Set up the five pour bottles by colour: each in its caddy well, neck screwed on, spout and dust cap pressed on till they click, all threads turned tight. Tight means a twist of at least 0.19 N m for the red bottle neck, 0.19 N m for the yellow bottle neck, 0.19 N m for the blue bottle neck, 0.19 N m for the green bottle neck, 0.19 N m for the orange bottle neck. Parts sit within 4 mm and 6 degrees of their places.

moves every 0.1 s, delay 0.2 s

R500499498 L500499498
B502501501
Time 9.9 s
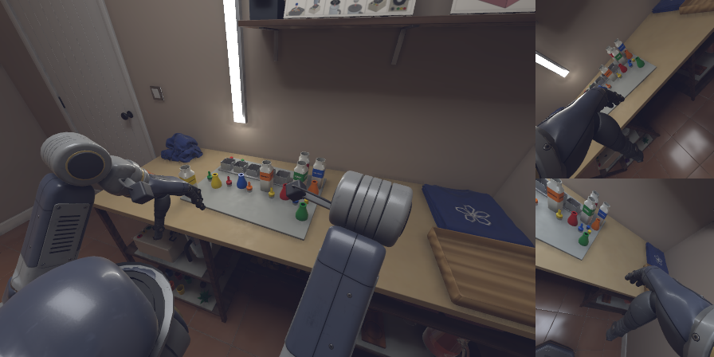C533 R540590316500600500557500582096t515488623i521606624m504606625r487607622l472604602e494592249 L448589338500600500443500418096t515512623i521394624m504394625r487393622l472396602e399599286 E534534

B507504503
B515507505
R501501502 B522511507
B529514510
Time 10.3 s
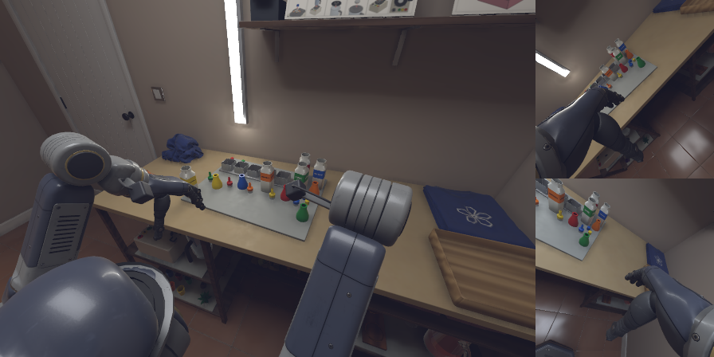C533 R540590317500600500557500582096t515488623i521606624m504606625r487607622l472604602e494592250 L448589338500600500443500418096t515512623i521394624m504394625r487393622l472396602e399599287 E534534

B536518512
B542521515
B546523516
L501500500 B550525518
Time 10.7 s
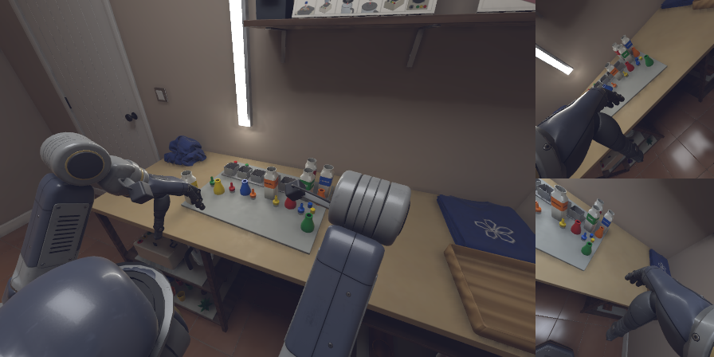C533 R539590317500600500557500582096t515488623i521606624m504606625r487607622l472604602e494592249 L448589338500600500443500418096t515512623i521394624m504394625r487393622l472396602e399599286 E534534

B555528519
B558530521
B561530521
B562531522
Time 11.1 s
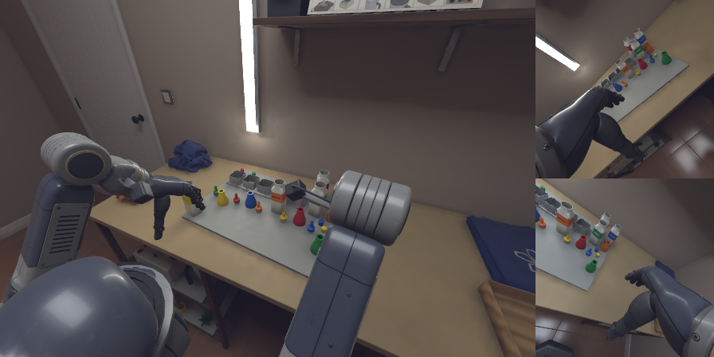C533 R540590317500600500557500582096t515488623i521606624m504606625r487607622l472604602e494592249 L448589338500600500443500418096t515512623i521394624m504394625r487393622l472396602e399599286 E534534

B563532522
B562532522
B561531521
B559530521
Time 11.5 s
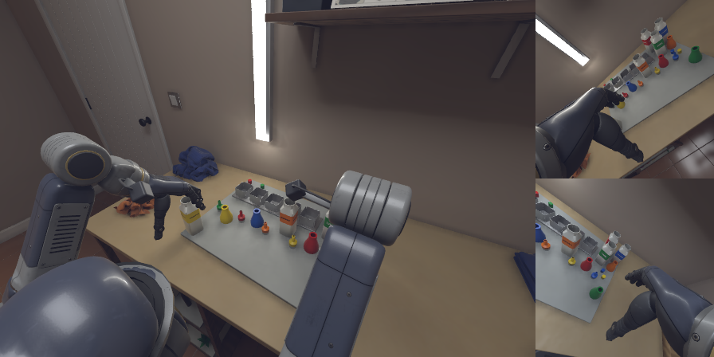C533 R540590316500600500557500582096t515488623i521606624m504606625r487607622l472604602e494592249 L448589338500600500443500418096t515512623i521394624m504394625r487393622l472396602e399599286 E534534

B557528520
B553527519
B549525517
B544522516
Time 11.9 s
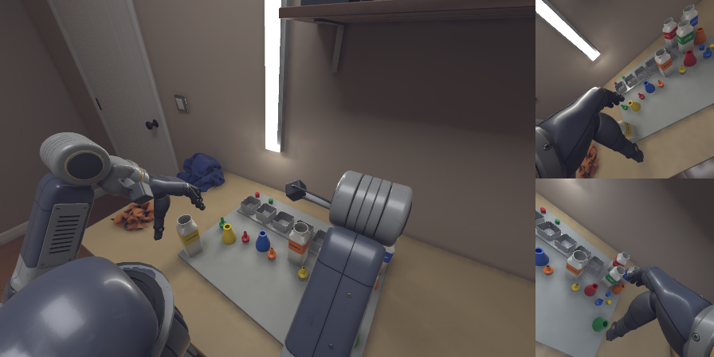C533 R540590316500600500557500582096t515488623i521606624m504606625r487607622l472604602e494592248 L448589337500600500443500418096t515512623i521394624m504394625r487393622l472396602e399599285 E534534

B539519514
B532516511
B526513509
B519509507
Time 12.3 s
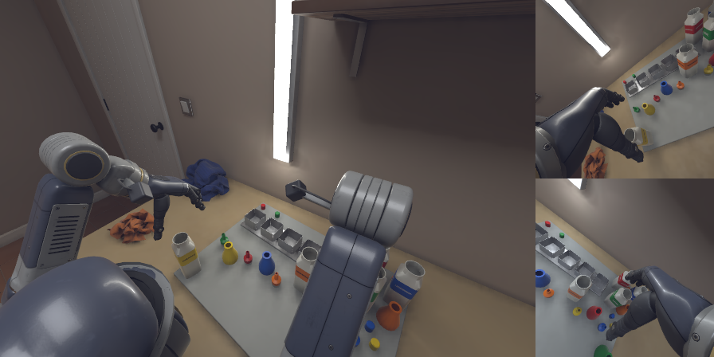C533 R540590316500600500557500582096t515488623i521606624m504606625r487607622l472604602e494592248 L448589337500600500443500418096t515512623i521394624m504394625r487393622l472396602e399599284 E534534

B512506504
hold
hold
hold
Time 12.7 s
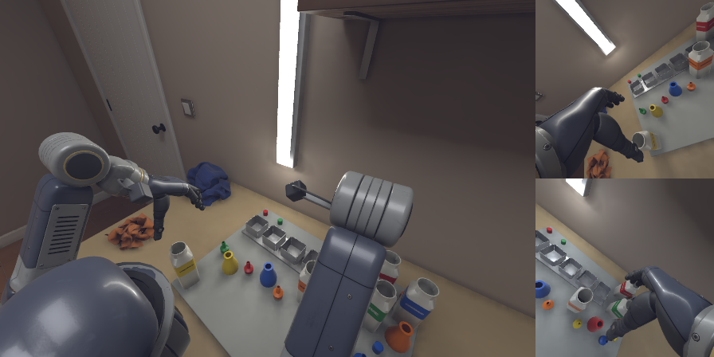C533 R540590316500600499557500582096t515488623i521606624m504606625r487607622l472604602e494592248 L448589337500600500443500418096t515512623i521394624m504394625r487393622l472396602e399599284 E534534

E493508
E473530
E450556
E437570
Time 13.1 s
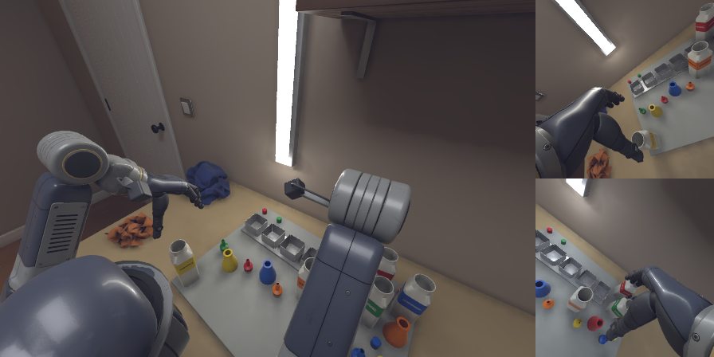C535 R537589318500600500554500584096t515488623i521606624m504606625r487607622l472604602e493591249 L444588336500600500446500416096t515512623i521394624m504394625r487393622l472396602e397598283 E533536

E445561
hold
hold
hold
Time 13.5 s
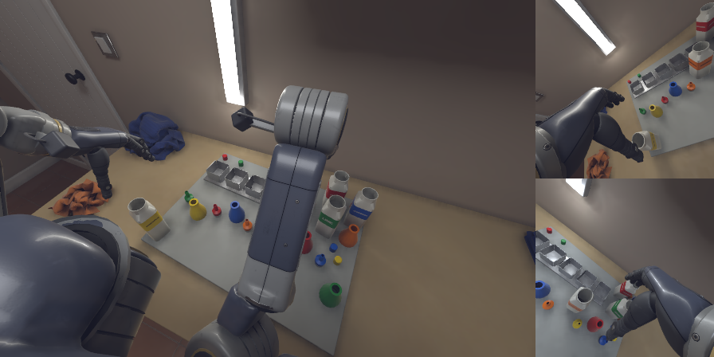C550 R514584327500600500533500594096t515488623i521606624m504606625r487607622l472604602e488585250 L420582323500600500467500406096t515512623i521394624m504394625r487393622l472396602e387592260 E519551

hold
hold
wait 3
R506499500
R514499504500501501500
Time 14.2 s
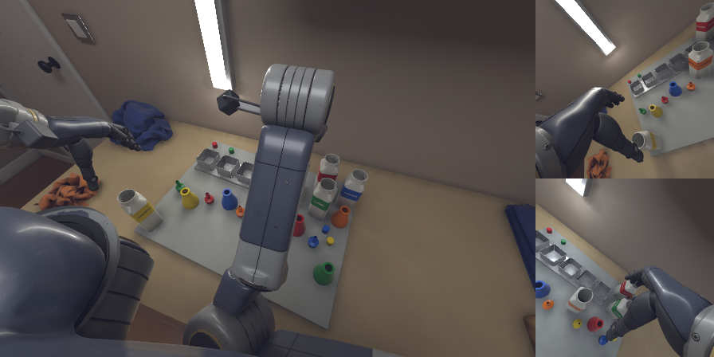C551 R513583327500600500532500595096t515488623i521606624m504606625r487607622l472604602e488585250 L419582322500600500468500405096t515512623i521394624m504394625r487393622l472396602e386592259 E518552

R524498507500502503500
R534497509501502504500
R544496510502502505500
R553496510503503505500
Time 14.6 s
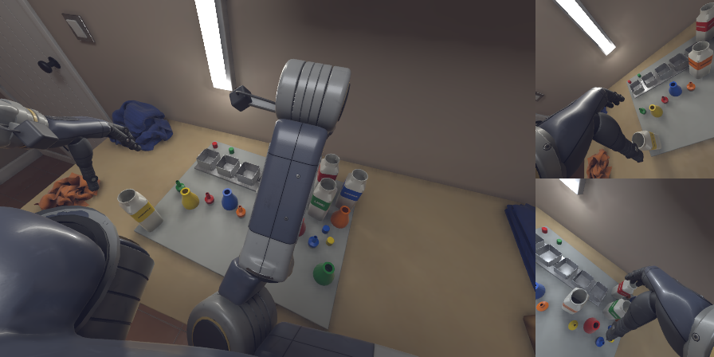C551 R520583330497600500533501594096t515488623i521606624m504606625r487607622l472604602e490583256 L419582322500600500469500405096t515512623i521394624m504394625r487393622l472396602e386592259 E518552

R561494508504504505500
R569493505505505504500
R575493500507506503500e527485537
R580492494510507502500e531483536
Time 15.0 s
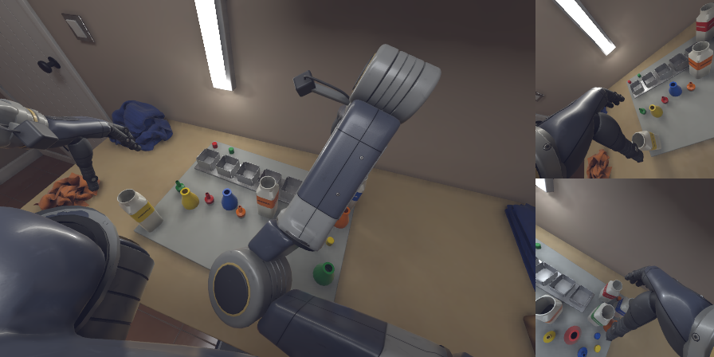C551 R544581335490599505538499593096t515488623i521606624m504606625r487607622l472604602e498578271 L419582322500600500468500405096t515512623i521394624m504394625r487393622l472396602e386592258 E518552

R583490487511508501500e537483536
R583490479512509499500e543485534
R582490472512510497500e545485530
R578490465511511494500e545485525
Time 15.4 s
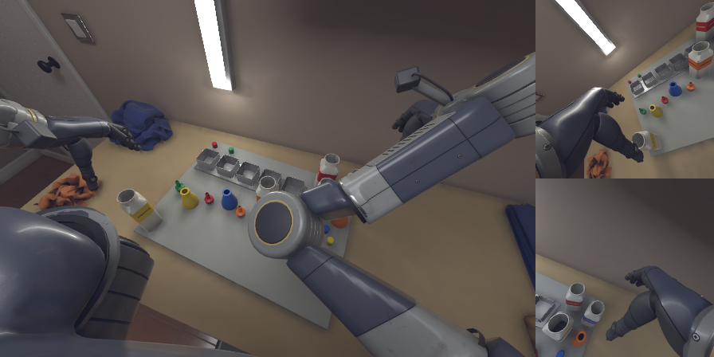C551 R579577332489597520548488587096t515488623i521606624m504606625r487607622l472604602e514570287 L419582322500600500468500405096t515512623i521394624m504394625r487393622l472396602e386592258 E518552

R572490460511511493500e546483520
R565491456510512492500e546485515
R558491455508512491500e543486511
R549493456506512491500e538489507
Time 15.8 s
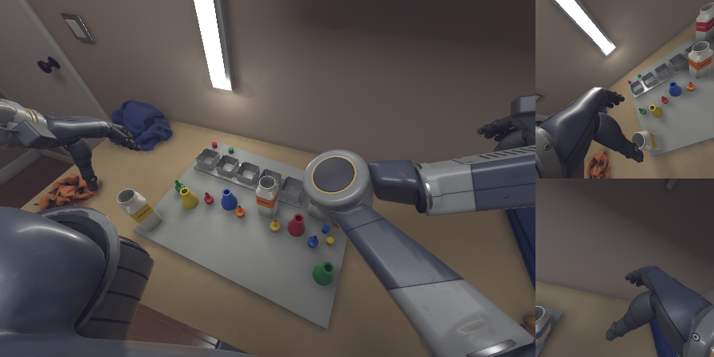C551 R612573317501593537559469575096t515488623i521606624m504606625r487607622l472604602e534563296 L418582322500600500468500405096t515512623i521394624m504394625r487393622l472396602e386593258 E518552

R540493459505511492500e532491505
R531495464504509493500e529492502
R523496470503507494500e522494501
R515497478502505496500e514497501
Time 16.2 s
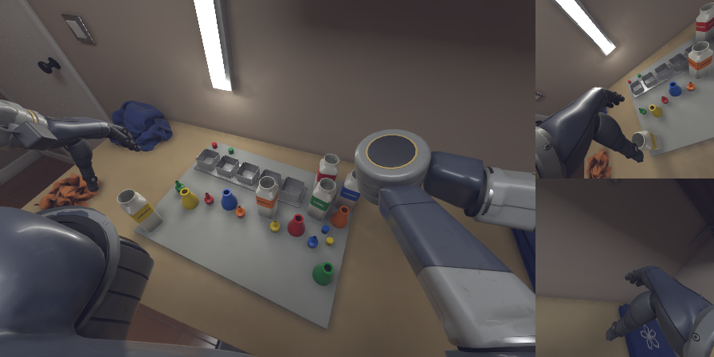C551 R632569299519588544566455561096t515488623i521606624m504606625r487607622l472604602e550558299 L418582322500600500469500405096t515512623i521394624m504394625r487393622l472396602e386592258 E518552

R508498488501503498500e507498500
R503499495
hold
hold
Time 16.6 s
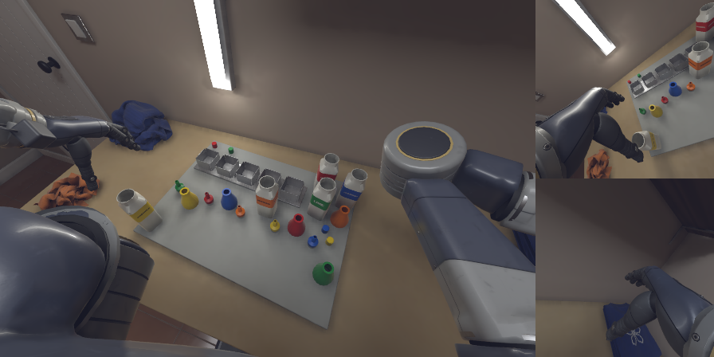C551 R638568292527585545567450555096t515488623i521606624m504606625r487607622l472604602e554556299 L418582322500600500468500405096t515512623i521394624m504394625r487393622l472396602e386592259 E518552

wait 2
Li501500500r500511501l500502501
Li502500500m501500500r500542494l502524507
Li502500500m502500500r502563467l506554496
Lr503549448l507560468
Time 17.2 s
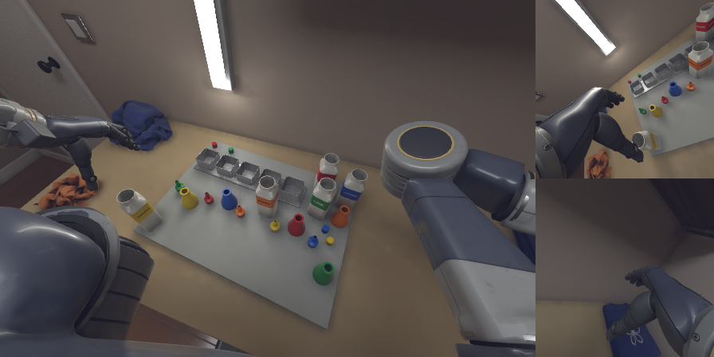C551 R638568292527585545567450555096t515488623i521606624m504606625r487607622l472604602e554556299 L418582322500600500468500405096t515512623i522395624m504394625r487401622l472398604e386592259 E518552

Ll505537455
Ll501510466
Ll500500486
Lr500500498l500498495
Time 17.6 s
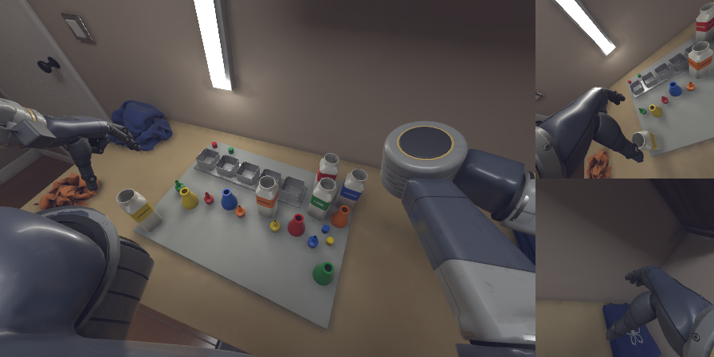C551 R638568292527585545567450555096t515488623i521606624m504606625r487607622l472604602e554556299 L418582322500600500469500405096t515512623i523394624m506394625r490460572l479463569e386592259 E518552

Lr500499496l500499497
L500502499e500500495
L500505499502499499500r500500498e502501488
L500508499503499499500r500500499e502503481
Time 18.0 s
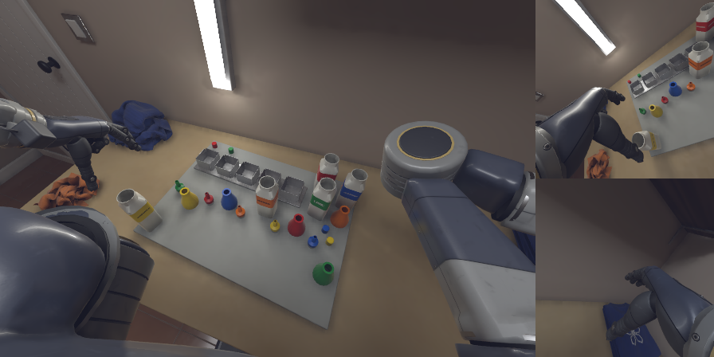C551 R638568292527585545567450555096t515488623i521606624m504606625r487607622l472604602e554556299 L418582322500600500468500405096t515512623i523394624m506394625r490460568l478461560e386592258 E518552

L499511498504498498500e504504474
L500514498505498497500e507504470
L501516498506497497500e509505464
R501500499 L502517498507497496500e512505460
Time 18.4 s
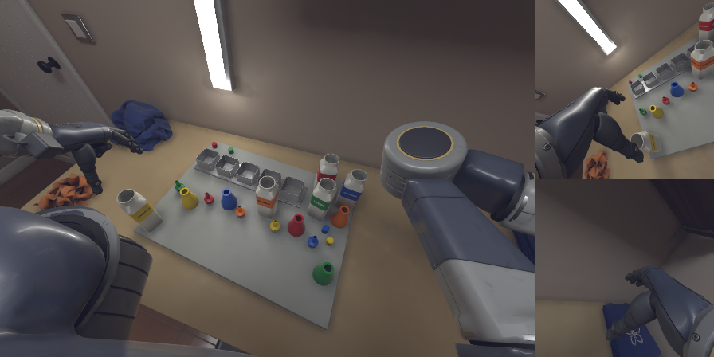C551 R638568292527585545567450555096t515488623i521606624m504606625r487607622l472604602e554556299 L418587323503600504471505404096t515512623i523394624m506394625r490460566l478461560e388594247 E518552

L503517498508497495500e516505458
L504516497510496494500e522506457
L506513497511495493500e526507458
L508510498512494492500e529507461
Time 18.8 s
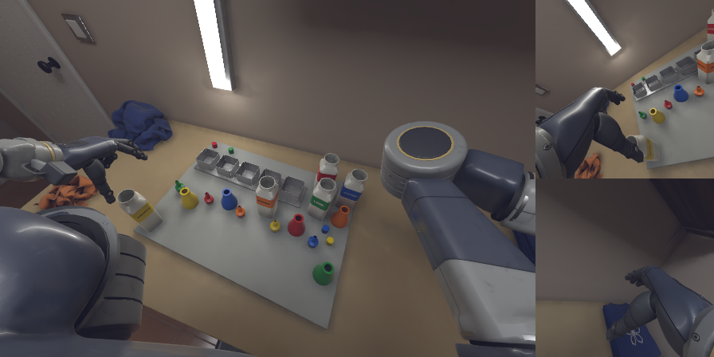C551 R638568292527585545567450555096t515488623i521606624m504606625r487607622l472604602e554556299 L419594323509598515476517404096t515512623i523394624m506394625r490460566l478461560e395596229 E518552

L508506498513493492500e531506464
L507502499514493492500e531506468
L506498500514493493500e530505474
L505495500512493494500e528505479
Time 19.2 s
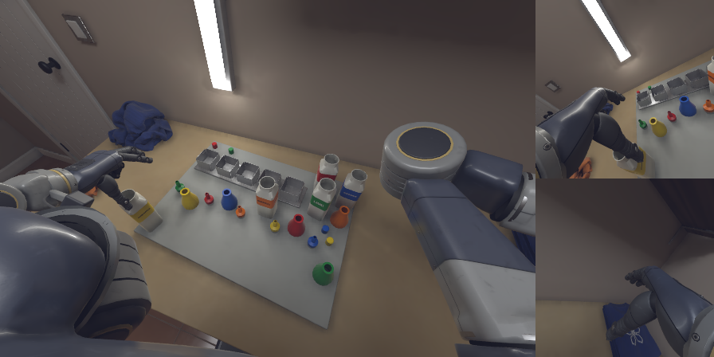C551 R638568292527585545567450555096t515488623i521606624m504606625r487607622l472604602e554557299 L422598323518592534488536408096t515512623i523394624m506394625r490460566l478461560e408599213 E518552

L503494499511493495500e527504483
L502494499510494496500e523502487
L502494499507496496500e515502492
L500496499504497498500e509502496
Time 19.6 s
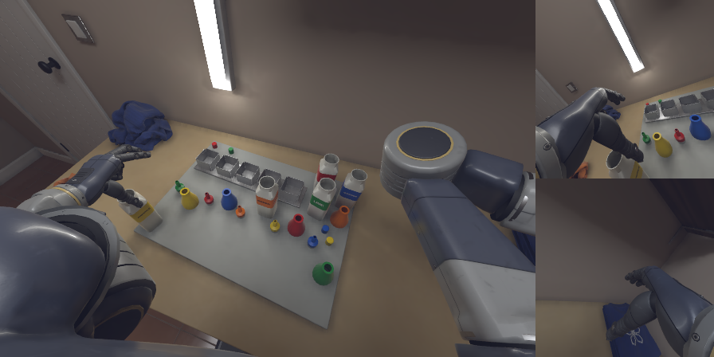C551 R638568292527585545567450555096t515488623i521606624m504606625r487607622l472604602e554557299 L424596324521583552501553415096t515512623i523394624m506394625r490460566l478461560e419600205 E518552

L499498499502498499500e504501498
L500499499e501500500
hold
hold
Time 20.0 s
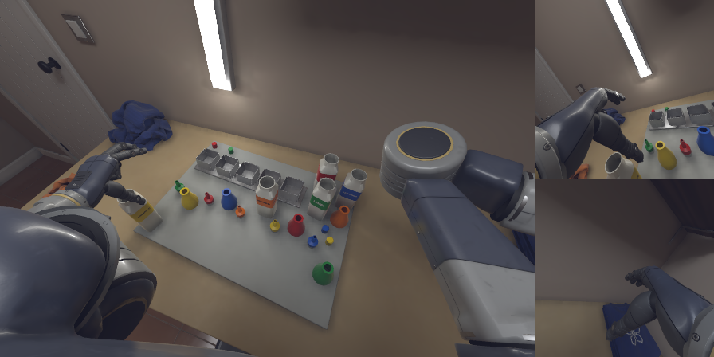C551 R638568292527585545567450555096t515488623i521606624m504606625r487607622l472604602e554557299 L425594325521579557506558418096t515512623i523394624m506394625r490460566l478461560e421601204 E518552

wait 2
R509502488500504500500 L512500500499503496500t500495501i500508501m500505500e501511508
R519504476500508500500 L524501501497505491500t500488501i500515501m500512500e500514512
R527506465500511500500 L534501501495506487500t500488501i501514500m500512500e494508511
R530507458500513500500 L541501501494507485500t500487500i501511500m500512500e489503510
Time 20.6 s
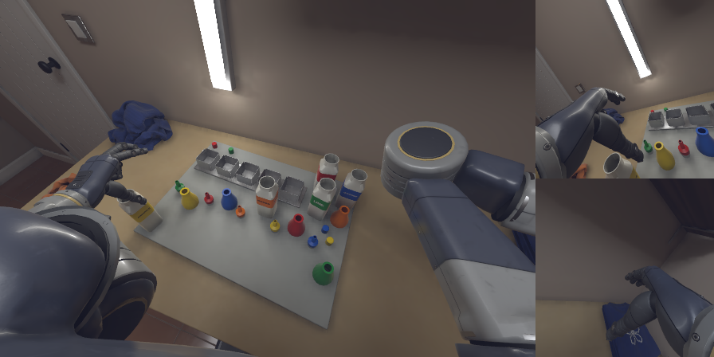C551 R641569289528585543569450552096t515488623i521606624m504606625r487607622l472604602e558557299 L428594325526579556506556418095t515509624i523400625m506397625r490460566l478461560e422604206 E518552

R529508454500514500500 L544501500494508484500t500488500i500505500m500512500e488503511
R527508453500514500500 L544502500494508484500t500494500i500506500m500505500e489505513
R524508452500514500500 L544502500494509484500t500495500m500505500e490508515
R521507451500514499500 L544501499494509484500t500494500i500503500l501500499e492510517
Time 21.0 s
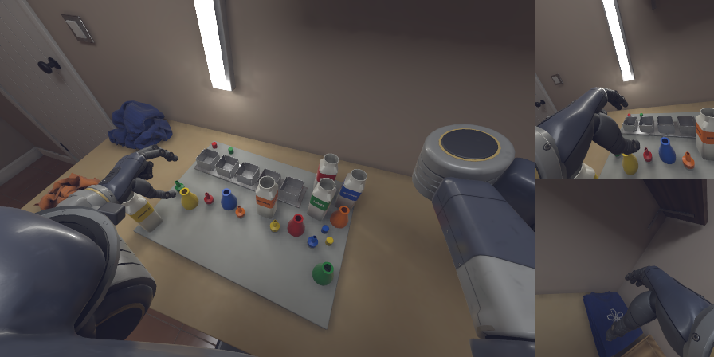C551 R654572271536586537578451538096t515488623i521606624m504606625r487607622l472604602e573557296 L447595325549575545509547412064t515492624i524414625m506413625r490460566l478461560e417606211 E518552

R518507450500514499500 L545501498494509484500t501480498i499509500m500510499r500500497l501500498e495511518
R516508449499514500500 L547501497495509485500t500494500i500503500m500503500r500500499l500500499e497513520
R514508448499514500500 L548500495495510486500t500506500i500498500m500499500r500500501l500500501e499515522
R511507447500514500500 L549499493495511486500t499511501l500500501e501516524
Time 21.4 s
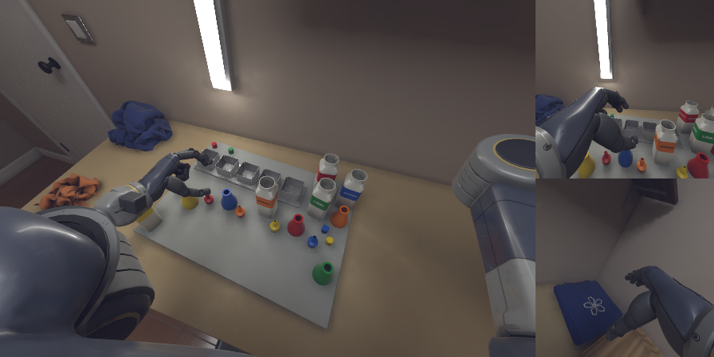C551 R663576249543585529584450521096t515488623i521606624m504606625r487607622l472604602e587557291 L468596325571564530507536407044t516480624i523422625m506420625r490460565l479461559e415611219 E518552

R508507447500514500500 L550498490494512486500e503516525
R505507447500514500500 L550496487495513488500t500502500e506517527
R502507446500514500500 L549493484495514489500e510518528
R499507446500513500500 L549490481496515490500e514519529
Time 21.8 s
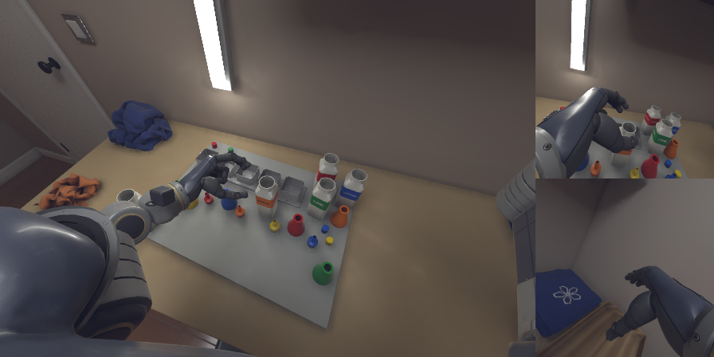C551 R668579226548586519587451503096t515488623i521606624m504606625r487607622l472604602e600558282 L491595320587549511497528404056t515489625i524418625m506417625r490460566l479461560e416618230 E518552

R496507447500513500500 L547487478496515491500
R494508447500513500500 L544484475497514493500
R492507448499513500500e521503474 L540481474497514495500
R490506450499513500500e518501475 L536480475498514497500
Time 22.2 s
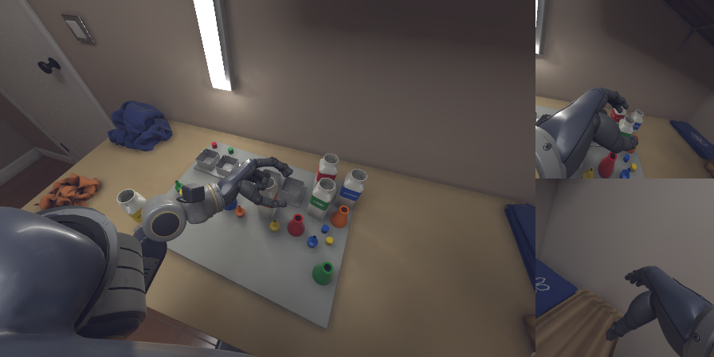C551 R667583202551586509586451485096t515488623i521606624m504606625r487607622l472604602e611560271 L512590311593536488479523405056t515489624i524418625m506417625r490460566l479461560e425627243 E518552

R490505461500510499500e514502480 L527483485498511501500
R491504473500507499500 L519486496498508505500
R494501485500504500500 L511490507498505509500
R497500494 L504493515499503512500e587487537
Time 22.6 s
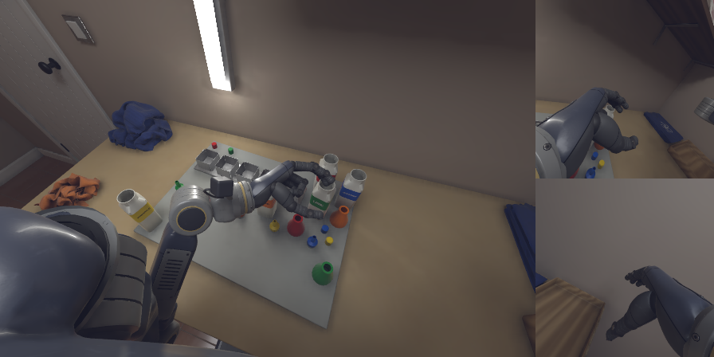C551 R664586183552585501582450472096t515488623i521606624m504606625r487607622l472604602e617561262 L527582302589534470462520410056t515489624i524418625m506417625r490460566l479461560e453634254 E518552

L500494519499502514500e567480547
L495495525499500517500e553473552
R498498500 L493496528499499518500e537470552
L492497526500498516500e507480551
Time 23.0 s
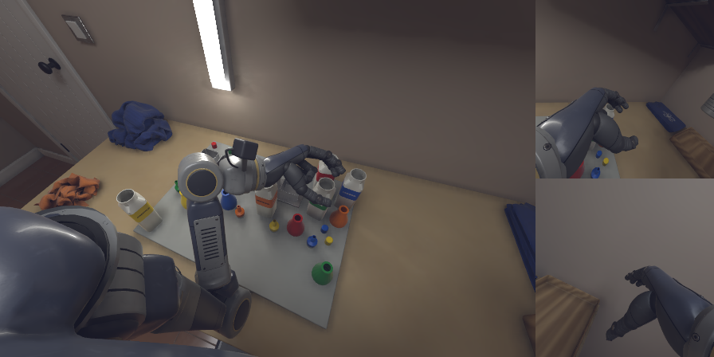C551 R663586181552586499581451470096t515488623i521606624m504606625r487607622l472604602e618561260 L529580308582546466456512411056t515489624i524418625m506417625r490460566l479461560e478629266 E518552

L492498523500498514500e477490551
L492500523500498514500e460491552
L491501527500497515500e454486552
L489503531499497517500e454478550
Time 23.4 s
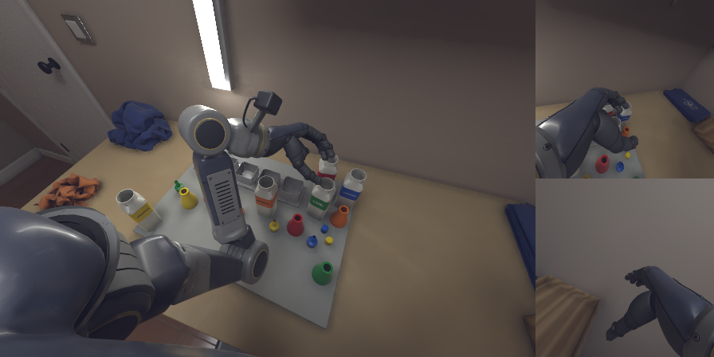C551 R663586181552586499581450470096t515488623i521606624m504606625r487607622l472604602e618561260 L525579321567566468457499410056t515489624i524418625m506417625r490460566l479461560e478619294 E518552

L489504532499497518500e457472545
L489505532500496519500e463469539
L490506532500496519500e470467532
L490506532499496519500e477466527
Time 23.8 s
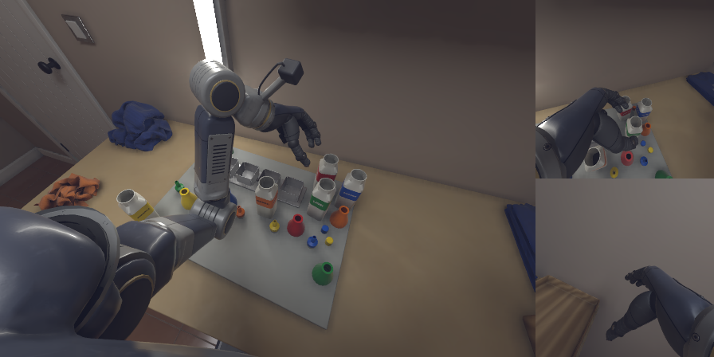C551 R663586180552586499581450470096t515488623i521606624m504606625r487607622l472604602e618561260 L521582335549582470463488408056t515489624i524418625m506417625r490460566l479461560e460607314 E518552

L490507532499496518500e482467522
L490508532499496518500e488469518
L490509531500496519500e494470515
L490511530500496519500e498471513
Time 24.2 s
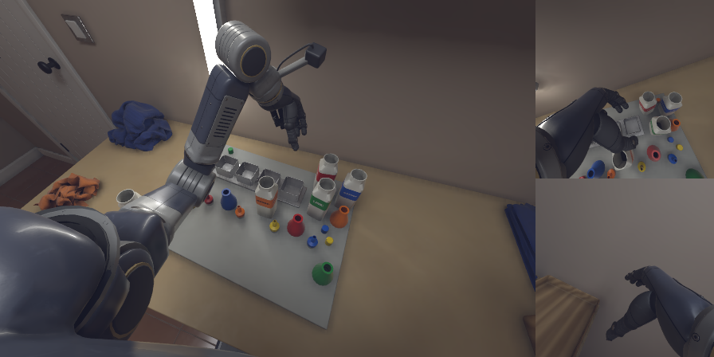C551 R663586180552586499581450470096t515488623i521606624m504606625r487607622l472604602e618561260 L516585349526592470474477406056t515489624i524418625m506417625r490460566l479461560e452593324 E518552

L491511530499496518500e498469512
L492512530499496518500e498465511
L491513530499495519500e503466509
L491514530499495519500e513472506
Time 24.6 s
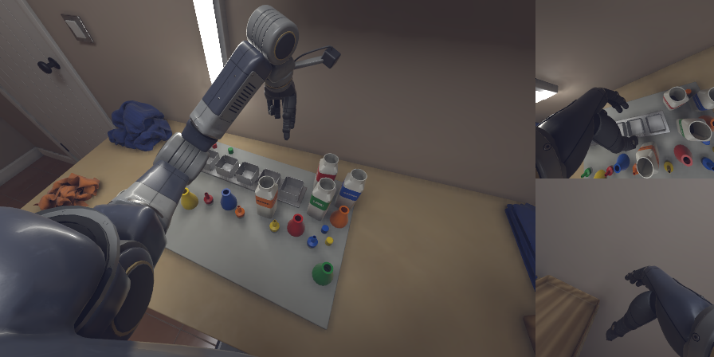C551 R663586180552586499581450470096t515488623i521606624m504606625r487607622l472604602e618561260 L512590363500595469488470406056t515489624i524418625m506417625r490460566l479461560e451578329 E518552

L491515529499495518500
L492516529499496518500
L492517528499496518500
L492516526499496517500
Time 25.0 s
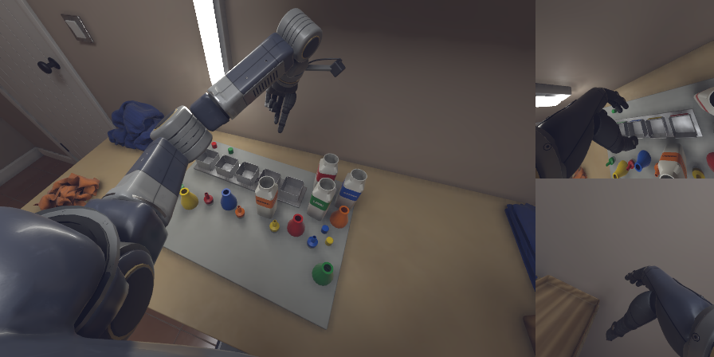C551 R663586180552586499581450470096t515488623i521606624m504606625r487607622l472604602e618561260 L507597376476591466504466406056t515489624i524418625m506417625r490460566l479461560e460568331 E518552

L493513521500497514500
L495510515500498510500
L497505507500499505500
L498502501
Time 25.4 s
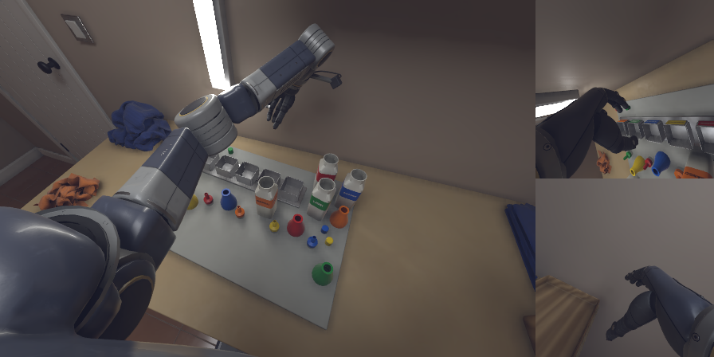C551 R663586180552586499581450470096t515488623i521606624m504606625r487607622l472604602e618561260 L503603387457582462517467407056t515489624i524418625m506417625r490460566l479461560e474562329 E518552

L498500499501500500500
hold
hold
hold
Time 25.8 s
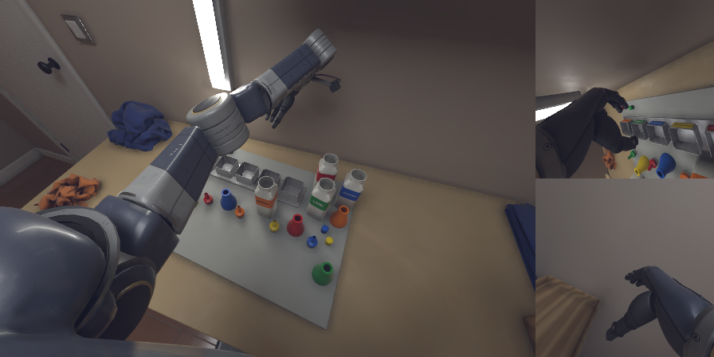C551 R663586180552586499581450470096t515488623i521606624m504606625r487607622l472604602e618561260 L503604388455581462519467407056t515489624i524418625m506417625r490460566l479461560e476562328 E518552

hold
hold
R498499499
R497498499 L497499498
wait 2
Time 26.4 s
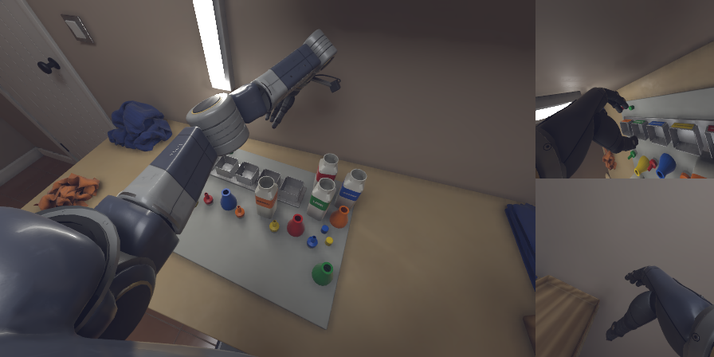C551 R663586180552586499581450470096t515488623i521606624m504606625r487607622l472604602e618561260 L503604388455581462519467407056t515489624i524418625m506417625r490460566l479461560e475562328 E518552

hold
L508500491503501497500
L519500483505502493500
L528501476507502490500
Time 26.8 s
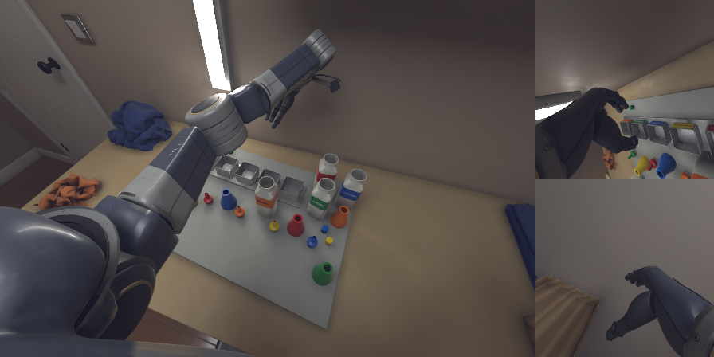C551 R662586180552586499581450470096t515488623i521606624m504606625r487607622l472604602e618561260 L503603388455581463519468407056t515489624i524418625m506417625r490460566l479461560e474563329 E518552

L534501472509502488500
L538501469510502486500e494517499
L538502469510502486500e496515498
L537503470509502487500
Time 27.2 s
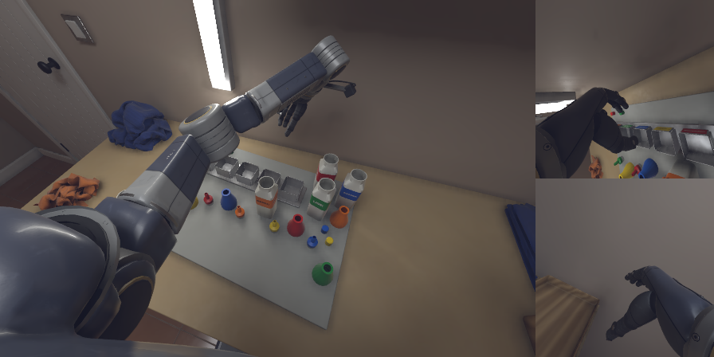C551 R662586180552586499581450470096t515488623i521606624m504606625r487607622l472604602e618561260 L518605378468591475511477403056t515489624i524418625m506417625r490460566l479461560e469571329 E518552

L537504470509502487500
L537504470510502487500
L534504472509502488500
L527503478507502490500e507510495
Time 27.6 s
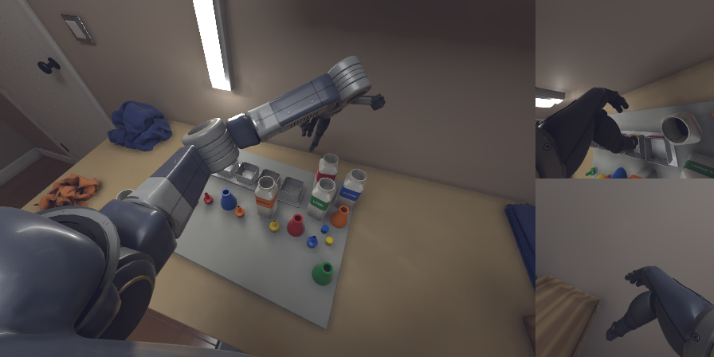C551 R662586180552586499581450470096t515488623i521606624m504606625r487607622l472604602e618561260 L535606365487599490504490401056t515489624i524418625m506417625r490460566l479461560e471578327 E518552

L518503485505501493500e505505497
L508501492502500496500
hold
hold
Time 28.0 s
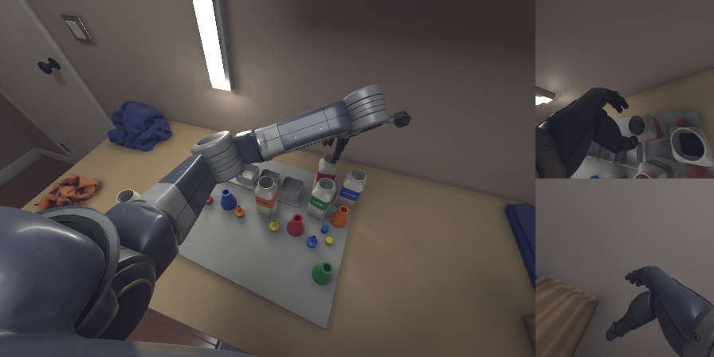C551 R662586180552586499581450470096t515488623i521606624m504606625r487607622l472604602e618561260 L547608357499600500502500400056t515489624i524418625m506417625r490460566l479461560e473582326 E518552

hold
L499500499
L499501499
L498508499
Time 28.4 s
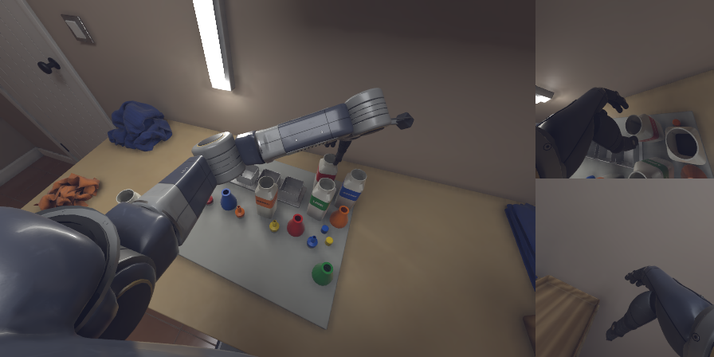C551 R662586180552586499581450470096t515488623i521606624m504606625r487607622l472604602e618561260 L547608357500600499502499400056t515489624i524418625m506417625r490460566l479461560e473582326 E518552

L497516499501500500500t500495500i500504500m500504500
L498518499t500488500i500512500m500512500
L499516500t500488500i500512500
L499509500t500497500i500501500m500501500
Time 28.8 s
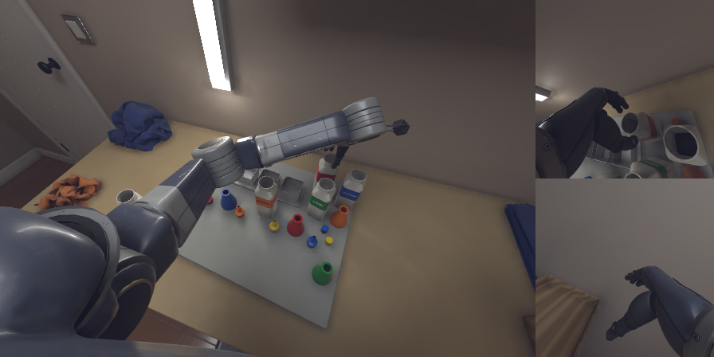C551 R662586180552586499581450470096t515488623i521606624m504606625r487607622l472604602e618561260 L547614357500600500502500400047t515484625i524423625m506422625r490460566l479461560e472585325 E518552

L498503499t501488498i499503499m500503499r500500498l500500498
Lt502477494i499509498m500508497r500500497
Lt502474492i499514497m500512496r500500497l501500497
Lt502476493m500512496r500500497
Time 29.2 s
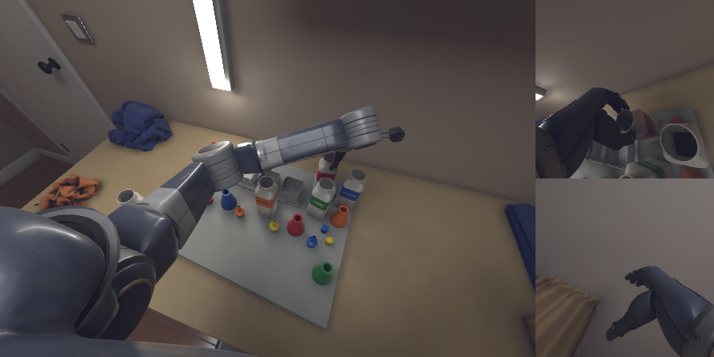C551 R662586180552586499581450470096t515488623i521606624m504606625r487607622l472604602e618561260 L547616357500600500502500400037t515478624i524426625m506426625r490460564l479461558e471586324 E518552

Lt502474492i498517496m500515495r500500497l501499497
Lr500500497
Lm500515496r500500497l500500498
Li498515497m500514496r500500497l500500498
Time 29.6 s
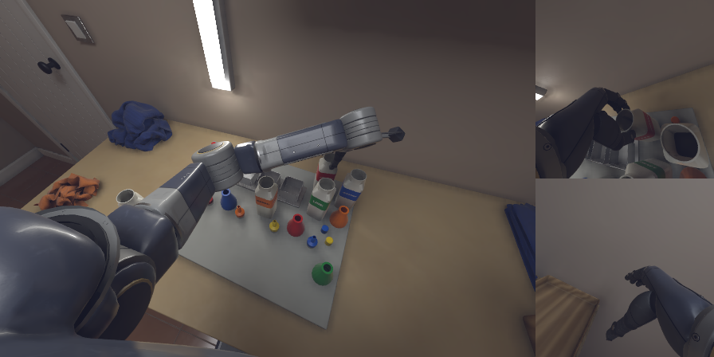C551 R662586180552586499581450470096t515488623i521606624m504606625r487607622l472604602e618561260 L547616357500600500502500400036t515478624i524427625m506427625r490460561l479460555e471586324 E518552

hold
L499500500
Lr499499498l500499499
hold
hold
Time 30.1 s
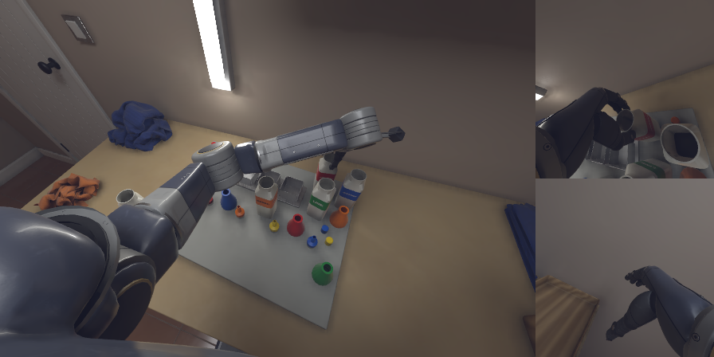C551 R662586180552586499581450470096t515488623i521606624m504606625r487607622l472604602e618561260 L547616357500600500502500400036t515478624i524427625m506427625r490459557l479459552e471586324 E518552

L497487500r500498499l500499499
L495473499500501500500
L490466497500503500500e495484507
L484466496500505500500e488485508
L474472494500507500500e478493507
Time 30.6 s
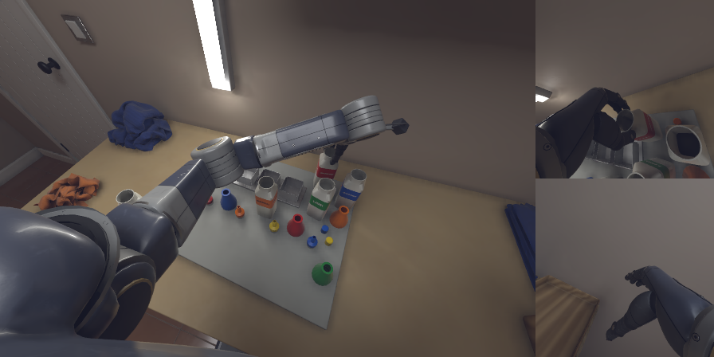C551 R662586180552586499581450470096t515488623i521606624m504606625r487607622l472604602e618561260 L545607357500600500500500400036t515478624i524427625m506427625r490457556l478458551e470582326 E518552

L465482492500509500500e468502505
L457492491500511500500e458510502
L455499491499512500500e454513498
L462502492499510500500
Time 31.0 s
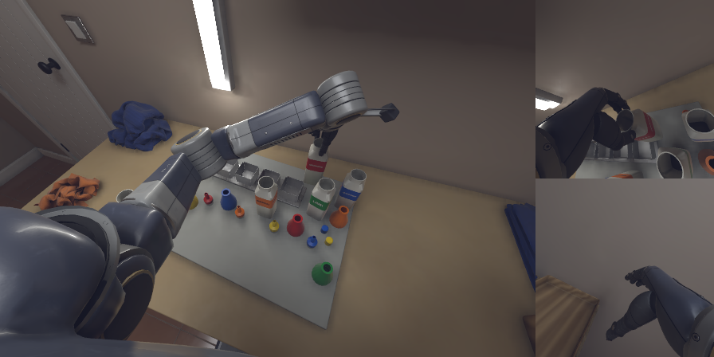C551 R662586180552586499581450470096t515488623i521606624m504606625r487607622l472604602e618561260 L531599354500600501487501401036t515478624i524427625m506427625r490457556l478458551e457582328 E518552

L473502493500507500500
L487501496
L496500498
L499500500499500500500
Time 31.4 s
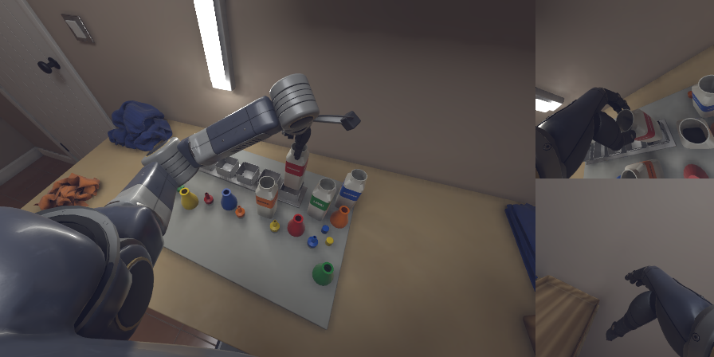C551 R663585180552585499581450470096t515488623i521606624m504606625r487607622l472604602e618561260 L520600351500600501476501403036t515478624i524427625m506427625r490457556l478458551e445587326 E518552

hold
L499499499500500500500
L499499499
L499501499
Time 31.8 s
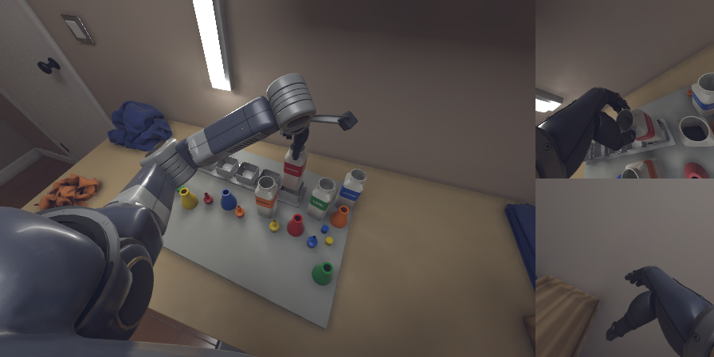C551 R662586180552586499581450470096t515488623i521606624m504606625r487607622l472604602e618561260 L519600351500600500476500403036t515478624i524427625m506427625r490457556l478458551e444587326 E518552

L499508500500499500500
L499517500500498500500
L498522500500498500500
L498524500t502480495i498512498m500511497
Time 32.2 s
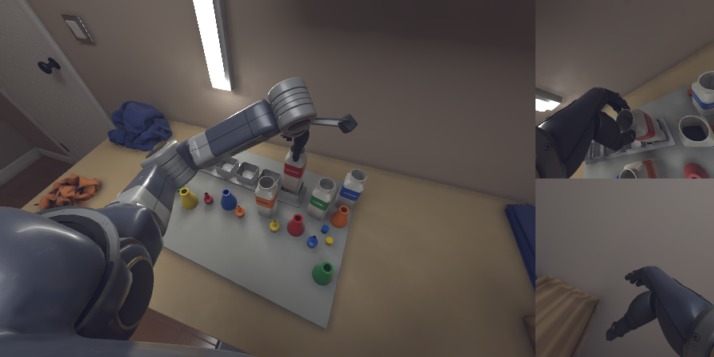C551 R662586180552586499581450470096t515488623i521606624m504606625r487607622l472604602e618561260 L520602352500600500477500403036t515478624i524427625m506427625r490457556l478458551e444588326 E518552

L499523499t500493499i499504499m500504499
L499520499t500501500i500499500m500499500
L498511499t500502500i500498500m500498500e496504497
Lt500502500i500497500m500497500
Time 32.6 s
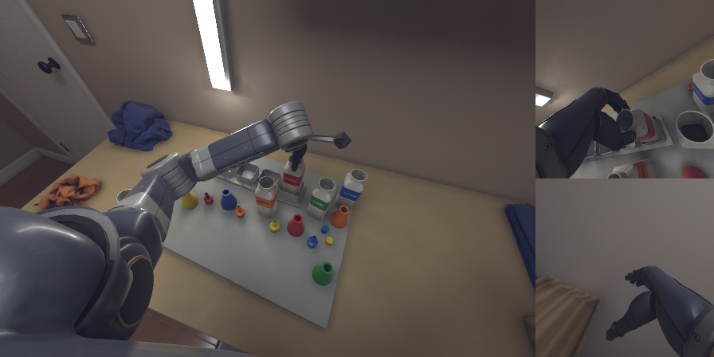C551 R662586180552586499581450470096t515488623i521606624m504606625r487607622l472604602e618561260 L520613352500600500478500403038t515479624i524426625m506427625r490457556l478458551e443594323 E518552

L499500500t500503500i500496500m500496500
Lt500508500i500493500m500493500r500500503l501502502
Lt500506500i500496500m500496500r500501504l501503503
Lm500498500r500502507l500502505
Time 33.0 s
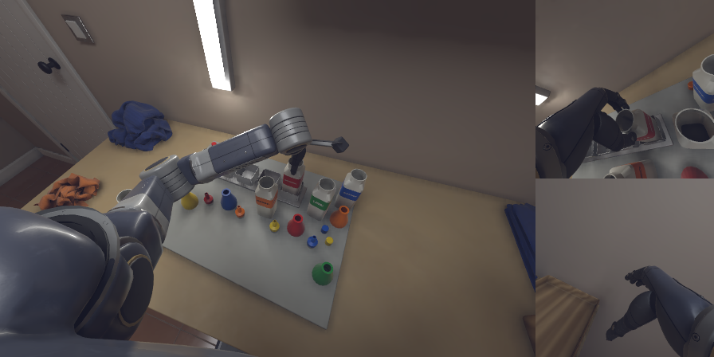C551 R662586180552586499581450470096t515488623i521606624m504606625r487607622l472604602e618561260 L520615352500600500478500403048t515484624i524421626m506421625r490457557l478459552e442595322 E518552

hold
L499498498r500499503l500500502
L501488497r500500502l501500502
L504479494500501500500r500500502
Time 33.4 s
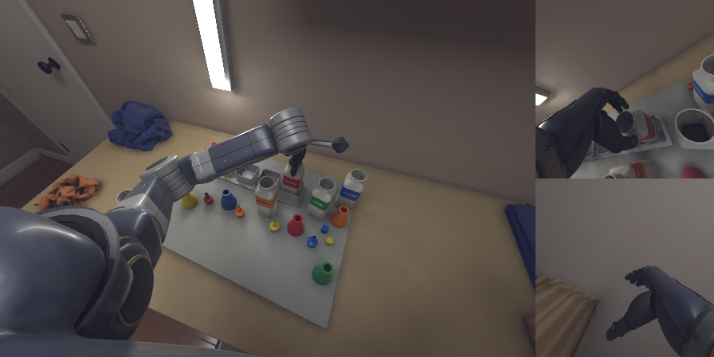C551 R662586180552586499581450470096t515488623i521606624m504606625r487607622l472604602e618561260 L520615352500600500478500402054t515488624i524419626m506419625r490459563l478461556e442595322 E518552

L513478487500502500500l500500502
L522482478500504500500t500501500i500498500m500498500r500501501l500500502
L531491470500505500500r500501501e529491506
L536500466500506499500e532493503
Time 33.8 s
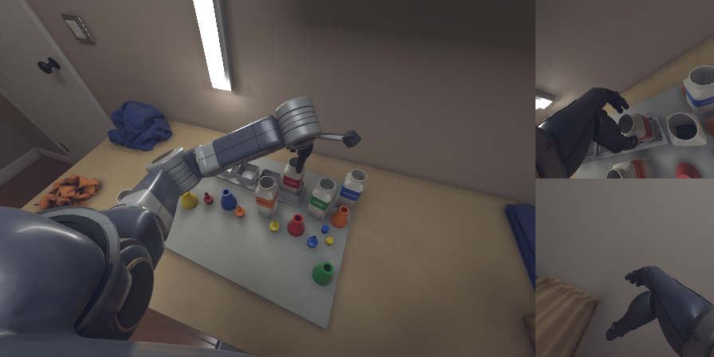C551 R663586180552586499581450470096t515488623i521606624m504606625r487607622l472604602e618561260 L526606346500600500475500403055t515488624i524418626m506419625r490459565l478461559e449591325 E518552

L530505471500505500500
L521505479500503500500
L510503489
L501501496500501499500
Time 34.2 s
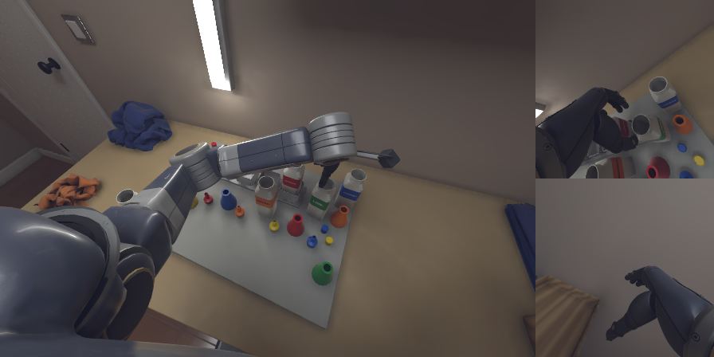C551 R662586180552586499581450470096t515488623i521606624m504606625r487607622l472604602e618561260 L538607335499600500468500405057t515489624i524417626m506417625r490460566l479461560e458589326 E518552

hold
hold
hold
hold
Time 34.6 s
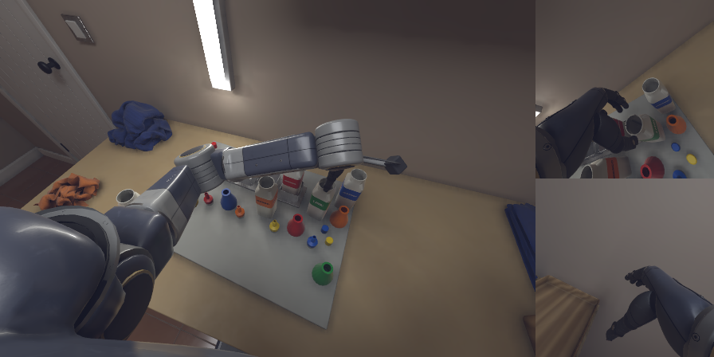C551 R662585180552585499581450470096t515488623i521606624m504606625r487607622l472604602e618561260 L539608333500600500467500406057t515489624i524417626m506417625r490460566l479461560e461589325 E518552

L499508499
L498517500t500495500i500504500m500504500
L498520500t500488500i500512500m500512500
L498516500t500488500i500512500m500512500
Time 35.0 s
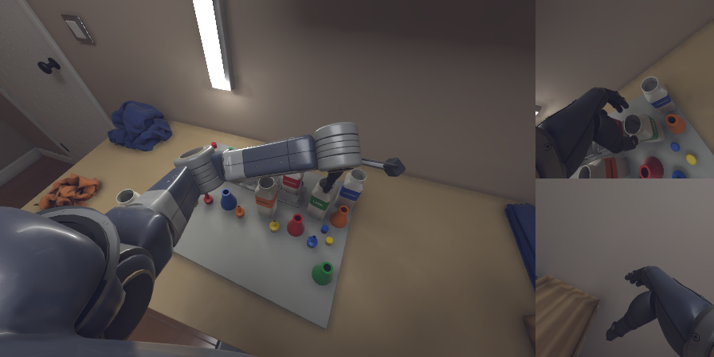C551 R662586180552586499581450470096t515488623i521606624m504606625r487607622l472604602e618561260 L539611333500600500467500406055t515488624i524418626m506418625r490460566l479461560e460592324 E518552

L499510499t500497500i499501500m500501500
Lt501489498i499504499m500502499r500500498l500499498
Lt502478494i499509498m500507497r500500497l501500497
Lt502473492i499514497m500512496r500500497l501500497
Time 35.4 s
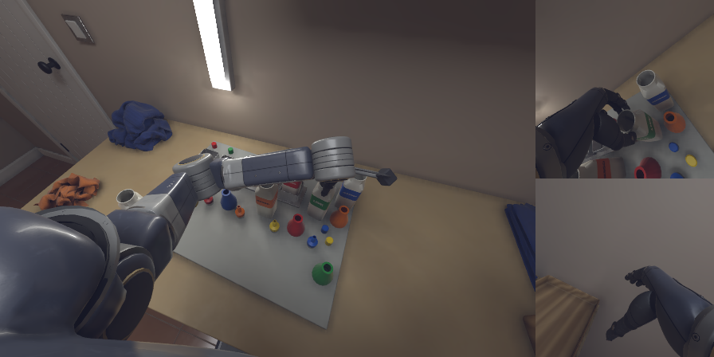C551 R662585180552586499581450470096t515488623i521606624m504606625r487607622l472604602e618561260 L539616334500600500467500406040t515480624i524425626m506426625r490460566l478461559e459594323 E518552

Lt502476493r500500497l501499497
Lt502474492i498517496m500515495r500500497l501499498
Lm499515496r500500497l500500498
Lr500500497l500500498
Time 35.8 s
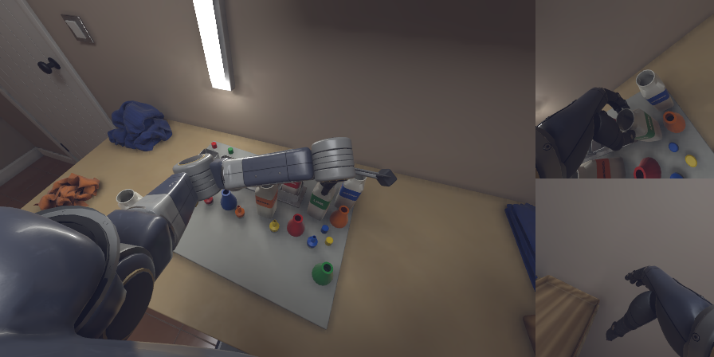C551 R662586180552586499581450470096t515488623i521606624m504606625r487607622l472604602e618561260 L539616334500600500467500406037t515477624i525426625m506426625r490460561l479460555e459594323 E518552

L499497499
L498484499t503473492i498515497m500513496r500499497l500499498
L498468500e508481508
L497455501e511473511
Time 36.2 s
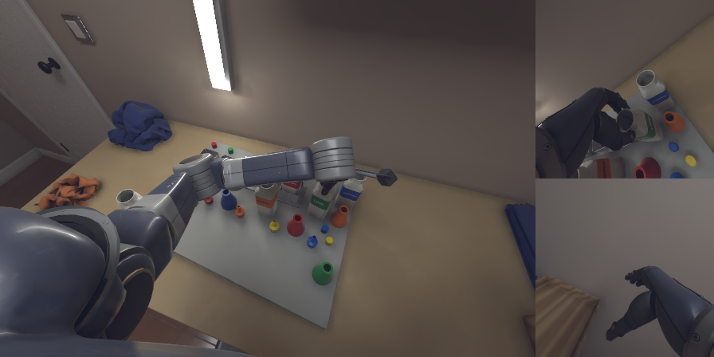C551 R662586180552586499581450470096t515488623i521606624m504606625r487607622l472604602e618561260 L539614333500600500467500406036t515478624i524426625m505427625r490460558l479460553e460593323 E518552

L495447502r499499499l500499499e510463513
L492444503e500450516
L488445505500499500500e491440515
L483448508r500498499e481440511
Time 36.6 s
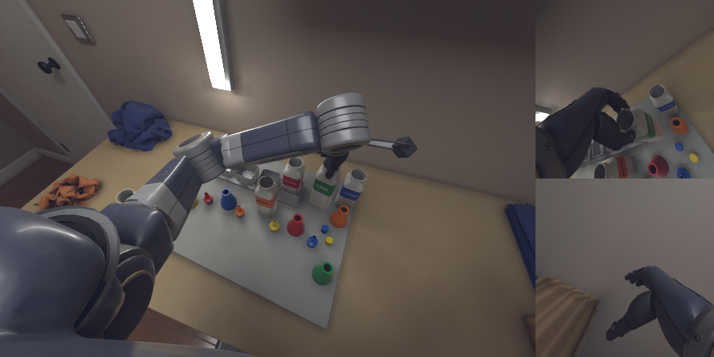C551 R662586180552586499581450470096t515488623i521606624m504606625r487607622l472604602e618561260 L538592334500600500467500406036t515478624i524426625m506427625r490459557l478458551e462577329 E518552

Re499501502 L478453511500499500500e474443505
L471464515500499500500e463452500
L464475519500498500500e453461495
L457488523500498500500e446469489
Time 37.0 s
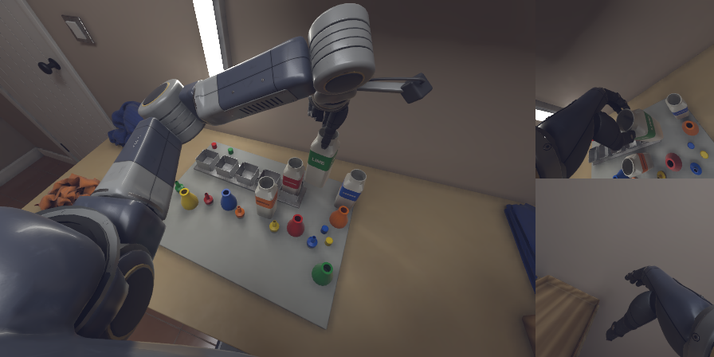C551 R662586180552586499581450470096t515488623i521606624m504606625r487607622l472604602e618562260 L529573340500600500469500405036t515478624i524426625m506427625r490457556l478458551e450553332 E518552

L452498525500498500500e444484486
Re499497503 L450506526500498500500e449503486
L451511526500498500500e455515486
L453517526500498500500e460520485
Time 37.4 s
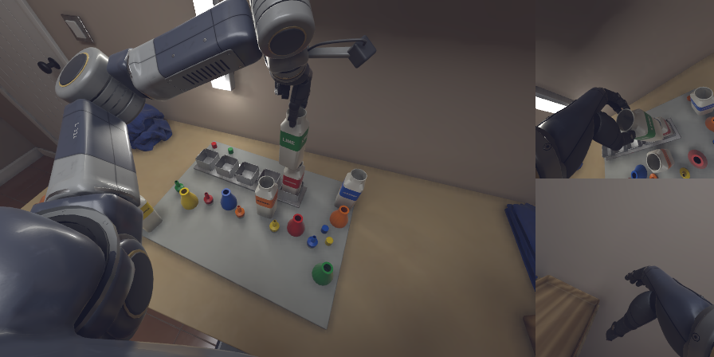C551 R662585180552586499581450470096t515488623i521606624m504606625r487607622l472604602e618561260 L509571351500600500472500404036t515478624i524426625m506427625r490457556l478458551e427545327 E518552

L455522524500498500500e464525484
L457525523500497500500e466524482
Re499499501 L457527523e472530482
L457528522500498500500
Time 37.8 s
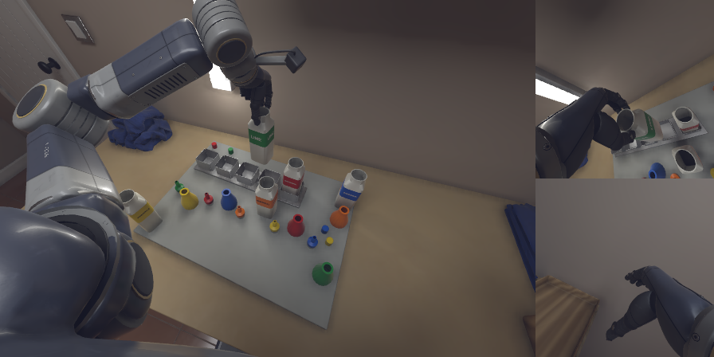C551 R663586180552586499581450470096t515488623i521606624m504606625r487607622l472604602e618561260 L492578360500600500475500403036t515478624i524426625m506427625r490457556l478458551e414553321 E518552

L458529522500498500500
L458528522501498500500
L460527521501498500500e485520481
L468522517500498500500e488512485
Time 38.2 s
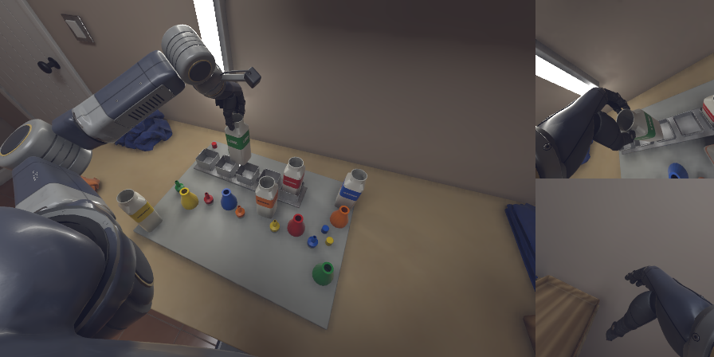C551 R663585180552586499581450470096t515488623i521606624m504606625r487607622l472604602e618560260 L472592372500600500478500402036t515478624i524426625m506427625r490457556l478458551e401568310 E518552

L477515512e493509490
L488507506
hold
hold
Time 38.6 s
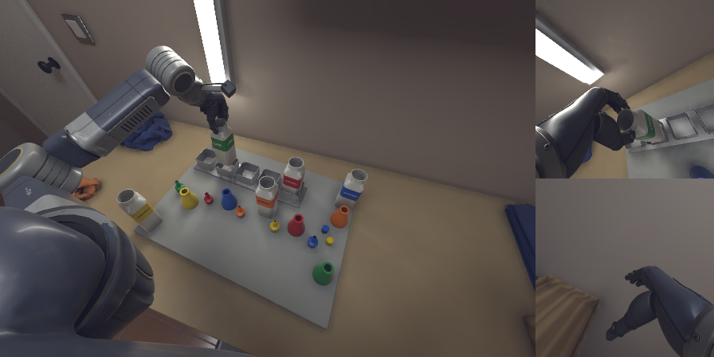C551 R663585180552585499581450470096t515488623i521606624m504606625r487607622l472604602e618560260 L462600378500600500479500402036t515478624i524426625m506427625r490457556l478458551e397573305 E518552

L500499498
hold
hold
L498507500500498500500
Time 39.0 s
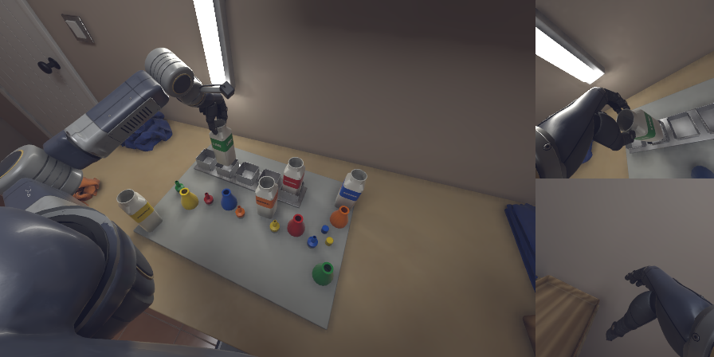C551 R663586180552586499581450470096t515488623i521606624m504606625r487607622l472604602e618560260 L462600378500600500479500402036t515478624i524426625m506427625r490457556l478458551e397573305 E518552

L497515500500496500500
L498522500
L499525499t503479495i498512498m500510497
L499525499t501493499i499504499m500504499e499510495
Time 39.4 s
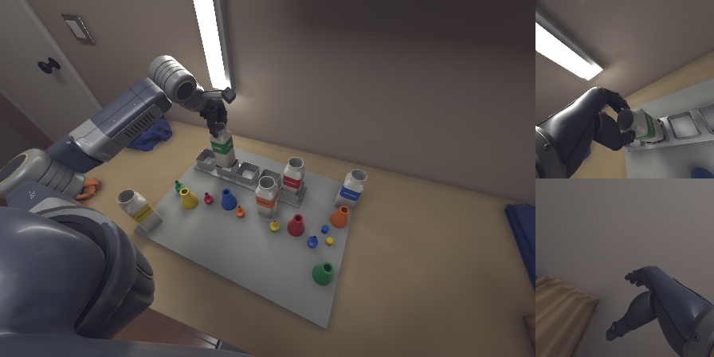C551 R663586180552586499581450470096t515488623i521606624m504606625r487607622l472604602e618560260 L461606378500600500483500401036t515478624i524426625m506427625r490457556l478458551e397576304 E518552

L500520499t500501500i500499500m500499500e499507496
L500511499t499502500i500498500m500498500e500505498
L500504499t500502500i500497500m500496500e502505500
Lt500503500i500496500m500496500e501502500
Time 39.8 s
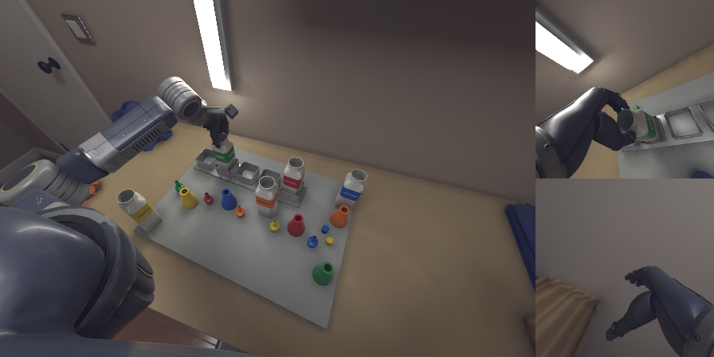C551 R663585180552585499581450470096t515488623i521606624m504606625r487607622l472604602e618560260 L461615378500600500483500401040t515481624i524424626m506426625r490457556l478458551e397580303 E518552

Lt500508500i500493500m500494500r500502504l501502502
L499499499t500506500i500496500r500501503l501503503
Lr500502506l500502505
Lr500500504
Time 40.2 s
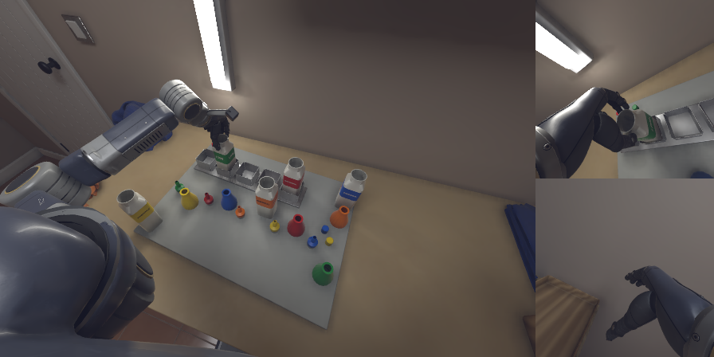C551 R663586180552585499581450470096t515488623i521606624m504606625r487607622l472604602e618560260 L461615378500600500483500401053t515487624i524418626m506420625r490459559l479460553e397581302 E518552

Li499501500m501500500r500500504l500500503
L500499499r500500502
Lr500500502l501500502
Lr500500502
Ll500500502
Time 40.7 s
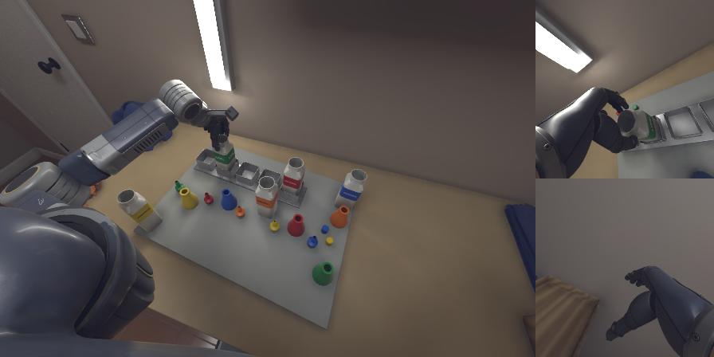C551 R663586180552585499581450470096t515488623i521606624m504606625r487607622l472604602e618560260 L461615378500600500483500401054t515488624i523419626m507419625r490459564l479461558e397581302 E518552

Lr500501501l500500501
Lr500501501
L499493498
L497481497500501500500
L493475493500505500500
L488476487500510500500
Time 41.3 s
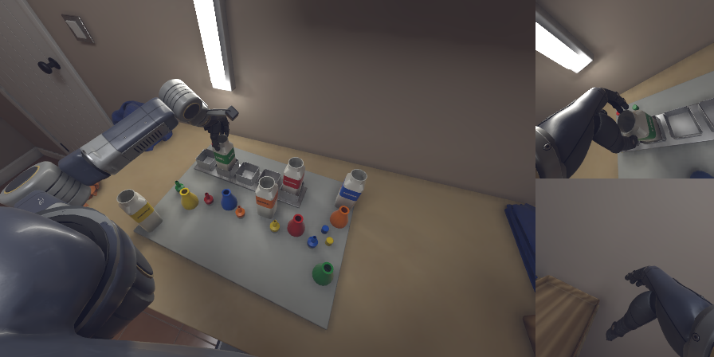C551 R663586180552585499581450470096t515488623i521606624m504606625r487607622l472604602e618560260 L461613378500600500483500402054t515488624i523419626m507419625r490460566l479461559e397579303 E518552

L483481483500513500500t500501500i500498500m500498500
L479486480500516500500
L477492478500518500500e484502473
L477496477500518500500t500501500e486504472
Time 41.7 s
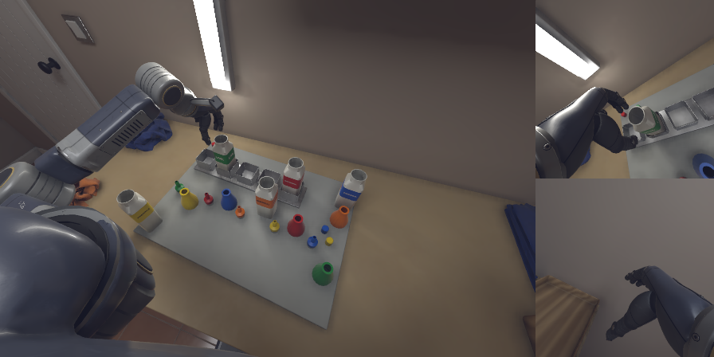C551 R663586180552586499581450470096t515488623i521606624m504606625r487607622l472604602e618560260 L456604373500600500470500405054t515488624i523419626m507419625r490460566l479461559e393577298 E518552

L477498477500518500500e489507473
L478500477499518500500e492508476
L478501478499518500500e494508478
L477500478500518500500e495507479
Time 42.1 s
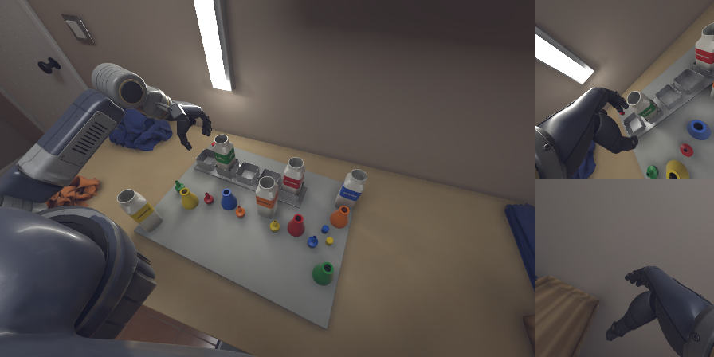C551 R663586181552585499581450470096t515488623i521606624m504606625r487607622l472604602e618560260 L445602363500600500443500418057t515489624i523417626m507417625r490460566l479461559e386580283 E518552

L477501477500519500500e496507481
L477502477500519500500e497506483
L477502478500518500500
L478503478499518500500
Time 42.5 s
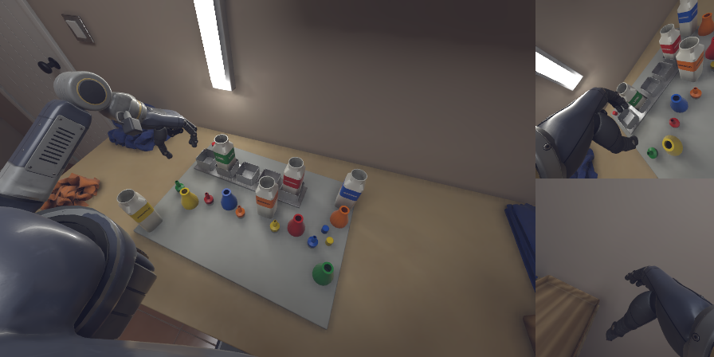C551 R663585181552585499581450470096t515488623i521606624m504606625r487607622l472604602e618560260 L436602353500600501423500437057t515489624i523417626m507417625r490460566l479461559e384583274 E518552

L478503477499518500500
L477503477500518500500
L477504478500518500500e498498490
L477504478500518501500
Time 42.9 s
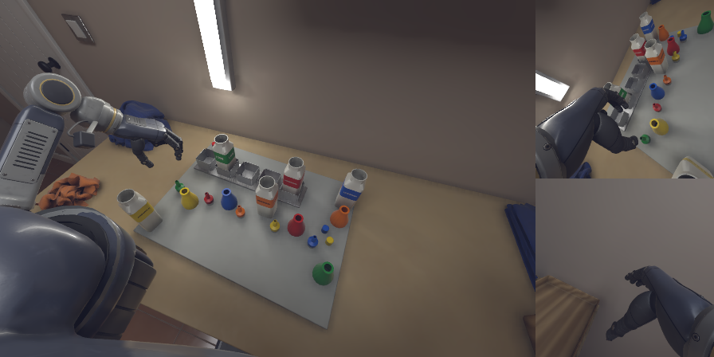C551 R663585181552585499581450470096t515488623i521606624m504606625r487607622l472604602e618560260 L426603344500600500408501460057t515489624i523417626m507417625r490460566l479461559e384585269 E518552

L478504477500519501500
L478504477499519500500
L478504478499518500500
L478504478500517500500e497493492
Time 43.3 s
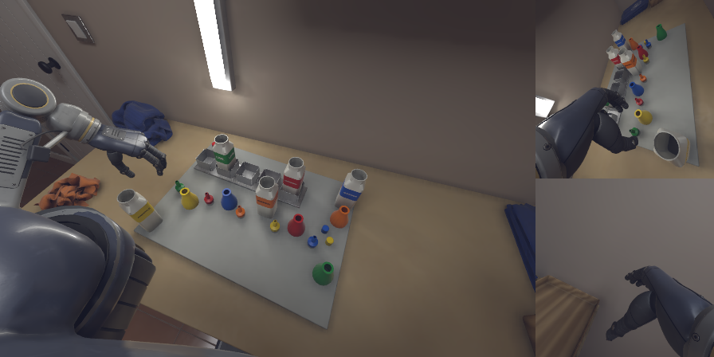C551 R663585181552585499581450470096t515488623i521606624m504606625r487607622l472604602e618560260 L416606334500600501401500487057t515489624i523417626m507417625r490460566l479461559e383585265 E518552

L480504480500515501500e494485490
L485502485500512501500e493481491
L491501491500507500500e495485495
L497500496500503500500
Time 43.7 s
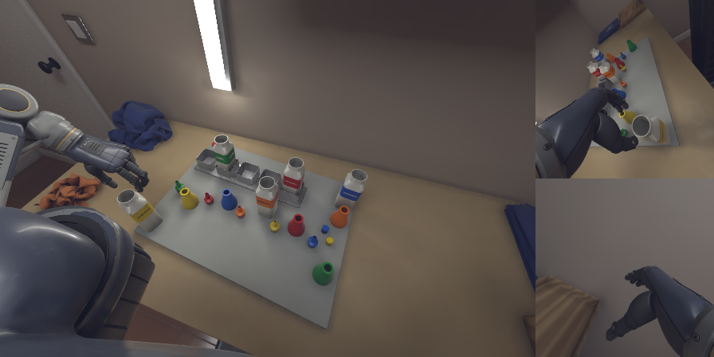C551 R663586181552585499581450470096t515488623i521606624m504606625r487607622l472604602e618560260 L407608326500600500401500511057t515489624i523417626m507417625r490460566l479461559e381580261 E518552

hold
L500500499
hold
hold
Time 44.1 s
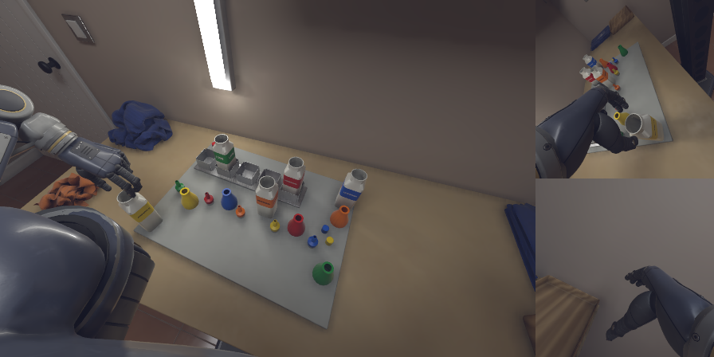C551 R663585181552585499581450470096t515488623i521606624m504606625r487607622l472604602e618560260 L406608324500600500401500516057t515489624i523417626m507417625r490460566l479461559e380578260 E518552

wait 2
L500508499e499497497
L501517499t500496500i500504500m500504500e499496495
L500519498t500488500i500512500m500512500e500500495
L500516498t500488500m500512500
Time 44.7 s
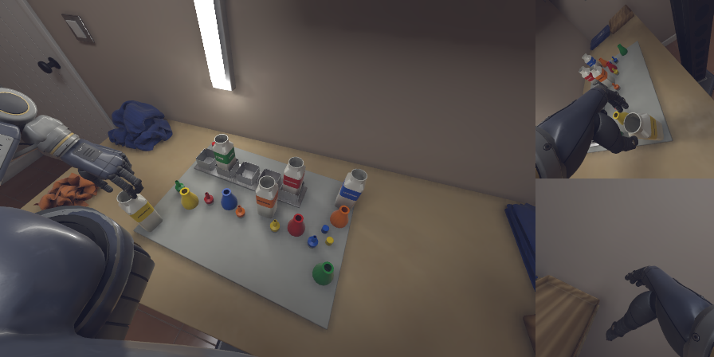C551 R663585181552585499581450470096t515488623i521606624m504606625r487607622l472604602e618560260 L406611324500600500401500516055t515488624i523418626m507418625r490460566l479461559e380577259 E518552

L500509499t500497500i500501500m500501500
L500503499t501489498i500504499m499504499r500500498l500499499
Lt502478495i499509498m499509497r500500497l501500497
Lt502473493i499514497m499513496r500500497l501500497
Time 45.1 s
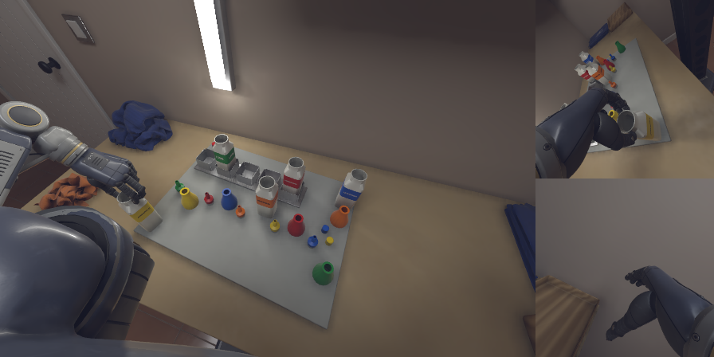C551 R663585181552585499581450470096t515488623i521606624m504606625r487607622l472604602e618560261 L406616324500600500401500516040t515480624i524425626m506425625r490460566l479461559e381579258 E518552

Lr500500497l501499497
Lt502473492i498516496m500515495r500500497l501500498
Lr500500497l500500498
Lr500500497l500500498
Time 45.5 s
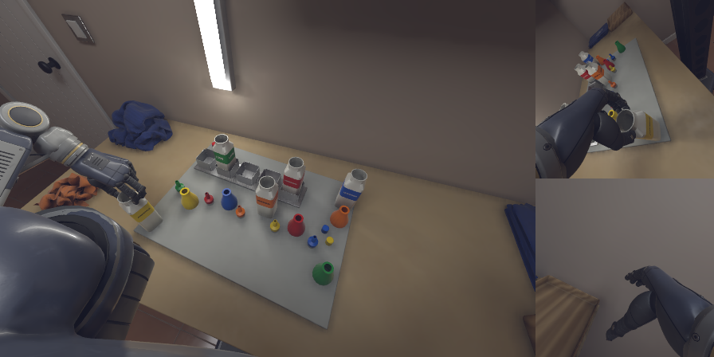C551 R663585181552585499581450470096t515488623i521606624m504606625r487607622l472604602e618560261 L406616324500600500401500516037t515478624i524427625m506427625r490460561l479460555e381579258 E518552

Lt503472492i498515497m500514496l500500498
Lr500499497l500499498
L501493500
L505481501
L513470504r499499499l500499499
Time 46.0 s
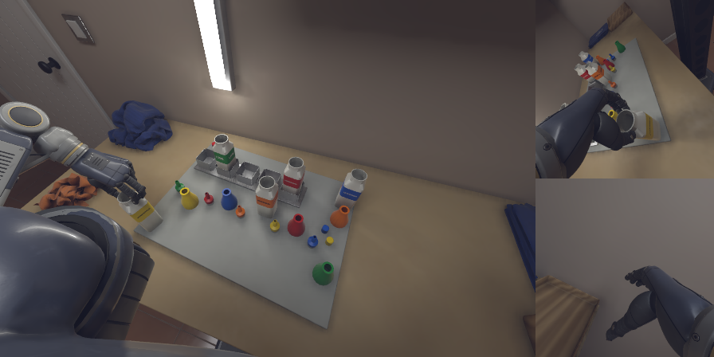C551 R663585181552585499581450470096t515488623i521606624m504606625r487607622l472604602e618560261 L406615324500600500401500516037t515479624i524427625m506427625r490459557l479460552e381578259 E518552

L523463508500499500500e497483515
L531464511500498500500e497480517
L537470512r500498499e499484521
L541479514500498499500e502489526
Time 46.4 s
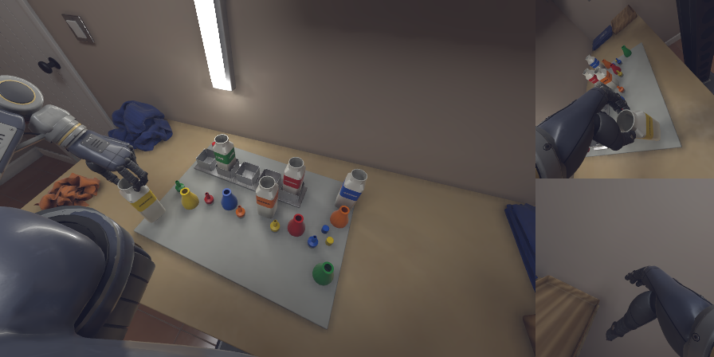C551 R663585181552585499581450470096t515488623i521606624m504606625r487607622l472604602e618560261 L415601328499600500401499514037t515479624i524427625m506427625r490459557l478459551e379572264 E518552

L544486516500498499500e504493528
L546492517500498500500e505494528
L547496517500498500500e507495530
L547499517500498499500e510497532
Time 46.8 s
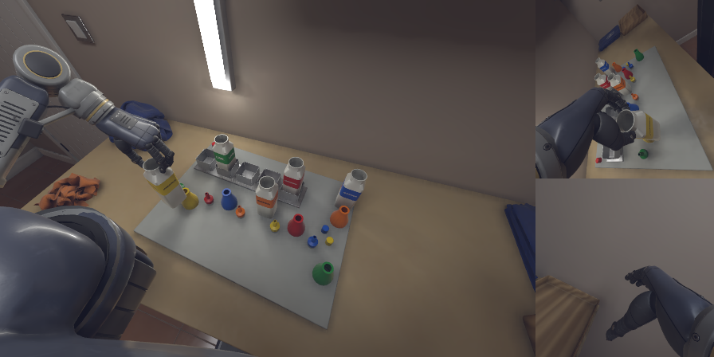C551 R663585181552585499581450470096t515488623i521606624m504606625r487607622l472604602e618560260 L435594335500600500401500512037t515479624i524427625m506427625r490457556l478459551e381568276 E518552

L548500517501498499500e511497531
L547501517501498500500e514496533
L547501517501498500500e516495533
L547501517501498499500e520494535
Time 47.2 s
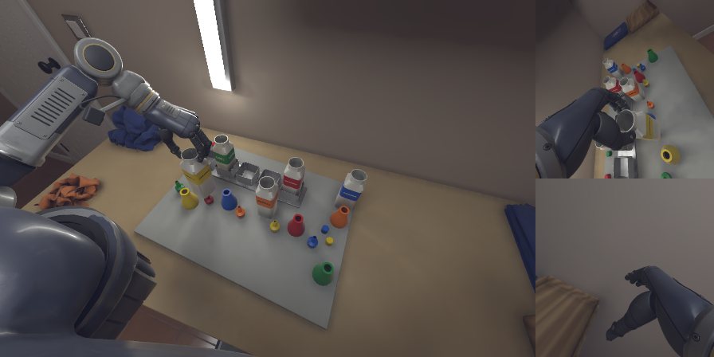C551 R663586181552585499581450470096t515488623i521606624m504606625r487607622l472604602e618560260 L456594343500600500400500509037t515479624i524427625m506427625r490457556l478459551e386566291 E518552

L547502517500498500500e522496534
L547503517500497500500e526497534
L547505517e526496531
L546507517501498499500e528497529
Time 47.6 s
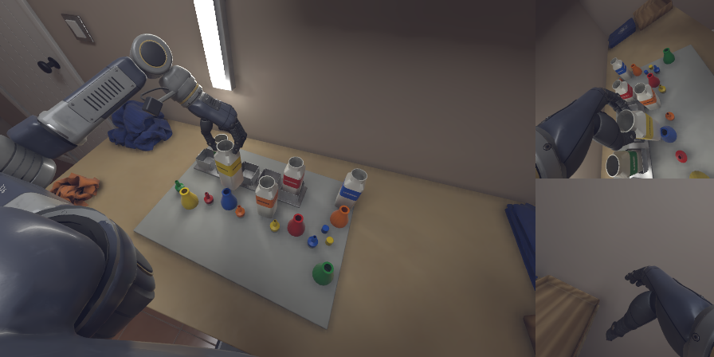C551 R663586180552585499581450470096t515488623i521606624m504606625r487607622l472604602e618560260 L477596351499600499400499505037t515479624i524427625m506427625r490457556l478459551e396564306 E518552

L545507517501498499500e531499528
L539506514501498499500e530499524
L529507510e522501516
L517503506501499500500
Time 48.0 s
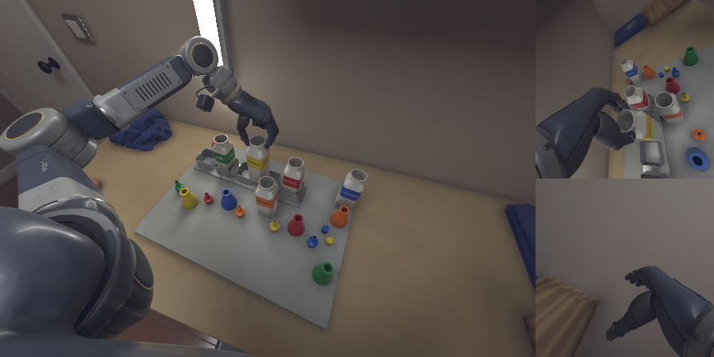C551 R663585180552586499581450470096t515488623i521606624m504606625r487607622l472604602e618560260 L496598358500600500400500503037t515479624i524427625m506427625r490457556l478459551e409562318 E518552

L506501502
hold
hold
hold
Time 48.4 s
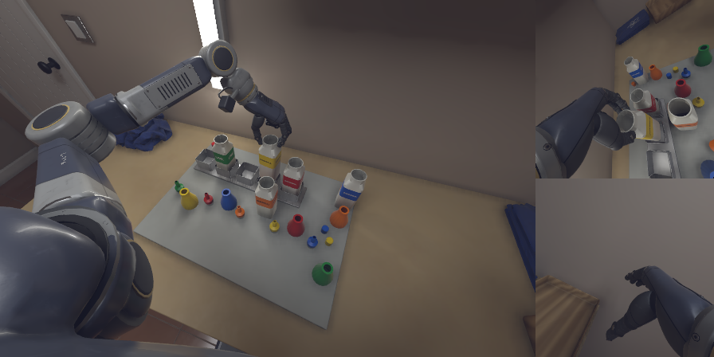C551 R662586180552586499581450470096t515488623i521606624m504606625r487607622l472604602e618560260 L501600360500600500400500502037t515479624i524427625m506427625r490457556l478459551e413562320 E518552

hold
L498502499500497499500
L497505498500494499500
L496511498500495500500
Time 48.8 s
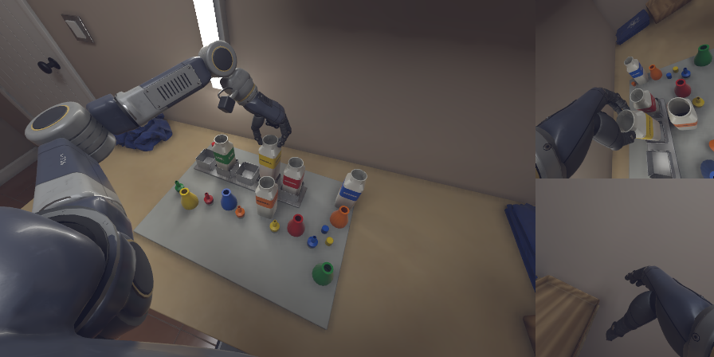C551 R662586180552586499581450470096t515488623i521606624m504606625r487607622l472604602e618560260 L501600360500600500400500500037t515479624i524427625m506427625r490457556l478459551e412562320 E518552

L497516499500497500500
L499520499
L499522499t502479495i498511498m500511497
L499521499t500493499i499504499m500504499e500508499
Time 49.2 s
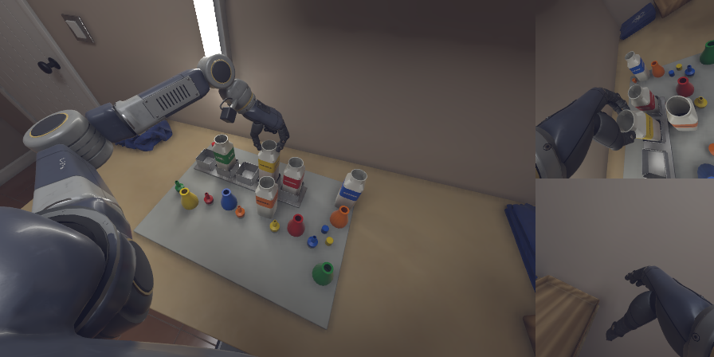C551 R663586180552586499581450470096t515488623i521606624m504606625r487607622l472604602e618560260 L500607360500600500400500495037t515479624i524427625m506427625r490457556l478459551e410566319 E518552

L499517499t500501500i500499500m500499500
L499509499t500502500i500498500m500498500
Lt500502500i500497500m500497500
Lt500504500i500496500m500496500
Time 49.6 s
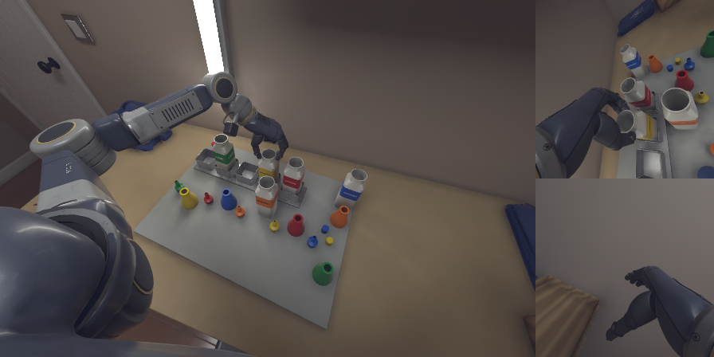C551 R663585180552586499581450470096t515488623i521606624m504606625r487607622l472604602e618560260 L500614360501600500400501495041t514481625i524425625m506425625r490457556l478459551e410569318 E518552

L499500500t500507500i500493500m500493500r500502504l500501502
Li500495500r500501503l500502505
Lt501503500i500498500m500498500r500502506l500501504
L499497499r500500504
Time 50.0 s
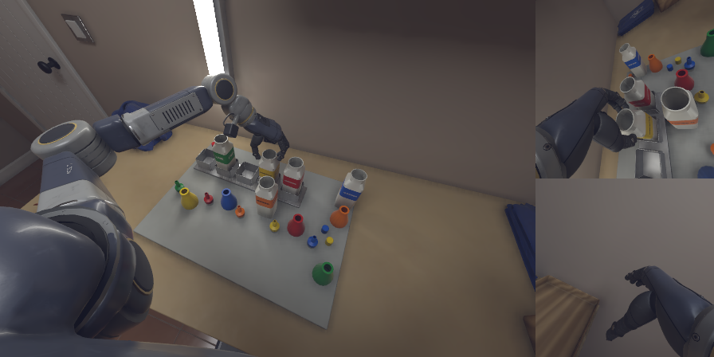C551 R663585180552586499581450470096t515488623i521606624m504606625r487607622l472604602e618560260 L500614360500600500400500495053t514487625i524419625m506418625r490458559l478460554e410569318 E518552

L497487498500499500500r500500504l501500502
L494477497500498500500r500500502
L487475496500496500500r500500502l500500502
L479479494500493500500t500504500i500496500m500496500r500500502l500500502e484487489
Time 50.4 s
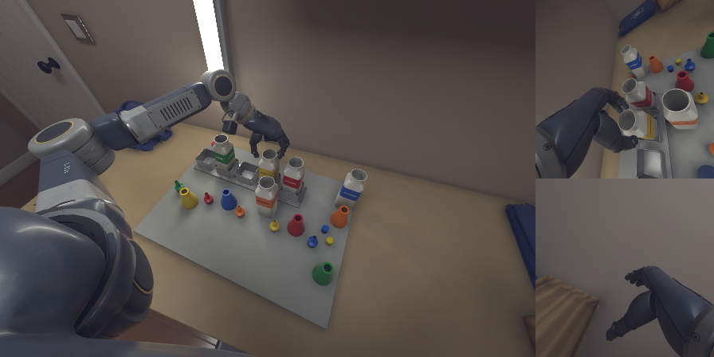C551 R663585180552586499581450470096t515488623i521606624m504606625r487607622l472604602e618560260 L499609359500600500400500493054t515488625i524419625m506419625r490459564l479460557e409567318 E518552

L468488491500489500500t500505500i500495500m500494500e473490478
L459496488500486500500r500501501
L455505487500484500500i500498500r500501501
L454512487500483500500l501501501e469506459
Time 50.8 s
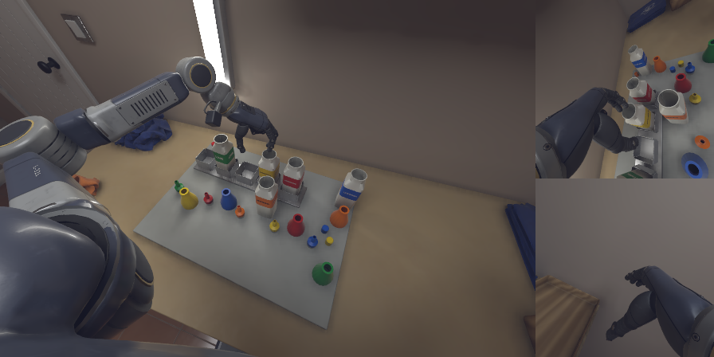C551 R662585180552586499581450470096t515488623i521606624m504606625r487607622l472604602e618560260 L486603356500600500402500478063t515492625i524414626m506414625r490459565l478460559e398563308 E518552

L454518488499484500500t500501500e472506457
L455520488499485500500
L456522488500485500500
L457522488500484501500
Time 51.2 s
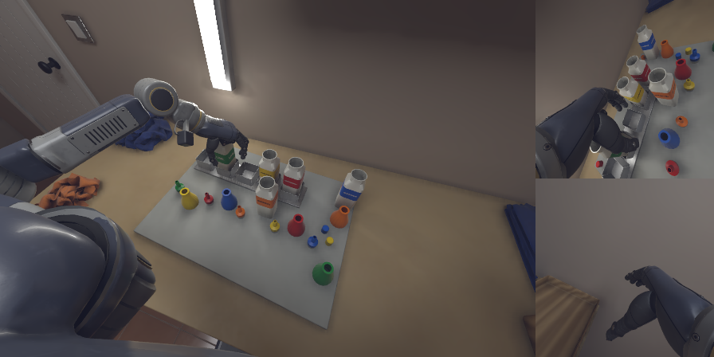C551 R663585180552586499581450470096t515488623i521606624m504606625r487607622l472604602e618560260 L467610351501600500411500455065t515493625i524414626m506413625r490460566l479461560e385567289 E518552

L457523488500484501500e488510455
L457523488500485500500e492508456
L458524488500486500500e495509457
L460523489500486500500
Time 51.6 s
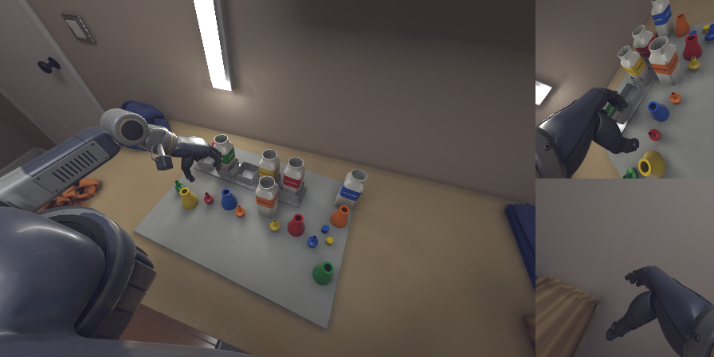C551 R663585181552585499581450470096t515488623i521606624m504606625r487607622l472604602e618560260 L448621346500600500424500435065t515493625i524414626m506413625r490460566l479461560e380572269 E518552

L468518491500489501500
L478512493500492501500
L489506496
L496501499500499500500
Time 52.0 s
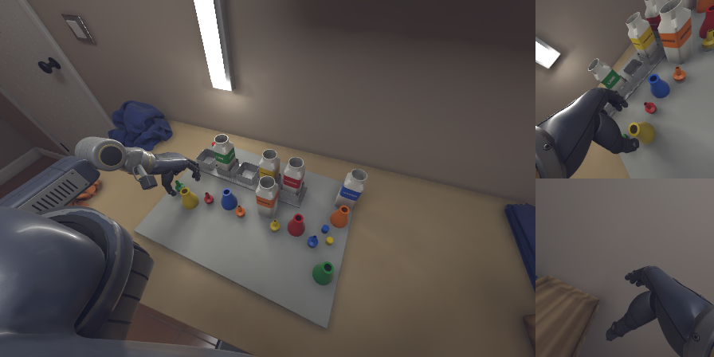C551 R663585181552585499581450470096t515488623i521606624m504606625r487607622l472604602e618560261 L434629343500600500436500423065t515493625i524414626m506413625r490460566l479461560e380576255 E518552

hold
L500499499
hold
hold
L500511499e500501500
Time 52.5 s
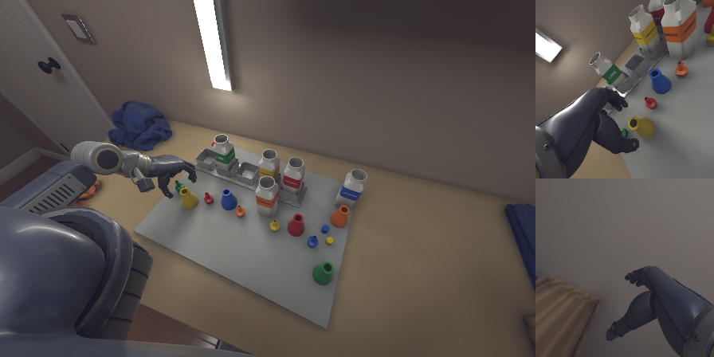C551 R663585181552585499581450470096t515488623i521606624m504606625r487607622l472604602e618560260 L433629343500600500437500422065t515493625i524414626m506413625r490460566l479461560e380576255 E518552

L501524499e502507501
L500532499e503512500
L499534500t500496500i500504500m500504500
L500530499t500489500i500511500m500512500
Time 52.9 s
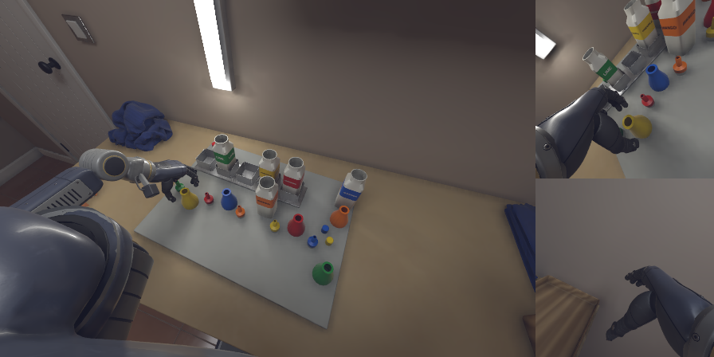C551 R663586181552586499581450470096t515488623i521606624m504606625r487607622l472604602e618560261 L433638343500600500437500422065t515493625i524414626m506413625r490460566l479461560e381579255 E518552

L500524499t500489500i500512500m500512500
L499514499t500490500i500506500m500507500
Lt501490499i499504499m500504499r500500499l500500499
Lt502473494i499512498m500511497r500500497l500500498
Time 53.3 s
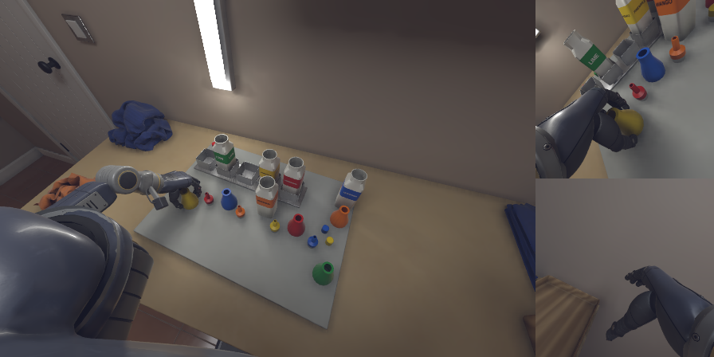C551 R663585181552585499581450470096t515488623i521606624m504606625r487607622l472604602e618560261 L433649343500600500437500422048t515486625i524423626m506423626r490460566l479461560e382585255 E518552

Lt504459487i498520496m500518494l501500497
Lt504460486i498521495m500519493r500500497
Lt504458485i497524494m500522492r500500497l501499497
Lm500522493r500500497
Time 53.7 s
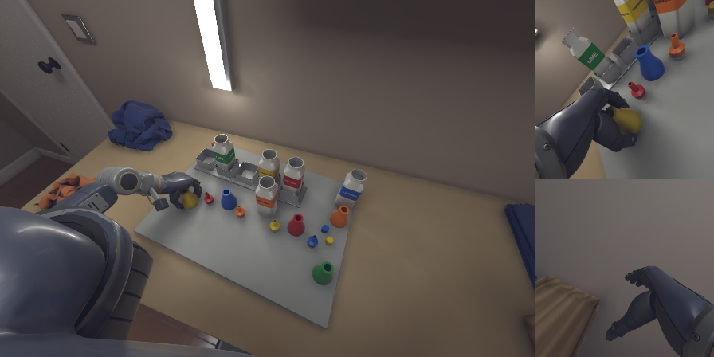C551 R663585181552585499581450470096t515488623i521606624m504606625r487607622l472604602e618560261 L433649343500600500437500422045t515483624i524422625m506423625r490460563l479461557e382585255 E518552

Lr500500497l500500498
Lm500521493r500500497l500500498
Lt503461487i497522495m500520494l500500498
L500498499t503464489i498521496m500519495r500499498l500499498
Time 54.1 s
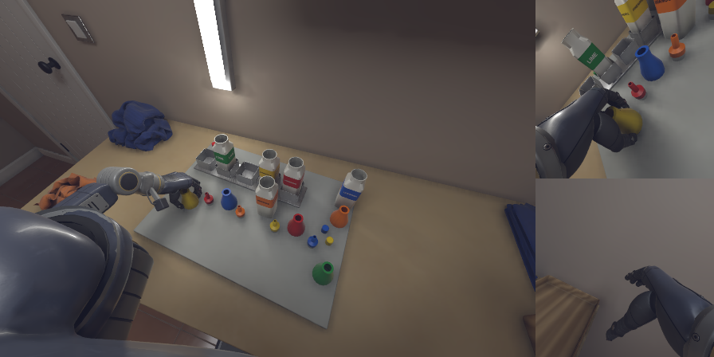C551 R663585181552586499581450470096t515488623i521606624m504606625r487607622l472604602e618560261 L433649343500600500437500422045t515483624i524423625m506423625r490460560l479461554e382585255 E518552

L502487499t503465490i498520496m500518495
L504473501t503466490r499499498l500499499e495485504
L510461502t502468491i497519496m500517495l500499499e493478509
L518456503500499500500t502470492i497518496m500516495r500499499
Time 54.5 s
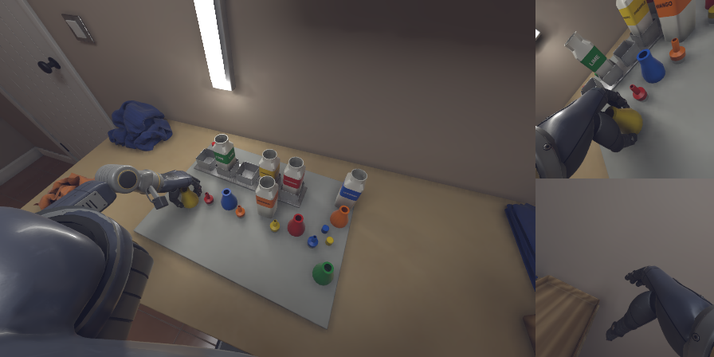C551 R663585181552585499581450470096t515488623i521606624m504606625r487607622l472604602e618560260 L434643343500600500437500422045t515483624i525423625m506423625r490459557l479460552e382582255 E518552

L526458506r500498499l500499499
L533463508
L538468509t503467491m500517495e501482538
L541472510500499500500t503465490i498519496m500518495e504481543
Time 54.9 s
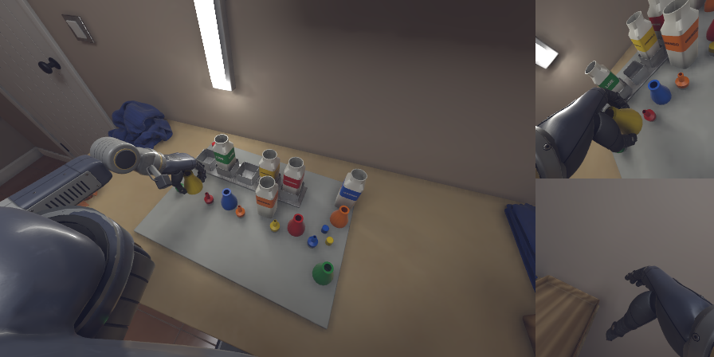C551 R663586181552585499581450470096t515488623i521606624m504606625r487607622l472604602e618560261 L445626346500600500438500422046t515484624i524423625m506423625r490458556l478458551e380573265 E518552

L543475511t503464489i497520495m500518494
L544476510
L544477510500499500500
L544478511e523484548
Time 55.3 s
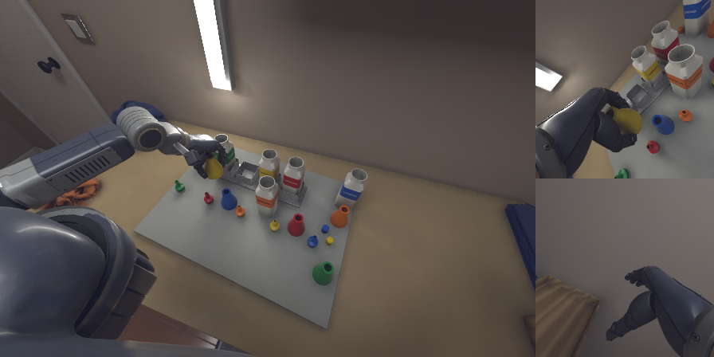C551 R663585181552585499581450470096t515488623i521606624m504606625r487607622l472604602e618560260 L464614350500600500438500421045t515484624i524423625m506423625r490457556l478458551e383566285 E518552

L545480511500499499500t503463489e527482546
L546483512501499499500
L546489512m500519494
L545494511500499499500
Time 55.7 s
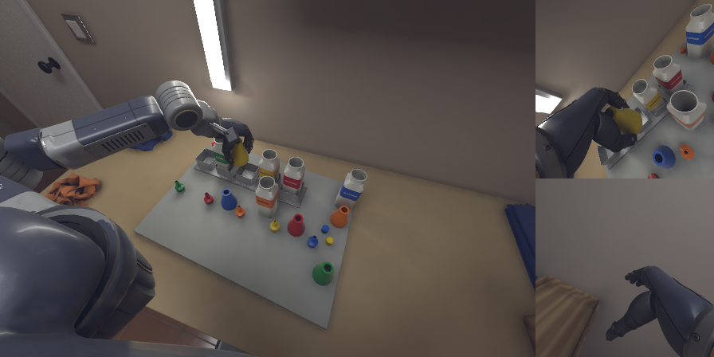C551 R663585180552585499581450470096t515488623i521606624m504606625r487607622l472604602e618560260 L484606356500600500439500420045t515484624i524423625m506423625r490457556l478458551e395559305 E518552

L536498508500499500500
L525500505501499500500e521496518
L511501502
L502500500
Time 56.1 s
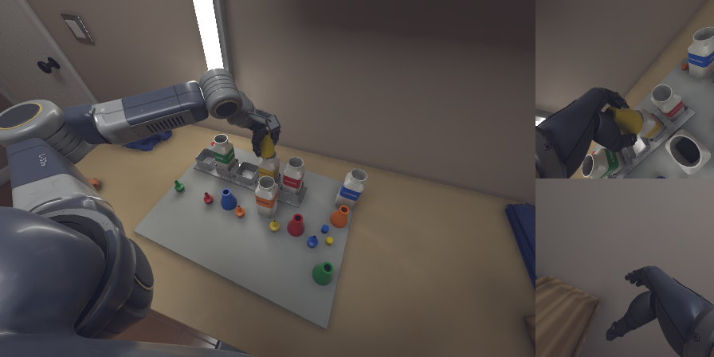C551 R662586180552586499581450470096t515488623i521606624m504606625r487607622l472604602e618560260 L500605359500600500440500420045t515484624i524423625m506423625r490457556l478458551e407558317 E518552

hold
hold
hold
hold
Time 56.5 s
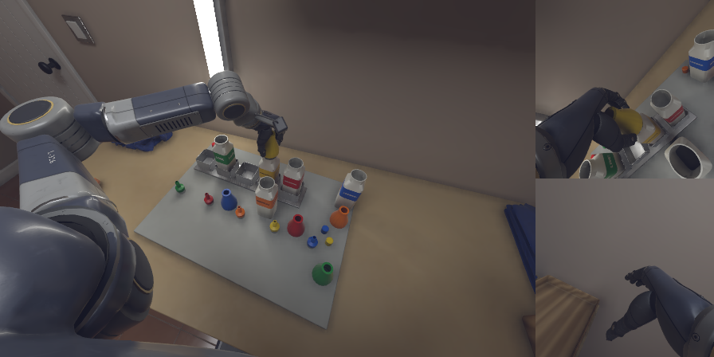C551 R663586180552586499581450470096t515488623i521606624m504606625r487607622l472604602e618560260 L501605360500600500441500420045t515484624i524423625m506423625r490457556l478458551e409558318 E518552

hold
L498505499
L498510498500498500500
L498508498500485500500
L499503499500470500500e517494512
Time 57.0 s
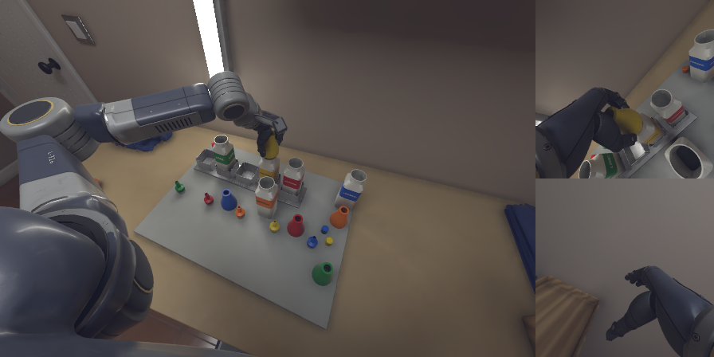C551 R663586180552586499581450470096t515488623i521606624m504606625r487607622l472604602e618560260 L500607360500600500441500419045t515484624i524423625m506423625r490457556l478458551e408559318 E518552

L500501499500464500500
L500501499500463500500e530492517
L500501500500463500500
L500501500500463500500
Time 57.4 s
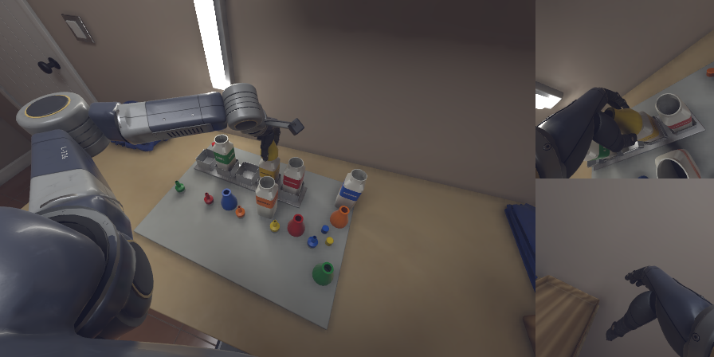C551 R663585180552585499581450470096t515488623i521606624m504606625r487607622l472604602e618560260 L500608360500600500480500402045t515484624i524423625m506423625r490457556l478458551e418556324 E518552

L499501499500463500500e537500514
L499501499500465500500
L499502499500479500500
L499505499
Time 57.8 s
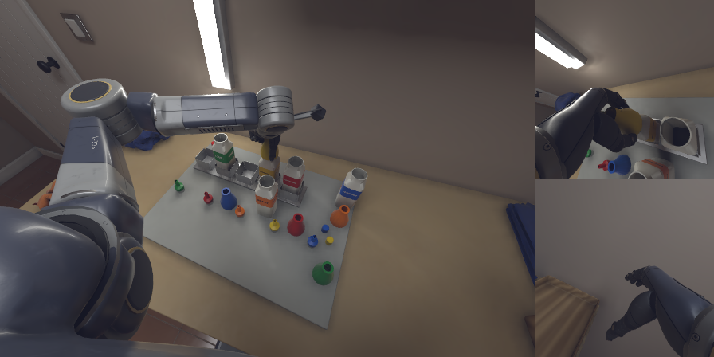C551 R662584180552586499581450470096t515488623i521606624m504606625r487607622l472604602e618559260 L500608360500600500535500406045t515484624i524423625m506423625r490457556l478458551e433555329 E518552

L498504499500501500500
hold
L498501500
hold
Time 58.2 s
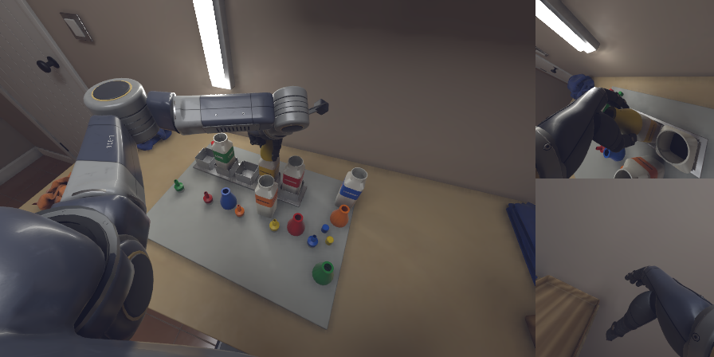C551 R662584180552586499581450470096t515488623i521606624m504606625r487607622l472604602e618559260 L500609360500600500545500411045t515484624i524423625m506423625r490457556l478458551e434556330 E518552

L499501500500503500500t502471493i498515497m500514496
L498501500500522500500t501490499i499505500m500505499
L498501500500542500500t500501500i500499500m500499500e459498486
L498502499500552500500t500501500i500498500m500498500
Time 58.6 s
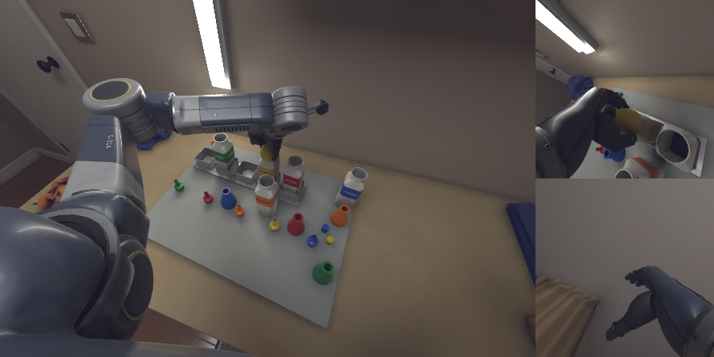C551 R662584180552586499581450470096t515488623i521606624m504606625r487607622l472604602e618559260 L500609360500600500540500408046t515484624i524423625m505423625r490457556l478458551e430556329 E518552

L498502498500553500500e453506477
Re500499501 L499500499500549499500t500496500i500501500m501501500r500502510l501503509e461502478
L500499499500544499500t500487498i500506499m501506499r500502509l501503508e472486481
L499499499501542499500t501475495i499512498m501511497r500501504l500501504e481484485
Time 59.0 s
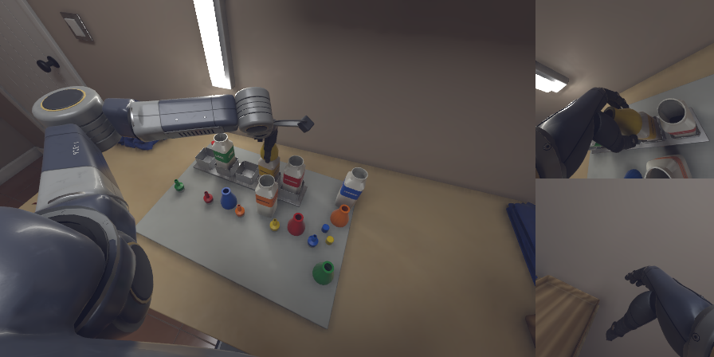C551 R663584180552585499581450470096t515488623i521606624m504606625r487607622l472604602e618559260 L500610360499600499476499403051t515487625i524421625m505421625r490457556l478458551e416557323 E518552

L499498499501540499500t502467492i499516498m500516496r500500497l500499498
L499498499500538499500t501472493i499514498m500514496r500500497e494515496
L500498499500539499500t501476495i499513498m500512497r500500497l501499498
L500499500500541499500t500482497i498509499m500509498r500500497l501499498
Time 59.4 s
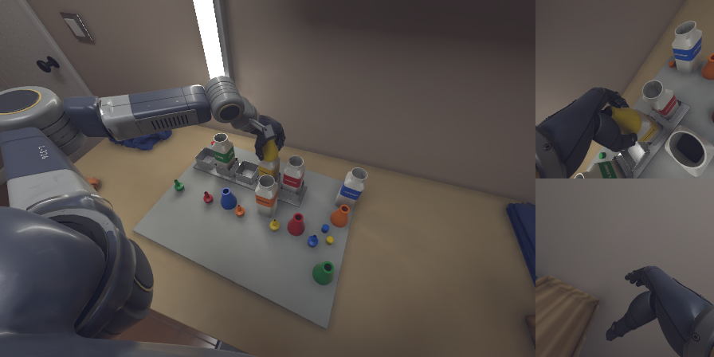C551 R663584180552586499581450470096t515488623i521606624m504606625r487607622l472604602e618559260 L500610360499600500424499436046t516483624i524422625m506422625r490459562l478460557e406554316 E518552

L500499499500544500500t500487498i499507499m500506499l500499498
L499499499500548500500t500490498i499505499m500505499r500499497l500500498e527516517
L499499499500551500500t500493499i499504500m500504499l500500498
L500499499501553499500t500494499i499503500m500503499l500499499e544501523
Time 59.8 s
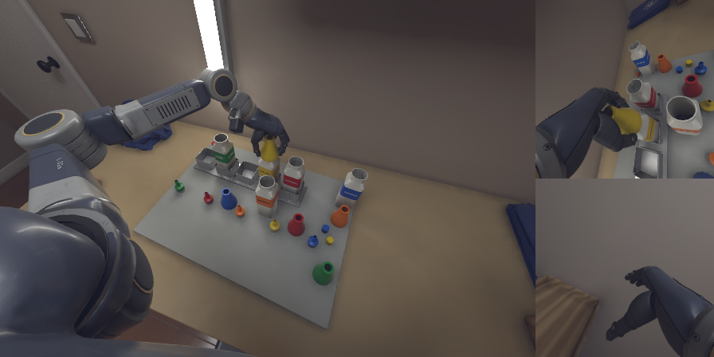C551 R663584180552585499581450470096t515488623i521606624m504606625r487607622l472604602e618560260 L500610360499600499400499500047t516484625i524421625m506422625r490459559l479459553e413566321 E518552

L499499498501553499500t500491499i499505500m500505499r499499500
L499499499500553500500t500486498i500508499m501507498e555491519
L499499499500548501500t500489499i500506500m500506499r500499500
L499499499500528500500t500497500i500501500m500501500r501500500
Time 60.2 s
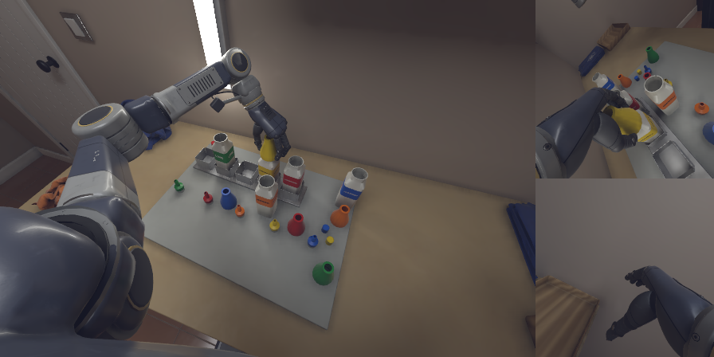C551 R662584180552585499581450470096t515488623i521606624m504606625r487607622l472604602e618559260 L500610360501600500429500571048t516484624i523421626m505422625r490458557l478458552e433565329 E518552

L498499498500503500500t500501500i499498500m500499500
L497500499501476501500t500502500i499497500m500497500r500501500e476503495
L497500499501456501500t500503500i500496500m500496500
L497500499500448500500t500505500i500496500m500495500l500501500e448507482
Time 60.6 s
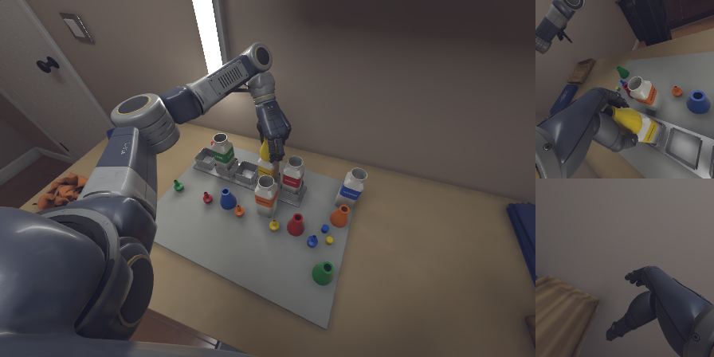C551 R662584180552586499581451470096t515488623i521606624m504606625r487607622l472604602e618559259 L500610359500600500451500587050t516486624i524420626m506421625r491458557l478458552e436564330 E518552

L498499500500447499500t499504500r500500502l500501501
L499499500500446499500r500501506l501502505e456499478
L500500499500447499500m501500500l500501504
L500499498501453499500l500500503e472479483
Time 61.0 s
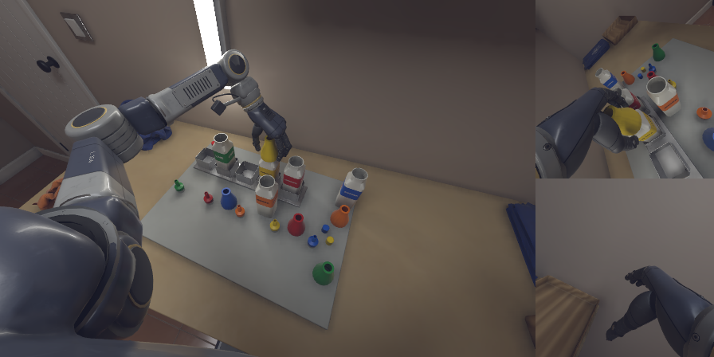C551 R663584180552585499581450470096t515488623i521606624m504606625r487607622l472604602e618559260 L500610360499600500404499529059t516490625i523416626m506416625r490459559l478459553e415566322 E518552

L499499499501457500500r500500502l500500502e482465488
L499500499500460500500r500500502
L500500499500463499500r500500502
L500499499500465499500r500500502l500500501e505476501
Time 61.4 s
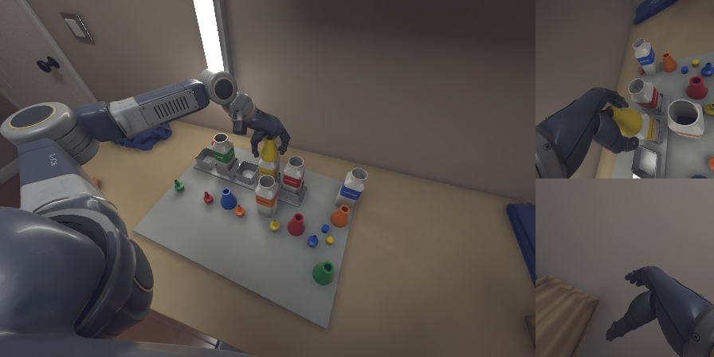C551 R663584180552586499581450470096t515488623i521606624m504606625r487607622l472604602e618559260 L500609360499600500408499461060t515491624i523416626m507416625r490460564l478460558e407553316 E518552

L499499498500463499500e508499506
L499500499500459500500e513525513
L499500500500455500500l501501501e524527519
L500499501500451500500
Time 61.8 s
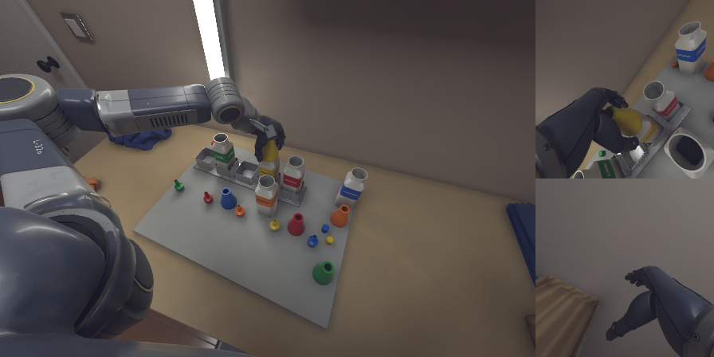C551 R663584180552585499581450470096t515488623i521606624m504606625r487607622l472604602e618559260 L500610360500600500436500423060t515491624i523416626m507416625r490460566l478460559e408549317 E518552

L500499500500448500500t500495500i500504500m500505500
L499499499500447501500e550498522
L499499499500452501500i500504500m500505500
L499499499500471501500t500496500i500505500m500503500
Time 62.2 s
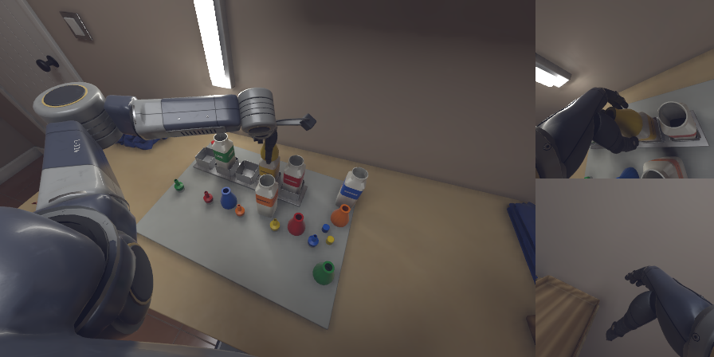C551 R663583180552585499581450470096t515488623i521606624m504606625r487607622l472604602e618559260 L500609360501600500512500401055t515488625i523418626m507419625r490460566l479461560e427555328 E518552

L498500499500496501500t500490499i500505499m500505499r500500499l500500499
L498500499500524500500t502473495i499512498m499513497r500500497l500500498e477496493
L498500499499544500500t504460488i498519496m499519494l501500497
L498500498499551500500t503464490i499518497m499517495r500500497e451501480
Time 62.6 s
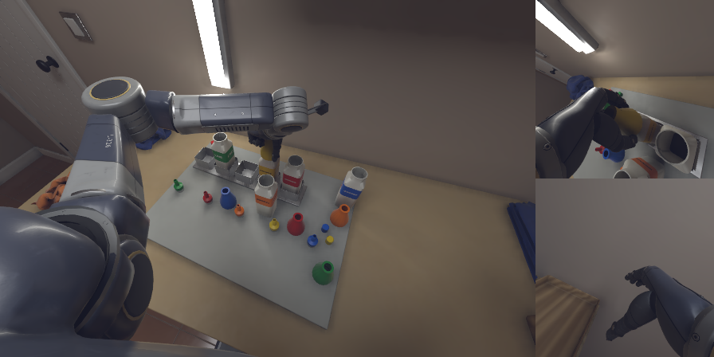C551 R662584180552586499581450470096t515488623i521606624m504606625r487607622l472604602e618559260 L500609360500600500538500407048t515485624i523421625m506422625r490460566l479461559e429554328 E518552

L498500499500552500500t502469491i499517497r500500497l501499497
L499500499500548500500t500476495i499513498m500513497e464501479
L500500499500544499500t499483497i499510499m501510498r500500497l500500498e472487481
L500500499500541499500t499489499i500507500m501506499l500500498e482485486
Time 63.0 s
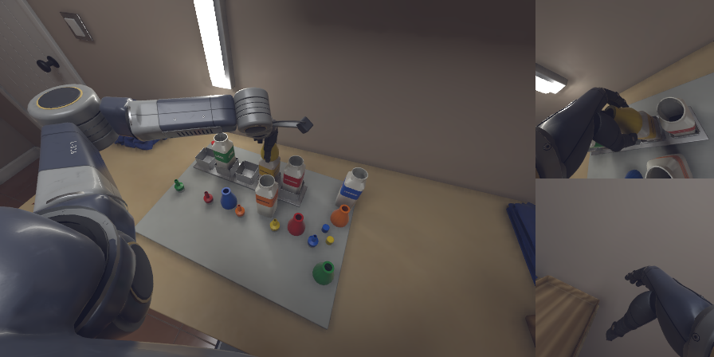C551 R663584180552586499581450470096t515488623i521606624m504606625r487607622l472604602e618559260 L500610360499600500465500406046t516483624i523422625m505423625r491460562l480461555e412556320 E518552

L499499499500539499500t499492499i500505500m501505499r499500497l500500498e490500492
L499500499499538499500t499494499i500503499m500504499l500499498
L499500499500538500500t499495499i500503499m500503499r499499499l500499499
L499500499500540500500m500503500r500498500l500499501
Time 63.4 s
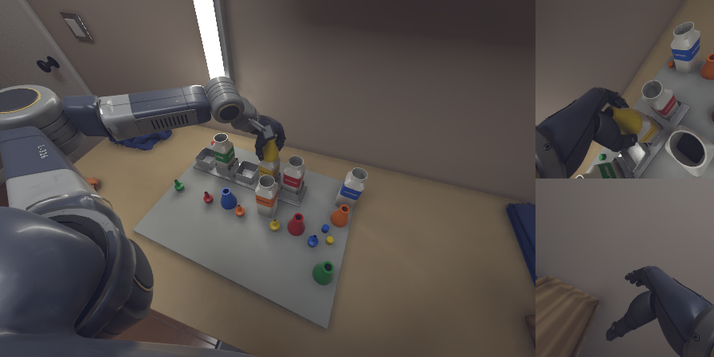C551 R663584180552586499581450470096t515488623i521606624m504606625r487607622l472604602e618559260 L500610360500600500418500442048t515485625i524422626m506423625r490460559l479460553e406556316 E518552

L499500499500542500500t500490499i500504500m500505499r500498501e518524512
L499499499500547500500t500484498i499507500m500507499
L499499499500551500500t501479496i499510499m500510498r500499499l500500499e536508521
L500500499500553500500t501481497r500499498
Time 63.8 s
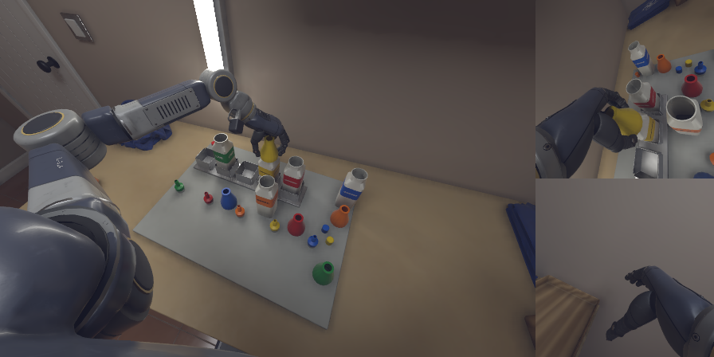C551 R663584180552586499581450470096t515488623i521606624m504606625r487607622l472604602e618559260 L500610360500600500400500499048t515485624i524422625m506423625r490458559l478459553e413566320 E518552

L499500499501553500500t500483497i499509499m500509498r500499498l500499498e549493522
L499500499501553500500t500487498i500507499m500507498r500499498
L498499499500548500500t500489499i500506500m500506499
L499499499500529500500t499491499i500505500m500505499
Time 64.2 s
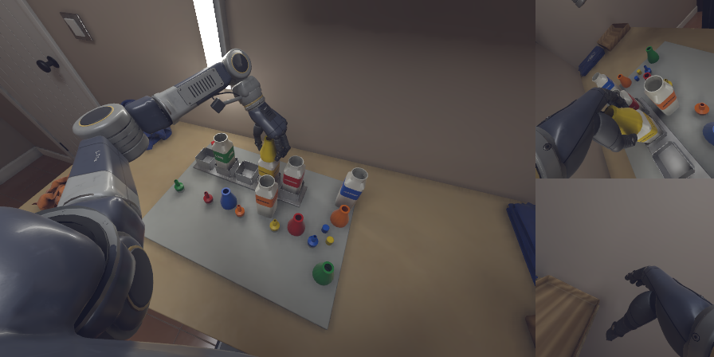C551 R662584180552586499581450470096t515488623i521606624m504606625r487607622l472604602e618559260 L500610360500600500429500571047t515484624i523422625m506423625r490457557l478458552e433564329 E518552

L498499499
Lt499492499i499504499m500504499
L497499499500500501500r500501501
Lt500493499l501501501
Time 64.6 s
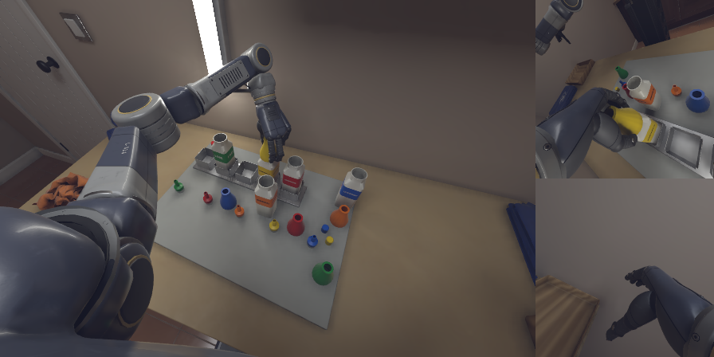C551 R662584180552586499581450470096t515488623i521606624m504606625r487607622l472604602e618559259 L500610360501600500458501591048t515485625i524422626m506423626r490457556l478458551e440563331 E518552

Lt501491499m500505499
Lt501488499i500506500m500506499
Lt501486498i500507499m500507498r499499499l500499499
L497499499t501485498
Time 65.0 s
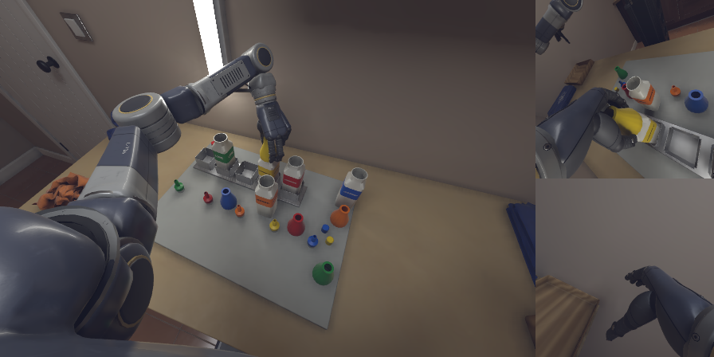C551 R662584180552586499581450470096t515488623i521606624m504606625r487607622l472604602e618559260 L500610360500600500458500591048t515485624i524422626m506423626r490458557l479459552e441563331 E518552

Lt501487498
Lt501488499i499506500
Lt501489499m500506499
hold
Lt501490499i500505499m500505499
Lt501495500i500502500m500503500
L498500499501499500500t500501500i500499500m500500499
L498500499501485500500t500502500i500498500m500499500e484501497
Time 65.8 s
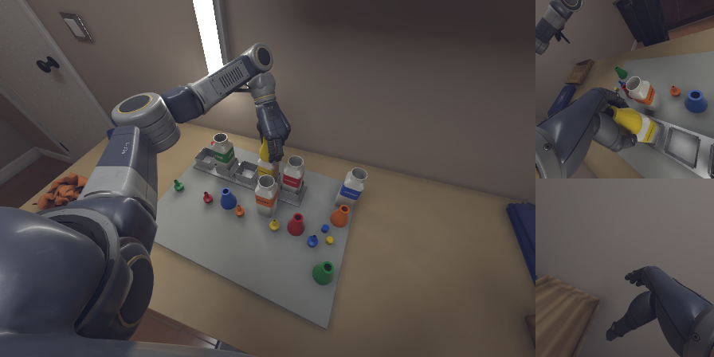C551 R662584180552586499581450470096t515488623i521606624m504606625r487607622l472604602e618559260 L500610360500600500458500591048t515485625i523421626m506422626r489457556l478458551e441563331 E518552

L498500499500464500500t500503500i500497500m500497500
L498500499500451499500t500503500i500496500m500496500e451510485
L498499499500447499500t500504500i500496500m500495500r500501502l500501502
L499499499500447499500r500502504e453502478
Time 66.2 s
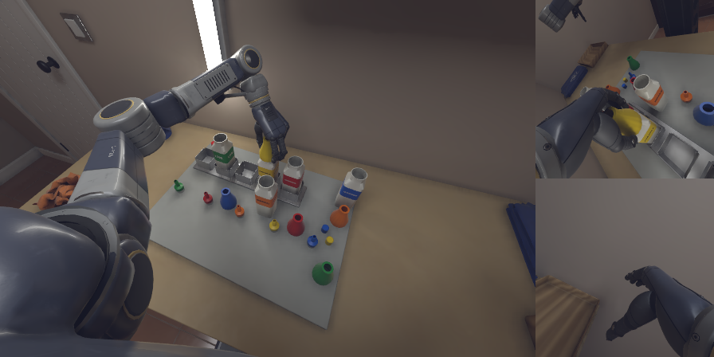C551 R662584180552586499581450470096t515488623i521606624m504606625r487607622l472604602e618559260 L500610360499600500423499564055t515488625i523418626m506419625r489457556l478458551e427566327 E518552

L500499499501447499500r501503504l501502505
L500499499501450499500r500501505l501501503e466485480
L500499499500455499500r500500504e477469485
L500499499500459499500r500500504l500500502
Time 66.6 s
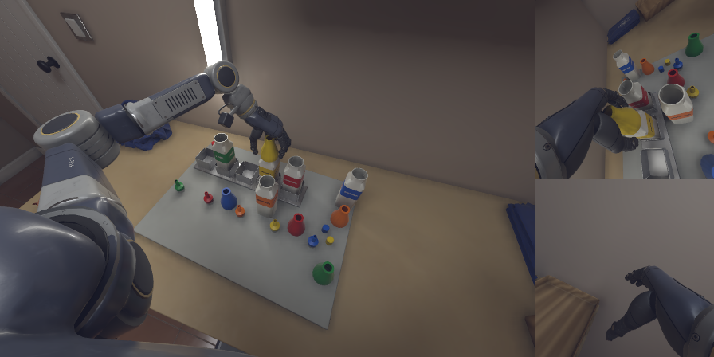C551 R663584180552586499581450470096t515488623i521606624m504606625r487607622l472604602e618559260 L500610360499600500400499491060t515491625i523416626m506416625r490460561l478460555e409563318 E518552

L500499499500462499500r500500502
L500500498500464499500t500499500r500500502
L499500498500464500500l500500502e509484504
L500499499500461500500e511511510
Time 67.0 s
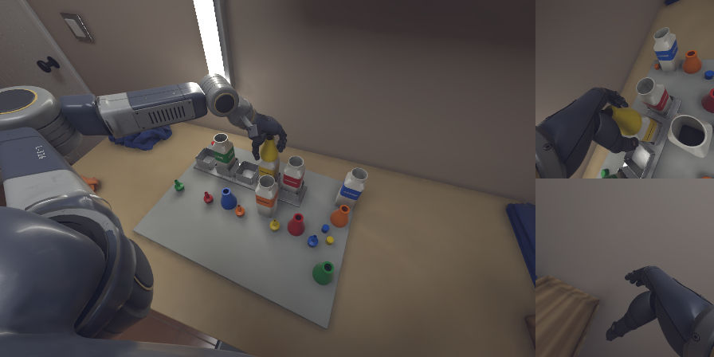C551 R663584180552585499581450470096t515488623i521606624m504606625r487607622l472604602e618559260 L500610360500600500422500438060t515491625i523416626m506416625r490460565l478460557e407549316 E518552

L500498500500457499500e517532516
L499499501500453499500l501501501
L499500501500449500500t500501500m500501500
L499500500500447501500t500496500i500504500m500505500e549498524
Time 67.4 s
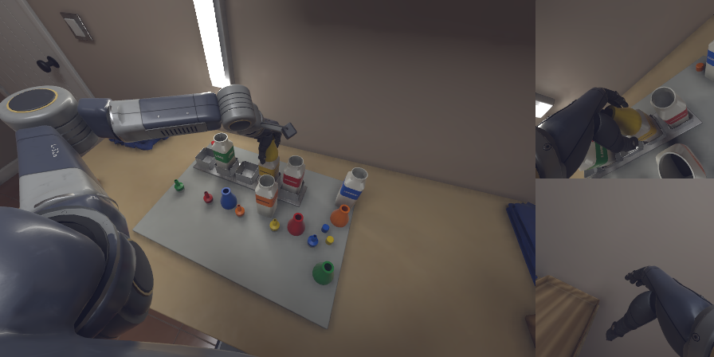C551 R663584180552585499581450470096t515488623i521606624m504606625r487607622l472604602e618559260 L500610360501600500473500404060t515491625i523416626m506416625r490460566l478460559e414555321 E518552

L500499499500447501500
L499499499500461501500i500504500m500505500
L499500498t500496500i500505500m500503500
L498500498499510500500t500496500e491495497
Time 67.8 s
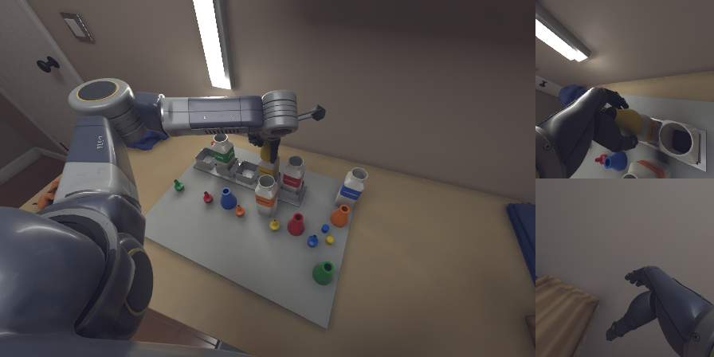C551 R662584180552586499581450470096t515488623i521606624m504606625r487607622l472604602e618559260 L500610360500600501542500409052t515487625i523419626m506421626r490460566l479461560e432556329 E518552

L497500499499535500500t501491499i500504499m500505499
L497500499500549500500t502475495i499511498m500512497r500500497l500500498e454500482
L498500499500553500500t503461488i499518496m500518494
L499500499500550500500t501467491i499516497m500516495r500500497l501500497e460504478
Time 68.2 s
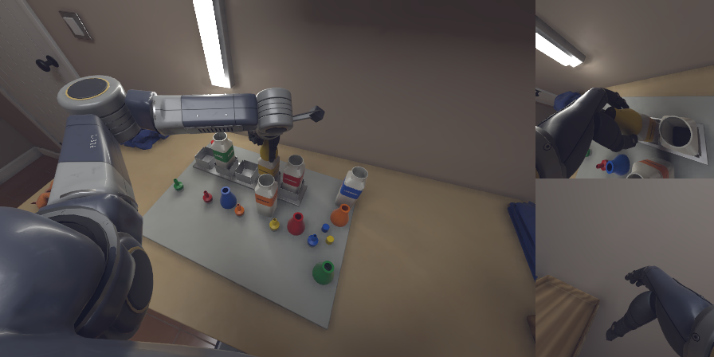C551 R662583180552585499581450470096t515488623i521606624m504606625r487607622l472604602e618559260 L500609360500600500503500400047t516485625i524422625m506423625r490460565l479461559e422554325 E518552

L499500499500546500500t499476494i499512498m500512496r500500497e469490480
L499500499500543499500t498484497i498508499m500508498l501499497e478481483
L499500500500540499500t498489498i499506499m500506498r500500497e486493489
L498499500500538499500t499493499i499504500m501504499l500500498
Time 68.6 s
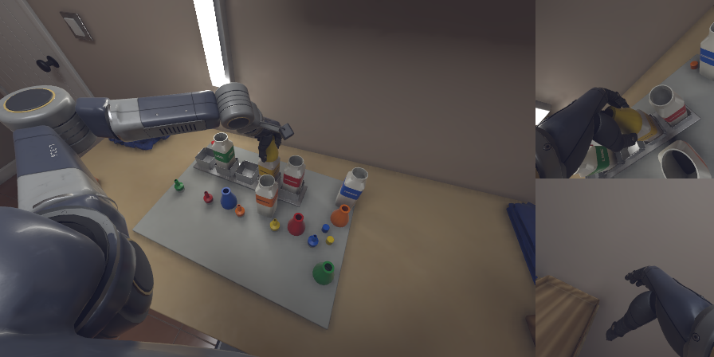C551 R663584180552585499581450470096t515488623i521606624m504606625r487607622l472604602e618559260 L500610360499600500437499422046t516484624i524422625m506423625r490460561l479461556e408551317 E518552

L498499500499537499500t498497500i500502500m501503500r500499497l500500498
L499500500499538500500i499503500
L499500499500540500500t499494499i499505499m500505499l500499499e514524510
L499500499500544500500t499487498i499507499m500507498r500499499l500499499
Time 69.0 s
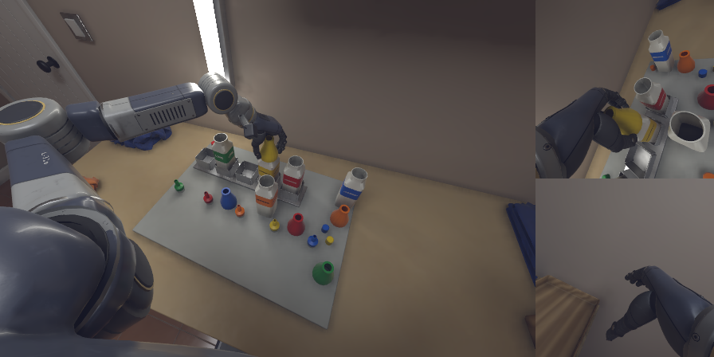C551 R663584180552586499581450470096t515488623i521606624m504606625r487607622l472604602e618559260 L500610360500600500405499468049t515485625i524421625m506422625r490459558l479460553e407560317 E518552

L498500499500549500500t500485498i499508499m500508498
L498500499500553500500t500485498i499509499m500509498r499499499l500499499e540506522
L499500499500554500500r499499499
L499499499501553500500t500486498i499508499l500499499e551491521
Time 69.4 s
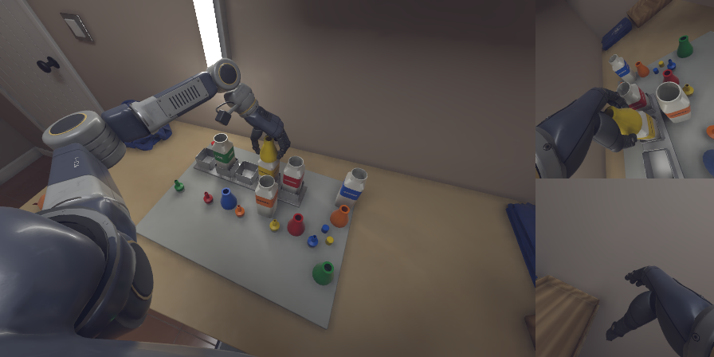C551 R662584180552586499581450470096t515488623i521606624m504606625r487607622l472604602e618559260 L500610360500600500407500538047t515484624i524421625m506422625r490458557l478459552e419566324 E518552

L498500499500553500500t500488498i499507499m500507498r500499499
L498499499500539500500t500494499i500503499m500503499
Lt501500500i500499500m500499500r500501500l500501501
L497499499500488500500t500501500i500498500m500498500r500501501
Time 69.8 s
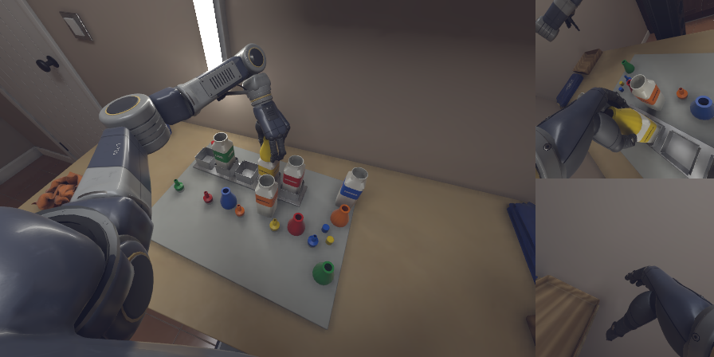C551 R662584180552586499581450470096t515488623i521606624m504606625r487607622l472604602e618559260 L500610360500600500455500589048t515485624i524422625m506423625r490457556l478458551e439563331 E518552

L497500499500464500500t500502500i500497500m500497500e464506491
L497500499500451500500t500503500i500496500m500496500
L498500499500447500500t500505500i500496500m500496500r500500502l501500502e449506480
L499499499500446500500t500504500i500498500r500502503l501502503
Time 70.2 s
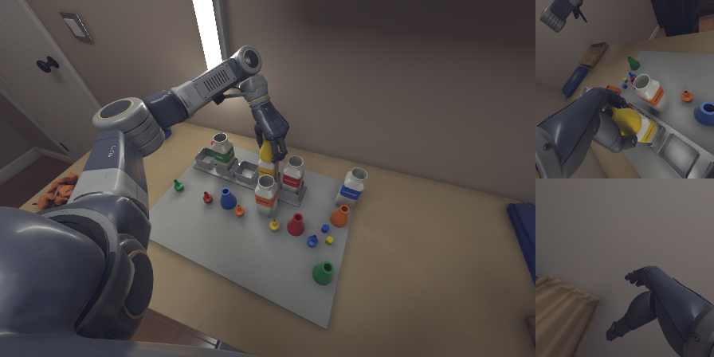C551 R662584180552585499581450470096t515488623i521606624m504606625r487607622l472604602e618559260 L500611360499600500423500564054t515487624i524418625m506419625r490458557l478459552e427566327 E518552

L500499499501447500500r500501506l501502503e459494478
L500499499501450499500m501499500r500500504l501502503e468484481
L500499499500455499500r500500504l501501503e477469485
L499499499500459499500
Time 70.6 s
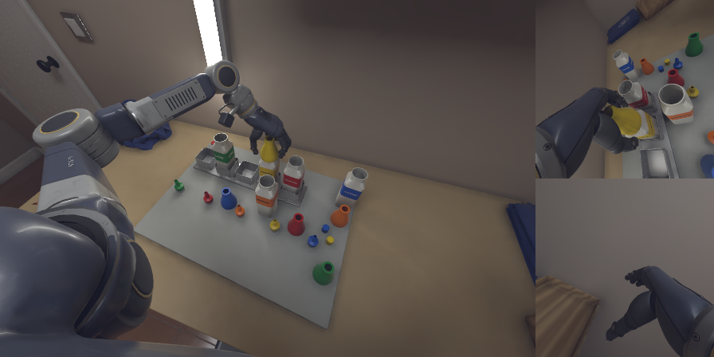C551 R663584180552585499581450470096t515488623i521606624m504606625r487607622l472604602e618559260 L500611360499600500400499491060t515491624i524416625m506416625r490459562l479461556e410563318 E518552

L499500499501462499500r500500502l500500502
L500500498500464499500r500500502
L500500498500464499500e508483503
L500499499500461500500l500499501e512510510
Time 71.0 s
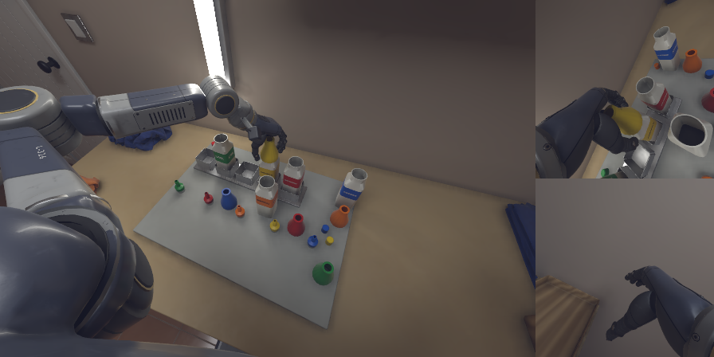C551 R663585180552585499581450470096t515488623i521606624m504606625r487607622l472604602e618560260 L500611360500600500422500438060t515491624i524416625m507416625r490460565l479462559e407549316 E518552

L499499500500457500500e517529516
L499499501500453500500
L499499500500449500500t500499500i500501500m500501500
L500499500500447500500t500495500i500506500m500505500
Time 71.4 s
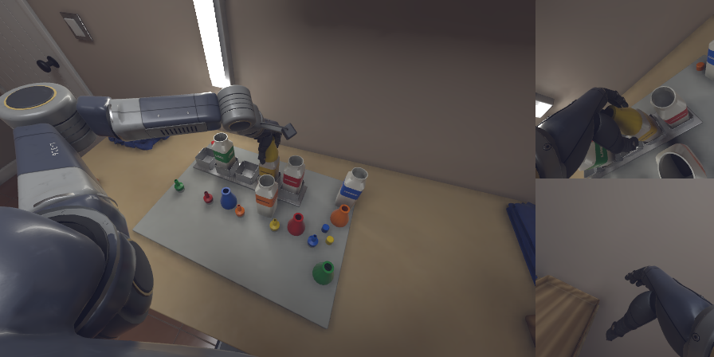C551 R663584180552585499581450470096t515488623i521606624m504606625r487607622l472604602e618559260 L500610360500600499473499404060t515491624i524416625m507416625r490460566l478461559e414554321 E518552

L500499500500447500500
L499500499500461501500t500495500i500505500m500505500e539502513
L498500498t500501500i500500501m499500500
L497499499500510501500t501484498i499507499m499507498r500500498l501500499
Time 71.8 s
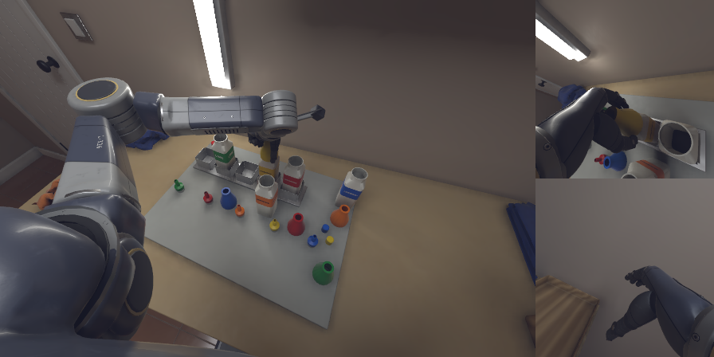C551 R662583180552586499581450470096t515488623i521606624m504606625r487607622l472604602e618559260 L500609360501600500542500409051t515487624i524421625m507421625r490460566l478461560e432554329 E518552

L498500499499535500500t503468492i499515497m499514496r500500497l501500497e469498490
L497501499499549500500t504458487i498522495m500520494r500500497
L498500498500553500500t502464489i498519496m500517495r500500497l501500497e452504478
L498500499500550500500t501468492i498517497m500516496r500500497e458504477
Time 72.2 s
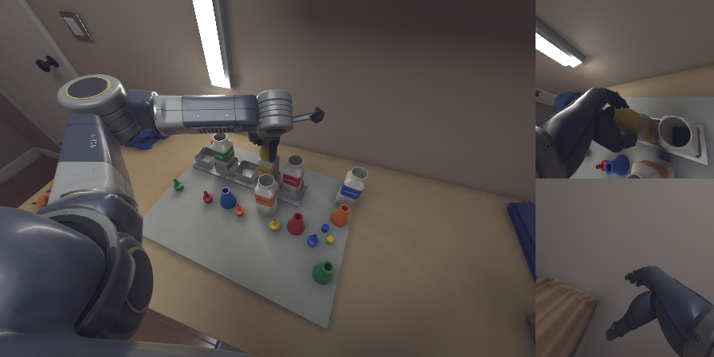C551 R662584180552585499581450470096t515488623i521606624m504606625r487607622l472604602e618559260 L500610360500600499512499401046t516484624i524423625m506422624r490460564l479461557e427554327 E518552

L499500499500545499500t500476495i499513498m500512498r500500497l500500498e470492480
L499500499500542499500t499484497i499509499m500508499r500500497l500500498e480483484
L499500500500539499500t498489498i500507499m500506499l500500498e487489489
L498500500499537500500t498492499i500505500m500505500r500499497l500499498
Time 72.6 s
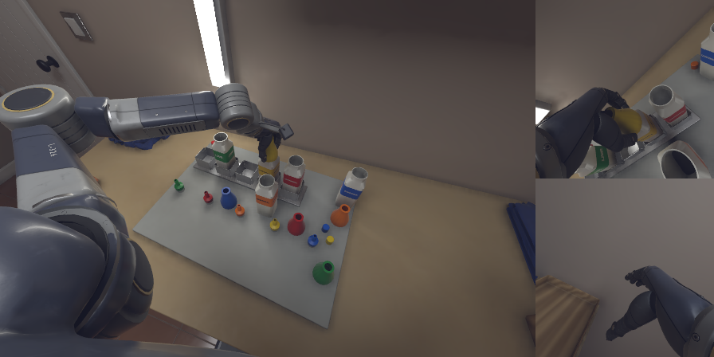C551 R663584180552585499581450470096t515488623i521606624m504606625r487607622l472604602e618559260 L500610360499600500438500422047t516484624i524422625m506422625r490460560l479461554e408551317 E518552

L498500500499537500500t498494500i500504500m501504500
L498500500499539499500t498495500m501503500l500499499
L498500499499540499500t498493499m500504499r499498500l500499500
L499501499500543500500t498491499i499506500m500505499r499498500l500499500e521522514
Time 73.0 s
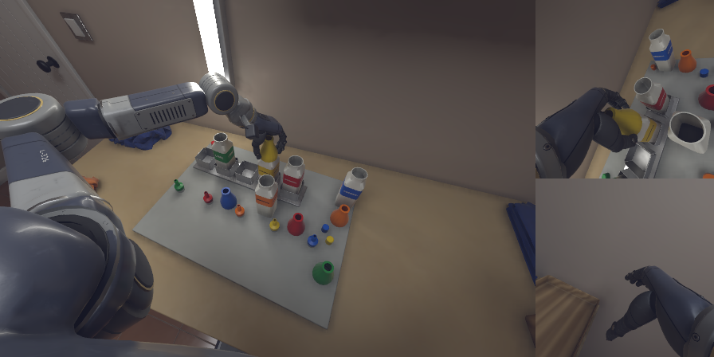C551 R663584180552586499581450470096t515488623i521606624m504606625r487607622l472604602e618559260 L500610360500600500406500467048t516485625i524422625m507422625r490459557l479460552e406559316 E518552

L499501499500549500500t499489498i499506499r500499499l500499499
L499500499499552500500t499488498i499507499m500507499r500499499e542506524
L499500500499553500500r500499499
L499500500500553500500
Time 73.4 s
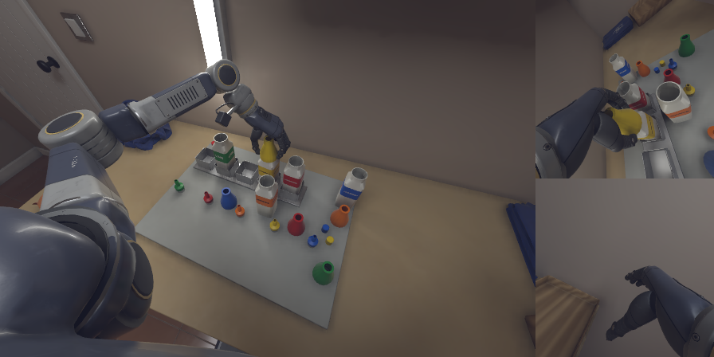C551 R663584180552586499581450470096t515488623i521606624m504606625r487607622l472604602e618559260 L500611360500600500407500536048t515485624i524423625m506422625r490458557l478458551e419566324 E518552

L499500499501553500500r500500499e556490519
L499500498501541501500
L499499499500520501500
hold
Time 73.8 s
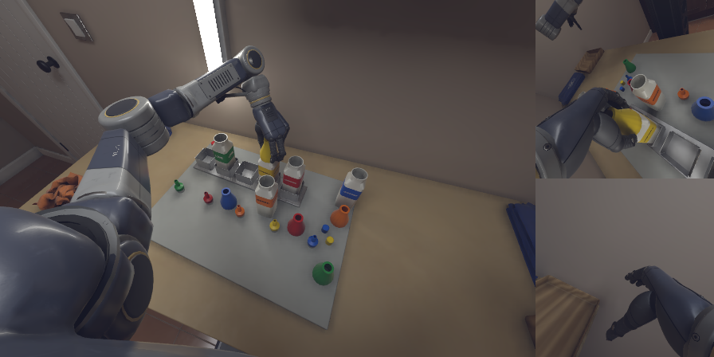C551 R662584180552586499581450470096t515488623i521606624m504606625r487607622l472604602e618559260 L500611360501600500454500589047t515485624i524423625m506422625r490457556l478458551e439563331 E518552

hold
L498499499501499500500t500492499i499505499m500504499
L498500499501495500500t500497500i500502500m500502500
L498500499501477500500t500501500i500499500m500499500e475502495
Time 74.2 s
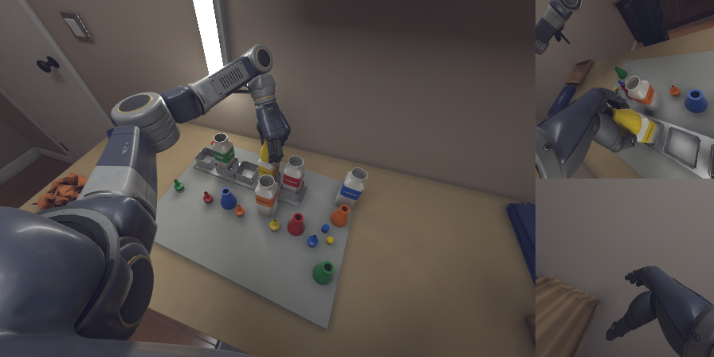C551 R662584180552586499581450470096t515488623i521606624m504606625r487607622l472604602e618559260 L500611360500600500458500591048t514485624i524423625m506422625r490457556l478458551e441563331 E518552

L498500499500458500500t501502500i500498500m500498500
L498500500500449500500t501503500i500496500m500497500
L498499500500448500500t501504500i500495500m500496500e452506479
L499499499500448499500i500495500m500496500r500502504l501502502e454497477
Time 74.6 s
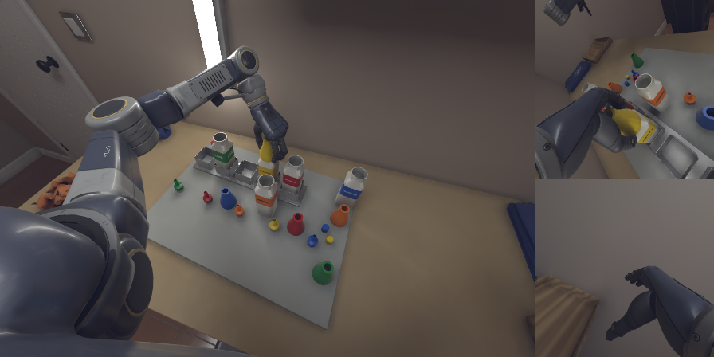C551 R662584180552586499581450470096t515488623i521606624m504606625r487607622l472604602e618559260 L500610360499600500418499558053t515488624i524420625m506419625r490457556l478458551e425565327 E518552

L500499498501448499500r500501504l501503503
L500499498501453499500r500500505l500502505e471482482
L500498499500458499500r500501505e481469487
L499500499500461499500t500494500i500508500m500505500r500501506l500500505
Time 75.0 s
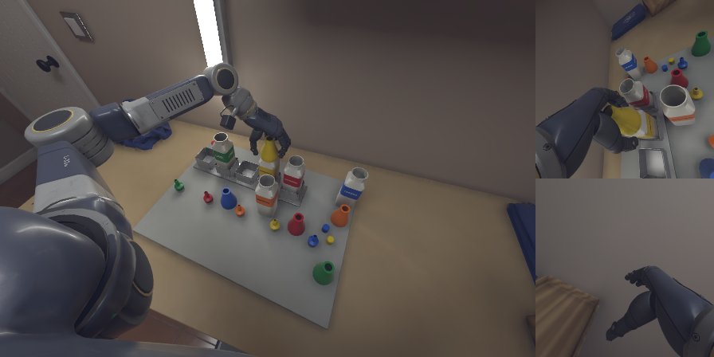C551 R663584180552585499581450470096t515488623i521606624m504606625r487607622l472604602e618559260 L500611360499600500401499486060t515490624i524416625m506416625r490458560l479461554e409561318 E518552

L500500499500463499500t500495500i500510500r500501504e500463496
L500499499500464499500t500495500i500505500m500505500e506470500
L500499499500472499500t500496500m500505500e507490503
Lt501500500i499501500m500501500
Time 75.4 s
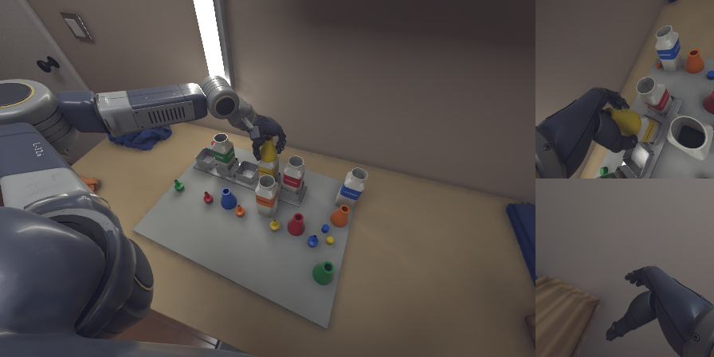C551 R663584180552586499581450470096t515488623i521606624m504606625r487607622l472604602e618559260 L500611360500600500423500436050t515487624i524423626m506420625r490460566l478461559e407546316 E518552

L499500500500504500500t501486498i499509499m500507498r500500499l501500499
L498500499500521500500t503470493i498517497m499514496r500500497l501500497
L498499499500531500500t504458486i498522494m499520493
L499499500500536500500t503459487r500500497l501500497e501538504
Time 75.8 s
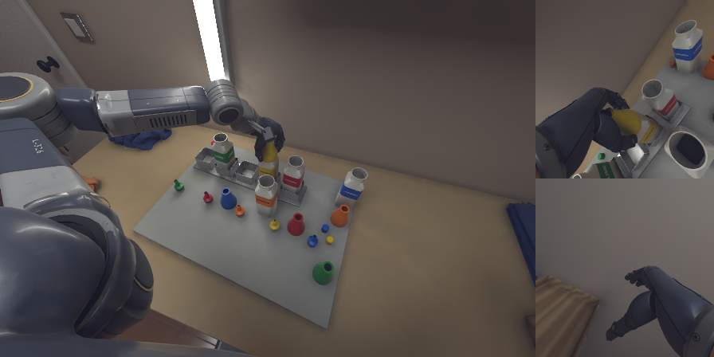C551 R663584180552586499581450470096t515488623i521606624m504606625r487607622l472604602e618559260 L500611360500600500422500438047t515485624i524424625m506422625r490460565l479461558e406549316 E518552

L499499500500541500500t503458486i498524494m500521493r500500497e511554508
L499499499500545500500t502461487i497523494m500520494l501499498
L499500499500549500500t502466490i497519496m500517495r500500497l500500498
L499499499500552500500t500472493i498516497m501513497l500500498
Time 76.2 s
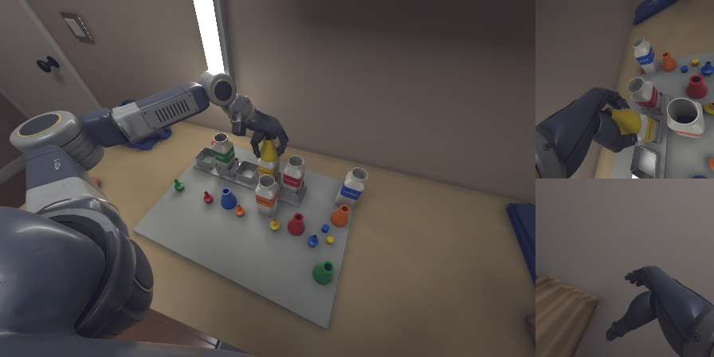C551 R663584180552586499581450470096t515488623i521606624m504606625r487607622l472604602e618559260 L500611360500600500400500492045t516484624i524424625m505423625r490460561l479461555e410567318 E518552

L499499499500554500500t497478496i499513498m501510498r500499497l500500498e546497524
L499499499501551500500t493482496i500512498m501508498l500499498e546485522
L499499499501532500500t491484497i500511498m501507498
L498499500501512500500t488486498m502507499r499499498l500499499
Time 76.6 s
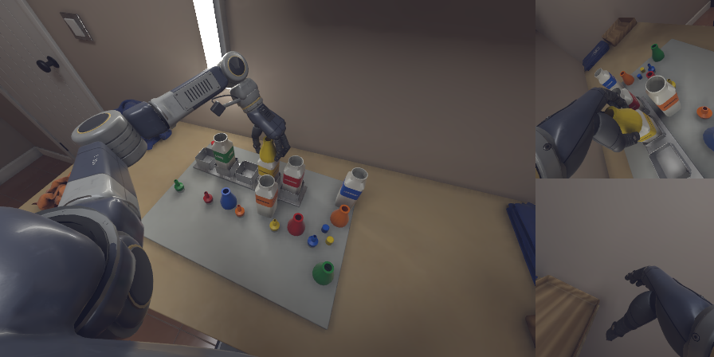C551 R662584180552586499581450470096t515488623i521606624m504606625r487607622l472604602e618559260 L500610359500600499423501564045t522483624i524424625m505423625r490459558l479460552e427567327 E518552

Lt486483496i499511498m502509498l500499499
Lt487475494i498513498m501513497r500499499
L499500502501502500500m500514496r500498499l500499500
L500499502501508500500t487475493
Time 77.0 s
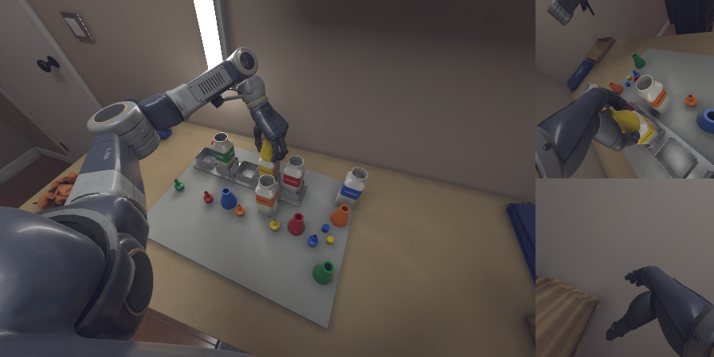C551 R663584180552585499581450470096t515488623i521606624m504606625r487607622l472604602e618559260 L500610359500600499430501571044t522483624i524426625m506423625r490458557l478459551e430566329 E518552

L500499502501514500500t486477494i499513498m500513497
L500500502501511500500t484479495
L500500502502504500500t484481495i500512498m501512497
L500499501502490500500t484485496i500509498m502510497
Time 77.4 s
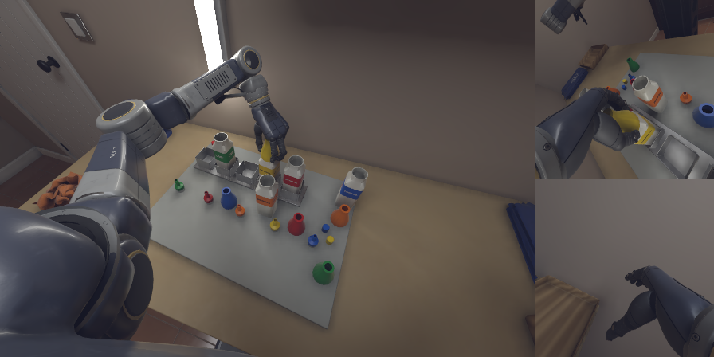C551 R663584181552585499581450470096t515488623i521606624m504606625r487607622l472604602e618559260 L500610359500600498439502579042t523481624i524426626m505422625r490457556l478458551e435566330 E518552

L500499501502480500500t492490499i500506499m501507499e478501493
L500499502502484500500t497496500i499502500m500503500
L500499502502492499500t503499500i498498500m498500500
L500500501502497499500t502501500i498497500m499499500
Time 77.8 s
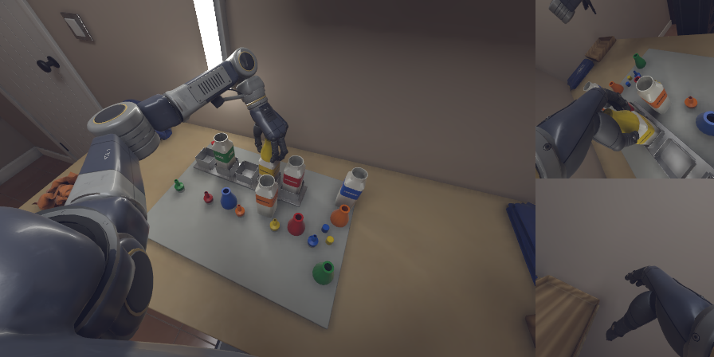C551 R663584181552585499581450470096t515488623i521606624m504606625r487607622l472604602e618559260 L500610359499600498425501566044t521482625i526426626m507421626r490456556l478458551e429566328 E518552

Lt501502500i499497500m499497500
Lt499504500i500497500m499496500
Lt495509500i500491500m500492500r500502504l501502502
Lt493507500i499493500m501496500r500501504l501503503
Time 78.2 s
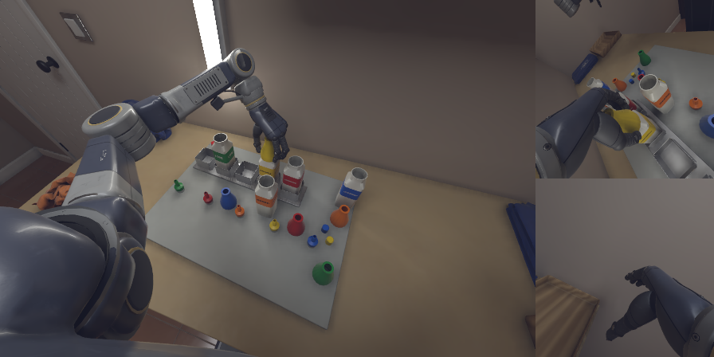C551 R662584180552586499581450470096t515488623i521606624m504606625r487607622l472604602e618559260 L500611360500600499423500564050t524485625i524421626m505418626r490457556l478458551e428566327 E518552

Lm501499500r500501504l500502505
Lt496501500r500503504
Lr500502504l500500503
Lr500501504
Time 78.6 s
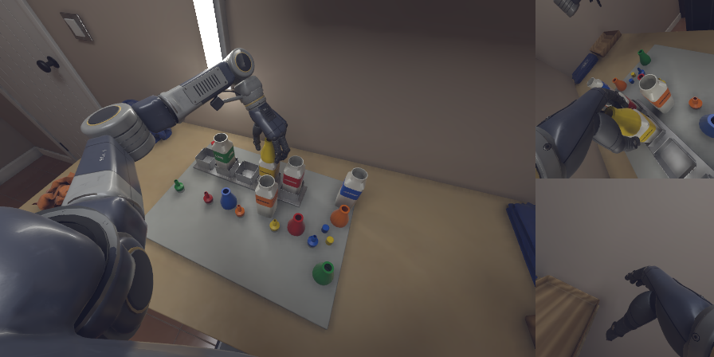C551 R662584180552586499581450470096t515488623i521606624m504606625r487607622l472604602e618559260 L500611360500600500423500564062t517492625i524415626m506414626r490458561l478461555e428567327 E518552

L499494499r500500502l501500502
L498484498500499500500r500500502
L496477495500496500500l501500502
L491477489500492500500l500500501
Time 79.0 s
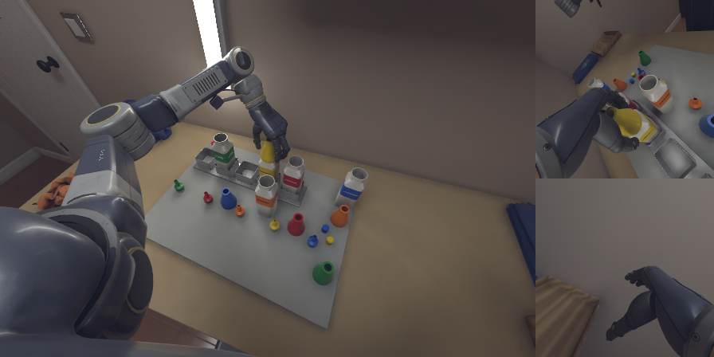C551 R662584180552586499581450470096t515488623i521606624m504606625r487607622l472604602e618559260 L500607360500600500423500564062t516492625i523415626m506415626r490460565l479461558e427565327 E518552

L489481482500487500500t499501500i500499500m500499500e473491489
L492487475500484500500
L497493471500482500500
L503498471500481500500
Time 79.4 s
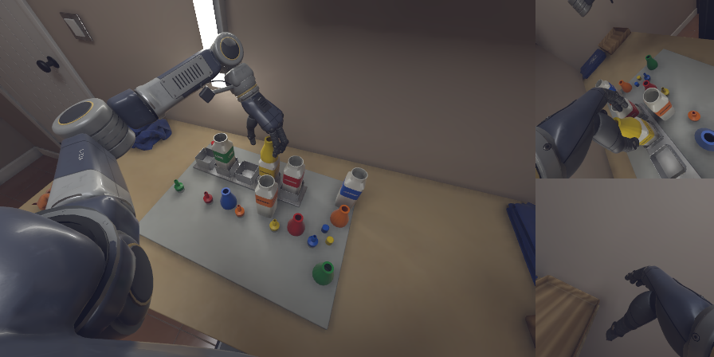C551 R662584180552586499581450470096t515488623i521606624m504606625r487607622l472604602e618559260 L497599353500600500413500549063t515492625i523414626m506414626r490460566l478461559e416562323 E518552

L508501473500481500500
L512504474499481500500e486496490
L515506474499481499500e489493492
L516509475500482499500
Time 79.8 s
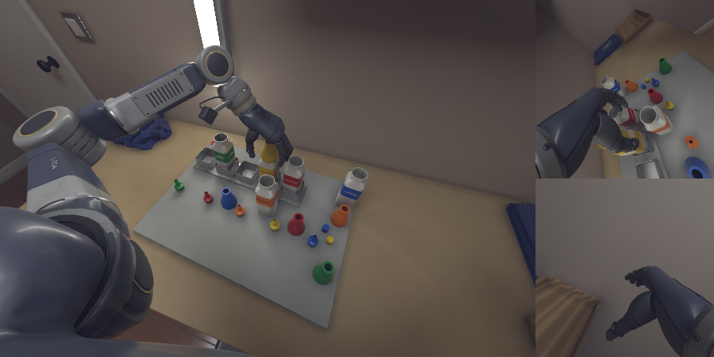C551 R663584180552585499581450470096t515488623i521606624m504606625r487607622l472604602e618559260 L500600341499600500403499523064t515492625i523414626m506414626r490460566l478461559e407562317 E518552

L517511477500482500500
L518514478500481500500
L519519478500481500500
L520524478500481500500
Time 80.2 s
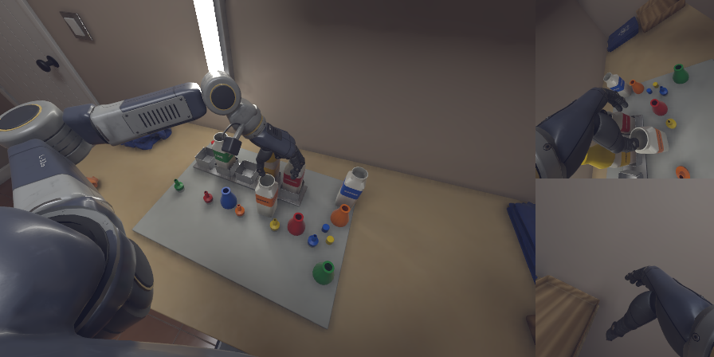C551 R663583180552585499581450470096t515488623i521606624m504606625r487607622l472604602e618559260 L508604331499600500400499495064t515492625i523414626m506414626r490460566l478461559e406557316 E518552

L520531479500481500500
L519538481500482499500
L517538483500484499500
L513530487501488499500
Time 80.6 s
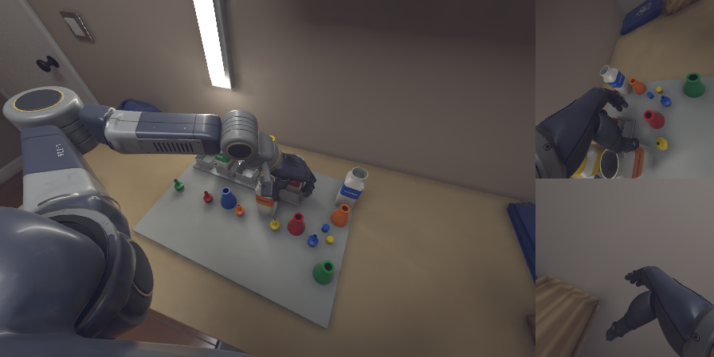C551 R663584181552586499581450470096t515488623i521606624m504606625r487607622l472604602e618559260 L517618322499600500405499468064t515493625i523414626m506414626r490460566l478461559e414556322 E518552

L508518492501492499500
L503507497
hold
hold
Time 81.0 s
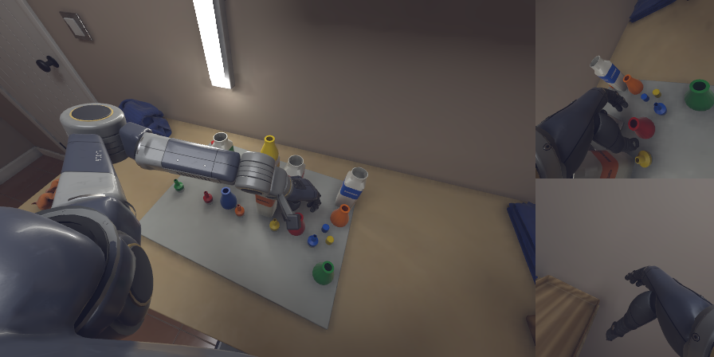C551 R662584180552586499581450470096t515488623i521606624m504606625r487607622l472604602e618559260 L521627318500600500410500456064t515493625i523414626m506414626r490460566l478461559e421565325 E518552

hold
L499500500
hold
L499505499
L498516499
L498527500e501515497
L498534500
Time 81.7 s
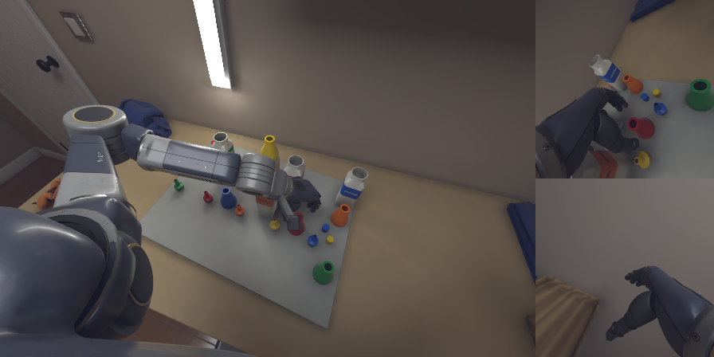C551 R663584180552586499581450470096t515488623i521606624m504606625r487607622l472604602e618559260 L521629318500600500410500457064t515493625i523414626m506414626r490460566l478461559e421567325 E518552

L499534499500500500500t500494500i500506500m500508500
L499530499t500490500i500510500m500512500
L499521499t500490499i500511499m500512499
Lt500491499i500505499m500506499
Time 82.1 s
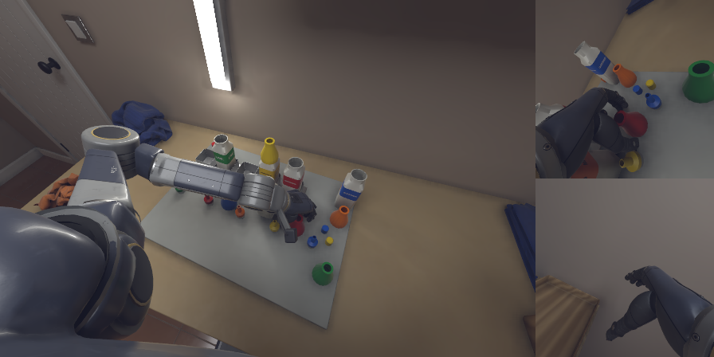C551 R663586180552586499581450470096t515488623i521606624m504606625r487607622l472604602e618560260 L521645318500600500410500456057t515490625i523417626m506418626r490460566l478461559e421578322 E518552

L499502499t500495500
Lt502478496i499510499m500510497r500499498l501499498
Lt503463490i498518497m500517494r500500497
Lt504458486i498521496m499520493r500500497l501500497
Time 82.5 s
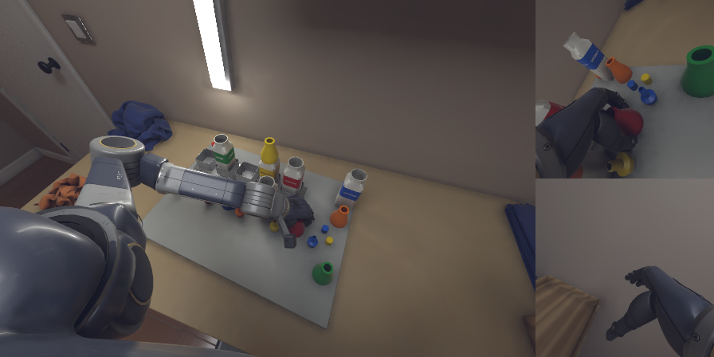C551 R663585180552586499581450470096t515488623i521606624m504606625r487607622l472604602e618560260 L521649318500600500410500456048t515486625i524422625m506424625r490460566l478461559e421580322 E518552

Lt504457486i498523495m499522493r500500497l500500498
L498500500r500500497l500500498
Lr500500497l500499498
Lt504460487i498522495m500521493r500500497l501499498
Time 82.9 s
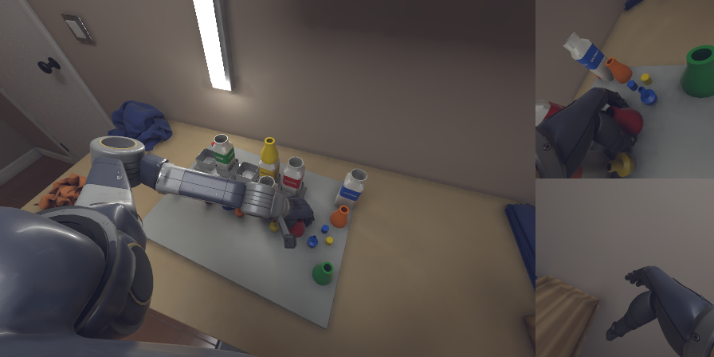C551 R663585181552586499581450470096t515488623i521606624m504606625r487607622l472604602e618560260 L521649318500600500410500457045t515484625i524423625m505425625r490460562l479460556e421580322 E518552

Lt503463489i498520496m500519494l500499498
L499494500t503467491i498517497m500516495r500499497l500499498
L499482501500499500500t503469492l500500498e500485505
L499467503t502470493i498516497m500515496l500499498
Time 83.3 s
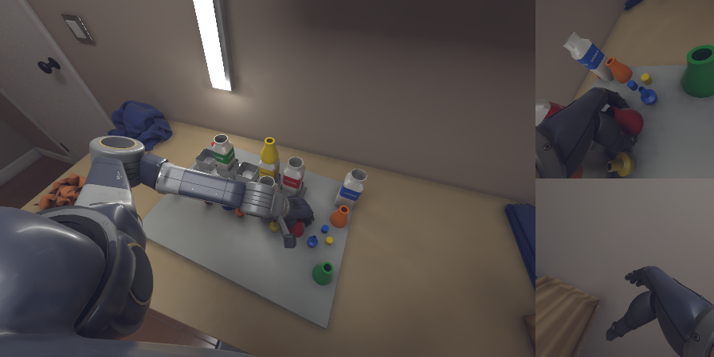C551 R663585181552586499581450470096t515488623i521606624m504606625r487607622l472604602e618560260 L521648318500600500410500456045t515484625i524423625m506425625r490460558l479459553e421580322 E518552

L499456505500498500500t502471493r500499499
L498451508500497500500
L498450512500497500500r499499499e498464503
L498451516500496500500t502469492m500516495r499499499e498463502
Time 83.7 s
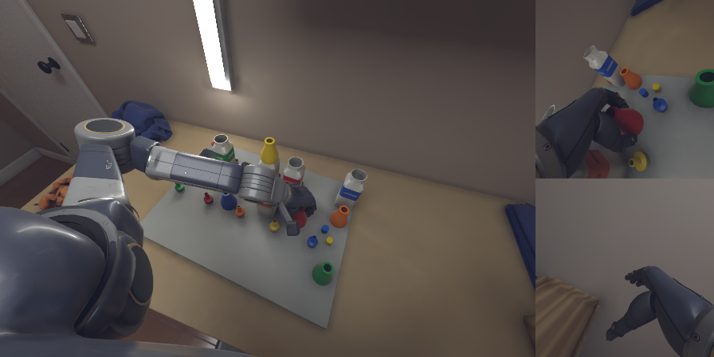C551 R663585180552586499581450470096t515488623i521606624m504606625r487607622l472604602e618560260 L521631321500600500411500454045t515484625i523423626m506425626r490458557l478458551e420568324 E518552

Re500500501 L498453519500494500500t502467491i499518496r500498499e499467500
L498458523500493500500m500517494e500475499
L498466528500492500500e501482499
L497477534500490500500e501486499
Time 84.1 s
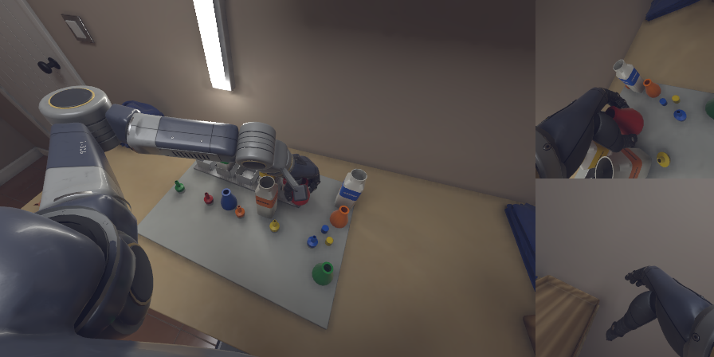C551 R663586180552586499581450470096t515488623i521606624m504606625r487607622l472604602e618560260 L520611329500600500416500447045t515484625i524423625m506425626r490457556l478458551e419555324 E518552

L497488540500489500500
L497495540500489500500
L498500532500491500500
L498501520501494500500
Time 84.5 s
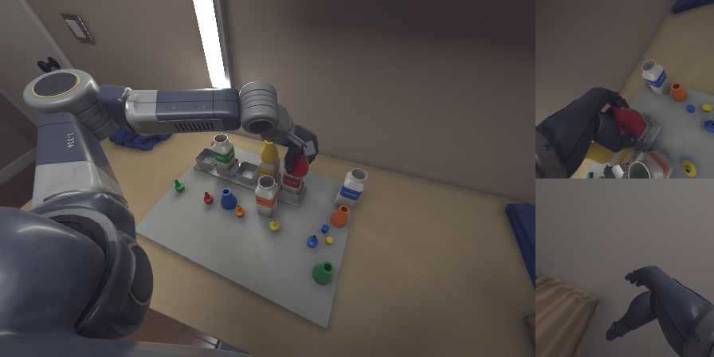C551 R663585180552585499581450470096t515488623i521606624m504606625r487607622l472604602e618559260 L520604346500600499425499434045t515485624i524424625m506425625r490457556l478458551e421550325 E518552

L498501508
L499500501
hold
hold
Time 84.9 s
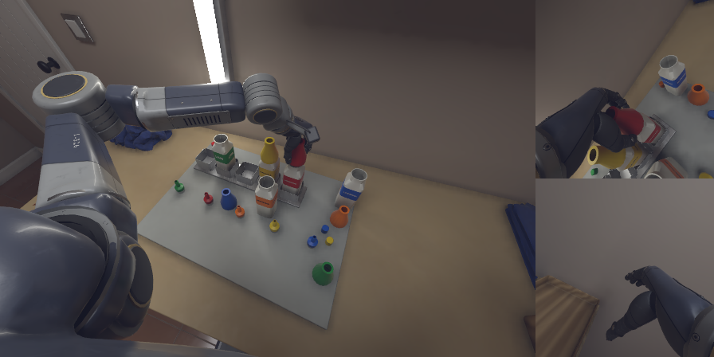C551 R662585180552586499581450470096t515488623i521606624m504606625r487607622l472604602e618560260 L519604351500600500429500430045t515485624i524424625m506425625r490457556l478458551e422551325 E518552

hold
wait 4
L499505500e502501501
L499510500500497500500e501501501
L498509500500484500500e509498504
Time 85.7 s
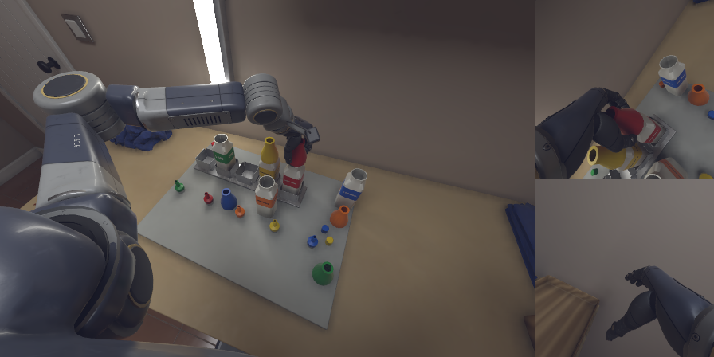C551 R663585180552586499581450470096t515488623i521606624m504606625r487607622l472604602e618559260 L520605352500600500429500430045t515485624i524424625m506425625r490457556l478458551e422551325 E518552

L498504500500471500500t504467491i497517496m500516495e518493507
L499500499500464499500
L499500498500463500500
L499500499500463500500t503465490i498518496m499517495e537495509
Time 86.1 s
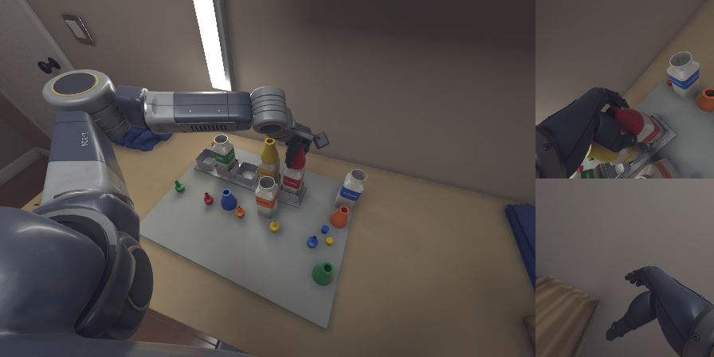C551 R663585180552585499581450470096t515488623i521606624m504606625r487607622l472604602e618560260 L519608352500600500452500412045t515485625i524423625m506425625r490457556l478458551e429550328 E518552

L499501499501463500500t503464489i498519496
L499501499501463500500
L499502498500466500500e537502504
L500503498499479500500
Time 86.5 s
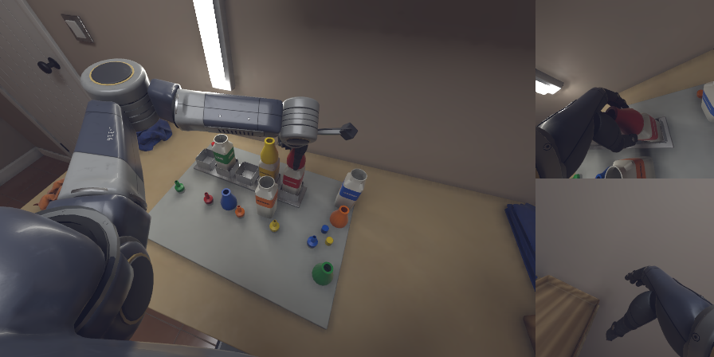C551 R662585180552586499581450470096t515488623i521606624m504606625r487607622l472604602e618560260 L519609352500600500506500400045t516484624i523423625m505425626r490457556l478458551e444549331 E518552

L500504499500494500500
Lt502465490i499519496
L499501499
hold
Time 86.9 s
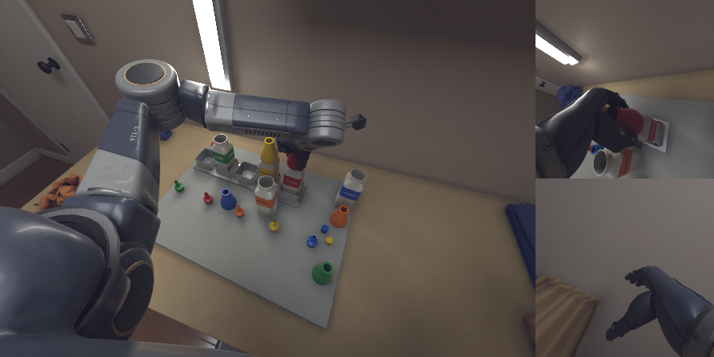C551 R662585180552586499581450470096t515488623i521606624m504606625r487607622l472604602e618560260 L519610351500600500531500405045t516484624i523423625m505425626r490457556l478458551e450549332 E518552

Lt501466490
L500501500500504500500t501474494i499514497m501513496
L499501500500522500500t501491499i500505499m500505499
L499502499499542500500t501500500i500499500m500499500e459498495
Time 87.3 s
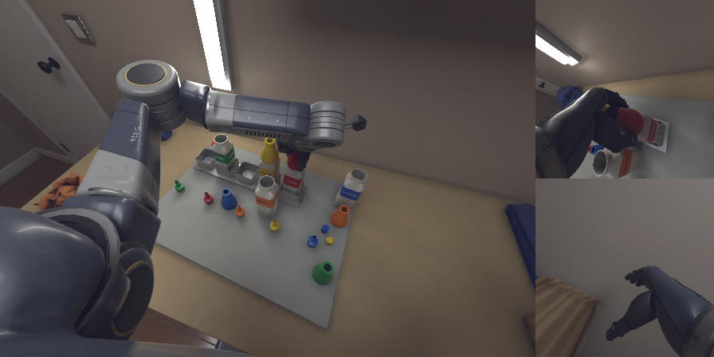C551 R662585180552586499581450470096t515488623i521606624m504606625r487607622l472604602e618560260 L520610352500600500530500405045t515485624i523423625m505425626r490457556l478458551e450549332 E518552

L498502499499552500500t501501500i500497500m499498500
L498502499500553500500m500498500e449506489
L498500499500549499500e457502487
L499499499500545499500t499491500i500504500m501504499r500503510l501503508e468500488
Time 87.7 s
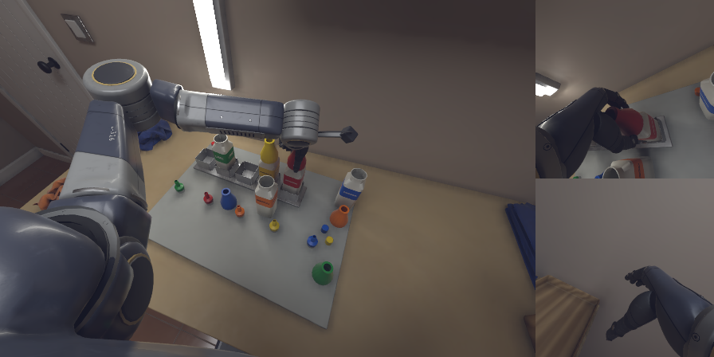C551 R662585180552586499581450470096t515488623i521606624m504606625r487607622l472604602e618559260 L520610351499600499471499404050t516487624i524421625m505423626r490457556l478458551e431550329 E518552

L500499499500542499500t500480497i499509499m501509497r500503508l501502506
L500498499500539498500t501470493i499515498m500515496r500501503l500501502
L499498499500538498500r500500497l500500498
L499498499501539499500t501477495i499512498m500512497l501499498e500524501
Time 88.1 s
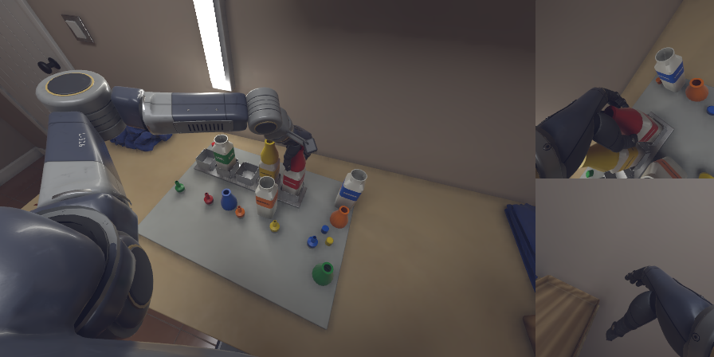C551 R663586180552586499581450470096t515488623i521606624m504606625r487607622l472604602e618560260 L520611351499600499418499442047t516485624i524421625m506424625r490459563l479460557e420554325 E518552

L499499499501540500500t501482497i499509499m500509498r500500497l501499498e508517504
L499499499500542500500t500489499i499506500m500506499l500499498
L500499499500546500500t500492499i499504500m501504499r500499497l500500498e527519510
L499500499500551500500t500494499i499503499l500499498
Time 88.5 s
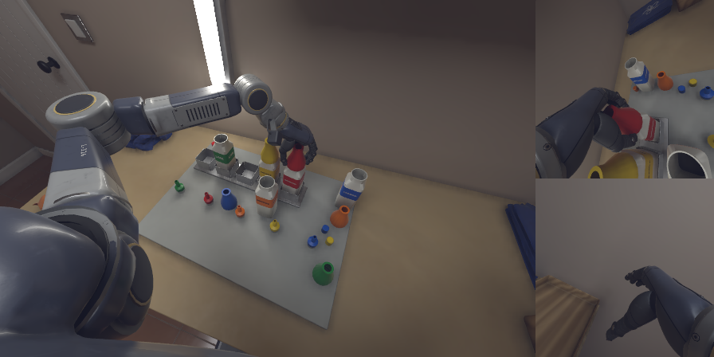C551 R663585180552585499581450470096t515488623i521606624m504606625r487607622l472604602e618560260 L520611351499600500400499497047t516484624i524421625m506424625r490459559l479459554e423562326 E518552

L499500499500553500500t500495499m501503499r499499499l500499499e547504513
L499500499500553500500r499499501l500500501
L498499499500553500500t500490499i500505500m500505499e557490508
L498499499500549500500
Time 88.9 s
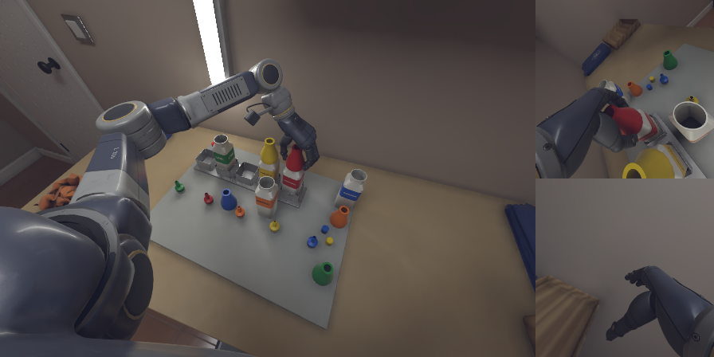C551 R662586180552586499581450470096t515488623i521606624m504606625r487607622l472604602e618560260 L520611351500600500425500566048t516485624i524421625m506423625r490458557l478459552e442566331 E518552

L498499499500530500500t500497500i500502500m500502500r500500499l500500499
L498499499500506500500t500501500i500499500m500499500
L496499500501479500500t500503500i499497500m500498500
L496500500501458500500t500504500i499496500m500496500e453505498
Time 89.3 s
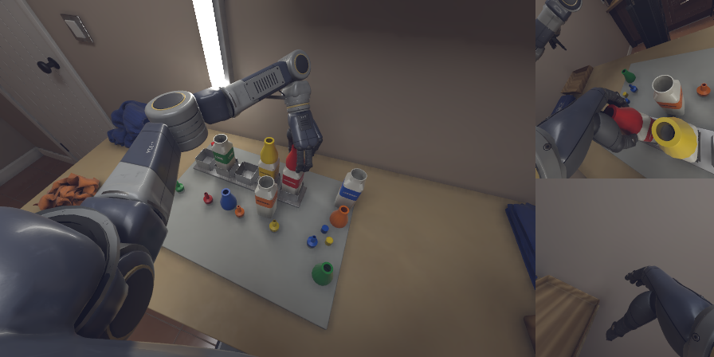C551 R662585180552586499581451470096t515488623i521606624m504606625r487607622l472604602e617560260 L520611351500600499471501596049t517486624i524421625m506423626r490458558l478459552e455563332 E518552

L497500500500448500500t500504500i500496500m500496500e445504494
L499500499500446500500t499503500i500498500m500495500r500500503l501501503
L500499498500446499500r500501504l500501503
L500499498500448499500e457492486
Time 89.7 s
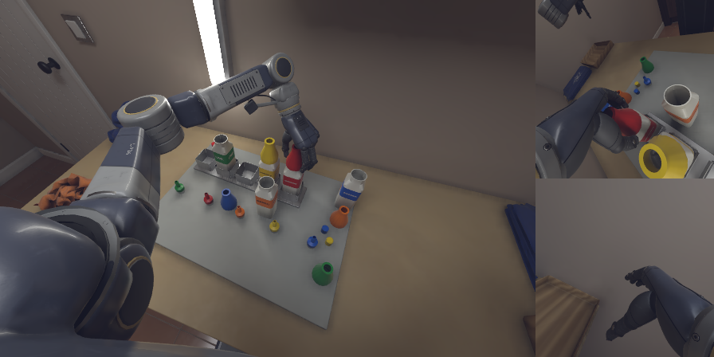C551 R662585180552585499581450470096t515488623i521606624m504606625r487607622l472604602e618560260 L519611352499600500421499562057t516490624i524416625m506418626r490458557l478459552e435565330 E518552

L499499499500453499500r500500502l501502503e468474489
L499499499501458499500r500500502l501502503
L499499499500461499500r500500502e491463494
L500499499500463499500r500500502l500500502
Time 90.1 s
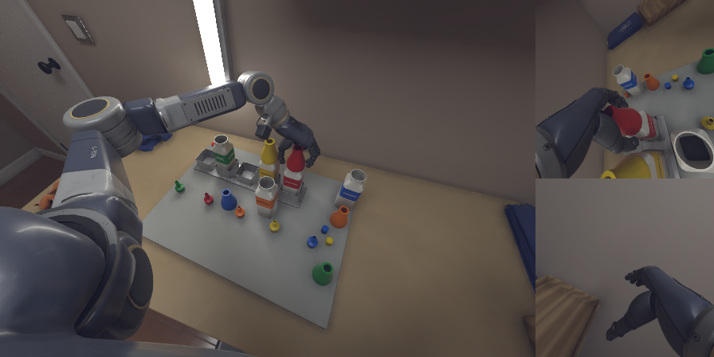C551 R663586180552586499581450470096t515488623i521606624m504606625r487607622l472604602e618560260 L519611352499600500400499493060t516491624i523416625m506416625r490459561l479461556e421556325 E518552

L499500499500465499500r500500502e508471499
L499500498500465500500r500500502e509493503
L499500499500461500500l501499501e513519509
L500499500500457499500r500501501e522530513
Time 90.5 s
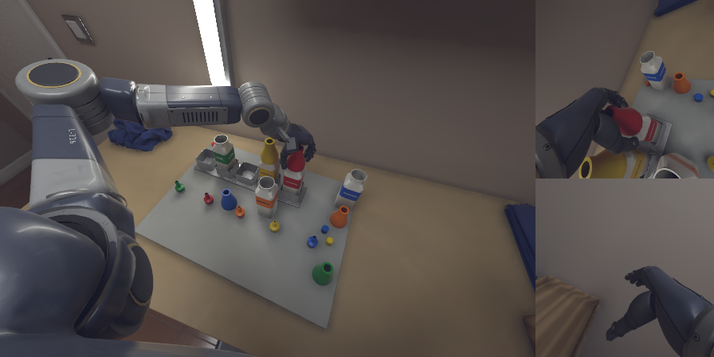C551 R662586180552586499581450470096t515488623i521606624m504606625r487607622l472604602e618560260 L519611351499600500418500442060t516491624i523416625m506416625r490459564l478462559e422545324 E518552

L500499500500452499500r500501501
L499499500500448500500t499497500i500502500m500503500
L499499500500447501500t499495500i500505500m500505500e552501512
L499499499500448501500t500495500m500505500
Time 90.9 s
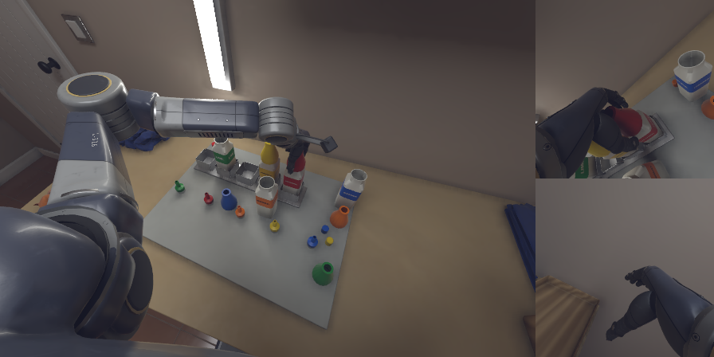C551 R663585180552585499581450470096t515488623i521606624m504606625r487607622l472604602e618560260 L520611351501600500471500404060t516491624i523416625m506416625r490460566l479461559e436553330 E518552

L499500499500465501500t500495500i500505500m500504500e536503504
L498500499500489501500i500501500
L497500499500516501500t501483498i500508499m500508498r500500498l500500499
L497500499499539500500t503467492i499515497m500515495r500500497l500500497e462495495
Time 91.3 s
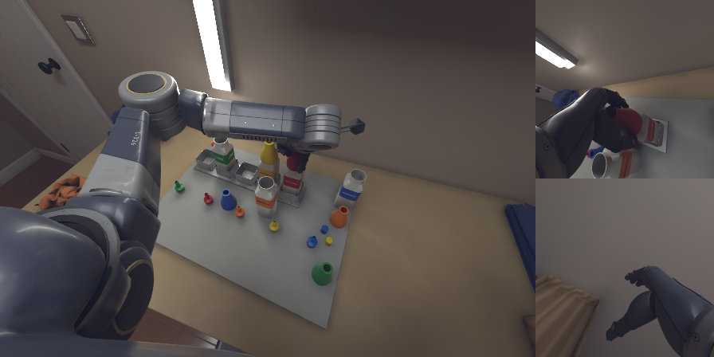C551 R662586180552586499582451470096t515488623i521606624m504606625r487607622l472604602e617560260 L520611352500600500530500405050t515487624i523421625m506421626r490460566l479461559e449553332 E518552

L497500499499550500500t504462488i498519496m500519494r500500497
L498500499500552500500t502467491i498516497m500516495r500500497l501500497e449502488
L500500499500550499500t501473494i499513498m500513497r500500497e456502487
L500500499500546499500t500480496i499510499m500510498r500500497l501499498e467500488
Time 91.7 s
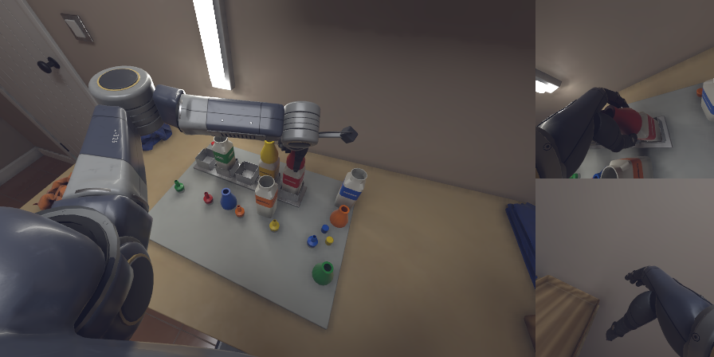C551 R662585180552585499581450470096t515488623i521606624m504606625r487607622l472604602e618559260 L519610351499600500474500404046t516483624i524422625m506422625r490460563l479461557e431552329 E518552

L499500500500542500500t499487498i499506500m500506499r500500497l500500498
L499500500500540500500t499491499i499504500m500504499l500500498
L499500500499538499500t499495499i500503499m500503499r500499497l500500498
L499500500499538499500t499496500i500502500m500502500r500499498
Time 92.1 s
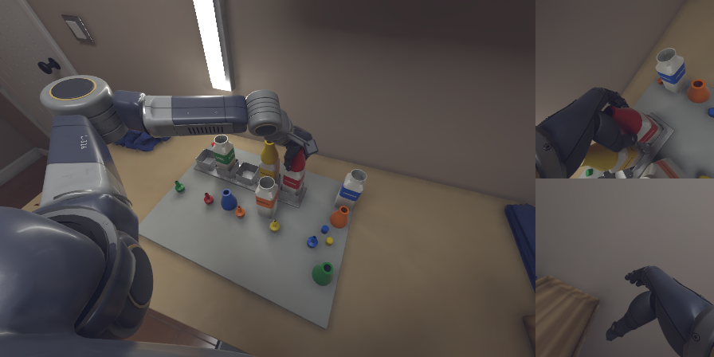C551 R663586180552586499581450470096t515488623i521606624m504606625r487607622l472604602e618560260 L520611351499600500419499441048t516484624i523421625m506422625r490460559l479460554e420555325 E518552

L498500500500540500500t499494499i500503499m500503499r500498499l500499499e507520503
L499500499501542500500t499487498i500506500m500506499e517516507
L499500499500546500500t500480496i499511499m500509498r499498500l500499500
L499500499500550500500t500480496m500510498r499499499l500499499e536511512
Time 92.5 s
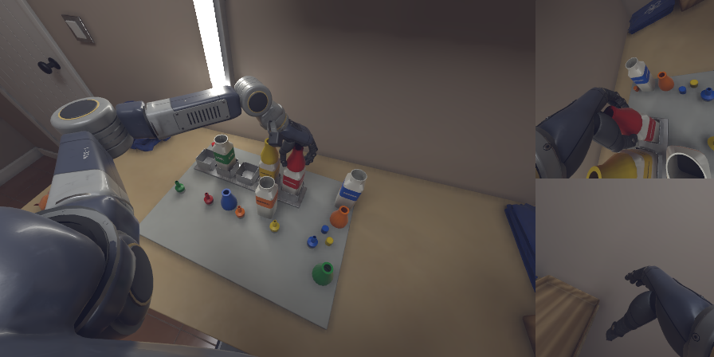C551 R663586180552586499581450470096t515488623i521606624m504606625r487607622l472604602e618560260 L520611352500600500400500495048t516485624i524421625m506422625r490459557l479460552e423564326 E518552

L499500499500553500500t500479496i499513498m500512498
L499499499501554500500t500482497i499512498m500511498e553495512
L498500499501553500500t500484498i499510499m500509499r500499499
L498500499500550500500t500487498i499508499m500507498
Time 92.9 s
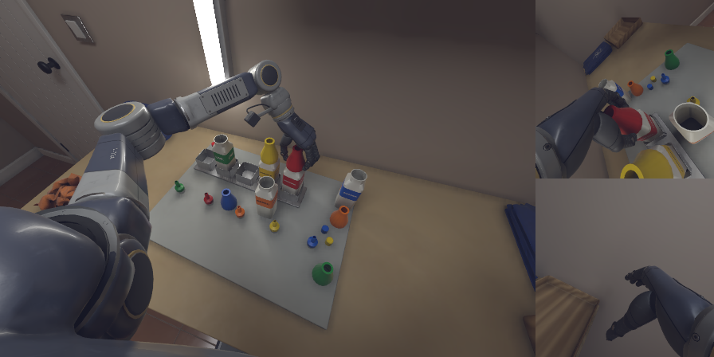C551 R662586180552585499581450470096t515488623i521606624m504606625r487607622l472604602e618560260 L520611351500600499424500565046t515483624i524422625m506423625r490458556l478459551e441566331 E518552

L498499499500533500500t500490499i499506500m500506499
L498499499500513500500t500492499i500505500m500505499
Lt499492499m500504499
L497499500t499493499r500500501
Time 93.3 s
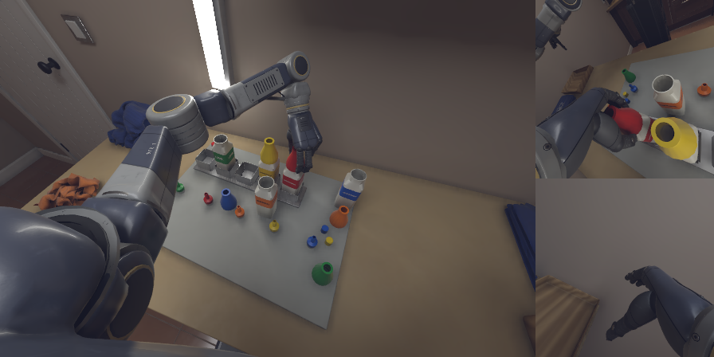C551 R662586180552586499581451470096t515488623i521606624m504606625r487607622l472604602e617560260 L520611351501600500473501596047t515485624i524422626m506423625r490457556l478459551e456564332 E518552

Lt500494499i500504499m500503499l500500501
L498500500501499501500t501498500i500502500m500502500r500501500l500500501
L498500499501496501500t501501500i500499500m500499500r500500499l500500499e496497500
L498500499500478500500t501502500i500498500m500498500l500500499
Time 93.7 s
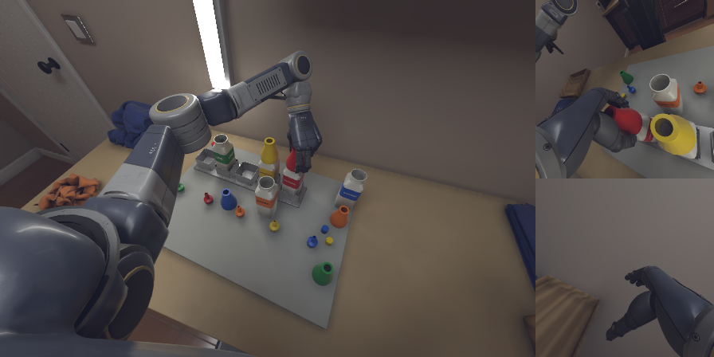C551 R662585180552586499581450470096t515488623i521606624m504606625r487607622l472604602e618560260 L520611351500600500473501596048t514485624i524422625m506422625r490457557l478459551e457564332 E518552

L498500500500459499500t500503500i500497500m500497500e454507498
L497499500500449499500t500504500i500496500m500496500
L498499499500447500500t500504500i500496500m500495500r500502503l500500503
L499499498500447499500m500497500r500502506l501501503e450501487
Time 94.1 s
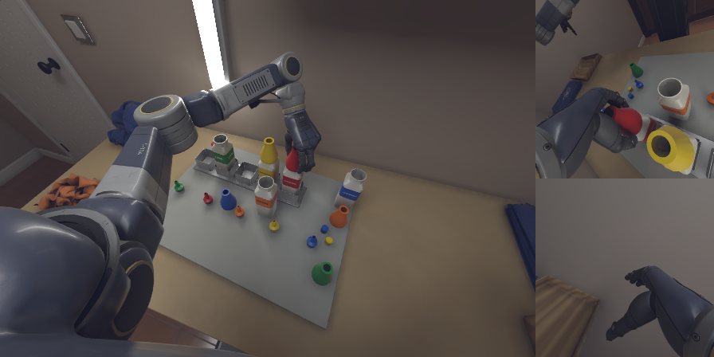C551 R662585180552586499581450470096t515488623i521606624m504606625r487607622l472604602e618560260 L519612351499600500437499577054t515488624i524419626m506419626r490457556l478459551e440566331 E518552

L500499498501448499500r500502506l501502506
L500498499501452499500r500500502l501501503e468478489
L500499499500457499500r500500502e479469492
L499499499500461499500r500500502l500500502
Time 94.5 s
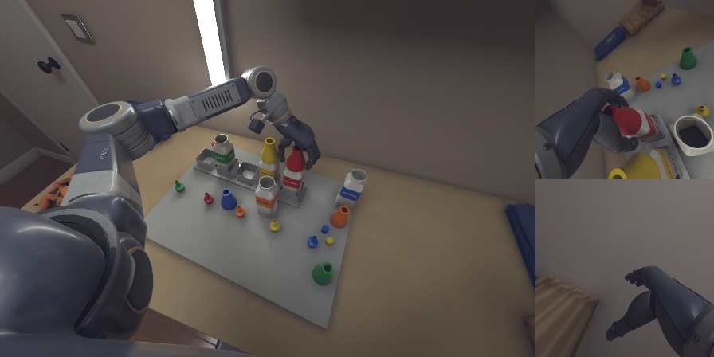C551 R663585180552586499581450470096t515488623i521606624m504606625r487607622l472604602e618560260 L520612351499600500401499510060t515491624i524416626m506416626r490459562l478460556e422562326 E518552

L499500499500463499500e500464497
L499499499500464499500r500500502e506477500
L499499498499463500500r500500502l501500502e507503504
L500499499500459500500r500500502e516527510
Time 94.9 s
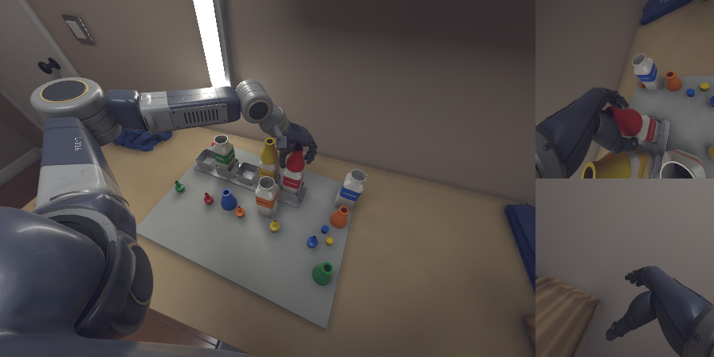C551 R663586180552586499581450470096t515488623i521606624m504606625r487607622l472604602e618560260 L519612352499600500411500454060t515491624i524415626m506416626r490459564l478460558e420549324 E518552

L500499500500455500500e527526513
L499499501500451499500
L499500500501448500500t500496500i500503500m500504500e547500514
L499500500501447501500t500495500i500505500m500505500e554497511
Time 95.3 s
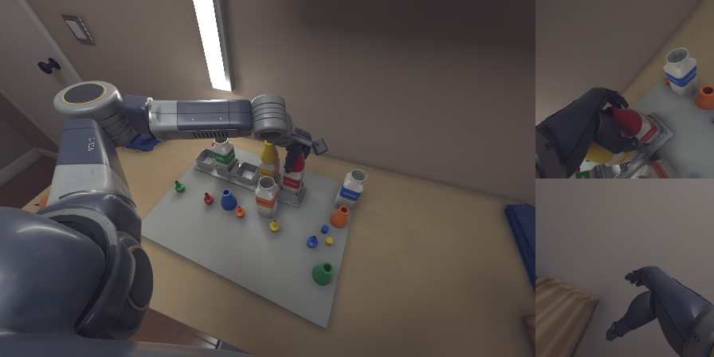C551 R663586180552585499581450470096t515488623i521606624m504606625r487607622l472604602e618560260 L520612351500600499447499415060t515491624i524415626m506416626r490459566l479460559e426556327 E518552

L499500499500449501500t500495500m500505500
L499499498500467501500t500495500i500505500m500504500
L499498499500491501500t500497500i499502500
L497500499499519500500t501482498i499508499m500509498r500500498l500500499e481497499
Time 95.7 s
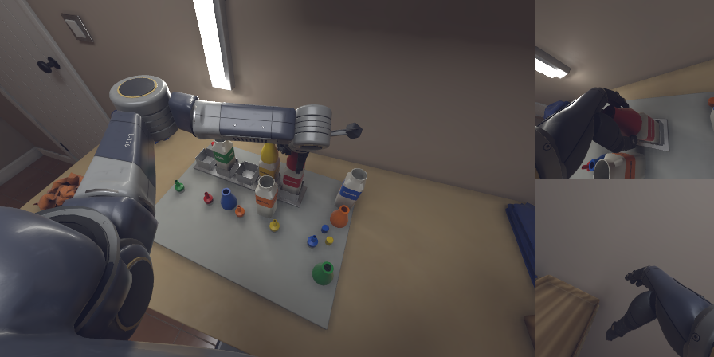C551 R662585180552586499581450470096t515488623i521606624m504606625r487607622l472604602e618559260 L520610352501600501527500404051t515487624i524420626m506421626r490459566l479460559e449556332 E518552

L497501499499541500500t503467492i498515497m500516495r500500497l500500497
L497501499500550500500t503464489i498518496m500518494e450497491
L498501499500552500500t502470492i499514497m500514495r500500497l501500497
R500499500e499501503 L499500499500551500500t500478495i499511498m500511497r500500497e457504486
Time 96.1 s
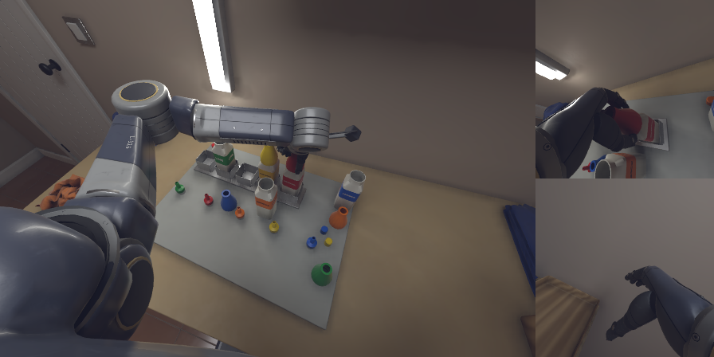C551 R662587180552585499581450470096t515488623i521606624m504606625r487607622l472604602e618561260 L520613351500600500501500400046t515484624i524422625m506423625r490459564l479460558e441558331 E518552

Re499501503 L499500499499549500500t499485497i499507499m500507498l501499498e468490487
L499500500500545500500t499490499i499504500m500505499r500500497l500500498e479483490
L499499500500540499500t498493499i500503500m500503499l500500498e485496493
L498499500500537499500t498496500i500501500m500502500r500499497l500500498
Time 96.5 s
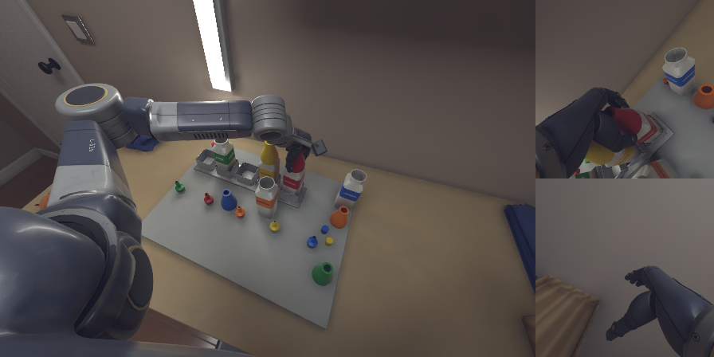C551 R663586180552586499581450470096t515488623i521606624m504606625r487607622l472604602e618560260 L520612351499600500426499433047t516484624i524422625m506422625r490459561l479460555e421553325 E518552

L499500500499538499500i500502500
L499500501499539500500t499491499i499504500m501504500l500499499e508526504
L499500500500542500500t499486498i499507500m500507499r499499499
L499500500500547500500t499484497i499508499m500508498l500499499
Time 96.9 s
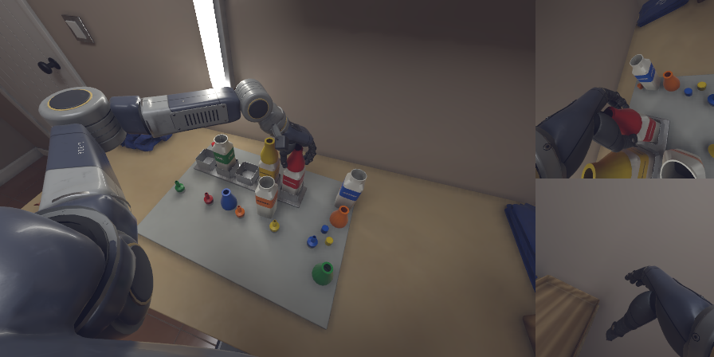C551 R663586180552586499581450470096t515488623i521606624m504606625r487607622l472604602e618560260 L520612351500600500401500483049t515485625i524421625m506422625r490459557l479460552e421561325 E518552

L499500500500551500500t499483497i499510499m500510498r500499499e540512513
L499500500500553500500t498485498i499509499r500499499
L499500500500553500500t498488498i499507499m500508499e555494512
L499500500500553500500t498490498i499506499m500507499
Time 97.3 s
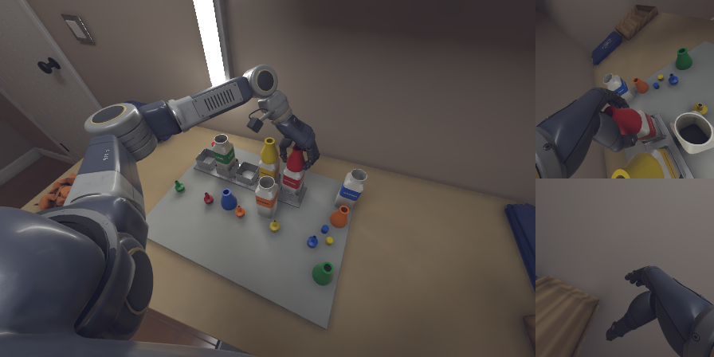C551 R663586180552585499581450470096t515488623i521606624m504606625r487607622l472604602e618560260 L520612351500600500414500552047t515484624i524422625m506422625r490458557l478459551e436567330 E518552

L499499500501548501500t499493499i500504499m500504499
L499499499501528501500t500498500i500501500m500501500
L498499499501503501500t500501500i500499500m500499500e506495501
L497499500501476501500t500502500i500498500m500498500e475502500
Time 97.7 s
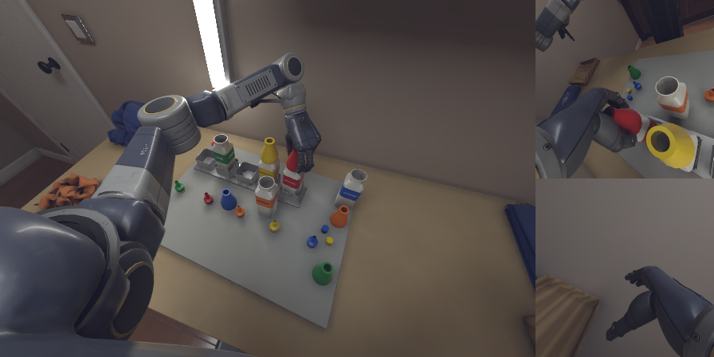C551 R662586180552586499581450470096t515488623i521606624m504606625r487607622l472604602e618560260 L520612351501600500469501595048t515485624i524422625m506422626r490457556l478459551e456564332 E518552

L497500500500457500500t500503500i500497500m500497500e453507497
L497500499500449500500t500504500i500496500m500496500r500500501
L498499499500447500500t500504500i500496500m500496500r500500503l500501504e447506489
L500499499500446500500r500501504l500501503e452499487
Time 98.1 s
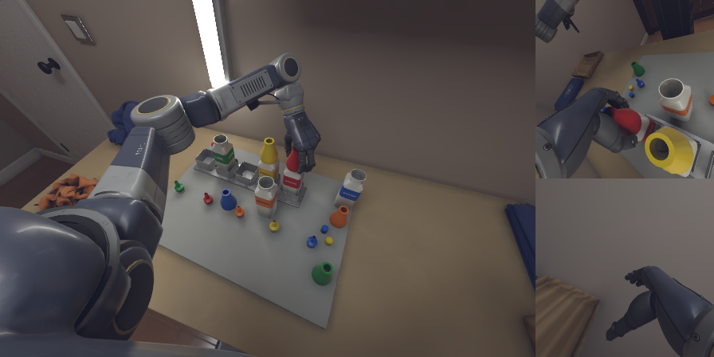C551 R662586180552586499581450470096t515488623i521606624m504606625r487607622l472604602e618560260 L519612351500600500434500575054t515488624i524419625m506419626r490457556l478459551e439566330 E518552

L500499499500448500500i499499500r500503504l501503504
L500499499501453499500r500502504l501501504e470474490
L499499499501458499500r500502504l501501504
L499499499500461499500r500500502e493462495
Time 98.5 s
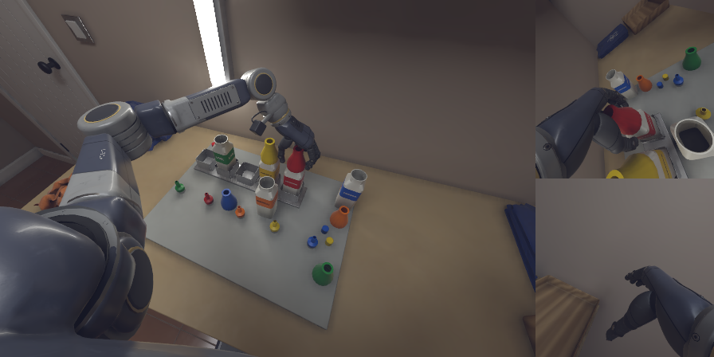C551 R662586180552586499581450470096t515488623i521606624m504606625r487607622l472604602e618560260 L520612351499600500400499507060t515491624i524416625m506416626r490460561l479461556e422561326 E518552

L500499499500463499500r500500502
L499500499500465500500l500500501e506483501
L499500498500463500500r500500502e510512506
L500499499500458499500e516529510
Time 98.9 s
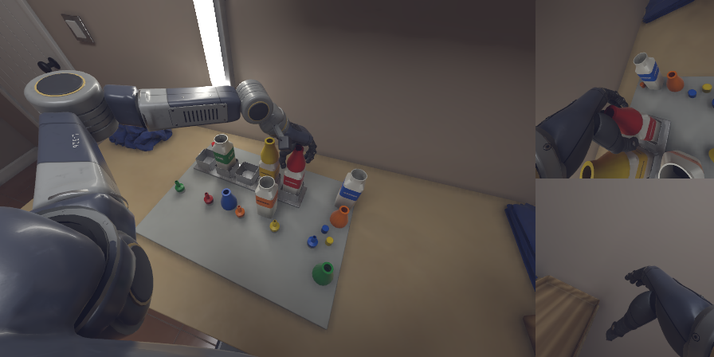C551 R663585180552585499581450470096t515488623i521606624m504606625r487607622l472604602e618560260 L520612352500600500410500457060t515491624i523416625m506416626r490460564l479461559e420548324 E518552

L499499501500454499500e526522512
L499499501500450500500
L500498500500448501500t500495500i500505500m500505500
L500498499500447501500e556498511
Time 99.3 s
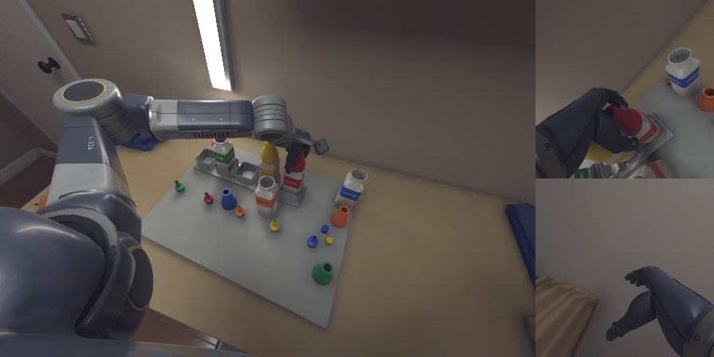C551 R663584180552586499581450470096t515488623i521606624m504606625r487607622l472604602e618559260 L520611351500600499458500409060t515491624i523416625m506416626r490460566l479461559e432554329 E518552

L499500499500451501500t500495500i500505500m500505500
L498500499501471501500t500496500i500504500m501504500
L498500499500497501500t500494500m500503499r500499500
L497500499499524500500t502478496i499510499m500510497r500499498l500499498e477497498
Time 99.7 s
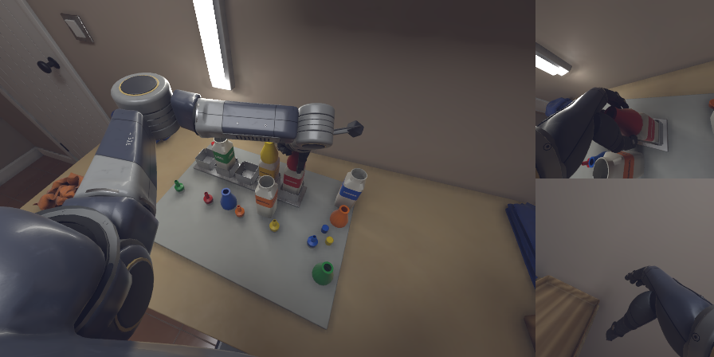C551 R662585180552586499581450470096t515488623i521606624m504606625r487607622l472604602e618560260 L520611352500600500528500404051t515487624i523421625m506421626r490460566l479461559e449555332 E518552

L497500499499543500500t503463490i499517497m499517495r500500497l501500497
L497500499500551500500t503463489i499518496m500517494r500500497l501500497e449498490
Re499500502 L499500499500552500500t502468491m500517495r500500497l501499497
L499500499500549500500t501476495i498513498m500513497r500500497l501500497
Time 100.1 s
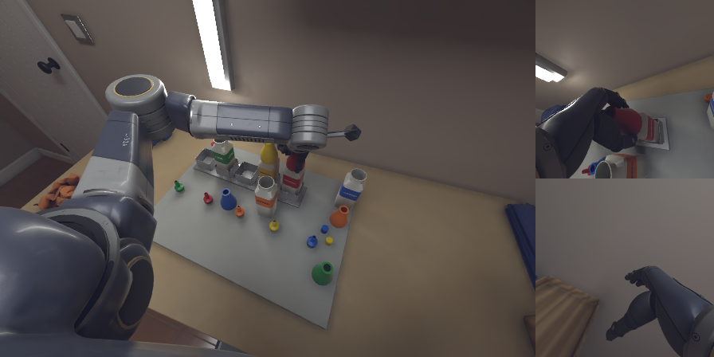C551 R662585180552586499581450470096t515488623i521606624m504606625r487607622l472604602e618560260 L520611351500600499487499401046t516484624i524422625m506422625r490460564l479461557e435555330 E518552

L499500499500545499500t500482497i498510499m500510498r500500497l500500498e469502488
L499500500500542499500t500486498i499507499m500508499r500500497l500500498
L499500500500540499500t499490498i499506499m501506499l500500498
L499500500499538499500t499493499i500504499m501504499r500499498l500499498
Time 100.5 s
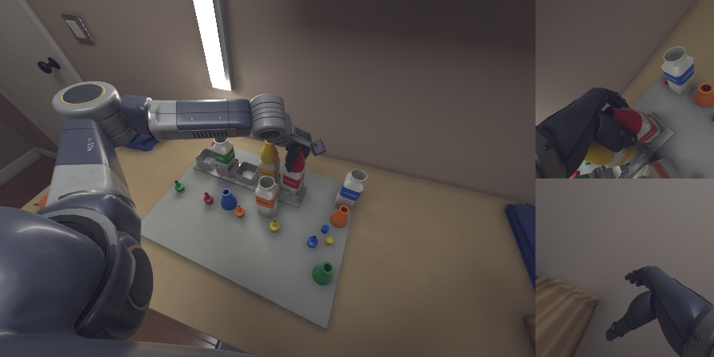C551 R663586180552586499581450470096t515488623i521606624m504606625r487607622l472604602e618560260 L520612351499600500426499433047t516484625i524423625m506423625r490460560l479461554e421556325 E518552

L498499500499538500500t499494500i500503500l500499499
L498499500500540500500t499492499r499498500l500499500e510516504
L499500499500543500500t499487499i499506500m500507499
L499500499500547500500t499484498i499509499m500509499r499499499l500499500e530512511
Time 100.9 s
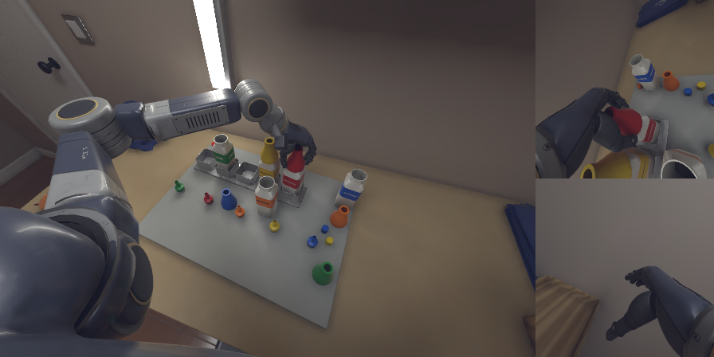C551 R663586180552586499581450470096t515488623i521606624m504606625r487607622l472604602e618560260 L520612351500600500401500484048t516485625i524422625m507422625r490459558l479460552e421564325 E518552

L499500499500551500500t499485498i499508499r500499498l500499499
L499500500500553500500t499488498i499507499m500507498e550499514
L499500500500554500500t499491499i499506500m500506499
L498500500501553500500t499493499i499504500m500505499
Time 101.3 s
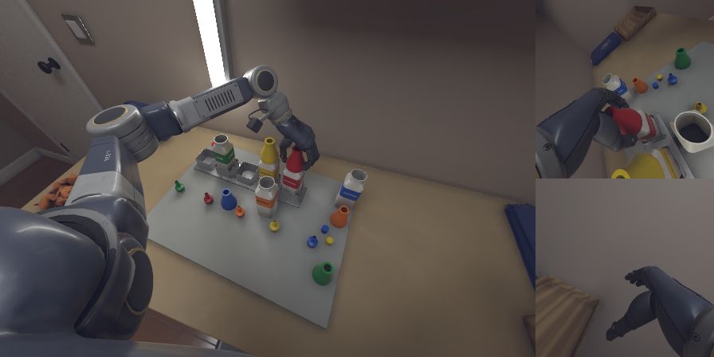C551 R663586180552585499581450470096t515488623i521606624m504606625r487607622l472604602e618560260 L520612351500600500415500553047t515485625i524422625m507422626r490457557l478458552e437567330 E518552

L498499499501546500500e553488504
L498499499500527501500t499494499m500504499r500500501l500500501
L498499500t499493499m500505499
L498499500501501500500t500492499l501501501
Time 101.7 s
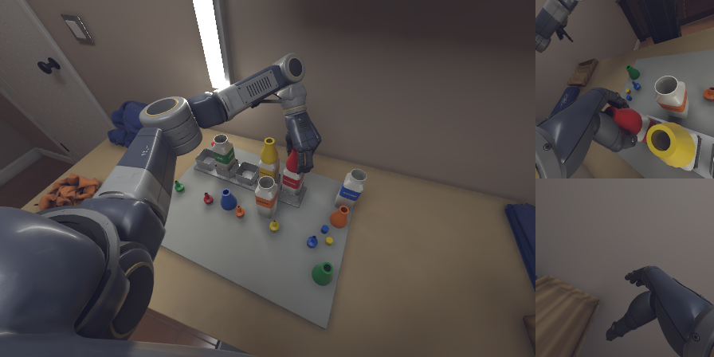C551 R662586180552586499581450470096t515488623i521606624m504606625r487607622l472604602e618560260 L520612351500600499470501596048t515485625i524422626m506422626r490457557l478458551e456564332 E518552

Lt500489499i499506499m500506499l501500500
Lr500500499
Lt500493499i500504499m500504499
L498499500500499500500t500499500i500501500m500501500r500500499
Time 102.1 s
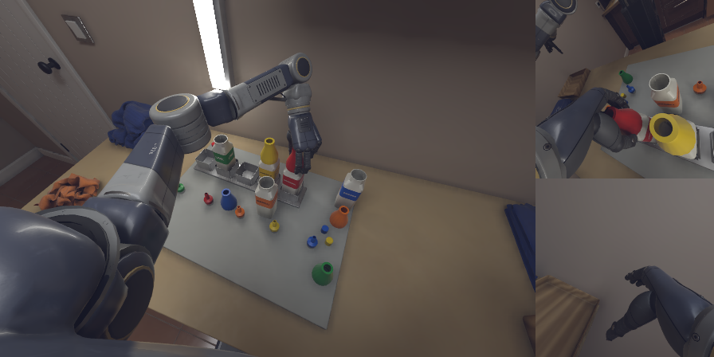C551 R662586180552586499581450470096t515488623i521606624m504606625r487607622l472604602e618560260 L520612351500600500473500596048t515485625i524422626m506422626r490457557l479459552e457564332 E518552

L498499500500492500500t500501500i500499500m500499500r500500501
L498500499501473500500t500503500i500498500m500498500
L498500499501456500500t500504500i500496500m500496500e451510497
L497499499500449500500t500505500i500494500m500495500l500501501e445506493
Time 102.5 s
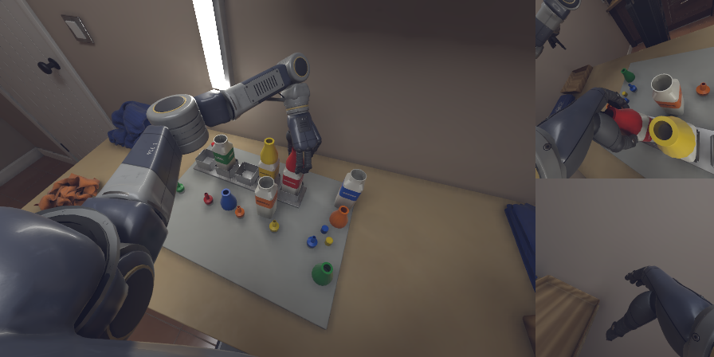C551 R662586180552586499581451470096t515488623i521606624m504606625r487607622l472604602e617560260 L519612351500600500456500590051t515487625i524421626m506420626r490458558l479458552e451566332 E518552

L498499499500447500500t500503500i500496500r500500502l500502504
L499500498500447499500l500501503e452500487
L500499498500449499500r500503504l500501503
L500499499500454499500r500502504l500500503e471479490
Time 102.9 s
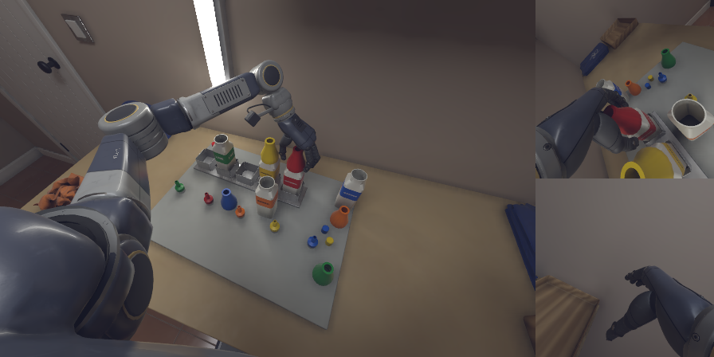C551 R663585180552585499581450470096t515488623i521606624m504606625r487607622l472604602e618560260 L520612351499600500406499533060t515491625i524416626m506416626r490458560l478460555e429567328 E518552

L499499499500458499500t500499500m500501500r500501505l501501504e481469493
L499500499500461499500t500491500i500509500m500505500r500500504
L499500498500463499500t500490500i500510500
L499500498500465500500t500496500i500505500m500506500e504487501
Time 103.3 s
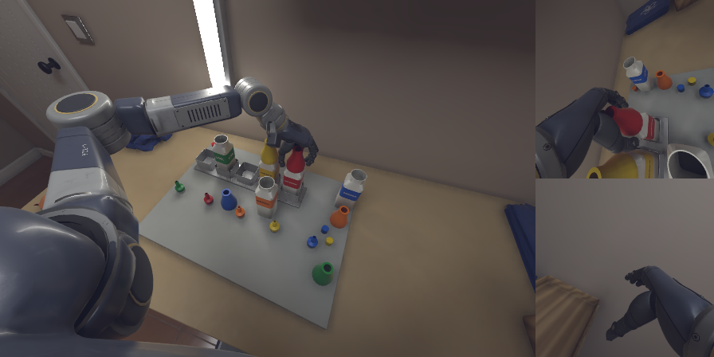C551 R663586180552586499581450470096t515488623i521606624m504606625r487607622l472604602e618560260 L520613352500600500405500470056t515489625i524418626m506417626r490460565l479461559e420556324 E518552

L500499499500475500500t500502500i499500500m500506500e505506503
L500499501500490499500t501491499i499506499m500505499r500500499
L499499500500510500500t503473494i498514497m500511496r500500497l500500498e496512499
L498499499500527500500t504458487i498521496m499517494
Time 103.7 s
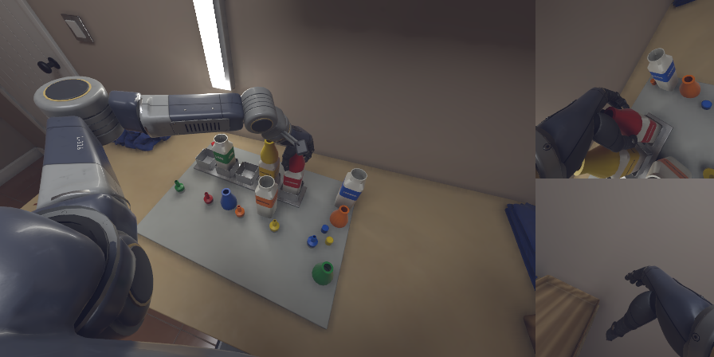C551 R662585180552586499581450470096t515488623i521606624m504606625r487607622l472604602e618560260 L520612351500600500421500439049t515487625i524422626m506423626r490460566l479461559e420554325 E518552

L498499500500536500500t504457486i498521495m499518494r500500497l501500497
L499499500500539500500t504457485i498524494m500520493r500500497
L499499500500541500500t503460487i498523495m500519494r500500497l501499497e515533504
L499499499500535499500t502467490i498519496m500516495r500500497
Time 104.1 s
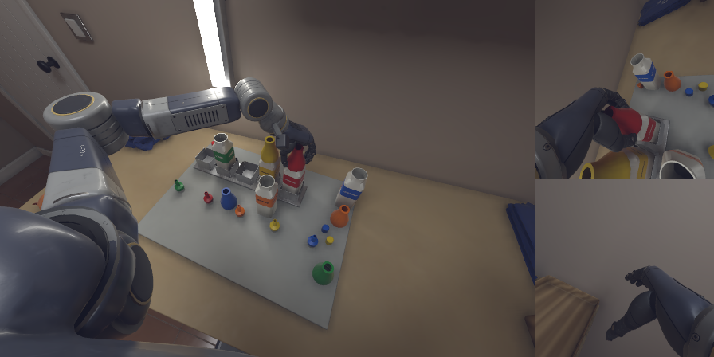C551 R663584180552586499581450470096t515488623i521606624m504606625r487607622l472604602e618559260 L520611351500600500403500475045t516483624i524422625m505423625r490460563l479461557e419559324 E518552

L499500499500520499500t501473493i498516497m500512497r500500497l500500498
Lt500480496i498513498m501509498r500499497l500500498
Lt500484498i499510499m501507499l500500498
Lt500486498i499509499m500506499l500499498
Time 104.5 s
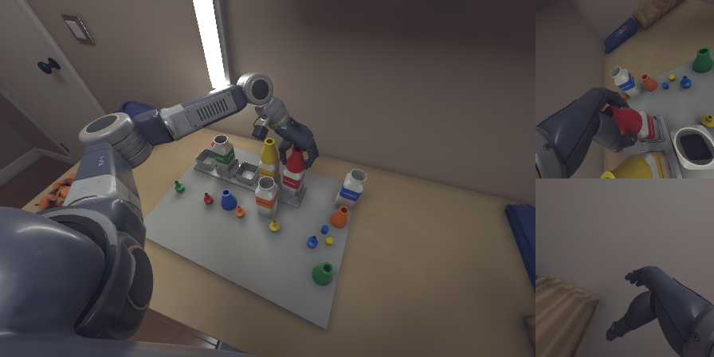C551 R662586180552586499581450470096t515488623i521606624m504606625r487607622l472604602e618560260 L520612351500600500401501515046t516484624i524423625m506423625r491460559l479460554e425570326 E518552

Lt500485498i499510499r499499499
Lt501479496i498512498m500509498l500499499
L498500500t502470493i498517497m500513496r499499499
Lt502466490i498519496m500516495r500499499l500499500
Lt502466490i498520496r500498499
Lt502467491l500499500
Lt502469492i497519496m500515496
L498500499500501500500t501473494i497516497m500513497
L498500500500518501500t501477495i498514497m500510497
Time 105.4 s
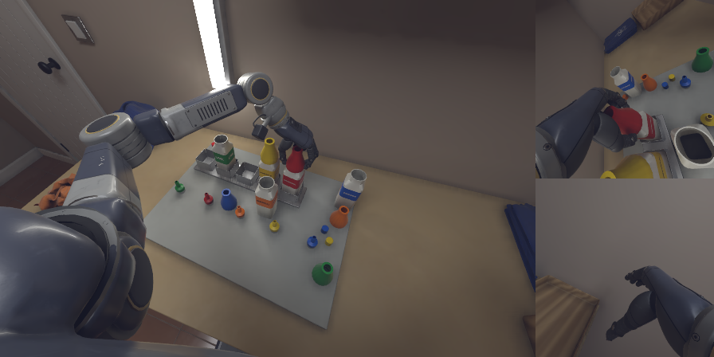C551 R662586180552586499581450470096t515488623i521606624m504606625r487607622l472604602e618560260 L520612352500600500401500515046t515484624i525423626m506423625r490457556l478458551e425570326 E518552

L499500500500539501500t501480496i499513498m500509498
L499500500500551500500t500481496e547496514
L499500499500552499500t498479496i498514498
L498499499500536500500t496474494i498517497m501512497
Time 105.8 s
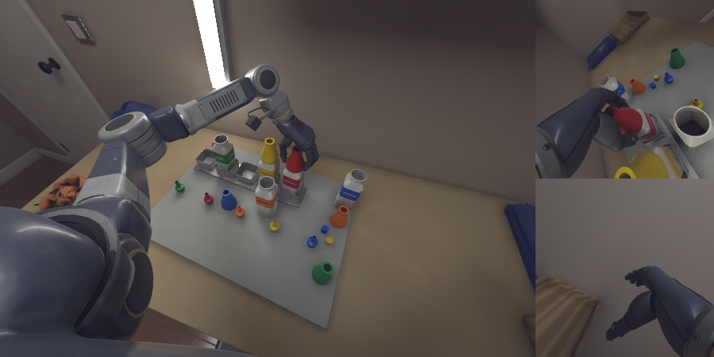C551 R662586180552586499581450470096t515488623i521606624m504606625r487607622l472604602e618560260 L520612352500600500419500558046t519484624i524422626m506423625r490457556l478458551e437570330 E518552

L497499499500515500500t495468491i498521496m501514496
Lt491466490i499522495m501514495
L496499498501502500500t489467490m501514496
Lt488468491
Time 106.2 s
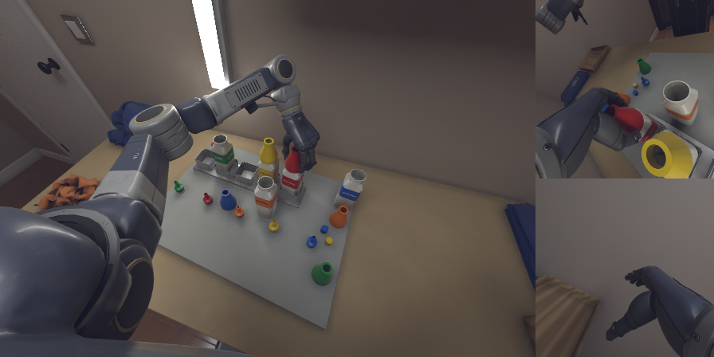C551 R662586180552586499581450470096t515488623i521606624m504606625r487607622l472604602e617560260 L519612352500600499440501580045t524483624i522421626m505425625r490457556l478458551e445569331 E518552

L497499498500501500500t486470491i500520496m502512496
L497499499500490501500t485472492i500519497m502511497e491500499
L497499499500478501500t487477495i500515498m502509498
L497499499501480500500t496490498i500506499m501504499
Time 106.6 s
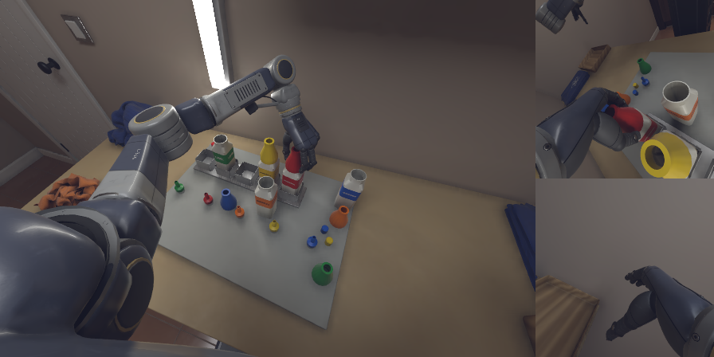C551 R662586180552586499581450470096t515488623i521606624m504606625r487607622l472604602e618560260 L520612351500600499438501579045t522483624i523422626m504424625r490457556l478458551e445569331 E518552

L498499499501490499500t507500500i499499500m499501500
Lt509502500i498498500m499501500
L499499500500499500500t506503500i499497500m499499500
Lt502503500i499496500m500497500
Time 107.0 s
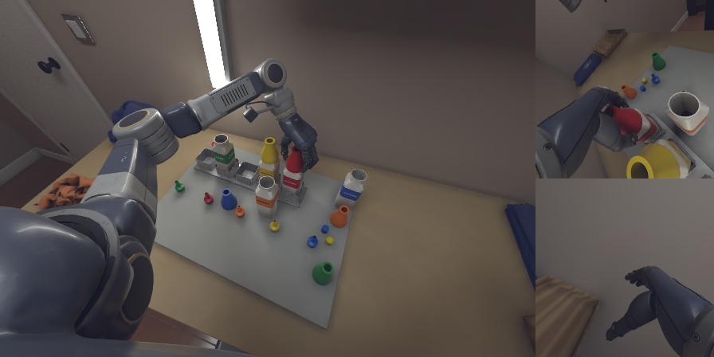C551 R663585180552585499581450470096t515488623i521606624m504606625r487607622l472604602e618560260 L520612351500600500422500562049t521485625i523420626m504422626r490457556l478458551e438571330 E518552

Lt498507500i500493500m500492500r500502503l501502502
Lt495505500i501496500m501494500r500501503l500501503
Lt494503500i501500500r500502506l501502505
L499499499t495500500m501500500r500501504l500501504
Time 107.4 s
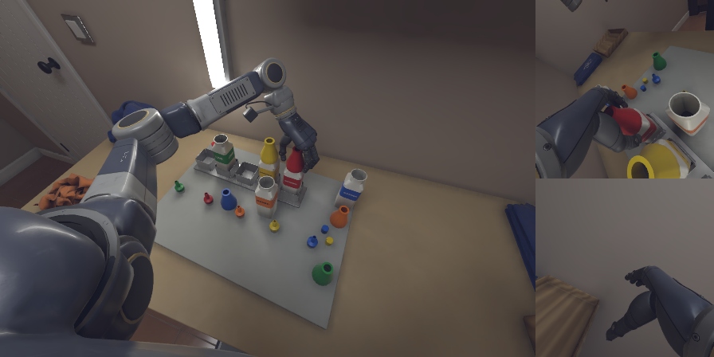C551 R662586180552586499581450470096t515488623i521606624m504606625r487607622l472604602e618560260 L519612351500600500422500562062t521491625i523413626m505416626r490458558l478459553e438571330 E518552

Lt497500500m501500500l500500502
Lr500500502l500500502
L499499499t499500500r500500502
Lr500500502
Lr500500502l501500501
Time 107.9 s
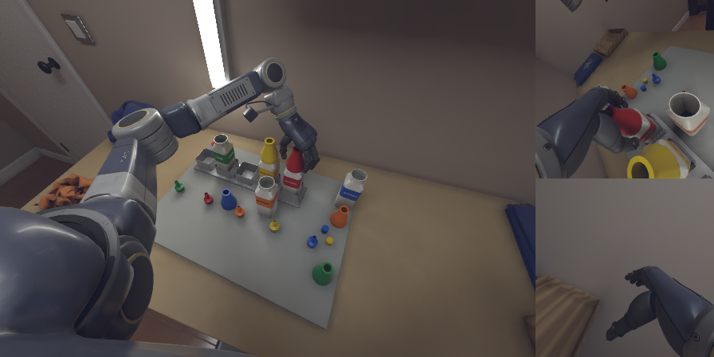C551 R662586180552586499581450470096t515488623i521606624m504606625r487607622l472604602e618560260 L519612351500600500422500562061t516492625i523415626m506415626r490459564l478460558e438570330 E518552

L499494499l501500501e501495501
L499482499e501488502
L498471500500499500500r500501501l500501501e501484502
L496466500500497500500e498483501
L493467501500493500500e494485500
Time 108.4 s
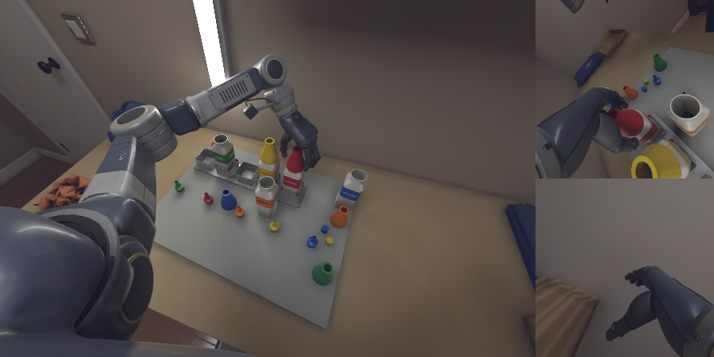C551 R662586180552586499581450470096t515488623i521606624m504606625r487607622l472604602e618560260 L519607351500600500422500562061t515492624i523415626m506415626r490459565l479461559e438566330 E518552

L489474503500489500500e488489498
L486481505500486500500t500501500i500499500m500499500e481491495
L484488506500484500500
L483493506500483500500
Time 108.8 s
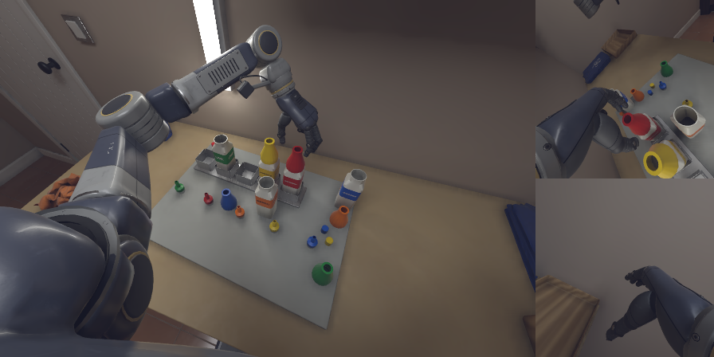C551 R662586180552586499581450470096t515488623i521606624m504606625r487607622l472604602e618560260 L516594353500600500414500552061t515492624i523415626m506415626r490460566l478461560e432561329 E518552

L483497506500482500500
L484499506500482499500
L484500506500482499500e478499490
L483501506500482500500e478496489
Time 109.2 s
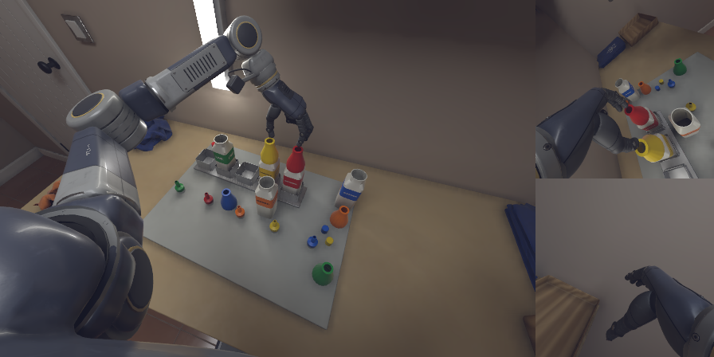C551 R662586180552586499581450470096t515488623i521606624m504606625r487607622l472604602e618560260 L510592356500600500404500527063t515492624i523414626m506414626r490460566l478461560e422561326 E518552

L483503506500483501500
L486503505500485500500
L489502504500488500500
L492501502500492500500
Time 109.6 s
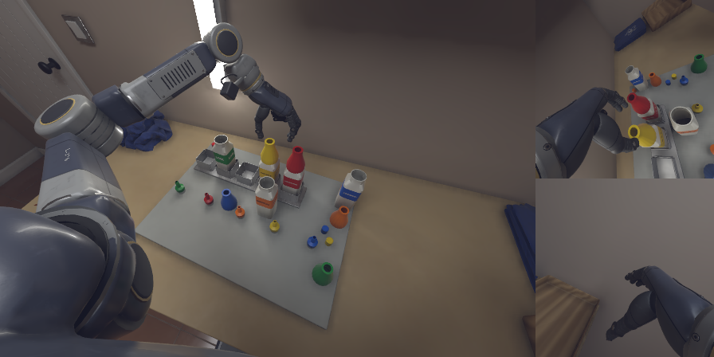C551 R663586180552586499581450470096t515488623i521606624m504606625r487607622l472604602e618560260 L504593359500600500400500504063t515492624i523414626m506414626r490460566l478461560e415560322 E518552

hold
hold
hold
hold
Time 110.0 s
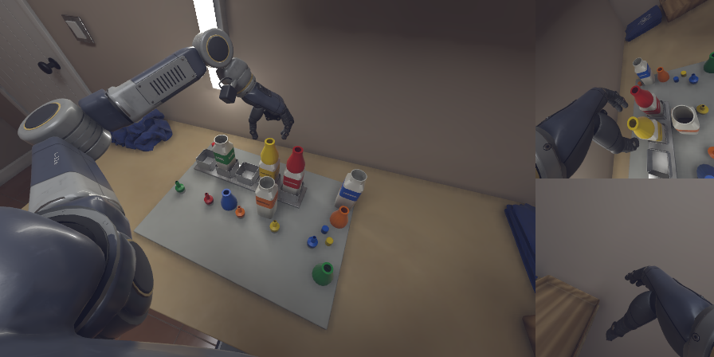C551 R663586180552586499581450470096t515488623i521606624m504606625r487607622l472604602e618560260 L501594360500600500400500491063t515492624i523414626m506414626r490460566l478461560e412560320 E518552

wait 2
L499511499
L499524499e499511499
L499532499e497515497
L499533500t500496500i500503500m500504500e498517497
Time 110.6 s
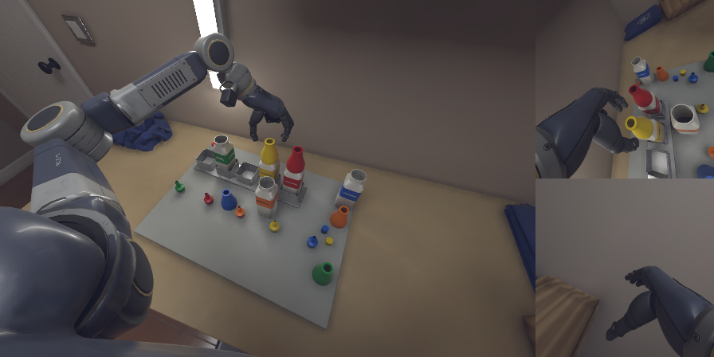C551 R663586180552586499581450470096t515488623i521606624m504606625r487607622l472604602e618560260 L501598360500600500400500492063t515492624i523414626m506414626r490460566l478461560e411562320 E518552

L499530499t500488500i500511500m500511500
L499524499
L499513499t500491499i500504499m500505499r500500499l500499499
L499505499t501476495i499510498m500510497r500500497l501499498
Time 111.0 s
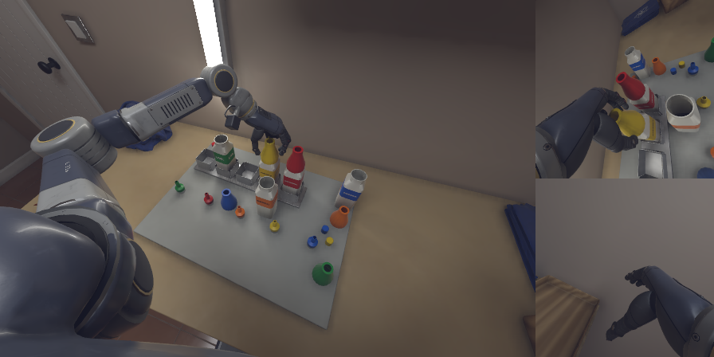C551 R663586180552586499581450470096t515488623i521606624m504606625r487607622l472604602e618560260 L501611360500600499400500492048t515485625i524422626m506422626r490460566l478461560e411569318 E518552

Lt503461488i498518496m500518494l501500497
Lt504459486i498520496m500520493r500500497l501500497
Lt504458485i498522495m500522493r500500497
Lr500500497l501499498
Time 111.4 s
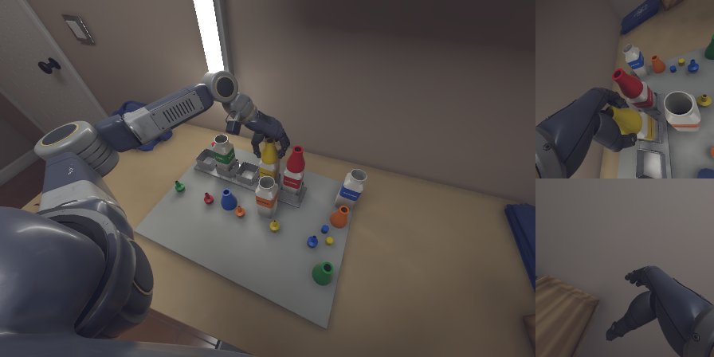C551 R663586180552586499581450470096t515488623i521606624m504606625r487607622l472604602e618560260 L501612360500600500400500491045t515483624i524422625m506423625r490460563l479461557e411570318 E518552

Lt503462487i498521496m500521494r500500497l500499498
Lt502467490i498517497m500517495r500500497l500500498
L500501499500503500500t502474494i498513498m500514497l500500498
L500501499500521500500t501479496i498511499m500511498r500499498l500499498
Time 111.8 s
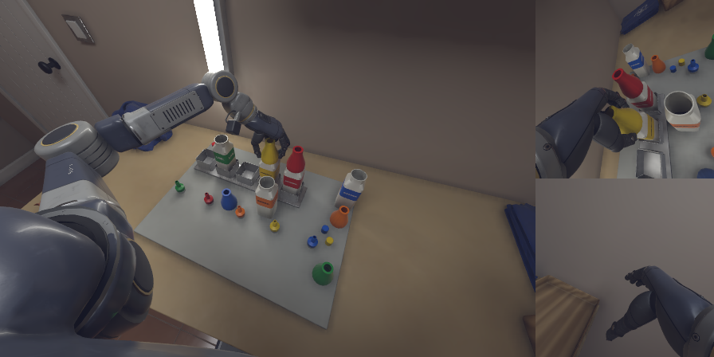C551 R663586180552586499581450470096t515488623i521606624m504606625r487607622l472604602e618560260 L501612360500600500400500491045t515483624i524422625m506423625r490460559l479460554e411570318 E518552

L500501499500539500500t500483497i499509499m500509498l500499498e527503516
L500501499500532500500t499483497i499509499r500499499
L500501498500514500500t494480496i499510499m501509498r500499499l500499499
Lt492470492i499515497m501513496
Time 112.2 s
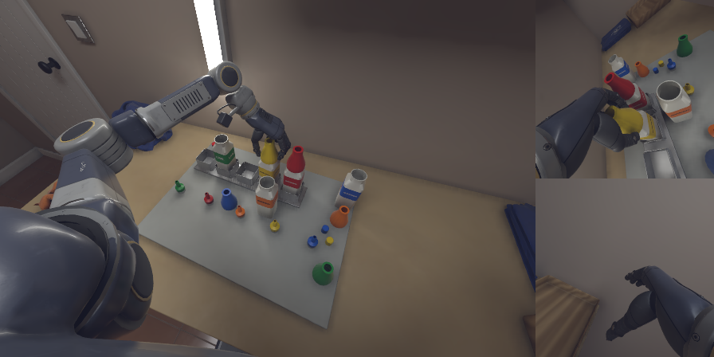C551 R663586180552586499581450470096t515488623i521606624m504606625r487607622l472604602e618560260 L501612360500600500404500528046t523484624i523422625m505424625r490459557l478459552e418570323 E518552

Lt492460487i499521496m501518495r499499499
L499500498500500500500t492458485i499522495m501519494r499499499
L499500498500490500500t491459486r499498499
L500500498500479500500t496467491i500517497m501515496r500499500
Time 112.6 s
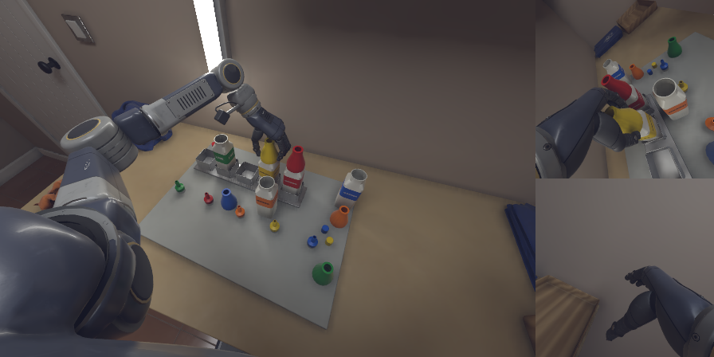C551 R663585180552585499581450470096t515488623i521606624m504606625r487607622l472604602e618560260 L501612360500600500404500529045t523483624i523422625m505424625r490458556l478458551e418571323 E518552

L500500499500482499500t498487498i500506499m500506499e489498494
L500500500500492499500t506500500i499498500m499501500r500501500
L500500500500497500500t507501500i498497500m499499500r500501500
Lt504502500i499496500m499498500
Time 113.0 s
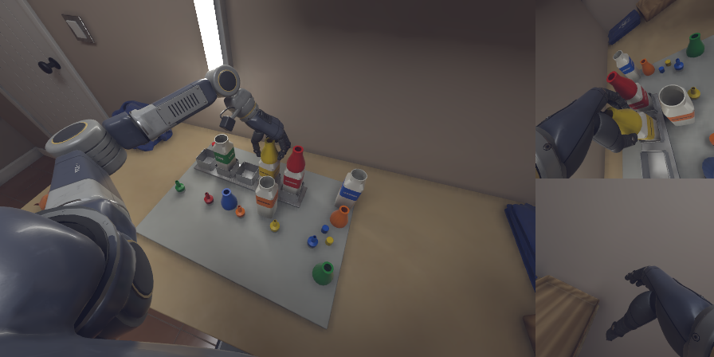C551 R663586180552585499581450470096t515488623i521606624m504606625r487607622l472604602e618560260 L501612360500600500400500507048t519485624i524422625m506422626r490458556l478458551e414570320 E518552

Lt502503500i499496500m500496500
Lt497506500i500495500m500494500r500501502l500500502
L499499499t495505500i501497500m501495500r500501506l501502505
Lt494502500l500501503
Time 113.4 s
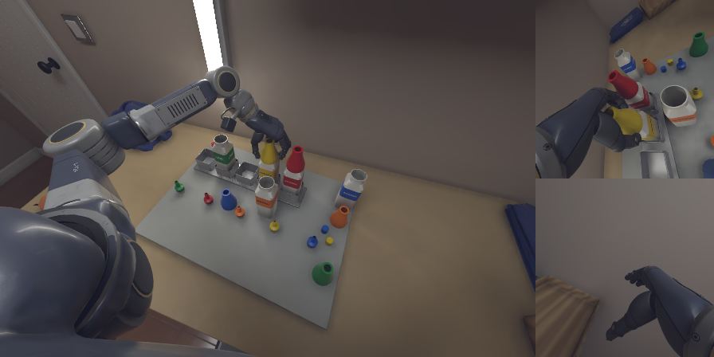C551 R662586180552586499581450470096t515488623i521606624m504606625r487607622l472604602e618560260 L501612360500600500400500506056t522489625i522417625m505418626r490459557l478458551e413570320 E518552

L499493500t496500500l501502505
L499479499t497500500r500500502
L497466498500499500500r500500502
L493459497500497500500r500500502l500500502e496478500
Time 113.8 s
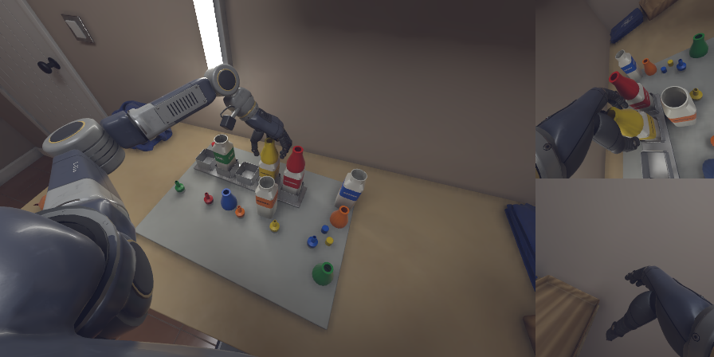C551 R663586180552586499581450470096t515488623i521606624m504606625r487607622l472604602e618560260 L501608360500600500400500506061t516491624i523416625m506415626r490459563l479461557e413568320 E518552

L486463494500494500500r500500502e488477494
L478473491500490500500r500500502
L470486489500486500500t500493500i500505500m500508500
L464500488500483500500t500489500m500510500
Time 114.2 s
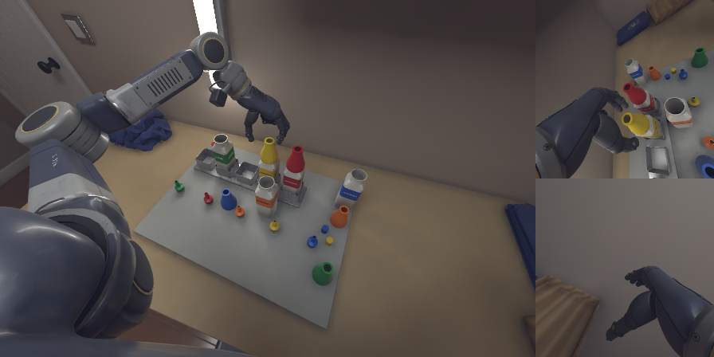C551 R662585180552586499581450470096t515488623i521606624m504606625r487607622l472604602e618560260 L495593358500600500400500497061t515492624i524416625m506415626r490459565l479461559e407560317 E518552

L461512487500482499500t500495500i500505500m500505500
L460524486500482500500t500496500i500505500m500504500e467510461
L461532486499482500500t500497500i500505500e470513458
L463536486499482500500i500501500m500503499e474515457
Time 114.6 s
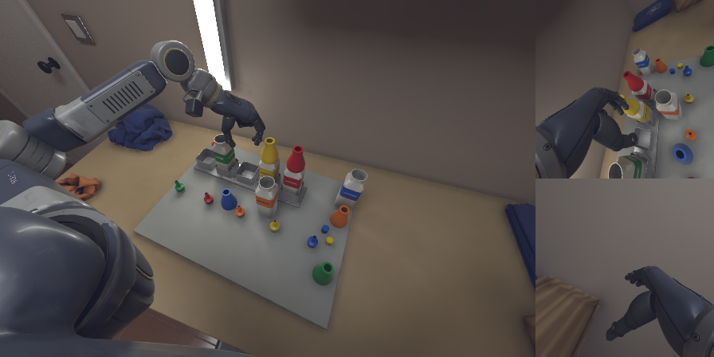C551 R663585180552585499581450470096t515488623i521606624m504606625r487607622l472604602e618560260 L479598353500600500404500471046t515484625i523422625m506424626r490459566l479461559e393562302 E518552

L464539487500482500500t501485497i500507499m500508498r500500498l500500498
L465541487500483500500t500499500i500501500m500499500r500501500l501500500
L466541488500484500500r500500501l500500501
L467541488500484501500t499507501m500496501e492516460
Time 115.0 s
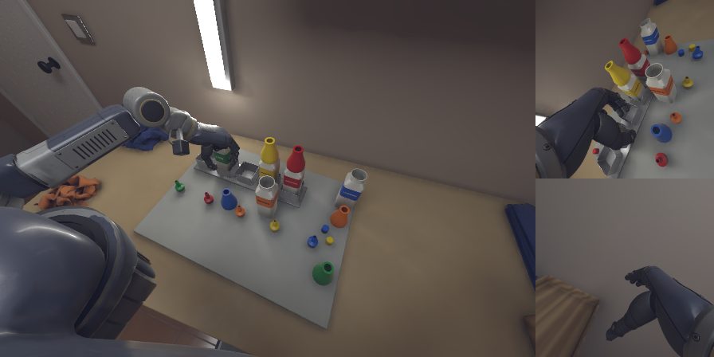C551 R663585181552585499581450470096t515488623i521606624m504606625r487607622l472604602e618560260 L463615347501600500416500446030t516474623i524428625m506430624r490460565l479461558e383571283 E518552

L471536489500486501500
L477528491500490500500
L485518494500493500500
L493507497
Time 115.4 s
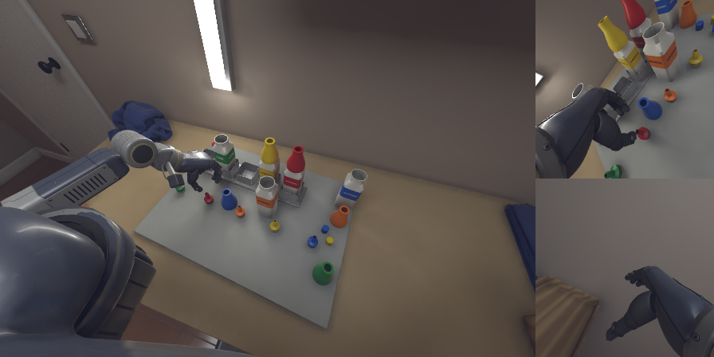C551 R663586181552585499581450470096t515488623i521606624m504606625r487607622l472604602e618560260 L451631343501600500429500430040t515481624i523426625m506425625r490460566l478461560e381578267 E518552

hold
hold
hold
L500500499
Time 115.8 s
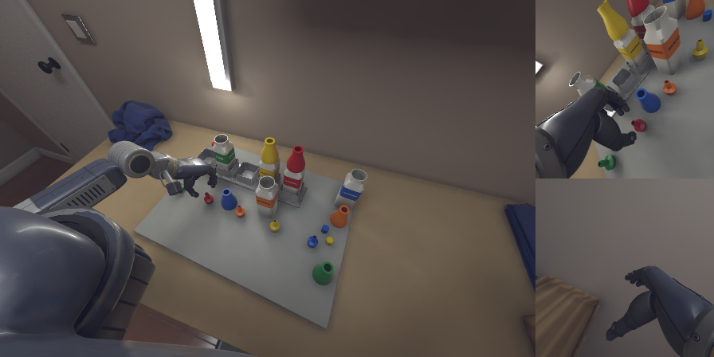C551 R663586181552586499581450470096t515488623i521606624m504606625r487607622l472604602e618560260 L449633343500600500431500428040t515481624i523426625m506425625r490460566l478461560e381579265 E518552

hold
L500504499
L499511500
L499519500
L500525499
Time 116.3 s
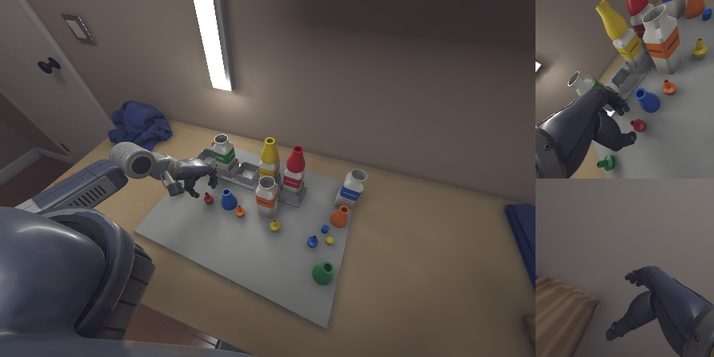C551 R663586181552585499581450470096t515488623i521606624m504606625r487607622l472604602e618560260 L449635343500600500431500428040t515481624i523425625m506425625r490460566l478461560e381580265 E518552

L500526499t500491500i500507500m500508500e503511498
L499521499t500488500i500512500m500512500
L499514499t500496500i500504500m500503500
Lt501485496i499507498m500506497r500500498l501500498
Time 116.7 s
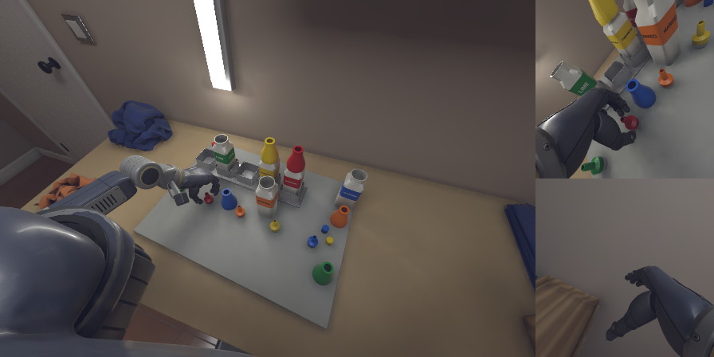C551 R663585181552585499581450470096t515488623i521606624m504606625r487607622l472604602e618560260 L449645343500600500431500428027t515474624i524432626m506432626r490460566l478461560e383585264 E518552

Lt503471489i498513495m500512494r500500497
L500500499t505461482i498520493m499518492r500500497l501500497
Lr500500497
Lt504469487i497518494m499515494r500500497l501500497
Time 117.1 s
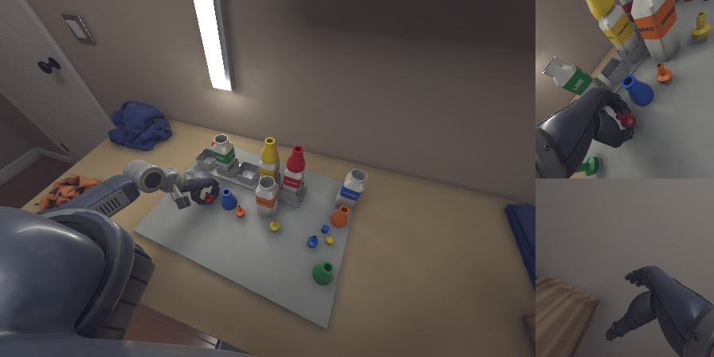C551 R663585181552585499581450470096t515488623i521606624m504606625r487607622l472604602e618560260 L449647343500600500431500428021t515470623i524433625m506435624r490460564l479461558e383586264 E518552

Lt504474490i497515495m500512495r500500497
Lr500500497l500500498
Lm500512496r500500497l500500498
L500494500
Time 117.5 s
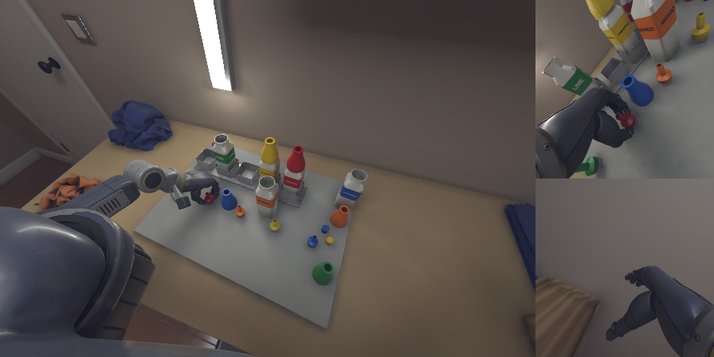C551 R663585181552585499581450470096t515488623i521606624m504606625r487607622l472604602e618560260 L449647343500600500431500428021t515470624i523433625m506435624r490460560l479461555e383586264 E518552

L500481500r500499498l500499498
L504468500
L511459500
L518456501t502474490r499499499l500499499e496478520
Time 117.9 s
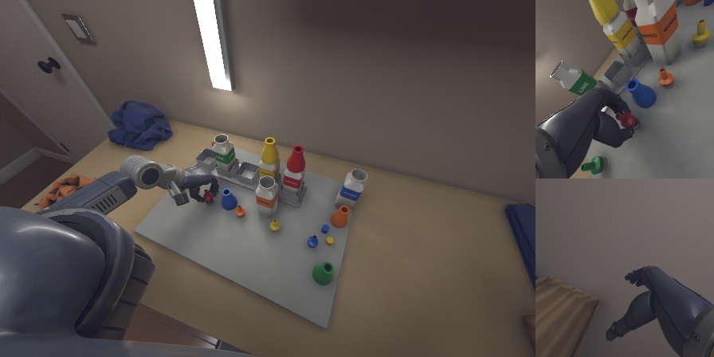C551 R663585181552585499581450470096t515488623i521606624m504606625r487607622l472604602e618560260 L450642343500600500431500428021t515470624i523433625m506435625r490459558l479460552e383585264 E518552

L526456503e499476530
L531458504e503480535
L534460504r500499499l500499499e506479538
L536462503
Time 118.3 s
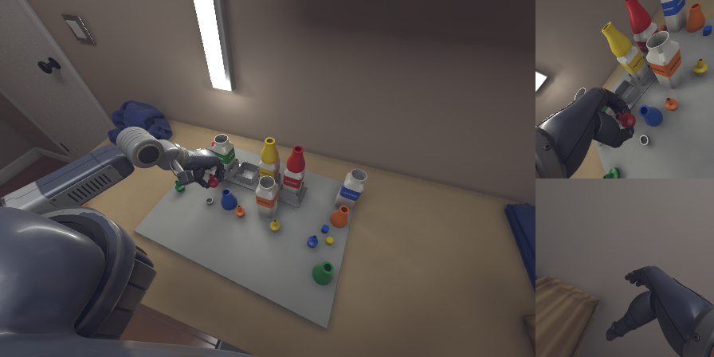C551 R663586181552585499581450470096t515488623i521606624m504606625r487607622l472604602e618560261 L461621344500600500431500428021t515470624i523433625m506435625r490458557l478459551e382574277 E518552

L538464503
L539465504
L540467505e524473543
L541468505
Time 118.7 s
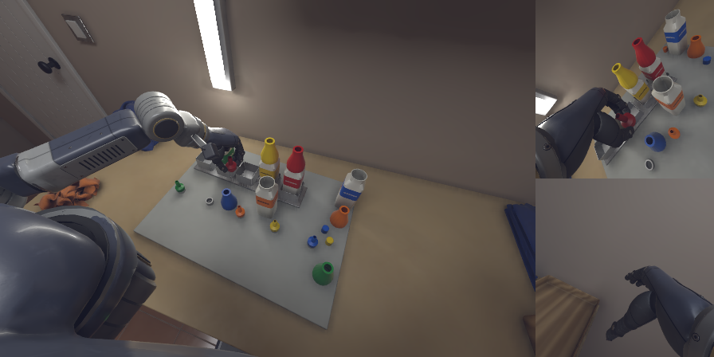C551 R663586181552585499581450470096t515488623i521606624m504606625r487607622l472604602e618560260 L477605346500600500431500428021t515470624i523433625m506435625r490458556l478458551e388564295 E518552

L541468505
L542470504
L543472504e538476532
L543478505501500500500e539478528
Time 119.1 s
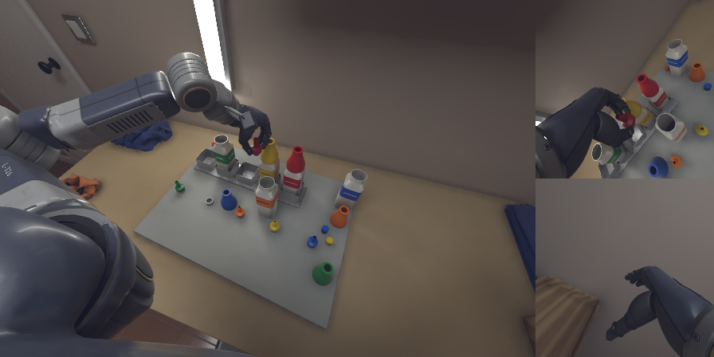C551 R663586180552585499581450470096t515488623i521606624m504606625r487607622l472604602e618560260 L493593348500600499431500428021t515470624i523433625m506435625r490458556l478458551e398556308 E518552

L542487505e541485525
L538497504e535493520
L528508503e526500514
L517513501
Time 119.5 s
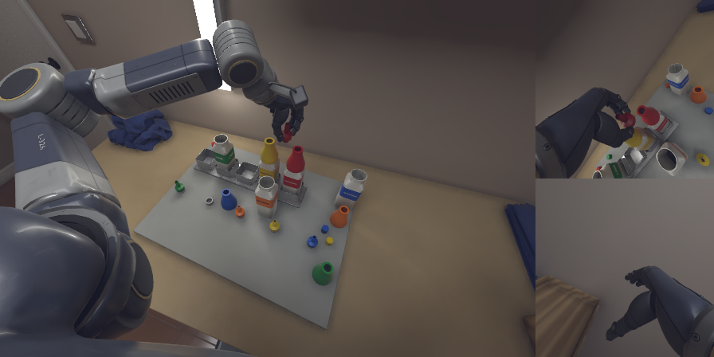C551 R662586180552586499581450470096t515488623i521606624m504606625r487607622l472604602e618560260 L514585351499600500431499428021t515470624i523433625m506435625r490458556l478458551e418546323 E518552

L507511500m500512495r500499500
L501508500
L499507500
L499505499
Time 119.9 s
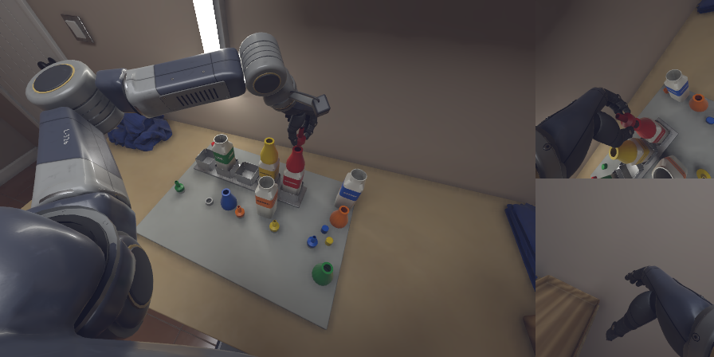C551 R662586180552586499581450470096t515488623i521606624m504606625r487607622l472604602e618560260 L519590351500600500431500428021t515470624i523433625m506435625r490457556l478458551e423548325 E518552

hold
hold
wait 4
L498504499
L498509499
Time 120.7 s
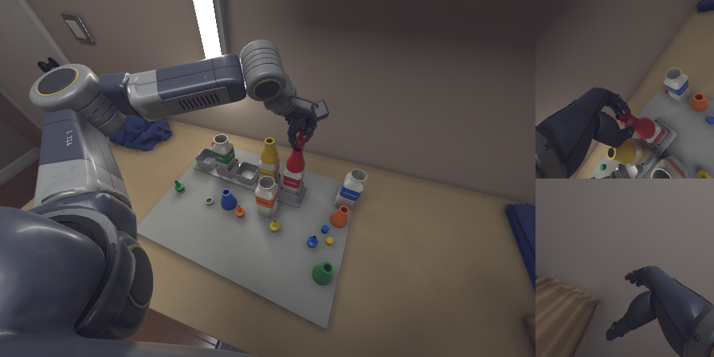C551 R663586180552586499581450470096t515488623i521606624m504606625r487607622l472604602e618560260 L520591351500600500431500428021t515470624i523433625m506435625r490457556l478458551e423549325 E518552

L498512499
L498511498
L498506499
hold
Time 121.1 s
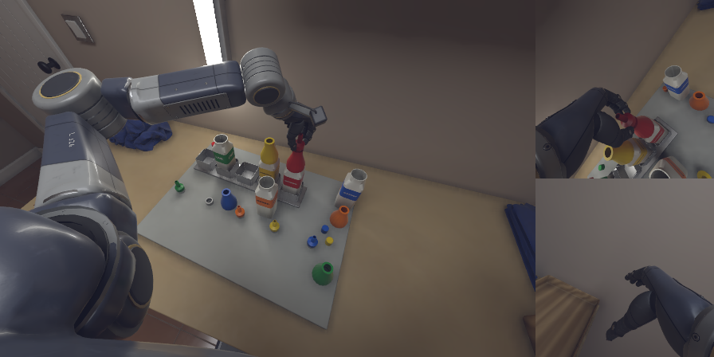C551 R663586180552586499581450470096t515488623i521606624m504606625r487607622l472604602e618560260 L519595351500600500431500428021t515470624i523433625m506435625r490457556l478458551e422551325 E518552

Lt503470488i498517495m500514494
Lt503466485i498519494m500516493
L499502499t504463483i497521493m499517492
L499506499e500499500
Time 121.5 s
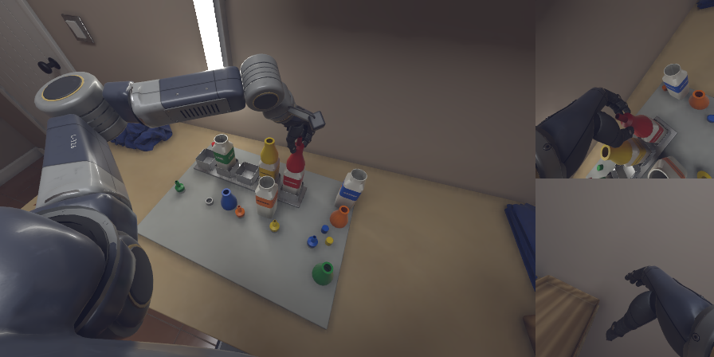C551 R663586180552586499581450470096t515488623i521606624m504606625r487607622l472604602e618560260 L519596351500600500431500428021t515470624i524433625m506435625r490457556l478458551e422551325 E518552

L499512499
L498516499
L498519500t506463482i498520493
L498519500
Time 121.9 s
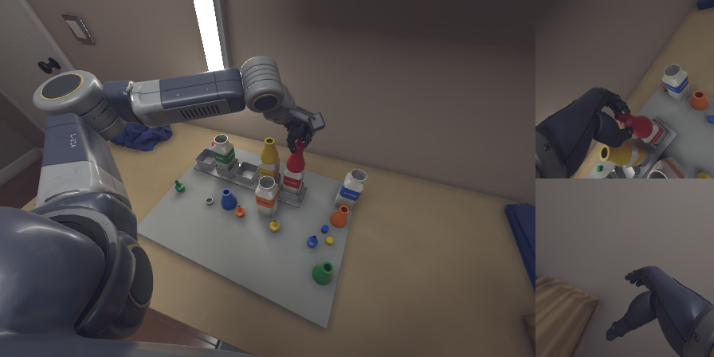C551 R663586181552585499581450470096t515488623i521606624m504606625r487607622l472604602e618560261 L520597352501600501430501428020t514470624i523433625m505436624r490457556l478458551e422551326 E518552

L497517500
L497510500
L497503500
L498498500
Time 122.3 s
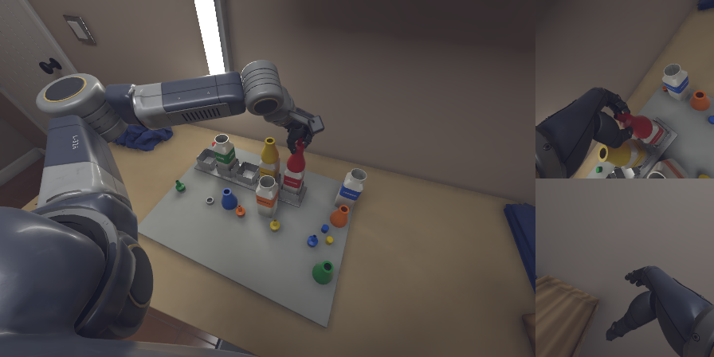C551 R663586181552585499581450470096t515488623i521606624m504606625r487607622l472604602e618560261 L520597352501600502430502428020t513470623i523434624m504436623r490457556l478458551e422552326 E518552

L498494499
L498492498
L498493498t505468487i499516495m501513495r500500499
Lt504473490i499514496m501511496
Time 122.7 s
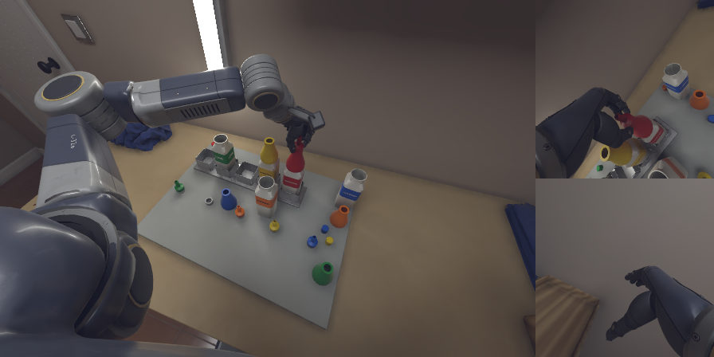C551 R663585180552586499581450470096t515488623i521606624m504606625r487607622l472604602e618560260 L519596351500600500431500428020t514470623i523433625m504436624r490457556l478458551e422551325 E518552

L499498499
hold
hold
hold
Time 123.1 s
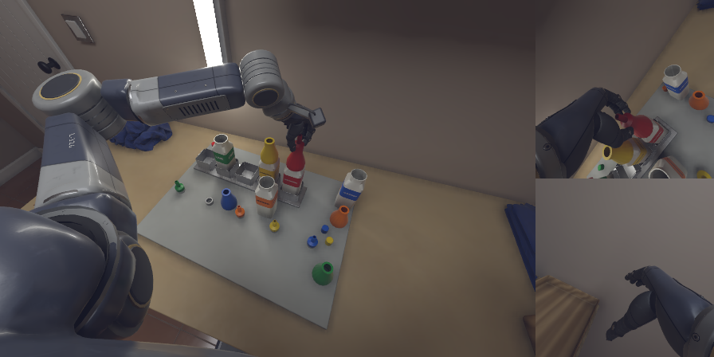C551 R663585180552585499581450470096t515488623i521606624m504606625r487607622l472604602e618560260 L519595351500600500431500428021t514471624i524433625m505436624r490457555l478458550e422551325 E518552

hold
L499502499
L499504499t502479493i499510497m500509497
L499504499t501493498i500504499m500503499
L498503499t500501500i500499500m500499500
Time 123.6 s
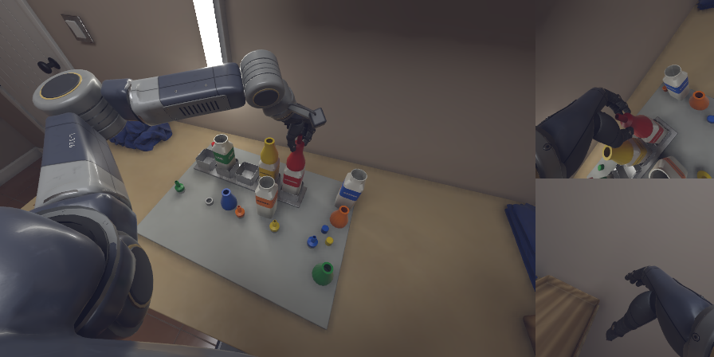C551 R662586180552586499581450470096t515488623i521606624m504606625r487607622l472604602e618560260 L519595351500600500431500428021t514471624i524433625m505436624r490457555l478458550e422551325 E518552

Lt500502500i500498500m500498500e501499500
Lt500502500i499497500m500497500
Lt500503500i500496500m500496500
Lt501506500i500495500m500495500r500502504l500502504
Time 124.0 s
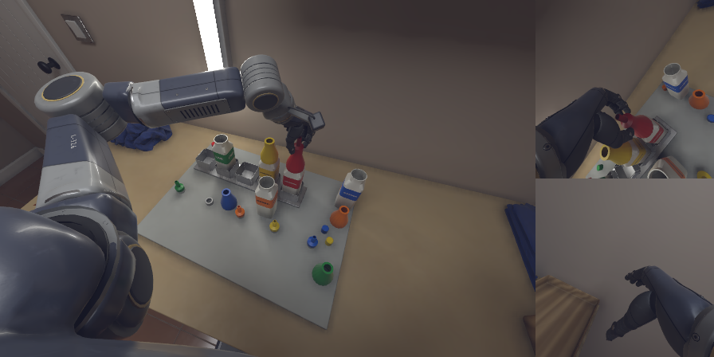C551 R663586180552586499581450470096t515488623i521606624m504606625r487607622l472604602e618560260 L519596351500600500431500428026t514474624i524431625m505434624r490457555l478458550e422551325 E518552

Lt501504500i500498500r500501504l501503504
Lr500502507l500501504
L499497500m501499501r500501504l500500502
L498486500l500500502
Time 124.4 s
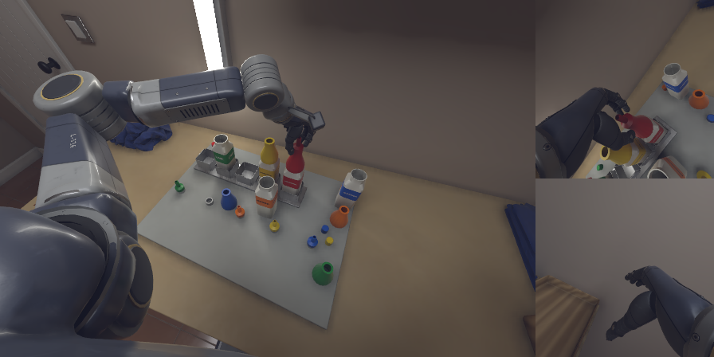C551 R663586180552586499581450470096t515488623i521606624m504606625r487607622l472604602e618560260 L519596351500600500431500428035t515478624i524427625m506429624r490459559l478460554e422551325 E518552

L495474501500499500500r500500502e500486498
L489469504500497500500r500500502l501500502e495483495
L482472507500494500500t500498500i500502500m500502500r500500503l501501503
L472481513500491500500t501496500i500501500m500503499
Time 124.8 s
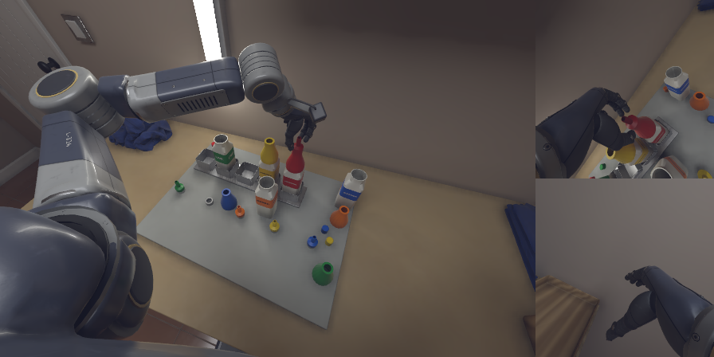C551 R662586180552586499581450470096t515488623i521606624m504606625r487607622l472604602e618560260 L518589352500600500431500427036t515478624i524427625m506428625r490460563l478460556e421546324 E518552

L463490518500489500500t500499500i500502500m500501500l500500502e479506490
L457500521500488500500t500494499i500502500m500503499l500499500e477518490
L455508523500487500500t500501500i500501500m500499500l500500501e475516487
L455513524500486500500m500499500e476511485
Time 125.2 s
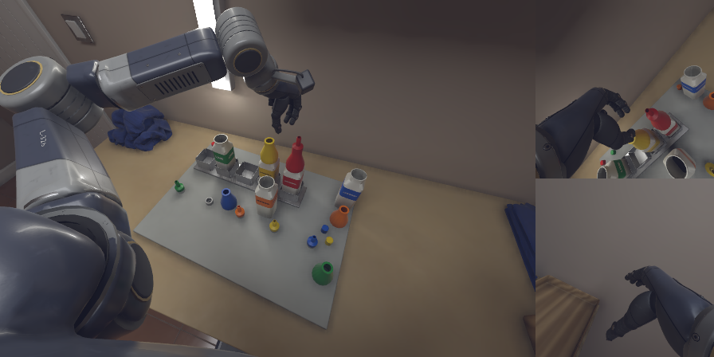C551 R662585180552586499581450470096t515488623i521606624m504606625r487607622l472604602e618560260 L505582358500600500442500418031t515476624i524429625m506430625r490460566l479461559e413548320 E518552

L456516523500486500500t500503501e479509485
L457517523500486500500
L458518524500486500500
L458519525501487500500e489510490
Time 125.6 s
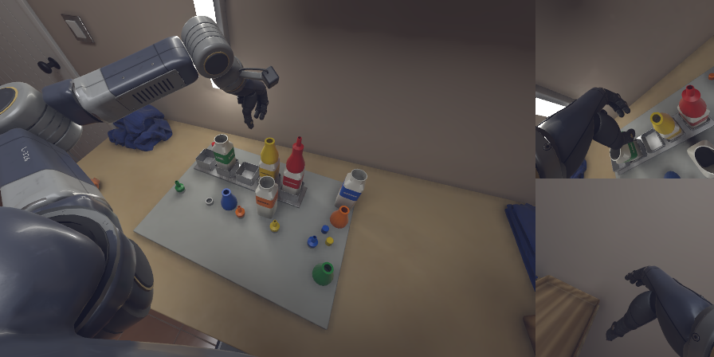C551 R663585180552586499581450470096t515488623i521606624m504606625r487607622l472604602e618560260 L486588369500600500461500408032t515477624i524430625m506430625r490460566l479461560e403553313 E518552

L459520526501487501500e490510491
L460521526500487500500e494510494
L462523526500487500500e495511496
Re499502501 L465527526501488500500e498513498
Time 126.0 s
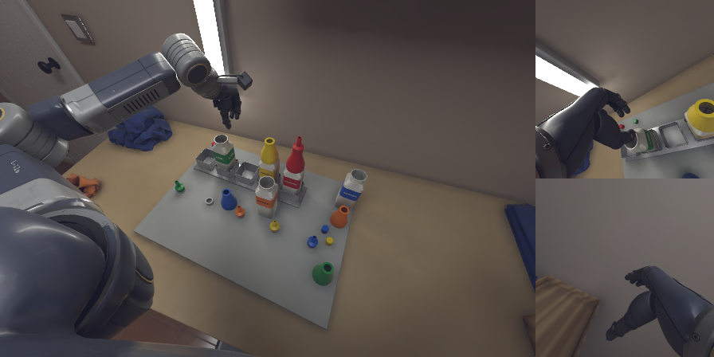C551 R663586180552586499581450470096t515488623i521606624m504606625r487607622l472604602e618560260 L468597381500600500480500402032t515477624i524430625m506430625r490460566l479461560e399558309 E518552

L469530525501489500500e501516500
L472535523500490500500e504517503
L476539522500491501500e506518504
L480542523501491501500e509521506
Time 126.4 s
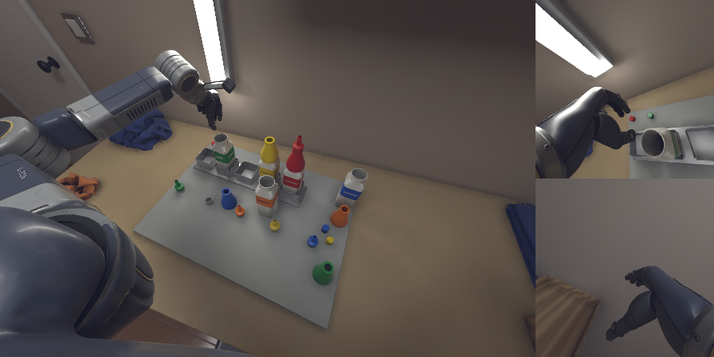C551 R663586180552585499581450470096t515488623i521606624m504606625r487607622l472604602e618560260 L454610392501600500498500400032t515477624i524430625m506430625r490460566l479461560e398565309 E518552

L483541524501491500500e513519509
L486541524501492500500e517519512
L489539524501493500500e520518513
L495532520501494500500
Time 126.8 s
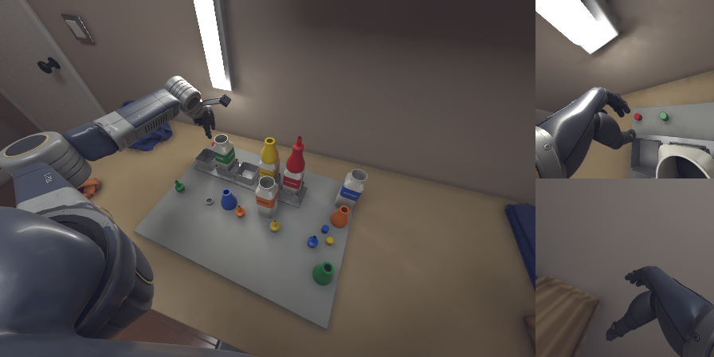C551 R663585180552585499581450470096t515488623i521606624m504606625r487607622l472604602e618560260 L445628403500600499511499401032t515477624i524430625m506429625r490460566l479461560e404573312 E518552

L499521514501495500500
L500510507
hold
hold
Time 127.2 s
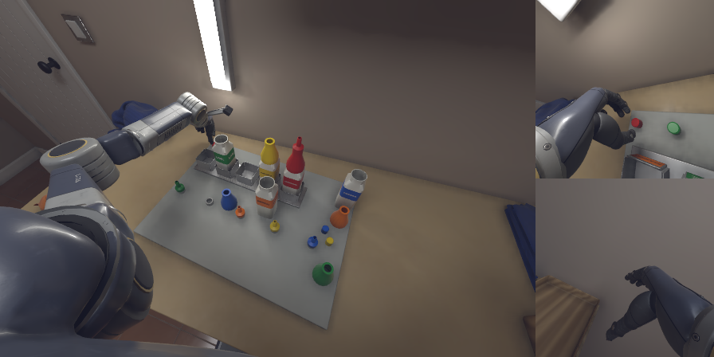C551 R663586180552586499581450470096t515488623i521606624m504606625r487607622l472604602e618560260 L443641411500600500519500402032t515477624i524430625m506429625r490460566l479461560e410578316 E518552

hold
hold
hold
hold
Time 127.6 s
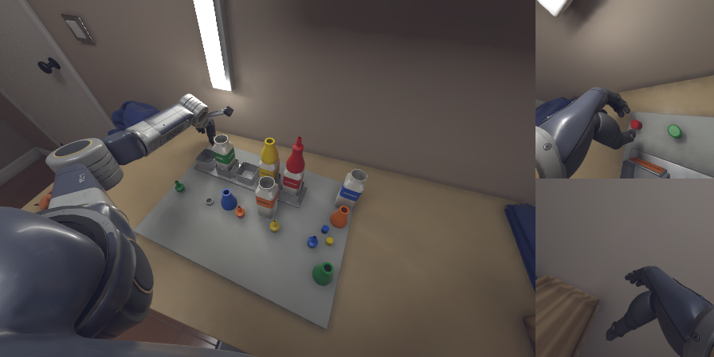C551 R663586180552585499581450470096t515488623i521606624m504606625r487607622l472604602e618560260 L443641411500600500519500402032t515477624i524430625m506429625r490460566l479461560e410578316 E518552

L500499499
L501499499
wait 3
L500507499
L501515499t500495500i500503501m500503501
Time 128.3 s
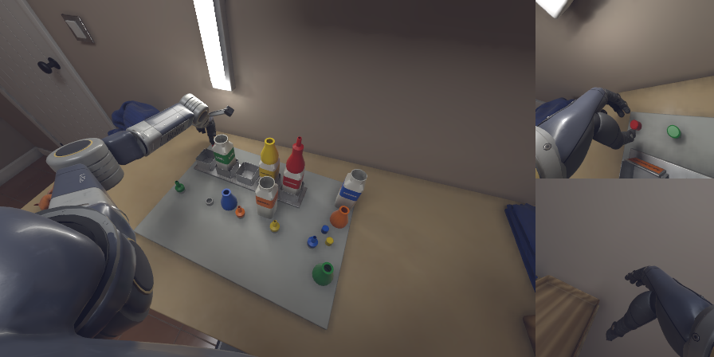C551 R663586180552585499581450470096t515488623i521606624m504606625r487607622l472604602e618560260 L443641411500600500519500402032t515477624i524430625m506429625r490460566l479461560e410578316 E518552

L501518499t500488500i500511501m500511501
L499516499i500511500m500512500
L499509499t500493499i500504499m500503499l500500499
Lt501487496i499505498m499505497r500500497l501500498
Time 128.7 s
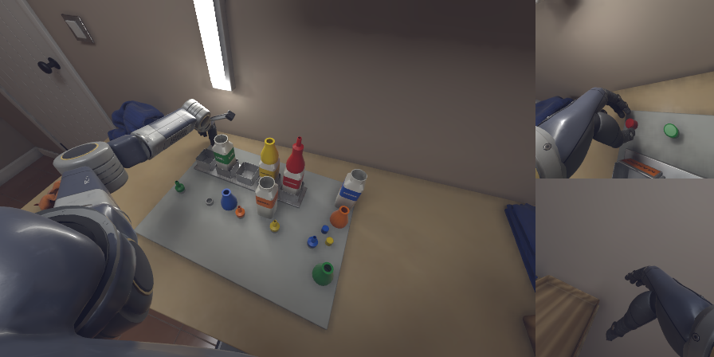C551 R663586180552585499581450470096t515488623i521606624m504606625r487607622l472604602e618560260 L444647411500600500519500402018t515469625i524437626m507436626r490460566l479461560e412581316 E518552

L500501499t502479492i498507497m499508496l501500497
Lt501486495i499506498m500507497r500500497
Lt501488496r500500497l501500497
Lt501486495i499507497m500508496r500500497
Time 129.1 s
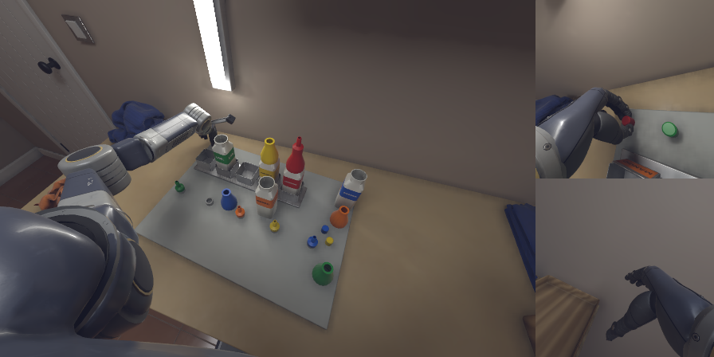C551 R663586180552585499581450470096t515488623i521606624m504606625r487607622l472604602e618560260 L444648411500600500519500402012t516465624i523439625m506437625r490460563l479461557e412582316 E518552

Lt500488496i499506498m499507497r500500497l500500498
Lr500500497l500500498
L500497498i499505499m500506498l500500498
L502486497500501500500
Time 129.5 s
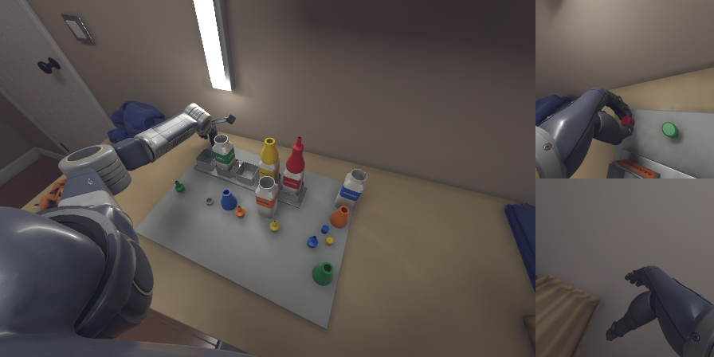C551 R663586180552585499581450470096t515488623i521606624m504606625r487607622l472604602e618560260 L444649411500600500519500402012t515466624i524439625m506438625r490460560l479461555e412582316 E518552

L505472495500502500500r499499498l500499498e493485501
L513462489500503500500e490481499
L519458483500505500500e490480499
L525459478500507500500t501487496i499506498m500508497r500498499l500499499e491482498
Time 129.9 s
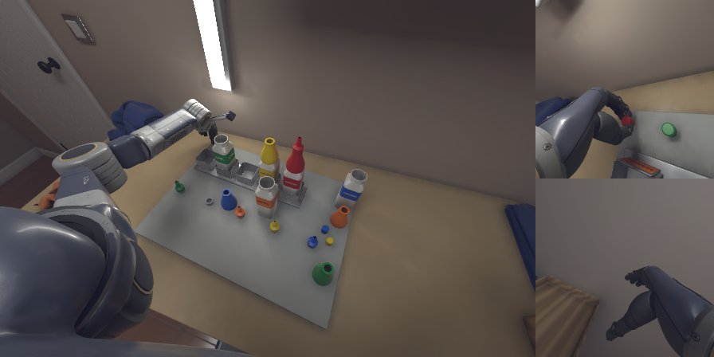C551 R663585180552585499581450470096t515488623i521606624m504606625r487607622l472604602e618560260 L446640410500600500517500401013t515466624i524439625m506437625r490459557l479460552e409576315 E518552

L528461476499508500500t501484495i499507498e493483498
L530462476499509500500t501482494i499508497m499509496l500499500e496483500
L531463475500509500500t501481493m499510496l500499500e497481501
L532464474500509500500t501482493
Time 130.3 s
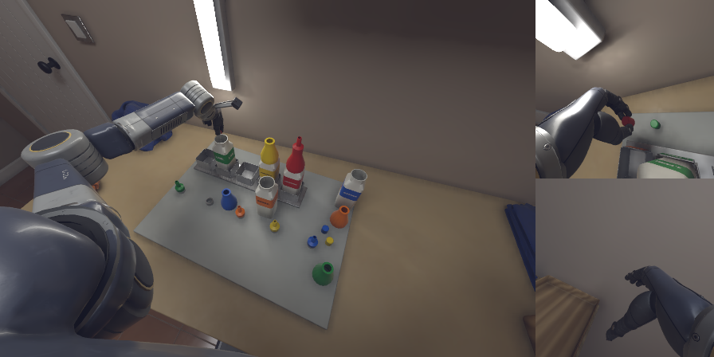C551 R663586180552585499581450470096t515488623i521606624m504606625r487607622l472604602e618560260 L457623400500600500506500400012t515465624i524439625m507437625r490458556l478459551e405569315 E518552

L533466473499510500500
L535468472499510500500
L535470471500510500500e506483506
L535471471500510499500e508481506
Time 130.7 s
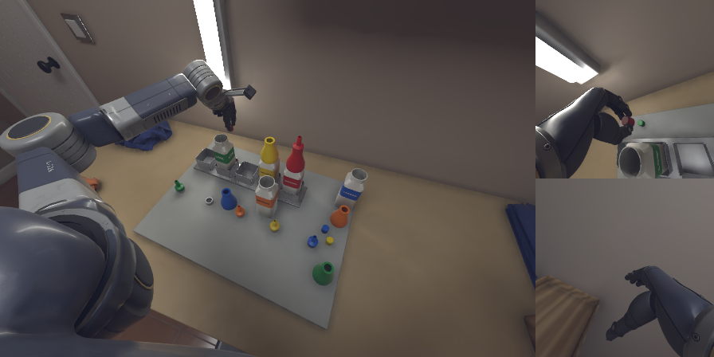C551 R663585180552585499581450470096t515488623i521606624m504606625r487607622l472604602e618560260 L471607389499600500492500400012t515465624i524439625m506437625r490457556l478458551e406561316 E518552

L536472471499511499500t501486495i498507498m500509496
L537474470499511500500t501488496i498506498m500508497r500499499
L537475470500511500500t501488496i499505498
L537475470500511500500e518484510
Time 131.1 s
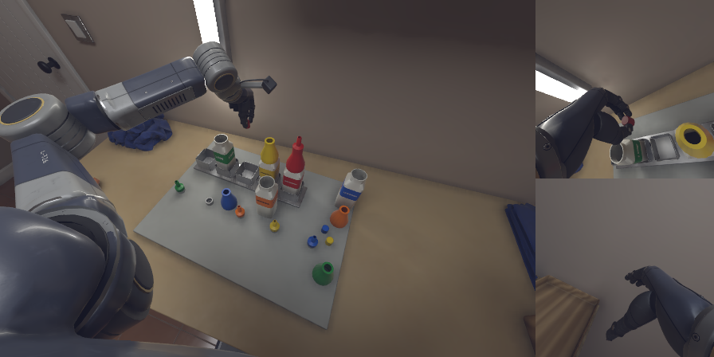C551 R663585180552585499581450470096t515488623i521606624m504606625r487607622l472604602e618560260 L487595377500600500477500403012t515465624i524439625m506437625r490457556l478458551e410554319 E518552

L538475470500511500500e521484511
L538476469499510500500e522486511
L537477469499510499500e524486510
L534478472500510500500
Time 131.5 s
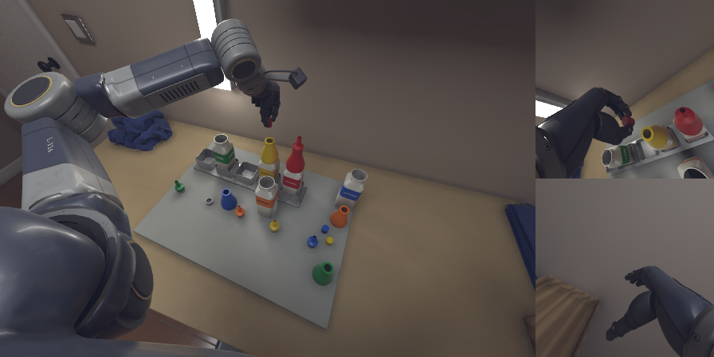C551 R663586180552585499581450470096t515488623i521606624m504606625r487607622l472604602e618560260 L504585364500600500461500408012t515466624i524439625m506437625r490457556l478458551e419548323 E518552

L530481475500509500500
L519493483500506500500
L508505492500503499500
L501510497
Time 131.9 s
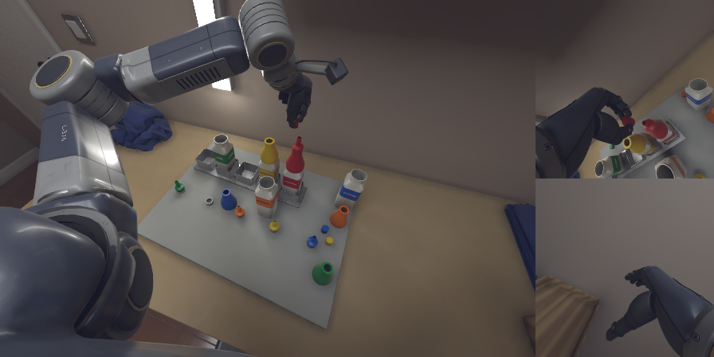C551 R662586180552586499581450470096t515488623i521606624m504606625r487607622l472604602e618560260 L518576352500600500449500414012t515466624i524439625m506437625r490457556l478458551e428544327 E518552

L499510500
L498508500
L499506499
L499503499
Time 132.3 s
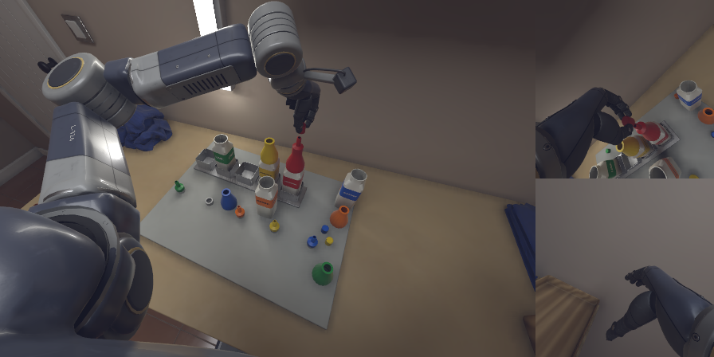C551 R662586180552586499581450470096t515488623i521606624m504606625r487607622l472604602e618560260 L520580351500600500447500415012t515466624i524439625m506437625r490457556l478458551e428546327 E518552

L499501499
hold
hold
hold
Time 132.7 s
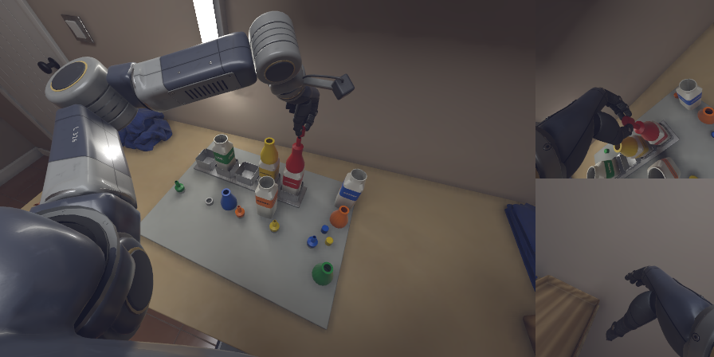C551 R663586180552586499581450470096t515488623i521606624m504606625r487607622l472604602e618560260 L520582351500600500447500415012t515466624i524439625m506437625r490457556l478458551e428547327 E518552

hold
L498499499e499496499
L497500499
hold
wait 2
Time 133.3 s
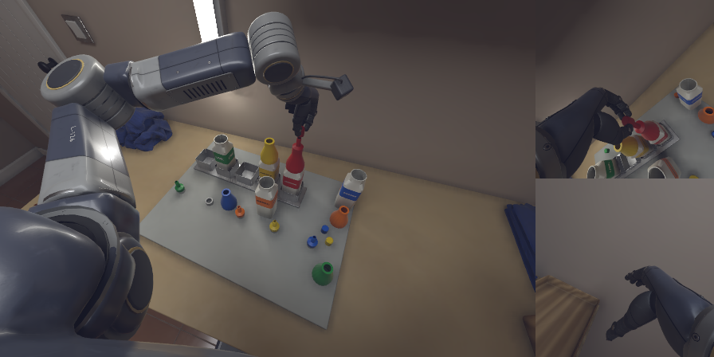C551 R662586180552586499581450470096t515488623i521606624m504606625r487607622l472604602e618560260 L520582351500600500447500415012t515466624i524439625m506437625r490457556l478458551e427546327 E518552

L498502499500494500500
L498505498500492500500
L498505497500507500500
L498503498500525500500
L497501499500533500500e484520496
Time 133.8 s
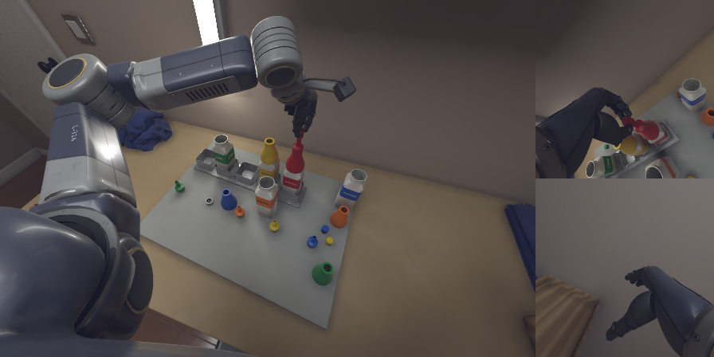C551 R662586180552586499581450470096t515488623i521606624m504606625r487607622l472604602e618560260 L519584351500600500451500413012t515466624i524439625m506437625r490457556l478458551e427547327 E518552

L497501500500533500500
L498504500500527500500t501486495m499509496
L499507499500519499500t501484494i499507498m499510495
L499508499500510499500t501486495i499506498m500509496
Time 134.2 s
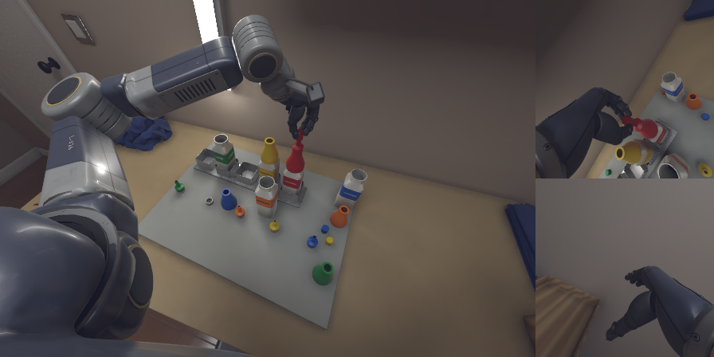C551 R663585180552585499581450470096t515488623i521606624m504606625r487607622l472604602e618560260 L519584351500600500418500443012t515465624i524439625m506437625r490457556l478458551e423556326 E518552

L499508499t500488496i499505499m500508497
L499505499
Le500497500
Lt501485495
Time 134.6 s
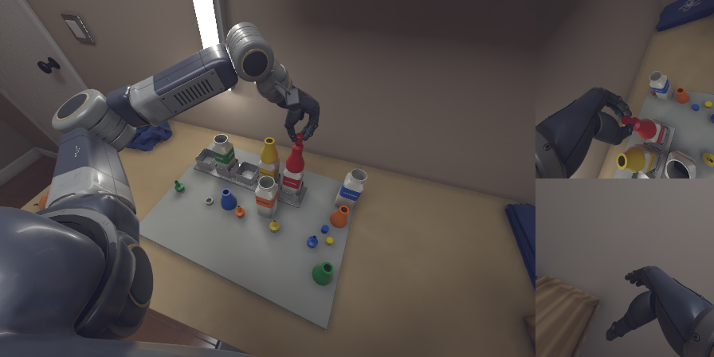C551 R662585180552586499581450470096t515488623i521606624m504606625r487607622l472604602e618560260 L519588351500600500411500455012t515466624i524439625m506438625r490457556l478458551e422559325 E518552

L498502499500500501500t501483494i499507498m500509496
Lt501487496i499505498m500508497
L498500499t500496499i500502500m500503499
Lt500501500i500499500m500499500
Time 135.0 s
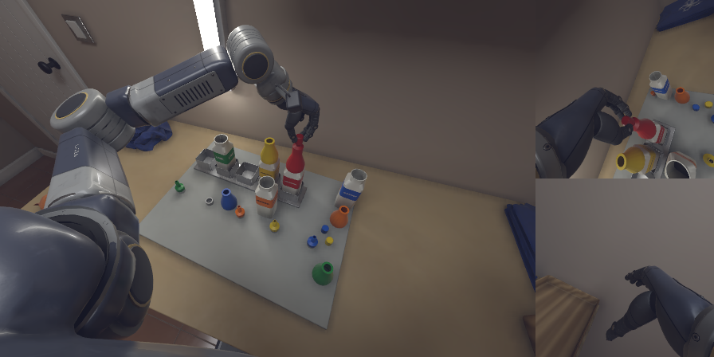C551 R663586180552586499581450470096t515488623i521606624m504606625r487607622l472604602e618560260 L519588351500600500411500455012t515465624i524439625m506438625r490457556l478458551e421559326 E518552

Lt500502500i500497500m500498500
Lt500503500i500496500m500497500
Lt500503500i500496500m500496500
L499499499t500503500r500500501
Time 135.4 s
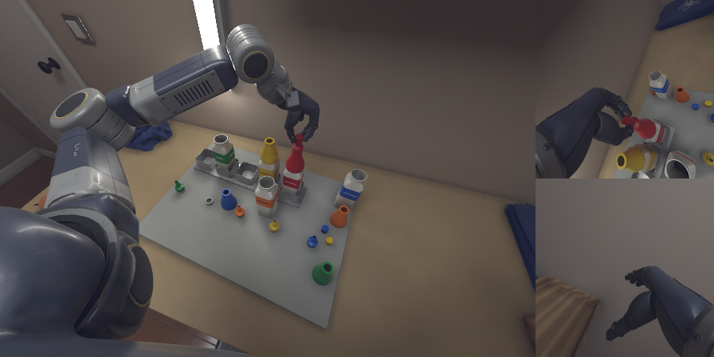C551 R663586180552586499581450470096t515488623i521606624m504606625r487607622l472604602e618560260 L519588351500600500411500455016t515468624i524438625m506436625r490457556l478458551e421559326 E518552

L499496500t500503500i500498500m500499500r500501502l500500503
L499492500t500503500r500502506l500501504
L499489500r500501504l501502506
L499488500t500496500i500503500m500503500r500502508l501502506
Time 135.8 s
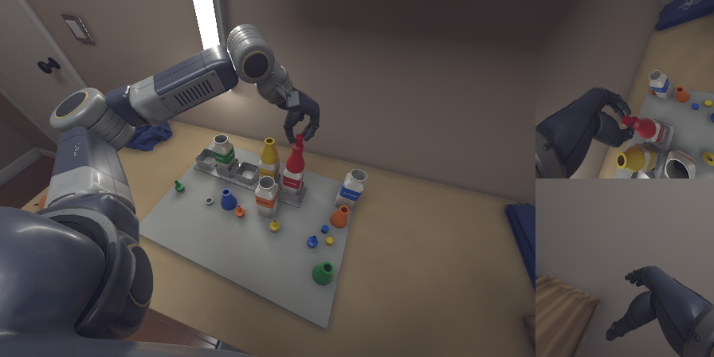C551 R663586180552586499581450470096t515488623i521606624m504606625r487607622l472604602e618560260 L519587351500600500411500454024t515472624i524434625m506433625r490457557l478458553e422558326 E518552

L499491499t500496500i499504500m500504500
L498495499i499504500m500504500r500501504
Lt500497500i500504500m500504500
Li500504500m500504500
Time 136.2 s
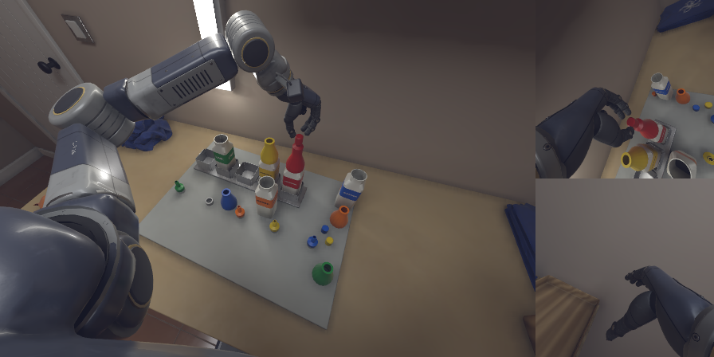C551 R662586180552586499581450470096t515488623i521606624m504606625r487607622l472604602e618560260 L519583351500600500411500455018t515469624i524436625m506436625r490460566l479461559e422556326 E518552

Lt500497500i500504500m500504500
L499500499t500497500i500504500m500504500
L499504499t500497500i500504500m500504500
L499508499t500497500i500505500m500504500
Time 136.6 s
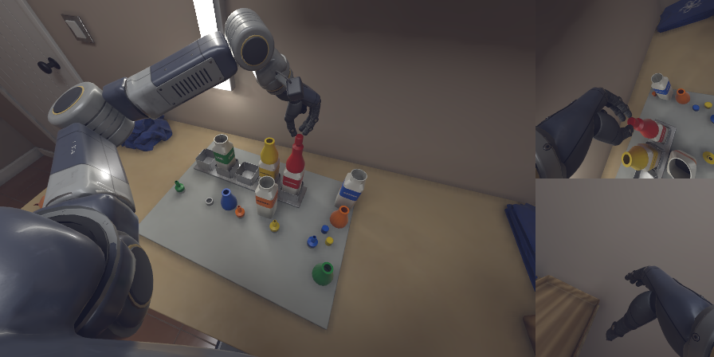C551 R663586180552586499581450470096t515488623i521606624m504606625r487607622l472604602e618560260 L519583351500600500411500454010t515466624i524441625m506441625r490460566l479461559e422556326 E518552

L499510499t500497500i500505500m500504500
L498513499t500497500i500504500m500504500
L497517499t500497500m500504500
L496520500t500499500i500499500m500499501
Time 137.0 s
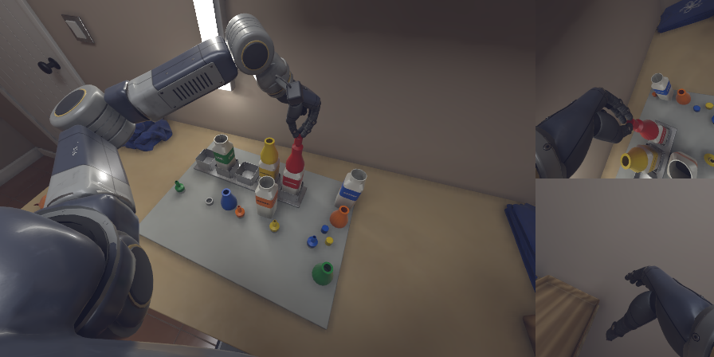C551 R662586180552586499581450470096t515488623i521606624m504606625r487607622l472604602e618560260 L519584351501600501411501454001t515463624i523448625m506446625r490460566l479461559e422558326 E518552

L495520500t501491497i499502499m500502499r500500499l500500499
Lt502483494i499505498m499505497r500500497l500500497
Lt503479491i498508497m499507496l501500497
Lr500500497
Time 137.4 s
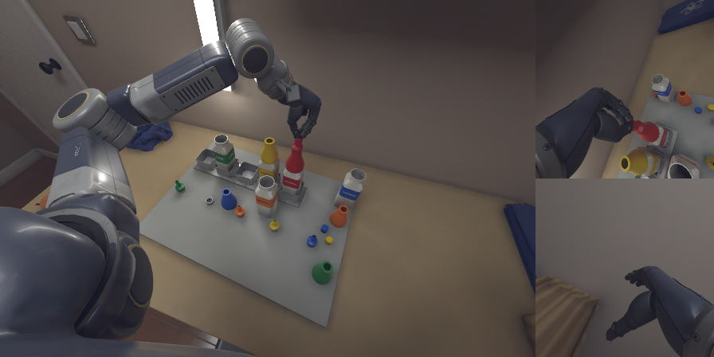C551 R663586181552586500581450470096t515488623i521606624m504606625r487607622l472604602e618560262 L520585352502600502411503454000t514463624i523449624m506449624r490460566l478461559e422559327 E518552

L495518500m500502499l501500498e497501499
L495508500t502487495i499503498m501496501l500500499
L495496500t501502499i501489501m501487503r500500502l500500502
L499491495t501513501i503481502m501482503l500501502
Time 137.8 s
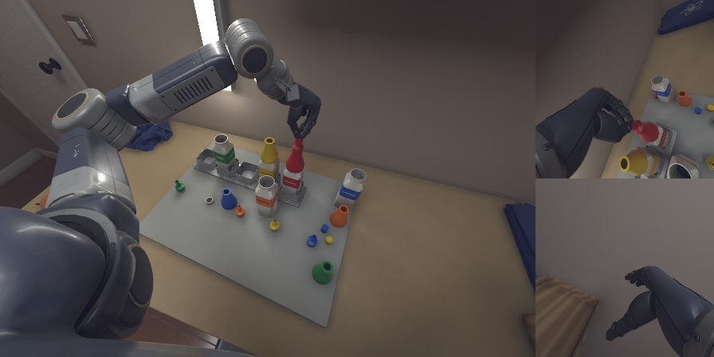C551 R663586181552586499581450470096t515488623i521606624m504606625r487607622l472604602e618560262 L520585352502600501411502454000t514460623i522453623m505453621r490460562l479461556e422557327 E518552

L502490486t501515502i502484502m500485503l500501502
L505495473501499500500i500491501r500500502l500500502
L507502464m500497501
L509512459500499500500t500510500i500490500m500490500e503496501
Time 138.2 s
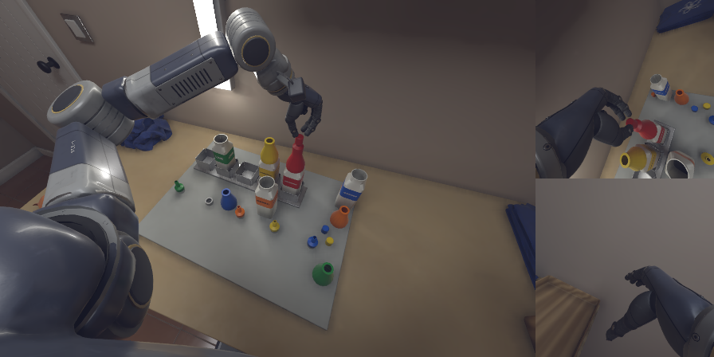C551 R662585180552586499581450470096t515488623i521606624m504606625r487607622l472604602e618560259 L520582347500600500411500454022t515471624i524435625m506434625r490460564l479462558e423555325 E518552

L510522457t500518500i500482500m500482500
L510528458499499500500t500518500i500482500m500482500
L510530459499498500500
L509532459i500496500m500496500
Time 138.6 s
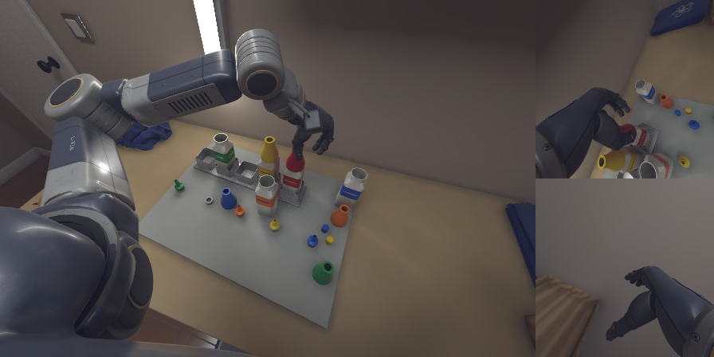C551 R663584180552586499581450470096t515488623i521606624m504606625r487607622l472604602e618559260 L524588330500600500412500453050t515486624i524420626m506420626r490460566l479461559e425554327 E518552

L509534459500499500500
L509534461
L509534462500499499500
L508534462500498499500e533516505
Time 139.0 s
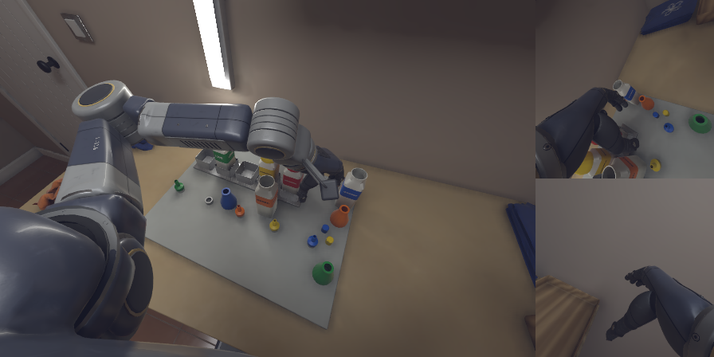C551 R663584180552586499581450470096t515488623i521606624m504606625r487607622l472604602e618559260 L529602312499600500413499451065t515493624i524413625m506413626r490460566l479461559e435559330 E518552

L508534461e537516504
L508534461500499500500e541520501
L508533463500499500500e541523498
L507526471
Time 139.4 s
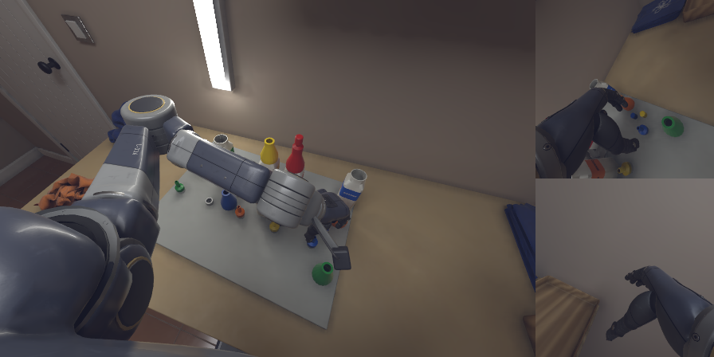C551 R663586180552586499581450470096t515488623i521606624m504606625r487607622l472604602e618560260 L533619295500600500414500450065t515493624i524413625m506413626r490460566l479461559e451568332 E518552

L504518480
L500509489
hold
hold
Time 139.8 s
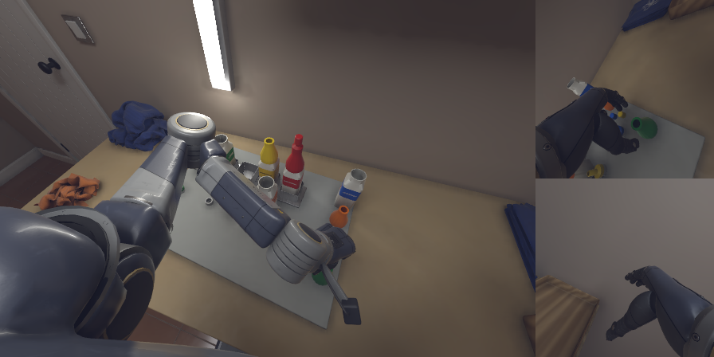C551 R662586181552586499581450470096t515488623i521606624m504606625r487607622l472604602e618560260 L536629284500600500414500449065t515493624i524413625m506413626r490460566l479461559e461575330 E518552

hold
hold
hold
L500500500
hold
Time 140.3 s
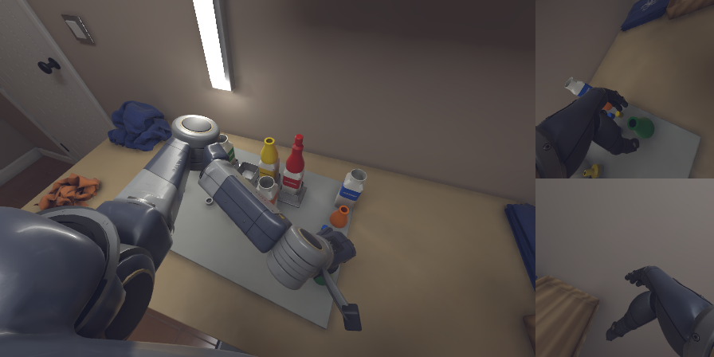C551 R662586181552586499581450470096t515488623i521606624m504606625r487607622l472604602e618560260 L536629284500600500414500449065t515493624i524413625m506413626r490460566l479461559e461575330 E518552

hold
hold
L499512500
L499524500
L499532500500499500500e499515496
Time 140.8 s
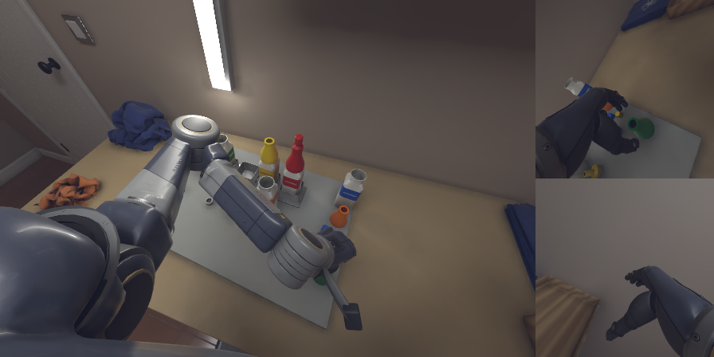C551 R662586180552586499581450470096t515488623i521606624m504606625r487607622l472604602e618560260 L536630284500600500414500449065t515493624i524413625m506413626r490460566l479461559e461576330 E518552

L499534500t500494500i500504500m500504500e499514496
L499531499t500486500i500512500m500512500e498514496
L498525499t500487500m500512500e498512496
L498514499t500499500i500500499m500501500
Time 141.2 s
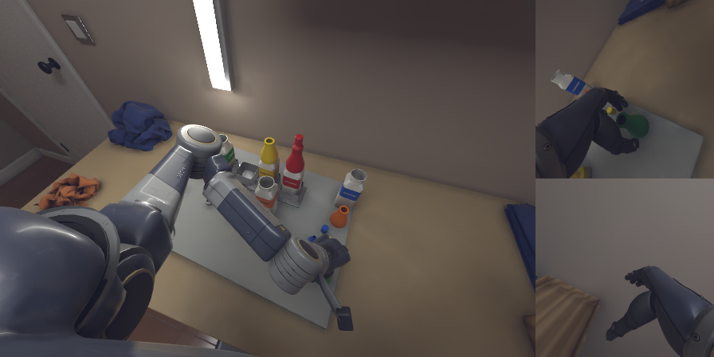C551 R662586181552586499581450470096t515488623i521606624m504606625r487607622l472604602e618560260 L536644284500600500415499448060t515490624i524416626m506416626r490460566l479461559e460582328 E518552

L498505500t501488498i499504499m500504498r500500499l500500499
Lt502471493i499513498m500512496r500500497l500500498
Lt504458486i498521496m499520493l501500497
L499500499i498521496m499519494r500500497
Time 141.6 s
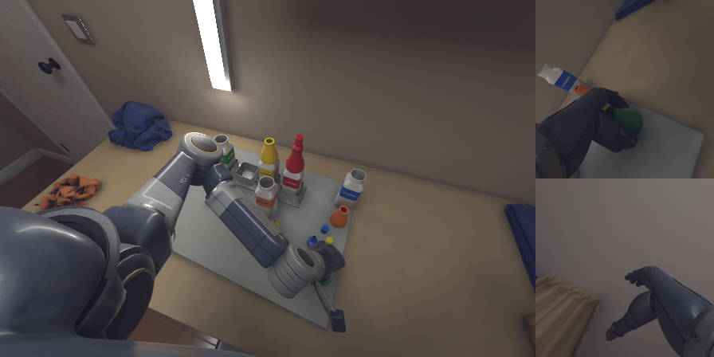C551 R662586181552586499581450470096t515488623i521606624m504606625r487607622l472604602e618560260 L536649284500600500415500448048t515484624i524420625m506421625r490460565l479461559e460584328 E518552

Lt504459486i498523495m500521494r500500497l501499497
Lm500521494r500500497
Lr500500497l500500498
Lr500500497l500500498
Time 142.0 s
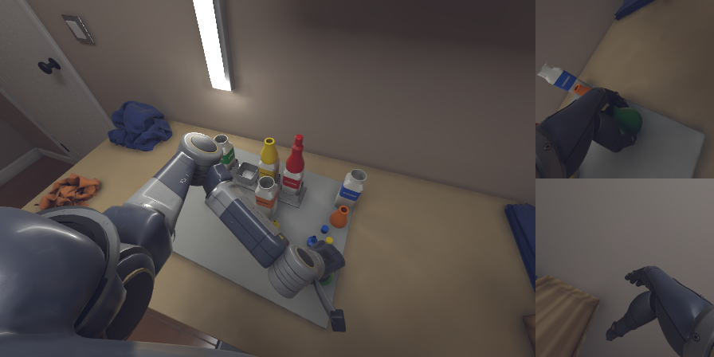C551 R662586181552586499581450470096t515488623i521606624m504606625r487607622l472604602e618560260 L536649284500600500415500448045t515482624i524421625m506422625r491460561l479460555e460584327 E518552

hold
L498498500
L495487502r499499499l500499499
L491474505500499500500
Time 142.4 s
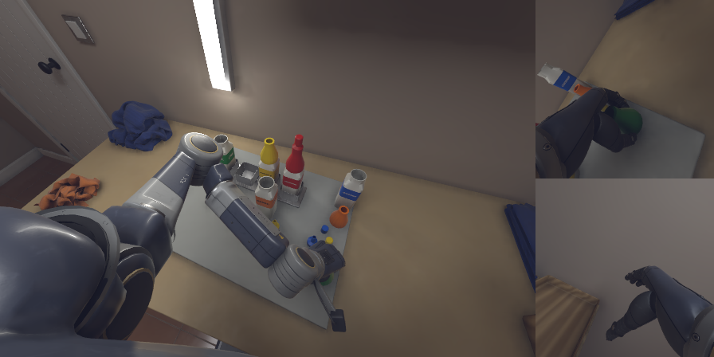C551 R662586181552586499581450470096t515488623i521606624m504606625r487607622l472604602e618560260 L536649284500600500415500448045t515482624i524422625m506423625r491460558l479460553e460584328 E518552

L483466511500496500500e482479508
L474463518500494500500r500499499l500499499e470474508
L469464522500494500500e460472505
L467466524500494500500e454472500
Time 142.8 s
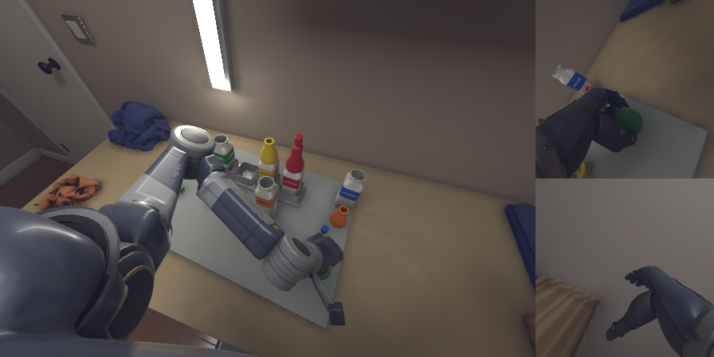C551 R662586181552586499581450470096t515488623i521606624m504606625r487607622l472604602e618560260 L531638288500600500417500445045t515483624i524422625m506423625r490459557l478459552e451576330 E518552

L466469526501493500500r500498499e450474495
L466471527500493500500e447474488
L467472528500492500500e444474484
L467472530500492500500e446475477
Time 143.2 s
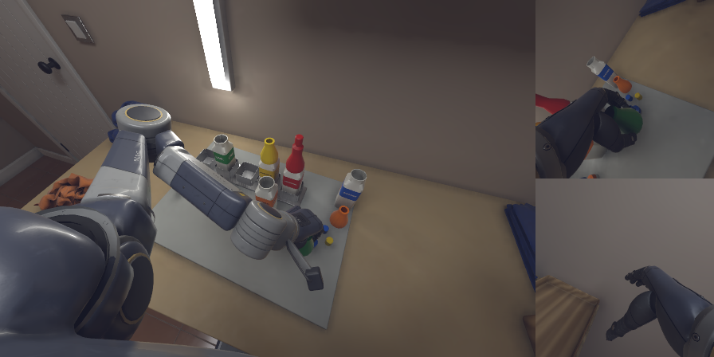C551 R662586180552586499581450470096t515488623i521606624m504606625r487607622l472604602e618560260 L517623299500600500423500437045t515483624i524422625m506423625r490458556l478458551e429564328 E518552

L467473531500493500500
L467475532500493500500
L467480534500492500500
L467483537500491500500
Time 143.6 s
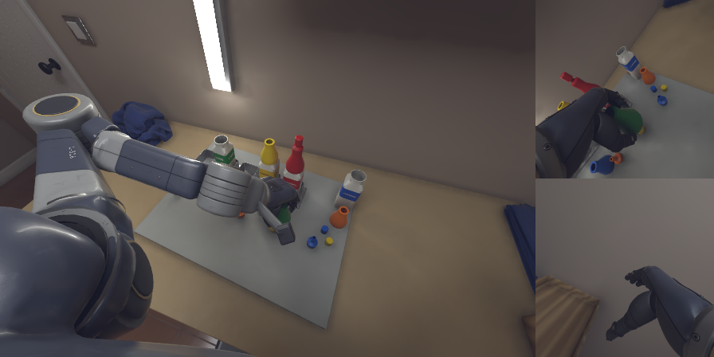C551 R663587180552586499581450470096t515488623i521606624m504606625r487607622l472604602e618560260 L503612313500600500430500428045t515483624i524422625m506423625r490457556l478458551e406555316 E518552

L467489539500491501500e472495469
L468493540500491500500e480497473
L469497541500491500500e483501478
L470499542501491500500e488503484
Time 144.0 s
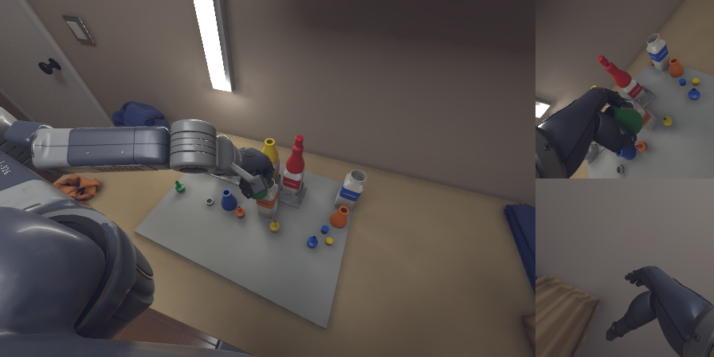C551 R663586181552586499581450470096t515488623i521606624m504606625r487607622l472604602e618560260 L489605330500600500440500420045t515483624i524422625m506423625r490457556l478458551e393552302 E518552

L471500542501491500500e493504490
L472500543500491500500e498502496
L473500544500491500500e500502500
L474500545501491500500e503501504
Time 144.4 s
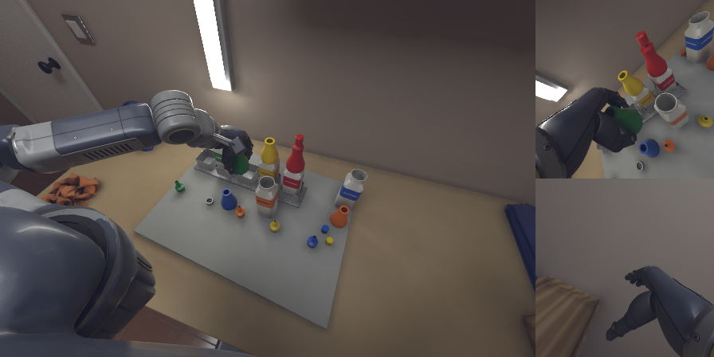C551 R663586181552585499581450470096t515488623i521606624m504606625r487607622l472604602e618560260 L476605349500600500452500412045t515483624i524422625m506423625r490457556l478458551e389554297 E518552

L476500545501491501500
L479500543501492501500
L484499534500494500500
L489499523500495500500
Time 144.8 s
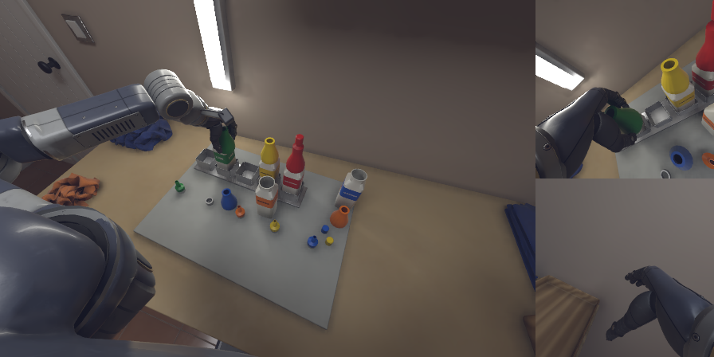C551 R663585181552585499581450470096t515488623i521606624m504606625r487607622l472604602e618560260 L465605369500600500464500407045t515483624i524422625m506423625r490457556l478458551e391554300 E518552

L493499512501497500500
hold
hold
hold
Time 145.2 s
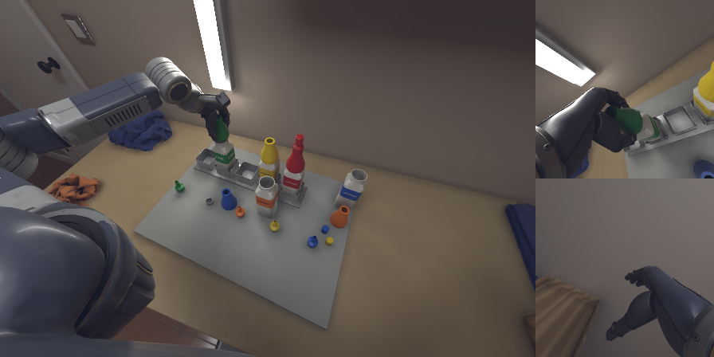C551 R663585180552585499581450470096t515488623i521606624m504606625r487607622l472604602e618560260 L461605378500600500469500405045t515483624i524422625m506423625r490457556l478458551e392555302 E518552

hold
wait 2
L500499498
hold
hold
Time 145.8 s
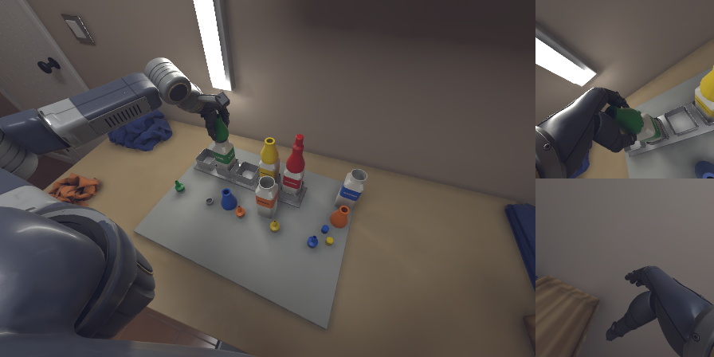C551 R663585180552585499581450470096t515488623i521606624m504606625r487607622l472604602e618560260 L461605378500600500469500405045t515483624i524422625m506423625r490457556l478458551e392555302 E518552

L500500499
hold
Lm500519494
L499502499
L499507498
L499509498500492500500
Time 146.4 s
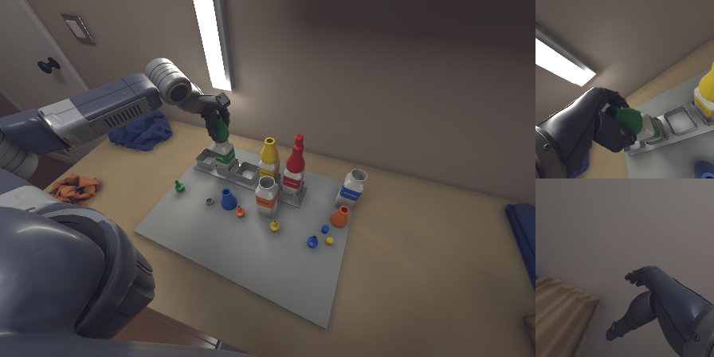C551 R663585180552585499581450470096t515488623i521606624m504606625r487607622l472604602e618560260 L461605377500600500469500405045t515483624i524422625m506423625r490457556l478458551e392555302 E518552

L499506498500477500500e507492509
L500502499500467500500e513487516
L501500499501463500500
L501500499501462500500
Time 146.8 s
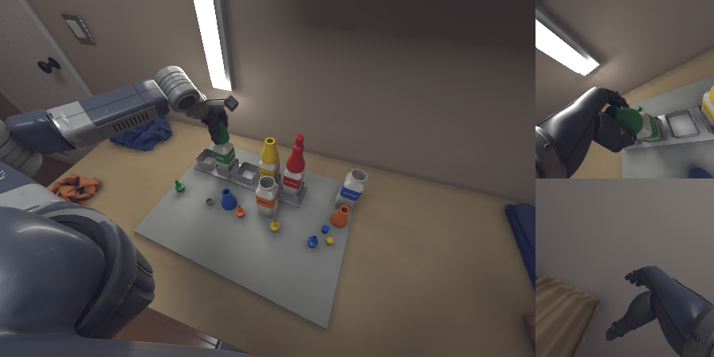C551 R663586180552585499581450470096t515488623i521606624m504606625r487607622l472604602e618560260 L461608377500600500498500400045t515483624i524422625m506423625r490457556l478458551e395554305 E518552

L500501499500463500500e528495526
L499501499500463500500
L500500499500463500500
L500502499500472500500e525500518
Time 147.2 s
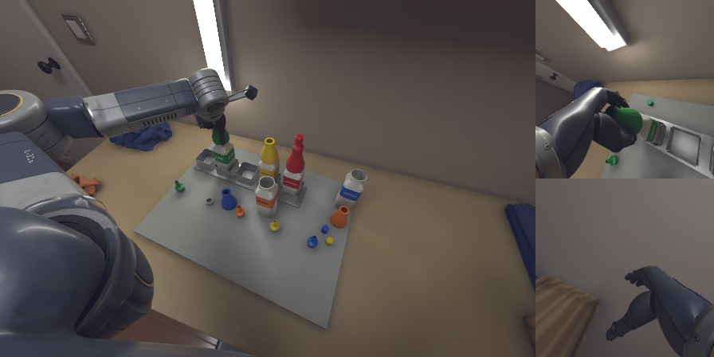C551 R663585180552585499581450470096t515488623i521606624m504606625r487607622l472604602e618560260 L461609377500600500552500414045t515483624i524422625m506423625r490457556l478458551e406552315 E518552

L500504500
L499504500
hold
hold
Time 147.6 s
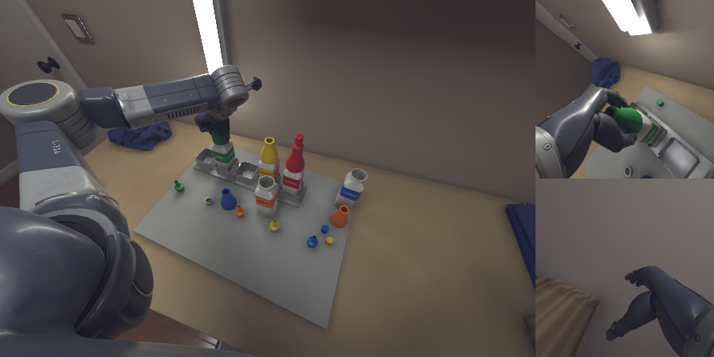C551 R662585180552586499581450470096t515488623i521606624m504606625r487607622l472604602e618560260 L461610377500600500571500430045t515483624i524422625m506423625r490457556l478458551e412552320 E518552

hold
hold
L499500500500523500500t502478496i498511499m500510498
L499501500500546500500t500501500i500501500m500501500e463500472
L498501498500553500500t500501500i500499500m500499500
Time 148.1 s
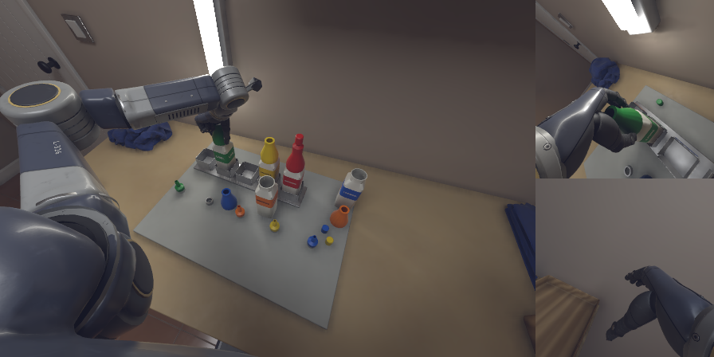C551 R663585180552586499581450470096t515488623i521606624m504606625r487607622l472604602e618560260 L462610377500600500568500427045t515483624i524422625m506423625r490457556l478458551e409552318 E518552

L498501498500553500500m500499500e465504466
L499501499500548500500t500499500i500499500e475500472
L500500500501543499500t500493500i499503500m500503500r500503510l501502508
L500499500501540499500t500482497i499508499m500508498r500502508l501502506
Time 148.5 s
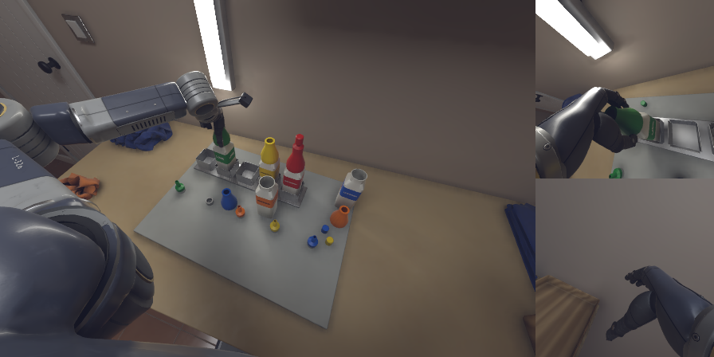C551 R663585180552585499581450470096t515488623i521606624m504606625r487607622l472604602e618560260 L462611377499600499498499400050t516486624i524420625m506421625r490457556l478458551e395553305 E518552

L500499499500539499500t501470493i499514498m500514496r500501503l500501502e493517492
L499499499500539500500t502467491i499516497m499515495r500500497
L499499499501541500500t501474494i499513498m500513497r500500497l501499498
L500499499501544500500t500479496i499510499m500510498r500500497l501499498e510519512
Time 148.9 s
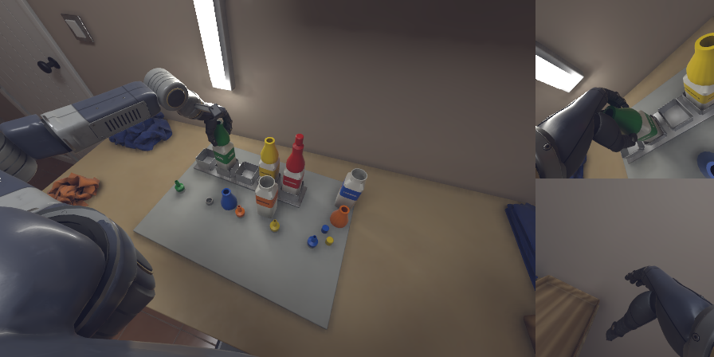C551 R663586181552586499581450470096t515488623i521606624m504606625r487607622l472604602e618560260 L462612377500600499442499419046t516483624i524421625m506422625r490459562l479460556e392561301 E518552

L500499499500546500500t500484497i499508499m500507498l501499498
L500499499500549500500t500488498i499506500m500506499r500499497l500500498e526508529
L500500499500553500500t499491499i500504500m500504499l500500498
L500500499500555500500t499493499i500504500e544494538
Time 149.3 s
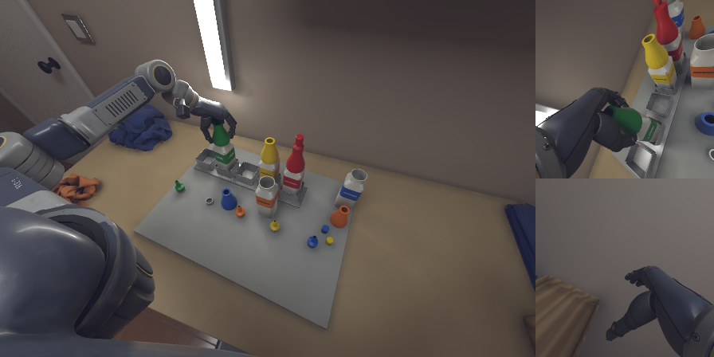C551 R663585180552585499581450470096t515488623i521606624m504606625r487607622l472604602e618560260 L461610377500600499404500471047t516483624i524421625m506422625r490459559l479459553e399566309 E518552

L500499498500552500500t499494499m500504499l500499499
L499499498500533500500t500497500i500501500m500502500l500500501
L499499498500509500500t501500500i500499500m500499500r500500501
L498499498501481501500t500501500i500497500m500498500e481502488
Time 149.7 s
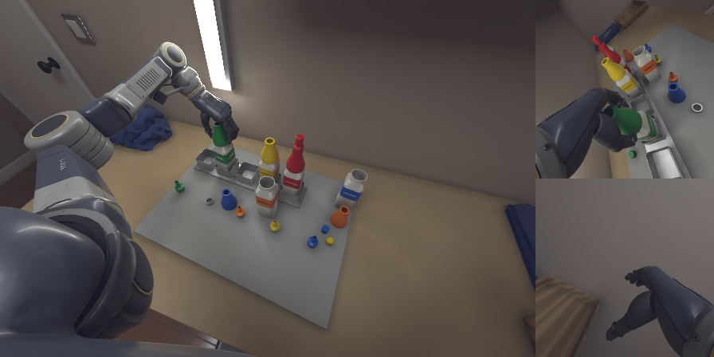C551 R663585180552585499581450470096t515488623i521606624m504606625r487607622l472604602e618560260 L462611377500600500411500545048t515485624i524421625m506422625r490459557l479459552e416564322 E518552

L497500498501458501500t500502500i500496500m500496500
L497499499500447500500t500504500i500496500m500496500e456506464
L499499499500445499500t500505500m500496500r500500502l501501502
L500500499501448499500i500499500m500498500l500501504e468492467
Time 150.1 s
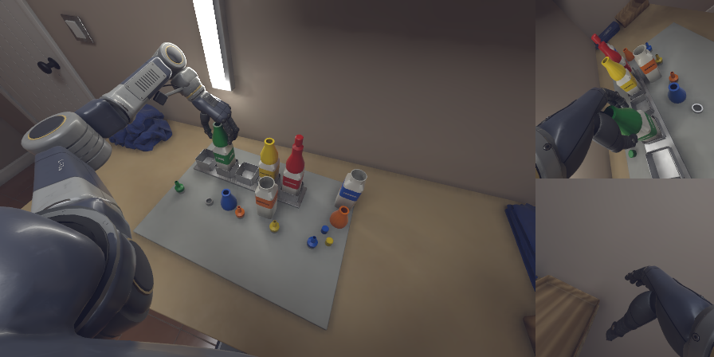C551 R662586180552586499581450470096t515488623i521606624m504606625r487607622l472604602e618560259 L461611377499600500402499520053t516486624i524418625m506419625r490459558l478459553e407566316 E518552

L501500500501453500500r500503504e477476475
L500499499500457500500r500502504l500500503
L500499499500461499500e494469491
L500499499501464499500r500500502l500500502
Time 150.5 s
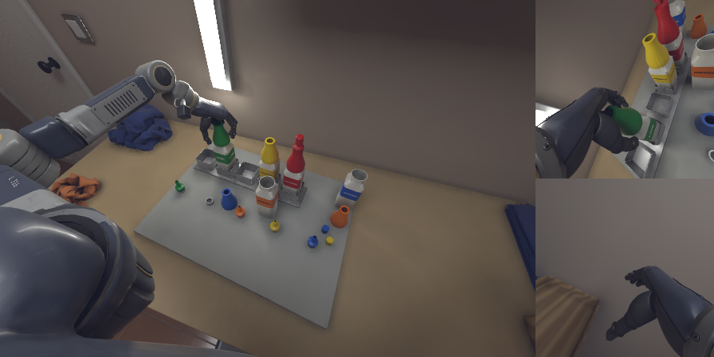C551 R663585180552585499581450470096t515488623i521606624m504606625r487607622l472604602e618560260 L462611377499600500420499440060t515491624i524415625m506416625r491461562l478460557e392558302 E518552

L500500499501464500500
L500500498500463500500r500499501e507492508
L500499499500462499500r499499502l501501501e507519513
L499499500500459499500e513528520
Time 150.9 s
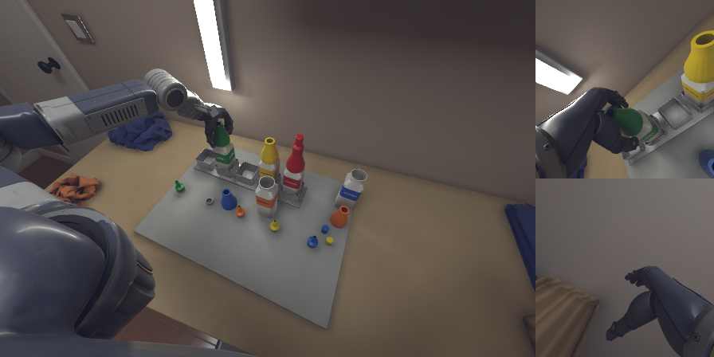C551 R663585180552585499581450470096t515488623i521606624m504606625r487607622l472604602e618560260 L462611377499600500463500407060t515491624i524415625m506416625r491461564l478460559e394548302 E518552

L499499500500452500500
L499500500500446500500t500495500i500505500m500505500
L500499500500445501500
L500499499500456501500t499495500i500505500m500505500
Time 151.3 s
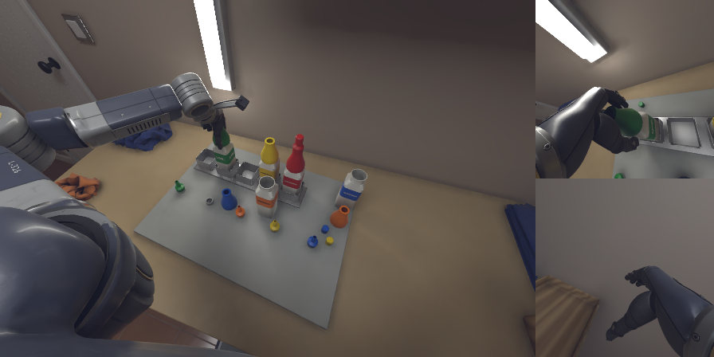C551 R663585180552585499581450470096t515488623i521606624m504606625r487607622l472604602e618560260 L462611377501600499518499402060t515491624i524415625m506416625r490460566l479461560e399555309 E518552

L500499499500478501500t500496500i500504500m500504500
L498500498499505500500t501487498i499507499m500507498r500499499l500500499e499497499
L498500498499532500500t503471494i498514498m500513496r500500497l500500498
L498500498500548500500t503460488i498519496m500518494l501500497e463499470
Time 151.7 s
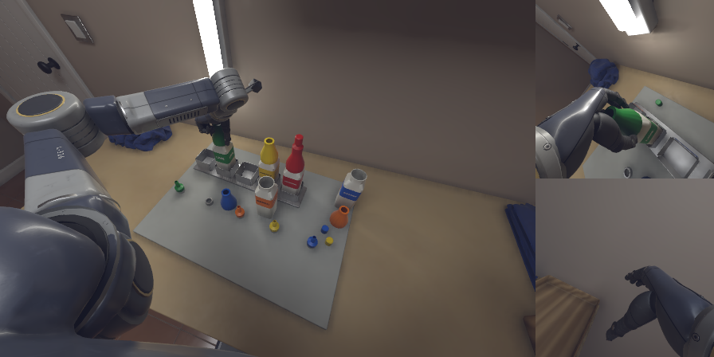C551 R662586180552586499581450470096t515488623i521606624m504606625r487607622l472604602e618560260 L462611377500600500570500428049t515486624i524422626m506422625r490460566l479461560e410556319 E518552

L498500498500554500500t502467491i499516497m500515496r500500497
L499500499500553500500t501471493r500500497l501499497e470501468
L500500500500547499500t500478495i499512498m500512497r500500497e478499474
L499500500500542499500t499485498i499509499m500508499r500500497l500500498
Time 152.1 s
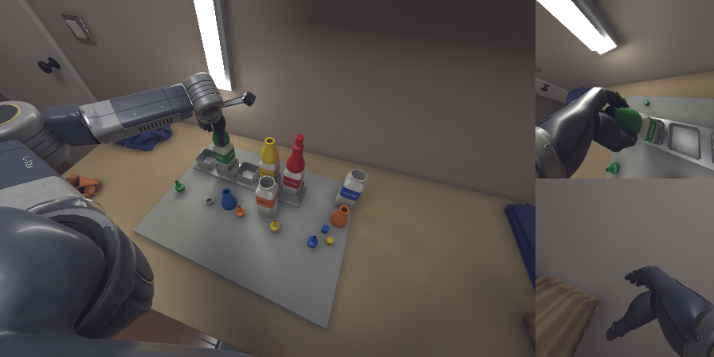C551 R663585180552585499581450470096t515488623i521606624m504606625r487607622l472604602e618560260 L462611377499600500507500400046t516483624i524422625m506423625r490460563l479461557e396556306 E518552

L499499500500540499500t499490498i499506499m500506499r500499497l500500498
L499499499500540499500t499492499i499505500m500504500l500499498
L499500499500540499500t499494500i499503500m500503500r500499498
L499500499500542500500t499495500r500498499l500499499e508517509
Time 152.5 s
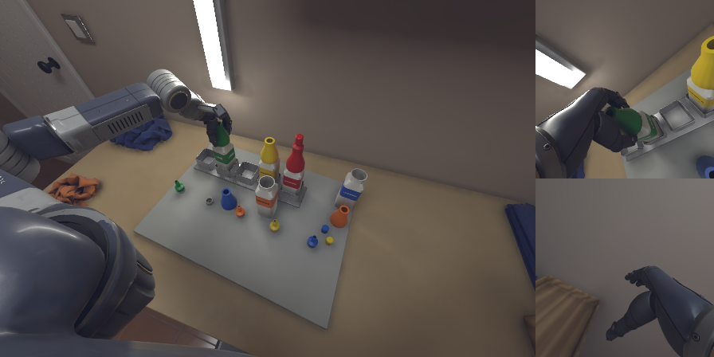C551 R663585180552585499581450470096t515488623i521606624m504606625r487607622l472604602e618560260 L462611377499600500447500415047t516485624i524422625m506423625r490460559l479460554e391561300 E518552

L499500499500545500500t499494499r500499500e515509518
L499500499500548500500t499492499i499505500m500505499
L499500499500551500500t499490498i499506499m500506498r500499499
L499500499500554500500t499488498i499507499m500507498l500499499e540497537
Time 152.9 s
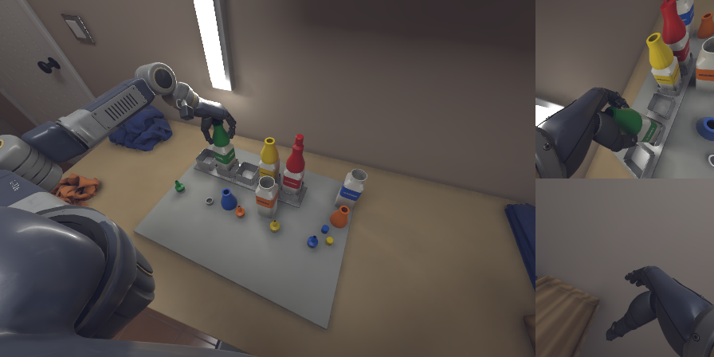C551 R663586180552586499581450470096t515488623i521606624m504606625r487607622l472604602e618560260 L461611377500600500407500464048t516485625i524421626m506422626r490458558l478459552e397567307 E518552

L499500499500555501500
L499499499501542500500t500494500i500503500m500503500
L499499499500519500500t501500500i500499500m500500501r500501501l500501501
L498499499500492501500t500501500i500498500m500498500e493498495
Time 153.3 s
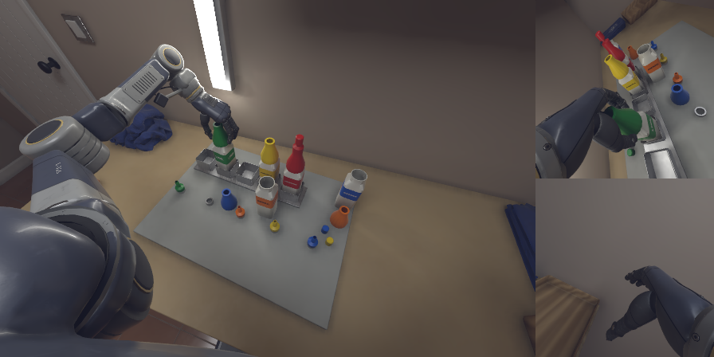C551 R663586180552586499581450470096t515488623i521606624m504606625r487607622l472604602e618560260 L462611377500600500406500533047t515485624i524422625m506423625r490457557l478458552e411566319 E518552

L498500499501466501500t500502500i500497500m500497500
L497500499501450501500t500504500i500496500m500496500e456508466
L498499498500445500500t500505500i500496500m500495500r500500502l501500501
L500499498500447499500r500501504e466498466
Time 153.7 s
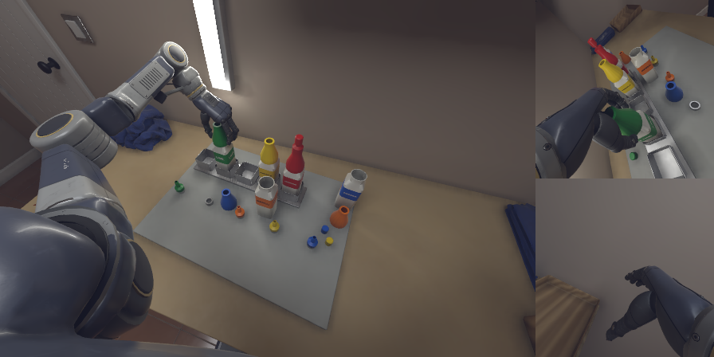C551 R662586180552586499581450470096t515488623i521606624m504606625r487607622l472604602e618560259 L461611377499600500402499518052t516487624i524419626m506420626r490458558l478459552e404567314 E518552

L501499500501451499500t499501500r500501504l501502503e473484471
L500499500501456499500m501500500r500501505l501503503e481472479
L500500499501460499500r500500504l501502503
L500500498500462500500r500500502l500500502
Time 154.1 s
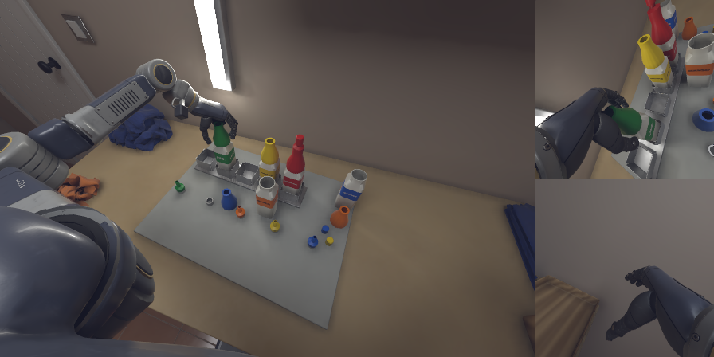C551 R663586180552585499581450470096t515488623i521606624m504606625r487607622l472604602e618560260 L461611378499600500417499445060t515491624i524416625m506415626r490459562l479461555e393561302 E518552

L500499498500463499500r500500502e503478502
L500499499500462499500l500500501e506497507
L500499500500460500500l500500502e509520514
L500499500500456500500e515526522
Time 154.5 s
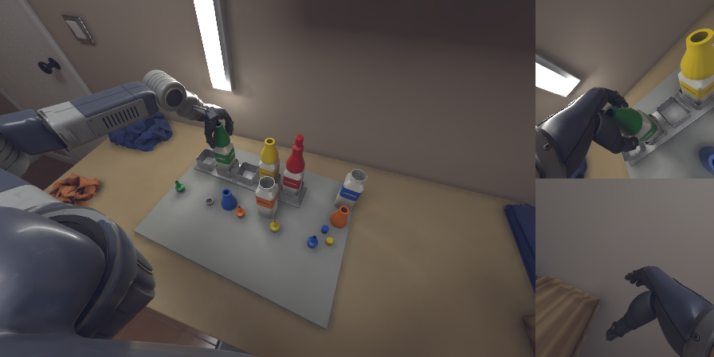C551 R663586180552585499581450470096t515488623i521606624m504606625r487607622l472604602e618560260 L461612377500600500459500409060t515491624i524416625m507416626r490460565l479462557e392553302 E518552

L499499500500451500500
L499500500500447500500t500495500i500505500m500505500l500499501
L500499500500445501500e541498537
L500499498500453501500t500495500i500505500m500505500
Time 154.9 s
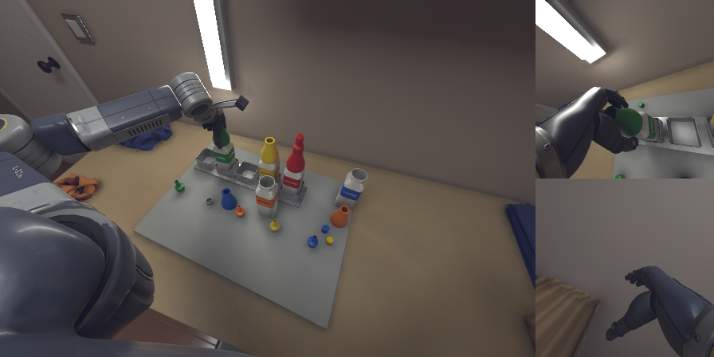C551 R663585180552585499581450470096t515488623i521606624m504606625r487607622l472604602e618559260 L462611377501600500526500403059t515490624i524416625m507416626r490460566l479462559e402558312 E518552

L499499498500475501500t500501500i500501500m500501500
L499500498499502500500t501491499i499504500m500505499r500500499l500500499
L498500499499529500500t502474495i499512498m499512496r500500497l500500497e478496483
L498501499500547500500t503460488i498519496m499519494l501500497
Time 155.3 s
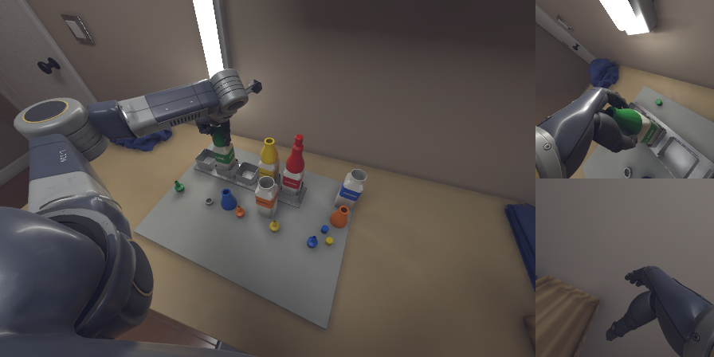C551 R662586180552586499581450470096t515488623i521606624m504606625r487607622l472604602e618560260 L461611377500600500570500429051t515487624i524421626m507421626r490460566l479461560e410559319 E518552

L498500498500554500500t503464489r500500497e461502465
L498500499500553500500t501471493i499514498m500514497r500500497l501499498
L499500500500548500500t500478495i499511498m500511497l501500498e477500474
L499500500500543499500t499485497i500507499m500508498r499500497l500500498
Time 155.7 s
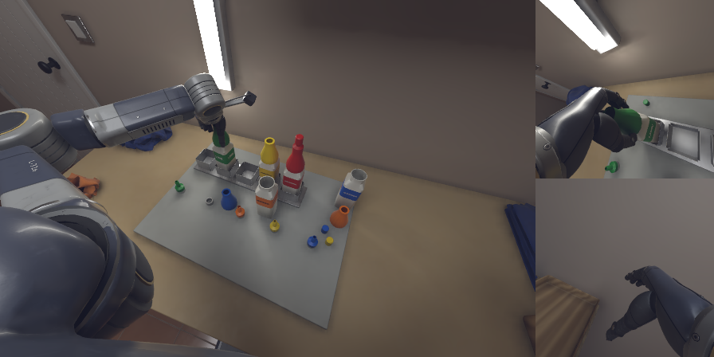C551 R663585180552585499581450470096t515488623i521606624m504606625r487607622l472604602e618560260 L462611377500600500519500402046t516483624i523423625m506422625r491460563l479461557e399559310 E518552

L499500500500541499500t498491499i500504500m500505499l500500498
L499500499500540499500t498494500i500503500m500503500r500500497l500500498
L499500499500540499500t498497500i500501500m500502500l500499498
L499500499500542499500t498495500i500502500r500499499e508517508
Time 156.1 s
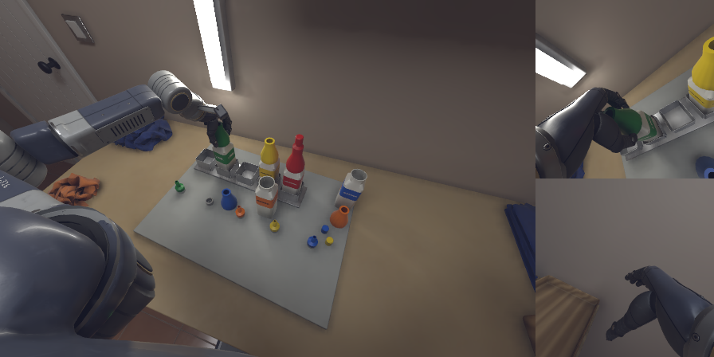C551 R663586181552586499581450470096t515488623i521606624m504606625r487607622l472604602e618560260 L462611377499600500448499415048t516485624i524422625m506422625r490460559l479460554e392564301 E518552

L499500500500544500500t498493499i499503500m500504499e515508518
L499500500500547500500t499488498i499506499m500507498r500498499l500499499
L499500500501551500500t499486498i499507499e530502532
L499500499501554500500t499484497i500510498m500510498l500499499
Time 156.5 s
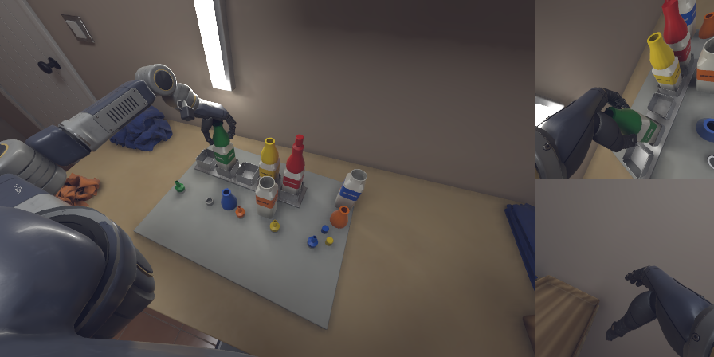C551 R663586180552585499581450470096t515488623i521606624m504606625r487607622l472604602e618560260 L462611377500600499411500454049t515485625i524422626m506421625r490459558l479459552e395568304 E518552

L499500499500555500500i500509499r499499499e547488539
L500499499500545500500
L500499499500523500500t500485498m500509499
L499499499500507501500t500486498i499506499m500508499
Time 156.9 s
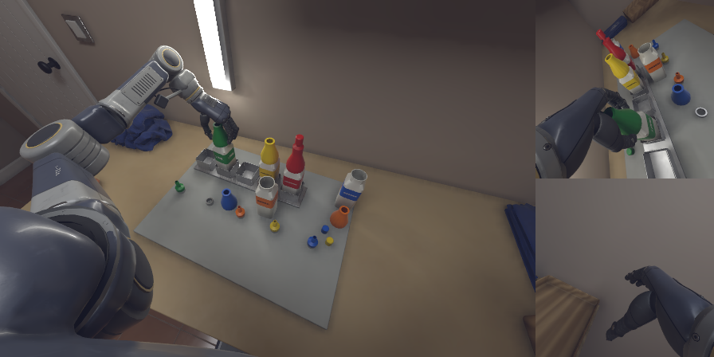C551 R663586180552585499581450470096t515488623i521606624m504606625r487607622l472604602e618560260 L462612377501600500408501539047t514485624i524423625m506422625r490457557l478458551e415566321 E518552

Lt500487498m500507499
Lt499489499i499505500m500506499
Lt499491499i499504500m500505499
hold
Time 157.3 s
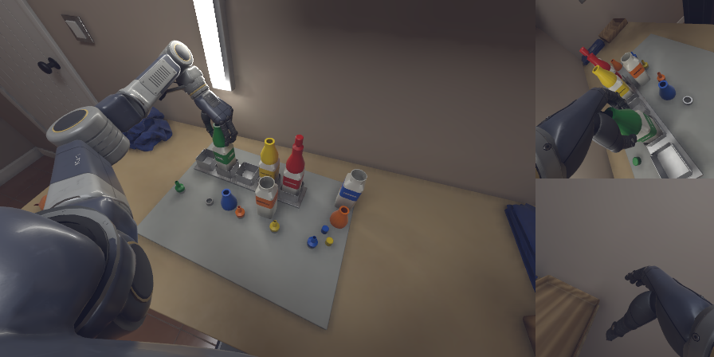C551 R662586180552585499581450470096t515488623i521606624m504606625r487607622l472604602e618560260 L462612377500600500414500550047t514485624i524423625m506422626r490457556l478458551e417565323 E518552

Lt500492499
L498500500i500504499
hold
L499500499
Lt499489499i499506500m500507499
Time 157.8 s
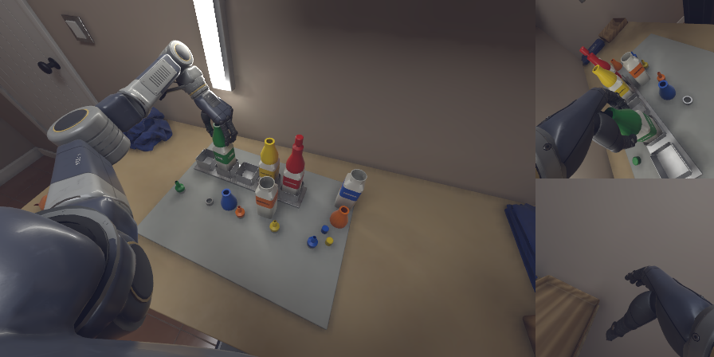C551 R663586180552586499581450470096t515488623i521606624m504606625r487607622l472604602e618560260 L461612377500600500413500550048t514485624i524422625m506422626r490457556l478458551e417565323 E518552

Lt500490499i499505500m500506499
L499500499501499500500t500496500i500502500m500502500
L499500499501496500500t500501500i500499500m500499500
L499500499500478500500t500502500i500498500m500498500
L498500499500457500500t500503500i500496500m500497500e461510473
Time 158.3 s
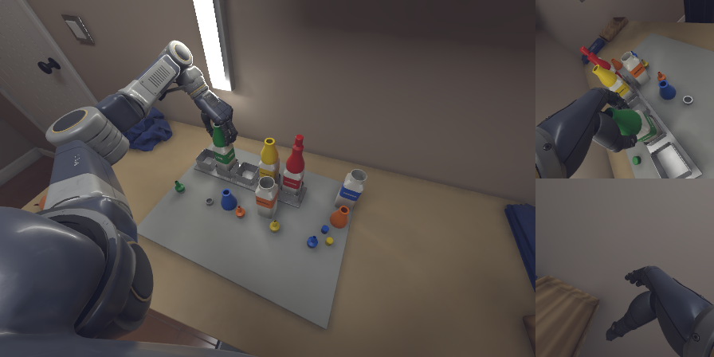C551 R663586180552586499581450470096t515488623i521606624m504606625r487607622l472604602e618560260 L461612377500600500412500548049t514486625i524422626m506421626r490457556l478458551e416566322 E518552

L498500499500447500500t500504500i500496500m500496500
L499499498500446500500i500496500m500496500r500501504l500500502e461503463
L500498498501449499500t501502500l501502505
L501499499501454499500l500501503e477486475
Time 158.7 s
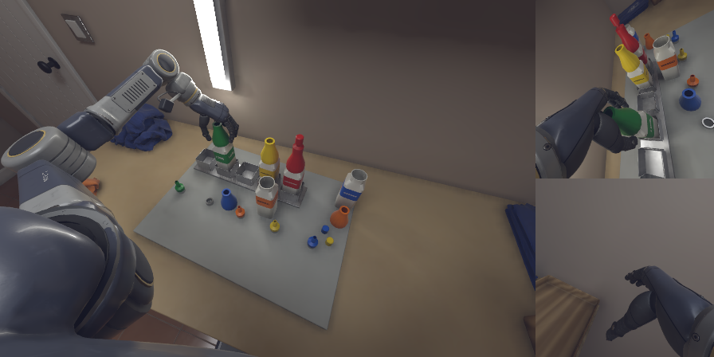C551 R663585180552585499581450470096t515488623i521606624m504606625r487607622l472604602e619560260 L461612378499600499402499478058t514490624i524417626m506417626r490458557l478458552e399568308 E518552

L501500499500457499500r500502504l501502504
L500500499500460499500r500502504l501501504
L500499499500462500500l501501503e497483498
L500499499500461500500r500500502l500500502
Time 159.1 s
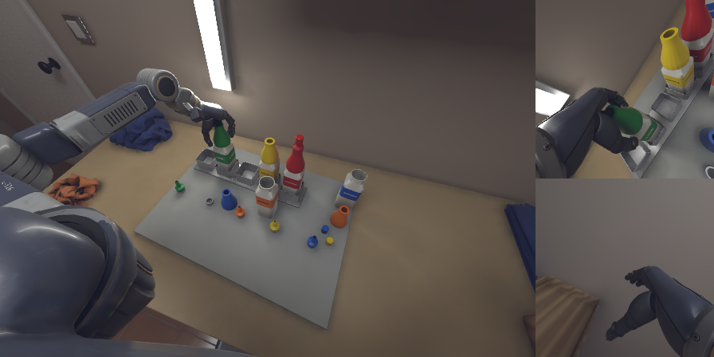C551 R663586181552585499581450470096t515488623i521606624m504606625r487607622l472604602e618560260 L461612378500600500436500424059t515491624i524416626m506416626r490460563l479461557e391561300 E518552

L500499499500458500500r500500502e510521511
L500499500501456500500e517542518
L499500500500450500500
L499500500500446500500t500496500i500503500m500505500
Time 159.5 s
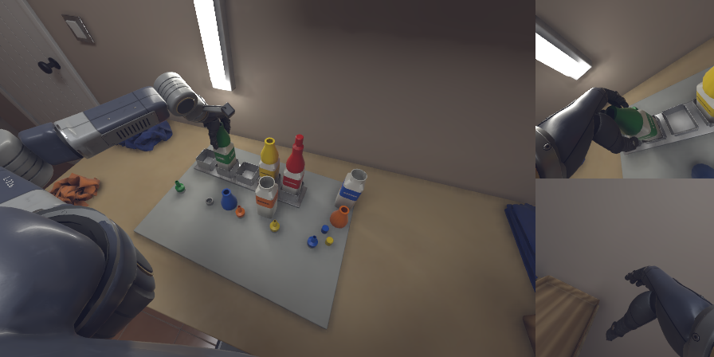C551 R663586181552585499581450470096t515488623i521606624m504606625r487607622l472604602e618560260 L461612378500600500491500400060t515491624i524416626m506416626r490460566l478461559e395567305 E518552

L500499500500445500500t500495500i500504500
L500500499500449500500t500495500i500505500m500505500e542500533
L499500498500468501500t500496500i500504500m500503500
L499500498499493501500t500496499i500502499m500502499
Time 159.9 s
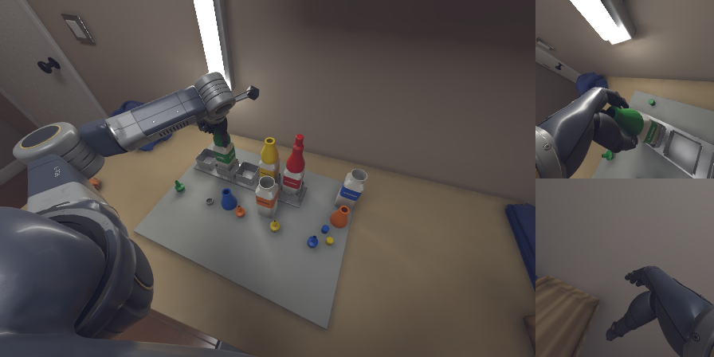C551 R663585180552585499581450470096t515488623i521606624m504606625r487607622l472604602e618560260 L461611378501600501564500423051t515487625i524420626m506421626r490460566l478461559e410568318 E518552

L498500498499522500500t502481497i499509499m500509498r500499498l500500498
L498500499499544500500t504466491i498516497m500516495r500500497e466500474
L498500498499553500500t503464490i498518497m500517495r500500497l501500497
L499500498500554500500t502469492i498519497r500500497e465504465
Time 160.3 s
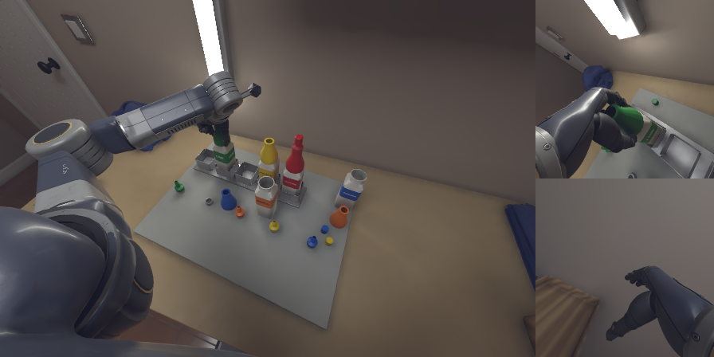C551 R662586180552586499581450470096t515488623i521606624m504606625r487607622l472604602e618560260 L461611377500600500553500415047t515484624i524421625m506423625r490460565l478461558e409568317 E518552

L500500499500551499500t501476495i499514498m500512497r500500497l501499498e474499471
L500500500500547499500t500483497i499511499m500509498r500500497l501499498
L500500499500544499500t499487498i499508499m500506499r500500497l500500498e490504486
L500500499500543499500t499490498i499506499m500505499r500499497l500500498
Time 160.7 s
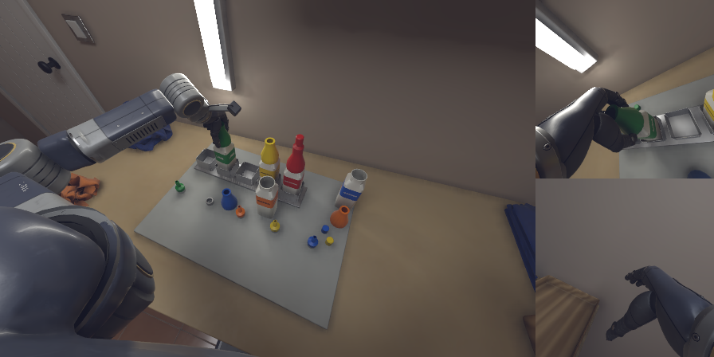C551 R663586180552585499581450470096t515488623i521606624m504606625r487607622l472604602e618560260 L461612378499600500470500404046t516484624i524422625m506424625r490460561l479460555e394569302 E518552

L499500499500543500500t499494500i499504500m500503500l500500498
L499500499500544500500t499495500m500502500l500499499
L499500499500546500500t499495500i500503500r500499500
L499500499500550500500i500504499r500499501l500500501e523500526
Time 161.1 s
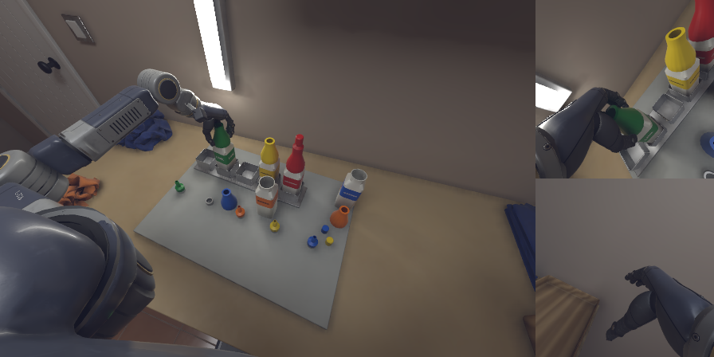C551 R663585180552585499581450470096t515488623i521606624m504606625r487607622l472604602e618560260 L461612378500600500419500441048t515485625i524421626m506424625r490459558l479460553e395573302 E518552

L500500499500553500500t499493499m501503499
L500500498500555500500t500493499i500505500e539484539
L499500498500555501500t500492499r500499499l500500499
L499499499501540500500t500496500i500502500m500502500l500500499
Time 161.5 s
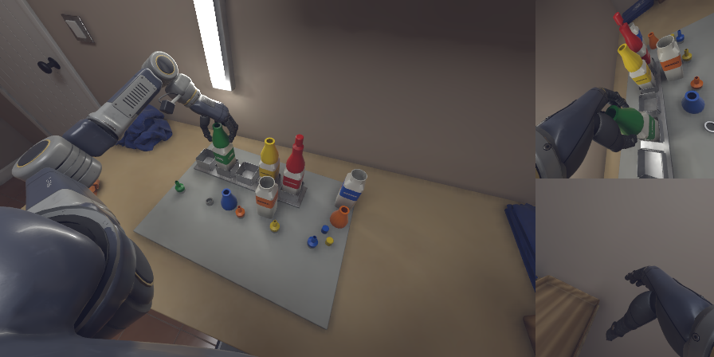C551 R663585180552585499581450470096t515488623i521606624m504606625r487607622l472604602e618560260 L462612378501600500400501505048t514485625i524422625m506424625r490458559l478460553e403573311 E518552

L499499499500517500500t500501500i500500499m499500500r500501500l500500501
L497499498500489501500t500502500i500498499m500499500r500501501l500500501e489499493
L497500498500463501500t500503500i500497500m500497500
L497500498500449500500t500504500i499496500m500496500
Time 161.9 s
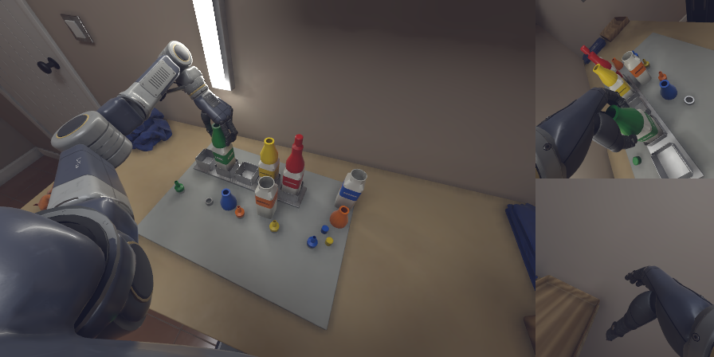C551 R662586180552586499581450470096t515488623i521606624m504606625r487607622l472604602e618560259 L461612377500600500409500542050t514487625i524420625m506423625r490459559l478460554e414568320 E518552

L499499499501445500500t500504500i499496500m500494500r500500502l501500501e460510463
L500499500501446500500i500498500m500495500r500500503l501501503
L501499499501450499500t501501500r500500504e474494472
L501499499501454499500l501502503
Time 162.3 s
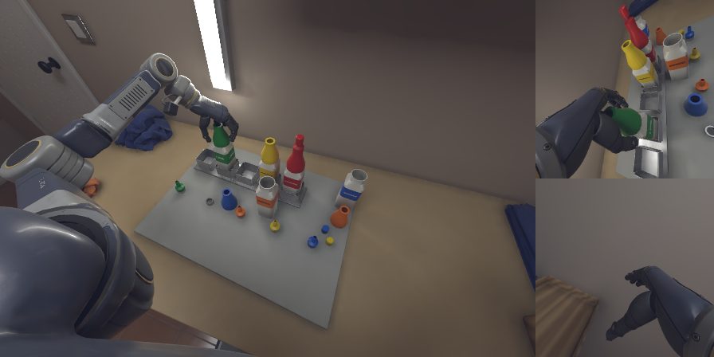C551 R663585180552585499581450470096t515488623i521606624m504606625r487607622l472604602e619560260 L461612378499600500406499466059t514491625i524416625m506416625r490459561l478460555e398572306 E518552

L500499499500457499500r500500502l500501502
L500500499500459499500r500500502l500500502e496495496
L500500499500458500500e505517503
L500499499500454500500e516532512
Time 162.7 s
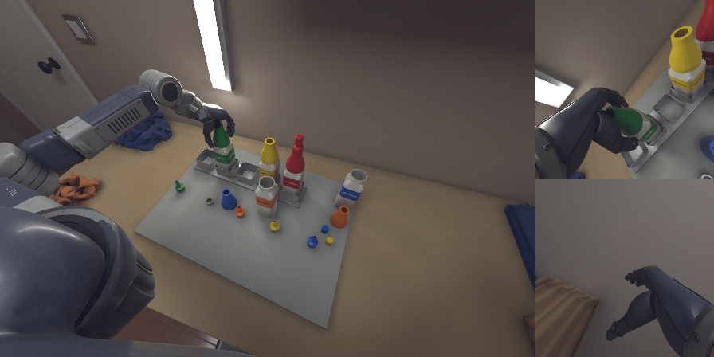C551 R663586180552585499581450470096t515488623i521606624m504606625r487607622l472604602e618560260 L461612378500600500446499416060t515491625i524416625m506415625r490459564l479461558e392567301 E518552

L500499500501449500500r500501501l500500501
L499500500500446500500
L499499500500445500500t500494500i500506501m500507500
L499499500500445501500t500490500m500510500e541497536
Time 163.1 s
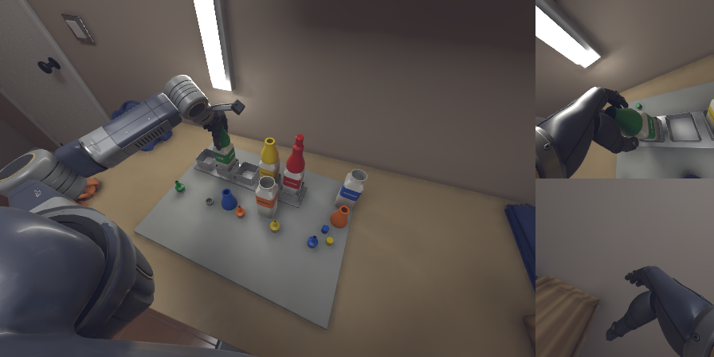C551 R663586180552585499581450470096t515488623i521606624m504606625r487607622l472604602e618560260 L461612377500600500517500401060t515491625i524416625m506415625r490460566l478461560e400575308 E518552

L500499499500454501500t500496500i500505500m500505500
L500499498500476501500t500501500m500504500
L499500498499502500500t502488498i499507499m500506498r500500499l501500499
L498500498499528500500t503471494i498513498m500513496r500500497l501500497e478498485
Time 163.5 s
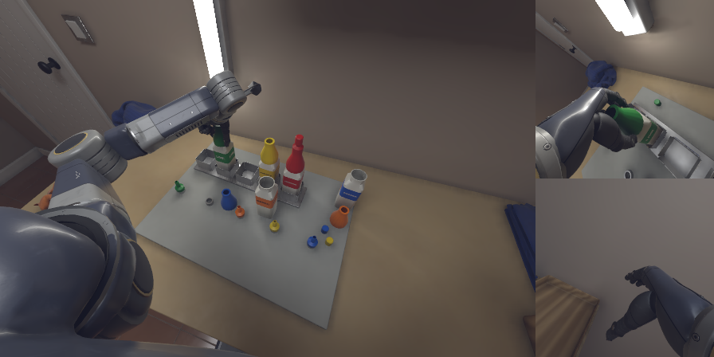C551 R662586180552586499581450470096t515488623i521606624m504606625r487607622l472604602e618560260 L461612377500600501571501429050t514487625i524421626m506422626r490460566l478461560e413575319 E518552

L498500498499545500500t504457486i498520496m500518494
L498500498500551500500i498521495m500518494r500500497l501500497e465500469
L499500499500552500500t503458485i498524494m500521493r500500497l501499497
L500500499500550500500t503461487i498522495m500520494e477504473
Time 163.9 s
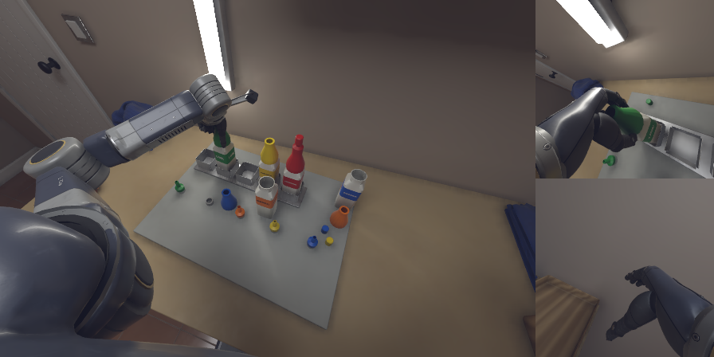C551 R663586180552585499581450470096t515488623i521606624m504606625r487607622l472604602e618560260 L461612377500600500522500402045t516483624i524422625m506424625r490460563l479461557e402575309 E518552

L500500500500548499500t502466490i498519496m500517495r500500497l500500498e483498480
L500500499500546499500t501473493i498515497m499514496l500500498
L499499499500544499500t501481497i499511499m499510498r500499497l500500498
L499499499500545500500t500486498i499509499m500507499l500499498
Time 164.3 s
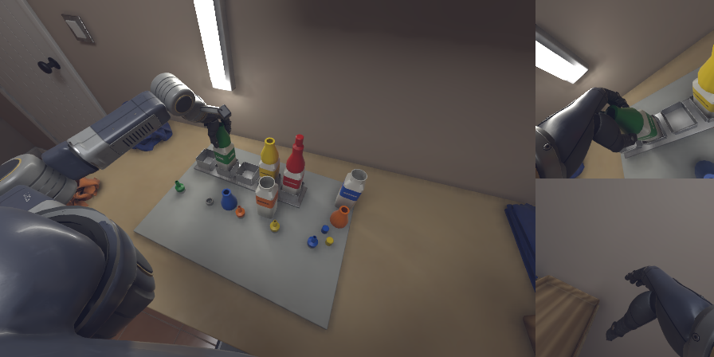C551 R663586180552585499581450470096t515488623i521606624m504606625r487607622l472604602e618560260 L461612378499600500459500409045t515483624i524422625m506424625r491460559l479461554e395575302 E518552

L499499499500547500500t500489498i499507499m501505499r499499498
L499500499500549500500t500490498i499506499r499499499l500499499e519499523
L499500499500551500500t500485498i499509499m500507498r499498499
L500499499500552500500t501476495i499513498m500511497r500499500l500499500e531486533
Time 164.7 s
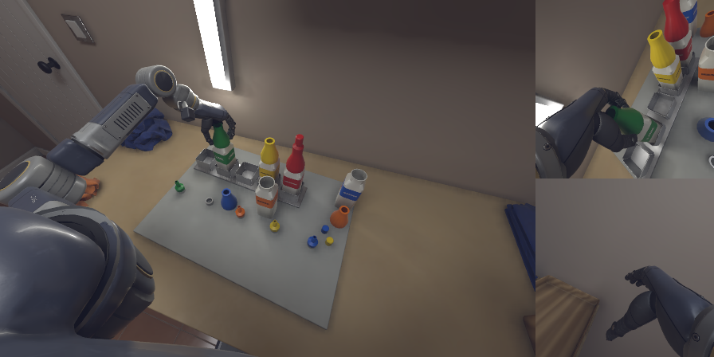C551 R663585180552585499581450470096t515488623i521606624m504606625r487607622l472604602e618560260 L461612378500600500407500463047t516485624i524422625m506424625r490459557l479459551e399577306 E518552

L500499498500552500500t501463489i499520496m500517495e537478537
L499499498500541500500t499459487i498523495m500519494r500499500
L498498497500521500500t497461487m500518494
Lt492463488i499522495m500515495
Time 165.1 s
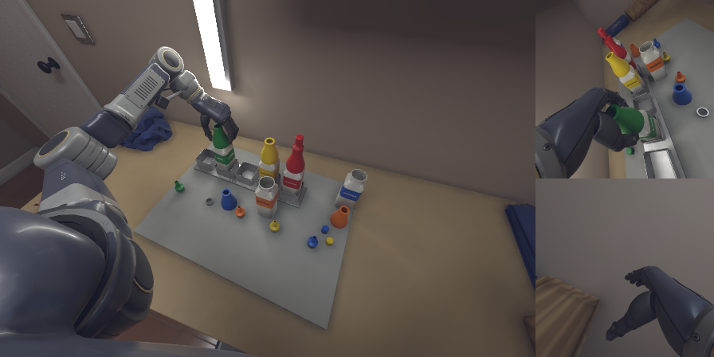C551 R663586180552585499581450470096t515488623i521606624m504606625r487607622l472604602e618560259 L462612378501600500404501527045t521483624i523422625m506426625r490458557l478459551e409572316 E518552

L497498496501502501500t489467490i501519496m501512496r500500499
Lt487472493i501517498m502510497l500500499
Lt485477494i502514498m502508498
L498499497500500501500t485483496i502512499m502506499
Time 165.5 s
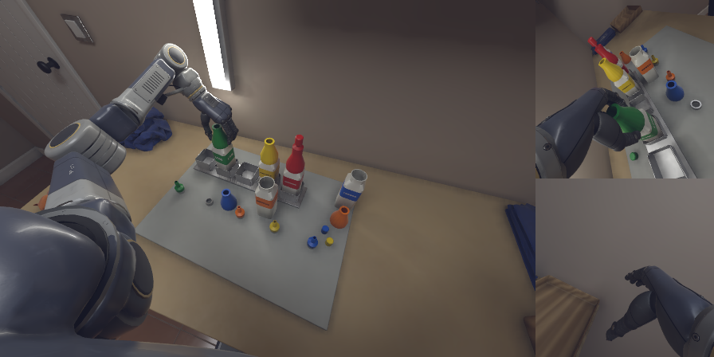C551 R662585180552585499581450470096t515488623i521606624m504606625r487607622l472604602e618560259 L462612377501600500407501536044t524483624i522421625m504426625r490457556l478458551e413570319 E518552

L498499497500488501500t487486497i501510499m502505499
L498499497500476501500t491490498i500508499m501504498e479506484
L497499498500480500500t500495500i499502500m500502500
L498499499501491500500t507500500i499499500m499501500
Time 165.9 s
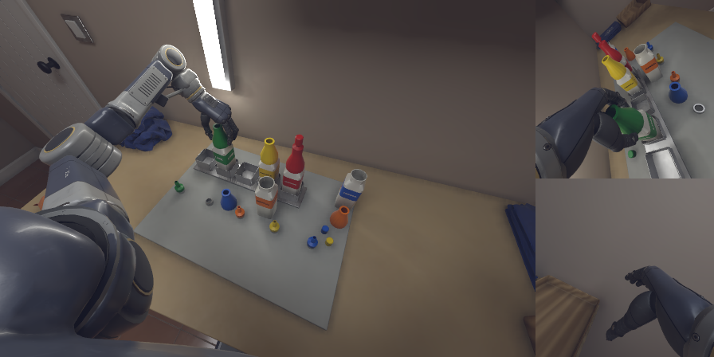C551 R662586180552586499581450470096t515488623i521606624m504606625r487607622l472604602e618560259 L461612377500600500402500518046t514484624i525421626m505424626r490457556l478458551e408572316 E518552

Lt508501500i499497500m499500500
Lt505502500i499496500m500498500
Lt502503500i499496500m500496500
Lt498507500i500494500m501492500r500502503l500500503
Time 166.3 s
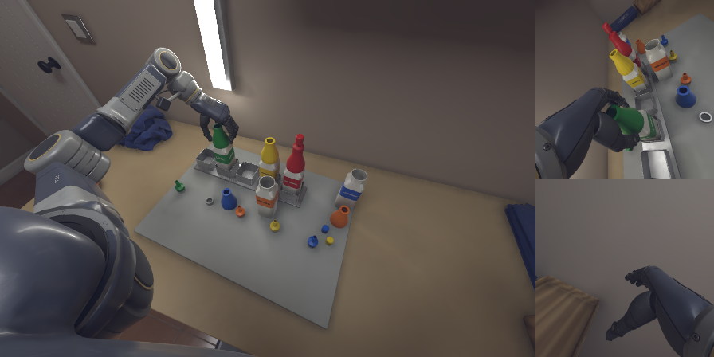C551 R663585180552585499581450470096t515488623i521606624m504606625r487607622l472604602e618560260 L461612378500600500401500510051t521486625i524418626m504423626r490457556l478458551e406572314 E518552

L499499498500499500500t495505500i500497500r500502506l500501503
Lt495503500i500500499m502496500r500501504l501502506
L499494499500500500500t496500500i500502500r500499505l501501503
L500482499r500500505
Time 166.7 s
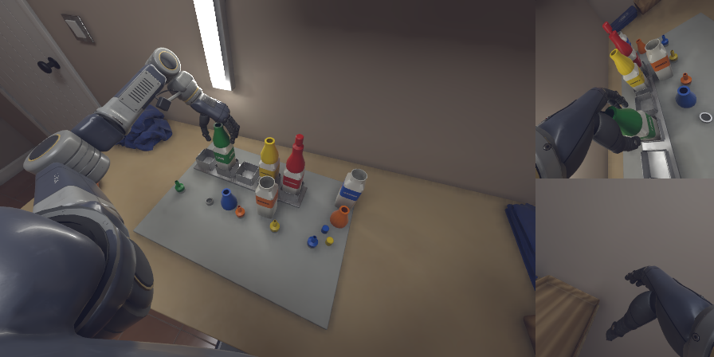C551 R663585180552585499581450470096t515488623i521606624m504606625r487607622l472604602e618560260 L461612377500600500400500510062t518492625i524414626m505416626r490459560l478459553e406572314 E518552

L500471496l500500502
L501466489
L499469482t499493500i500507500m500508500r500501501l500501503e490486494
L495479477t500497500i500501500m500502500
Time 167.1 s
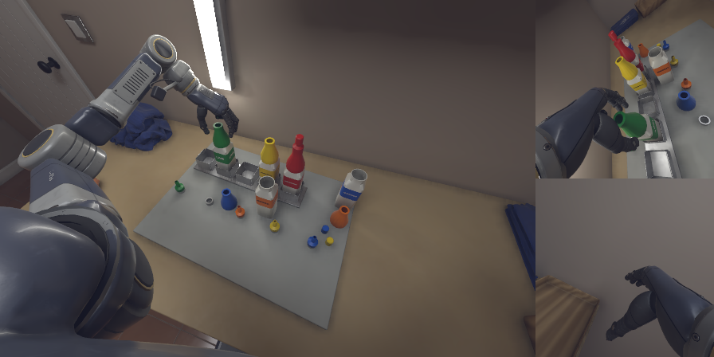C551 R663585180552585499581450470096t515488623i521606624m504606625r487607622l472604602e618560260 L462601375500600500400500510061t515492625i524415626m506415626r490459565l478460557e405568314 E518552

L488491476500499500500t501484498i499507499m500508498r500500499l501500500
L480501476t500496500i500505500m500506500r500500501l501500501
L473512477t500497500i500505500m500505500r500500501
L467522479t500495500i500504500m500503500r499500500l500500501e481514473
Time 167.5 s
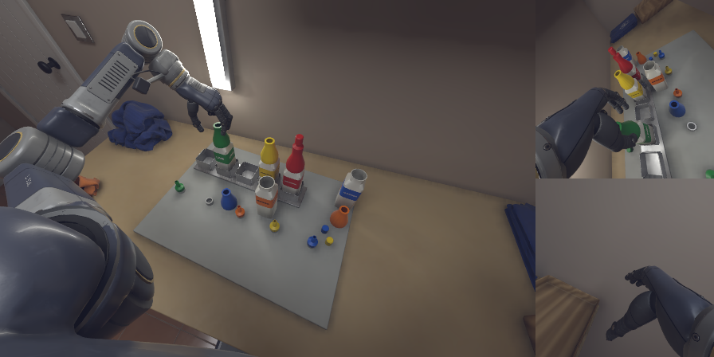C551 R663585180552586499581450470096t515488623i521606624m504606625r487607622l472604602e618560260 L457596366500600501400500509042t516480624i523423625m506424625r490460566l479461559e398568307 E518552

L464530483499499500500t501477495i499511498m500510497r500500497l500500498
L465534487t500496499i500503499m500503499r500500499l500500499
L467536490t499508501i500498500m500497501r500500501l500500501
L467537492l500500501e494516481
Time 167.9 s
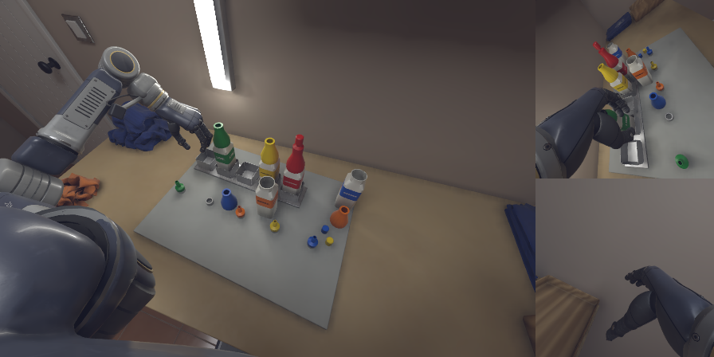C551 R663586180552585499581450470096t515488623i521606624m504606625r487607622l472604602e618560260 L442608359500600500400500508021t516468622i523431624m506431624r490460565l479461558e391576296 E518552

L467537493500499500500e495514482
L468536494e498515485
L472533494e499511489
L478525496e500508493
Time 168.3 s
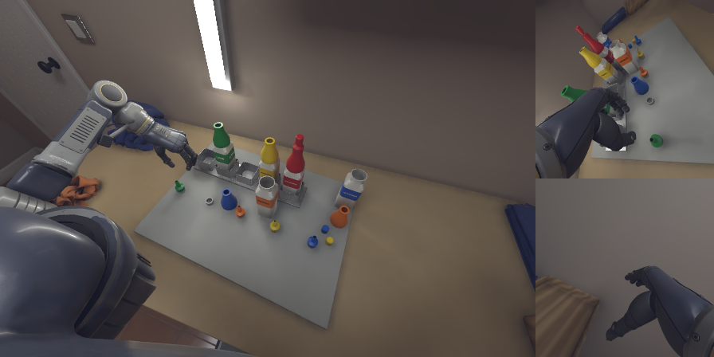C551 R663585181552585499581450470096t515488623i521606624m504606625r487607622l472604602e618560260 L430623356500600500400500507039t515481624i523426625m506426625r490460566l478461560e389581289 E518552

L487515498e501505497
L495506498
hold
L500499499
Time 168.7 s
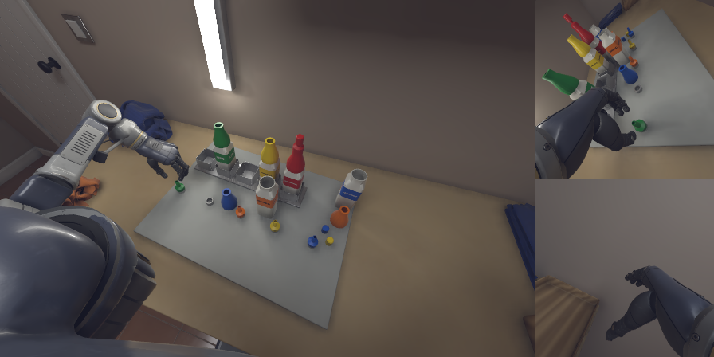C551 R663585181552585499581450470096t515488623i521606624m504606625r487607622l472604602e618560260 L422633355500600500400500507040t515481624i523426625m506426625r490460566l478461560e389586285 E518552

hold
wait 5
L501507499
L501516499
L500524499
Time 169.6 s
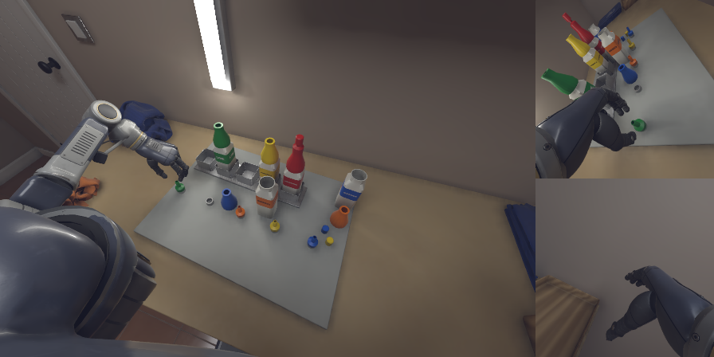C551 R663586181552585499581450470096t515488623i521606624m504606625r487607622l472604602e618560260 L422633355500600500400500507040t515481624i523426625m506426625r490460566l478461560e389586286 E518552

L500527499t500495500i500503500m500504500
L500523499t500488500i500511500m500512500
L500517499
L500509499t501490498i500503499m500504498r500500499
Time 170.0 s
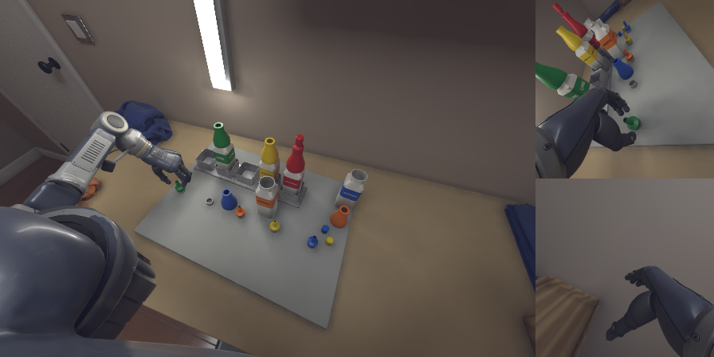C551 R663586181552585499581450470096t515488623i521606624m504606625r487607622l472604602e618560260 L422643355500600500400500507035t515478624i523428625m506428625r490460566l478461560e391591285 E518552

Lt502489497i499503499m500503498r500500497l500500498
Lt502485496i499506499m500506498
Li499508498r500500497l501500497
Lt501486496i499509498m500508498r500499498l501499498
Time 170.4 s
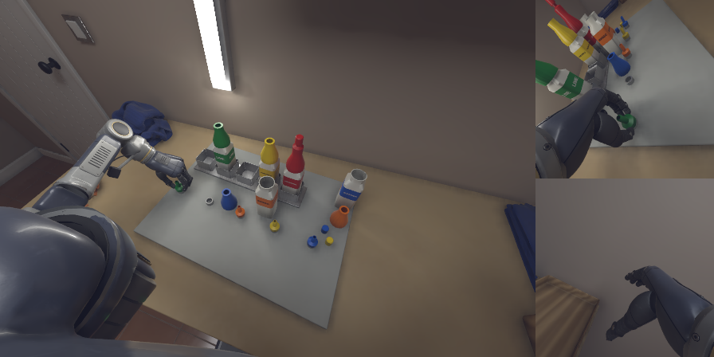C551 R663586181552585499581450470096t515488623i521606624m504606625r487607622l472604602e618560260 L422646355500600500400500507023t515471624i524432625m506433625r490460564l478461558e392592285 E518552

Lt501484496r500499498
Lt501483495i499509498m500508497l500499499
Lt502481494r500499498l500500499
L499499499e498496500
L500488499t502479494i498511497m500509497l500500499e495491499
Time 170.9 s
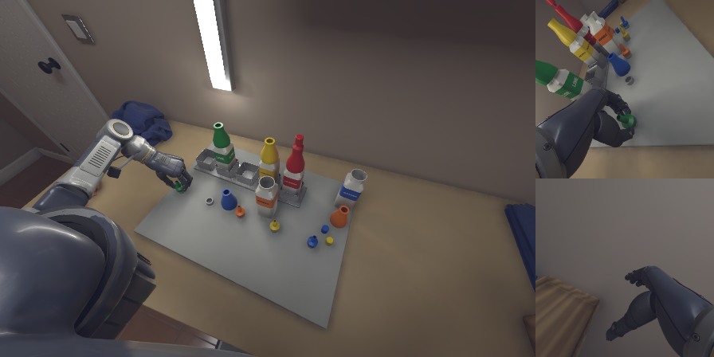C551 R663586181552586499581450470096t515488623i521606624m504606625r487607622l472604602e618560260 L422646355500600500400500507022t515471624i524434625m506435625r490459561l479460555e392592285 E518552

L501474500500499500500
L505461502500498500500t502478492i498512496m499511496
L509454504500496500500t502477492i498513496r500500499
L514452507500495500500t502476491m500512495l501500499e496482507
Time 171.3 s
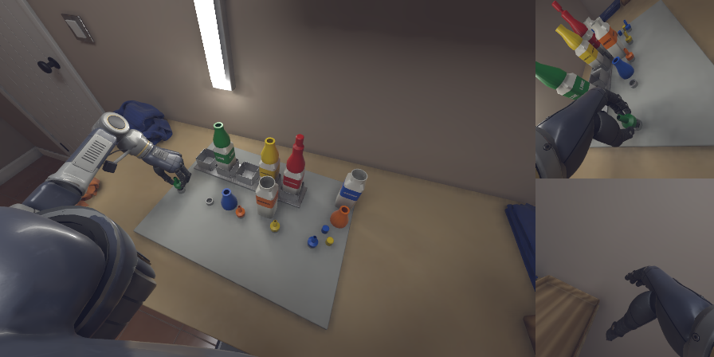C551 R663585180552585499581450470096t515488623i521606624m504606625r487607622l472604602e618560260 L423639355500600500400500506022t515471624i524433625m506434625r490458560l478460555e390589285 E518552

L517453508500494500500t503475491i498514496e497480510
L519454510500493500500t503474490m500512495e498478512
L520454511500492500500t503473490m499513495r500499499e500479513
L521454511500491500500t503472489i497515495e502479515
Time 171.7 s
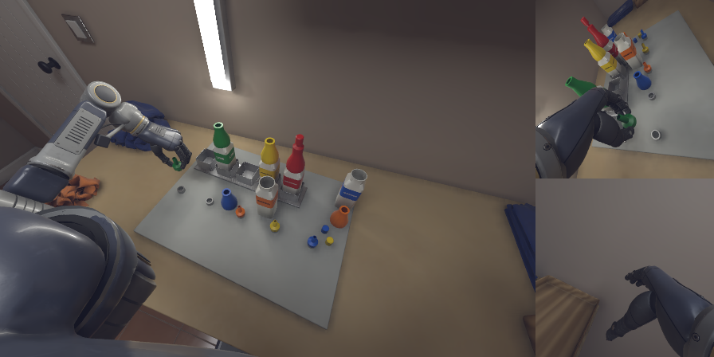C551 R663585181552585499581450470096t515488623i521606624m504606625r487607622l472604602e618560260 L430616359500600500400500496021t515470624i524434625m506434625r490459559l479460554e388579289 E518552

L522455511500491500500t503471488i497516494m500514494l500499499e503478515
L524457513500491499500e505478516
L526459514501490499500t504469487i497517494m500515493r499500499e507476518
L529464516501489500500e510477520
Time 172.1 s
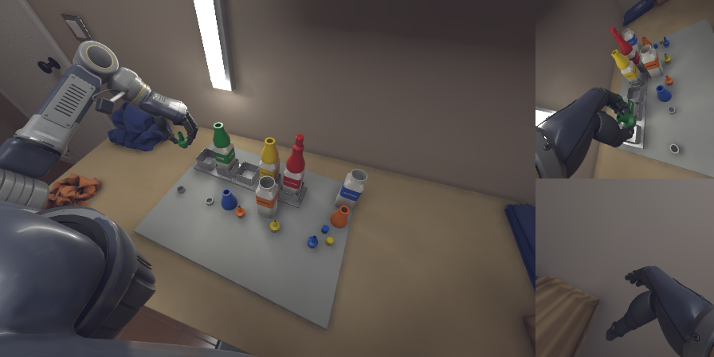C551 R663585180552585499581450470096t515488623i521606624m504606625r487607622l472604602e618560260 L440596365500600500401500483021t515470624i524433625m506435625r490458558l479459553e390569296 E518552

L532470517500488500500t504467486i497518494m499516493l500500499e512479520
L531482517500488500500e512486517
L529494516500489500500t504465485i498519494m499517493r500499499e511491514
L523506512500491500500t504464483i497520493
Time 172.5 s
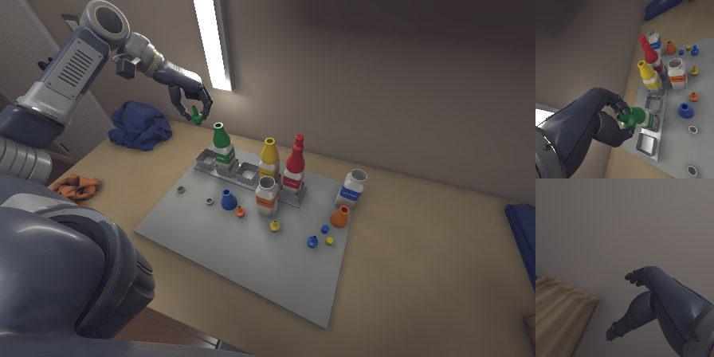C551 R663586180552585499581450470096t515488623i521606624m504606625r487607622l472604602e618560260 L453584373500600500406500466021t515470624i524433625m506435625r490458558l478459552e394561304 E518552

L516513509501493500500
L508513504501496499500
L503509501
L500506500
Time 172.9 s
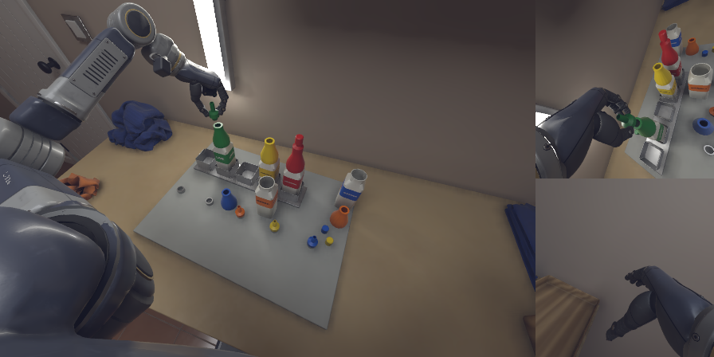C551 R663585180552586499581450470096t515488623i521606624m504606625r487607622l472604602e618560260 L461588377500600500410500456021t515470624i523433625m505435625r490457557l478459552e397561307 E518552

L500506499t504466485i498520493r500500499l500499499
Lt504467486m500516493
Lt504468486i498519494
Lt504469487i497518494
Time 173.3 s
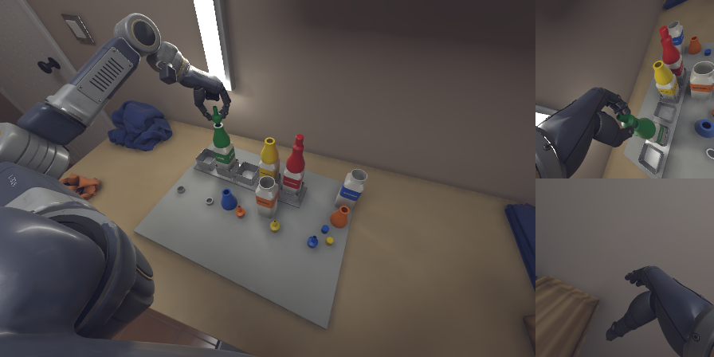C551 R663585180552585499581450470096t515488623i521606624m504606625r487607622l472604602e618560260 L462590377500600500410500456021t515470624i524433625m505435625r490457556l478458551e397563307 E518552

Lt503470487m500515494
Lt503471488i497517494m500514494
hold
L499500499
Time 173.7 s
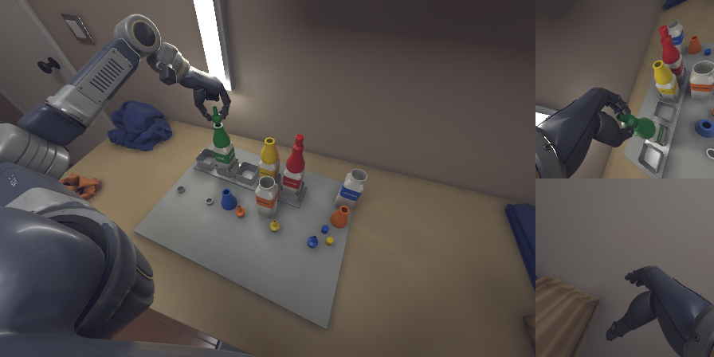C551 R663585180552585499581450470096t515488623i521606624m504606625r487607622l472604602e618560260 L462590377500600500410500456021t515470624i523433625m505435625r490457556l478458551e397563307 E518552

L499505500
L499510500
L500511499t503469487i498518494m500515494
L500510499
L499506499
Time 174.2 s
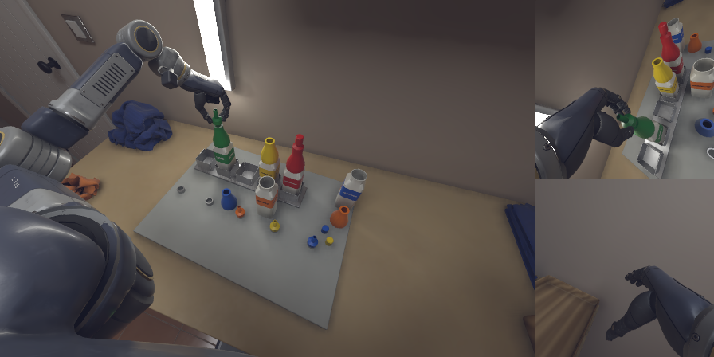C551 R663585180552585499581450470096t515488623i521606624m504606625r487607622l472604602e618560260 L461594377500600500410500456021t515470624i524433625m505435625r490457556l478458551e397565307 E518552

L499502499
Lt503470488
hold
L500503499
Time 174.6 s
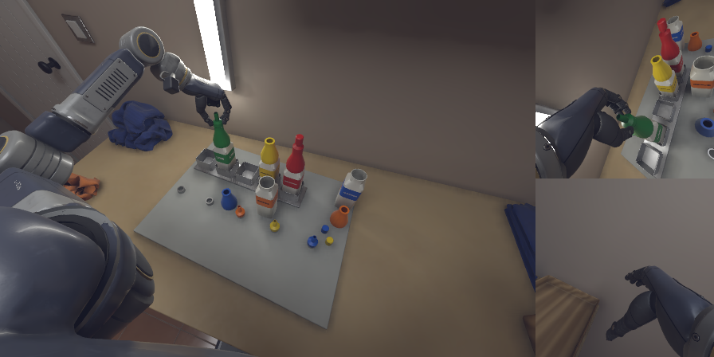C551 R663586181552585499581450470096t515488623i521606624m504606625r487607622l472604602e618560260 L461595378501600500410501456021t514470624i524434625m505435625r490457556l478458551e397566307 E518552

L499507499
L499513499e499504498
L499517499
L499520499t505467485i497517495m500516493
L498521500t506463483i497518494m500518492
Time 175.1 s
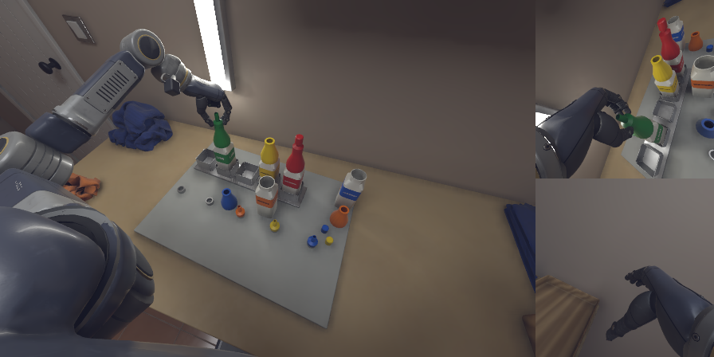C551 R663586181552586500581450470096t515488623i521606624m504606625r487607622l472604602e618560261 L462596379501600502410502456021t514470624i524434625m505435625r490457556l478458551e396567307 E518552

L498518500t506461482i497519494
L498510500t506461481i497519493
L498503500m500518492
L499498500
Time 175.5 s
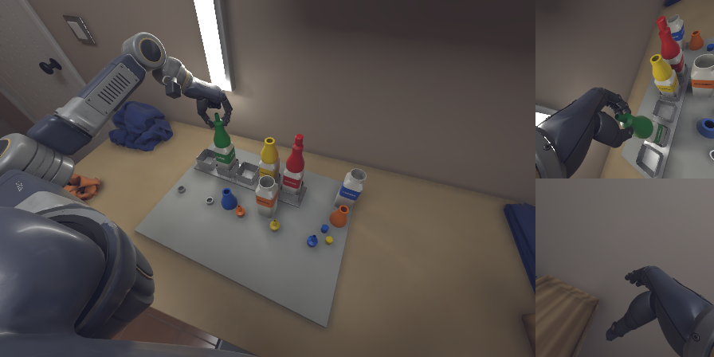C551 R663586181552586499581451470096t515488623i521606624m504606625r487607622l472604602e618560261 L462597378501600501410502456020t514470624i525434625m506435624r490457556l478458551e397567307 E518552

L499494499
L499492498
L499492498t506464483i496518494m499518492
Lt505465484m499517492
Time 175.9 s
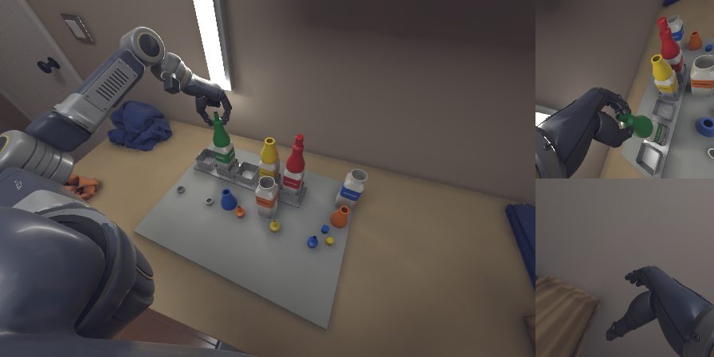C551 R663585180552585499581450470096t515488623i521606624m504606625r487607622l472604602e618560260 L461595377500600500410500456020t514470624i525434625m506435625r490457556l478458551e397566306 E518552

Lt505466485i497517494
Lt505467486i497517495m500516493
L500500499
Lt505468486i497516495
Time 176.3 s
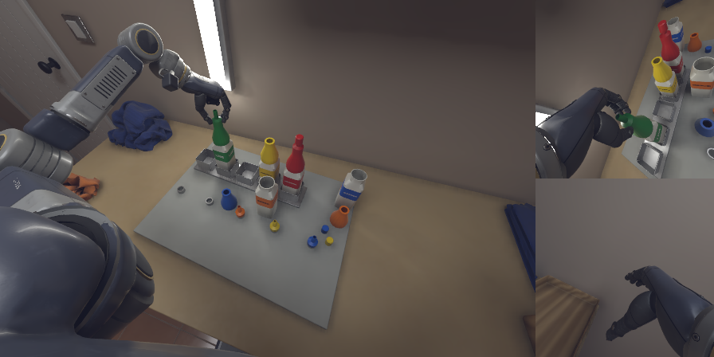C551 R663585180552585499581450470096t515488623i521606624m504606625r487607622l472604602e618560260 L461594378500600500410500456021t514470624i525434625m506435625r490457556l478458551e397565307 E518552

Lt504469487
Lt504470488i497516495m500515493
hold
L500501499i497515495
L500503499t504471488
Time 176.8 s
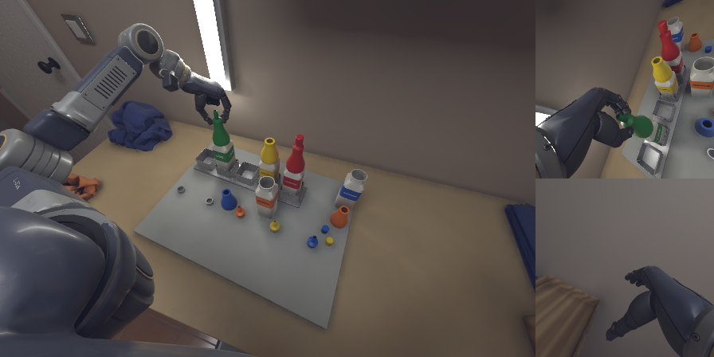C551 R663586180552585499581450470096t515488623i521606624m504606625r487607622l472604602e618560260 L461594377500600500410500456021t514470624i525434625m506435625r490457556l478458551e397565307 E518552

L499504499t502485495i498508498m500508497
L499503499t500499500i500500501m500501500
Lt500501500i500498500m500498500
Lt500502500i500497500m500497500
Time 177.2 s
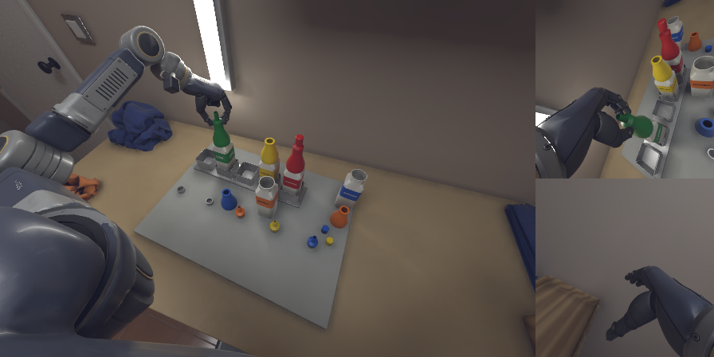C551 R663586180552585499581450470096t515488623i521606624m504606625r487607622l472604602e618560260 L461595377500600500410500456022t514471624i525434625m506435625r490457556l478458551e397567306 E518552

Lt500502500i500496500m500496500
L500500499t500507500i500494500m500494500r500501502l500501501
Lt500506500i499497500m500496500r500502504l501502505
Lt501504500i499500500r500501503l500501503
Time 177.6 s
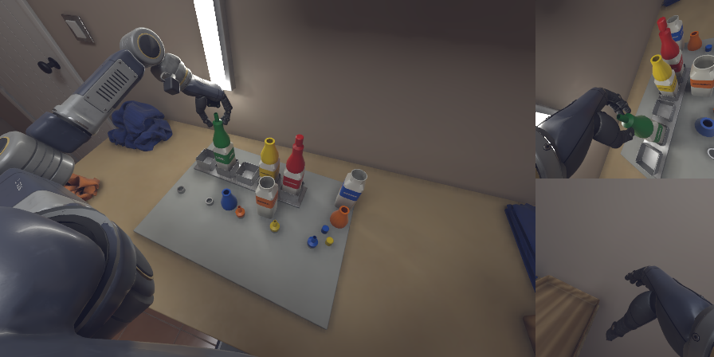C551 R663586180552585499581450470096t515488623i521606624m504606625r487607622l472604602e618560260 L461596377500600500410500456029t514474624i525429626m506431625r490457556l478458551e397567307 E518552

Lt501501500r500501506l501501505
L499495499500498500500r500501505l501501504e499493500
L498487500500496500500r500501505
L497483502500492500500r500500502
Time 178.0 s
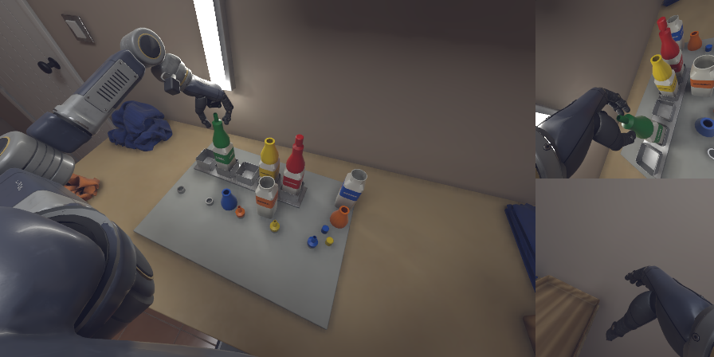C551 R663586180552585499581450470096t515488623i521606624m504606625r487607622l472604602e618560260 L461596378500600500410500456036t515479624i524428626m506428625r490459562l478460556e397565306 E518552

L496485505500487500500r500500501l500500501
L494489507500483500500t500498500i500502500m500501500
L493493507500482500500t501491499i499506499m500504499r500500499l500500499
L494496507501481500500t500497500i500503500m500501500r500500501l500500501e496489496
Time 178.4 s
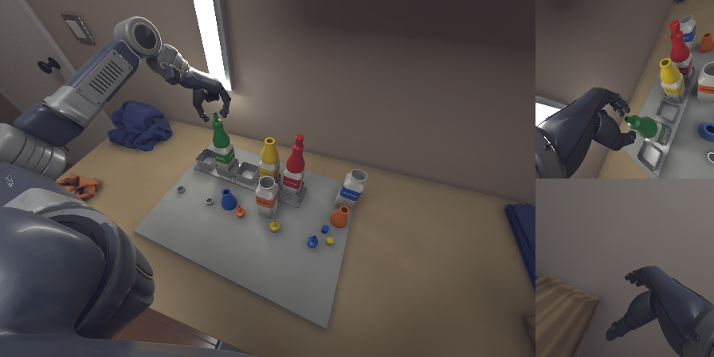C551 R663585180552585499581450470096t515488623i521606624m504606625r487607622l472604602e618560260 L460589380500600500418500443036t515479624i524428626m506428625r490460565l479461559e396561306 E518552

L494498507501481500500t500491498i499505499m500505499r500500499l501500499e496488495
L494500507500482500500t499503501i500497500m500500501r500500501l501500501
L494502507500482500500i500497500
L495503507500481500500t500505501
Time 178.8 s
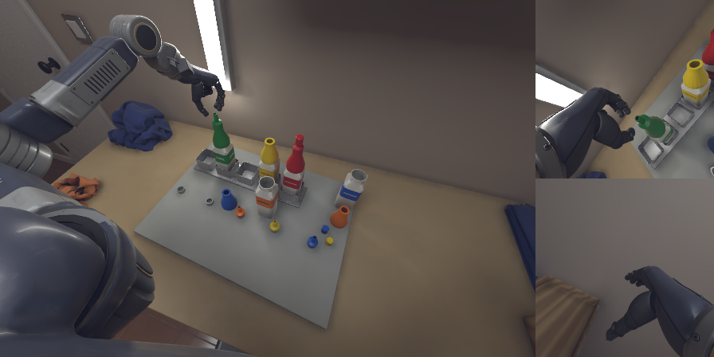C551 R663585180552585499581450470096t515488623i521606624m504606625r487607622l472604602e618560260 L458588383500600500437500422024t515471623i523434625m506432624r490460565l479461559e394556304 E518552

L495504507500481500500m500499500
L495506508500481500500
L496507508500482500500e504491504
L496508508501482500500
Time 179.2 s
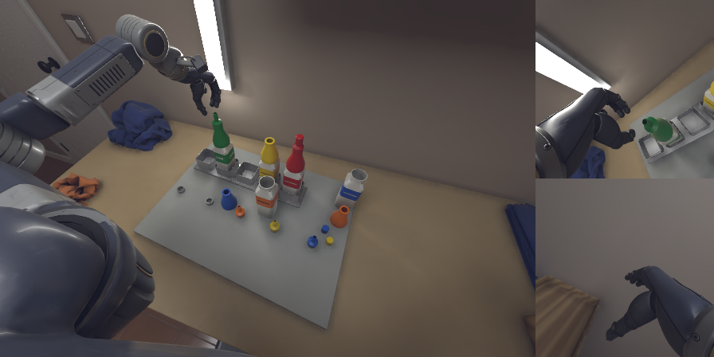C551 R663585180552585499581450470096t515488623i521606624m504606625r487607622l472604602e618560260 L455590387500600500462500408031t515476624i523430625m506430625r490460566l479461559e395554305 E518552

L496509508501481501500
L496511508500481500500
L497511508500481500500
L497512508500481500500
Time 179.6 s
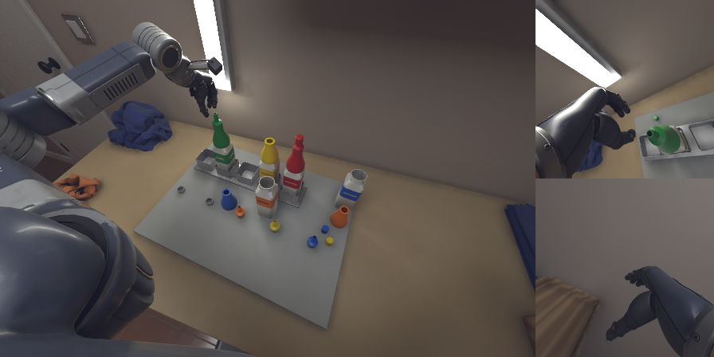C551 R663586180552585499581450470096t515488623i521606624m504606625r487607622l472604602e618560260 L454594391500600500489500401032t515476624i523430625m506430625r490460566l479461560e397551307 E518552

L498512508500482500500e513498513
L499513509500482500500e514498513
L500513509500481500500e517499515
L501514508500481500500
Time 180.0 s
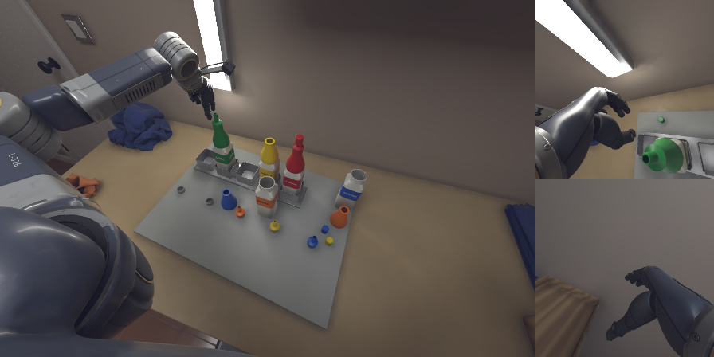C551 R663586180552585499581450470096t515488623i521606624m504606625r487607622l472604602e618560260 L453600395500600500517500401032t515476624i523430625m506430625r490460566l479461560e402551312 E518552

L502514508500481500500
L504516507500482500500
L505518506501482501500
L506520506501481501500
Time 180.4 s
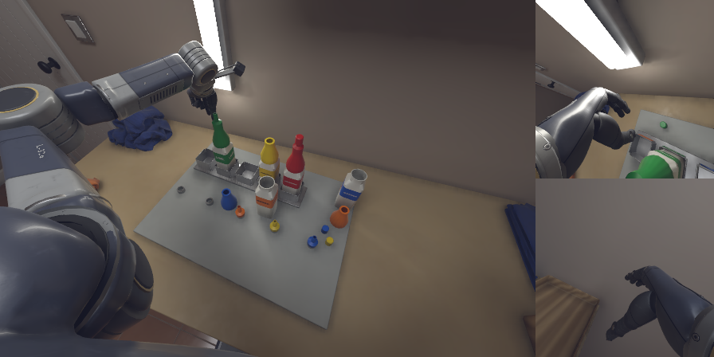C551 R663585180552585499581450470096t515488623i521606624m504606625r487607622l472604602e618560260 L454606399501600500544499410032t515476624i523430625m506430625r490460566l479461560e411553319 E518552

L508522505500481500500e528508516
L508525503500482500500
L508530502500483500500
L508537502500484500500
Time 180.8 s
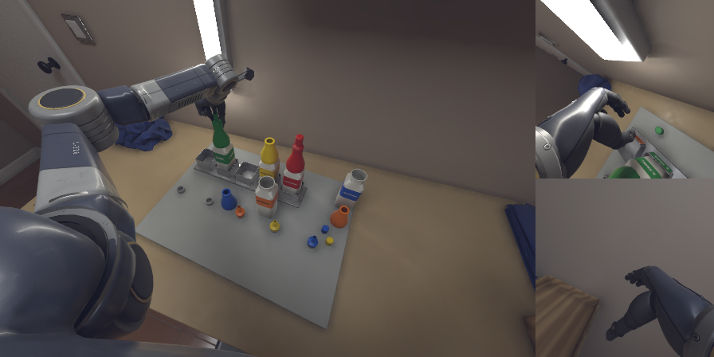C551 R663585180552585499581450470096t515488623i521606624m504606625r487607622l472604602e618560260 L457615402500600500567500426032t515476624i523430625m506430625r490460566l479461560e422557325 E518552

L507544501500484500500
L506542501500486500500
L505534500501490500500e523516504
L503521499501494500500e515508502
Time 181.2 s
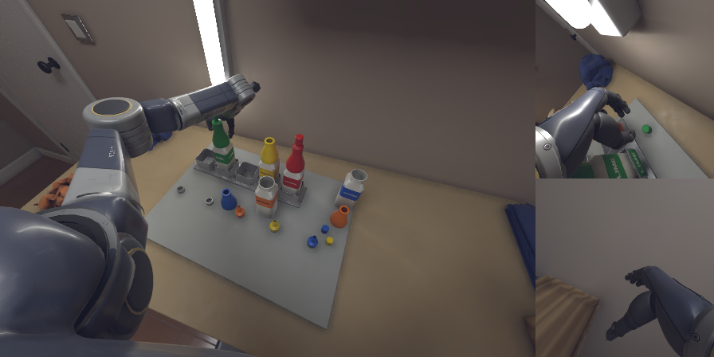C551 R662585180552586499581450470096t515488623i521606624m504606625r487607622l472604602e618560260 L460633402500600499584500445032t515476624i523430625m506430625r490460566l479461560e434568329 E518552

Le508506501
hold
L498499499
hold
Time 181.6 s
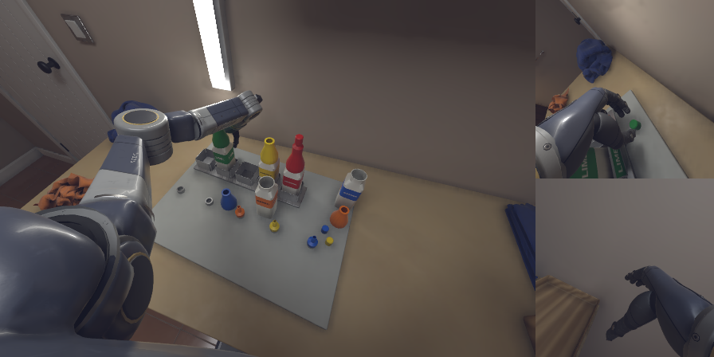C551 R662586180552586499581450470096t515488623i521606624m504606625r487607622l472604602e618560260 L462641403500600500588500452032t515476624i523430625m506430625r490460566l479461560e437571329 E518552

hold
hold
L500508499
L500516499t500496500i500504500m500504500
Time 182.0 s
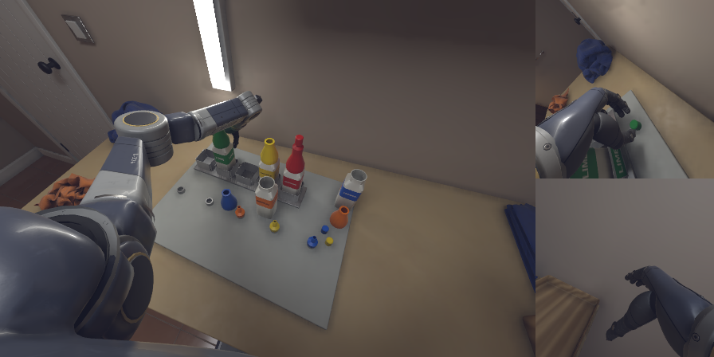C551 R662586180552586499581450470096t515488623i521606624m504606625r487607622l472604602e618560260 L461641403500600500587500451032t515476624i523430625m506430625r490460566l479461560e437571329 E518552

L500518499t500488500i500511500m500512500
L499515500t500496500i500504500m500503500
L499509499t500493498i500503499m500503498r500500499l500500499
L499503499t501486496i499506498m500506497r500500497l500500497
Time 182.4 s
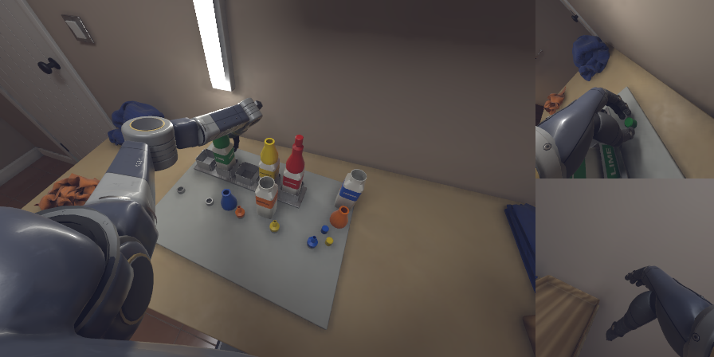C551 R662586180552586499581450470096t515488623i521606624m504606625r487607622l472604602e618560260 L462648403500600500587500451017t515469625i524437625m506437626r490460566l479461560e439575329 E518552

Lt502479493i499510497m499511496
Lr500500497l501500497
Lr500500497
Lm500510496r500500497l500500498
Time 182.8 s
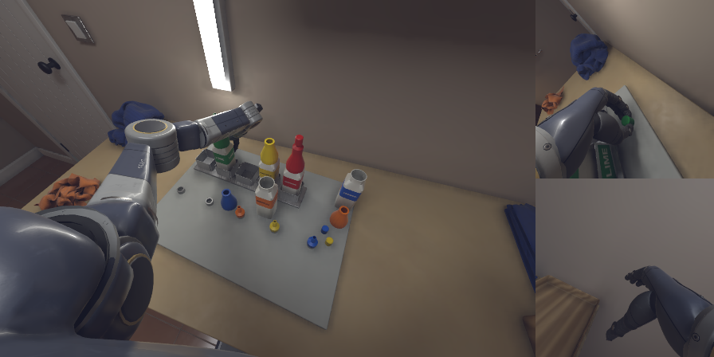C551 R662586180552586499581450470096t515488623i521606624m504606625r487607622l472604602e618560260 L462649403500600500587500451012t516465623i524439625m506438625r490460563l479461557e439576329 E518552

Lr500500497l500500498
Lr500500497l500500498
hold
Lr500499498l500499498
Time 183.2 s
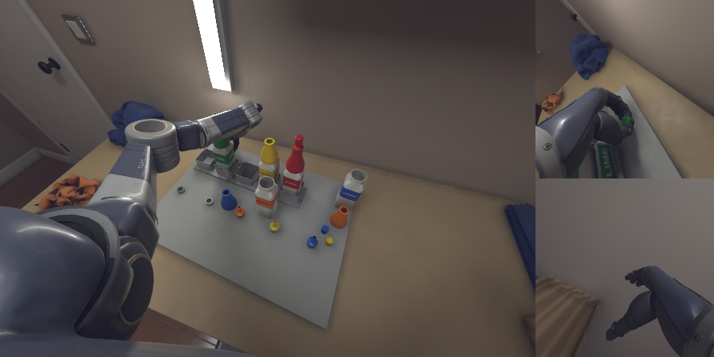C551 R662586180552586499581450470096t515488623i521606624m504606625r487607622l472604602e618560260 L462649403500600500587500451012t516465623i524439625m506438625r490460559l479460553e439576329 E518552

hold
hold
L498499499t501483494r500499499l500499499
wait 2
Lr499499499
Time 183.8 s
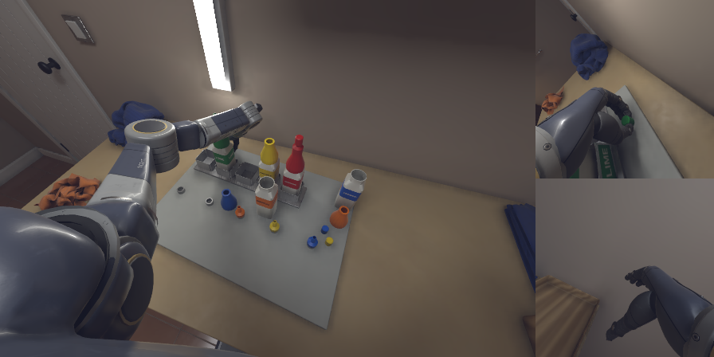C551 R662586180552586499581450470096t515488623i521606624m504606625r487607622l472604602e618560260 L461649403500600500587500451012t516465623i524439625m506438625r490459557l478459551e439576329 E518552

L500492499
L500479499e496486502
L499465499
L499454498
L499448497
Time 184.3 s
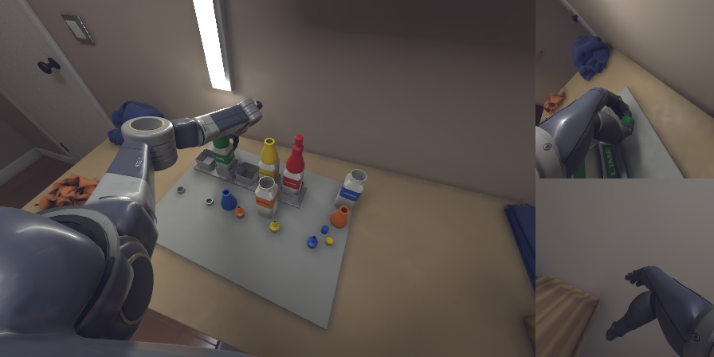C551 R662585180552586499581450470096t515488623i521606624m504606625r487607622l472604602e618560260 L462642403500600500587500451012t516465623i524439625m506438625r490458556l478459551e437570329 E518552

L499447496500501500500e493473501
L499448495499502500500e492472499
L499448493499503500500e493472498
L499448492500503500500e492473496
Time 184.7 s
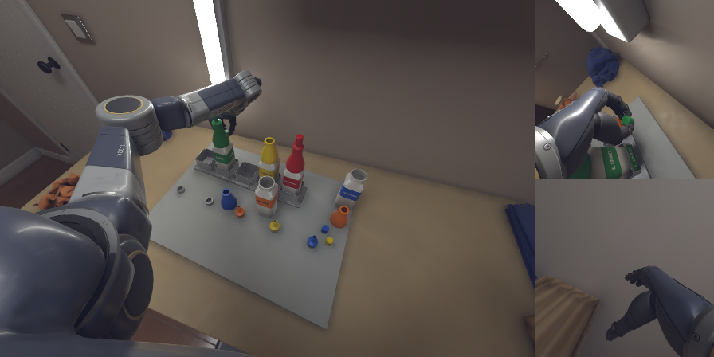C551 R662585180552585499581450470096t515488623i521606624m504606625r487607622l472604602e618560260 L461620402500600500587501451012t516465623i524439625m506438625r490458556l478459551e432559329 E518552

L499448491500504500500e492475495
L499449489500505500500e492474494
L499450486500506500500e492474493
L499453481499508500500
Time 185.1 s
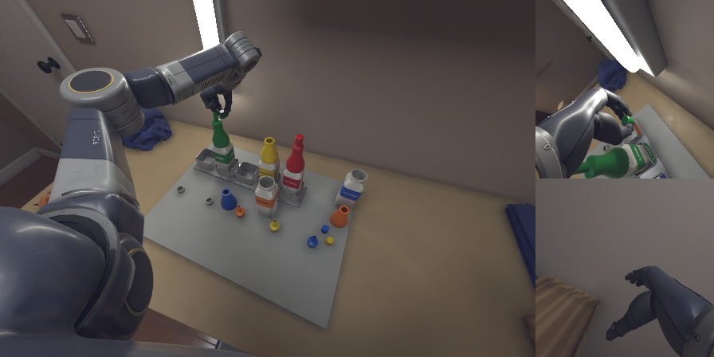C551 R662585180552585499581450470096t515488623i521606624m504606625r487607622l472604602e618560260 L461598398500600500584500446012t516465623i524439625m506438625r490458556l478459551e428547327 E518552

L500459475499511500500e482491490
L499470470500513500500e479505492
L499483469500513499500e476513491
L499497472500512499500e479515492
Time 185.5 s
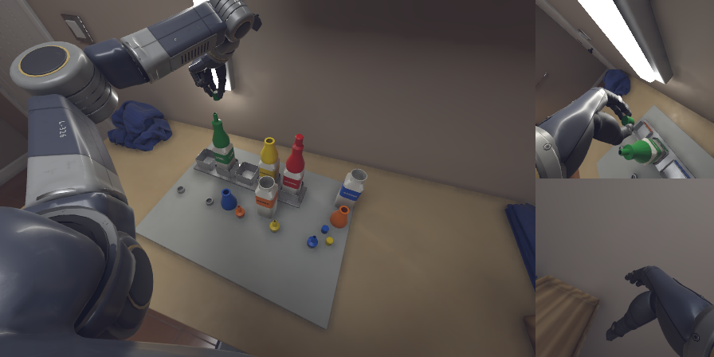C551 R662586180552586499581450470096t515488623i521606624m504606625r487607622l472604602e618560260 L462578389499600500575500434012t516465623i524439625m506438625r490458556l478459551e420542323 E518552

L499508477500510500500e482508491
L499512484499507500500e488503493
L499510491499504500500e493503496
L500508496e498502499
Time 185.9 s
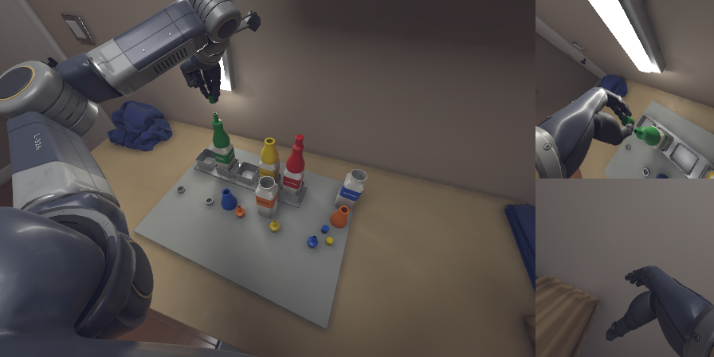C551 R663585180552586499581450470096t515488623i521606624m504606625r487607622l472604602e618560260 L462578379500600501563501423012t516465623i524439625m506438625r490458556l478459551e412546319 E518552

L499507499e499498499
L499505499e500496499
hold
hold
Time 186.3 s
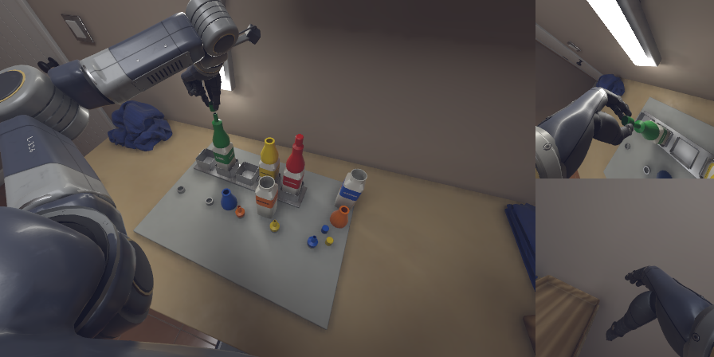C551 R663586180552585499581450470096t515488623i521606624m504606625r487607622l472604602e618560260 L462582377500600500562500421012t516465623i524439625m506438625r490458556l478459551e411546318 E518552

hold
hold
L500503499500494500500
L500505498500492500500
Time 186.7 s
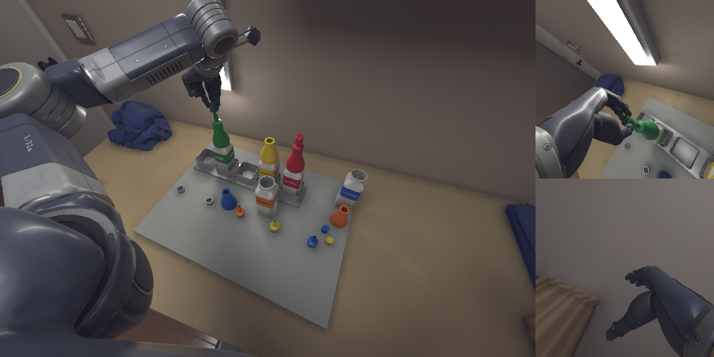C551 R663585180552585499581450470096t515488623i521606624m504606625r487607622l472604602e618560260 L462582377500600500562500421012t516465623i524439625m506438625r490458556l478459551e411545318 E518552

L500505498500507500500
L499503499500524500500
L498501499500533500500e474509482
L497501498500534500500
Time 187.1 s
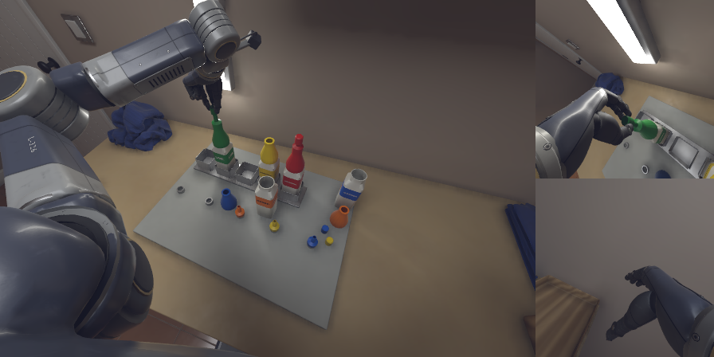C551 R662585180552586499581450470096t515488623i521606624m504606625r487607622l472604602e618560260 L462584377500600500553500415012t516465623i524439625m506438625r490458556l478459551e408547316 E518552

L498504499501527499500
L500507499500518499500e487509489
L500508499500510500500e493507494
L500508499e497507498
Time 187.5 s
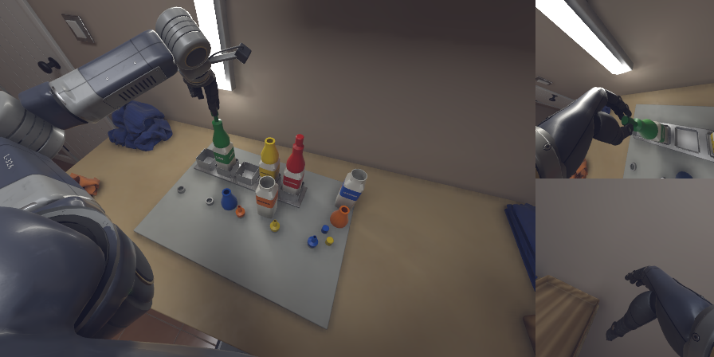C551 R663585180552585499581450470096t515488623i521606624m504606625r487607622l472604602e618560260 L462586377500600500515500401012t516465623i524439625m506438625r490458556l478459551e400552310 E518552

L500506499e501503501
hold
Lt500483494r500499499
hold
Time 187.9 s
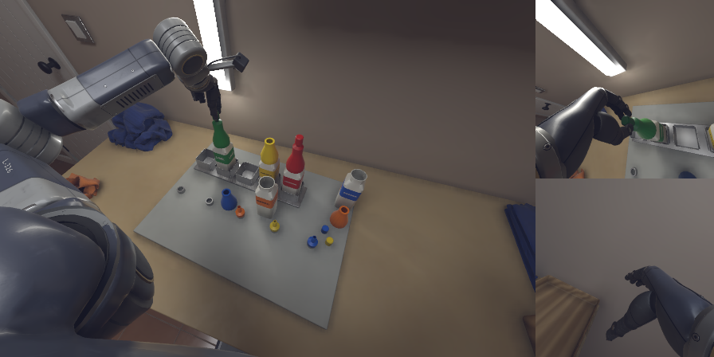C551 R663586180552586499581450470096t515488623i521606624m504606625r487607622l472604602e618560260 L462588377500600500512500401012t516465623i524439624m506438625r490458556l478459551e399554310 E518552

Lt500487496i499506499m500508497r500499500
L498500499t500496499i500502500m500503499r500501500
L498499499t500501500i500499500m500499500
Lt501502500i500497500m500498500
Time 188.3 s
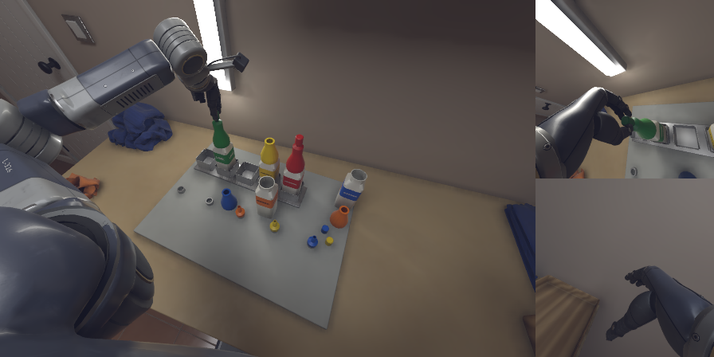C551 R663586181552586499581450470096t515488623i521606624m504606625r487607622l472604602e618560260 L462588377500600500512500401012t515466624i524439625m507438625r490457556l478459551e399554310 E518552

Lt501502500i500496500m500497500
Lt500502500m500497500
Li500499500m500498500
L500496499
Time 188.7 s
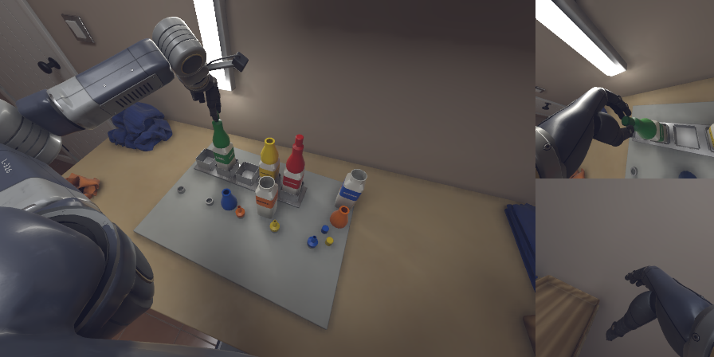C551 R663586180552586499581450470096t515488623i521606624m504606625r487607622l472604602e618560260 L462588377500600500512500401019t516469624i524436625m507434625r490458556l478459551e399554309 E518552

L500492499t500503500i500499500r500501502l500500503
L499489499i500498500r500501506l500501503
L499488499t500497501i500503501m500503501r500501510l501502508
L500491499m500504500
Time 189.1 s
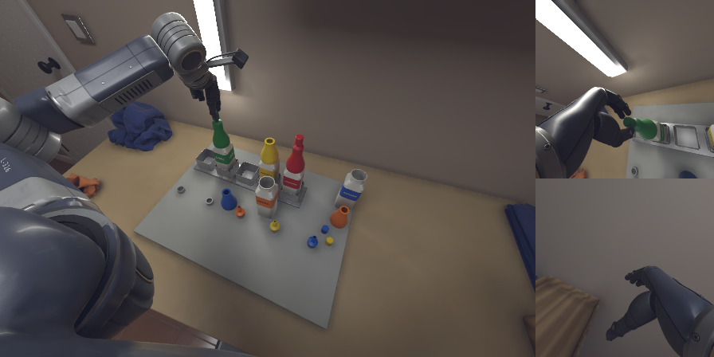C551 R663586180552585499581450470096t515488623i521606624m504606625r487607622l472604602e618560260 L462585377500600500512500401023t515472624i524434625m507434625r490459559l478459553e399552310 E518552

L500496499i500505500m500505500r500500504
Lt500494500i500507500m500505500
L499499499t500494499i500506499m500505500
Lt500494499i500506499m500505500
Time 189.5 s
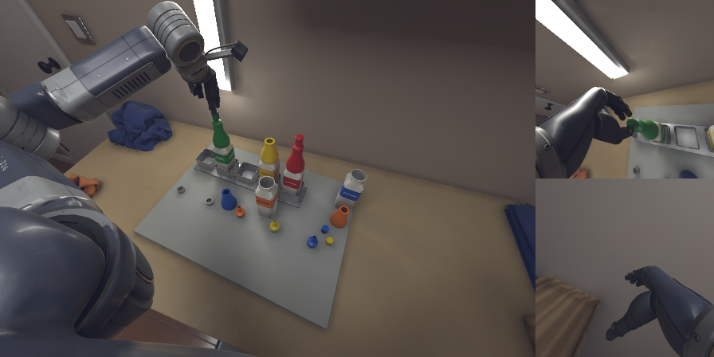C551 R663586180552585499581450470096t515488623i521606624m504606625r487607622l472604602e618560260 L462583377500600500512500401012t515467625i524440626m507439625r490460566l479461560e400551310 E518552

L499500499t500495500i500506500m500505500
L499503499m500505500
L499507499t499496500i499504500m500505500
L500510499t500497499i499503499m500502499
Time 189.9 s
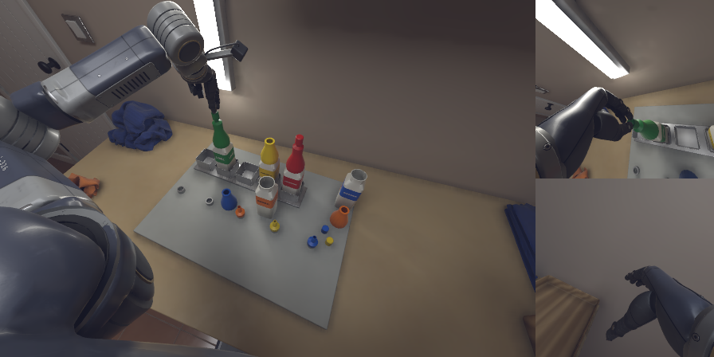C551 R663586180552585499581450470096t515488623i521606624m504606625r487607622l472604602e618560260 L462584377500600500512500401000t516460625i524447626m507445625r490460566l479461560e400552310 E518552

L499513498t500492497i499505498m499503498r500500499l500500499
L499517499r500500497l500500498
L498520499l500500497e500506500
L497520499t501493498i499503499m500502499r500500497e499504499
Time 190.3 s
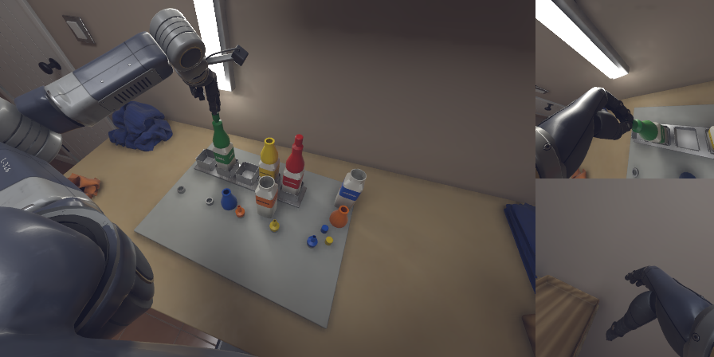C551 R663586181552586500581451470096t515488623i521606624m504606625r487607622l472604602e618560261 L462585378500600502512502401000t514457624i524451625m506448624r490460565l479461559e399553311 E518552

Lt502492498i499503499m500503499r500499498l500499498
hold
L497520500t502490496i498505498m500504498r500499498l500499498
L497518500
L497508500t502497498i499500499m500500499r500500499l501500500
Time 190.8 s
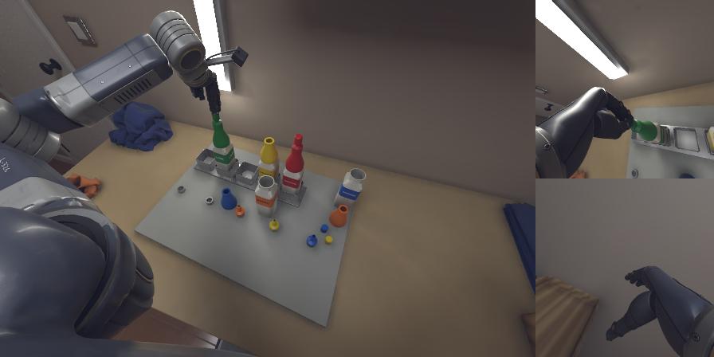C551 R662586181552586500581451470096t515488623i521606624m504606625r487607622l472604602e618560262 L462585378500600503512503401000t514456623i524451625m506448624r490459561l478460555e399553311 E518552

L498495499t501508501i501490501m500491501r500501503l500500502
L503485494498501500500t501516501i501483501m500485501r500501505l500500503
L511478485500503500500t501507501i500494500m500495501l500500502
L520482473500505500500t500510501i500491500m500493501l500500502e504488502
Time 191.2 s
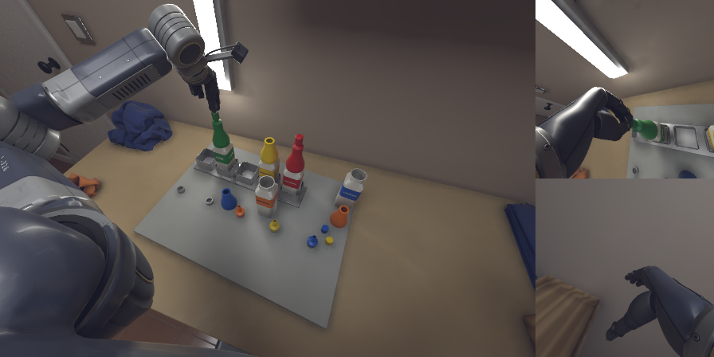C551 R663585181552585499581450470096t515488623i521606624m504606625r487607622l472604602e618560260 L462583377500600500512500401001t515460623i524445625m506443624r490460562l478460556e400552309 E518552

L528490465500506500500t500514500i500486500m500488500r500500501e506490504
L532503462500506500500t500521500i500479500m500480500e507495506
L532514463500507500500l500501501e509500508
L532521464500507500500l501501501
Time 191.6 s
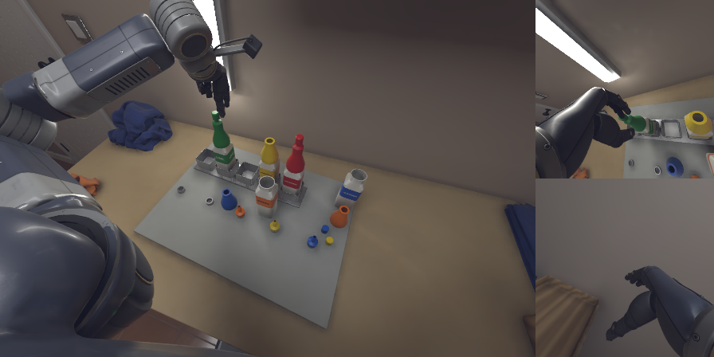C551 R663586180552585499581450470096t515488623i521606624m504606625r487607622l472604602e618560260 L474578363500600500503500400040t515480625i524425626m506425625r490460566l478460558e402547312 E518552

L530525464499507500500
L529528465499507500500m500499500
L528532466500506500500e518509515
L526535470500506500500e520511515
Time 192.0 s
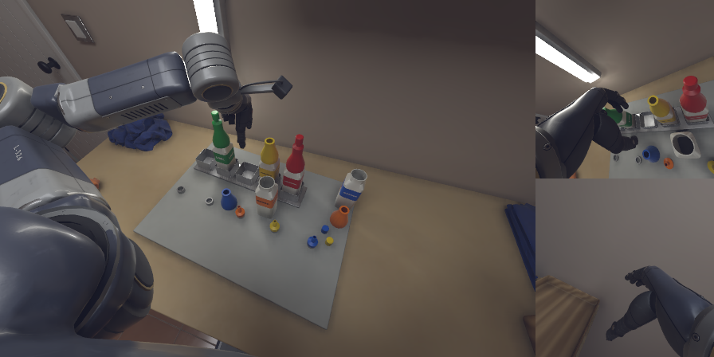C551 R663585180552586499581450470096t515488623i521606624m504606625r487607622l472604602e618560260 L488589347500600500493500400057t515489624i524417625m506417625r490460566l479461559e408550317 E518552

L522537474500505499500e519513513
L515532481500504499500
L509524488
L503513494
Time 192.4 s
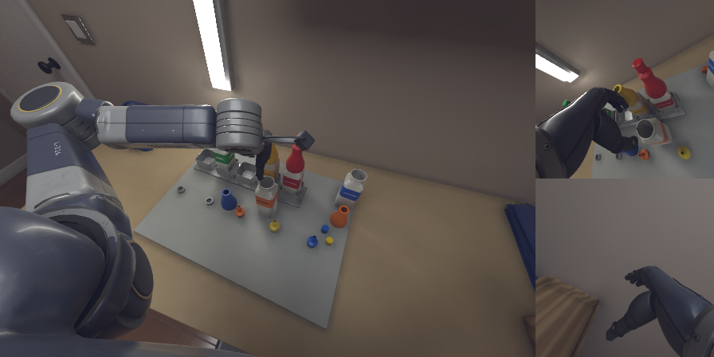C551 R662586180552586499581450470096t515488623i521606624m504606625r487607622l472604602e618560260 L497604336500600500485500401057t515489624i524417625m506417625r490460566l479461559e415555322 E518552

L500504497
hold
hold
hold
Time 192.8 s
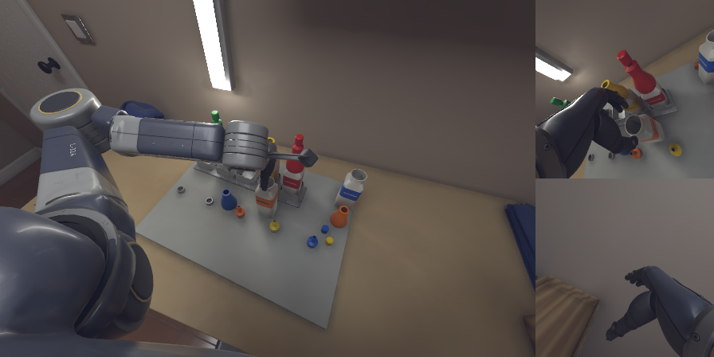C551 R663586180552586499581450470096t515488623i521606624m504606625r487607622l472604602e618560260 L499607335500600500485500401057t515489624i524417625m506417625r490460566l479461559e417557323 E518552

hold
hold
L498500500
hold
L499500500
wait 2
L499508499
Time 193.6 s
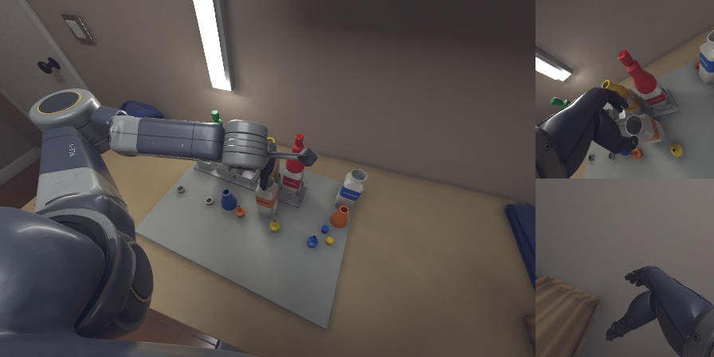C551 R663586180552586499581450470096t515488623i521606624m504606625r487607622l472604602e618560260 L499607335500600500485500401057t515489624i524417625m506417625r490460566l479461559e417557323 E518552

L499517499t500495500i500504500m500504500
L498520499t500488500i500512500m500512500
L498517499t500488500i500512500m500512500
L499510499t500497500i500501500m500501500
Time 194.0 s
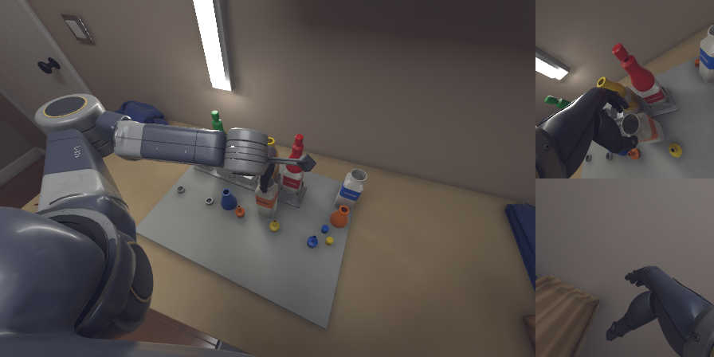C551 R663586180552586499581450470096t515488623i521606624m504606625r487607622l472604602e618560260 L498613335500600500485500401047t515484624i524422625m506422625r490460566l479461559e417561323 E518552

Lt501489498i499503499m500502499r500500498l500500499
Lt502477494i499509498m500507497r500500497l500500497
Lt502474493i499514497m500512496r500500497
Lr500500497l501500498
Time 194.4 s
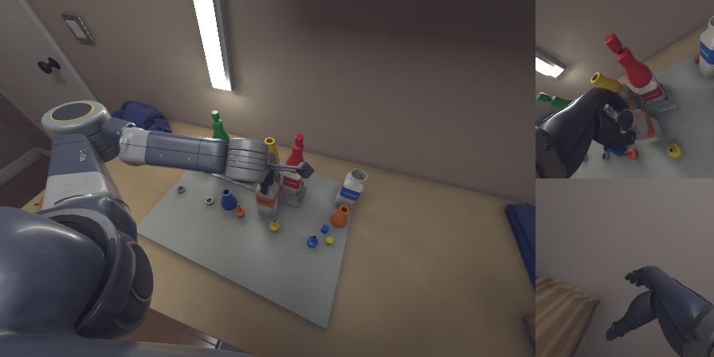C551 R663586180552586499581450470096t515488623i521606624m504606625r487607622l472604602e618560260 L498616335500600500485500401037t515478624i524425625m506426625r490460564l479460558e417562323 E518552

Lt502474493i498517497m499515496r500500497l501499498
Lr500500497l501499498
Lt503473492i498515497r500500497l500500498
L498497500m500513496r500500497l500500498
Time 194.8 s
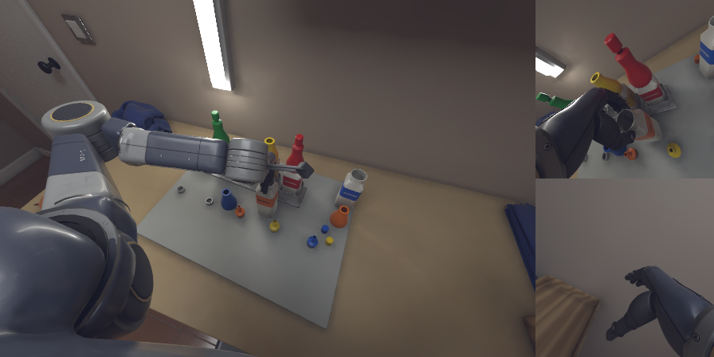C551 R663586180552586499581450470096t515488623i521606624m504606625r487607622l472604602e618560260 L499616335500600500485500401036t515478624i524427625m506428625r490460561l479460555e417562323 E518552

L495485501e495488498
L489472502500501500500r500499498l500499498
L478463505
L467461509
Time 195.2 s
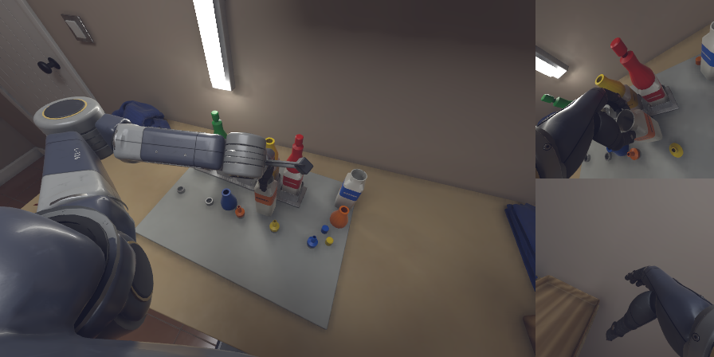C551 R663586180552586499581450470096t515488623i521606624m504606625r487607622l472604602e618560260 L496610336500600500484500401036t515478624i524427625m506428625r490460558l479459553e414558321 E518552

L459466513500501500500r499499499l500499499
L454474515e458497460
L451485518500501500500e461503456
L449494521500501500500m500512496r500498499e466511455
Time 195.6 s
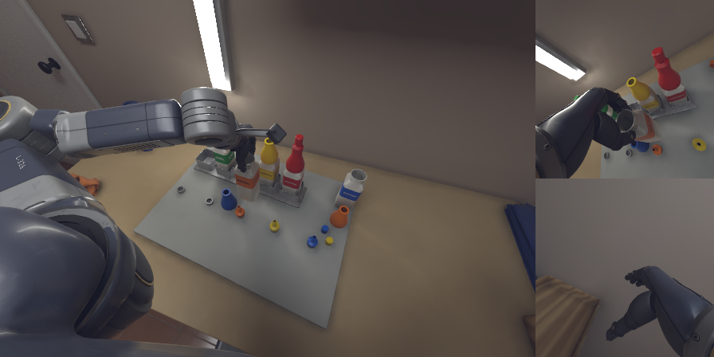C551 R663586180552586499581450470096t515488623i521606624m504606625r487607622l472604602e618560260 L480595342500600500483500401036t515478624i524427625m506428625r490459556l478458551e397554308 E518552

L449499524500501500500e473515459
L451501525500502500500e480514464
L453503528e488514474
L456504532500501501500e493512484
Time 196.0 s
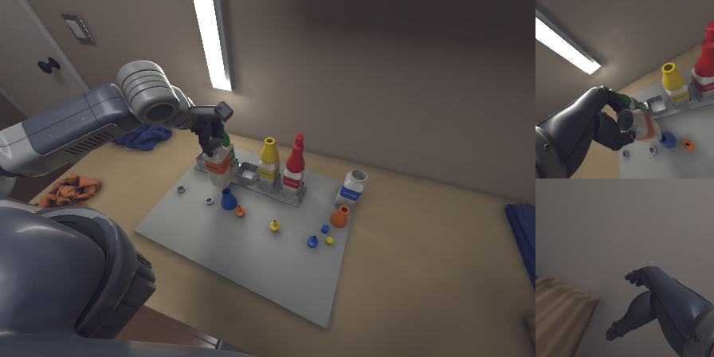C551 R663585181552585499581450470096t515488623i521606624m504606625r487607622l472604602e618560260 L459594352501600500481500402036t515478624i524427625m506428625r490457556l478458551e385559290 E518552

L462505538e499509497
L468506543500501500500e504506508
L482507546501502500500e510504521
L495507546e514502528
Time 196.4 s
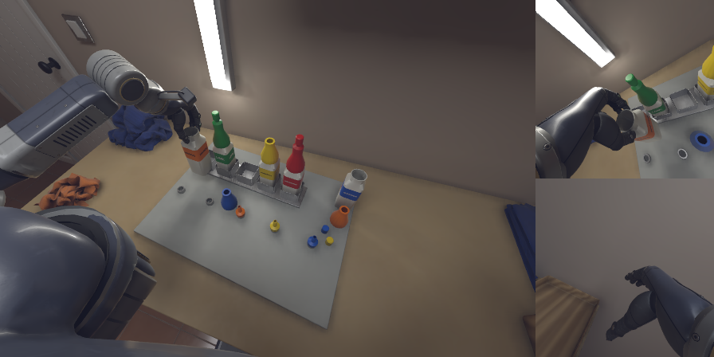C551 R663586181552586499581450470096t515488623i521606624m504606625r487607622l472604602e618560260 L442597369500600499480499402036t515478624i524427625m506428625r490457556l478458551e384564287 E518552

L504506538e516500529
L509504526e514500523
L508502512e509500514
hold
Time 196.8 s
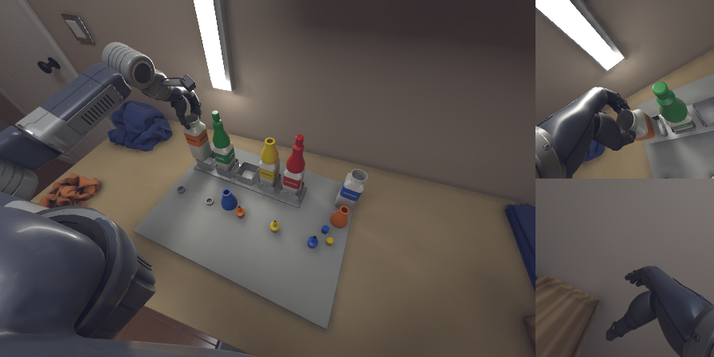C551 R663586180552586499581450470096t515488623i521606624m504606625r487607622l472604602e618560260 L442600385500600500479500402036t515478624i524427625m506428625r490457556l478458551e390564298 E518552

hold
L499499499500501500500
hold
L501499500500500500500
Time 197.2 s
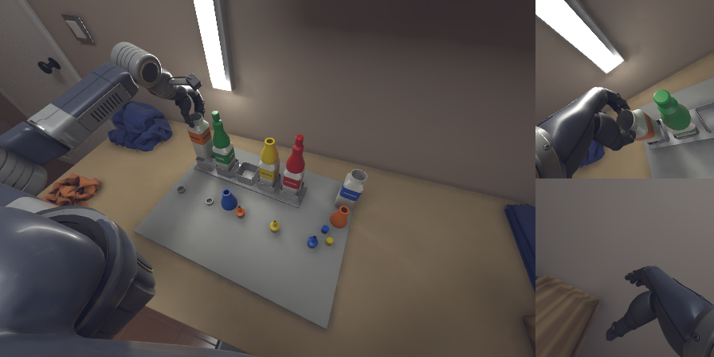C551 R663586180552585499581450470096t515488623i521606624m504606625r487607622l472604602e618560260 L442600387500600500478500402036t515478624i524427625m506428625r490457556l478458551e391564299 E518552

L501499499
hold
hold
hold
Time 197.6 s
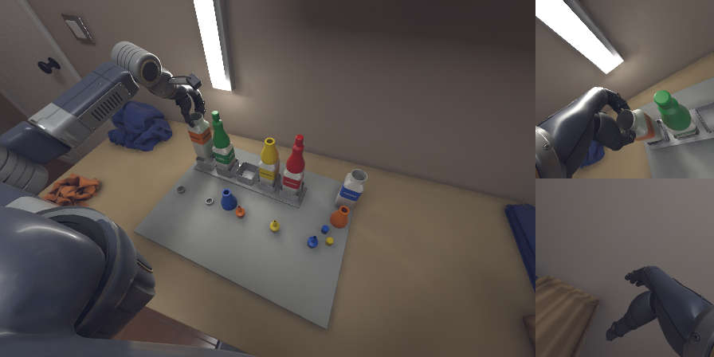C551 R663586180552585499581450470096t515488623i521606624m504606625r487607622l472604602e618560260 L442600387500600500478500402036t515478624i524427625m506428625r490457556l478458551e391564299 E518552

hold
L500499498
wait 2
Li497515496
hold
L500504499
L501513499500498500500
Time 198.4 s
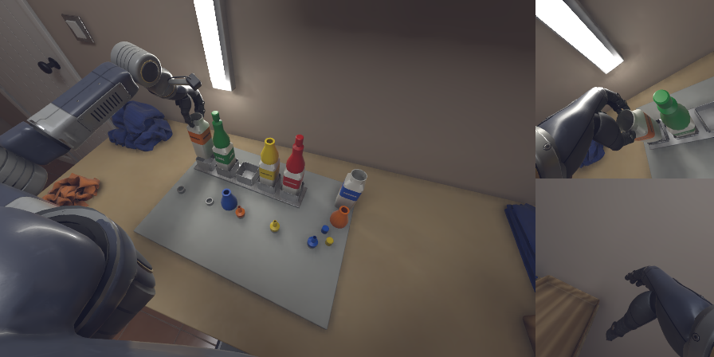C551 R663586180552585499581450470096t515488623i521606624m504606625r487607622l472604602e618560260 L443600386500600500478500402036t515479624i523427625m506428625r490457556l478458551e391564299 E518552

L501520499
L501523499
L500523499t501486497i499508498m500506498e500510498
L500522499t499500500i500501500m500501500
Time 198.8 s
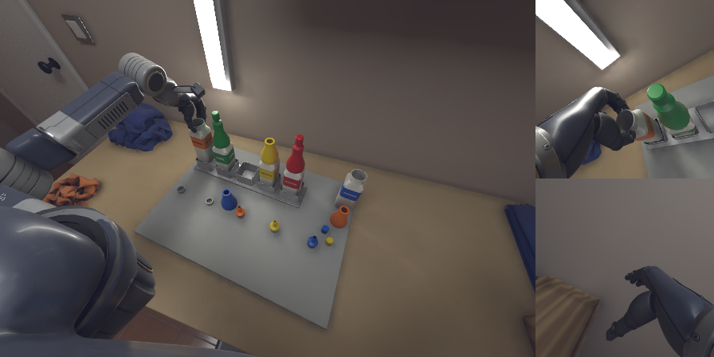C551 R663586180552585499581450470096t515488623i521606624m504606625r487607622l472604602e618560260 L443608386500600500480500402036t515479624i523427625m506428625r490457556l478458551e391569298 E518552

L499515499t500501500i500499500m500499500
L499506499t500502500i500497500m500497500
Lt500502500i500496500m500496500
Lt501508500i500492500m500492500r500501502l500501501
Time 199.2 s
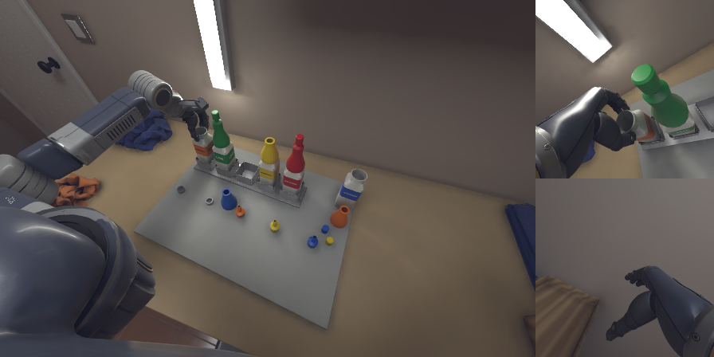C551 R663585180552585499581450470096t515488623i521606624m504606625r487607622l472604602e618560260 L443614386500600500480500402041t514481624i523425625m505426625r490457556l478458551e391571298 E518552

Lt501507500i500495500m500494500r500503503l501502505
Lt500504500m501497500r500502506l500501503
Lr500501504l501502504
L501492500l501502503
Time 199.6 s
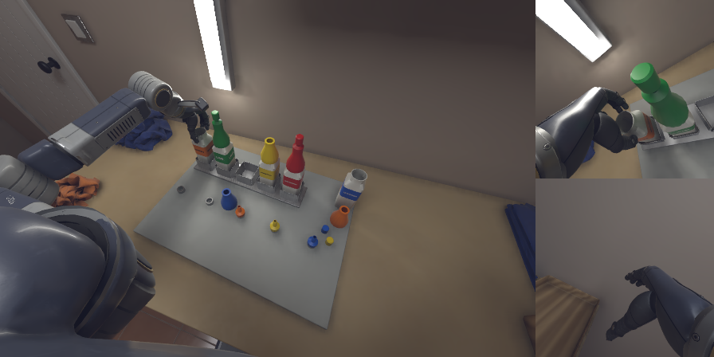C551 R663585180552585499581450470096t515488623i521606624m504606625r487607622l472604602e618560260 L443614386500600500480500402054t515488624i523419625m506419625r490460559l478460554e391572298 E518552

L502479502r500500502l501501503
L506472507r500500502
L513472514r500500502l500500502e512482520
L524478521t500501500i501499500m500498500r500500502e520482528
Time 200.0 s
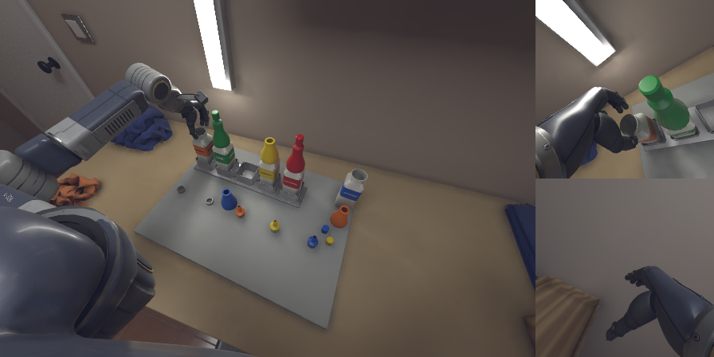C551 R663585180552585499581450470096t515488623i521606624m504606625r487607622l472604602e618560260 L444607388500600500480500402054t515488624i523419625m506419625r490460563l479461558e392568300 E518552

L535485525r500500502e526486531
L544491522r500500502e531490532
L549496515i500499500e532492529
L552499506501501500500e531495525
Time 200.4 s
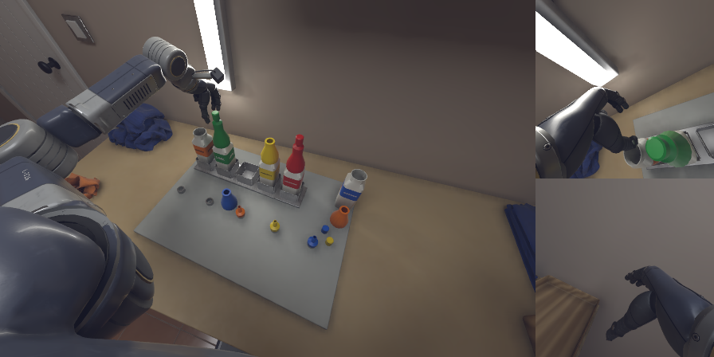C551 R663586180552585499581450470096t515488623i521606624m504606625r487607622l472604602e618560260 L459600398500600499480499402056t515489624i524418625m506417625r490460565l479461559e403562313 E518552

L553501497e529497520
L553502490e527498517
L552503484e528497515
L550504480e526499513
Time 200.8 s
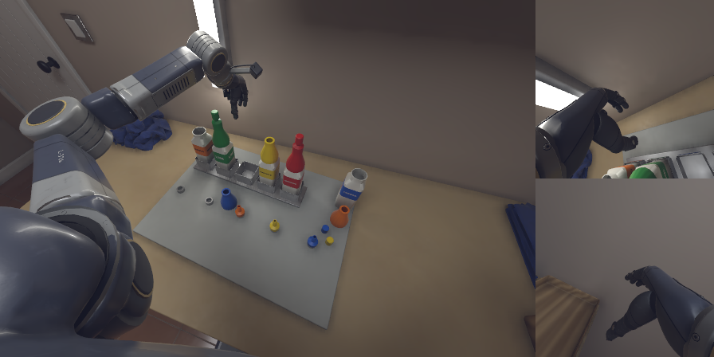C551 R663585180552585499581450470096t515488623i521606624m504606625r487607622l472604602e618559260 L482600398500600500479500402057t515489624i524417625m506417625r490460566l479461559e415559322 E518552

L550503477e526498512
L548504474500501500500e528498512
L546503472
L545502470
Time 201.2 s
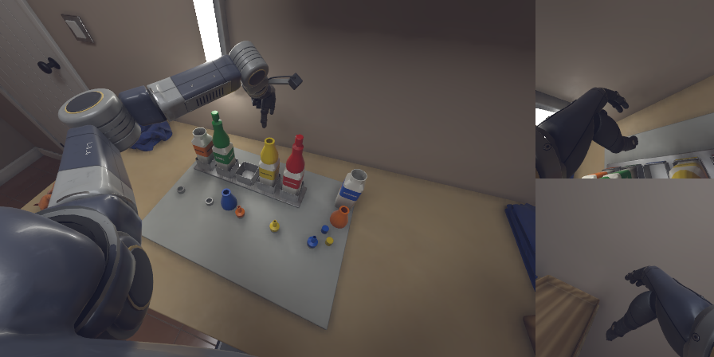C551 R662585180552586499581450470096t515488623i521606624m504606625r487607622l472604602e618560260 L504602388500600500478500402057t515489624i524417625m506417625r490460566l479461559e427558328 E518552

L545503469e531499508
L544503468e533498507
L543503467500501500500e535500506
L542503466e536501504
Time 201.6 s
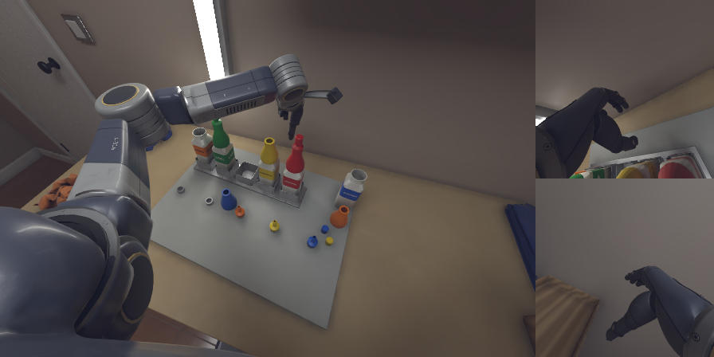C551 R662586180552586499581450470096t515488623i521606624m504606625r487607622l472604602e618560260 L524604375500600500478500402057t515489624i524417625m506417625r490460566l479461559e441558331 E518552

L541503465e538500502
L540503465e539500500
L540503464e540499497
L540503463500501499500e540501495
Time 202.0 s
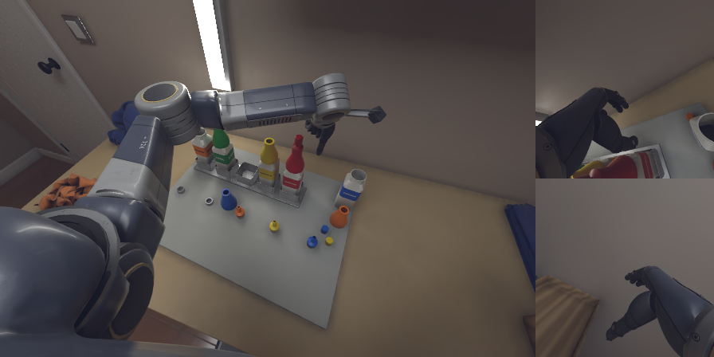C551 R662586180552586499581450470096t515488623i521606624m504606625r487607622l472604602e618560260 L543606360499600500477500403057t515489624i524417625m506417625r490460566l479461559e457558332 E518552

L539502463e541501492
L533502468e537500491
L525501475
L515501484
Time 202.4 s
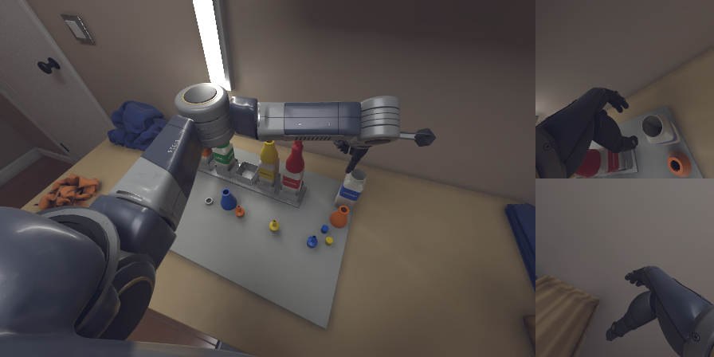C551 R662586180552586499581450470096t515488623i521606624m504606625r487607622l472604602e618560260 L560607345500600500476500403057t515489624i524417625m506417625r490460566l479461559e474558329 E518552

hold
hold
hold
hold
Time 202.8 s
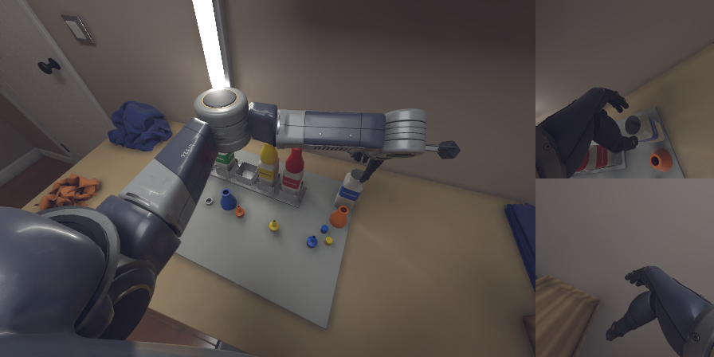C551 R662586180552586499581450470096t515488623i521606624m504606625r487607622l472604602e618560260 L564608341500600500476500403057t515489624i524417625m506417625r490460566l479461559e479559327 E518552

hold
L499508499
L498517499t500496500i500504500m500504500
L498519500t500488500i500512500m500512500
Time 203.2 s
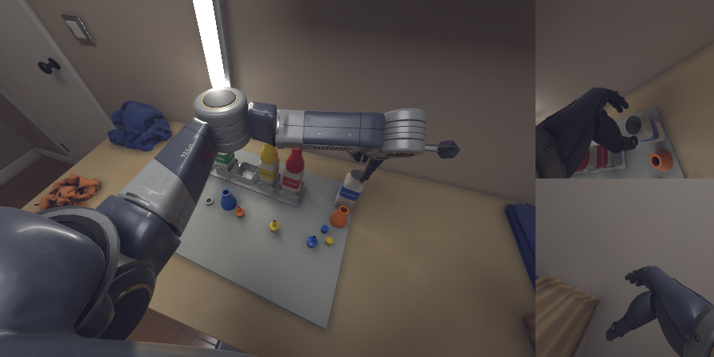C551 R662586180552586499581450470096t515488623i521606624m504606625r487607622l472604602e618560260 L564609341500600500476500403057t515489624i524417625m506417625r490460566l479461559e479559327 E518552

L498516500500500500500t500488500i500512500m500512500
L498510499t500498500i500501500m500501500
L499503499t501489498i499503499m500503499r500500498l500499499
Lt502478495i499509498m499508497r500500497l501500498
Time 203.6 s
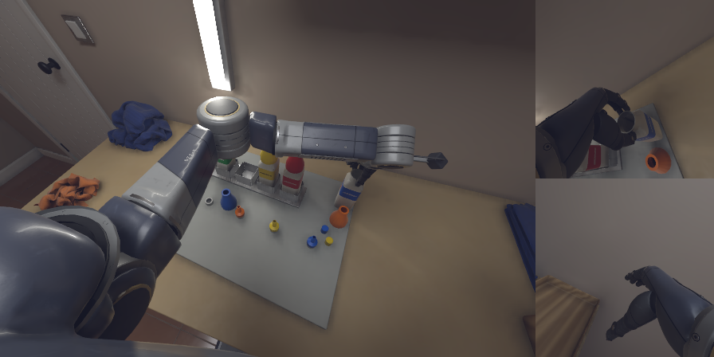C551 R662586180552586499581450470096t515488623i521606624m504606625r487607622l472604602e618560260 L564616341500600500476500403040t515482625i524427626m506426626r490460566l479461559e479563327 E518552

Lt503473492i498514497m499513496r500500497l501500497
Lt502475493r500500497l501499497
Lt502474492i498516496m500516495r500500497l501500497
Lr500500497l500500498
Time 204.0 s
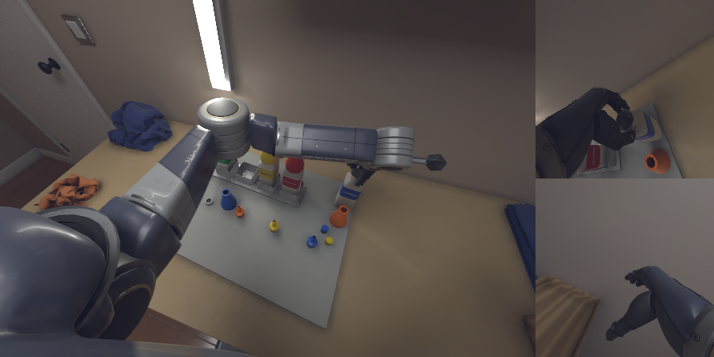C551 R662586180552586499581450470096t515488623i521606624m504606625r487607622l472604602e618560260 L564616341500600500476500403036t515478624i524426625m506426625r490460562l479461556e479563327 E518552

Lr500500497l500500498
Lt502473492i499515497m500514496l500499498
Lr500499497l500499498
L498499500
hold
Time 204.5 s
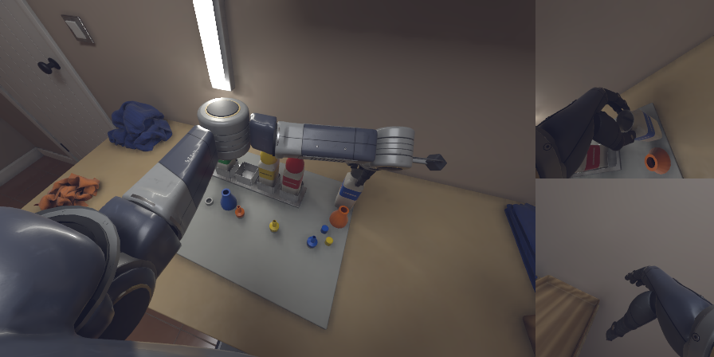C551 R662586180552586499581450470096t515488623i521606624m504606625r487607622l472604602e618560260 L564616341500600500476500403036t515478624i524427625m506427625r490460559l479460553e479563327 E518552

Lr499499499l500499499
hold
hold
L496486502r500498499e499491501
L493474506e493485503
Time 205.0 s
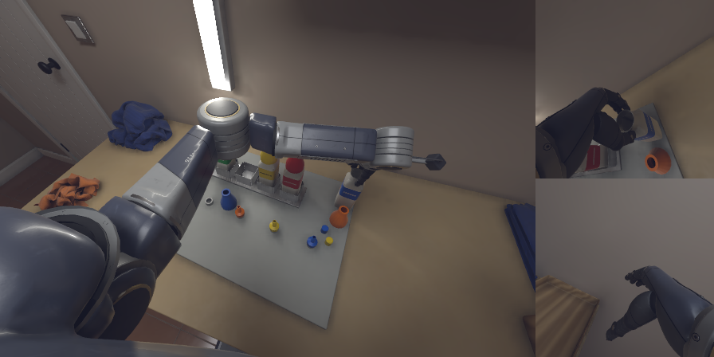C551 R662586180552586499581450470096t515488623i521606624m504606625r487607622l472604602e618560260 L563616341500600500476500403036t515478624i525427625m506427625r490458556l478459551e478563327 E518552

L486470514e487485505
L478473522e480487506
L471478531e473489507
L466484536500501500500e467494507
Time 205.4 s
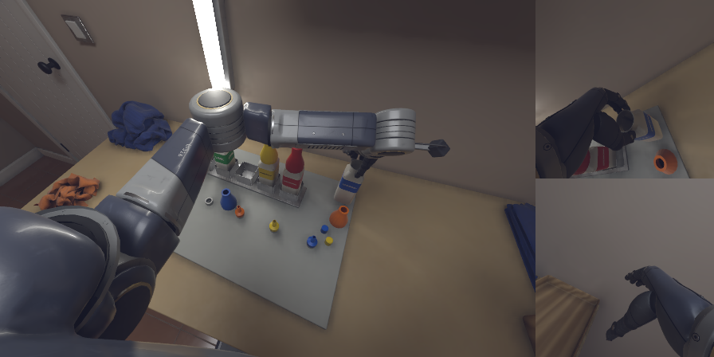C551 R662586180552586499581450470096t515488623i521606624m504606625r487607622l472604602e618560260 L559606346500600500476500403036t515478624i525427625m506427625r490457556l478459551e472557329 E518552

L463489537e465499506
L462493536e467501504
L461497535e467502502
L459498534e465501500
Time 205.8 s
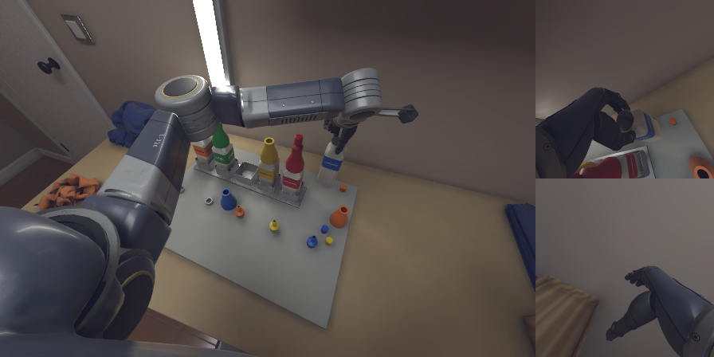C551 R662586180552586499581450470096t515488623i521606624m504606625r487607622l472604602e618560260 L545601362500600500475500403036t515478624i525427625m506427625r490457556l478459551e457557332 E518552

L458497532
L456497529
L454498526e466502495
L451499522
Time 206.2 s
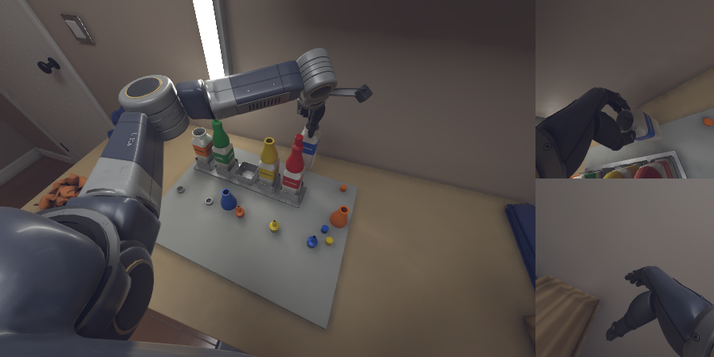C551 R662585180552586499581450470096t515488623i521606624m504606625r487607622l472604602e618560260 L528599377500600500475500403036t515478624i525427625m506427625r490457556l478459551e442557331 E518552

L449499515
L448500506e460505487
L449500494e457502483
L451500483
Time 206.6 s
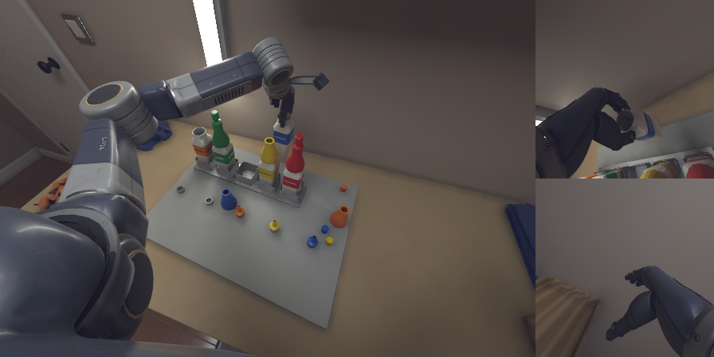C551 R662585180552586499581450470096t515488623i521606624m504606625r487607622l472604602e618559260 L507599385500600500475500403036t515478624i525427625m506427625r490457556l478459551e425558327 E518552

L456500473
L463500466
L474500469499501500500e474502480
L484500477e482499485
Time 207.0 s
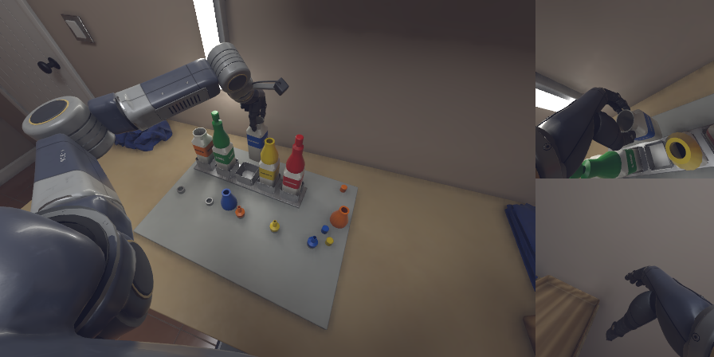C551 R663586180552586499581450470096t515488623i521606624m504606625r487607622l472604602e618560260 L487599377500600501475501403036t515478624i525428625m506427625r490457556l478459551e407561317 E518552

L493500487
hold
hold
hold
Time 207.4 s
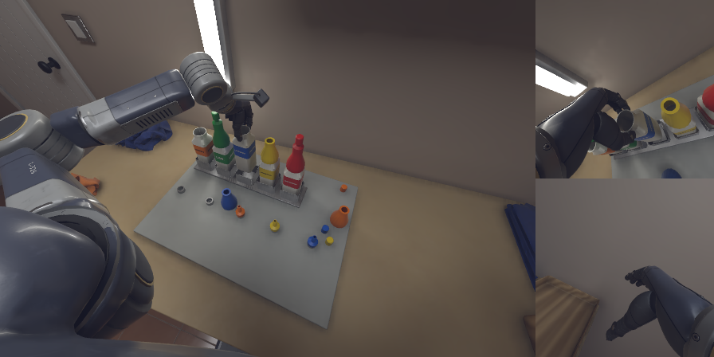C551 R663585181552585499581450470096t515488623i521606624m504606625r487607622l472604602e618560260 L481599369500600500475500403036t515478624i525428625m506427625r490457556l478459551e402561313 E518552

hold
L499507498500498500500
L499516498500497500500
L500523499500498500500
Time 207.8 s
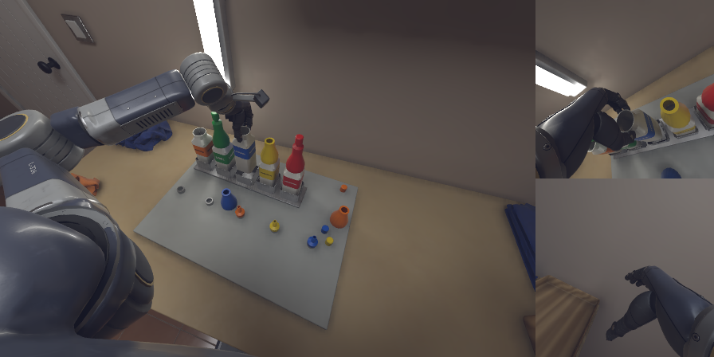C551 R663586180552586499581450470096t515488623i521606624m504606625r487607622l472604602e618560260 L481600369500600500475500403036t515478624i525428625m506427625r490457556l478459551e402561313 E518552

L499525499t501479495i498511498m500511497
L499524499t500493499i499504499m500504499e499510498
L499520499t500501500i500499500m500499500
L499512499t500502500i500498500m500498500
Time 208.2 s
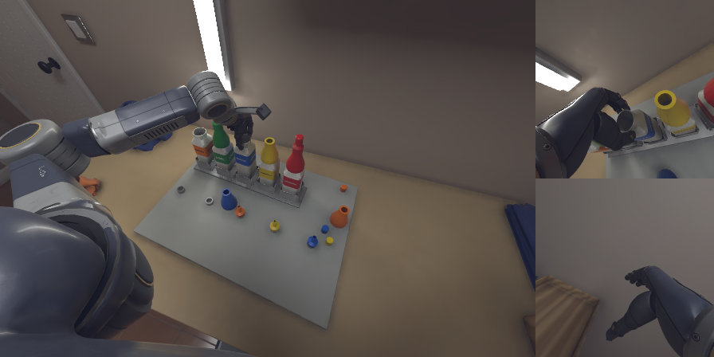C551 R663586180552586499581450470096t515488623i521606624m504606625r487607622l472604602e618560260 L481610369500600499477499403037t515479624i524427625m506427625r490457556l478459551e402566312 E518552

Lt500502500i500497500m500497500
Lt500503500i500496500m500496500
Lt500507500i500493500m500493500r500502504l500500503
Li500495500m500495500r500501503l500501503
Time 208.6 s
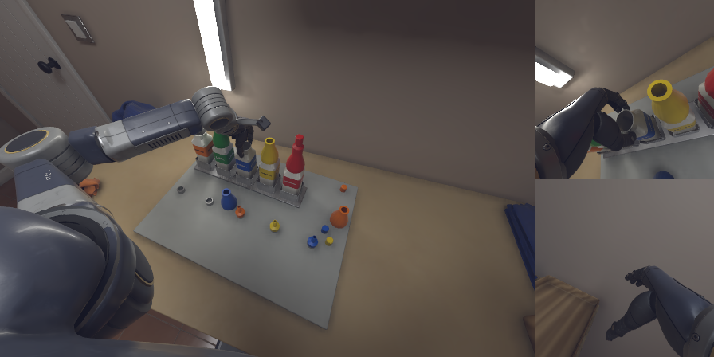C551 R663586180552585499581450470096t515488623i521606624m504606625r487607622l472604602e618560260 L481614369500600500477500403043t515482624i524424625m506424625r490457556l478459551e402568312 E518552

Lt500504500r500502506l501502506
L499497499r500501504
L498487498t501500500i499500500r500500504l500500503
L497477494r500500502l500500502
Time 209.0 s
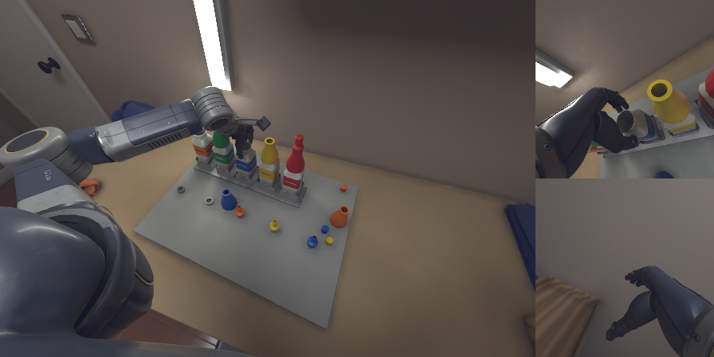C551 R663586180552586499581450470096t515488623i521606624m504606625r487607622l472604602e618560260 L481614369500600499477499403054t514488624i524419625m506419625r490459561l479460556e402568312 E518552

L492476486500501500500r500500502l500500502
L488480477500503500500t500504500i500496500m500496500e485491486
L483491468500504500500t500505500i500494500m500495500r500500502e478496477
L479503463500504500500r500501501e476505470
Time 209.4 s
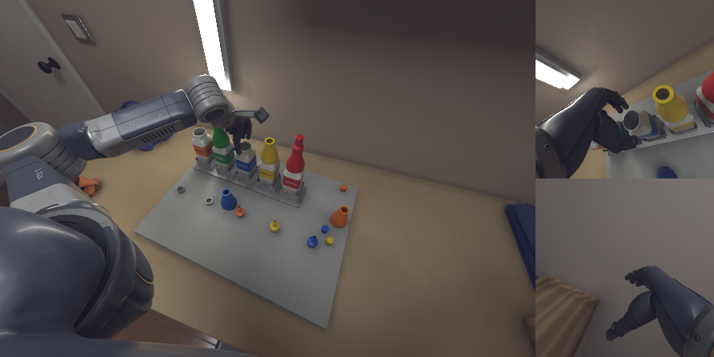C551 R663586180552586499581450470096t515488623i521606624m504606625r487607622l472604602e618560260 L479606365500600500476500403055t515488624i523419625m506418625r490459564l478461559e398564308 E518552

L479517463500504500500i500498500m500498500r500501501e478512467
L482529467500504500500e481518466
L486540473e486525468
L489545480500502500500e491527471
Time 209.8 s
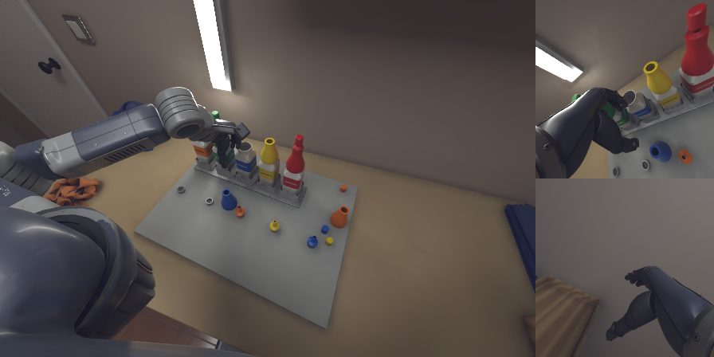C551 R663586180552586499581450470096t515488623i521606624m504606625r487607622l472604602e618560260 L471609350500600500470500404064t515493624i524413625m506414625r490460566l478461559e388569294 E518552

L493539486e495522478
L495528491500501500500
L497514495
L499504498
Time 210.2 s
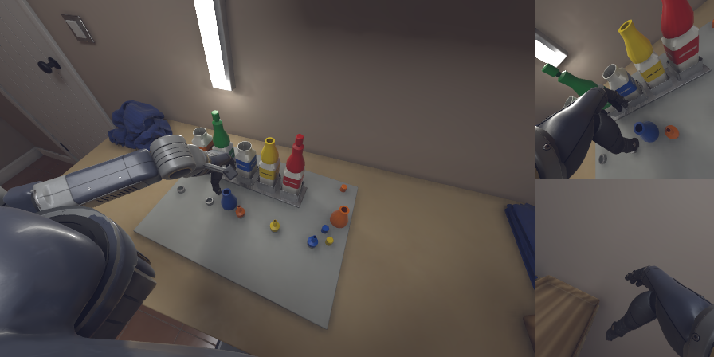C551 R663585181552585499581450470096t515488623i521606624m504606625r487607622l472604602e618560260 L467627342500600500468500405064t515493624i524413625m506414625r490460566l478461559e385578284 E518552

L500500499
hold
hold
hold
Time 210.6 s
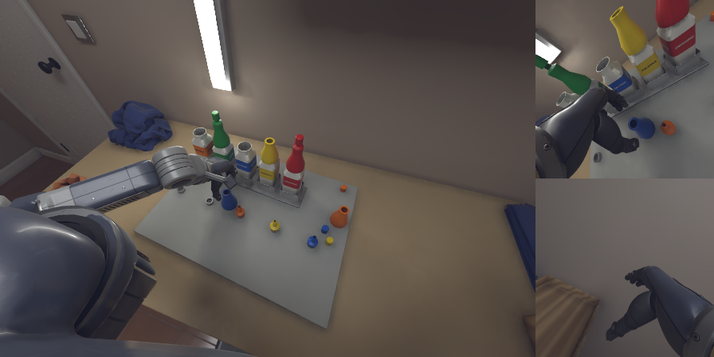C551 R663586181552586499581450470096t515488623i521606624m504606625r487607622l472604602e618560260 L466629341500600500468500405064t515493624i524413625m506414625r490460566l478461559e385579283 E518552

L499511499
L500524499
L500532499
L499534499t500496500i500504500m500504500
L499531499t500488500i500512500m500512500e504514495
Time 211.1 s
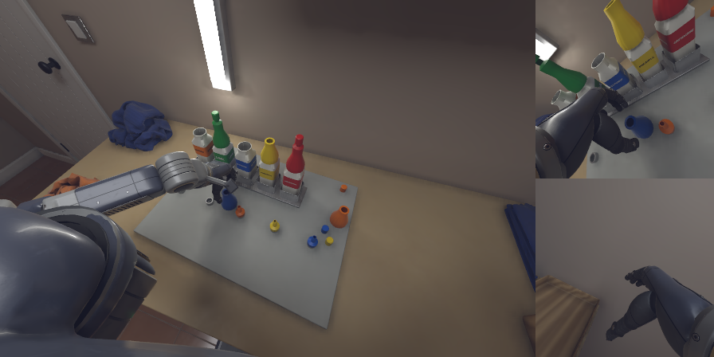C551 R663586181552586499581450470096t515488623i521606624m504606625r487607622l472604602e618560260 L466636341500600500468500405064t515493624i524413625m506414625r490460566l478461559e387585281 E518552

L500525499t500488500i500512500m500512500e503510497
L500514499t500499500i500502500m500501500e502506498
L499505499t501489498i500504499m500504498r500500499l500500499e501503499
Lt502471494i499512498m500512496r500500497l500500497e500501500
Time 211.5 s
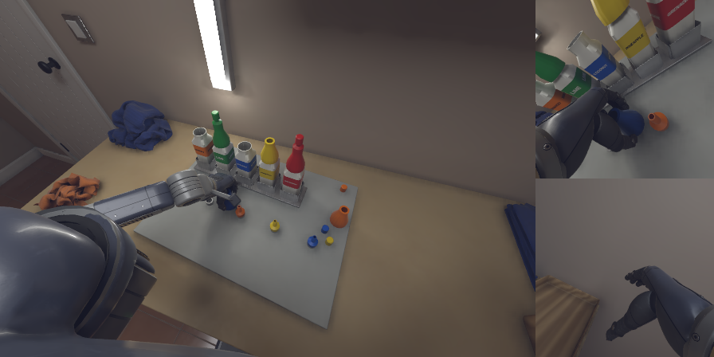C551 R663585181552585499581450470096t515488623i521606624m504606625r487607622l472604602e618560260 L467648341500600500468500405049t515486625i524422626m506423626r490460566l478461559e388589279 E518552

Lt504458487i498521496m500520494l501500497
Lr500500497
Lt504459486i498524495m499522494r500500497l501499498
Lm499522493l501499498
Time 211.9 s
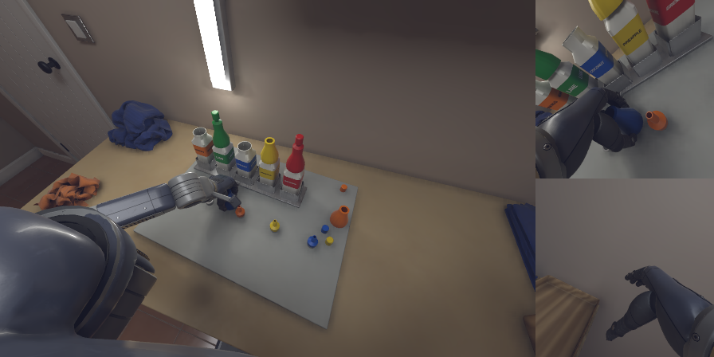C551 R663585181552585499581450470096t515488623i521606624m504606625r487607622l472604602e618560260 L466649341500600500468500405045t515483624i524422625m506423625r490460563l479461557e388589279 E518552

Lr500500497l500500498
Li497522495m500520493l500500498
Lt504461487i497521495m499519494r500499497l500500498
Lt504463489i497520496m499518495l500499498
Lt503465490i498519496m499517495l500499498
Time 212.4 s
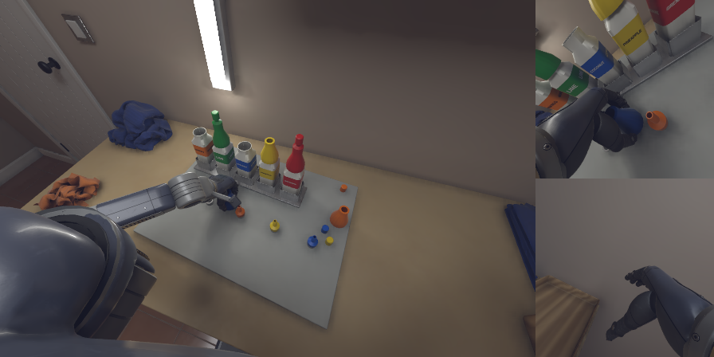C551 R663585181552585499581450470096t515488623i521606624m504606625r487607622l472604602e618560260 L466649341500600500468500405045t515483625i525423625m506424625r490460560l479460554e388589279 E518552

Lt503466490i498518496m500516495r499499498
L500501499t503467490l500499499
Lt503468491r500499499
Lt503467491r500498499
Lt503463489i498520496m500517495
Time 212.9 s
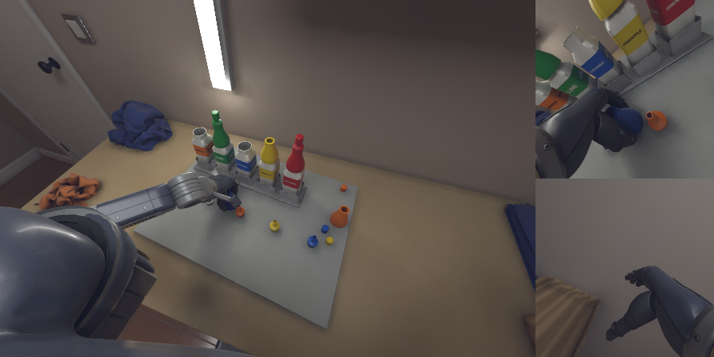C551 R663585181552585499581450470096t515488623i521606624m504606625r487607622l472604602e618560260 L466649341500600500468500405045t515484624i524422625m506424625r490458556l478458551e388590279 E518552

Lt503462488m500518495
L499493500
L499480500
L501466502500501500500t503463488m500518494
L502456504
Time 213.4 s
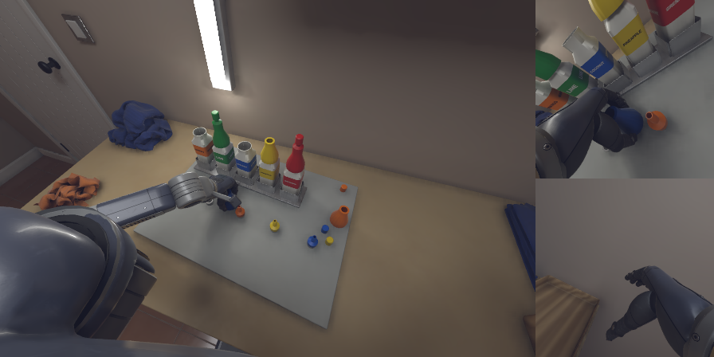C551 R663585181552586499581450470096t515488623i521606624m504606625r487607622l472604602e618560260 L466647342500600500468500405045t515483624i524422625m506424625r490457556l478458551e387588280 E518552

L504451506500502500500t502464489e497470519
L505450508500503500500
L506451512500503500500
L508453516500504500500t503465490i498519496m500517495
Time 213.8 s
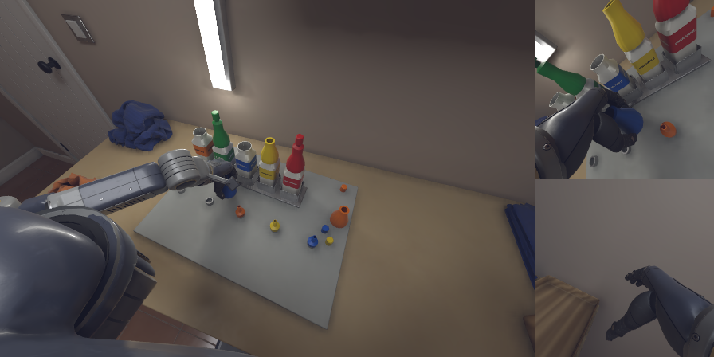C551 R663585181552585499581450470096t515488623i521606624m504606625r487607622l472604602e618560260 L468627344500600500466500406045t515483624i524422625m506424625r490457556l478458551e386576288 E518552

L511458520500506500500e510473525
L513467524500507500500e511478524
L515478529500508499500e516488525
L518490534500509499500e518495526
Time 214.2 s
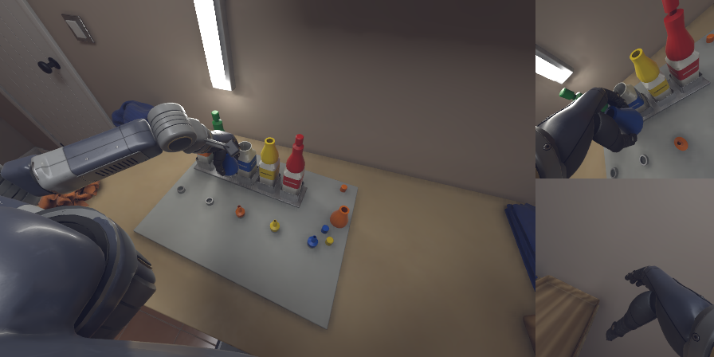C551 R663585181552585499581450470096t515488623i521606624m504606625r487607622l472604602e618560260 L472608352499600500459500409045t515483624i523422625m506424625r490457556l478458551e390565298 E518552

L517498532500508500500
L513501526500506500500
L508501516501504500500
L503500506
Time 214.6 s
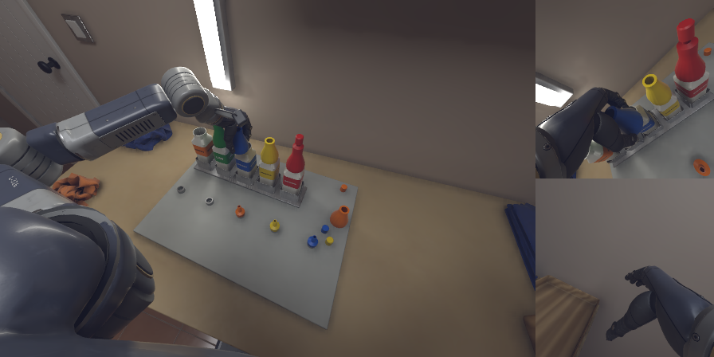C551 R663585180552585499581450470096t515488623i521606624m504606625r487607622l472604602e618560260 L480604366500600499448499415045t515483624i523422625m506424625r490457556l478458551e397564308 E518552

hold
hold
L499500499500500499500
hold
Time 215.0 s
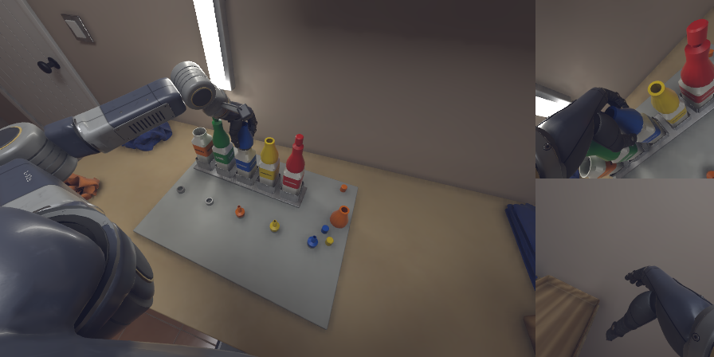C551 R663585180552585499581450470096t515488623i521606624m504606625r487607622l472604602e618560260 L481604369499600500446500416045t515483624i523422625m506424625r490457556l478458551e399564309 E518552

hold
L498505499
L498510499500498500500
L498508499500485500500
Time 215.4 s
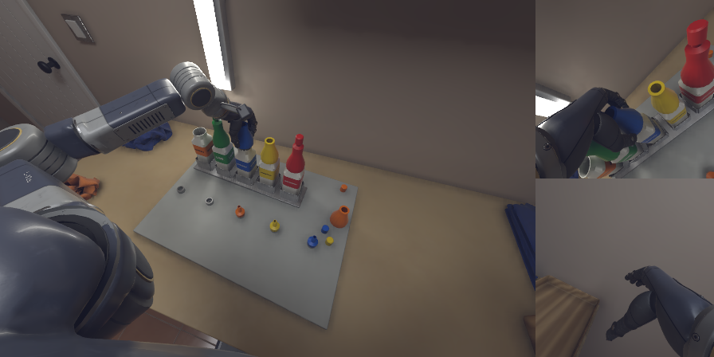C551 R663585180552585499581450470096t515488623i521606624m504606625r487607622l472604602e618560260 L481605369500600500446500416045t515483624i523422625m506424625r490457556l478458551e398565308 E518552

L499503499500470500500e510491511
L500501499500464500500t502466490
L500500499501463501500
L500501499500463501500e527493523
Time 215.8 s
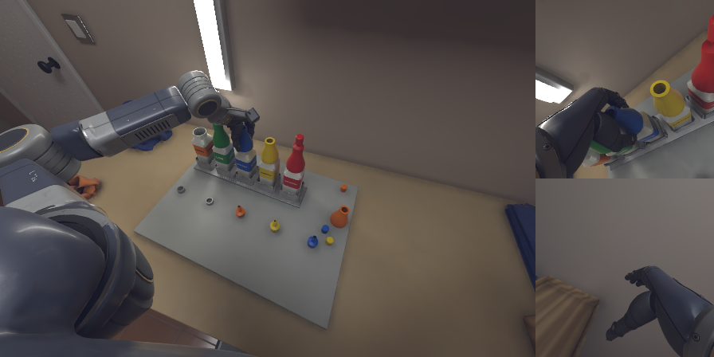C551 R663586180552585499581450470096t515488623i521606624m504606625r487607622l472604602e618560260 L481608369500600500473500404045t515483624i523422625m506424625r490457556l478458551e402564312 E518552

L500501499500463500500
L499501499500463500500e533497522
L499501498500466500500
L500502499500479500500
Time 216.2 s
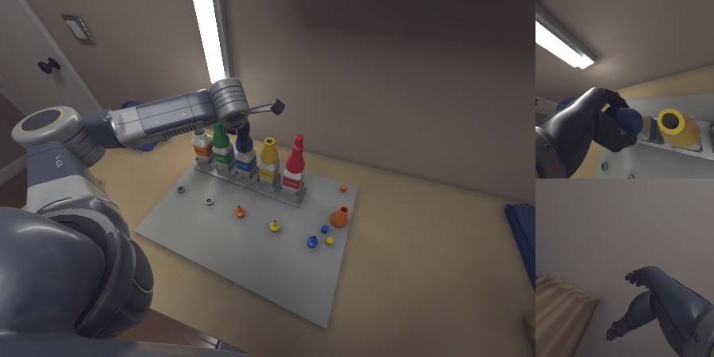C551 R663586180552586499581450470096t515488623i521606624m504606625r487607622l472604602e618560260 L481609369500600500527500404045t515483624i523422625m506424625r490457556l478458551e414562321 E518552

L501504499500494500500
L500504499
hold
hold
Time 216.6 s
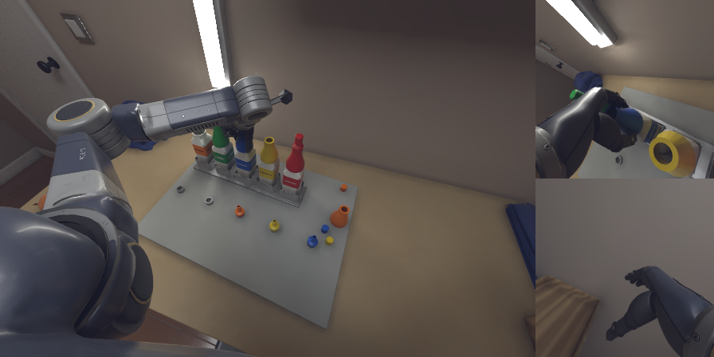C551 R662585180552586499581450470096t515488623i521606624m504606625r487607622l472604602e618559260 L481609369500600500550500414045t515483624i523422625m506424625r490457556l478458551e419562324 E518552

hold
L500501500500523500500t502473494i499514498m500513497e480497489
L499502500500546500500t500491499i500505500m500505499
L498502498500554500500t500501500i500499500m500499500e456504469
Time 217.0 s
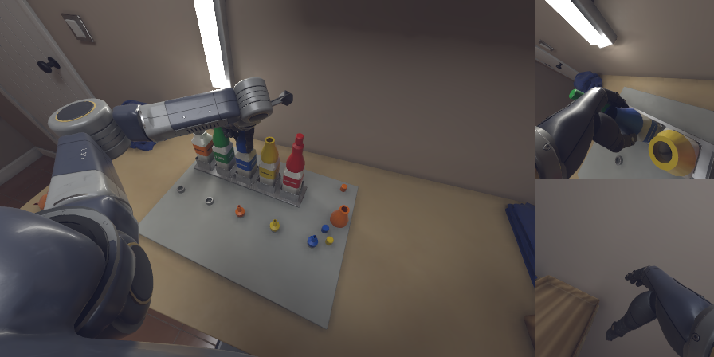C551 R663585180552585499581450470096t515488623i521606624m504606625r487607622l472604602e618559260 L481609369500600500550500414045t515483624i523422625m506424625r490457556l478458551e419562324 E518552

L498502498499553499500t500502500i500498500m500498500e463503470
L499502499500549499500e471498474
L500500500501544499500t500497500i500501500m500501500r500503507l501502506
L500498500501542499500t501487499i500506500m500506499r500503509l501503508
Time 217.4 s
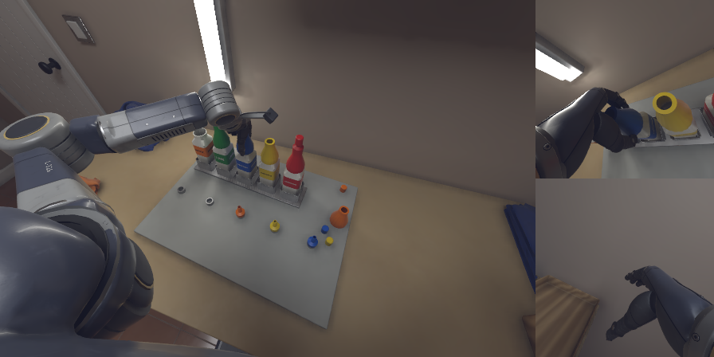C551 R663585180552586499581450470096t515488623i521606624m504606625r487607622l472604602e618560260 L481611369499600499472499404051t515486625i524420626m506422625r490457556l478458551e401562311 E518552

L499498499500541499500t501476495i499511498m500511497r500501505l501501504
L499498499500541499500t502468492i499516497m500515495r500499498l500499498
L499499499500543499500t501475495i499513498m500512497r500500497l501500498
L500499499500545499500t500481496i499510499m500509498r500500497l500500498e518513515
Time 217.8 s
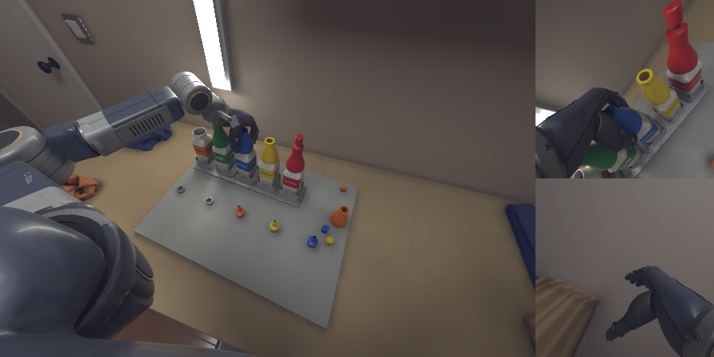C551 R663585180552585499581450470096t515488623i521606624m504606625r487607622l472604602e618560260 L481611369499600499421499438046t516483624i524421625m506423625r490459563l479460557e398568308 E518552

L500499499501548500500t500486498i499507500m500507499r500499497l500500498
L500499499501552500500t499490498i499505499m500505499r500499497e534500528
L500500499500554500500t499493499i500504499m501504499l500499498e541489532
L500500499500555500500t499495499i500503499m501503499r500499499e547481532
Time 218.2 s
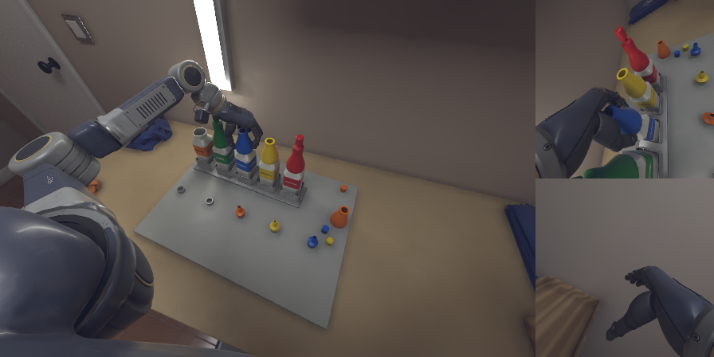C551 R663586180552585499581450470096t515488623i521606624m504606625r487607622l472604602e618560260 L481611369500600500400500503047t516484625i524421626m506422625r490459558l479460553e409572316 E518552

L499499499500548500500t500496500i500502500m500502500
L499498499500526500500t500498500i500501500m499501500r500500501l500501501
L498499498500500500500t500501500i500499500m499499500r500501501
L497500498501473500500t500501500i500497500m500497500
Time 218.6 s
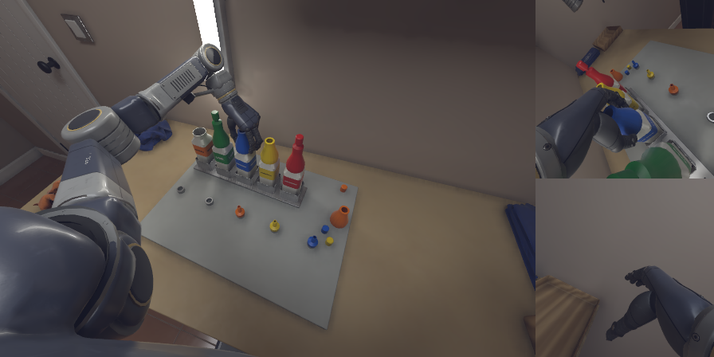C551 R662585180552586499581450470096t515488623i521606624m504606625r487607622l472604602e618560259 L481611368500600499427500568049t515485624i524421625m506422625r490458557l478459552e424566326 E518552

L497500499501454500500t500503500i500496500m500496500e457509476
L498499499500446500500t500505500i500495500m500495500
L499500499500445500500i500498500r500501504l500500503e460501471
L500500500500448500500m501498500
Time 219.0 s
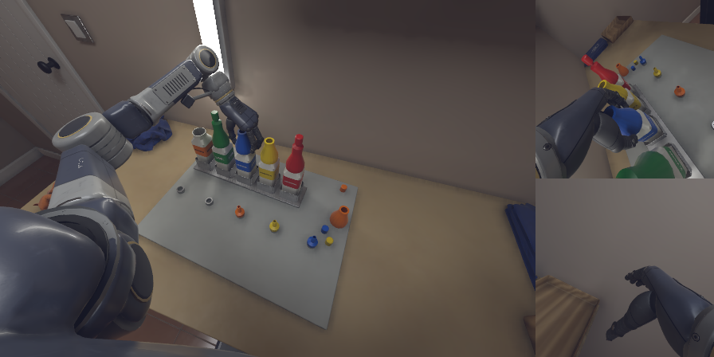C551 R663585180552585499581450470096t515488623i521606624m504606625r487607622l472604602e618560260 L481611369499600500404499529055t516488624i524417625m505419626r490459558l478460553e410569317 E518552

L500499499501452499500l501500503
L500499499501456499500r500500502e482480484
L500499499500459499500r500500502l500500502
Re500500501 L500500498500460500500r500500502l500500502e498485499
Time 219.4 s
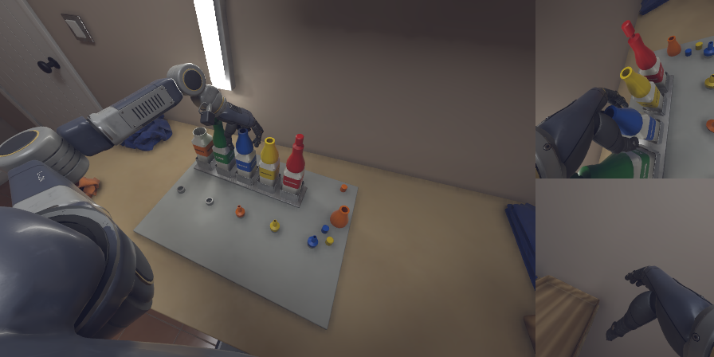C551 R663585180552585499581450470096t515488623i521606624m504606625r487607622l472604602e618559260 L481611369499600500410499456060t515491624i524416625m506416626r490460562l478460556e398564308 E518552

L500500498500459500500r500500502e504511504
L500499500500458500500r500500502e513529511
L499499501500455500500l500500501e523531518
L499500500500449500500
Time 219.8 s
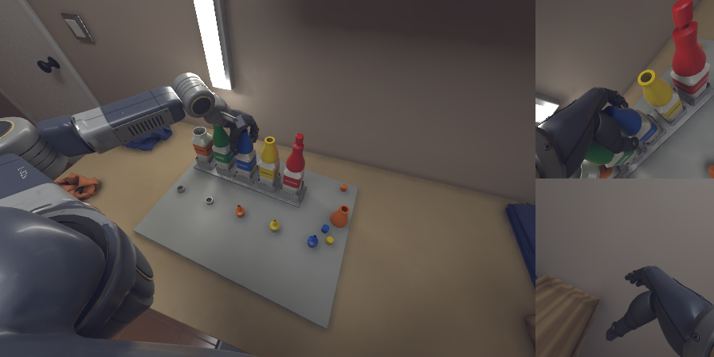C551 R663585181552585499581450470096t515488623i521606624m504606625r487607622l472604602e618559260 L481611368500600500451500413060t515491624i524416625m506416626r490460565l478460558e399566310 E518552

L499499500500445500500t500495500i500505500m500505500l500501501
L499499500500445501500
L500500499500458501500t500495500i500505500m500505500
L500500498500480501500t500496500i500504500m500503500
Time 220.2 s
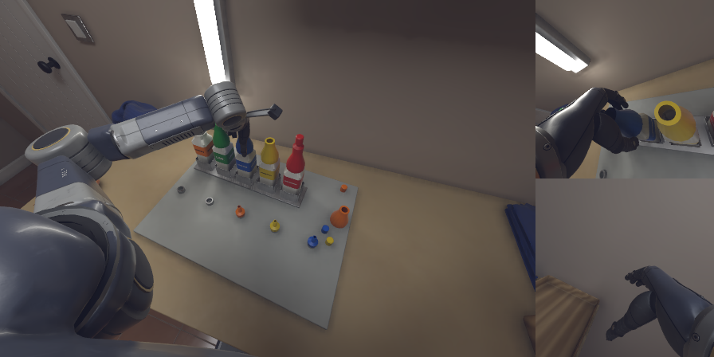C551 R663585180552585499581450470096t515488623i521606624m504606625r487607622l472604602e618559260 L481610369501600500525500403055t515489624i524418625m506419626r490460566l478461560e415571321 E518552

L498500498499507501500t500492499i499504500m500504499e495496498
L497500498499534500500t502476496i499511499m500512497r500500498l501499498
L497501499500549500500t503462489i498518496m499518494r500500497e458500473
L498501498500553500500t502465490l501499497
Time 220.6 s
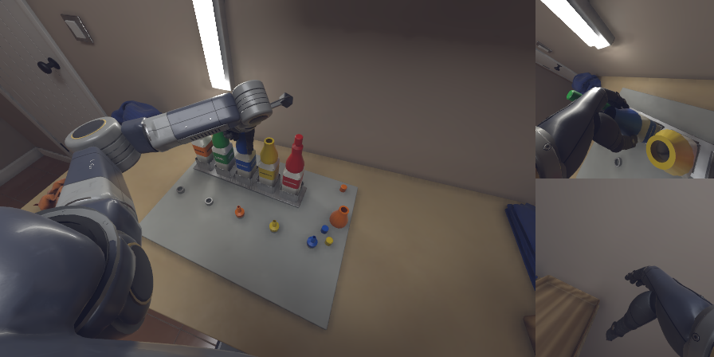C551 R662586180552586499581450470096t515488623i521606624m504606625r487607622l472604602e618559260 L481611369500600500538500407048t515485624i524422625m506422625r490460566l478461560e413571320 E518552

L499500499500552500500t501474494i499513498m500513497r500500497e467495473
L500500500500547499500t500482497i499509499m501509498r500500497l500500498e474480479
L499500500499544499500t499488498i499506499m501506499l500500498e482471486
L499500499500542499500t499493499i499503500m500503499r500500497l500500498e492484493
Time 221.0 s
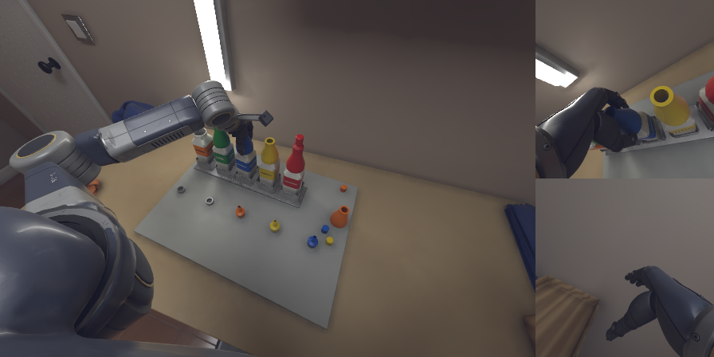C551 R663585180552585499581450470096t515488623i521606624m504606625r487607622l472604602e618559260 L481611369499600500463500407046t516484624i524423625m506423625r491460562l479460556e400567310 E518552

L499500500500540499500t498495500i500502500m500502500l500499498
L499500500500540499500t498497500i500501500m500502500r499499498l500499498
L499500500500542500500t499493499i500503499m500503499l500499498
L499500499500546500500t499488498i499506499m500506498r500499499e522512519
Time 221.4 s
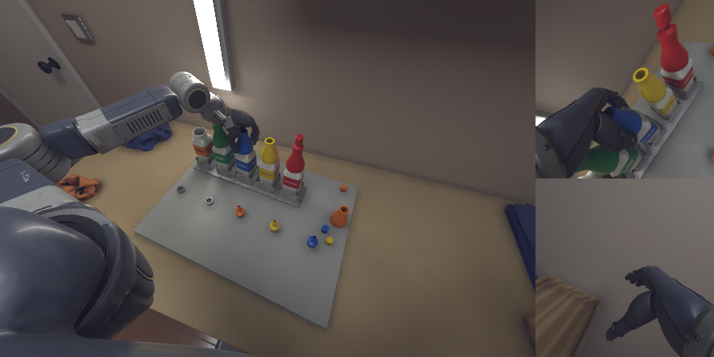C551 R663586181552586499581450470096t515488623i521606624m504606625r487607622l472604602e618559260 L481611369499600500421500439048t516485624i524422625m506422625r491460559l479460554e397564308 E518552

L499500499500550500500t499484497i499508499m500508498r500499499
L499500500500553500500t499483497i499509499m500509498r500499498l500500499e538498530
L500500500500555500500
L500499499500554500500i499510499m500510498r500499499e551486531
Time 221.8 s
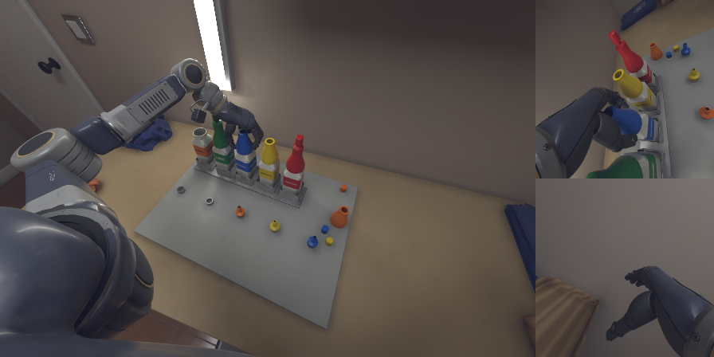C551 R663586180552585499581450470096t515488623i521606624m504606625r487607622l472604602e618559260 L481612369500600500401500513047t516484624i524422625m506422625r490458557l478459552e410570318 E518552

L500499499500538500500t500493499i500504499m500504499
L499499499501514500500t500501500i500499500m500499500r500500501l500500501
L498499499501486501500t500501500i500498500m500498500
L498499499501461501500t499502500i500497500m500497500
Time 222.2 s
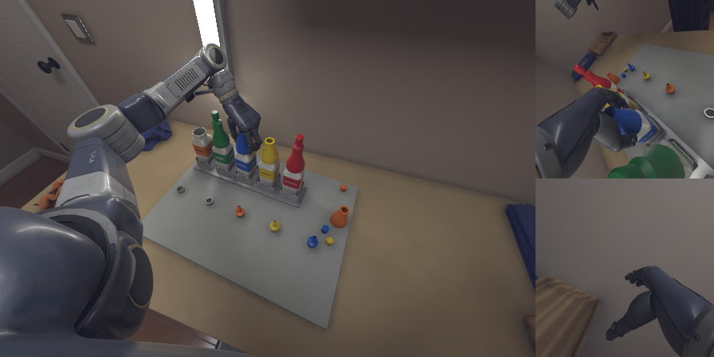C551 R662585180552586499581450470096t515488623i521606624m504606625r487607622l472604602e618559259 L481611368500600499428501569048t516485624i524422625m506422625r490458556l478459551e424566326 E518552

L498500499500449500500t500503500i500496500m500496500e455509473
L498500499500445500500t500505500i500495500m500495500r500501502l501501502
L499500499500447500500i500497500m500497500r500501504l501501504
L500499499501450499500l500500503e470491475
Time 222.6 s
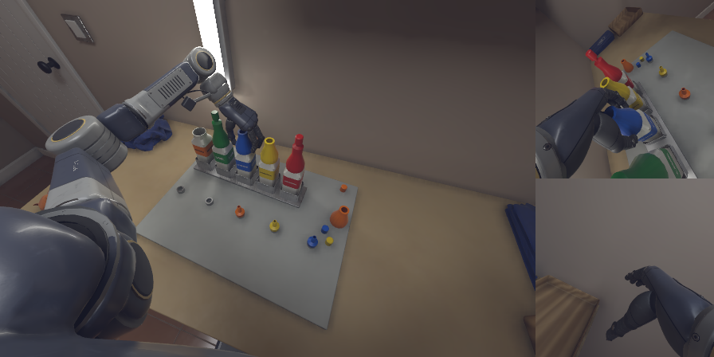C551 R663585180552585499581450470096t515488623i521606624m504606625r487607622l472604602e618559260 L481611369499600500402499519055t516488624i524418625m506418625r490458557l478459552e407569316 E518552

L501499499501454499500m501500500l500500503
L500499499501457500500r500500502
L500500499500460500500l500500502
L500500499500460499500r500500502e501499501
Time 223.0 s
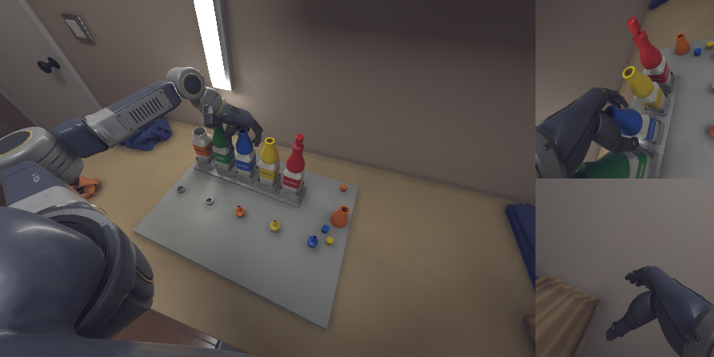C551 R663585180552585499581450470096t515488623i521606624m504606625r487607622l472604602e618559260 L481611369500600500410500456060t516491624i524415625m506416625r490459561l478459556e399565309 E518552

L500500499500459499500r500500502l500500501e510521508
L500499500500457500500r500500502e518534514
L499499500500452500500r500500502e529527522
L499499500500447500500t499495500i500505500m500504500r500501502l501501501
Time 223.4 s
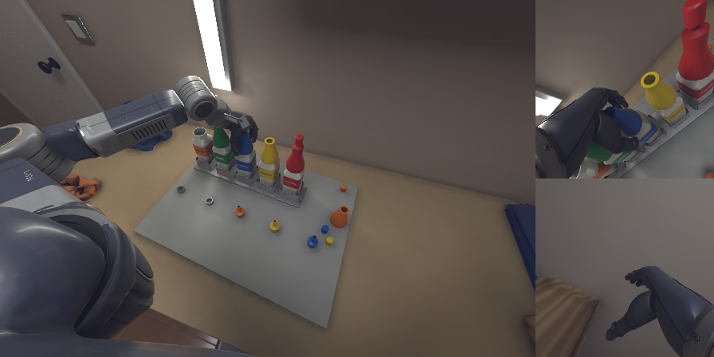C551 R663585181552585499581450470096t515488623i521606624m504606625r487607622l472604602e618559260 L481611369500600500458500409060t516491624i524415625m507416625r490459564l478460558e401569311 E518552

L499500499500445501500i500506500m500505500
L499500499500448501500t500495500i500506500m500505500e545498529
L500499499500468501500t500496500m500504500
L499499499500493501500t501489499i499505500m500504499r500500499
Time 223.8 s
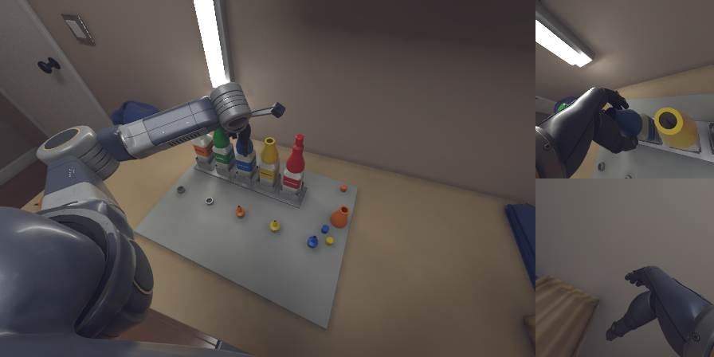C551 R663586180552586499581450470096t515488623i521606624m504606625r487607622l472604602e618559260 L481611369501600500534500406052t515487624i524420625m507420625r490460566l479460559e417572322 E518552

L498500498499522500500t502473495i498512499m499511497r500500497l500500498
L497500498499544500500t504460488i498519496m499519494e462500477
L497500498499553500500t503465490i498518496m499517495r500500497l501500497
L498500499500554500500t502469492i499517497m500517496r500500497e464504470
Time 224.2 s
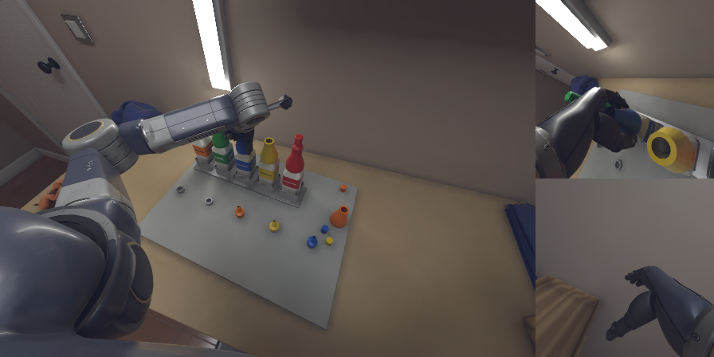C551 R662586180552586499581450470096t515488623i521606624m504606625r487607622l472604602e618559260 L481611369500600500538500407047t515484624i524422625m506421625r490460565l479461559e416572321 E518552

L499500500500551500500t500476494i499513498m500513497r500500497l501499498e470493475
L499500500500547500500t499482497i499510499m501509499r500500497l500500498e477474483
L499500499500544499500t498487498i499507499m500507499r500500497l500500498e485477489
L499500500500542499500t498490498i500506499m500505499l500500498
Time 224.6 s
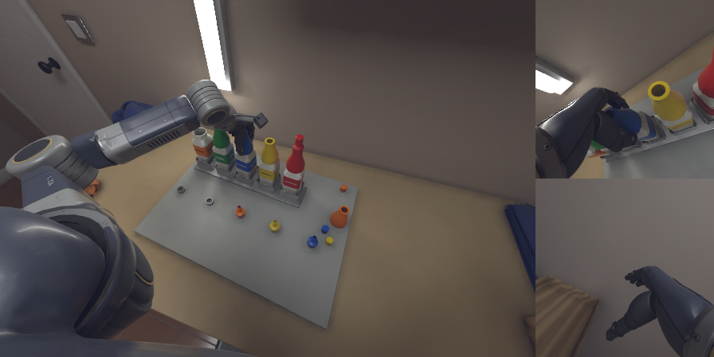C551 R663586180552585499581450470096t515488623i521606624m504606625r487607622l472604602e618559260 L481611369499600500454499411046t516484624i524423625m506422625r491460561l479460555e399567309 E518552

L499500500500541499500t498494499i500504500m500504499r500499498l500499498
L499500500499543499500t498495499i500503500m500503499
L499500500499546500500t498493500i500504500m500504500r499498500e521511518
L499500500500550500500t499488499i499506499m500506499r499498500
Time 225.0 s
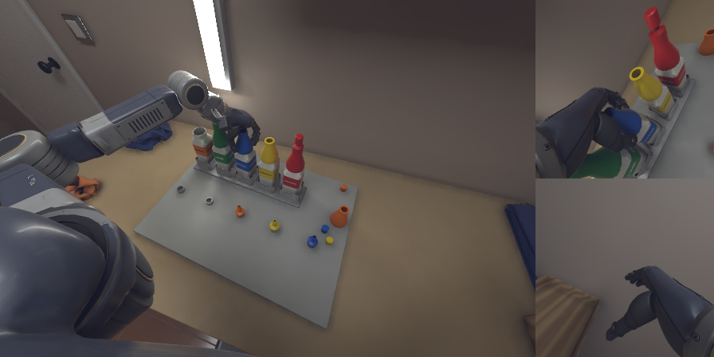C551 R663585181552586499581450470096t515488623i521606624m504606625r487607622l472604602e618559260 L481611369500600500411500455048t515485624i524423625m506422625r491460558l479459553e400570310 E518552

L499500499500553500500t499484498i499508499m500508499r499499499e536498529
L499500499499555500500t499485498m500508498r500499498l500499499e543487532
L499500500499555500500t499487498i499507499m500507498
L500499500500543500500t499489499i499506500m500506499r500499499e542487522
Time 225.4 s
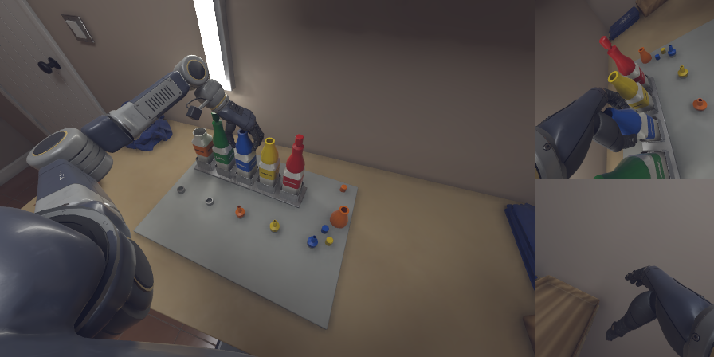C551 R663586180552585499581450470096t515488623i521606624m504606625r487607622l472604602e618559260 L481612369500600500404500529047t515485625i524423625m506422625r490458557l479459552e414569321 E518552

L500499499500521500500t498490498m500505499
Li500505499
Lt498491499i500505499m500505499
Lt499492499i500504499
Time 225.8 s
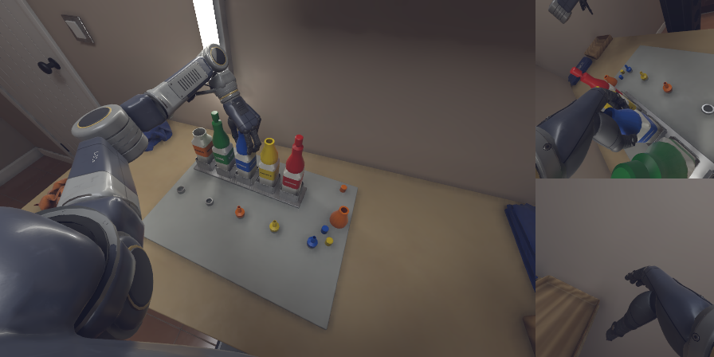C551 R662586180552586499581450470096t515488623i521606624m504606625r487607622l472604602e618559260 L481612368500600500429500570048t515485624i524423626m506422625r490457556l478458551e424566326 E518552

Lt500496500i500502500m500502500
L499499500500499500500t500499500i500500501m500500501
L499499500500486500500t500501500i500498500m500498500
L499500499500465501500t500502500i500497500m500497500e467507483
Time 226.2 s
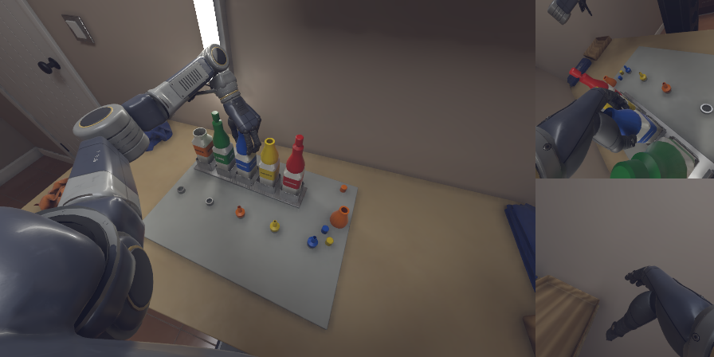C551 R663586180552586499581450470096t515488623i521606624m504606625r487607622l472604602e618559260 L481612368500600500429500570049t514486624i524423625m506422626r490457556l478458551e425566326 E518552

L498500498500451501500t500504500i499496500m500496500
L498499498501446500500t500505500i499495500m500496500r500501502l500501501e454506469
L499499499501446499500t501503500r500502504l500500503
L500499499501449499500r500501503l500502505e469493474
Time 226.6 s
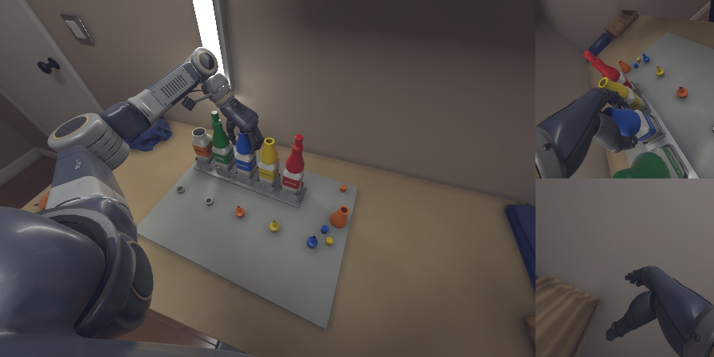C551 R663586180552585499581450470096t515488623i521606624m504606625r487607622l472604602e618559260 L481612369499600500403499523056t514489624i524419626m506418626r490457556l478458551e408569316 E518552

Re499504502 L501499499500453499500r500503504l500501503
L500500499500457499500r500501505l501502504e486477488
L500500499500460499500
L500499498500460500500r500499503l501501503e499493500
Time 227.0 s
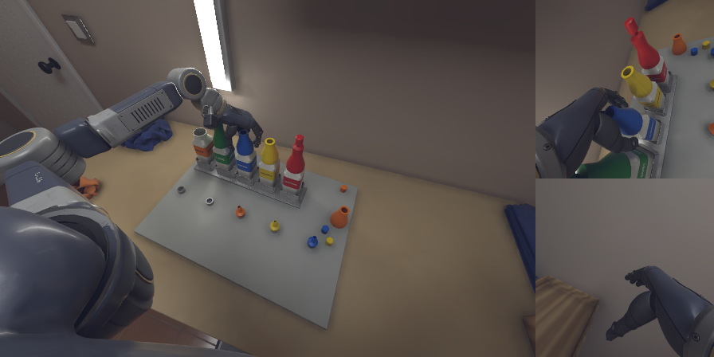C551 R663586180552586499581450470096t515488623i521606624m504606625r487607622l472604602e618560260 L481612369499600500413499451060t515491624i523416626m506416626r490460561l478460556e398563308 E518552

L500500498500459500500e507514507
L500499500501458500500r500500501l500500501e516531513
L499498501501453500500r500500501e526530520
L499500500500448500500t500497500i500502500m500503500
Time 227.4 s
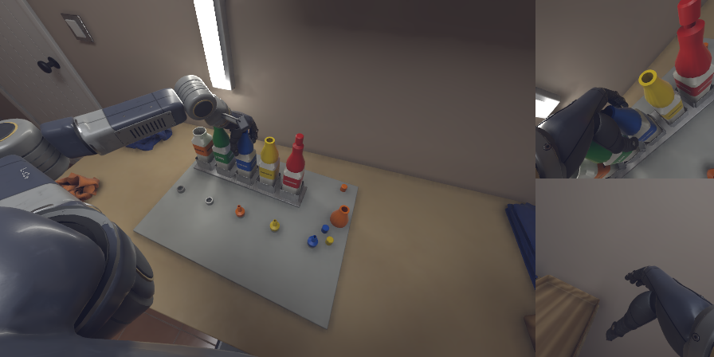C551 R663585180552586499581450470096t515488623i521606624m504606625r487607622l472604602e618560260 L481611368500600499449499414060t515491624i523416626m506416626r490460565l479461559e398562309 E518552

L499500500500445500500t500495500i500504500m500506500
L500499499500446500500t500495500i500505500e548498531
L500499498500464501500t500496500i500505500m500504500
L499500499499488501500t500498500i500501500m500502499
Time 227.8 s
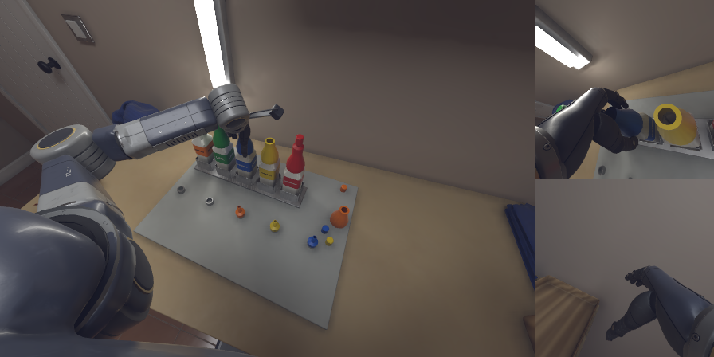C551 R663586180552585499581450470096t515488623i521606624m504606625r487607622l472604602e618560260 L481611369501600500530500405054t515488624i523419626m506420626r490460566l479461559e416571322 E518552

L497501499499516501500t501484498i500507499m500509498r500500498l500499499
L497501499499540500500t503468492i499514497m500516495r500500497l501500497e466499480
L498500498499551500500t503461488i498518496m499519494r500500497l501500497
L498500498500553500500t502467491i499515497m499517495r500500497l501499497e462502470
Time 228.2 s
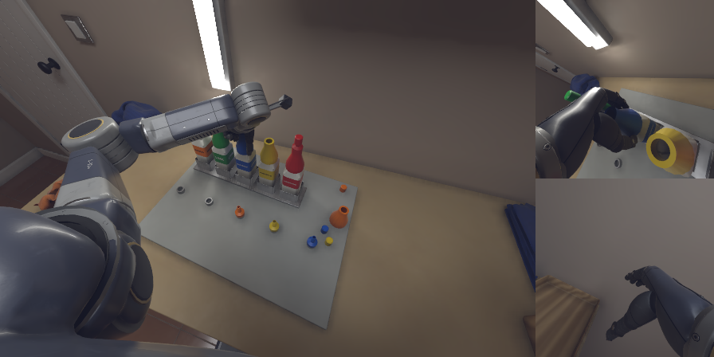C551 R662586180552586499581450470096t515488623i521606624m504606625r487607622l472604602e618560260 L481612369500600500532500405048t515485624i524422625m506422625r490460565l478461559e412570319 E518552

L500500500500550499500t501476495i499511499m500513497r500500497l501499497e468490474
L500500500500546499500t500483497i499508499m501509498r500500497e476475481
L499500499500543499500t499490499i499504500m501506499r500500497l500500498e485471488
L499500500500540499500t499493499i500502500m500504499r500499497l500500498
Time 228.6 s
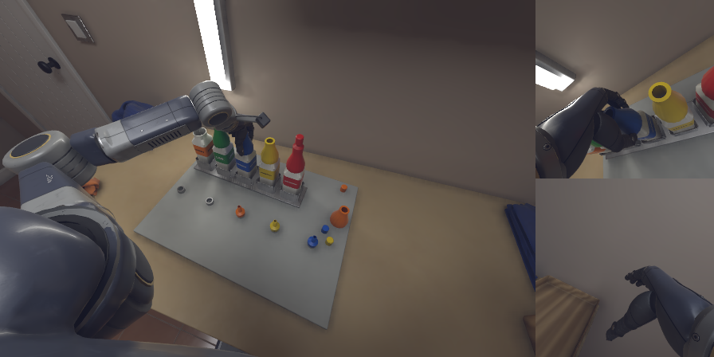C551 R663585180552585499581450470096t515488623i521606624m504606625r487607622l472604602e618560260 L481612369499600499459499409046t516484624i524422625m506422625r490460561l479460555e399566309 E518552

L499500500500539499500t498495499i500501500m500503499l500500498
L499500499500541500500t498497500l500499499e509519507
L499499499500544500500t499493499i500503499m500504499r499498499
L499499500500547500500t499487498i500506499m500507498e524511521
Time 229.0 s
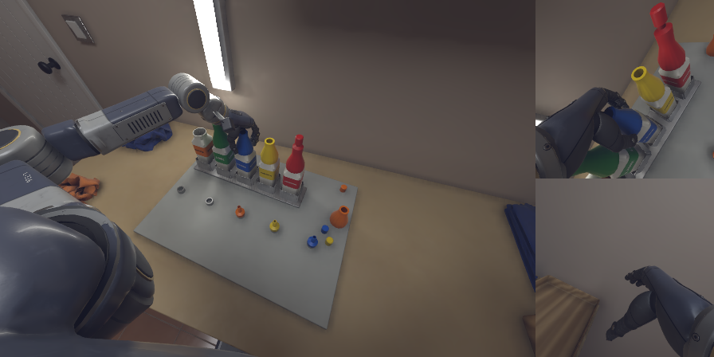C551 R663586181552586499581450470096t515488623i521606624m504606625r487607622l472604602e618560260 L481612369500600500414500449049t516485624i524421625m506422625r490459558l479460552e399567309 E518552

L500500500500551500500t500479496i499510499m500511498
L500499499500554500500t500479496l500499499e540497530
L499499499500555500500t500478496i499512499m500513498r500499499
L499499499501551500500t500484498i499508499m500510498e548487528
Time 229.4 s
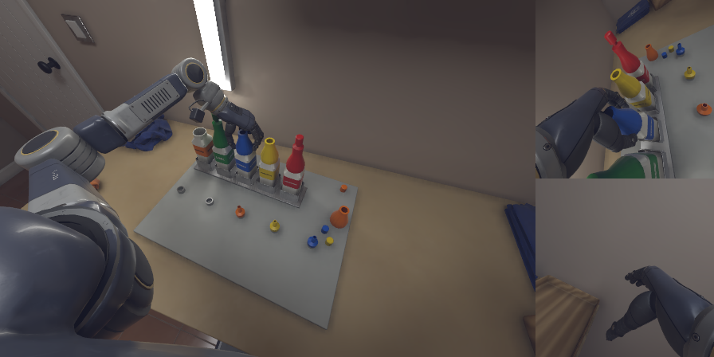C551 R663585180552585499581450470096t515488623i521606624m504606625r487607622l472604602e618560260 L481612369500600499402500519047t516484624i524422625m506422625r490458557l479459552e412570319 E518552

L500499499500531500500t500495499i500503499m500503499r500501500l500501500
L499499499500506501500t500501500i500499500m500499500r500501501l500501501
L498499499501478501500t500502500i500497500m500497500
L498500499501456500500t500502500i500496500m500496500e459510478
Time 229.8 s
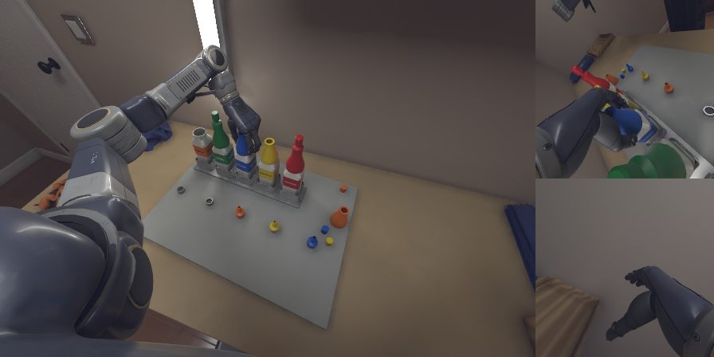C551 R662586180552586499581450470096t515488623i521606624m504606625r487607622l472604602e618560260 L481612368500600499428501569048t516485624i524422625m506422626r490457557l478458551e424567326 E518552

L497500499501447500500t500503500i500496500m500496500
L498500499500446500500t500504500i500496500m500496500r500501503l500500502e458502470
L500499499500448499500i500498500r500503504l501503503
L501499499501450499500t499502500r500501506l501502504
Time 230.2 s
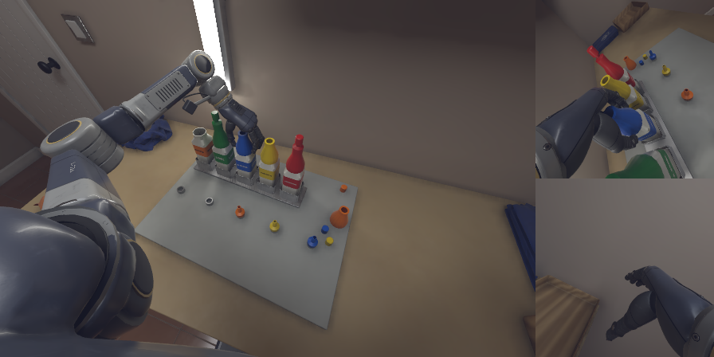C551 R663585180552585499581450470096t515488623i521606624m504606625r487607622l472604602e618560260 L481612369499600500401499513056t516488624i524417625m506417626r490458558l478459552e406569315 E518552

L500499499501454500500l501501503e480481483
L500499499500459500500r500499503
L500500499500461499500r500500502l500500502
L500500499500460499500r500500502e502504502
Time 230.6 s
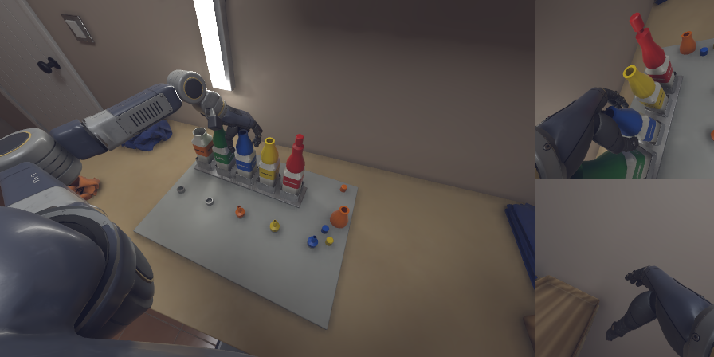C551 R663585180552585499581450470096t515488623i521606624m504606625r487607622l472604602e618560260 L481612369499600500417499445060t515491624i524416625m506416626r490460564l479461557e397562308 E518552

L500499499500458499500l500500502e511527509
L500499500500455500500e521538516
L499500500500450500500
L499500500500446500500t500493500i500505500m500505500
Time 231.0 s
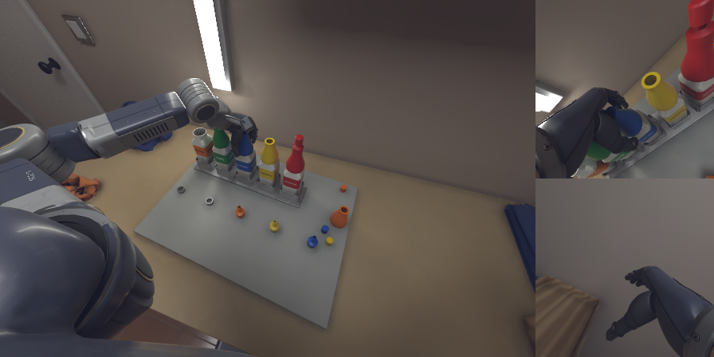C551 R663586180552586499581450470096t515488623i521606624m504606625r487607622l472604602e618560260 L481612369500600500463500407060t515491624i524416625m506415626r490460566l478461559e402570311 E518552

L499499499500445501500t500490500
L499499499500454501500t500495500i500505500m500505500
L499500499500475501500t500501500i500501500m500505500e525499514
L499500498499501501500m500505500
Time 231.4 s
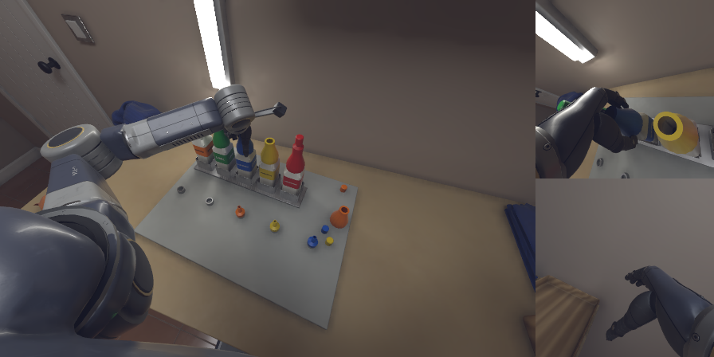C551 R663586180552586499581450470096t515488623i521606624m504606625r487607622l472604602e618560260 L481612369501600501539500408050t514485624i524420625m506420626r490460566l478461559e418572322 E518552

L498500498499527501500t502487498i499506499m500505498r500500499
L498501499499544500500t503469493i499514498m500511496r500500497l501499498e463500477
L498501499499551500500t504456486i498520496m500517494
L498500499500551500500t503458486i498520496m500518494r500500497l501499497e467504472
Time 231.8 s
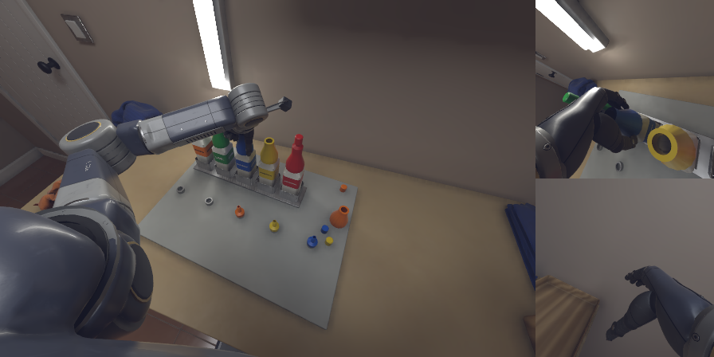C551 R662586180552586499581450470096t515488623i521606624m504606625r487607622l472604602e618560260 L481612369500600500525500403048t515485624i524422625m506423625r490460565l478461559e411572318 E518552

L499500499500548499500t503458485i498523495m500521493r500500497e473499476
L499500499500545499500t503459486m499520494l500500498e481497482
L499499499500544499500t502463488i498520496m499518495r500500497l500500498
L499499500500543499500t501468491i498517497m500515496l500500498
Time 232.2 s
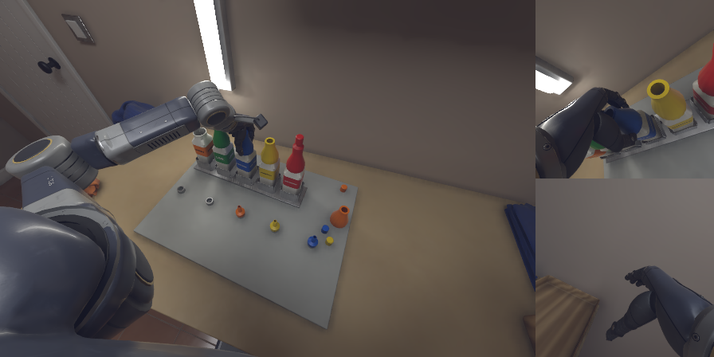C551 R663585180552586499581450470096t515488623i521606624m504606625r487607622l472604602e618560260 L481612369499600500454499411045t515483624i524422625m506423625r490459562l479460556e399571308 E518552

L500499500500544499500t500473494i498514498m501513497r500499497l500499498
L500499500500546500500t500478496i499512499m501511498r500499497l500499498
L500499499500548500500t500482497i499510499m500509498l500499498e522503520
L500500499500549500500t500484497i499509499m500508498r500499498l500499498
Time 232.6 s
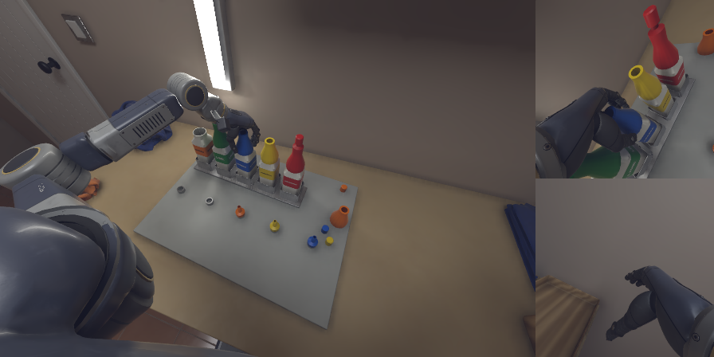C551 R663585180552585499581450470096t515488623i521606624m504606625r487607622l472604602e618560260 L481612369500600500409500458046t515483624i524422625m506423625r490459558l478459553e402576310 E518552

L499500499500551500500t500483497
L499499499500552500500t500476495i499512498m500510498r499498499e539482530
L499499499500542500500t499466491i498518497m500515496
L499499498501522500500t497462488i498520496m500517495
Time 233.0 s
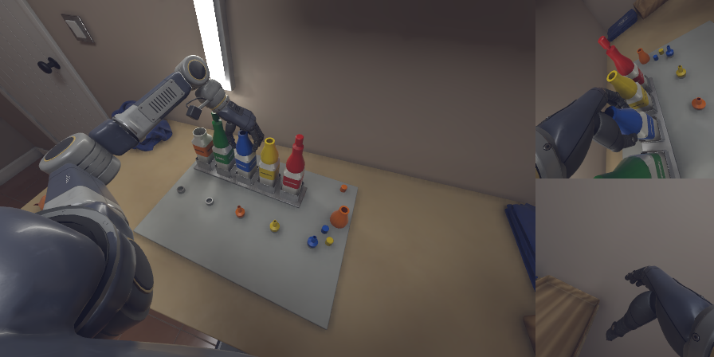C551 R663585180552586499581450470096t515488623i521606624m504606625r487607622l472604602e618560260 L481612369500600499405500530047t517484624i524422625m506423625r490458556l478458551e416572321 E518552

Lt495463488
Lt493465489m501515495
Lt492467490i499518496m502514496
L499499498500505500500t490472492i500515497m502512496
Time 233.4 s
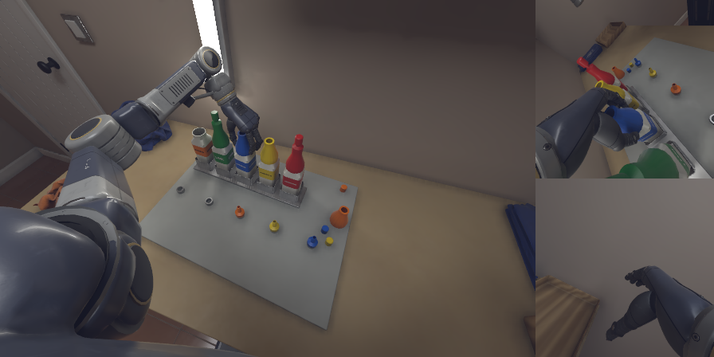C551 R662585180552586499581450470096t515488623i521606624m504606625r487607622l472604602e618560259 L481612368500600500417500555045t520483625i523422625m504424625r489457556l478458551e420570323 E518552

L499499498500512500500t489476494i500513498m502510498
L499499498500514500500t487479495i500511499m502508498
L499499498500510500500t487481495m503508498
L499499498500500501500t487482496m503507498e501495501
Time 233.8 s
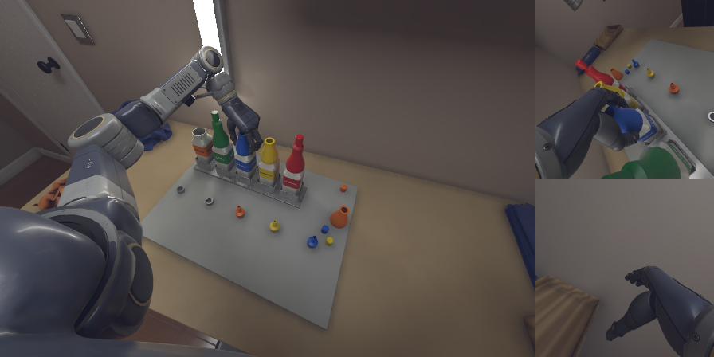C551 R662585180552585499581450470096t515488623i521606624m504606625r487607622l472604602e618560259 L481612369500600500422500562045t521483625i524422625m504424625r489457556l478458551e423570325 E518552

L498499498500485501500t487479495i500512498m503509498
L499499499501480500500t494488498i500506499m500506499
L499498500501487499500t504498500i499500500m498502500
Lt507501500i499497500m498500500
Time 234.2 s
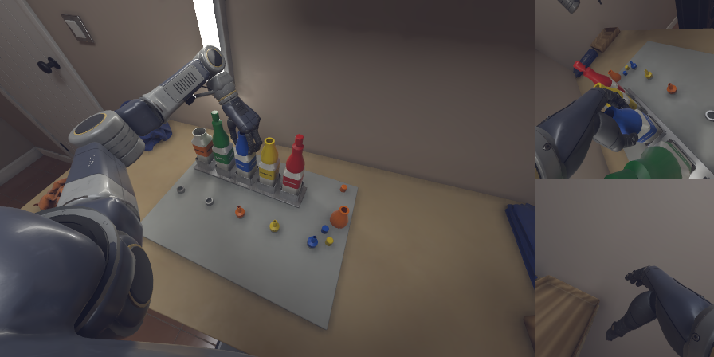C551 R662585180552586499581450470096t515488623i521606624m504606625r487607622l472604602e618560260 L481612368500600499415500553047t514484624i525423625m507422626r489457556l478458551e418570323 E518552

L500500500t506502500i499496500m499499500
Lt502503500i500496500m500497500
Lt500507500i500493500m500493500r500501502l500501501
Lt497505500i500496500m501495500r500502504l501502503
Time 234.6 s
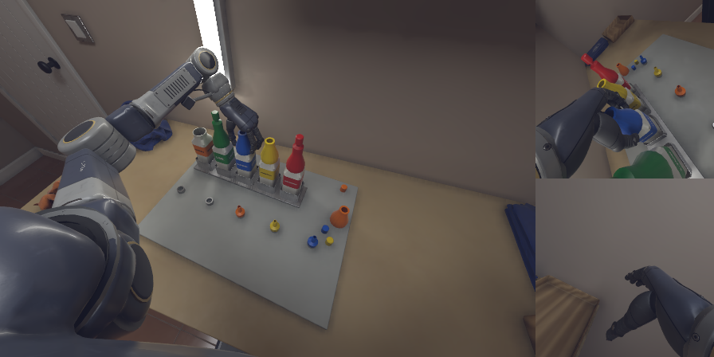C551 R663585180552586499581450470096t515488623i521606624m504606625r487607622l472604602e618560260 L481612369500600500412500547052t520486625i524419625m505421626r489457556l478458551e417571322 E518552

Lt496503500r501503505l501502506
L499498499r500501506l500500504
L499486499t498500500l500500502
L500471497500499500500r500499503l500500502
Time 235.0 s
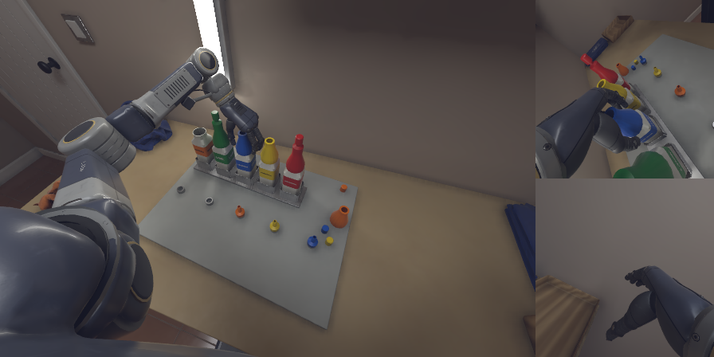C551 R663585180552586499581450470096t515488623i521606624m504606625r487607622l472604602e618560260 L481612369500600500412500547062t517492625i524415625m506415626r490460561l478460555e417571322 E518552

L502462493r500500502e499481502
L504460488500498501500r500500502e497478501
L509468479500496500500l501500501e492486497
L515480469500494500500t499501500i500499500m501498500r500501501
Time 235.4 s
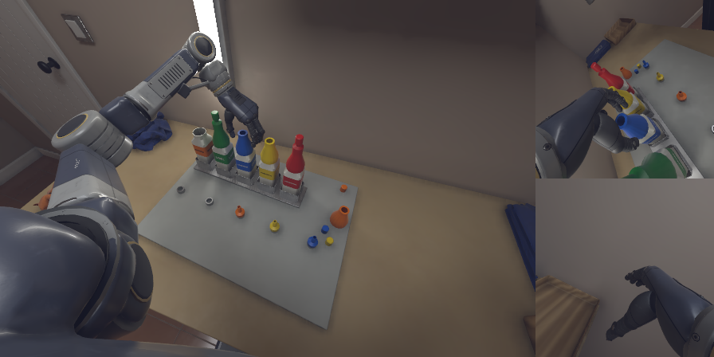C551 R663586180552585499581450470096t515488623i521606624m504606625r487607622l472604602e618560260 L482599367500600500411500546062t516492625i524415625m506415626r490459565l478460558e416564322 E518552

L521493461500492500500
L527503456499490500500l500501501e486508490
L531512457499490499500i500499500e491508493
L534517460500490499500
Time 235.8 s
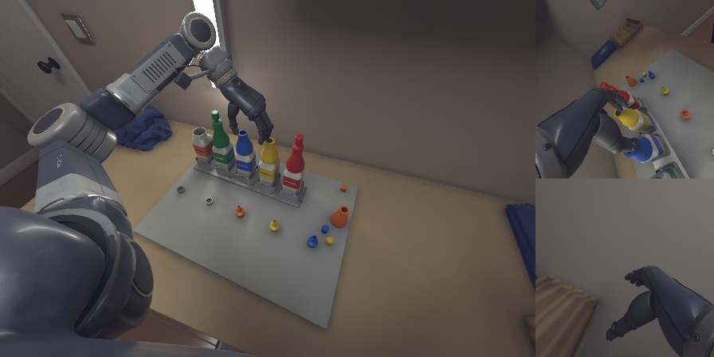C551 R663585180552585499581450470096t515488623i521606624m504606625r487607622l472604602e618560260 L490592353499600501407499537064t515492625i524414625m507414626r490460566l479460559e410564319 E518552

L537521464500491500500
L539523468500491500500e511506507
L542524473500491499500e518503511
L544523477500491499500e524503514
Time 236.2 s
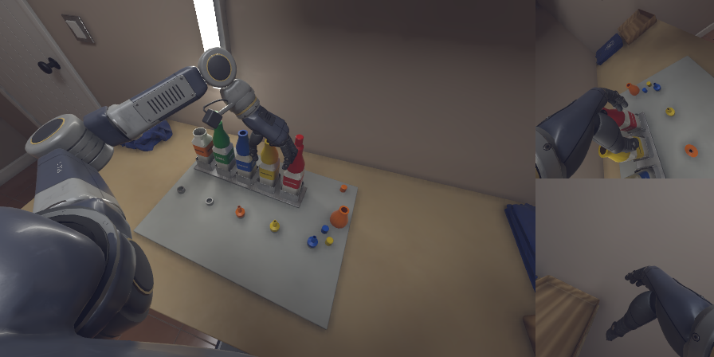C551 R663586180552586499581450470096t515488623i521606624m504606625r487607622l472604602e618560260 L505600336499600500403499523064t515493625i524413625m507413626r490460566l478461559e412567320 E518552

L545524481500490499500e532502516
L546525485500490499500e536503516
L547526489500491499500e540505515
L547527493500491500500e545507513
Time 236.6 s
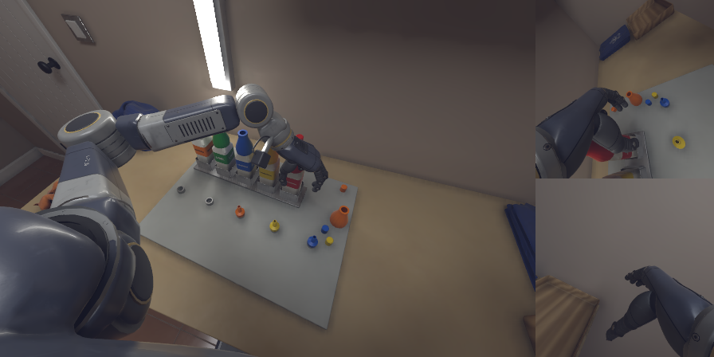C551 R663586180552585499581450470096t515488623i521606624m504606625r487607622l472604602e618560260 L525611327500600500400500509064t515493625i524413625m507413626r490460566l478461559e425568326 E518552

L547527497501491500500e547508510
L546527500501491499500e546507507
L537523502501493499500e538508503
L526516503501495500500
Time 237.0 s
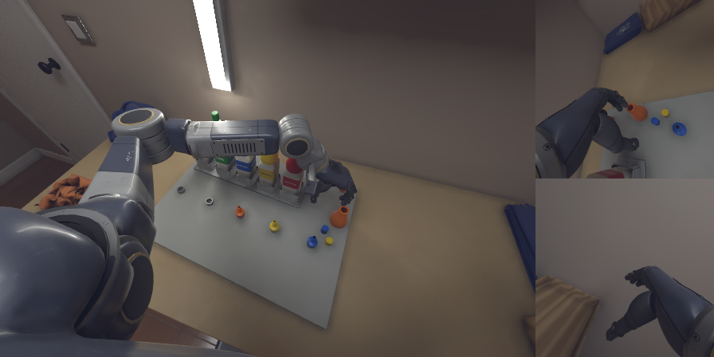C551 R662586180552586499581450470096t515488623i521606624m504606625r487607622l472604602e618560260 L546623324500600500400500496064t515493625i524413625m507413626r490460566l478461559e445571331 E518552

L513508503501497500500
L503503501
L499500500500499499500
hold
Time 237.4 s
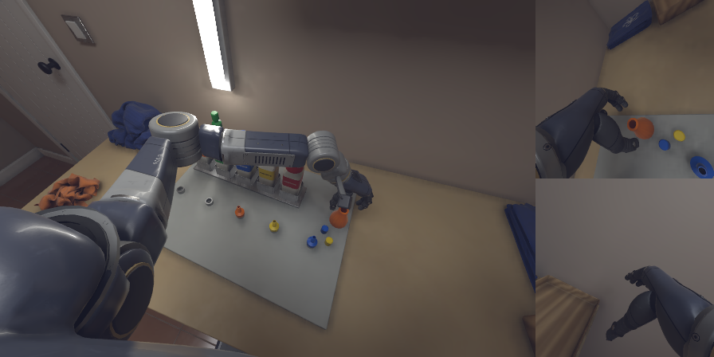C551 R662586180552586499581450470096t515488623i521606624m504606625r487607622l472604602e618560260 L556629325499600500400499490064t515493625i524413625m507413626r490460566l478461559e452573331 E518552

hold
hold
L498511500
L498524501
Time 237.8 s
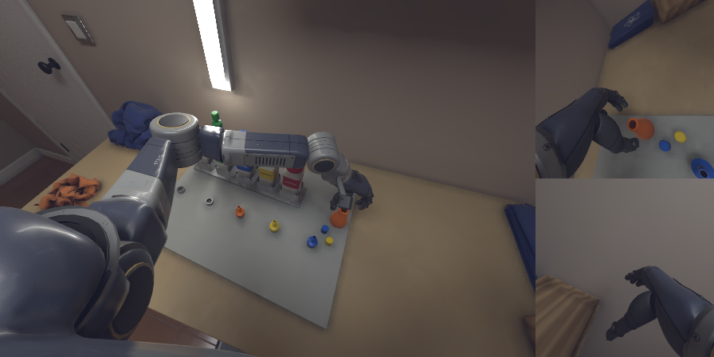C551 R662586180552586499581450470096t515488623i521606624m504606625r487607622l472604602e618560260 L556629325500600500401500489064t515493625i524413625m507413626r490460566l478461559e452573331 E518552

L498532501
L498534499t500497500i500504500m500505500e503515496
L499531499t500489500i500512500m500512500
L499524499m500512500
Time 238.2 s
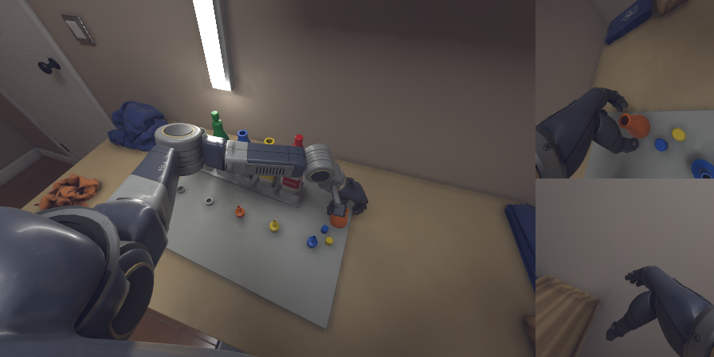C551 R662586180552586499581450470096t515488623i521606624m504606625r487607622l472604602e618560260 L556642325500600500401500489063t515492625i524414625m507414626r490460566l478461559e452580329 E518552

L499514499t500490500i500506500m500506500
Lt500500499i500501500m500502499
Lt502484497i499508499m499509497r500499498l501500499
Lt503468492i498516497m499517495r500500497l501500497
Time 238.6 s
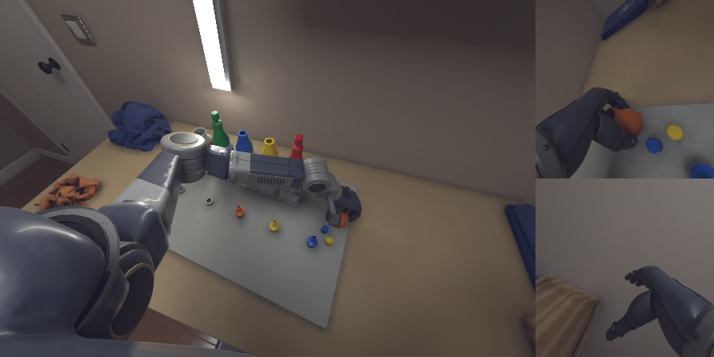C551 R662586180552586499581450470096t515488623i521606624m504606625r487607622l472604602e618560260 L556649325500600500401500489049t514487625i524422626m507422626r490460566l478461559e453583328 E518552

Lt504457487i498521495m499521493r500500497
Li498521495r500500497l501500497
Lt504457486i498523495m500522493r500500497
Lr500500497l501499498
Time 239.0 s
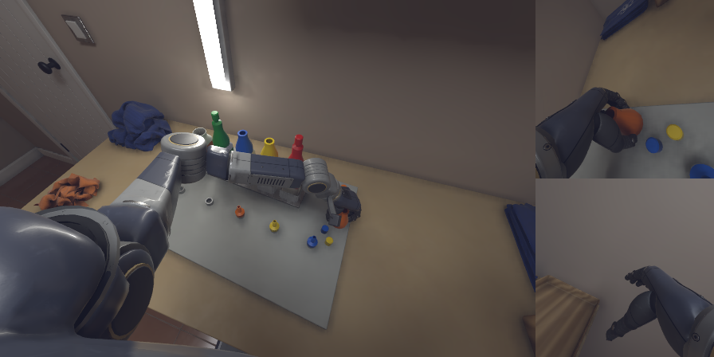C551 R662586180552586499581450470096t515488623i521606624m504606625r487607622l472604602e618560260 L556649325500600500401500489046t515484624i524423625m506424625r490460563l479461556e453583328 E518552

Lr500500497l500500498
Lt504459487i497522495m499521493l500500498
L497498500t503463489i498519495m499519494r500499497l500500498
L495486500500499500500t503465490i498518496m499518495l500499498
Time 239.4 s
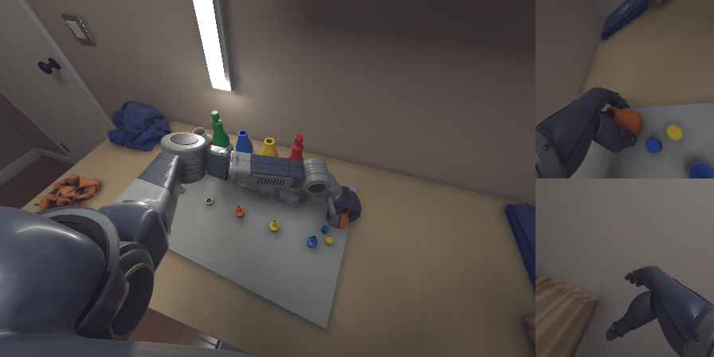C551 R662586180552586499581450470096t515488623i521606624m504606625r487607622l472604602e618560260 L556649325500600500401500489046t515485624i524424626m507424625r490460559l479461554e453583328 E518552

L491471501500497500500t502467491i498517496m500517495
L481461501500495500500t502468491m500516495r500499499l500499499e482478506
L472457502500492500500t502469492i498516497l500499499
L467456502500490500500r499499499
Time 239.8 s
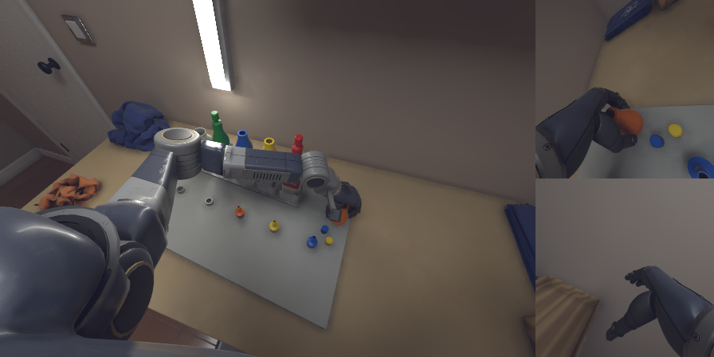C551 R662586180552586499581450470096t515488623i521606624m504606625r487607622l472604602e618560260 L552638326500600500401500485046t515485624i524424625m507424625r490459557l479460552e448578329 E518552

L465457502500489500500t503466491i498517496r499499499l500499500
L463458503500488501500m499517495r499498499l500499500e468476497
L462459504500488501500e468473495
L461461504499488500500
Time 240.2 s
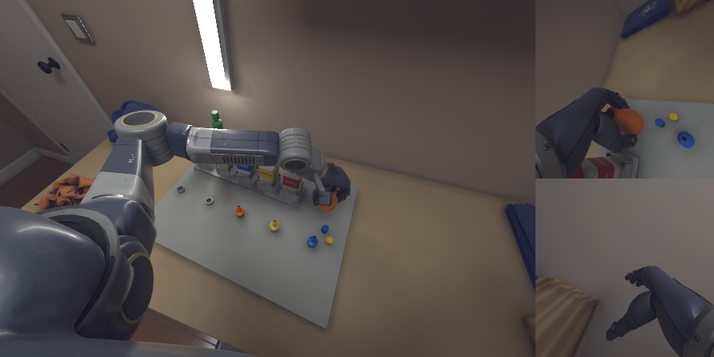C551 R662585180552585499581450470096t515488623i521606624m504606625r487607622l472604602e618560260 L537620327500600500405501469046t515485624i524424625m506424625r490458556l478458551e434568329 E518552

L458464505499487500500
L454470507500486501500
L451476507500485501500e459485478
L449483508499484500500e459489473
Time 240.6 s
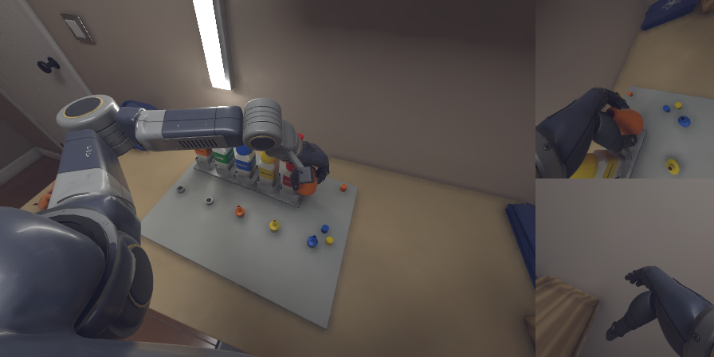C551 R663585180552586499581450470096t515488623i521606624m504606625r487607622l472604602e618560260 L519604330500600500413500451046t515485624i524424625m506425625r489457556l478458551e418560324 E518552

L447490510500483500500e459496469
L446496512500482501500e461501466
L447500513500483500500e464500462
L447502514500483500500
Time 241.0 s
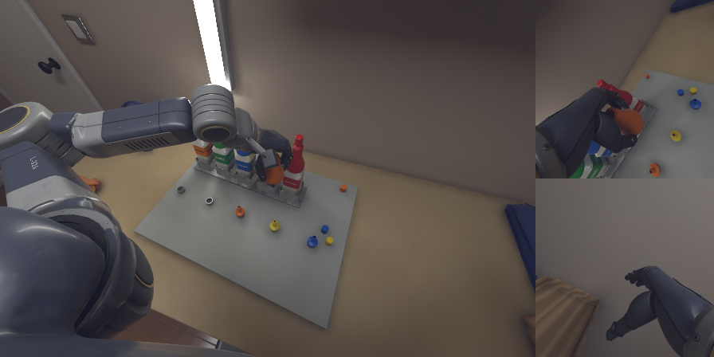C551 R663586180552586499581450470096t515488623i521606624m504606625r487607622l472604602e618560260 L497600335500600500428500430046t515485624i524424625m506425625r489457556l478458551e399558310 E518552

L448502515500483501500
L449503518500483501500
L450503520500483500500e482504466
L451503523500482500500e486501471
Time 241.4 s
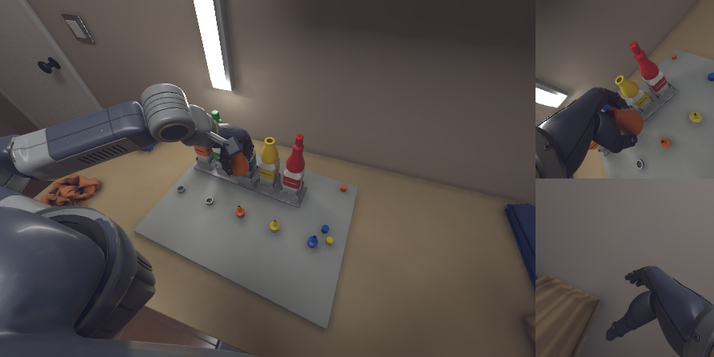C551 R663585181552585499581450470096t515488623i521606624m504606625r487607622l472604602e618560260 L475601342500600500448500414046t515485624i524424625m506425625r489457556l478458551e387560293 E518552

L452503527500482500500e491502479
L456503531500483501500e496501489
L460502535500483501500e500500500
L466503540500483500500e504498510
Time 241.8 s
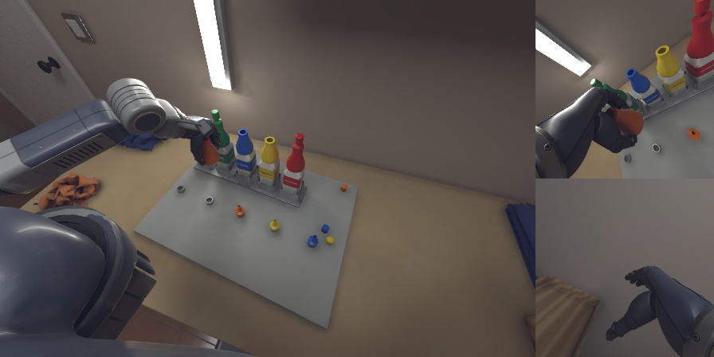C551 R663585181552586499581450470096t515488623i521606624m504606625r487607622l472604602e618560260 L454602354500600500473500404046t515485624i524424625m506425625r489457556l478458551e382561283 E518552

L473503544500483500500
L483501549501483501500
L492502549501483501500e518495535
L499502540501486500500e520495534
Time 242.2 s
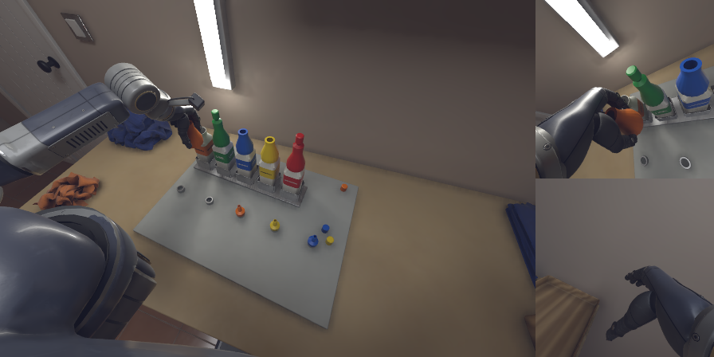C551 R663584181552585499581450470096t515488623i521606624m504606625r487607622l472604602e618559260 L442603373500600499499499400046t515485624i524424625m506425625r489457556l478458551e386560291 E518552

L503501528501491500500e516496525
L503500513501495501500t502465491m500517495e509498514
L501498503e505499506
hold
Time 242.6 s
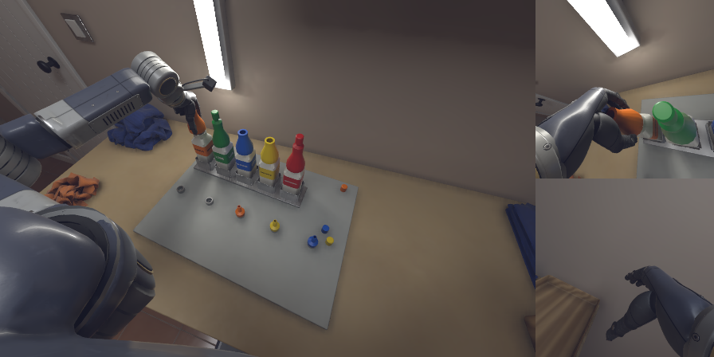C551 R663585180552585499581450470096t515488623i521606624m504606625r487607622l472604602e618560260 L442604386500600500513500401046t515485624i524424625m506425625r489457556l478458551e391559300 E518552

hold
hold
hold
hold
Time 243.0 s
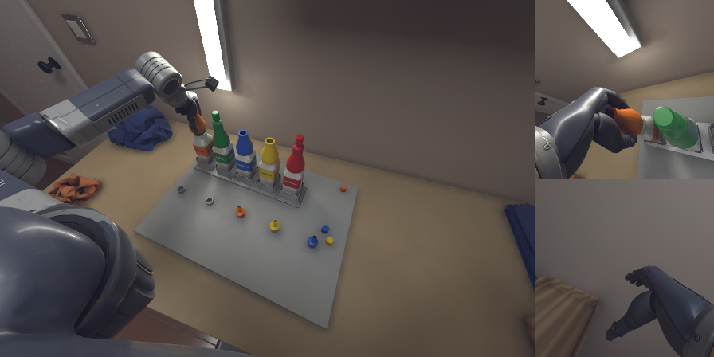C551 R663586180552585499581450470096t515488623i521606624m504606625r487607622l472604602e618560260 L442604387499600500514500401046t514485624i524424625m506424626r489457556l478458551e392559302 E518552

hold
L500499498
hold
hold
hold
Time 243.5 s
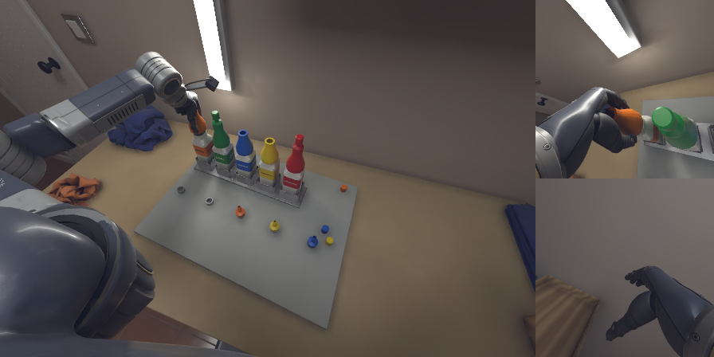C551 R663586180552585499581450470096t515488623i521606624m504606625r487607622l472604602e618560260 L442604386500600500514500401046t514485624i524424625m506424626r489457556l478458551e392559302 E518552

L500505499
L499510499500498499500
L499508498500485499500
L499503498500471500500
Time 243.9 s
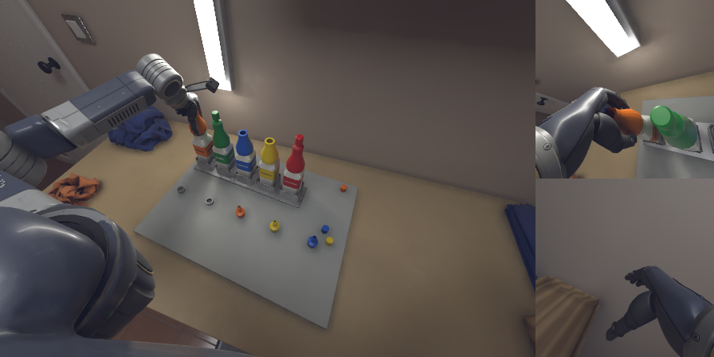C551 R663586180552585499581450470096t515488623i521606624m504606625r487607622l472604602e618560260 L442607386500600500515500401046t514485624i524424625m506424626r489457556l478458551e392561302 E518552

L500501499500464501500t502466491e521492525
L500501499500463501500
L500500499500463500500
L500500499500463500500e528499525
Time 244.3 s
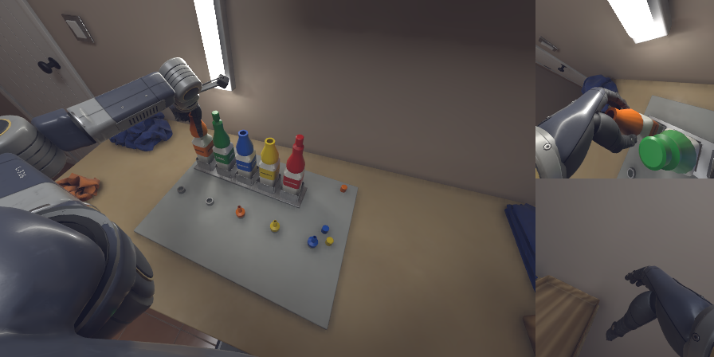C551 R663586180552585499581450470096t515488623i521606624m504606625r487607622l472604602e618560260 L442608386500600500560500420046t514485624i524424625m506424626r489457556l478458551e400559310 E518552

L500501498500463500500
L500501498500466500500
L501503499500480500500
L501504500
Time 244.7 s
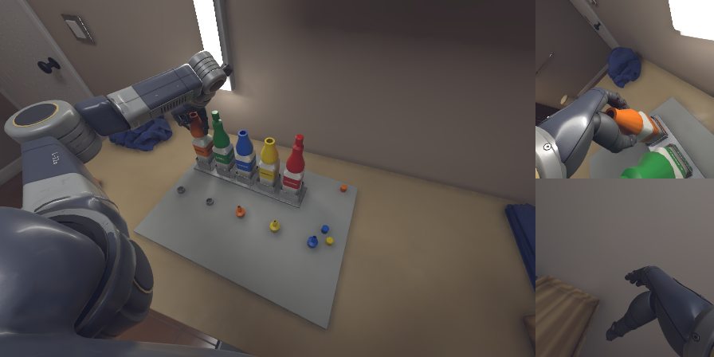C551 R663586180552585499581450470096t515488623i521606624m504606625r487607622l472604602e618560260 L442609386500600500593500463046t514485624i524424625m506424626r489457556l478458551e412560320 E518552

L499503500
L499501499
hold
hold
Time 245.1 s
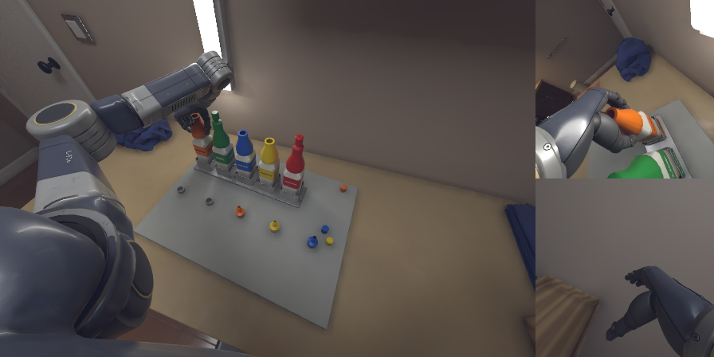C551 R663586180552585499581450470096t515488623i521606624m504606625r487607622l472604602e618560260 L442610386500600500595500468046t514485624i524424625m506424626r489457556l478458551e413561321 E518552

hold
Lt504466491
L499500499500512500500t502482497i499509498m500509498e490495494
L499500500500534500500t499500500i500501500m500501500
L499501499500549500500t499501500i500499500m500499500e462498470
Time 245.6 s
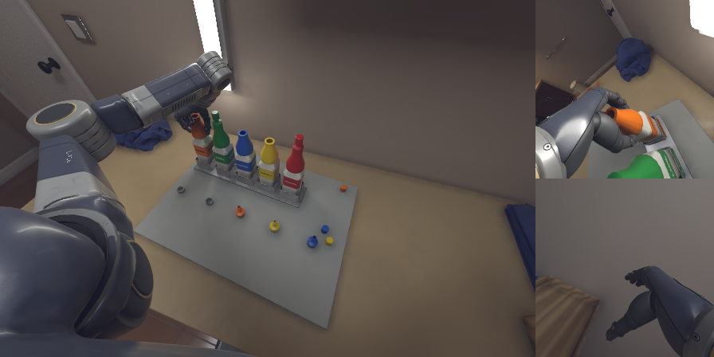C551 R663585180552586499581450470096t515488623i521606624m504606625r487607622l472604602e618560260 L442609386500600500592500461046t515485624i524424625m506424626r489457556l478458551e412560320 E518552

L499501499500554499500t499501500i500498500m500498500
L499501499500554499500e465505464
L500500499500553500500t501497500i500501500m500502500r501503510l501503509
L500499499501550500500t502486499i500506500m500506499r501503509l501503508e478502471
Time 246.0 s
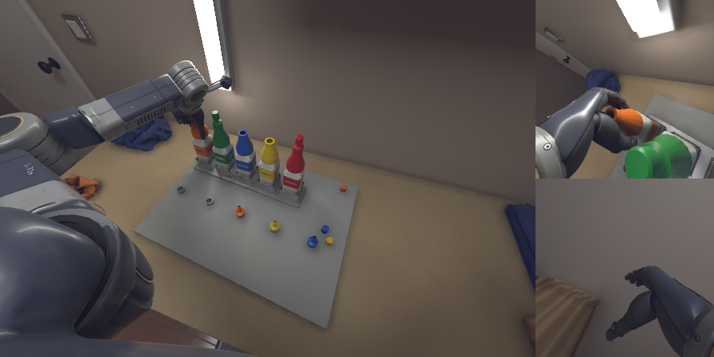C551 R663585180552585499581450470096t515488623i521606624m504606625r487607622l472604602e618560260 L442610386500600499539499408051t514488624i524422625m506422626r489457556l478458551e396560306 E518552

L500499499501545499500t502476496i499512499m500512497r500501504l501501503
L499499499500542499500t501472494i499514498m500514496r500500497l501499497
L499499500500542499500t500477496i499512498m500511497r500500497l501499497
L499499500501542499500t500484498i499509499m500508498r500500497l500500498
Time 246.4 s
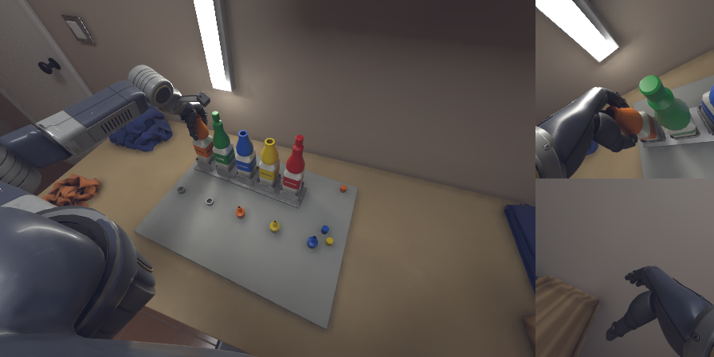C551 R663586181552586499581450470096t515488623i521606624m504606625r487607622l472604602e618560260 L443611386500600499471499404046t515485624i524422626m506424626r490459562l479460556e390564297 E518552

L500499499501543500500t500490499i499505499m500505499r500500497l500500498e510513513
L500499499500546500500t500493499i499504499m500504499l500500498
L500499499500549500500t499495499i499503499m500503499r500499498l500499498
L500499499501552500500t499496500i499503500m501502499l500499499
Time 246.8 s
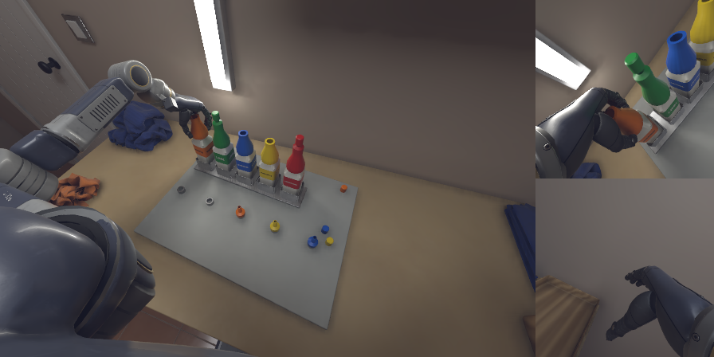C551 R663585180552585499581450470096t515488623i521606624m504606625r487607622l472604602e618560260 L442611386500600499419499441048t515486625i524422625m506424626r490460559l479460553e394570302 E518552

L500499499501550500500t499497500i500502500r500499500e538488539
L500498498500530500500t500498500i500501500m500501500r500500501l500500501
L500498498500506500500t501500500i500499500m499499500r500501501l500501501
L498499498500479501500t500501500i500498500m499498500r500501500
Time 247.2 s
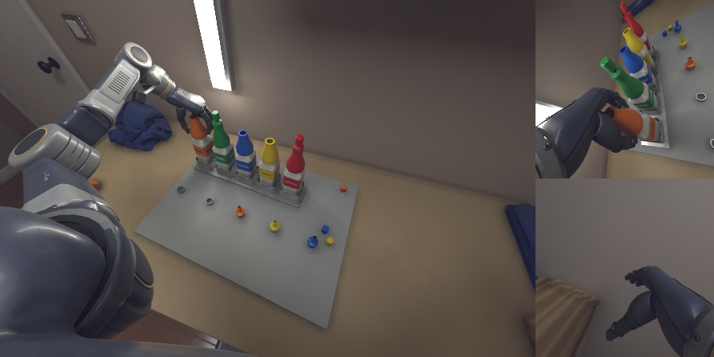C551 R663585180552585499581450470096t515488623i521606624m504606625r487607622l472604602e618560259 L443610386500600500400500501049t515487625i524422625m506423625r490459558l478459553e406567315 E518552

L498500498500459501500t500503500i500496500m500497500e468509468
L498499498501451500500t500504500i500495500m500496500
L499500499501450499500m500494500r500500503l500500502e472498466
L501500500501453499500r500500504
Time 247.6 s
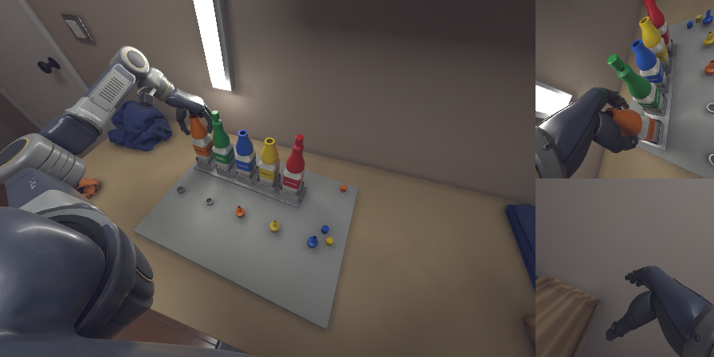C551 R663585180552585499581450470096t515488623i521606624m504606625r487607622l472604602e619560260 L442610386499600499411499454056t515490625i524418626m506420626r491460558l478460553e396570305 E518552

L501500499500457500500m501498500r500501503
L501500499500459500500r500500502l500500502
L500499499500459499500r500500502e500494501
L500499499500459499500t500499500e505504507
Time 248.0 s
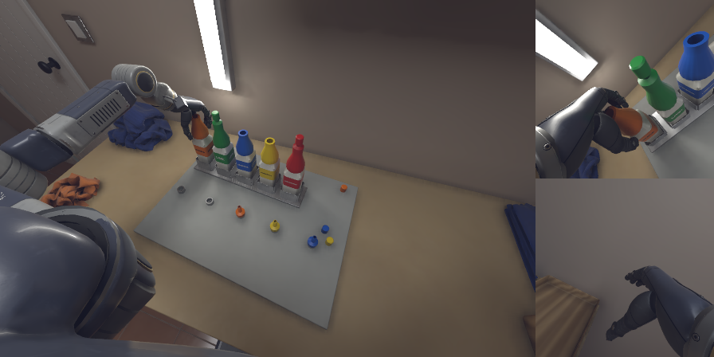C551 R663586181552585499581450470096t515488623i521606624m504606625r487607622l472604602e618560260 L442611386499600500459499409061t515491625i524416626m506416626r491460562l478460556e389564297 E518552

L500499499500456500500r499500503l501501503
L499499500500452500500
L499499500500449500500e525491532
L499499500500447501500
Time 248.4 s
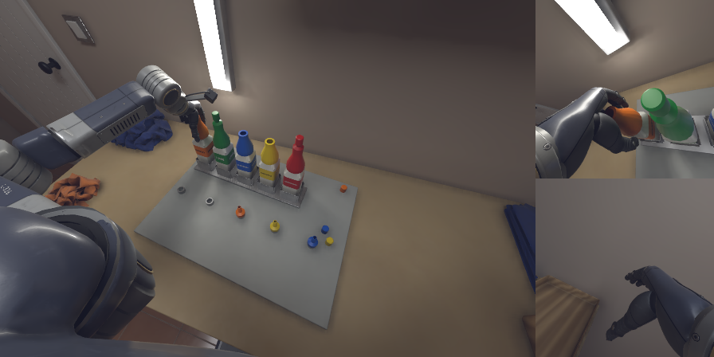C551 R663586180552585499581450470096t515488623i521606624m504606625r487607622l472604602e618560260 L443611386501600499523499403060t515491625i524416626m507416626r490460565l479461559e394564303 E518552

L499499500500446501500t500496500i500505500m500505500e540494539
L500500499500445500500
L500499498500454501500t500496500i500505500m500505500
L500500498499476501500t500496500i500503500m500503500
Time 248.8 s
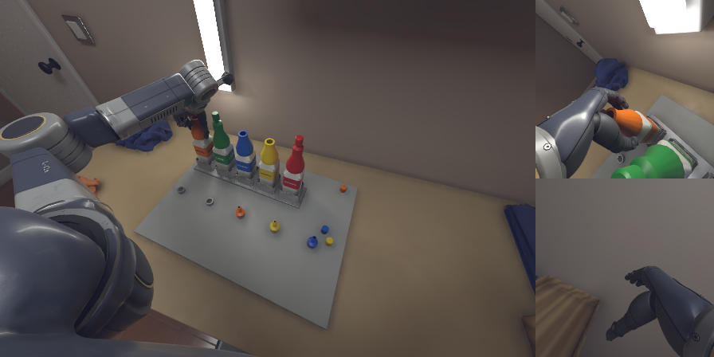C551 R663586180552586499581450470096t515488623i521606624m504606625r487607622l472604602e618560260 L442611386501600501586500449054t515488625i524420626m507420626r490460566l479461559e408563318 E518552

L499500498499502500500e501497501
L498500498499529499500t501481497i499509499m499510498r500499498l500499499e476495484
L498500498499547500500t503466491i498517496m499517494r500500497l501500497
L498500498500553500500t503464490i498518496m500518494l501500497e462502467
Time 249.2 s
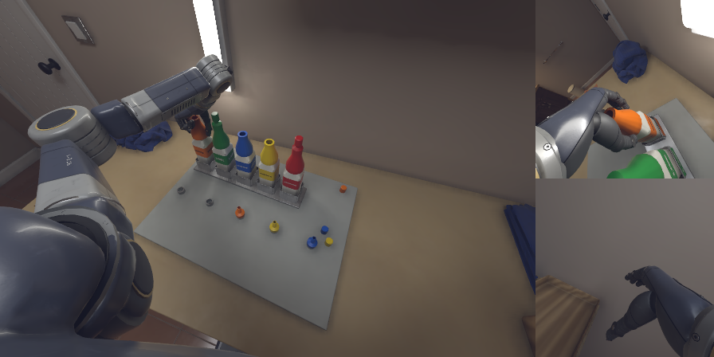C551 R662586180552586499581450470096t515488623i521606624m504606625r487607622l472604602e618560259 L442611386500600500587500450048t515485625i524423626m506422626r490460565l479461559e409562318 E518552

L499500499500554499500t501469492i499517497m500517495r500500497l501499497
L499500499500553499500t499476495i499513498m500513497r500500497l501499498e470504466
L499500499500551500500t498484497i499509499m500509498l500500498e477500471
L499500499501547500500t497489498i499506499m500507499r500499497l500500498
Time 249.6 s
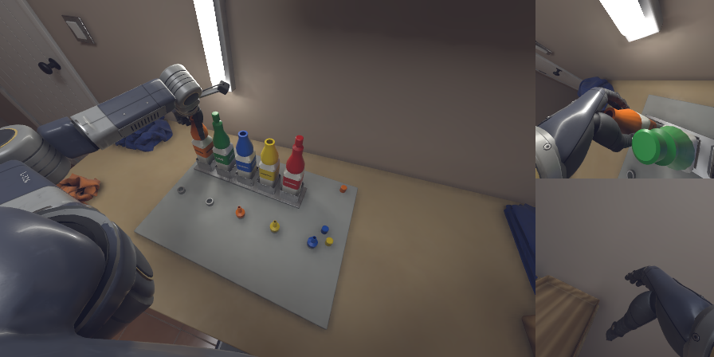C551 R663585180552585499581450470096t515488623i521606624m504606625r487607622l472604602e618560260 L443610386500600499525499403046t517484625i524424625m506423625r490460561l479460555e394563304 E518552

L499500500501543499500t497492499i499505499m500505499l500500498
L499500500500542499500t498494499i500504499r500499498l500499498e498513495
L498500500500542499500t499495500i500503500m500504500r500499499l500499499
L498500500500542499500t499492499l500499500
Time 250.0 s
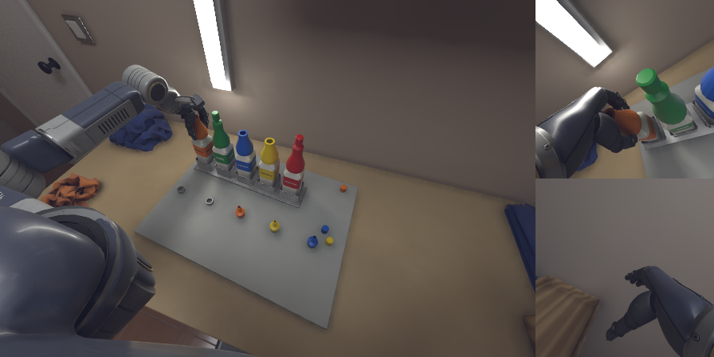C551 R663586180552586499581450470096t515488623i521606624m504606625r487607622l472604602e618560260 L443611386499600500460499409048t515486624i524424625m506423625r490459559l479460553e390566297 E518552

L499500500500545500500t499488499i499505500m500506499
L499500499500549500500t499487498i499506499m500507498r500499499l500500499e522503528
L499500499499551499500t498489498r500499498
L499500500499552499500t498491499i500505500m500505499l500500499
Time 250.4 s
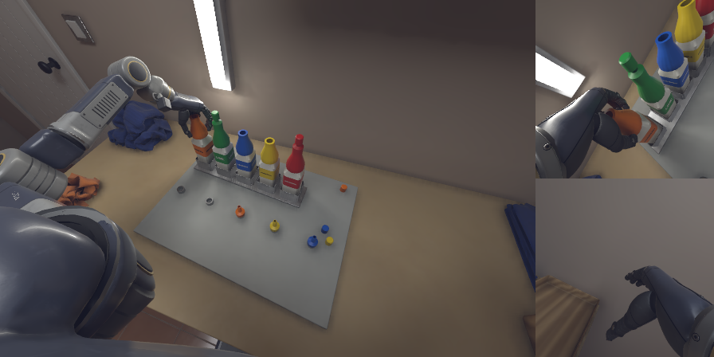C551 R663585181552585499581450470096t515488623i521606624m504606625r487607622l472604602e618560260 L442611386499600500411499454047t516485624i524423625m506423626r490458558l478459552e396571304 E518552

L500499500500536499500t499496500i500502500m500502500r500500501
L500499499500512500500t500501500i500499500m500499500l500500501
L499500498500484500500t500502500i500498500m500498500r500501501e485502487
L499500498500462500500t500503500i500497500m500497500
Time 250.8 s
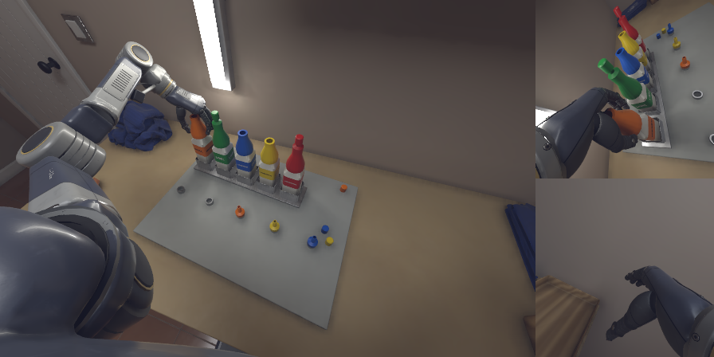C551 R662586180552586499581450470096t515488623i521606624m504606625r487607622l472604602e618560260 L442611386500600500400500501049t516487624i524423626m506422626r490458558l478459552e406568315 E518552

L499499498500452500500t500504500i500496500m500496500
L500499499500450500500i500494500m500495500r500500502l500500502e474501469
L501499499500452499500r500502503
L502499499500456499500r500501506l501502503e486486483
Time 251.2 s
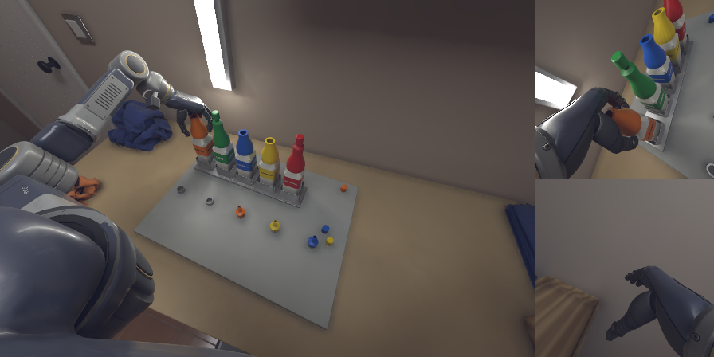C551 R663585180552585499581450470096t515488623i521606624m504606625r487607622l472604602e619560260 L442611386499600500419499441058t515490624i524418626m506417626r490459558l478459553e394570302 E518552

L501499499500458499500l501501503e492486491
L500500499500458500500l500500503e500500500
L500500499501457500500r500500502l500500503
L500499500501455500500r500500502
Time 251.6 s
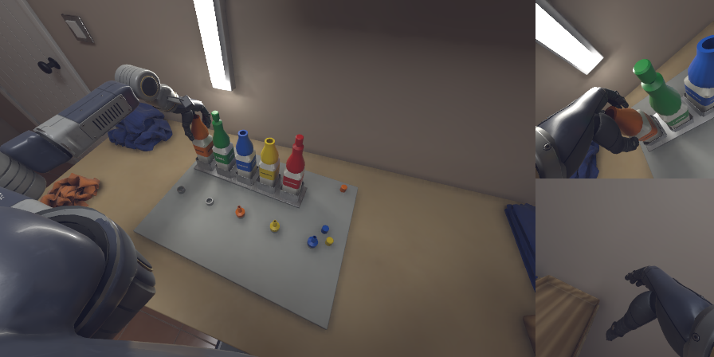C551 R663586181552586499581450470096t515488623i521606624m504606625r487607622l472604602e618560260 L442611386499600499471499404061t515491624i524415626m506416626r490460564l478460557e390567297 E518552

L499499500500451500500
L500499500500448500500
L500499499500447500500l501500501e532494536
L500499499500446500500t500495500i499505500m500505500
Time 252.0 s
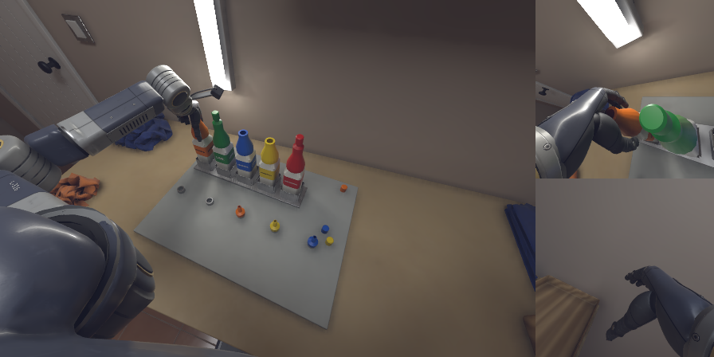C551 R663585181552585499581450470096t515488623i521606624m504606625r487607622l472604602e618560260 L442611386500600500541500409061t515491624i524415626m506415626r490460566l478460559e397565306 E518552

L500499499500445500500e543499536
L500500499499454500500t499495500i500505500m500505500
L500499498499476501500t499496500i500504500m500504500
L499500498499502500500t500493500i500504500m500504499
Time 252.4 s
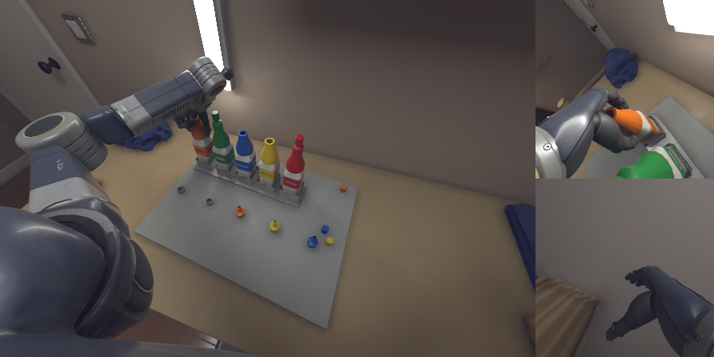C551 R662586180552586499581450470096t515488623i521606624m504606625r487607622l472604602e618560260 L442611386500600501593500462052t515487624i523420626m506420626r490460566l479460560e412565320 E518552

L498500498499529500500t502477496i499511498m500511497r500500497l500500498e478497485
L498500498500547500500t503462489i498518496m500518494
L499500498500553500500t503465490i499517497r500500497l500500497e461498467
L499500499500554500500t501472493i499513498m500514496r500500497
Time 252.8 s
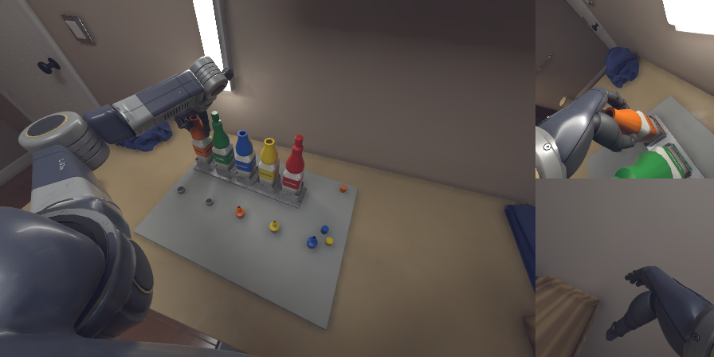C551 R662586180552586499581450470096t515488623i521606624m504606625r487607622l472604602e618560260 L442612386500600500575500434046t516484624i524423625m506422625r490460564l479460558e405565314 E518552

L499500499500553500500t500479496i499509499m499510498r500500497l501499498
L499500500500551499500t499487498i499505499m499506499r500500497l501499498e477504470
L499500500500547499500t499492499i499503499m500504499r500500497l500499498e484501477
L498500500500543499500t499495499i500502499m500503499l500500498
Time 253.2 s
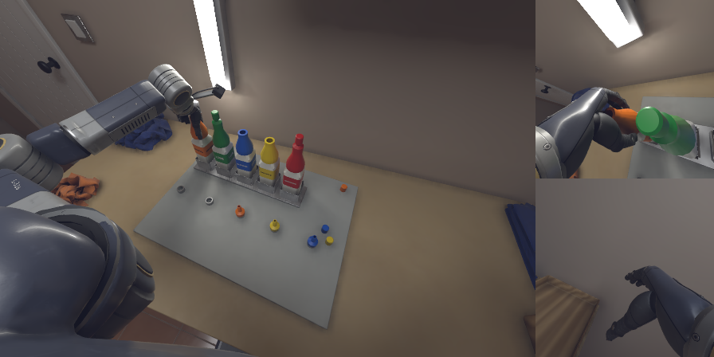C551 R663585180552585499581450470096t515488623i521606624m504606625r487607622l472604602e618560260 L443611386500600499506499400047t516484624i524422625m506422625r490460561l479460555e392565301 E518552

L499500500500542499500t498497499i500501500m500502499r500499498l500500498
L499500500500542499500t498495499i500503500m500503499
L499500500500543499500t498488499i499506500m500506499r499498499e509511511
L499499500500545499500t499479496i499510499m500510498
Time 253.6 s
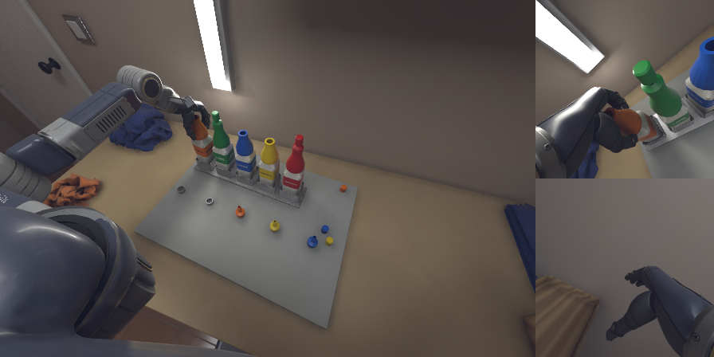C551 R663586181552586499581450470096t515488623i521606624m504606625r487607622l472604602e618560260 L443611386499600499446499416049t516486624i524422625m506422625r491459558l479459553e391570298 E518552

L499499500500548499500t499476495i499511498m500511497r499499499l500499499
L499500500500551499500t499476495i499513498m500513497r500499499
L500499500500552499500t499479496i499511498m500512498l500499499e539487541
L501499499500536499500t498482497i499510499m500510498r500499499
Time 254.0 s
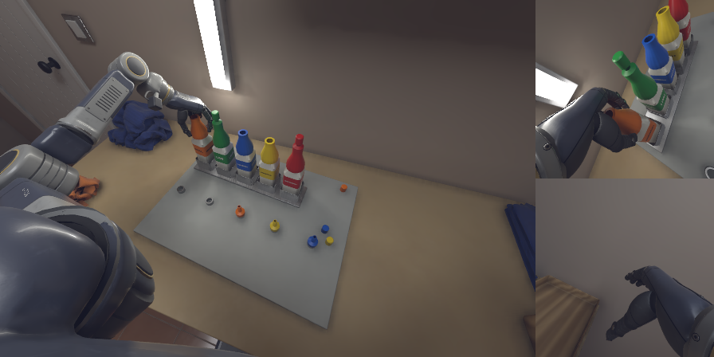C551 R663585181552585499581450470096t515488623i521606624m504606625r487607622l472604602e618560260 L442611386500600500404499471046t516484624i524423625m506422625r490458557l478458552e400572309 E518552

L501499499500515499500t498485498i499508500m500509499
Lt498488498i499506499m500507499
L500499499500501500500t498490499i500505499m500506499
Lt498492499i500504499m500505499
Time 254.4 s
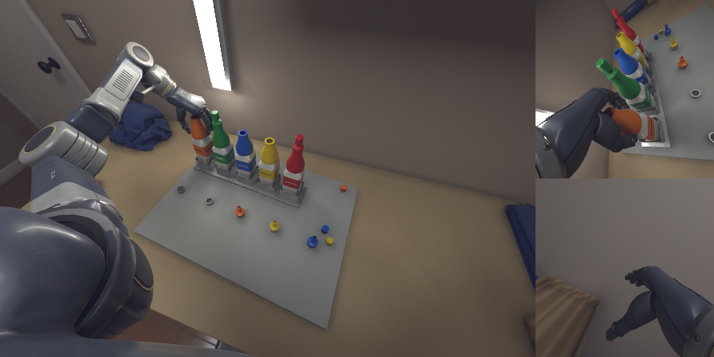C551 R663585180552586499581450470096t515488623i521606624m504606625r487607622l472604602e618560260 L442611386500600500400500503047t515485624i524423626m506422626r490457556l478458551e407569316 E518552

Lt499493499i500503500m500504499
L500499499500499500500t500497500i500501500m500502500
L500499499500497500500t500499500i500499500m500499500
L499500499500481500500t500501500i500498500m500498500
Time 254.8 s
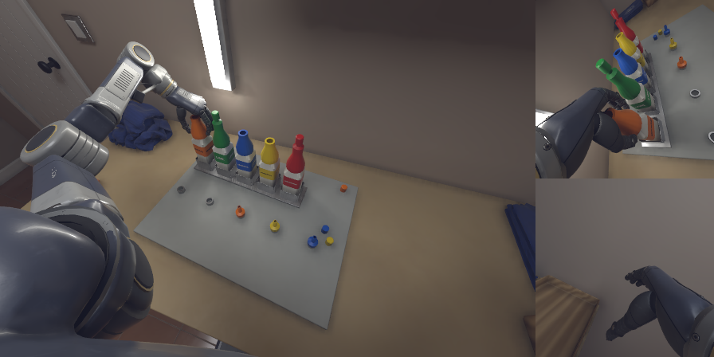C551 R663585180552585499581450470096t515488623i521606624m504606625r487607622l472604602e618560260 L443611386500600500400500503049t515486624i524423625m506422626r490457556l478458551e407568316 E518552

L499500499500462501500t500502500i499497500m500497500e469509469
L498500498500452500500t500504500i499496500m500496500
L499499498500450499500t500504500i500495500m500495500r500502503l501502502e472501467
L500499499501452499500m500497500r500501503l500501503
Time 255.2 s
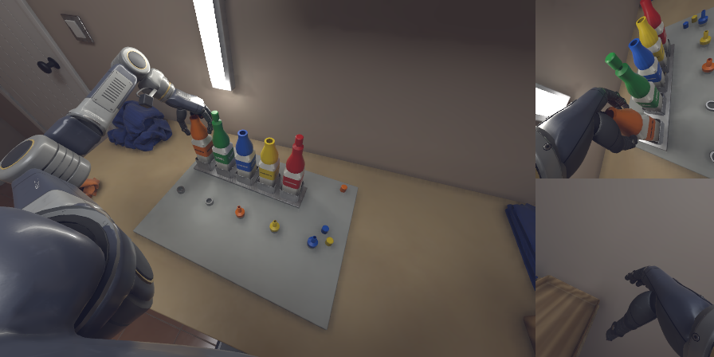C551 R663585180552585499581450470096t515488623i521606624m504606625r487607622l472604602e618560260 L442611386499600500410499457054t515488624i524419625m506419626r490457556l478458551e397572305 E518552

L501499499501456500500r500502507l500502505
L502499499500458500500l500501503
L501499499500458499500r500500504e499488501
L500499499500458499500r500500502l501500502
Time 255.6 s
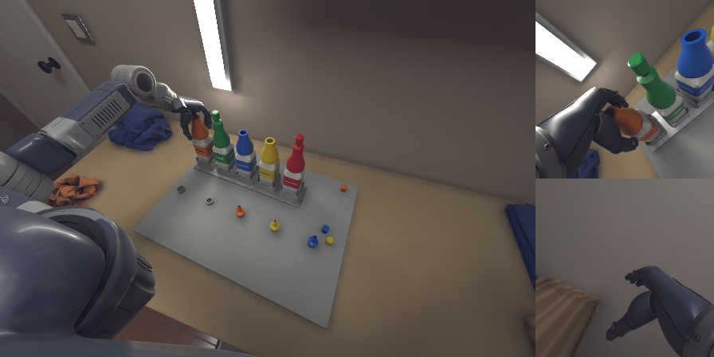C551 R663585181552585499581450470096t515488623i521606624m504606625r487607622l472604602e618560260 L442611386499600500457499410060t515491624i524416625m506416626r490459563l478460556e390567297 E518552

L500499499500457500500r500500502
L499500500500453500500
L500499500501449500500l500500502e524491531
L500499500500447500500
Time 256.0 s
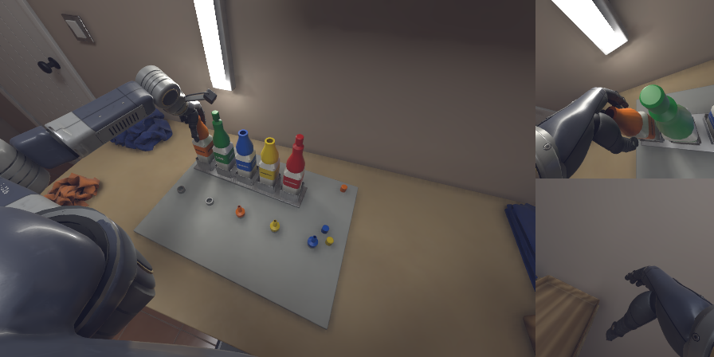C551 R663585180552585499581450470096t515488623i521606624m504606625r487607622l472604602e618560260 L442611386500600499521499402060t515491624i524416625m506416626r490459565l479460558e393564303 E518552

L499499500500446500500t500495500i500505500m500505500e537495537
L500500499500445500500
L500499498499452501500t500495500i500505500m500505500
L500500498499473500500t500496500i500504500m500504500
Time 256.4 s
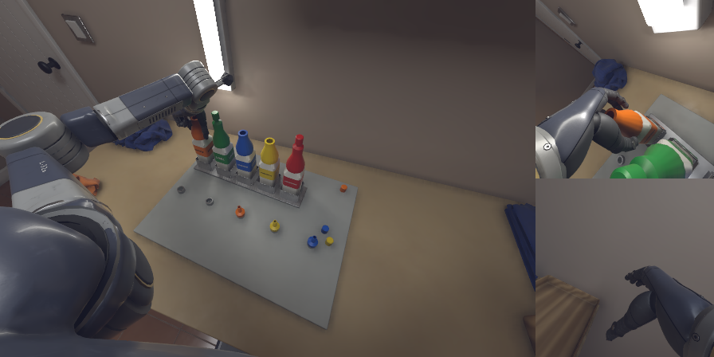C551 R663585180552585499581450470096t515488623i521606624m504606625r487607622l472604602e618560260 L442611386500600501585500447054t515488624i524419625m506419626r490459566l478461559e408562317 E518552

L499500498499499500500t501494500i499503500m500504499e503497502
L498500498499527500500t502477496i499511499m500511497r500500498l501500498e479493486
L498500498500546500500t504462489i498518496m499517494r500500497
L499500498500553499500l501500497e461500467
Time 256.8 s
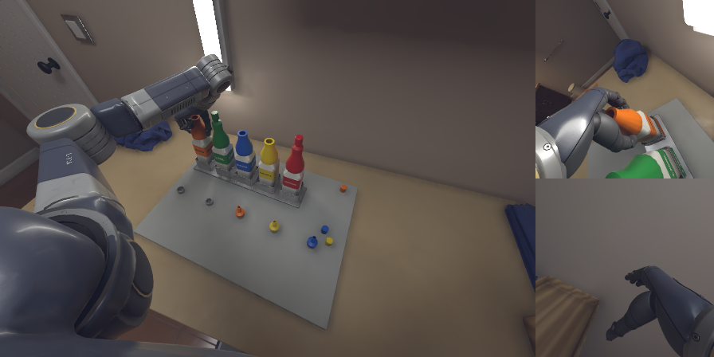C551 R662586180552586499581450470096t515488623i521606624m504606625r487607622l472604602e618560259 L442611386500600500587500452048t515485625i524422625m506422625r490459565l479461559e409562318 E518552

L500500499500554499500t501471493i499514497m500514496r500500497
L500500500500553500500t500479496i499511499m501510498r500500497l500500498
L500500500500552500500t499487498i500507500m501507499l500500498e476502469
L500500499500548499500t499491498i500505499m500504499r500500497l500500498
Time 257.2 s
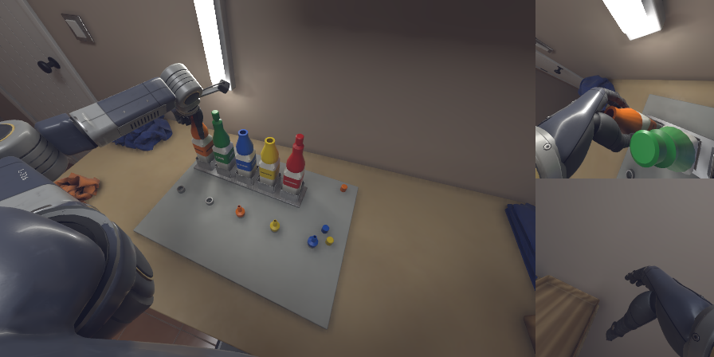C551 R663585180552585499581450470096t515488623i521606624m504606625r487607622l472604602e618560260 L443611386500600499527499404046t516484624i524422625m506423625r490460561l479460556e394563304 E518552

L499500499500543499500t498494499i500503499m500503499l500499498
L500500499500541499500t498497500i500502500m500502500r500499497l500499498
L499499500501542500500t499495500i499503500r500499499e502514501
L499499499501543500500t500488499i499506500m500505499r500498499
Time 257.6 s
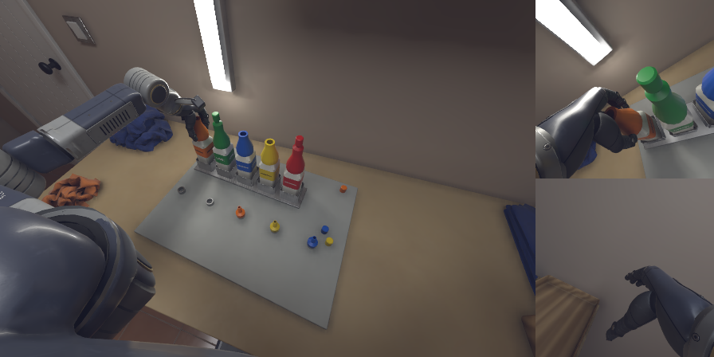C551 R663586181552586499581450470096t515488623i521606624m504606625r487607622l472604602e618560260 L443612386500600499461499408049t515486624i524422625m506422625r490459558l478460553e390567297 E518552

L500500499500545500500t500480497i499509499m500509498
L500500499500548500500t500482497r499499499l500499499
L500500499500551500500t500482497i499511499m500510498r499499499e529496534
L500500499500552500500t500485498i499509499m500508499
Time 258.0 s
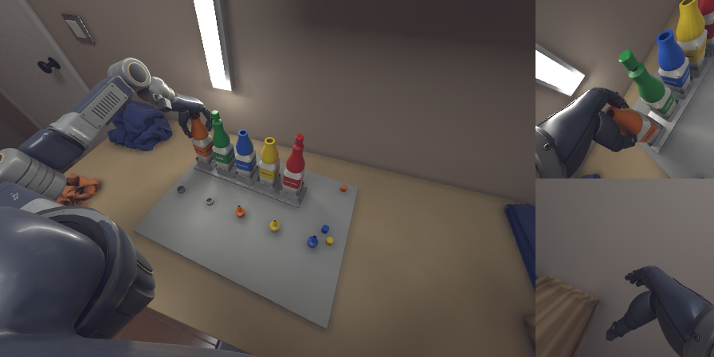C551 R663585180552585499581450470096t515488623i521606624m504606625r487607622l472604602e618560260 L442611386500600500412500452047t515484625i524422625m506422625r490458557l478459552e396572304 E518552

L500499499500537500500t500493499i500504499m500504499
Lt500501500i500499500m500499500r501501501l500501501
L499499499501487501500t500501500i500497500m500498500
L498499499501463501500t500502500i500496500m500496500e469508470
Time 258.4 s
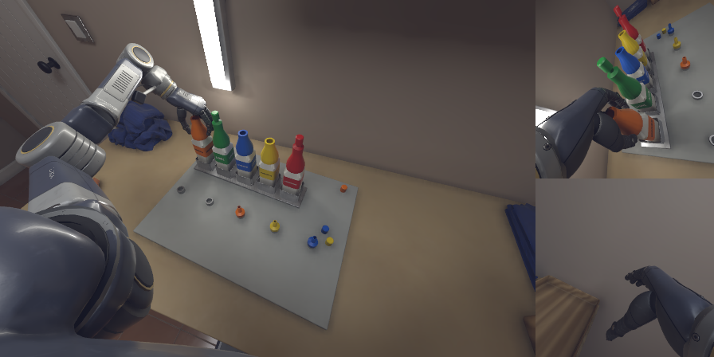C551 R663586180552586499581450470096t515488623i521606624m504606625r487607622l472604602e618560260 L443612386500600499400500502049t515486625i524422625m506423625r490457557l478459552e407568315 E518552

L498500498500452500500t500503500i500496500m500495500
L499500498500450500500t500504500i500496500m500495500r500501502l501500502e471501465
L500499499501452500500r500501504l501502503
L501499499501455499500l501502503
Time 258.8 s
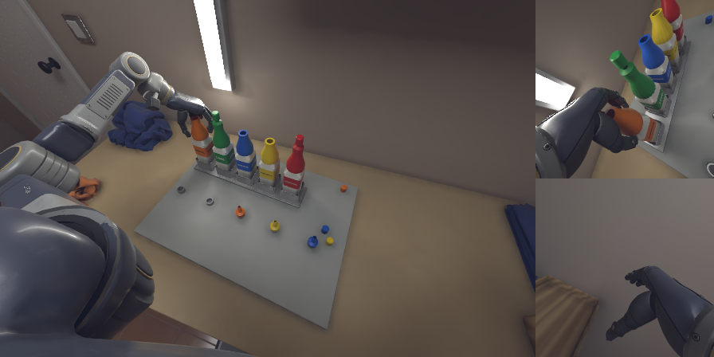C551 R663586180552585499581450470096t515488623i521606624m504606625r487607622l472604602e619560260 L442612386499600499418499442057t515490625i524417625m506417625r491458558l478459553e394571302 E518552

L501500499500457499500r499500504l501502503
L500500499500458500500l500500502e498496498
L500499499500457500500l500500502
L500499500500455499500r500500502
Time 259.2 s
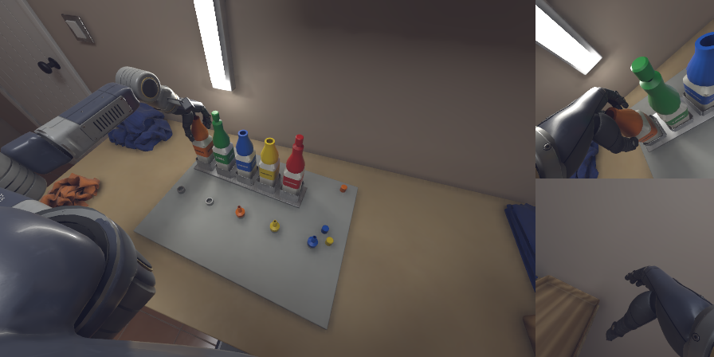C551 R663586181552585499581450470096t515488623i521606624m504606625r487607622l472604602e618560260 L442612386499600500470500405060t515491625i524416625m506416625r490459563l479462557e390567297 E518552

L499499500500452500500l500500502
L500499500500449500500
L500499500500447500500r500501501e532496536
L499499499500445500500t500495500i500505500m500505500
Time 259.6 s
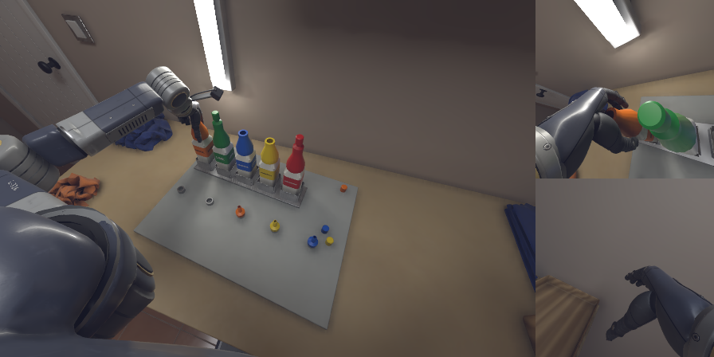C551 R663585180552585499581450470096t515488623i521606624m504606625r487607622l472604602e618560260 L443612386500600500539500408060t515491625i524416625m506416625r490459565l478462559e396565306 E518552

L499500499500445501500t500490500e541498535
L500500498499452501500i500505500m500505500
L500499498499474501500t500496500i500505500m500505500
L499500498499499500500t501502500i500501500m500501500
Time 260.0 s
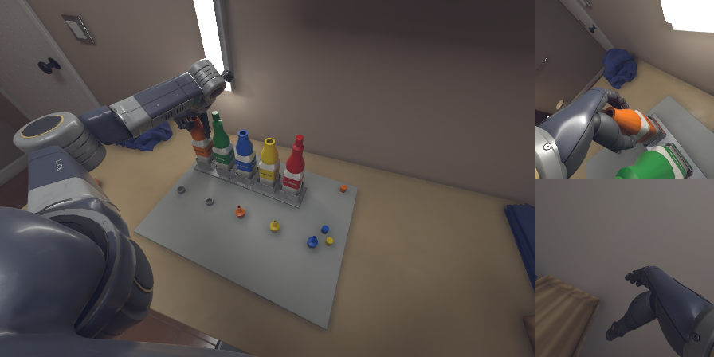C551 R663585180552586499581450470096t515488623i521606624m504606625r487607622l472604602e618560260 L442611386500600501592500462050t514485625i524420625m506419626r490460566l478461560e412564320 E518552

L498500499500526499500t502489498i499505499m500505498l501499499e479497486
L498500499500546499500t503471493i499512498m500512496r500500497l501499498
L499500498500553500500t504458486i498520496m500519494l501500497e461500467
L499500498500553500500t503459486i498520496m500519494r500500497l501500497
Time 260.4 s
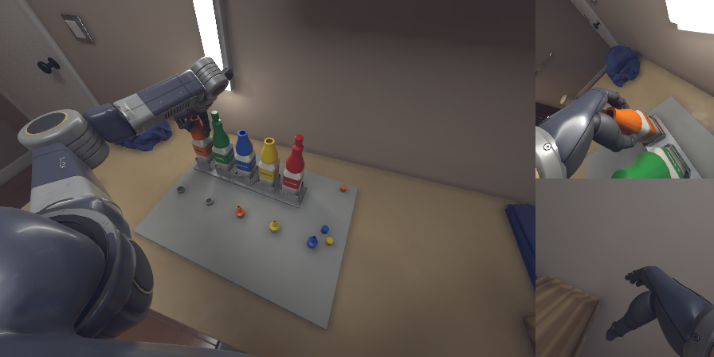C551 R662586180552585499581450470096t515488623i521606624m504606625r487607622l472604602e618560260 L442612386500600500577500436047t516484624i524422625m506421625r490460565l479461559e405564315 E518552

L499500499500553500500t502458485i497523495m500522494r500500497e470504466
L499500500500551500500t502459486i497522495r500500497l500500498e476503469
L499499500500547500500t502463488i498520496m500519495r500500497l500500498e483502476
L499499500500544499500t501468491i498517497m500516496r500500497l500500498
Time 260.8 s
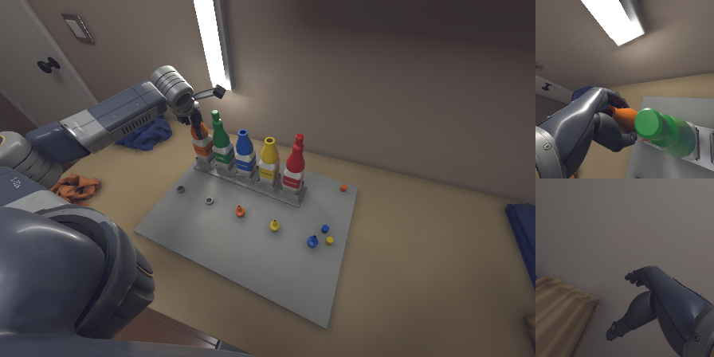C551 R663585180552585499581450470096t515488623i521606624m504606625r487607622l472604602e618560260 L443612386499600499509500400045t516482624i524423625m506422625r490460561l479461555e392565301 E518552

L499499500500542499500t500476494i499512498m500512497r500499497l500499498
L499499500500541499500t499482496i499509499m500509498l500499498
L499499499500542499500t499486498i499507500m500507499r500499498l500499498e508512509
L500499499500545500500r500499499
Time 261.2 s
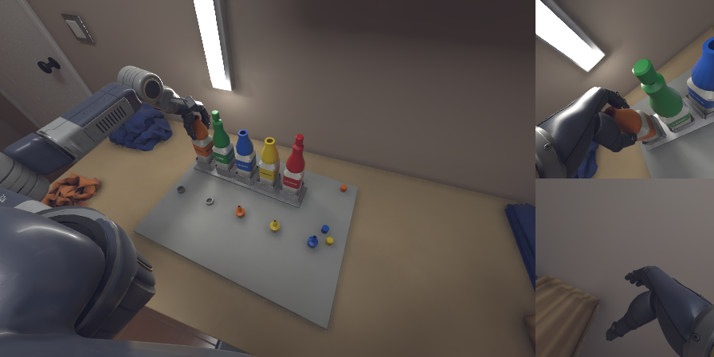C551 R663585181552585499581450470096t515488623i521606624m504606625r487607622l472604602e618560260 L442612386500600499448499414046t515483624i525423625m506422625r490460558l479460553e390570297 E518552

L500499499501547500500t500480496i498510499m500510498l500499499
L500500499500550500500t500473493i498513497m500513496r499498499
L500500499500552500500t500471493i498514497m500514496e537486542
L500499499501538500500t499467491i499516497m500515496
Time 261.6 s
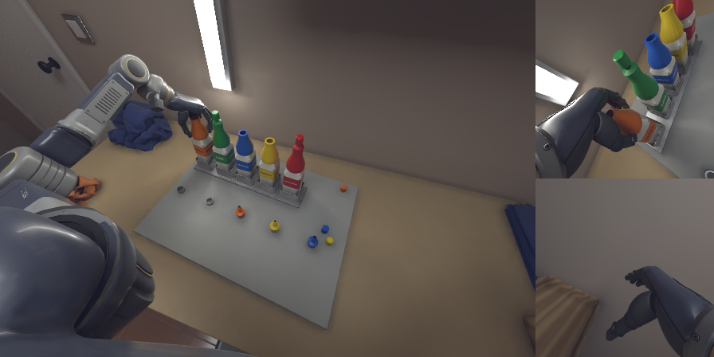C551 R663585180552585499581450470096t515488623i521606624m504606625r487607622l472604602e618560260 L442612386500600500409500459047t516484624i524422626m506422625r490459557l478459551e396572304 E518552

L500498499501517500500t497463488i499519496m500517495
hold
Lt494465489i499518496
Lt493467490i499517497m501515496
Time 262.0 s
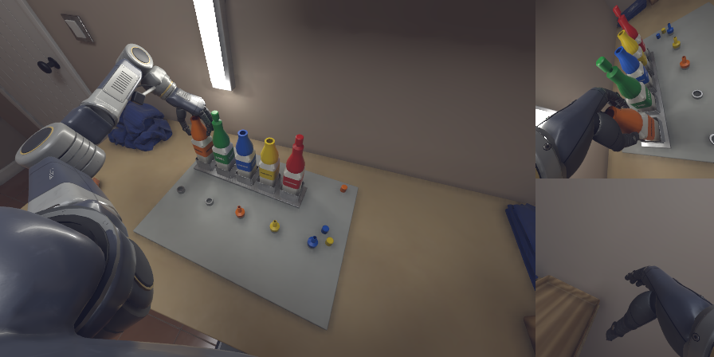C551 R663585180552585499581450470096t515488623i521606624m504606625r487607622l472604602e618560260 L442612386501600500400501501045t520483624i524423625m505423625r490458556l478459551e406569315 E518552

Lt492470491i499516497m501513496
Lt491474493i499513498m501512497
Lt491477495i499511499m501510498
L500498499t491479495i499510498m501509498
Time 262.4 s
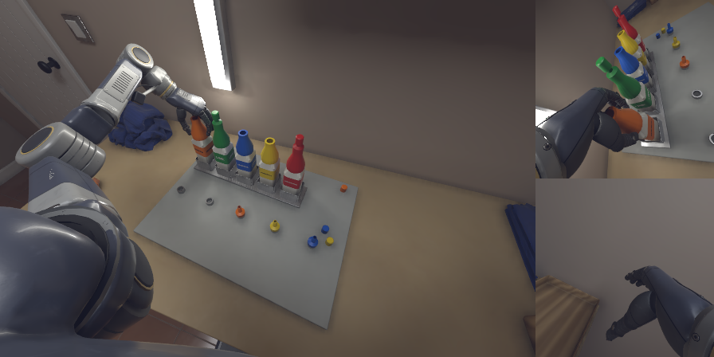C551 R663585180552585499581450470096t515488623i521606624m504606625r487607622l472604602e618560260 L442612386501600500400501500046t518483624i524423625m506423625r490458556l478459551e406569315 E518552

Lt491480495m501509498
hold
Lt491474494i500512498m501511497
L500498499500505501500t493465489i499518497m500516495
L500498499500514501500t493463488m500517495
L500498499500520500500
L500498499500514500500t490466489m501516495
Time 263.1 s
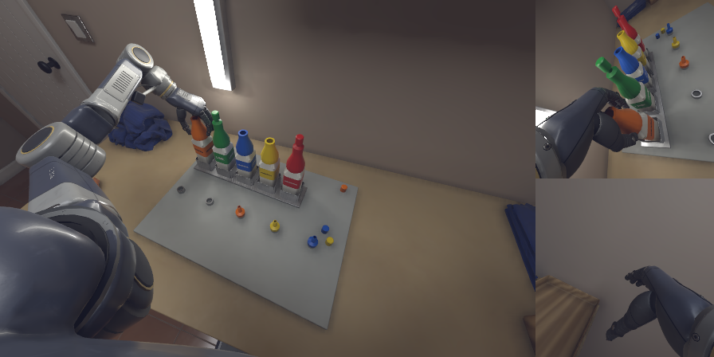C551 R663585180552585499581450470096t515488623i521606624m504606625r487607622l472604602e618560260 L442612386500600500400500505046t518483624i524422625m506422625r490458556l478459551e409568317 E518552

Lt487468490i499518497m502515496
Lt484471491i500517497m502513496
Lt484474492i500515497m502511497
L500498498500500500500t485477494i500513498m502509498
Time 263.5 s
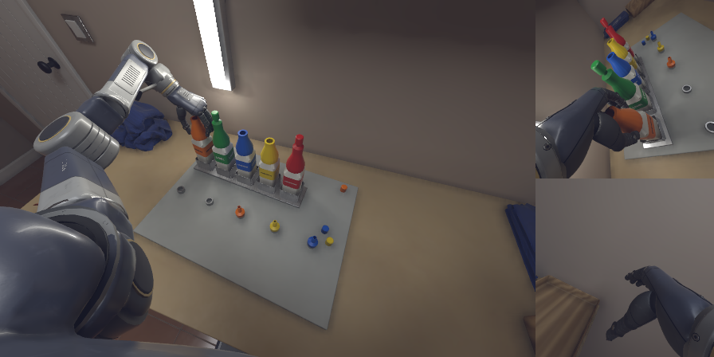C551 R663585180552585499581450470096t515488623i521606624m504606625r487607622l472604602e618560260 L442612386500600500402500518045t522483624i523422626m505423625r490458556l478459551e412566320 E518552

L500498498500489500500t486478495i500512498
L500498498500481500500t492486498i500508499m501506499
L500498499500486500500t500496500i500501500m499502500
Lt505500500i499498500m499500500
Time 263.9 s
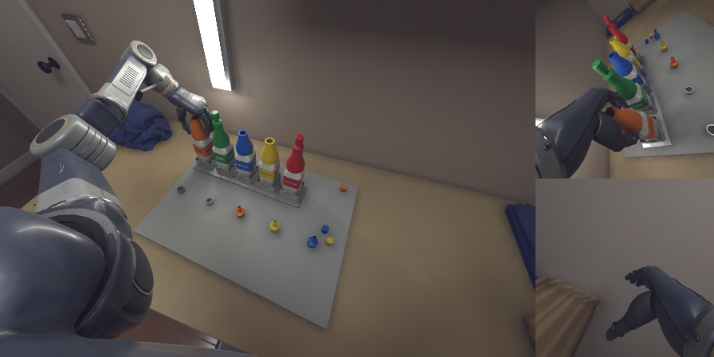C551 R663585180552585499581450470096t515488623i521606624m504606625r487607622l472604602e618560260 L442612386500600500400500505046t517484625i525422625m507422626r490458556l478459551e407569315 E518552

L500498500500499500500t506501499i499497500m499499499
Lt503502499i499496500m500497499e499495500
Lt500506500i500495500m500495500r500500501l500500501
Lt497507500i500495500m500494500r500500503l500500503
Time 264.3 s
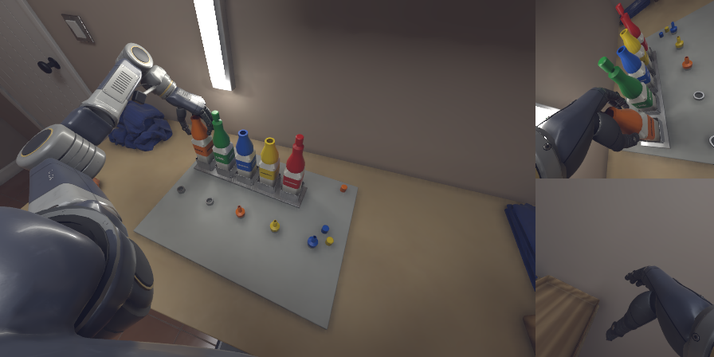C551 R663585180552585499581450470096t515488623i521606624m504606625r487607622l472604602e618560260 L442611386500600500400500497051t521486624i524420625m506420625r490458556l478459551e405569314 E518552

Lt496505500i500498500m500497500r500501503l500501503
L500500499t496501500r500502507l501502505
Lt497500500l501501503
L500501499r500500504l500500503
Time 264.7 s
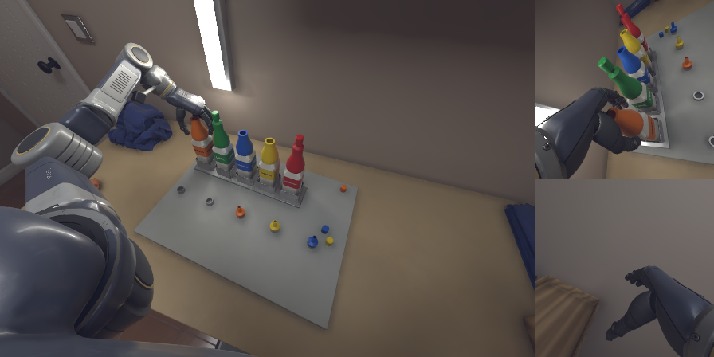C551 R663586180552585499581450470096t515488623i521606624m504606625r487607622l472604602e618560260 L442611386500600500400500497062t518492624i524415625m506415625r490458559l478459554e405568314 E518552

L500501499r500500502l500500502
Lr500500502
hold
Ll501500501
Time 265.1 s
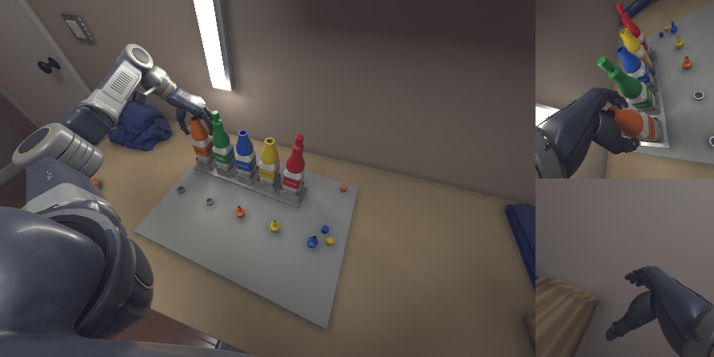C551 R663586180552585499581450470096t515488623i521606624m504606625r487607622l472604602e618560260 L442612386500600499400500497062t516492624i524415625m506415625r490460565l478460558e405568314 E518552

L500499499
L499489498
L498474497l500501501
L496462492501499500500
L494457485t499498500i500501500m500502500
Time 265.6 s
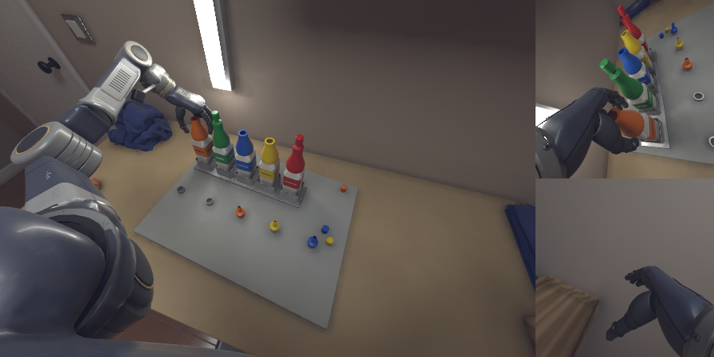C551 R663585180552585499581450470096t515488623i521606624m504606625r487607622l472604602e618560260 L442607386500600500400500497062t516492624i524415625m506415625r490460566l479461559e405566314 E518552

L495462476500498500500t499489500i500510500m500510500e483486486
L499472470499497500500t500492500i500503500m500503500l501500499e479492478
L506485464499496500500t500499500i500501500m500501500l501500500e478502475
L513495462500496500500t500497500i500504500m500505500e479509473
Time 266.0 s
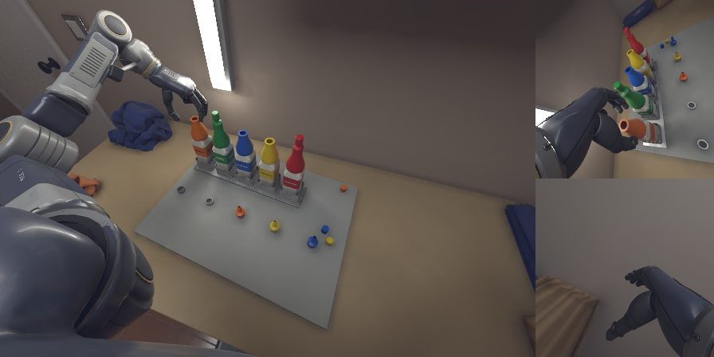C551 R663586180552585499581450470096t515488623i521606624m504606625r487607622l472604602e618560260 L441591377500600500400500494048t515484624i524421626m506421625r490460566l478461560e397561308 E518552

L519509461500496500500m500505500e482514474
L523521461499495499500t500496500i500505500m500505500e485520474
L525529463500495499500t501488498i499507499m500506499r500500499l500500499e488522475
L526533466500496500500t500501500i500501500m500501500r500500499
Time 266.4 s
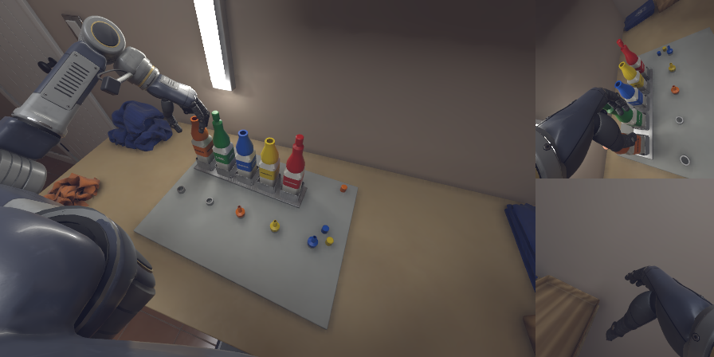C551 R663586180552585499581450470096t515488623i521606624m504606625r487607622l472604602e618560260 L447593362499600500401499488043t515482624i524424626m506424625r490460566l479461560e391565299 E518552

L526535468500496500500t500502500r500500501l500499500
L526536470500496499500r500500501l500500501
L526537471500496499500e499522484
L527537471500497500500e500518487
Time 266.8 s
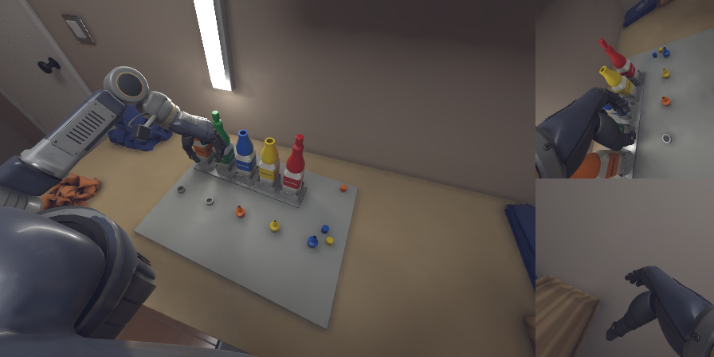C551 R663586181552585499581450470096t515488623i521606624m504606625r487607622l472604602e618560260 L458607348500600500402500481039t515480624i524426626m506426625r490460566l479461559e387575289 E518552

L527536472500497500500
L527536473500496500500
L522530477500496500500
L517522483
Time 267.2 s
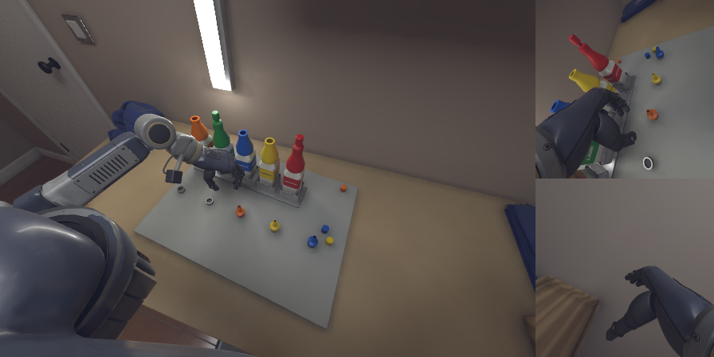C551 R663586181552585499581450470096t515488623i521606624m504606625r487607622l472604602e618560260 L472626335500600500403500475040t515481624i524426626m506426625r490460566l478461560e388586282 E518552

L509513490
hold
L500500499500499499500
hold
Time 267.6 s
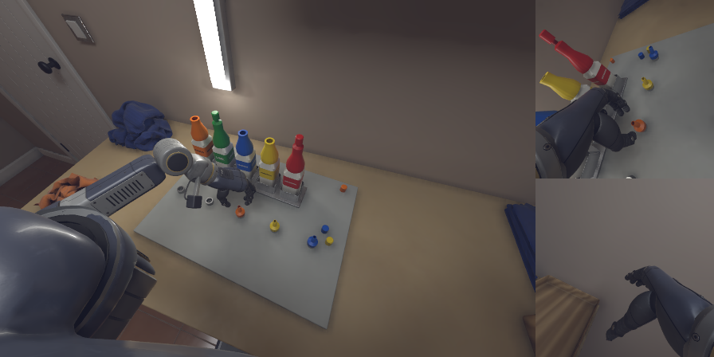C551 R663586181552586499581450470096t515488623i521606624m504606625r487607622l472604602e618560260 L477632330500600500404500473040t515481624i524426626m506426625r490460566l478461560e389590281 E518552

L499500499500500500500
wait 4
L498499500
hold
hold
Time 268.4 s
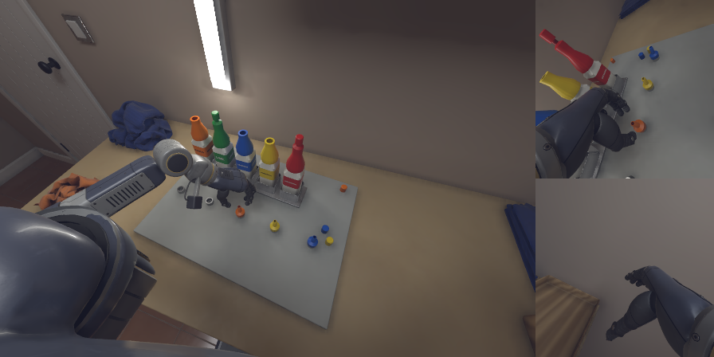C551 R663586181552586499581450470096t515488623i521606624m504606625r487607622l472604602e618560260 L477632330500600500404500472040t515481624i524426626m506426625r490460566l478461560e389590280 E518552

hold
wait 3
L499508499
L500518499e501505497
L500524499
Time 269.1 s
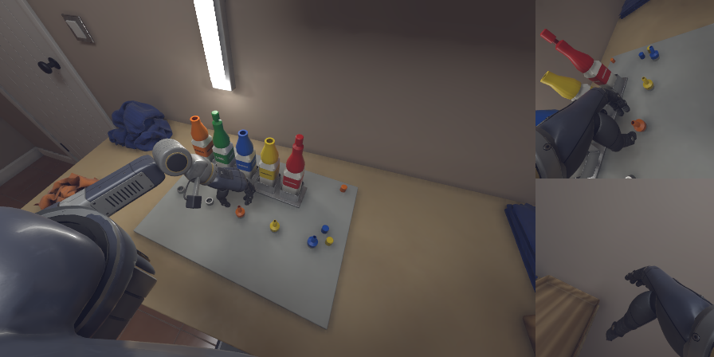C551 R663586181552586499581450470096t515488623i521606624m504606625r487607622l472604602e618560260 L477633330500600500404500472040t515481624i524426626m506426625r490460566l478461560e389591280 E518552

L499526500t500496500i500505500m500504500
L499523500t500488500i500512500m500512500
L499518499t500490499i499505499m500504499r500500499l501500499
L499510499t500499501i500503500m500502500l501500500
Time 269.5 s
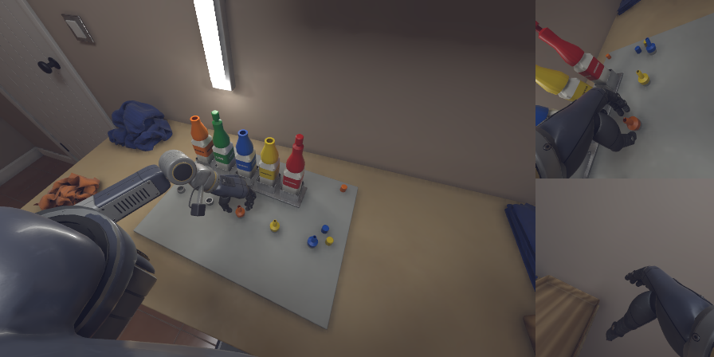C551 R663585181552586499581450470096t515488623i521606624m504606625r487607622l472604602e618560260 L476643330500600500404500472035t515479624i524429626m506428625r490460566l478461560e390595278 E518552

Lt500496499i499505499m500504499
Lt502481494i499514496m500513496r500500498l500499498
L499500499t504467487i498520494m499518493r500500497l500500497
Lt505462483i497522492m499520491r500500497l501500497
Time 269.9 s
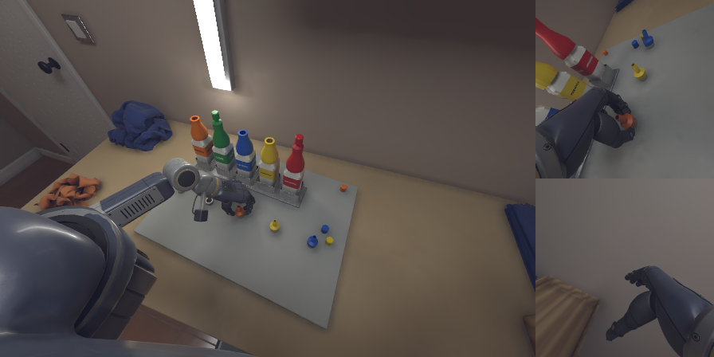C551 R663586181552586499581450470096t515488623i521606624m504606625r487607622l472604602e618560260 L477647330500600500404500472023t515472624i524434626m506434625r490460565l479461559e391596277 E518552

Lr500500497l501499497
Lt505462482i496523491m500519491r500500497l501499498
Lr500500497l500500498
L499497499t504465484i496521492m500518492r500500497l500500498
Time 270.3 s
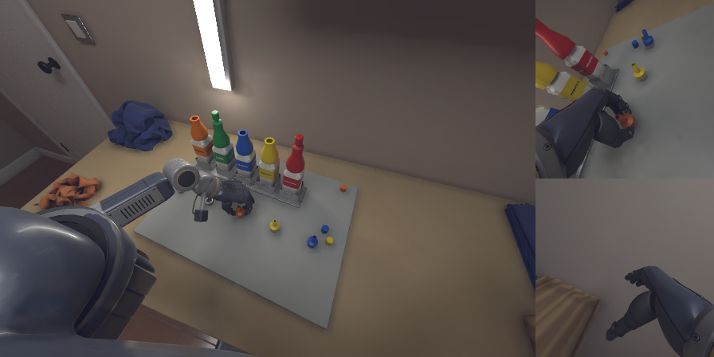C551 R663585181552586499581450470096t515488623i521606624m504606625r487607622l472604602e618560260 L477647330500600500404500472020t515471624i525435625m505435625r490460561l479460555e391596277 E518552

L498486500t504467486i495520493m500517493l500500498
L497473501t504470488i495518494m500516494r500499497l500499498
L491462506500498500500t504472489i496518494m500515494
L485455512500497500500t503475491i497516495m499514495l500499499e491477508
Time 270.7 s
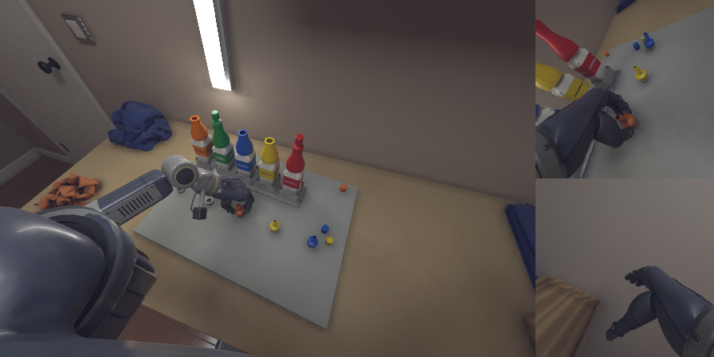C551 R663585181552586499581450470096t515488623i521606624m504606625r487607622l472604602e618560260 L476641330500600500404500472021t515471624i525435626m506435625r490460558l479460553e390594278 E518552

L480455518500496500500t503477492m499512495r500499499l500499499e491475508
L477458521500496500500t503478492i497515495e493477507
L475459523500495500500t502479493i497514496m500511496r499498499e494478507
L475460524500495500500t502478493e495478508
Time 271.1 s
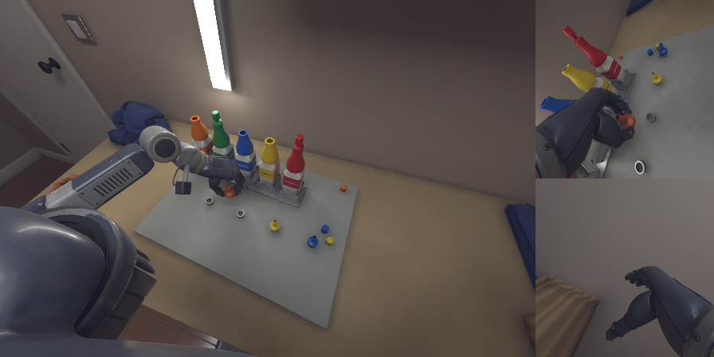C551 R663586181552585499581450470096t515488623i521606624m504606625r487607622l472604602e618560260 L468622338500600500406500467021t515472624i525435626m506436625r490458556l478458551e386584281 E518552

L475461525500495500500t503475491i497515495m500512495e497478509
L475461526500495500500e498477510
L475461526500495500500m500511495e499477511
L475462527500494500500m500512495e500477511
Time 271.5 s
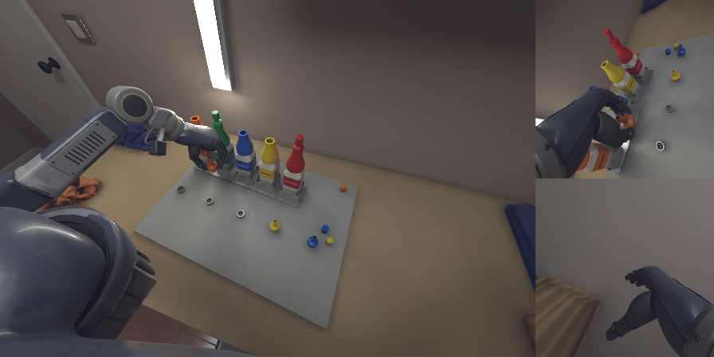C551 R663586181552585499581450470096t515488623i521606624m504606625r487607622l472604602e618560260 L457605349500600500408500460021t515472624i524435626m506436625r490457556l478458551e385574285 E518552

L475464530500494500500t503473491i498516495
L476467532500494500500t503473490
L476473536500494500500
L478480540501493501500t503475491i497515495e511480523
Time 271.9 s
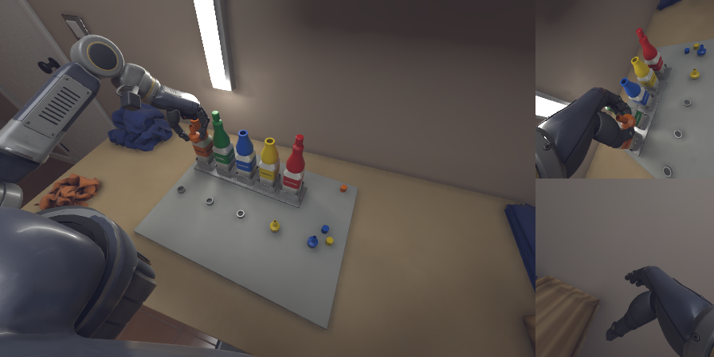C551 R663586181552585499581450470096t515488623i521606624m504606625r487607622l472604602e618560260 L447589363500600500412500452021t515472624i525436626m506436625r490457556l478458551e386565291 E518552

L485490541501493501500t502476492m500511495e513485523
L493499538500494500500i497514495e515492524
L501508530500496500500t502477492e514500519
L505514520501497501500e510504513
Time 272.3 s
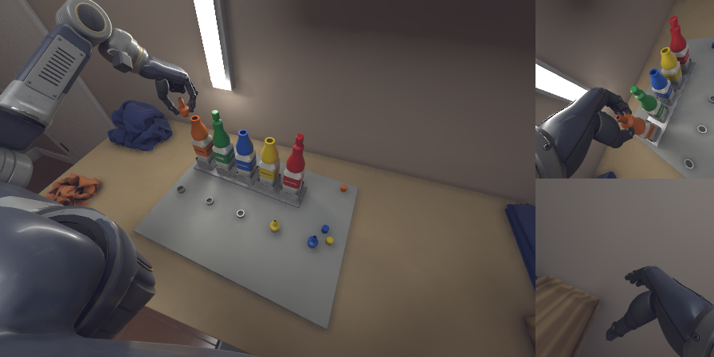C551 R663585180552585499581450470096t515488623i521606624m504606625r487607622l472604602e618560260 L440584380500600499417500444021t515472624i525436626m506436625r490457556l478458551e392559301 E518552

L504514510501498501500t503476492e505506506
L502509502t503474491i497514495e502506502
L500507499e500504500
L500506499
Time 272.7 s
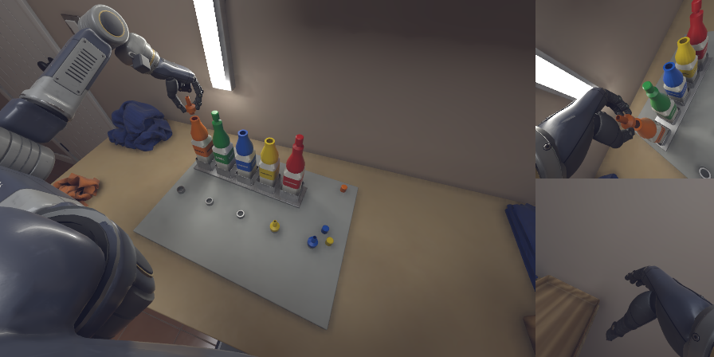C551 R663586180552585499581450470096t515488623i521606624m504606625r487607622l472604602e618560260 L442589386500600499419499441021t515472624i524436626m506436625r490457556l478458551e394561304 E518552

Lt503473490i497515495m500512495
Lt503472490i497516495
hold
hold
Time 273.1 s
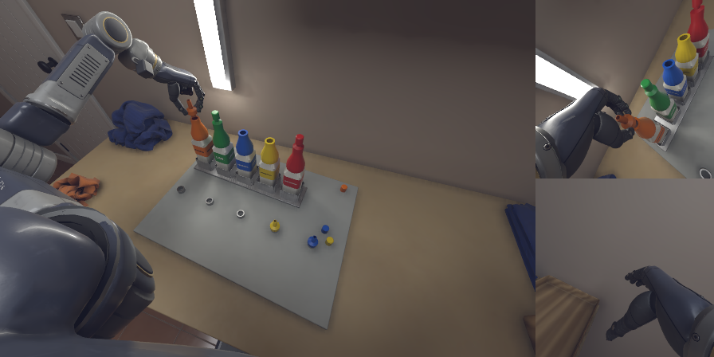C551 R663585180552585499581450470096t515488623i521606624m504606625r487607622l472604602e618560260 L442591386500600500419500441021t515472624i524436626m506436625r490457556l478458551e394561304 E518552

Lt503473490
Lt503474491i498515495m500511495
hold
L500499499
Lt503475492
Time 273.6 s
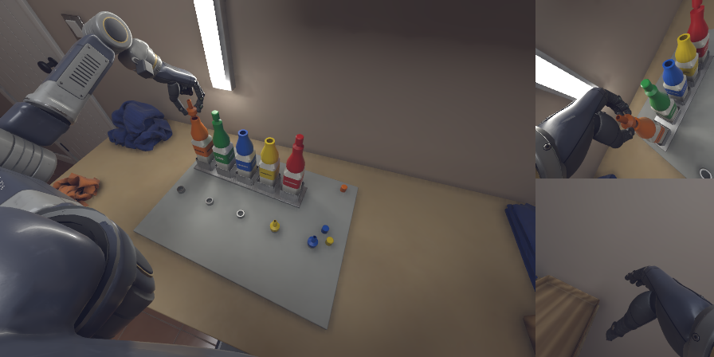C551 R663585180552585499581450470096t515488623i521606624m504606625r487607622l472604602e618560260 L442591386500600500419500441021t515472624i525436626m506436625r490457556l478458551e394561304 E518552

hold
L500499498t503476492i497514495m500511496
hold
L500502499m499510496
L500507499
L500511499
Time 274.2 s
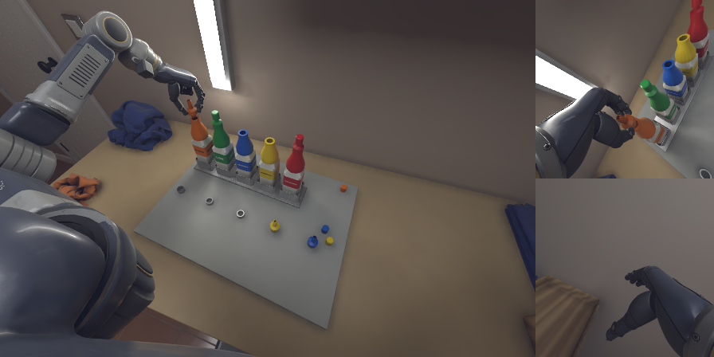C551 R663585180552585499581450470096t515488623i521606624m504606625r487607622l472604602e618560260 L442591386500600500419500441022t515473624i525436626m507436625r490457556l478458551e394562304 E518552

L499512499
L499509499t503474491i497515495m500511495
hold
hold
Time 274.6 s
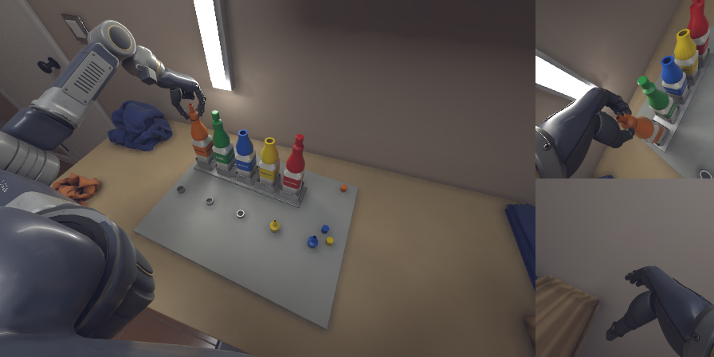C551 R663585180552585499581450470096t515488623i521606624m504606625r487607622l472604602e618560260 L442595386500600500419500441021t515472624i524436626m506436625r490457556l478458551e394564304 E518552

Lt503473490
Li497516494m500512495
L500504499t503472490
L500509499
L499513499
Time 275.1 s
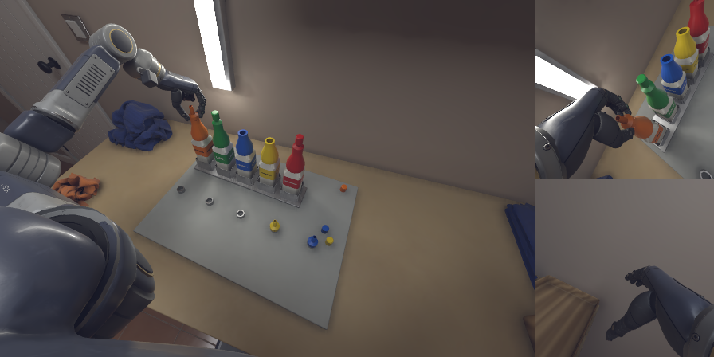C551 R663585180552585499581450470096t515488623i521606624m504606625r487607622l472604602e618560260 L442596386500600500419500441021t515472624i524436625m506436625r490457556l478458551e394565304 E518552

L499518499t504470488i497517494m500513495
L499519500499500500500t504468487i498517494m500514494
Lt505465485i498519493m500516493
L498514500t505462483i497520493m500517493e499502498
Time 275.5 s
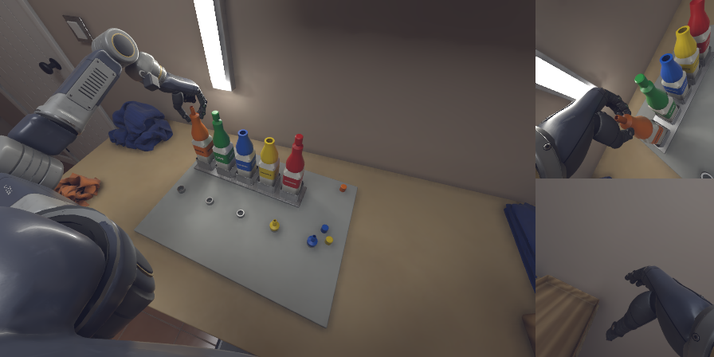C551 R663586181552586500581451470096t515488623i521606624m504606625r487607622l472604602e618560262 L442597387500600502419501441021t514472624i524436625m505437624r490457556l478458551e394566305 E518552

L498506500t505461482i496520492m500517492e499497499
L498500499
L499496499t505463484i496520493m499517493
L499493499t504467487i496517494m499515494
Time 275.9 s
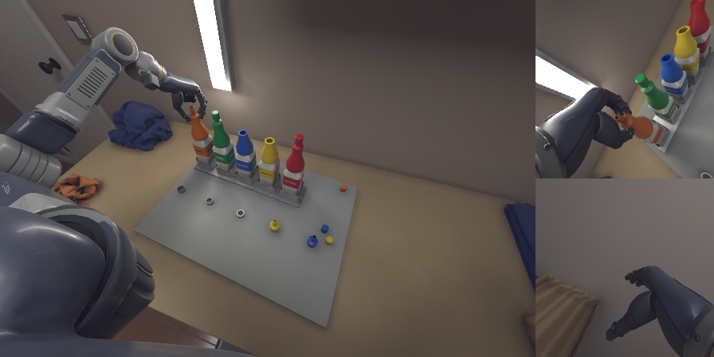C551 R663586181552586499581450470096t515488623i521606624m504606625r487607622l472604602e618560261 L442596386500600500419500441020t515472624i525437625m506437624r490457556l478458551e394565304 E518552

L500492498t503470489i497516495m499513495
L500494497t503472490i497515495m500512495
Lt503474491i497514495
Lt502476492m500511496
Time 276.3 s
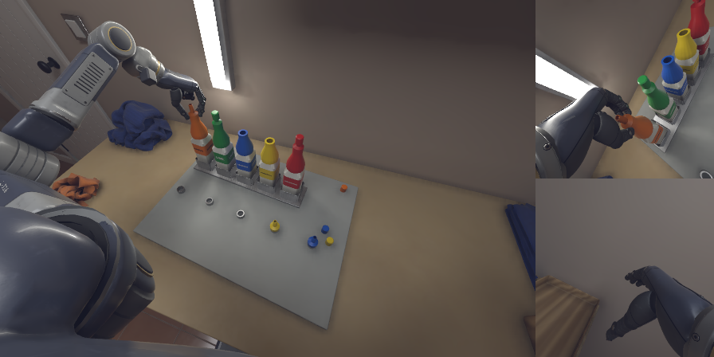C551 R663585180552585499581450470096t515488623i521606624m504606625r487607622l472604602e618560260 L442594386500600500419500441021t515472624i525436626m505437625r490457556l478458551e394564303 E518552

Lt502476492i498513496m500510496
Lt502474491i498514495m500511495
Lt503473490
Lm500512495
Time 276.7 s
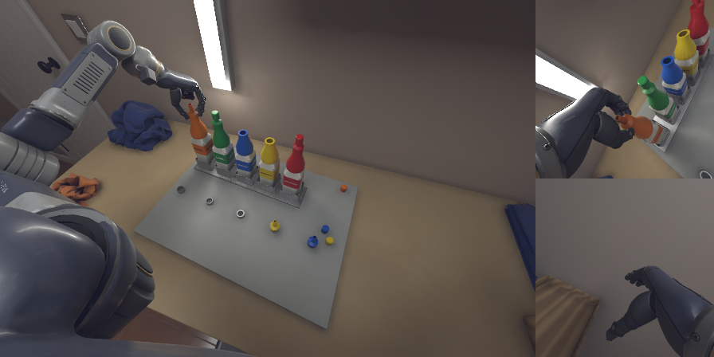C551 R663585180552585499581450470096t515488623i521606624m504606625r487607622l472604602e618560260 L442594386500600500419500441021t515473624i525436625m506437625r490457556l478458551e394564303 E518552

L499500499
L499503499t503472490i497514495
L500504499t501485496i498507498m500506498
L500503499t500501500i500501500m500501500
Lt500502500i500499500m500499500
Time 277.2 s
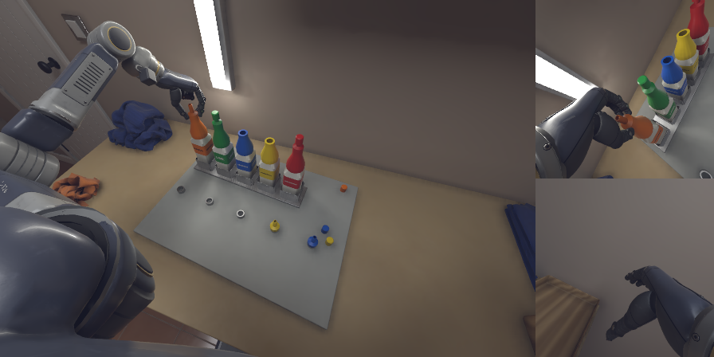C551 R663585180552585499581450470096t515488623i521606624m504606625r487607622l472604602e618560260 L442595386500600500419500441021t515473624i525436625m506437625r490457556l478458551e394564303 E518552

Lt500502500i500497500m500497500
L500500499t500502500i500496500m500496500
Lt500505500i500493500m500493500r500501502l500501501
Lt500503500r501503503l501503503
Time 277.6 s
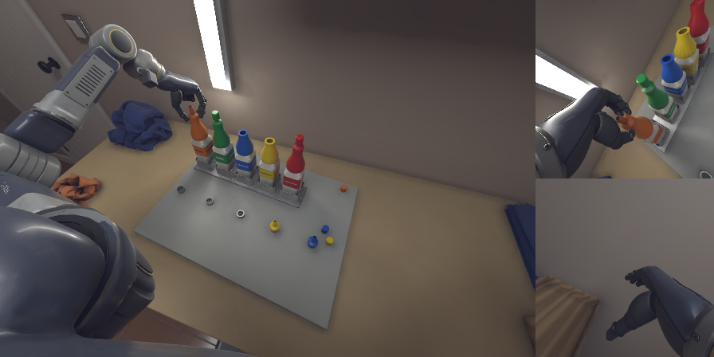C551 R663585180552585499581450470096t515488623i521606624m504606625r487607622l472604602e618560260 L442596386500600500419500441027t514476624i525434626m506434625r490457556l478458551e394565303 E518552

Li499497500r500502506l501502505
Lt501500500m501499500r500501504l500501503
L501492497500499500500l500500502
L504479494r500500502l500500502
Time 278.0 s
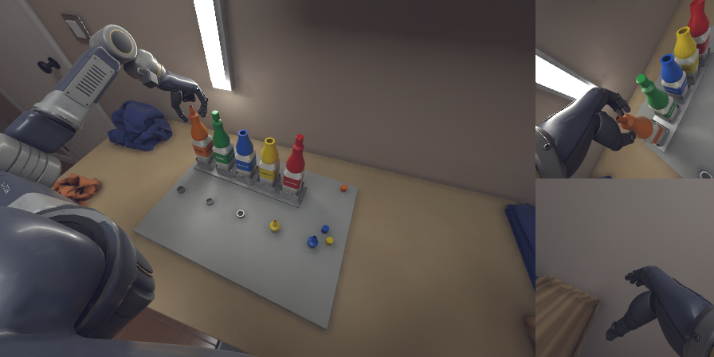C551 R663585180552585499581450470096t515488623i521606624m504606625r487607622l472604602e618560260 L442596386500600500419500441036t514479624i524428626m506428625r490460561l479461555e394565303 E518552

L512470487500497500500e497481498
L522466479500495500500r500500502l501500502
L529472472500494500500t500502500i500498500m500497500r500500502l501500502
L534482468500492500500r500500502
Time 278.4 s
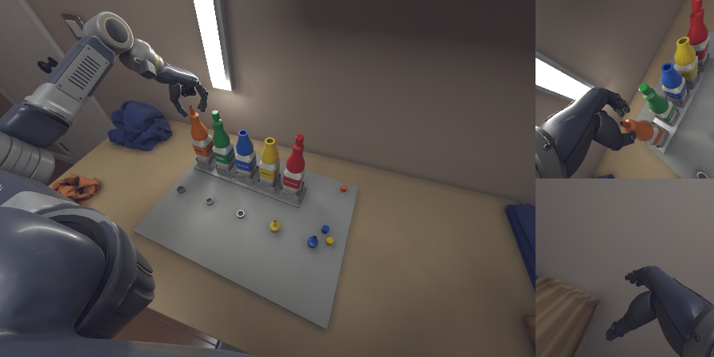C551 R663585180552585499581450470096t515488623i521606624m504606625r487607622l472604602e618560260 L446587382500600500421500438036t515479624i524428626m507428625r490460563l478461557e393558302 E518552

L537495466500491500500t500501500r500500502l500500501e495489492
L538507465500491500500l500500501e495490492
L537515465500492499500e498494496
L537519466500492499500e501496501
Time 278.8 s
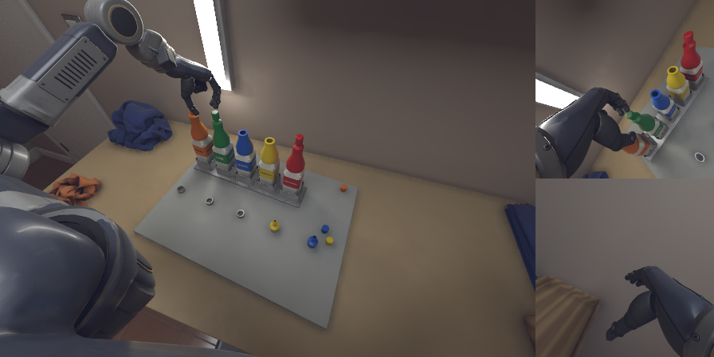C551 R663585180552585499581450470096t515488623i521606624m504606625r487607622l472604602e618560260 L461581369499600500429500430040t515481624i524426626m507425625r490460566l479461559e390553298 E518552

L536522466500492500500e505493506
L536524467500492500500e508493511
L535524467500492499500e513494516
L535525467499492499500e518495522
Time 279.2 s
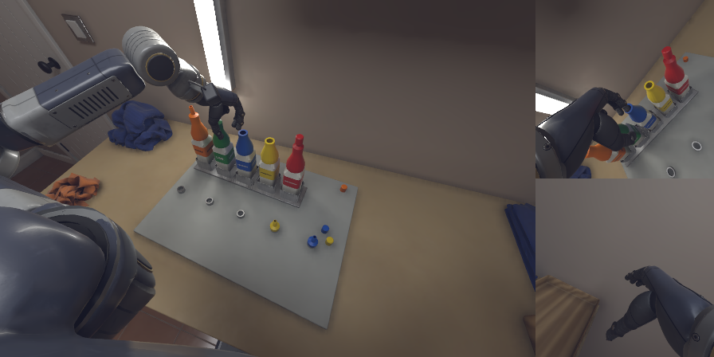C551 R663585181552585499581450470096t515488623i521606624m504606625r487607622l472604602e618560260 L477590354499600501438500422040t515481624i524426626m507425625r490460566l478461560e392550300 E518552

L534525468499492499500
L534526468500491500500
L535526468500491500500
L535525468500492499500
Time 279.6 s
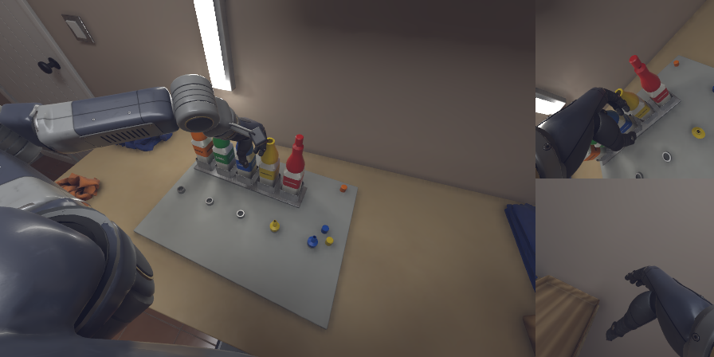C551 R663586181552585499581450470096t515488623i521606624m504606625r487607622l472604602e618560260 L493602340500600500448500415040t515481624i524426626m507425625r490460566l478461560e402549312 E518552

L534526468500492499500e554511535
L534527468500492500500e563512532
L534527468500492500500e568518526
L534527469500492500500
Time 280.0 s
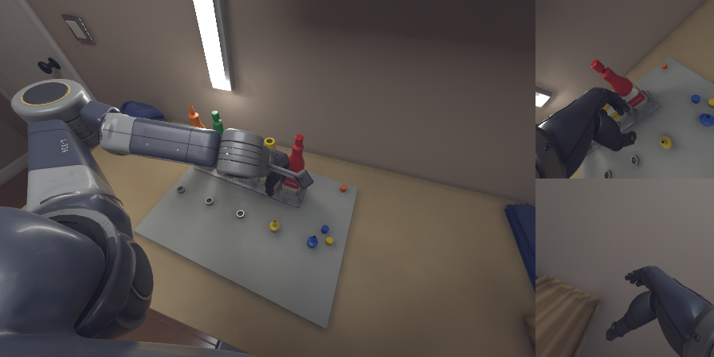C551 R663586180552586499581450470096t515488623i521606624m504606625r487607622l472604602e618560260 L508614326500600500458500409040t515481624i524426626m507425625r490460566l478461560e426555327 E518552

L533527469500492500500
L533527468500492500500e567524503
L528523472500493499500e557520496
L521517478500495499500
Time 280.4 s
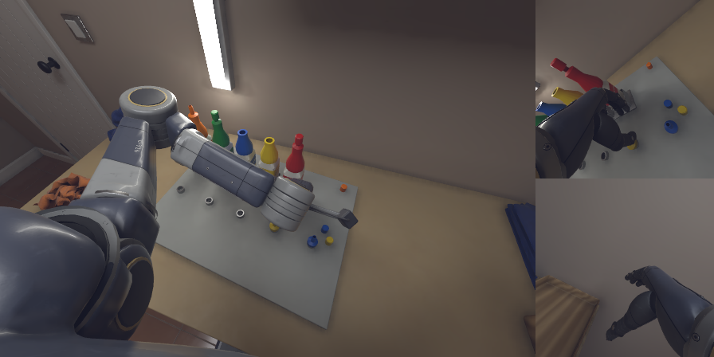C551 R662585180552586499581450470096t515488623i521606624m504606625r487607622l472604602e618559260 L523625313499600500470500405040t515481624i524426626m507425625r490460566l478461560e455564332 E518552

L513511486500497500500
hold
hold
hold
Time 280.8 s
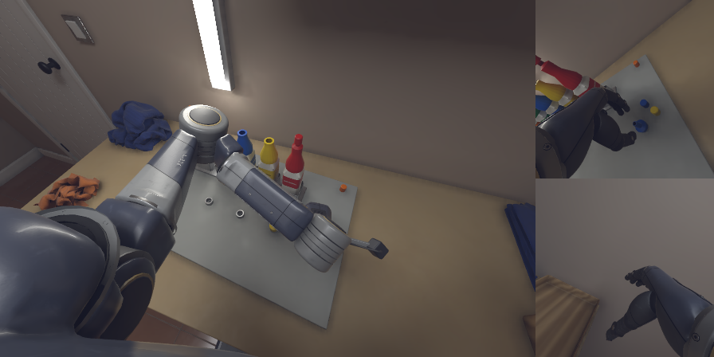C551 R662586180552586499581450470096t515488623i521606624m504606625r487607622l472604602e618560260 L531632305499600500476500403040t515481624i524426626m507425625r490460566l478461560e468570330 E518552

hold
L499500499
hold
L499504499
L499512500
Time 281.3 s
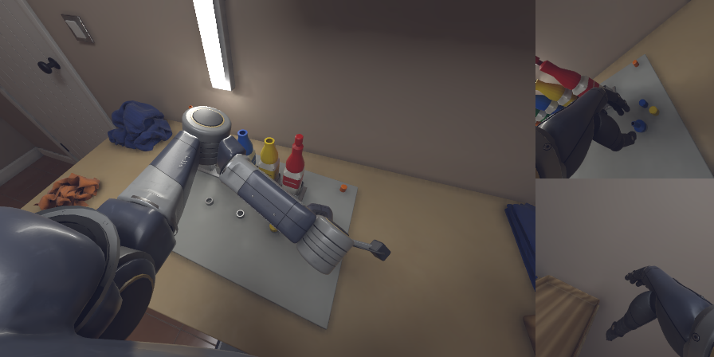C551 R662585180552586499581450470096t515488623i521606624m504606625r487607622l472604602e618560260 L531632305500600500476500403040t515481624i524426626m507425625r490460566l478461560e468570330 E518552

L498520500
L498526499e501510498
L499526500t500492500i500509500m500508500
L499521499t500488500i500512500m500511500
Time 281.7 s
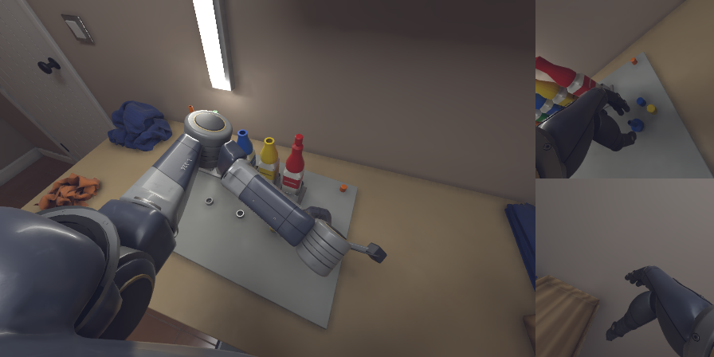C551 R662586180552586499581450470096t515488623i521606624m504606625r487607622l472604602e618560260 L531639305499600500476500403040t515481624i524426626m507425625r490460566l478461560e468574329 E518552

L499513499t500495500i500502499m500505500
Lt501490498i499505499m500503499r500500499l500500499
Lt502476492i498512496m499509496r500500497l501500497
Lt504467486i498518494m499515493
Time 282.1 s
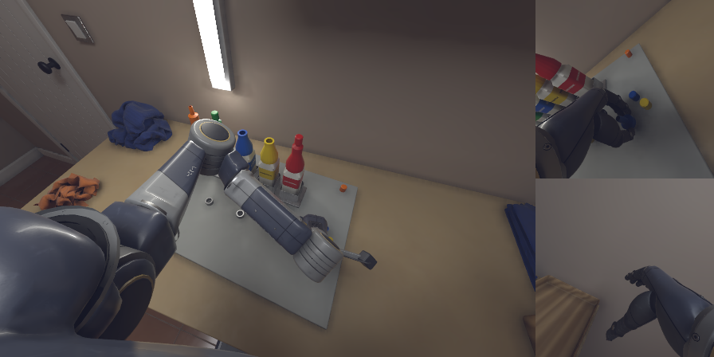C551 R662586180552586499581450470096t515488623i521606624m504606625r487607622l472604602e618560260 L531647305500600500476500403026t515474624i524433625m507433625r490460566l478461560e468577328 E518552

L499500500r500500497l501499497
Lt504467486i497520493m499517493r500500497l501499497
Lt504467485
Lt504466484m500517493r500500497l500500498
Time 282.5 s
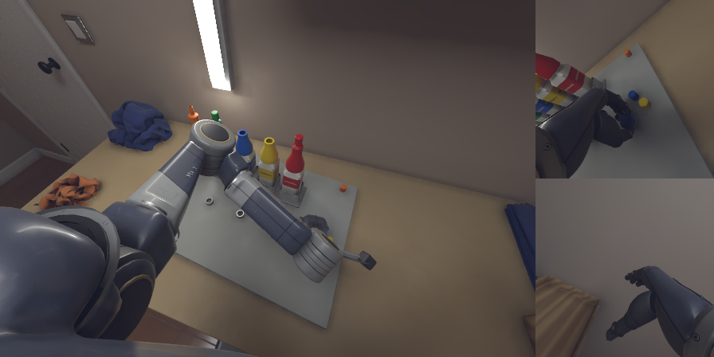C551 R662586180552586499581450470096t515488623i521606624m504606625r487607622l472604602e618560260 L531647305500600500476500403021t515470624i524434625m506434624r490460562l479460556e468577328 E518552

Lt504465484i497520493l500500498
Lt504464484i497521493m500517493r500499497l500500498
L498498499t505464483l500499498
L498487500r500499498
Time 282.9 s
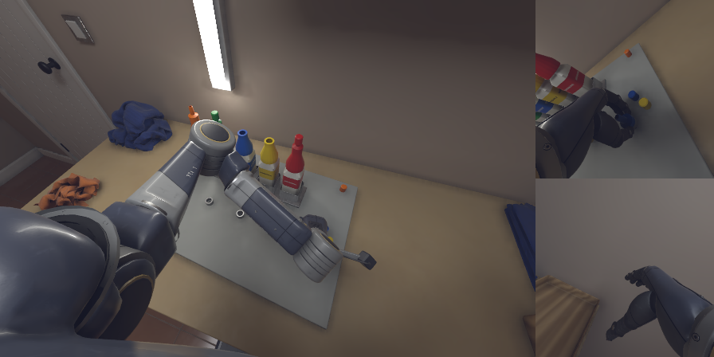C551 R662586181552586499581450470096t515488623i521606624m504606625r487607622l472604602e618560260 L531647305500600500476500403021t515470624i524435625m506434624r490460559l479460554e468577328 E518552

L498475501e497486504
L494467505t504466485i497520493r500499499l500499499e490480507
L489463511500501500500t504467486i497519493m499516493e482477507
L483461518500502500500e469473508
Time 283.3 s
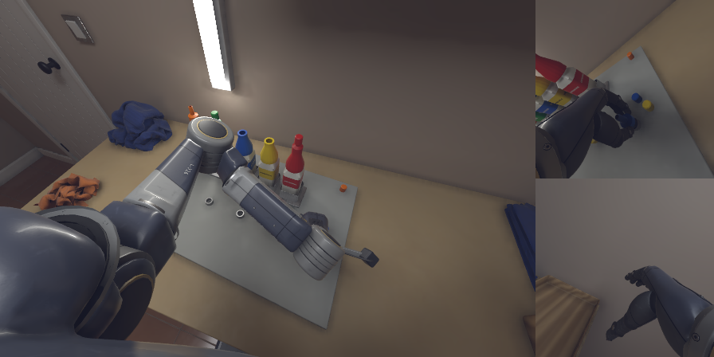C551 R662586180552586499581450470096t515488623i521606624m504606625r487607622l472604602e618560260 L531640306500600500476500403021t515470624i524435626m506434625r490459557l478459552e466572330 E518552

L479460524500502500500t504469487i497518494m500515494r499499499e460473506
L477461526500502500500e455474503
L476462527500502500500t503470488
L475463529500503500500r500499500
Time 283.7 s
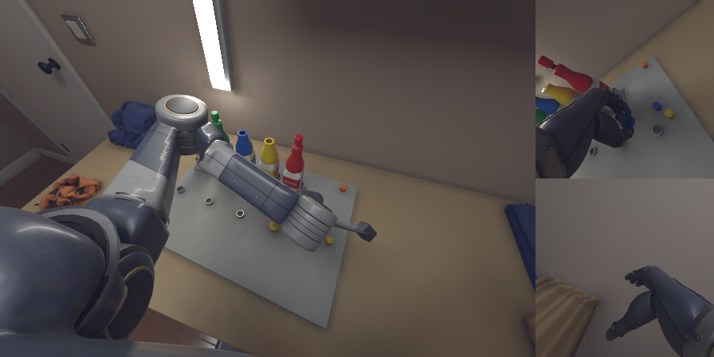C551 R662586180552586499581450470096t515488623i521606624m504606625r487607622l472604602e618560260 L524623315500600500474500404021t515470624i524435626m506434625r490458556l478458551e450560332 E518552

L475464529500503500500e450479490
L475464529500502500500e454482487
L474465530500502500500t504471488i498517494m499514494e457486484
L473467532500502500500e459490482
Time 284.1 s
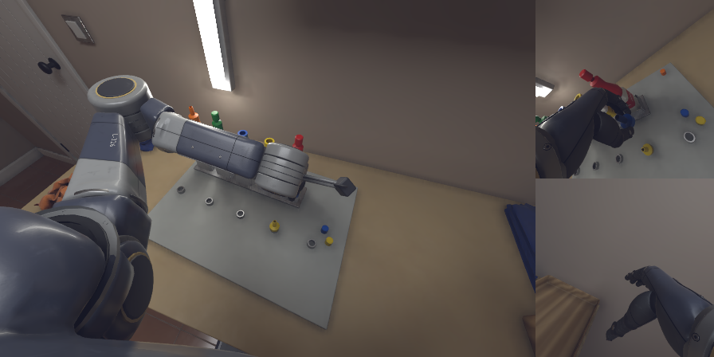C551 R662586180552586499581450470096t515488623i521606624m504606625r487607622l472604602e618560260 L514607327500600500470500405021t515471624i524435626m507434625r490457556l478458551e429552328 E518552

L472469533500503500500e463492480
L471471533500503500500t504469487m499515494e467495480
L471473534500503500500i496518494e472499482
L470477536500503500500e475501483
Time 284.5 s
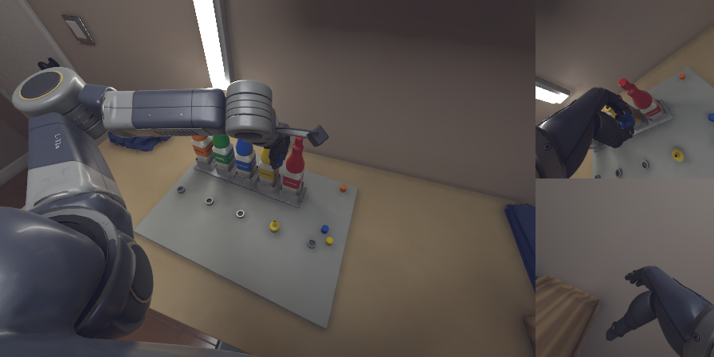C551 R663585180552586499581450470096t515488623i521606624m504606625r487607622l472604602e618560260 L502592342500600500466500406021t515471624i525435625m506434625r490457556l478458551e412547320 E518552

L469482536501503500500
L470490535501503500500
L472500532500502500500
L478510525500502500500
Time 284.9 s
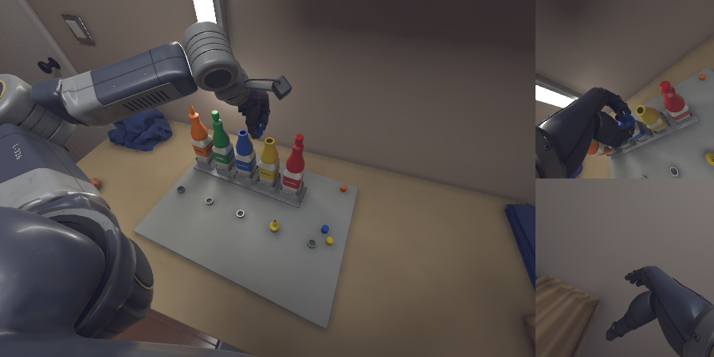C551 R663585180552586499581450470096t515488623i521606624m504606625r487607622l472604602e618560260 L489583358500600500462500407021t515470624i523435626m506434625r490457556l478458551e404550313 E518552

L484516517
L491514509e496508497
L497510503e497504498
L499507500e498504499
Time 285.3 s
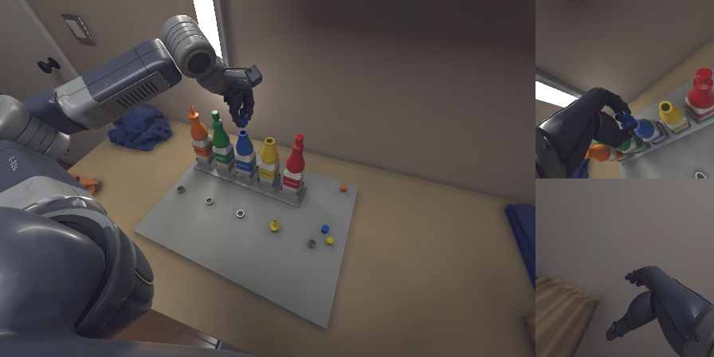C551 R663585180552586499581450470096t515488623i521606624m504606625r487607622l472604602e618560260 L481588368500600499460499408021t515470624i523435626m506434625r490457556l478458551e401555311 E518552

L500505499e501503501
L499503499e500501500
hold
hold
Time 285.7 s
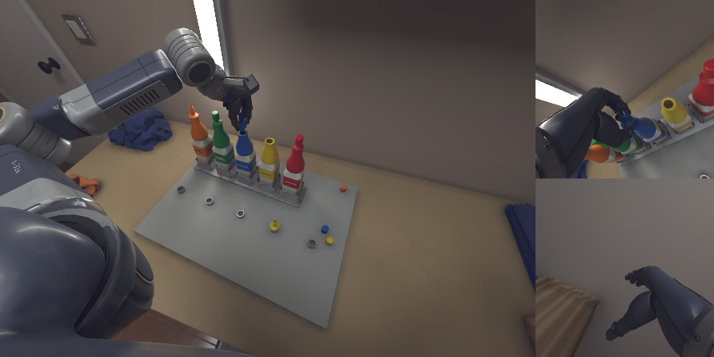C551 R663586180552586499581450470096t515488623i521606624m504606625r487607622l472604602e618560260 L481591369500600500460500408021t515470624i523435626m506434625r490457556l478458551e400556311 E518552

hold
hold
L501504498i498519493
L501509498
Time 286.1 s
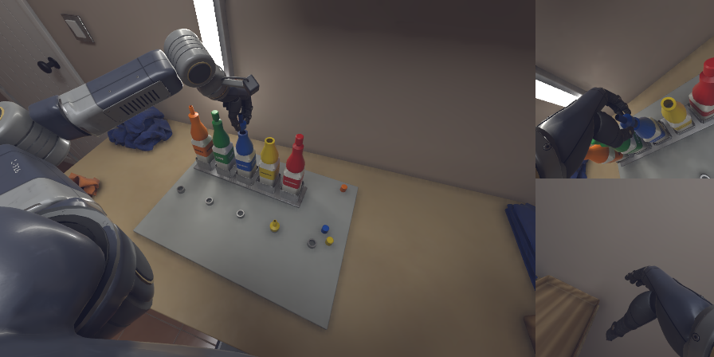C551 R663585180552585499581450470096t515488623i521606624m504606625r487607622l472604602e618560260 L481591368500600500460500408021t515470624i523435626m506434625r490457556l478458551e400556311 E518552

L501512498
L500511499
L499506499
hold
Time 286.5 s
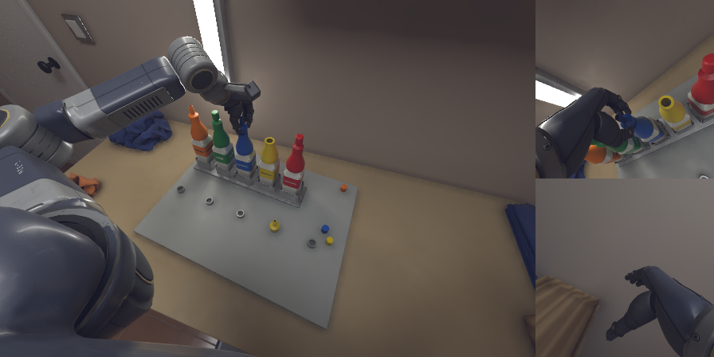C551 R663585180552586499581450470096t515488623i521606624m504606625r487607622l472604602e618560260 L481595368500600500460500408021t515471624i524435625m506434625r490457556l478458551e400559311 E518552

hold
hold
L499507499
L499512499
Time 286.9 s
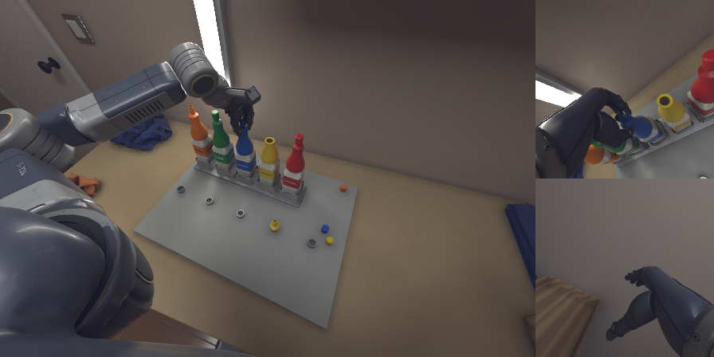C551 R663585180552586499581450470096t515488623i521606624m504606625r487607622l472604602e618560260 L481596368500600500460500408021t515471624i524435625m506434625r490457556l478458551e400559311 E518552

L499516499
L499519500t505465484m500516493
L498519499t505463483i497519493m500517493
L498517499t506462482
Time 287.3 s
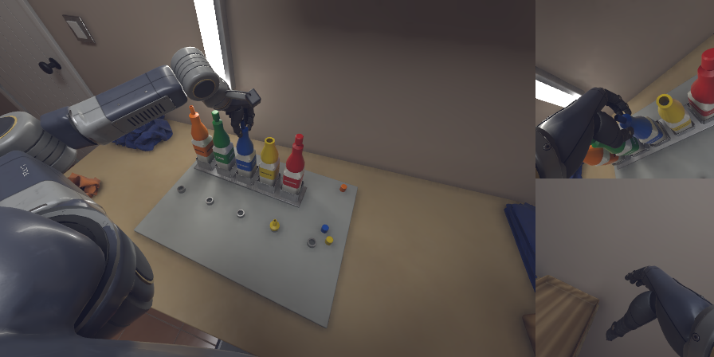C551 R663586181552586500581450470096t515488623i521606624m504606625r487607622l472604602e618560262 L482597370501600502460502408021t514471624i524436625m506435624r490457556l478458551e400561312 E518552

L498511500e500500500
L498503499498501501500i496519493e500496500
L498498500498503501500e498497499
L498494499499504500500
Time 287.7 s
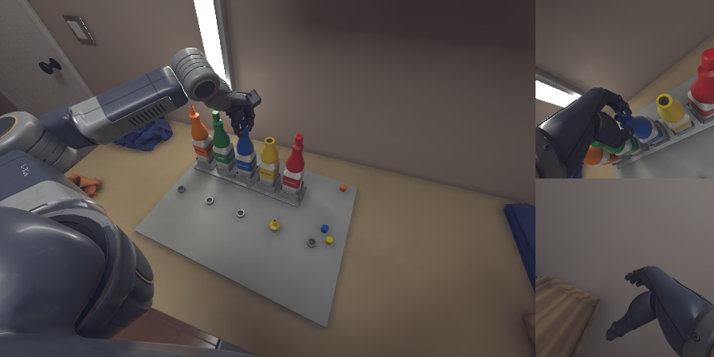C551 R663586181552586499581450470096t515488623i521606624m504606625r487607622l472604602e618560261 L481597369500600501460501408021t515471624i525436625m507435624r490457556l478458551e400560311 E518552

L499493498500504500500
L499493497500504500500t505463483i496519493
Lt504465484i496518493m498516493
hold
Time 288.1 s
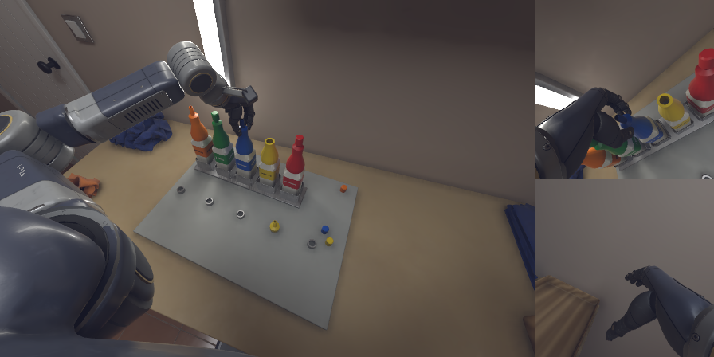C551 R663586180552586499581450470096t515488623i521606624m504606625r487607622l472604602e618560260 L481595368500600500454500411021t515471624i524436625m507435624r490457556l478458551e400559310 E518552

Lt504466486i497518494m499515494
Lt505465485
hold
hold
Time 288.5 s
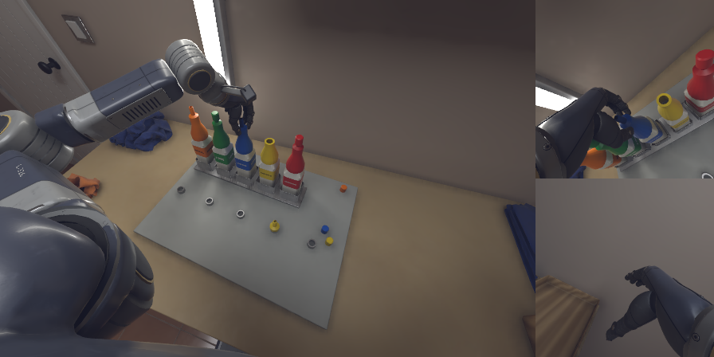C551 R663586180552585499581450470096t515488623i521606624m504606625r487607622l472604602e618560260 L481595368500600500454500411021t514471624i523435625m505434624r490457556l478458551e400559310 E518552

L499502499t504467485
L499505499t503474491i498514496m500512496
L499504499t501491498i499505499m500504499
L499502499t500501500i500499500m500499500
Lt500501500i500498500m500498500
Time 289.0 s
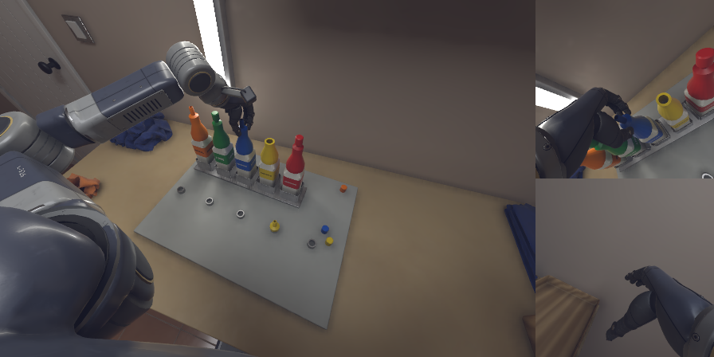C551 R663586180552586499581450470096t515488623i521606624m504606625r487607622l472604602e618560260 L481596368500600500454500411022t514471624i523435626m505434624r490457556l478458551e399560310 E518552

L500500499t500502500i500496500m500497500
Lt500503500i500496500m500496500
Lt501506500i500495500m500494500r500502503l500502504
Lm501496501r500501503l500501503
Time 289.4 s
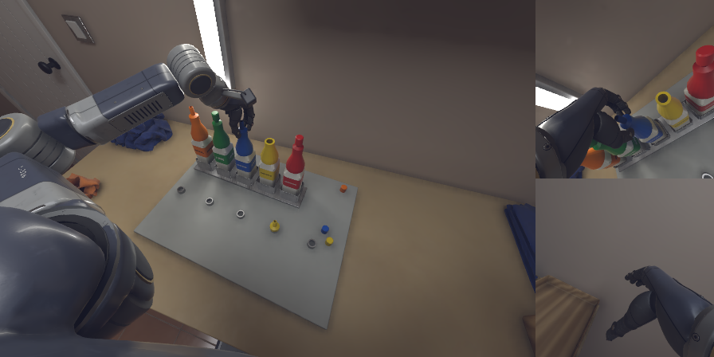C551 R663586180552586499581450470096t515488623i521606624m504606625r487607622l472604602e618560260 L481597368500600500454500411028t514474624i524432626m505431625r490457556l478458551e400560310 E518552

Lt501502500m501499501r500502506l501502506
L500498499m501501500r500501504l501501504
L503488499500501500500l500500503
L507479498500503500500r500500502l500500502
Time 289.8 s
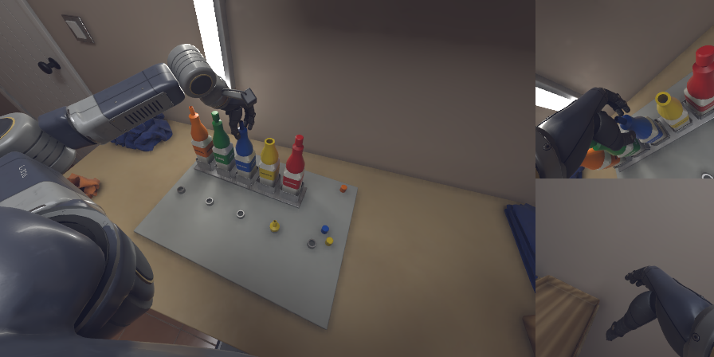C551 R663586180552586499581450470096t515488623i521606624m504606625r487607622l472604602e618560260 L481597368500600500454500411037t515479624i524427626m506427626r490459561l478461556e400560310 E518552

L515478495500505500500r500500502e510486509
L522483490500507500500t500502500i500498499m500498500r500500502e513488511
L526492479500511500500r500500502l501500501e509495508
L527501468500513500500i500499500e507500506
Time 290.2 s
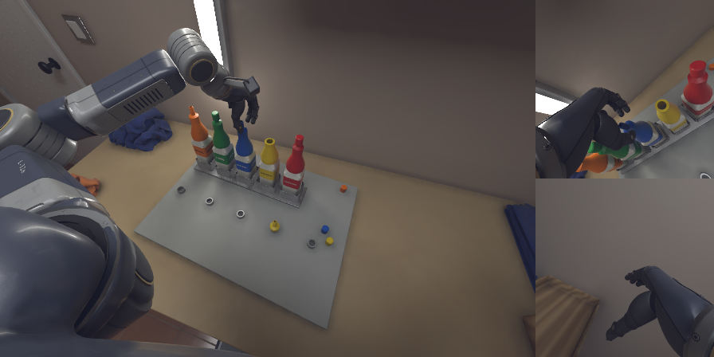C551 R663586180552585499581450470096t515488623i521606624m504606625r487607622l472604602e618560260 L487589367500600500449500414036t515479624i524427626m506428625r490459564l478461559e404555314 E518552

L523509460500514500500
L518517456500515499500
L513525457500514499500
L510531459500512500500e497518497
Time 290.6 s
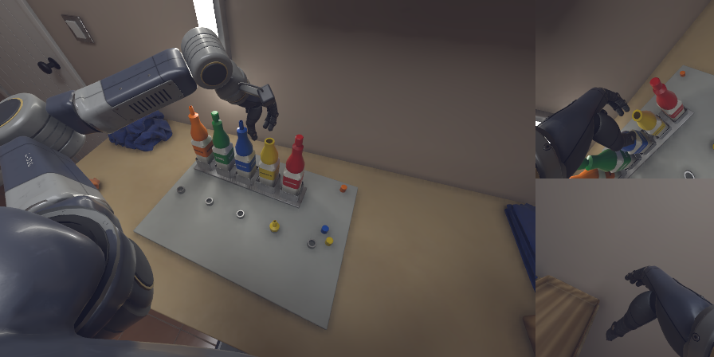C551 R663586180552586499581450470096t515488623i521606624m504606625r487607622l472604602e618560260 L497590353499600500433500426039t515480624i524426625m506426625r490459566l479461559e405558315 E518552

L507537463500511500500e496519495
L505540466500510500500e496523494
L504542468499510499500e497526492
L503543470499509499500e497527491
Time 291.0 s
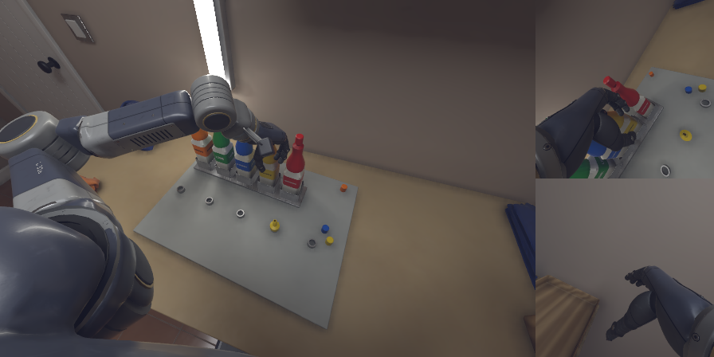C551 R663585180552585499581450470096t515488623i521606624m504606625r487607622l472604602e618560260 L502605336500600501421500439039t515480624i524426625m506426625r490459566l479461559e403566313 E518552

L502543471500509500500e498526491
L502541472500508500500e499524491
L502533478500507500500
L501523484500505500500
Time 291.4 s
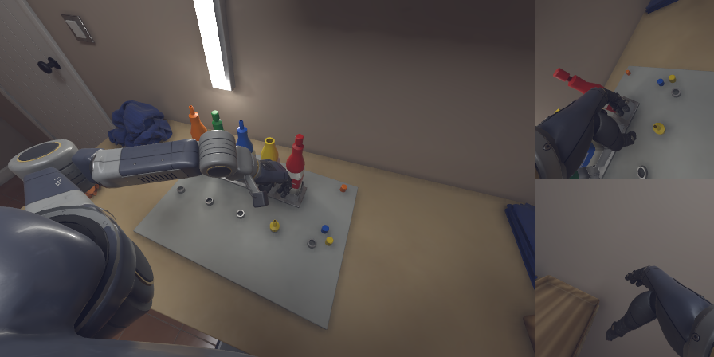C551 R663585180552586499581450470096t515488623i521606624m504606625r487607622l472604602e618560260 L504624323500600500413500451039t515480624i524426625m506426625r490459566l479461559e402578309 E518552

L500512491
L499503497
hold
hold
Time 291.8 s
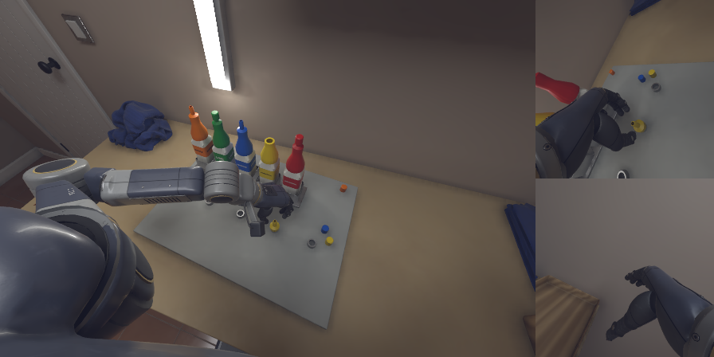C551 R663586181552586499581450470096t515488623i521606624m504606625r487607622l472604602e618560260 L504632317500600500410500456039t515480624i524426625m506426625r490459566l479461559e402582307 E518552

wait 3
L499500500
hold
L499500500
hold
hold
L499509499
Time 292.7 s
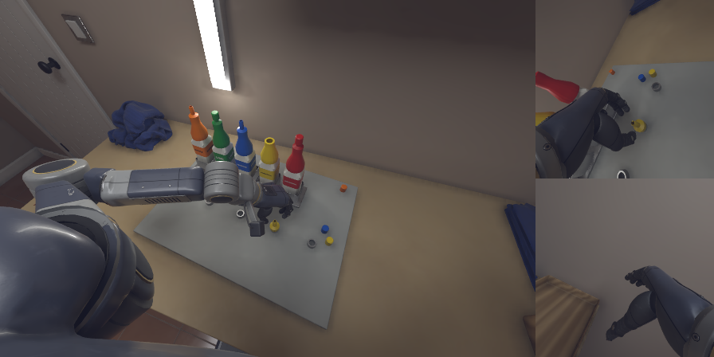C551 R663586181552586499581450470096t515488623i521606624m504606625r487607622l472604602e618560260 L504632318500600500410500456039t515480624i524426625m506426625r490459566l479461559e402582307 E518552

L499518499
L499524500
L499526500t500496500i500504500m500504500
L499523499t500488500i500512500m500512500
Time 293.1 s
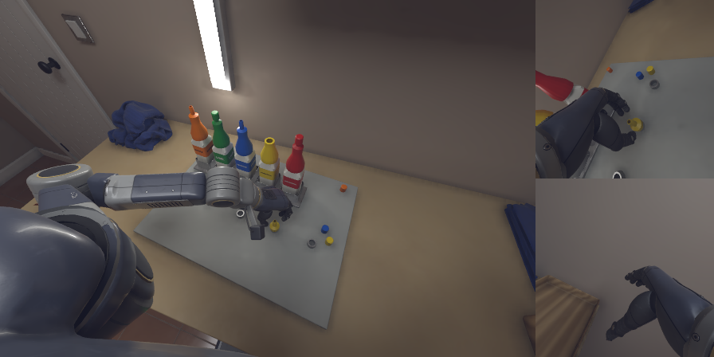C551 R663586181552586499581450470096t515488623i521606624m504606625r487607622l472604602e618560260 L504639318500600499410500456039t515480624i524426625m506426625r490459566l479461559e402586305 E518552

L499517499t501490499i500504499m500504499
L499509500t500499500i500502500m500501500
Lt501492498i499506499m500504499
Lt502477493i498515497m499513496r500500498l500500498
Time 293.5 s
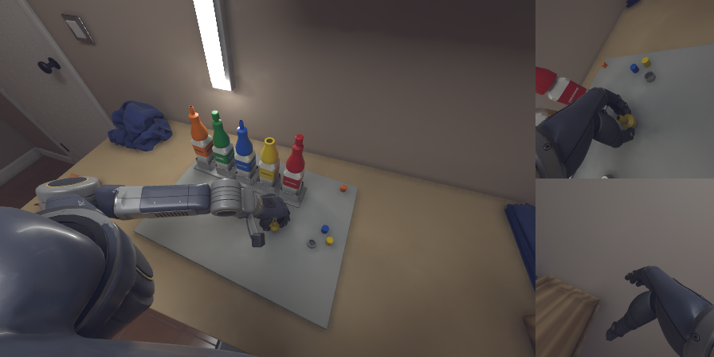C551 R663586181552586499581450470096t515488623i521606624m504606625r487607622l472604602e618560260 L504647318500600500410500456026t515473624i524432625m506432625r490459566l479461559e402590303 E518552

Lt504464484i497521493m499519492r500500497
L499500499t504462483i497521492m499519492r500500497l501500497
Lt504462482i497522492m500519492r500500497
Lr500500497l501499498
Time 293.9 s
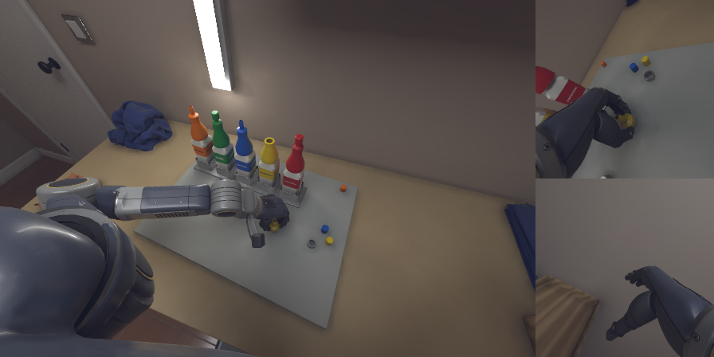C551 R663586181552586499581450470096t515488623i521606624m504606625r487607622l472604602e618560260 L504647318500600500410500456021t515471624i523434625m505435625r490459563l479461557e402590303 E518552

Lr500500497l500500498
L499497500t504464483i498521492r500500497l500500498
L499485500t504466485i498520493m499518492l500500498
L499470501t503468486i497519493m498517492r500499497l500499498e499482510
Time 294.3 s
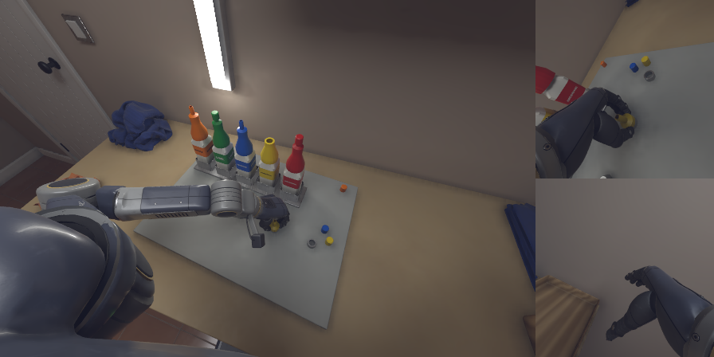C551 R663586181552586499581450470096t515488623i521606624m504606625r487607622l472604602e618560260 L504647318500600500410500456021t515471624i524434625m507435625r490459559l479461554e402590303 E518552

L499457505t503470488i497518494m498516493l500499498e499471515
L498450511t503472489i497517495m499515494
L498448516r499499499l500499499
L498449519t503473490i497516495m500514494
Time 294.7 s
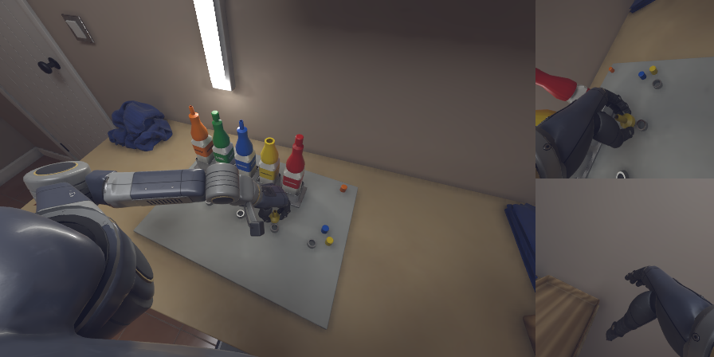C551 R663586181552585499581450470096t515488623i521606624m504606625r487607622l472604602e618560260 L504630321500600500410500456021t515471624i524435626m506435625r490459557l479459552e401579308 E518552

L497451523t503474490r500499499l500499499
L496452525t503475491i498515495m499513495r500499499e503470507
L497453527t503476492e504471507
L497454529t503475491
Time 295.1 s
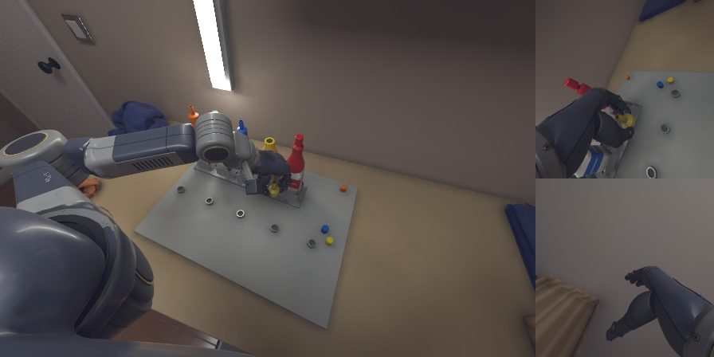C551 R663586180552586499581450470096t515488623i521606624m504606625r487607622l472604602e618560260 L503608331500600500410500456021t515471624i524435626m506435625r490458556l478458551e401565312 E518552

L496457531
L496461533
L496472535t503472489i497515494m500514494
L496485535e510495508
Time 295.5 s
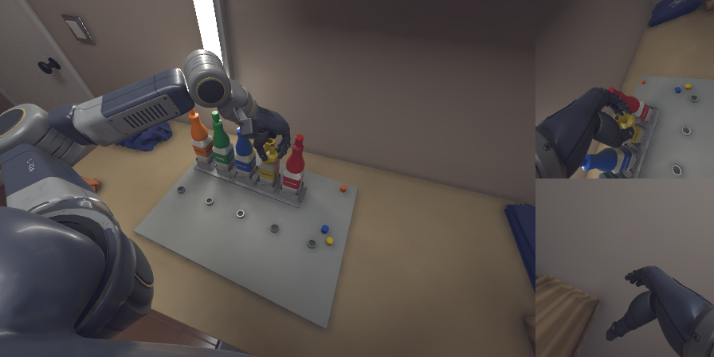C551 R663586180552586499581450470096t515488623i521606624m504606625r487607622l472604602e618560260 L502589345500600500410500456021t515471624i524435626m505435625r490457556l478458551e405557315 E518552

L496499531e508499506
L496509524t504468487i497518494m500516493
L497512514t505466485i497519493m500517492
L498509505t505465484
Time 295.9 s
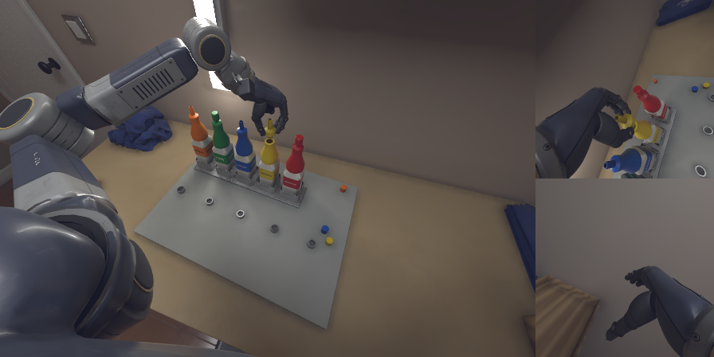C551 R663585180552586499581450470096t515488623i521606624m504606625r487607622l472604602e618560260 L500587358500600499410499456021t515471624i524435625m506435625r490457556l478458551e408556317 E518552

L499508500
L499506499t504466485
L499504499
hold
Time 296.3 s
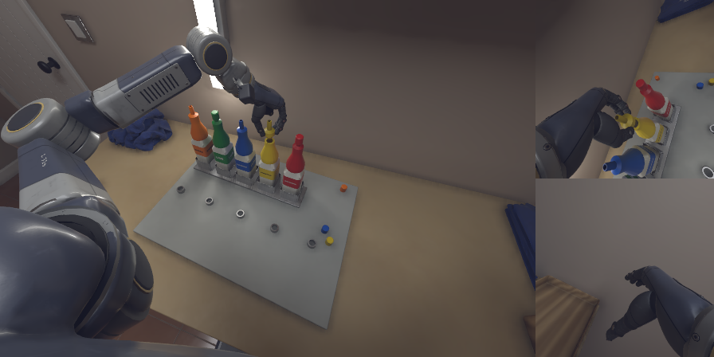C551 R663585180552585499581450470096t515488623i521606624m504606625r487607622l472604602e618560260 L500591360500600500410500456021t515471624i524435625m507435625r490457556l478458551e408559318 E518552

Lt504468487i498518494m499516493
hold
Lt504470488i497517494
Lm499515493
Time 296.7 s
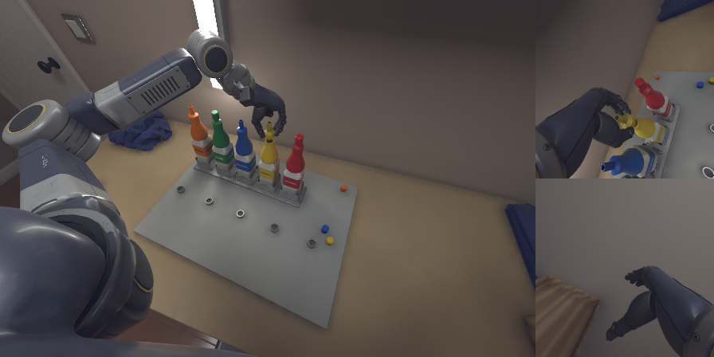C551 R663585180552586499581450470096t515488623i521606624m504606625r487607622l472604602e618560260 L500591360500600500410500456021t515471624i525435625m507435625r490457556l478458551e408559317 E518552

Lt503472489i497516495
hold
L499502500
L500506500
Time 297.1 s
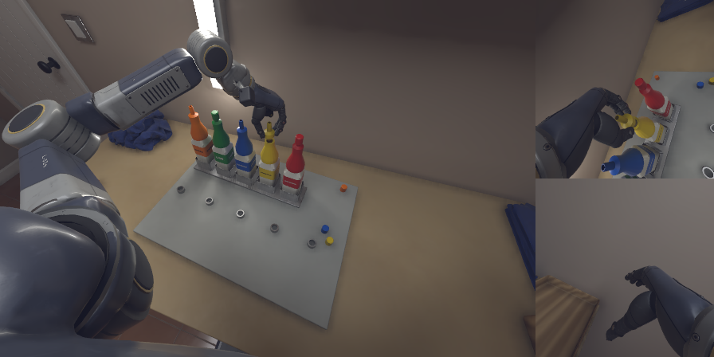C551 R663585180552586499581450470096t515488623i521606624m504606625r487607622l472604602e618560260 L500591360500600500410500456021t515471624i524435625m507435625r490457556l478458551e408559318 E518552

L500510499
L499511499
L499508499
L499504499
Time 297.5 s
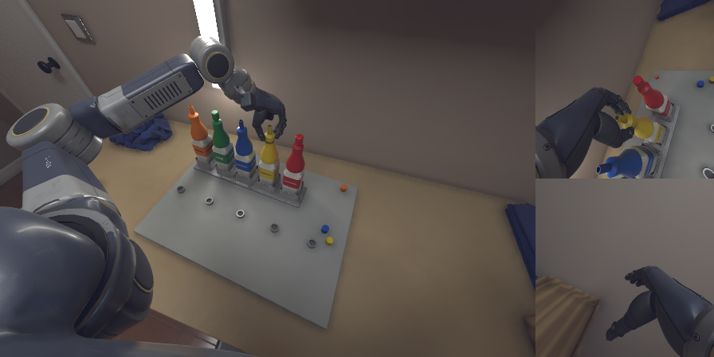C551 R663585180552586499581450470096t515488623i521606624m504606625r487607622l472604602e618560260 L500595360500600500410500456021t515471624i524435625m507435625r490457556l478458551e408562317 E518552

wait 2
Lt504471489
L499504499
L499509499e499503499
L498514499e499503499
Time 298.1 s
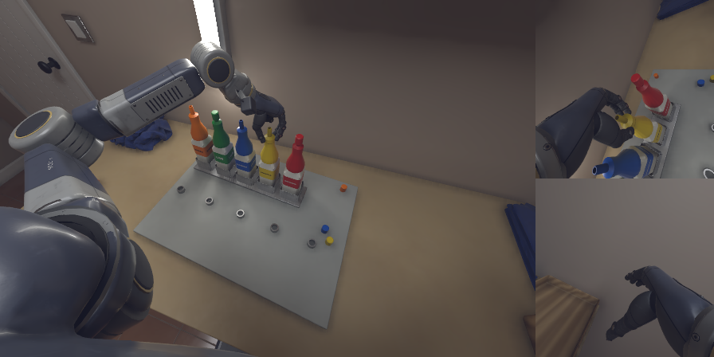C551 R663585180552586499581450470096t515488623i521606624m504606625r487607622l472604602e618560260 L500596360500600500410500456021t515471624i524435625m507435625r490457556l478458551e408562317 E518552

L498518499t504469487i497517494
L498519500t504467486i497518494m499516494
L498519500t504463484i497519493m499517493
L497514500t505461483i497520493m499517493
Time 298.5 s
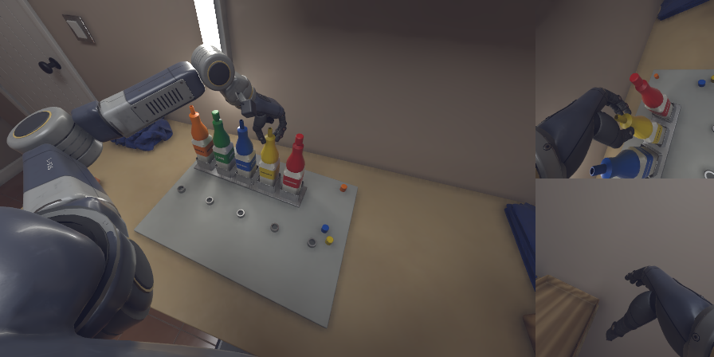C551 R663585181552585500581450470096t515488623i521606624m504606625r487607622l472604602e618560262 L501597361501600501410502456021t515472624i524436625m506436624r490457556l478458551e408563318 E518552

L497506500t505461482
L497500500
L498496500
L498493499t505462483
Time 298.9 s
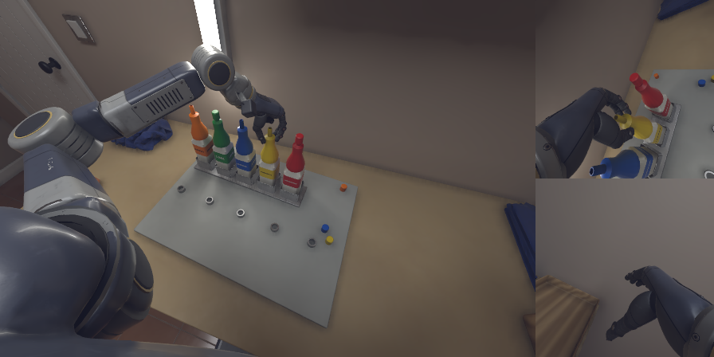C551 R663585181552586499581450470096t515488623i521606624m504606625r487607622l472604602e618560261 L501596360500600500410501456021t515472624i524436625m506436624r490457556l478458551e408562318 E518552

L498492498t505463484i497519493
Lt504465485i497518493m499516493
L499497498t504467487i497517494m499515494
Lt504469488i497516495m499514495
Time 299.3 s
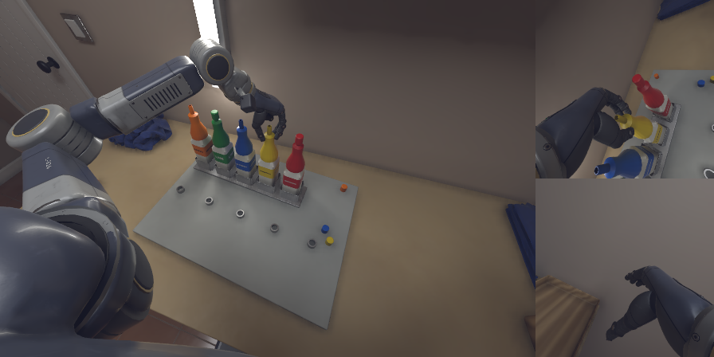C551 R662585180552586499581450470096t515488623i521606624m504606625r487607622l472604602e618559260 L500594360500600500410500456021t515472624i525436625m506436624r490457556l478458551e408561317 E518552

Lt504470489i497515495
Lt504471489m500513495
Lt503472490i497514495m500512495
Lt503474490i498513495
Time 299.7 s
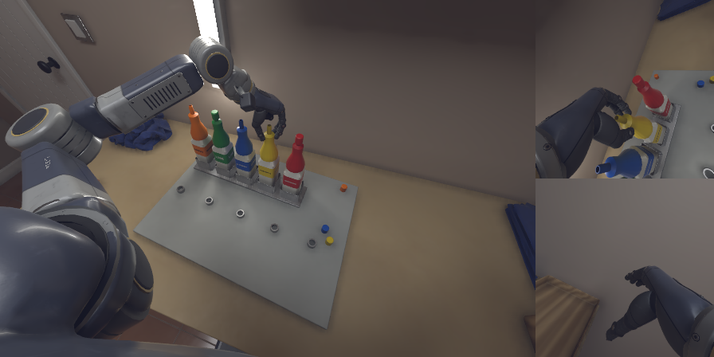C551 R663585180552586499581450470096t515488623i521606624m504606625r487607622l472604602e618559260 L500594360500600500410500456021t515472624i524436625m505436624r490457556l478458551e408561317 E518552

Lm500511495
Lt503472490i498514495m500512495
Lt504467487i497516494m500514494
Lt504465485i497518494m500516493
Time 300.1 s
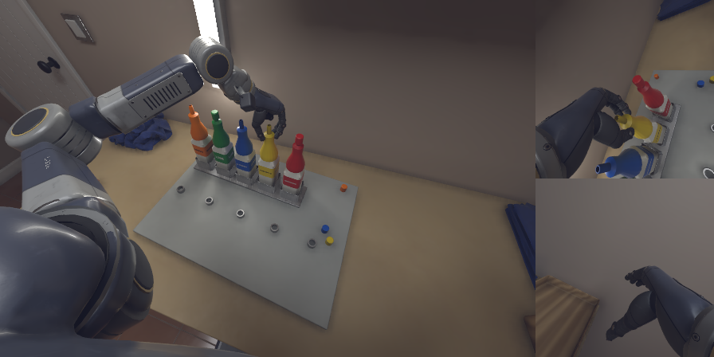C551 R663585180552586499581450470096t515488623i521606624m504606625r487607622l472604602e618559260 L500594360500600500410500456021t515472624i524436625m505436624r490457556l478458551e408561317 E518552

Lt504464485
Lt504464484i498518493
hold
L499500498t504466486i497517494m500515494
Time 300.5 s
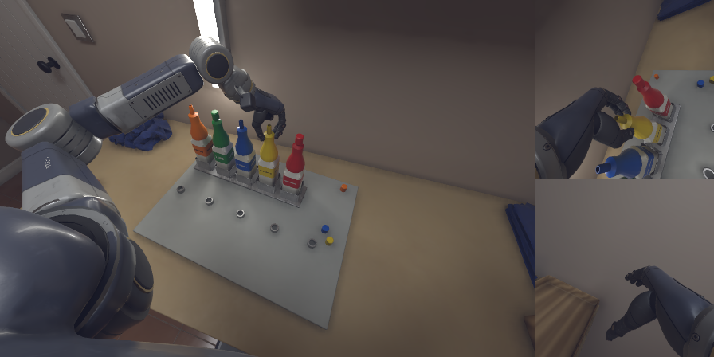C551 R663585180552586499581450470096t515488623i521606624m504606625r487607622l472604602e618559260 L500594360500600500410500456021t515472624i524436625m506436624r490457556l478458551e408561317 E518552

L499502498
L499504499t503474491i498512496m500511495
L499504499t501491498i500504499m500504499
L499503499t500501500i501500500m500499500
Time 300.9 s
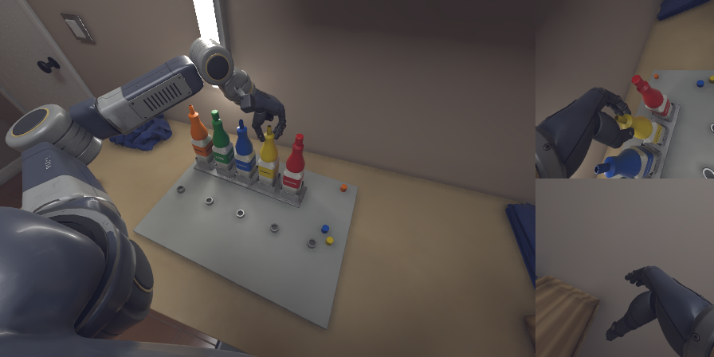C551 R663585180552586499581450470096t515488623i521606624m504606625r487607622l472604602e618559260 L500595360500600500410500456021t515472624i523436625m506436624r490457556l478458551e408561317 E518552

Lt500502500i500498500m500498500
Lt500502500i500497500m500497500
Lt500503500i500496500m500496500
Lt500505500i500494500m500494500r500502504l500502504
Lt500503500r500501503l500501503
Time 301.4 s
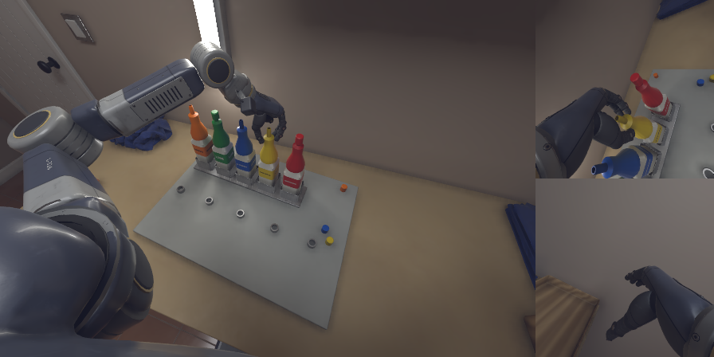C551 R663585180552586499581450470096t515488623i521606624m504606625r487607622l472604602e618559260 L500596360500600500410500456028t514476624i524433625m506433625r490457556l478458551e408562317 E518552

Lm500497501r500502506l501502506
L499497499r500501504l501500503
L500485496t501500500l500500503e499489500
L501473492r500500502l500500502
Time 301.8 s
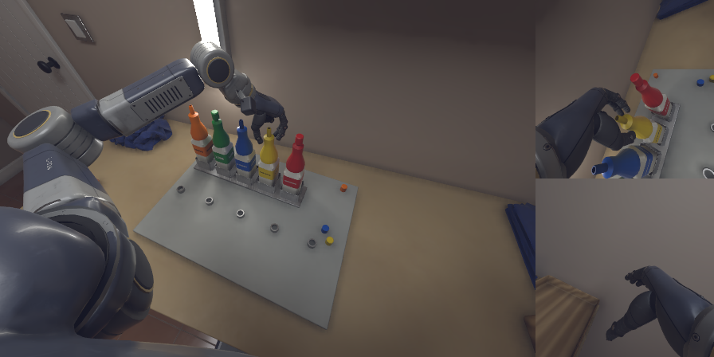C551 R663585180552586499581450470096t515488623i521606624m504606625r487607622l472604602e618559260 L500596360500600500410500456037t514479624i524428625m506428625r490459561l478460556e408562317 E518552

L503471484r500500502
L507475474500499500500t500499500r500500503l501501502
L511485464t500494499i499503499m500503499r500500502e500485499
L516497457500498500500t500498500i500502500m500502500r500500502e501487500
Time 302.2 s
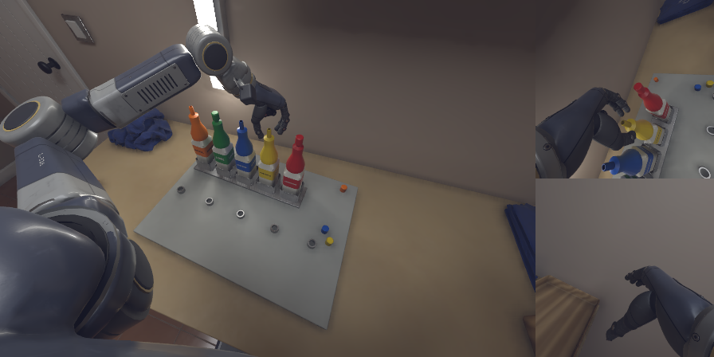C551 R663586180552586499581450470096t515488623i521606624m504606625r487607622l472604602e618560260 L502586355500600500410500456037t515479624i524428625m506427625r490460564l478460558e408555317 E518552

L519511456t500493499i499504500m500504499r500499500l500500499e505493503
L522522459500499500500t500501500i500500501m500500501r500500501l500499500e509497507
L523532463500499500500l500500501
L523537467500498500500t500503501i500499500m500499500l500500501
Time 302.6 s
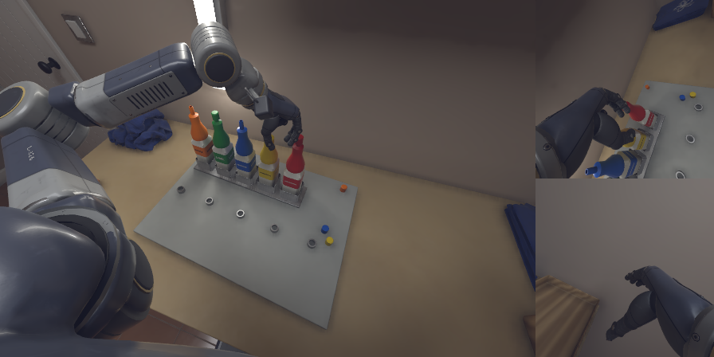C551 R663585180552585499581450470096t515488623i521606624m504606625r487607622l472604602e618560260 L508586339500600500411500454030t515475624i524430625m506430625r490460566l479461559e409551318 E518552

L523540470
L524541473500499499500
L526541474500499499500e534518517
Re500500502 L528541476500498499500e539521515
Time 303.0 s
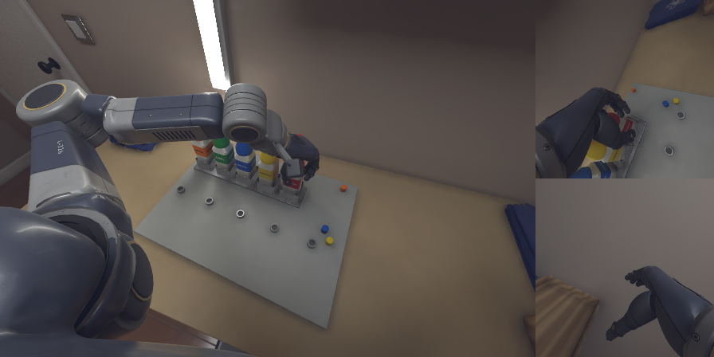C551 R663586180552586499581450470096t515488623i521606624m504606625r487607622l472604602e618560260 L520604323499600500412500452032t515477625i523430625m506430625r490460567l478461560e420556325 E518552

L528541478e541526512
L528542480500499500500e542530508
L528543482500499500500e541531504
L527541484e537530500
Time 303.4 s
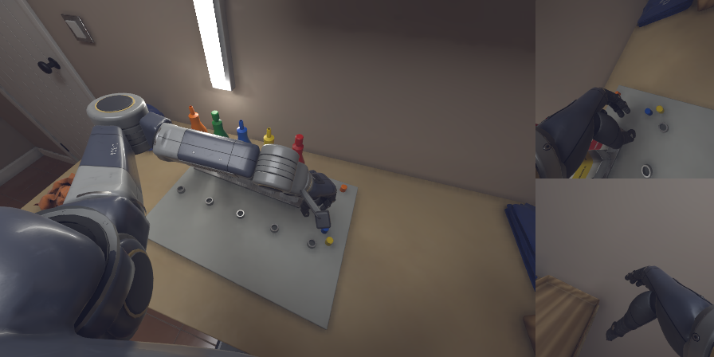C551 R663586180552586499581450470096t515488623i521606624m504606625r487607622l472604602e618560260 L531620314500600500413500450032t515477625i523430625m506430625r490460567l478461560e434564330 E518552

L521533488501499499500e528525497
L514524492e519517497
L507512496500499500500e510510498
Le503504499
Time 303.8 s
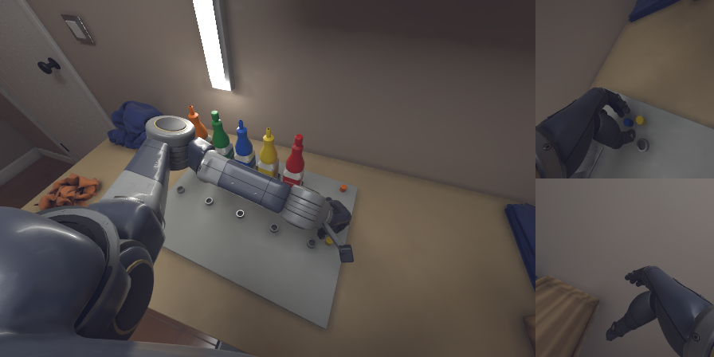C551 R662586180552586499581450470096t515488623i521606624m504606625r487607622l472604602e618560260 L542637307500600500414500449032t515477625i523430625m506430625r490460567l478461560e449576330 E518552

hold
hold
hold
hold
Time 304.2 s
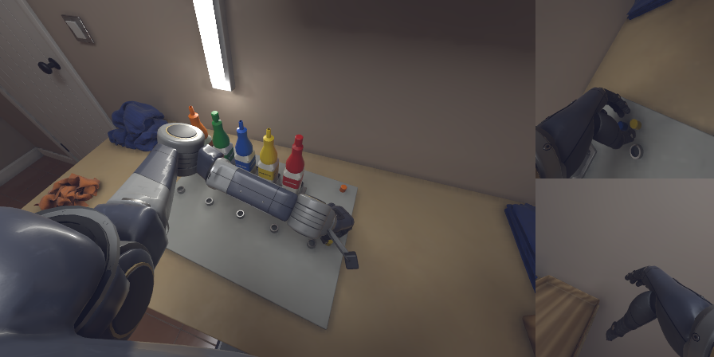C551 R662586180552586499581450470096t515488623i521606624m504606625r487607622l472604602e618560260 L544641307499600500414499448032t515477625i523430625m506430625r490460567l478461560e452579330 E518552

hold
hold
L499499500
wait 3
L499508500
L499517500t500495500i500504500m500504500
L498519500t500488500i500512500m500511500
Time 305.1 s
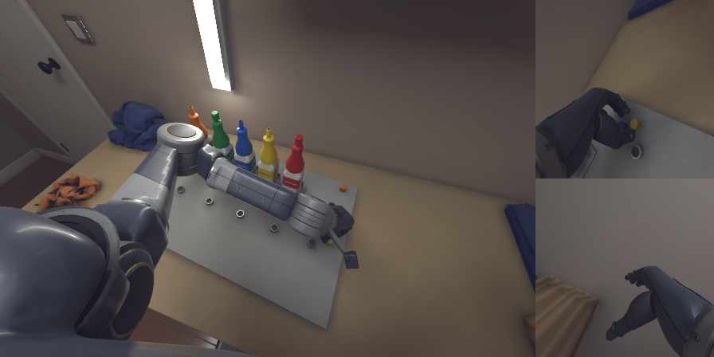C551 R662586180552586499581450470096t515488623i521606624m504606625r487607622l472604602e618560260 L544641307500600500414500448032t515477625i523430625m506430625r490460567l478461560e452579329 E518552

L498516499t500494500i500507500m500506500e500507498
L499509499t500493498i500503499m500503499r500500499l501500499
Lt501486496i499505498m500504498r500500497l501500497
Lt502479493i499509497m500509497
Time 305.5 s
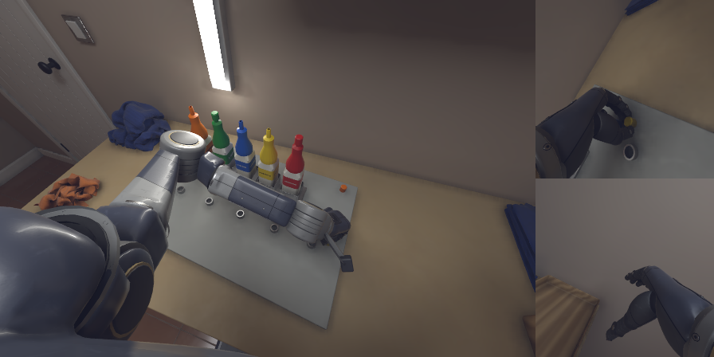C551 R662586180552586499581450470096t515488623i521606624m504606625r487607622l472604602e618560260 L544648307499600500414499448016t515469625i524438626m506437625r490460567l478461560e452583328 E518552

Lt502485495i499508497m500508497r500500497l501500497
Lt501489497i499507498m500507498r500500497l501500497
Lr500500497
Lt501489496r500500497l500500498
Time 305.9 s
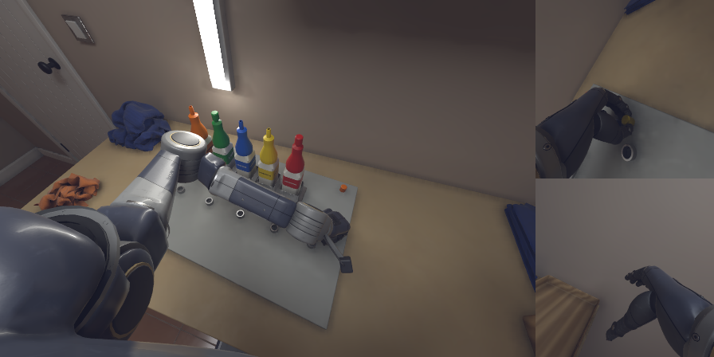C551 R662586180552586499581450470096t515488623i521606624m504606625r487607622l472604602e618560260 L544649307499600500414500448012t515465624i524438625m506438625r490460563l479461556e452583328 E518552

Lt501488496r500500497l500500498
L498497500
L498485500r500499498l500499498
L497470501
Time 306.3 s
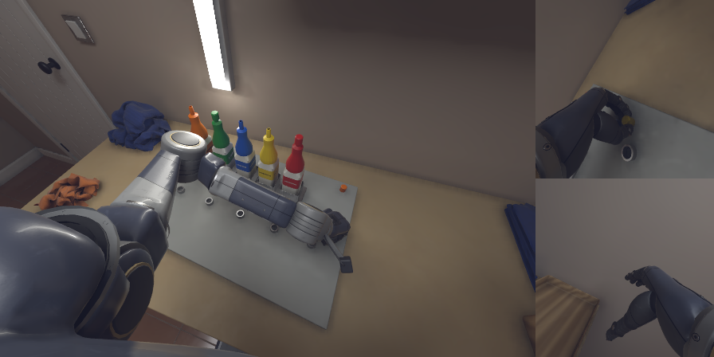C551 R662586180552586499581450470096t515488623i521606624m504606625r487607622l472604602e618560260 L544649307499600500414500448012t515466624i524439625m506438625r491460559l479461553e452583328 E518552

L492458507500499499500e490474507
L487452514500498500500t502488496m499506497r499499499l500499499e484468507
L482452519500498500500t502487496m499507497e478467504
L479454522500498500500t502485495i498508498l500499499e472470501
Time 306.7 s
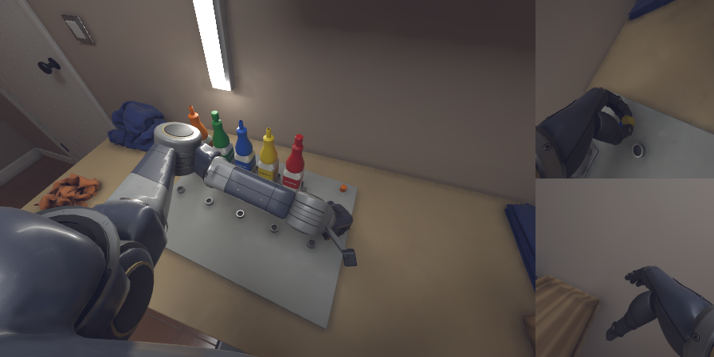C551 R662586180552586499581450470096t515488623i521606624m504606625r487607622l472604602e618560260 L543637308500600500415500448012t515466624i524439625m506438625r491459558l479460552e450576330 E518552

L478455524500497500500t502483494i498509497m500508496r500499499e471472498
L477455525500497500500t502482493i498510497e470472496
L477456526500497500500t501485495i499508497m500507497r500499499
L477457525500497500500t501488496i499507498m500506498r500499499
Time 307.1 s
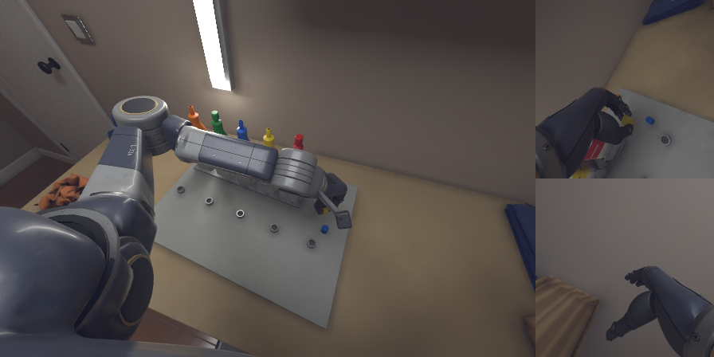C551 R662586180552586499581450470096t515488623i521606624m504606625r487607622l472604602e618560260 L534615319500600500417500444011t515465624i523439625m506439624r490458557l478459551e435560330 E518552

L477457526500497500500t501486495i499508497m500507497
L476457527500497501500t502483494i498509497m500508496e477481490
L475458528500497500500t502482494m500509496e479482489
L474461529500496500500t501489496i499506498m500506497e481485489
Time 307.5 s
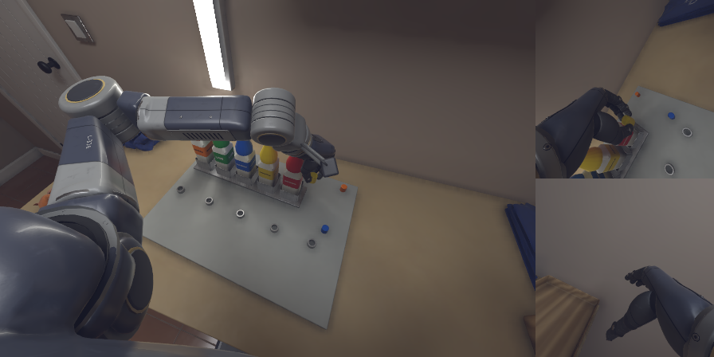C551 R663585180552586499581450470096t515488623i521606624m504606625r487607622l472604602e618559260 L525597330500600500419501441012t515465624i524439625m506439625r490457556l478459551e426553327 E518552

L473465530500496500500
L472470531500497500500m500505498
L470480533500496500500
L470491534500496500500e487502492
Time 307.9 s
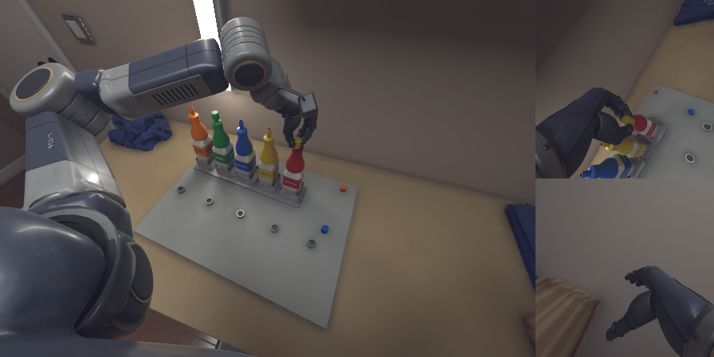C551 R663586180552586499581450470096t515488623i521606624m504606625r487607622l472604602e618560260 L513579344500600500423500436012t515466624i524439625m506439624r490457556l478459551e415547321 E518552

L475504528500497500500
L482513519500498500500
L489514510
L495510504500499500500
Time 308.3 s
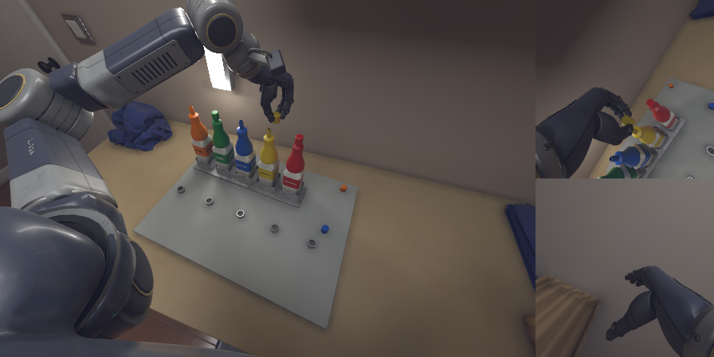C551 R663585180552586499581450470096t515488623i521606624m504606625r487607622l472604602e618560260 L502577358501600500426500433012t515466624i524439625m506439624r490457556l478459551e410550318 E518552

L498507501
L499506499
hold
L499501499
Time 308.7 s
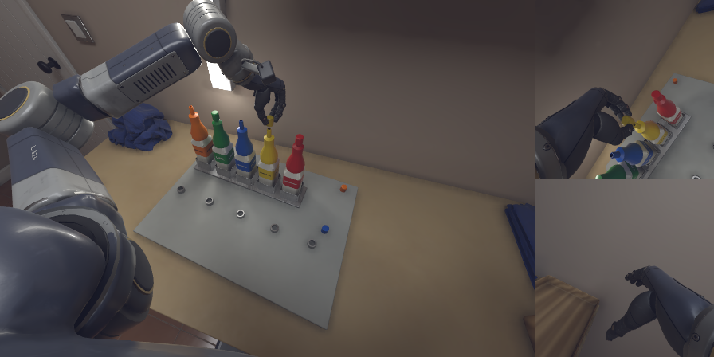C551 R663585180552586499581450470096t515488623i521606624m504606625r487607622l472604602e618560260 L500581360500600500427500432012t515466624i524439625m506439624r490457556l478459551e409552318 E518552

hold
hold
hold
L499502498500494500500
L498505497501491500500
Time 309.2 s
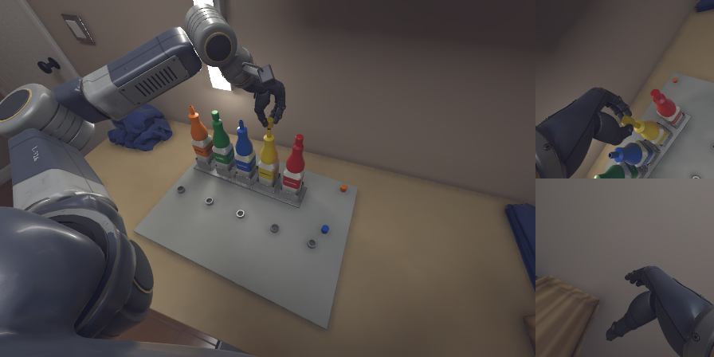C551 R663585180552586499581450470096t515488623i521606624m504606625r487607622l472604602e618560260 L500582360500600500427500432012t515466624i524439625m506439624r490457556l478459551e409553318 E518552

L497505498501506500500
L498503499500525500500e499514500
L498502500499534500500
L498502500500534500500t501487496i498507498m500506497
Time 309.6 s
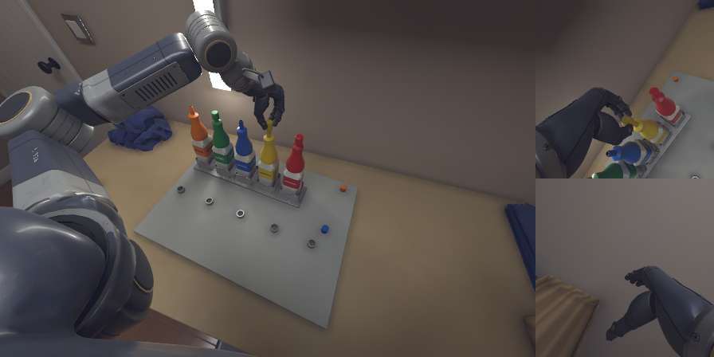C551 R663586180552586499581450470096t515488623i521606624m504606625r487607622l472604602e618560260 L500584359500600500420500440012t515466624i524439625m506439624r490457556l478459551e408555318 E518552

L499504499500527500500t501485496i498508498m500507497
L499506499500519500500t501483494i498509497m500508496
L499508499500510500500t501485495i499508497m500507497
L499508499t501489497i499506498m500506498
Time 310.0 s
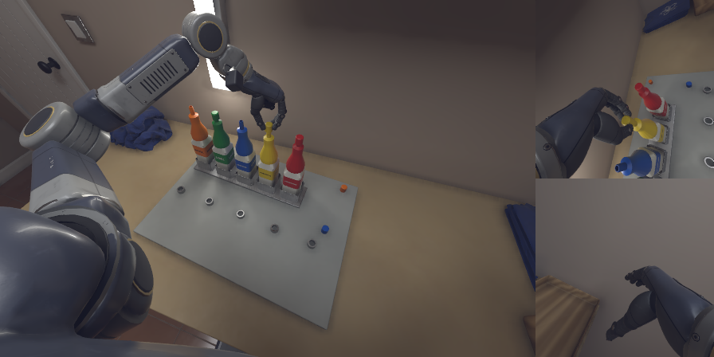C551 R663586180552586499581450470096t515488623i521606624m504606625r487607622l472604602e618560260 L500586359500600500403500477012t515466624i523439625m506439624r490457556l478459551e411563320 E518552

L499505499
Lt501489496
Lt501487496i499507498
Lt501485495m500507497
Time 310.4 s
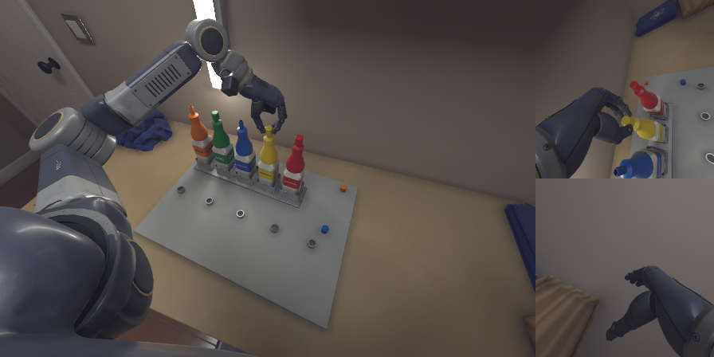C551 R663586180552586499581450470096t515488623i521606624m504606625r487607622l472604602e618560260 L500588360500600500402500479012t515466624i523439625m506439624r490457556l478459551e412564320 E518552

Lt501488496i499506498m500506497
L498500499t500496499i499502499m500502499
L498499499t500501500i500499500m500499500
Lt500502500i500498500m500498500e498496499
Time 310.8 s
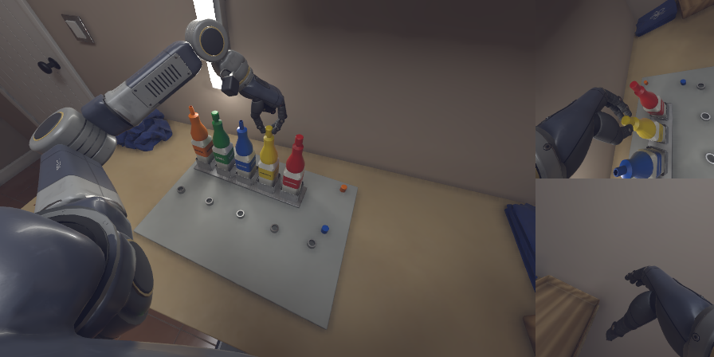C551 R663586180552586499581450470096t515488623i521606624m504606625r487607622l472604602e618560260 L500588360500600499402500479012t515466624i523439625m506439624r490457556l478459551e412564320 E518552

Lt500503500i500497500m500497500
L499500499501500500500t500504500i500496500m500496500
L499499499
L499496500t500503500r500500501l500500501
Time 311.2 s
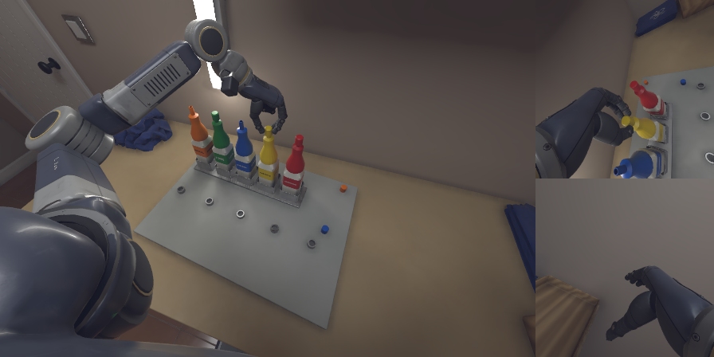C551 R663586180552586499581450470096t515488623i521606624m504606625r487607622l472604602e618560260 L499588359500600500402500479018t514469624i523436625m506436624r490457556l478459551e411563320 E518552

L500492500r500500503l500501504
L500489500t501502500i500499500m501499501r500501504l501503504
L500488500t501496500i500503500m501502501r500502509l501502508
L499491499m501504500
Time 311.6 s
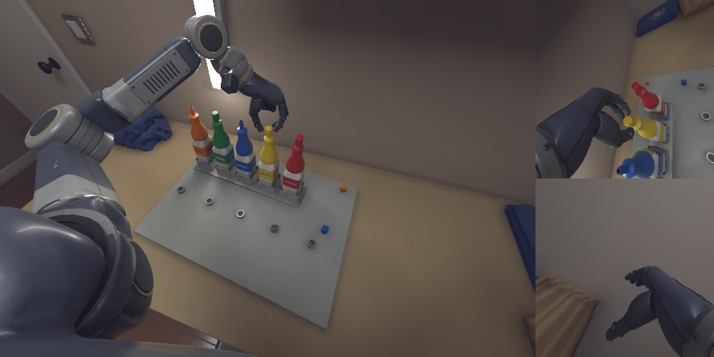C551 R663586180552586499581450470096t515488623i521606624m504606625r487607622l472604602e618560260 L500586360500600500402500479024t514473624i524433625m506433625r490458559l478460554e412562320 E518552

L499495499i500504500m500505500
Lt500497500i500504500m500505500l500500501
Lt500497500i500504500m500504500
Lt500497500i500504500m500505500
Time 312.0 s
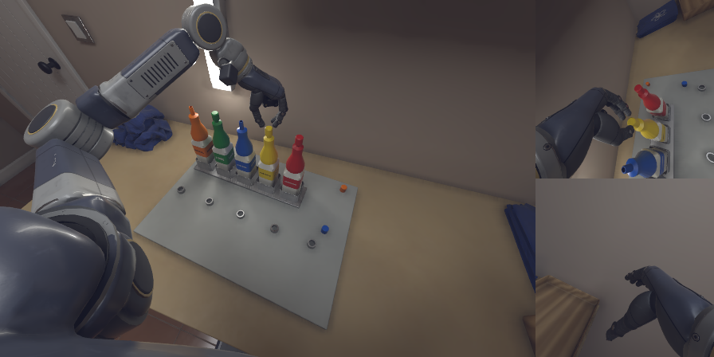C551 R663586180552586499581450470096t515488623i521606624m504606625r487607622l472604602e618560260 L500583360500600500402500479015t515468624i524438625m507438625r490459566l479461560e412561320 E518552

L499501499t500497500i500504500m500505500
L499504499t500497500i500504500m500505500
L499507499t499496500i500504500m500505500
L499509499i500504500m500505500
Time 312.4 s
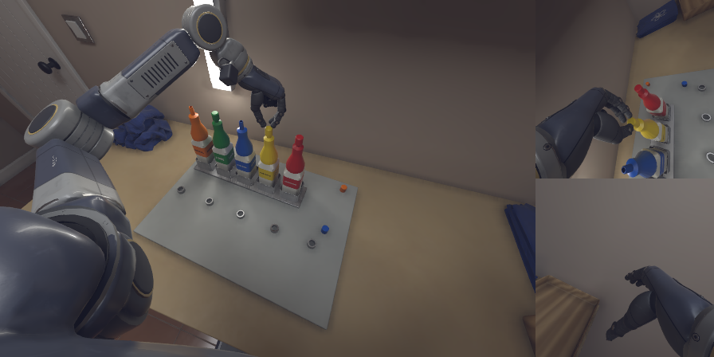C551 R663586180552586499581450470096t515488623i521606624m504606625r487607622l472604602e618560260 L500584360500600500402500479006t516464624i524443625m507444625r490459566l479461560e412561320 E518552

L498512499t500496500i500499500
L497516499t500495500
L497519499t501493498i500502500m499500500r500500499l500500499
L497519500t502486494i499507498m499503498r500500497l501500497
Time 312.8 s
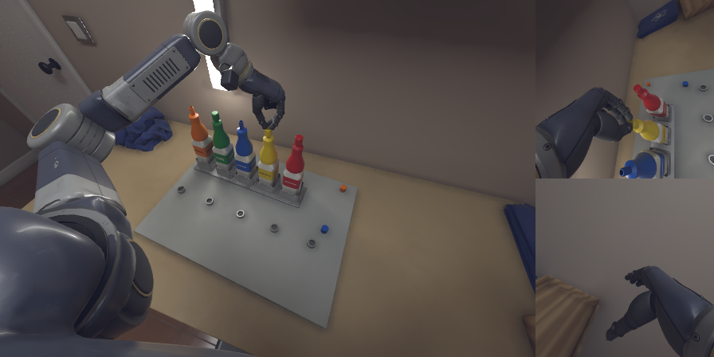C551 R663586181552586499581451470096t515488623i521606624m504606625r487607622l472604602e618560261 L500585361501600501402502479000t515462625i523446625m506451624r490460566l479461560e412563321 E518552

Lt503480491i498510497m499506497
Lm500506497r500500497l501499497
Lr500500497l501500497
L496517501m500503498l500500498
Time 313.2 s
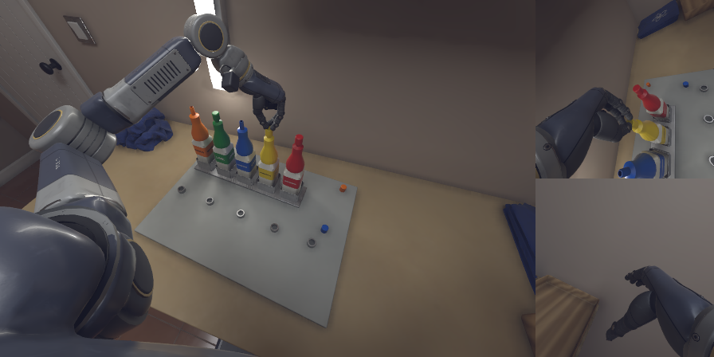C551 R663586181552586500581451470096t515488623i521606624m504606625r487607622l472604602e618560262 L501585361502600501402502479000t514462624i523446625m505453622r490460563l479461557e412564321 E518552

L496506501t503487495i499503498m500498500r499500500l501500500e498497499
L496493499t502501499i500494500m501487502r500500502l500500503e499490500
L500485491t501511501i501488501m501481503r500500504e499488500
L505480480t500507501i500496500m500491502r500499503l500500503
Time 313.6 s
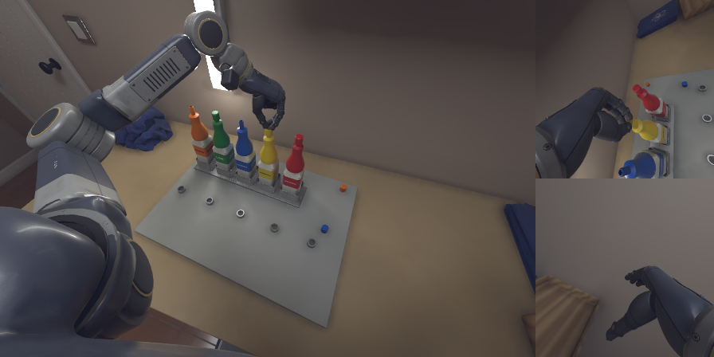C551 R663586181552586499581450470096t515488623i521606624m504606625r487607622l472604602e618560260 L500584360500600500402500479000t515460623i523444625m506449623r490460562l479461556e412561320 E518552

L509487468500499500500t500512501i500491500m500490501r500500502
L513498462t500509500i500492500m500492500r500500502
L518515461500498500500l500500501
Re499499502 L522529463e502506501
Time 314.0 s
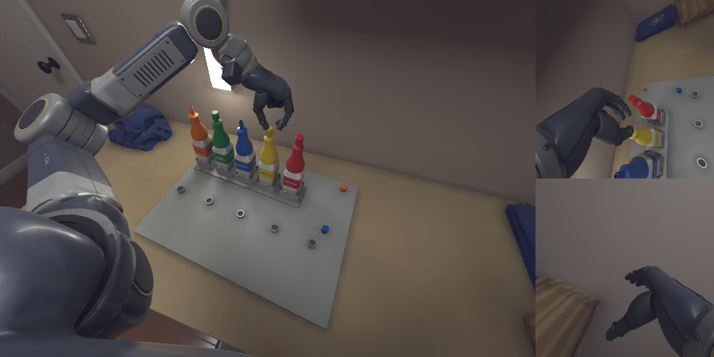C551 R662585180552585499581450470096t515488623i521606624m504606625r487607622l472604602e618560260 L504579348500600500402500478025t515473624i524433625m507433625r490460565l479461559e411558320 E518552

L524536466500499500500
L524539469500499500500
L525540471500499499500
L526542474500499499500e519513509
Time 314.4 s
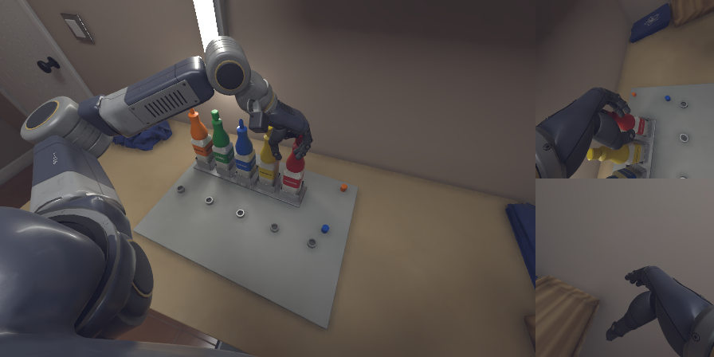C551 R663585180552586499581450470096t515488623i521606624m504606625r487607622l472604602e618559260 L514593333499600500403499476032t515476624i524430626m507429625r490460566l479461560e414561321 E518552

L526544478500499500500
L526545481500499500500
L527546484
L527546486500499499500
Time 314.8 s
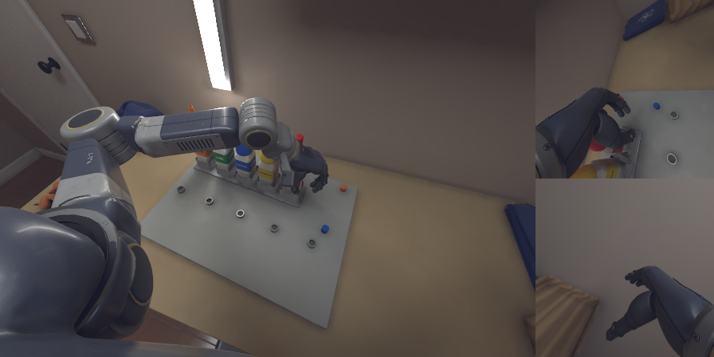C551 R663585180552586499581450470096t515488623i521606624m504606625r487607622l472604602e618559260 L526613323499600500403499475032t515476624i524430626m507429625r490460566l479461560e423569326 E518552

L527546487501499499500e529526503
L526544489e529524501
L521535491500499500500e524521499
L514525494e517516498
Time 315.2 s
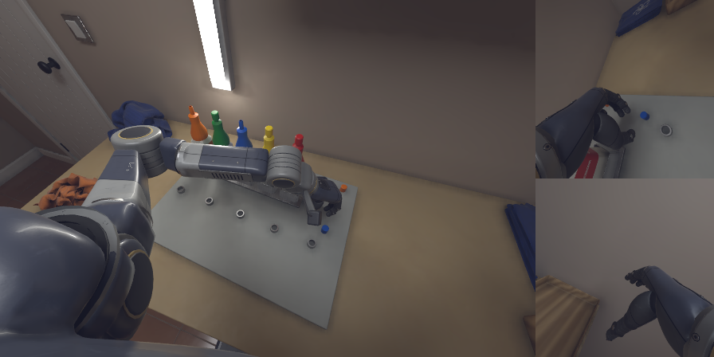C551 R662586180552586499581450470096t515488623i521606624m504606625r487607622l472604602e618559260 L539634318500600500404500474032t515476624i524430626m507429625r490460566l479461560e436580327 E518552

L507513498e508508499
hold
hold
L498499499
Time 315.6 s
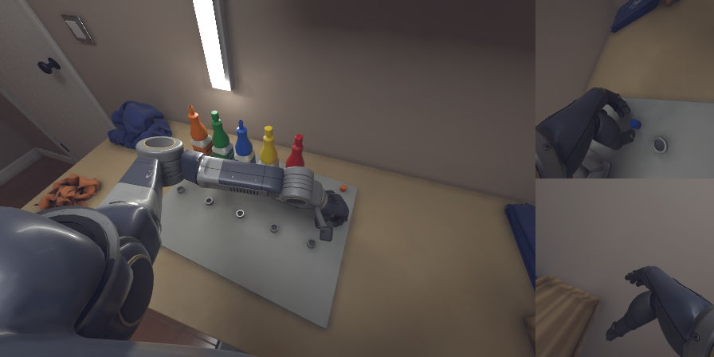C551 R662586180552586499581450470096t515488623i521606624m504606625r487607622l472604602e618559260 L543641316499600500404499473032t515476624i524430626m507429625r490460566l479461560e441585327 E518552

hold
hold
L499508500
L499516500t500497500i500505500m500504500
L499518500t500489500i500512500m500511500
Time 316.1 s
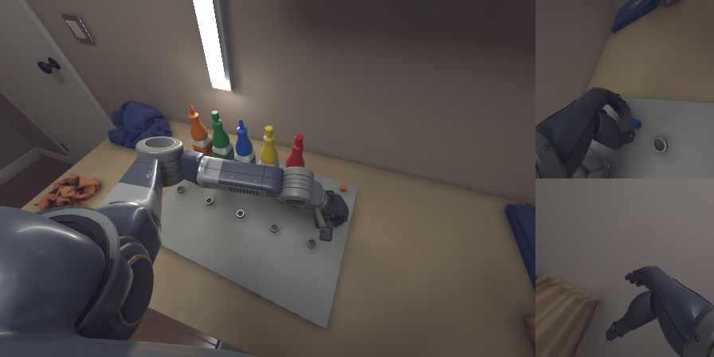C551 R662586180552586499581450470096t515488623i521606624m504606625r487607622l472604602e618559260 L543641316500600500404500473032t515476624i524430626m507429625r490460566l479461560e440585327 E518552

L499515499t500489500m500511500
L499509499t501496499i499503499m499502499r500500499l500500499
Lt502490497i499505498m499503498r500500497l500500498
Lt502482494i498509497m499506497l501500497
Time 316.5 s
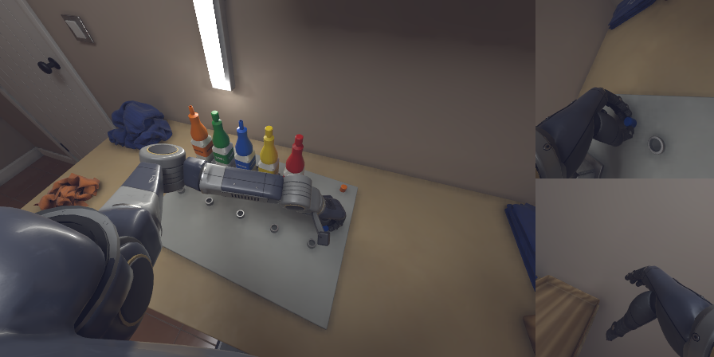C551 R662586180552586499581450470096t515488623i521606624m504606625r487607622l472604602e618559260 L543648316500600499404499473015t514469624i524439626m507439625r490460566l479461560e441589325 E518552

Lt502482494i498510496m500507497r500500497
Lt502483494i498512496m500507498r500500497l501499497
Lt502486495i498511496m500506498r500500497
Lt502489497i499510497m500504499r500500497l500500498
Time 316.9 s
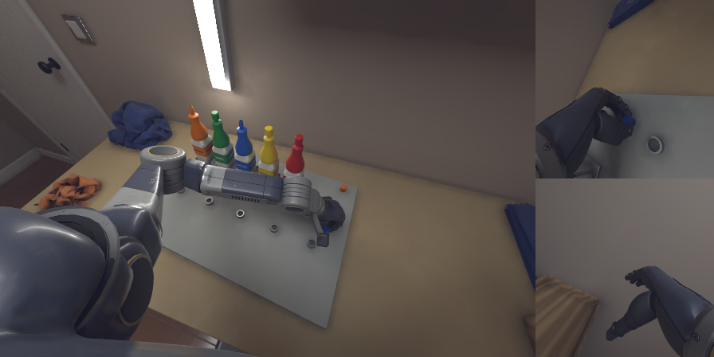C551 R662586180552586499581450470096t515488623i521606624m504606625r487607622l472604602e618559260 L543649316500600500404500473012t514466623i524438625m506440624r490460563l479461557e440589325 E518552

Lr500500497l500500498
L498497499l500500498
L497485500i498508497r500499497l500499498
L495471503501499500500e497482507
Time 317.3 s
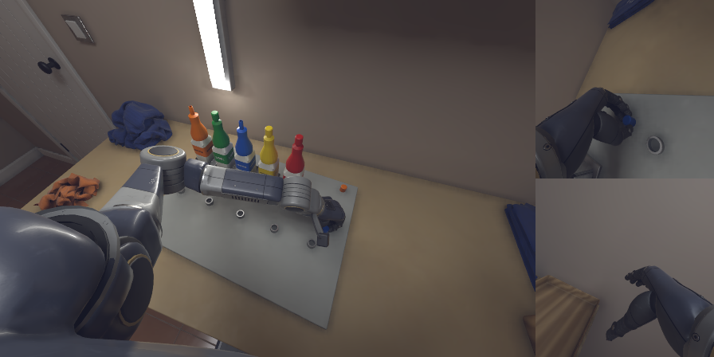C551 R662586180552586499581450470096t515488623i521606624m504606625r487607622l472604602e618559260 L543648316500600500404500473012t514467624i524439625m506440624r490460559l479460554e440589325 E518552

L491459506501498500500e492476508
L487451509500498500500r499499499l500499499e487472507
L483449512499498500500t502487496i498509498m500504498e483471505
L480451515500498500500t502485495i498510497m500505498r499499499e481470503
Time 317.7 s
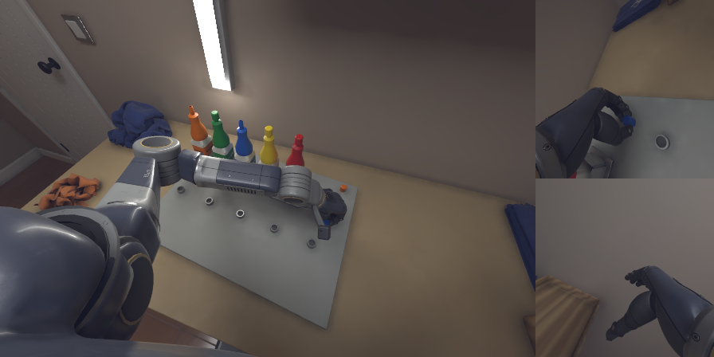C551 R662586180552586499581450470096t515488623i521606624m504606625r487607622l472604602e618559260 L540635318500600501404500471012t514467624i524439625m506440624r490459557l479459552e437580327 E518552

L478452516500497500500t503483494i498511496m500506497r500499499
L478452516500497500500t503482494i498512496m500507497
L478453517500497500500
L476454518500497500500r500499500e482477495
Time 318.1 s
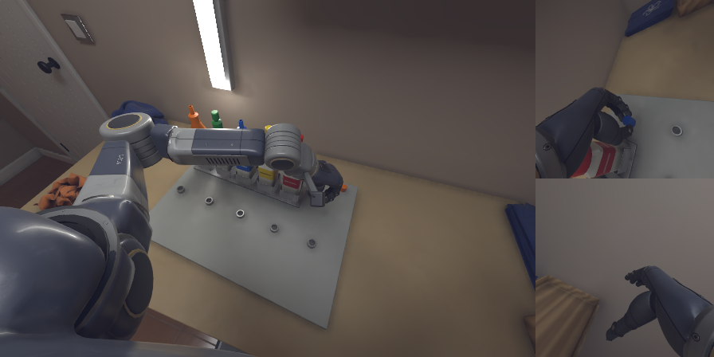C551 R662585180552586499581450470096t515488623i521606624m504606625r487607622l472604602e618559260 L532613325500600500406500467012t514466624i524439625m506441624r490458556l478458551e428568328 E518552

L474456520499497500500e481477493
L472458522499497500500
L469462524500496500500t502485495i499510497m499505498
L467467525500495501500t502487496i499509497m499504498
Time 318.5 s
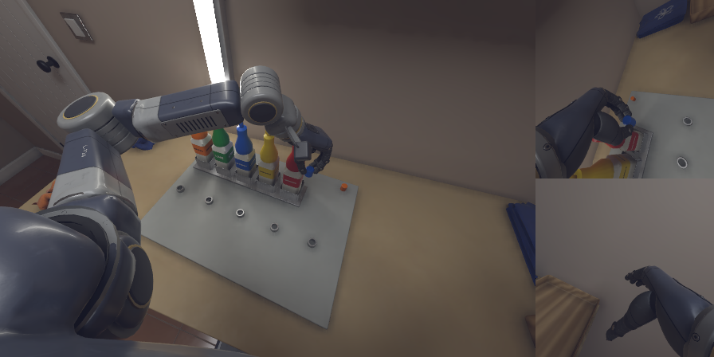C551 R663585180552585499581450470096t515488623i521606624m504606625r487607622l472604602e618559260 L522593334500600500407500463011t515466624i524439625m507441624r490457556l478458551e419559324 E518552

L465470528500495501500t502488496e481490489
L462474530500495500500t502486496e482492488
L460480532500495500500t502488496i498508497e482498488
Re499503502 L459486533500495500500e485500489
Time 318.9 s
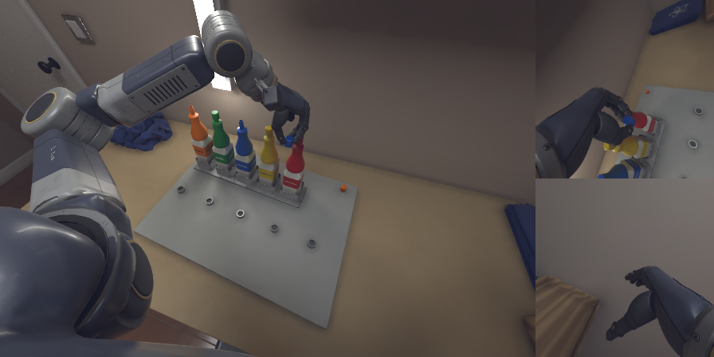C551 R663586180552586499581450470096t515488623i521606624m504606625r487607622l472604602e618559260 L507579346500600500410500457012t515466624i524439626m506441624r490457556l478458551e411555319 E518552

L458494533500494500500e484503488
L459502532500494500500e486507489
L466509527500495500500e489509491
L474515520500497501500
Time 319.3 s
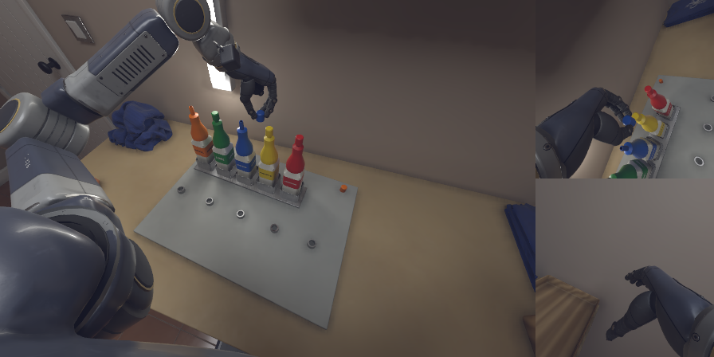C551 R663586180552586499581450470096t515488623i521606624m504606625r487607622l472604602e618560260 L490574361501600500414500449012t515467624i524439625m506441624r490457556l478458551e404557314 E518552

L485514511501498501500
L494510504
L498507500
L499506499
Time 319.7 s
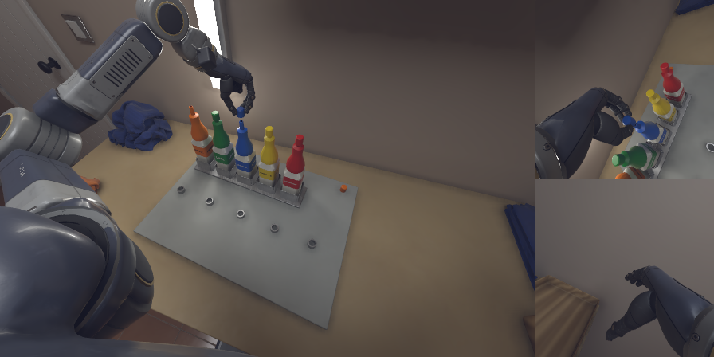C551 R663586180552585499581450470096t515488623i521606624m504606625r487607622l472604602e618560260 L481580368500600500416500446012t515467624i524439625m506441624r490457556l478458551e402560312 E518552

hold
hold
hold
hold
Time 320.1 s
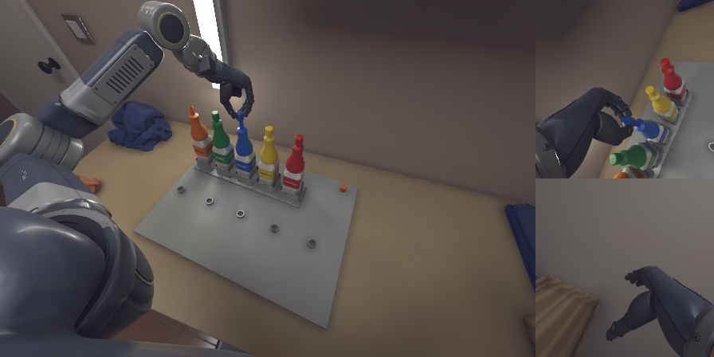C551 R663586180552586499581450470096t515488623i521606624m504606625r487607622l472604602e618560260 L480582369500600500416500445012t515467624i524439625m506441624r490457556l478458551e402562312 E518552

hold
L500500498
hold
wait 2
L499502499500494500500
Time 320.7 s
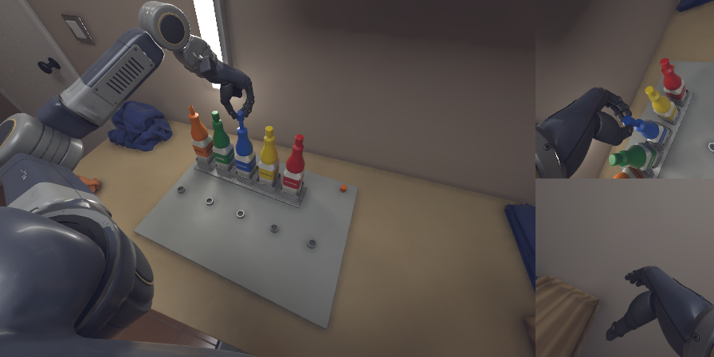C551 R663586180552585499581450470096t515488623i521606624m504606625r487607622l472604602e618560260 L480582368500600500416500445012t515467624i524439625m506441624r490457556l478458551e402562312 E518552

L499505499500492500500
L499504499500507500500
L499503499500525500500
L500502500500533499500e513507511
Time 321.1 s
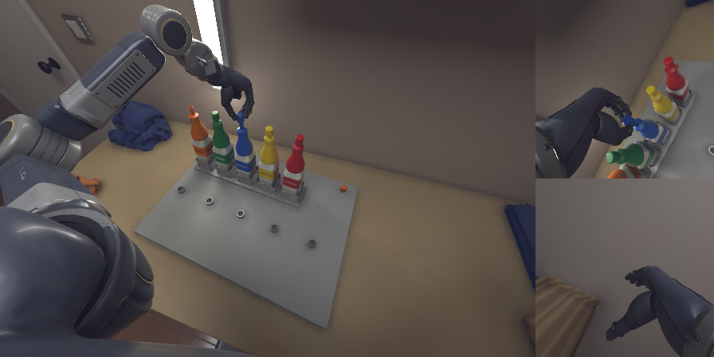C551 R663586180552586499581450470096t515488623i521606624m504606625r487607622l472604602e618560260 L480584368500600500417500445012t515467624i524439625m506441624r490457556l478458551e401563312 E518552

L500502500500533500500t501487496i499509497
L500505500500527500500t501485495i499510497m500504498
L500507499500519500500t501487496i499508498m500504499
L499508499500510500500t502488497m500504499
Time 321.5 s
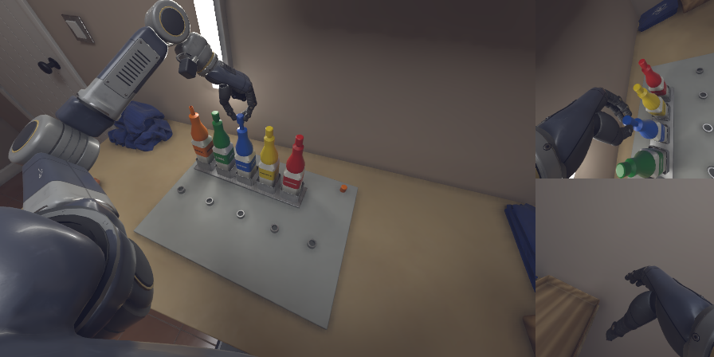C551 R663586180552586499581450470096t515488623i521606624m504606625r487607622l472604602e618560260 L481585368500600500401500488012t514467624i524439625m506441623r490457556l478458551e407566316 E518552

L499508499
hold
L499501499
L499501499t503486495i498509497m500505497
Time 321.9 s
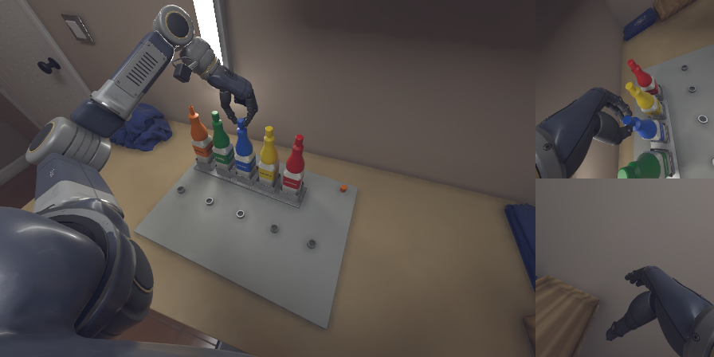C551 R663586180552586499581450470096t515488623i521606624m504606625r487607622l472604602e618560260 L481588369500600500400500497012t514466624i525439626m506441624r490457556l478458551e409568317 E518552

L499501499t503488496i498508497m500504498
Lt502490497i498506498
L499500499t501497499i500502499m500501500
L499499499t500501500i500499500m500499500
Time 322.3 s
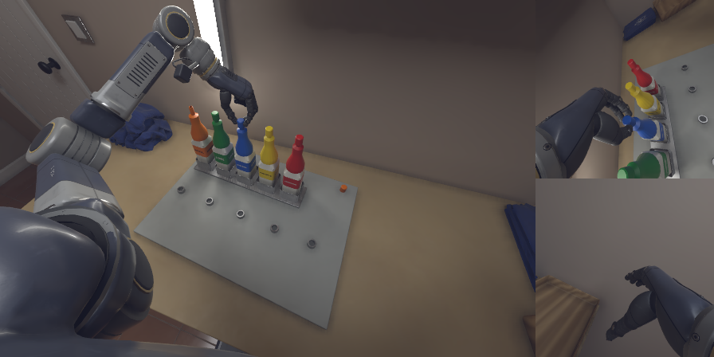C551 R663586180552586499581450470096t515488623i521606624m504606625r487607622l472604602e618560260 L480588369500600500400500496012t514467624i524439625m506441623r490457556l478458551e409568317 E518552

Lt500502500i500498500m500498500
Lt500503500i500497500m500496500
Lt500504500i500496500m500495500
Lt501504500i500496500m500495501r500502503l500501501
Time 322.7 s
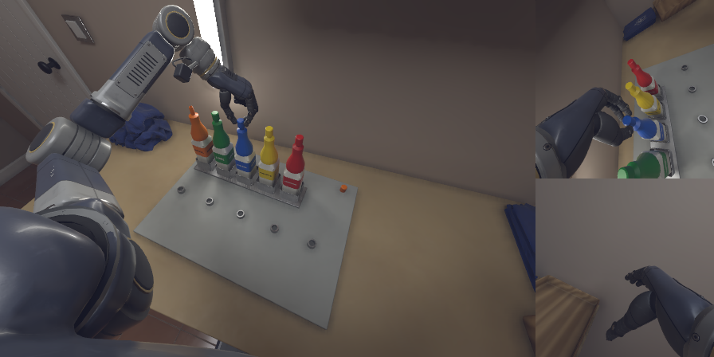C551 R663586180552586499581450470096t515488623i521606624m504606625r487607622l472604602e618560260 L480588369500600500400500496017t514469624i525436625m506438624r490457556l478458551e409567317 E518552

L499496498l501502505
L499493498i499499500r500502507l500501504
L499489499r500500504l500501503
L500488499t500497501i499505500m501503501r500501506l501501505
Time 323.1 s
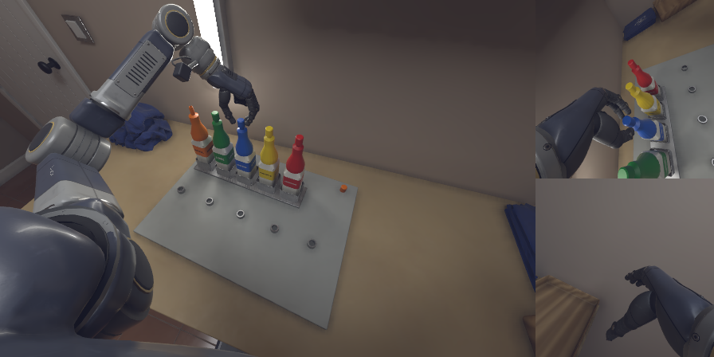C551 R663586180552585499581450470096t515488623i521606624m504606625r487607622l472604602e618560260 L480587368500600500400500496025t515473624i524433625m506434625r490459560l478460555e409567317 E518552

L500491499i500505500m501504501l501501504e500491501
L499495499t500496500i500505500m500504500e500493501
Lt500494500i500505500m500506500
Li500505500m500506500
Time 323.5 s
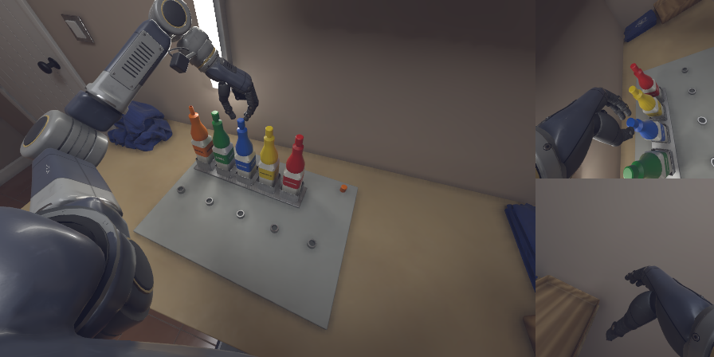C551 R663585180552585499581450470096t515488623i521606624m504606625r487607622l472604602e618560260 L480583368500600500400500496018t515470625i524438625m506437626r490460566l479461559e409563318 E518552

Lt500495500i500506500m500505500
L500501499t500495500i500506500m500506500
L500504498t500495500i500506500m500506500
L499507498t500495500i500505500m500506500
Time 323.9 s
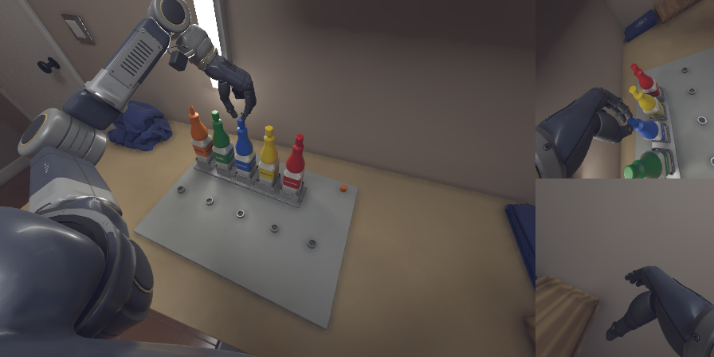C551 R663585180552585499581450470096t515488623i521606624m504606625r487607622l472604602e618560260 L480583368500600500400500496005t515464625i524444626m506444626r490460566l479461559e409564318 E518552

L499509499t500495500
L498514500t501493498i499503499m500503499
L497518500t502485494i498506497m499506497r500500497l500500498
L496520500t503477490i498509496m499509495l501500497
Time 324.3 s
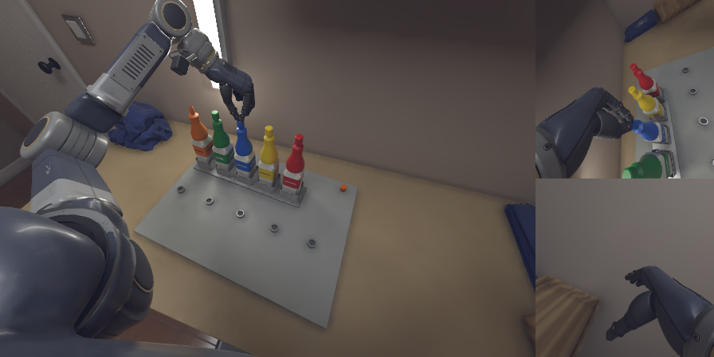C551 R663586181552586499581450470096t515488623i521606624m504606625r487607622l472604602e618560261 L481584369501600501400501496000t514462626i523450625m506450625r490460566l479461559e408565318 E518552

L495521501i498509496r500500497
Lr500500497l501499497
Lm499504497r500500497
hold
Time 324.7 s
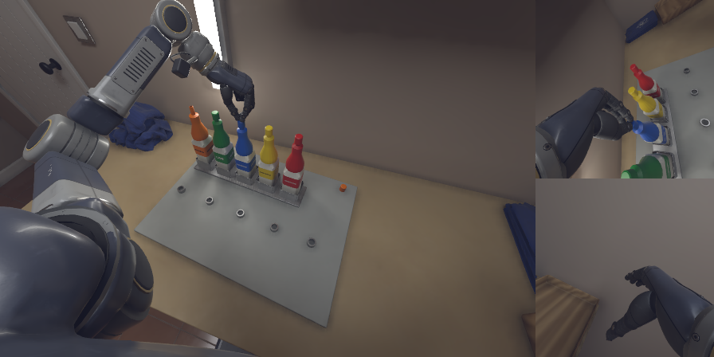C551 R663586181552586500581451470096t515488623i521606624m504606625r487607622l472604602e618560262 L481585369502600501400502496000t514462625i523450625m506454623r490460562l479461556e408566319 E518552

L495518502r500500498l500500498
L495507502t503485494i499503498m500498500r500499500l501500500
L497493502t502501498i501489501m501488502r500500503l500500502
L501484501t501513500i502481502m501481502r500500504l499499504e503488503
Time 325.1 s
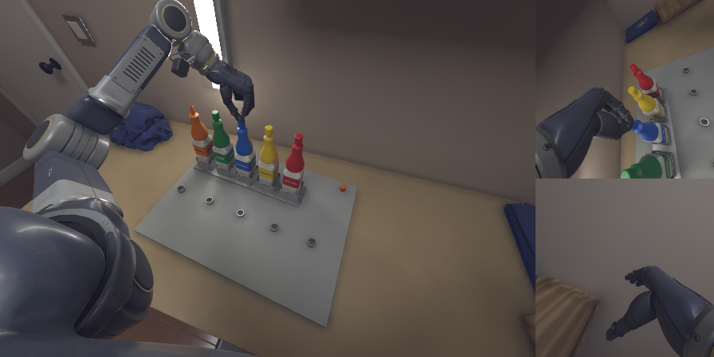C551 R662586181552586499581450470096t515488623i521606624m504606625r487607622l472604602e618560261 L481585369501600500400501496000t514459624i522453624m505452623r490460560l479460554e409566319 E518552

L506481499500498500500t501516501i502484501m501484502r500501503l500501505e503485503
L518491500500494500500i500490501r500500502l500501503
L533504503501491500500t500504501i499497500m500498500r500500502
L545512506501488500500t500504500i499496500m500496500
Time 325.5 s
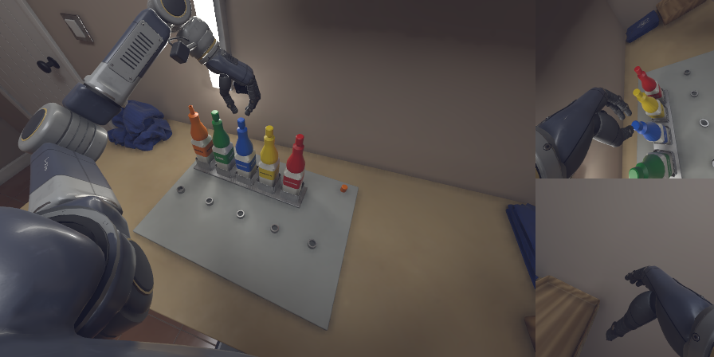C551 R663585180552585499581450470096t515488623i521606624m504606625r487607622l472604602e618560260 L484579369500600500400500492024t515472624i525434625m506434625r491461564l479461559e411561319 E518552

L550515506500486500500i500496500e523499513
L550518503500486500500t500503500e523497512
L548521500501486500500
L546525497501486499500
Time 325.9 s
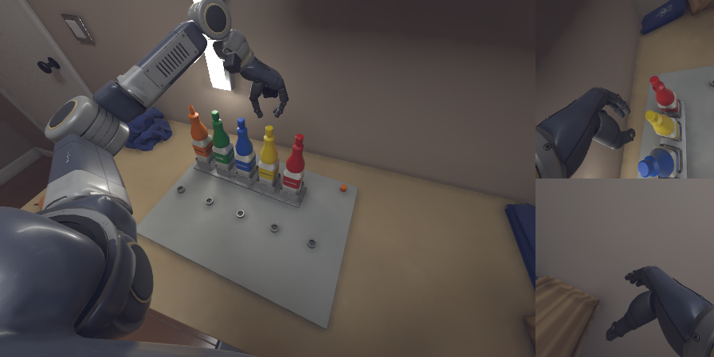C551 R663585180552586499581450470096t515488623i521606624m504606625r487607622l472604602e618560260 L505586371499600499404499473031t515476624i524430626m506430625r491460565l479461559e420561325 E518552

L545528495500487499500
L543531493500488499500e525505508
L541533492501488500500
L539534491501488500500
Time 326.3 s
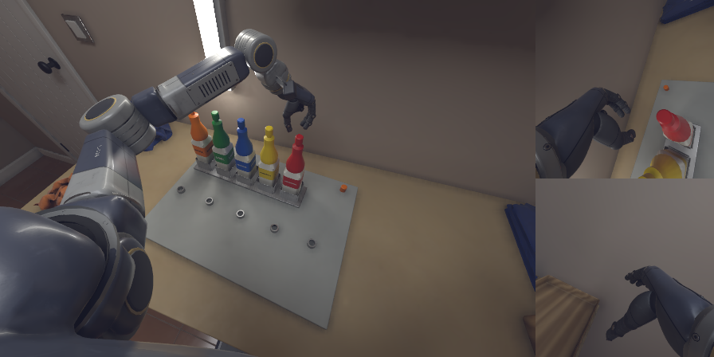C551 R662586180552586499581450470096t515488623i521606624m504606625r487607622l472604602e618560260 L525598370500600499411500455032t515477624i524430626m506430625r491460565l479461559e432563329 E518552

L538536489501489499500
L537536488501489499500
L536536486500489500500e534510502
L535537485500489500500e536511500
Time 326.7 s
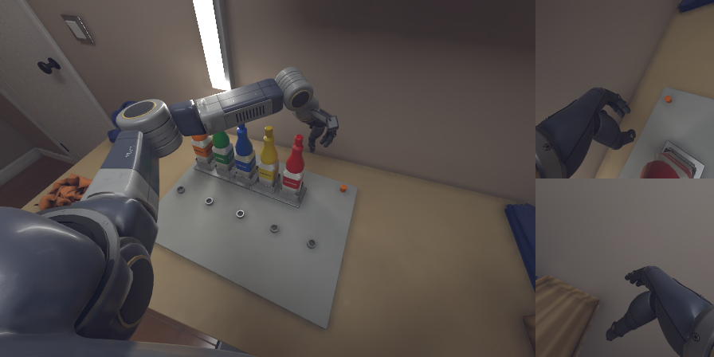C551 R662586180552586499581450470096t515488623i521606624m504606625r487607622l472604602e618560260 L543614365500600500420500440032t515477624i524430626m506430625r491460565l479461559e445568331 E518552

L534537484500489500500e537515497
L532537484501489499500e538516495
L529537484501490499500e536514493
L523530486500492500500e531512492
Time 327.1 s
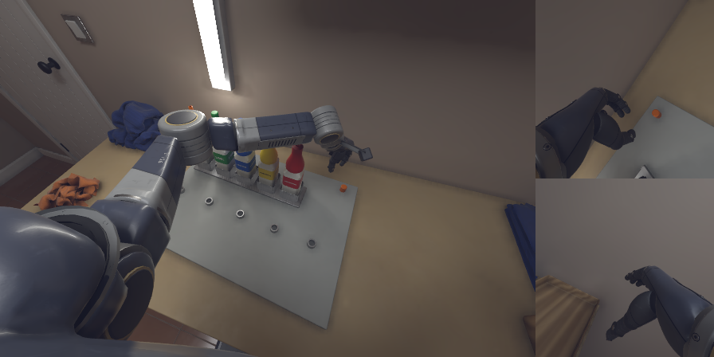C551 R662586180552586499581450470096t515488623i521606624m504606625r487607622l472604602e618560260 L558630359500600500431500428032t515477624i524430626m506430625r491460565l479461559e461573330 E518552

L516520490500494500500
L507510495
L500503498
hold
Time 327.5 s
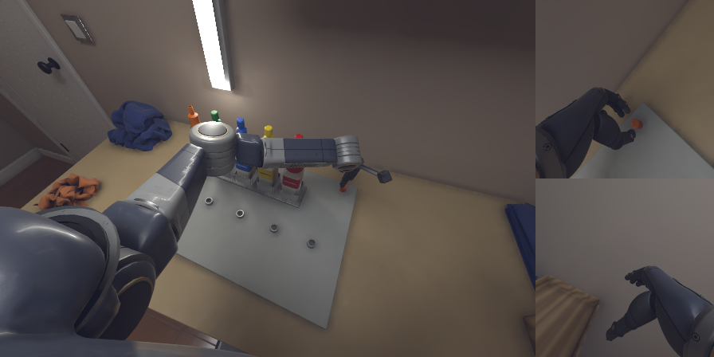C551 R662586180552586499581450470096t515488623i521606624m504606625r487607622l472604602e618560260 L566640355500600500437500422032t515477624i524430626m506430625r491460565l479461559e471577327 E518552

L498499499
hold
hold
L499507500
L499516500t500495500i500505500m500505500
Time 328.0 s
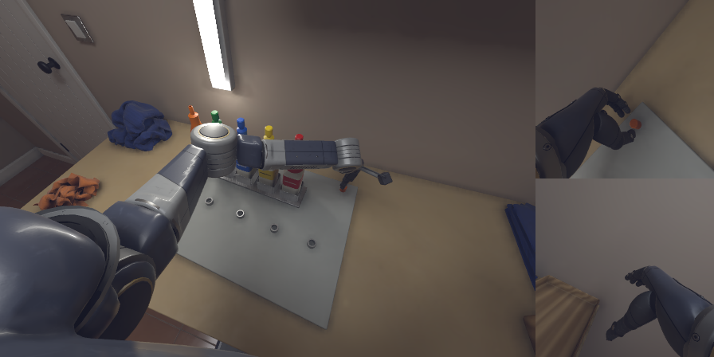C551 R662585180552586499581450470096t515488623i521606624m504606625r487607622l472604602e618560260 L566641355500600500437500422032t515477624i524430626m506430625r491460565l479461559e471577327 E518552

L498519499t500488500i500512500m500512500
L499515499t500494499i500503499m500503499
L499508500t500498500i500503500m500502500
Lt500498499i500503499m500502499
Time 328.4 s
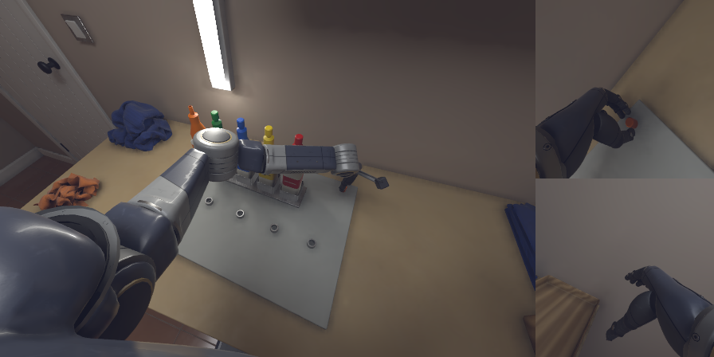C551 R662585180552586499581450470096t515488623i521606624m504606625r487607622l472604602e618560260 L566646355500600500437500422022t515472624i524435626m506435626r491460565l479461559e471580326 E518552

L499500499t501490497i499508498m500508498r499499499l500500499
Lt502482494i498511497m500510496r500500497l501500497
Lt502480493i498510497m499510496r500500497
Lr500500497l501499497
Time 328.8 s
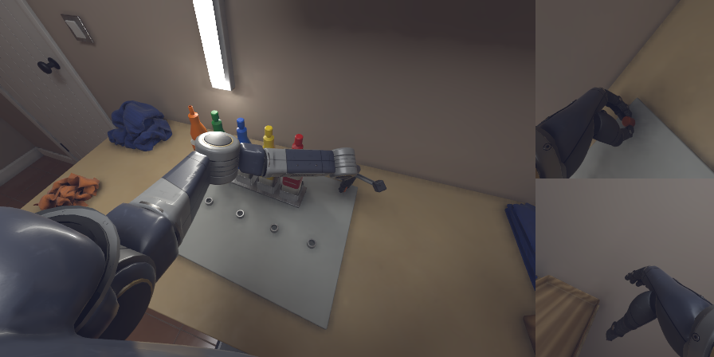C551 R662585180552586499581450470096t515488623i521606624m504606625r487607622l472604602e618560260 L566649355500600500437500422013t515468624i524440625m506439625r490460565l478461559e471582326 E518552

Lr500500497
Lt502482494r500500497l500500498
Lr500500497l500500498
hold
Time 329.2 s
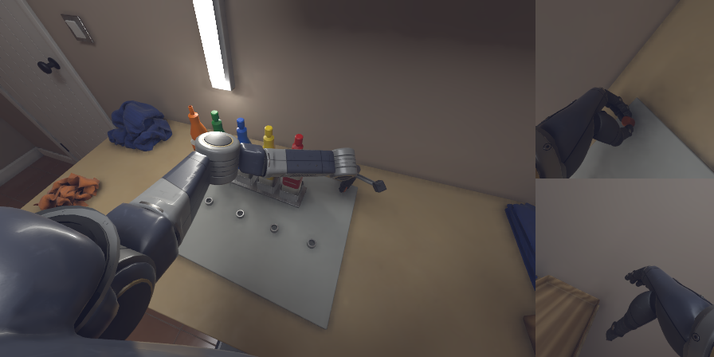C551 R662585180552586499581450470096t515488623i521606624m504606625r487607622l472604602e618560260 L566649355500600500437500422012t515467623i524440625m505440625r490460561l479460555e471582326 E518552

L498499500r500499498l500499498
hold
hold
Lr499499499l500499499
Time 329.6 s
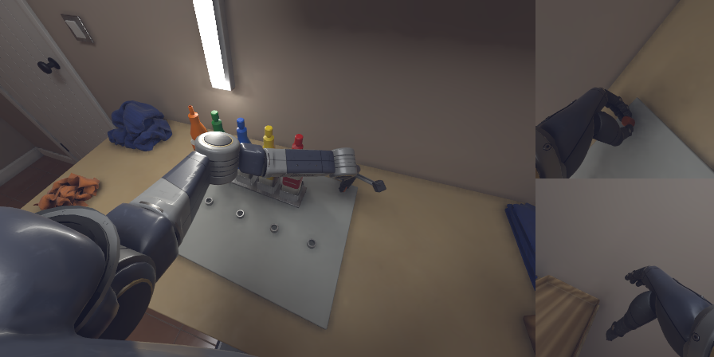C551 R662585180552586499581450470096t515488623i521606624m504606625r487607622l472604602e618560260 L566648355500600500437500422012t515467623i524440625m505440625r491459558l479459552e471582326 E518552

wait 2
L495485500r500499499
L490469501e489485507
L481459504500499500500e481478510
L473455505500498500500e475478510
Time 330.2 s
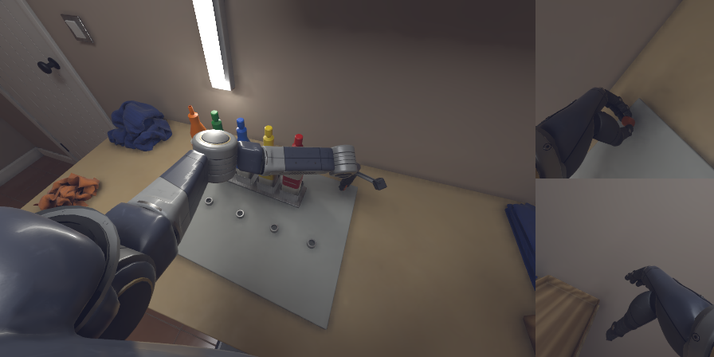C551 R662586180552586499581450470096t515488623i521606624m504606625r487607622l472604602e618560260 L564644355500600500437500422012t515467623i524440625m505440625r490458557l478458551e470581326 E518552

L469454507e470480508
L467455507500499500500e470481506
L466456507500498500500e469481504
L465457507e469480502
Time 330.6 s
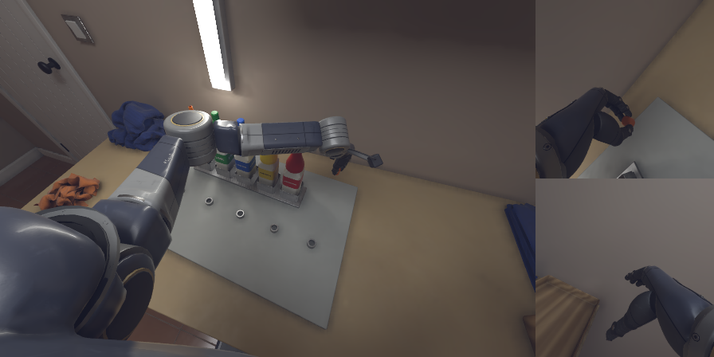C551 R662586180552586499581450470096t515488623i521606624m504606625r487607622l472604602e618560260 L552623358500600501439501421011t515466623i524440625m505440625r490458556l478459551e456570331 E518552

L464459508499499500500e469480500
L462461509499498500500e469482498
L459463509500498501500e468483496
Re499500503 L457465510500498501500e467485493
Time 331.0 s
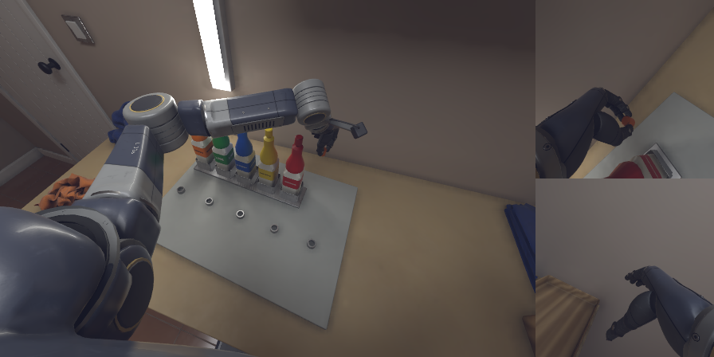C551 R662586180552586499581450470096t515488623i521606624m504606625r487607622l472604602e618560260 L536605362501600500441500419011t515466623i524440625m505440625r490458556l478458551e442561331 E518552

L455469510500498500500e466488491
L453473511500498500500e466492489
L451476511499498500500e467493487
L450478511499498500500e467495485
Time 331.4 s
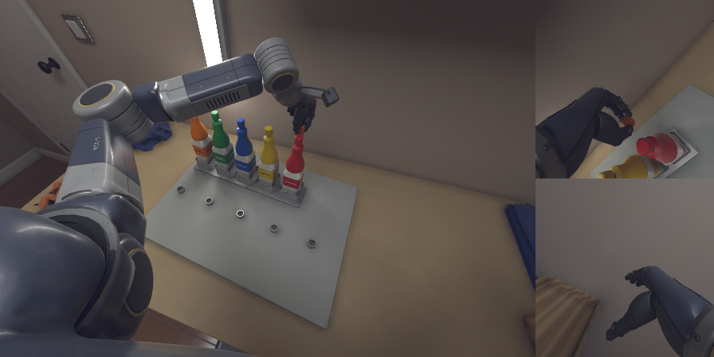C551 R662586180552586499581450470096t515488623i521606624m504606625r487607622l472604602e618560260 L520593366500600501443501418011t515466623i524440625m505440625r490458556l478458551e430557329 E518552

L449479511500497500500e468495483
L449480512e471498483
L449481512500498500500e473498482
L449482512500497500500t501483494i498510497r500499499
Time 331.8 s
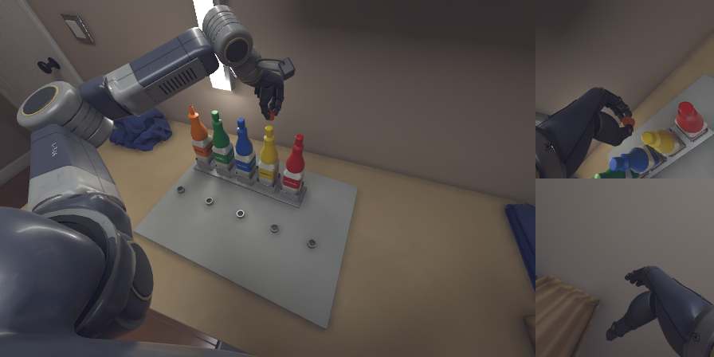C551 R663585180552586499581450470096t515488623i521606624m504606625r487607622l472604602e618559260 L496582372500600500447500415011t515466623i524440625m505440625r490458556l478458551e412554320 E518552

L449483511500497501500
L449484512500498500500
L448489512500498500500e482499483
L446494512500497500500
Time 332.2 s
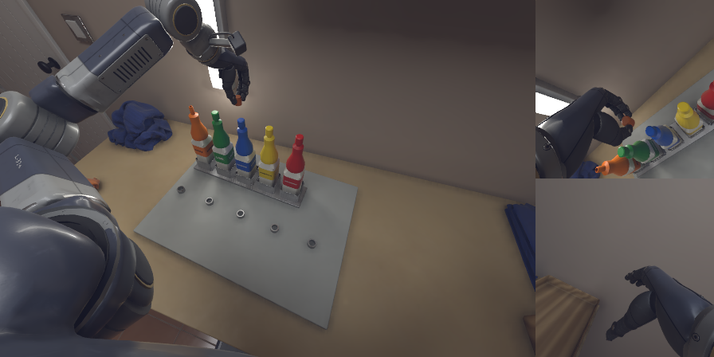C551 R663585180552586499581450470096t515488623i521606624m504606625r487607622l472604602e618559260 L474575378500600500450500414011t514466623i524440625m505440625r490457556l478458551e402554312 E518552

L446499512500497501500
L449505512500497500500e488508487
L458512510500498500500e489509487
L468517507
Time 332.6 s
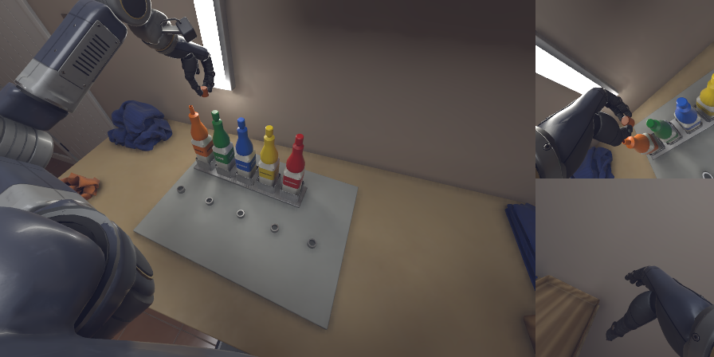C551 R663585180552585499581450470096t515488623i521606624m504606625r487607622l472604602e618559260 L453573383500600500453500412011t514466623i524440625m505440625r490457556l478458551e396555307 E518552

L482515503500499501500
L493510500
L498507499
L499506499
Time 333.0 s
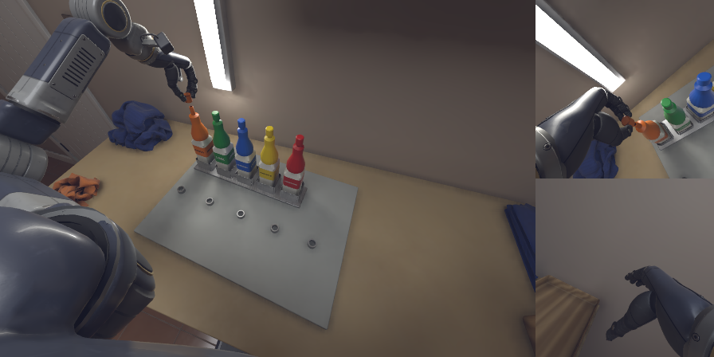C551 R663586180552585499581450470096t515488623i521606624m504606625r487607622l472604602e618560260 L442581386500600500455500411011t514466623i524440625m505440625r490457556l478458551e393560302 E518552

hold
hold
hold
hold
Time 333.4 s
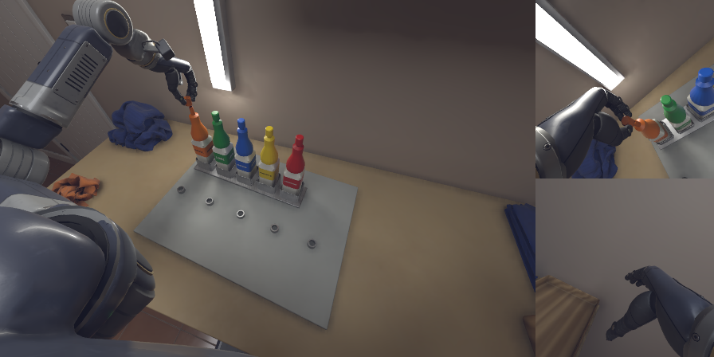C551 R663586180552585499581450470096t515488623i521606624m504606625r487607622l472604602e618560260 L441582386500600500455500411011t514466623i524440625m505440625r490457556l478458551e393562302 E518552

hold
L501499499
Lt503483495i498510496
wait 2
L500503498500494499500t504482494
L501506498500492499500
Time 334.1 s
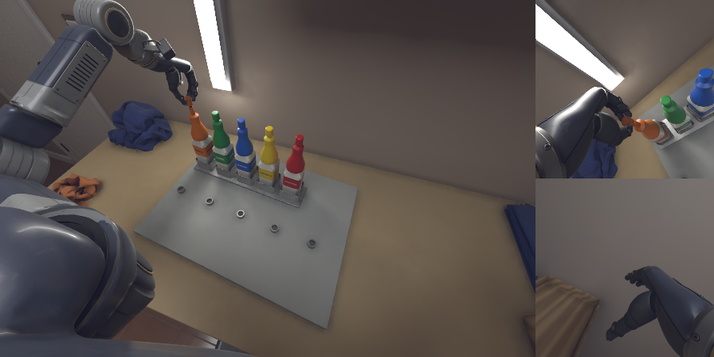C551 R663586180552585499581450470096t515488623i521606624m504606625r487607622l472604602e618560260 L442582386500600500455500411011t513467624i523441625m505440625r490457556l478458551e393562302 E518552

L500505498500507500500
L499502499500524500500
L499502499500533500500e508506510
L499502500500534500500
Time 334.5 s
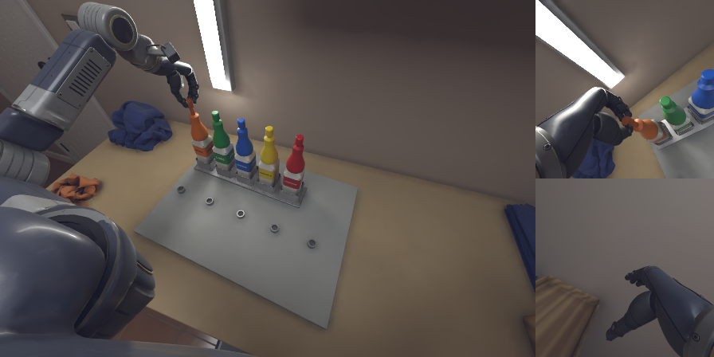C551 R663586180552585499581450470096t515488623i521606624m504606625r487607622l472604602e618560260 L442584386500600500451500413011t514467624i523441625m505440625r490457556l478458551e393564303 E518552

L500503500501527500500
L500506499501519500500
L499508498500510500500
L499508498
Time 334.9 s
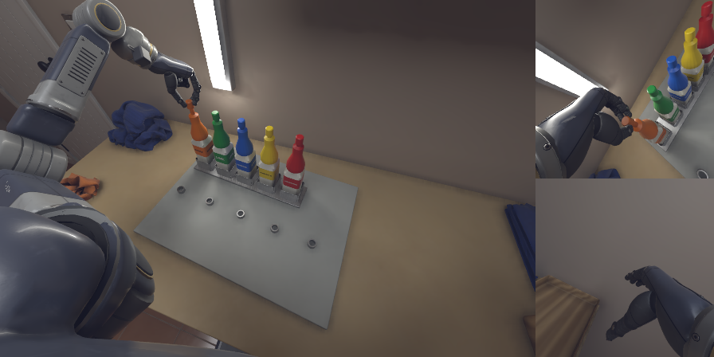C551 R663585180552585499581450470096t515488623i521606624m504606625r487607622l472604602e618560260 L442586386500600500418500442011t514467624i523441625m505440625r490457556l478458551e397566307 E518552

L499505499
hold
L500501499
hold
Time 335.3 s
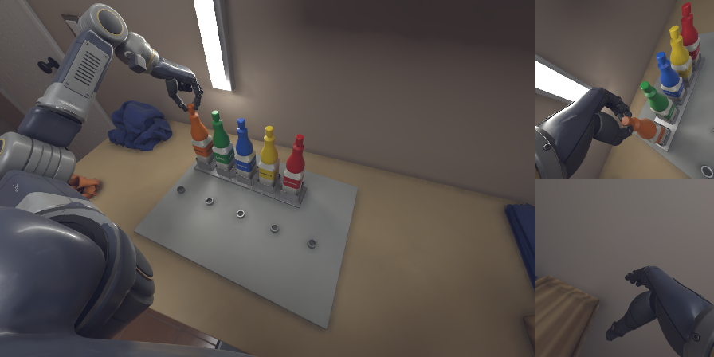C551 R663586180552585499581450470096t515488623i521606624m504606625r487607622l472604602e618560260 L442588386500600500415500447011t514467624i523441625m505440625r490457556l478458551e397567307 E518552

L499501499
Lt502490497i499506498m500504498
L499500499t500499500i500501500m500501500
Lt500501500i500499500m500499500
Lt500502500i500497500m500497500
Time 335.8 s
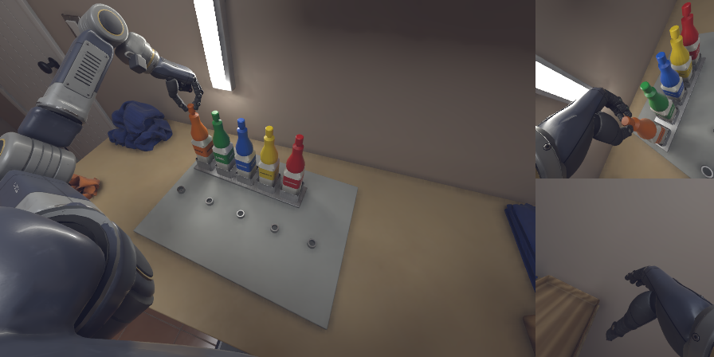C551 R663586180552585499581450470096t515488623i521606624m504606625r487607622l472604602e618560260 L442588386500600500415500447012t514467624i523441625m505440625r490457556l478458551e397567307 E518552

L499500499t500503500i500496500m500496500
Lt500504500i500495500m500495500r500501502l500501502
L499497499t501504500i500495500r500502504
L500494499i500497500m501498500r500501503l501502505
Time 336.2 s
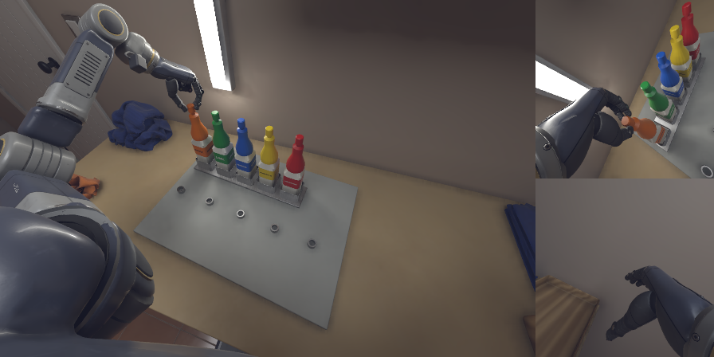C551 R663586180552585499581450470096t515488623i521606624m504606625r487607622l472604602e618560260 L442588386500600500415500447018t514470624i524437625m505437625r490457556l478458551e397567307 E518552

L500491499r500501506l501501503e500492501
L500488499
L500488499t500495500i500504500m500504500r500501506l500500504
L500493499
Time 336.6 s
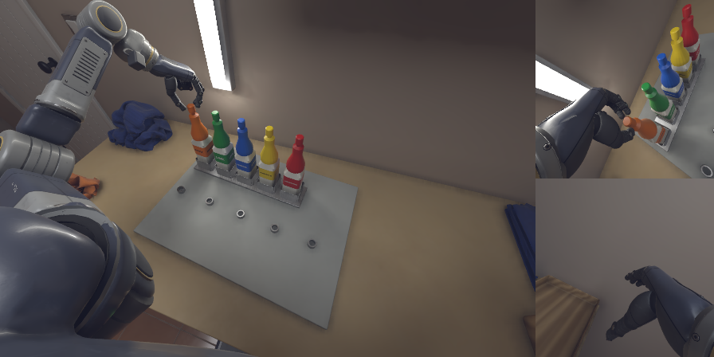C551 R663585180552585499581450470096t515488623i521606624m504606625r487607622l472604602e618560260 L442586386500600500415500447025t515474624i524433625m506433625r490459561l479461556e397565307 E518552

L499497499i500505500m500504500r500500502
Lt500496500i500505500m500504500
Li500505500m500504500
Lt500496500i500505500m500504500
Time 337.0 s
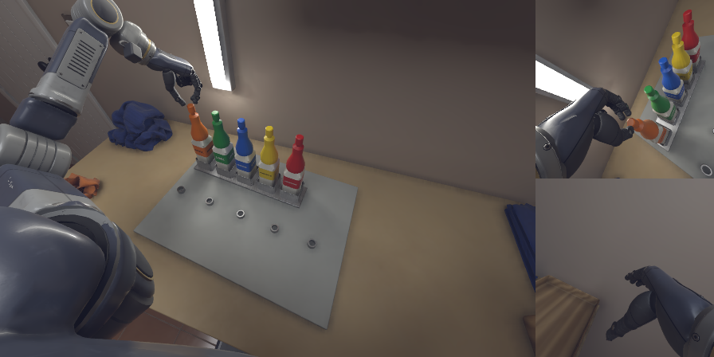C551 R663586180552585499581450470096t515488623i521606624m504606625r487607622l472604602e618560260 L442583386500600500415500447016t515469624i524438625m506438625r490460566l478461559e398563308 E518552

L500501499t500496500i500505500m500504500
L500505499t500496500i500505500m500504500
L500508499t500496500i500505500m500504500
L500510499t500496500i500505500m500504500
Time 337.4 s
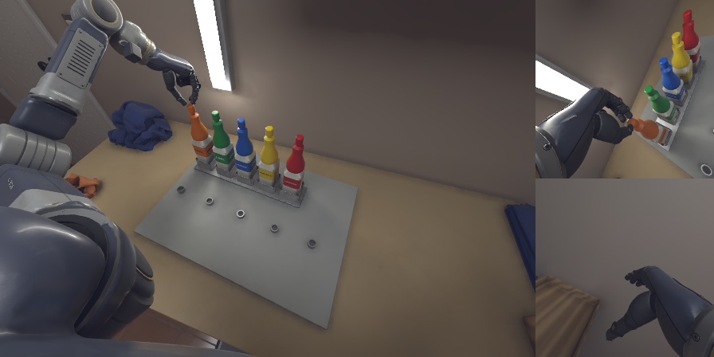C551 R663586180552585499581450470096t515488623i521606624m504606625r487607622l472604602e618560260 L442583386500600500415500447007t515465624i524443625m506442625r490460566l478461559e398564308 E518552

L499514499t500496500m500503501
L497518499t500499500m500503501
L497520499t501494498i499502499m500499500
L496520500t502486495i499505498m500501499r500500498l501500498
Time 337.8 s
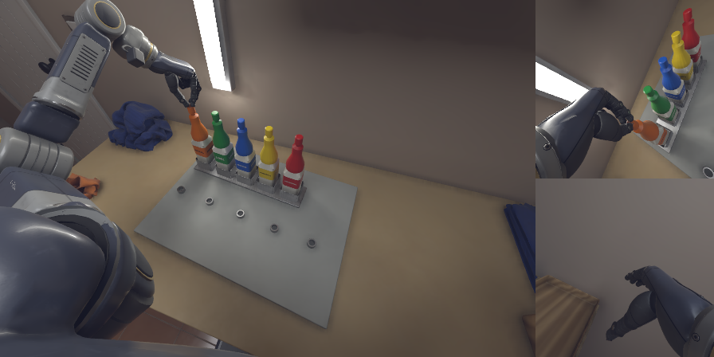C551 R663586181552586499581451470096t515488623i521606624m504606625r487607622l472604602e618560261 L442585387501600502415501447000t515463625i524450626m506448624r490460566l478461559e397566309 E518552

Lt503478492i498509496m500504498r500500497
Lt503476490i497510495m500506497r500500497l501500497
Lt503477491r500500497
L496514500t503480492i497509496m500501499
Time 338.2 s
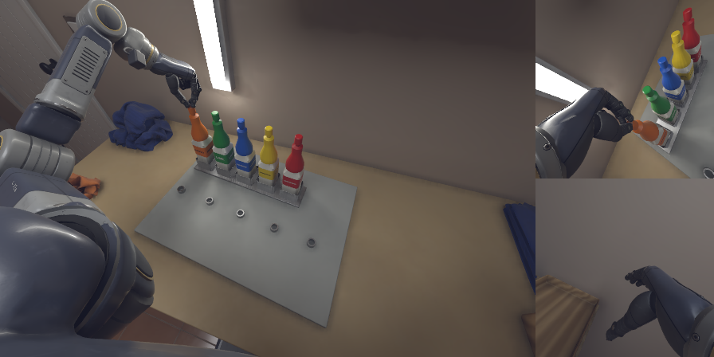C551 R662586181552586500581451470096t515488623i521606624m504606625r487607622l472604602e618560262 L442585387501600502415502447000t514462624i525449626m506451622r490460564l479461558e397566309 E518552

L496502500t503492497i499501499m500494502r500500501l500500501
L495488497t502506500i501489500m500485503e498489499
L494473491t501513501i500485500m500482503r500499503l500500503e495482496
L491463480t500509501i500492500m500493501r500500502l500500502
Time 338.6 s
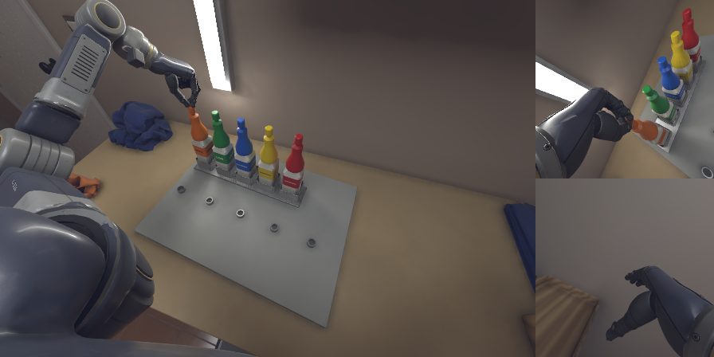C551 R663586181552586499581450470096t515488623i521606624m504606625r487607622l472604602e618560261 L442584386500600500415500447000t514460623i524446626m506448623r490460563l479461557e397564308 E518552

L488462469t500511501i499490500m500491501r500500502l500500502
L485466464t500514500i499487500m500488500
L484472464i500488500e485490479
L485477468e487491480
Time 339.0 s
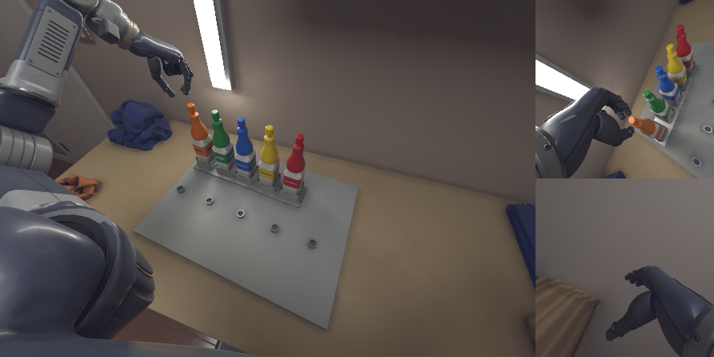C551 R663585180552585499581450470096t515488623i521606624m504606625r487607622l472604602e618559260 L438569376500600500415500447025t515473625i524433625m506433625r491460566l479461559e392557302 E518552

L488483475e491494485
L492490483e495496492
L497495492
hold
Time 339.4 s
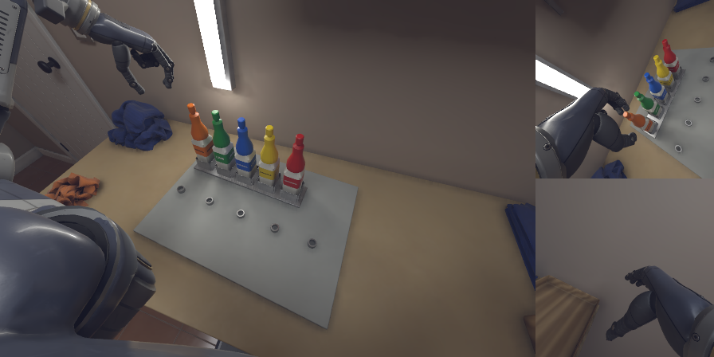C551 R663585181552585499581450470096t515488623i521606624m504606625r487607622l472604602e618559260 L432560364500600500415500447045t515483624i524423625m506424625r491460566l479461560e388554295 E518552

hold
L500500499
hold
hold
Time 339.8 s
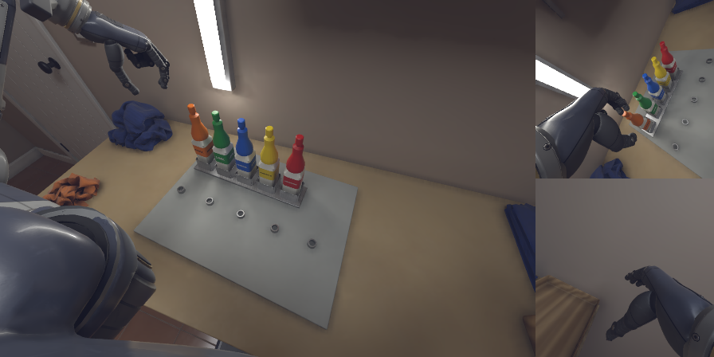C551 R663586181552586499581450470096t515488623i521606624m504606625r487607622l472604602e618560260 L432560363500600500415500447045t515483624i524423625m506424625r491460566l479461560e388555294 E518552

hold
hold
hold
hold
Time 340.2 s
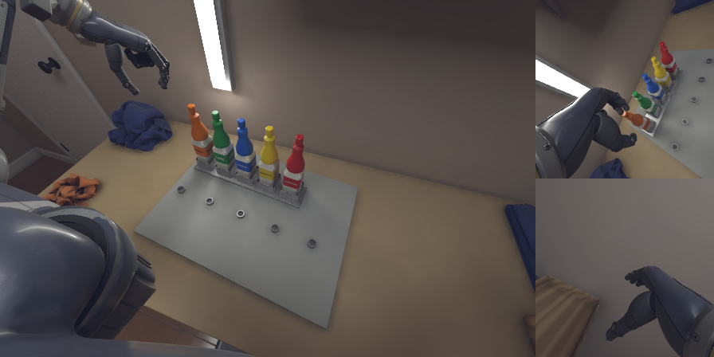C551 R663586180552585499581450470096t515488623i521606624m504606625r487607622l472604602e618560260 L432560363500600500415500447045t515483624i524423625m506424625r491460566l479461560e388555294 E518552

hold
hold
hold
hold
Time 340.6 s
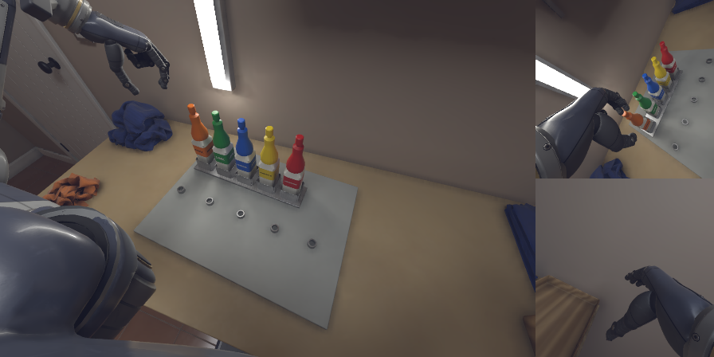C551 R663586180552585499581450470096t515488623i521606624m504606625r487607622l472604602e618560260 L432560363500600500415500447045t515483624i524423625m506424625r491460566l479461560e388555294 E518552

done
